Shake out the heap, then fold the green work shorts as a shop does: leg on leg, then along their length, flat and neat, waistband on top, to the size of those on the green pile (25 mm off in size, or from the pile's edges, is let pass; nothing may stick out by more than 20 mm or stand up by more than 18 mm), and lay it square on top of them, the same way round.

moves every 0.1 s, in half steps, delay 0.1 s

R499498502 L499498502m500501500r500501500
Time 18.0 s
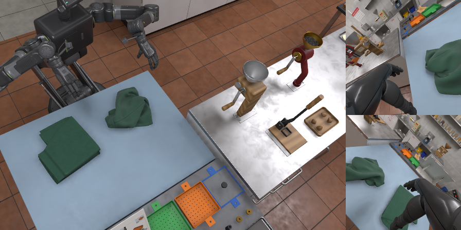C558 R417815476500600500576500435096t515488623i521606624m504606625r487607622l472604602e334801462 L508835543500600500424500565096t515512623i521394624m504394625r487393622l472396602e512817629

R496498499 L496498492t500494501i500506501m500506500r500506500l500504502
R488496496 L490498477501502498500t500489501i500511501m500512500r500512500l500509504
R478494489501500498500 L481500458502504497500t500489501i500512501m500512500r500512500l500508504
R470492483502500497500 L473502440502504497500t500494500i500505500m500505500r500505500
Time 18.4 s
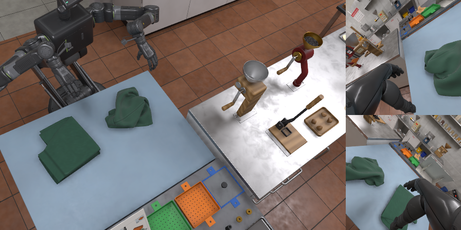C558 R416815474500600500576500435096t515488623i521606624m504606625r487607622l472604602e332802462 L506835538501600501425500566083t515502624i521405626m504404625r488404622l472403606e512816623

R465490477504500495500 L469504425502506497500t500495500i500504500m500505500r500505500l501504502
R464488475504500495500 L465506419504508495500t500494501m500502500
R464488475505500496500 L462508417504510495500t500482501i500509501m500505500
R464488475505500496500 L461510419504510495500t500496500i500501500m500501500e480488416
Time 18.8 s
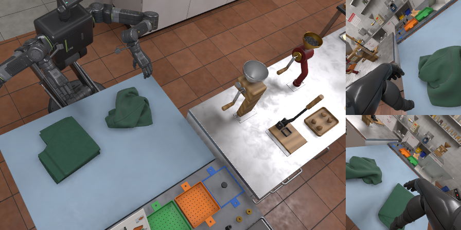C558 R408813469503600504576500435096t515488623i521606624m504606625r487607622l472604602e324806464 L500837521503600504428500570070t515494625i521410626m504408625r488409622l473407608e510815606

R465486474506500495500 L462512420504510495500t500489499i500506500m500504500
R467486473508500493500 L463512423504510495500t500509499i500497499m500499500
R469488475508500493500 L462516424502510494500m500499500
R470486473506500495500 L459518425502512494500
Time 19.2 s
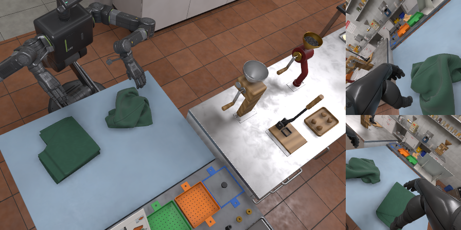C558 R402811463508599509576500435096t515488623i521606624m504606625r487607622l472604602e317810467 L492840504507599507434500575068t515493625i521411625m504410625r488409622l473407608e505814589

R472486474506500495500 L458518429504512495500
R472484474508500493500 L458520429504512495500e460494433
R473484473508500493500 L457522431502512494500
R473484473509500492500 L457524433502514494500
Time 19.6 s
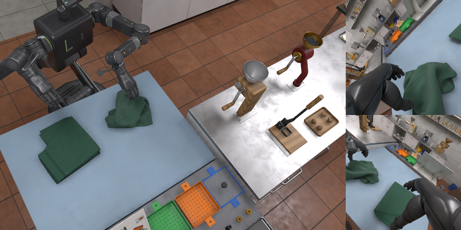C558 R396808457512598514576500435096t515488623i521606624m504606625r487607622l472604602e313813469 L483845488512599509441500580073t515497624i521410625m504409625r488409622l473407608e496814574

R476484472509500492500 L456532435502514494500
R477484470510500490500 L456536435502516494500e452508444
R479482472512500491500 L455542437502518494500e449494447
R480482470513502490500 L457544438500518493500e449498452
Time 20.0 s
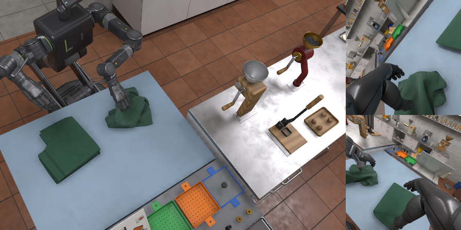C558 R391805450519596522576500435096t515488623i521606624m504606625r487607622l472604602e311815470 L474853474517598511450499587073t515497624i521410625m504409625r488409622l473407608e486814563

R481482471511500488500 L459546442500518493500e447512453
R483484472511500488500 L459546447502516494500
R487484478509500492500 L465538457501514496500
R491488486508500493500 L474528468501512496500
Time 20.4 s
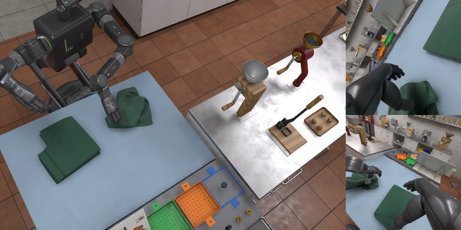C558 R388802444526592530576500435096t515488623i521606624m504606625r487607622l472604602e310815470 L466863462523597510461499592073t515497624i521410625m504409625r488409622l473407608e476818554

R495492494505500496500 L486516485
L494504495498502499500
L499498502
hold
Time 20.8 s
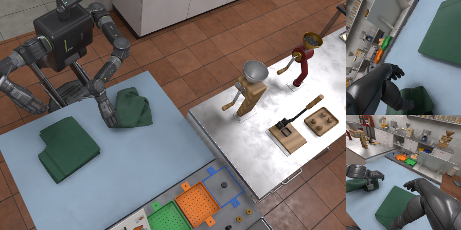C558 R387801443528591532576500435096t515488623i521606624m504606625r487607622l472604602e310815470 L464865460524597510464500593073t515497624i521410625m504409625r488409622l473407608e473819552

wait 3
R501494506 L499496504
R500494507
L501496506
hold
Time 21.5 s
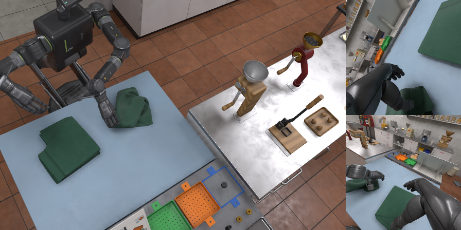C558 R387801443527591532576500435096t515488623i521606624m504606625r487607622l472604602e310815470 L464865460524597509464500593073t515497624i521410625m504409625r488409622l473407608e474819552

hold
L500504503
L502512504
L505522506
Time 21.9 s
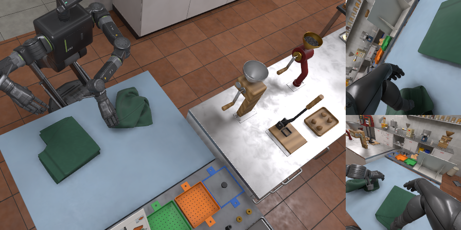C558 R387801443528591532576500435096t515488623i521606624m504606625r487607622l472604602e310815470 L464866460524597509463500593073t515497624i521410625m504409625r488409622l473407608e474820553

L507528508
L508534509
L508536509
L508536509
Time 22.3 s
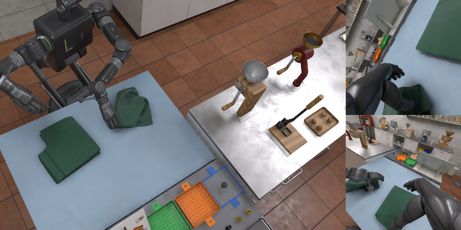C558 R387801443528591532576500435096t515488623i521606624m504606625r487607622l472604602e310815470 L466872461524597510463500593073t515497624i521410625m504409625r488409622l473407608e475824554

L508530506
L505524506
L504516505e500504500
L502508504
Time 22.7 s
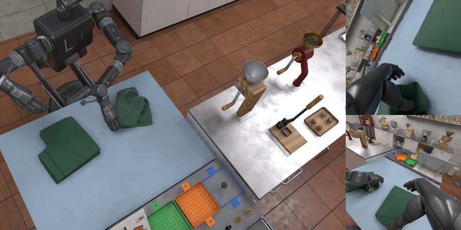C558 R387801443528591532576500435096t515488623i521606624m504606625r487607622l472604602e310815470 L467879462524597509464500593073t515497624i521410625m504409625r488409622l473407608e476827554

hold
hold
hold
Lt500495500i500506500m500505500r500505500l500508501
hold
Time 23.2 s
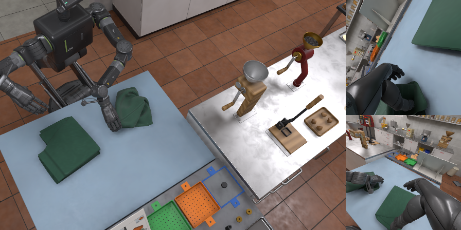C558 R387801443528591532576500435096t515488623i521606624m504606625r487607622l472604602e310815470 L467879462524597509464500593071t515496624i521411625m504410625r488410622l473409608e476827554

Lt500495500i500506500m500505500r500505500l500508501
Lt500495500i500506500m500505500r500505500l500506500
Lt500495500i500505500m500505500r500505500l500506500
Li500505500m500505500r500505500l500505500
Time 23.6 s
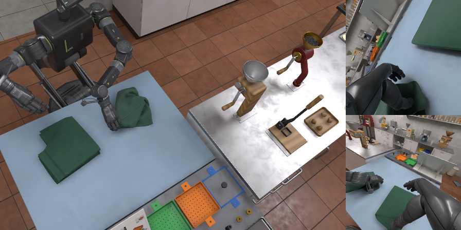C558 R387801443528591532576500435096t515488623i521606624m504606625r487607622l472604602e310815470 L467880462524597509463500593057t515490624i521419625m504417625r488417622l473420609e476827554

Lt500496500i500505500m500505500r500505500l500505500
Lt500496500i500505500m500505500r500505500l500505500
Lt500496500i500505500m500505500r500505500l500505500
Lt500496500i500505500m500505500r500505500l500505500
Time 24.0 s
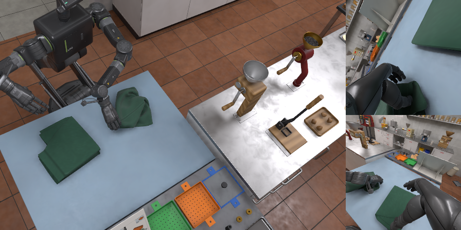C558 R387801443528591532576500435096t515488623i521606624m504606625r487607622l472604602e310815470 L467880462524597509463500593047t515486624i521425625m504423625r488423622l473426609e476827554

Lt500496500i500504500m500505500r500505500l500505500
Lt500495500i500504500m500505500r500505500l500505500
Lt500495500i500504500m500505500r500505500l500505500
Lt500495500i500504500m500505500r500505500l500505500
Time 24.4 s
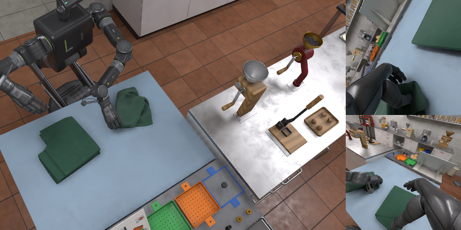C558 R387801443528591532576500435096t515488623i521606624m504606625r487607622l472604602e310815470 L467880462524597509463500593037t515481624i521430625m504429625r488429622l473432609e476827554

Lt500495500i500504500m500505500r500505500l500505500
Lt500495500i500504500m500505500r500505500l500505500
Lt500495500i500504500m500505500r500505500l500505500
Lt500495500i500504500m500505500r500505500l500505500
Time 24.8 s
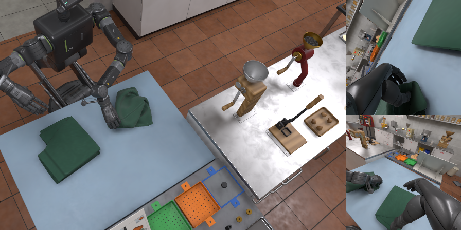C558 R387801443528591532576500435096t515488623i521606624m504606625r487607622l472604602e310815470 L467880462524597509464500593026t515476625i521435625m504435625r488435622l473438609e476827554

Lt500495500i500504500m500505500r500505500l500505500
Lt500494500i500505500m500505500r500505500l500505500
Lt500494500i500505500m500505500r500505500l500505500
Lt500494500i500505500m500506500r500506500l500505500
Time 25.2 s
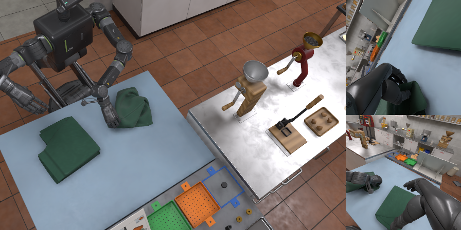C558 R387801443528591532576500435096t515488623i521606624m504606625r487607622l472604602e310815470 L467880462524597509464500593015t515470625i521440625m504441626r488440622l472444609e476827554

Lt500494500i500505500m500506500r500506500l500505500
Lt500493500i500505500m500506500r500506500l500505500
Lt500493499i500505500m500506499r500506500l500504500
Lt500492499i500506500m500506499r500506499
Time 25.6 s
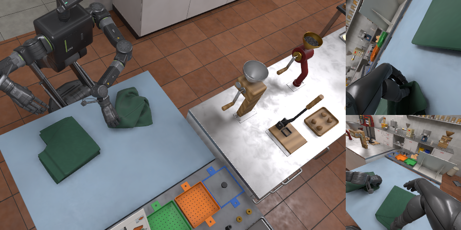C558 R387801443528591532576500435096t515488623i521606624m504606625r487607622l472604602e310815470 L467880462524597509464500593004t515465625i521445626m504447626r488447622l472450609e476827554

Lt500492499i500506499m500507499r500506499
Lt500496499i500507498
Lt501482494i499510496m500506497
Lt503468487i498517493m501509495
Lt505458480i498521490m501512493
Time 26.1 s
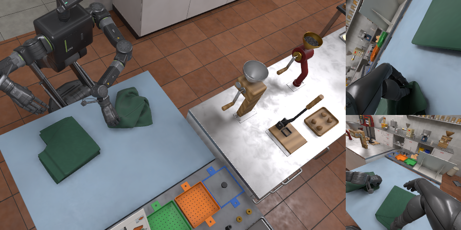C558 R387801443528591532576500435096t515488623i521606624m504606625r487607622l472604602e310815470 L467879462524597509464500593001t515465626i521449626m504450627r487453622l472451609e476827554

Li497521490
hold
Lt505461480
hold
Li497522490
hold
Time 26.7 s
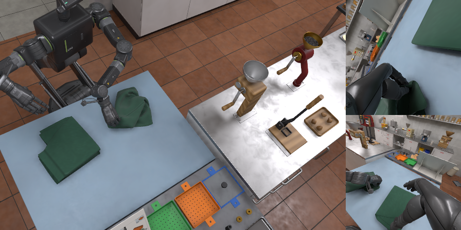C558 R387801443528591532576500435096t515488623i521606624m504606625r487607622l472604602e310815470 L467880462524597509464500593000t515463625i521449626m505449627r487453621l472451609e476827554

hold
Lt505460480m500513493
L502488504499500502500
L504474505498500503500
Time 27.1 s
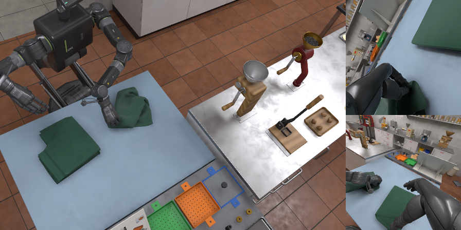C558 R387801443528591532576500435096t515488623i521606624m504606625r487607622l472604602e310815470 L467879462524597509464500593000t514463625i522449626m503449627r487453621l472451609e477827555

L506452509498498506500m503513493
L506434512496496509500t506460480i497522489
L509416514496496512500
L513408520494496515500e524454521
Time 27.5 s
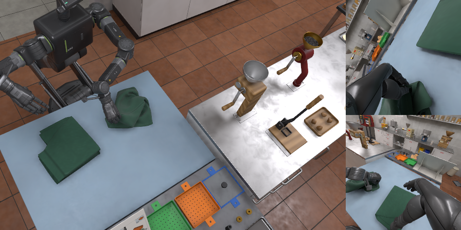C558 R387801443528591532576500435096t515488623i521606624m504606625r487607622l472604602e310815470 L468869463519598507462500592000t514462625i522449626m501450626r487453621l472451609e480822557

L515404524492496517500i497523489e527436525
L518404526490494520500t506461480e529434531
L520406530490494523500e530440537
L522408531489494524500e531452543
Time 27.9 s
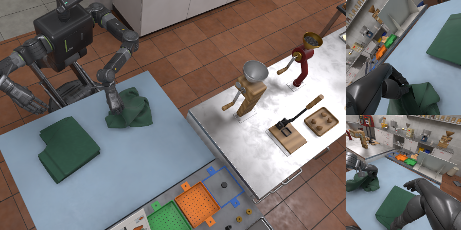C558 R387801443528591532576500435096t515488623i521606624m504606625r487607622l472604602e310815470 L471850467506600502458501591000t514462625i522448626m501450626r487453621l472451609e487809565

L524408535488496526500
L524408538487494528500
L526410539487494528500
L525410536487496528500
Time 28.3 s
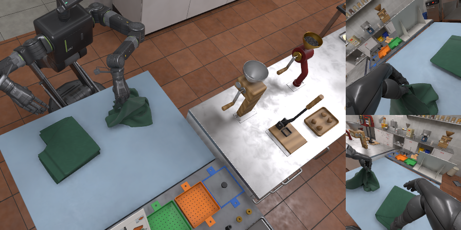C558 R387801443528591532576500435096t515488623i521606624m504606625r487607622l472604602e310815470 L475831474487599492455501589000t514462625i522448626m501450627r487453621l472451609e495804574

L525410536487496528500
L523408537487494528500
L519408534487494525500
L516406529488496523500
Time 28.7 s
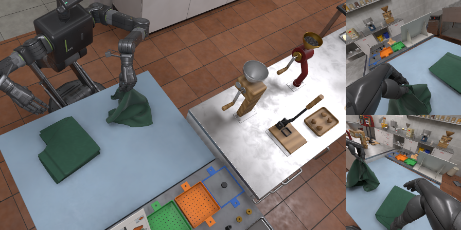C558 R387801443528591532576500435096t515488623i521606624m504606625r487607622l472604602e310815470 L480812481468593482451500587000t514462625i522448626m501450627r487453622l472451609e499802582

L514406528488496523500
L513408527488496523500
L513406527486496522500
L511406526487498520500
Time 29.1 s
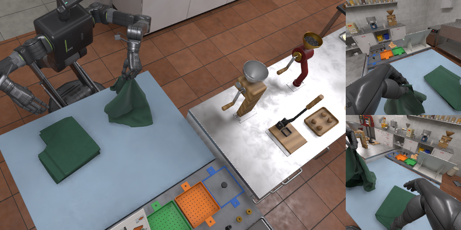C558 R387801443528591532576500435096t515488623i521606624m504606625r487607622l472604602e310815470 L482793485454584473449500586000t514462625i522448626m501450627r487453622l472451609e499798585

L511408526487498520500
L509406524487496520500
L509406524486496522500e489466504
L508404523487496520500e484460505
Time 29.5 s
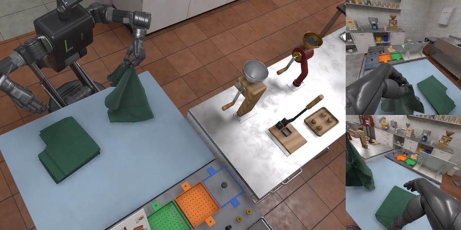C558 R387801443528591532576500435096t515488623i521606624m504606625r487607622l472604602e310815470 L484773489443573464447500585000t514461625i522448626m501450627r487453622l472450609e498792586

L508406523487496520500e482460501
L504404521487496520500e477460498
L503408520487496520500e476456499
L501412518487498518500e473454500
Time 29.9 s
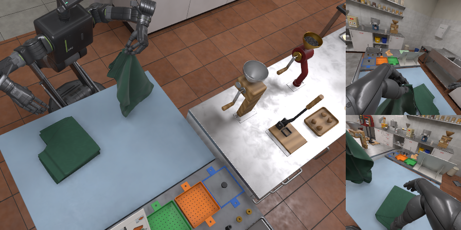C558 R387801443528591532576500435096t515488623i521606624m504606625r487607622l472604602e310815470 L485754493433560456445500583000t514461625i522448626m501450627r487453622l472451609e493783587

L502426517489498514500
L502444511493498510500
L501466508495498506500
L499484504
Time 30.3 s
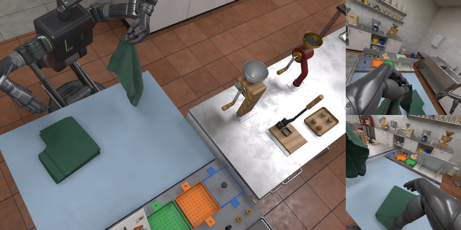C558 R387801443528591532576500435096t515488623i521606624m504606625r487607622l472604602e310815470 L485740495429551452444500583000t514461625i522448626m501450627r487453622l472451609e489777586

L501494506
L501496506
hold
hold
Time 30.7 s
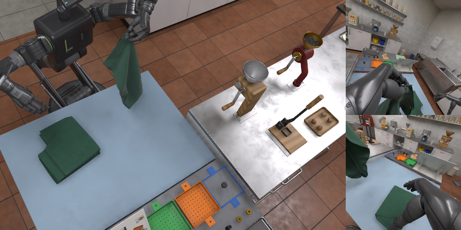C558 R387801443527591532576500435096t515488623i521606624m504606625r487607622l472604602e310815470 L485739495429550451443500582000t514461625i522448626m501450627r487453622l472451609e489777586

hold
hold
hold
L498498506
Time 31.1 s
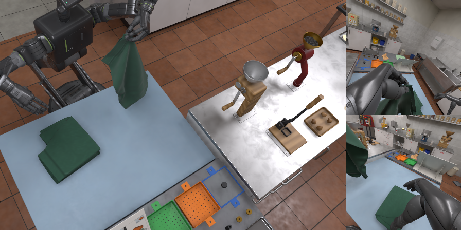C558 R387801443528591532576500435096t515488623i521606624m504606625r487607622l472604602e310815470 L485739495429550451443500582000t514461625i522448626m501450627r487453622l472451609e489777586

hold
hold
hold
hold
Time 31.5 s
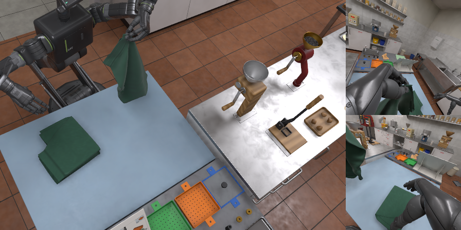C558 R387801443528591532576500435096t515488623i521606624m504606625r487607622l472604602e310815470 L485739495429550451443500582000t514461625i522448626m501450627r487453622l472451609e489777586

hold
hold
hold
hold
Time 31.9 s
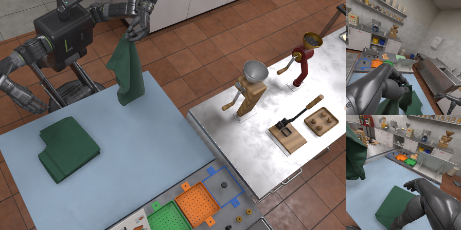C558 R387801443528591532576500435096t515488623i521606624m504606625r487607622l472604602e310815470 L485739495429550451443500582000t514461625i522448626m501450627r487453622l472451609e489777586

hold
hold
hold
hold
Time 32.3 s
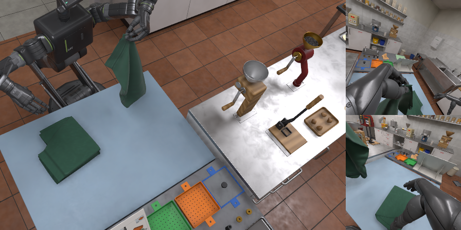C558 R387801443528591532576500435096t515488623i521606624m504606625r487607622l472604602e310815470 L485739495429550451443500582000t514461625i522448626m501450627r487453622l472451609e489777586

hold
hold
hold
hold
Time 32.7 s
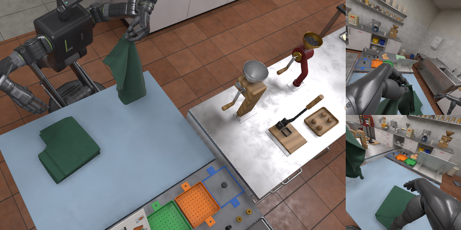C558 R387801443528591532576500435096t515488623i521606624m504606625r487607622l472604602e310815470 L485739495429550451443500582000t514461625i522448626m501450627r487453622l472451609e489777586

hold
hold
hold
hold
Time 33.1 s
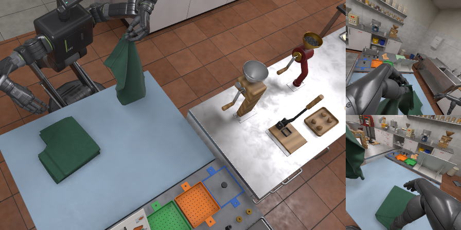C558 R387801443528591532576500435096t515488623i521606624m504606625r487607622l472604602e310815470 L485739495429550451443500582000t514461625i522448626m501450627r487453622l472451609e489777586

hold
hold
hold
hold
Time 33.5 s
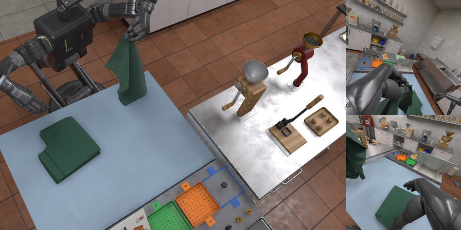C558 R387801443528591532576500435096t515488623i521606624m504606625r487607622l472604602e310815470 L485739495429550451443500582000t514461625i522448626m501450627r487453622l472451609e489777586

hold
hold
hold
hold
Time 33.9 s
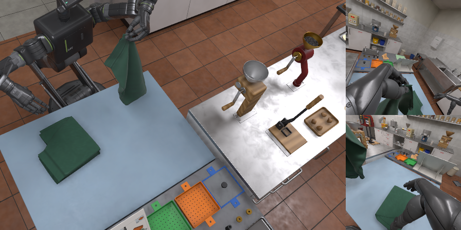C558 R387801443528591532576500435096t515488623i521606624m504606625r487607622l472604602e310815470 L485739495429550451443500582000t514461625i522448626m501450627r487453622l472451609e489777586

hold
hold
hold
hold
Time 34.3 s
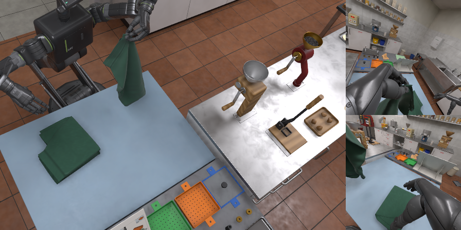C558 R387801443528591532576500435096t515488623i521606624m504606625r487607622l472604602e310815470 L485739495429550451443500582000t514461625i522448626m501450627r487453622l472451609e489777586

hold
hold
hold
hold
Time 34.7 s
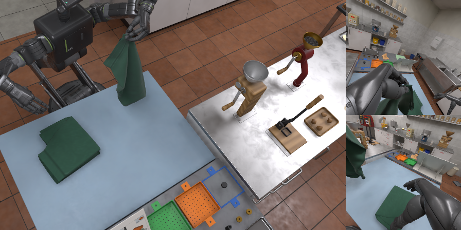C558 R387801443528591532576500435096t515488623i521606624m504606625r487607622l472604602e310815470 L485739495429550451443500582000t514461625i522448626m501450627r487453622l472451609e489777586

hold
hold
hold
hold
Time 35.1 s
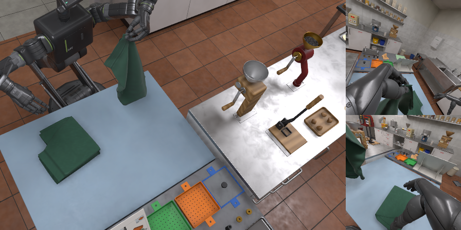C558 R387801443528591532576500435096t515488623i521606624m504606625r487607622l472604602e310815470 L485739495429550451443500582000t514461625i522448626m501450627r487453622l472451609e489777586

hold
L507476510
L512456517
L512444521
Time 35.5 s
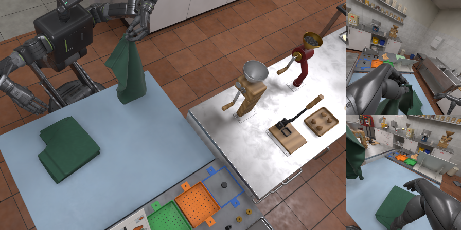C558 R387801443527591532576500435096t515488623i521606624m504606625r487607622l472604602e310815470 L486736496428550451444500583000t514461625i522448626m501450627r487453622l472451609e485772585

L508460519
L503478512e435460487
Le470486493
hold
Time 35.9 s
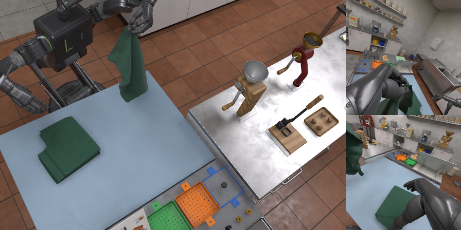C558 R387801443528591532576500435096t515488623i521606624m504606625r487607622l472604602e310815470 L487730498428550451444500583000t514461625i522448626m501450627r487453622l472451609e472763582

hold
hold
hold
hold
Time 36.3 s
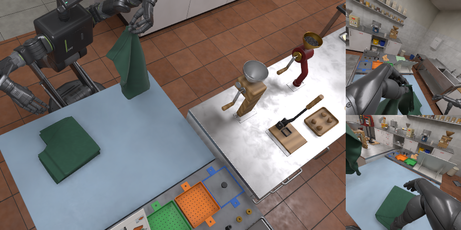C558 R387801443527591532576500435096t515488623i521606624m504606625r487607622l472604602e310815470 L488730498428550451443500582000t514461625i522448626m501450627r487453622l472451609e472763582

Le510508503
Le510508503
Le503504502
Le496500499
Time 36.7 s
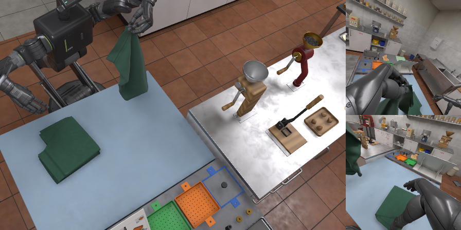C558 R387801443528591532576500435096t515488623i521606624m504606625r487607622l472604602e310815471 L488730498429550451443500582000t514461625i522448626m501450627r487453622l472451609e474764583

Le496500499
L496498505e498500499
Le498502499
hold
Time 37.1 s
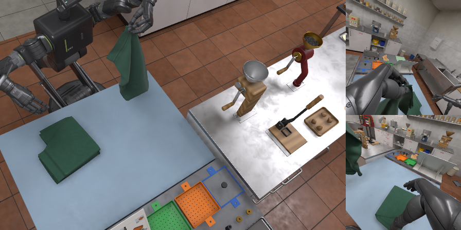C558 R387801443528591532576500435096t515488623i521606624m504606625r487607622l472604602e310815471 L488730498429550451443500582000t514461625i522448626m501450627r487453622l472451609e474764583

hold
hold
hold
hold
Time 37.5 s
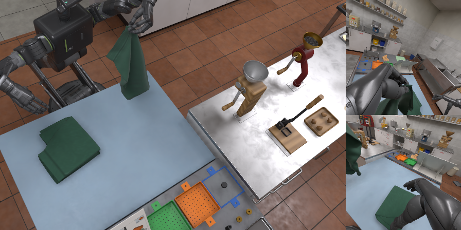C558 R387801443528591532576500435096t515488623i521606624m504606625r487607622l472604602e310815470 L488730498428550451443500582000t514461625i522448626m501450627r487453622l472451609e474765583

hold
hold
hold
hold
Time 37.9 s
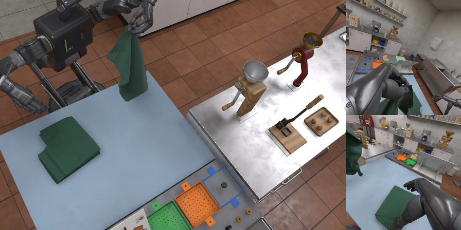C558 R387801443528591532576500435096t515488623i521606624m504606625r487607622l472604602e310815470 L488730498429550451443500582000t514461625i522448626m501450627r487453622l472451609e474765583

hold
hold
hold
hold
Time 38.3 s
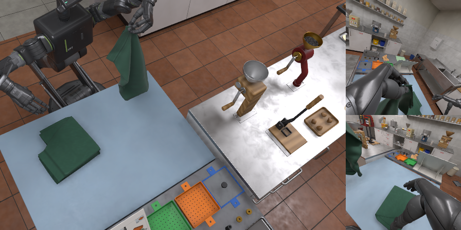C558 R387801443528591532576500435096t515488623i521606624m504606625r487607622l472604602e310815470 L488730498429550451443500582000t514461625i522448626m501450627r487453622l472451609e474765583

hold
hold
hold
hold
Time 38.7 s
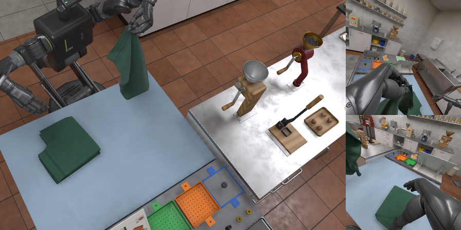C558 R387801443528591532576500435096t515488623i521606624m504606625r487607622l472604602e310815471 L488730498429550451443500582000t514461625i522448626m501450627r487453622l472451609e474765583

hold
hold
hold
hold
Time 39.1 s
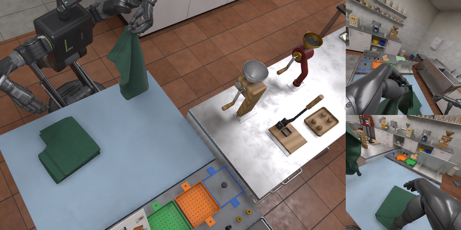C558 R387801443528591532576500435096t515488623i521606624m504606625r487607622l472604602e310815471 L488730498429550451443500582000t514461625i522448626m501450627r487453622l472451609e474765583

hold
hold
hold
hold
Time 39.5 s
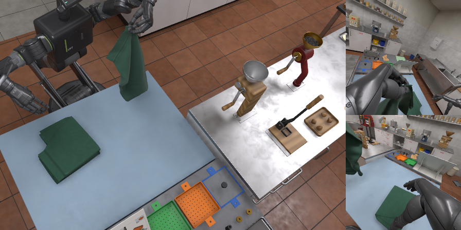C558 R387801443528591532576500435096t515488623i521606624m504606625r487607622l472604602e310815471 L488730498429550451443500582000t514461625i522448626m501450627r487453622l472451609e474765583

hold
hold
hold
hold
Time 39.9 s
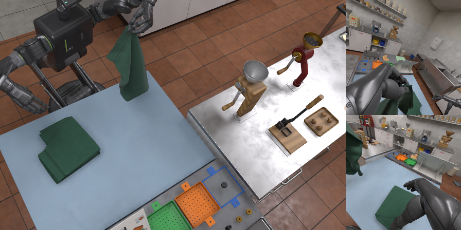C558 R387801443528591532576500435096t515488623i521606624m504606625r487607622l472604602e310815471 L488730498429550451443500582000t514461625i522448626m501450627r487453622l472451609e474765583

hold
hold
hold
hold
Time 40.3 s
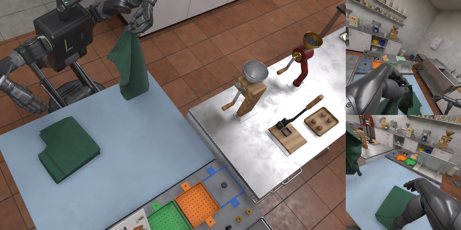C558 R387801443528591532576500435096t515488623i521606624m504606625r487607622l472604602e310815471 L488730498429550451443500582000t514461625i522448626m501450627r487453622l472451609e474765583

hold
hold
hold
hold
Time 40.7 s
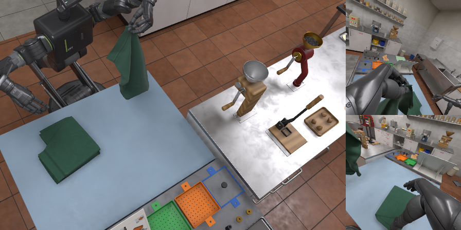C558 R387801443528591532576500435096t515488623i521606624m504606625r487607622l472604602e310815471 L488730498429550451443500582000t514461625i522448626m501450627r487453622l472451609e474765583

hold
hold
hold
hold
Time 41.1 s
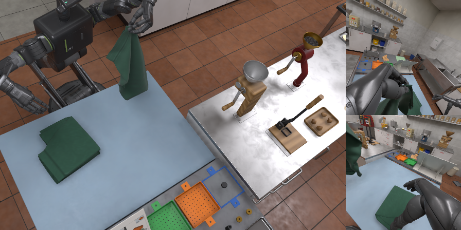C558 R387801443528591532576500435096t515488623i521606624m504606625r487607622l472604602e310815471 L488730498429550451443500582000t514461625i522448626m501450627r487453622l472451609e474765583

hold
hold
hold
hold
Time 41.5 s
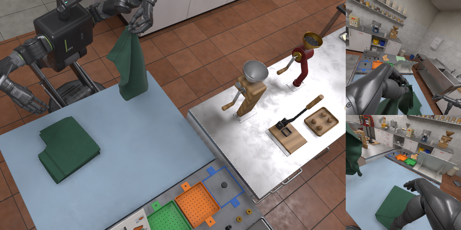C558 R387801443528591532576500435096t515488623i521606624m504606625r487607622l472604602e310815471 L488730498429550451443500582000t514461625i522448626m501450627r487453622l472451609e474765583

hold
hold
hold
hold
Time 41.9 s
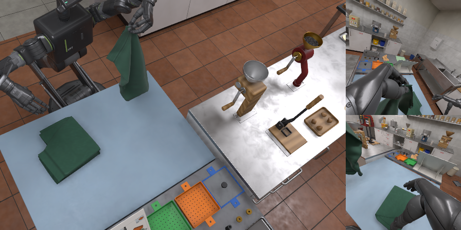C558 R387801443528591532576500435096t515488623i521606624m504606625r487607622l472604602e310815471 L488730498429550451443500582000t514461625i522448626m501450627r487453622l472451609e474765583

hold
hold
hold
hold
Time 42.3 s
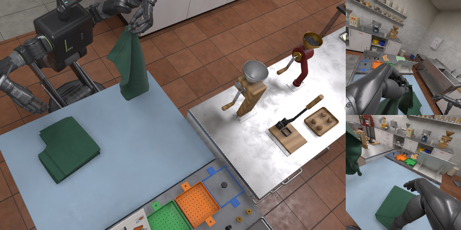C558 R387801443528591532576500435096t515488623i521606624m504606625r487607622l472604602e310815471 L488730498429550451443500582000t514461625i522448626m501450627r487453622l472451609e474765583

hold
hold
hold
hold
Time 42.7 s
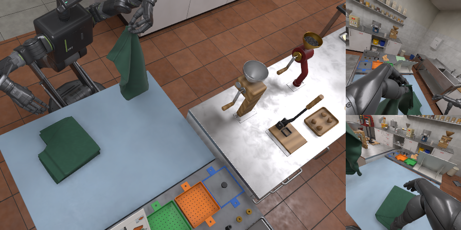C558 R387801443528591532576500435096t515488623i521606624m504606625r487607622l472604602e310815471 L488730498429550451443500582000t514461625i522448626m501450627r487453622l472451609e474765583

hold
hold
L497512500
L492528497
L494538495
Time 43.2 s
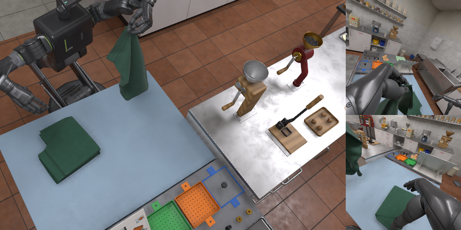C558 R387801443528591532576500435096t515488623i521606624m504606625r487607622l472604602e310815471 L487733497429550451443500582000t514461625i522448626m501450627r487453622l472451609e482771583

L492536497e547546510
L489534494
L489534494
L489532494
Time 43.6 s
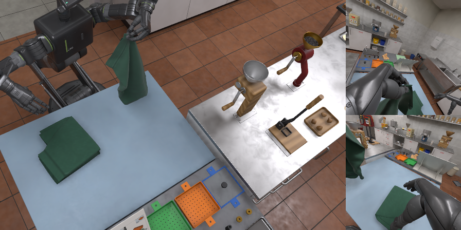C558 R387801443528591532576500435096t515488623i521606624m504606625r487607622l472604602e310815470 L485741495429550451443500582000t514461625i522448626m501450627r487453622l472451609e490780585

L492534497
L491534496
L491536496
L492536494
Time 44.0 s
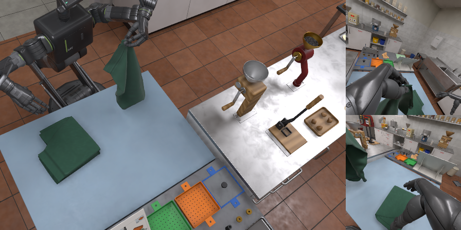C558 R387801443528591532576500435096t515488623i521606624m504606625r487607622l472604602e310815470 L483749493429550451443500582000t514461625i522448626m501450627r487453622l472451609e495788585

L492534494
L492528497
L496516499
L501492506
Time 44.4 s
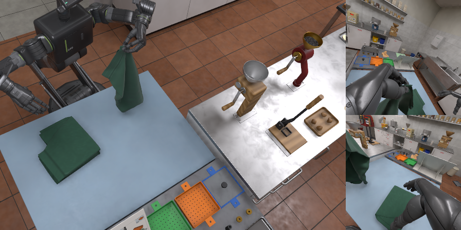C558 R387801443527591532576500435096t515488623i521606624m504606625r487607622l472604602e310815470 L482755492429550451443500582000t514461625i522448626m501450627r487453622l472451609e498793586

L510456517
L517426528
L520414530
L520412530
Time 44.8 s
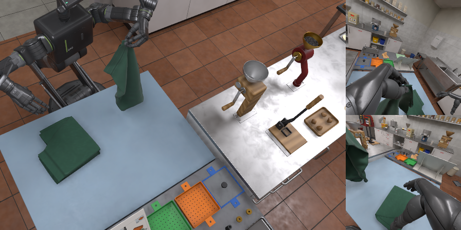C558 R387801443528591532576500435096t515488623i521606624m504606625r487607622l472604602e310815470 L485743495428550451444500583000t514461625i522448626m501450627r487453622l472451609e492783585

L518426526
L510460517
L500500503
L493542490
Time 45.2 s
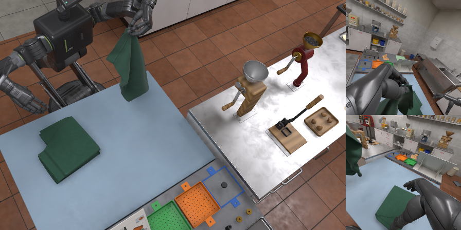C558 R387801443528591532576500435096t515488623i521606624m504606625r487607622l472604602e310815470 L487734498429550451444500583000t514461625i522448626m501450627r487453622l472451609e485773584

L484568481e560574510
L480580480
L476582479
L479564484
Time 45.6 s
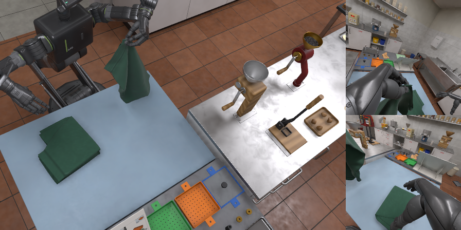C558 R387801443527591532576500435096t515488623i521606624m504606625r487607622l472604602e310815470 L484751493429550451443500582000t514461625i522448626m501450627r487453622l472451609e496789586

L488532493
L501490506
L513450520
L519422529
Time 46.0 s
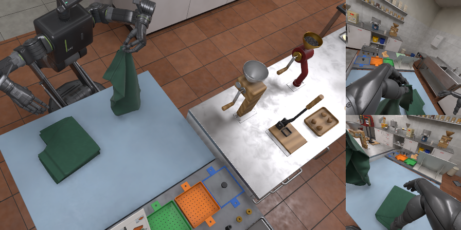C558 R387801443528591532576500435096t515488623i521606624m504606625r487607622l472604602e310815471 L483751493428550451443500582000t514461625i522448626m501450627r487453622l472451609e496790586

L522412531
L521414528
L517432525
L506466515
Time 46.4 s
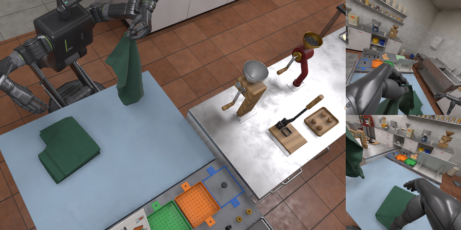C558 R387801443528591532576500435096t515488623i521606624m504606625r487607622l472604602e310815471 L487735498428550451444500583000t514461625i522448626m501450627r487453622l472451609e485774584

L499508502
L490548487
L484574481e560578507
L480582477e553576509
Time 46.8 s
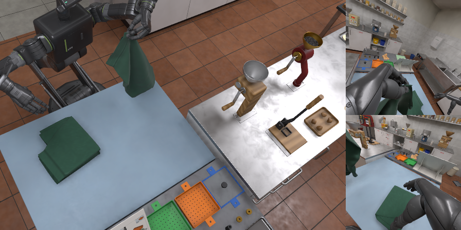C558 R387801443527591532576500435096t515488623i521606624m504606625r487607622l472604602e310815470 L485743496429550451443500582000t514461625i522448626m501450627r487453622l472451609e492782585

L476580479
L478556486
L490526497
L506480509
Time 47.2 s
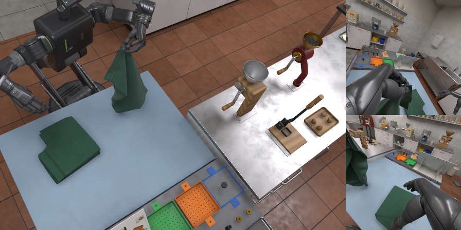C558 R387801443528591532576500435096t515488623i521606624m504606625r487607622l472604602e310815471 L482755492429550451443500582000t514461625i522448626m501450627r487453622l472451609e498793586

L516442522
L520418530
L522414531
L521414528
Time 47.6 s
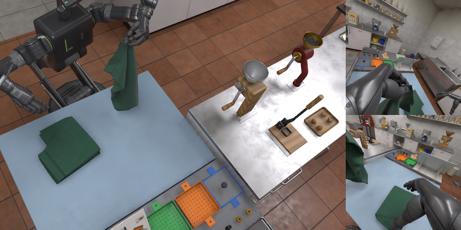C558 R387801443528591532576500435096t515488623i521606624m504606625r487607622l472604602e310815471 L486741496428550451444500583000t514461625i522448626m501450627r487453622l472451609e491781585

L513438522
hold
L500518500
L496556492
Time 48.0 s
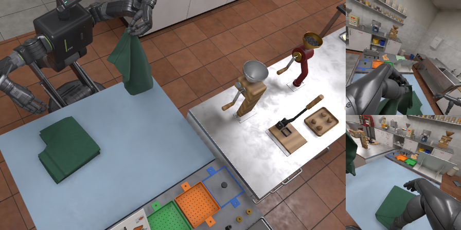C558 R387801443528591532576500435096t515488623i521606624m504606625r487607622l472604602e310815471 L487735498429550451444500583000t514461625i522448626m501450627r487453622l472451609e486774585

L494572491
L494544498
hold
hold
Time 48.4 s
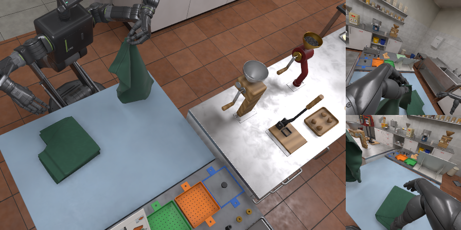C558 R388801443527591532576500435096t515488623i521606624m504606625r487607622l472604602e310815471 L486745496429550451443500582000t514461625i522448626m501450627r487453622l472451609e494785586

L496496505
hold
hold
hold
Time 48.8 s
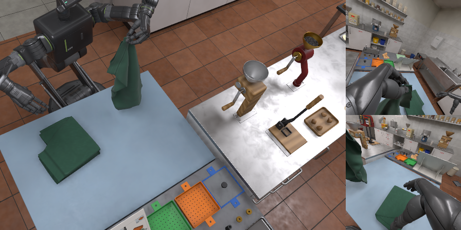C558 R387801443528591532576500435096t515488623i521606624m504606625r487607622l472604602e310815471 L486745496429550451443500582000t514461625i522448626m501450627r487453622l472451609e494785586

hold
hold
hold
hold
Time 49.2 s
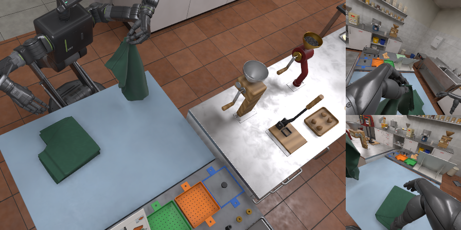C558 R387801443528591532576500435096t515488623i521606624m504606625r487607622l472604602e310815471 L486745496429550451443500582000t514461625i522448626m501450627r487453622l472451609e494785586

hold
hold
hold
hold
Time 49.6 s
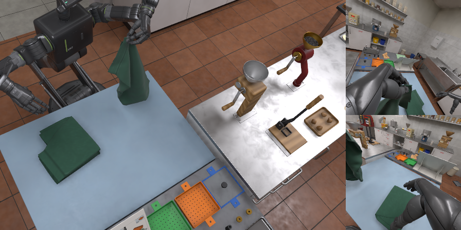C558 R387801443528591532576500435096t515488623i521606624m504606625r487607622l472604602e310815471 L486745496429550451443500582000t514461625i522448626m501450627r487453622l472451609e494785586

hold
hold
hold
hold
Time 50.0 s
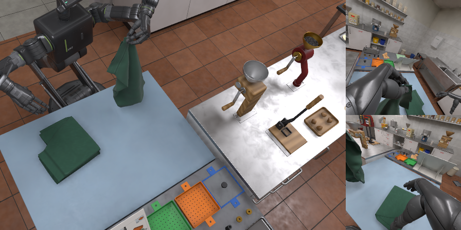C558 R387801443528591532576500435096t515488623i521606624m504606625r487607622l472604602e310815471 L486745496429550451443500582000t514461625i522448626m501450627r487453622l472451609e494785586

hold
hold
hold
hold
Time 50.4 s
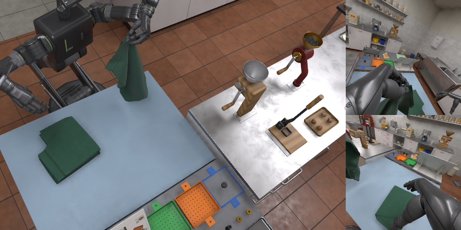C558 R387801443528591532576500435096t515488623i521606624m504606625r487607622l472604602e310815471 L486745496429550451443500582000t514461625i522448626m501450627r487453622l472451609e494785586

hold
hold
hold
hold
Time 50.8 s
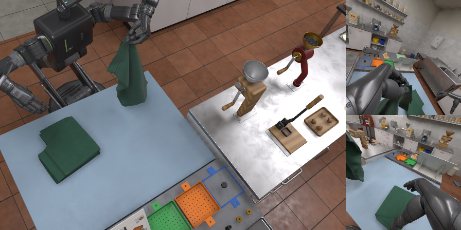C558 R387801443528591532576500435096t515488623i521606624m504606625r487607622l472604602e310815471 L486745496429550451443500582000t514461625i522448626m501450627r487453622l472451609e494785586

hold
hold
hold
hold
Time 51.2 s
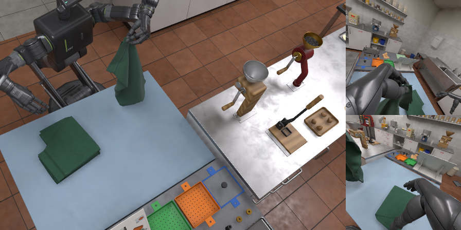C558 R387801443528591532576500435096t515488623i521606624m504606625r487607622l472604602e310815471 L486745496429550451443500582000t514461625i522448626m501450627r487453622l472451609e494785586

hold
hold
hold
hold
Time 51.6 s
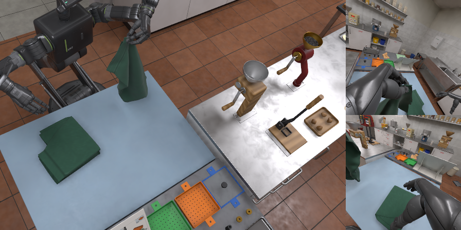C558 R387801443528591532576500435096t515488623i521606624m504606625r487607622l472604602e310815471 L486745496429550451443500582000t514461625i522448626m501450627r487453622l472451609e494785586

hold
hold
hold
hold
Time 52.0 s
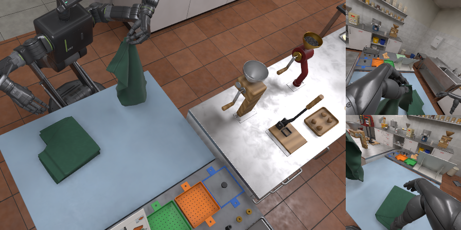C558 R387801443528591532576500435096t515488623i521606624m504606625r487607622l472604602e310815471 L486745496429550451443500582000t514461625i522448626m501450627r487453622l472451609e494785586

hold
hold
hold
hold
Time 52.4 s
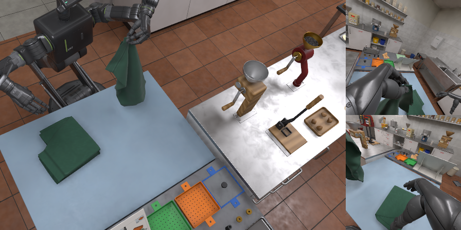C558 R387801443528591532576500435096t515488623i521606624m504606625r487607622l472604602e310815471 L486745496429550451443500582000t514461625i522448626m501450627r487453622l472451609e494785586

hold
hold
hold
hold
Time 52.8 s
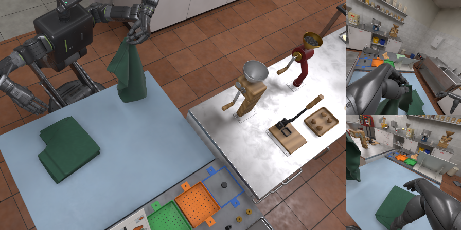C558 R387801443528591532576500435096t515488623i521606624m504606625r487607622l472604602e310815471 L486745496429550451443500582000t514461625i522448626m501450627r487453622l472451609e494785586

hold
hold
hold
hold
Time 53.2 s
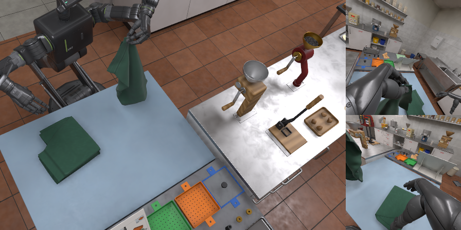C558 R387801443528591532576500435096t515488623i521606624m504606625r487607622l472604602e310815471 L486745496429550451443500582000t514461625i522448626m501450627r487453622l472451609e494785586

hold
hold
hold
hold
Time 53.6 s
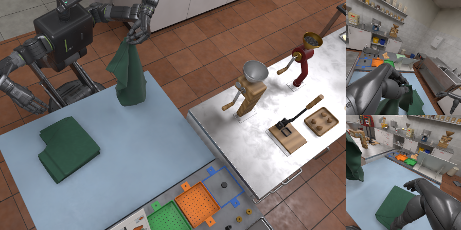C558 R387801443528591532576500435096t515488623i521606624m504606625r487607622l472604602e310815471 L486745496429550451443500582000t514461625i522448626m501450627r487453622l472451609e494785586

hold
hold
hold
hold
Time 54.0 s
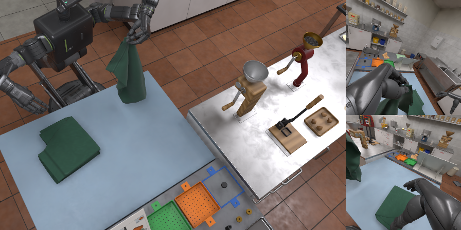C558 R387801443528591532576500435096t515488623i521606624m504606625r487607622l472604602e310815471 L486745496429550451443500582000t514461625i522448626m501450627r487453622l472451609e494785586

hold
hold
hold
hold
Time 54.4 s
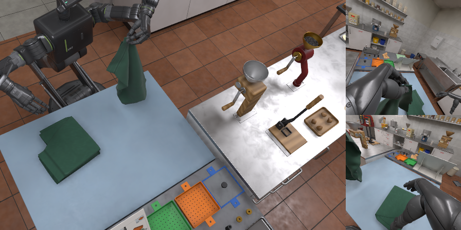C558 R387801443528591532576500435096t515488623i521606624m504606625r487607622l472604602e310815471 L486745496429550451443500582000t514461625i522448626m501450627r487453622l472451609e494785586

hold
hold
hold
hold
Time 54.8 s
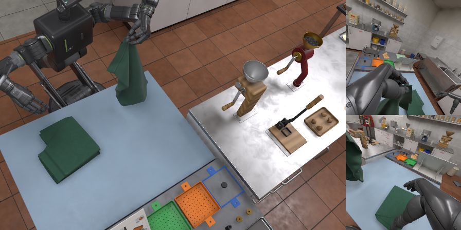C558 R387801443528591532576500435096t515488623i521606624m504606625r487607622l472604602e310815471 L486745496429550451443500582000t514461625i522448626m501450627r487453622l472451609e494785586

hold
hold
hold
hold
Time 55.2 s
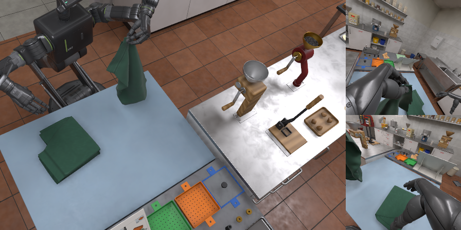C558 R387801443528591532576500435096t515488623i521606624m504606625r487607622l472604602e310815471 L486745496429550451443500582000t514461625i522448626m501450627r487453622l472451609e494785586

hold
hold
hold
hold
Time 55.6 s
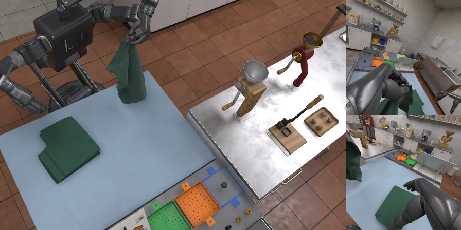C558 R387801443528591532576500435096t515488623i521606624m504606625r487607622l472604602e310815471 L486745496429550451443500582000t514461625i522448626m501450627r487453622l472451609e494785586

hold
hold
hold
hold
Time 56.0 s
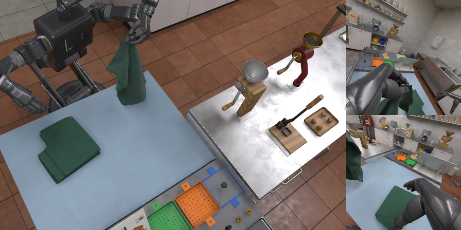C558 R387801443528591532576500435096t515488623i521606624m504606625r487607622l472604602e310815471 L486745496429550451443500582000t514461625i522448626m501450627r487453622l472451609e494785586

hold
hold
hold
hold
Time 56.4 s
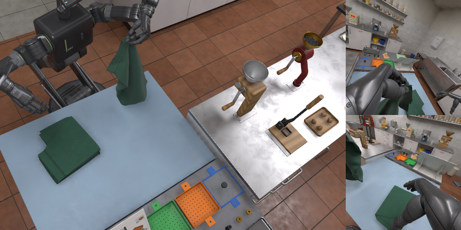C558 R387801443528591532576500435096t515488623i521606624m504606625r487607622l472604602e310815471 L486745496429550451443500582000t514461625i522448626m501450627r487453622l472451609e494785586

hold
hold
hold
hold
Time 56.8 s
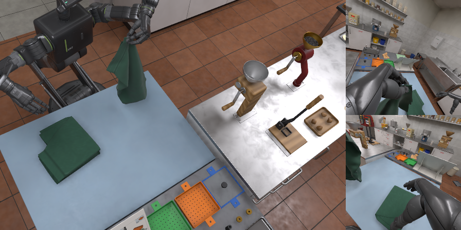C558 R387801443528591532576500435096t515488623i521606624m504606625r487607622l472604602e310815471 L486745496429550451443500582000t514461625i522448626m501450627r487453622l472451609e494785586

hold
hold
hold
hold
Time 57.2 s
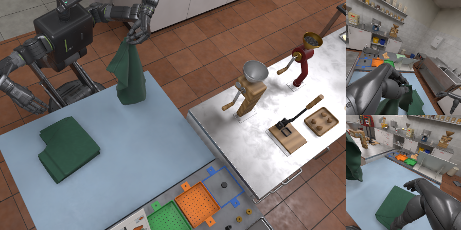C558 R387801443528591532576500435096t515488623i521606624m504606625r487607622l472604602e310815471 L486745496429550451443500582000t514461625i522448626m501450627r487453622l472451609e494785586

hold
hold
hold
hold
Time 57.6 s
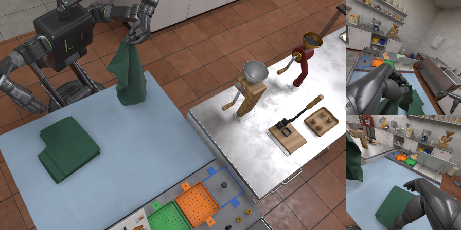C558 R387801443528591532576500435096t515488623i521606624m504606625r487607622l472604602e310815471 L486745496429550451443500582000t514461625i522448626m501450627r487453622l472451609e494785586

hold
hold
hold
hold
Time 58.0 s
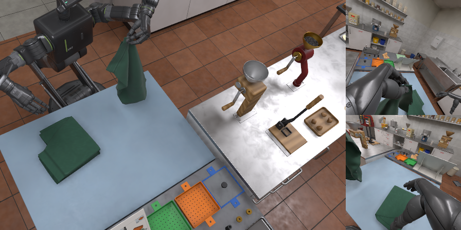C558 R387801443528591532576500435096t515488623i521606624m504606625r487607622l472604602e310815471 L486745496429550451443500582000t514461625i522448626m501450627r487453622l472451609e494785586

hold
hold
hold
hold
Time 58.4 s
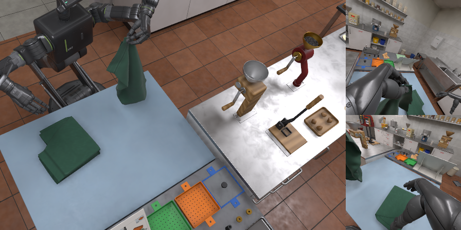C558 R387801443528591532576500435096t515488623i521606624m504606625r487607622l472604602e310815471 L486745496429550451443500582000t514461625i522448626m501450627r487453622l472451609e494785586

hold
hold
hold
hold
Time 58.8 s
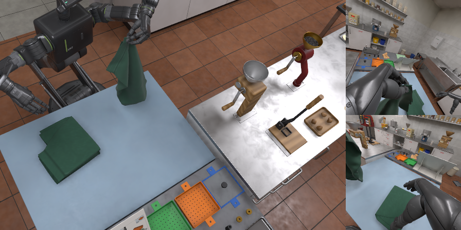C558 R387801443528591532576500435096t515488623i521606624m504606625r487607622l472604602e310815471 L486745496429550451443500582000t514461625i522448626m501450627r487453622l472451609e494785586

hold
hold
hold
hold
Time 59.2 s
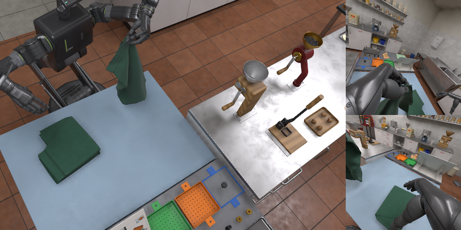C558 R387801443528591532576500435096t515488623i521606624m504606625r487607622l472604602e310815471 L486745496429550451443500582000t514461625i522448626m501450627r487453622l472451609e494785586

R504486511501504496500
R513472520502510491500
R523456530505516486500
R531446538506522482500
R541440545507526480500
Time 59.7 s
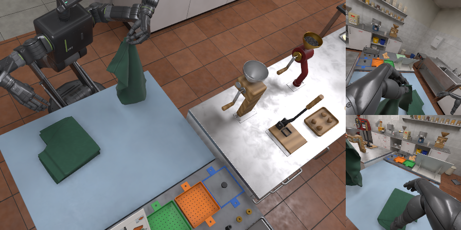C558 R391795447537587532570497429096t515488623i521606624m504606625r487607622l472604602e311814470 L486745496429550451443500582000t514461625i522448626m501450627r487453622l472451609e494785586

R546440549507526480500
R552442551507526478500
R555448551507524478500
R556456552507522480500
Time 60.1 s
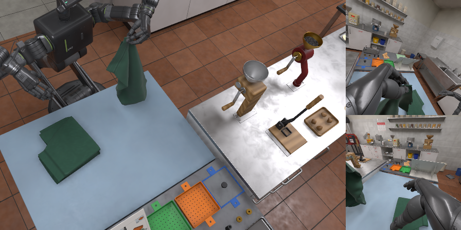C558 R402783456555579527554491416096t515488623i521606624m504606625r487607622l472604602e315810468 L486745496429550451443500582000t514461625i522448626m501450627r487453622l472451609e494785586

R558462553507522480500
R561468553506522482500
R566474552506522482500e537464490
R573476552508520483500
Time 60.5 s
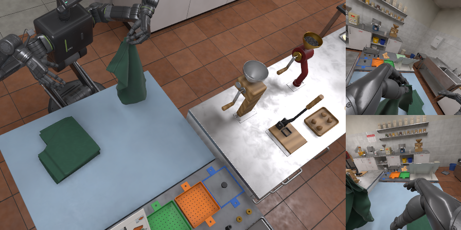C558 R415775466569570520538489408096t515488623i521606624m504606625r487607622l472604602e323803465 L486745496429550451443500582000t514461625i522448626m501450627r487453622l472451609e494785586

R576478552506518485500
R582482551506518485500
R585484550505518484500
R584488548504516485500
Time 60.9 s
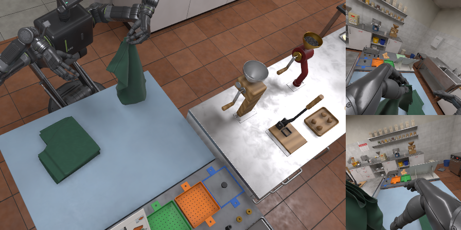C558 R432771476578561513524490404096t515488623i521606624m504606625r487607622l472604602e337793463 L486745496429550451443500582000t514461625i522448626m501450627r487453622l472451609e494785586

R579492544504514488500e576452504
R564494535504512491500e558462506
R544496525502508494500
R521498516501504496500
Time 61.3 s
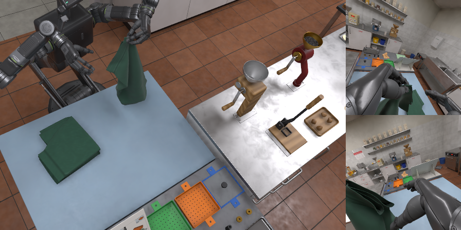C558 R447770484584554507514491401096t515488623i521606624m504606625r487607622l472604602e350785464 L486745497429550451443500582000t514461625i522448626m501450627r487453622l472451609e494785586

R505498506
hold
hold
hold
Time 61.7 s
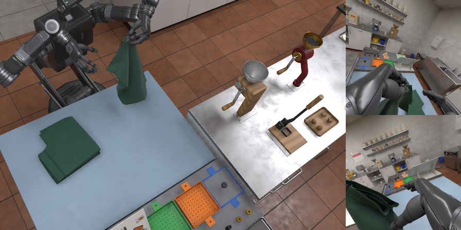C558 R449770484585553506513491401096t515488623i521606624m504606625r487607622l472604602e351785464 L486745496429550451443500582000t514461625i522448626m501450627r487453622l472451609e494785586

hold
hold
hold
hold
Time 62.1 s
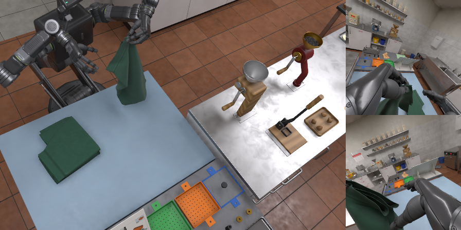C558 R449770484585553506513491401096t515488623i521606624m504606625r487607622l472604602e351785464 L486745497429550451443500582000t514461625i522448626m501450627r487453622l472451609e494785586

hold
hold
hold
hold
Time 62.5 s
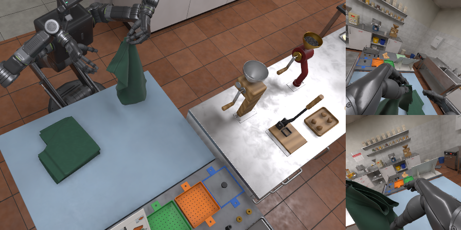C558 R449770484585553506513491401096t515488623i521606624m504606625r487607622l472604602e351785464 L486745496429550451443500582000t514461625i522448626m501450627r487453622l472451609e494785586

hold
hold
hold
hold
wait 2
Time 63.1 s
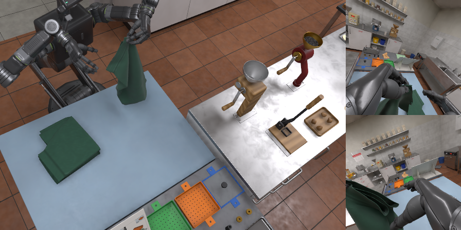C558 R449770484585553506513491401096t515488623i521606624m504606625r487607622l472604602e351785464 L486745496429550451443500582000t514461625i522448626m501450627r487453622l472451609e494785586

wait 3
R500498503t500504501i500497501m500496500r500496500l500497502
R503500502t500509501i500491501m500491500r500491500l500493504
R506504502t500511501i500489501m500488500r500488500l500491504
R506506502t500513500i500488500m500488500r500488500l501491504
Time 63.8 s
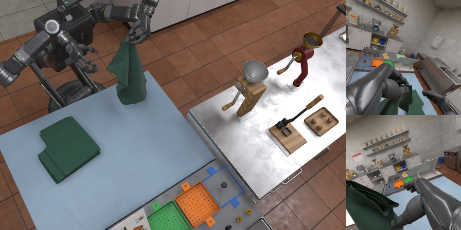C558 R450770484585553506513491401086t515496624i521597626m504598625r488598622l472598606e351785464 L486745497429550451443500582000t514461625i522448626m501450627r487453622l472451609e494785586

R506506502t500512500i500489500m500488500r500488500l501492503
R509506502t500512500i500489500m500488500r500488500l500491502
R509508502t500514500i500488500m500488500r500488500l500488502
R509508502t500513500i500489500m500488500r500488500l500486501
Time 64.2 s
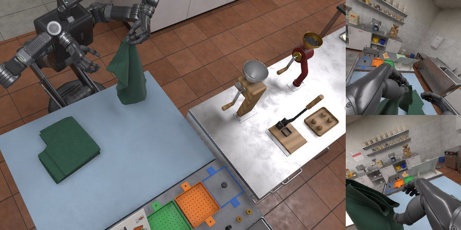C558 R452772484585553506513491401057t515511624i521583626m504583625r488583622l472586609e352786464 L486745496429550451443500582000t514461625i522448626m501450627r487453622l472451609e494785586

R507506500t500511500i500488500m500488500r500489500l500488500
R507506500t500502500i500498500m500499500r500495500l500495500
R507508500t501513498i500492499m500496499r500496500l500497500
R509508502t500501500i500498500m500498500l500499500
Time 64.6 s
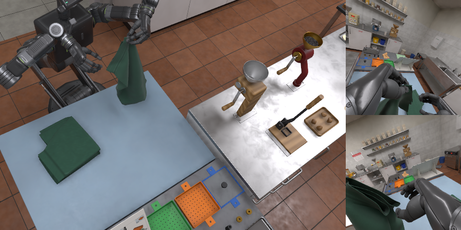C558 R453774483585553506513491401039t515521624i521574625m504575625r488574622l472575609e353786463 L486745497429550451443500582000t514461625i522448626m501450627r487453622l472451609e494785586

R509506502t500506499i500494499m500496499
R509506502t501516496i500490498m500493499
R509506502t500498500i500501500m500499500
R509506502
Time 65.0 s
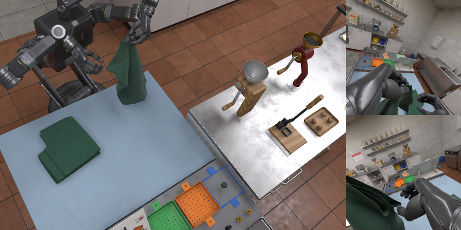C558 R455776483585553506513491401018t516534622i521565624m504569624r488572622l472574609e354787463 L486745497429550451443500582000t514461625i522448626m501450627r487453622l472451609e494785586

R507506500m500503501
R506506502
R506504502
R503502502
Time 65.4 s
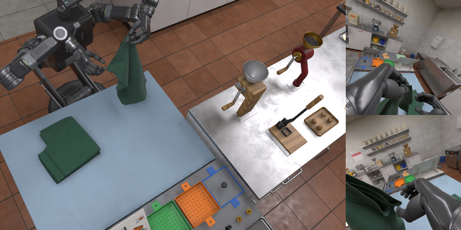C558 R457778483585553506513491401034t515523624i521571625m504571625r488572622l472574609e355787463 L486745496429550451443500582000t514461625i522448626m501450627r487453622l472451609e494785586

hold
hold
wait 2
R503504502
R510508503
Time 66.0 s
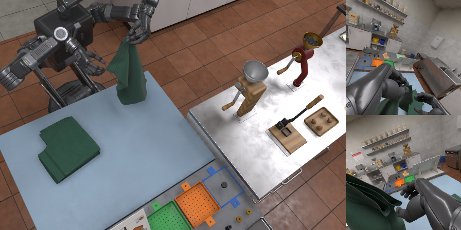C558 R458778482585553506513491401034t515523624i521571625m504572625r488572622l472574609e356788463 L486745497429550451443500582000t514461625i522448626m501450627r487453622l472451609e494785586

R516514505499498502500
R522514504
R526510505
R527504507
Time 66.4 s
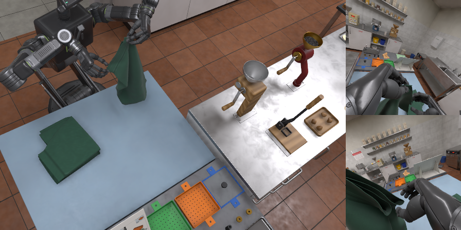C558 R462782483584554507514491401034t515523624i521571625m504572625r488572622l472574609e359788462 L486745496429550451443500582000t514461625i522448626m501450627r487453622l472451609e494785586

R522500507
R515498506
hold
hold
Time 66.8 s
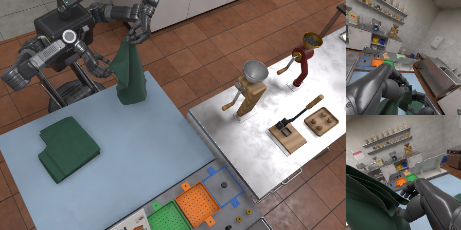C558 R466782484584554507514490401034t515523624i521571625m504572625r488572622l472574609e362788463 L486745497429550451443500582000t514461625i522448626m501450627r487453622l472451609e494785586

R499498502
hold
hold
hold
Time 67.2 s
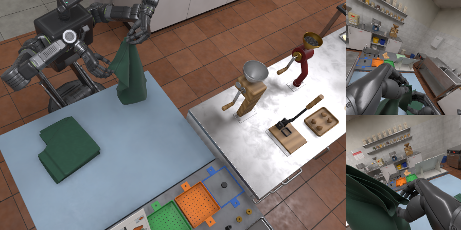C558 R466782483584554507514490401034t515523624i521571625m504572625r488572622l472574609e362788463 L486745497429550451443500582000t514461625i522448626m501450627r487453622l472451609e494785586

hold
Rt500501500i500498500m500498500r500498500l500498500
Rt500504500i500496500m500495500r500495500l500495500
Ri500496500r500495500
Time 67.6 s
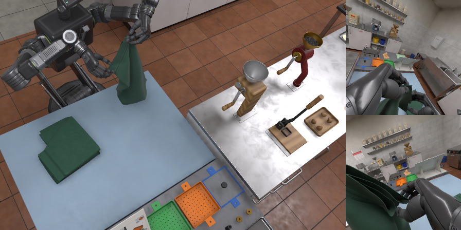C558 R466782483584554507514490401031t515524624i521570625m504570625r488570622l472572609e363788463 L486745497429550451443500582000t514461625i522448626m501450627r487453622l472451609e494785586

Ri500496500m500495500r500495500l500495500
Rt500503500i500496500m500495500r500495500l500495500
Ri500496500m500495500r500495500l500495500
Rt500503500i500495500m500495500r500495500l500494500
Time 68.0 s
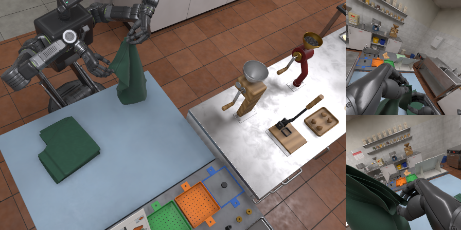C558 R466782483584554507514490401021t515528624i521565625m504563625r488563622l472566609e362788463 L486745497429550451443500582000t514461625i522448626m501450627r487453622l472451609e494785586

Rt500503500i500495500m500495500r500495500l500494500
Rt500503500i500495500m500495500r500495500l500494500
Rt500503500i500495500m500495500r500495500l500494500
Rt499504500i500495500m500495500r500495500l500494500
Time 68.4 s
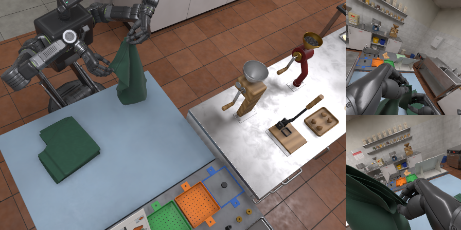C558 R466782483584554507514490401012t516531624i521559625m504557625r488557622l472558609e362788463 L486745497429550451443500582000t514461625i522448626m501450627r487453622l472451609e494785586

Ri500495500m500495500r500494500l500494500
Rt500504500i500495500m500495500r500494500l501494500
Rt500504501i500495500m500494500r500494500l501494500
Rt500504501i500495500m500494500r500495500
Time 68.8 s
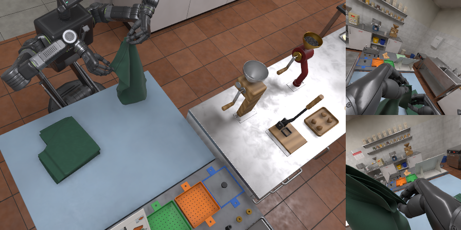C558 R466782483584554507514490401003t515535624i521553626m504552626r487550622l472551610e362788463 L486745497429550451443500582000t514461625i522448626m501450627r487453622l472451609e494785586

Rt500505500i500494499
Rt500508499m500496499
Rt500509499
Rt501517495i499492497m501494497
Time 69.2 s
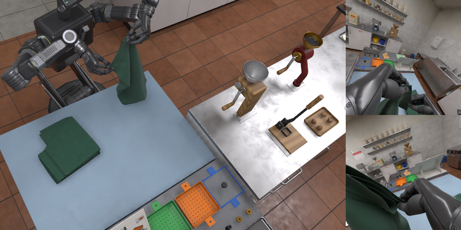C558 R466782483584554507514490401000t515535626i521551626m504550627r488547622l473549610e362788463 L486745497429550451443500582000t514461625i522448626m501450627r487453622l472451609e494785586

Rt503530487i498484493m501490494
Rt505540479i497478489m501487492
hold
Rm501487493
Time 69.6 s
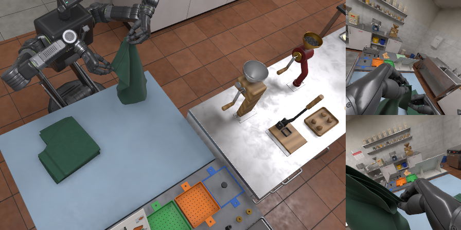C558 R466782483584554507514490401000t515537625i522551626m507550627r488547622l473549610e362788463 L486745497429550451443500582000t514461625i522448626m501450627r487453622l472451609e494785586

hold
hold
hold
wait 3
R494484495498498503500 L499498504
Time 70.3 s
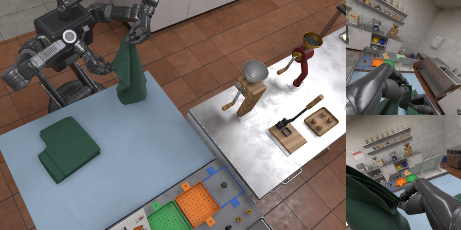C558 R466782483584554507514490401000t515537625i522551626m506551627r488547622l473549610e362788463 L486745497429550451443500582000t514461625i522448626m501450627r487453622l472451609e494785586

R488470489494496508500 L501498506
R482454481488494513500 L501500506
R477442478484494518500 L500502507
R475434477483492520500 L501504508
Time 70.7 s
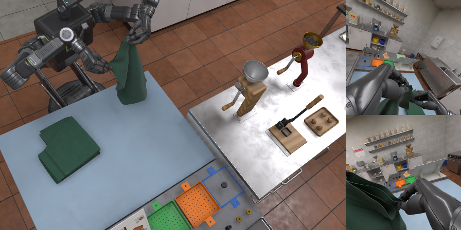C558 R462774479579561505519485403000t515537625i522551626m506551627r488547622l473549610e360785464 L486746497429550451443500582000t514461625i522448626m501450627r487453622l472451609e495786586

R478428479480492520500 L502504507e506502509
R485428484477494520500 L501506506
R490428490477494520500 L501506506
R494428498476496519500e518452533 L501508506
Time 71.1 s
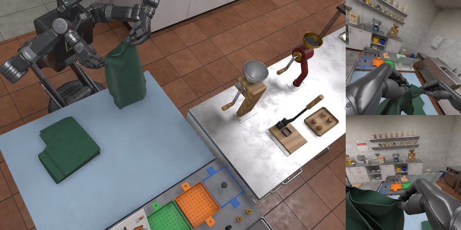C558 R459760475568573499527474407000t515537625i522551626m506551627r488547622l473549610e361777468 L487747498429550451443500582000t514461625i522448626m501450627r487453622l472451609e496787588

R498428503474498518500e521450538 L500508503
R500428507475498517500e525452541 L498508503
R503428510475498517500 L496510502
R502430511474498515500 L497512500
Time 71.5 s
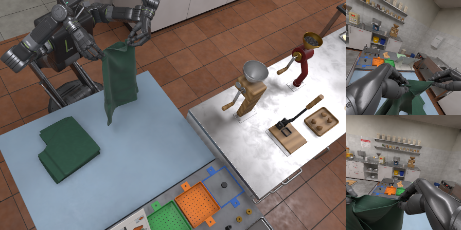C558 R458746475558580487533462413000t516537625i522551626m506550627r488547622l473549610e366767477 L487750497429550451443500582000t514461625i522448626m501450627r487453622l472451609e498789588

R504432515472498514500 L497514500
R504436518473498513500 L496512499
R504442518476498512500 L496512499
R504452515481498508500 L496510499
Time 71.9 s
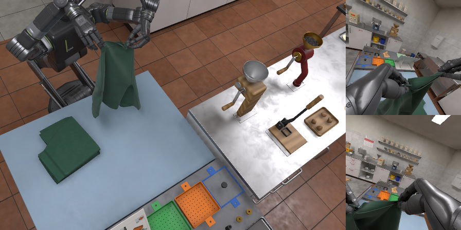C558 R459733477550582473539451422000t516537625i522551626m506550627r488547622l473549610e371759486 L486753497429550451443500582000t514461625i522448626m501450627r487453622l472451609e499792589

R503466512486498505500 L496508499
R500480507
R496490502497500500500
R494494501498500499500
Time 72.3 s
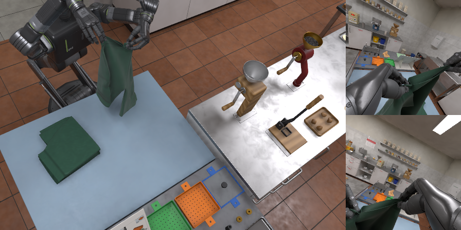C558 R460729478547582468542447426000t516537625i522551626m506550627r488547622l473549610e373757490 L486754496428550451443500582000t515461625i522448626m501450627r487453622l472451609e499793589

hold
hold
hold
hold
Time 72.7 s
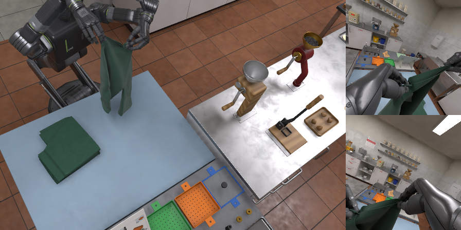C558 R460729478548582468541447426000t516537625i522551626m506550627r488547622l473549610e373757490 L486754496428550451443500582000t515461625i522448626m501450627r487453622l472451609e499793589

hold
hold
hold
hold
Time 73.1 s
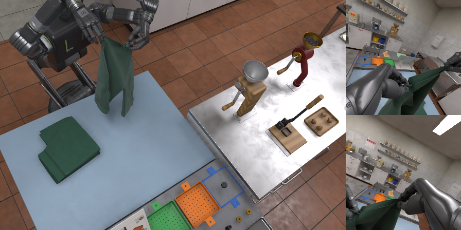C558 R460729478548582468541447426000t516537625i522551626m506550627r488547622l473549610e373757490 L486754496428550451443500582000t515461625i522448626m501450627r487453622l472451609e499793589

hold
hold
hold
hold
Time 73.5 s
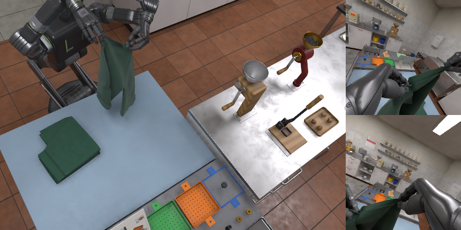C558 R460729478548582468541447426000t516537625i522551626m506550627r488547622l473549610e373757490 L486754496428550451443500582000t515461625i522448626m501450627r487453622l472451609e499793589

hold
hold
hold
hold
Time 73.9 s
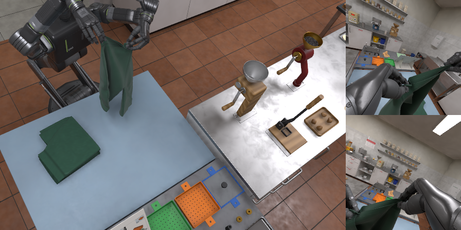C558 R460729478548582468541447426000t516537625i522551626m506550627r488547622l473549610e373757490 L486754496428550451443500582000t515461625i522448626m501450627r487453622l472451609e499793589

hold
hold
hold
hold
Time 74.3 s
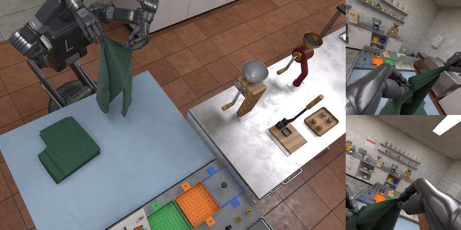C558 R460729478548582468541447426000t516537625i522551626m506550627r488547622l473549610e373757490 L486754496428550451443500582000t515461625i522448626m501450627r487453622l472451609e499793589

hold
hold
hold
hold
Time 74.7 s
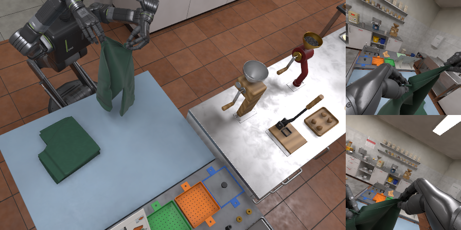C558 R460729478548582468541447426000t516537625i522551626m506550627r488547622l473549610e373757490 L486754496428550451443500582000t515461625i522448626m501450627r487453622l472451609e499793589

hold
hold
hold
hold
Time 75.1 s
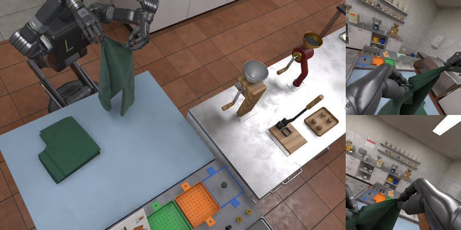C558 R460729478548582468541447426000t516537625i522551626m506550627r488547622l473549610e373757490 L486754496428550451443500582000t515461625i522448626m501450627r487453622l472451609e499793589

hold
hold
hold
hold
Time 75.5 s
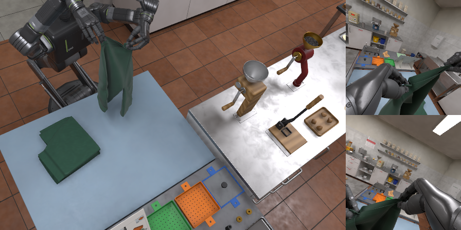C558 R460729478548582468541447426000t516537625i522551626m506550627r488547622l473549610e373757490 L486754496428550451443500582000t515461625i522448626m501450627r487453622l472451609e499793589

hold
hold
hold
hold
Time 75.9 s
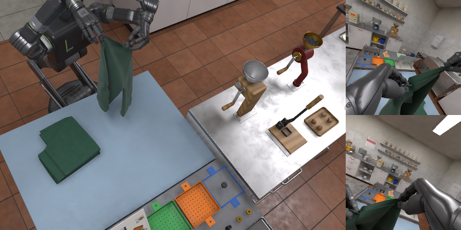C558 R460729478548582468541447426000t516537625i522551626m506550627r488547622l473549610e373757490 L486754496428550451443500582000t515461625i522448626m501450627r487453622l472451609e499793589

L498496503
hold
hold
hold
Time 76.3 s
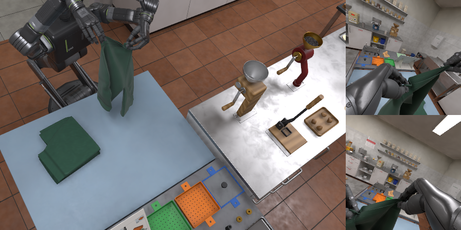C558 R460729478548582468541447426000t516537625i522551626m506550627r488547622l473549610e373757490 L486754496428550451443500582000t515461625i522448626m501450627r487453622l472451609e499793588

hold
L499500502t504466483i497519491m503510494r500498501l499498501
Lt502489495i499498500m502493499r499487502l497488503
Lt500522501i500475502m501473501r498467502l498470502
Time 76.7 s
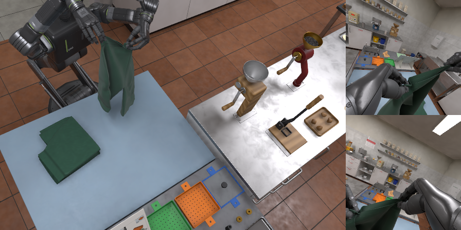C558 R460729478548582468541447426000t516537625i522551626m506550627r488547622l473549610e373757490 L486754496428550451443500582000t514460625i521447626m501448627r487449623l471447611e499793588

Lt501531500i500467499m500465499r499460500l501465499
R498496503 Lt500540499i499466497m502473498r501474498l502477498
Lt500522498i499483497l501487497
Lt500508499m502495499r501497498l502493498
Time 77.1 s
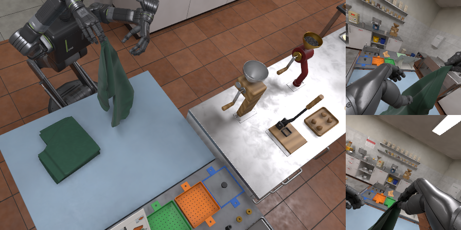C558 R460729478548582468541447426000t516537625i522551626m506550627r488547622l473549610e373757490 L486754496429550451443500582067t515495624i521411625m503414625r487413622l471414610e499793588

Li500501500l502495499
hold
hold
hold
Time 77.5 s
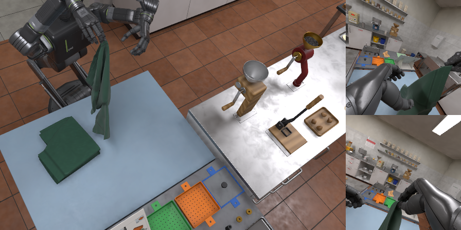C558 R460729478548582468541447426000t516537625i522551626m506550627r488547622l473549610e373757490 L486754496429550451443500582068t515495624i521412625m504412625r487411621l473410609e499793588

hold
hold
hold
hold
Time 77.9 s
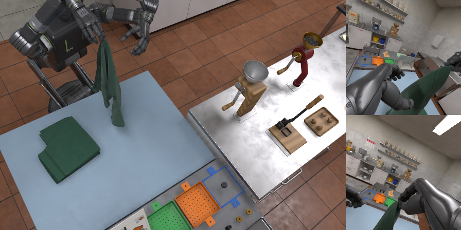C558 R460729478548582468541447426000t516537625i522551626m506550627r488547622l473549610e373757490 L486754496429550451443500582068t515495624i521412625m504412625r487411621l473410609e499793588

hold
L497498500
hold
hold
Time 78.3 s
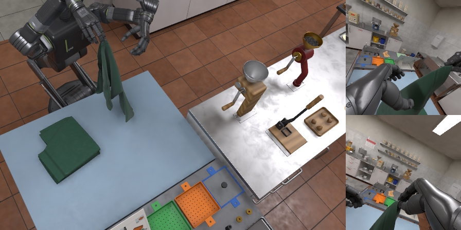C558 R460729478548582468541447426000t516537625i522551626m506550627r488547622l473549610e373757490 L486754496429550451443500582068t515495624i521412625m504412625r487411621l473410609e499793588

hold
hold
L498496503
hold
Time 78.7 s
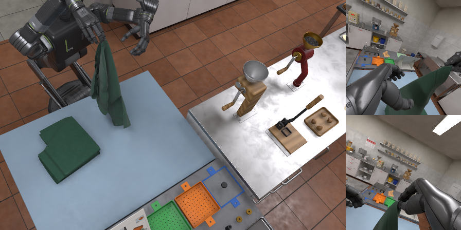C558 R460729478548582468541447426000t516537625i522551626m506550627r488547622l473549610e373757490 L486754496429550451443500582068t515495624i521412625m504412625r487411621l473410609e499793588

hold
hold
L512496514
L527494527
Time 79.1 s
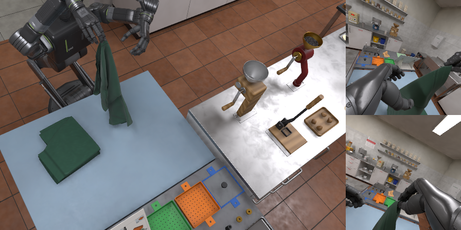C558 R460729478548582468541447426000t516537625i522551626m506550627r488547622l473549610e373757490 L486754497429550451443500583068t515495624i521412625m504412625r487411621l473410609e499793589

L542492544
L551494555
L552504561500498500500
L546520562500494500500
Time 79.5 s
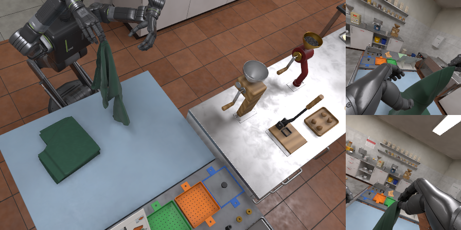C558 R460729478548582468541447426000t516537625i522551626m506550627r488547622l473549610e373757490 L497754507429550451443500582068t515495624i521412625m504412625r487411621l473410609e502794595

L536546562500488500500
L532572561500484500500e540570580
L522588554500482500500
L509594544501482498500
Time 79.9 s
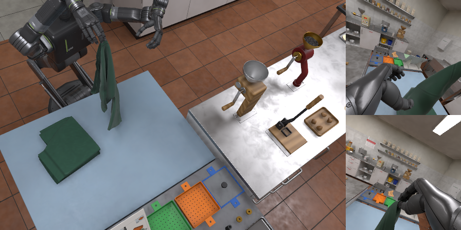C558 R460729478548582468541447426000t516537625i522551626m506550627r488547622l473549610e373757490 L504767519435550443434500575068t515495624i521412625m504412625r487411621l473410609e510808610

L495594531501484498500
L486590519500488500500
L482582514500490500500
L480576513502492501500
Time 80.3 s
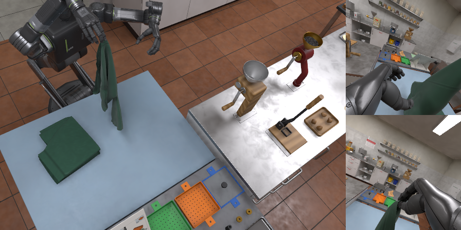C558 R460729478548582468541447426000t516537625i522551626m506550627r488547622l473549610e373757490 L503787523441550436427500568068t515495624i521412625m504412625r487411621l473410609e512822624

L483560512502494501500
L487544510500496500500
L491520506
L494506501
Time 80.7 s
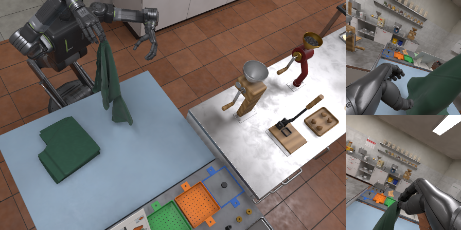C558 R460729479548582468541447426000t516537625i522551626m506550627r488547622l473549610e373757490 L501797525443550434424500565068t515495624i521412625m504412625r487411621l473410609e511828630

hold
hold
hold
hold
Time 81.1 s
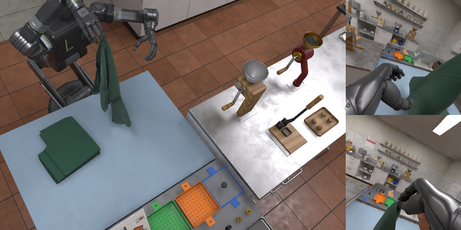C558 R460729478548582468541447426000t516537625i522551626m506550627r488547622l473549610e373757490 L501797525443550434424500565068t515495624i521412625m504412625r487411621l473410609e511828630

L497496500
hold
hold
hold
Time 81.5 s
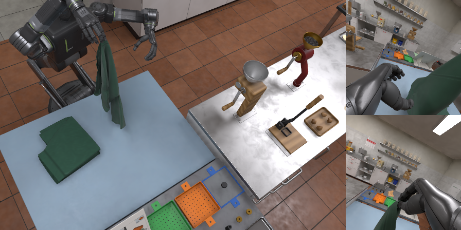C558 R460729478548582468541447426000t516537625i522551626m506550627r488547622l473549610e373757490 L501797525443550434424500565068t515495624i521412625m504412625r487411621l473410609e511828630

hold
hold
hold
hold
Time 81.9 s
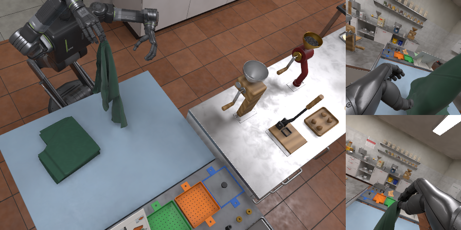C558 R460729478548582468541447426000t516537625i522551626m506550627r488547622l473549610e373757490 L501797525443550434424500565068t515495624i521412625m504412625r487411621l473410609e511828630

hold
hold
hold
hold
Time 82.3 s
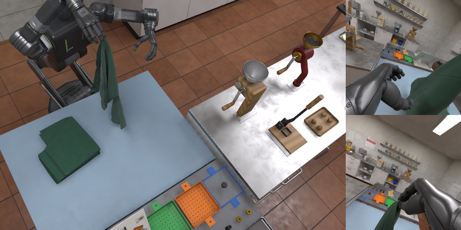C558 R460729478548582468541447426000t516537625i522551626m506550627r488547622l473549610e373757490 L501797525443550434424500565068t515495624i521412625m504412625r487411621l473410609e511828630

hold
hold
hold
hold
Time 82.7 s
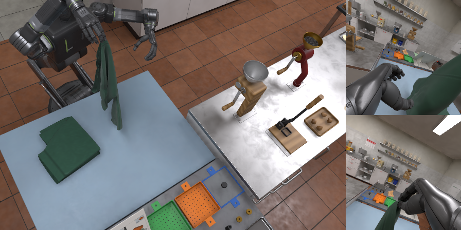C558 R460729478548582468541447426000t516537625i522551626m506550627r488547622l473549610e373757490 L501797525443550434424500565068t515495624i521412625m504412625r487411621l473410609e511828630

hold
hold
hold
hold
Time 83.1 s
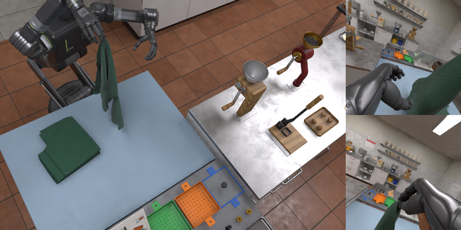C558 R460729478548582468541447426000t516537625i522551626m506550627r488547622l473549610e373757490 L501797525443550434424500565068t515495624i521412625m504412625r487411621l473410609e511828630

hold
hold
hold
hold
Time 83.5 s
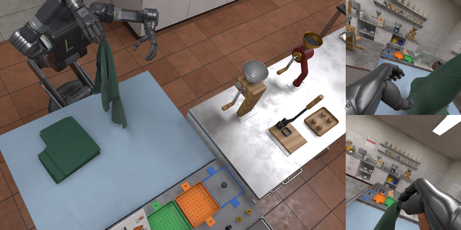C558 R460729478548582468541447426000t516537625i522551626m506550627r488547622l473549610e373757490 L501797525443550434424500565068t515495624i521412625m504412625r487411621l473410609e511828630

hold
hold
hold
hold
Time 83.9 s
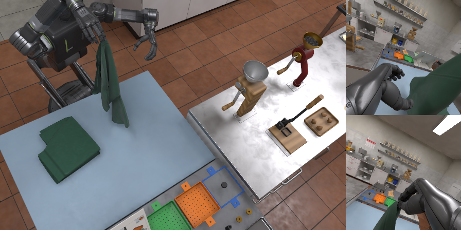C558 R460729478548582468541447426000t516537625i522551626m506550627r488547622l473549610e373757490 L501797525443550434424500565068t515495624i521412625m504412625r487411621l473410609e511828630

hold
hold
hold
hold
hold
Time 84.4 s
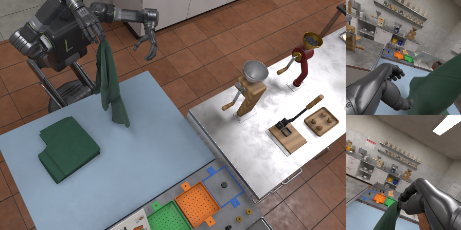C558 R460729478548582468541447426000t516537625i522551626m506550627r488547622l473549610e373757490 L501797525443550434424500565068t515495624i521412625m504412625r487411621l473410609e511828630

hold
hold
hold
hold
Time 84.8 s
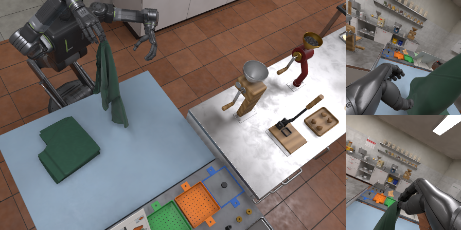C558 R460729478548582468541447426000t516537625i522551626m506550627r488547622l473549610e373757490 L501797525443550434424500565068t515495624i521412625m504412625r487411621l473410609e511828630

hold
hold
hold
hold
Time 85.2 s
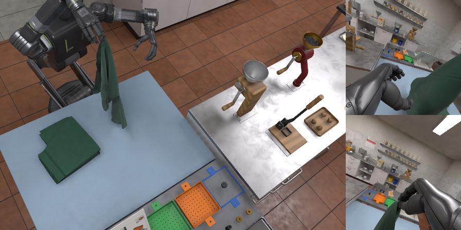C558 R460729478548582468541447426000t516537625i522551626m506550627r488547622l473549610e373757490 L501797525443550434424500565068t515495624i521412625m504412625r487411621l473410609e511828630

hold
hold
hold
hold
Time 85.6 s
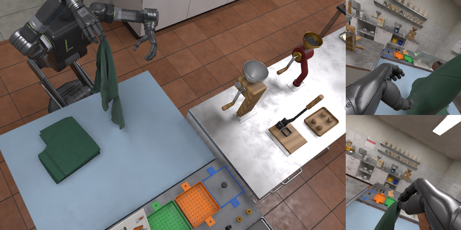C558 R460729478548582468541447426000t516537625i522551626m506550627r488547622l473549610e373757490 L501797525443550434424500565068t515495624i521412625m504412625r487411621l473410609e511828630

hold
hold
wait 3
R494490501 L496492499
R492478504e498484506 L494480501e498486496
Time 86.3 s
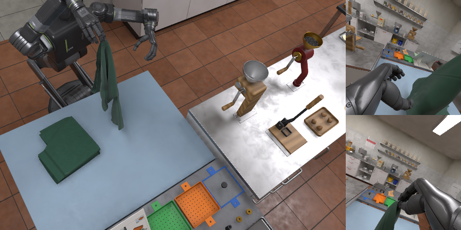C558 R460729478548582468541447426000t516537625i522551626m506550627r488547622l473549610e373756490 L501796525443550434424500565068t515495624i521412625m504412625r487411621l473410609e511828630

R491464506e495468506 L495464504e492476494
R491450506e494454508 L495450504498498499500e489464494
R494442505498500499500e496450512 L496444502e490458490
R497438500e501448518 L497440500501500498500e491456486
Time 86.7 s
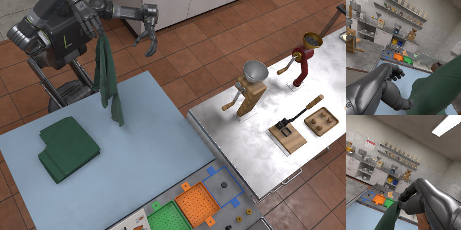C558 R459719480548582468541446426000t516537625i522551626m506550627r488547622l473549610e372748492 L500787526444550434424501565068t515495624i521412625m504412625r487411621l473410609e510821628

R498446499e501452516 L498446499e492458487
R498458499e498458506 L498458499e492464494
R498458499e498458506 L498458499e492464497
R497456500e496458505 L497458500e492462497
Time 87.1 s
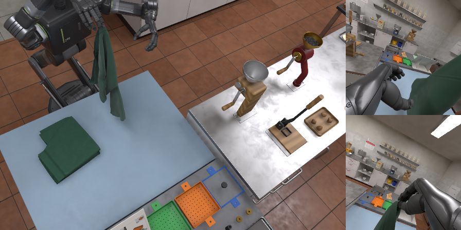C558 R459709479548582467541446426000t516537625i522551626m506550627r488547622l473549610e372738495 L500777525444550434424500565068t515495624i521412625m504412625r487411621l473410609e508812626

R497456500e496458505 L496458499e492462497
R496456499e499458504 L497456500e494462495
R497456498e499458504 L497456500e494464495
R498458499e499458504 L498460499e494466495
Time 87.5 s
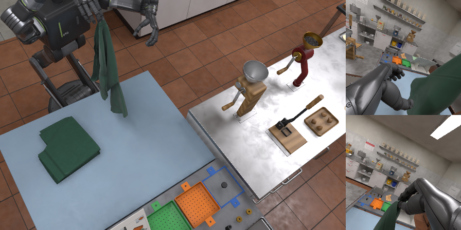C558 R459700479548582467541446426000t516537625i522551626m506550627r488547622l473549610e372730496 L500768525444550434424501565068t515495624i521412625m504412625r487411621l473410609e506804625

R498458499e500458503 L498460499e495464494
R497460500e500460503 L498460499e495466494
R497464500e500462500 L497464500e495470494
R497472500e495466494 L497472500e495476496
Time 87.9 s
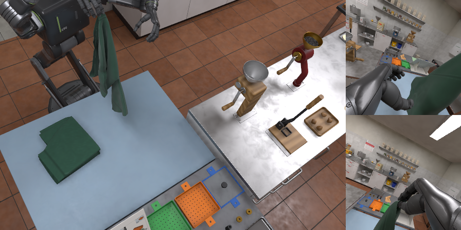C558 R460693479548582467541446426000t516537625i522551626m506550627r488547622l473549610e371721496 L501761525444550434424500565068t515495624i521412625m504412625r487411621l473410609e505797624

R496484499503500500500e496480492 Le495490496
R496494499
hold
hold
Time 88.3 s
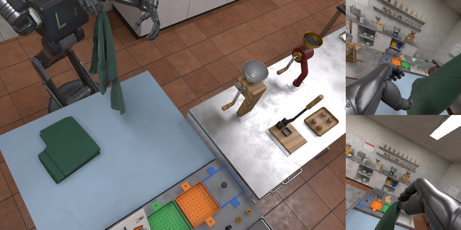C558 R460692478548582469541447426000t516537625i522551626m506550627r488547622l473549610e371719495 L501759525444550434424501565068t515495624i521412625m504412625r487411621l473410609e505796624

hold
hold
hold
hold
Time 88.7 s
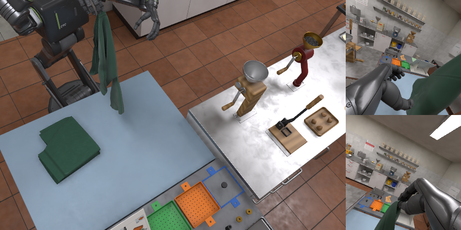C558 R460691478548582468541447426000t516537625i522551626m506550627r488547622l473549610e371719495 L501759525444550434424501565068t515495624i521412625m504412625r487411621l473410609e505796624

hold
hold
hold
hold
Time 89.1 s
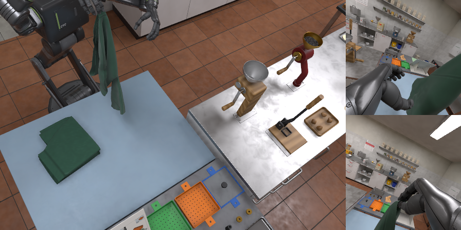C558 R460691478548582468541447426000t516537625i522551626m506550627r488547622l473549610e371719495 L501759525444550434424501565068t515495624i521412625m504412625r487411621l473410609e505796624

hold
hold
hold
hold
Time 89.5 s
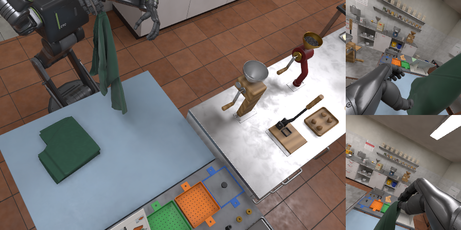C558 R460691478548582468541447426000t516537625i522551626m506550627r488547622l473549610e371719495 L501759525444550434424501565068t515495624i521412625m504412625r487411621l473410609e505796624

hold
hold
hold
hold
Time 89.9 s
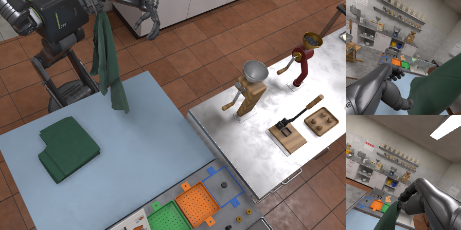C558 R460691478548582468541447426000t516537625i522551626m506550627r488547622l473549610e371719495 L501759525444550434424501565068t515495624i521412625m504412625r487411621l473410609e505796624

hold
hold
hold
hold
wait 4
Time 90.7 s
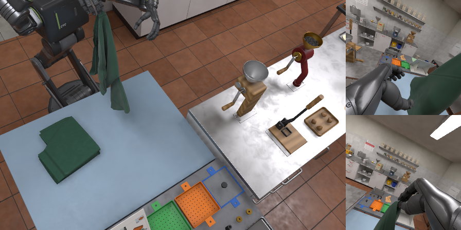C558 R460691478548582468541447426000t516537625i522551626m506550627r488547622l473549610e371719495 L501759525444550434424501565068t515495624i521412625m504412625r487411621l473410609e505796624

hold
hold
hold
hold
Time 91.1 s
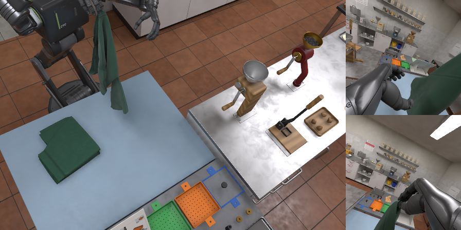C558 R460691478548582468541447426000t516537625i522551626m506550627r488547622l473549610e371719495 L501759525444550434424501565068t515495624i521412625m504412625r487411621l473410609e505796624

hold
hold
hold
hold
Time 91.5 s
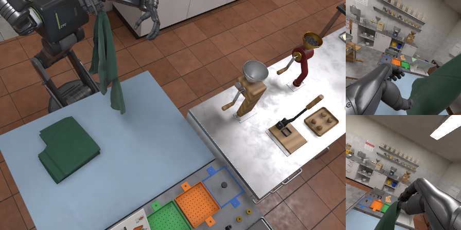C558 R460691478548582468541447426000t516537625i522551626m506550627r488547622l473549610e371719495 L501759525444550434424501565068t515495624i521412625m504412625r487411621l473410609e505796624

hold
hold
hold
hold
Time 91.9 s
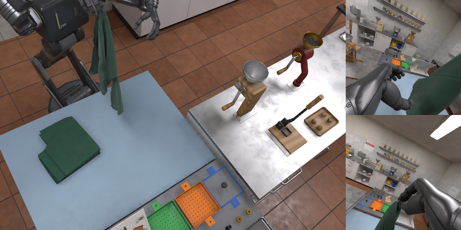C558 R460691478548582468541447426000t516537625i522551626m506550627r488547622l473549610e371719495 L501759525444550434424501565068t515495624i521412625m504412625r487411621l473410609e505796624

hold
R494500501498502506500 L496502502
R493504502499504512500 L496506502
R492508504498506519500 L496512505
R490512503498508523500 L495516506
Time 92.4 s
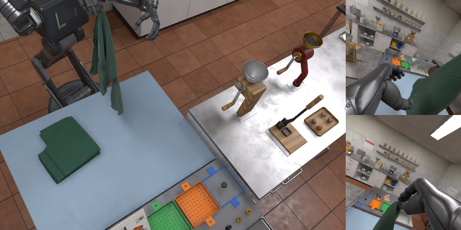C558 R459692478542584467543449425000t516537625i522551626m506550627r488547622l473549610e373718497 L500760525444550434424500565068t515495624i521412625m504412625r487411621l473410609e505797625

R489516504497510528500 L492518507
R489516504496510532500 L492522507502500501500
R489518504496510532500 L494522505
R488518503496510532500 L494522505
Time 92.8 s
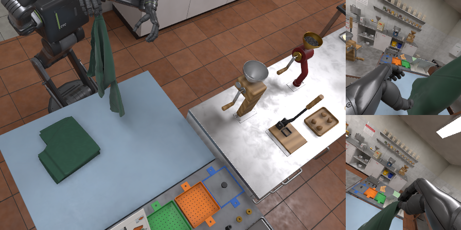C558 R457696479522590463548457423000t516537625i522551626m506550627r488547622l473549610e378716503 L500765526444550434424500565068t515495624i521412625m504412625r487411621l473410609e504800627

R488520503496510532500 L492522507
R488520503496510532500 L492522507
R488520503496512532500 L492522507
R489520502496512532500 L494522505
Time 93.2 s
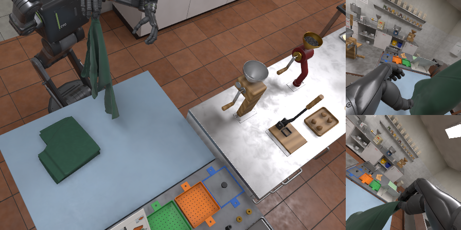C558 R455701479497592460551467421000t516537625i522551626m506550627r488547622l473549610e384715509 L499770528444550434424500565068t515495624i521412625m504412625r487411621l473410609e503804631

R489520502498510533500 L494522505
R489522502498510533500 L494522505
R487522500497510530500 L494522505
R487520500497510530500 L492522504
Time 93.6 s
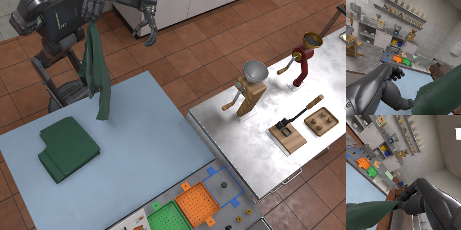C558 R452706480473587459551477417000t516537625i522551626m506550627r488547622l473549610e391716514 L498775529444550435424500565068t515495624i521412625m504412625r487411621l473410609e502807634

R487520500496512532500 L491522506
R489524502496512532500e527508527 L492522507499500502500
R489524502496510532500e519502529 L492522507
R486522502496510532500e517500530 L494522505
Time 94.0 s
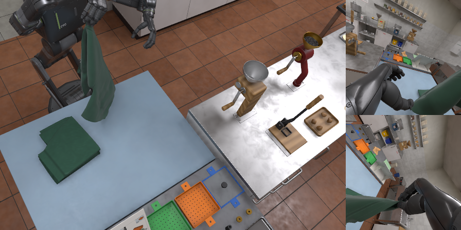C558 R450711480451577460548487414000t516537625i522551626m506550627r488547622l473549610e396718519 L498781530443550434424499565068t515495624i521412625m504412625r487411621l473410609e500810637

R486522502496510532500e520504530 L494522505
R487522500496510532500e520506530 L492522504
R487520500499510529500e520508527 L492520504
R487520500498510526500e516508522 L494518505
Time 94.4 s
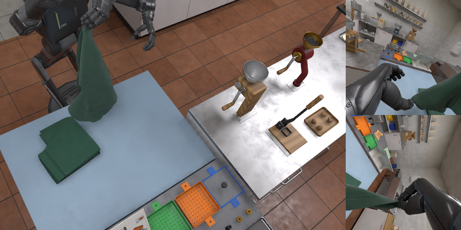C558 R447716480431562463544495410000t516537625i522551626m506550627r488547622l473549610e399718525 L497786531443549434424499565068t515495624i521412625m504412625r487411621l473410609e499813640

R487516500499508522500e512506517 L495514504
R490510500498504516500e509506512 L495508504
R493504500500502507500e505504506
L496500499
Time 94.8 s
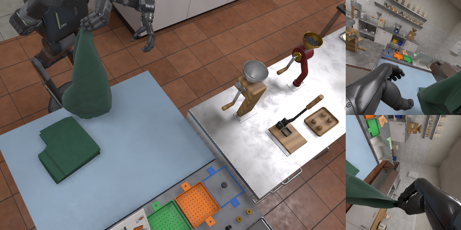C558 R445719480421551465540500408000t516537625i522551626m506550627r488547622l473549610e401719527 L496789532443549434424499565068t515495624i521412625m504412625r487411621l473410609e498814642

hold
hold
hold
hold
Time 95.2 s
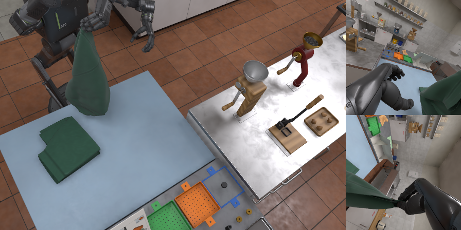C558 R445719480421552466540500408000t516537625i522551626m506550627r488547622l473549610e401719527 L496789532443550434424499565068t515495624i521412625m504412625r487411621l473410609e498814642

R493498500
hold
hold
hold
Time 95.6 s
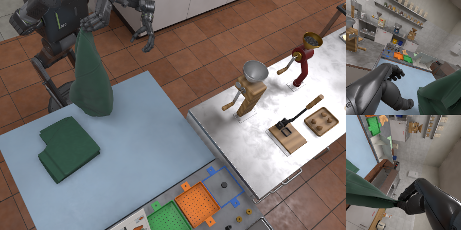C558 R445719480421551466540500408000t516537625i522551626m506550627r488547622l473549610e401719527 L496789532443549434424499565068t515495624i521412625m504412625r487411621l473410609e498814642

R496498499
hold
hold
hold
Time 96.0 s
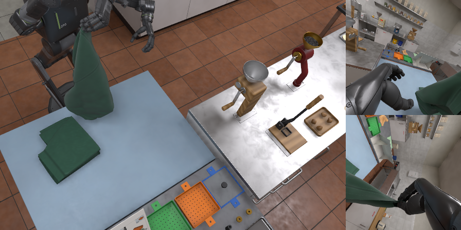C558 R445719480421552466540500408000t516537625i522551626m506550627r488547622l473549610e401719527 L496789532443549434424499565068t515495624i521412625m504412625r487411621l473410609e498814642

hold
hold
hold
hold
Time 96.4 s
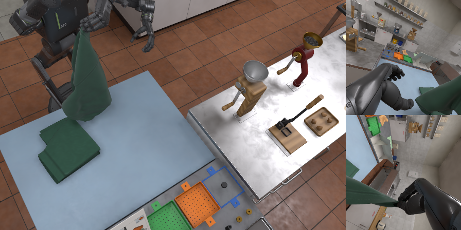C558 R445719480421552466540500408000t516537625i522551626m506550627r488547622l473549610e401719527 L496789532443549434424499565068t515495624i521412625m504412625r487411621l473410609e498814642

hold
hold
hold
hold
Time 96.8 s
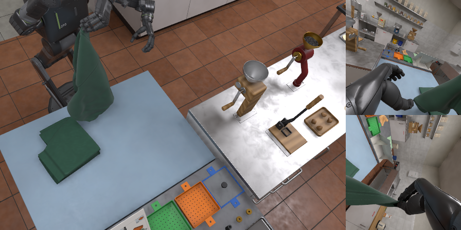C558 R445719480421552466540500408000t516537625i522551626m506550627r488547622l473549610e401719527 L496789532443549434424499565068t515495624i521412625m504412625r487411621l473410609e498814642

hold
hold
hold
hold
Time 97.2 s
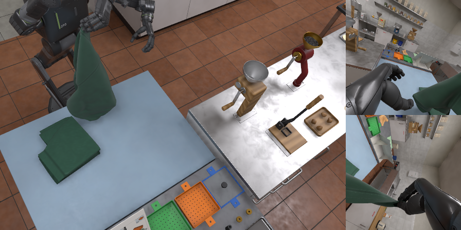C558 R445719480421552466540500408000t516537625i522551626m506550627r488547622l473549610e401719527 L496789532443549434424499565068t515495624i521412625m504412625r487411621l473410609e498814642

hold
hold
hold
hold
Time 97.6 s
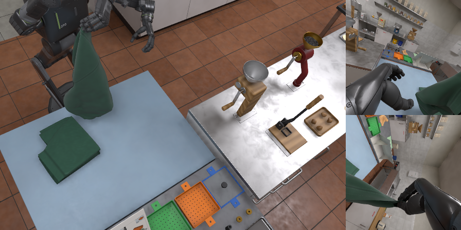C558 R445719480421552466540500408000t516537625i522551626m506550627r488547622l473549610e401719527 L496789532443549434424499565068t515495624i521412625m504412625r487411621l473410609e498814642

hold
hold
hold
hold
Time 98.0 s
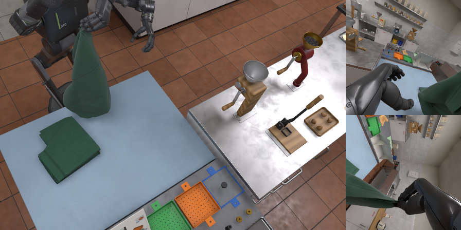C558 R445719480421552466540500408000t516537625i522551626m506550627r488547622l473549610e401719527 L496789532443549434424499565068t515495624i521412625m504412625r487411621l473410609e498814642

hold
hold
hold
hold
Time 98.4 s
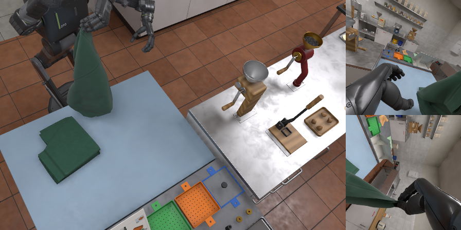C558 R445719480421552466540500408000t516537625i522551626m506550627r488547622l473549610e401719527 L496789532443549434424499565068t515495624i521412625m504412625r487411621l473410609e498814642

hold
hold
hold
hold
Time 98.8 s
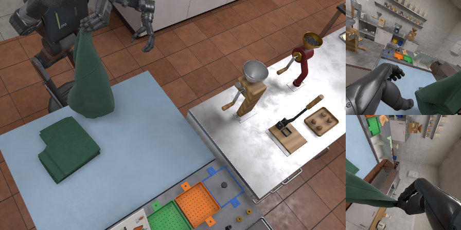C558 R445719480421552466540500408000t516537625i522551626m506550627r488547622l473549610e401719527 L496789532443549434424499565068t515495624i521412625m504412625r487411621l473410609e498814642

hold
hold
hold
hold
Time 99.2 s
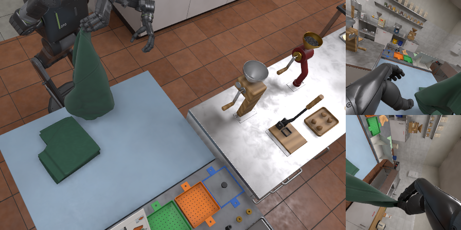C558 R445719480421552466540500408000t516537625i522551626m506550627r488547622l473549610e401719527 L496789532443549434424499565068t515495624i521412625m504412625r487411621l473410609e498814642

hold
hold
hold
hold
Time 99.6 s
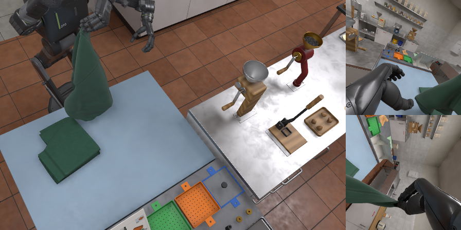C558 R445719480421552466540500408000t516537625i522551626m506550627r488547622l473549610e401719527 L496789532443549434424499565068t515495624i521412625m504412625r487411621l473410609e498814642

hold
hold
hold
hold
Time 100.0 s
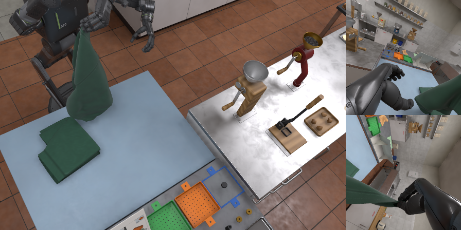C558 R445719480421552466540500408000t516537625i522551626m506550627r488547622l473549610e401719527 L496789532443549434424499565068t515495624i521412625m504412625r487411621l473410609e498814642

hold
hold
hold
hold
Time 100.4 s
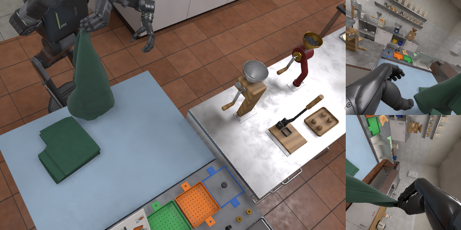C558 R445719480421552466540500408000t516537625i522551626m506550627r488547622l473549610e401719527 L496789532443549434424499565068t515495624i521412625m504412625r487411621l473410609e498814642

hold
hold
hold
hold
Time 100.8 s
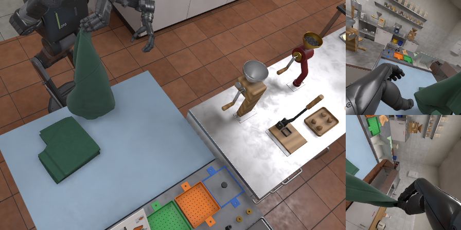C558 R445719480421552466540500408000t516537625i522551626m506550627r488547622l473549610e401719527 L496789532443549434424499565068t515495624i521412625m504412625r487411621l473410609e498814642

hold
hold
hold
hold
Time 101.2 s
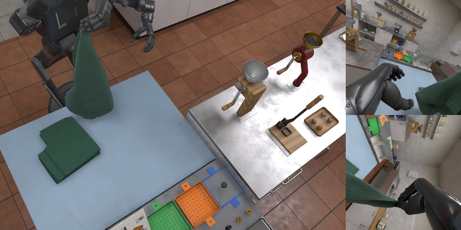C558 R445719480421552466540500408000t516537625i522551626m506550627r488547622l473549610e401719527 L496789532443549434424499565068t515495624i521412625m504412625r487411621l473410609e498814642

hold
hold
hold
hold
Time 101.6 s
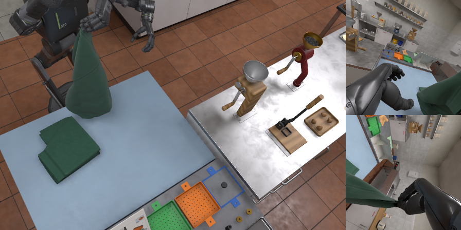C558 R445719480421552466540500408000t516537625i522551626m506550627r488547622l473549610e401719527 L496789532443549434424499565068t515495624i521412625m504412625r487411621l473410609e498814642

hold
hold
hold
hold
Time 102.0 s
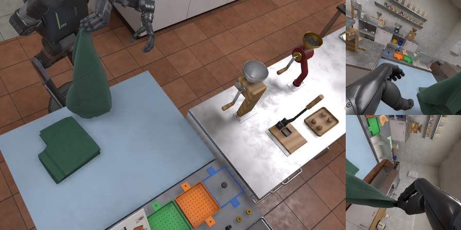C558 R445719480421552466540500408000t516537625i522551626m506550627r488547622l473549610e401719527 L496789532443549434424499565068t515495624i521412625m504412625r487411621l473410609e498814642

hold
hold
hold
hold
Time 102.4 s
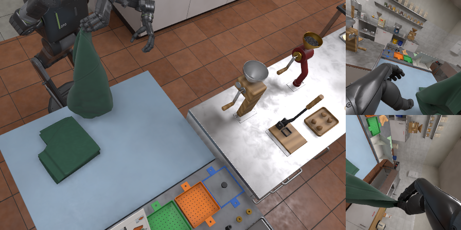C558 R445719480421552466540500408000t516537625i522551626m506550627r488547622l473549610e401719527 L496789532443549434424499565068t515495624i521412625m504412625r487411621l473410609e498814642

hold
hold
hold
hold
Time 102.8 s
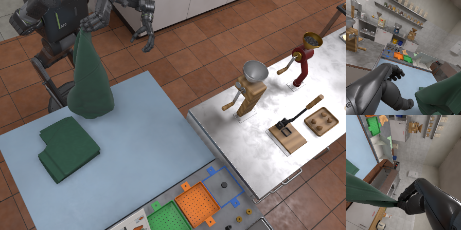C558 R445719480421552466540500408000t516537625i522551626m506550627r488547622l473549610e401719527 L496789532443549434424499565068t515495624i521412625m504412625r487411621l473410609e498814642

hold
hold
hold
hold
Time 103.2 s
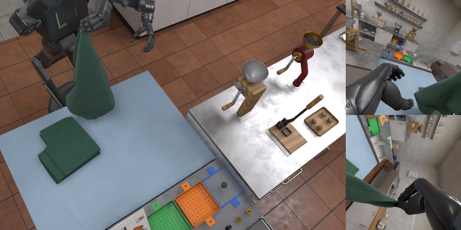C558 R445719480421552466540500408000t516537625i522551626m506550627r488547622l473549610e401719527 L496789532443549434424499565068t515495624i521412625m504412625r487411621l473410609e498814642

hold
hold
hold
hold
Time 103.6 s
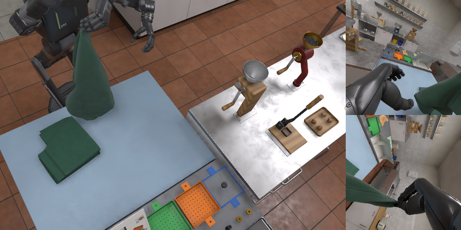C558 R445719480421552466540500408000t516537625i522551626m506550627r488547622l473549610e401719527 L496789532443549434424499565068t515495624i521412625m504412625r487411621l473410609e498814642

hold
hold
hold
hold
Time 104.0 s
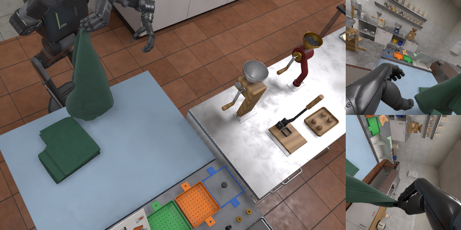C558 R445719480421552466540500408000t516537625i522551626m506550627r488547622l473549610e401719527 L496789532443549434424499565068t515495624i521412625m504412625r487411621l473410609e498814642

hold
hold
hold
hold
hold
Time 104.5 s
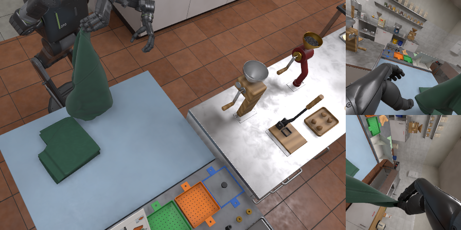C558 R445719480421552466540500408000t516537625i522551626m506550627r488547622l473549610e401719527 L496789532443549434424499565068t515495624i521412625m504412625r487411621l473410609e498814642

hold
hold
hold
hold
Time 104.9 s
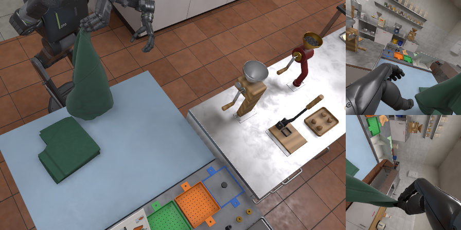C558 R445719480421552466540500408000t516537625i522551626m506550627r488547622l473549610e401719527 L496789532443549434424499565068t515495624i521412625m504412625r487411621l473410609e498814642

hold
hold
hold
hold
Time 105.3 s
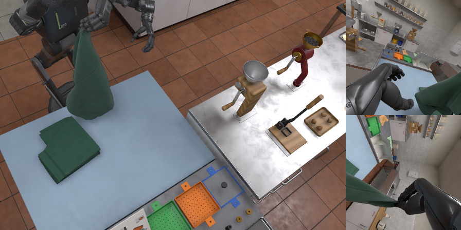C558 R445719480421552466540500408000t516537625i522551626m506550627r488547622l473549610e401719527 L496789532443549434424499565068t515495624i521412625m504412625r487411621l473410609e498814642

hold
hold
hold
hold
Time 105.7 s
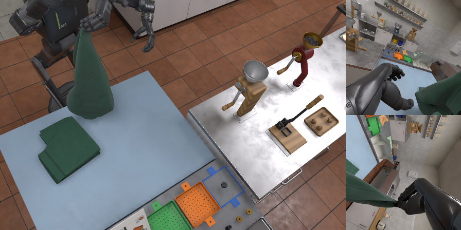C558 R445719480421552466540500408000t516537625i522551626m506550627r488547622l473549610e401719527 L496789532443549434424499565068t515495624i521412625m504412625r487411621l473410609e498814642

hold
hold
hold
hold
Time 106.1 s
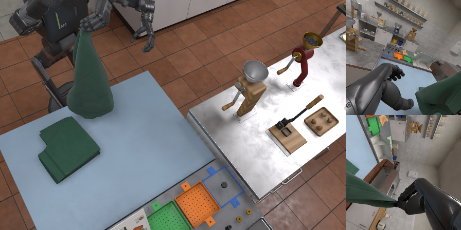C558 R445719480421552466540500408000t516537625i522551626m506550627r488547622l473549610e401719527 L496789532443549434424499565068t515495624i521412625m504412625r487411621l473410609e498814642

hold
hold
hold
hold
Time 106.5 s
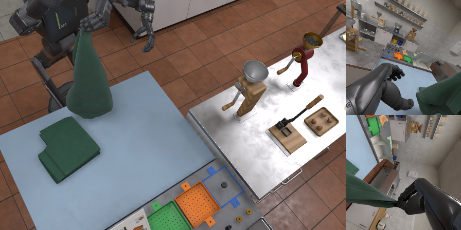C558 R445719480421552466540500408000t516537625i522551626m506550627r488547622l473549610e401719527 L496789532443549434424499565068t515495624i521412625m504412625r487411621l473410609e498814642

hold
hold
hold
hold
hold
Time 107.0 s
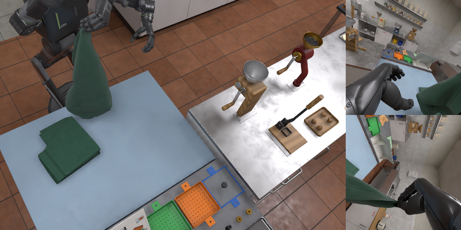C558 R445719480421552466540500408000t516537625i522551626m506550627r488547622l473549610e401719527 L496789532443549434424499565068t515495624i521412625m504412625r487411621l473410609e498814642

hold
hold
hold
hold
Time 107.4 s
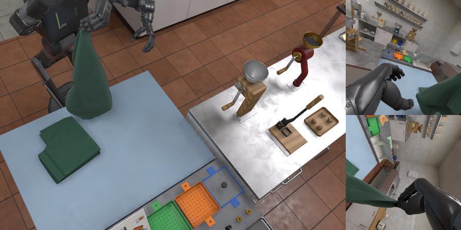C558 R445719480421552466540500408000t516537625i522551626m506550627r488547622l473549610e401719527 L496789532443549434424499565068t515495624i521412625m504412625r487411621l473410609e498814642

hold
hold
hold
hold
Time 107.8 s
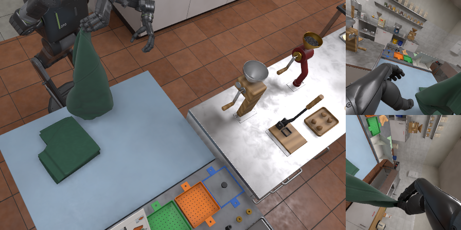C558 R445719480421552466540500408000t516537625i522551626m506550627r488547622l473549610e401719527 L496789532443549434424499565068t515495624i521412625m504412625r487411621l473410609e498814642

hold
hold
hold
hold
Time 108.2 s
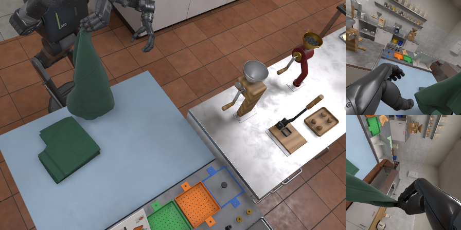C558 R445719480421552466540500408000t516537625i522551626m506550627r488547622l473549610e401719527 L496789532443549434424499565068t515495624i521412625m504412625r487411621l473410609e498814642

hold
hold
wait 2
L488502496500496500500t500505500i500495500m500495500r500495500l499495498
L474506491500490500500t500507500i500492500m500492500r500492500l499493497
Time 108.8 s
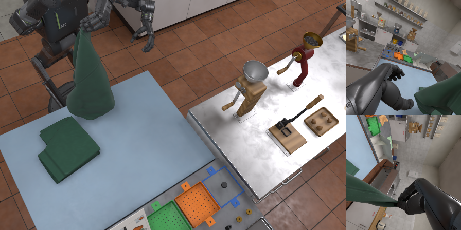C558 R445719480421552466540500408000t516537625i522551626m506550627r488547622l473549610e401719527 L496789532444549434423499564070t515496624i521411625m504411625r487410621l473409608e498814642

L459510485498482499500
L450514480497476500500t500504500l500498499
L441516476496474502500l500499500
L437518473496472502500
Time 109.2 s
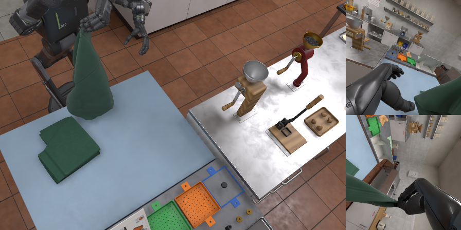C558 R445719480421552466540500408000t516537625i522551626m506550627r488547622l473549610e400719527 L487792527455548425414500552083t515502624i521404625m504404625r487404621l472403606e497818638

L436518472496470502500
L437518471496470502500
L437518471497470500500
L439516472497470500500
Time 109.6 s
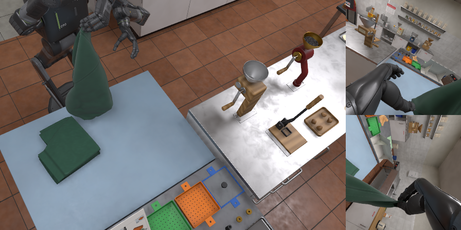C558 R445719480421552466540500408000t516537625i522551626m506550627r488547622l473549610e401719527 L475797521472545416405500532084t515503624i521404625m504404625r487403621l472403606e494826623

L442514474496470499500
L445514477496474499500
L456512482497480500500e473512433
L470508487499486502500e480504453
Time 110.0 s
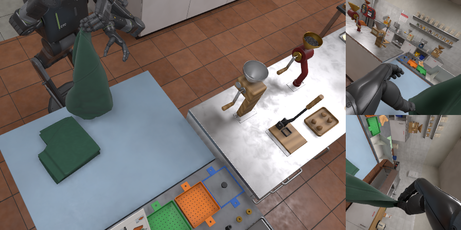C558 R445719480422552466540500408000t516537625i522551626m506550627r488547622l473549610e401719527 L465800516488543410401500514084t515503624i521404625m504404625r487403621l472403606e487831606

L483502492500492500500
hold
hold
hold
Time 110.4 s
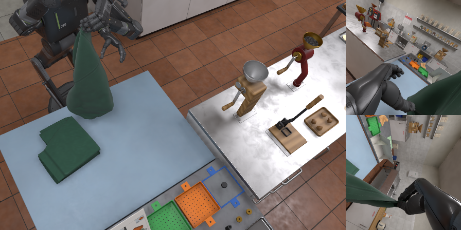C558 R445719480421552466540500408000t516537625i522551626m506550627r488547622l473549610e401719527 L464800515491543410400500510084t515503624i521404625m504404625r487403621l472403606e485831602

hold
hold
hold
hold
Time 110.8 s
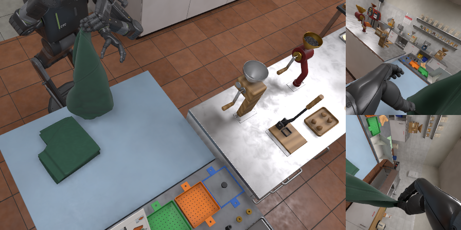C558 R445719480421552466540500408000t516537625i522551626m506550627r488547622l473549610e401719527 L464800515491543410401500510084t515503624i521404625m504404625r487403621l472403606e486831602

hold
hold
hold
hold
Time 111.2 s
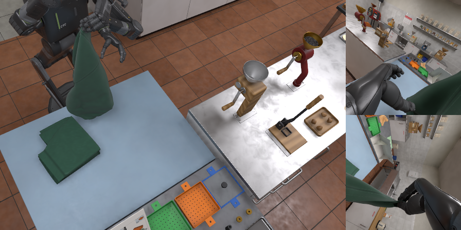C558 R445719480421552466540500408000t516537625i522551626m506550627r488547622l473549610e401719527 L464800515491543410401500510084t515503624i521404625m504404625r487403621l472403606e486831602

hold
hold
hold
hold
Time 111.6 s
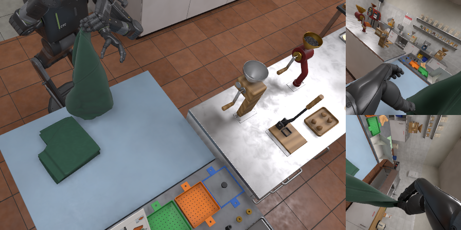C558 R445719480421552466540500408000t516537625i522551626m506550627r488547622l473549610e401719527 L464800515491543410401500510084t515503624i521404625m504404625r487403621l472403606e486831602

hold
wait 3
L486496499500498500500t500498500i500504500m500502500r501503500l500502501
L474492495498496499500t500495500i500506500m500505500r501506500l500504502
L456490489497492500500i500506500
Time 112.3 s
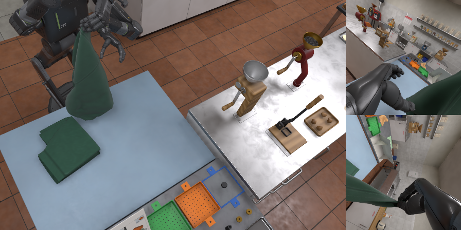C558 R445719480421552466540500408000t516537625i522551626m506550627r488547622l473549610e401719527 L461800515492542410400500509079t515501624i521408625m504406625r488406621l472404607e484831599

L444488485497490500500t500495500i500504500m500505500r500505500l500504502
L433490483497488500500t500499500m500501500l500503501
L426494482496488499500t500490501i500506501m500503500e410532423
L423498483496488499500t500498500i500501500m500502500e361568436
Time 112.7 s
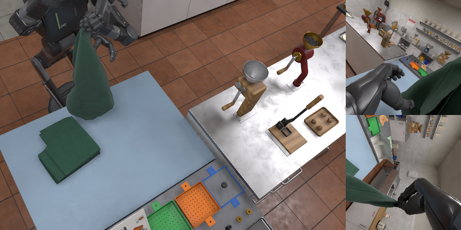C558 R445719480421552466540500408000t516537625i522551626m506550627r488547622l473549610e401719527 L449798511500540408400500501070t515496625i521412625m504410625r488411621l473411609e472833584

L425500484496486499500t500494500i500504500e351566452
L434500478496488499500t500503499i500498500e392532464
L447502471e441506471
L473510460497498500500e490486480
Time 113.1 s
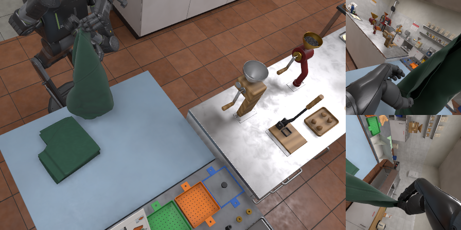C558 R444719480422552466540500408000t516537625i522551626m506550627r488547622l473549610e401719527 L435799506506538408400500493066t515494624i521413626m504412625r488411621l473411609e450841575

L493518452e525476486
L509518457e539472491
L511514468e534476495
L506506485e520486497
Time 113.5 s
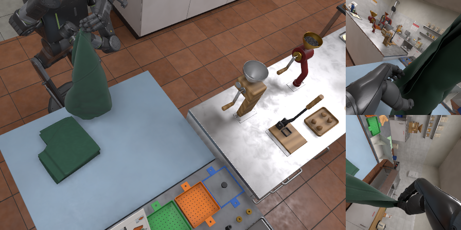C558 R445719479421552466540500408000t516537625i522551626m506550627r488547622l473549610e401719527 L436802497507537407400500493068t515495624i521412626m504412625r488411621l473411609e455836573

Le507494500
L498498503
hold
hold
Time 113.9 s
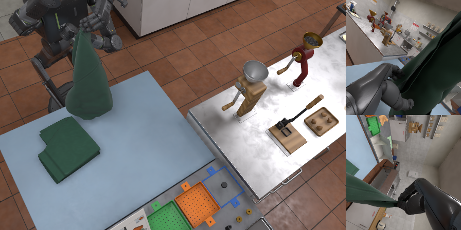C558 R445719480422552466540500408000t516537625i522551626m506550627r488547622l473549610e401719527 L436803496507537407400500493068t515495624i521412626m504412625r488411621l473411609e456835573

hold
hold
L500498503
hold
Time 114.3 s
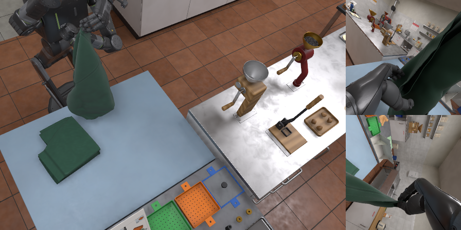C558 R445719479421552466540500408000t516537625i522551626m506550627r488547622l473549610e401719527 L436803496507537407400500493068t515495624i521412626m504412625r488411621l473411609e456835573

hold
hold
hold
hold
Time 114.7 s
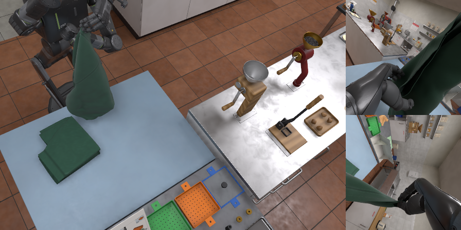C558 R445719479421552466540500408000t516537625i522551626m506550627r488547622l473549610e401719527 L436803496507537407400500493068t515495624i521412626m504412625r488411621l473411609e456835573

hold
hold
hold
hold
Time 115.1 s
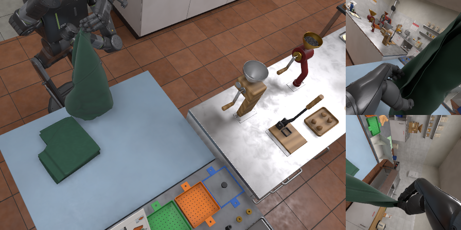C558 R445719479421552466540500408000t516537625i522551626m506550627r488547622l473549610e401719527 L436803496507537407400500493068t515495624i521412626m504412625r488411621l473411609e456835573

hold
hold
hold
hold
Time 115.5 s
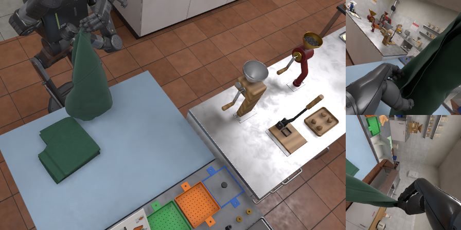C558 R445719479421552466540500408000t516537625i522551626m506550627r488547622l473549610e401719527 L436803496507537407400500493068t515495624i521412626m504412625r488411621l473411609e456835573

hold
hold
hold
hold
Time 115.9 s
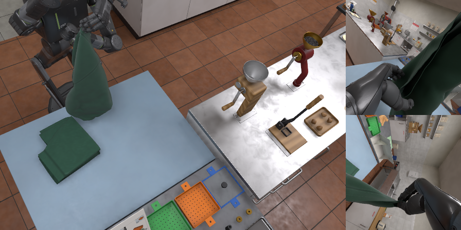C558 R445719479421552466540500408000t516537625i522551626m506550627r488547622l473549610e401719527 L436803496507537407400500493068t515495624i521412626m504412625r488411621l473411609e456835573

hold
hold
hold
hold
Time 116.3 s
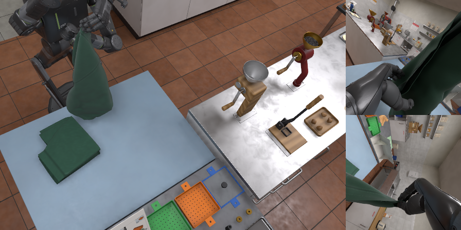C558 R445719479421552466540500408000t516537625i522551626m506550627r488547622l473549610e401719527 L436803496507537407400500493068t515495624i521412626m504412625r488411621l473411609e456835573

hold
hold
hold
hold
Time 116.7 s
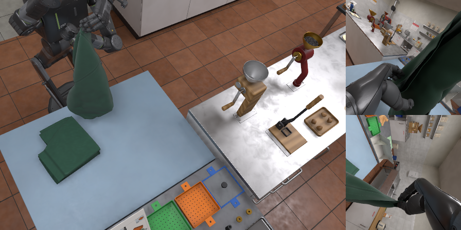C558 R445719479421552466540500408000t516537625i522551626m506550627r488547622l473549610e401719527 L436803496507537407400500493068t515495624i521412626m504412625r488411621l473411609e456835573

hold
hold
hold
hold
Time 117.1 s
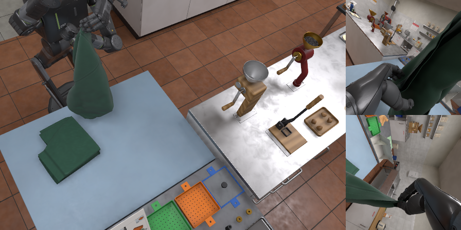C558 R445719479421552466540500408000t516537625i522551626m506550627r488547622l473549610e401719527 L436803496507537407400500493068t515495624i521412626m504412625r488411621l473411609e456835573

hold
hold
hold
hold
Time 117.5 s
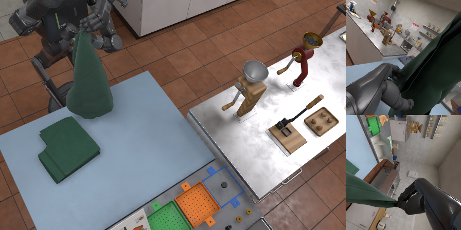C558 R445719479421552466540500408000t516537625i522551626m506550627r488547622l473549610e401719527 L436803496507537407400500493068t515495624i521412626m504412625r488411621l473411609e456835573

hold
hold
hold
hold
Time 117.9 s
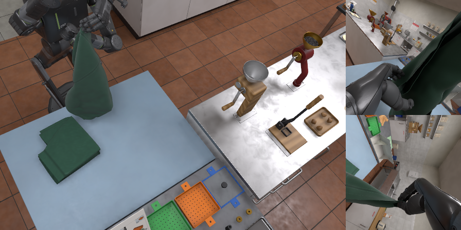C558 R445719479421552466540500408000t516537625i522551626m506550627r488547622l473549610e401719527 L436803496507537407400500493068t515495624i521412626m504412625r488411621l473411609e456835573

hold
hold
hold
hold
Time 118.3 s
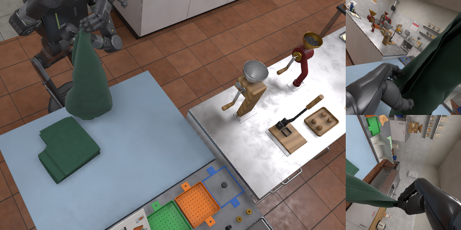C558 R445719479421552466540500408000t516537625i522551626m506550627r488547622l473549610e401719527 L436803496507537407400500493068t515495624i521412626m504412625r488411621l473411609e456835573

hold
hold
hold
hold
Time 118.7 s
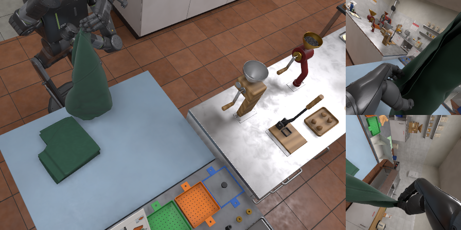C558 R445719479421552466540500408000t516537625i522551626m506550627r488547622l473549610e401719527 L436803496507537407400500493068t515495624i521412626m504412625r488411621l473411609e456835573

hold
hold
hold
hold
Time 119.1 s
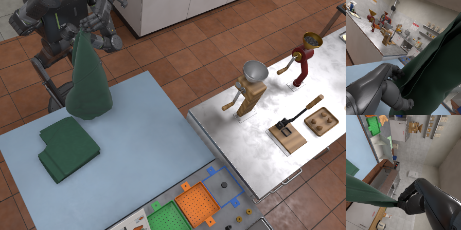C558 R445719479421552466540500408000t516537625i522551626m506550627r488547622l473549610e401719527 L436803496507537407400500493068t515495624i521412626m504412625r488411621l473411609e456835573

hold
hold
Lt500496500i500501500m500502500r500503500l500500499
Lt500494500i500504500m500505500r500506500l500503500
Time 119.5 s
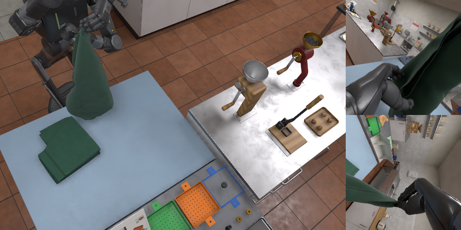C558 R445719479421552466540500408000t516537625i522551626m506550627r488547622l473549610e401719527 L436803496507537407400500493067t515494624i521412626m504412625r488412621l473412610e456835573

Lt500494500m500505500l500502500
Lt500494500i500504500m500505500r500505500l499500499
Lt500495500i500504500m500505500r500505500l499497498
Lt500495500i500504500m500505500r500505500l499497498
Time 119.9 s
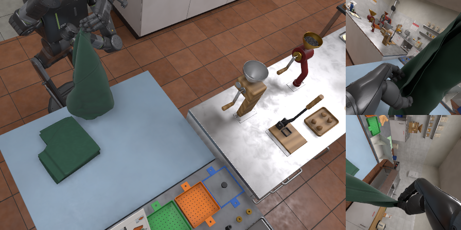C558 R445719479421552466540500408000t516537625i522551626m506550627r488547622l473549610e401719527 L436803496507537407400500493054t515487624i521417626m504419625r488418621l474418611e456835573

Lt500496500i500505500m500505500r500505500l499492498
Lt500496500i500505500m500505500r500505500
Lt500496500i500505500m500505500r500505500
Li500506500m500505500r500505500
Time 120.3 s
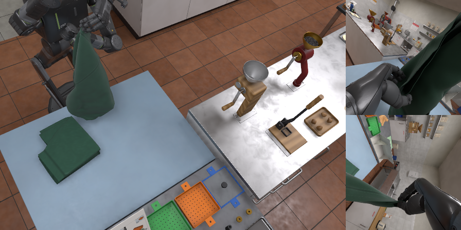C558 R445719479421552466540500408000t516537625i522551626m506550627r488547622l473549610e401719527 L436803496507537407400500493043t516482624i521423626m504425625r488425621l473410609e456835573

Lt499497500i500506500m500505500r500504500
Lt499497500i500506500m500505500r500504500
Lt500497500i500506500m500505500r500504500
Lt500497500i500506500m500505500r500504500
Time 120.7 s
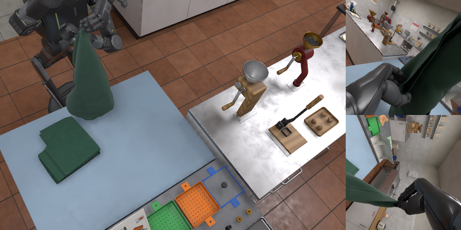C558 R445719479421552466540500408000t516537625i522551626m506550627r488547622l473549610e401719527 L436803496507537407400500493033t515479624i521431626m504431625r488430621l472410609e456835573

Lt500497500i500506500m500505500r500504500
Lt500497500i500506500m500505500r500504500
Lt500496500i500506500m500505500r500504500
Li500506500m500506500r500504500
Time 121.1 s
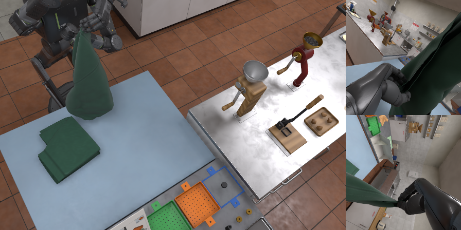C558 R445719479421552466540500408000t516537625i522551626m506550627r488547622l473549610e401719527 L436803496507537407400500493023t515475624i521438626m504437626r488435621l472410609e456835573

Lt500496500i500506500m500506500r500504500
Lt500496500i500507500m500506500r500504500
Lt500496500i500507499m500506499r500504500
Lt500496500i500507499m500506499r500504500
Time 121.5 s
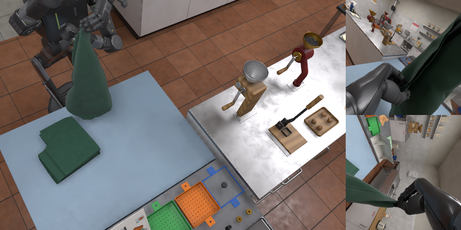C558 R445719479421552466540500408000t516537625i522551626m506550627r488547622l473549610e401719527 L436803496507537407400500493011t515471624i521446626m504444626r488440621l472410609e456835573

Lt500496500i500506499m500505500r500504500
Lt500496500i500505499m500504500r500504500
Lt500496500i500504499m500505500r500504500
Lt500496500m500505500r500504500
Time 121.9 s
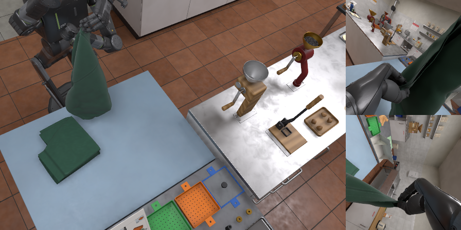C558 R445719479421552466540500408000t516537625i522551626m506550627r488547622l473549610e401719527 L436803496507537407400500493002t515467625i521451625m504450625r488444621l472410609e456835573

Lt500495500r499504500
Lt500494500r499504500
Lt500493499r500505500
Lt500494499r500505500
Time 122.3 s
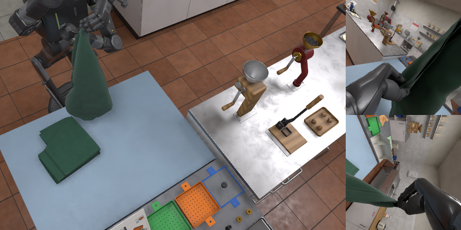C558 R445719479421552466540500408000t516537625i522551626m506550627r488547622l473549610e401719527 L436803496507537407400500493000t515466625i521450625m504452626r487449622l472410609e456835573

Lt501485495i499507497m501504497
Lt503473488i498514494m501508495l501501500
Lt505463481i498520490m501511493
Lm501511494l500502500
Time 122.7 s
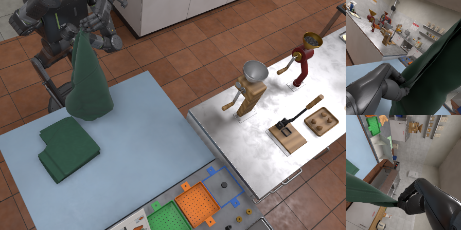C558 R445719479421552466540500408000t516537625i522551626m506550627r488547622l473549610e401719527 L436803496507537407400500493000t514464625i518449625m504453625r487453621l473411609e456835573

Lt506464482l500502501
Ll500503501
hold
Ll501500500
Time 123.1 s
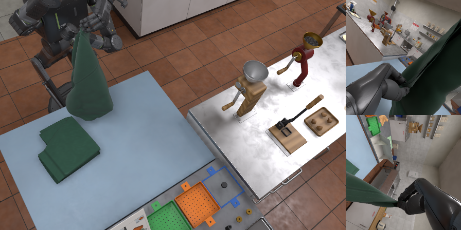C558 R445719479421552466540500408000t516537625i522551626m506550627r488547622l473549610e401719527 L436803496507537407400500493000t515463625i520449626m503454625r487453621l472414610e456835573

Ll500499500
hold
Ll500499500
Li498521490
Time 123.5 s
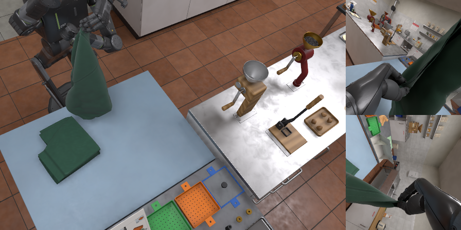C558 R445719479421552466540500408000t516537625i522551626m506550627r488547622l473549610e401719527 L436803496507537407400500493000t515463625i520449626m503454625r487453621l472412610e456835573

hold
hold
hold
hold
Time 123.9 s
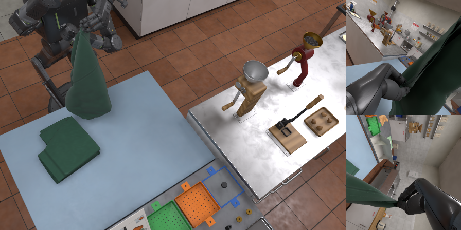C558 R445719479421552466540500408000t516537625i522551626m506550627r488547622l473549610e401719527 L436803496507537407400500493000t516463625i522450626m503454625r487453621l472412610e456835573

hold
hold
hold
hold
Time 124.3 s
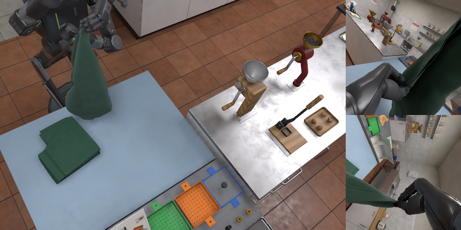C558 R445719479421552466540500408000t516537625i522551626m506550627r488547622l473549610e401719527 L436803496507537407400500493000t516463625i522450626m503454625r487453621l472412610e456835573

hold
hold
hold
hold
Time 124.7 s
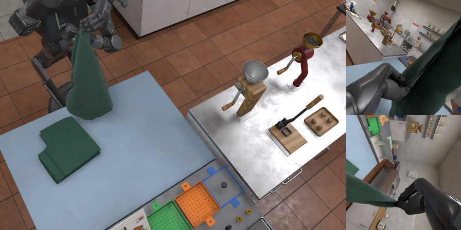C558 R445719479421552466540500408000t516537625i522551626m506550627r488547622l473549610e401719527 L436803496507537407400500493000t516463625i522450626m503454625r487453621l472412610e456835573

hold
hold
hold
hold
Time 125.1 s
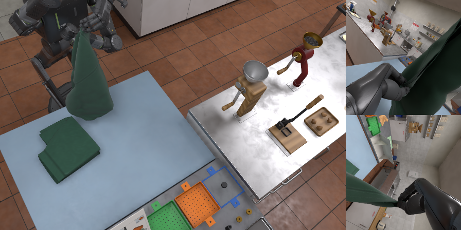C558 R445719479421552466540500408000t516538625i522551626m506550627r488547622l473549610e401719527 L436803496507537407400500493000t516463625i522450626m503454625r487453621l472412610e456835573

hold
hold
hold
hold
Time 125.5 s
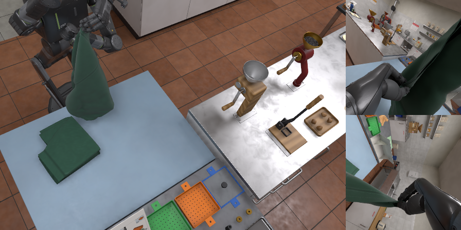C558 R445719479421552466540500408000t516538625i522551626m506550627r488547622l473549610e401719527 L436803496507537407400500493000t516463625i522450626m503454625r487453621l472412610e456835573

R498496499498500499500 L510496507500506500500e520498510
R501496496496500495500 L522494511502516501500e545494523
R504496491494498491500e492498484 L538488516503526500500e569488541
R507498488494496488500 L549484521504532501500e577490557
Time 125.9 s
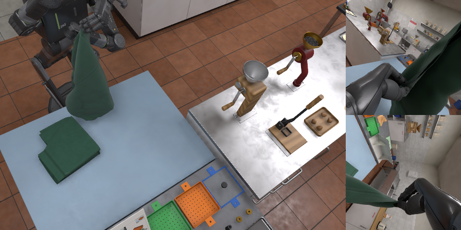C558 R445719478424554464541497409000t516538625i522551626m506550627r488547622l473549610e400719526 L440802498497538408400500503000t516463625i522450626m503454625r487453621l472412610e465834578

R507498480495496484500 L556480525506534499500m502509495e575492566
R508498479496494482500e485498474 L556476525507536498500e573486569
R508498479494494481500e483498465 L555472526508532496500e580464567
R508500476494492481500e481498466 L551470525510526497500e576452559
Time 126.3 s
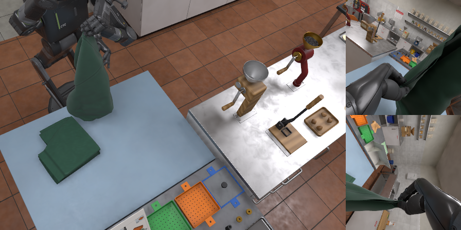C558 R448720473432561459543488411000t516538625i522551626m506550627r488547622l473549610e397718521 L451798503475543413404500527000t516463625i522450626m504454625r487453621l472412610e481830592

R509502474494490481500e479500464 L548466526510518497500e560454547
R509502474496490479500e477500463 L545466526511512496500
R510502473497486478500e470498463 L547460527512508491500
R510502470496482475500 L549456529514506488500
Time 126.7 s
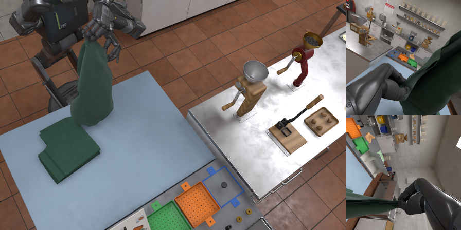C558 R451721467446569452548479415000t516538625i522551626m506550627r488547622l473549610e392717513 L462791508468551420407501537000t516463625i522450626m504454625r487453621l472412610e491821600

R511504468496480475500 L549452531518504486500
R513506470497478473500 L546448529519504484500
R514508468497476473500 L544446528519504484500
R515508466497474473500 L539446524519504484500
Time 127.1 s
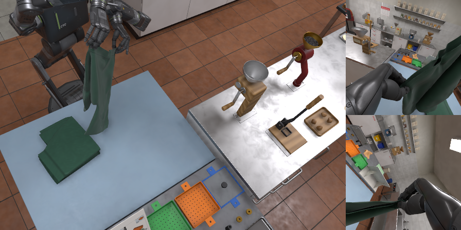C558 R456723460468576444555467424000t516538625i522551626m506550627r488547622l473549610e382717504 L472781515472564428409505541000t516463625i522450626m504454625r487453621l472412610e498808603

R518512469501472476500 L530448517521502486500
R519514472501472478500 L519450512521502486500
R520516473504472481500 L507452508518500486500e512422491
R521516476505474484500 L499456504517500488500e508412496
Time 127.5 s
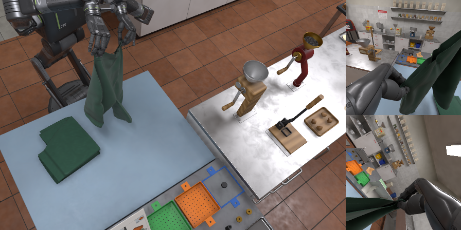C558 R461726453492580440564458435000t516538625i522551626m506550627r488547622l473549610e373720495 L477772518478576439410509543000t517463625i522450626m504454625r487453621l472412610e501793601

R522520474504474485500 L496458502518496489500e505412496
R523522475504472485500 L495460504517492490500e499412494
R523528475506472485500 L490460503517490490500e492410491
R523532475506472485500 L488462503518488489500e487414490
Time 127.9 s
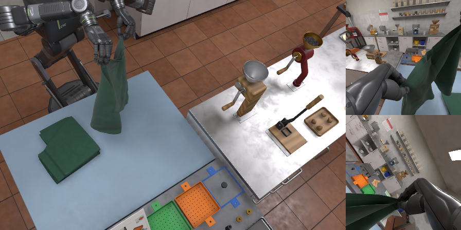C558 R467732447511582444570453446000t516538625i522551626m506550627r488547622l473549610e368725486 L477764518487585449409510540000t517463625i522450626m504454625r487453621l472412610e501775600

R523536475506472485500 L485462504517484488500e481414488
R523538475505470486500 L484464505516482489500e476414489
R525542476507470488500 L482464507517480490500e470416487
R527544477508470486500e486542465 L481466506518480489500e462416487
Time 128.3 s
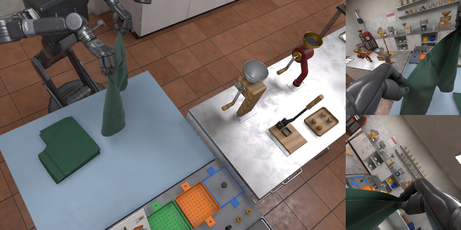C558 R474741442530582452576449460000t516538625i522551626m506550627r488547622l473549610e364734478 L474757519500591459405513529000t517462625i522450626m504454625r487453621l472412610e496757597

R525544476507472488500e490542470 L478470506516480489500e458412493
R523542480507474488500e493542472 L477472508514480491500e453412503
R518534486504478491500 L481478508510482493500e458428503
R512520491503484492500 L487484508508488496500e466450502
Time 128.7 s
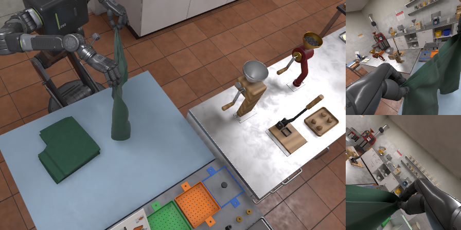C558 R479750438545581463578444471000t516538625i522551626m506550627r488547622l473549610e363742472 L471752520511595470403517517000t517462625i522449626m504454625r487453621l472412610e487739597

R508508496 L495490506504494498500
hold
L501496506
hold
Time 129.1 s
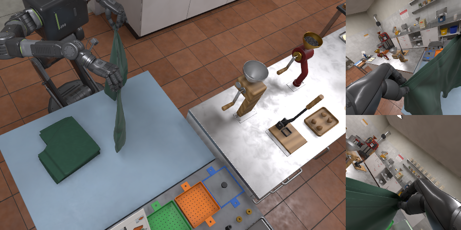C558 R481751437548581466578443474000t516538625i522551626m506550627r488547622l473549610e363744471 L470751520513595472403517515000t517462625i522449626m504454625r487453621l472412610e484736597

hold
hold
hold
hold
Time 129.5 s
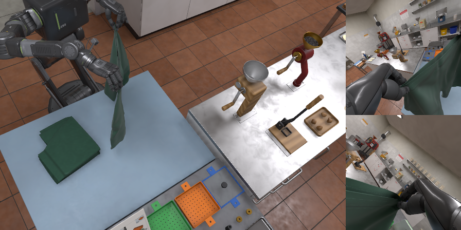C558 R480751437548581466578443473000t516538625i522551626m506550627r488547622l473549610e363744471 L470751520513595472403517515000t517462625i522449626m504454625r487453621l472412610e484736597

hold
hold
hold
hold
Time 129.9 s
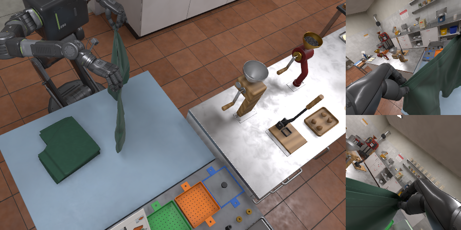C558 R480751437548581466578443473000t516538625i522551626m506550627r488547622l473549610e363744471 L470751520513595472403517515000t517462625i522449626m504454625r487453621l472412610e484736597

hold
hold
hold
hold
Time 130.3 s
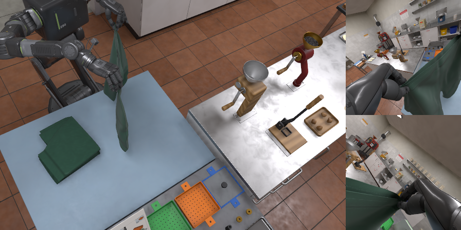C558 R480751437548581466578443473000t516538625i522551626m506550627r488547622l473549610e363744471 L470751520513595472403517515000t517462625i522449626m504454625r487453621l472412610e484736597

hold
hold
hold
hold
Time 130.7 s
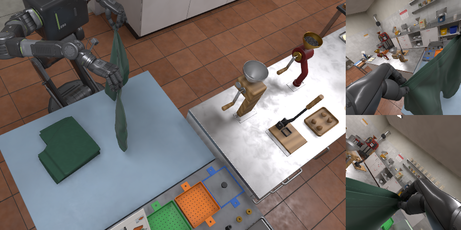C558 R480751437548581466578443473000t516538625i522551626m506550627r488547622l473549610e363744471 L470751520513595472403517515000t517462625i522449626m504454625r487453621l472412610e484736597

hold
hold
hold
hold
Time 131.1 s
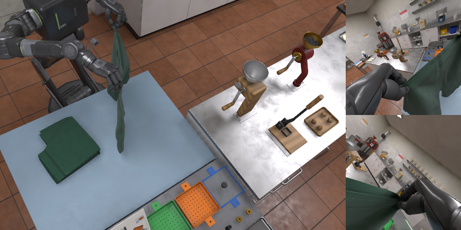C558 R480751437548581466578443473000t516538625i522551626m506550627r488547622l473549610e363744471 L470751520513595472403517515000t517462625i522449626m504454625r487453621l472412610e484736597

hold
hold
hold
hold
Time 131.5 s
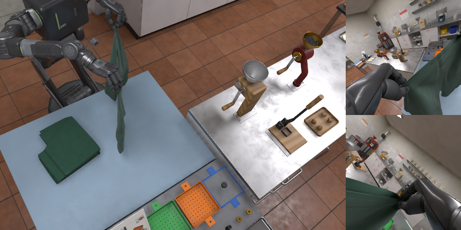C558 R480751437548581466578443473000t516538625i522551626m506550627r488547622l473549610e363744471 L470751520513595472403517515000t517462625i522449626m504454625r487453621l472412610e484736597

hold
hold
hold
hold
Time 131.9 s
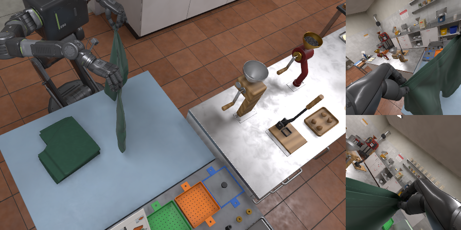C558 R480751437548581466578443473000t516538625i522551626m506550627r488547622l473549610e363744471 L470751520513595472403517515000t517462625i522449626m504454625r487453621l472412610e484736597

hold
hold
hold
hold
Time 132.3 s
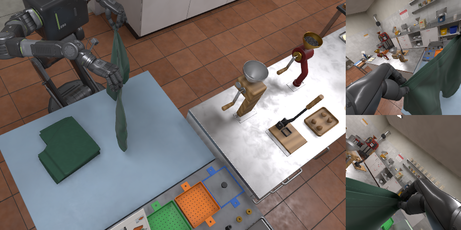C558 R480751437548581466578443473000t516538625i522551626m506550627r488547622l473549610e363744471 L470751520513595472403517515000t517462625i522449626m504454625r487453621l472412610e484736597

hold
hold
hold
hold
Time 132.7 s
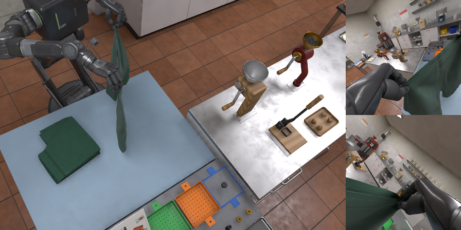C558 R480751437548581466578443473000t516538625i522551626m506550627r488547622l473549610e363744471 L470751520513595472403517515000t517462625i522449626m504454625r487453621l472412610e484736597

hold
hold
hold
hold
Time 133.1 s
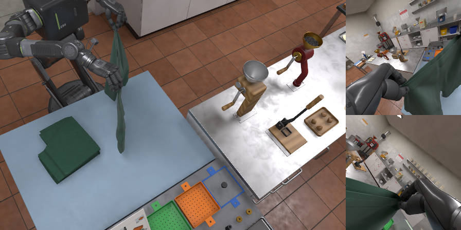C558 R480751437548581466578443473000t516538625i522551626m506550627r488547622l473549610e363744471 L470751520513595472403517515000t517462625i522449626m504454625r487453621l472412610e484736597

hold
hold
hold
hold
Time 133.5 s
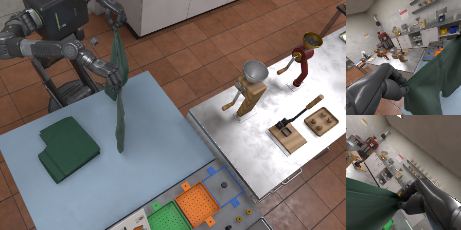C558 R480751437548581466578443473000t516538625i522551626m506550627r488547622l473549610e363744471 L470751520513595472403517515000t517462625i522449626m504454625r487453621l472412610e484736597

hold
hold
hold
hold
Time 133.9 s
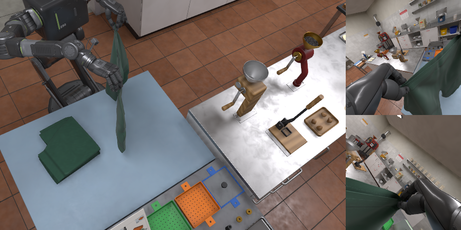C558 R480751437548581466578443473000t516538625i522551626m506550627r488547622l473549610e363744471 L470751520513595472403517515000t517462625i522449626m504454625r487453621l472412610e484736597

hold
hold
hold
hold
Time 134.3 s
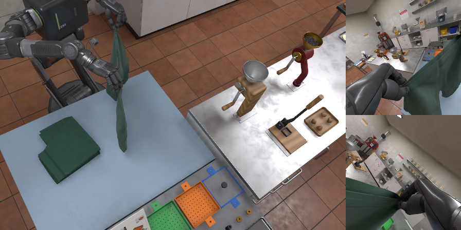C558 R480751437548581466578443473000t516538625i522551626m506550627r488547622l473549610e363744471 L470751520513595472403517515000t517462625i522449626m504454625r487453621l472412610e484736597

hold
hold
hold
hold
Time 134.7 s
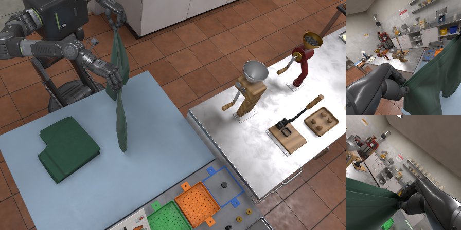C558 R480751437548581466578443473000t516538625i522551626m506550627r488547622l473549610e363744471 L470751520513595472403517515000t517462625i522449626m504454625r487453621l472412610e484736597

hold
hold
hold
hold
hold
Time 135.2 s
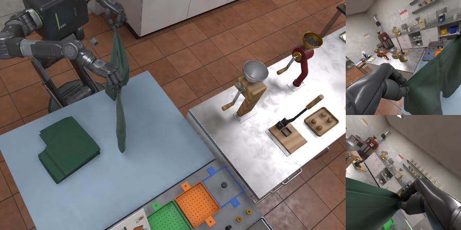C558 R480751437548581466578443473000t516538625i522551626m506550627r488547622l473549610e363744471 L470751520513595472403517515000t517462625i522449626m504454625r487453621l472412610e484736597

hold
hold
hold
hold
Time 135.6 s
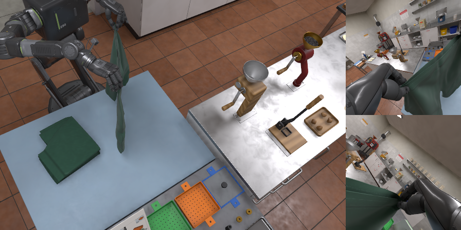C558 R480751437548581466578443473000t516538625i522551626m506550627r488547622l473549610e363744471 L470751520513595472403517515000t517462625i522449626m504454625r487453621l472412610e484736597

hold
hold
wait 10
B500499501
B499494503
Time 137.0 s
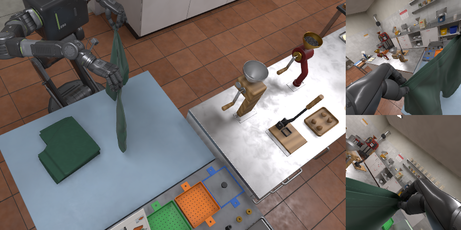C558 R481751437548581466578443473000t516538625i522551626m506550627r488547622l473549610e363744471 L470751520513595472403517515000t517462625i522449626m504454625r487453621l472412610e484736597

B497486507
B495477512
B494469516
B493463519
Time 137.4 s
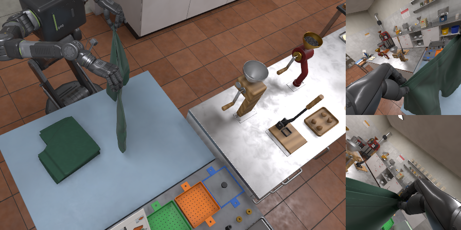C558 R479751435548581467579443476000t516538625i522551626m506550627r488547622l473549610e359744464 L466751518513595472402517512000t517462625i522449626m504454625r487453621l472412610e477736594

B492457522
B491451525
B491447527
R497498500 B491444529
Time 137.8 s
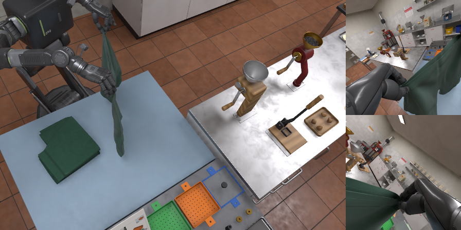C558 R473751428551581471580443482000t516538625i522551626m506550627r488547622l473549610e352744450 L454751510516595473402517505000t517462625i522449626m504454625r487453621l472412610e460736588

B490441531
B489439531
B490439531
B490439531
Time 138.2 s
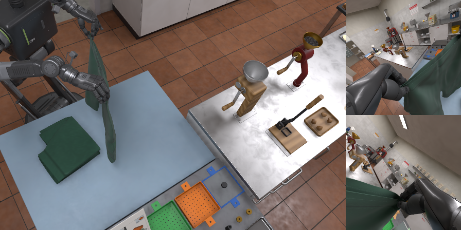C558 R467751420553581476581443489000t516538625i522551626m506550627r488547622l473549610e345744430 L441751500518595475402517495000t517462625i522449626m504454625r487453621l472412610e440736577

B490442530
B490445529
L500498507 B491449527
B492454523
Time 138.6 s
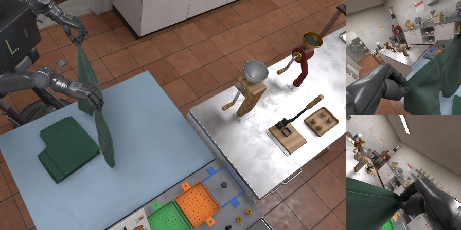C558 R463751411555581481582443496000t516538625i522552626m506550627r488547622l473549610e341744411 L429751488520595477402518487000t517462624i522449626m504454625r487453621l472412610e422736567

B493460520
B494467518
B495474514
B496481510
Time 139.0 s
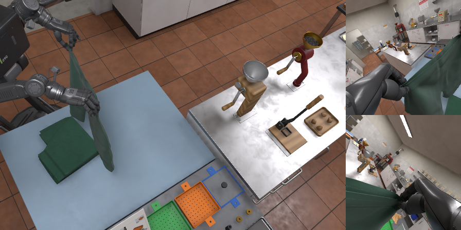C558 R461751406556581484582443501000t516538625i522552626m506550627r488547622l473549610e339744400 L423752481521595478403518482000t516462624i522449626m504454625r487453621l472412610e411737559

B497489505
hold
hold
hold
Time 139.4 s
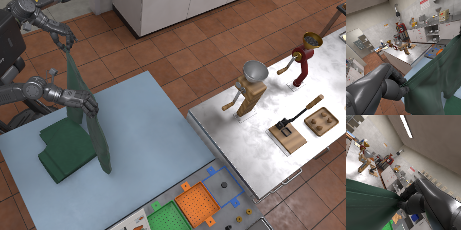C558 R460751406557581484582443502000t516538625i522552626m506550627r488547622l473549610e338744398 L422752481522595478403517481000t516462624i522449626m504454625r487453621l472412610e409737558

hold
hold
hold
hold
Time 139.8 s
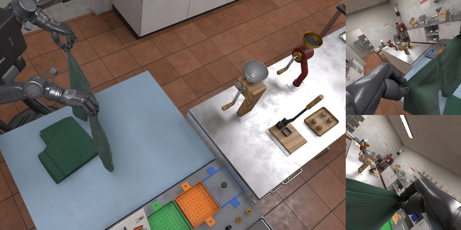C558 R460751405557581484582443502000t516538625i522552626m506550627r488547622l473549610e338744397 L422752480522595478403517481000t516462624i522449626m504454625r487453621l472412610e409736557

hold
hold
L499498504
R498496503
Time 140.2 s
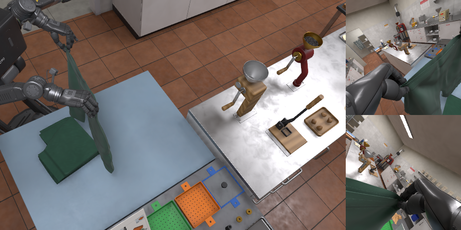C558 R460751406557581484582443502000t516538625i522552626m506550627r488547622l473549610e338744397 L422752480522595478403517481000t516462624i522449626m504454625r487453621l472412610e409736557

hold
hold
hold
hold
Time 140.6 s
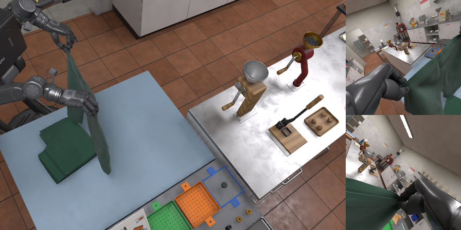C558 R460751405557581484582443502000t516538625i522552626m506550627r488547622l473549610e338744397 L422752480522595478403517481000t516462624i522449626m504454625r487453621l472412610e409736557

hold
hold
hold
hold
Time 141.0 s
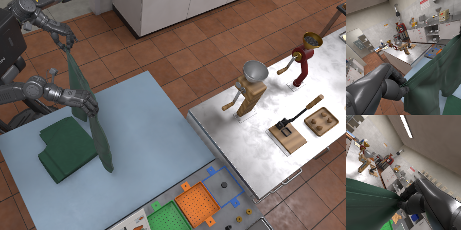C558 R460751405557581484582443502000t516538625i522552626m506550627r488547622l473549610e338744397 L422752480522595478403517481000t516462624i522449626m504454625r487453621l472412610e409736557

hold
hold
hold
hold
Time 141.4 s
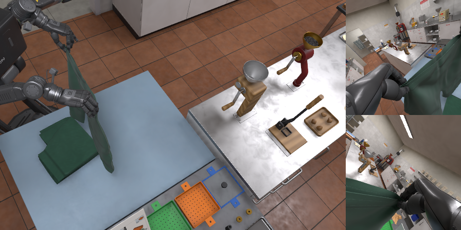C558 R460751405557581484582443502000t516538625i522552626m506550627r488547622l473549610e338744397 L422752480522595478403517481000t516462624i522449626m504454625r487453621l472412610e409736557

hold
hold
hold
hold
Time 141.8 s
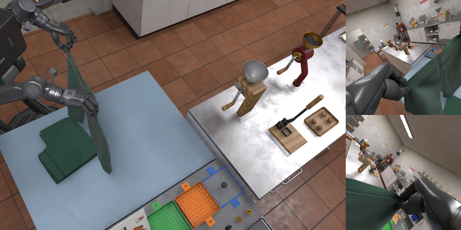C558 R460751405557581484582443502000t516538625i522552626m506550627r488547622l473549610e338744397 L422752480522595478403517481000t516462624i522449626m504454625r487453621l472412610e409736557

hold
hold
hold
hold
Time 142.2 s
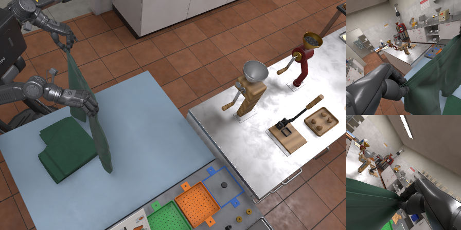C558 R460751405557581484582443502000t516538625i522552626m506550627r488547622l473549610e338744397 L422752480522595478403517481000t516462624i522449626m504454625r487453621l472412610e409736557

hold
hold
hold
hold
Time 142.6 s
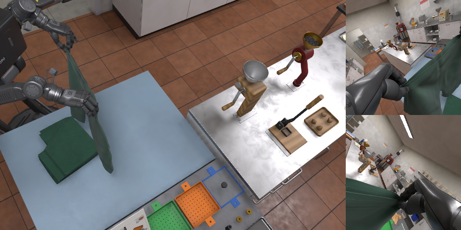C558 R460751405557581484582443502000t516538625i522552626m506550627r488547622l473549610e338744397 L422752480522595478403517481000t516462624i522449626m504454625r487453621l472412610e409736557

hold
hold
hold
hold
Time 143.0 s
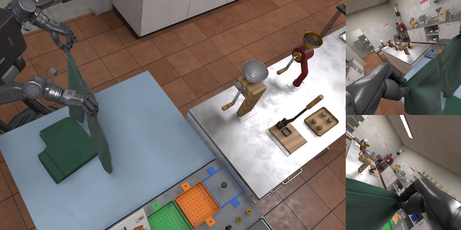C558 R460751405557581484582443502000t516538625i522552626m506550627r488547622l473549610e338744397 L422752480522595478403517481000t516462624i522449626m504454625r487453621l472412610e409736557

hold
hold
hold
hold
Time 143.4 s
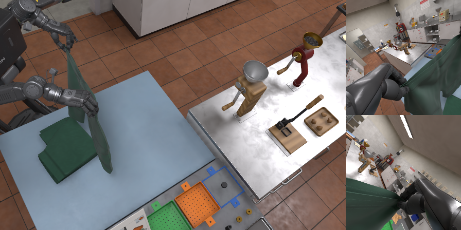C558 R460751405557581484582443502000t516538625i522552626m506550627r488547622l473549610e338744397 L422752480522595478403517481000t516462624i522449626m504454625r487453621l472412610e409736557

hold
hold
hold
hold
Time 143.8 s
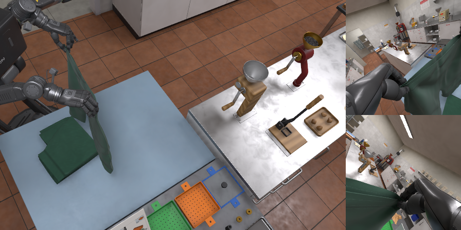C558 R460751405557581484582443502000t516538625i522552626m506550627r488547622l473549610e338744397 L422752480522595478403517481000t516462624i522449626m504454625r487453621l472412610e409736557

hold
hold
hold
hold
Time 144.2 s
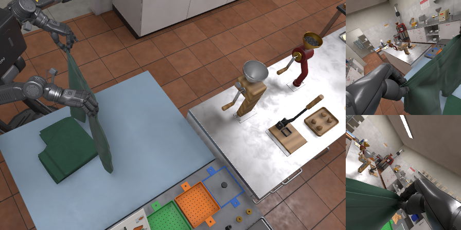C558 R460751405557581484582443502000t516538625i522552626m506550627r488547622l473549610e338744397 L422752480522595478403517481000t516462624i522449626m504454625r487453621l472412610e409736557

hold
hold
hold
hold
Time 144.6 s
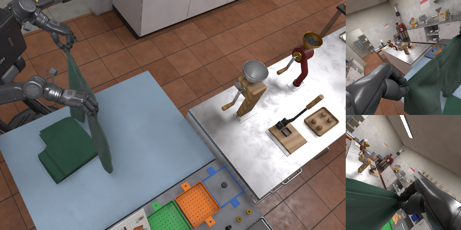C558 R460751405557581484582443502000t516538625i522552626m506550627r488547622l473549610e338744397 L422752480522595478403517481000t516462624i522449626m504454625r487453621l472412610e409736557

R498500496 L495500496498500499500
R497502488 L490502487497502498500e492490494
R495506476500502500500 L485506474495504496500e484480491
R494508471500504500500 L481508466495504496500e480476487
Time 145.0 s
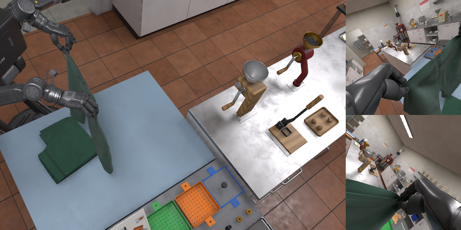C558 R460752403556581484582443501000t516538625i522552626m506550627r488547622l473549610e337745396 L420753477523594476403518482000t516462624i522449626m504454625r487453621l472412610e407734556

R493510465 L478510459494504495500e479476482
R494512461498504499500 L478510456492506494500e478476479
R494512461498504499500 L477512453492506494500e476476475
R496512462 L476514455492506494500e475478474
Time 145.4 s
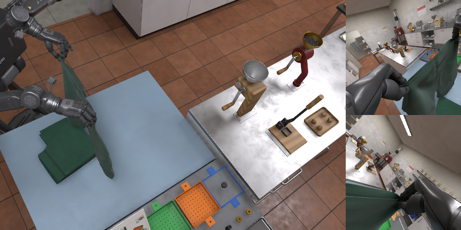C558 R459755394556581482582443499000t516538625i522552626m506550627r488547622l473549610e336747394 L416756466525592471404521484000t516462624i522449626m504454625r487453621l472412610e403729551

R496512462500504500500 L476512455492506494500e473480473
R496510462 L476510455492506494500e478488469
R495510464498504499500 L478510459494504495500
R495508466 L480510463494504495500
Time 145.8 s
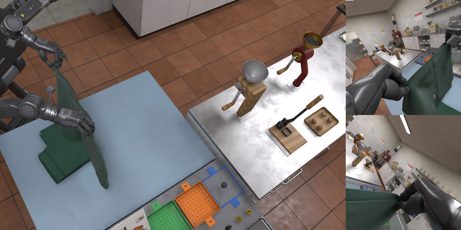C558 R458758386556581481582443497000t516538625i522551626m506550627r488547622l473549610e335750392 L412759456528590466404524487000t517462624i522449626m504454625r487453621l472412610e398727545

R496508475 L484508471492504497500
R498504483500502500500 L489504482
R498500493 L492500494
hold
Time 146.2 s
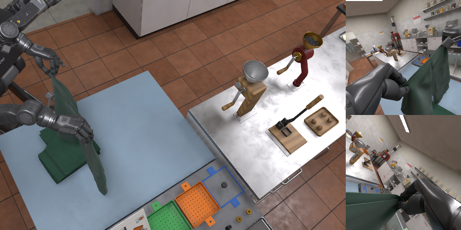C558 R458760381555581480582443496000t516538625i522551626m506550627r488547622l473549610e335752392 L410760450528588463404525487000t517462624i522449626m504454625r487453621l472412610e398728541

hold
L498496506
hold
hold
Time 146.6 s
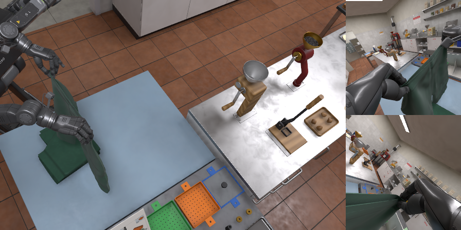C558 R458760381555581480582443496000t516538625i522551626m506550627r488547622l473549610e335752392 L410760450528588463404525487000t517462624i522449626m504454625r487453621l472412610e398728540

hold
hold
hold
hold
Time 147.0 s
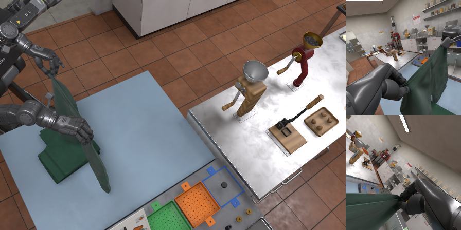C558 R458760381555581480582443496000t516538625i522551626m506550627r488547622l473549610e335752392 L410760450528588463404525487000t517462624i522449626m504454625r487453621l472412610e398728540

hold
hold
hold
hold
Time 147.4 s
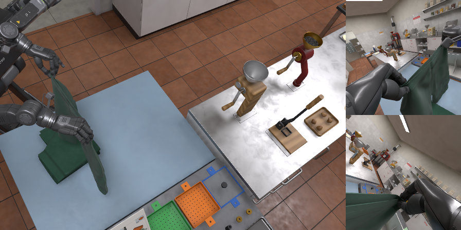C558 R458760381555581480582443496000t516538625i522551626m506550627r488547622l473549610e335752392 L410760450528588463404525487000t517462624i522449626m504454625r487453621l472412610e398728540

hold
hold
hold
hold
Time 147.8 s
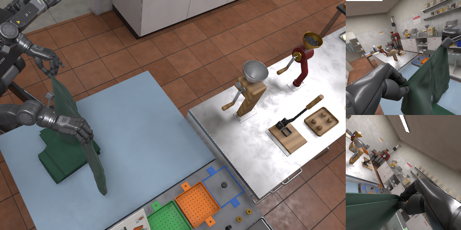C558 R458760381555581480582443496000t516538625i522551626m506550627r488547622l473549610e335752392 L410760450528588463404525487000t517462624i522449626m504454625r487453621l472412610e398728540

hold
hold
hold
hold
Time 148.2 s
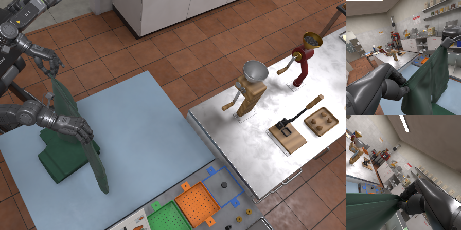C558 R458760381555581480582443496000t516538625i522551626m506550627r488547622l473549610e335752392 L410760450528588463404525487000t517462624i522449626m504454625r487453621l472412610e398728540

hold
hold
hold
hold
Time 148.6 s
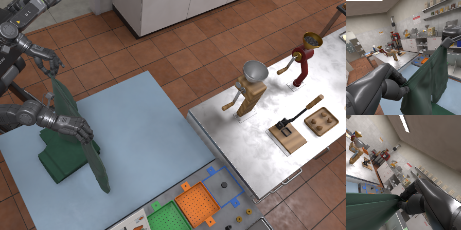C558 R458760381555581480582443496000t516538625i522551626m506550627r488547622l473549610e335752392 L410760450528588463404525487000t517462624i522449626m504454625r487453621l472412610e398728540

hold
hold
hold
hold
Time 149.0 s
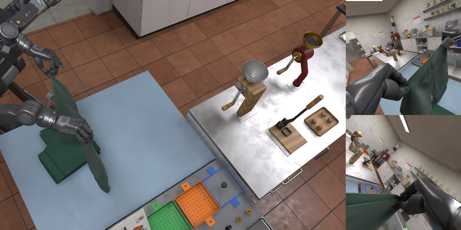C558 R458760381555581480582443496000t516538625i522551626m506550627r488547622l473549610e335752392 L410760450528588463404525487000t517462624i522449626m504454625r487453621l472412610e398728540

hold
hold
hold
hold
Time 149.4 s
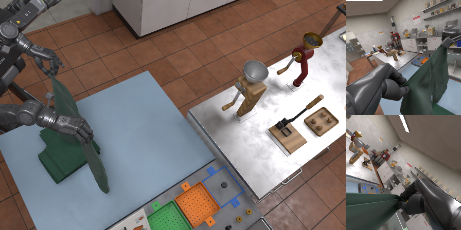C558 R458760381555581480582443496000t516538625i522551626m506550627r488547622l473549610e335752392 L410760450528588463404525487000t517462624i522449626m504454625r487453621l472412610e398728540

hold
hold
hold
hold
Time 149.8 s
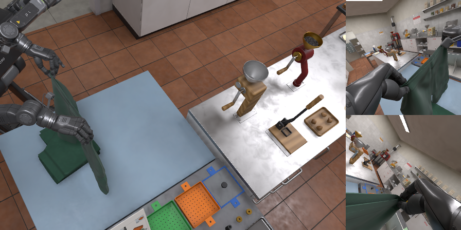C558 R458760381555581480582443496000t516538625i522551626m506550627r488547622l473549610e335752392 L410760450528588463404525487000t517462624i522449626m504454625r487453621l472412610e398728540

hold
hold
hold
hold
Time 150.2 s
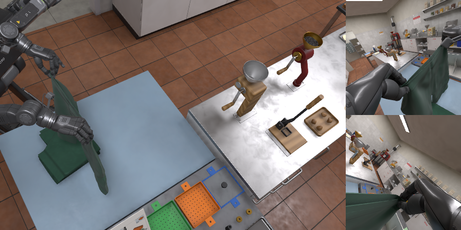C558 R458760381555581480582443496000t516538625i522551626m506550627r488547622l473549610e335752392 L410760450528588463404525487000t517462624i522449626m504454625r487453621l472412610e398728540

R501508506 L500506507
R504520508 L503518510501500498500
R508536509 L507532510503498500500
R512544511499500502500 L512542511503498502500
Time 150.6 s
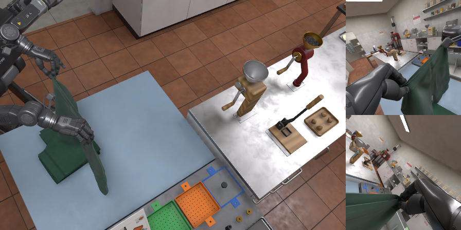C558 R458764382555581480582443496000t516538625i522551626m506550627r488547622l473549610e335753391 L411764451529589464404526487000t517462624i522449626m504454625r487453621l472412610e399729540

R516552515 L516550515505498504500e514516501
R521554518498500503500 L518554519505496504500
R523556522 L522552521505494504500
R525552523498502503500 L525552523505492506500
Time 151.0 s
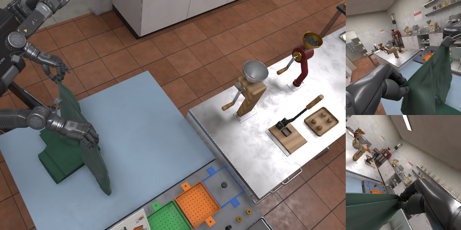C558 R463776384553582479583445496000t516538625i522551626m506550627r488547622l473549610e339756392 L415776454527591468404524485000t517462624i522449626m504454625r487453621l472412610e403733541

R528552523499502504500 L529552524507492508500
R529552524499500504500 L529552524508492509500
R529552524498500503500 L529552524510492507500e516522502
R529552524498502503500 L528552523508492506500e516522502
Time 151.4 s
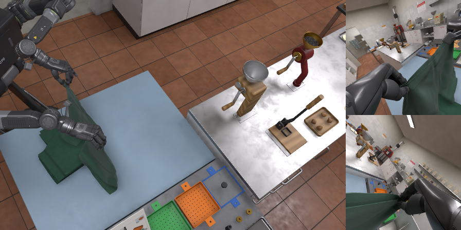C558 R469788389551584479585447496000t516538625i522552626m506550627r488547622l473549610e345760394 L422787458524594475404519481000t516462624i522449626m504454625r487453621l472412610e407739541

R528552523499502504500 L526552522506494505500e518524503
R526552522499500504500 L525554523505494506500e518526503
R526552522498500503500 L525554523508494506500
R524552521498500503500 L524554521508494506500
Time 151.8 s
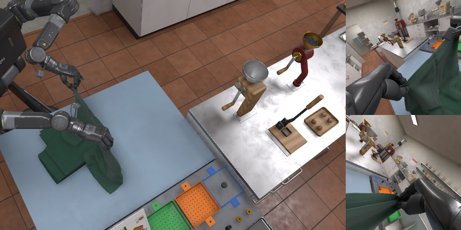C558 R475800393548585478587450496000t516538625i522551626m506550627r488547622l473549610e352765398 L427799462521596480404516477000t516462624i522449626m504454625r487453621l472412610e410744542

R523550520498502503500 L522550517506494505500
R521546518498502503500 L520544517506496502500
R516536515 L514534515506498502500
R510522513499500502500 L509524512503498502500
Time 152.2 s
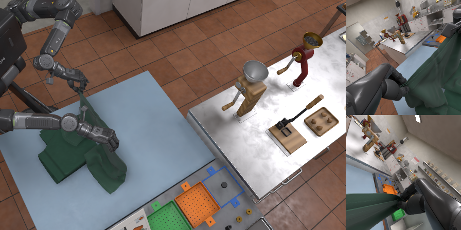C558 R480810396546586476588452496000t516538625i522551626m506550627r488547622l473549610e358770402 L432809465519597486404515475000t517462624i522449626m504454625r487453621l472412610e413749542

R504508508 L504512508502498501500
R499500504
hold
hold
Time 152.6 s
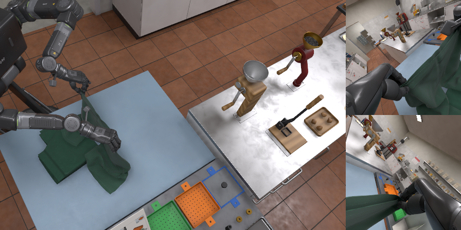C558 R480811397545586476588453496000t516538625i522551626m506550627r488547622l473549610e359770402 L433811466518597487404514474000t516462624i522449626m504454625r487453621l472412610e413750542

hold
hold
hold
hold
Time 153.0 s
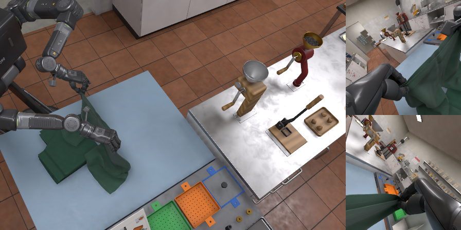C558 R480811397545586476588453496000t516538625i522551626m506550627r488547622l473549610e359770402 L433811466518597487404514474000t516462624i522449626m504454625r487453621l472412610e413750542

hold
hold
hold
hold
hold
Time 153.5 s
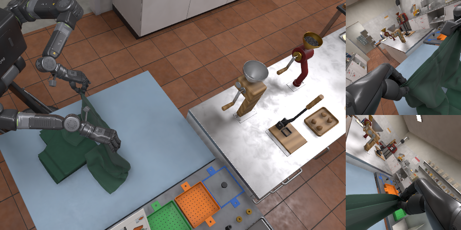C558 R480811397545586476588453496000t516538625i522551626m506550627r488547622l473549610e359770402 L433811466518597487404514474000t516462624i522449626m504454625r487453621l472412610e413750542

hold
B501501500
B505508500
B513520500
B521532500
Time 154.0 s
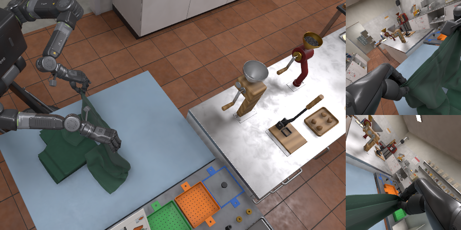C558 R482811398546586477588452496000t516538625i522551626m506550627r488547622l473549610e363770405 L435811467519597487404515475000t517462624i522449626m504454625r487453621l472412610e417750545

B527541500
B531547500
B533550500
B533549500
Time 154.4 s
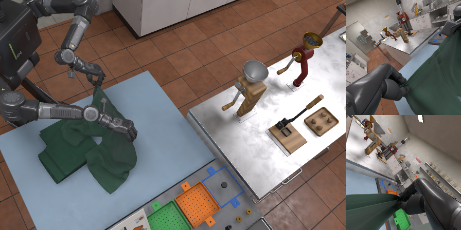C558 R503811414545586476588453496000t516538625i522551626m506550627r488547622l473549610e382770419 L456811483518597487404514474000t516462624i522449626m504454625r487453621l472412610e436750559

B530545500
B524538500
B517527500
B510515500
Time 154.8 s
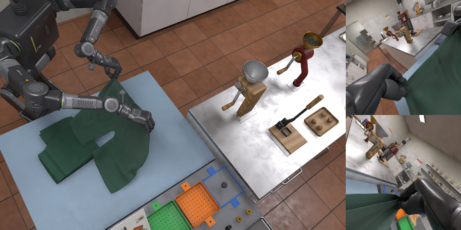C558 R520812425545586476588453496000t516538625i522551626m506550627r488547622l473549610e397770430 L472811495518597486404514474000t516462624i522449626m504454625r487453621l472412610e452750570

hold
hold
hold
R500500503
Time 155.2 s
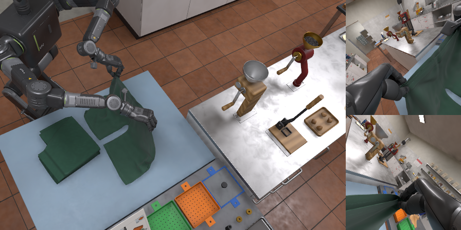C558 R519811425545586476588453496000t516538625i522551626m506550627r488547622l473549610e398770431 L471811494518597487404515475000t517462624i522449626m504454625r487453621l472412610e453750570

hold
hold
hold
hold
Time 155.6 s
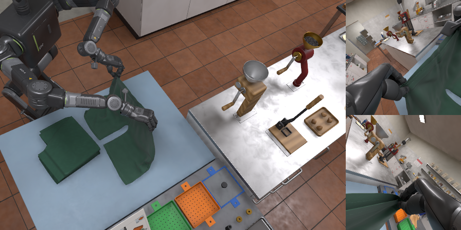C558 R520812426545586476588453496000t516538625i522551626m506550627r488547622l473549610e399770431 L473811495518597487404514474000t516462624i522449626m504454625r487453621l472412610e453750571

hold
R498496503 L498498503
hold
L501498506
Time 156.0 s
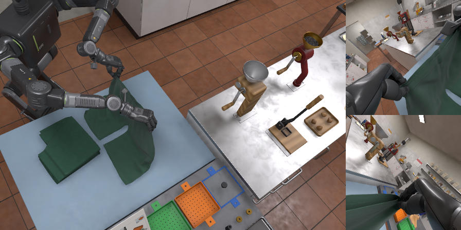C558 R520811425545586476588453496000t516538625i522551626m506550627r488547622l473549610e399770431 L472811495518597487404514474000t516462624i522449626m504454625r487453621l472412610e453750571

hold
hold
R496496502
hold
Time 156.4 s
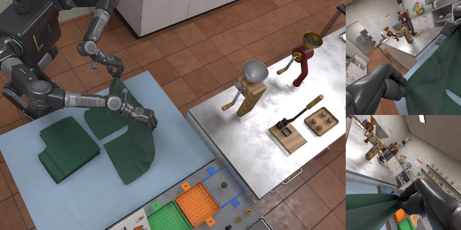C558 R520811425545586476588453496000t516538625i522551626m506550627r488547622l473549610e399770431 L472811495518597487404514474000t516462624i522449626m504454625r487453621l472412610e453750571

hold
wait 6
R498500503 L498500503
R498508503e503516500 L498508503e512536501
R498522503e501532498 L498520503e522570504
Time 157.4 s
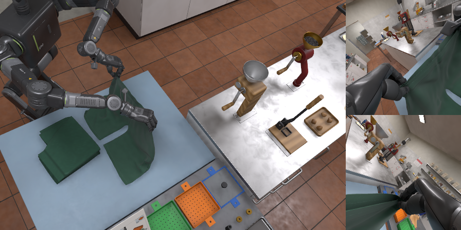C558 R520812425545586476588453496000t516538625i522552626m506550627r488547622l473549610e399771431 L472812495518597487404514474000t516462624i522449626m504454625r487453621l472412610e454752571

R499538502e502548497 L499536504e525594503
R500544503500500500500e504556495 L500546503e523600500
R499556502e505562494 L500556503e521606498
R499552502500500500500e503560492 L499554502500500500500e520598497
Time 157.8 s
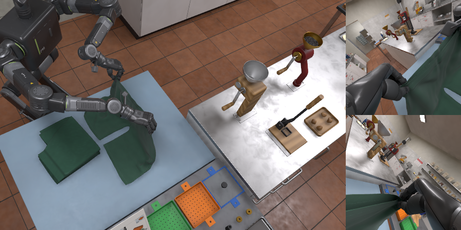C558 R520821425545586477588453496000t516538625i522552626m506550627r488547622l473549610e399782430 L473820495518597487404514474000t516462624i522449626m504454625r487453621l472412610e459773571

R498546503e503554492 L499546502e515582496
R499540504e503550492 L498540503e512576497
R499544502e503554492 L498544503e514582495
R500536503e503548492 L499538504e512570497
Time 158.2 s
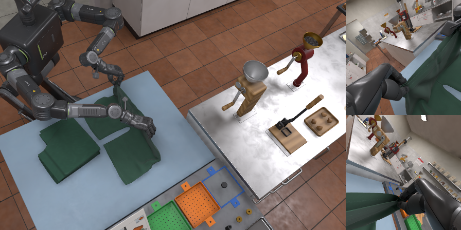C558 R520832425545586477588453496000t516538625i522552626m506550627r488547622l473549610e399794428 L473831495518598487404514474000t516462624i522449626m504454625r487453621l472412610e462791570

R499538504e504548491 L500538503e512570494
R498542503e503552490 L498542503e513578492
R499542502e504554488 L498544503e513574492
R499538502e504552488 L499538502e512552494
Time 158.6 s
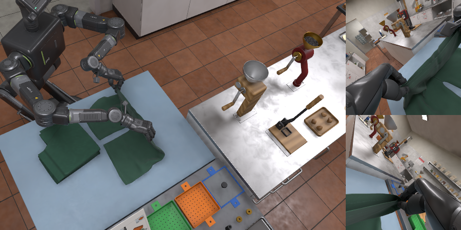C558 R520841425545586477588453496000t516538625i522552626m506550627r488547622l473549610e399804425 L473840495518598487404514474000t516462624i522449626m504454625r487453621l472412610e464806569

R498538503e502554487 L498540503e512538497
R498530503e502550487 L498532503e512528497
R498520503e502546487 L498522503e512522497
R498506503e502530491 L496508505
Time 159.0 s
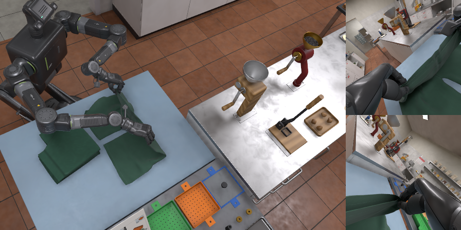C558 R520849425545586477588453496000t516538625i522552626m506550627r488547622l473549610e399815422 L473848495518598487404514474000t516462624i522449626m504454625r487453621l472412610e467812568

R498494503
hold
hold
L499500502
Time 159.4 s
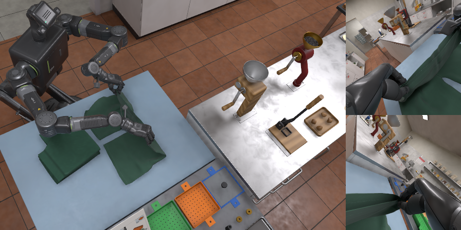C558 R520848426545586477588453496000t516538625i522552626m506550627r488547622l473549610e399816421 L472848495518597487404514474000t516462624i522449626m504454625r487453621l472412610e467813568

hold
hold
R499498502
B502502500
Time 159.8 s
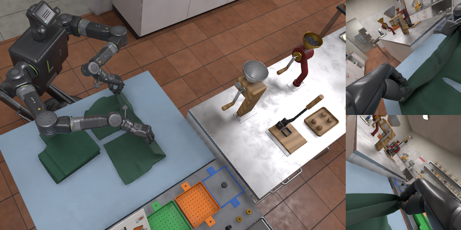C558 R520849426545586477588453496000t516538625i522552626m506550627r488547622l473549610e399816421 L472849495518598487404514474000t516462624i522449626m504454625r487453621l472412610e467813568

B507509500
B516521500
B525533500
B531541501
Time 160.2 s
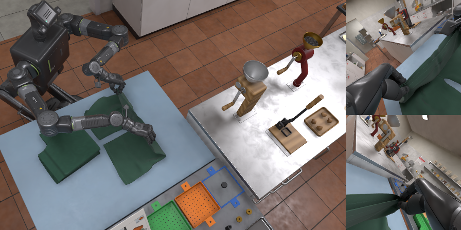C558 R525848429545586477588453496000t516538625i522552626m506550627r488547622l473549610e408816427 L478848498518597487404515475000t516462624i522449626m504454625r487453621l472412610e476813574

B535545501
B535546500
B532541500
B526534500
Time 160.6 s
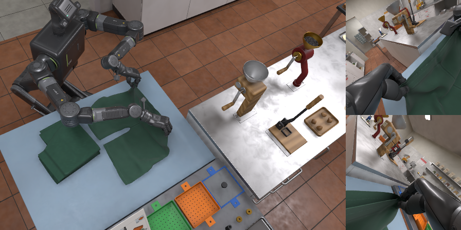C558 R548849443544587477588454496000t516538625i522552626m506550627r488547622l473549610e429816439 L500849512518598487404514474000t516462624i522449626m504454625r487453621l472412610e496813586

B518523500
B508511500
hold
hold
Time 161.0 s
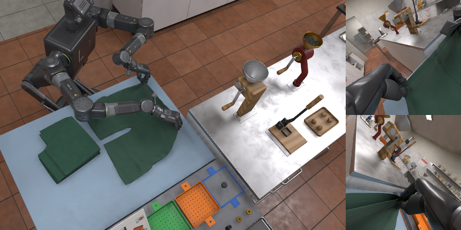C558 R557849449544586476588453496000t516538625i522552626m506550627r488547622l473549610e435816443 L509849518518598487404514474000t516462624i522449626m504454625r487453621l472412610e503813590

hold
hold
hold
hold
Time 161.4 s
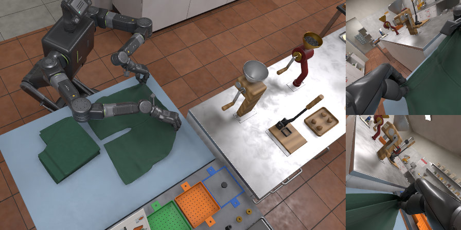C558 R555849448545586477588453496000t516538625i522552626m506550627r488547622l473549610e435816444 L508849517518598487404514474000t516462624i522449626m504454625r487453621l472412610e503813590

hold
hold
hold
hold
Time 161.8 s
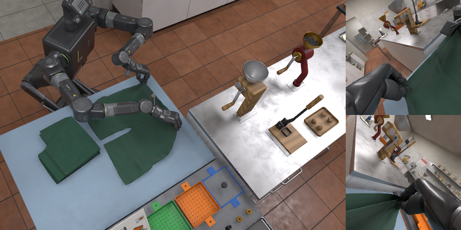C558 R555849448545586477588453496000t516538625i522552626m506550627r488547622l473549610e435816444 L508849517518598487404514474000t516462624i522449626m504454625r487453621l472412610e503813590

R499496504
R501498506 L501500506
R504506508 L504506508502500501500e501496506
R510516513499500502500 L510516513502498504500e502492511
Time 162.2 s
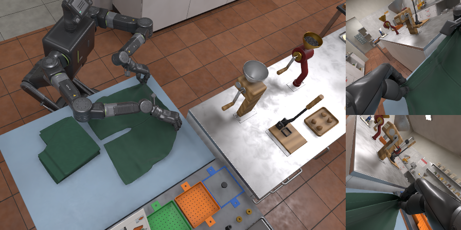C558 R556849448545586477588453496000t516538625i522552626m506550627r488547622l473549610e436816444 L508849517518598487404514474000t516462624i522449626m504454625r487453621l472412610e503812591

R517526518500500503500 L518526519504496505500e502488514
R522534524500498503500 L523534522505496506500e504488521
R524542525499498504500 L525540523505496506500e502488517
R522542524 L524544525505496506500e503488520
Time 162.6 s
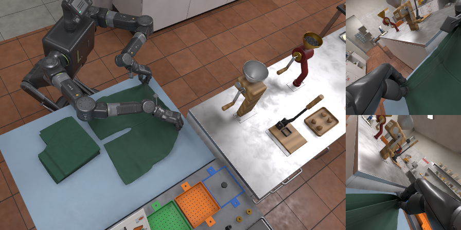C558 R560856452543587477589455497000t516538625i522552626m506550627r488547622l473549610e441819448 L512856521514599491404511473000t516462624i522449626m504454625r487453621l472412610e503810594

R519542524498500503500 L524544525505496506500e502494517
R518548523498500503500 L519546524504496508500e505510516
R519546524498500503500 L518546523504496508500
R516550522499498504500 L516550522506496509500
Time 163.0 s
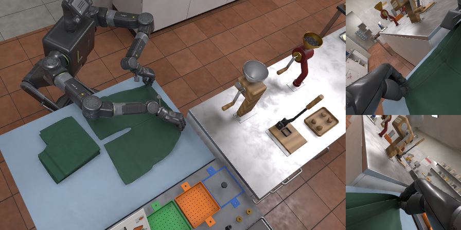C558 R564866456541588476591458497000t516538625i522552626m506550627r488547622l473549610e446824454 L517866525509599495405507470000t516462624i522449626m504454625r487453621l472412610e504811598

R514546521499498504500 L517548520505498506500
R511548518499500504500 L514548518504498508500
R511546518498500503500 L511548518504496508500
R508542516498498503500 L509542514502496507500
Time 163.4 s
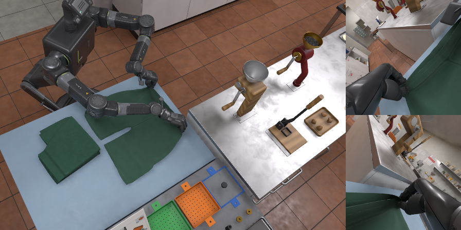C558 R567876460538590476592461498000t516538625i522552626m506550627r488547622l473549610e451829459 L520877529503600499405502468000t517462624i522449626m504454625r487453621l472412610e505818600

R506532512498498503500 L506532512502498504500e500514503
R502520507 L502518507e500506500
R499506504 L499508504e500502500
hold
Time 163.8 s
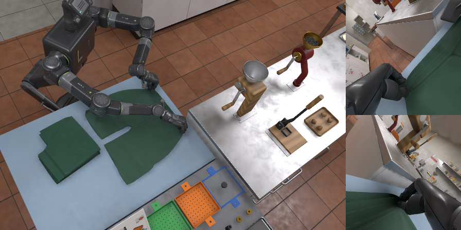C558 R569883462536590476593463500000t516538625i522552626m506550627r488547622l473549610e453831462 L522883531500600500406500467000t517462624i522449626m504454625r487453621l472412610e505820600

hold
hold
Rt503535482i497479490m499488493r500501500l499502500 Lt503468484i497519491m501507495r500498501
Rt501518492i499494497m498500497r499508500l498508501 Lt501484492i499503498m500495498r499489502l500502500
Rt499492499i499513500m498519501r499520502l498521501 Lt499507499i499484501m500477502r499477502l501511501
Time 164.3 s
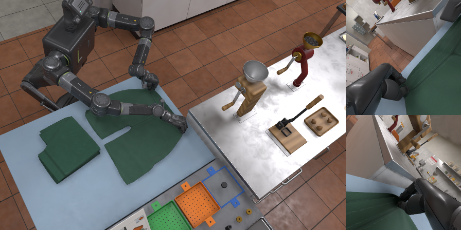C558 R569883462536590476593462499000t516538625i522552626m506550627r488548622l472549609e453831462 L522883531500600500406500467000t516462624i522449626m503454625r487452622l472412610e505820600

Rt499480500i499523500m498525501r500528501l499523500 Lt499520500i499478499m501474501r499477500l502513500
Rt499477500i499523499m499522499r500520500l502520499 Lt498525501i499480499m501481500r500482499l501508499
Rt500484500i500515499m500511498r501510498 Lt499517501i500487499m501489499r500492499l500499498
Ri500504499m500503498l501505499 Lt499506501i500495500r501495499
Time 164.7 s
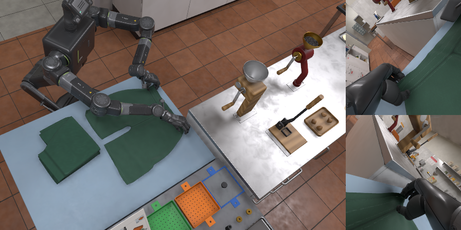C558 R569883462536590476593462499038t515521624i521574626m504575626r487574623l472574610e453831462 L522883531500600500406500467037t515480624i521427626m504429625r487428622l473426610e505820600

Li500499500l499497499
Rm500499500r500501500l500501500 Lt500499500
hold
hold
hold
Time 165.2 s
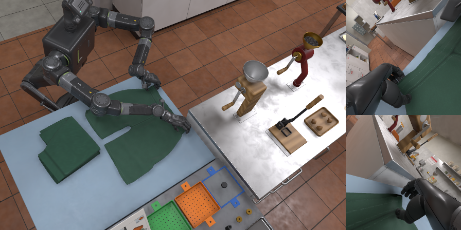C558 R569883462536590475593462499041t515519624i521575625m504575625r487576622l472578609e453831462 L522883531500600500406500467042t515482624i521424626m504425625r487424621l472422609e505820600

Rt501498501
hold
hold
R499500504t501497501
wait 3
R496484502t502497500 L499480502
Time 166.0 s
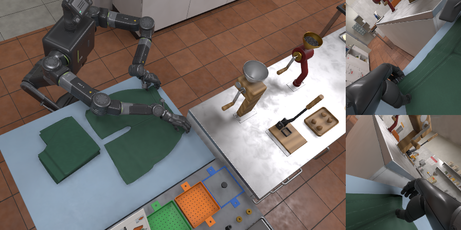C558 R569883462536590475593463500041t514519625i521575625m504575625r487576622l472578609e453831463 L522883531500600500406500467042t515482624i521424626m504425625r487424621l472422609e505820600

R493464502 L499460502499502502500
R486440502t501499500 L500438500499504502500
R476426502500502500500t500502500 L499428502500506500500
R467422501502504501500 L497430500500508500500
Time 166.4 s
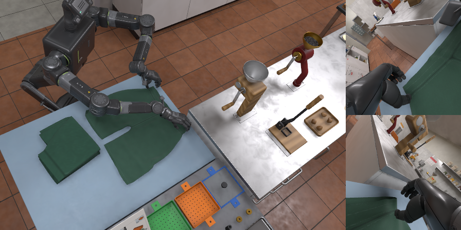C558 R567873462536590475593462499043t516517625i521575625m504575625r487576622l472578609e450825458 L522872531500600500405499469042t515482624i521424625m504425625r487424621l472422609e505814602

R457426501503504502500 L500438497500512500500e497464508
R444432498504506505500 L504448498502516501500e496464512
R435434494507508508500 L505452496500520500500e498476513
R424436491510512510500 L506458495500524500500e498480516
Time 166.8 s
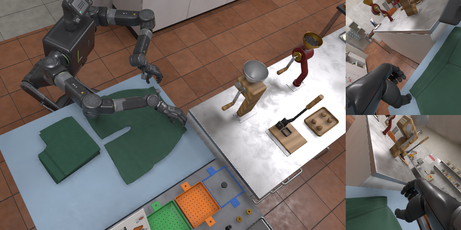C558 R556858462533592476593465494042t516518625i521575625m504575625r487576622l472578609e442816450 L522861530499600500402499480042t515482624i521425625m504425625r487424621l472422609e505807604

R416442490512514511500 L508464496500526500500
R410446490512514511500 L509466494498528499500
R406454490512516514500 L509470494498528499500
R406462490510516513500 L508472496500524500500
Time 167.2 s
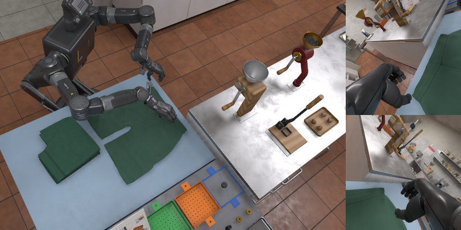C558 R537848459523595481594473481042t516518625i521575625m504575625r487576622l472578609e430810441 L524854529499600500400499500042t515482624i521425625m504425625r487424621l472422609e505804608

R410470490509514512500 L508478496500520500500
R410478490510514510500 L506482495500518500500
R412484492508514509500 L506482495498518499500
R412488492507514508500 L505482496498516499500
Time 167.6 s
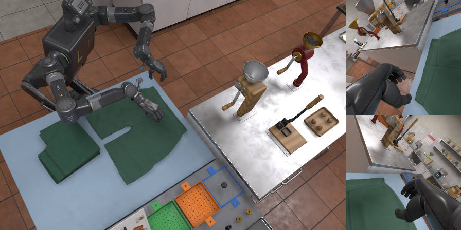C558 R518843457516598485593480470042t516518625i521575625m504575625r487576622l472578609e417807435 L526850527499600500401499514042t515482624i521425625m504425625r487424621l472422609e504804610

R412488494507514508500 L507484498500514500500
R412488494508514509500 L507486498500514500500
R410490493508514509500 L507486498500514500500
R410490493507514508500 L507488498500514500500
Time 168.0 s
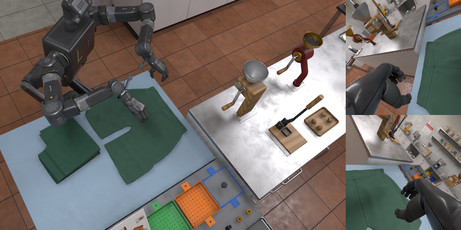C558 R500841456510599489591487460042t516518625i521575625m504575625r487576622l472578609e405807430 L528848526500600501403499524042t515482624i521425625m504425625r487424621l472422609e504803612

R409490492508514506500e434500488 L507488498498514499500
R408492494508514506500 L505488496498512499500
R406492495506514505500 L505488496500512500500
R405494494505514506500 L505492496500512500500
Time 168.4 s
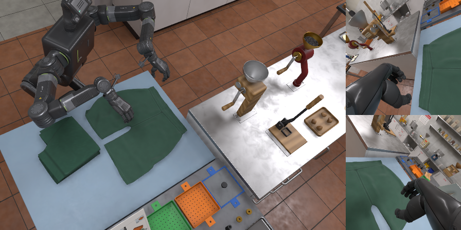C558 R480840454506600493586492450042t516518625i521575625m504575625r487576622l472578609e390809428 L529845525500600501406500533042t515482624i521425625m504425625r487424621l472422609e504803613

R405494494505514506500 L507492498500510500500
R405494494506516505500 L507492498500510500500
R404494496506516505500 L505494496500508500500
R406494495506514505500 L504494498499506502500
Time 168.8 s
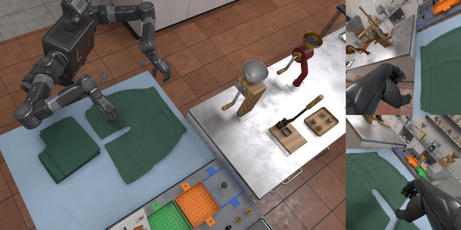C558 R460839452503600497581496441042t516518625i521575625m504575625r487576622l472578609e374813428 L531844524500600501408499540042t515482624i521425625m504425625r487424621l472422609e504803613

R414496496505512506500 L504496498497506500500
R432498497504510505500 L506496499498504499500
R451498499503508502500
R476498499 L502498501500502500500
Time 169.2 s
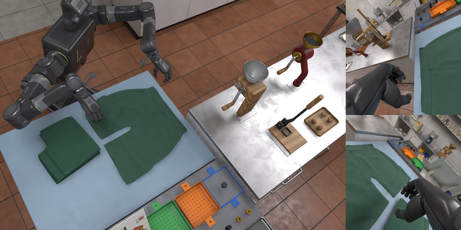C558 R445839451501600500576500435042t516518625i521575625m504575625r487576622l472578609e362818430 L532844523500600500409500542042t515482624i521425625m504425625r487424621l472422609e504804613

R492498501
hold
hold
hold
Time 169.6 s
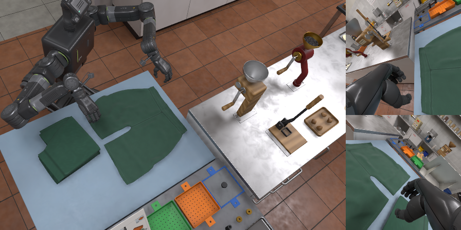C558 R445839451500600500576500435042t516518625i521575625m504575625r487576622l472578609e361818430 L532844523499600500410499543042t515482624i521425625m504425625r487424621l472422609e504804613

B500501499
B496507491
B489517476
B482529459
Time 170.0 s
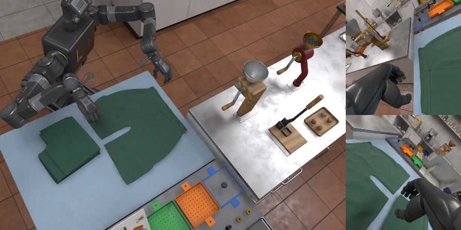C558 R441840452500600501574501432042t516518625i521575625m504575625r487576622l472578609e357818435 L530844521499600501411499546042t515482624i521425625m504425625r487424621l472422609e505804614

B477540445
B474547436
B472548433
B474546436
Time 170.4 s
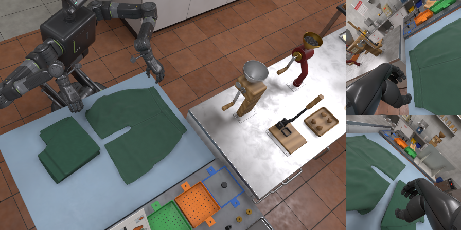C558 R416839470500600500560500420042t516518625i521575625m504575625r487576622l472578609e331818465 L517843521500600500421500561042t515482624i521425625m504425625r487424621l472422609e510804615

B477541444
B481533455
B487521470
B495508487
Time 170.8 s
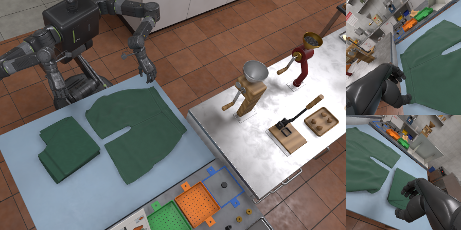C558 R401839484500600500549500413042t516518625i521575625m504575625r487576622l472578609e315818492 L507843521500600500430500572042t515482624i521425625m504425625r487424621l472422609e513804614

hold
hold
hold
hold
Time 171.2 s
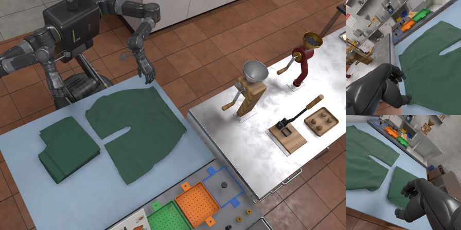C558 R400840482500600501548500412042t516518625i521575625m504575625r487576622l472578609e315818492 L507844519500600501431499572042t515482624i521425625m504425625r487424621l472422609e513804614

hold
hold
hold
hold
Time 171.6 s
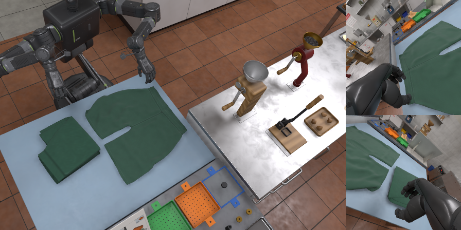C558 R400839483500600500548500412042t516518625i521575625m504575625r487576622l472578609e315818492 L507844520500600500430499572042t515482624i521425625m504425625r487424621l472422609e513804614

hold
hold
R510502503497502498500t499495500i500505501m500505500r500505500l500505500
R524508501492502497500t499490500i500511501m500511500r500511500l500511500
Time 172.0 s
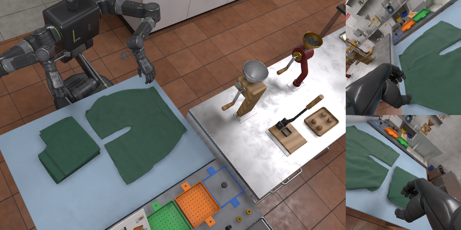C558 R401839483501600500548499412043t516518625i521576625m504576625r487577622l472578610e315818492 L507844520500600500430499572042t515482624i521425625m504425625r487424621l472422609e513804614

R541516498488504496500t499485499i500515500m500516500r500515500l500514498
R552522497485504494500t500483500i500516500m500516500r500516500l500513497
R556530495484506491500
R556536495484506491500t500494500l500505498
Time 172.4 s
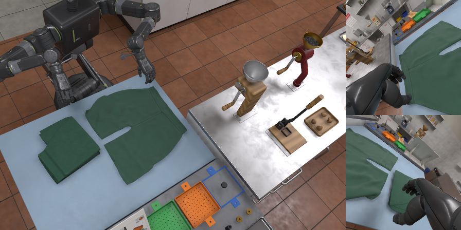C558 R411844481505599490544489411081t515499625i521595626m504594626r487595622l472595607e323816487 L507844520500600500430499572042t515482624i521425625m504425625r487424621l472422609e513804614

R556538495483504492500
R552540494485504494500
R548544493488504493500
R540546493492504494500
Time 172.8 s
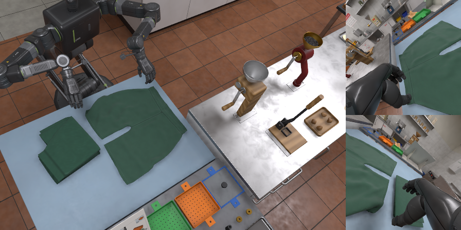C558 R422854479509598480541478411083t515498625i521596626m504595626r487596622l473595607e334816482 L507844520500600500430499572042t515482624i521425625m504425625r487424621l472422609e513804614

R536546492492502497500
R533548492
R529552491498500499500e530508490
R525554493
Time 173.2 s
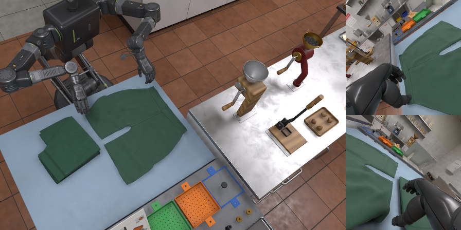C558 R430865476510597477540475412083t515498625i521596626m504595626r487596622l473594607e342818479 L507844520500600500430499572042t515482624i521425625m504425625r487424621l472422609e513804614

R520554493
R514554495
R510542497
R506528499
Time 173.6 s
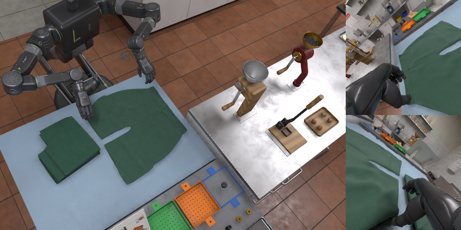C558 R433876475510597477540475412083t515498625i521596626m504595626r487596622l473594607e346822478 L507844520500600500430499572042t515482624i521425625m504425625r487424621l472422609e513804614

R503512500
hold
R500498503
hold
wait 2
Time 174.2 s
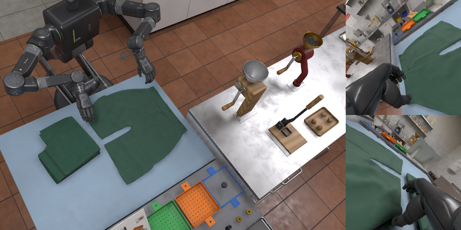C558 R433878474510597477540474412083t515498625i521596626m504595626r487596622l473594607e347823478 L507844520500600500430499572042t515482624i521425625m504425625r487424621l472422609e513804614

hold
R502496501
hold
R500496503
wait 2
R499500502
R500504503
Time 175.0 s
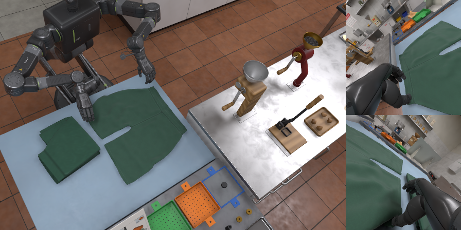C558 R434878474511597477540474412083t515498625i521596626m504595626r487596622l473594607e347822478 L507844520500600500430499572042t515482624i521425625m504425625r487424621l472422609e513804614

R500506503
R500508503
R499508502
R499508502
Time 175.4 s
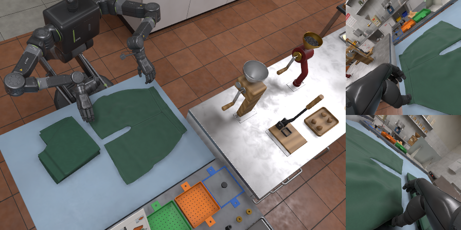C558 R434879474511597477539474412083t515498625i521596626m504595626r487596622l473594607e347823478 L507844520500600500430499572042t515482624i521425625m504425625r487424621l472422609e513804614

R500508503
R500508503
R500508503
R500508503
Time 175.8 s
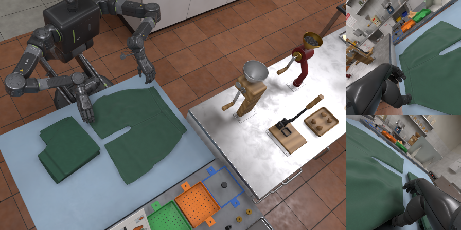C558 R434882474510597477540474412083t515498625i521596626m504595626r487596622l473594607e347824477 L507844520500600500430499572042t515482624i521425625m504425625r487424621l472422609e513804614

R500506503
R500498503
Rt501499500
R499498502
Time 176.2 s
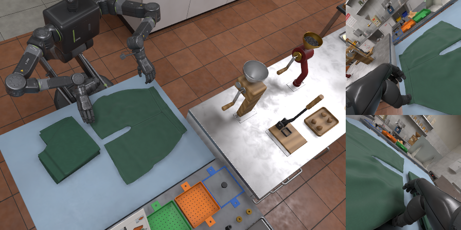C558 R434882474510597477540475412082t514498625i521596626m504595626r487596622l473594607e348824477 L507844520500600500430499572042t515482624i521425625m504425625r487424621l472422609e513804614

hold
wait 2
Rt501499499
R496498505
R491498508
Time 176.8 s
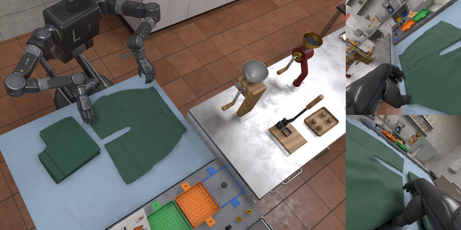C558 R434882474510597477540475412083t515498624i521596626m504595626r487596622l473594607e347824478 L507844520500600500430499572042t515482624i521425625m504425625r487424621l472422609e513804614

R488500509
R488500509
R487500508
R487500508
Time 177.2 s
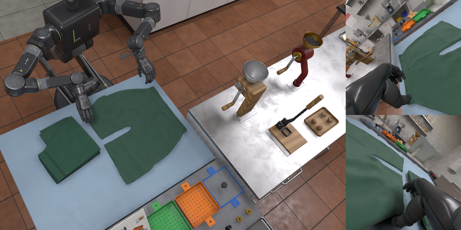C558 R431883476511597477540475412083t516498624i521596626m504595626r487596622l473594607e345825478 L507844520500600500430499572042t515482624i521425625m504425625r487424621l472422609e513804614

R487500508
R487500510
R487500510t499498501
R487500508
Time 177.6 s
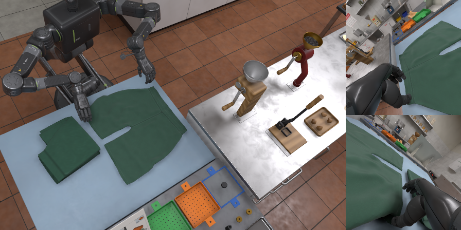C558 R429883477511597477539475412082t516498624i521596626m504595626r487596622l473594607e343825479 L507844520500600500430499572042t515482624i521425625m504425625r487424621l472422609e513804614

R487500508t498498500
R486502509
R487500510
R486500509t498497499
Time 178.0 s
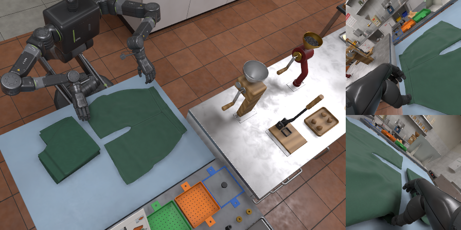C558 R426882479511597477539475412082t516499625i521596626m504595626r487596622l473595607e341825479 L507844520500600500430499572042t515482624i521425625m504425625r487424621l472422609e513804614

Rt498497499
hold
hold
Rt498497500
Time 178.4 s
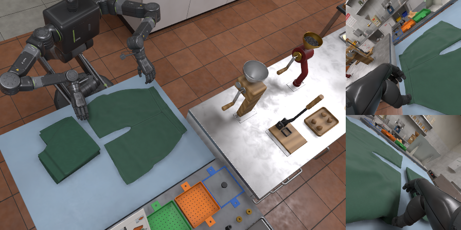C558 R425882479510597477539475412083t515497624i521596626m504595626r487596622l473595607e340825479 L507844520500600500430499572042t515482624i521425625m504425625r487424621l472422609e513804614

hold
R499496504
R499490504
R499478502
R500464500t501500500
R500454500500504500500t502502500
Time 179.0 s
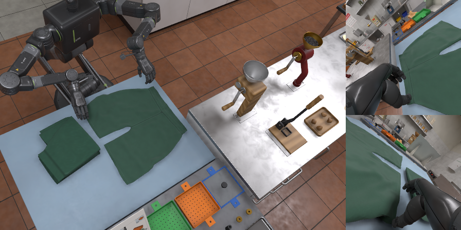C558 R425880479510597477540475412086t513495624i521596626m504595626r487596622l473595607e339824480 L507844520500600500431499572042t515482624i521425625m504425625r487424621l472422609e513804614

R496448495503508502500
R496448489508512503500
R493450482510516503500
R492456481512520504500
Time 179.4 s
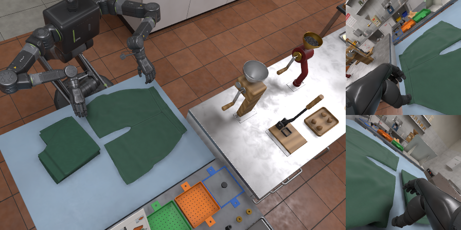C558 R424870477508598480534478408083t515497624i521596626m504595626r487596622l473595607e339820480 L507844520500600500430499572042t515482624i521425625m504425625r487424621l472422609e513804614

R491466486509518504500
R494476491506512505500
R498488496503506502500
hold
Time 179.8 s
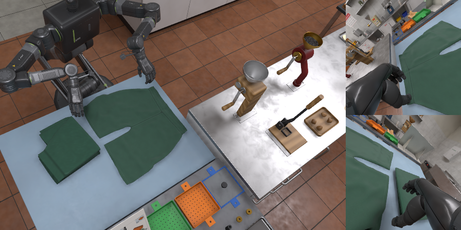C558 R422864474503599486524485404083t515497624i521596626m504595626r487596622l473595607e340818480 L507844520500600500430499572042t515482624i521425625m504425625r487424621l472422609e513804614

hold
R502498501500504500500t500501500i500501500m500499500l500498501
R504498501501510498500t500507500i500496500m500494500r500494500l500494502
R508496499501518498500t500512500i500490500m500488500r500489500l500488502
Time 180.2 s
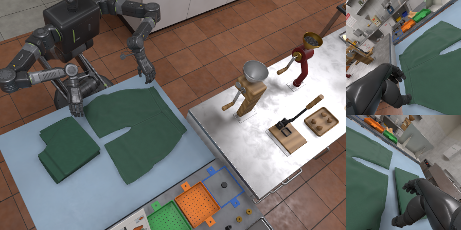C558 R422864474503599486522486403083t515498624i521597626m504595626r487596622l473594607e341818479 L507844520500600500430499572042t515482624i521425625m504425625r487424621l472422609e513804614

R512498497503524500500t500512500m500488500r500489500
R514500495503528500500t500511500i500491500m500488500r500489500l500489500
R512500497503530500500t500511500i500491500m500493500r500489500l500495500e549492491
R512500497504532498500t500503500i500491500m500495500r500495500l500496500
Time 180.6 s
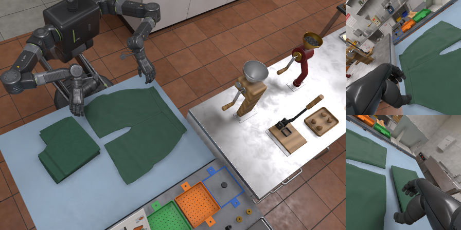C558 R425864473501599488504488401056t515512624i521585626m504581626r487582622l473580609e350817477 L507844520500600500430499572042t515482624i521425625m504425625r487424621l472422609e513804614

R512500497504532498500t500502500i500492500m500496500r500495500
R510504497503532500500t500503500e539492494
R510504497503532500500t500508499i500496499m500497499e538484496
R510504497503532500500t500501500i500499500m500499500e538476499
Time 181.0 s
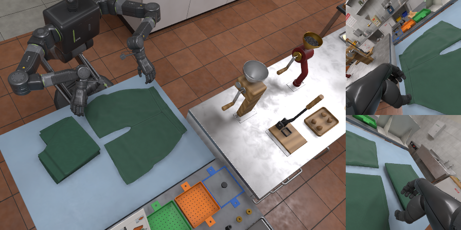C558 R427865472500600491481491402044t515517624i521576626m504576626r487576622l473578609e359815476 L507844520500600500430499572042t515482624i521425625m504425625r487424621l472422609e513804614

R508506499504530498500t500501500e534476501
R506506499504530498500t500498500i500501500e533478502
R506508499503532500500e536482502
R506506499503532500500e535478503
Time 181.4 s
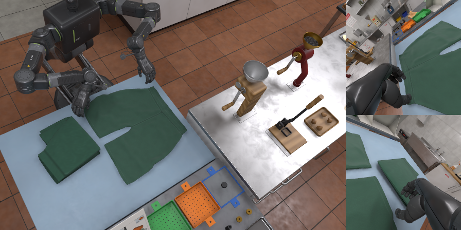C558 R429867471499600494459494409041t515519624i521575626m504575626r487576622l473578609e366811476 L507844520500600500430499572042t515482624i521425625m504425625r487424621l472422609e513804614

R506508499503530500500e532480504
R503510500504530498500e525486503
R502512501504532498500e526484505
R502514501504532498500e528482506
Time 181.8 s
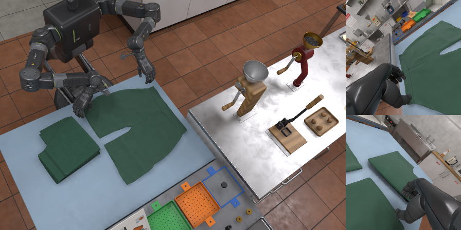C558 R430870471499600496439496421042t515518624i521575625m504575626r487576622l473578609e371807477 L507844520500600500430499572042t515482624i521425625m504425625r487424621l472422609e513803614

R502520501501532498500e526488505
R499534502503530500500e525496503
R499544502503526500500e525498503
R499540502503520500500e519506502
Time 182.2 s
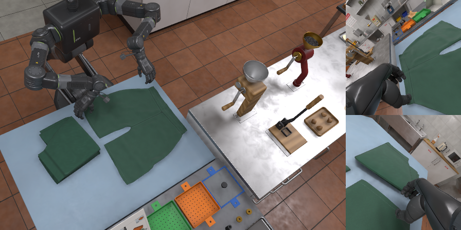C558 R430876470499600499423499436042t515518624i521575625m504575626r487576622l473578609e377805478 L507844520500600500430499572042t515482624i521425625m504425625r487424621l472422609e513804614

R499530502501514498500e513514500
R499516502501508498500e506510499
hold
hold
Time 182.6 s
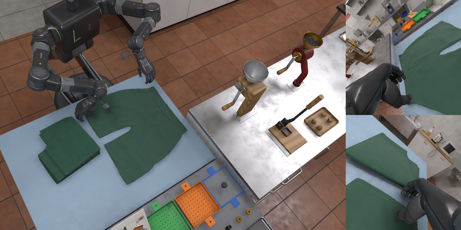C558 R430882470500600500417500444042t515518624i521575625m504575626r487576622l473578609e378807478 L507844520500600500430499572042t515482624i521425625m504425625r487424621l472422609e513804614

hold
R500500503
R500504503
R500508503
R499508502
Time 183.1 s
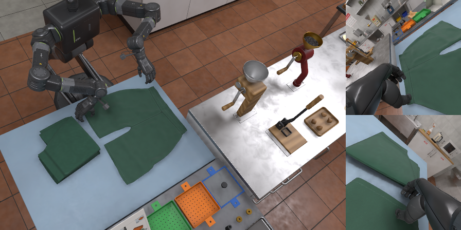C558 R430883470500600500418500443042t515518624i521575625m504575626r487576622l473578609e379808478 L507844520500600500430499572042t515482624i521425625m504425625r487424621l472422609e513804614

R499510502
R499510502
R500510503
R500508503
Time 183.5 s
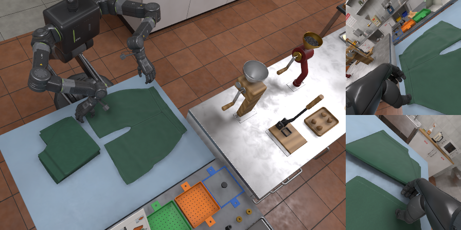C558 R430886470500600500418500443042t515518624i521575625m504575626r487576622l473578609e379809478 L507844520500600500430499572042t515482624i521425625m504425625r487424621l472422609e513804614

R500510503
R499498502
Rt500499501
Rt500499501
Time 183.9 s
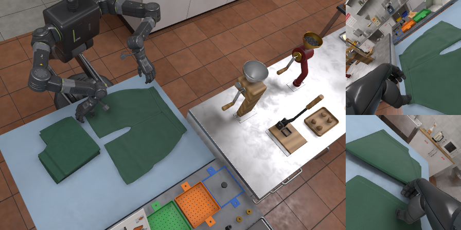C558 R430886470500600500418500443042t515519624i521575625m504575626r487576622l473578609e379809478 L507844520500600500430499572042t515482624i521425625m504425625r487424621l472422609e513804614

hold
R498498503
hold
R500498503t500505500i500495500m500494500r500494500l500495500
R502498504
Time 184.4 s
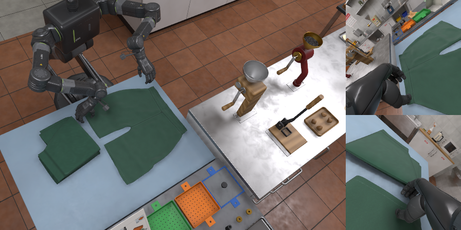C558 R430885470500600500418500443040t515519625i521574625m504574626r487575622l473577609e379809478 L507844520500600500430499572042t515482624i521425625m504425625r487424621l472422609e513804614

R504500505t500506500i500495500m500494500r500494500l500495500
R504500505t500505500i500495500m500494500r500494500l500495500
R504498505t500505500i500495500m500494500r500494500l500495500
R502500504t500505500i500495500m500494500r500494500l500495500
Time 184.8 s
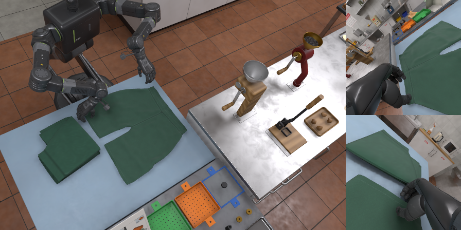C558 R431885471500600500418500443027t515525625i521567625m504566626r487566622l472570609e380809478 L507844520500600500430499572042t515482624i521425625m504425625r487424621l472422609e513804614

R502500504t500506500i500495500m500494500r500494500l500495500
R504500505t500506500i500495500m500494500r500494500l500495500
R504500505t500506500i500495500m500494500r500494500l500495500
R502502504t500507500i500494500m500494500r500494500l500495500
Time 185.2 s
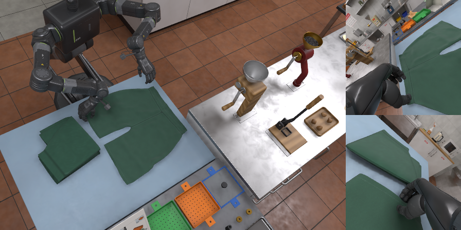C558 R432885472500600500418500443015t515530625i521561626m504558626r487559622l472564609e381809478 L507844520500600500430499572042t515482624i521425625m504425625r487424621l472422609e513804614

R502502504t500507500i500494500m500494500r500494500l500495500
R502502504t500508499i500494499m500494499r500494499l500495500
R502502504t500508499i500494500m500493499r500494499l500495500
R504502505t500508499i500494500m500494499r500494500l500495500
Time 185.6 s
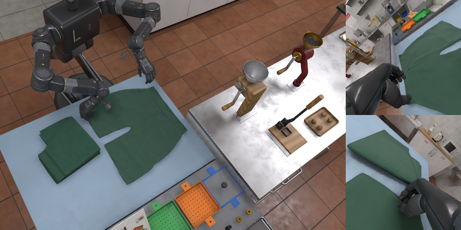C558 R433885472500600500418500443002t515536625i521555625m504552626r487552621l472558609e382809478 L507844520500600500430499572042t515482624i521425625m504425625r487424621l472422609e513804614

R504502505i500495500m500494500r500495500l500495500
R504502505t500508499i500493498l501495500
Rt501514496i499491497m501495498l501494500
Rt503528488i498484493m501492495
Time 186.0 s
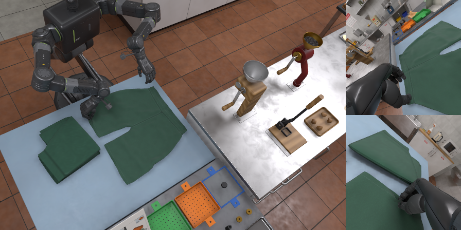C558 R433885473500600500417500444000t515539626i521552626m503549627r487547622l472551609e383809479 L507844520500600500430499572042t515482624i521425625m504425625r487424621l472422609e513804614

Rt505539480i497478490m502488493
Rt505538480
Ri501477490
hold
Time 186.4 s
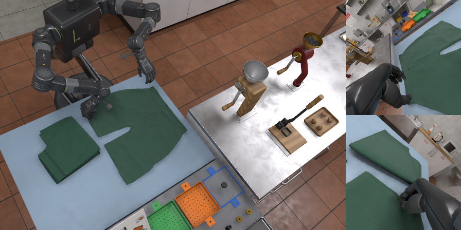C558 R434885473500600500418500443000t514542625i522551626m502549626r487547621l473549609e383809479 L507844520500600500430499572042t515482624i521425625m504425625r487424621l472422609e513804614

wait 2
R499496504
R499490504
R500480503
R500470503
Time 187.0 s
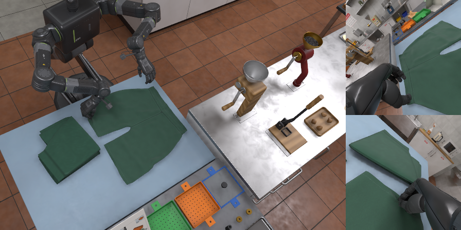C558 R434885473500600500418500443000t514542625i521551626m502548626r487547621l473549609e383808479 L507844520500600500430499572042t515482624i521425625m504425625r487424621l472422609e513804614

R502466504
R504466505
R505466506e505474506
R507466508e512462511
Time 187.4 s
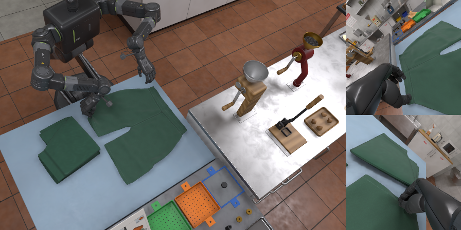C558 R434878474500600500418500443000t514542625i521551626m502548626r487547621l473549609e383805479 L507844520500600500430499572042t515482624i521425625m504425625r487424621l472422609e513804614

R508466509
R511466508
R510468510
R513468510e514478511
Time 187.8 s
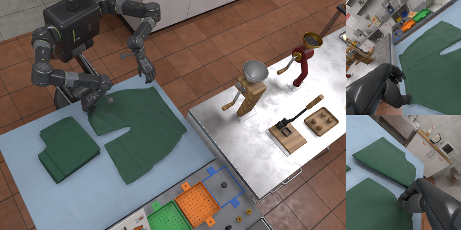C558 R436872475500600500418500443000t514542625i521551626m502548626r487547621l473549609e384800481 L507844520500600500430499572042t515482624i521425625m504425625r487424621l472422609e513803614

R512470511e515470514
R512472511e515472514
R510476510e511484508
R507486508e512492507
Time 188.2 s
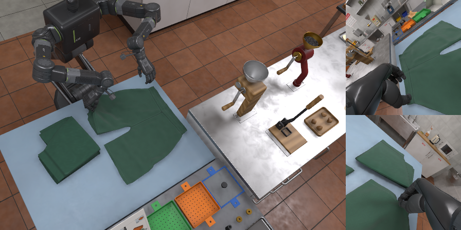C558 R439866477500600500418500443000t514542625i521551626m502548626r487547621l473549609e387794483 L507844520500600500430499572042t515482624i521425625m504425625r487424621l472422609e513803614

R502492504
hold
hold
hold
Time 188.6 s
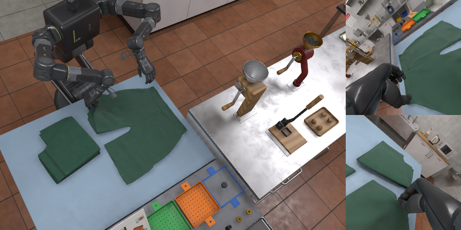C558 R440864477500600500418500443000t514542625i521551626m502548626r487547621l473549609e387793484 L507844520500600500431499572042t515482624i521425625m504425625r487424621l472422609e513804614

hold
hold
R499500502
hold
hold
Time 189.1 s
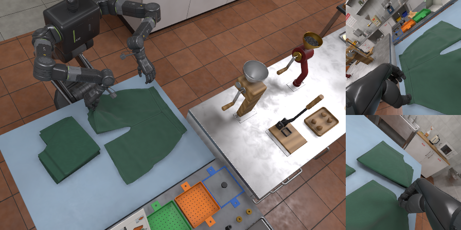C558 R440865477500600500418500443000t514542625i521551626m502548626r487547621l473549609e387794484 L507844520500600500430499572042t515482624i521425625m504425625r487424621l472422609e513804614

hold
R502492501
R505484504
R509474504
R512466504
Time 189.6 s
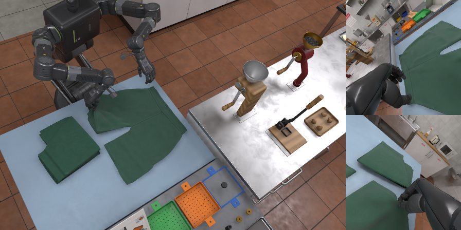C558 R441862477500600500418500443000t514542625i521551626m502548626r487547621l473549609e388793484 L507844520500600500430499572042t515482624i521425625m504425625r487424621l472422609e513804614

R513462502e514474515
R513460502e514464521
R513458502e512472517
R515458504e512480514
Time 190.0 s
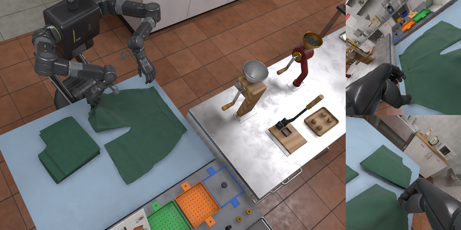C558 R444854477500600500418500443000t514542625i521551626m502548626r487547621l473549609e390787488 L507844520500600500430499572042t515482624i521425625m504425625r487424621l472422609e513804614

R513460502
R512464501
R509472502
R508480503e512488511
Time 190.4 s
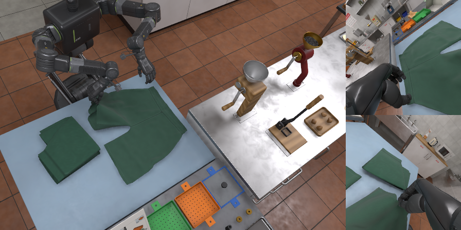C558 R446847477500600500418500443000t514542625i521551626m502548626r487547621l473549609e391784490 L507844520500600500430499572042t515482624i521425625m504425625r487424621l472422609e513804614

R503488502e506484512
Re505492506
hold
hold
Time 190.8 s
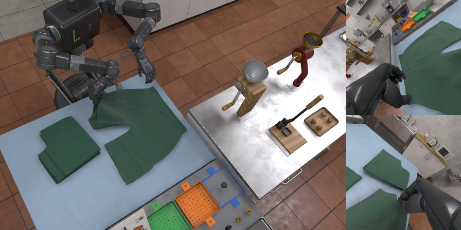C558 R447846478500600500418500443000t514542625i521551626m502548626r487547621l473549609e392782491 L507844520500600500430499572042t515482624i521425625m504425625r487424621l472422609e513803614

hold
hold
hold
hold
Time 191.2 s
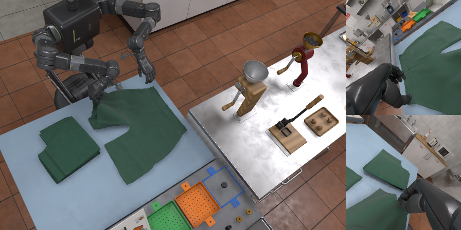C558 R447846477500600500418500443000t514542625i521551626m502548626r487547621l473549609e392782491 L507844520500600500430499572042t515482624i521425625m504425625r487424621l472422609e513804614

hold
hold
R504492498
R510484493
R517474488
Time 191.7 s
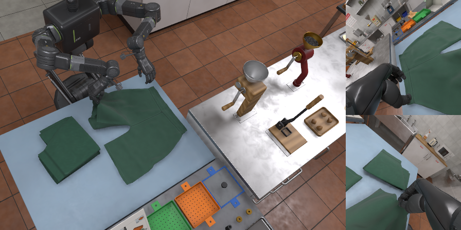C558 R448846477500600500418500443000t514542625i521551626m502548626r487547621l473549609e393782491 L507844520500600500430499572042t515482624i521425625m504425625r487424621l472422609e513804614

R520468483
R526464479
R527462477
R526464479
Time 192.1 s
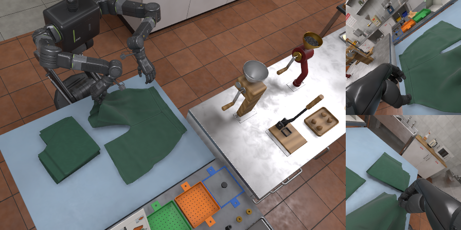C558 R452839473500600500418500443000t514542625i521551626m502548626r487547621l473549609e397781494 L507844520500600500430499572042t515482624i521425625m504425625r487424621l472422609e513804614

R524466481
R518472486497500500500
R512480491
R505488496
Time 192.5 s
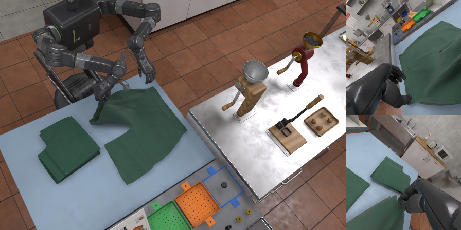C558 R457833469499600500418499443000t514542625i521551626m502548626r487547621l473549609e401781496 L507844520500600500430499572042t515482624i521425625m504425625r487424621l472422609e513803614

hold
hold
hold
hold
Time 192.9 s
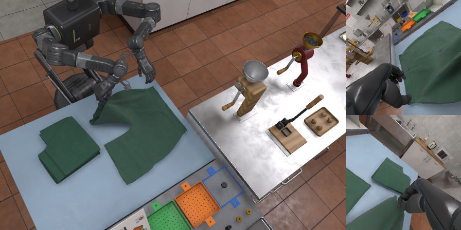C558 R458833468499600499418499443000t514542625i521551626m502548626r487547621l473549609e402781497 L507844520500600500430499572042t515482624i521425625m504425625r487424621l472422609e513803614

hold
hold
hold
hold
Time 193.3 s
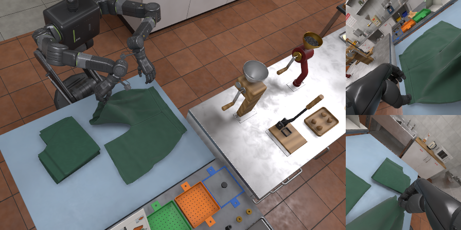C558 R458833468500600499418499443000t514542625i521551626m502548626r487547621l473549609e402781497 L507844520500600500430499572042t515482624i521425625m504425625r487424621l472422609e513803614

hold
hold
hold
R492504507
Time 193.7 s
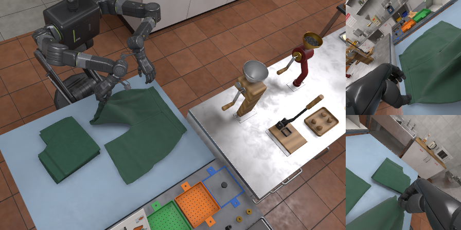C558 R458833468500600499418499443000t514542625i521551626m502548626r487547621l473549609e402781497 L507844520500600500430499572042t515482624i521425625m504425625r487424621l472422609e513803614

R485510514
R476520522
R470528527501500498500
R465534531
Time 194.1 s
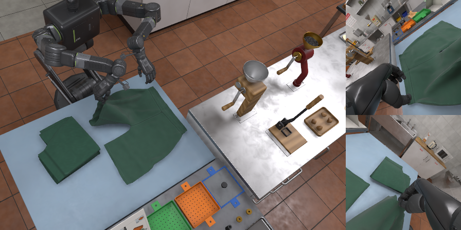C558 R455836471500600499418499443000t514542625i521551626m502548626r487547621l473549609e397781494 L507844520499600500430499572042t515482624i521425625m504425625r487424621l472422609e513803614

R465538531
R467542531
R469546529
R468548526e484510488
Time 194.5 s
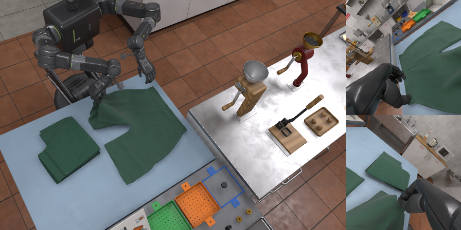C558 R448845477500600499418500443000t514542625i521551626m502548626r487547621l473549609e392783490 L507844520500600500430499572042t515482624i521425625m504425625r487424621l472422609e513804614

R469552525e486510489
R472552521
R475552517
R478554509
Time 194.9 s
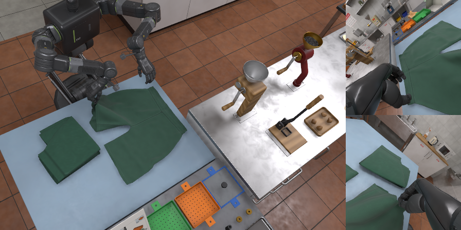C558 R442856482500600500418500443000t514542625i521551626m502548626r487547621l473549609e389785488 L507844520499600500430499572042t515482624i521425625m504425625r487424621l472422609e513804614

R482554501
R482550494
R481546488
R483536490
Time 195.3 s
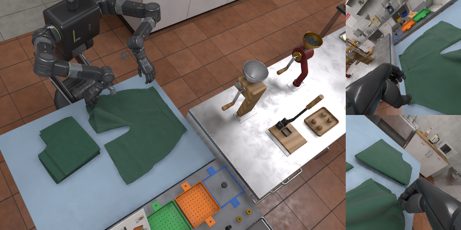C558 R438868481500600500418500443000t514542625i521551626m502548626r487547621l473549609e388791485 L507844520500600500430499572042t515482624i521425625m504425625r487424621l472422609e513804614

R487526490
R494512495
R497502500
hold
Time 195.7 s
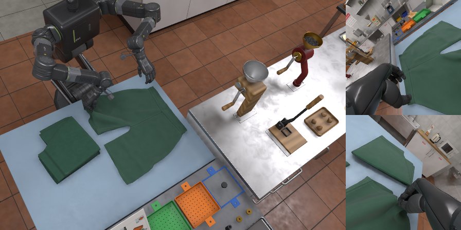C558 R436873479500600500418500443000t514542625i521551626m502548626r487547621l473549609e387793484 L507844520500600500430499572042t515482624i521425625m504425625r487424621l472422609e513804614

hold
R498502499
R495506494
R491512488
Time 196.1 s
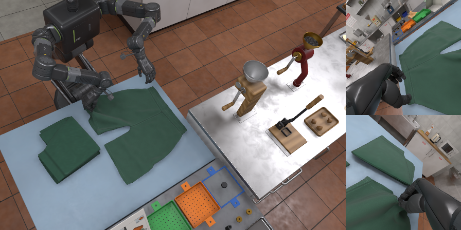C558 R435873479500600500418500443000t514542625i521551626m502548626r487547621l473549609e387793484 L507844520500600500430499572042t515482624i521425625m504425625r487424621l472422609e513804614

R490516487
R489520484
R488520483
R488520483
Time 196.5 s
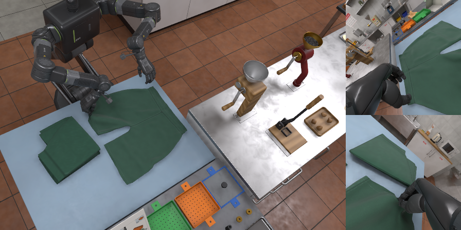C558 R433878475500600500418500443000t514542625i521551626m502548626r487547621l473549609e385796482 L507844520500600500430499572042t515482624i521425625m504425625r487424621l472422609e513804614

R488518483
R490514487
R493508492
R497504498
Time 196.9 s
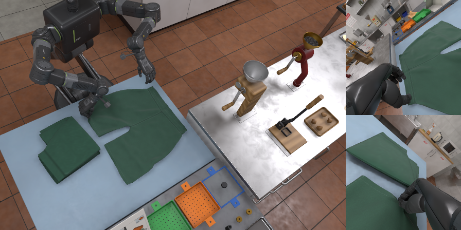C558 R431881472500600500418500443000t514542625i521551626m502548626r487547621l473549609e384798481 L507844520500600500430499572042t515482624i521425625m504425625r487424621l472422609e513804614

Re508496503
hold
hold
hold
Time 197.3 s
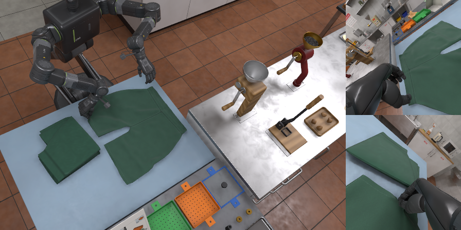C558 R431882472500600500418500443000t514542625i521551626m502548626r487547621l473549609e384797482 L507844520500600500430499572042t515482624i521425625m504425625r487424621l472422609e513803614

hold
Rt505535481r500501500l499501500
Rt504521489i499490495m502498497r499508502l498507501
Rt501493499i500511501m501516501r499518502l497520502
Rt501474500i500526499m500528500r498530500l499527501
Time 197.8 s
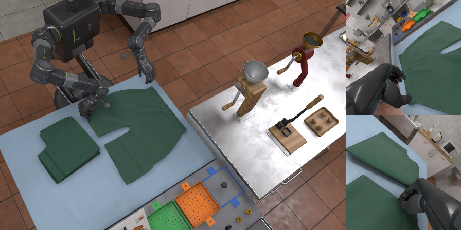C558 R431882472500600500418500443000t514542624i521554626m503552626r486554623l471556611e384797482 L507844520500600500430499572042t515482624i521425625m504425625r487424621l472422609e513803614

Rt501469501i499525500m501528500r501522499l502526499
Ri500518499m502518499
Rt500490499i500509499m502508499r502507499l502508498
Rt500498500
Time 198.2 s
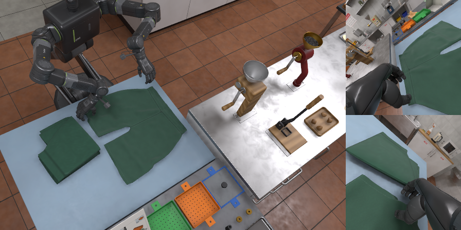C558 R431882472500600500418500443052t515513624i521579625m504580625r487577622l472582610e384797482 L507844520500600500430499572042t515482624i521425625m504425625r487424621l472422609e513803614

Ri500502500m500501500
Rr500502500
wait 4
R499496502
R499486502
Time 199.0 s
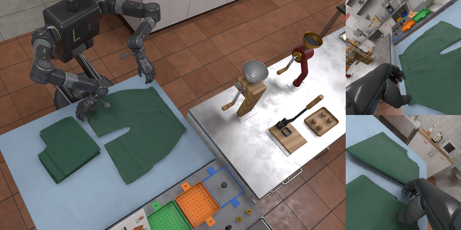C558 R431882472500600500418500443053t515513625i521581625m504581625r488581622l473583609e384797482 L507844520500600500430499572042t515482624i521425625m504425625r487424621l472422609e513803614

R496474502
R493464502
R490458503500498503500
R488454503500492503500
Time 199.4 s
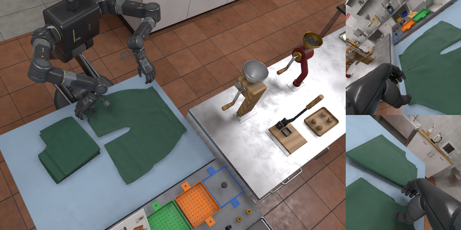C558 R430875472500600500418499443053t515513625i521581625m504581625r488581622l473583609e381794482 L507844520500600500430499572042t515482624i521425625m504425625r487424621l472422609e513803614

R485456506500486500500
R481458508500478500500
R479462512500470500500
R478466513500466500500
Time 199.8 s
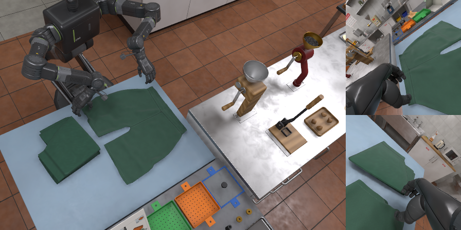C558 R426867473499600500428499431053t515513625i521581625m504581625r488581622l473583609e374789483 L507844520500600500430499572042t515482624i521425625m504425625r487424621l472422609e513803614

R479468514500464500500
R482472514500464500500
R483476512500464500500
R485480514500468500500e459492505
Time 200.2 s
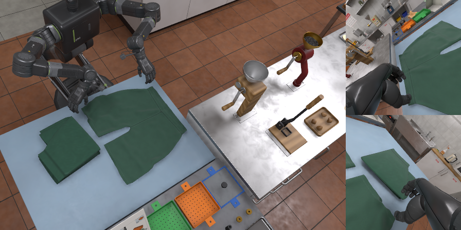C558 R423861476500600500448500414053t515513625i521581625m504581625r488581622l473583609e363788483 L507844520500600500430499572042t515482624i521425625m504425625r487424621l472422609e513803614

R488482513500470500500e465492507
R489484512500472500500
R488484513500472500500
R488484513500472500500
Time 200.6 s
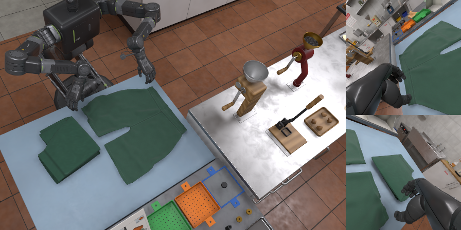C558 R420858478500600500468500405053t515513625i521581625m504581625r488581622l473583609e355787484 L507844520499600500431499572042t515482624i521425625m504425625r487424621l472422609e513804614

R489484512500470500500e458516499
R489486512500470500500e458528496
R489488512500472500500e460528497
R489488512500472500500
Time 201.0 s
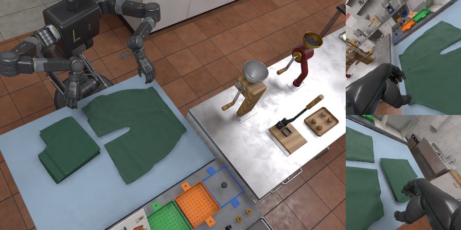C558 R418856480500600500488500401053t515513625i521581625m504581625r488581622l473583609e347791483 L507844520500600500430499572042t515482624i521425625m504425625r487424621l472422609e513804614

R492488511500470500500
R492490511498470499500e463530503
R490492510500472500500e460538500
R491494508500474500500
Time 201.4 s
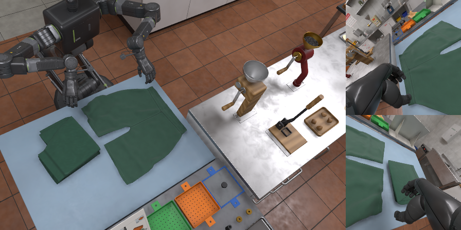C558 R416854482500600500510500400053t515513625i521581625m504581625r488581622l473583609e338797484 L507844520500600500430499572042t515482624i521425625m504425625r487424621l472422609e513804614

R494494508500476500500
R495494506500480500500
R497496508500486500500
R498498506
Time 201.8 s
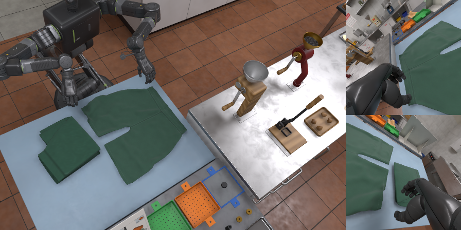C558 R415854482500600500524500403053t515513625i521581625m504581625r488581622l473583609e333801485 L507844520500600500430499572042t515482624i521425625m504425625r487424621l472422609e513804614

hold
hold
R503502510502494501500t500495500i500506500m500506500r500506500l500506500
R507506520502488501500t500490500i500510500m500510500r500510500l500507500
R512512531504482501500
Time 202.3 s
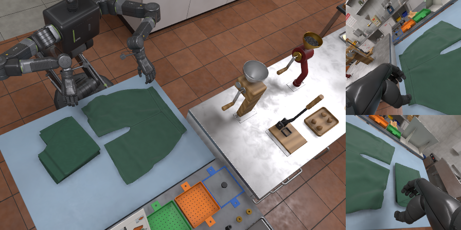C558 R415854484499600501528501404058t515511625i521584626m504583625r488584622l472586609e333802485 L507844520500600500430499572042t515482624i521425625m504425625r487424621l472422609e513804614

R514518538506478502500
R517526540508476503500l500502499
R520534537508476503500l500503499
R519538532506478502500l500502499
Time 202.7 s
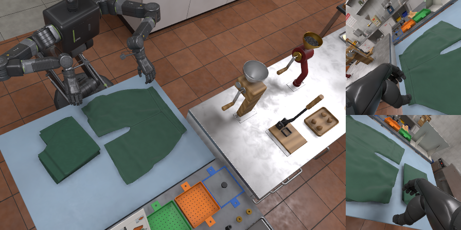C558 R418859491497600505542506410072t515503625i521590625m504590625r488591622l473590608e335802484 L507844520500600500430499572042t515482624i521425625m504425625r487424621l472422609e513804614

R517542525506480502500l501500500e516520489
R513546520504484501500l500500501e513520490
R512548514503488500500l500501500
R510540510502492501500
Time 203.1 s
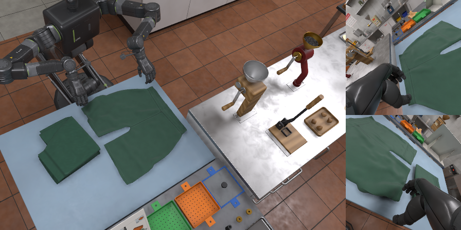C558 R421869495495600508554509416073t515503625i521590625m504590625r488591622l473592608e339805481 L507844520500600500430499572042t515482624i521425625m504425625r487424621l472422609e513804614

R508530506502496501500
R503514502
hold
hold
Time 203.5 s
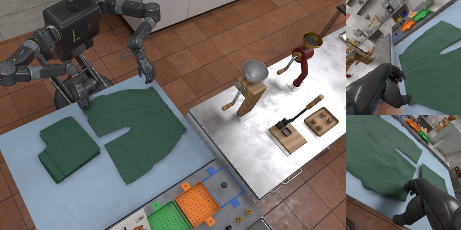C558 R423874496494599509556511418073t515503625i521590625m504590625r488591622l473593608e341806481 L507844520500600500430499572042t515482624i521425625m504425625r487424621l472422609e513804614

R500498503
hold
R500502503
R500506503e500510497
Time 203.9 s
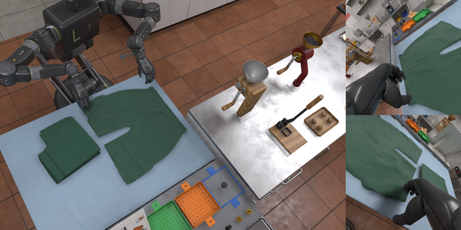C558 R423875496494599509556510418073t515503625i521590625m504590625r488591622l473593608e341806481 L507844520500600500430499572042t515482624i521425625m504425625r487424621l472422609e513804614

R499510502e498520496
R499510502
R500508503
R500510503
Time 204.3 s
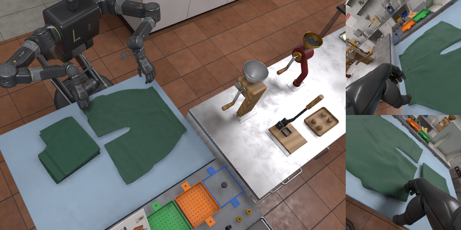C558 R423877496494599509556511418073t515503625i521590625m504590625r488591622l473593608e341809480 L507844520500600500430499572042t515482624i521425625m504425625r487424621l472422609e513803614

R500510503
R499510502
R499510502
R500508503
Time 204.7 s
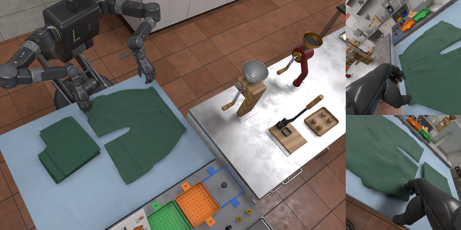C558 R423880496494599509556511418073t515503625i521590625m504590625r488591622l473593608e342810480 L507844520500600500430499572042t515482624i521425625m504425625r487424621l472422609e513804614

R500508503
R500510503
R499510502
R499510502
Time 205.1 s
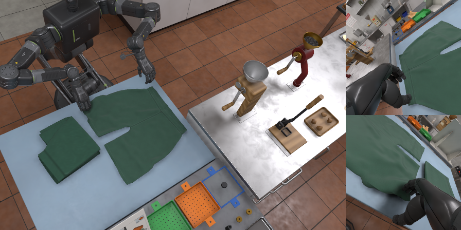C558 R423882496494599509556511418073t515503625i521590625m504590625r488591622l473593608e342811479 L507844520500600500430499572042t515482624i521425625m504425625r487424621l472422609e513803614

R500510503
R500510503
R500508503
R500498503
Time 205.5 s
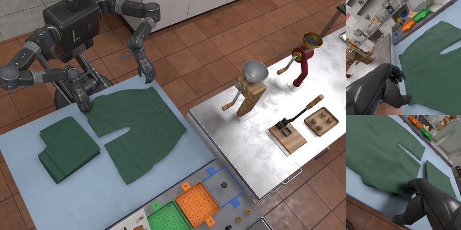C558 R423884496494599508556510418072t515503625i521590625m504590625r488591622l473593608e343811479 L507844520500600500430499572042t515482624i521425625m504425625r487424621l472422609e513803614

hold
hold
Rm500501500
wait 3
R500498500
R502498497m500502501
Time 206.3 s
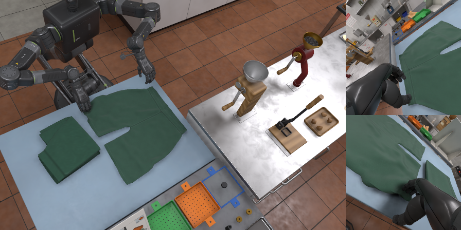C558 R423884496494599508556510418073t515503625i521590625m504590625r488591622l473593608e343811479 L507844520500600500431499572042t515482624i521425625m504425625r487424621l472422609e513804614

R505500494
R508500493
R509500492i500501500
R507500490m500502500
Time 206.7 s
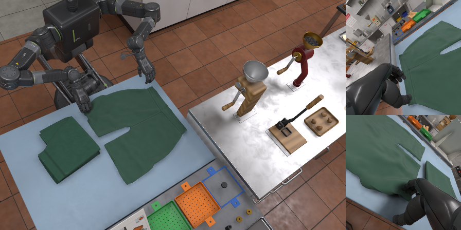C558 R424884494494599508556510418073t515503625i521590625m504590626r488591622l473593608e344811479 L507844520500600500430499572042t515482624i521425625m504425625r487424621l472422609e513803614

R506500492
R506500492
R506498492
R506500492
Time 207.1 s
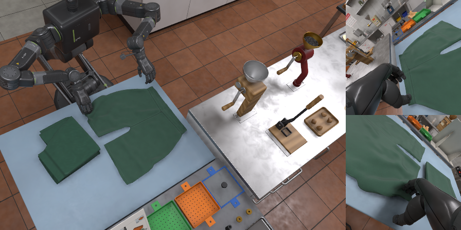C558 R426884492494599508556510418073t515503625i521591625m504591625r488591622l473593608e344811479 L507844520500600500430499572042t515482624i521425625m504425625r487424621l472422609e513804614

R506500492m500502500
R506500492
R504500495
hold
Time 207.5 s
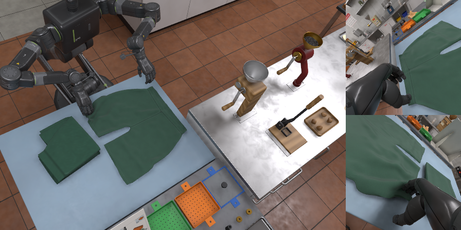C558 R427884490494599508556510418073t515503625i521591625m504591625r488591622l473593608e345811479 L507844520500600500430499572042t515482624i521425625m504425625r487424621l472422609e513803614

hold
Rt500502500i500497500m500497500r500497500l500497501
R500500500497500498500t500503500i500496500m500495500r500495500l500495501
R501502498494500495500t500504500i500496500m500495500l500496501
R503502500494500495500i500495500m500495500r500495500l500494500
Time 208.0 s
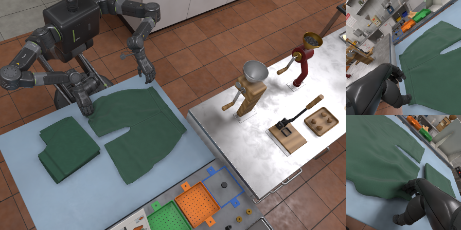C558 R427884489495600507556508418068t515505625i521588625m504588625r488587622l473588609e344812479 L507844520500600500430499572042t515482624i521425626m504425625r487424621l472422609e513804614

R503502500494500495500t500503500i500495500m500495500r500495500l500495500
R503502500494500495500t500503500i500495500m500495500r500495500l500495500
R501502498494500495500t500503500i500495500m500495500r500495500l500495500
R501500498494500495500t500504500i500495500m500495500r500495500l500495500
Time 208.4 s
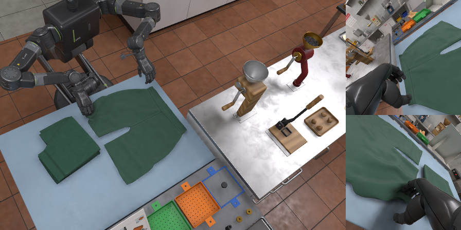C558 R428885489499600502557502418059t515508625i521582625m504582625r488582622l473583609e344813479 L507844520500600500430499572042t515482624i521425625m504425625r487424621l472422609e513803614

R501500498494500495500t500504500i500495500m500495500r500495500l500495500
R503502500492500497500t500504500i500495500m500495500r500495500l500495500
R503500500492500497500t500504500i500495500m500495500r500495500l500495500
R503500500495500496500t500505500i500495500m500496500r500495500l500495500
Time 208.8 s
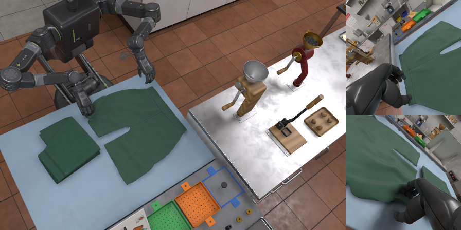C558 R429885488502600497557496418050t515511625i521576625m504576625r488576622l473576609e345813478 L507844520500600500430499572042t515482624i521425625m504425625r487424621l472422609e513803614

R504500495i500495500m500496500r500495500l500495500
R505502494i500495500m500496501r500495500l500495500
R505500494t500506500i500495500m500496501r500495500l500495500
R504500495t500507500i500495500m500495500r500495500l500495500
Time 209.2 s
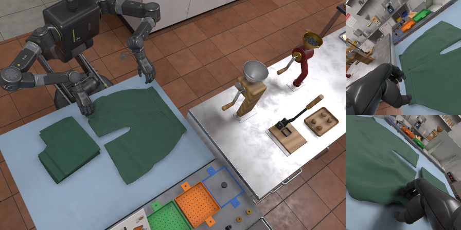C558 R429885487503600496557495418044t515512625i521570625m504571625r488569622l473570609e345814478 L507844520500600500430499572042t515482624i521425625m504425625r487424621l472422609e513804614

R504500495t500507500i500495500m500494500r500495500l500495500
R504500495t500507500i500495500m500494500r500495500l500495500
R504498495t500508500i500495500m500495500r500495500l500495500
R504498495t500509500i500494500m500494500r500495500l500495500
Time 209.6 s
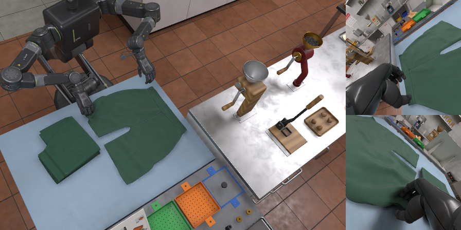C558 R430885486503600496557495418032t515517625i521564626m504564626r488563622l472563609e345813478 L507844520500600500430499572042t515482624i521425625m504425625r487424621l472422609e513804614

R505498494t500509500i500494500m500494500r500495500l500495500
R505498496t500508500i500494500m500495500r500495500l500495500
R504498498t500508500i500494500m500494500r500495500l500495500
R504500498t500508500i500494500m500494500r500495500l500495500
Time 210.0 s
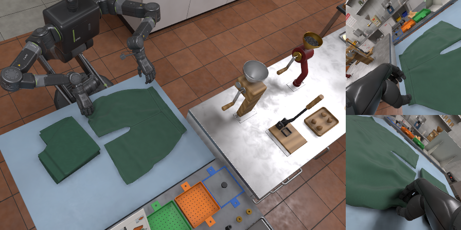C558 R431885484503600496556495418016t515526625i521557626m504557626r488557622l472557609e345813478 L507844520500600500430499572042t515482624i521425625m504425625r487424621l472422609e513803614

R504500495t500508499i500494499r500495500l500495500
R504500495t501510499i500493499m500494500r500495500l500495500
Ri500493498m500494499r500494500l501495500
R503500500t501506498m500494499
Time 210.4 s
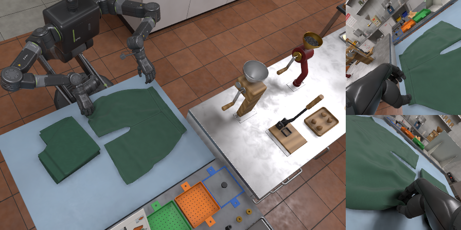C558 R432885483503600496556495418008t515529626i521552626m504552626r488551622l472551609e346813478 L507844520500600500430499572042t515482624i521425625m504425625r487424621l472422609e513803614

R502502501t502521494i499491497m500495497
Rt503534487i498486494m501492495
R498500503t504540481i498483491m501491494
Rt503537482
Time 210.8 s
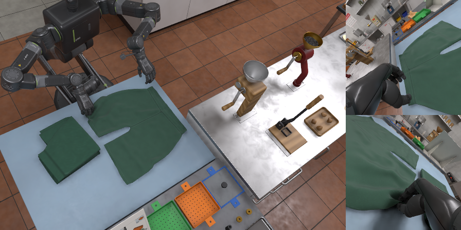C558 R432885483503600496556494418000t516535625i522549625m504548624r488547622l473549609e346813478 L507844520500600500430499572042t515482624i521425625m504425625r487424621l472422609e513804614

Ri497481491m501491496
hold
hold
Rt503536482i497480490
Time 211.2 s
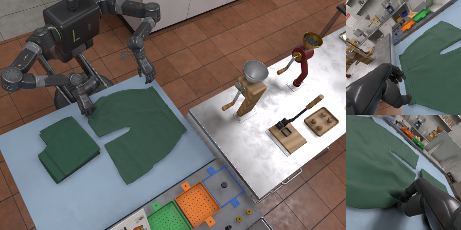C558 R432885483503600496557494418000t517536625i522550625m506548625r488547622l473549609e346813478 L507844520500600500430499572042t515482624i521425625m504425625r487424621l472422609e513803614

R500498503t503537482m498491495
R499492504i497480490
R497482508
R497470510i497478490
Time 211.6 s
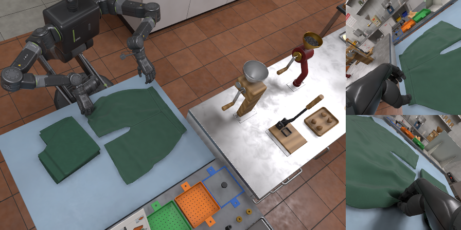C558 R432885483503600496557495418000t516537625i521551626m502547625r488547622l473549609e345813478 L507844520500600500430499572042t515482624i521425625m504425625r487424621l472422609e513804614

R496462512
R495456514
R495452514499500502500
R496450515
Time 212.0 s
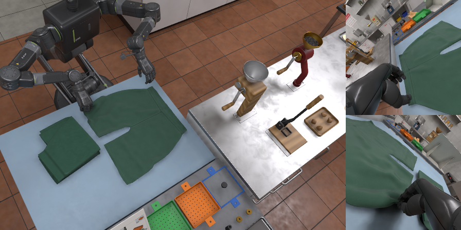C558 R431877485503600495556494418000t516537625i521550626m502547624r488547622l473548609e343811479 L507844520500600500430499572042t515482624i521425625m504425625r487424621l472422609e513803614

R498452516
R498454513
R497458510
R498468509
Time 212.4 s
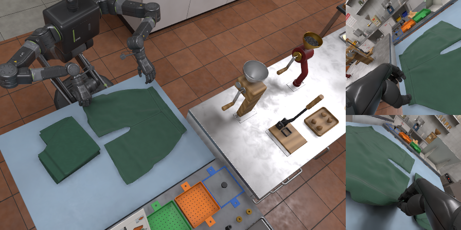C558 R430868488503600495557494418000t516537625i521550626m502547624r488547622l473548609e342808480 L507844520500600500430499572042t515482624i521425625m504425625r487424621l472422609e513803614

R500478507
R501488506
hold
hold
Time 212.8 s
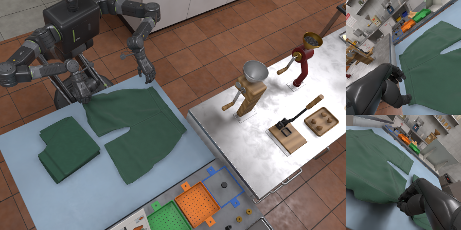C558 R430864489503600495557495418000t516537625i521550626m502547624r488547622l473548609e342807480 L507844520500600500430499572042t515482624i521425626m504425625r487424621l472422609e513803614

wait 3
R496502505
R494508508e497498500
R490518510503500500500e496502502
R488524513
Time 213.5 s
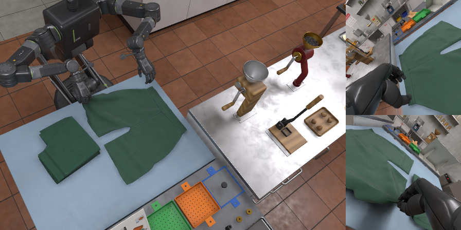C558 R429866489503600495557495418000t516537625i521550626m502547624r488547622l473548609e342807480 L507844520500600500430499572042t515482624i521425625m504425625r487424621l472422609e513803614

R486530515
R486534515
R488534513
R487536510
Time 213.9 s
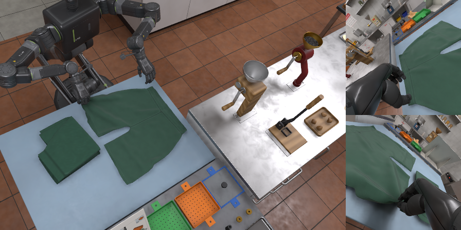C558 R427873492503600497557496418000t516537625i521550626m502547624r488547622l473548609e341810480 L507844520500600500430499572042t515482624i521425625m504425625r487424621l472422609e513803614

R488534509
R488530509
R492524507
R495516506
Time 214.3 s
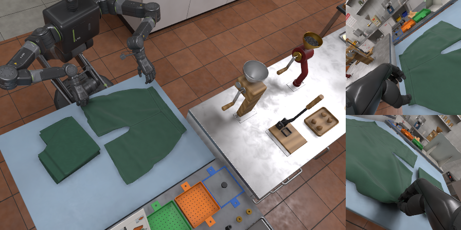C558 R424880493503600497557496418000t516537625i521551626m502547624r488547622l473548609e341813480 L507844520500600500430499572042t515482624i521425625m504425625r487424621l472422609e513803614

R498508503
hold
hold
hold
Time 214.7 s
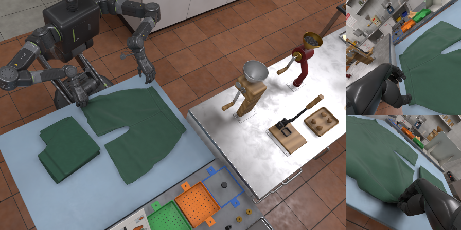C558 R424882493503600497557496418000t516537625i521551626m502547624r488547622l473548609e341814480 L507844520500600500430499572042t515482624i521425625m504425625r487424621l472422609e513803614

hold
R503498500
R506502495498500499500
R509504492
R509504492
R509504492
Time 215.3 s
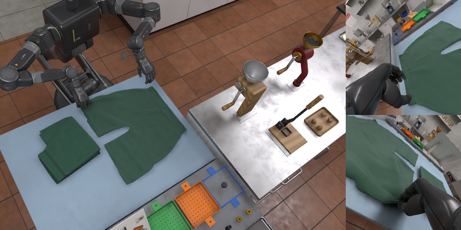C558 R425883492503600496557495418000t516537625i521550626m502547624r488547622l473548609e342814479 L507844520500600500430499572042t515482624i521425625m504425625r487424621l472422609e513803614

R509504492
hold
hold
hold
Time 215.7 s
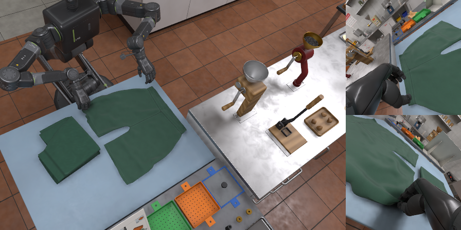C558 R427884490503600496557495418000t516537625i521550626m502547624r488547622l473548609e342814479 L507844520500600500430499572042t515482624i521425625m504425625r487424621l472422609e513803614

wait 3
Rm503491496
Rt502529487i498485493m502497498r499505501l498505501
Rt500506497i500507501m500514501r498518502l497514502
Rt498482500i500523501m499527501r499528501l498528501
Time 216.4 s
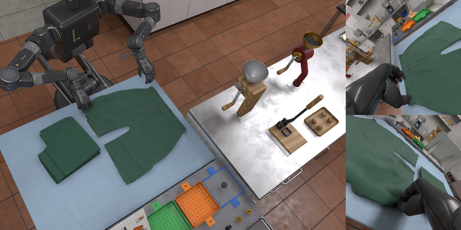C558 R427884490503600496557495418000t517537625i524551626m505549625r487550622l472551610e342814479 L507844520500600500430499572042t515482624i521425625m504425625r487424621l472422609e513803614

Rt498474500i499529500m500530501r499528500l499527499
Rt499472501i498521499m501520500r501517498l502519498
Rt500487500i498512498m500510499r501508498l502509498
Ri498504499m500503499l502504499
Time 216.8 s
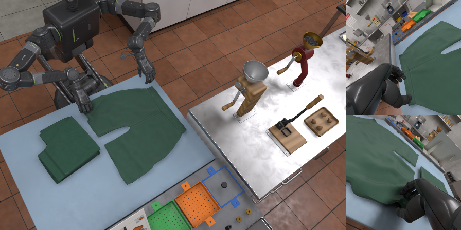C558 R427884490503600496557495418049t515514624i522577626m504579626r487579622l471580610e342814479 L507844520500600500430499572042t515482624i521425625m504425625r487424621l472422609e513803614

hold
hold
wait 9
R500490503
R500480503497500500500
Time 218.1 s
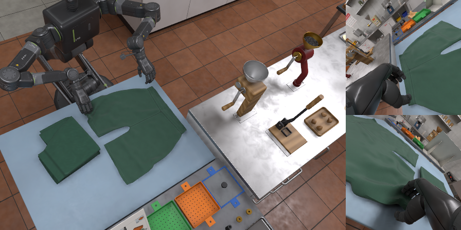C558 R427884490503600496557495418053t515513624i521580625m504581625r487581621l472582609e342814479 L507844520500600500430499572042t515482624i521425625m504425625r487424621l472422609e513803614

R500466500
R500454497e489480504
R500446490502502501500e484476505
R499442484
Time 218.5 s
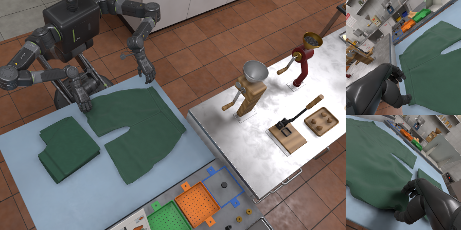C558 R427876489503600495557494418053t515513624i521580625m504581625r487581621l472582609e340811480 L507844520500600500430499572042t515482624i521425625m504425625r487424621l472422609e513803614

R499444474503500502500
R499448464505500504500
R501450458505500504500
R501454456505500504500
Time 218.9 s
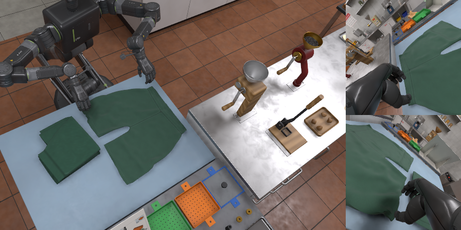C558 R426865483501600498556498417053t515513624i521580625m504581625r487581621l472582609e336809482 L507844520500600500430499572042t515482624i521425625m504425625r487424621l472422609e513803614

R502458454505500504500
R503462452505500504500
R503468452505500504500
R504474451505500504500
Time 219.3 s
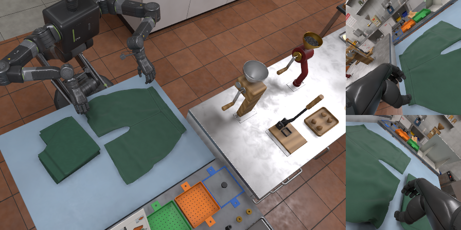C558 R427857472498600502556503417053t515513624i521580625m504581625r487581621l472582609e335807483 L507844520500600500430499572042t515482624i521425625m504425625r487424621l472422609e513803614

R503480460503500502500
R503484470503500502500
R502490484
hold
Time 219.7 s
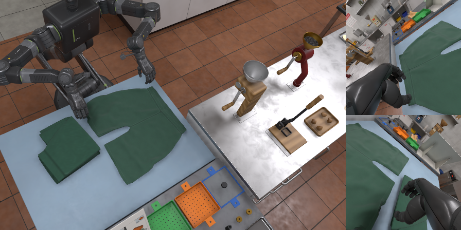C558 R427854464496600506556507418053t515513624i521580625m504581625r487581621l472582609e336806482 L507844520500600500430499572042t515482624i521425625m504425625r487424621l472422609e513803614

R499498502
hold
hold
R498500513
R495502531
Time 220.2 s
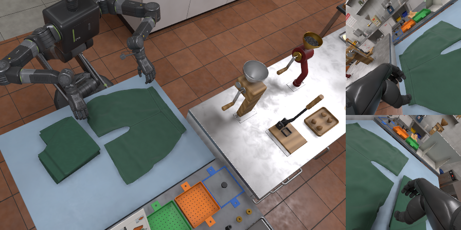C558 R427854464496600505556507417053t515513624i521580625m504581625r487581621l472582609e336807482 L507844520500600500430499572042t515482624i521425625m504425625r487424621l472422609e513803614

R492506551502500501500e498494503
R490512567503500502500
R491520576503500502500
R490530577503500502500
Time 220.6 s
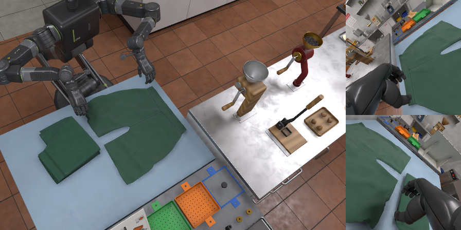C558 R426856475495600507556508418053t515513624i521580625m504581625r487581621l472582609e335806483 L507844520500600500430499572042t515482624i521425625m504425625r487424621l472422609e513803614

R491538573
R491544568
R494548558502500501500
R497552548
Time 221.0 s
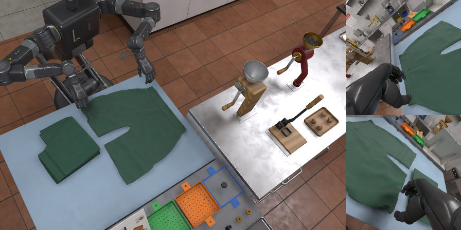C558 R424865489495600508556509418053t515513624i521580625m504581625r487581621l472582609e338808481 L507844520500600500430499572042t515482624i521425625m504425625r487424621l472422609e513803614

R499548534
R498540523e516506495
R499524514e512500497
hold
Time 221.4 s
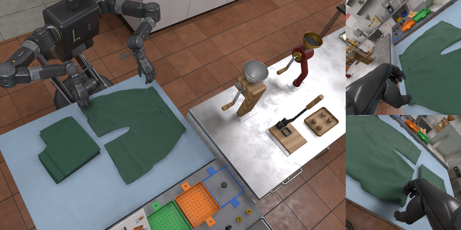C558 R423875496494599508556510418053t515513624i521580625m504581625r487581621l472582609e341809480 L507844520500600500430499572042t515482624i521425625m504425625r487424621l472422609e513803614

hold
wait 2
R499500502
R499506502
R499510502
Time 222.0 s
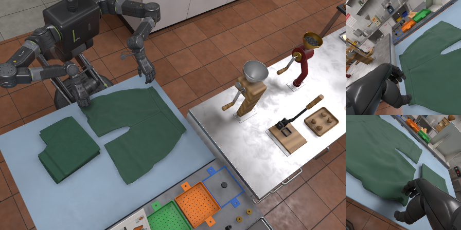C558 R423876496494599508556510418053t515513624i521580625m504581625r487581621l472582609e341809480 L507844520500600500430499572042t515482624i521425625m504425625r487424621l472422609e513803614

R500510503
R500508503
R500510503
R500510503
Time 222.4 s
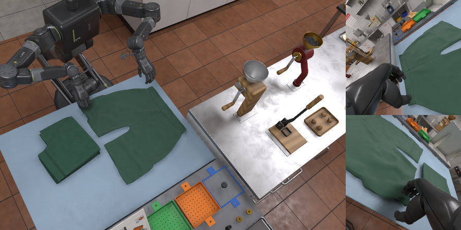C558 R423878496494599508556510418053t515513624i521580625m504581625r487581621l472582609e342810480 L507844520500600500430499572042t515482624i521425625m504425625r487424621l472422609e513803614

R500510503
R499508502
R499510502
R499510504
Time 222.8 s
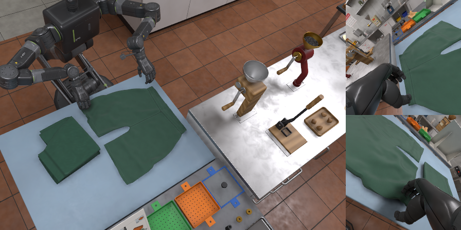C558 R423881496494599508556510418053t515513624i521580625m504581625r487581621l472582609e342811479 L507844520500600500430499572042t515482624i521425625m504425625r487424621l472422609e513803614

R500510503
R500508503
R499508502
R500510503
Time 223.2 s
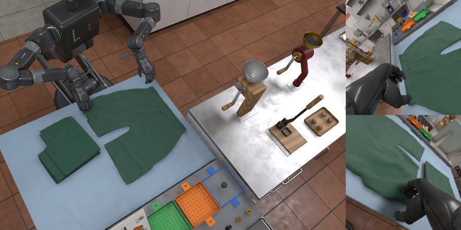C558 R423883496494599508556510418053t515513624i521580625m504581625r487581621l472582609e343812479 L507844520500600500430499572042t515482624i521425625m504425625r487424621l472422609e513803614

R500510503
R500510503
R500498503
hold
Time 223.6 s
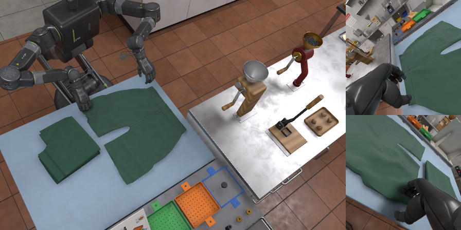C558 R424885496495600508556509418052t515513624i521579625m504580625r487581621l472582609e344812479 L507844520500600500430499572042t515482624i521425625m504425625r487424621l472422609e513803614

hold
hold
R498498503
hold
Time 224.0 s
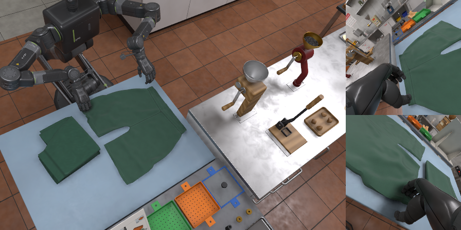C558 R424885496494600508556510418052t515513624i521580625m504580625r487581621l472582609e343812479 L507844520500600500431499572042t515482624i521425625m504425625r487424621l472422609e513803614

Ri501501501
R498498506
R493498510
R492500511
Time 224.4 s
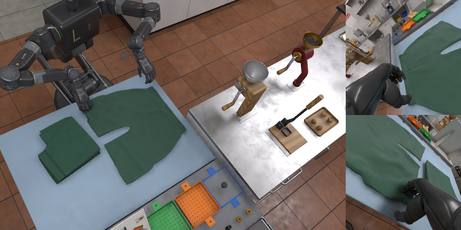C558 R423884496494600508556510418053t515513624i521581626m504581625r487581621l472582609e343812479 L507844520500600500430499572042t515482624i521425625m504425625r487424621l472422609e513803614

R492500511
R492500511i500499499
R492500511m500499500
R492500511
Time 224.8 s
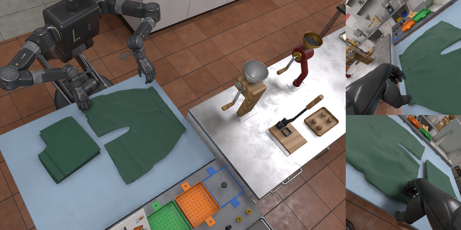C558 R421885498494600508556510418053t515513624i522581625m504581625r487581621l472582609e342813479 L507844520500600500430499572042t515482624i521425625m504425625r487424621l472422609e513803614

R492500511
R492498511i499499500
R493500512
R493500512
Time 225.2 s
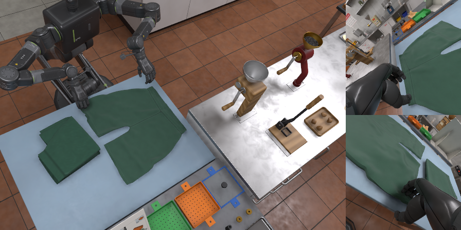C558 R420885500494600508556510418053t515513624i521581625m504580625r487581621l472582609e341813479 L507844520500600500430499572042t515482624i521425625m504425625r487424621l472422609e513803614

R493500510
Rm500500501
hold
Ri500498500
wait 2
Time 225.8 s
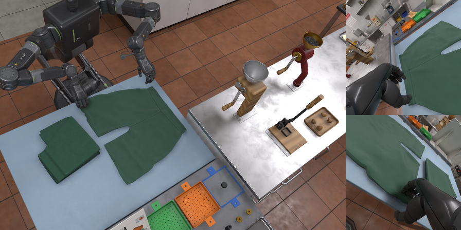C558 R419885501494600508556510418052t515513624i521580625m504580626r487581621l472582609e341813479 L507844520500600500430499572042t515482624i521425625m504425625r487424621l472422609e513803614

Rt500502500i500497500m500497500r500498500l500497500 Lt500498500i500503500m500502500r500502500l500502500
Rt500505500i500495500m500494500r500495500l500494500 Lt500496500m500501500l500503500
Rl500494500 Lt501485498i500508499m500504499r500502500
Rt500505500i500495500m500494500r500495500l500495500 Lt500497500i500502500m500501500
Rt500504500i500496500r500496500l500498500 Lt500502500i500499500m500501500
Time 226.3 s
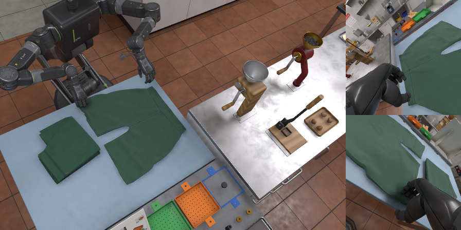C558 R419885501494600508556510418043t515517624i521575625m504575626r487576621l472576609e341814479 L507844520500600500430499572028t515472623i521431625m504428625r487426621l472425609e513803614

Ri500498500m500498500r500494500l500496500
Rt501514498i500493499m500495499r500494500l500495500
Rt500503500i500498500m500498500r500499500l500499500
Rt500511498i500493499m500495499r500496500l500496500
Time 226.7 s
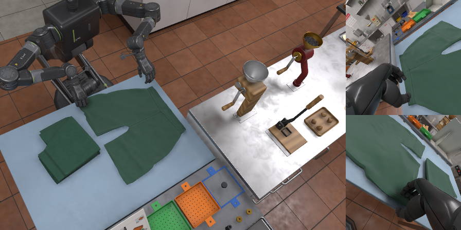C558 R419885501494599508556510418029t516527624i521570625m504571625r487570621l472572609e341814479 L507844520500600500430499572037t515479624i521427625m504427625r487426621l472425609e513803614

R500498503t499494501i500503501m500502500r500503500l500503500 B501500500
B507499498
Ri500505501 B518498496
Rt500497500i500503500 B531496493
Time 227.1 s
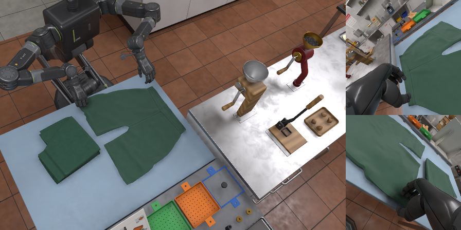C558 R420884499495600508555510417036t515522625i521573626m504573625r487572621l472574609e343814477 L508843518500600500431500572037t515479624i521427625m504427625r487427621l472425609e515803611

Ri500501500 B542494490
Ri500499500 B550493488
Ri500499500 B555493487
B556493487
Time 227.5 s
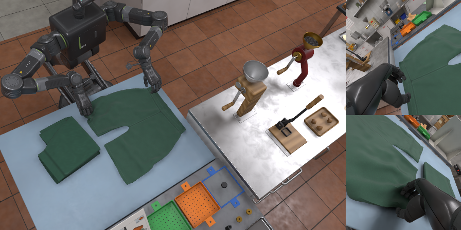C558 R431885482495599509553510416036t515521624i521571625m504573625r487573621l472574609e352813463 L519844497500600500433499575037t515479624i521427625m504427625r487427621l472425609e529804591

B553493487
Ri500502500m500500501 B548494489
Ri500503500 B538495491
B528496493
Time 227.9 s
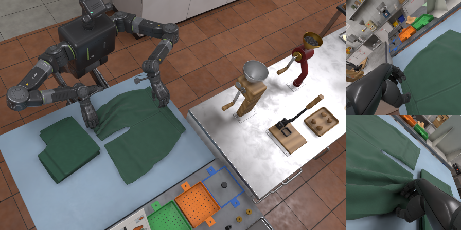C558 R441885464495599509550510414034t515521624i521570625m504571625r487573621l472574609e361813449 L530844477499600501436499577037t515479624i521427625m504427625r487427621l472425609e542803571

B515498496
Ri500504500m500502500
hold
hold
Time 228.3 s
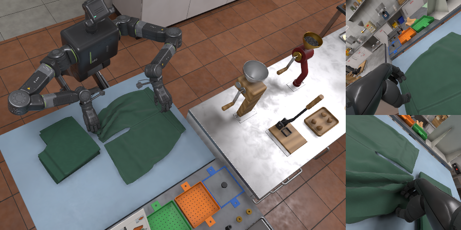C558 R441885462495600509549510413037t515521624i521574625m504573625r487573621l472574609e362814447 L531843474500600500436500577037t515479624i521427625m504427625r487427621l472425609e544803567

Ri500500501
Ri500499500
Ri500499500m500499500
hold
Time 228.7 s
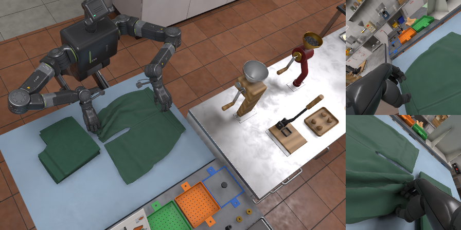C558 R442885462495599509549510413036t515521624i521572625m504572625r487573621l472574609e362813447 L531844474500600501436499577037t515479624i521427625m504427625r487427621l472425609e544804567

hold
Ri500501501
hold
Rm500501500
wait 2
Ri501501500
Rm499500501
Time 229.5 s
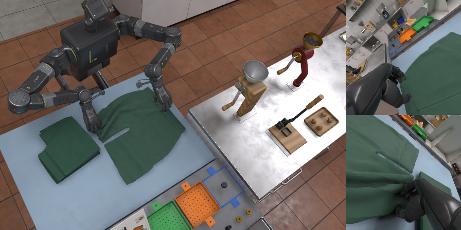C558 R442885462495599509549510413036t515521624i521572626m503572626r487573621l472574609e362813447 L531844474500600500436499577037t515479624i521427625m504427625r487427621l472425609e544803567

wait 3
Ri500502500 B496501501
B485502503
R499498504m501501500 B470505507
B457507510
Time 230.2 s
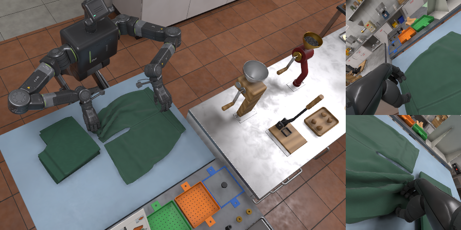C558 R441885464495599509550510414037t515521624i521574625m503573626r487573621l472574609e360813451 L530845477499600501436499577037t515479624i521427625m504427625r487427621l472425609e540803574

Rm501500500 B448508512
Ri499499500 B444508513
B446508512
B454507510
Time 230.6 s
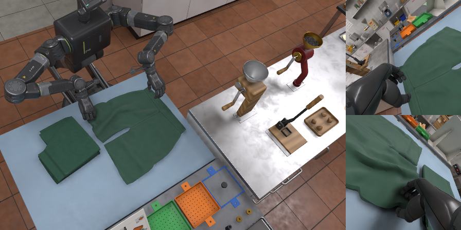C558 R430884485495600508553510416037t515521624i521574625m504573626r487573621l472574609e350813468 L518843501500600500433500574037t515479624i521427625m504427625r487427621l472425609e526803597

Ri500499500 B466506508
B482503505
hold
hold
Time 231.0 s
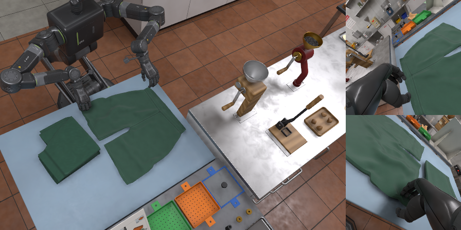C558 R424884496495600508554510417037t515521624i521573625m504573626r487573621l472574609e347813475 L512843513500600500432500573037t515479624i521427625m504427625r487427621l472425609e520804606

hold
R498498503
Rm499501500
Ri501502500
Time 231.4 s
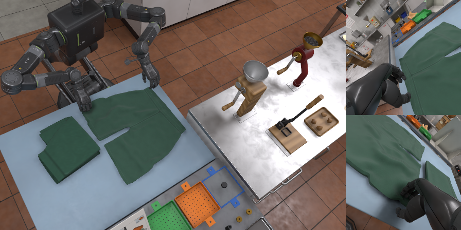C558 R425885494494599508554510417036t515521624i521572625m504572625r487573621l472574609e347813474 L513844512500600501432499573037t515479624i521427625m504427625r487427621l472425609e520803606

hold
hold
L500498503
L498498503
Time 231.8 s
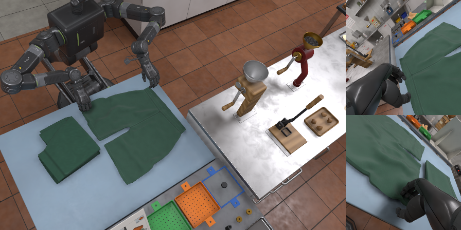C558 R425885494494599508554510417036t515521624i521572625m504572625r487573621l472574609e347813474 L513844512500600500432499573037t515479624i521427625m504427625r487427621l472425609e520803606

Rm501501500 L491506508500504500500
L480516513502510501500
L467530518505516504500
Ri500501501 L457542521506520505500
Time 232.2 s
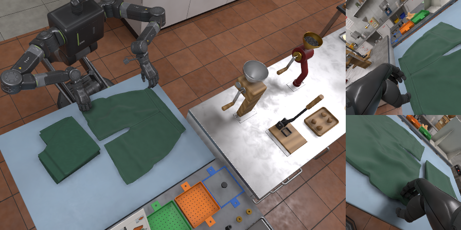C558 R425885494494599508554510417037t515521624i521573625m504573625r487573621l472574609e347813474 L510846513499600501435498576037t515479624i521427625m504427625r487427621l472425609e521805607

Rm500500501 L450552523506522505500
Ri499501501 L448554523505522504500
L446556522505520504500
L444558521505518504500e503522500
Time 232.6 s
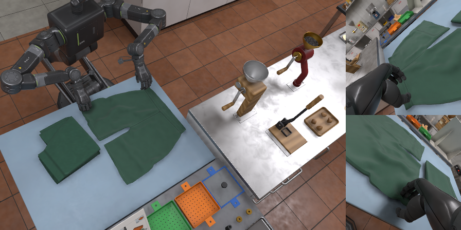C558 R425885494494599508554510417036t515521624i521572626m504573626r487573621l472574609e347813474 L500857518497600506448493585037t515479624i521427625m504427625r487427621l472425609e523811608

Ri500501500 L446560519505516504500
L447558518505514504500
Ri500501499 L450556513503512502500
Rm499500499 L453552510502510501500
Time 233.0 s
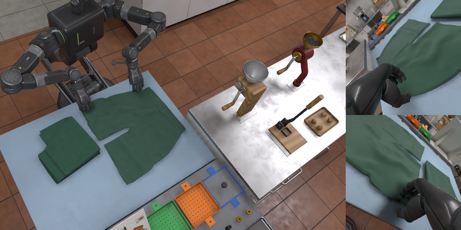C558 R425885494494599508554510417036t515521624i521572626m504573626r487573621l472574609e347813474 L489870521496599510458489590037t515479624i521427625m504427625r487427621l472425609e522817606

L464542508502506501500
L475528507502504501500
L486514505
hold
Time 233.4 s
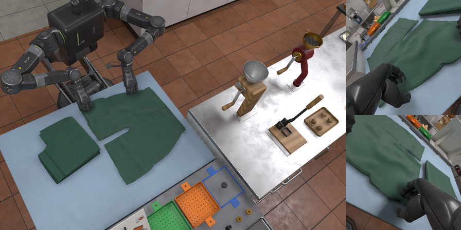C558 R425885494494599508554510417036t515521624i521573625m503572625r487573621l472574609e347813474 L482878522496599511462488592037t515479624i521427625m504427625r487427621l472425609e522821604

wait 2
Ri501500501
hold
Rm501500501 L500502503
L500506503
L500508503
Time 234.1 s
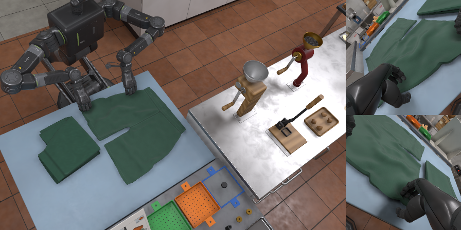C558 R425885494494599508554510417036t515521624i521572626m504573625r487573621l472574609e347813474 L482879522495599512462488592037t515479624i521427625m504427625r487427621l472425609e522821604

R500498503 L500508503
Ri500501500 L500508503
L499510502
L499510502e500500497
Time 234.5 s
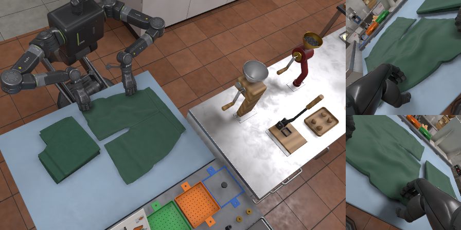C558 R425885494494599508554510417036t515521624i521572626m504572626r487573621l472574609e347813474 L482881522496599511462488592037t515479624i521427625m504427625r487427621l472425609e522823604

Rm499500499 L500508503
L500506503
L500508503
Ri499501500 L500510503
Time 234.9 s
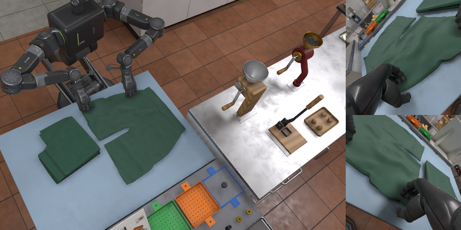C558 R425885494494599508554510417036t515521624i521572626m504572625r487573621l472574609e347814474 L482883522495599511462488592037t515479624i521427625m504427625r487427621l472425609e522823604

Rm501500501 L500508503
L499508502
L500498503
hold
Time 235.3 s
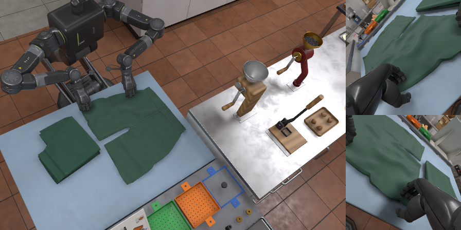C558 R425885494494599508554510417036t515521624i520573626m504572626r487573621l472574609e347814474 L482885522496599511462488592036t515479624i521429625m504428625r487427621l472425609e521824603

hold
Ri501500500
Rm499501500
hold
L499498504
L500498507
L499500512
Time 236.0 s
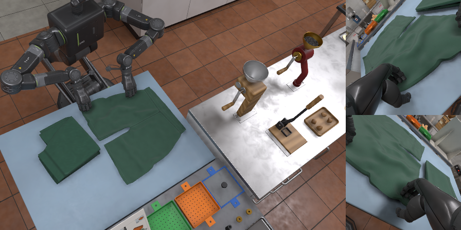C558 R425885494494599508554510417036t515521624i521572625m503573625r487573621l472574609e347814474 L482885522495599511462488592037t515479624i521427625m504428625r487427621l472425609e522824604

L500500513
Rm501500499 L499500514
L499500514
L499500514
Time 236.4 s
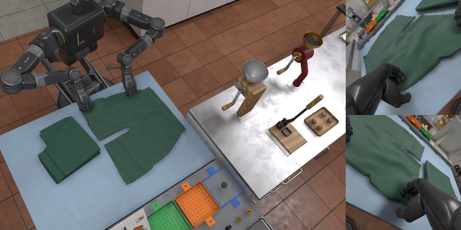C558 R425885494494599508554510417036t515521624i521572625m504573625r487573621l472574609e347814474 L482885525496599511462488592037t515479624i521427625m504427625r487427621l472425609e522824606

Rm500500501 L502500514
Ri499500500 L502500514
L502500514
L499500514m500500501
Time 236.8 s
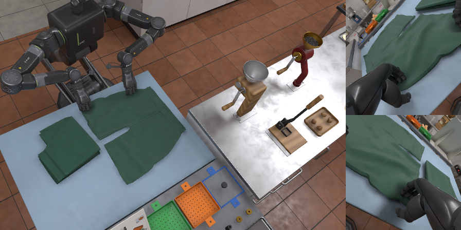C558 R425885494494599508554510417036t515521624i521572625m504572625r487573621l472574609e347814474 L482885527496599511462488592037t515479624i521427625m504427625r487427621l472425609e523824608

L499500514
L500500513
Lm500501500
Li500501501
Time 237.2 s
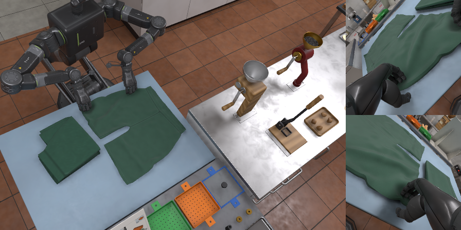C558 R425885494494599508554510417036t515521624i520572625m504572625r487573621l472574609e347814474 L482884529496599511462488592037t515479624i521427625m504427626r487427621l472425609e524824609

Ri501501499
hold
Ri501501500m500501500 Li500501500m500501500
R499498504502500501500
R498498506505500504500i500499501 Li500501499
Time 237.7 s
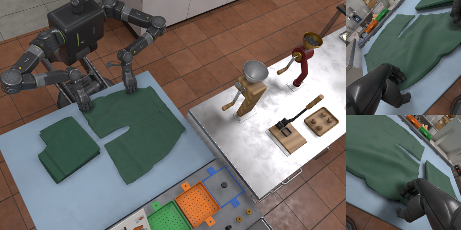C558 R425885494494599509554511417037t515521624i521573625m504573625r487573621l472574609e347814474 L482884529496599511462488592037t515479624i521427626m504428626r487427621l472425609e524824609

R497498508506500505500
R497498508506500505500m499500499 Lm500501499
R497498508506500505500
R497498508506500505500i499500500
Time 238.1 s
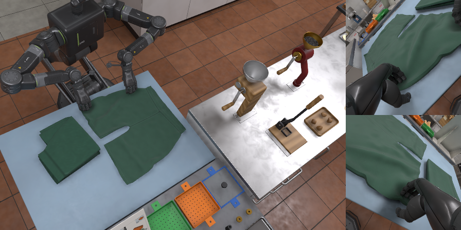C558 R424884495491599513554516417037t515521624i521572625m503573625r487573621l472574609e347813474 L482885529496599511462488592036t515479624i521427625m504428625r487427621l472425609e524824609

R496500509506500505500 Lm499500500
R495500506505500504500m501499501 Lm500499500
R496500505503500502500
hold
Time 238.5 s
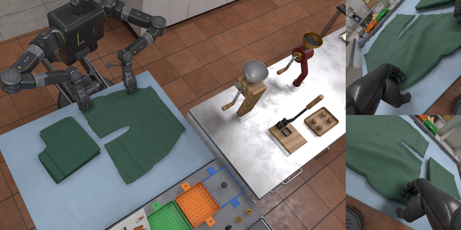C558 R424884496489598517554520418036t515521624i520572625m504573625r487573621l472574609e346813475 L482885529496599511462488592036t515479624i521427625m504428625r487427621l472425609e524824609

Li500501500
R499500504
R499496504502500501500i501500500 L500496503
R500482503505500504500m500501500 L500480503
R504466495505500504500 L500462503
R511450486503498502500 L507444498
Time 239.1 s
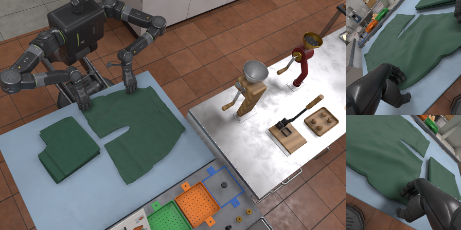C558 R424882496488597519553523418036t515521624i521572625m504573625r487573621l472574609e346812475 L482882529496599511462488592036t515479624i521428625m504428625r487427621l472425609e524822609

R520444473 L520438493498498499500
R534446451497498498500 L552440477497492498500i500499500
R546454435494498495500 L578448466496488499500e501474508
R554464428492498494500 L587460460494488498500e501480508
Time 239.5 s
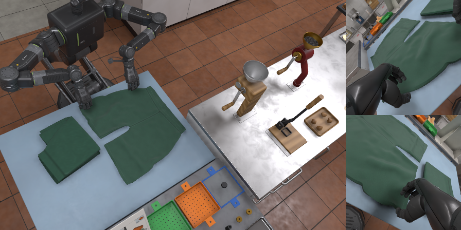C558 R429872488488598518554522419037t515521624i521572625m504573625r487573621l472574609e347808475 L489871526496599510459489591036t515479624i521428625m504428625r487427621l472425609e524816611

R555474426491498496500 L583474465494490498500e500490503
R554482428491498496500e535484493 L575484469497490498500e500498497
R553486432492498494500 L569488471497490498500e498500493
R554484431492498494500 L567488470495492496500e496498489
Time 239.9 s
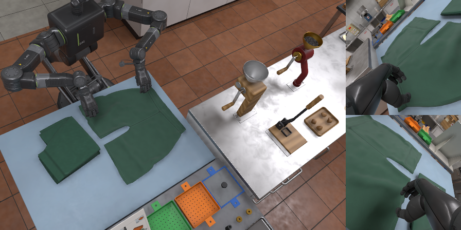C558 R441867472491599513556516419037t515521624i521572625m504573625r487573621l472574609e354805474 L506866518496600507452492587037t515479624i521427625m504428625r487427621l472425609e524815610

R554486431492498494500 L567490470495492496500
R557490430494498495500 L566494472497492498500
R560490430494498495500 L564492471496492499500
R560490430494498495500 L563492472497492498500
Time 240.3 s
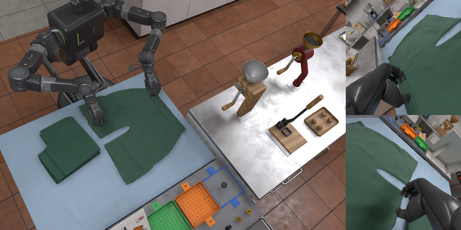C558 R452865457493599509558511419037t515521624i521572625m504573625r487573621l472574609e363804472 L520864511497600505447495585037t515479624i521427625m504428625r487427621l472425609e523816607

R561490428494498495500 L562492474495494496500
R561492428494498495500 L561492475495494496500
R561494428494498495500 L560494477497494498500
R565494426494498495500 L558496476497494498500
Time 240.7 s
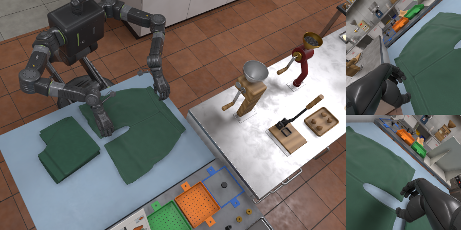C558 R465863441496600505560506420037t515521624i521572625m504573625r487573621l472574609e376805472 L534863505499600502443497582037t515479624i521427625m504428625r487427621l472425609e521817603

R565494426494498495500 L555496476497494498500e485500469
R564496431 L551496478497494498500e484498468
R558498439495498496500 L544494481
R545498453 L532498487498498499500
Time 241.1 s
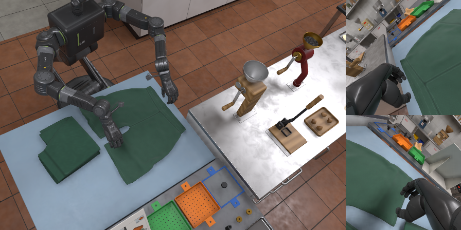C558 R479863425498600503561503421037t515521624i521572625m504573625r487573621l472574609e393809474 L545863499499600501440499580037t515479624i521427625m504428625r487427621l472425609e518817596

R531498468 L520498493498498499500
R516496485497500498500 L510496497
hold
hold
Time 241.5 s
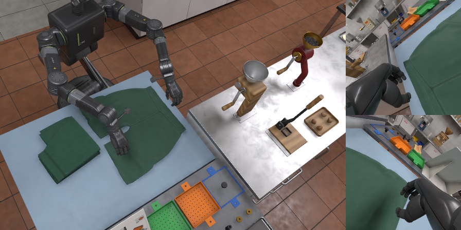C558 R485863419500600501562501421037t515521624i521572625m504573625r487573621l472574609e400811476 L549863497500600500439499579037t515479624i521427625m504428625r487427621l472425609e517817594

hold
R499498502
hold
B504499499
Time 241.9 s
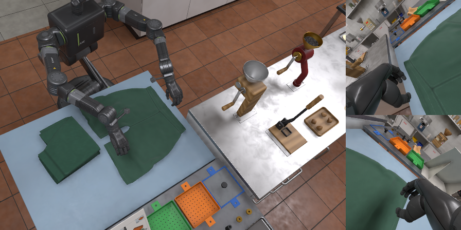C558 R485863419500600501562501421037t515521624i521572625m504573625r487573621l472574609e400811476 L549863497500600500439500579037t515479624i521427625m504428625r487427621l472425609e517817594

B513498497
B524496494
B535494492
B544492490
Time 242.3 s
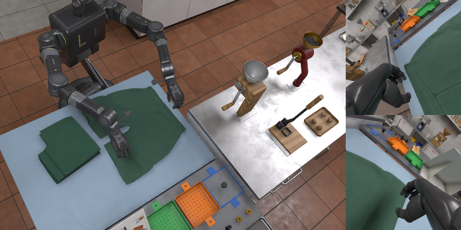C558 R488862411500600500560500420037t515521624i521572625m504573625r487573621l472574609e405811469 L553862488500600500440500580037t515479624i521427625m504428625r487427621l472425609e522818584

B549491489
B549491488
B545492489
R494490508 L496492509 B539493490
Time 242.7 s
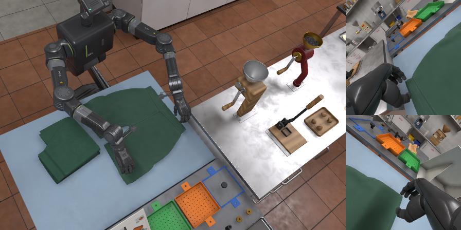C558 R494863390500600501558501418037t515521624i521572625m504573625r487573621l472574609e412811452 L562863465500600500443499582037t515479624i521427625m504428625r487427621l472425609e535817564

B529495493
B518497496
B508499498
hold
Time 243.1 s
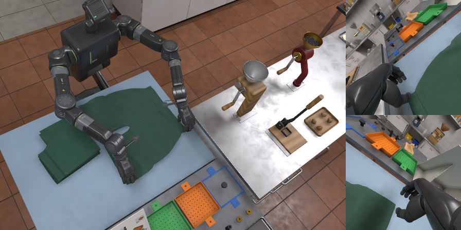C558 R497863382500600501556501417037t515521624i521572625m504573625r487573621l472574609e415810445 L566863456500600500444500583037t515479624i521427625m504428625r487427621l472425609e540817556

hold
hold
hold
hold
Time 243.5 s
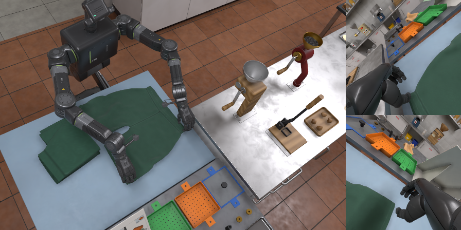C558 R496863382500600501556501417037t515521624i521572625m504573625r487573621l472574609e416811445 L566863456500600500444500583037t515479624i521427625m504428625r487427621l472425609e540817555

hold
hold
hold
hold
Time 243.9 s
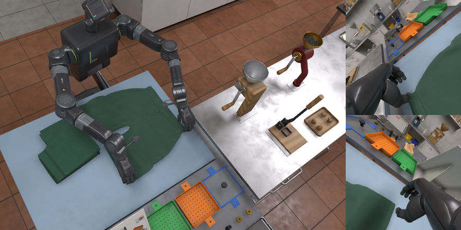C558 R496863382500600501556501417037t515521624i521572625m504573625r487573621l472574609e416811445 L566863456500600500444500583037t515479624i521427625m504428625r487427621l472425609e540817555

R503508500 L505508504
R505520496 L509522504
R508536493 L515538506
R510546490 L521546508502500501500
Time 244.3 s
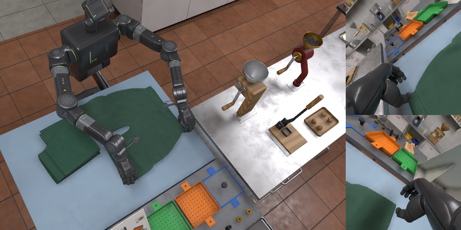C558 R497867381500600501556501417037t515521624i521572625m504573625r487573621l472574609e418814445 L567867456500600500444500583037t515479624i521427625m504428625r487427621l472425609e540820555

R512552487502500501500 L523552510
R512550487 L521550508
R510540490 L517542508
R505526494 L512528507
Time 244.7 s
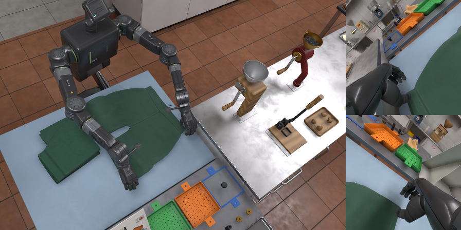C558 R500878378499600502556502418037t515521624i521572625m504573625r487573621l472574609e427821449 L572878458499600501444498583037t515479624i521427625m504428625r487427621l472425609e539826554

R500512500 L505512506
hold
hold
R498498503
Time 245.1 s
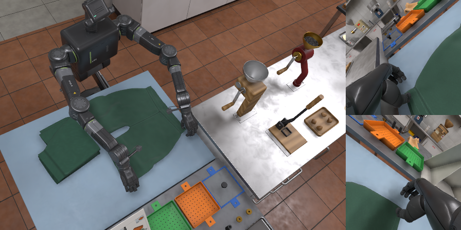C558 R501880377499600502556502417037t515521624i521572625m504573625r487573621l472574609e429823450 L573880458499600501444499583037t515479624i521427625m504428625r487427621l472425609e539827555

hold
hold
hold
hold
R495494506 L498496503
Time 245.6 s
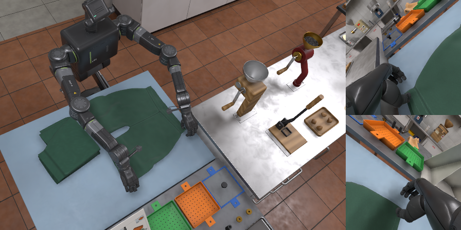C558 R501880377499600502556502417037t515521624i521572625m504573625r487573621l472574609e430823450 L573880458499600501444499583037t515479624i521427625m504428625r487427621l472425609e539827554

L498496503
hold
R498496506
hold
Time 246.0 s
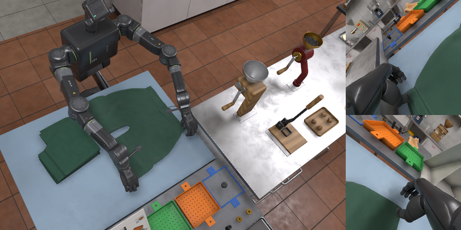C558 R500880377499600502556502417037t515521624i521572625m504573625r487573621l472574609e428823449 L573880458499600501444499583037t515479624i521427625m504428625r487427621l472425609e539827555

hold
R498500503 L498500503
R498504503 L498504503
R498508506 L499508502
R498508506 L499510502
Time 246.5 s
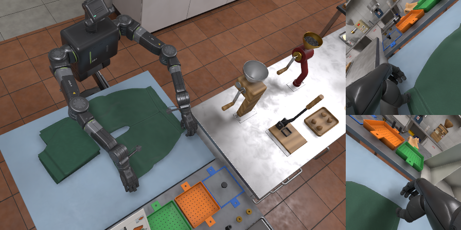C558 R500881377499600502556502417037t515521624i521572625m504573625r487573621l472574609e428823449 L573881458499600501444499583037t515479624i521427625m504428625r487427621l472425609e539827554

R498508503 L498510503
R498508503 L498508503
R498508506 L499508504
R496508505 L499510502
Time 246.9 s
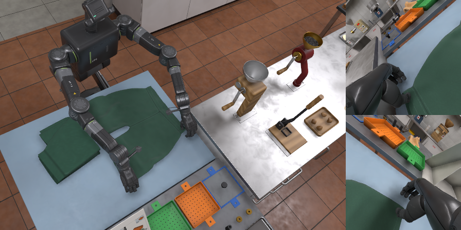C558 R500883377499600502556502417037t515521624i521572625m504573625r487573621l472574609e429825450 L573883458499600501444499583037t515479624i521427625m504428625r487427621l472425609e539829554

R498510503 L499510502
R498510503 L498510503
R498510506 L499508504
R496508505 L499510504
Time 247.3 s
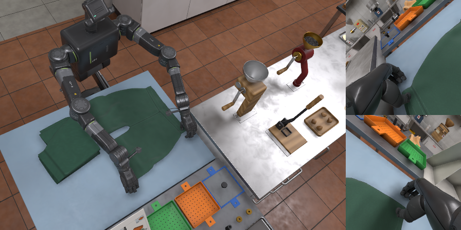C558 R500886377499600502556502417037t515521624i521572625m504573625r487573621l472574609e429826450 L573886458499600501444499583036t515479624i521427625m504428625r487427621l472425609e539830554

R498496503 L498498503
R499496504 Lt500501501
hold
hold
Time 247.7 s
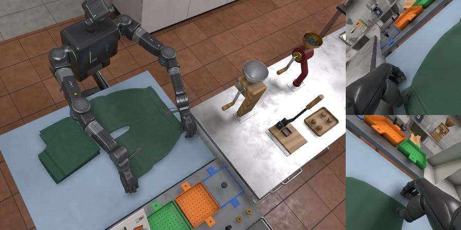C558 R500886377499600502556502417036t515522624i521572625m504573625r487573621l472574609e430826450 L573885458499600501444498583036t515479624i521427625m504428625r487427621l472425609e538830554

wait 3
R498498503t500499501 L500500503
R498500503 Lt501502500
R499502504 L499502502
R499504504t500499500
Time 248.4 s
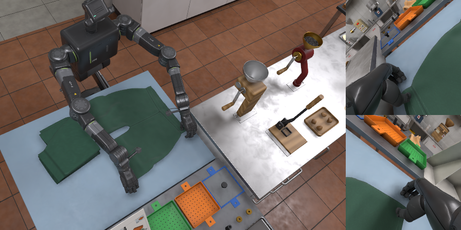C558 R500886377499600502556502417036t515521625i521572625m504573625r487573621l472574609e430826450 L573885458499600501444499583036t515479625i521427625m504428625r487427621l472425609e538830554

hold
Rt501499500
Rt501499500
hold
hold
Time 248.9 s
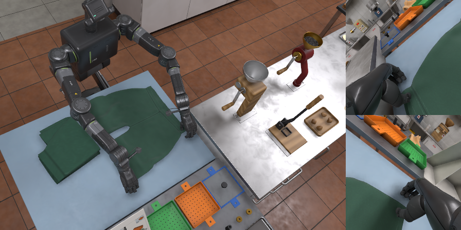C558 R500886377499600502556502417037t515521624i521572625m504573625r487573621l472574609e430826451 L573885458499600501444498583037t515479624i521427625m504428625r487427621l472425609e538830554

Rt500504500i500496500m500496500r500496500l500496500 L498502503t500497500i500504500m500503501r500504500l500504500
R497502508t500505500i500495500m500495500r500495500l500494500 L498502506t500495500i500505500m500504501r500505500l500505500
R496502509i500495500m500495500r500495500 L497502508i500505500m500504500r500505500l500505500
R494502508t501505500i500495500m500495500r500495500l500495500 L496502509t500496500i500505500m500506500r500505500l501505500
R494502508t501505500i500495500m500495500r500495500l500495500 L494502508t500496500i500505500m500506500r500505500l501505500
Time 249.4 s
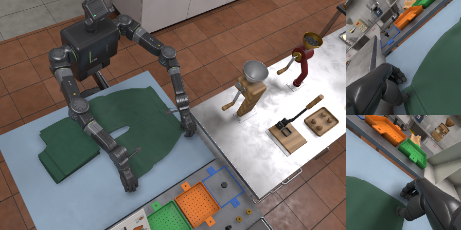C558 R500886378499600502556502417027t515526624i521567625m504567625r487567622l472568609e428826449 L572885459499600501444499583027t515474624i521433625m504432625r487432621l472431609e539830555

R494502508i500495500m500495500r500495500l500495500 L496502509t500496500i500505500r500505500l500505500
R493502510t500504500i500495500m500495500r500495500l501495500 L496502509t500497500i500505500m500506500r500505500l500505500
R493502510t500504500i500495500m500495500r500495500l501495500 L496502509t501497500i500505500m500506500r500505500l500505500
R496502509t500504500i500495500m500495500r500495500l500495500 L496502509t500497501i500505500m500506500r500505500l500505500
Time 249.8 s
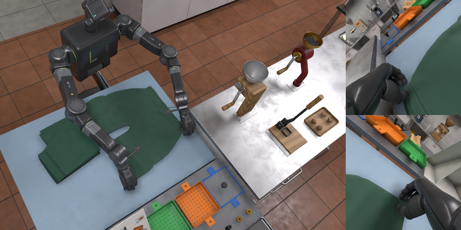C558 R499886380499600502556502417014t515532624i521561626m504561626r487561622l473562609e424824447 L571885460499600501444499583015t515469624i521439626m504440626r487439621l472437609e540830557

R494502508t500503500i500494500m500495500r500495500l500495500 L496502509t500498501i500505500m500506500r500505500l500505500
R493502510t500504500i500494500m500495500r500495500l500495500 L496502509t500497501i500506500m500506500r500505500l500505500
R493502510i500494500m500494500r500495500l500495500 L496502509t500496500i500506499m500506499r500505500l500505500
R494504508t500504500i499492499m500494499r500495500l500495500 L496502509t500495500i500507499m500506499r500505500l500505500
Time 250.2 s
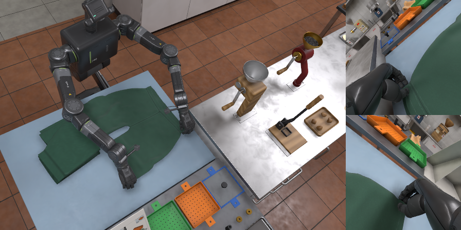C558 R498885381500600501556501417007t515535624i522556627m504556626r487555622l472556609e421823446 L571885461499600501444499583004t515465625i521444626m504447626r487445622l472443609e541830559

Rt500505500i499491498m500493499r500495500l500495500 L497504508t500495500i500507499m500506499r500505500l500505500
Rt500505500i500493498m500494499r500494500l500495500 Lt500494500m500506500r500505500l500506500
R499504504t500506500m500495500 Lt500498499i500507498r500505500
Rt500506500m500496500 L498504503502498501500t501487496i499508497m500505497r500504500
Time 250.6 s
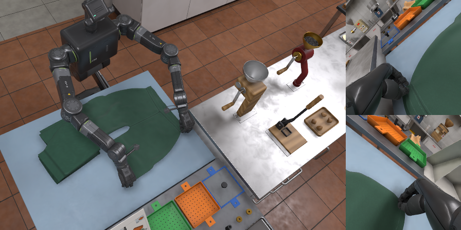C558 R498885381500600501556501417000t515537625i522548625m504550626r487548622l472550609e421823446 L570885462499600501444499583000t515464626i522447626m504449627r487451622l472450610e542830559

Rt500508499 Lt502473489i498515494m501509495
Rt500508499 Lt504462482i497520491m501511493
Rt501515495i499495498m500495497 Lt505461480i497521490m502512493
Rt503527488i498488495m501491495
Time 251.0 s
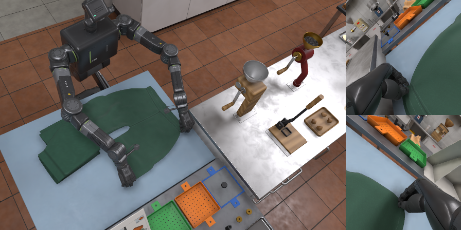C558 R498885381499600501556501417000t515539626i522549625m504550627r487547622l472549609e421823446 L570885462499600501444498583000t515463625i522448626m501450626r487453622l472451609e542830559

Rt505538480i497481491m502487493
Rt505537480
Lt505461480i497522490
hold
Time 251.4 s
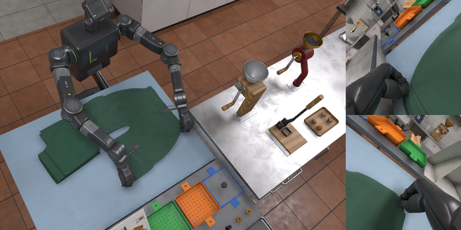C558 R498886381499600501556501417000t514544624i521548625m502549626r487547622l472549609e421823446 L570885462499600501444498583000t515463625i522448626m502450626r487453622l472451609e542830559

hold
Lt505460480m504512494
R498500503 L500502503
R496496505 L499498502
R496488505 L498492503
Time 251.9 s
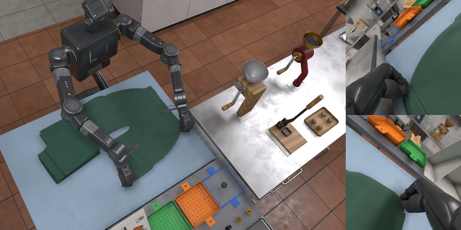C558 R498885381499600501556502417000t514544624i521548625m502549626r487547622l472549609e420823446 L570885462499600501444498583000t515463625i522449626m502451626r487453622l472451609e542830559

R498478506 L496482505
R497470508 L497474508
R497466508 L497470508500502500500
R495470506 L498474506
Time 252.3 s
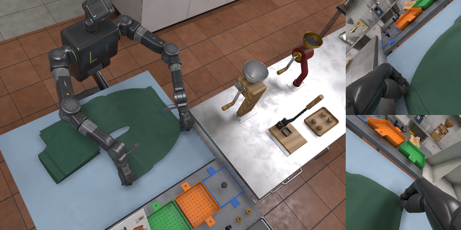C558 R497881382499600501556502417000t514544624i521548625m502549626r487547622l472549609e418820445 L570881463499600502444498583000t515463625i522449626m502451626r487453622l472451609e543828560

R500476507 L498480503
R499484504 L498486503
hold
hold
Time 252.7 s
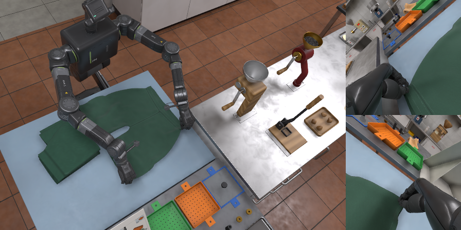C558 R497878382499600502556502417000t514544624i521548625m502549626r487547622l472549609e418818445 L569878463499600502444498583000t515463625i522449626m502451626r487453622l472451609e543827561

R498498503499500502500
hold
R499496504
hold
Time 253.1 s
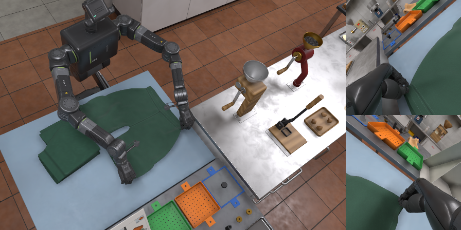C558 R497878382499600501556502417000t514544624i521549625m502549626r487547622l472549609e418818445 L569878463499600502444498583000t515463625i522449626m502451626r487453622l472451609e543827561

hold
R500498503
hold
R500498503
hold
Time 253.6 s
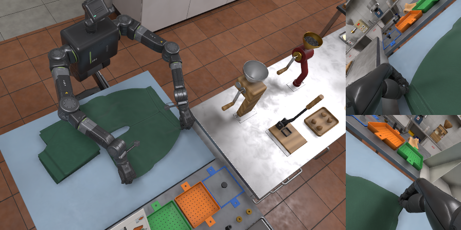C558 R497878382499600501556502417000t514544624i521549625m502549626r487547622l472549609e418818445 L569878463499600502444498583000t515463625i522449626m502451626r487453622l472451609e543827561

hold
R498486506 L499494504
R496474509498500499500 L498490506498500499500
R492458511 L497482508497498498500
R488450516497502498500 L494478508497498498500
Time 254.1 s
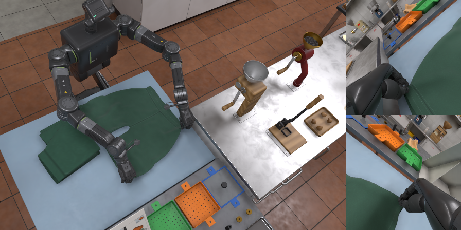C558 R497873383499600501556501417000t514544624i521549625m502549626r487547622l472549609e416815444 L569877463500600501444499583000t515463625i522449626m502451626r487453622l472451609e544826562

R487442520497500498500i497481490 L493476510497500498500
R485438524497500498500 L493474510495500496500
R485438526497500498500t506533482 L494474511495500496500
R484440528497500498500 L493476512497500498500
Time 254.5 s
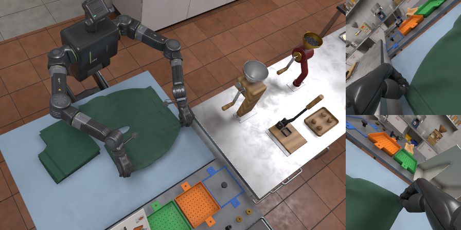C558 R494861388501600498556498417000t514547623i522549625m502549627r487547622l472549609e408808443 L568872465502600498444503583000t515463625i522449626m502451626r487453622l472451609e546824565

R481442528498500496500i496480490 L493478512496500499500
R480444530498500496500 L493478512496500499500
R479446534497500498500 L492478514497500498500e506486515
R480448537496500499500 L490478513497500498500
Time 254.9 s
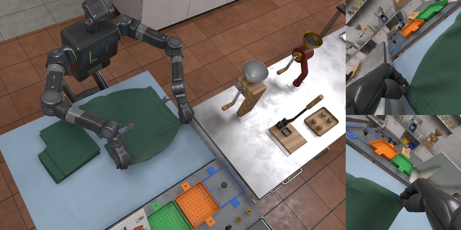C558 R490850394504600495556494417000t514548623i522550626m502549627r487547622l472549609e400803443 L566868467503600495444506583000t515463625i522449626m502451626r487453622l472451609e547822569

R479452539 L492478514497500498500
R480456537498500499500 L492482511
R483464530498500499500 L493486510498500499500
R487476520498500499500 L495490506
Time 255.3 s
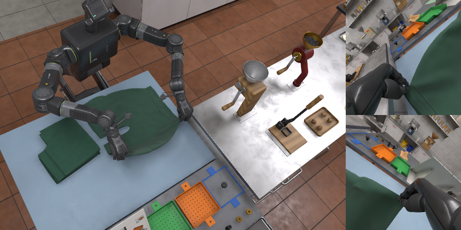C558 R486841400505600493556492417000t514548623i522550626m502549627r487547622l472549609e393799444 L565864469505600494444508582000t515463625i522449626m502451626r487453622l472451609e548820572

R493488512 L498494506498500499500
hold
hold
L499498502
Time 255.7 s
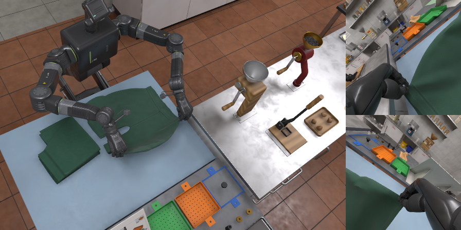C558 R486840402505600493556491417000t514548623i522550626m502549627r487547622l472549609e392798444 L565864469505600493444509582000t515463625i522449626m502451626r487453622l472451609e549820573

hold
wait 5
B499500500
B493501500
B482503500
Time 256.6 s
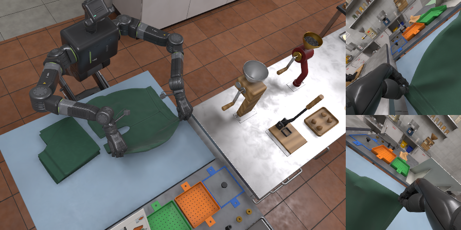C558 R486840402505600493556492417000t514548623i522550626m502549627r487547622l472549609e391798445 L565864469505600493444509582000t515463625i522449626m502451626r487453622l472451609e548820573

B469506500
B458508500
B449509500
R498494506 B442510500
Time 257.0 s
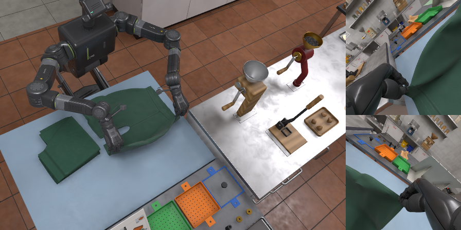C558 R477840414505600493556492417000t514548623i523550626m502549627r487547622l472549609e381798459 L556864482505600493444509582000t515463625i522449626m502451626r487453622l472451609e539820588

B438511500
B436512500
B438511501
B442510501
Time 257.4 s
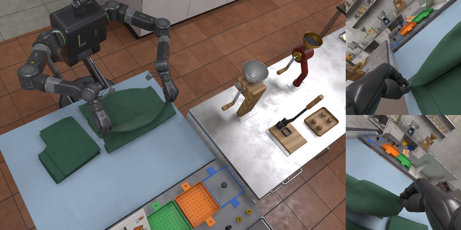C558 R462840437505600493556491417000t514548623i523550626m502549627r487547622l472549609e366798481 L541864504505600493444509582000t515463625i522449626m502451626r487453622l472451609e523820610

B447510500
B455509500
B466506500
B477504500
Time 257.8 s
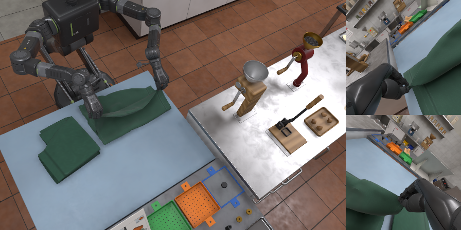C558 R450840455505600493556491417000t514548623i522550626m502549627r487547622l472549609e356798498 L529864523505600493444509582000t515463625i522449626m502451626r487453622l472451609e512821627

B489502500
hold
hold
hold
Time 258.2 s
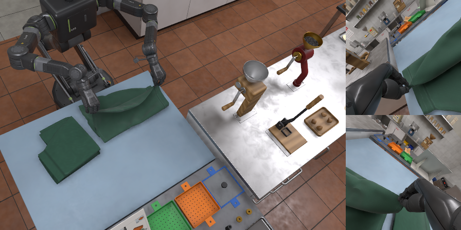C558 R448840459505600493556492417000t514548623i522550626m502549627r487547622l472549609e354798500 L527864526505600493444509582000t515463625i522449626m502451626r487453622l472451609e510821629

hold
hold
hold
hold
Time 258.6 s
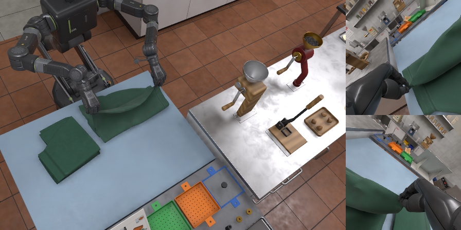C558 R447840459505600493556491417000t514548623i522550626m502549627r487547622l472549609e354798500 L526864526505600493444509582000t515463625i522449626m502451626r487453622l472451609e510820629

hold
hold
hold
hold
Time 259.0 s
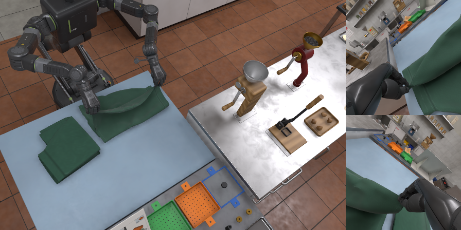C558 R448840458505600493556492417000t514548623i522550626m502549627r487547622l472549609e354798500 L527864526505600493444509582000t515463625i522449626m502451626r487453622l472451609e510820629

hold
hold
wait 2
R490494513498500499500 L498498503498500499500
R481492526
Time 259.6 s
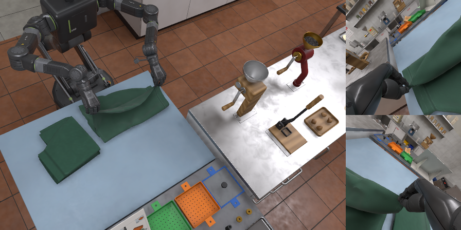C558 R447840459505600493556491417000t514548623i522550626m502549627r487547622l472549609e353798500 L527864526505600493444509582000t515463625i522449626m502451626r487453622l472451609e510820629

R469490542495500496500 L496498505497500498500
R461490553492500497500 L495500506494500498500
R455494557492500497500 L493502510492500497500
R455498557494500495500 L492504511492500494500
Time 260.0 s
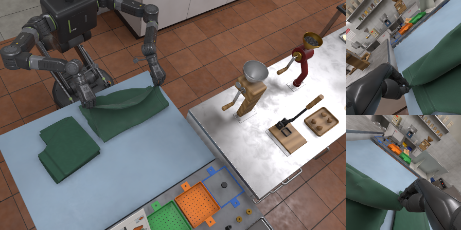C558 R439839469508599488555486418000t514548623i523550626m502549627r487547622l472549609e342799501 L526864527507599489444513582000t515463625i522449626m502451626r487453622l472451609e511821632

R458508556494500495500 L490508513492500494500
R458522553494500495500 L489512514492500494500
R461540549494500495500 L488514519492500494500
R463554547492500497500 L486518519491502496500
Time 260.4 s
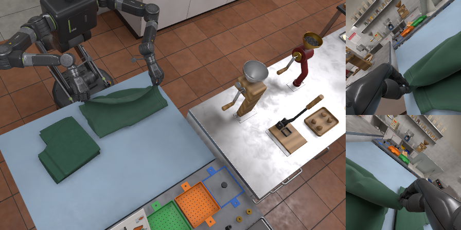C558 R431844479512598483555479419000t514548623i523550626m501549627r487547622l472549609e332803502 L524867529512598483445520581000t515462625i522449626m502451626r487453622l472451609e512824636

R465560544492500497500e469524505 L486522519492500497500
R469562539494500495500 L487522518494500495500
R474562535495500496500 L488524516494500495500
R475562534495500496500 L489522514494500495500
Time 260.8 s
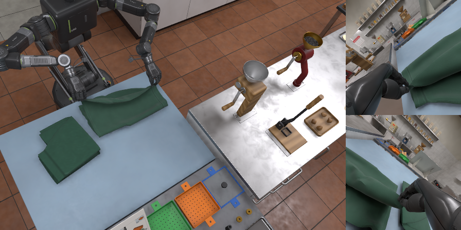C558 R424857487515596478554474420000t514548623i523550626m501549627r487547622l472549609e326809503 L521872532515596478446526580000t515462625i522449626m502450626r487453622l472451609e513828641

R479560529495500496500 L489522514495500496500
R481558526495498496500 L489520512495500496500
R486546519 L493516510
R490532513498500499500 L495510506497500500500
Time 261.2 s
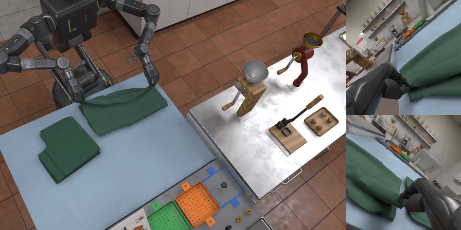C558 R421869492517595475554470421000t514548623i523550626m501549627r487547622l472549609e323814503 L519876534517595475447530579000t515462625i522449626m502450626r487453622l472451609e513832644

R495516506
L499500502498500499500
hold
hold
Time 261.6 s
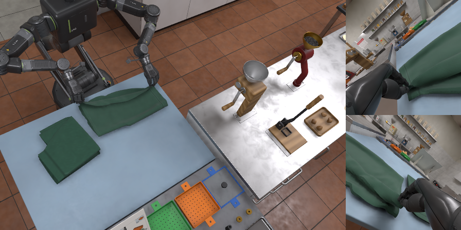C558 R420871492517595475553469421000t514548623i522550626m501549627r487547622l472549609e323815503 L519877534518595474447531579000t515462625i522449626m502450626r487453622l472451609e513833644

hold
hold
hold
R500498500
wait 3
R498504503 L499502504e502492501
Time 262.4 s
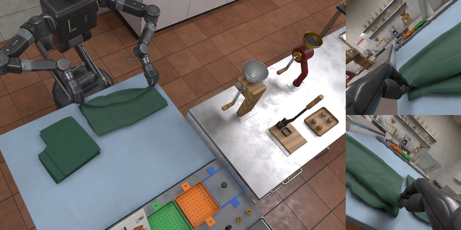C558 R420871492517595475553469421000t514548623i522550626m501549627r487547622l472549609e323815503 L519877534517595474447531579000t515462625i522449626m502450626r487453622l472451609e513833644

R496512505 L498506506e500496500
R495522506497500500500 L498508506
R495528506 L496514505
R494532508 L495516506
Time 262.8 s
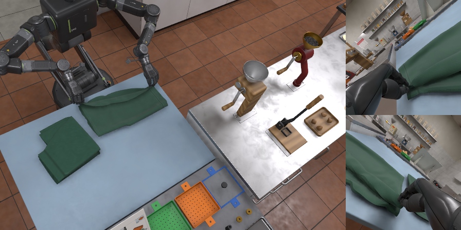C558 R419875492517595474553469421000t514548623i522550626m501549627r487547622l472549609e324817503 L519879535518595474447531579000t515462625i522449626m502450626r487453622l472451609e513833644

R495530506 L495516506
R495522506 L496512505
R496516505 L498508503
R499508504
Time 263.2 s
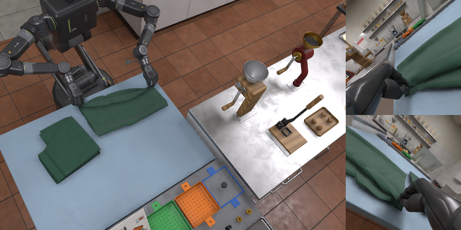C558 R419881493517595474553469421000t514548623i523550626m501549627r487547622l472549609e324819503 L518882535518595474447531579000t515462625i522449626m502450626r487453622l472451609e513835645

hold
hold
R499496502
Rt505528484i496480491m504488493 Lt504461481r500499500
Rt503512494i498493497m502500498r499511502l496510503 Lt502478491i499507497m502500498r499490502l496490503
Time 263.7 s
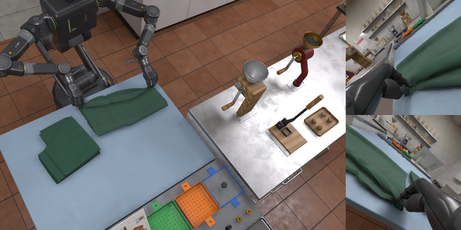C558 R418882493517595474553469421000t514548623i523550626m501549627r487547622l472549609e325819503 L518882535517595474447531579000t515462625i522449626m502450626r487453622l472451609e513835645

Rt501477504i500521503m500525502r497530503l496530503 Lt500513501i500478503m500476502r498472503l496470502
Rt501456503i501544501m501544500r500543501l500543498 Lt500537500i500462501m501457500r499457501l500458498
Rt501452502i500539500m502540499r501533499l504533495 Lt500543499i499458498m502463499r501462498
Rt500465498i498522498m503521497r503518498l504519494 L500498503i499474497m503480498l503481495
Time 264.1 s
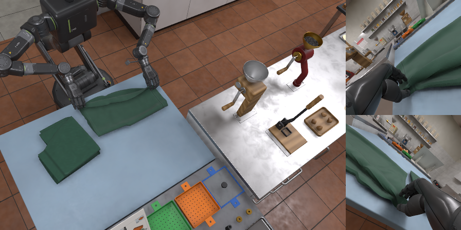C558 R418882493517595474553469421059t515513627i523586628m502587628r486586624l470588610e325819503 L518882535518595474447531579060t516489626i522415628m502414627r486413624l470411610e513835645

Rt500485497i498510497m502509497r501510498l502508497 Li499489498m502490498r501490498l503492497
Rt500495499m501504499l500507497 Lt499508498i500497499l502495498
Lt500507499
hold
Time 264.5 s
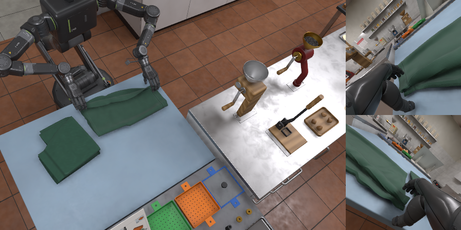C558 R418882493517595474553469421083t515498624i521596625m504596625r487596622l473594607e325819503 L518882535517595474447531579083t516502624i521404625m504404625r487404622l473403606e513835645

Lt499506500
R499496504 L498500506
R498496506 L497498508
R498496506 L497498508500500500500t499503499
R496496505e500492500 L498496506
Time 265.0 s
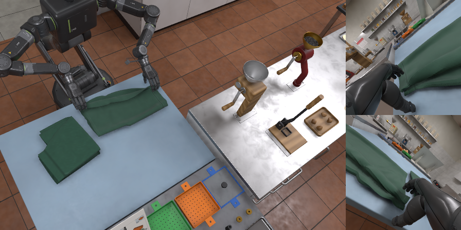C558 R418882494517595474553469421083t515498625i521596625m504596625r487596622l473594607e324819503 L517882536517595475447531579087t515506624i521404625m504404625r487404622l473403606e513834645

R495494506 L496494505t500500499
R498492506 L496490505t500498500
R498488503503500502500 L496484505502500501500t500497501
R500480500508500506500 L499478504503502502500t500497501
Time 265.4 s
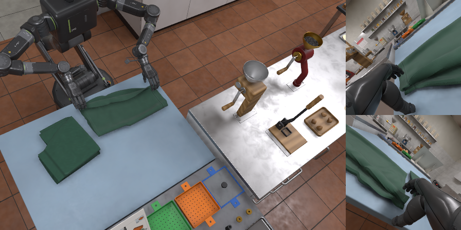C558 R418880495517595474554469421083t515498625i521596625m504596625r487596622l473594607e324818503 L517880537517595475447530579086t515505624i521404625m504404625r487404622l473403606e513834646

R502466497514500508500 L500468503505504504500
R504454495519500512500 L500458503508504506500
R506446492522502514500 L502450501516506509500
R512446491524500515500 L500450497522510514500
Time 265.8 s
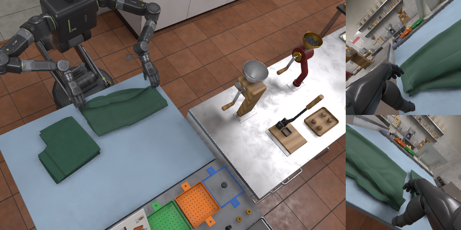C558 R418872494509599487555484418083t515498625i521596625m504596625r487596622l473594607e324813503 L517873537512597481448522582084t515503624i521404625m504404625r487404622l473403606e514828645

R522456494524500515500 L494456491524512515500e497450468
R531464498522502514500 L486462485522510514500
R542472504519502514500 L478470479522510511500
R553474509518504513500 L469474472522512511500
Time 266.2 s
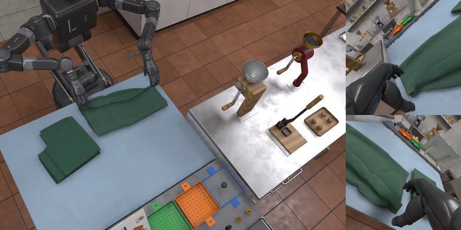C558 R424865493499600503555503417083t515498625i521596625m504596625r487596622l473594607e333806501 L514866535501600497454503589084t515503624i521404625m504404625r487404622l473403606e512819637

R565478513517504510500e584468490 L459476465520512510500
R574482518516504509500e594466495 L453480460520512510500
R577486520511506508500e598476498 L449486457518510509500
R579488521508506506500e598484503 L448488456515510506500
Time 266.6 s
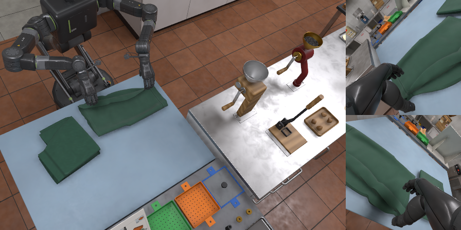C558 R439861497491599514551517416083t515498625i521596625m504596625r487596622l473594607e351800500 L504862526494599512462486591084t515503624i521404625m504404625r487404622l473403606e507815622

R564496521506504505500 L456496465512508504500
R548494516504502501500 L469494475509506502500
R524496511 L483494490
R506498505500502500500 L492496497502502501500
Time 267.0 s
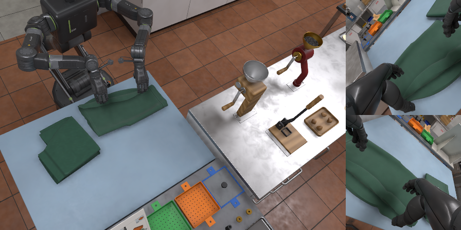C558 R449861500490598518549521416083t515498625i521596625m504596625r487596622l473594607e363799501 L497861521493598520466479592084t515503624i521404625m504404625r487404622l473403606e501814612

hold
L500500503500500500500
hold
hold
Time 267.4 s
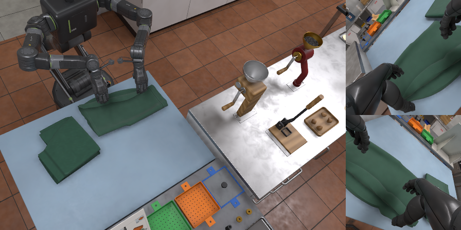C558 R449861500489598518548521415083t515498625i521596625m504596625r487596622l473594607e364799501 L497861521493598520467479592084t515503624i521404625m504404625r487404622l473403606e501815612

hold
L502498504
hold
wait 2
R498506499 L495506496
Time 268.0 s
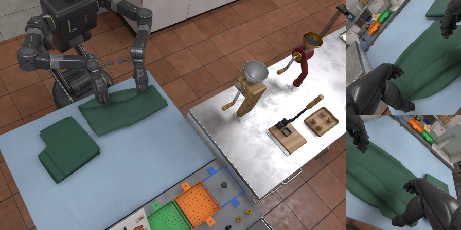C558 R449861500489598518548521415083t515498625i521596625m504596625r487596622l473594607e363799501 L498861521493598520467479592084t515503624i521404625m504404625r487404622l473403606e501815612

R495518496 L490516493
R492532494 L487530490
R492540494498498499500 L486540489498500499500
R492548497 L484548491e493520490
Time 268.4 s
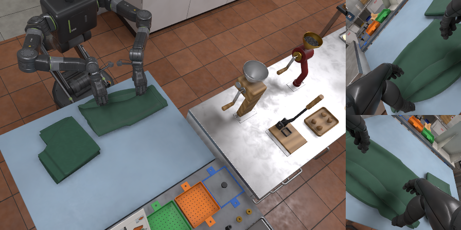C558 R448867498490598518549521415083t515498625i521596625m504596625r487596622l473594607e363802500 L495867518493598520467479592084t515503624i521404625m504404625r487404622l473403606e500818610

R494550501 L485550496
R496550505 L489546504
R496544509 L493544510
R496532512 L496532512
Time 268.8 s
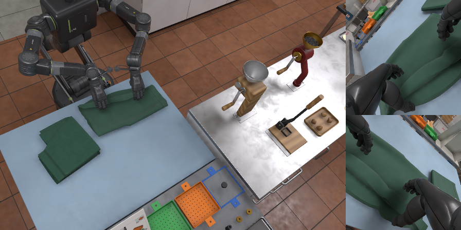C558 R447878498490598518549521416083t515498625i521596625m504596625r487596622l473594607e363807499 L493878518493598520467479592084t515503624i521404625m504404625r487404622l473403606e500822610

R496522512 L496524512
R497510508 L497510508
hold
hold
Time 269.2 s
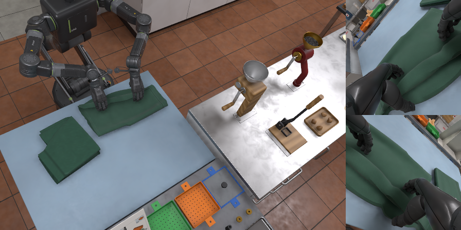C558 R447881500490598518549520415083t515498625i521596625m504596625r487596622l473594607e363808499 L493881519493598519466479592084t515503624i521404625m504404625r487404622l473403606e501824611

hold
R500498503
hold
hold
R500498503
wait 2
R497498508 L497496508
R495498514 L495498514
R492498521500502500500 L493498520
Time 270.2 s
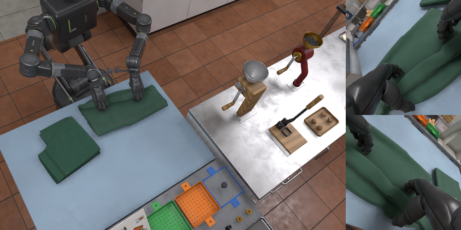C558 R446882500490598518549520415083t515498625i521596625m504596625r487596622l473594607e363808499 L492881520493598519467479592084t515503624i521404625m504404625r487404622l473403606e501824612

R489496524 L491498526
R489496529 L489496529
R489494532 L486496529
R488494533 L486494532e513490520
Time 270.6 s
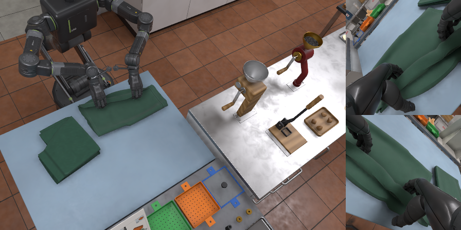C558 R444881506490598518549520415083t515498625i521596625m504596625r487596622l473594607e362808499 L490881525493598519466480592084t515503624i521404625m504404625r487404622l473403606e504824616

R486492532e503492502 L486492532
R487492530e499488502 L487492530
R490492527 L488492526
R493494522 L490494520
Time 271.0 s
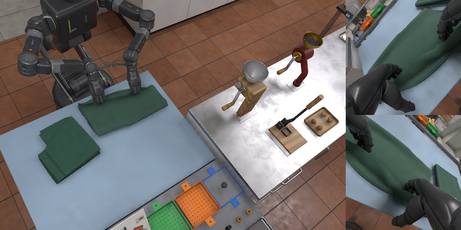C558 R442880512490598518549520415083t515498625i521596625m504596625r487596622l473594607e362806499 L487880531493598519466480592084t515503624i521404625m504404625r487404622l473403606e506822620

R495496516 L492496514
R498496509 L496496509
hold
hold
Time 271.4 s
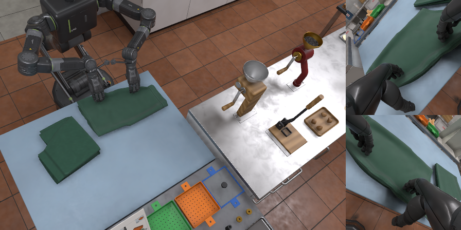C558 R441880514490598518549520415083t515498625i521596625m504596625r487596622l473594607e362806499 L486879533493598519466479592084t515503624i521404625m504404625r487404622l473403606e507822622

hold
hold
hold
R497498500
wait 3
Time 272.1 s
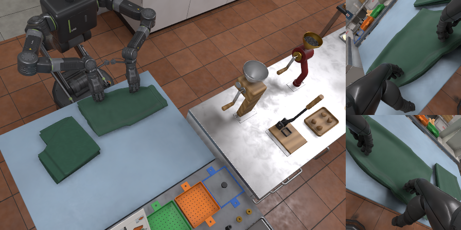C558 R441880514490598518549521415083t515498625i521596625m504596625r487596622l473594607e362806499 L486879533493598519466479592084t515503624i521404625m504404625r487404622l473403606e507822622

R499482504 L500484503
R499466504 L500468503
R499450502 L500450503
R499446502 L500444503
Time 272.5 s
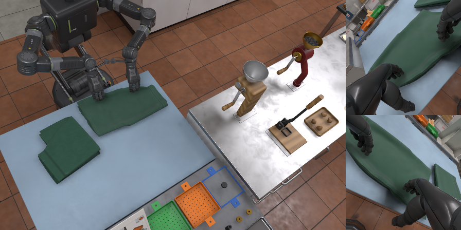C558 R441875514490598518549521415083t515498625i521596625m504596625r487596622l473594607e360803499 L486875533493598519467479592084t515503624i521404625m504404625r487404622l473403606e507819622

R502452504 L500452503
R507462508498502499500 L505462504499502502500
R515468514497504498500 L512470507496506502500
R521472518495504496500 L518472509493506502500
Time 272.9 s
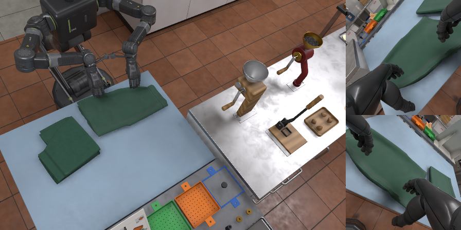C558 R442866515491598517548520414083t515498625i521596625m504596625r487596622l473594607e361800500 L487866533493598519468480592084t515503624i521404625m504404625r487404622l473403606e508816623

R528474523492506494500 L524474511490508503500
R534476528490508493500 L529476514488512503500
R542476534489510492500e558478519 L537478517486514505500
R549478539487512490500e565474523 L541480518484516505500
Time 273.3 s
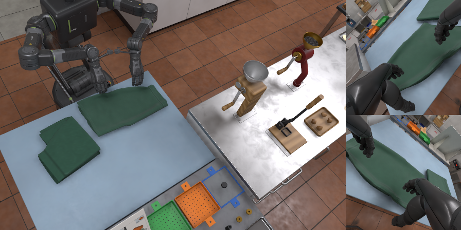C558 R448862519496599512544513411083t515498625i521596625m504596625r487596622l473594607e370796503 L492861535492599512475486596084t515503624i521404625m504404625r487404622l473403606e511817631

R557480545486514489500 L547482520482518507500e516512552
R561484548484516488500 L552484521481518506500
R568484553482516484500 L558484523478520506500
R573488559482518484500 L563488527477524508500
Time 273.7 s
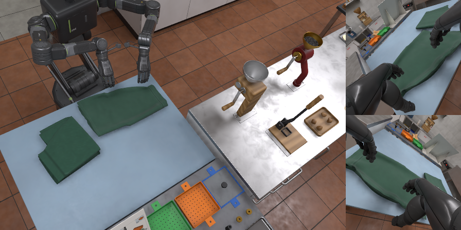C558 R461858528505600501535499406083t515498625i521596625m504596625r487596622l473594607e387792511 L503858539488599500488498599084t515503624i521404625m504404625r487404622l473403606e514821642

R578492563480520483500 L570490527474526508500
R584494565479520482500 L574492528473526510500
R584494565478520483500 L573494529473526510500
R579494561479520482500e595538583 L568494526474526508500e500524507
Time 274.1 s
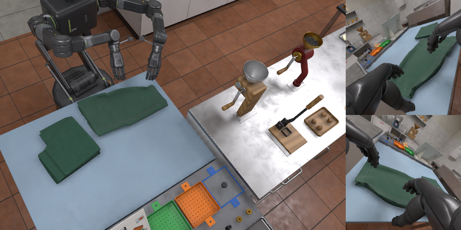C558 R479856541516598485520482404083t515498625i521596625m504596625r487596622l473594607e410792527 L517856544480597485506517598084t515503624i521404625m504404625r487404622l473403606e514829650

R563496552482516484500e574554565 L554498521479522504500e497524498
R544500535488510489500e551552545 L538498513483516502500e497520490
R521498516493506492500e525530523 L515500506
R504498505
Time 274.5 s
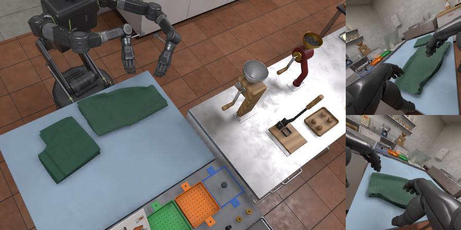C558 R492856550522593472508470405083t515498625i521596625m504596625r487596622l473594607e421801537 L528856548473593474519531593084t515503624i521404625m504404625r487404622l473403606e514832650

L496496499
L497496500500500500500
hold
hold
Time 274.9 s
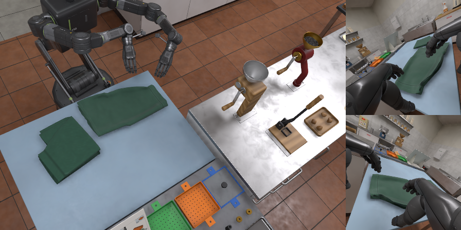C558 R492856550523593471507469405083t515498625i521596625m504596625r487596622l473594607e421801537 L528856548473593474519531593084t515503624i521404625m504404625r487404622l473403606e514832649

hold
hold
R497496498 L494498498
R495496496
hold
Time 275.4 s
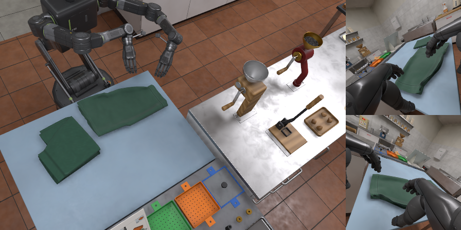C558 R492856550523593472507469405083t515498625i521596625m504596625r487596622l473594607e421801537 L528856547473593474519531593084t515503624i521404625m504404625r487404622l473403606e514832649

hold
L497496500
R497498500
B500501499
B500505495
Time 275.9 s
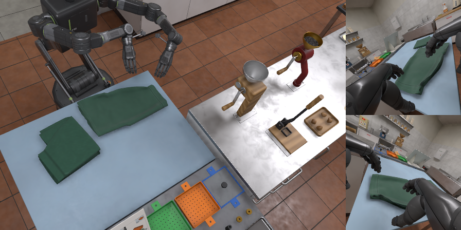C558 R492856549523593472507469405083t515498625i521596625m504596625r487596622l473594607e421801537 L528856547473593474519531593084t515503624i521404625m504404625r487404622l473403606e514832649

B500511490
B501518485
B501524480
B502529474
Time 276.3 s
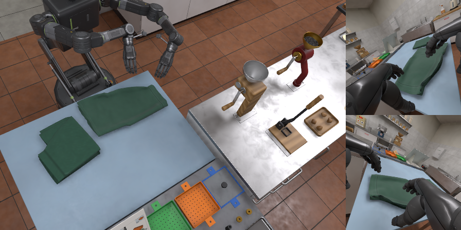C558 R493856550522593471503469405083t515498625i521596625m504596625r487596622l473594607e422801540 L530856546472593475523531592084t515503624i521404625m504404625r487404622l473403606e520832649

B502533470
B502539465
B503544461
B503548457
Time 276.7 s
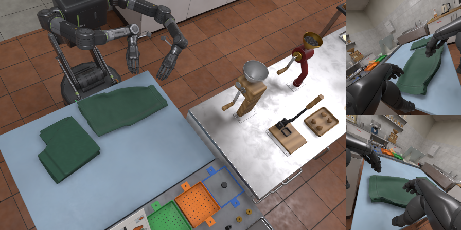C558 R498856550519593469493469405083t515498625i521596625m504596625r487596622l473594607e426801548 L533856542470593478532531589084t515503624i521404625m504404625r487404622l473403606e534832645

B503551454
B504555451
B505558449
B505560447
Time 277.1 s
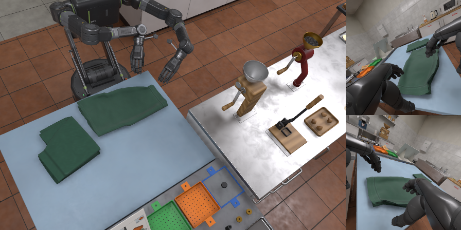C558 R504856549514593466480469407083t515498625i521596625m504596625r487596622l473594607e433801557 L538856536467593483545531584084t515503624i521404625m504404625r487404622l473403606e554832638

B505562445
B505563444
B505564443
B505564443
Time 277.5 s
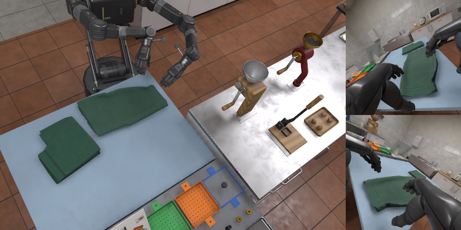C558 R511856547508593464465469412083t515498625i521596625m504596625r487596622l473594607e442801567 L542856529465593489558531575084t515503624i521404625m504404625r487404622l473403606e575832626

B505563443
L497498500 B505562445
B505561446
B505559447
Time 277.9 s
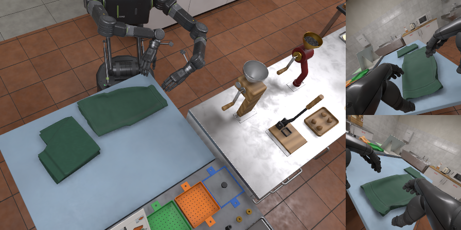C558 R517856544502593463450469419083t515498625i521596625m504596625r487596622l473594607e452801575 L545856521463593495570531564084t515503624i521404625m504404625r487404622l473403606e594832611

B504556450
B504553453
B503549456
B503545459
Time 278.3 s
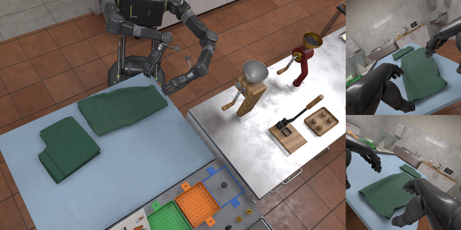C558 R522856540497593464439469427083t515498625i521596625m504596625r487596622l473594607e462801581 L547856513463593500579531553084t515503624i521404625m504404625r487404622l473403606e607832596

B502541464
B502536469
B502531473
B502525477
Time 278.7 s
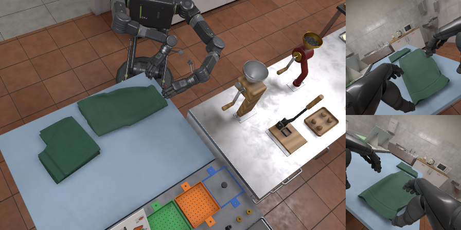C558 R525856537493593464432469433083t515498625i521596625m504596625r487596622l473594607e470801583 L547856508463593504583531545084t515503624i521404625m504404625r487404622l473403606e616832584

B501519482
B500514487
R498498503500500500500 B500508493
hold
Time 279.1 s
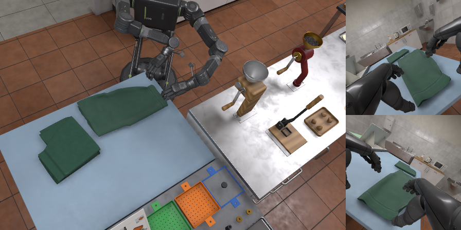C558 R526856536491593464429469436083t515498625i521596625m504596625r487596622l473594607e473801585 L547856506463593505585531542084t515503624i521404625m504404625r487404622l473403606e619832579

R498498503
hold
hold
hold
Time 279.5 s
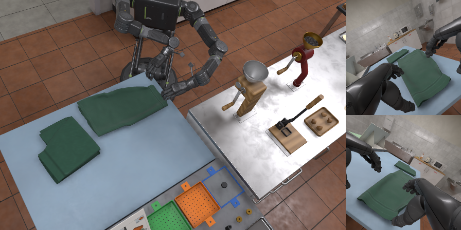C558 R526856536491593465429469436083t515498625i521596625m504596625r487596622l473594607e473801585 L546856506463593505585531542084t515503624i521404625m504404625r487404622l473403606e619832580

hold
hold
hold
R501506506t500495500i500504500m500505500r500505500l499506497 L501506506t500504500i500496500m500496500r500495500l499496498
R507518510499500502500t500491499i500506500m500509500r500508500l499509495e511526496 L506516512499500502500t500508499i500492500m500491500r500492500l499493497
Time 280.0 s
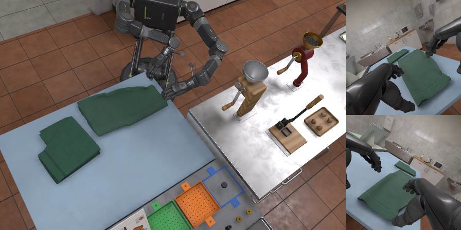C558 R526856536491593465429469436083t515498625i521596625m504596625r487596622l473594607e473801584 L547856506463593505585531542084t515503624i521404625m504404625r487403622l473403606e619833580

R512532514496500505500r500508500e518544493 L511530516498500503500r500492500
R516542515495500504500l499506497e519562492 L513542520496502505500l500496498
R514550515495500504500i500503500l499505498e518572493 L511550518496502505500
R510556513495500504500e514578495 L508554516498500506500
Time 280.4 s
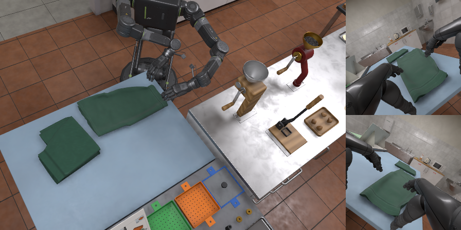C558 R529864539489592462430466437096t515489623i521602625m504604625r487605622l472600604e476813583 L549864509461592504585534541096t515511623i521396625m504395625r487395622l472396603e623838584

R506556509495500504500e516574499 L504554511498500506500i500499500
R502558507496500505500e513570502 L502558507496500505500
R499552504496500505500e509562504 L498552503496500505500
R498550503495500504500e508558506 L496550502498500503500
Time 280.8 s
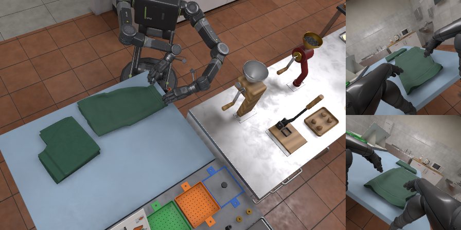C558 R531876540486591460431462438096t515489623i521605625m504605625r487605622l472603603e478828583 L550876510457590502583538540096t515511623i521396625m504395625r487395622l472397603e624845587

R496538499e504540505 L497538500498500503500
R496526499 L497526500
R497514500499500502500
L496500502500500500500
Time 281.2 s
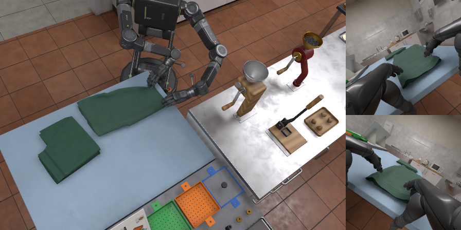C558 R530883539485589458432460439096t515489623i521605625m504605625r487605622l472604603e479833584 L550884510456590501582540540096t515511623i521396625m504395625r487395622l472397603e623848587

R498498503
hold
L499498502
R499502502 L499502502
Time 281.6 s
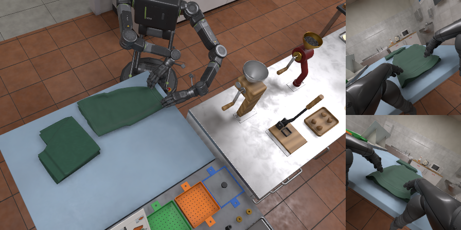C558 R530884540484589458432459439096t515489623i521605625m504605625r487605622l472604603e479833584 L550884510455590501582540540096t515511623i521396625m504395625r487395622l472397603e623848587

R500508500e500518503 L498506503
R500510500e499526504 L498510503
R499510502e499524504 L498510503
R498508503 L498508503
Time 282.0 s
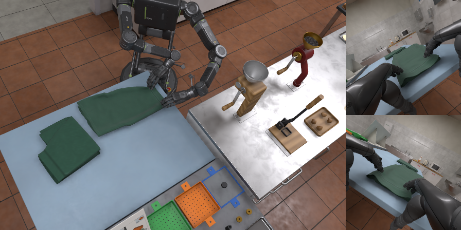C558 R530886539484589458432459439096t515489623i521605625m504605625r487605622l472604603e479837585 L549886510455590501582540540096t515511623i521396625m504395625r487395622l472397603e622849587

R498510503 L498510506
R499510502 L499510504
R499510502 L498508503
R499508502 L498508503
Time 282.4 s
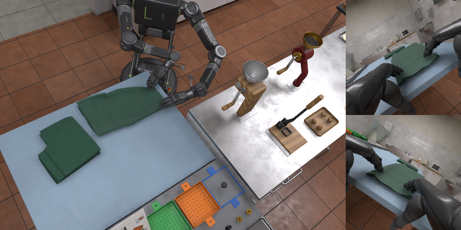C558 R530888539484589458432459439096t515489623i521605625m504605625r487605622l472604603e479839585 L549888511455590501582540540096t515511623i521396625m504395625r487395622l472397603e622850587

R499510502 L496510505
R500510500 L498510503
R500510500r501500499 L498510503
R499498502 L499498502m499501500r501501500
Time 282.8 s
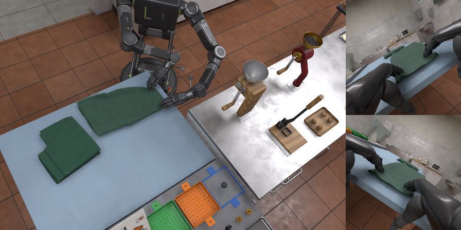C558 R530890539484589458432459439096t515489623i521605625m504605625r487606622l472604603e480840585 L549890511455589501582541540096t515511623i521396625m505394625r487393622l472397603e622852588

Rm499499500 Lr501502500
Rr501498501 Lr501503500
Rr500498501 Lm499502500
hold
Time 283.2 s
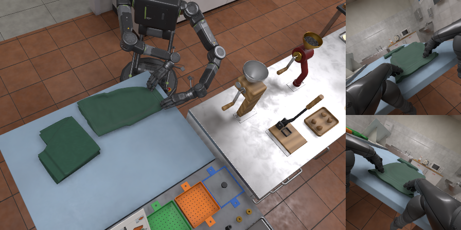C558 R530890539484589458432459439096t515489623i521605625m504605625r488606621l472604603e480839585 L549890511455589501582541540096t515511623i521396625m504395625r488395621l472397603e622851588

Rm500499501
Lr500502501
Lm499501501
R499500502
Rr500498500 L499500502
hold
R500500503 L500500503
R504500505r500498501 L505500506
R508500509 L510500510m500502500
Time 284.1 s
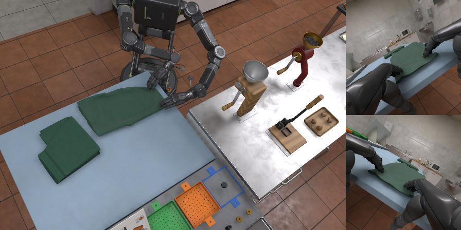C558 R531890539484589458432459439096t515489623i521605625m504605625r488605621l472604603e480839585 L549890511455589501582541540096t515511623i521396625m504394626r487395622l472397603e622852588

R513500512 L514500511
R518500513 L518500513
R519500514 L516500515
R518500516 L516500515
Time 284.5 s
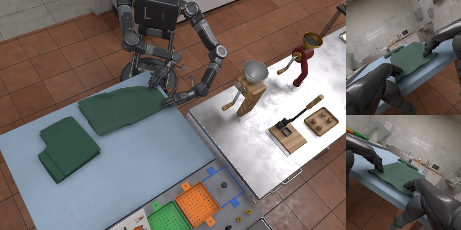C558 R534890541484589458432459439096t515489623i521605625m504606625r488605622l472604603e483840586 L553890513455589501582541540096t515511623i521396625m504394625r487395622l472397603e625851590

R516502515 L516500515m500503500
R515500514 L516498515
R516500515m499497500 L516498515m500504500
R516500515 L516500515
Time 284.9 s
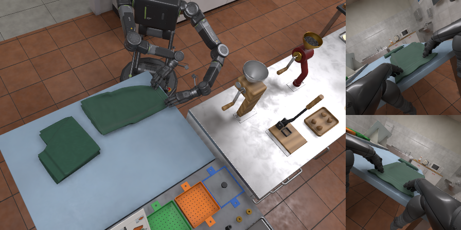C558 R537890544484589458432459439096t515489623i521605625m504606625r488606622l472604603e486840587 L557890516455589501582541540096t515511623i521396625m504395625r487395622l472397603e628851593

R518502513 L516500515
R518500513m500497500 L516500515m499503501
R518500516m500496500 L516500515
R516500515 L518500513r500501500
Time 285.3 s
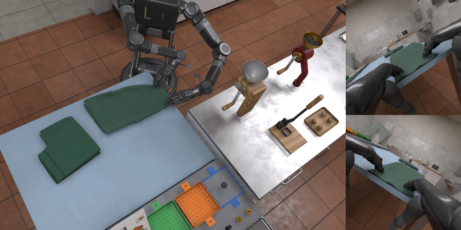C558 R541890546483589458432458439096t515489623i521605625m504606625r487606622l472604603e490841588 L560890518455589501582541540096t515511623i521395625m504395625r487395622l472397603e631851596

R513500512 L516500512
Rm500496501 L512500511
Lm500504501
hold
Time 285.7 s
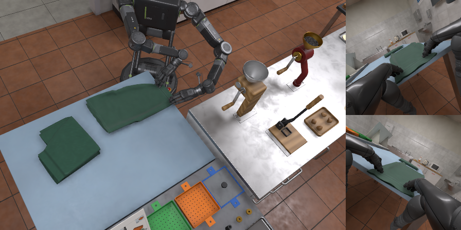C558 R543890548483589457432458439096t515489623i521605625m504605625r487606622l472604603e492840589 L563890520455589501582541540096t515511623i521395625m504394625r487395621l472397603e633851598

hold
Rt500503501i500494501m500494501r500495500l500499501 Lt500494501i500506501m500505501r500505500l500502501
R497500500t500508501i500488501m500490501r500491500l501495503 L497498500t500488501i500511501m500510500r500510500l500506503
Rt500511501i500486501m500487501r500488500l501492504 L496498499t500486501i500514501m500512500r500513500l500508504
R496498499t500512500i500488500m500488500r500487500l501491504 L493498500t500488500i500511500m500512500r500513500
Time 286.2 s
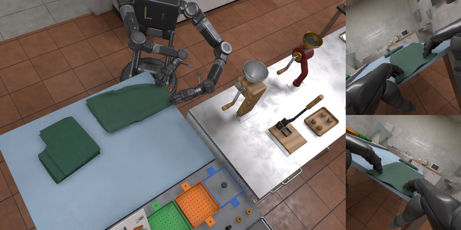C558 R542890547483589457432458439086t515496625i521595626m504600625r488600621l472599605e492840588 L562890520455589501582541540083t515500625i521405626m504400625r487402621l472402605e633851597

R496500499t500510500i500488500m500488500r500487501l500491504 L494500501t500490500i500511500m500512500r500513500l501506503
R495500496t500511500i500489500m500502500r500486501l500493503 L496500499t500490500i500511500m500513501r500513501l501508503
R495500496t500502500i500499500m500498500r500492501l500495502 L494500498t500494500i500510500m500512500r500506501l500510502
R494502498t500511500i499495500m500495500r500498500l500495501 L494502498t500496500i500504500m500512500r500506500l500506501
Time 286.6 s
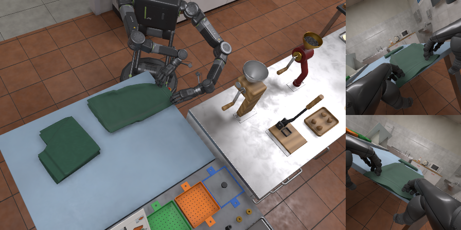C558 R542889547483589457433458439068t515508625i521586625m504596625r488591622l472590609e491839588 L561889519455589501582541539061t515488625i521416626m504410626r487414622l473412610e632851597

R496502499t500501500i500497500m500497500r500501500l500498500 L496502499t500501500i500499500m500500499l500503500
R496500499t500503500i500495500m500493500l500497500 L496500499t500491499i500504500m500502500r500504500l500500499
R497498498t500501500i500495500m500488500l500496500 L494500501t500499500i500503500m499500500l499494498
Rm500488500l500496500 L494498501t500492499i500506500m500504500r500504500l499499498
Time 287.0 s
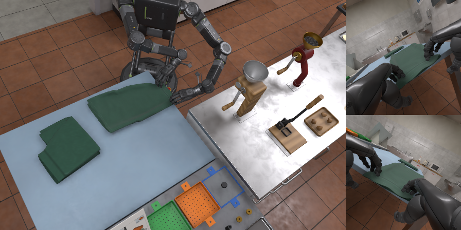C558 R541889546483589457432458439061t515511625i521583625m504591625r488592622l473585610e490839588 L561889519455589501582541539054t515483624i521418626m504411625r487416622l474419611e632851596

R497498500t500508499i500495500m500498500r500499500l500499500 L494498501t501480496i499513498m500509499r500506500l499501498
R499498502t501522497i499488499m500495500r500497500l500500499 L494498501t500503500i500501500m500505500r500502500l499498499
R499498502t500502500i500497500m500498500r500495500l500498500 L494498501m500505501l499499499
Rt501511498i500490499m500492500r500490500l500495500 L494500501t500504501i500501500m500501500r500502500l500501500
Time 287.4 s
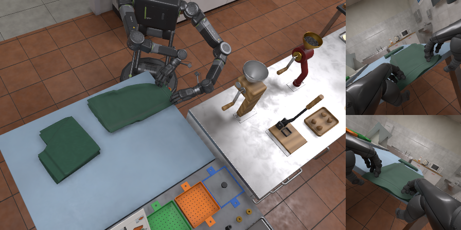C558 R541888546483589457432458439041t516526623i521577625m504587625r488590621l473582609e490838588 L560888519455589501582541540047t515481624i521422625m504415625r487419622l472416610e632850596

R499498502t499487501i500503500m500492500r500490500l500501500 L493498500t500506500i500497500m500506500r501500500l500501500
R498498499i500504500m500491500r500490500l500502500 Lr501500500
Rm500492500r499492500 L494498501i500496500m500506500
R500500503i500504500m500492499 Li500497500
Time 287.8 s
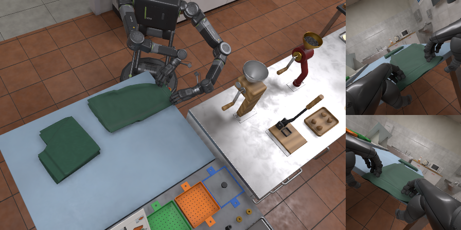C558 R541888545483589457432458439052t515515624i521580625m504582626r488581622l472583609e490838587 L559888519455589501582541540052t515486624i521419625m504418625r488419622l472417610e631850596

R504502505i500501500 Li500499500m499505500
R504502505i500499500 Li500501500
Rm500494499r500496499
L499502502
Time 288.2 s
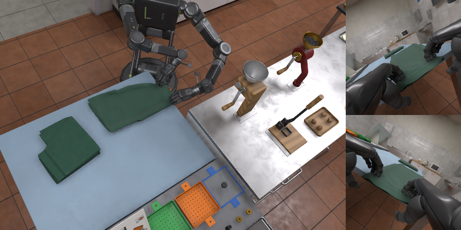C558 R541888546483589457432458439052t515513624i521581625m504580625r487579621l472583609e490838587 L559888519455589501582541540052t515487624i521419625m504420625r488419622l472417610e631850596

Lm500504500r499500500
Rr500498500e506490499
Rt500503500i500497500m500497500r500495500l500497500 Lt500497500i500503500m500502500r500503500l500502500
R500500503t500505500i500495500m500499500l500495500 L497500500t500495500i500505500m500501499r500505500l500503500
R497498500i500495500m501500500 L494498501i500505500l500503500
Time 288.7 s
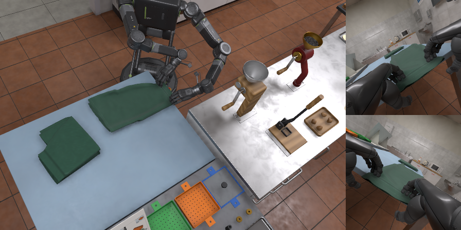C558 R541888546483589457433458439049t515515624i521578625m504580625r487578622l472580609e490836587 L559888519455589501582541540049t515484624i521422625m504419625r487421622l472419610e631850596

R496498499t500505500i500495500m501500500r501500500l500495500 L493498500t500496500i500505500m500501500r500505500l500503500
R496498499t500504500i500495500m500500501r500501500l500495500 L493496500t500497500i500505500m500500501r500505500l500503500
R495498496t500504500i500495500m499500500r500501500l500495500 L491496498t500497500i500505500r500505500l500503500
R494496495t500504500i500495500l500495500 L491496498t500497500i500505500m500499500r500505500l500503500
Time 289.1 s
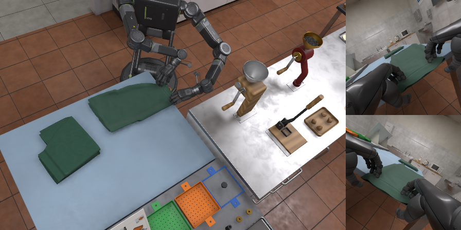C558 R541887545484589458432459439041t515520624i521573626m504580626r487579621l472574609e490836587 L558887518455589501582541540042t515480624i521427625m504420625r487426622l472422610e631850595

R492496497t500504500i500494500l500495500 L491496498t500497500i500505500m500499500r500506500l500503500
R494496498t500504500i500494500l500495500 L491496498t500497500i500505500r500506500l500504500
R494496498t500504500i500494500l500495500 L493496500t500497500i500505500r500506500l500504500
R494496498t500504500i500494500l500495500 L493496500t500497500i500505500r500506500l501504500
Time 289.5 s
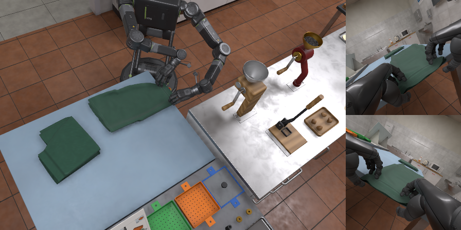C558 R540887544484589458432459439034t515525624i521567626m504580625r487578621l472568609e489835586 L557887517455589501582541540036t515477624i521433625m504420625r487432622l472427610e630850594

R494496498t500504500i500494500l500495500 L493496500t500497500i500505500r500506500l501505500
R494496498t500504500i500493499l500494500 L493496500t500497500i500505500r500506500l500505500
R494496498t500504500i500493499l500494500 L493498500t499497500i500505500r500506500l500505500
R494496498t500504500i500493499l501494500 L493498500t499496500i500506500r500506499l500506500
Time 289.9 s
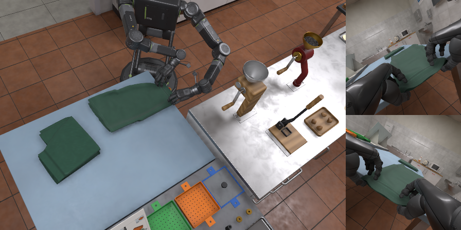C558 R539886543484589458432459439026t515529625i521561626m504580625r487578621l472561609e488835586 L556886517455590501582541540030t515474624i521439626m504420625r487438622l472432610e629850593

R494496498t500504500l501494500 L493498500i500506500r500507499l500506500
R494498498t500504500i500494500l500494500 L493498500t500496500i500506500r500506499l500506500
Rt500505500i500495500l500494500 Lt500496500i500506500r500506500l500506500
R497498498t500505500i500494500l500494500 L496500499t500496500i500506499r501506500l500506500
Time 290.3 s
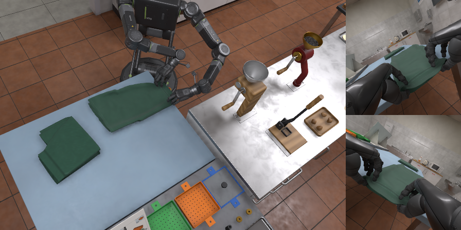C558 R538886543484589458432459439021t515532625i522556626m504580625r487578621l472554610e487835586 L555886516455589501582541540023t515470624i521445626m504420625r487443622l472440610e629850593

R497500498t500506499i499493499l500495500 Lt500496500i500507499r501506500l500506500
Rt500507499i499492498 Lt500496500i500507498r501507499l500506499
Rt500507499i500492498 L499502504t500495500r500502499l500506499
Rt500508498i499493498m500498500r500499500l500506500 L499502504t500495500l501506500
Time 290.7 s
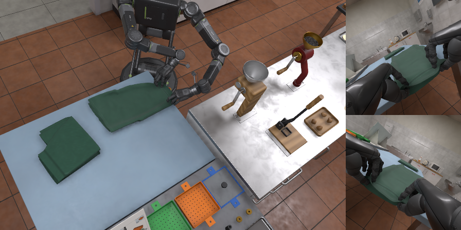C558 R538886542484589458432459439015t515536625i521553626m504580625r487578621l472549610e487835586 L554885516455589501582541540017t515467625i522451625m504420625r487447623l472447609e628850593

Rt502520492i498486494m501494499r500498500l501512500 L500502503t500494499
Rt504532484i497479491m501490498r500496500l500510500 Lt500493499
Rt505534482i498477489m500490498r500495499 Lt500496499i499500500r500494499l500497500
R498502503t505532483 Lt501483494i498508497m500504499l500487500
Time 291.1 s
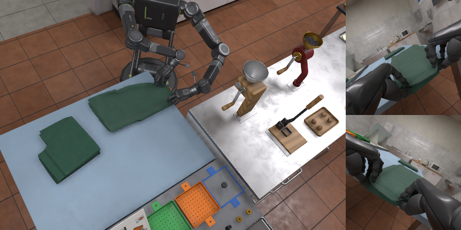C558 R538886542484589458432459439006t515541623i521553626m504571623r487575621l472560610e487834586 L554885516455589501582541540016t515465625i522449626m504420625r487445622l473451610e628850593

Ri497476489r500496499l500499500 Lt503471487i498515493m500508498r500496500l500488500
Rt505531484 Lt505464482i498520490m500510498r501502499
Rr500497500 Li499521490
Rt505531483m500499500 Li500522490r501504499
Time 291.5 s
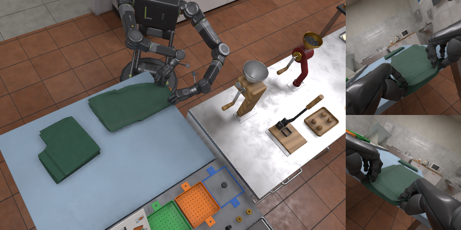C558 R538886542484589458432459439004t514542623i522553626m504568623r487571620l472559610e487835586 L555885516455590501582540540005t513458623i521447626m504429623r488442621l473439610e628850593

Rt505531483i496475488r500497500 Lt507470484i498523489m500502500l500501500
Rl500499500 Li497524489m500502500l500502500
Rr500497500 Lt507471485r500502499
R499498502 L498496503i496525489m500502500r500502499
R499494502r500498500e499508502 L498492503t506472485l500501500
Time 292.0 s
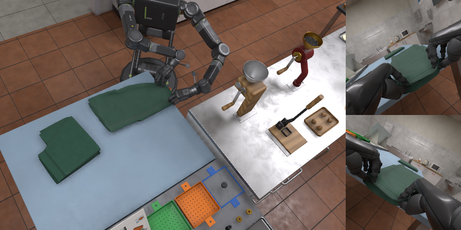C558 R538886542484589458432459439003t514542623i522553626m504568623r487568621l472558609e487834586 L554885516455589501582540540000t512453622i523447626m504432623r488444620l473441610e628850593

R499488502r500497500e497502500 L497486500t507473485l500502500
R496482502e498490499 L498480499m500502500
R496476502r500497500e500480497 L498474499
R496472502501500498500r500497500e498476496 L497472500
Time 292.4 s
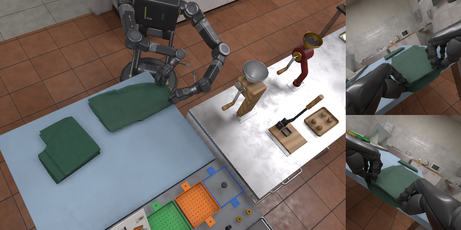C558 R538883542484589458432459439002t513543623i523553626m504567623r487565621l472558609e486833585 L554882516456590502582540540000t510451621i523450626m504432624r488445620l473443610e629849592

R494472501502500497500 L496472499501500498500t509475486
R493472500504500495500r500497500 L494470498502500497500
R493474500504500495500t506530484 L494472498502500494500
R493476500505500494500m500499500r500497500 L494474498503500492500l500501500
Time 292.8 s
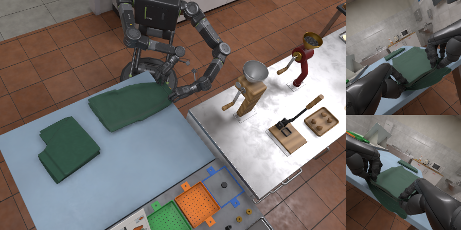C558 R537878541487591460431462438002t513543623i523553626m504567623r487562621l472558609e484829584 L553878516458591503583538540000t510450620i523450626m504432624r488445620l473443610e628846591

R493480500 L495478496502500494500
R493486500505500496500t506530484r500497499 L495482496501500496500
R496492502
Rr501498500
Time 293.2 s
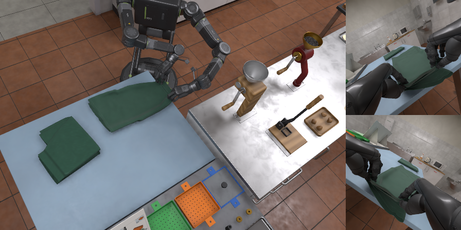C558 R536875541489592463430466437001t513544623i523553627m504567623r487559620l472558609e482827584 L553875515461592504585534541000t510450620i523450626m504432624r488445620l473444610e628844589

Rt506530484
hold
Rr500498500
R499502504 L502498501
R500506503499502502500 L502504501
R502514504496502502500r500498499 L503512502499498502500
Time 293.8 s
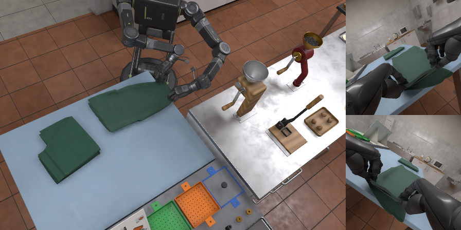C558 R536875541489592463430466437001t513544623i523553627m504567623r488557621l472558609e482828584 L553876515461592504585534541000t510450620i523450626m504432624r488445620l473444610e628844589

R504520505495500504500 L505518504
R504522505495500504500 L506520505498500503500
R504522505496500505500 L506520505
R504518505498500503500 L504516505
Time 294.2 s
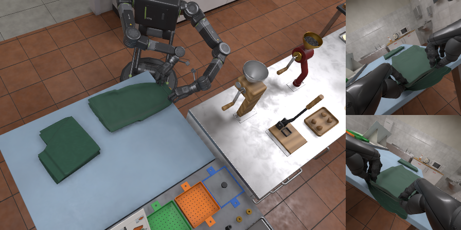C558 R537880541486591460431462439001t513544623i523553627m504567623r488556620l472558609e485830585 L554880516459591503584536541000t510450620i523450626m504432624r488445620l473444610e628847591

R502514504498500503500e509522504 L502510504499500502500
Rl500499500 L500504503
L500502503
hold
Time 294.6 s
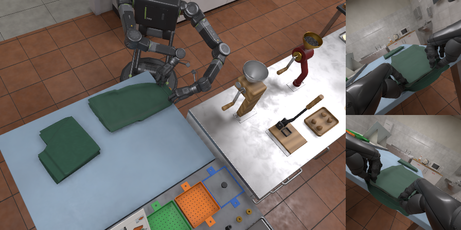C558 R537882541485590459431461439001t513544623i523553627m504567623r488555620l472557609e486833585 L554882516458591503583537541000t510450620i523450626m504432624r488445620l473444610e629848592

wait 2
Rt504518491i497486494m500505501r499507502l499507501
R499498504t502487502i499514501m500517502r499524504l499520502
Rt502459503i499537500m500522503r499537502l500535498
Rt503453502i499542498m500520502r500529500l501530496
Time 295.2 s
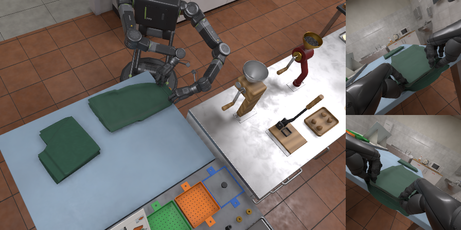C558 R538882542485590459431461439012t514541623i521559627m504577625r487570623l471570612e486833585 L554882516458591503583537541000t509449620i523451625m504432624r488445620l473444610e629848592

R498496503t501462499m500515500r501516499l501516497
Rt500484498i499512498r500508499l502506498
Rr500505499l501503499
R499496502497498500500l500504498
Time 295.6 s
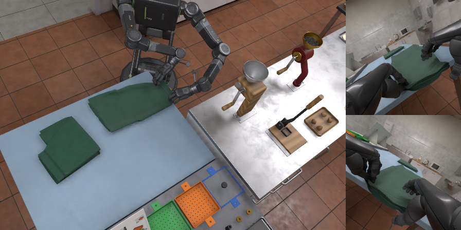C558 R538882542485590459431461439084t515497624i521597625m504595625r487594622l472594608e486833585 L554882516458591503583537541000t509448620i522452625m504431624r488445620l473444610e629848592

Rt500501500
hold
Rl500502499
R498496503
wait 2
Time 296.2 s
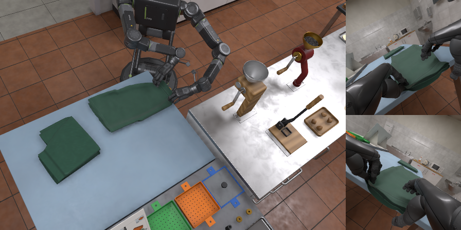C558 R537881542485589458432460439083t515498624i521596626m504596625r487597621l473594607e485833585 L554882516458591503583537541000t509448620i522452625m504431624r488445620l473444610e629848592

hold
R498496503
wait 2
R499496502499500502500
hold
R498498503
R498504503
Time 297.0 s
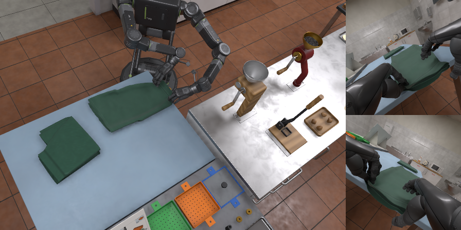C558 R537881542484589458432459439083t515498624i521596626m504596625r487597621l473594607e486832585 L554882516458591503583537541000t509448620i522452625m504431624r488445620l473444610e629848592

R499508502
R499512502
R499514502
R498516503e501520506
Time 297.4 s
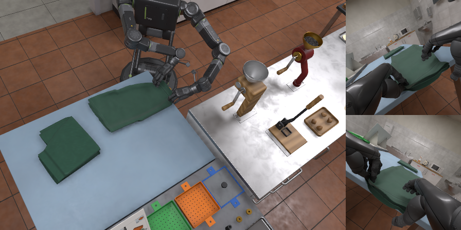C558 R537883542484589458432459439083t515498624i521596626m504596625r487597621l473594607e486834585 L554882516458591503583537541000t509448620i522452625m504431624r488445620l473444610e629848592

R498514503e501524506
R498512503e502518504
R499510502
Lt510477488
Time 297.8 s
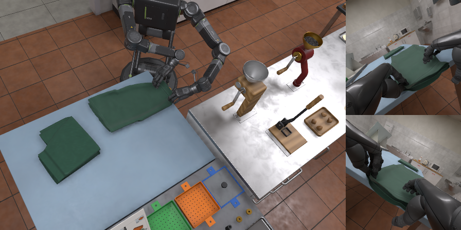C558 R537887542484589458432459439083t515498624i521596626m504596625r487597621l473594607e486837586 L554882516458591503583537541000t509448620i522452625m504431624r488445620l473444610e629848592

R499500502
hold
Lt510477487m501505498
hold
R499504502
R499508502
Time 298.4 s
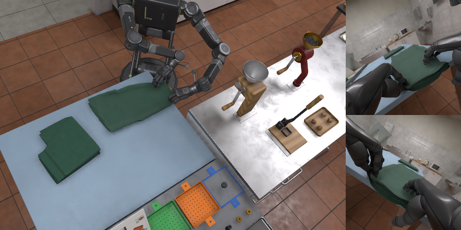C558 R537887542484589458432459439083t515498624i521596626m504596625r487597621l473594607e486838586 L554882516458591503583537541000t509447620i522451625m504431624r488445620l473444610e629848592

R498510503
R498508503e499518504
R499508502e498524506
R497510500e498522506
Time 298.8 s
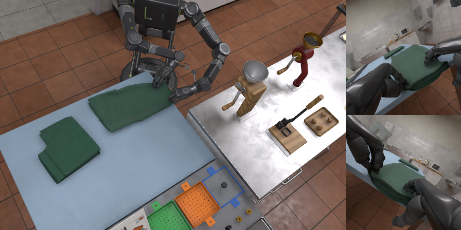C558 R537890542484589458432459439083t515498624i521596626m504596625r487597621l473594607e486841587 L554882516458591503583537541000t509447620i522451625m504431624r488445620l473444610e629848592

R499498502e503500500
hold
Rr500499500
Rm500498500
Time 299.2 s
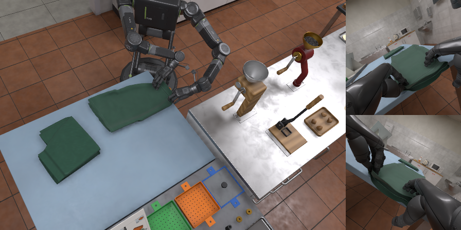C558 R537890542484589457432459439084t515498624i521596626m504597625r487597621l473594607e486841587 L554882516458591503583537541000t509447620i522451625m504431624r488445620l473444610e629848592

hold
Rr500499501
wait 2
Rm500498501
hold
R500500503r501499500 L500498503
R504500505 L504498505
R507500508 L505496506
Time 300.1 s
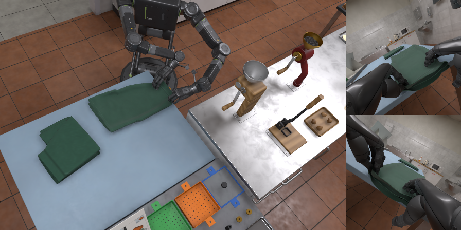C558 R538890542484589457432459439084t515498624i521596626m504596626r488597622l473594607e486841587 L555882517458591503583537541000t509447620i522451625m504431624r488445620l473444610e629848592

R508500509 L507496508
R508500509 L507496508
R508500509r500498499 L507496508
R508500509r499498499 L505496506
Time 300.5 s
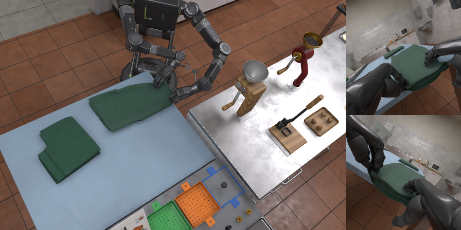C558 R539890543484589457432459439084t515498624i521596626m504597626r488597622l473594607e488841587 L556882518458591503583537541000t509447620i522452625m504431624r488445620l473444610e630848593

R508500509m499496500 L505498506
R508500509 L505498506
R508500509m500496499e510492503 L505496506
Rm500495499r500499501 L504496505
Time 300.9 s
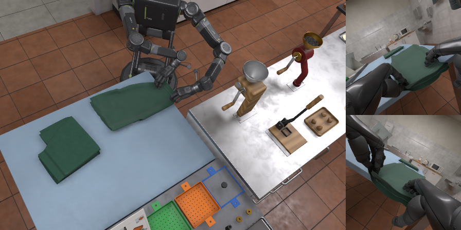C558 R541890545484589457432459439084t515498624i521596626m504597626r487596621l473594607e490840588 L558882519458591503583537541000t509447620i522452625m504431624r488445620l473444610e631848594

hold
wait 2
R499498502t500501500m500495501r500498500l499498501
Rt500507500i500494500m500492501r500493500l500493502
R496496499t500512500i500489500m500487501r500488500l500488502
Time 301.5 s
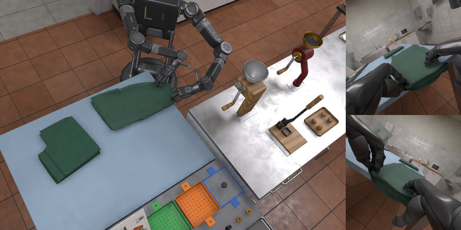C558 R541890545484589457432459439082t515499624i521596626m504596625r487595621l473593608e490840588 L558882519458591503583537541000t509447620i522452625m504431624r488445620l473444610e632848594

R496496499t500512500i501489500m500488500r500488500l500489501
R496498499t500511500i501489500m500488500r500488500l500488500
R496500499t500511500i500489500m500502500r500488500l500489500
R496500499t500510500i500489500r500488500l500496500
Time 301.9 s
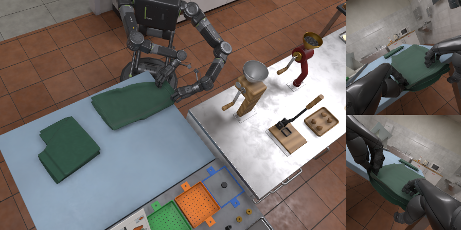C558 R540889544484589457432458439058t515512624i521583626m504587626r488585622l473578609e489839587 L558882519458591503583537541000t509447620i522452625m504431624r488445620l473444610e632848594

R496500499t500509500i500489500r500501500l500496500
R496500499t500501499i500498499m500495499r500499500l500505500
R494500498t501512497i499492498m500489499r500498500l500503500
R495498496t502525493i499484497m500485499r500496500l500502500
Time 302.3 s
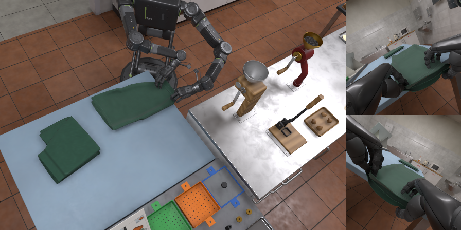C558 R540889543484589457432458439047t515521624i521577626m504588625r488583622l473576610e488839587 L558882519458591503583537541000t509447620i522452625m504431624r488445620l473444610e632848594

R494496495t503531490i499481496m500487498r500495500
R494498498t502524491i500482496m500487498r500495499l500496500
R496500499t501515494i500483496m500488498r500495499l500493500
R496500499t500505499i500486497l500493500
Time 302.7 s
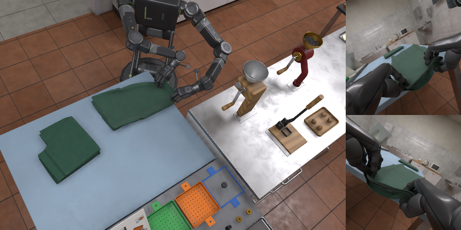C558 R538888542484589457432458439008t518548616i521566624m504575624r488577621l473575609e487838587 L558882519458591503583537541000t509447620i522452625m504431624r488445620l473444610e631848594

R496500499t499500502i500489498m500493500l500494500
R494500501t499495503i500493499m500495500r500499501l500495500
R494500501t498493503i500495499m500497500r500500501l500495500
R494500498t499493503i499497499
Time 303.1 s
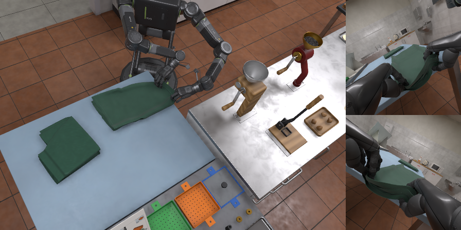C558 R538887542484589457432459439008t517544620i521563625m504571624r488574621l473568609e486838586 L558882519458591503583537541000t509447620i522452625m504431624r488445620l473444610e632848594

Rt499493503i500499500
Rt499494502m500500501
Rt499495502i500501501
Rt500496501l500499500
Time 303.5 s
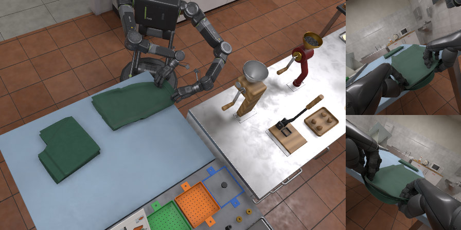C558 R538887541484589457432459439016t515535623i521562624m504570624r488574621l473565609e486837586 L558882519458591503583537541000t509447620i522452625m504431624r488445620l473444610e632848594

hold
Rl500498500
Rt500499500
Ri500501500
hold
Rt500499500
R496500502t500506499i500497500m500498500r500499500
R494498501t501517495i500491498m500495499r500498500
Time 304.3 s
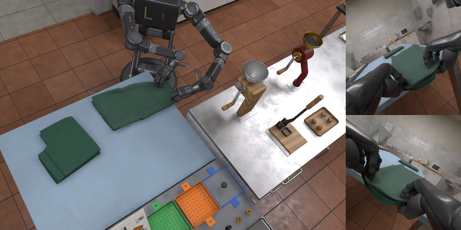C558 R538887541484589457432459439020t515531624i521562625m504570625r488574621l473563609e486837586 L558882519458591503583537541000t509447620i522452625m504431624r488445620l473444610e631848594

Rt503529488i499485495m500492498r500496499
R496496502t503528487i499484494m500491498r500496499
R496496502m500492498r500496499l500499500
R495496504i499484494m500493498
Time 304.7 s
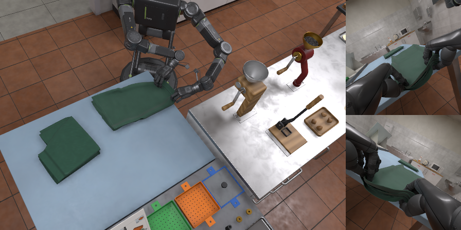C558 R537886541484589457432459439003t516545620i521560625m504565624r488570620l473563609e485837586 L558882519458591503583537541000t509447620i522452625m504431624r488445620l473444610e631848594

R495496504t503520490i499483494m500493498r500498500l500498500
R495496504i499482493r500498500l500498500
R496496502t503520490m501493498
R498494503t503521489i500481493r500498500l500498500
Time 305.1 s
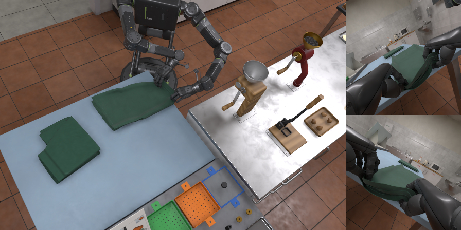C558 R536886541484589457432459439001t516545620i520560625m504563624r488567620l473561609e485836586 L558882519458591503583537541000t509447620i522452625m504431624r488445620l473444610e632848594

R498494503r500498500
Rm500493498
Ri498480492m500493497r500498500l500498500
Rt502522488
Rm500493497r500498500
hold
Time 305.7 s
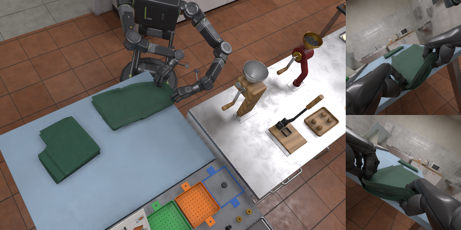C558 R536885541484589458432459439001t517545621i522560625m504562624r488563620l473558610e485836585 L558882519458591503583537541000t509447620i522452625m504431624r488445620l473444610e632848594

Rr500498500
hold
Rr500498500
hold
Rr500498500
hold
Rr500498500
hold
Rr500498500
Rr500498499
Rt502523488r500497499
R499494502501500498500 L498494503
R499488502 L496490502
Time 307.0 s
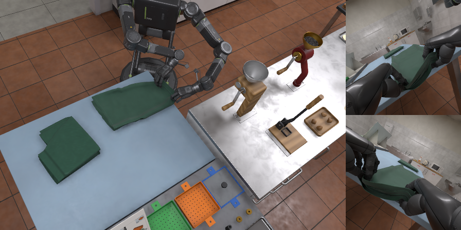C558 R536885541484589458432459439000t517546621i522560626m504562624r488559620l473558610e485836585 L558882519458591503583537541000t509447620i522452625m504431624r488445620l473444610e632848594

R497478500502500497500i497479492 L494482501500500497500
R494472501504500495500 L493478500501500496500
R493468500505500494500m500493498l500499500 L493474500
R494466498505500494500i501478491 L493472500502500497500
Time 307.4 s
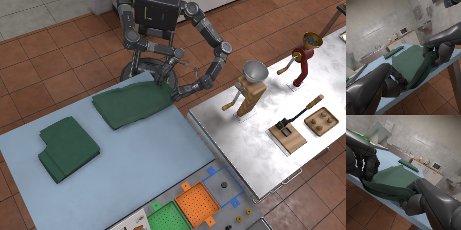C558 R536880541487591460431463438000t515545621i518560626m504561624r488559620l473558610e482833584 L557878518460592503584535541000t509447620i522452625m504431624r488445620l473444610e631846593

R496466499504500495500t504524487m501493497 L493472500
R497468500504500495500m501493497r500499500l500499500 L493474500501500496500
R497474500i499478491 L494480501
R497482500502502497500 L494484501
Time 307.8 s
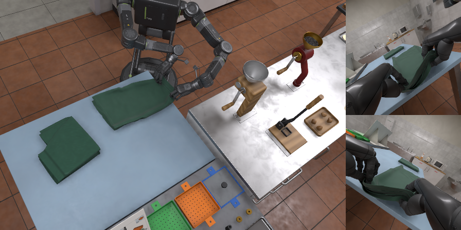C558 R535874540490592462430467437000t516545621i521560626m504561624r488558620l473557610e480830584 L556873518462592504585533541000t509447620i522452625m504431624r488445620l473444610e631843592

R496490502r500499500
hold
R499496502
Rr500498500
L499496502
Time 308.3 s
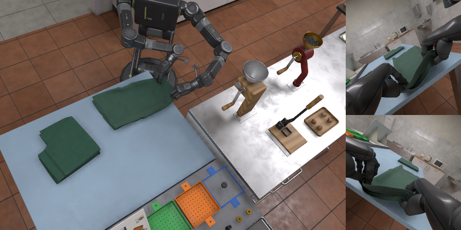C558 R535873540491593463429468437000t516545621i521560626m504561624r488557620l473557610e480829583 L556873518462592504585533541000t509447620i522452625m504431624r488445620l473444610e631843592

R496490502 L496490499501500498500
R493482500502500497500r500498499 L491482498502500497500
R488474496505500494500 L486474495503500492500
R485466494506498495500e481468496 L484466491504500491500
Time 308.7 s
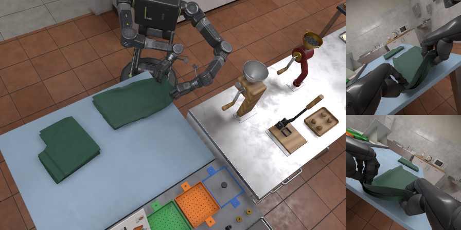C558 R534871539493593465429471437000t516545621i521560626m504561624r488556620l473557610e478828583 L555870517464593506586530542000t508447620i522452625m504431624r488445620l473444610e629842590

R483460492508498493500e481452496 L483460490506500489500
R482456491507500490500r500499500e478446496 L480458490504500488500
R482458491507500490500e477450498 L480458490504500488500
R483460492508500493500e480462500 L482460491504500491500
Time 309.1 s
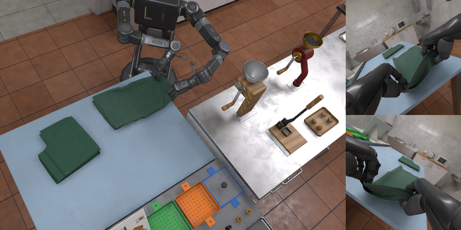C558 R531863537498595470428478435000t516545621i521560626m504561624r488556620l473557610e473817582 L551862515472595509588522543000t508447620i522452625m504431624r488446620l473444610e624836584

R486466495506500495500 L486466492503500492500
R491476496504500495500r500498500 L489476494502500494500
R494486498 L493488500
hold
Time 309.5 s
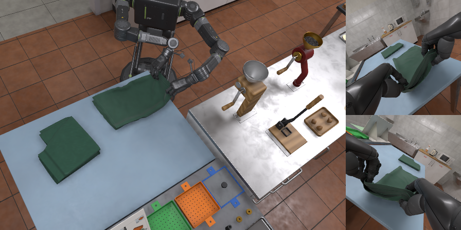C558 R529858536501596473427482434000t516545621i521560626m504561624r488555621l473557610e470814582 L549857513476596511589517543000t508447620i522452625m504431624r488446620l473444610e621832581

Rr500498499
R499498504
hold
B503497500
Rm500493497 B509490500
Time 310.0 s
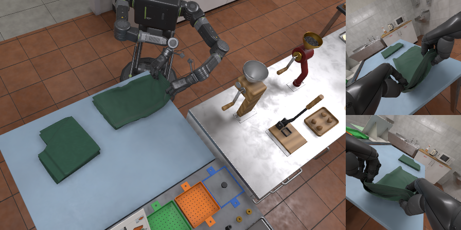C558 R529858536501596473427482434000t516545621i521560626m504561624r488554620l473557610e470814582 L549858513476596511589517543000t508447620i522452625m504431624r488446620l473444610e620832581

B516481500
L491498498 B523474500
Ri499478491l500499500 B529467499
Rt503525487m501493497 B534461499
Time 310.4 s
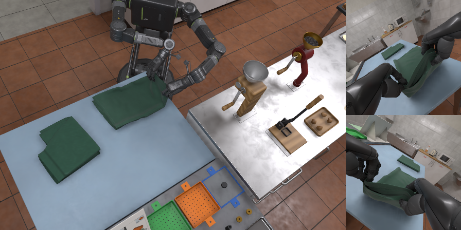C558 R519858530501596473427482434000t516545621i521560626m504560624r488554620l473557610e457814574 L540857507476596511589517543000t508447620i522452625m504431624r488446620l473444610e608832573

B538456499
B541453500
B544451499
Ri499477491m500492497 B546449499
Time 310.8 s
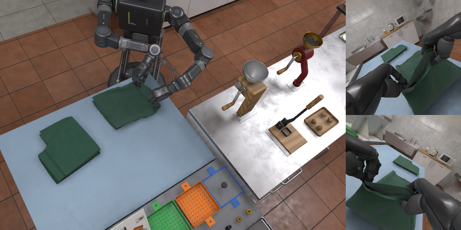C558 R498858516501596473427482434000t516545621i521560626m504560624r488553620l473556610e436814560 L518857493476596511589517543000t508447620i522452625m504431624r488446620l473444610e586832558

B545449499
B544449500
Rt503526486l499499500 B541453499
Ri498477490 B538456499
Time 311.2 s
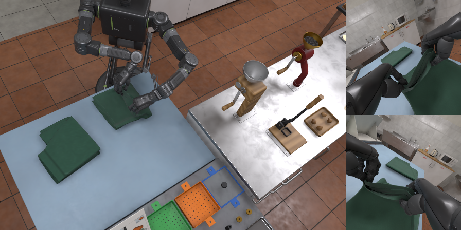C558 R473858499501596473427482434000t517545622i522560626m504560624r488553620l473556610e411814544 L493858476476596512589517543000t508447620i522452625m504431624r488446620l473444610e562832542

B533462499
B529468500
B523474500
B516481500
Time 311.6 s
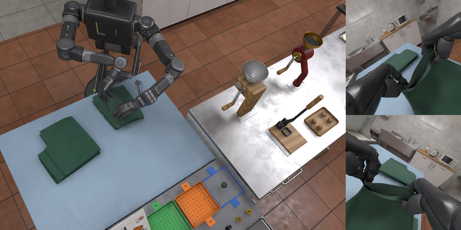C558 R455858488501596473427482434000t517545622i522560626m504559624r488553620l472555610e395814534 L475857465476596512589517542000t508447620i522452625m504431624r488446620l473444610e546832532

B509489500
hold
hold
hold
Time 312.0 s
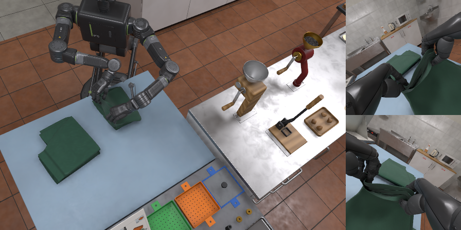C558 R451858485501596473427482434000t517545622i522560626m504559624r488553620l472555610e392814532 L470857462476596512589517542000t508447620i522452625m504431624r488446620l473444610e543832530

hold
hold
hold
hold
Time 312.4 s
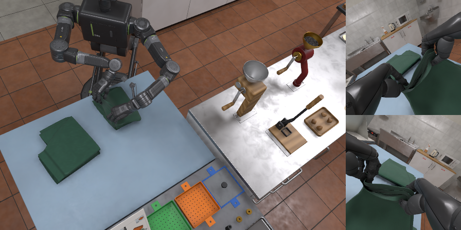C558 R451858485501596473427482435000t517545622i522560626m504559624r488553620l472555610e392814532 L471858462476596512589517542000t508447620i522452625m504431624r488446620l473444610e543832530

hold
R494502498502500497500 L494502498501500496500
R488508493506500492500e486496499 L486508492504500491500
R480516487512500487500e476494499 L476514485506500485500
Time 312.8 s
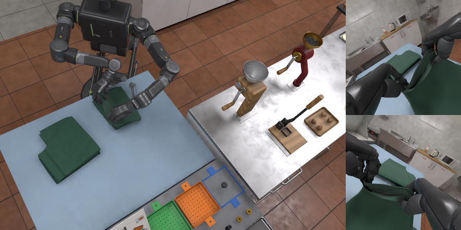C558 R451859485502597474426484434000t517545622i522560626m504559624r488553620l472555610e390814532 L470858462478597512589515543000t508447620i522452625m504431624r488446620l473444610e540832528

R478520483515500484500e467500501 L471520479510500480500
R474524481517500480500 L470528477511500476500
R476528482518500479500 L468530476511498476500
R476532482518500479500 L470534477511498476500
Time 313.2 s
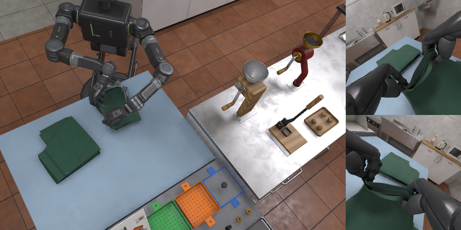C558 R446864481514598485425501434000t517545622i522560626m504559624r488553620l472555610e383816532 L465864457492598520590499543000t508447620i522452625m504431624r488446620l473444610e527829521

R479532484516500479500 L473534480511500476500
R481532486514500481500 L475534484510500477500
R483530490516500482500 L477532488508500479500
R486524492512500487500 L482528491506500482500
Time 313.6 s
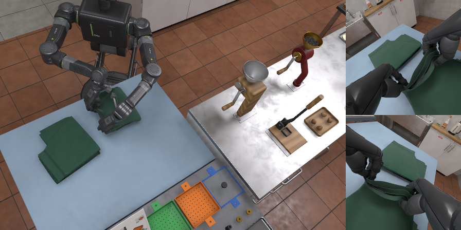C558 R443872478528596497427520435000t517545622i522559626m504559624r488553620l472555610e377822532 L460871453508596528588480543000t508447620i522453625m504431624r488446620l473444610e510826517

R491518496507500490500 L489518494504500488500
R497506498 L496506499502500494500
R499500502501500498500
L499498504498500499500
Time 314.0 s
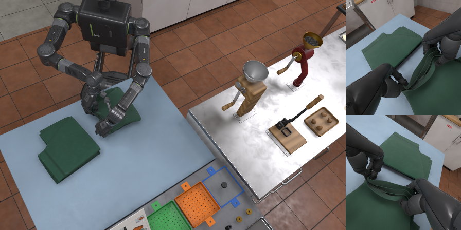C558 R442875477534594502428527436000t517545622i522559626m504559624r488553620l472555610e375824532 L459875452515594531587473542000t508447620i522453625m504431624r488446620l473444610e503826516

hold
hold
R494502501 L496500499499500502500
R490504497499498502500 L491504496498500503500
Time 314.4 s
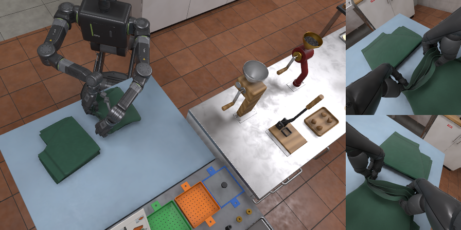C558 R442875477534594502428527436000t517545622i522559626m504559624r488553620l472555610e375824533 L459875452515594530586472542000t508447620i522453625m504431624r488446620l473444610e503826516

R486508495 L486508492498500506500
R485512494498500503500 L484510491497502508500
R485516494496500505500m501493497 L483514492494502508500
R486516495495500504500 L486516492494500508500
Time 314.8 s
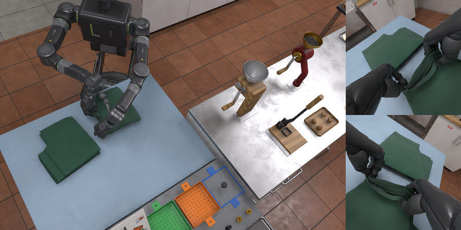C558 R440878476532595501428525435000t517545622i522559626m504559624r488553620l472555610e374825533 L456878449511595529588477542000t508447620i522453625m504431624r488446620l473444610e499827516

R488516496496500502500 L489516494496500509500
R492514497498500503500 L491514496496500509500
R494510498498500503500 L494512498495500506500
R497508500 L497508500496500505500
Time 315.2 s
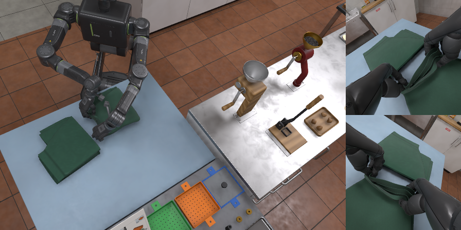C558 R438881474530595499428522435000t517545622i522559626m504559624r488553620l472555610e374827533 L454881447505597525589484542000t508447620i522453625m504431624r488446620l473444610e498830516

hold
hold
hold
R498498503499500502500t502522489i498480492m500494498r500501501l500502500 L499498504500498500500t510482490i497515492m500504499r500499500l500499500
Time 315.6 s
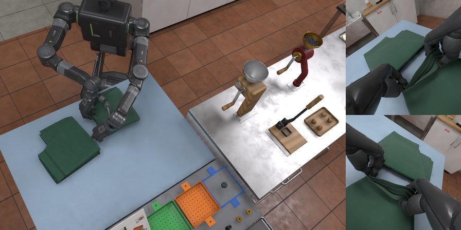C558 R437882474529596499427522435000t517545622i522559626m504559624r488553620l472555610e374827533 L453882447504597524589486543000t508447620i522453625m504431624r488446620l473444610e498830516

R498498503498502503500t500505497i499493497m500502500r500509502l500507500 L498498503t508501499i499500499m500501500r499492501l499493500
R499498502495502504500t498484502i499508499m500510501r500517502l500516500 L498498503499500504500t507524504i500483501m500498501r499487502l500486500
R499496502494500505500t498477503i498513499m500513501r500513501l501513500 L496496502497500508500t507530505i500476501m500497501r499483501
R497496500491498508500t498474502i499514499m500512500r500510500l501510500 L496496502494500511500t508535505i499476501r500489501l500491500
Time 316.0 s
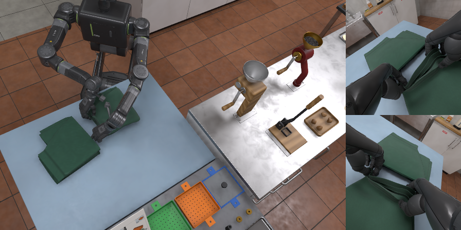C558 R437882474527596496426518435018t516534623i521565625m504568625r488567622l472568610e374827533 L453882446501597524589489543013t512463622i522441625m504429625r487433622l472432610e500831516

R497496500489500512500t499485501i499508500m500505500r500506500l500507499 L496496502493500512500t506526502i499484500r500494500l500493500
R494496498486500515500t500496500i500502500 L494496501492500514500t504518500i499494500r500498500
R492496497486500515500 L493494500492500517500i500499500r500499500
R491496496485500516500l500501500 L491494498491500518500t500505499
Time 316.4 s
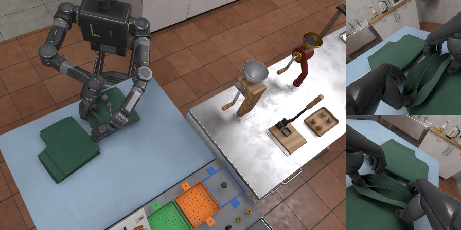C558 R436882473517598487426504433038t515520624i521573625m504573625r488573622l472575609e376825532 L451882446491598519590500544047t518489624i521426625m504428625r487427622l472425610e506834517

R489496494485500516500 L490494500492500517500t499500500
R486496495485500516500 L491494498492500517500t498497500
R483498492486500515500 L490492497491500518500t498495500
R483496490488500513500 L488492496491500516500t498493500
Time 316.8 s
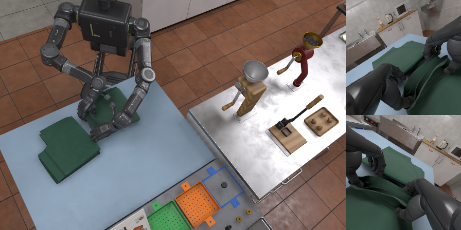C558 R433882471506597477426489434037t515521624i521573625m504573625r488573622l473575609e378824532 L449881444478597513589514543045t517487624i521427625m504428625r487427622l472425610e509838518

R481492488488500513500 L488490496492498514500t498493500
R482490491488500513500 L488486499494500511500t499494500
R485488494489500512500 L491484498496500509500r500498500
R486482495 L491476498e498486496
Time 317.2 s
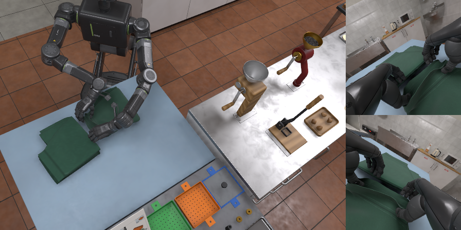C558 R429880468497595469428477435037t515521625i521573625m504573625r488573622l473575609e379823532 L447879443470595509587524543038t515480624i521427625m504428625r487427622l472425610e511840519

R488472496 L494470501
R491458498502500497500 L499458502501500496500
R499448502505500494500 L499454504503500492500r500501500
R507438508508500493500 L502446507504500491500
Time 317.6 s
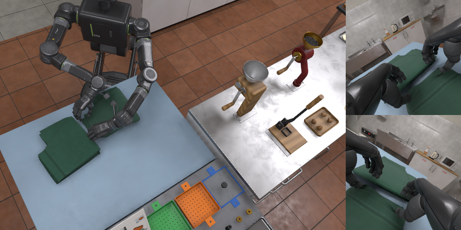C558 R428873467498595470427478435037t515521624i521573625m504573625r488573622l473575609e377819532 L447871443472596509588522543037t515480624i521427625m504428625r487426621l472425610e511835518

R513434512506500492500 L507444510504500491500
R522440524506500492500 L520446517504500491500
R528450536505500494500 L529454524503500492500
R535462541505500496500e516490499 L537462527503500492500
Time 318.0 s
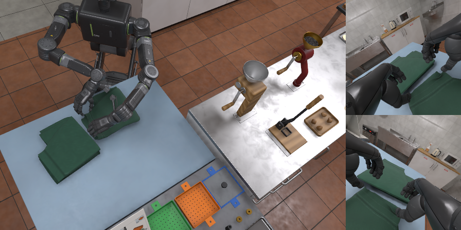C558 R432861471503597474426485434037t515521624i521573625m504573625r488573622l473575609e377812533 L450861445478597512589515543037t515480624i521427625m504428625r487427621l472425610e515829518

R534472535505500496500 L536472529504500495500
R520486520 L521484518
hold
R496498502
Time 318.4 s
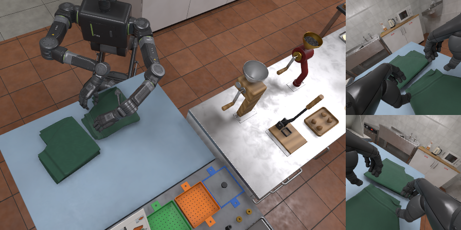C558 R437858476504597476426487434037t515521624i521573625m504573625r488573622l473575609e380811532 L456858449480597513589513544037t515480624i521427625m504428625r487427621l472425610e521828519

hold
hold
hold
L500496503
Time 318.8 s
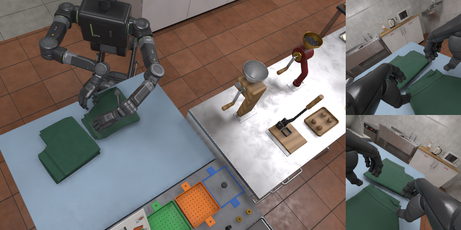C558 R437858476505597476426487434037t515521624i521573625m504573625r488573622l473575609e380811532 L455858449480597514589512544037t515480624i521427625m504428625r487427621l472425610e521828519

L500496503
hold
hold
R500504500504496495500 L495504504502504494500
R500512497508492489500 L491514506505508486500
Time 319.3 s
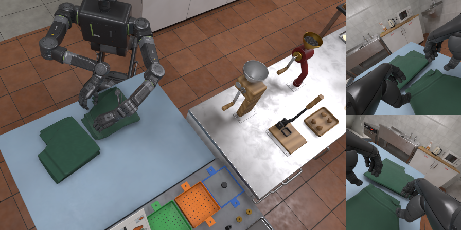C558 R437858476506597477427489433037t515521624i521573625m504573625r488573622l473575609e379812532 L456858449481597514590511543037t515480624i521427625m504428625r487427621l472425610e520828519

R499526494514490485500 L487526508507514480500
R499536492516486485500 L486534509507516478500
R500544493514488485500 L488544509507514480500
R501548496511492488500 L492548507505508486500
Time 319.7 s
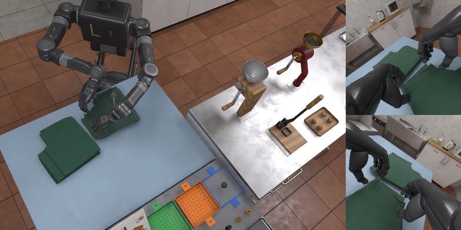C558 R438866474517598489432503426037t515521624i521573625m504573625r488573622l473575609e375817533 L454865450497598521594496534037t515480624i521427625m504428625r487427621l472425610e509826516

R502550501505496494500 L496550505503504492500
R500548503 L498548503
R500540503 L499540504
R499526502500500500500 L500526503
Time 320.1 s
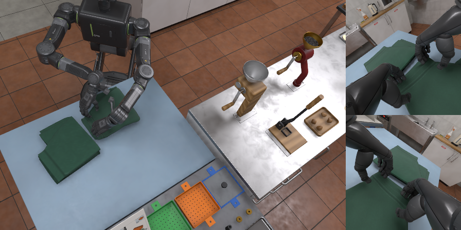C558 R439876474520598491434507425037t515521624i521573625m504573625r488573622l473575609e374822533 L454876451500597522594492532037t515480624i521427625m504428625r487427621l472425610e506830516

R498512503 L500512503
L498502503
hold
hold
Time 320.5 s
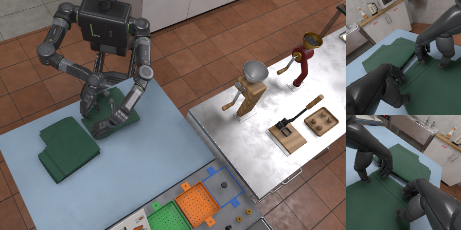C558 R438878474520598491434507425037t515521624i521573625m504573625r488573622l473575609e374823533 L454878451500598522594492532037t515480624i521427625m504428625r487427621l472425610e506831516

R499498502
R499502502 L499502504
R499506502 L499506504
R499508502 L500508503
R499508502 L499506502
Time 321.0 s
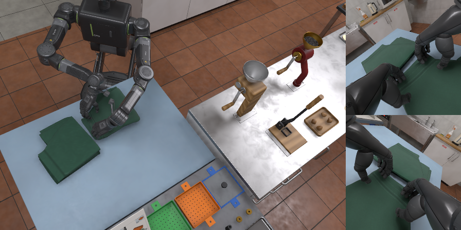C558 R438879474520598491434507425037t515521624i521573625m504573625r488573622l473575609e374824533 L454879451500598522594492532037t515480624i521427625m504428625r487427621l472425610e506832517

R499508502 L498508503
R499508502 L498508503
R499508502 L499508504
R498508503 L499506504
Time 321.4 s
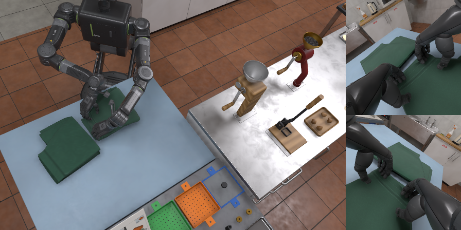C558 R438881474520598491434507425037t515521624i521573625m504573625r488573622l473575609e375825533 L453881451500597522594492532037t515480624i521427625m504428625r487427621l472425610e505833517

R498508503 L500508503
R498510503 L499508502
R499510502 L498508503
R499510502 L498508503
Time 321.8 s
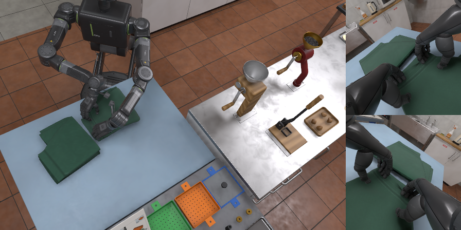C558 R438883474520598491434507425036t515521624i521573625m504572625r488573622l473575609e375826533 L453883451500598522594493532037t515480624i521427625m504428625r487427621l472425610e505834517

R499498502 L499496504
Lt500498500i500501500r500503500l500503500
Rm500501501 L500496503t500492499i500504500m500501500r500505500l500505500
Lt501486498i500507499m500503499
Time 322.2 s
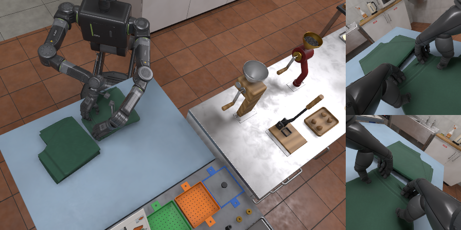C558 R438883474520598491434507425036t515521624i521572625m504572625r488573622l473575609e375826533 L454883451500598522594493532034t515477624i521428625m504428625r487429622l472428610e505834517

Lt501486498i500507499m500504500r500504500l500503499
Rm500502500 Lt501490498i500506499m500505500r500504500l500503499
Rr499501500 Lt499511502i500494501m500497501r500496500l500495500
Lm499495501r500493500
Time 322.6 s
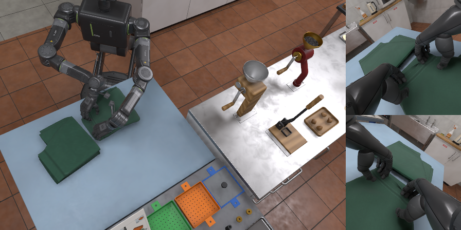C558 R438883474520598491434507425036t515521624i521572625m504572625r488573622l473575609e375826533 L453883451500598522594493532018t516466622i521435624m504432625r487432622l472431609e505834517

Lm499494501r500492500
Lm499496500r500497500
L498500503m500497500
R498500503 Lr500501500
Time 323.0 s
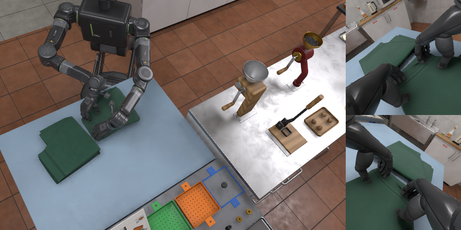C558 R438883474520598491434507425037t515521624i521572625m504573625r487573622l473575609e375826533 L454883451500598522594493532037t515478624i521428625m504427625r487426622l472425609e505834517

Lr500501500
Rm499501501 L500500503r500501500
R502502504 L502500504r500501500
R505502506 L504500508m500499501
R507500508m500501501 L507500510
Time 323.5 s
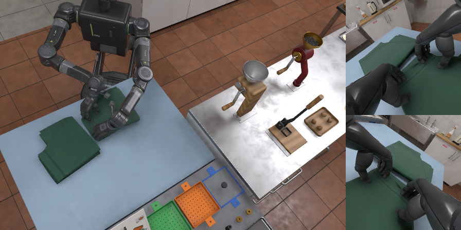C558 R439883474520598491434507425037t515521624i521572625m504573626r487574622l473575609e375826533 L454884451500598522594493532037t515479624i521428625m504426625r487426622l472425609e506835517

R508500509 L508502509
R508502509r501499500 L510502507500500500500m500500501r500502500
R508502509 L508502509
R510502510m500499500 L510502510m500501501
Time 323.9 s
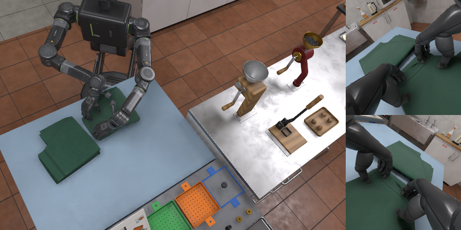C558 R440883475520598491434507425037t515521624i521572625m504574626r488574622l473575609e376826533 L455884452500598522595493532037t515479624i521428625m504426625r487427622l472425609e509836518

R511500508m500499499 L510502510
R511502508 L511502508m500501500
R508502509 L510502507
R505500506m500499500r499499500
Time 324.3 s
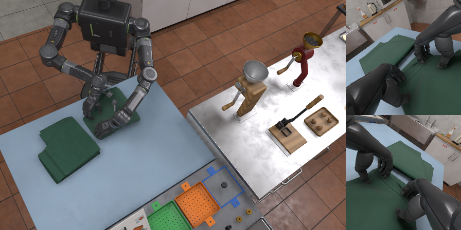C558 R442884477520598491434507425037t515521624i521572625m504573625r488574622l473575609e377827532 L457884453499598521594493532037t515479624i521428625m504427626r487427622l472425609e512836518

hold
Rr499498500 Lr500500499
hold
R502500504m501500500 L502500504
R505500506 L505502506
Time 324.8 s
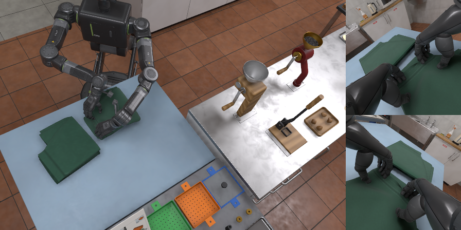C558 R442884477520598491434507425037t515521624i521572625m504572625r487573622l473575609e377826532 L457884453499598522594493532037t515479624i521428625m504427625r487427621l472425609e513836518

R507502508 L508502509
R508502509 L508502509
R510500507 L508502509m499501500r500500501
R511500508 L508502509
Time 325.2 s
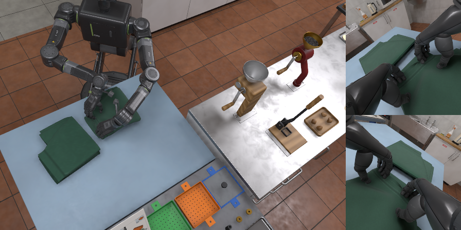C558 R444884478520598491434507425037t515521624i521572625m505572625r487573622l473575609e378827532 L459884454499598522594493532037t515479624i521428625m504427625r487427621l472425609e515837519

R511502508m499500501r500499500 L508502509
R510502510 L510502507m500501500
R508502509 L511502508
R508502509 L511502508
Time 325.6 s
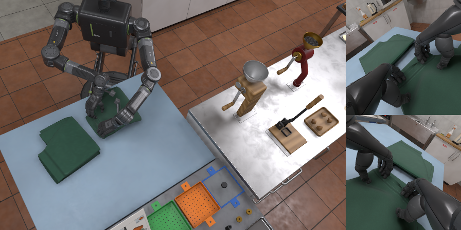C558 R445884479520598491434507425037t515521624i521572625m504573626r487573622l473575609e379827532 L460884456499598522595493532037t515479624i521428625m504427625r487427622l472425609e518838520

R510502510r501499500 L508502509
R510502510 L508502509
R510502510 L508502509
R510502510 L511502508m501501501
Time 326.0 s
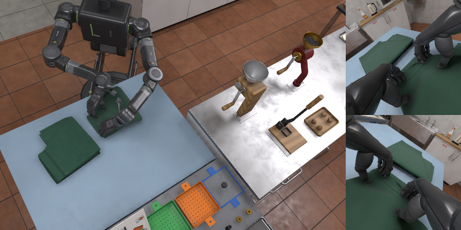C558 R447884480520598491434506425037t515521624i521572625m504573626r488573622l473575609e381827532 L462884457499598521594493532036t515479624i521428625m504427625r487427622l472425609e520838520

R508502509m500500499 L510502507
R507502508r500500499 L505502506
hold
Rr499500500 Lr501501499
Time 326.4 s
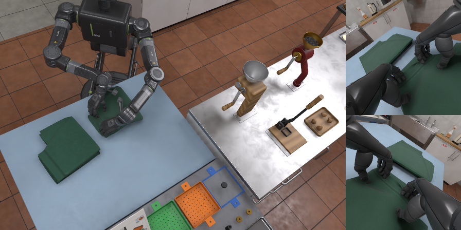C558 R448884481520598491434507425037t515521624i521573625m504573625r488573621l473575609e381827532 L463884457499598521594494532036t515479624i521428625m505428626r488427621l472425609e521838521

hold
R500498503t500496500i500504500m500503501r499504501l500504500 L502500504t500503500i500497500m499497500r500497500l500496500
R500488503t500489500i500509500m500510501r499510500l500506500 L502490504t500509500i500491500m499490500r500490500l500491500
R500476503t500486499i500510500m500513500r500513500l500510500 L500476503t500510500i500490500m499486499r500487500l501492500
R500458503t500490500m500512500r500512500l500507500 L499458502m500487499r500492500l501494500
R499448502t500497500m500504500r500504500 L498446503m500495500l500497500
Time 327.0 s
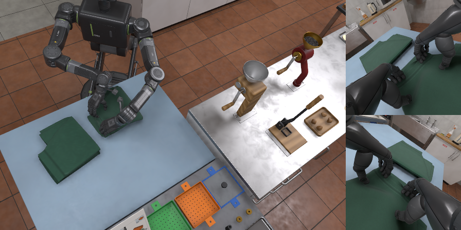C558 R448881481520598491434507425057t515510624i521581625m504583625r487584621l473583609e381824532 L464881457500598522594493532054t515487624i521419625m504417625r488417621l472417610e522836521

R496446505t500501500m500499500r500499500 L498444503m500501500
R497448508500502500500t500502500m500497500r500497500 L499450504498498499500m500504500
R491454516502506501500 L499454504498494499500m500503500
R484458525500510503500t500501500 L499458504497490500500
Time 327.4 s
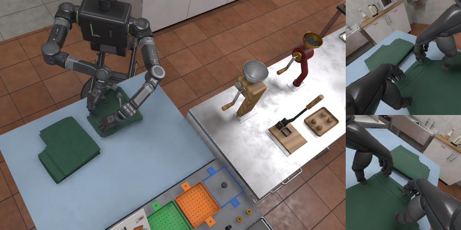C558 R448870482520598491433507426059t515510624i521583625m504584625r487585621l473585609e380819532 L464870457500598521594493533057t515489624i521417625m504416625r488416621l472415610e523832520

R476460539502516504500m500499500r500499500 L498460506494484501500
R470464547504518505500e489456504 L500464507494480501500
R465470554502522507500e488434509 L500468507494478501500
R465476554502522507500e492430511 L498476509496478499500
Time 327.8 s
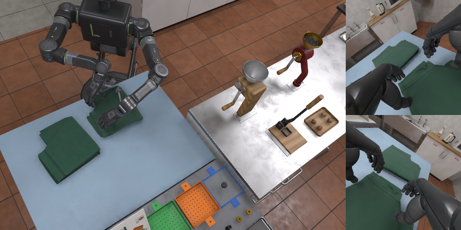C558 R443863490516598491425506434058t515510624i521583625m504583625r487584622l473585609e378809533 L464863458497598518589494545057t515489624i521417625m504417625r488416621l472415610e529830522

R471484546504518505500e497444510 L497484508496482499500
R478492533504514505500e498460509 L496490505496486499500e516492505
R487496518e502482504
Re502494501 L499496502
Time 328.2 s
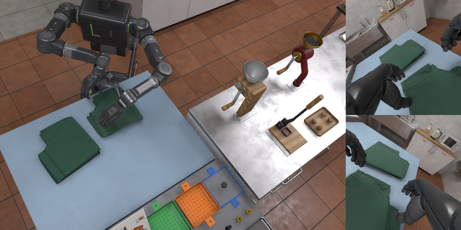C558 R437860498511599490417504444058t515510624i521583625m504583625r487584622l473585609e377801535 L463860459496599514583496555057t515489624i521417625m504417625r488416621l472415610e532829523

hold
hold
B499501500
B494507500
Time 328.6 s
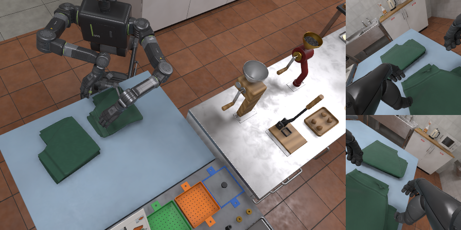C558 R437860498511599491417504444058t515510624i521583625m504583625r487584622l473585609e377801535 L463860459496599514583496555057t515489624i521417625m504417625r488416621l472415610e533829523

B485517500
B476528500
B469537500
B464543500
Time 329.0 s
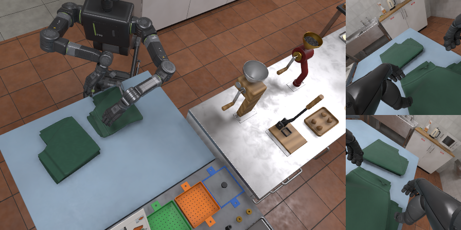C558 R446860504511599491417504444058t515510624i521583625m504583625r487584622l473585609e390800542 L472860465496599514583495555057t515489624i521417625m504417625r488416621l472415610e545829531

B462545500
B463543501
B468537501
B474530500
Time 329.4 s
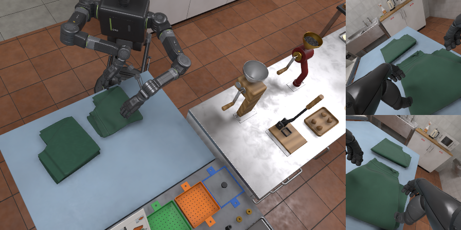C558 R469860518510599490417503444058t515510624i521583625m504583625r487584622l473585609e410801555 L495860478495599514583496555057t515489624i521417625m504417625r488416621l472415610e565829544

B483520499
B492509500
hold
hold
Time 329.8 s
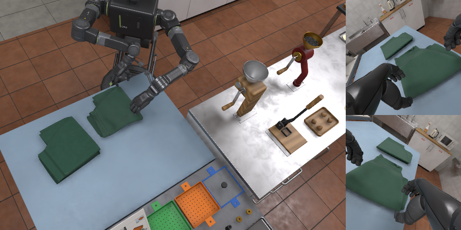C558 R476860523510599490417503444058t515510624i521583625m504583625r487584622l473585609e415801559 L503860484495599514583496555057t515489624i521417625m504417625r488416621l472415610e571829548

hold
hold
hold
hold
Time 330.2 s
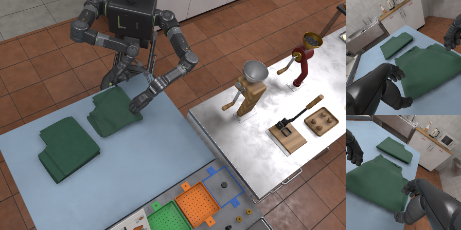C558 R476860522511599491417504444058t515510624i521583625m504583625r487584622l473585609e416801559 L502860483496599514583496555057t515489624i521417625m504417625r488416621l472415610e571829548

hold
hold
R500508503 L499508504
R502520504 L502518507
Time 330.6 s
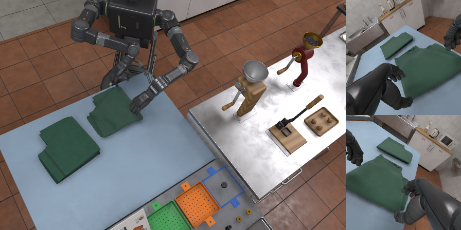C558 R476860522511599491417504444058t515510624i521583625m504583625r487584622l473585609e416801559 L502860483496599514583496555057t515489624i521417625m504417625r488416621l472415610e571829548

R504536505 L504534508
R502546504 L504544508
R502552504 L504552508
R503550502 L504548508497500500500
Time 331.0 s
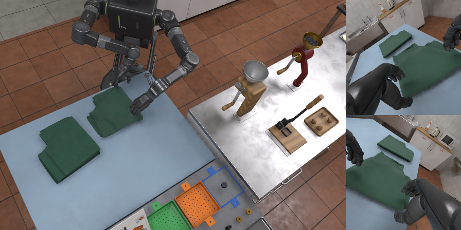C558 R476868523511599491417504444058t515510624i521583625m504583625r487584622l473585609e417806557 L503869484496599514583496555057t515489624i521417625m504417625r488416621l472415610e573834549

R503542502500502500500 L501540508
R502526504 L501528508
R499512504 L499512504
hold
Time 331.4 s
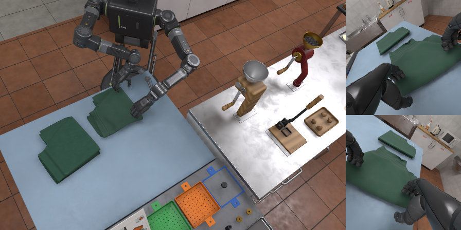C558 R477876523510599491417504445058t515510624i521583625m504583625r487584622l473585609e419810557 L504877485495599513583496555057t515489624i521417625m504417625r488416621l472415610e575837551

hold
hold
R499498502 L500498503
R499502502 L500502503
R499506502 L499506502
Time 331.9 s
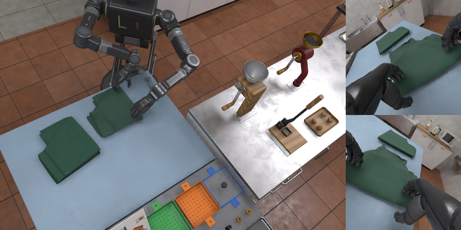C558 R477877523510599491417504445058t515510624i521583625m504583625r487584622l473585609e419810557 L504877485495599513583496555057t515489624i521417625m504417625r488416621l472415610e575837551

R499508502 L499508502
R499508502 L499508502
R498510503 L499508502
R498510503 L498508503
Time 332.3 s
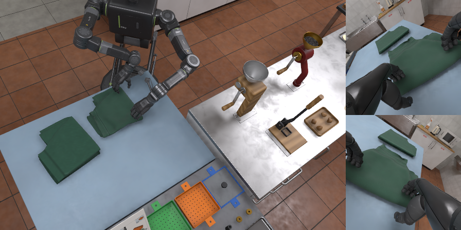C558 R477879523511599491417504445058t515510624i521583625m504583625r487584621l473585609e419811556 L504879485495599513583496555057t515489624i521417625m504417625r488416621l472415610e575838551

R498508503 L498508503
R499508502 L498508503
R499508502 L499508502
R499508502 L499508502r499501500
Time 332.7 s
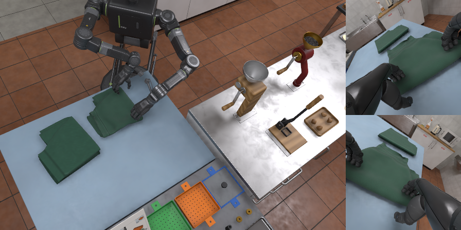C558 R477881523510599491417504445058t515510624i521583625m504583625r487584621l473585609e419812556 L504881485495599513583496555057t515489624i521417625m504417625r488416621l472415610e574839551

R499508502 L499508502
R499508502 L498508503
R499508502 L498510503
R499510502 L499510502
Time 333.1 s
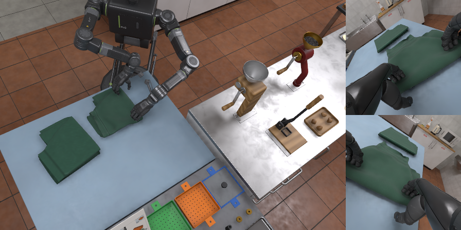C558 R477883523510599491417503445057t515510624i521583625m504583625r487583621l473585609e420813556 L504883485495599513583497555057t515489624i521417625m504418625r487417621l472415610e574840552

R499498502500500500500 L499498502500500500500m501499501
hold
Rm500501501r501500500 Lm501498501r500499501
hold
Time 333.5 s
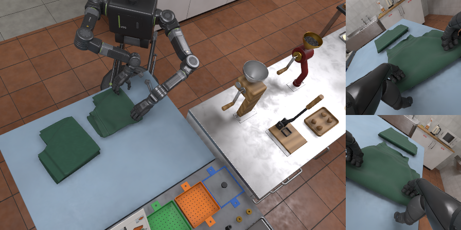C558 R477883523510599490417503445057t515510624i521583625m504582625r487583621l473585609e420813556 L504883485495599512583497555057t515489624i521417625m504418625r487417621l472415610e574841552

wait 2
Rr499500500 Lm499498500
R499500502m500501500 L500500503503500500500
hold
R499502502 L498502503r500500499
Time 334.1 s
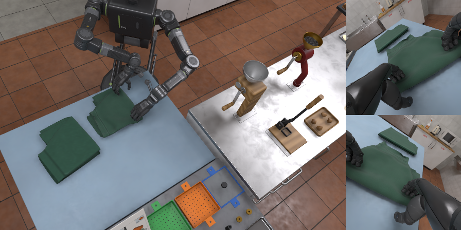C558 R477883523510599490417503445057t515511624i521583625m504583625r487583621l473585609e420813556 L504883485495599513583497555057t515489624i521417625m504417625r487416622l472415610e574841552

Lm500499501
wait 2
R499502502
Rm501501501r501500500
hold
L500504503
Lr501499501
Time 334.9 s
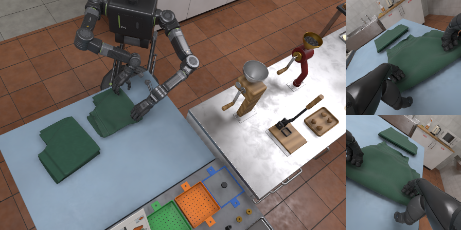C558 R477883523510599490417503445057t515511624i521583625m505583625r488583621l473585609e420813556 L504883485495599513583497555057t515489624i521417625m504417625r487417621l472415610e574841552

Rm500502501 L499502502m500498500
R499502502r499500501
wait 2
Lr499500500 B498503500
B491510500
Rm500501501r500500499 B482520500
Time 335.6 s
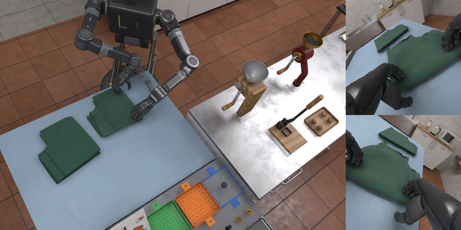C558 R478883523510599490417503445058t515511624i521583625m504584625r487584622l473585609e422813557 L504883485495599513583497555058t515489624i521417625m504416625r488416622l472415610e576841553

L507502508 B474530500
Lr500502500 B467537500
Rm499496500 Lm499502501 B462543500
Rr500499500 B459546499
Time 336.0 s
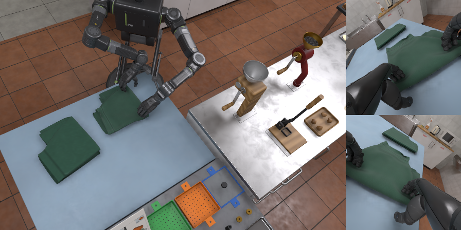C558 R493883533509599490417502445059t515511624i521583625m504587626r487584621l473585609e439813568 L519883496495599513583497555059t515489624i521417625m504414625r487415622l472415610e593841564

Rm499495500 Lm500503500r500502500 B458548499
Lm500504500 B459546499
Rm500495500 B462543500
Lm500504500r500501499 B468536500
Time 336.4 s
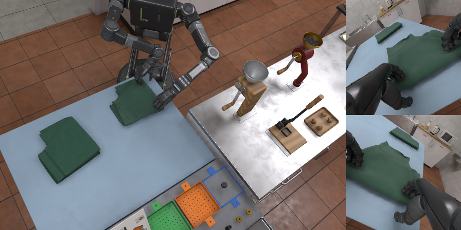C558 R516883548509599490417502445058t515511624i521583625m504585626r487583621l473585609e461813583 L542883510494599513583498555058t515489624i521417625m504415626r487417622l472415610e615841578

Rm500495499 Lm500504500 B474530500
B482521499
B490511500
Lr500499501
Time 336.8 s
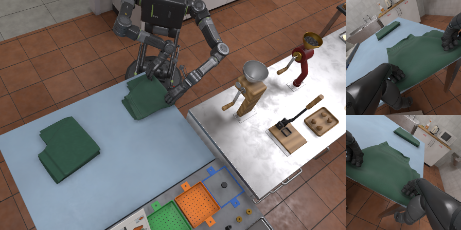C558 R528883557509599490417502445057t515511624i521583625m504582625r487583621l473585609e471813590 L555883519494599513583498555057t515489624i521417625m504417626r488418621l472415610e625841585

Rm500498500
Lm500503499
Rm500501501 Lr500499500
Rm500503501r500501500 Lm500499500r500498500
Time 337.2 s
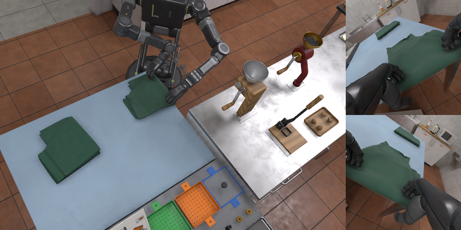C558 R528883556510599490417503445055t515511624i521583625m504579624r487583621l473585609e471813590 L554883519495599513583497555056t515489624i521417625m504420625r488418622l472415610e625841585

hold
Rm500503501 Lm500499501
hold
Rm500503501 Lm501499501
Rm500503501
R499498502499500502500m500504501 L499498502500500500500m500498500
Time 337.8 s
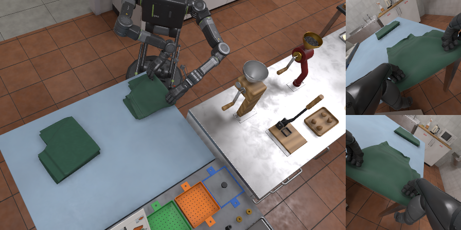C558 R529883557510599490417503445057t515511624i521583625m504581625r487584621l473585609e471813590 L555883519495599513583497555057t515489624i521417625m504418625r488416622l472415610e625841585

R500500503496500505500 L500500503498500503500
R502504504494500508500 L502504504494500508500
R504506505492500511500 L504506505490500513500
R504506505488500516500 L504506505490500517500m500498501
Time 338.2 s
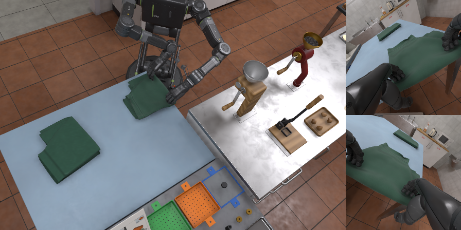C558 R529884557504599486417496445058t515511624i521583625m504583625r487584621l473585609e475813590 L555884519489599509583504555057t515489624i521417625m504417625r488416622l472415610e628843587

R504504505487500518500m500502501 L505506506488500519500
R505504506487500518500 L505506506487500520500
R505504506486500519500 L504504505487500520500
R504506505487500520500 L501506506488500519500r499500500
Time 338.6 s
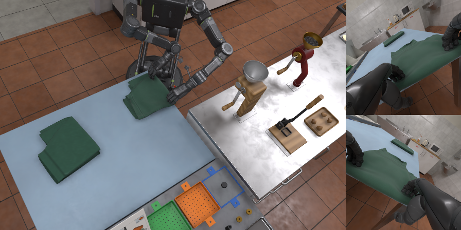C558 R530885558490597477418479446058t515511624i521583625m504585626r487584621l473585609e484814590 L555885519475597500582521554058t515489624i521417625m504416626r488416622l472415610e634848593

R504504505488500519500 L504506505487500518500r500501500
R504504505487500518500m500499500 L502504504486500519500
R504504505486500519500 L502504504487500520500
R504506505486500519500 L502506504488500519500m500501500
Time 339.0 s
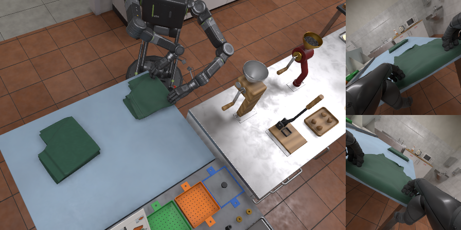C558 R530886558477592468423463449058t515511624i521583625m504585626r487584621l473585609e492815591 L556886520462592491578537551058t515489624i521417625m504416626r488416622l472415610e637853598

R504506505487500518500m500498499 L502506504488500519500
R504508505488500516500 L501504506488500519500
R502506504489500514500m500498499 L501502506489500514500
R501506506493500510500 L500502503493500510500m499501499
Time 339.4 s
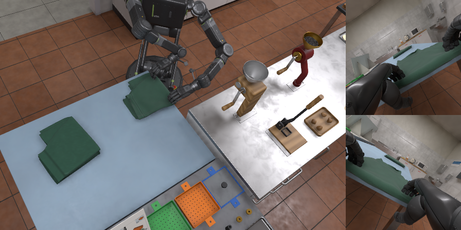C558 R531887558466585460428449453058t515511624i521583625m504584625r487584621l473585609e500818593 L556887520451586484572550548058t515489624i521417625m504416626r488416622l472415610e638859603

R499502504496500505500 L499500502496500505500
Rm500498500 Lm500501500
hold
hold
R497498500499500502500t500504500i500497500m500496500r500497500l500496500 L499498502499500502500t500496500i500503500m500503500r500503500l500502500
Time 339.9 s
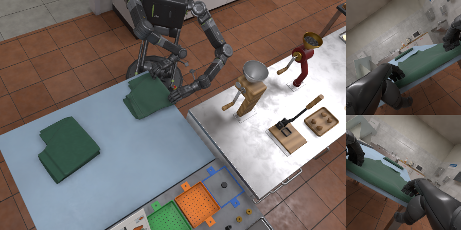C558 R531888558464584459429447453058t515511624i521583625m504584625r487584621l473585609e501819593 L556888520449584483571553547057t515489624i521417625m504417626r488416622l472415610e638861604

R497498500498500503500t500509500i500491500m500491500r500491500l500491500 L497498500498500503500t500491500i500509500m500509500r500509500l500508500
R497498500498500503500t500512500i500488500m500488500r500488500l500488500e512494504 L494498501498500503500t500488500i500512500m500512500r500512500l500510500
R496498499498500503500t500511500i500488500m500488500r500488500l500488500 L496496499498498503500t500489500i500512500m500513500r500512500l500510499
R493496500t500510500i500489500m500489500r500490500l500495500 L496494499498498503500t500490500i500505500m500506500r500510500l500510499
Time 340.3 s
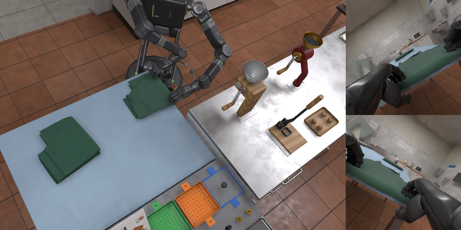C558 R530887558462582458431444454037t515521624i521573626m504574626r487573622l473573609e503818593 L555887519447582481569555546036t515478624i521428625m504427626r488427622l472425609e637862604

R494498501499500502500t501506499i500496499m500497499r500495500l500496500 L496496499498500503500t500498500i500505500m500506499r500506500l500504500
R494498498499500502500t500499500i500498500m500497499r500498500 L496498499t500497500i500504500m500505499r500504500l500504500
R494498498499498504500t500501500i500497500m500495499r500498500l500497500 L494498501498500503500t500495499i500504499m500504499r500506500l501505500
R493496500t501510498i500492499m500495499r500495500l500495500 L494496501498500503500t502481494i500510497m500507498
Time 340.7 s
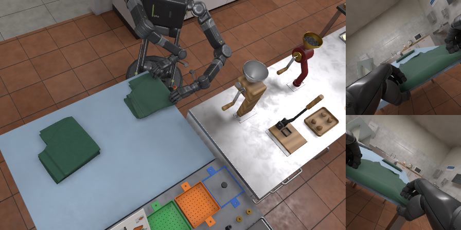C558 R529887557460581457432442454029t515525624i521569626m504569625r487568622l473569609e503817593 L555887519445581480568558545026t515473624i521433625m504432625r488433622l472432609e637863604

R493496500499500502500t500500501i500498500m500499500r500498500l500499500 L494496501498500503500t503470489i500516495m500510497r500506499l500505500
Rt500503500i500497500m500499500r500497500l500498500 L496496499498500503500t502476491i500513496m500508497r500504499
Rt500508498i500493499m500497500r500496500l500496500 L496496499498500503500t501489496i499509498m500505499r500504500l500503500
R497500500t501516495i499490497m500494499r500495500 L497498500498500503500t500496499i499507498m500503499r500504500l500503500
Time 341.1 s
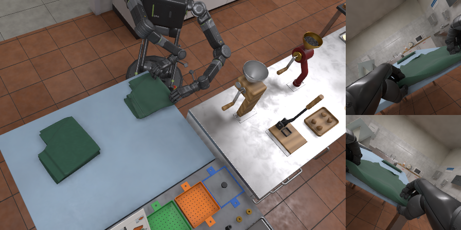C558 R528886557460580456433442455020t515531624i521564625m504567625r487564622l473566609e502817593 L554886518443579478566560544006t516458620i521438624m504437624r487437622l472437609e636864605

R496498499499500502500t501511497i499492498r500495500l500496500 Lt500500501i500505499m500502500
Rt500503500i500495499m500497500l500497500 L497500500499500502500t499502501i500504499r500504499l500502500
Rt500498501i500497500 Lt499503501i500502500l500502500
Rt500498501i500498500r500496499l500498500 Lt499503501m500501500
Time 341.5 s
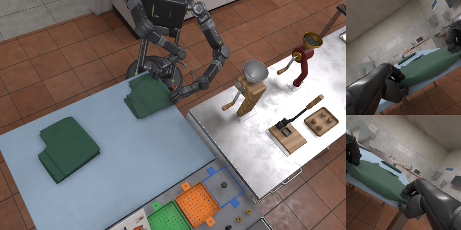C558 R528886557459580456433441455012t515536623i521561625m504564625r487561622l473561609e503817593 L554886518441578478566562543010t516463622i521439624m504438624r487440622l472440609e635865605

Rl500498500 Lt499503501i500500501m500500501
Rt500499501 Lt499503501
Rr500497500 Lr500503500
Rt500499500i500499500l500499500 Ll500501500
Rr501496500
hold
Rt500506499i500497499m500498500 Lt500496499i500502499m500501500
R497500500t501517495i500491497m500495498 L497496500t501485495i500508497m501504498
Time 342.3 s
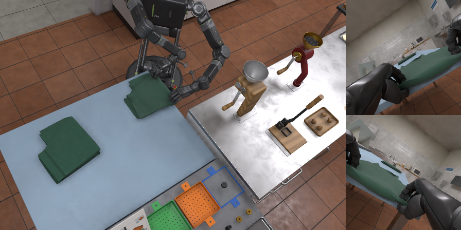C558 R528886557459580456433441455015t515531624i521560625m504563625r488559623l473559609e502817593 L554886518442578477566562543014t515467624i521439625m504439625r487441622l472442609e635865605

R496498499t503528489i499485494m500492497 L496494499t503474489i499514495m501507497
R494496498t504531485i499482493m500490496 L493492500t504470487i499516494m501509497
R494494498t503527487r500493497l500499500 L491492498t503474488m500508497
R493494500 L494492498t503475488i500517494m500508497r500503499l500501500
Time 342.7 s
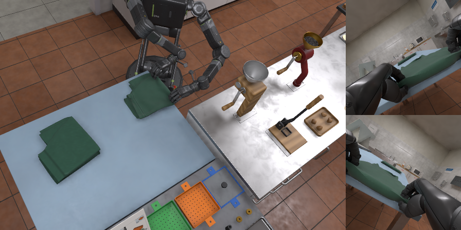C558 R527885556459580456433440455005t516540621i520560625m504561625r487559623l473558609e502816593 L553885518442578477566562543004t516459622i521440625m504441625r487442622l472442609e635865604

R493496500t503525488 L496490499t503475487i499518493m500509496r500504499l500502500
R496494499i499480493m501491497l500499500 L496490499
R496494499i499480492 L496490499t503474487i499519493m500510497r501504499l501502500
R494494501t503525488i500479492m501490497l500498500 L496490499
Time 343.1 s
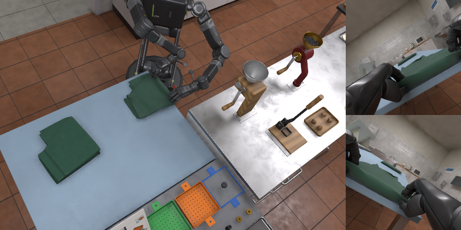C558 R527884555459580456433441455004t516541622i519560626m504560625r487556622l473557609e501815593 L552884517442578478566562544003t516459622i520440625m504441625r487443622l472444609e635864603

R494494501t503526487m501490496r501495498 Li500520492m501510496r501504499
R497492500 L496492502t503472486m501510496l500502500
R497492500t503527487i498479492l500499500 L496492502i497520492r500504499
Rm500490496
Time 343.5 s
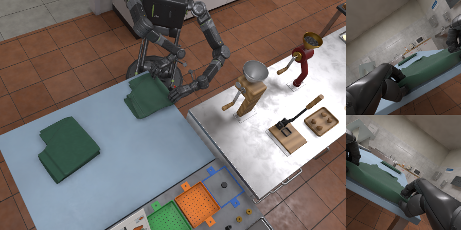C558 R526883555459580456433441455004t517541622i521560626m505560625r487556622l473556609e500814593 L552882517442578478566562543003t517459622i522441626m504442625r487444622l473446609e635864603

Ri498479491 Lm501510495r500504499
Rt503527486i501478491m500490496l499499500 Lm501511495
Rt503528486m500490496
hold
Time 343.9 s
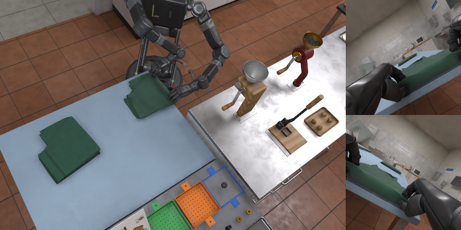C558 R526883555459580456433441455004t517541622i521560626m504559625r487555621l472555609e500814593 L552882517442578478566562544003t517460622i523441626m505443625r487445622l472446609e635864603

Rm500489495l500499500 Lt502471485l500501500
Ri498477491
L497498500
Rl500499500
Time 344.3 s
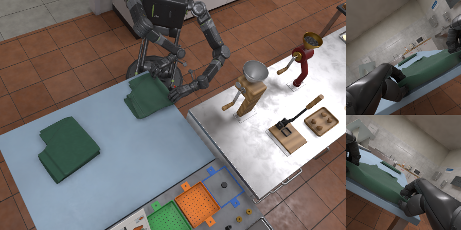C558 R526883555459580456433441455004t519540623i528557626m503559626r487555621l472554609e500814593 L552882517442578478566562544003t517460622i523441626m505443625r487445622l472447609e634864603

Rt501530485m501488495
Rt501531484i490481492l500499500
hold
R497492500t502531484i493479491l500499500 L498492503
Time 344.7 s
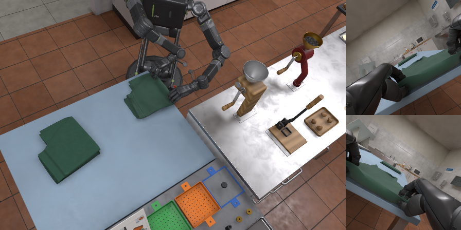C558 R526883555459580456433441455004t516540623i518559627m503558626r488553621l472553609e500814593 L552882517442578478566562544003t517460622i523441626m505443625r487445622l472447609e634864603

R496482502501500498500i501476490 L496482502501500498500
R493470500 L493470500502500497500
R490458497501500496500 L490458497502500497500
R488450493501500496500m501489495 L488450496504500495500
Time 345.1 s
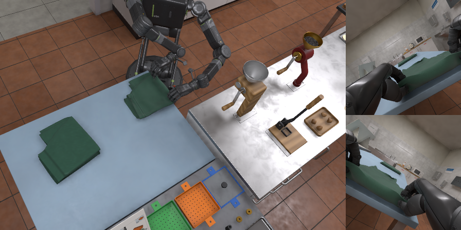C558 R525877555460581457432442454003t519540623i523559627m504558626r488553620l472552609e498809593 L550877516443579479566560544003t517460622i523441626m505443625r487446622l472447609e635860601

R488446493501500496500t501531484 L488448496504500495500
R485446494502502497500 L486444495504500495500e501460476
R483444492504502495500 L483444492504500495500
R482446491504500495500 L482442491503500492500
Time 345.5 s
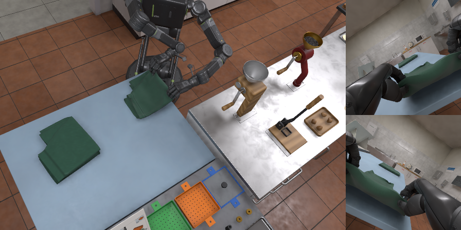C558 R523867553462583459430445454003t519540623i523559627m504558626r488553620l472552609e492801593 L548866515445582481569556546003t517460622i523441626m505443625r487446622l472447609e635853596

R480446490502500494500e463470503 L479446492503500492500
R480448490502500494500e462478501 L480448490505500494500
R480452490e463482503 L480452490504500495500e486478485
R483462492502500497500e473486503 L482460491502500497500e484478478
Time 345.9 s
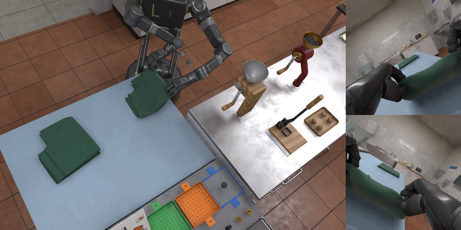C558 R519856550466585460428449453003t519540623i523559627m504557626r488553620l472552609e484795594 L544856512449585483571552547003t517460622i523441626m505443625r487446622l472447609e631846591

R486472495e479492502 L486472495502500497500i497521491
R491480496 L492476497
L496490502500500497500
Lr501504499
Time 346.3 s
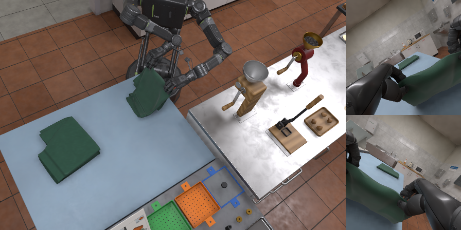C558 R517853549466586461428450452003t519540623i523559627m504557626r488553620l472552609e481794594 L542853511451586484572550548003t517460623i523442626m505443625r487445622l472447609e630843588

hold
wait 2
R494488501501500498500 L493488500
R490476497502500497500 L488476496501500498500
R482460491501500496500e471484506 L482460491502500497500
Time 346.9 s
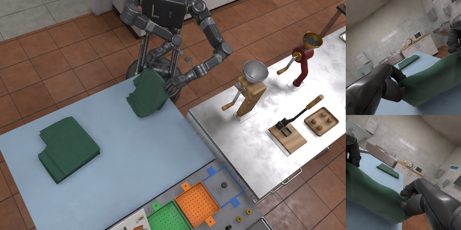C558 R517852549467586461428450452003t519540623i523559627m504557626r488553620l472552609e480792595 L542852511451586484572550548003t517460623i524442626m505443625r487446623l472447609e629842587

R476450489501500496500e467480508 L477448488502500497500
R472442487502500497500e471464516 L471440486502500497500
R472438484502500497500e480442527 L471436486502500497500
R472436484502500497500e487434535 L474436485502500497500
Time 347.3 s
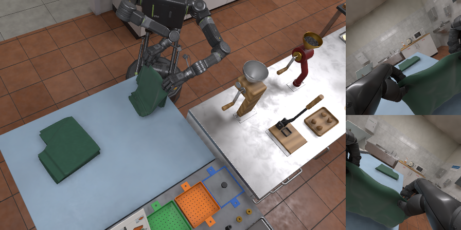C558 R512841546469588463427453451003t519540623i523559627m504557626r488553620l472552609e474785598 L537841507453587486573547549003t517460623i524442626m505443625r487446623l472447609e622834582

R472434487501500496500e490432540 L474434485501500496500
R471434486502500494500e489440539 L471436486501500496500
R471434486e483458530 L471434486502500497500
R471436486502500497500e479474522 L471434486502500497500
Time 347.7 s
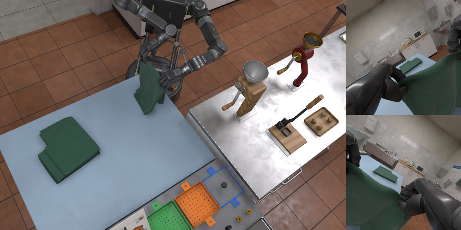C558 R506828542472589464425456450003t519540623i523558627m504557626r488553620l472552609e470772606 L532828504455589488575544550003t517460623i524442626m505443625r487446623l472447609e613825577

R472436484502500497500 L472434484501500496500
R474434485 L474434485
R477434488 L477432488
R479438492 L479436492
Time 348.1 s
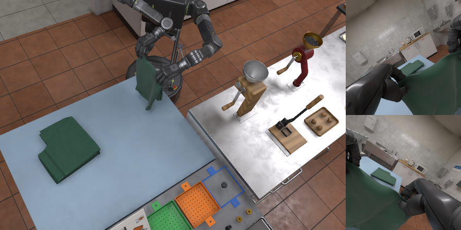C558 R501815538473590466424458450003t519540623i523558627m504557626r488553620l472552609e467768610 L526815500457590489576542550003t517460623i524442626m505443625r487446623l472447609e602814575

R480442493 L480442493
R485454494 L485454494
R489468494 L490466497
R494482498 L496480499
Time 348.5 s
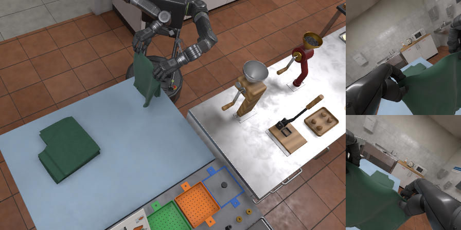C558 R497805536473590465424458450003t519540623i523558627m504557626r488553620l472552609e465766612 L523805498457590489576542550003t517460623i524442626m505443625r487446623l472447609e594807575

L499492502
R500496503
hold
hold
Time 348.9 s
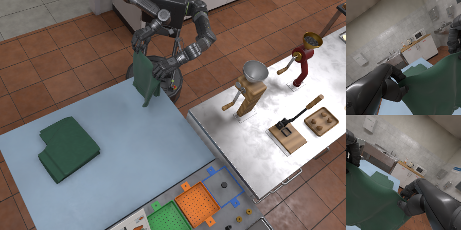C558 R497804536473590465424458450003t519540623i523558627m504557626r488553620l472552609e465766612 L522804498457590489576542550003t517460623i524442626m505443625r487446623l472447609e593806575

hold
hold
hold
L501496506
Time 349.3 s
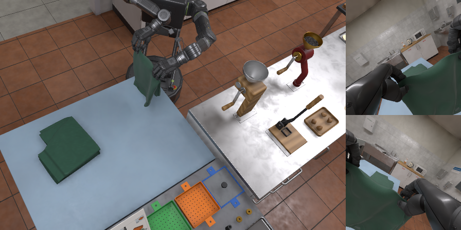C558 R497804536473590465424458450003t519540623i523558627m504557626r488553620l472552609e465766612 L522804498457590489576542550003t517460623i524442626m505443625r487446623l472447609e593806575

hold
hold
hold
hold
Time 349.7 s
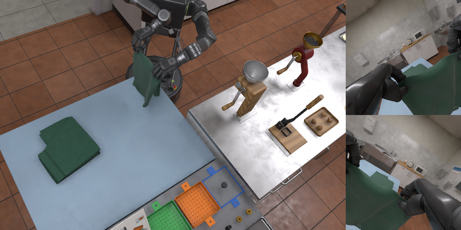C558 R497804536473590465424458450003t519540623i523558627m504557626r488553620l472552609e465766612 L522804498457590489575542550003t517460623i524442626m505443625r487446623l472447609e594806575

hold
hold
hold
hold
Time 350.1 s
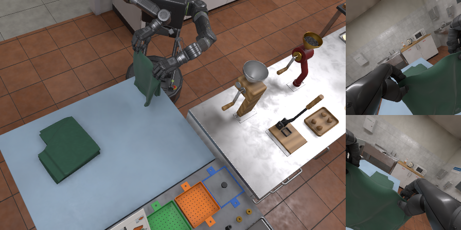C558 R497804536473590465424458450003t519540623i523558627m504557626r488553620l472552609e465766612 L522804498457590489576542550003t517460623i524442626m505443625r487446623l472447609e594806575

hold
hold
hold
hold
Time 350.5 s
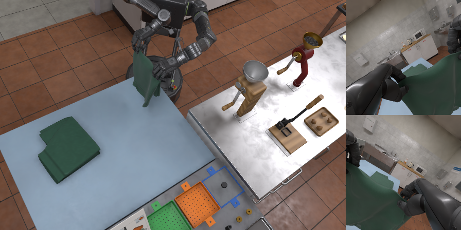C558 R497804536473590465424458450003t519540623i523558627m504557626r488553620l472552609e465766612 L522804498457590489576542550003t517460623i524442626m505443625r487446623l472447609e594806575

hold
hold
hold
hold
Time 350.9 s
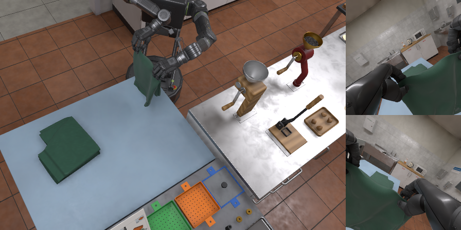C558 R497804536473590465424458450003t519540623i523558627m504557626r488553620l472552609e465766612 L522804498457590489576542550003t517460623i524442626m505443625r487446623l472447609e594806575

hold
hold
hold
B501498500
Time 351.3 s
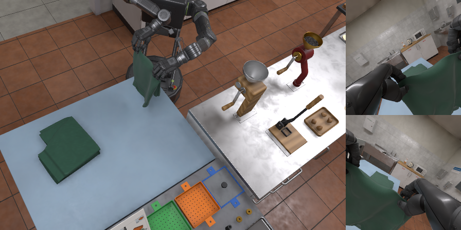C558 R497804536473590465424458450003t519540623i523558627m504557626r488553620l472552609e465766612 L522804498457590489576542550003t517460623i524442626m505443625r487446623l472447609e594806575

B506493499
B512487499
B518479498
B524472497
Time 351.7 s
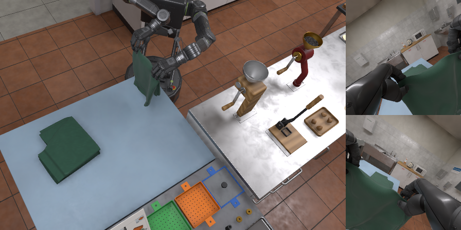C558 R493803534473590465424458450003t519540623i523558627m504557626r488553620l472552609e459766609 L519803496457590488575543550003t517460623i524442626m505443625r487446623l472447609e587806571

B530465496
B535460496
B538456496
B541453495
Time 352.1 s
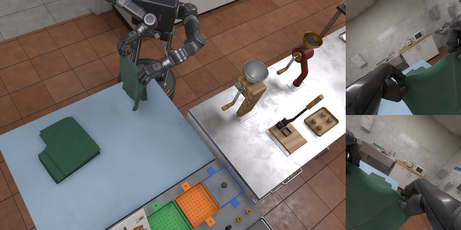C558 R473804523473590466424458451003t519540623i523558627m504557626r488553620l472552609e439766598 L498804484457590489576542549003t517460623i524442626m505443625r487446623l472447609e567806558

B543450495
B545448494
B545447494
Lt502470485 B545448495
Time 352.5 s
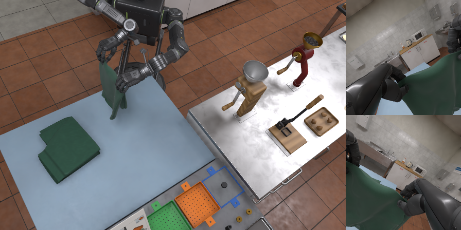C558 R447804508472590466423458452003t519540623i523558627m504557626r488553620l472552609e414766584 L471804469457590490577542548003t517460623i524442626m505443625r487446623l472447609e541806542

B544449495
B541452495
B538456495
B534461496
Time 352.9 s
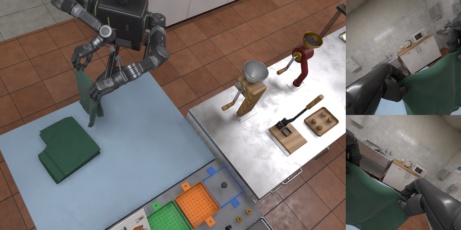C558 R420804494472590467422458453003t519540623i523558627m504557626r488553620l472552609e389765571 L443804455457590491578542547003t517460623i524441626m505443625r487446623l472447609e516806527

B530466497
L506496505 B525471497
B519478498
B513485498
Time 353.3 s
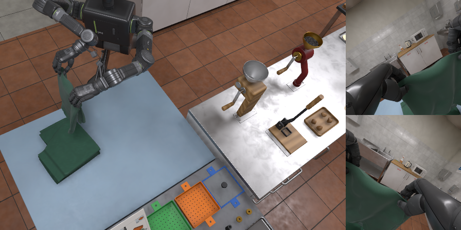C558 R402804486472590467422458454003t519540623i523558627m504557626r488553620l472552609e374765564 L425804446457590491578542546003t517460623i524441626m505443625r487446623l472447609e500806519

B507492499
B505497499
Lm500511495 B511499499
B522498498
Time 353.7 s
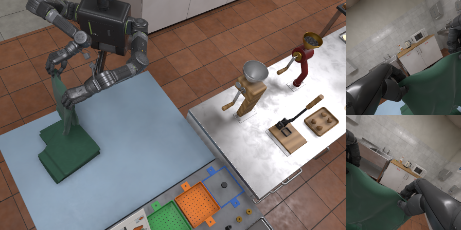C558 R398803484471590467422458454003t519540623i523558627m504557626r488553620l472552609e371765561 L421803444457590491578542545003t517460623i524441626m505443625r487446623l472447609e497806515

B534496496
B543494495
B549493495
B552493494
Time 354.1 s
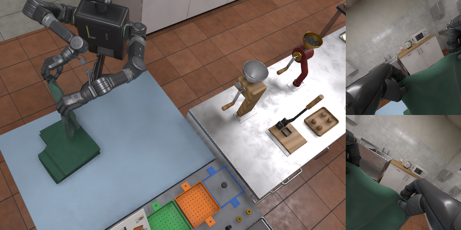C558 R392804469471590467421458455003t519540623i523558627m504557626r488553620l472552609e364766545 L414804429457590492579542545003t517460623i524441626m504443626r487446623l472447609e489806498

B551494494
B548494495
B544495495
B536496496
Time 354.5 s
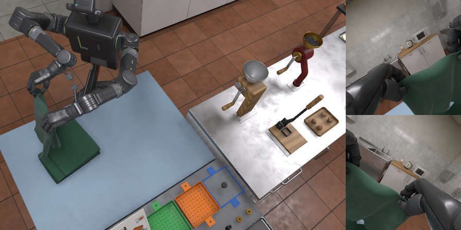C558 R382804449470590468420458456003t519540623i523558627m504557626r488553620l472552609e356765526 L404804409456590492580542543003t517460623i524441626m504443626r487446623l472447609e481806477

B526497497
B514498498
hold
hold
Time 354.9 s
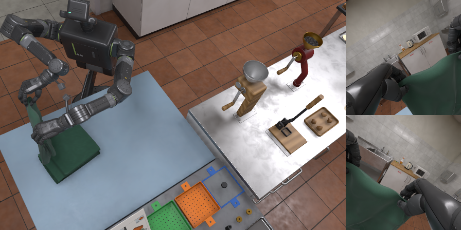C558 R377804440470590468420458457003t519540623i523558627m504557626r488553620l472552609e353765520 L399804399457590493580542543003t517460623i524441626m504443626r487446623l472447609e478806470

hold
hold
hold
hold
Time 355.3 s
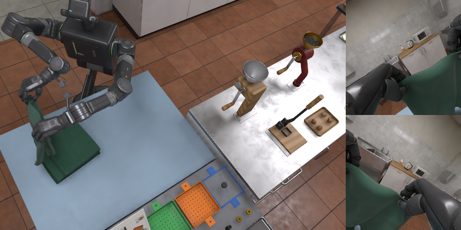C558 R378804441470590468420458457003t519540623i523558627m504557626r488553620l472552609e353766520 L399804401456590493580542543003t517460623i524441626m504443626r487446623l472447609e477806470

hold
hold
hold
hold
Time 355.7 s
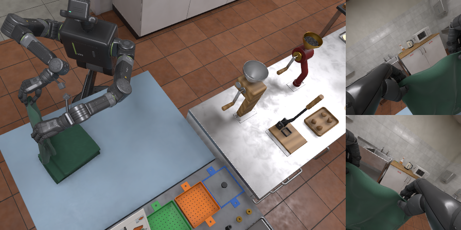C558 R378804441470590468420458457003t519540623i523558627m504557626r488553620l472552609e353766520 L399804400456590493580542543003t517460623i524441626m504443626r487446623l472447609e477806470

hold
hold
hold
hold
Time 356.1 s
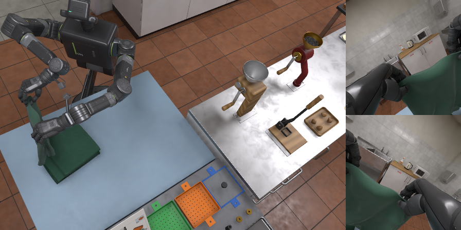C558 R378804441470590468420458457003t519540623i523558627m504557626r488553620l472552609e353766520 L399804400456590493580542543003t517460623i524441626m504443626r487446623l472447609e477806470

hold
hold
hold
hold
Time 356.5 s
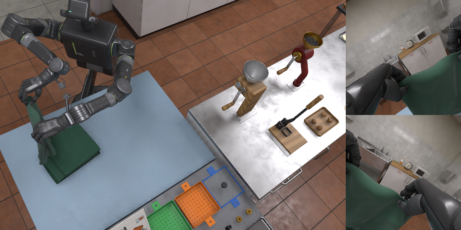C558 R378804441470590468420458457003t519540623i523558627m504557626r488553620l472552609e353766520 L399804400456590493580542543003t517460623i524441626m504443626r487446623l472447609e477806470

hold
hold
hold
hold
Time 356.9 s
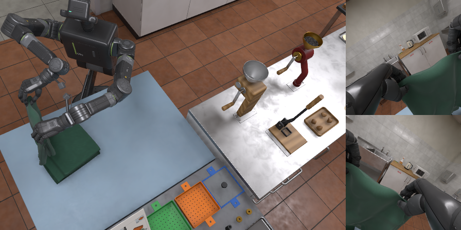C558 R378804441470590468420458457003t519540623i523558627m504557626r488553620l472552609e353766520 L399804400456590493580542543003t517460623i524441626m504443626r487446623l472447609e477806470

hold
hold
hold
hold
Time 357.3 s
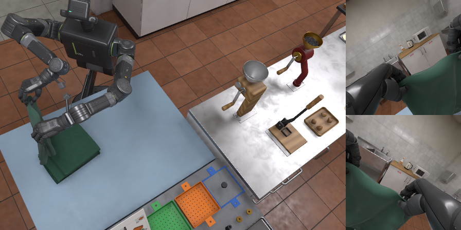C558 R378804441470590468420458457003t519540623i523558627m504557626r488553620l472552609e353766520 L399804400456590493580542543003t517460623i524441626m504443626r487446623l472447609e477806470

hold
hold
hold
hold
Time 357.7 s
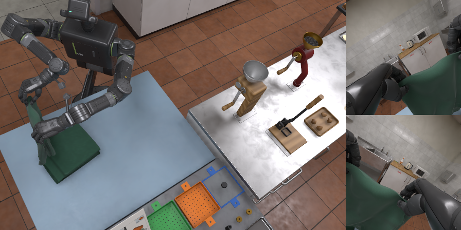C558 R378804441470590468420458457003t519540623i523558627m504557626r488553620l472552609e353766520 L399804400456590493580542543003t517460623i524441626m504443626r487446623l472447609e477806470

hold
hold
hold
hold
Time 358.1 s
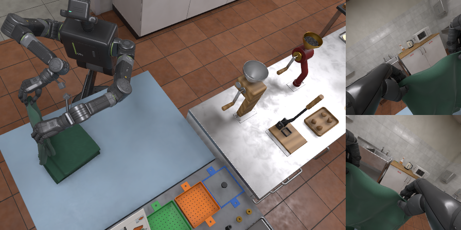C558 R378804441470590468420458457003t519540623i523558627m504557626r488553620l472552609e353766520 L399804400456590493580542543003t517460623i524441626m504443626r487446623l472447609e477806470

hold
hold
hold
hold
hold
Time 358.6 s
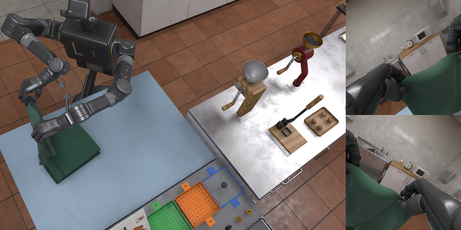C558 R378804441470590468420458457003t519540623i523558627m504557626r488553620l472552609e353766520 L399804400456590493580542543003t517460623i524441626m504443626r487446623l472447609e477806470

hold
hold
hold
hold
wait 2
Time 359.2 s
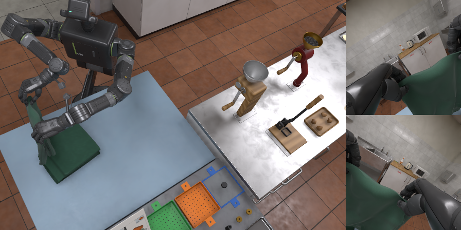C558 R378804441470590468420458457003t519540623i523558627m504557626r488553620l472552609e353766520 L399804400456590493580542543003t517460623i524441626m504443626r487446623l472447609e477806470

hold
hold
R498498496500498500500 L501498498500498500500
R496498485500494500500 L503498492500494500500
R495498474500490500500 L506498485500490500500
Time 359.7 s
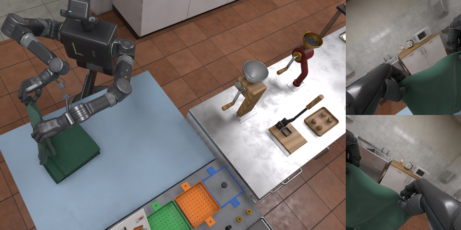C558 R378804440470590468420458456003t519540623i523558627m504557626r488553620l472552609e353766519 L400804400457590492580542544003t517460623i524441626m504443626r487446623l472447609e477806470

R491498466500486500500 L510496480500486500500
R490498463498486499500 L511498476500484500500
R489500462497486500500 L511500476498484499500
R490502463497486500500 L508502476498486499500
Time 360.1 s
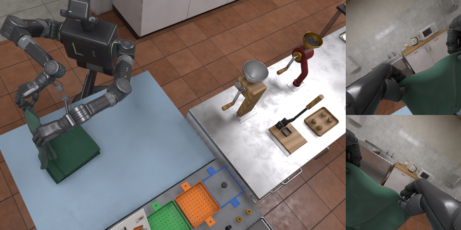C558 R376804432474590465425458449003t519540623i523558627m504557626r488553620l472552609e351769518 L402804394458590488575542551003t517460623i524441626m504443626r487446623l472447609e477805470

R491502466500486500500 L507502478500488500500
R491502468500488500500 L506502479500488500500
R491504471500490500500 L506504482500490500500
R492504474497490500500 L504504485500492500500
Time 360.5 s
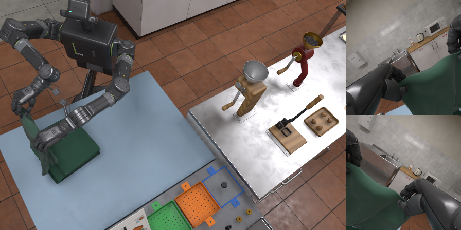C558 R374805424477590463430458442003t520540623i523558627m504557626r488553620l472552609e350771516 L403805389459590484570542558003t517460623i524441626m504443626r487446623l472447609e474804471

R491504478497492500500 L500504487499492502500
R490506483 L498504489
R492506487500498500500 L497508490498496499500
R494512488 L495512494
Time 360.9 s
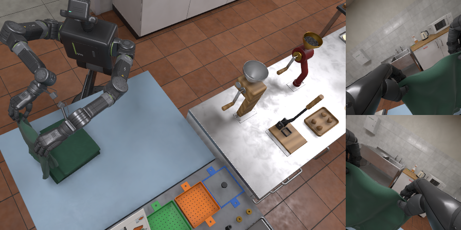C558 R373807419478590462432458440003t520540623i523558627m504557626r488553620l472552609e349774514 L403807385459590483567542561003t517460623i524441626m504443626r487446623l472447609e471804471

R492518491 L494518495
R492526494498500499500 L495526494
R492530494 L495532496
R494536495 L494536498
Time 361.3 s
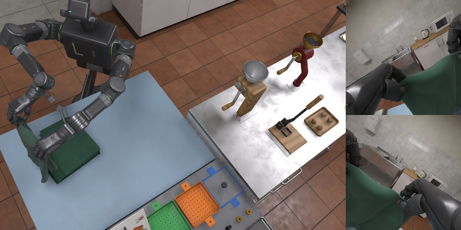C558 R371812416478590461433458439003t520540623i523558627m504557626r488553620l472552609e348776513 L402812383460590482567542561003t517460623i524441626m504443626r487446623l472447609e469806471

R495536496 L496534499
R498528499 L497528500
R499518502 L499518502
L499508504
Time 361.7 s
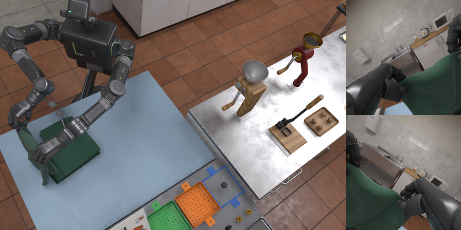C558 R370819415478590461433458439003t520540623i523558627m504557626r488553620l472552609e348779511 L401819381460590482567542561003t517460623i524441626m504443626r487446623l472447609e470810470

R499500504
hold
hold
hold
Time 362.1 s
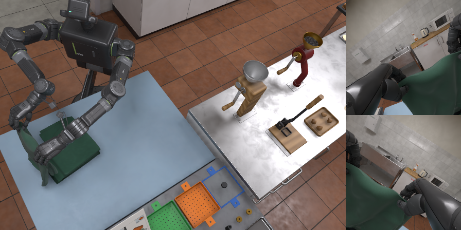C558 R370820415478590461433458439003t520540623i523558627m504557626r488553620l472552609e348779511 L401820381460590482567542561003t517460623i524441626m504443626r487446623l472447609e470811470

hold
hold
hold
hold
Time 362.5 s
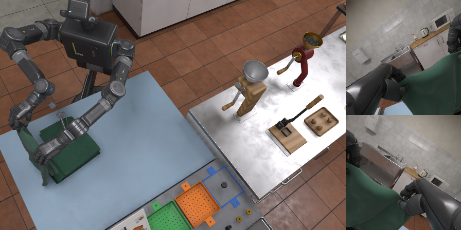C558 R370820415478590461433458439003t520540623i523558627m504557626r488553620l472552609e348779511 L401820381460590482567542561003t517460623i524441626m504443626r487446623l472447609e470811470

hold
hold
hold
hold
hold
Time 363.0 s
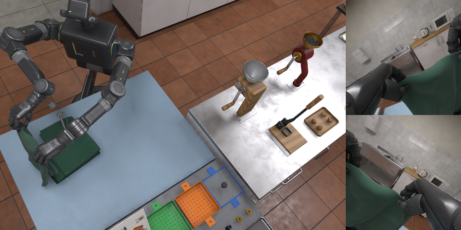C558 R370820415478590461433458439003t520540623i523558627m504557626r488553620l472552609e348779511 L401820381460590482567542561003t517460623i524441626m504443626r487446623l472447609e470811470

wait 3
R502502504 L502502507
R502508507 L506508509
R506516509 L510516510502500501500
R509522512 L510522513
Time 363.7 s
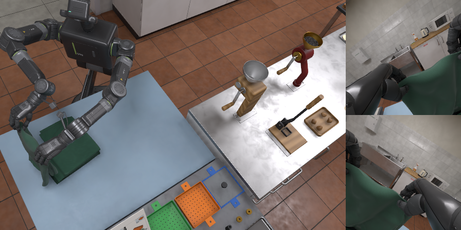C558 R371822416478590461433458439003t520540623i523558627m504557626r488553620l472552609e347780511 L402821382460590482567542561003t517460623i524441626m504443626r487446623l472447609e473813469

R512526514 L511526516
R512528514 L512528517e537524497
R512528514 L512528517
R514528515503498500500 L512528517
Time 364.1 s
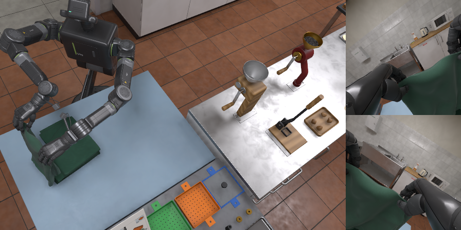C558 R373828418478590461433457439003t520540623i523558627m504557626r488553620l472552609e348781510 L404828384460590482567542561003t517460623i524441626m504443626r487446623l472447609e482819469

R514530515 L512530517
R512530514500500500500 L514530515
R511530516 L511528516500502500500
R512528517 L512528517
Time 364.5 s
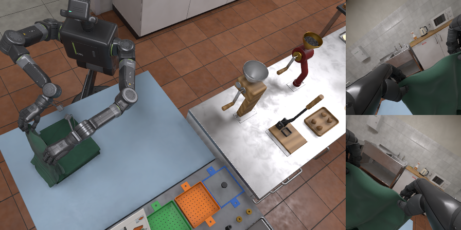C558 R376834420478590462433458439003t520540623i523558627m504557626r488553620l472552609e348783509 L407834387460590482567542561003t517460623i524441626m504443626r487446623l472447609e488824469

R512526517 L514526518
R515526516 L514526518
R516524519 L516522519
R517522520 L517520520
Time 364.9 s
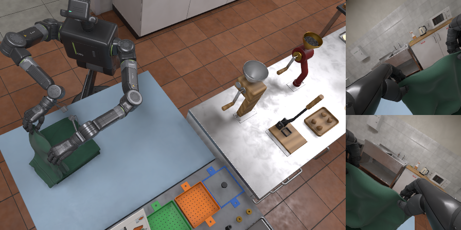C558 R379841423478590462433458439003t520540623i523558627m504557626r488553620l472552609e349785507 L410841390460590483567542561003t517460623i524441626m504443626r487446623l472447609e494829470

R519520522499500502500 L519520522499500502500
R520520523 L520520523
R520520523 L520520523499500502500
R519520522499500502500 L520520523
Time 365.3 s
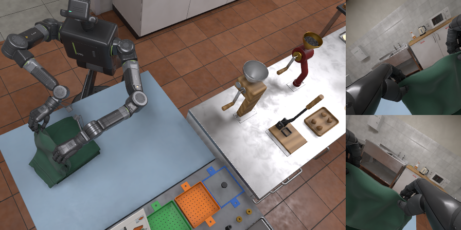C558 R383845427478589461433457439003t520540623i523558627m504557626r488553620l472552609e351786506 L414845394459589482567543561003t517460623i524441626m504443626r487446623l472447609e502833473

R519520522 L518520523499500502500e533512512
R518520523 L519518522
R519520524 L518520523
R519520522499500502500 L518520523
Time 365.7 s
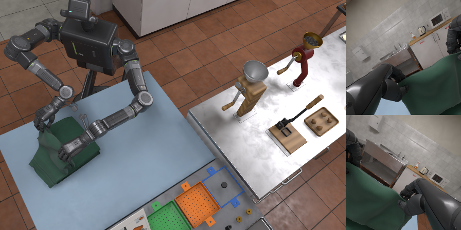C558 R388850432477589461434456439003t520540623i523558627m504557626r488553620l472552609e354787505 L418850398458589481566544560003t517460623i524441626m504443626r487446623l472447609e509836476

R517520520 L519518522499502502500
R516518519 L517518520
R512512514 L511512516
R507508510 L507508510
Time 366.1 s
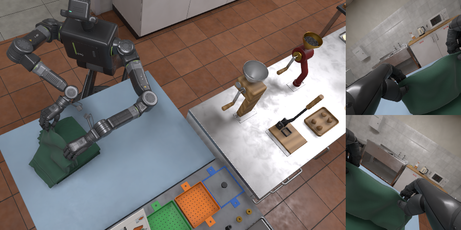C558 R392854435476589460434455439003t520540623i523558627m504557626r488553620l472552609e357789503 L422854402457588481566545560003t517460623i524441626m504443626r487446623l472447609e514839478

R502502507 L502502507
hold
hold
hold
hold
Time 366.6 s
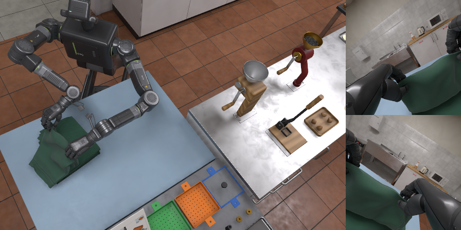C558 R392855436476589460434455439003t520540623i523558627m504557626r488553620l472552609e357789503 L423855403457588481566545560003t517460623i524441626m504443626r487446623l472447609e515839479

R499498504497500500500
L499498502500498500500
R499498502
hold
L498496503
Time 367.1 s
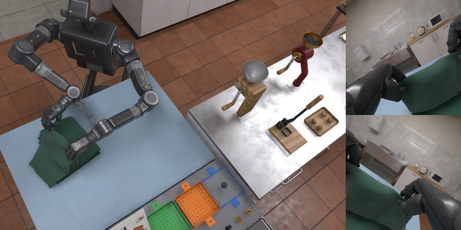C558 R392855436476588459434454440003t520540623i523558627m504557626r488553620l472552609e357789503 L423855402457588481566545560003t517460623i524441626m504443626r487446623l472447609e515839479

hold
R499498504
R502500507 L501500506
R504502511 L506502509
R511506516 L511506516497500500500
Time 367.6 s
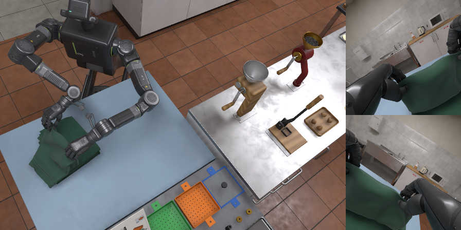C558 R393856437476588459434454440003t520540623i523558627m504557626r488553620l472552609e358790503 L424856403457588481566545560003t517460623i524441626m504443626r487446623l472447609e516839479

R516510519e508514493 L516508519
R519512522499500502500e504528488 L517510520499500502500
R518512523e501538486 L519512522498500503500
R518512523496500502500e501542486 L517512525
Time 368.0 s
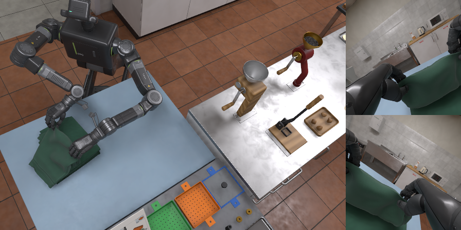C558 R397858441475588459435453440003t520540623i523558627m504557626r488553620l472552609e359794501 L427858407456587479565547559003t517460623i524441626m504443626r487446623l472447609e521840483

R518518523e504546485 L519518524499500502500
R519512522498500503500e504540488 L519510522
R520514523e507546488 L519512522496500502500
R519518524498500503500e510550487 L519516524
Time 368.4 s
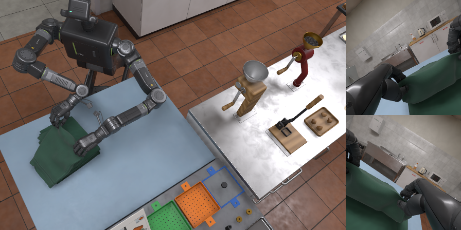C558 R401862445474587458436452441003t520540623i523558627m504557626r488553620l472552609e359803498 L432862411455586477565549559003t517460623i524441626m504443626r487446623l472447609e527842487

R519516522e510546490 L518514523498500503500
R520514523496500502500e512546491 L519516522498502503500
R519516522496500502500e518534493 L519516522498502503500
R519518522498500503500e528512496 L518516523498500503500
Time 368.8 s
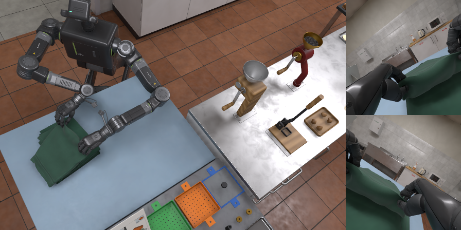C558 R406866449472585456436449442003t520540623i523558627m504557626r488553620l472552609e362812496 L436866415453585476564551557003t517460623i524441626m504443626r487446623l472447609e532844492

R517516520496500505500e534496498 L518514523498500503500
R517516520e538492499 L519518522498500503500
R517520520498500503500e538494499 L517520520498500503500
R516518519e536498499 L517518518498500503500r501507497
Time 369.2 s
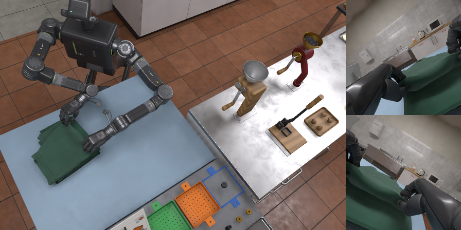C558 R409870453470583454438446443003t520540623i523558627m504557626r488553620l472552609e369811496 L440870419451583474562554556003t517460623i524441626m504443626r487446623l472447609e536844496

R514516518499502502500e530500500 L512516517498500503500
R510512513497502500500e527502500 L510512513
R509508512499500502500e520502500 L507508510
R502504507e510502500
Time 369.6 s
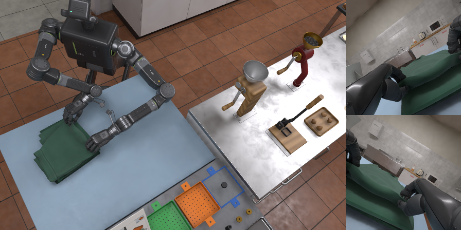C558 R412873455468582453438445444003t520540623i523558627m504557626r488553620l472552609e374811496 L443873421450582473562556556003t517460623i524441626m504443626r487447623l472447609e539845499

hold
L498496503
R500498503
hold
hold
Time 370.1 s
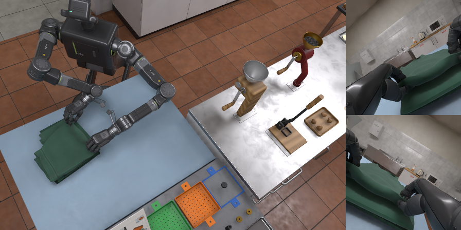C558 R412873455468582453439445444003t520540623i523558627m504557626r488553620l472552609e374811496 L443873421450582474562556556003t517460623i524441626m504443626r487447623l472447609e539845500

hold
R499498504498500499500 L499498504
R500498507 L500498507497500500500
R500500510e512496501 L502500511
R500502513e512494501 L502502514
R502504511e512496501 L502504514500498500500
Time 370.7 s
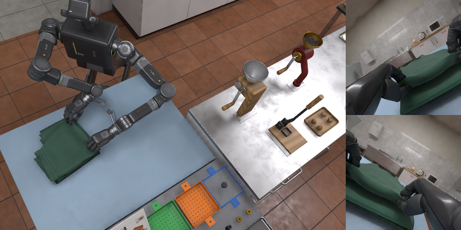C558 R413874456469582452438444444003t520540623i523558627m504557626r488553620l472552609e375810496 L443874422449582473561557555003t517460623i524441626m504443626r487447623l472447609e540845501

R502506511e512498501 L500506513
R503504510 L502506511
R504506511 L503508510
R506508509500500500500 L504508508
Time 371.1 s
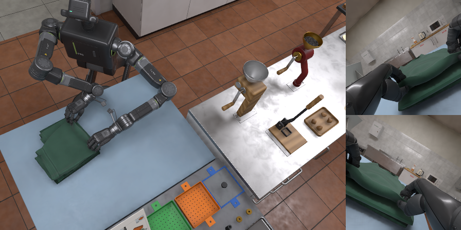C558 R413875458469582452438444444003t520540623i523559627m504557626r488553621l472552609e377810496 L444875424449582472561557555003t517460623i524441626m504443626r487447623l472447609e541845502

R504510508 L504508508
R502508507l500499500 L502508507
R502506504 L502506507
L502506504
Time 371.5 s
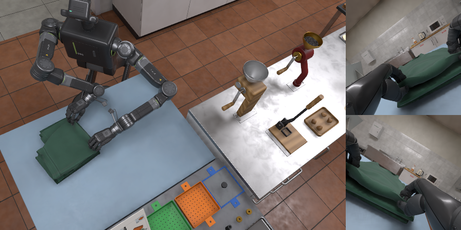C558 R414876459468582452439444445004t520539623i523559627m504558626r488553621l472552609e378812496 L445876425449581472561557555004t517461623i524441626m504443626r487447623l472447609e542845503

R500504503
hold
hold
R500500503t500528486i497480491m501491495r501500500l499503500 L500500503t502473487i496518493m500508496r501504498l499498501
R500496503t497509496i497495497m500502498r500509501l498509501 L498496503t500491496i497504497m500497498r500493499l498489502
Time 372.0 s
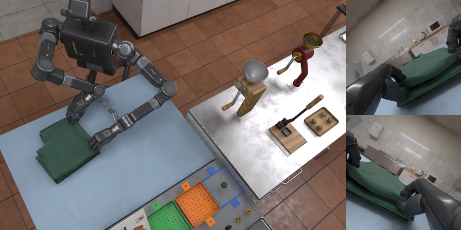C558 R414877459468582452439443445004t519539623i523559627m504558626r488553621l472551609e379812496 L445877425449581472561557555004t517461623i524441626m504443626r487446623l472447609e542845503

R499492502t496486501i498513499m500512499r500515501l499522501 L497492500t498514501i498488500m500485500r500484499l498480501
R497490500t495478501i498516499m500512499r500518500l501522500 L497490500t499522502i500484500m500487500r500480499l501482500
R496490502t497476501i499517499m500516500l501517499 L497488500501500498500t499525501i500482499m500484500r501483499l501488499
R498492503502500497500t499486500i499509499m500510500r500510500l501509499 L498490503502500497500t499516501i500491500m500492500r500490500l502492499
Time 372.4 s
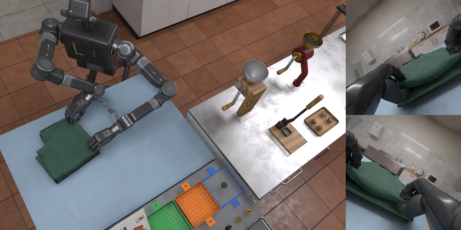C558 R414876459469582452439444444030t515525624i522571626m504570625r488570621l472573610e378810496 L445875425449582472561557556029t516473624i521429626m504430625r487429622l471428610e542844503

R499494504504500495500t500496500m500505501 L501496506504500495500t499512500r500496500
R502494504504500495500 L502496507505500494500t499509500i500501500l501496499
R505494506504500495500i500499500m500499500e491506498 L504496508505500494500
R505494506505500494500 L504494508504500495500t500499500i500501500
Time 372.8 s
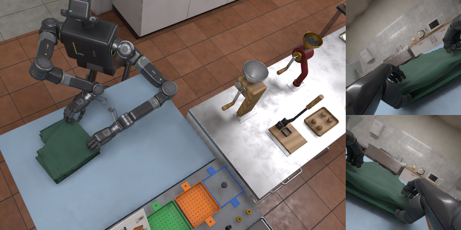C558 R415875459471584454437447443045t515517624i521577625m504577626r488577622l472579609e376810496 L445875426453584475563552557048t514487624i521424625m504424625r487423621l473422609e542843502

R504494508505500494500 L504494508505500494500t501496500
R504494508505500494500 L504494508505500494500t501495500
R506496509505500494500e491508498 L504494508505500494500r500501500
R504496508505500494500e491512498 L504496508506500495500
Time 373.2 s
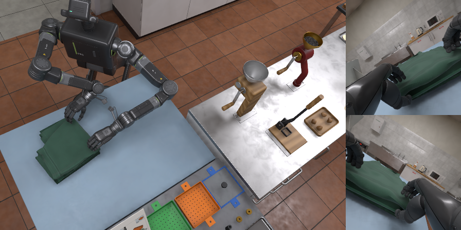C558 R416874461475587458435453441044t515517624i521576625m504576625r488577622l472579609e374811496 L447874427456587478565548559045t515484624i521424626m504424625r487423621l473421609e543842502

R504496508506500495500e491510498 L504494508506500495500
R504496505506500495500 L504494508505500494500
R504498508504500495500 L504498508504500495500
R504498508502500497500 L502498507502500497500
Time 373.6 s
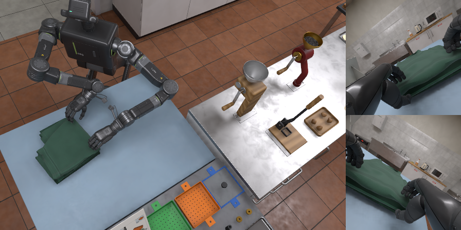C558 R418874462478590461433458439044t515517624i521576625m504576625r488577622l472579609e373812496 L448874428460590481567543561044t515483624i521424626m504424625r488424622l473421609e543841502

L501498506
R500498503501500498500
hold
hold
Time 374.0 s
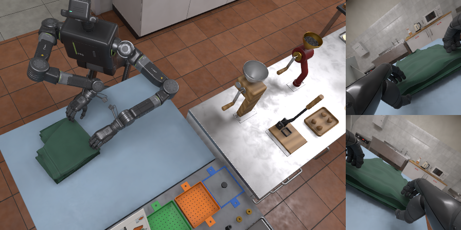C558 R418874463480590462432459439044t515517624i521576625m504576625r488577622l472579609e372812496 L449874429461590482567542561044t515483624i521424626m504424625r488424622l473421609e543840502

R497488500501498498500t500503500i500498500m500497500r500497500l500498500 L499486502502500497500t500498500i500503500m500503500r500503500l500504500
R496474499504496495500t500509500i500493501m500492500r500492500l500493500e477498500 L496474502504500495500t500492500i500509500m500508500r500508500l500509500
R492460494507494490500t500512500i500489501m500488500r500488500l500489500e462498501 L490460497506500492500t500489500i500512500m500512500r500512500l500513500
R488458489511490488500t500512500i500489500m500488500r500488500l500489500e453500503 L485458494509500492500t500489500i500513500m500512500r500512500l500512500
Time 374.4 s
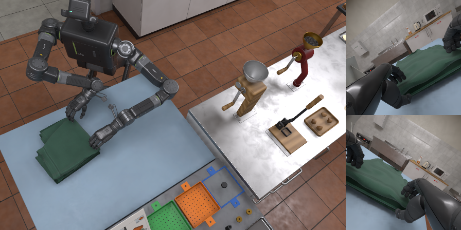C558 R418871462482592464433462437035t515522624i521572625m504571625r488572622l472575609e368812496 L449871429463591484568539562035t515479624i521429626m504429625r487429622l472427609e542839501

R484464481511486488500t500511500i500488500m500489500r500489500l500489500e446492505 L480464487508502493500t500490501i500506500m500511500r500510500l500505500
R482476474510484490500t501507498i500494498m500498499r500494500e451478509 L476476482506502495500t500492501i500506500m500505500r500505500l500505500
R477484463507482490500t500499500i500498500m500499500r500499500l500498500e453464513 L469484475505504496500t500497500m500504500r500503500
R473488455507482490500t500501500i500499500m501500500r500499500l500498500e449470515 L463486470504504498500t500499499i500502499
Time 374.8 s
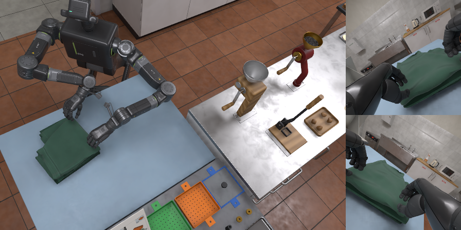C558 R415865457493595470437473427011t515534624i521559625m504561625r488560622l472562610e357807498 L444865425467594490571532563012t515467625i521439626m504440625r487440622l472437609e536838493

R470490450507482490500t501512496i500493498m500495499 L458492466504506498500t500498500i500501500m500501500
R468490446506482492500t500501500i500499500m500498500e445506514 L454492461504506498500t500498500
R467494448505482494500t500502500i500498500e449518512 L453494463504504498500
R468496449503482492500t501509497i500495499m500498499 L455494464504504498500
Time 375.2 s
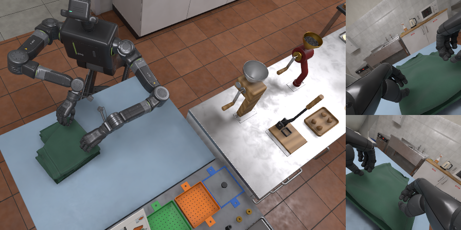C558 R410863446502597475446480418004t516539623i521557624m504558625r488559622l472561610e346807501 L436864417468594495574529561009t515465625i521441626m504441625r487441622l472439609e524839485

R470498450503484492500t500499500i501500500m500499500 L458498466e446496465
R473500450504486491500t501508497i500496498m500496499 L458498466501504498500e445492469
R473506453506486492500t499493503i500504501m500501501 L458500466501504498500
R473508453505486494500 L458502466504504498500
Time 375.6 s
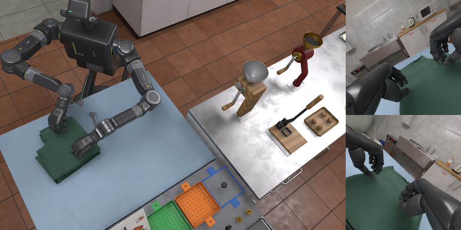C558 R404864435510597480455486412000t516542622i521554624m504556624r488559622l472561610e339810503 L427864410469595498576526560009t516465624i521441626m504441625r487441622l472439609e513838478

R471508451504488495500 L458502466
R472510454502490494500 L458504466501502498500
R469512457501494496500 L458504466
R470514460501496498500 L458504466
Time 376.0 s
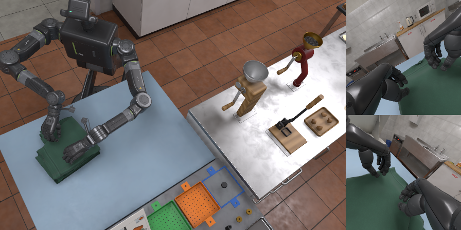C558 R399866425516597484462491408007t515536625i521558625m504558625r488559622l472561610e337813504 L418865402470595501577524559009t516465624i521441626m504441625r487441622l472439609e499838473

R470516463 L459506467
R469518465 L459508465
R468518466 L459510465
R468518469 L459514467
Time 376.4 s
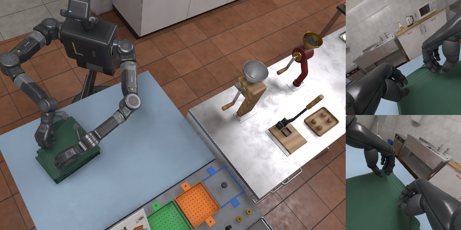C558 R392870417516598485463492407008t515536625i521558625m504558625r488559622l472561610e337816503 L410867394470595501578524558009t516465624i521441626m504441625r487441622l472439609e484836470

R470514473498500499500 L466516472
R471510476 L471516479
R474504481 L483514490
R481502486 L492508497
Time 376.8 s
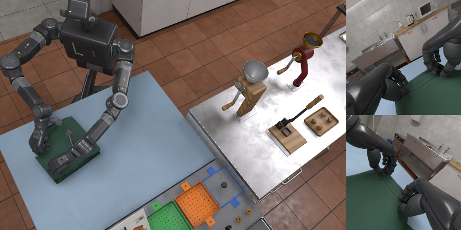C558 R386874411516597485463492407008t515536625i521558625m504558625r488559622l472561610e337818503 L403871388470595501578524558009t516465624i521441626m504441625r487441622l472439609e470833470

L500502500
R498498499 L500498503500500500500
L501498506
hold
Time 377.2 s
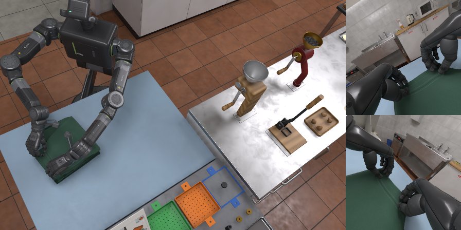C558 R384874409516597484463491408008t515536625i521558625m504558625r488559622l472561610e337819503 L402872388470595501578524558009t516465624i521441626m504441625r487441622l472439609e468832470

hold
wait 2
L501496506
L502496507
hold
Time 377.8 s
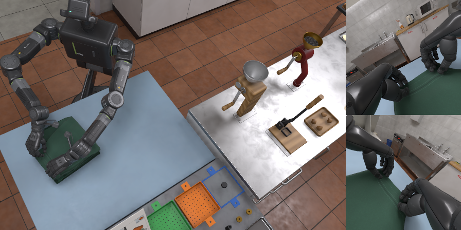C558 R384874409516597484463491408008t515536625i521558625m504558625r488559622l472561610e337819503 L402872388470595501578524558009t516465624i521441626m504441625r487441622l472439609e469833470

hold
hold
hold
R500500503 L501502506
R500504503 L501506506
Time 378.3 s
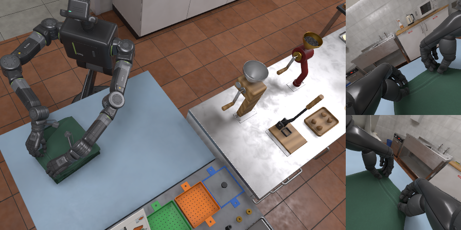C558 R384874409516597484463491408008t515536625i521558625m504558625r488559622l472561610e337819503 L402872388470595501578524558009t516465624i521441626m504441625r487441622l472439609e469833470

R500506503 L502510504
R500506503 L500508503
R500506503 L499510504
R500506503 L501510506
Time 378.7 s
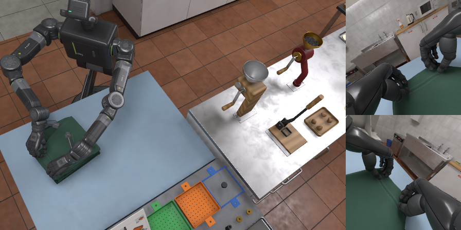C558 R384876409516597484463491408008t515536625i521558625m504558625r488559622l472561610e338820503 L402875388470595501578524558009t515465624i521441626m504441625r487441622l472439609e468834471

R499506502 L501510506
R499506502 L502508504
R500496503m500501501 L499496504
Rt500499500 Lt499501500
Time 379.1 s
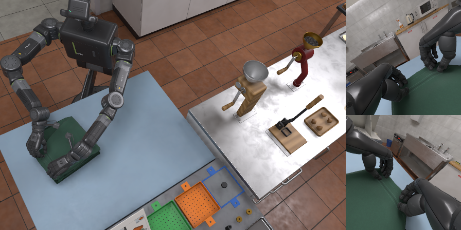C558 R384876409516597484463491408007t515536625i521558625m504558625r488559622l472561610e338820503 L403876388470595501577524558008t515464624i521441626m504441626r487441622l472439609e468835471

Rr499500500
R499500502
Rm500502501
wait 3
Rr501500500 L502500504
R500500503m500502500
R502500504 L502500507
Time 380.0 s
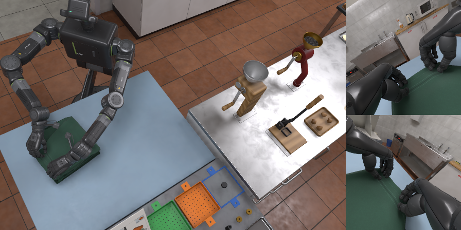C558 R384876409516597484463491408008t515535624i521558625m504558625r487559622l472561610e338820503 L402876388470595501578524558008t515465624i521441626m504441625r487441622l472439609e468835471

R504500505 L504498508t500501501
R505500506 L506500509
R505500506 L506498509
R507500508 L507498508t500503501
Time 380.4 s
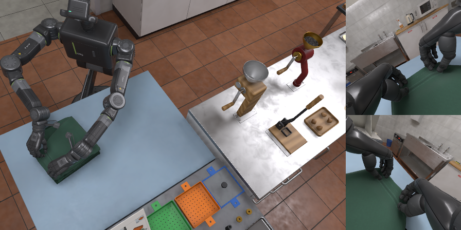C558 R385876410516597484463491408008t515535624i521558625m504559625r488559622l472561610e337820503 L403876389470595501577524559007t515463624i521441626m504441626r487441622l472439609e471836471

R507500508 L507500508
R507500508m499500501 L507500510t500504501
R507500508t500499500 L508500509
R508500506 L507500508t499505501
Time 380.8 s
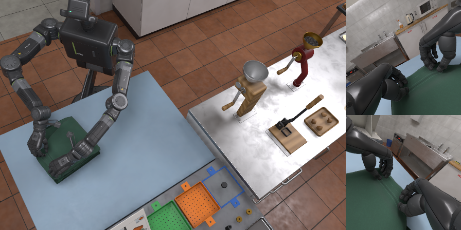C558 R386876411516597484463491408009t515536624i521558625m504560626r488559622l472561610e337820503 L404876390470595501578524558007t515463624i521441626m504441626r487441622l472439609e475838471

Rm500499500
hold
Rm501498500 Lt499506501
hold
Rr499500500 Lt499507501
L500498503
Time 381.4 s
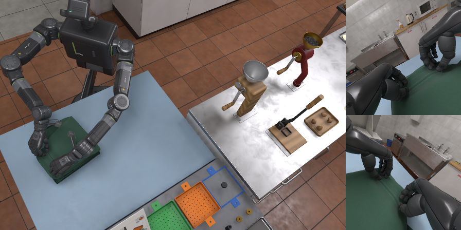C558 R386876411516597484463491408008t515535624i521558625m504559626r487559622l472561610e337820503 L405876390470595501578524558009t515465624i521441626m504441626r487441622l472439609e476838471

hold
R502500501m500499499 L499498502
R498500499 L497500500
R497498498m500499499 L497498498
R495498496t500499500m500499500r501499500 L497498498
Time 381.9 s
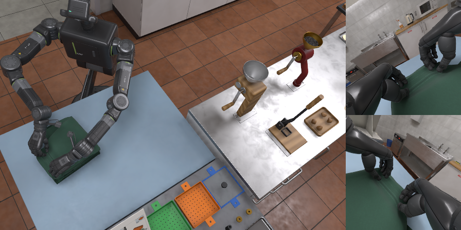C558 R386876411516597484463491408008t515535624i521558625m504558625r487559622l472561610e338820503 L404876390470595501578524559011t515467625i521441626m504441625r487441622l472439609e474837471

R495500496 L494500498
R494500495 L494500498t499502500
R494500495r500501500 L494500498t499500500
R491500496t500501500m500502501 L492500497
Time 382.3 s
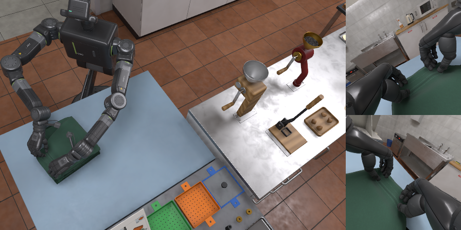C558 R385876409516597484463491408009t515534624i521558625m504556624r488558621l472561610e338820503 L404876389470595501577524559013t516469625i521441626m504441625r487441622l472439609e471836471

R492500497 L492498497t499498500
R491500496m499503501 L492498497t499497499
R494500495 L493498500t498496499
R492500497t500502500m499504501 L493498500
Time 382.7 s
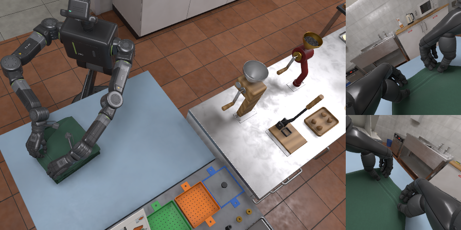C558 R384876408516597484463491408009t515534625i521558625m504557624r488559621l472561610e338820503 L402876388470595501578523559011t515467625i521441626m504441625r487441622l472439609e466833471

R494500498m500504502 Lt499497499
Rt499502500 Lt499497499
hold
hold
Rm500503501 Lt500499500
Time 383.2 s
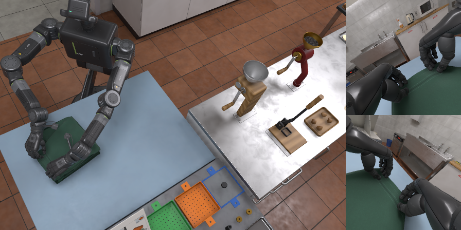C558 R383876408517597484463491408008t515535625i521558625m504558625r488559621l472561610e338820503 L402876387470595501578524559008t514464624i521441626m504441625r487441622l472439609e463832471

hold
R499498502t499498499i500503500m500506501r500503500l500503500 L499494504t501503501i500496500m500496500r500496500l500497500
R500486503t499492499i500509500m500513501r500508500l500507500 L499484504t501510501i500491500m500491500r500491500l500491500
R501472506t499484499i500514500m500520500r500509500l500509500 L501470506t501518500i500486500m500487500r500488500l500486500
R504458511t499479499i500515500m500520499r500513500l500514500 L507460510t500517500i500486500m500486500r500490500l500488500
R511454518499502502500t500488500m500508499r500511500 L514456515t500510500r500490500l500491500
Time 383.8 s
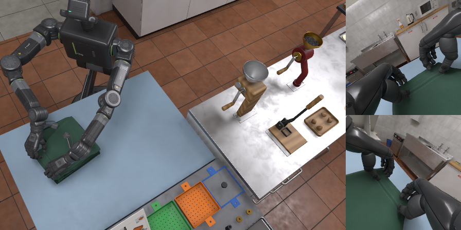C558 R383873408516597484463491408031t514525624i521569625m504574626r488567621l472569610e337818503 L401872387470595501578524558031t515476625i521431626m504431625r487431622l472428609e467832470

R522456534498506503500t501496500m500499500l500508499 L527460525499498502500r500494500
R527462547496508505500t501501501 L538466536498498503500
R531470558492512507500 L550476547495498504500
R535476566491516508500 L552478554495498504500
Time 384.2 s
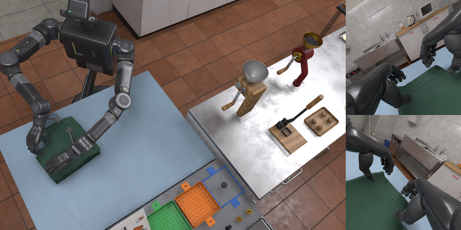C558 R387865415513597481459488410045t515517624i521576625m504576625r488576621l472578609e335812504 L408865392469595499576525559044t515483625i521424626m504424625r487424622l472422609e487837471

R537484570493516510500 L551484555495496504500e600514520
R534490568494514508500 L548488553496496505500
R531496565494516508500 L546494549496498505500
R533498567493516510500 L544496548495498504500
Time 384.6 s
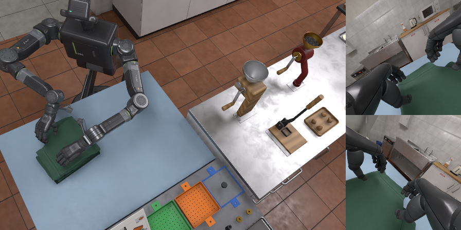C558 R394862429505596474450480416044t515517625i521576625m504576625r488577621l472579609e338808504 L419862403466594494574530560044t515483625i521424626m504424625r487424622l472422609e507840476

R534498568493516510500 L546496549495498504500
R534498568493518510500 L547494550495496504500
R535498566493518510500 L547494550496496505500
R538498566493516510500 L546496552496498505500
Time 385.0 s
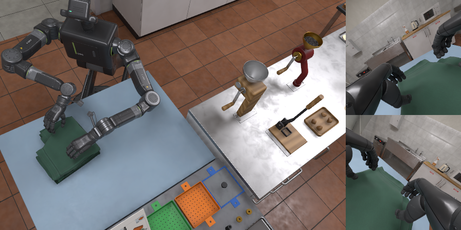C558 R401861442495595468441471424044t515517625i521576625m504576625r488577621l472579609e346807501 L428861412464593489571535561044t515483625i521424626m504424625r487424622l472422609e522842484

R538500563493516510500e562494484 L547500550495498504500
R539504561494516508500e566498485 L547502550496496502500
R540506557494514508500e564516485 L546504549496496502500
R538508553495514506500e566508489 L541504545496498502500
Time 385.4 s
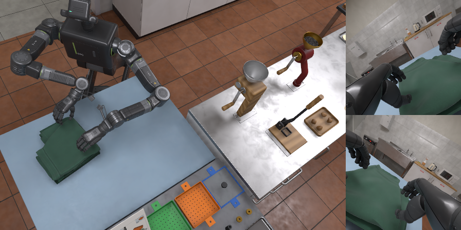C558 R409862455485592464435463433044t515517625i521576625m504576625r488577621l472579609e359807498 L439862422462591485569539562044t515483625i521424626m504424625r487424622l472422609e535841494

R529508541496510505500e562484497 L533504537
R520504530496508505500e552474501 L521502528499500502500
R508500516e529484501 L508500516
R502500507e514494501
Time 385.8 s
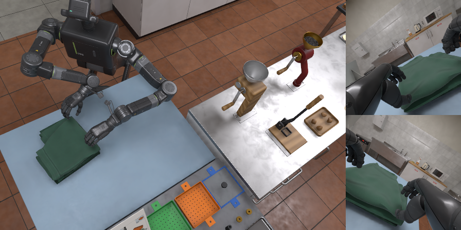C558 R415863463479590462432459439044t515517625i521576625m504576625r488577621l472579609e368804497 L445863429461590483568541561044t515483625i521424626m504424625r487424622l472422609e541840500

L499498502
hold
hold
Lt513494500i501491500m500497501r500499500
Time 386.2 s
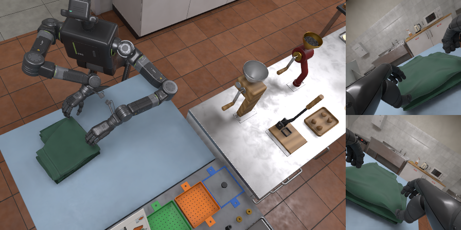C558 R415863463479590463432459439044t515517625i521576625m504576625r488577621l472579609e369804497 L445863429461590483568541561044t515483625i521424626m504424625r487424622l472422609e541840500

Lt539474493i502469496m500478503r499489501l499497500
Lt552453478i504450485m500455498r498466498l496487498
Lt540437462i505447474m500438483r496447487l492472490
Lt504434454i504464477m500449478r496447477l490464481
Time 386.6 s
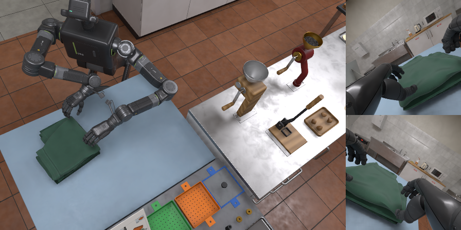C558 R415863463479590463432459439044t515517625i521576625m504576625r488577621l472579609e369804497 L445863429461590483568541561049t562452614i524385618m504391628r486401623l470414608e541840500

Li502482485l492470480
Lt484478484i501493493m500489491
Lt491495499m500494493r500494494l499493492
hold
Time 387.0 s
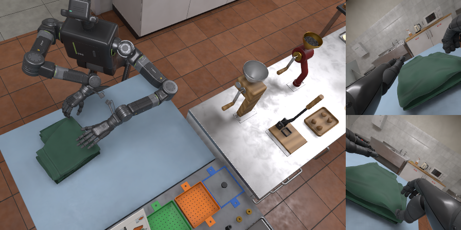C558 R415863463479590463432459439044t515517625i521576625m504576625r488577621l472579609e369804497 L445863429461590483568541561028t558397574i527358598m504351606r482358600l460379588e541840500

Rt513507500i501509500m500504501r500501500 Li500499499l500499498
Rt539526494i502529497m500515502r499510501l499503500
Rt552547479i504552485m500551496r498532499l496510499 Lt500499499
Rt540563462i505553475m500567481r496551489l492526492
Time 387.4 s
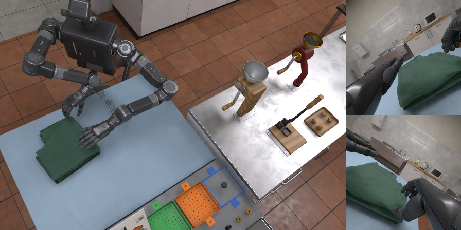C558 R415863463479590463432459439045t541530624i522595625m504586627r487582622l472580609e369804497 L445863429461590483568541561030t556397576i527356597m504347602r483355598l461377585e541840500

Rt504565454i503534479m500557475r496549482l490536482
Rt486545466i502515487r498532482l493529482
Rt486521485i501508492m501510490l496516487 Lt499499500
Rt493507494r499509491 Lt499500500
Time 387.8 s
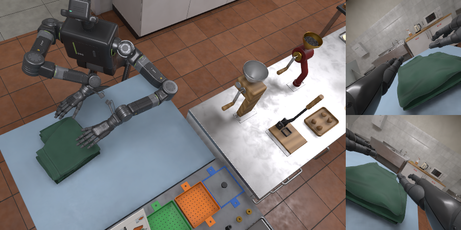C558 R415863463479590463432459439030t560601576i526639601m504651604r483637605l462617592e369804497 L445863429461590483568541561030t557396574i527356597m504347602r483355598l461377585e541840500

Rt497502499r499507493l498505495
R494504501t498501500m500501499 L497504498498498499500
R490512500500502503500r500502498 L495512494496498499500
R487524498502502504500 L494526488494498498500
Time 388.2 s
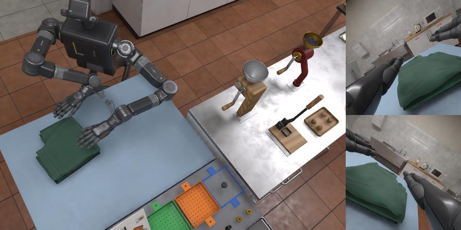C558 R414864462479590463432459439029t556604574i527643597m505653602r482645597l460623585e368804497 L445864429461591482567541562030t555396574i527356597m504347602r483355598l461377585e541840500

R485532496502502507500 L492534484494498498500
R481540496502502507500e499534494 L492542481492496497500
R481544496502504507500e498542493 L492544481491496498500
R481548496502504507500e499542494 L492546484491496498500
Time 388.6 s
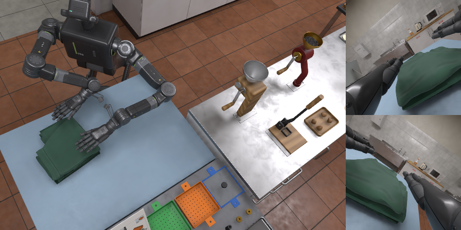C558 R411872461474590465433457439030t556604575i527643597m505654602r482645597l460623585e368810496 L444872425463590477567543561030t555396574i527356597m504347602r483355598l461377585e538844499

R482548497504504508500e505538496 L492548487492496497500
R485546496502504507500e507538498 L493544490492496497500
R488544499502502504500e504538498 L493540490494496498500
R490534500502502504500e501532498 L495532494494498498500
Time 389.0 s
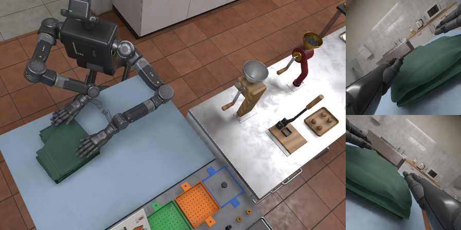C558 R407882460468589468434455440030t556604575i527643597m505654602r482645597l460623585e369818496 L443882421465589472566545560030t555396574i527356597m504347602r483355598l461377585e536849498

R493522500e503522500 L495520496
R494512501 L497510500
hold
hold
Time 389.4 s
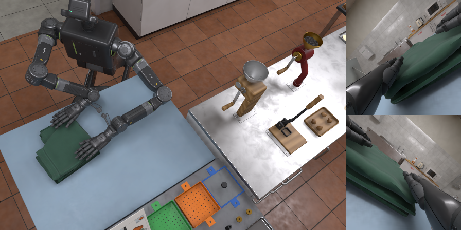C558 R406887460467589469434454440030t556604575i527643597m505654602r482645597l460623585e369821496 L442886420466589470566546560030t555396574i527356597m504347602r483355598l461377585e535851498

hold
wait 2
L498496499
hold
L497498500
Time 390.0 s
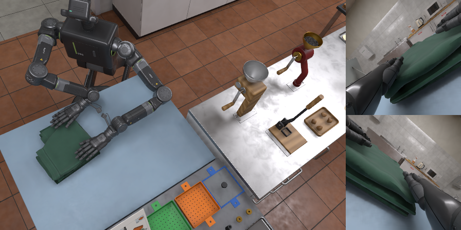C558 R406887460467589469434455440030t556604575i527643597m505654602r482645597l460623585e369821496 L442886420466589470566546560030t555396574i527356597m504347602r483355598l461377585e535851498

hold
hold
hold
R500502503 L498502503
R500506503 L498506503
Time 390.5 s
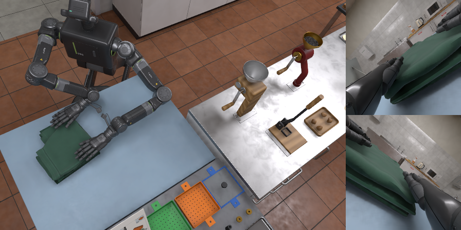C558 R406887460467589469434455440030t556604575i527643597m505654602r482645597l460623585e369821496 L442887420466589470566546560030t555396574i527356597m504347602r483355598l461377585e534851498

R499510502 L499508502
R499510502 L499508502
R499508502 L498510503
R499508502 L498510503
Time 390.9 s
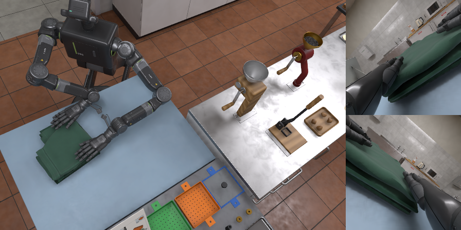C558 R406890460467589469434455440030t556604575i527643597m505654602r482645597l460623585e369823496 L442889420466589470566546560030t555396574i527356597m504347602r483355598l461377585e534852498

R499508502 L499508502
R499510502 L499508502
R499510502 L498510503
R498510503 L498510503
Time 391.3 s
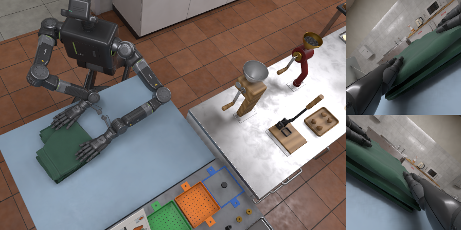C558 R406892460467589469434454440030t556604575i527643597m505654602r482645597l460623585e370824496 L442892420466589470566546560030t555396574i527356597m504347602r483355598l461377585e534853498

R498510503 L500510503
R499510502 L500510503
R499510502 L500510503
R499510502
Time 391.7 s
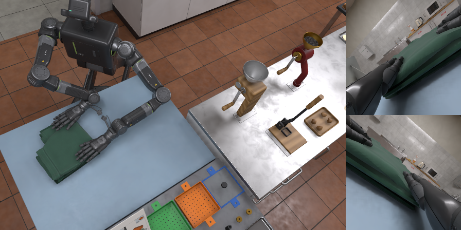C558 R406894460467589469434454440030t556604574i527644596m505654602r482645597l460623585e370826496 L442893420466589470566546560030t555396574i527356597m504347602r483355597l461377585e534854499

Rt501499500 L500510500
R497508500t501499501i500499501 L500510500
Rt500499501
L500508503
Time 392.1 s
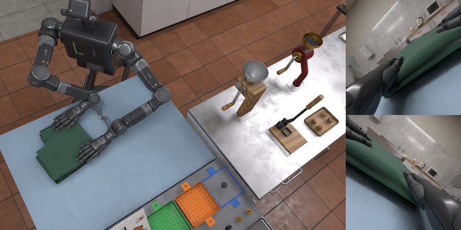C558 R406894460467589468434454441029t556605573i527644596m505654602r482645597l460623585e371826496 L442893420466589469566546560030t555396574i527356596m504347601r483354596l461377585e533854499

Rt500499502i500499502 L500510503m501500501r500502502
R497508500 L499510502
Rt501498502 Li500501501
Rt501498502i500499501
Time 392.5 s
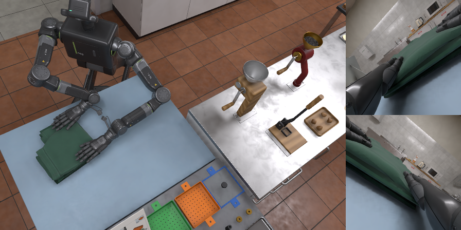C558 R407894460467589468434454441029t555605574i527644596m505654602r482645597l460623585e371826496 L442893420465588469565547560030t555396574i527356596m505346601r482354596l461377585e533854499

R496508502i500500499 Lr500502503
Rt502498502i500499500 Lm500501501
Ri499498502 L502510501r500503503
Rt502498503 Lt499500500i499501501r500503503
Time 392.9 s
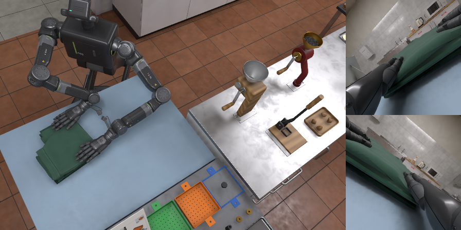C558 R406894460467589468434454441030t555604574i527644596m505654602r482645597l460623585e370826496 L442893420465588469565547560030t555396574i527356596m505346602r482354597l461377585e533854499

Lm500501501
Ri500498502 Lt498500501
Lt498500501
Lt497499501r501503503
R496502502e497508500 L500502503i500501501
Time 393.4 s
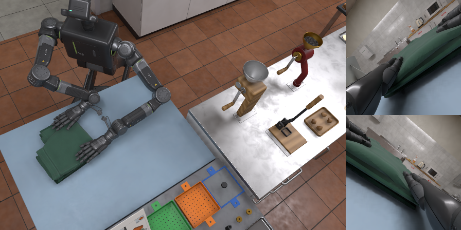C558 R406894460467589468434454441030t556604574i527643597m505654602r482645597l460623585e371826496 L442893420465588469565547559029t554396574i526357597m505347602r482355597l461377585e533854499

R498490503506500502500e490508500 L502490504504500495500
R498474503507500500500t500499502 L503474502505500494500r501502503
R498460503508500499500 L500458503506500492500t499500500
R494452501508500496500i500501500 L492448497506500492500t501500500r500500501
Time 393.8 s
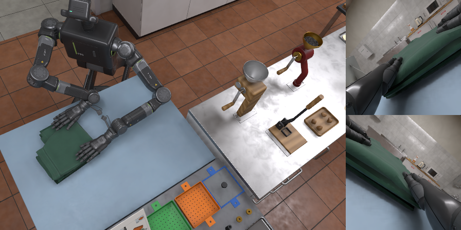C558 R406891460467590471434456439030t556602576i527642598m505654602r482645597l460623585e368825496 L443891420468590471567543561028t552395575i526357597m504347602r482357599l461377585e534852498

R488456496509500492500t499501498i500501499e469476502 L478450486507500490500t503501500i500499500m500499499r500499498
R480466490509500492500i500501499e462482504 L463460470507500490500t504501500r500498498
R476478485509500492500i500501498 L449472457507500490500
R475486484506500492500t500501499i500502497 L446484452506500492500i500499499r500499499
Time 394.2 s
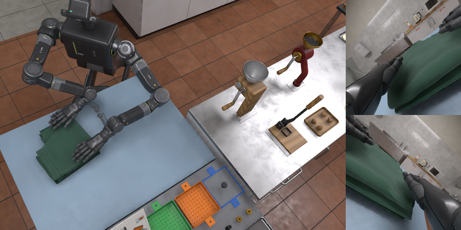C558 R404883459472593477432463437029t555603575i526641600m505654602r482645597l460623585e361820496 L438882415474593476569536563030t555396575i526356597m504346602r482355598l461377585e526849489

R476496485505500494500e475484504 L446494452505500494500t501500500i500499498
R480502487504500495500e483482502 L449502457504500495500r500499499
R483506490502500497500e492484501 L456508465t499500500r500500499
R486510492501500498500t501500500e494492501 L467512473i500499498
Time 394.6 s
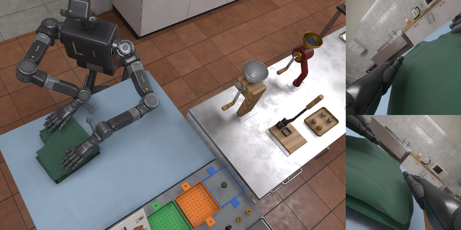C558 R399883455476595480430469435028t556604574i526641600m505654602r482645597l460623585e357817497 L427882405478595480571530564030t556396574i526357598m504346602r482354597l461377585e512849481

R491514496 L479516484
R496514499 L489514494
R498508503 L496508499i501498497
Rt498501500
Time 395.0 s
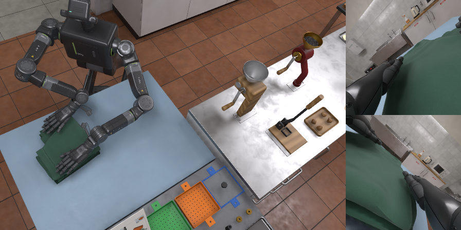C558 R398886454476595481430470435029t557604574i526641600m505654602r482645597l460623585e357817497 L423885402478595480571530564029t555396574i526358600m504346602r482355597l461377585e508851480

L499498502
hold
Rt500500501
R499500502t501499500 L498500503
R499502502 L498502503501500498500
R499504502t499501500 L498502503
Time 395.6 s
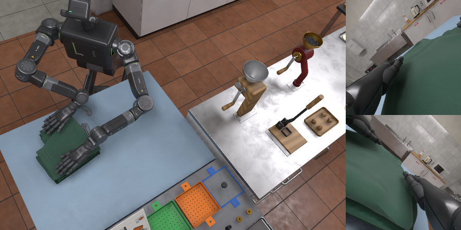C558 R398886454476595481430470435029t557603574i526641600m505654602r482645597l460623585e357818497 L423885402478595479571530564029t555396574i527359600m504346602r482355597l461377585e508851480

L499502502
R499502502t499500500 L500502503
R499502502 L500502503
R499502502 L500502503
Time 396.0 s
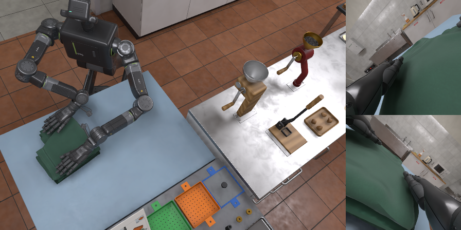C558 R398887454476595481430470435028t555604574i526641600m505654602r482645597l460623585e357818497 L423886402478596480571530564029t555396574i527359600m504346602r482355597l461377585e508851480

R499502502 L499502502
R498504503 L499502502
Rt500501500 L498502503
R499502502 L498502503
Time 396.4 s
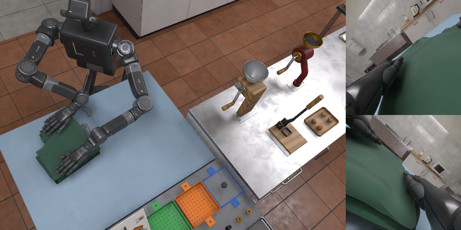C558 R398888454476595481430469435029t556603574i526641600m505654602r482645597l460623585e357819497 L423887402478596480571529564029t555396574i527359600m504346602r482355597l461377585e508851480

R499502502 L498502503
R500504503 L499502502
hold
hold
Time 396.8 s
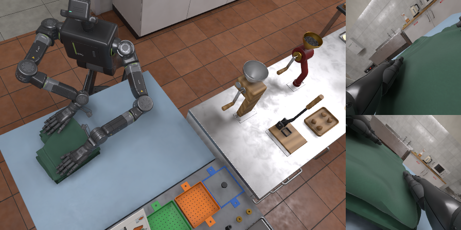C558 R398889454476595481430469435028t556604574i526641600m505654602r482645597l460623585e357819497 L423888402478596480571530564029t555396574i527359600m504346602r482355597l461377585e508852480

hold
R498500503 L498500503
R499502502 L499502502
R499506502 L500504503
R499506502 L500504503
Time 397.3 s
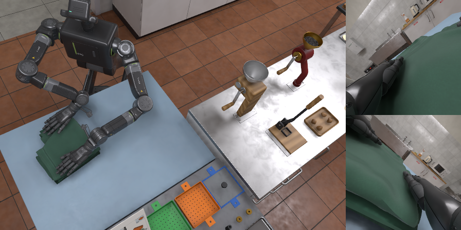C558 R398890454476595481430469435028t556604574i526641600m505654602r482645597l460623585e357820497 L423889402478596480571530564029t555396574i527359600m504346602r482355597l461377585e508852480

R498506503 L499504502
R499504502 L499504502
Ri501503496 L498504503i500497496
R499502502i501503496 Lm500501501
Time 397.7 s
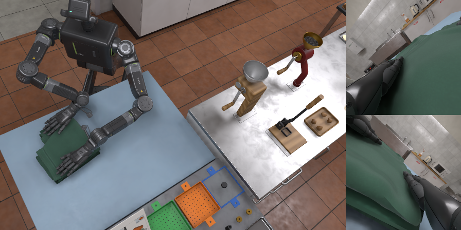C558 R398891454476595480430469435029t556604574i526642599m505654602r482645597l460623585e358820497 L423890402478595480571530564029t555396574i527358599m504346601r482355597l461377585e508853480

Ri501502496 Li500497495
R496500502i501502496 L499502502i500497495
R495500504i501502495 Li500496494
R494500505i501502495 Li500497495
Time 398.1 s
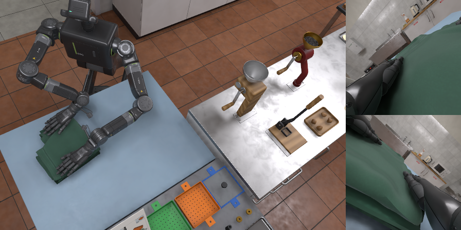C558 R398891454476595480430469435030t556604574i527644597m505654601r482645597l460623585e358821497 L423891402478595479571530564030t555396574i527357598m504346601r482355597l461377585e508853480

R495500506i500503493 Li500497494m500502502r500500501
R494500508t499500501i500504492 Li501496493m500502503
R492500507i500503494 L498500503i501495491
R492500507i500499502 Li501496493m500503503
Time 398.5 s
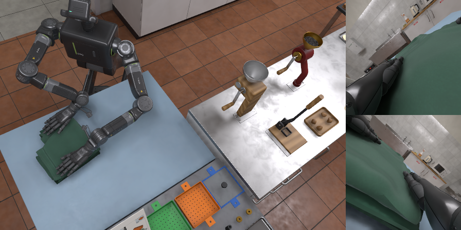C558 R397892455476595481430469435032t556604574i527647590m505654601r482645597l460623585e357821497 L423891402478595479571530564031t555396574i527355595m504345601r482355597l461377585e508853481

R494500508t501499501i499495508m499499501 L499500502i500499499m500503503
R495502506i499495507m499499502 L499502502i500501501
R495502506t500499500 Li500501501m500503504
Rt498500500i500499502m499498502 Li500501501
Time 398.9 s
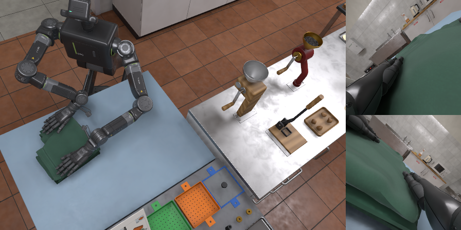C558 R396892456476595480430469435031t558603574i527644595m504655601r482645597l460623585e356821497 L423891402478595479571530564032t555396574i527354594m504346600r482355597l461377585e508853481

Rt497501500 Li500502503m501504505
R498500503 Lr500501501
Ri499498502 Li500502502m501504504
Rt498500501i499498502m500498502 Li500500499
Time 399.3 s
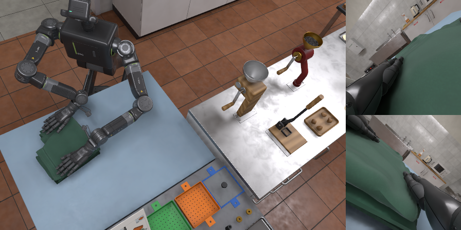C558 R396892457476595480430469435030t556604574i527645596m504654601r482645597l460623585e356821497 L423891402478595479571531564031t555396574i527356596m504346601r482355598l461377585e508853481

Ri499498502 L499500502501500498500m500504504r500501500
Rt499500501 Li500499498
R499494502i498498503 L500502503
R499480502 Li500499497m501504504
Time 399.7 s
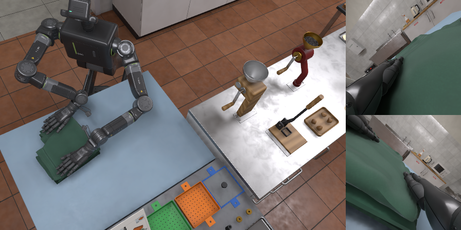C558 R396892457476595480430469435030t555604575i527644596m504653602r482645597l460623585e356820497 L423891402477595479571531564029t555396574i527357598m504347602r482356598l461377585e508853481

R499462502 Lr500499500
R497446500t501500500i500499500m500501500 Li500498496
R488434489502500494500i501501498m500501499 Li500498496
R476434472505500486500 Li500498495
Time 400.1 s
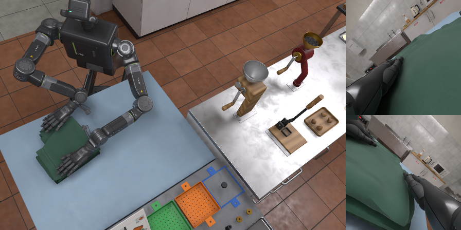C558 R395884456476595481430470435029t555604575i526642599m504653602r482645597l460623585e353814498 L423891402477595479571531564029t555396574i527357598m505347602r482355597l461377585e508853481

R463434455507500480500 Li500497493
R456440445508500476500t501500499 Li500496493
R454444441507500473500 Li500500501m500504505
R455448444506498475500t500500499 Li500504506
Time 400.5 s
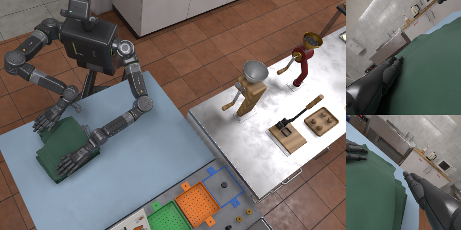C558 R389871446491599486427484434029t556604574i527643597m504653602r482645597l460623585e340807503 L423891402477595479571531564032t555396574i527353591m505347601r482355597l461377585e508853481

R456452445507498478500t499500500 Li500503504
R457460448507500478500 Li500502502
R462468454506500479500
R471478466505500484500 Li500500501
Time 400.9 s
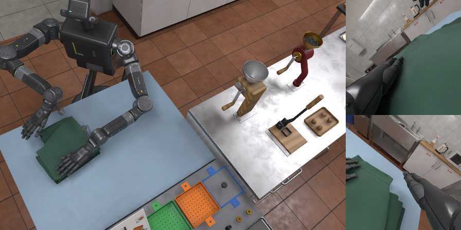C558 R380862435508599492426500433029t555604574i527643597m504653602r482645597l460623585e333806506 L423891402477595479571531564030t555396574i527356596m505347602r482355597l461377585e508853481

R483486480503500490500
hold
hold
hold
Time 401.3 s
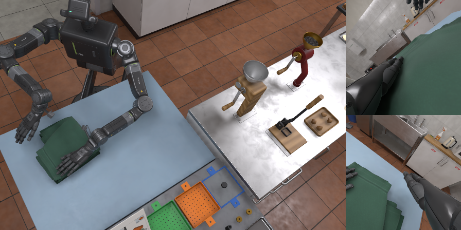C558 R378860431514599494426507433029t555604574i527643597m504653602r482645597l460623585e332806507 L423891402477595479571531564030t555396574i527356596m505347602r482355597l461377585e508853481

Rt504498501i500499502
Rt519481511i498491510m500494506r500498502
Rt522452530i496478520m500479516r502489510l502497504
Rt500424544i495468523m500472518r504476518l506491510 Lm499504504
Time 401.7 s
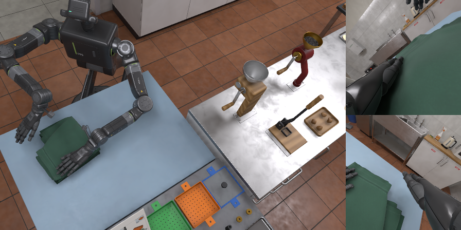C558 R378860431514599494426506433034t566595580i526639603m504650605r483644599l460623585e332806507 L423891402477595479571531564030t555396574i527356596m505347602r482355597l461377585e508853481

Rt457409540i497476515m500463516r504469520l509489511
Rt444427523i498482509m500475509r503479512l509489510
Rm500483504r502485506
Rt481480497r501492503l503496503
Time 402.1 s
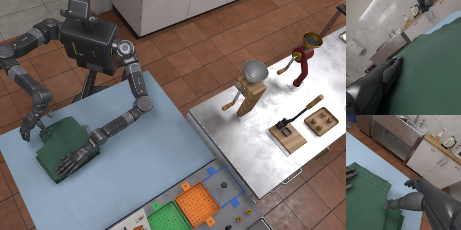C558 R378860431514599494426506433095t531500626i521609623m504611625r487614619l470611598e332806507 L423891402477595479571531564030t555396574i527356596m504347602r482355597l461377585e508853481

Rt490492498l502495504 Li500501501
Rt493497499
R499500502t495507501i500490501m500494500r500493500l501493504
R500502500501500498500t498513501i500485501m500488500r500488500l501491505
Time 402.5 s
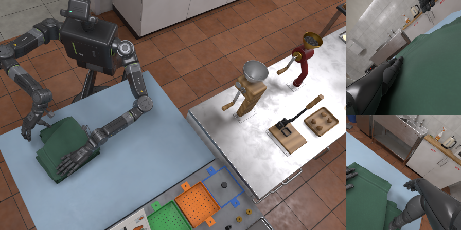C558 R378860431514599494426506433096t516488623i521606624m504607625r488607622l472605602e332806507 L423891402477595479571531564030t555396574i527357597m504347602r482355597l461377585e508853481

R500504500i500486501m500488500r500488500l500492504
R498506499502500497500t500510500i500488500m500488500r500488500 Lm500504505
R498508499504500498500i500488500m500488500r500488500l500493503
R500510497504500498500i500489500m500488500r500488500l501492503
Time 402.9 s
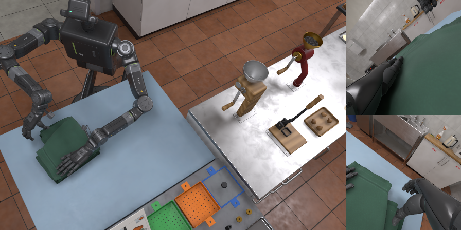C558 R378861430516599495426509433072t515503627i521587626m504592625r488591622l472596606e333808506 L423891402477595479571531564030t555396574i527357597m504347602r482355597l461377585e508853481

R500510497502500497500t500502498i500495500m500488500r500488500l501488502
R498512499502500497500t500508500i500495500m500495500r500495500l500488501 Lm500504504
R498512499502500497500t500512500m500495500r500495500l500495500
R500512500t500502500i500499500m499500500l500495500
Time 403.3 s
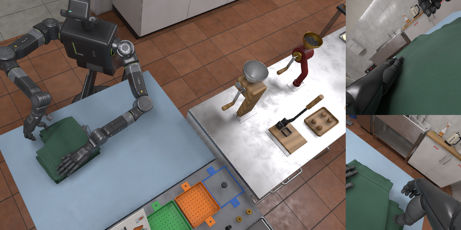C558 R378864430517598498426511433056t515508625i521578625m504580625r488579622l473582609e333809506 L423891402477595479571531564030t555396574i527357597m504347602r482355597l461377585e508853481

R500510503t500507499i500495499m500495499l500497500 Li499500500
R500510503t500501500i500499500m500498500l500498500
R499510502t500505500m500498500l500499500
R499512502t500509499i500497500m500499500
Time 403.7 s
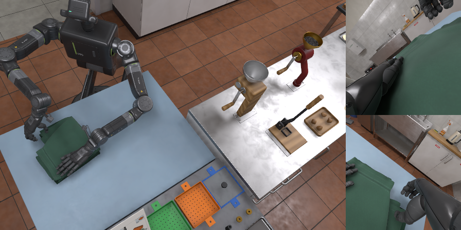C558 R378867430518598498426512433046t515514624i521575625m504576625r488577622l472579609e333811506 L423891402477595479571531564030t555396574i526356597m504347602r482355597l461377585e508853481

R499512502t501520496i500490498m500495499
R499512502t500502500i500499500m500499500 Li500501501
R499510502t500495501i500505500m500501500
R499512502i500507501m500503501
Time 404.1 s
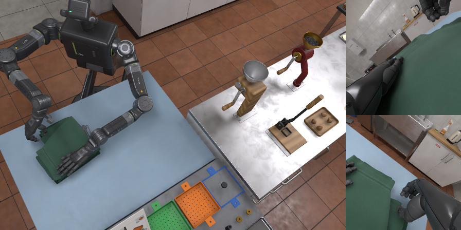C558 R378870430518598498426512433032t516525623i521571625m504574625r488577622l473579609e333812505 L423891402477595479571531564030t555396574i526357597m504347602r482355597l461377585e508853481

R499512502
R499510502
R499508502t500499500 Li501500500m500503504
R500506503
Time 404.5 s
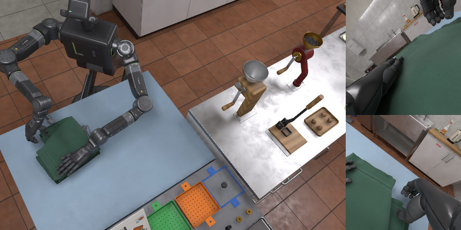C558 R378872430518598498426512433043t515518624i521576625m504576625r488577622l473579609e333813505 L423891402477595479571531564030t555396574i526357597m504347602r482355597l461377585e508853481

hold
hold
Lm500504503
hold
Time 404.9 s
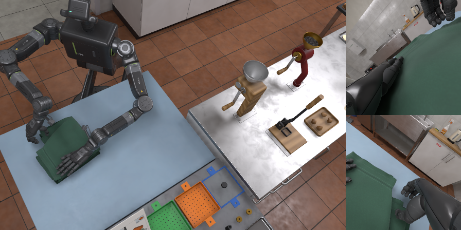C558 R378873430518598498426512433043t515518624i521576625m504576625r488577622l473579609e333814505 L423891402477595479571531564030t555396574i527357597m504347602r482355597l461377585e508853481

hold
R499500502
R498506503 Li500500501
R498510503
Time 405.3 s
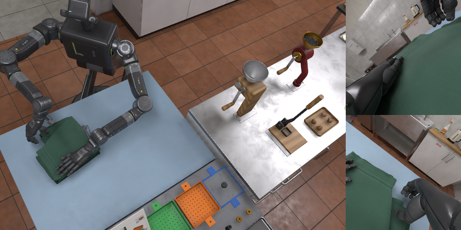C558 R378874430518598498426512433043t515518624i521576625m504576625r488577622l473579609e333814505 L423891402477595479571531564030t555396574i527356596m504347601r482355597l461377585e508853481

R499510502
R500508500 Li500500499m500504505
R500510503 Li500499498r500501500
R500510503
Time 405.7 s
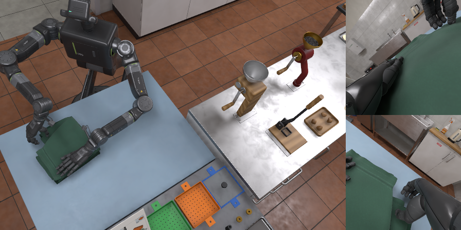C558 R378876430518598498426512433043t515518624i521576625m504576625r488577622l473579609e333815505 L423891402477595479571531564030t555396574i527357598m504347602r482355597l461377585e508853481

R499510502 Li500499498
R499510502
R499498502 L499498502500500500500i499499497
Li499499497
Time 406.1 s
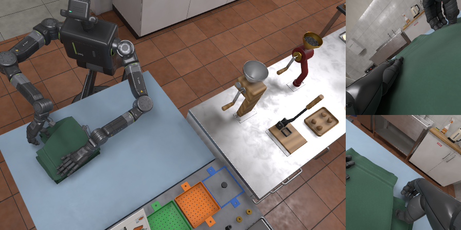C558 R378877430518598498426512433043t515518624i521575625m504576625r488577622l473579609e333816505 L423891402477595478570531564029t555396574i527358599m504347602r482356597l461377585e508853481

Ri500501500 Li500498495m500503504
Li500497494r500499500
Li501496493
Li501500500m500503503
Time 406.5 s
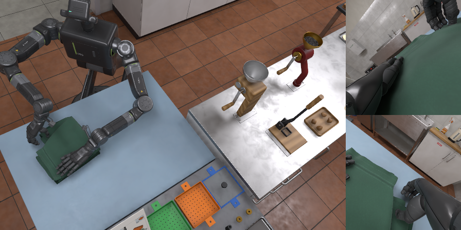C558 R378877430518598498426512433044t515518624i521576625m504576625r488577622l473579609e333816505 L423891402477595478570532563030t555396574i527355593m504347603r482354597l461377585e508853481

Rm500499500r500499500 Lm500502502
R500498503t500506500i500494500m500494500r500494500l500494500 Li500502504
R501500506499500502500t500511500i500489500m500488500r500488500l500488500 Li499501502
R502500507496500502500t500511500i500489500m500491500r500488500l500488500
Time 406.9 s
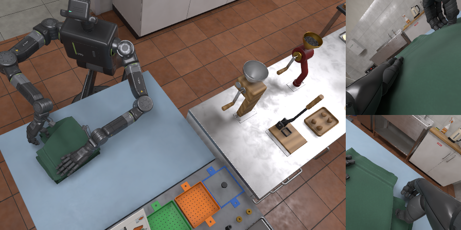C558 R378877430517598497426511433035t515522624i521571625m504574626r488571622l472573609e333816505 L423891402477595478570532564030t555396574i527356596m504347603r482355597l461377585e508853481

R507502508496498502500t500501500i500501500m500498499r500495500l500496500 Lm500502502
R508504509498498503500t500506498i500498499m500494498r500497500l500497500
R510504510498500503500t500506498i500498499m500493498r500497500l500497500
R508502509t500506499r500497500l500497500
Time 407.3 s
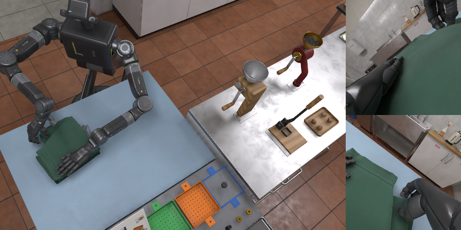C558 R378877430515599495426507433026t516529623i521566625m504573626r488564622l472566609e333815505 L423891402477595478570532564030t555396574i526356596m504347602r482355597l461377585e508853481

R511502508 Lm500502502
R511502508
R511502508
R507502508t500501499i500499500 Lm500502502
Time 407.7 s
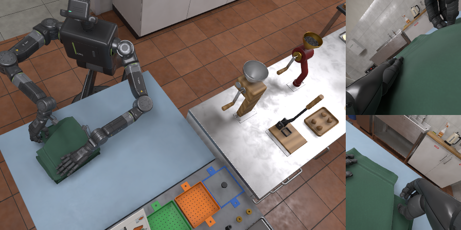C558 R380877431515599494426507433017t515533623i521565624m504566625r488562622l472564609e334815505 L423891402477595478570532564030t555396574i526356596m504347602r482355597l461377585e508853481

Rt500502500i500497500m500498500r500499500l500499500 Lm500502502
Rt500503500
Rt500504500i500497500m500498500
Rt500506499i500496500m500497500r500498500l500498500
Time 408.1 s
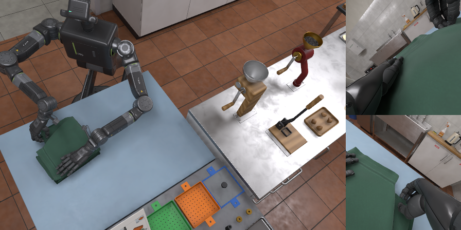C558 R380877432515599495426507433013t516536623i521563624m504564624r488561622l472564609e334815505 L423891402477595479571531564030t555396574i526356596m504347602r482355597l461377585e508853481

Rt501506498i500495499m500496500
Rt501507498i500494499m500496500r500497500l500497500
Rt501507497i500494498m500496499r500497500l500497500
Rt500507498i500495499m500496499
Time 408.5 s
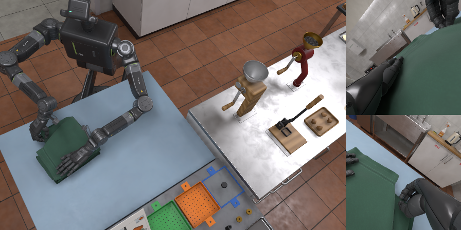C558 R380877432515599495426508433003t516541621i521558624m504561625r488559622l472560609e334815505 L423891402477595479571531564030t555396574i526356596m504347602r482355597l461377585e508853481

Rt500504499r500498500l501498500
Rt499496502i500501501m500500501
Rt499493503r500498500l500498500
Rt499494502
Rt499497501m501500500r500498500l500498500
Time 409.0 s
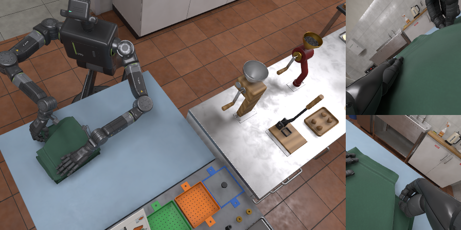C558 R380877432515599495426508433005t516539623i521559625m504559625r488555622l472557609e334815505 L423891402477595479571531564030t555396574i526356596m504347602r482355597l461377585e508853481

Rt500498501
Rt500497501
R500500503499500502500t500504499i499496499m500498500 Lm500501502
R502500504498500503500t501516494i499490497m500495499
R505502506496498505500t502522490i499487495m500493497
R507502508496498505500t502520490i500488495m500493497r500499500l500499500
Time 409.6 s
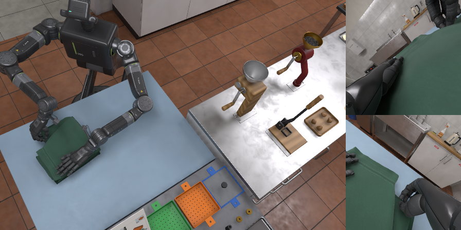C558 R380878432513599494426506433000t516545621i521554624m505557624r488555622l473556609e334815505 L423891402477595479570531564030t555396574i526356596m504346602r482355597l461377585e508853481

R507500508t503517492i499488495m500494498r500498500l500498500 Lm500502502
R505500506497500500500t503516492i499487495
Rt504517491i499486494m500495498
R500502503t504517491i499484494m500494498r500498500l500498500
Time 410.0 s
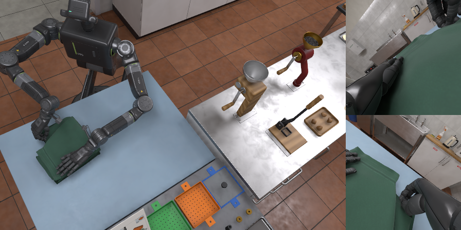C558 R381878433512599492426503432000t514550619i521555624m504553623r488553622l472555609e334815504 L423891402477595478570532564030t555396574i526356596m504347602r482355597l461377585e508853481

R500502503t504518490i499484493
Ri499484493
Rt505519490i500483493m501494497
Rr500499500
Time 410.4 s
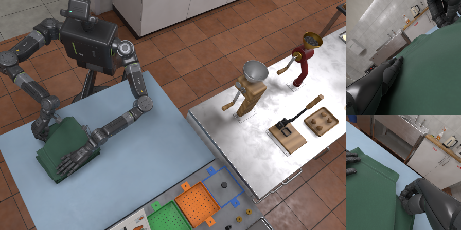C558 R381878433512599491426503432000t515552619i524553624m504553624r488551622l472553609e334815504 L423891402477595479570531564030t555396574i526356596m504347602r482355597l461377585e508853481

Rl500499500
Rm500493497r500499500
Ri495489495m500492497l500499500
R499500502t503511493i495493496m500496498r499502501l499502501
R497498500t501490503i497506501m500509501r499510501l498514502
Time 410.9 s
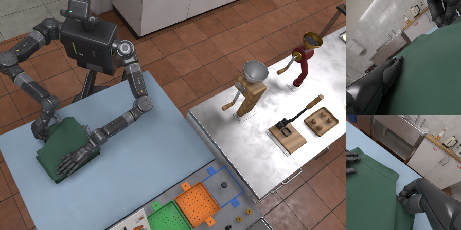C558 R381878433512599492426503432000t515555618i524549623m504552623r488550622l472552609e334815504 L423891402477595479570531564030t555396574i526356596m504347602r482355597l461377585e508853481

R494494498t501469507i498526503m500520502r499528501l498524502
R491490496t501461507i500527502m499525502r499527501l500526500
R491488496t502464507i499527502m500521502r499526499 Lm500502502
R496486499t500474500i499515499m500514500r501512499l502509498
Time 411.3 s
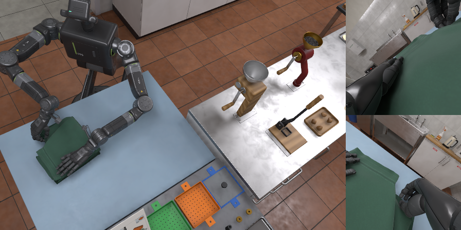C558 R380877432512599492426503432032t515527624i522573626m503573625r487575623l470577611e334814505 L423891402477595479570531564030t555396574i526356596m504347602r482355597l461377585e508853481

R499486502500498500500t500482499i499507500m501507500r501506499l502506498
R500486503499494502500t499485499r501501500
R499486502499492502500
R499486502499492502500l500501500
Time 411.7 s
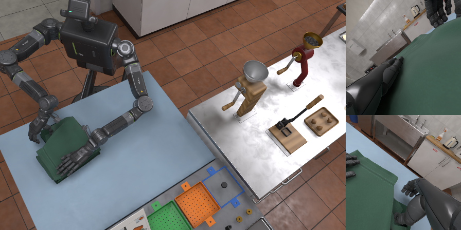C558 R380874432511599492428502430063t515505624i521583626m504583625r487584622l472585609e333813505 L423891402477595478570531564030t555396574i526356596m504347602r482355597l461377585e508853481

R500488503499492502500t500499500
R500488503499494502500t500501500
R501490506500494500500t500503501
R501490508500494500500t500504501
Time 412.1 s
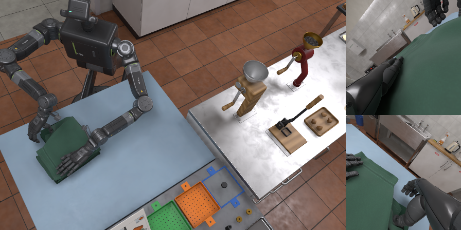C558 R380872432511599492432501427064t515504624i521583626m504583625r487584622l472585609e332812506 L423891402477595479570531564030t555396574i526356596m504347602r482355597l461377585e508853481

R501492508497494500500t500505501
R503492510497494500500t500504500
R502496511500496500500t500503500
R501496508500498500500
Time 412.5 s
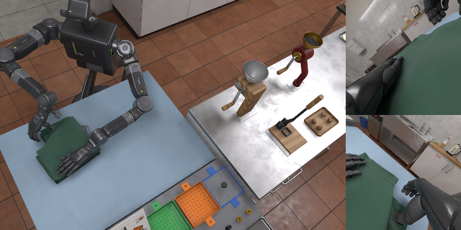C558 R381871433511599491435500424058t515510625i521583626m504583625r487584622l472585609e331811507 L423891402477595479570531564030t555396574i526356596m504347602r482355597l461377585e508853481

R501496506500498500500
hold
hold
hold
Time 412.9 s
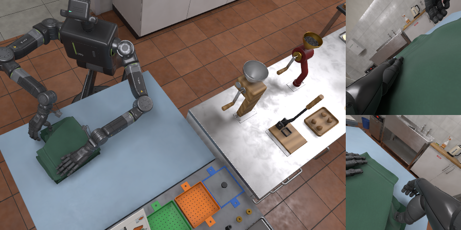C558 R381871434511599492436500423057t515511625i521583626m504583625r487584622l472585609e330811507 L423891402477595479570531564030t555396574i526356596m504347602r482355597l461377585e508853481

R500498503500498500500t500505500i500495500m500494500r500494500l500494500
R500498503500496500500t500511500i500489500m500489500r500489500l500488500
R502498501500494500500t500511500i500489500m500488500r500488500l500488500
R502500501t500511500i500488500m500488500r500488500l500488500 Lm499502502
R502500504500496500500t500510500i500487500m500488500r500487500l500488500
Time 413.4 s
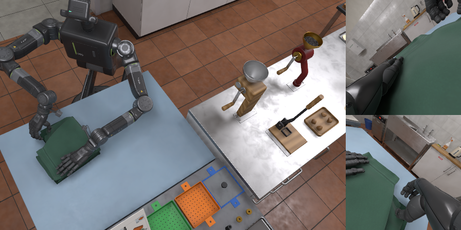C558 R381871434511599492438501421034t515522625i521571626m504570625r487571622l472572609e330811507 L423891402477595479570531564030t555396574i526356596m504347602r482355597l461377585e508853481

R502500504500496500500t500510500i500487500m500488500r500487500l500488500
R502500504499494502500t500511500i500493500m500494500r500494500l500495500
R503500502499494502500t500504500i500495500m500495500r500496500l501497500
R503500502500494500500t500505500m500498500
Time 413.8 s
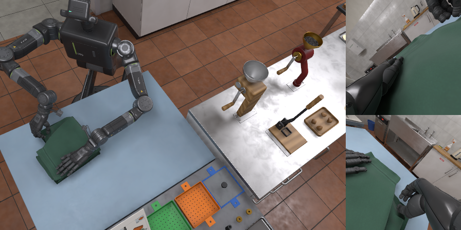C558 R382871434510599492441500419012t515533625i521560626m504560626r487560622l472562609e330811507 L423891402477595479571531564030t555396574i526356596m504347602r482355597l461377585e508853481

R502500504t500505498i500495498m500497499 Lm500502503
R502502507500496500500t500502500i500499500m500499500l500499500
R504502508500496500500i500501500
R504502505500494500500m500501500
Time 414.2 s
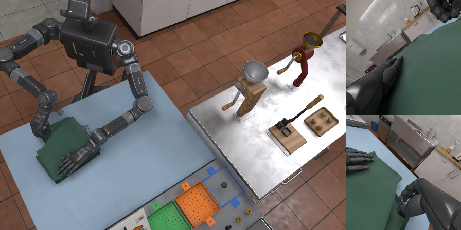C558 R383872435511599493444500417007t515536624i521557626m504557625r487559622l473561609e329811508 L423891402477595478571532564030t555396574i526356596m504347602r482355597l461377585e508853481

R504502505
R502504507500496500500
R504504508500494500500 Lm500502502
R502504507500494500500
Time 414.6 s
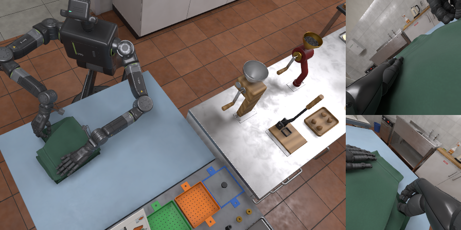C558 R384873436511599493447500415008t515535625i521558626m504558625r487559622l472560609e329812508 L423891402477595478570532564030t555396574i526356596m504347602r482355597l461377585e508853481

R502504507499496502500
R502504507499496502500
R502504504500496500500 Lm500502502
R500502503
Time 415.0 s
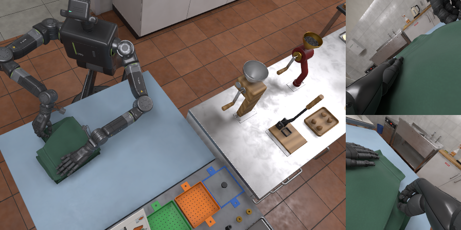C558 R384874437511599493450500413008t515535625i521558626m504558625r487559622l472560609e328813508 L423891402477595478570532564030t555396574i526356596m504347602r482355597l461377585e508853481

R500500503500498500500
Lm500502502
hold
R499498502t500500499
R499502502
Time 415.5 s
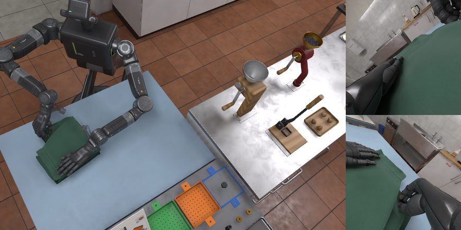C558 R385875437511599494451500413007t515536624i521558626m504558625r487559622l472560609e328813508 L423891402477595479570531564030t555396574i526356596m504347602r482355597l461377585e508853481

R499506502
R499508502
R500508503
R500510503t500499500i500498499r500498500l500498500
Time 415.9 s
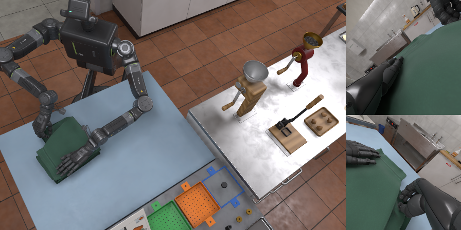C558 R384876437511599494451500413007t515536624i521558626m504558625r487559622l472560609e328814508 L423891402477595479570531564030t555396574i526356596m504347602r482355597l461377585e508853481

R500510503t500503500i500496499m500499500r500494500l500494500
R499510502t501508498i500494498m500498499
R499498502t501513496i500493498m500497499 L499498502500500500500
Ri500493498m500496499r500498499l500498500
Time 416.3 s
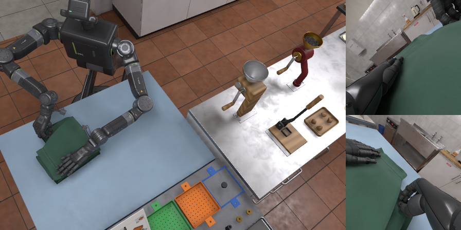C558 R384877437511599493451500413000t516541622i521554624m504557625r487553622l472555609e328814508 L423891402477595478570532564030t555396574i526356596m504347602r482355597l461377585e508853481

hold
Rr500498500l500499500
Rt501505498i499495498m500498499l500499500
Rt501506498i499494498l500499500
Rt501503500i499496499
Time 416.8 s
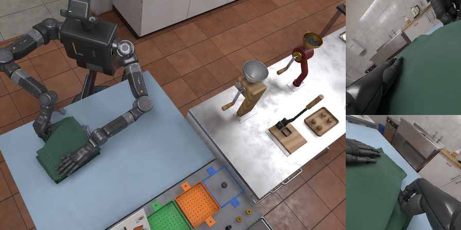C558 R384877437511599494451500413000t515545622i521554625m504554624r487551622l472553609e328814508 L423891402477595478570532564030t555396574i526356596m504347602r482355597l461377585e508853481

Rt501499501i500498500m500501501
R500500503t501497501r500499500l500499500
R500504503t501497501l500498500
R500506503t501497501i500499499r500498500
Rt501497501
R498504503t501496501
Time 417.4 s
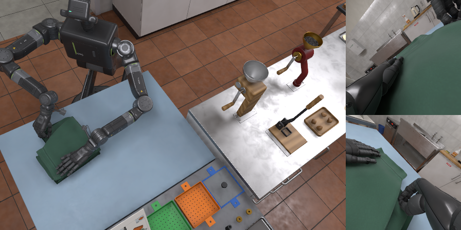C558 R384877437511599493451499413000t515543622i521554625m504554625r487549622l472551609e328814508 L423891402477595478570532564030t555396574i526356596m504347602r482355597l461377585e508853481

R496504502i500499500
R494504501t500496502
R493504500i500500501
R491504498
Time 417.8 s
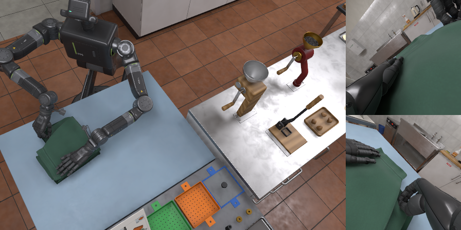C558 R384877436511599493451499413000t515541623i521552625m504554625r487549622l472551609e328814508 L423891402477595478570532564030t555396574i526356596m504347602r482355597l461377585e508853481

R490504497t500497501
R488504496
R488504496t499499500
R488504496 Lm500501502
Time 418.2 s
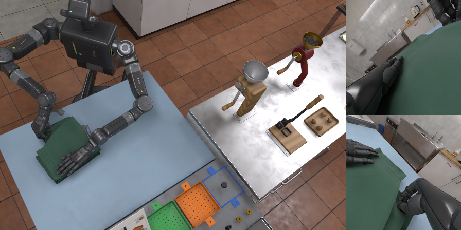C558 R382877435511599494451500413002t517537624i521553626m504554625r487549622l472551609e327814508 L423891402477595478570532564030t555396574i526356596m504347602r482355597l461377585e508853481

R488504496
R488504496
R488504496
R490504497
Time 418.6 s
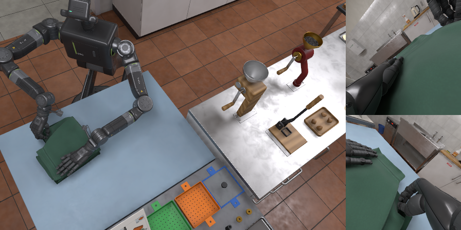C558 R381877434511599494451500413002t517536625i521553626m504554625r487549622l472551609e327814509 L423891402477595478570532564030t555396574i526356596m504347602r482355597l461377585e508853481

R491502498 Lm500501501
hold
hold
hold
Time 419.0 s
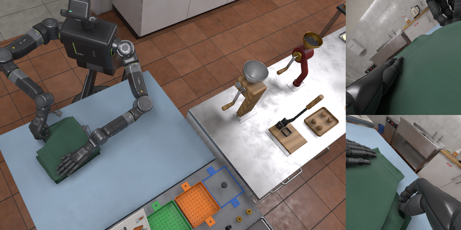C558 R380877434511599494451500413002t516537624i521553626m504554625r487549622l472551609e327814509 L423891402477595478570532564030t555396574i526356596m504347602r482355597l461377585e508853481

R494502501
hold
R493504500 Lm500502501
R493504500
R490504500
R488504499
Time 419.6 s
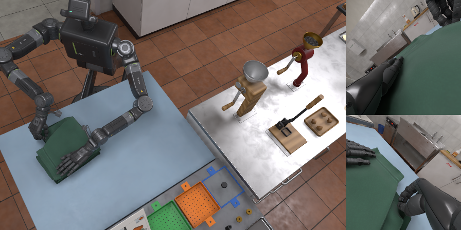C558 R380877434511599494451500413002t516537624i521553626m504555625r487549622l472551609e326814509 L423891402477595478570532564030t555396574i526356596m504347602r482355597l461377585e508853481

R487502498
R488502496 Lm500501501
R488502496
R490502497
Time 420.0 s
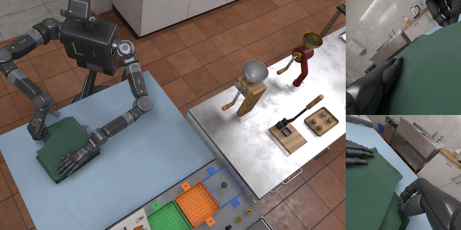C558 R378877433511599494451500413001t516537624i521552625m504555625r487549622l472551609e326815509 L423891402477595478570532564030t555396574i526356596m504347601r482355597l461377585e508853481

R490504500 Lm500501502
R492502501
R493502500
hold
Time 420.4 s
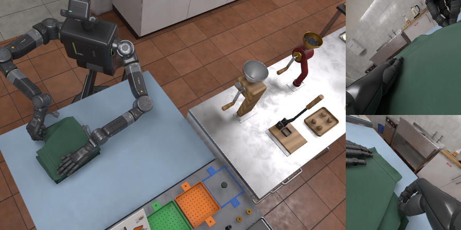C558 R377877432511599494451500413002t517537624i521553625m504555625r487549622l472551609e325815510 L423891402477595478570532564030t555396574i526356596m504347602r482355597l461377585e508853481

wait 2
R496498502
R496490502
R496480502
R499472502
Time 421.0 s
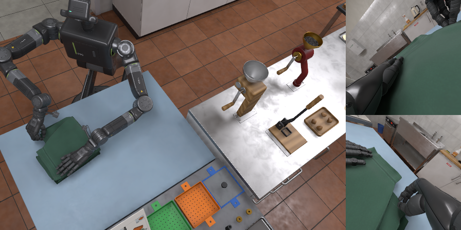C558 R377876432511599494451500413001t515538624i521553626m504555625r487549622l472551609e325814510 L423891402477595478570532564030t555396574i526356596m504347602r482355597l461377585e508853481

R504470505t500498501i500505500m500503501r500507500l500510500
R508470509
R506480509t500498500r500507500l501506500
Rr500505500l501503500
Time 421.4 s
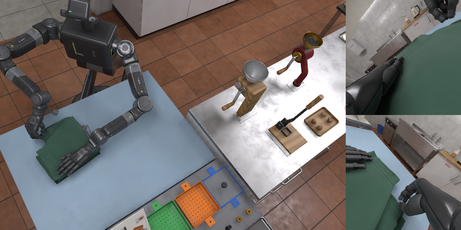C558 R378871433511599493451500413006t515536625i521557625m504557625r487555622l472559609e325811510 L423891402477595478570532564030t555396574i526356596m504347602r482355597l461377585e508853481

Rm500501500
L499498502500500500500
R502498504500502500500t500499500i500501500m500502500r500502500l500501500
R504496508
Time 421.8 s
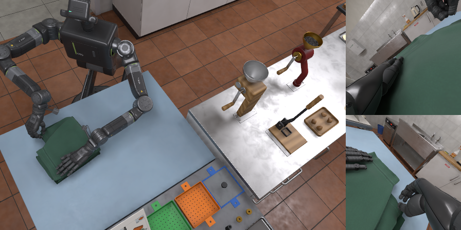C558 R378871433511599494451500413007t515536624i521558626m504558626r487558622l473561609e325811510 L423891402477595478570532564030t555396574i526356596m504347602r482355597l461377585e508854481

R509496512500506497500t500499500m500501500
R510496513500510497500
R514496515501512496500
R514496518501514496500
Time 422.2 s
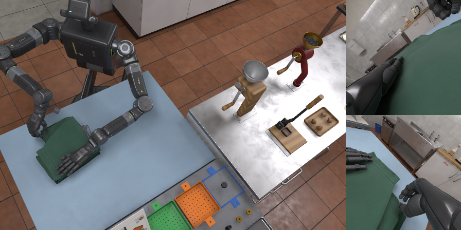C558 R380870435512599493446500416009t515535624i521559626m504559626r487560622l473561609e326811510 L423891402477595478570532563030t555396574i526356596m504347602r482355597l461377585e508854481

R514500518501516496500 Lm501500501
R514506515502516497500
R509512512502512497500
R505514506 Lm500501501
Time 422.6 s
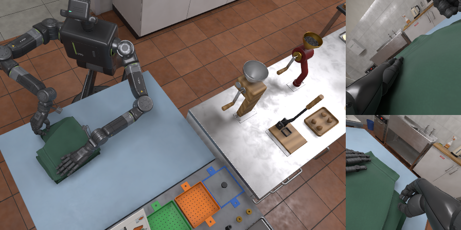C558 R383871438514599493437503422009t515535624i521559626m504559626r487560622l473561609e328811508 L423891402477595478570532564030t555396574i526356596m505346602r482355597l461377585e508854481

R501514506
R500512503
R499506502 Lm500501500
hold
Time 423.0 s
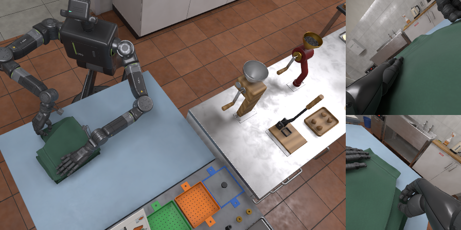C558 R383874439514599493436504423009t515535624i521559626m504559626r487560622l473561609e329813508 L423891402477595478570532564030t555396574i526356596m505346602r482355597l461377585e508854481

R499498502 Lm499501500
hold
hold
R499502502 Lm500501501
R499506502
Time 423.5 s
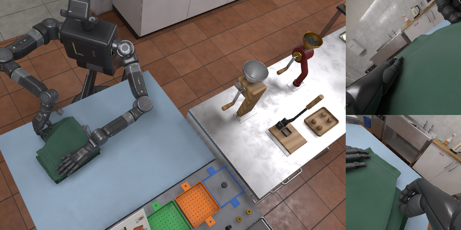C558 R383874439514599493436504423009t515535624i521559626m504559626r487560622l473561609e329813508 L423891402477595478570532564030t555396574i526356596m504347601r482355597l461377585e508853481

R499508502 Lm500501502
R500508503
R500508503
R500510503
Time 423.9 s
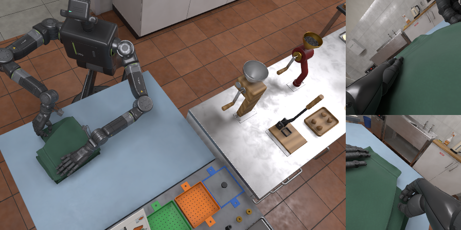C558 R383876439514599493436504423009t515535624i521559626m504559626r487560622l473561609e329814508 L423891402477595478570532563030t555396574i526356596m504347602r482355597l461377585e508853481

R499510502
R499498502 L499498502
L499498502
hold
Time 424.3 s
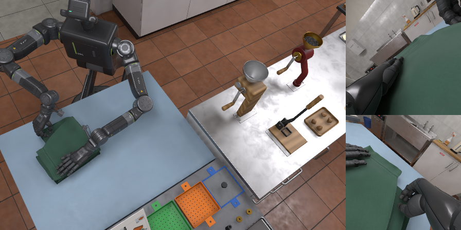C558 R383877439514599493436503423009t515535624i521559625m504559625r487560622l473561609e329814508 L423891402477595478570532564030t555396574i526356596m504347602r482355597l461377585e508854481

hold
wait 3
R499502504
R499504504
hold
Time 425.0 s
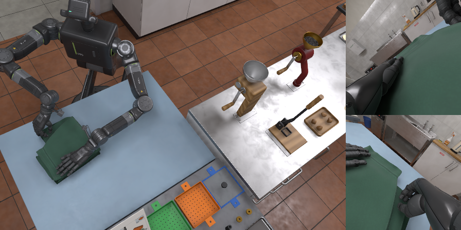C558 R383877439514599492436503423009t515535624i521559625m504559625r487560622l473561609e329814508 L423890402477595478570532563030t555396574i526356596m504347602r482355597l461377585e508853481

R499506502
R498506503i500501500m500501501
R496506505
R495506504
R492506504m499502501
R489508504
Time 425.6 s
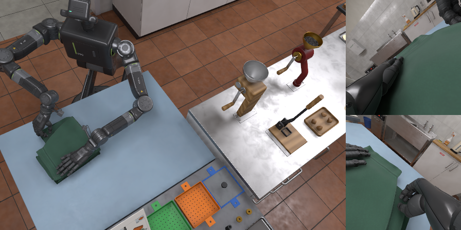C558 R383877439514599492436503423009t515535624i521559625m504558625r487560622l473561609e328815508 L423891402477595478570532564030t555396574i526356596m504347602r482355597l461377585e508853481

R488506506
R488506506m499504502
R485506506
R485506506m500505502
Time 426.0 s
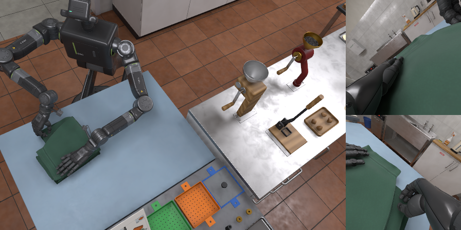C558 R382877439514599492437503423008t515534624i521558625m504557624r487560622l473561609e327815509 L423891402477595478570532563030t555396574i526356596m504347602r482355597l461377585e508853481

R485508506t499500500
R488506506m500506503
R490506507
R491506508i499502501m499507504
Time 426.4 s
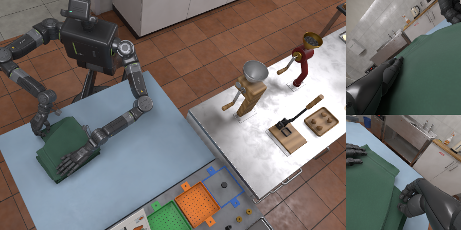C558 R380877440515599492437503423009t515534624i521559625m504557624r487560622l473561609e326815510 L423890402477595478570532563030t555396574i526356596m504347602r482355597l461377585e508853481

R492508507
R492508507
Ri500501500m499507503
Rm499507504
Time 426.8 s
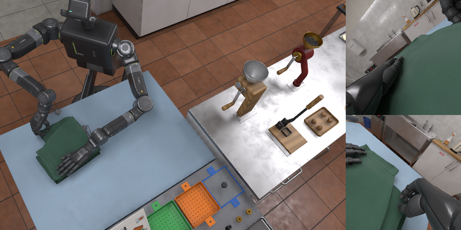C558 R380877440514599492437503423009t515534624i520560626m504558625r487560622l473561609e325815510 L423891402477595478570532563030t555396574i526356596m505347602r482355597l461377585e508853481

Ri501500500m499508504
Rt500498500i501502500m499510504r500502500l500502500
R494502505t500493500i501507500m499517503r500507500l500507500 L498500503499500502500
R494494505t500489500i500510500m499522502r500509500l500511500 L496502502
R493480502t500491500m499523502r500509500l500508500 L496504502498500503500
R495466504m500517501r500505500l500505500 L494504501496500505500m500501501
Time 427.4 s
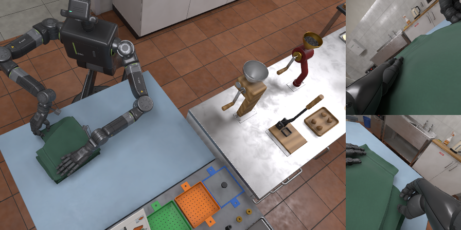C558 R379876440514599493436503423028t515527624i521568626m504572627r487567622l473569610e325814510 L423891402475594478570533563030t555396574i526356596m504346602r482355597l461377585e508854481

R494456508500496500500m500501499 L497504500494500505500
R489452514502490501500m501491499 L497502500494500505500
R483456520503486502500m501488499 L497502500495500506500
R480460523504486501500 L497500500496500505500
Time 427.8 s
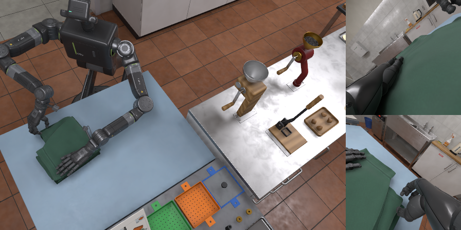C558 R377868442514599494440504420034t515524624i521570626m504576626r487570622l472572610e322809513 L422892401471592474568539562030t555396574i526356596m504347602r482355597l461377585e509856483

R479464524504488501500m500496499 L497500500495500504500
R478464526503488502500
R479468529503488502500 L499500502498500503500m500499500
R476470532503488500500 L497500500498500503500t501500500
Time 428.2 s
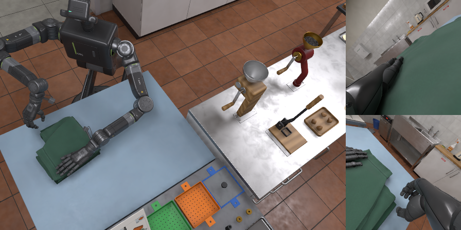C558 R373861447513599498447505415031t515523624i521570626m504570625r487570622l472572610e316805519 L421892401469591471567542561030t555396574i526356596m504347602r482355597l461377585e509857483

R475474534503488500500 L499500502498500503500
R475476534504490501500
R480482527503492502500 L499498502m500499499
R484488521502494501500
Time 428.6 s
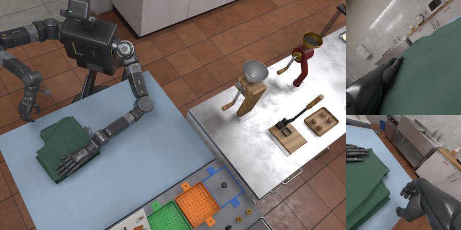C558 R368855454513599501454507411031t515523624i521570626m504570625r487570622l472572610e310804526 L421892401467590470566544560030t556396574i526356596m504346602r482355597l461377585e509858484

R490494513
Lm500499499
R500498503
hold
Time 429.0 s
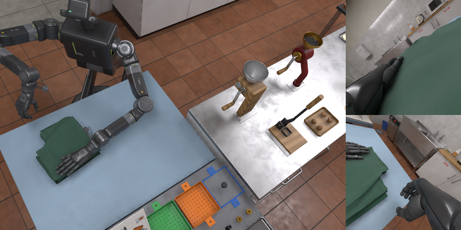C558 R366855456512599502456507411031t515523624i521570626m504570625r487570622l472572610e309804527 L421893401467590470566544560031t556396574i526356596m504345600r482355597l461377585e509858484

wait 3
L500504503
L500506503
L499508502
L499508502
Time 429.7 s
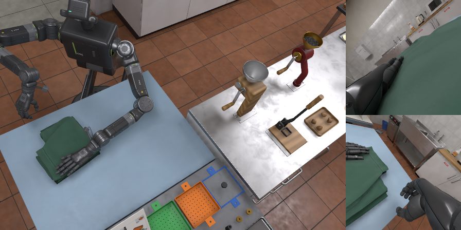C558 R366855456512599502456507411031t515523624i521570626m504570625r487570622l472572610e309804527 L421893401467590470566545560031t556396574i526356596m504345600r482355597l461377585e509858484

L500510503
L502510501
L502510501
L502512501t500501501
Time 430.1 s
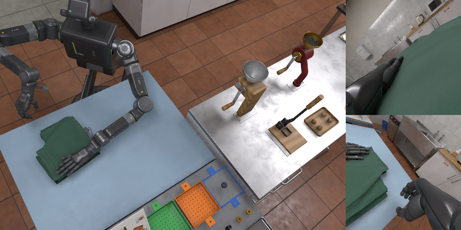C558 R366855456512599502456507411031t515523624i521570626m504570625r487570622l472572610e309804527 L421894401467589470566545560031t556396574i526356596m504344600r482355597l461377585e509858484

hold
L502512501r500501501
L503514500t500501501
L504514498
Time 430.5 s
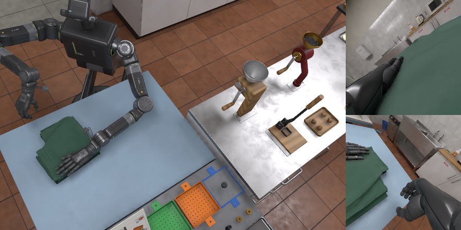C558 R366855456512599502456507411031t515523624i521570626m504570625r487570622l472572610e309804527 L421894400467589470566545560031t556396574i526356596m504344600r482355598l461377585e508858484

L507514498
L507514498
L507514498t499500502i500501501
L507514498
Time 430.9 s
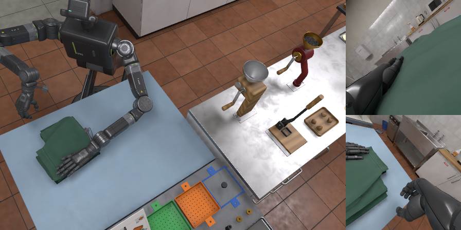C558 R366855456512599502456507411031t515523624i521570626m504570625r487570622l472572610e309804527 L421894400467589470566545560031t557397574i526356596m504344600r483355598l461377585e508858483

Li501501501
Lt497500502
Lt496500502
hold
L506508499t496500502
L506496499i499500501
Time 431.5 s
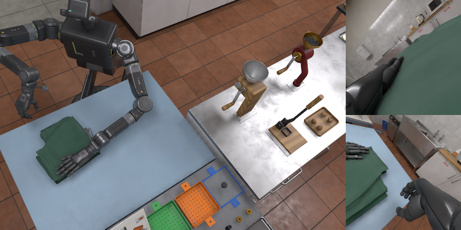C558 R366855456512599502456507411031t515523624i521570626m504570625r487570622l472572610e309804527 L422894399467589470566545560031t556396574i527357597m504344600r483355598l461377585e508858483

L506478502
L505458504i499500500
L510440513500500500500
L523434530502500497500t501499499
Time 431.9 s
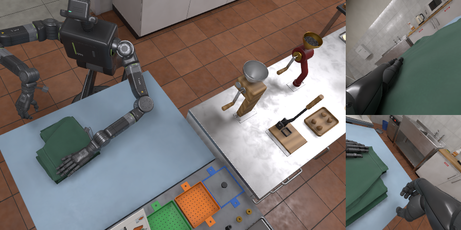C558 R366855456512599502456507411031t515523624i521570626m504570625r487570622l472572610e309804527 L422888400467590470566544560031t553397576i526357598m504344600r482355598l461377585e511856483

L535438546506500492500t502500498i500501500
L541446555509500492500i500501500
L544454558508500493500t501500499i501497496
L544462558506500495500t501500500
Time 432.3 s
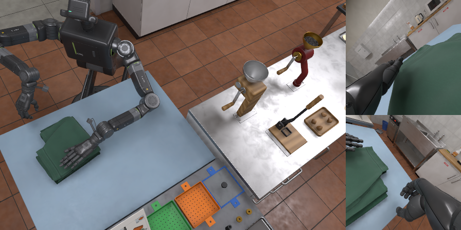C558 R366855456512599502456507411031t515523624i521570626m504570625r487570622l472572610e309804527 L430876409472592474568538562028t555396574i526362603m504344600r482355598l461377585e522850486

L544468558506500495500
L546470559
L547472560504500495500i500497496
L549474564
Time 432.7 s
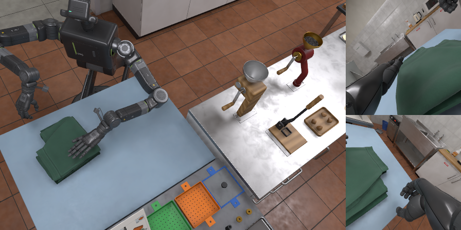C558 R366855456512599502456507411031t515523624i521570626m504570625r487570622l472572610e309804527 L440870421475594476569535563029t556396574i527360601m504344600r482355598l461377585e533845494

L548476563505502496500e555464543
L548478563
L548478563505500496500
L547482565505500496500
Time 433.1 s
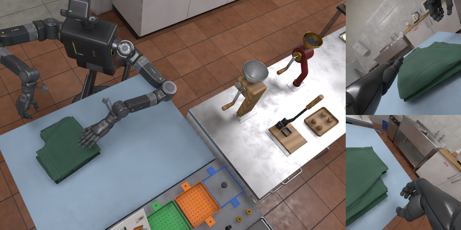C558 R366855456512599502456507411031t515523624i521570626m504570625r487570622l472572610e309804527 L450865434477595478570532564029t556396574i526360601m504344600r482355598l461377585e544838504

L546482562
L548482563502500497500
L547484565504500495500
L543486559505500496500
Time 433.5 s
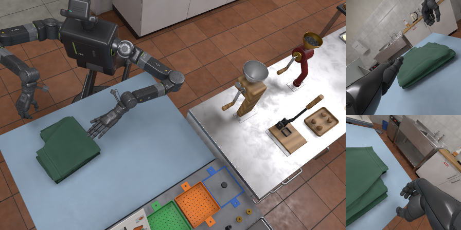C558 R366855456512599502456507411031t515523624i521570626m504570625r487570622l472572610e309804527 L460862447479596480571529565029t556396574i526360601m504344600r482355598l461377585e554828517

L536488552
L527492540
L517494528501500498500
L508496513
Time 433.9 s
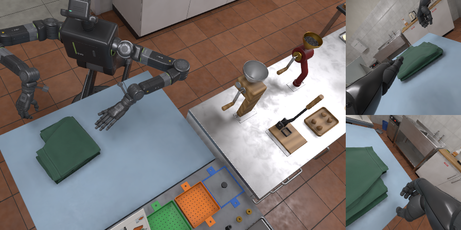C558 R366855456512599502456507411031t515523624i521570626m504570625r487570622l472572610e309804527 L468860457480596482571527565029t556396574i526360601m504344600r482355598l461377585e558820527

hold
hold
hold
R500498503496494502500t500504500i500496500m500496500r500496500l500496500 L492498494501500498500
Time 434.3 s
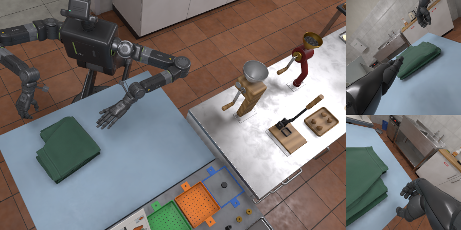C558 R366855456512599502456507411031t515523624i521570626m504570625r487570622l472572610e309804527 L468860458481597482571526565029t556396574i526360601m504344600r482355598l461377585e558820528

R500498503492490504500t501505499i500496499m500499500 L482498487502500497500
R499500504488484506500t502515496i500491498m500496499 L468498476504502495500
R499500504485480506500t501500500i500499500m499500500 L461498469504502495500
R499502504481478508500t501509498i500494499m500497499 L456500462504500495500
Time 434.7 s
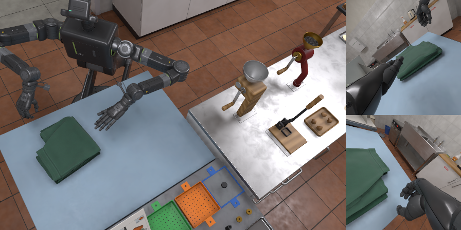C558 R367855456509600497464500407018t516533622i521564624m504567625r487567622l472568610e307805529 L464860454483597485572523565029t556396574i526360601m504344600r482355598l461377585e554828518

R501502506478476509500t499494502i500502501m500499501 L454500461505500494500
R501504506480474507500t500503500i500497500m500499500 L453500460505500494500
R502504507478474506500t499494502i500504501m500500501 L454500461504500495500e450524433
R502506507476476505500 L456500462504500495500
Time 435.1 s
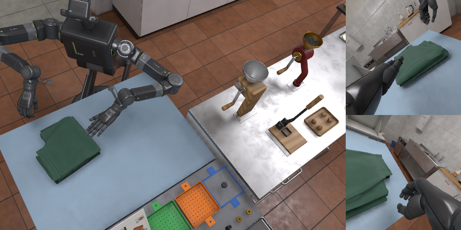C558 R367856456505599483481485403017t516532623i521563625m504565625r487566622l472568610e303808534 L455861445487598489573517566029t556396574i526360601m504344600r482355598l461377585e544836503

R502506507478476503500i500503500 L456500465505500494500
R502506507479476502500 L455502464505500494500
R504508505479476502500e483516530 L457502463504500495500
R504508505479476502500e482520531 L460504463504500495500
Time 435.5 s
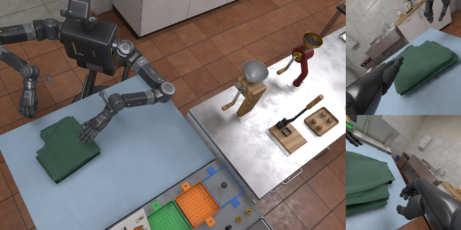C558 R368857456506595469499469405023t515528625i521566625m504566626r487566622l472568610e299813540 L446862437491599493574512567029t556396574i526360601m504344600r482355598l461377585e533839491

R504506505479476502500 L460502463504500495500
R504510505478476499500 L461506466504500495500
R505510504478476499500 L461504466504500495500
R506514505480478497500 L462508467504500495500
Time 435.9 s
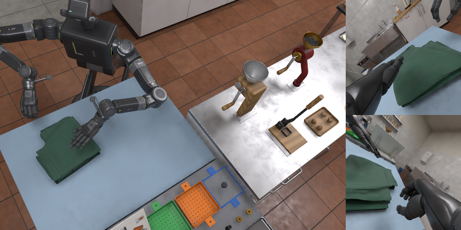C558 R369859456512589456515455412023t515528625i521566625m504566626r487566622l472568610e295818547 L438863429494600496574507567029t556396574i526360601m504344600r482355598l461377585e522840483

R511514506478478496500e490562530 L463510465504500495500
R512514504479478494500e494594535 L468512469502500494500
R508514503484482495500e499602534 L472510474501500496500
R506516502484482495500e505592534 L474512478502500497500
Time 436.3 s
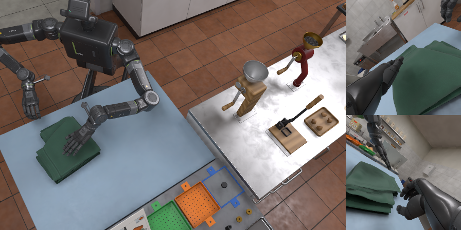C558 R371862456522581446527442423023t515528625i521566625m504565626r487566622l472568610e294835553 L430866422499600499574502567029t556396574i526360601m504344600r482355598l461377585e512840478

R510518503480480493500e512588534 L472516474504500495500
R514520501477478490500e516582532 L468518469504500495500
R516524502478476489500e518568523 L468522469504500495500
R516526502478476489500e518554516 L470522470504500495500
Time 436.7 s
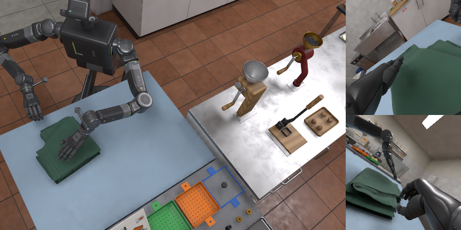C558 R374866456534572440534431437023t515528625i521566625m504565626r487566622l472568610e297851559 L424870416502600502574497567029t556396574i526360601m504344600r482355598l461377585e502840474

R516524502480478487500 L471520471502500497500
R514520501483480490500 L476518475502500497500
R514516501486484492500 L482516481
R510510500489490494500 L488508489
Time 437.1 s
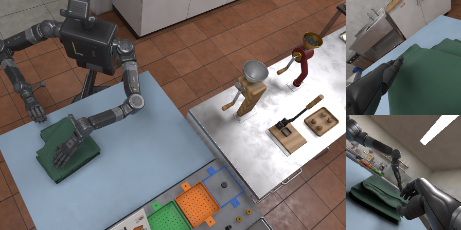C558 R377870456549560437537420452023t515528625i521566625m504565626r487566622l472568610e300857560 L418874410505600505574493567029t556396574i526360601m504344600r482355598l461377585e493839472

L495504496498500499500
R503498502
hold
L502496501
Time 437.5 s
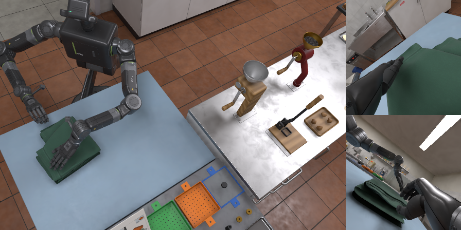C558 R378872456552557437537418456023t515528625i521566625m504565626r487566622l472568610e300859560 L417875409506600505574493567029t556396574i526360601m504344600r482355598l461377585e492839472

hold
hold
R503498500 L502498501
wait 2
L503498502
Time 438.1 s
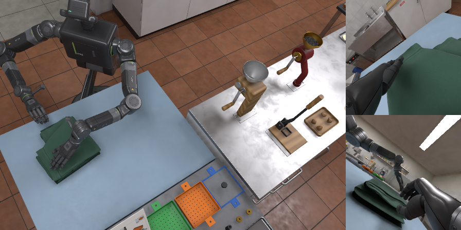C558 R378872456552557437537418456023t515528625i521566625m504565626r487566622l472568610e300859560 L417875409506600505574493567029t556396574i526360601m504344600r482355598l461377585e492839472

hold
hold
L502502501
L502508501
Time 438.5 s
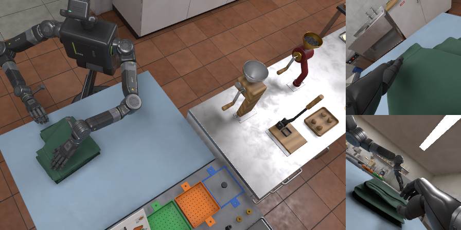C558 R378872456552557437537418456023t515528625i521566625m504565626r487566622l472568610e300859560 L417876409506600505574493567029t556396574i526360601m504344600r482355598l461377585e492839472

L502512501
L502512501
L502510501
L500508503
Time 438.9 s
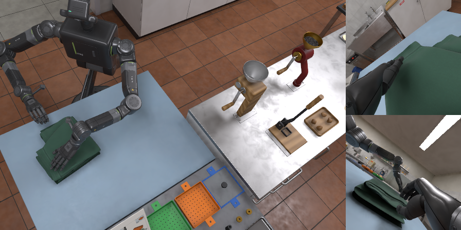C558 R378872456552557437537418456023t515528625i521566625m504565626r487566622l472568610e300859560 L418878409506600505574493567029t556396574i526360601m504344600r482355598l461377585e492841472

L500506503
L502504501
L502504501
L502504501
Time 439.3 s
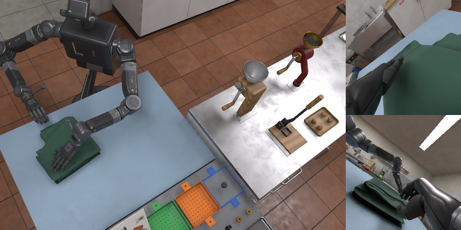C558 R378872456552557437537418456023t515528625i521566625m504565626r487566622l472568610e300859560 L417880409506600505574493567029t556396574i526360601m504344600r482355598l461377585e492842472

L502504501
L502504501
L502504501
L502504501i500497495
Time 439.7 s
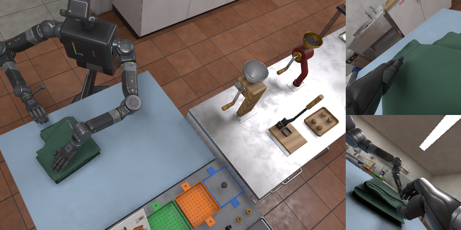C558 R378872456552557437537418456023t515528625i521566625m504565626r487566622l472568610e300859560 L417881409505600505574493567030t556396574i526359601m504344599r482355598l461377585e492842472

L502504501i500500499m500501501
Li501496494
R502498501 Li501496493m501502501
Li501495492m501505504
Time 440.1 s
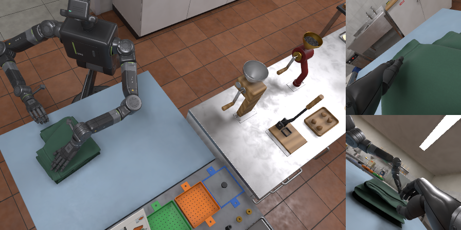C558 R378872456552557437537418456023t515528625i521566625m504565626r487566622l472568610e300859560 L417882409505600504574494567030t556396574i527358599m504344599r482355598l461377585e492843473

Li500498496
Li500498495m500505505r500500499
Li500497493m500505506
R509498504 L503502502i501497492m500506506
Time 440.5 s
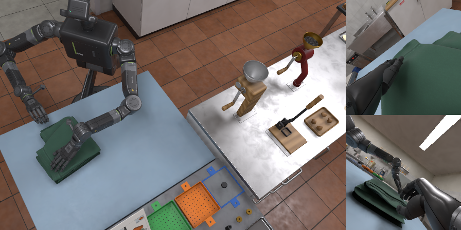C558 R378872456552557437537418456023t515528625i521566625m504565626r487566622l472568610e300859560 L417882409505600504574494567031t556396574i527356595m505346600r482356597l461377585e492843473

R520500510501500498500 Li500499500m500506507
R534500515 L503504502i500502505
R546500519 Li500502504m500506507
R547500520 Li500503503m500505507
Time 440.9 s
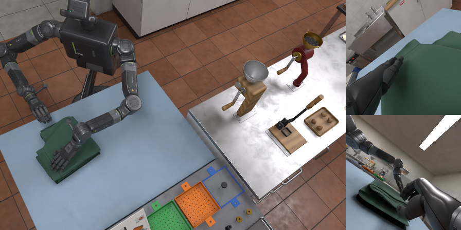C558 R384872459553557437536418456023t515528625i521566625m504565626r487566622l472568610e303863560 L417882409504600504574494567030t556396574i527356596m505346601r482355597l461377585e492843473

R543500519 Li500501501
R537500517 Lm500506507
R529500511 L502506504
R517500508
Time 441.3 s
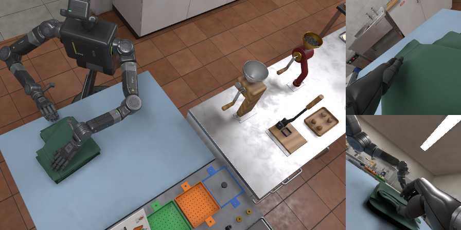C558 R392873462553557437536418456023t515528625i521566625m504565626r487566622l472568610e307869561 L417881409504600503574495567030t556396574i527357597m505346602r482355597l461377585e492843473

R508498503 L503506502
Lm500506506
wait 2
R500500500
R500502500499498502500
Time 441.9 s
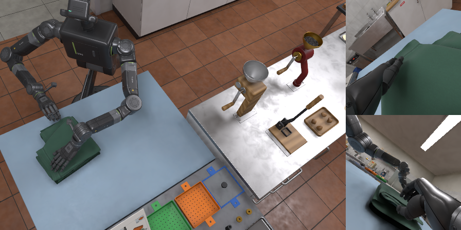C558 R393873462553557437536418456023t515528625i521566625m504565626r487566622l472568610e307869561 L417882409504600503574495567030t556396574i527357597m505346602r482355597l461377585e492843473

R502504501
R503504500 Lm499506507
R504504501
hold
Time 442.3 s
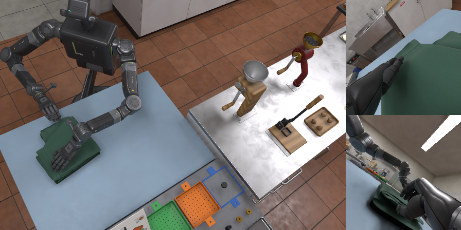C558 R393874462553557437537418456023t515528625i521566625m504565626r487566622l472568610e307869560 L417882409504600503574495567030t556396574i527357597m504346602r482355597l461377585e492843473

R503502502
R502502501
R503504500
R503504500
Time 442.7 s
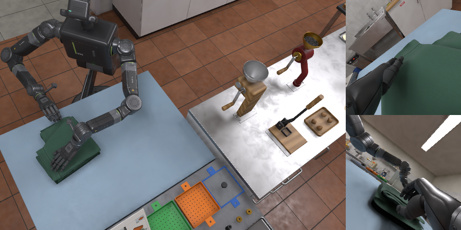C558 R393874462553557437537418456023t515528625i521566625m504565626r487566622l472568610e308870560 L417882409504600503574495567030t556396574i527357597m504346602r482355597l461377585e493843473

R503504502
R503504502
R502498501
Rt500497500
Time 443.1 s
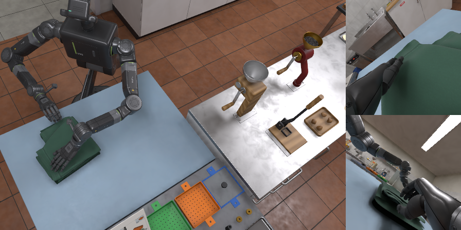C558 R393875462553557437537418457021t515530624i521566625m504565626r487566622l472568610e308870561 L417882409504600503574495567030t556396574i527357597m504347602r482355597l461377585e492843473

hold
Rt500497500
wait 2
Rt500497501
R504498501500502500500 Lm500507506
R508496499t500497501
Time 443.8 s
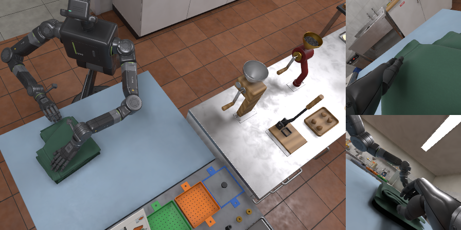C558 R394875462553557437537418456022t515528624i521566625m504565626r487566622l472568610e308871561 L417882409504600503575495567030t556396574i527357597m504347602r482355597l461377585e492843473

R511496496500502500500
R512496494
R514498495
R512498494
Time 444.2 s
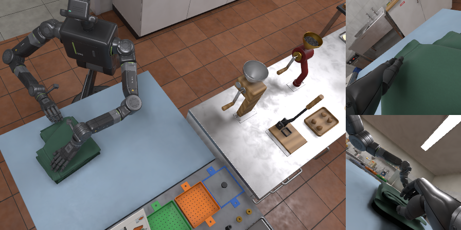C558 R396875461552557437537418456024t515527625i521566625m504565626r487566622l472568610e310873559 L417882409504600503574495567030t556396574i527357597m504347601r482355597l461377585e492843473

R510498493
R508498493 Lm500506507
R505498494e509508494
R503498492t500499500 L504506505
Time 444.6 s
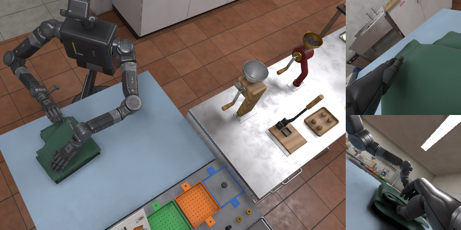C558 R397874459552558437537418456024t515527625i521566625m504565626r487566622l472568610e311874557 L417882409504600503574495567030t556396574i527357597m504347601r482355597l461377585e492843473

R503498492 Lr500500501
L503506502
Rt499500500 Lm500507508
Rt499500500
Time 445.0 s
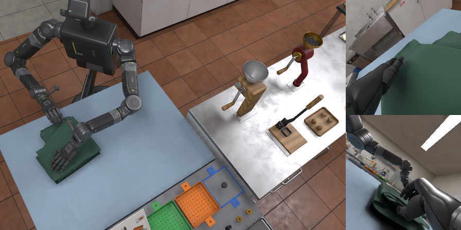C558 R397874458552557437537418456024t515527625i521566625m504565626r487566622l472568610e312874557 L417882409504600503574495567030t556396574i527357597m504346602r482355598l461377585e493843473

Rt500501500
R500498500
R499498494
R497498490
R497496490501498498500
R497498490
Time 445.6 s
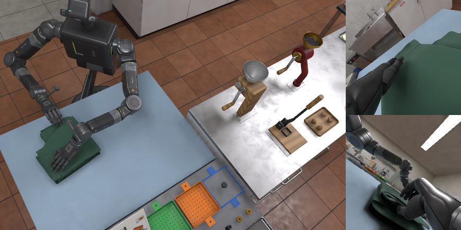C558 R397874457552557437537418456023t515528625i521566625m504565626r487566622l472568610e311873555 L417882409504600503574495567030t556396574i527357597m504347602r482355598l461377585e493843473

R494498491500500500500
R494498491
R494498491
R494498491
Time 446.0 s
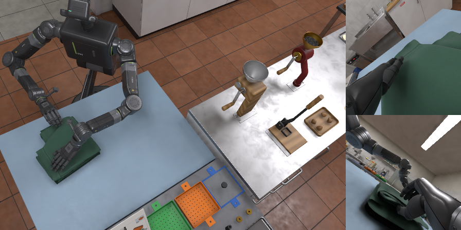C558 R396874454553557437537418456023t515528625i521566625m504565626r487566622l472568610e311871553 L417882409504600503574495567030t556396574i527357597m504347602r482355598l461377585e493843473

R493498492
R492498494
R493496492
R492496491 Lm499507506
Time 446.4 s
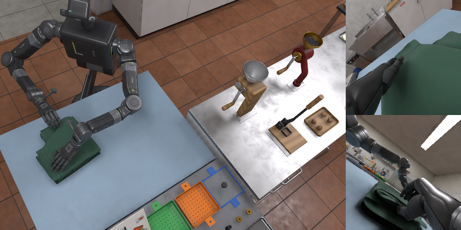C558 R394874453553557437536418456023t515528625i521566625m504565626r487566622l472568610e310869552 L417882409504600503574495567030t556396574i527357597m504347602r482355598l461377585e493843473

R492498491
R492500494
R492498494 L504506505505498496500
R493498492 L505506504
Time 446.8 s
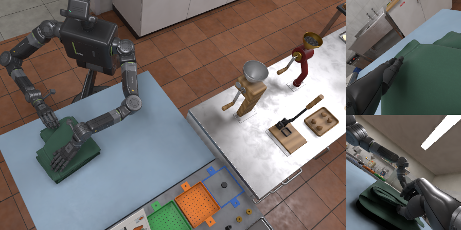C558 R392874451553557437537418456023t515528625i521566625m504565626r487566622l472568610e309867551 L417882409504600503574495567030t556396574i527357597m504347601r482355598l461377585e493843473

R493498492
R495498494 Lm499506508
R492498494
R494498495 Lm499507508
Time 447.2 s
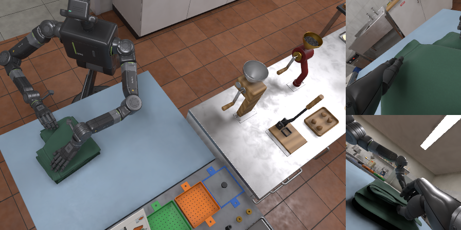C558 R391874449553557437536418456023t515528625i521566625m504565626r487566622l472568610e308866550 L417882409504600503574495567030t556396574i527357597m504346602r482355598l461377585e493843473

R495498494 L503508502
hold
hold
hold
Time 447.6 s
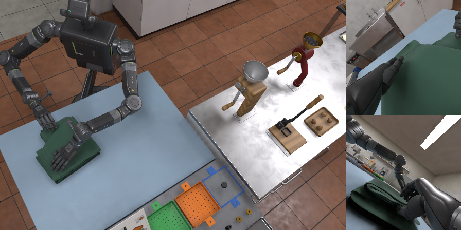C558 R390874448553557437536418456023t515528625i521566625m504565626r487566622l472568610e308865549 L417882409503600503574495567030t556396574i527357597m504347602r482355598l461377585e493843473

R500500503t500505500i500496500m500495500r500495500l500495500
hold
R500502503t500505500i500496500m500494500r500494500l500494500
R500502503t500505500i500495500m500494500r500494500l500494500 Lm499506506
R498502503t500505500m500494500r500494500l500494500
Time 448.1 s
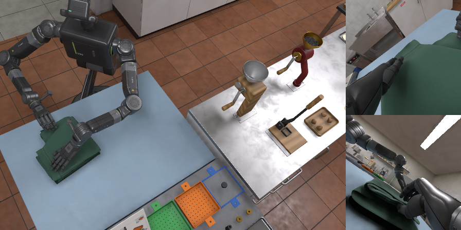C558 R389875448553557437536418456013t515533625i521562625m504560626r487561622l472563610e308865550 L417882409503600503574495567030t556396574i527357597m504347602r482355598l461377585e493843473

R498500503t500505500i500495500m500494500r500494500l500494500
R499502504t500505500i500495500m500494500r500494500l500494500
R500502503t500505500i500495500m500494500r500494500l500494500
Rt500505500i500495500m500494500r500494500l501494500
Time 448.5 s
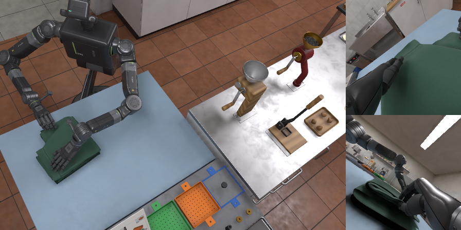C558 R389875449553557437536418456001t515538625i521556626m504553626r487553622l472555610e307865551 L417882409503600503574495567030t556396574i527357597m505347602r482355598l461377585e493843473

R500500503t500507499i500494499m500494499r500495500l501495499
Rt500508499i500494499
Rt500505499i500494498
Ri500495499
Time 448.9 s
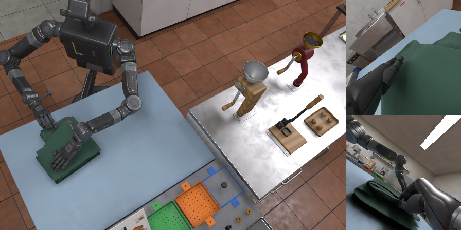C558 R389876449553557437536418456000t515539626i522553626m503550627r487548622l473549609e307865551 L417882409504600503574495567030t556396574i527357597m504347602r482355598l461377585e493843473

Rt500510496i499495498m501495497
Rt501516494i499493497m501494497
Rt501520492i498491496m501493496
hold
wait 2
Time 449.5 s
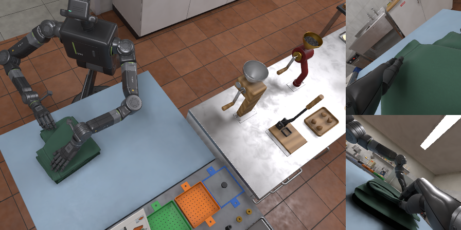C558 R389876449553557437537418456000t515539625i520552626m503549626r487547622l473549609e307865551 L417882409504600503574495567030t556396574i527357597m505347602r482355598l461377585e493843473

R499498502
R498498503
R498500503 Lm498507507
R498500506
R498500506
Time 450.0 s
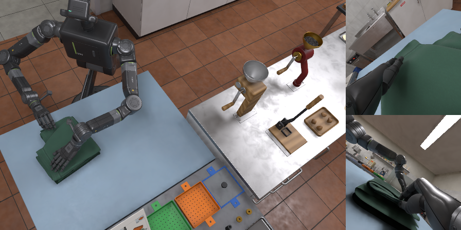C558 R388876450553557437536418456000t515539625i520552626m503549626r487547622l473549609e307865551 L417882409503600503574495567030t556396574i527357597m504347602r482355598l461377585e493843473

R495498506m501493497
R496498505 L505506504
R498500506
R499500504t502519493
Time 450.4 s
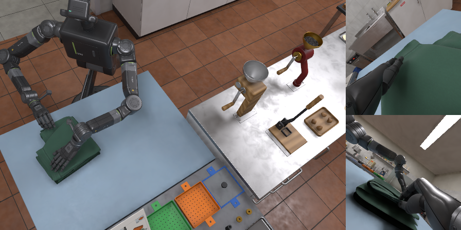C558 R387876450553557437536418456000t514540625i520553626m503549627r487547622l473549609e306865552 L417882409504600503574495567030t556396574i527357597m504347602r482355598l461377585e493843473

R498498503
hold
R500498503
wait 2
Lm499507508
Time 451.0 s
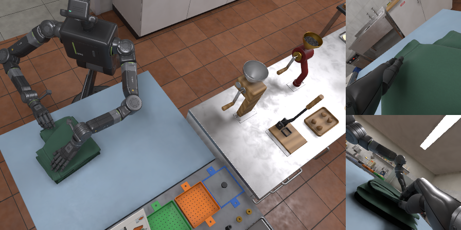C558 R387876451553557437536418456000t514540625i520553626m503549627r487547622l473549609e306865553 L417882409504600503574495567030t556396574i527357597m504347602r482355598l461377585e493843473

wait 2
R500498503
R499498504
R498498506
R498498506
R498498506
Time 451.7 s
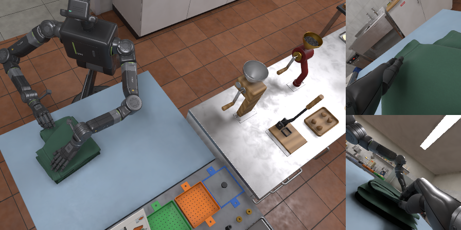C558 R387876451553557437536418456000t514540625i520553626m503549627r487547622l473549609e306865554 L417882409504600503574495567030t556396574i527357597m504347602r482355598l461377585e493843473

R500498507
R500498507
hold
R499498504 Lm499507507
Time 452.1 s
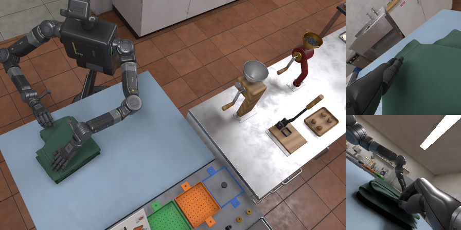C558 R387876452553557437537418456000t514540625i520553626m503549627r487547622l473549609e306865554 L417882409504600503574495567030t556396574i527357597m504347602r482355598l461377585e493843473

hold
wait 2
Rt502516494i500492497m501495496r500501500l499502501
R502494501t501505497i501501499m501504498r500507500l499507501
R503492500t501493499i501512501m501513499r500515500l499514501
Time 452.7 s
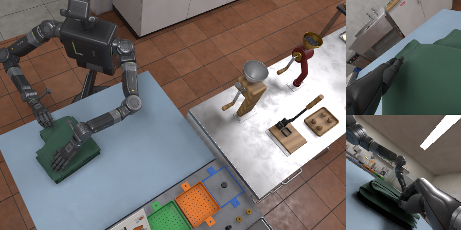C558 R386876453553557437536418456000t515540625i521553626m503550627r487548622l472550609e305865555 L417882409504600503574495567030t556396574i527357597m504347602r482355598l461377585e493843473

R503492500t500488500i500512500m501512500r500516500l500515500
R503492500t500486500i500512499m500513499
R503492500t500492500i500505499m500507499r500506500l501507499
R503492500m500503500
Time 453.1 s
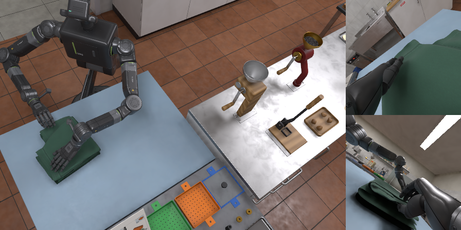C558 R387875452553557437536418456021t515529624i521565625m504564625r487564622l472565610e305864554 L417882409504600503574495567030t556396574i527357597m504347602r482355598l461377585e493843473

R502494501
R499496504i500499500l500501500
R495498506
R493498510t500501500
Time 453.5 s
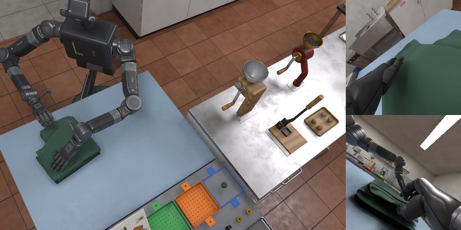C558 R387874453553557437537418456024t515527624i521566625m504566626r487566622l473568609e305864555 L417882409504600503574495567030t556396574i527357597m504347602r482355598l461377585e493843473

R492498511
R492498514
R491498516
R488498516
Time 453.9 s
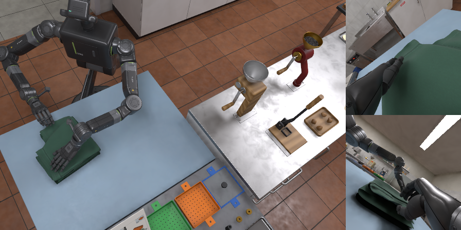C558 R385874455553557437536418456023t515528624i521566625m504566626r487566622l472568609e303863557 L417882409504600503574495567030t556396574i527357597m504347602r482355598l461377585e493843473

R486498515
R488494516
R491492516
R490490513
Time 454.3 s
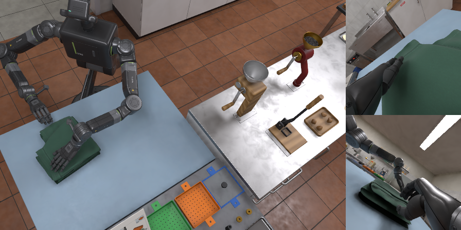C558 R382874458553557437537418456023t515528624i521566625m504566626r487566622l472568609e301861561 L417882409504600503574495567030t556396574i527357597m504347602r482355598l461377585e493843473

R493490510
R495492506
R500496503 Lm499506507
hold
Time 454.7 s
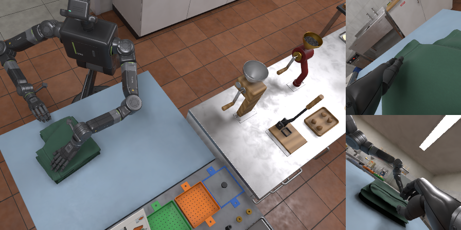C558 R380872460553557437536418456023t515528624i521566625m504566626r487566622l472568609e300859562 L417882409504600503574495567030t556396574i527357597m504347602r482355598l461377585e493843473

hold
R496488505t500497500i500503500m500503499r500504500l500503500 L503490502
R492478511t500491500i500509500m500509499r500509500l500509500 L503472502m499507506
R488466516t500486500i500514500m500514500r501511500l500513500 L505452506
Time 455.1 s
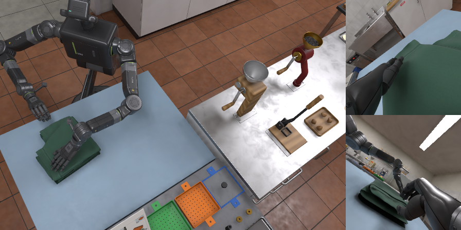C558 R379870460553557437536418456029t515525624i521569625m504569625r487570622l472572609e299858563 L417879409504600504574494567028t556396574i527357597m504350606r482355598l461377585e492842472

R487460520502502501500t500483500i500517500m500516500r501512500l500517500 L510440513501500498500
R487456520505504506500t500482500i500518500m500518500r500514500l500516499 L527438530499500502500m501496496
R490458517510506510500t500481500i500517500m500518500r500517500l500515497 L547444547496500505500m501494494
R492460514516506512500t500481500i500517500m500518500r500521500l500513495 L567452565495500506500m501495495
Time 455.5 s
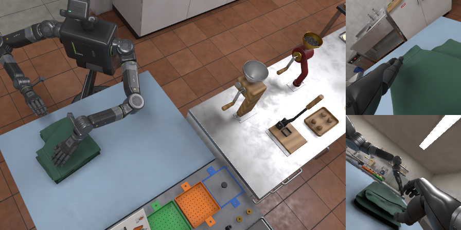C558 R376862464549562438538421452072t515504624i521591625m504591625r488587622l472593608e296851566 L422868414504600503574495567028t556396574i527357597m504350605r482355598l461377585e500839473

R493462512519508514500t500484499i500513500m500516500r500519499l500512494 L577458577495500506500m500497497
R493462512521510516500 L578462580495500506500e604494545
R493464512521510516500t500496499i500504499r500506499 L576464582495500506500e600490550
R492464511519510514500 L570468577495500506500e591488552
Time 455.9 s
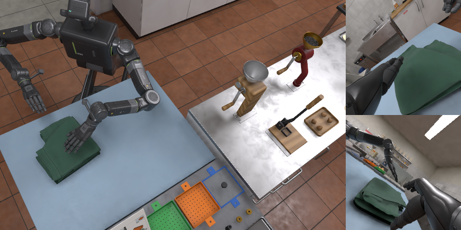C558 R374855467538575445542434438096t515489623i521603625m504606625r488606621l472603603e292839565 L438859430499600498574502567030t556396574i527357597m504347602r482355598l461377585e521838482

R491464508519510514500 L565472573497500508500
R490464507520510513500 L562472571498500506500
R490464507520510513500 L563474572496500505500
R490464507520512513500 L562476574495500506500
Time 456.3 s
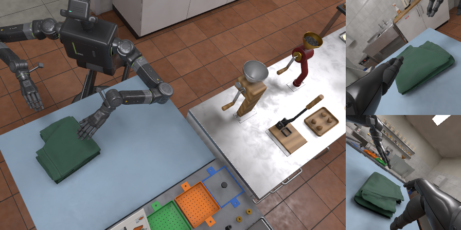C558 R371849468527585455543448426096t515488623i522606624m504606625r488607621l472603603e291832561 L451854445494600494574508567030t556396574i527357597m504347602r482355598l461377585e538835495

R491464506522512511500 L564478575495500506500
R492468504522510511500 L561480573496502505500
R490472503520510510500 L554484565498502506500
R492478501516508509500 L542490551499500504500
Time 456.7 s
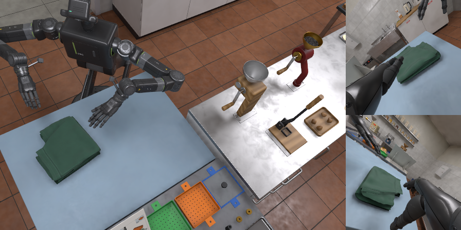C558 R369843470516593467540463416096t515488623i522606624m504606625r488607621l472603603e292826555 L463850459490599491573514566030t556396574i527357597m504347602r482355598l461377585e553827514

R494484501511506506500 L530494537
R496490499 L514496521499500502500
R497496500502502501500
hold
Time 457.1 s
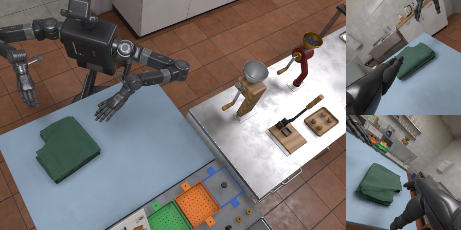C558 R368841470513595471538469413096t515488623i522606624m504606625r488607621l472603603e293825552 L467850464489599490573515566030t556396574i527357597m504347602r482355598l461377585e557822523

hold
hold
hold
hold
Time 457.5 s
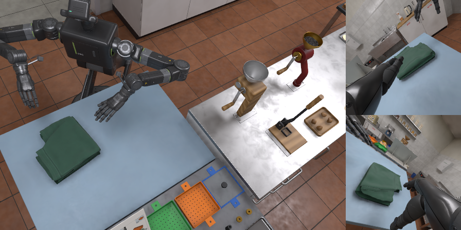C558 R368841470512595471538469413096t515488623i522606624m504606625r488607621l472603603e293825552 L467850464489599490573515567030t556396574i527357597m504347602r482355598l461377585e557822523

hold
hold
hold
hold
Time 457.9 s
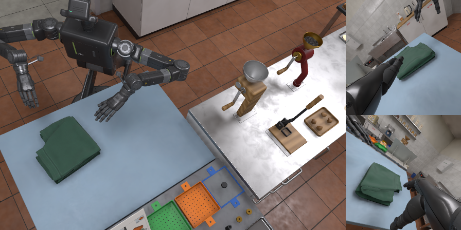C558 R368841470512595471538469413096t515488623i522606624m504606625r488607621l472603603e293825552 L467850464489599490573515567030t556396574i527357597m504347602r482355598l461377585e557822523

done
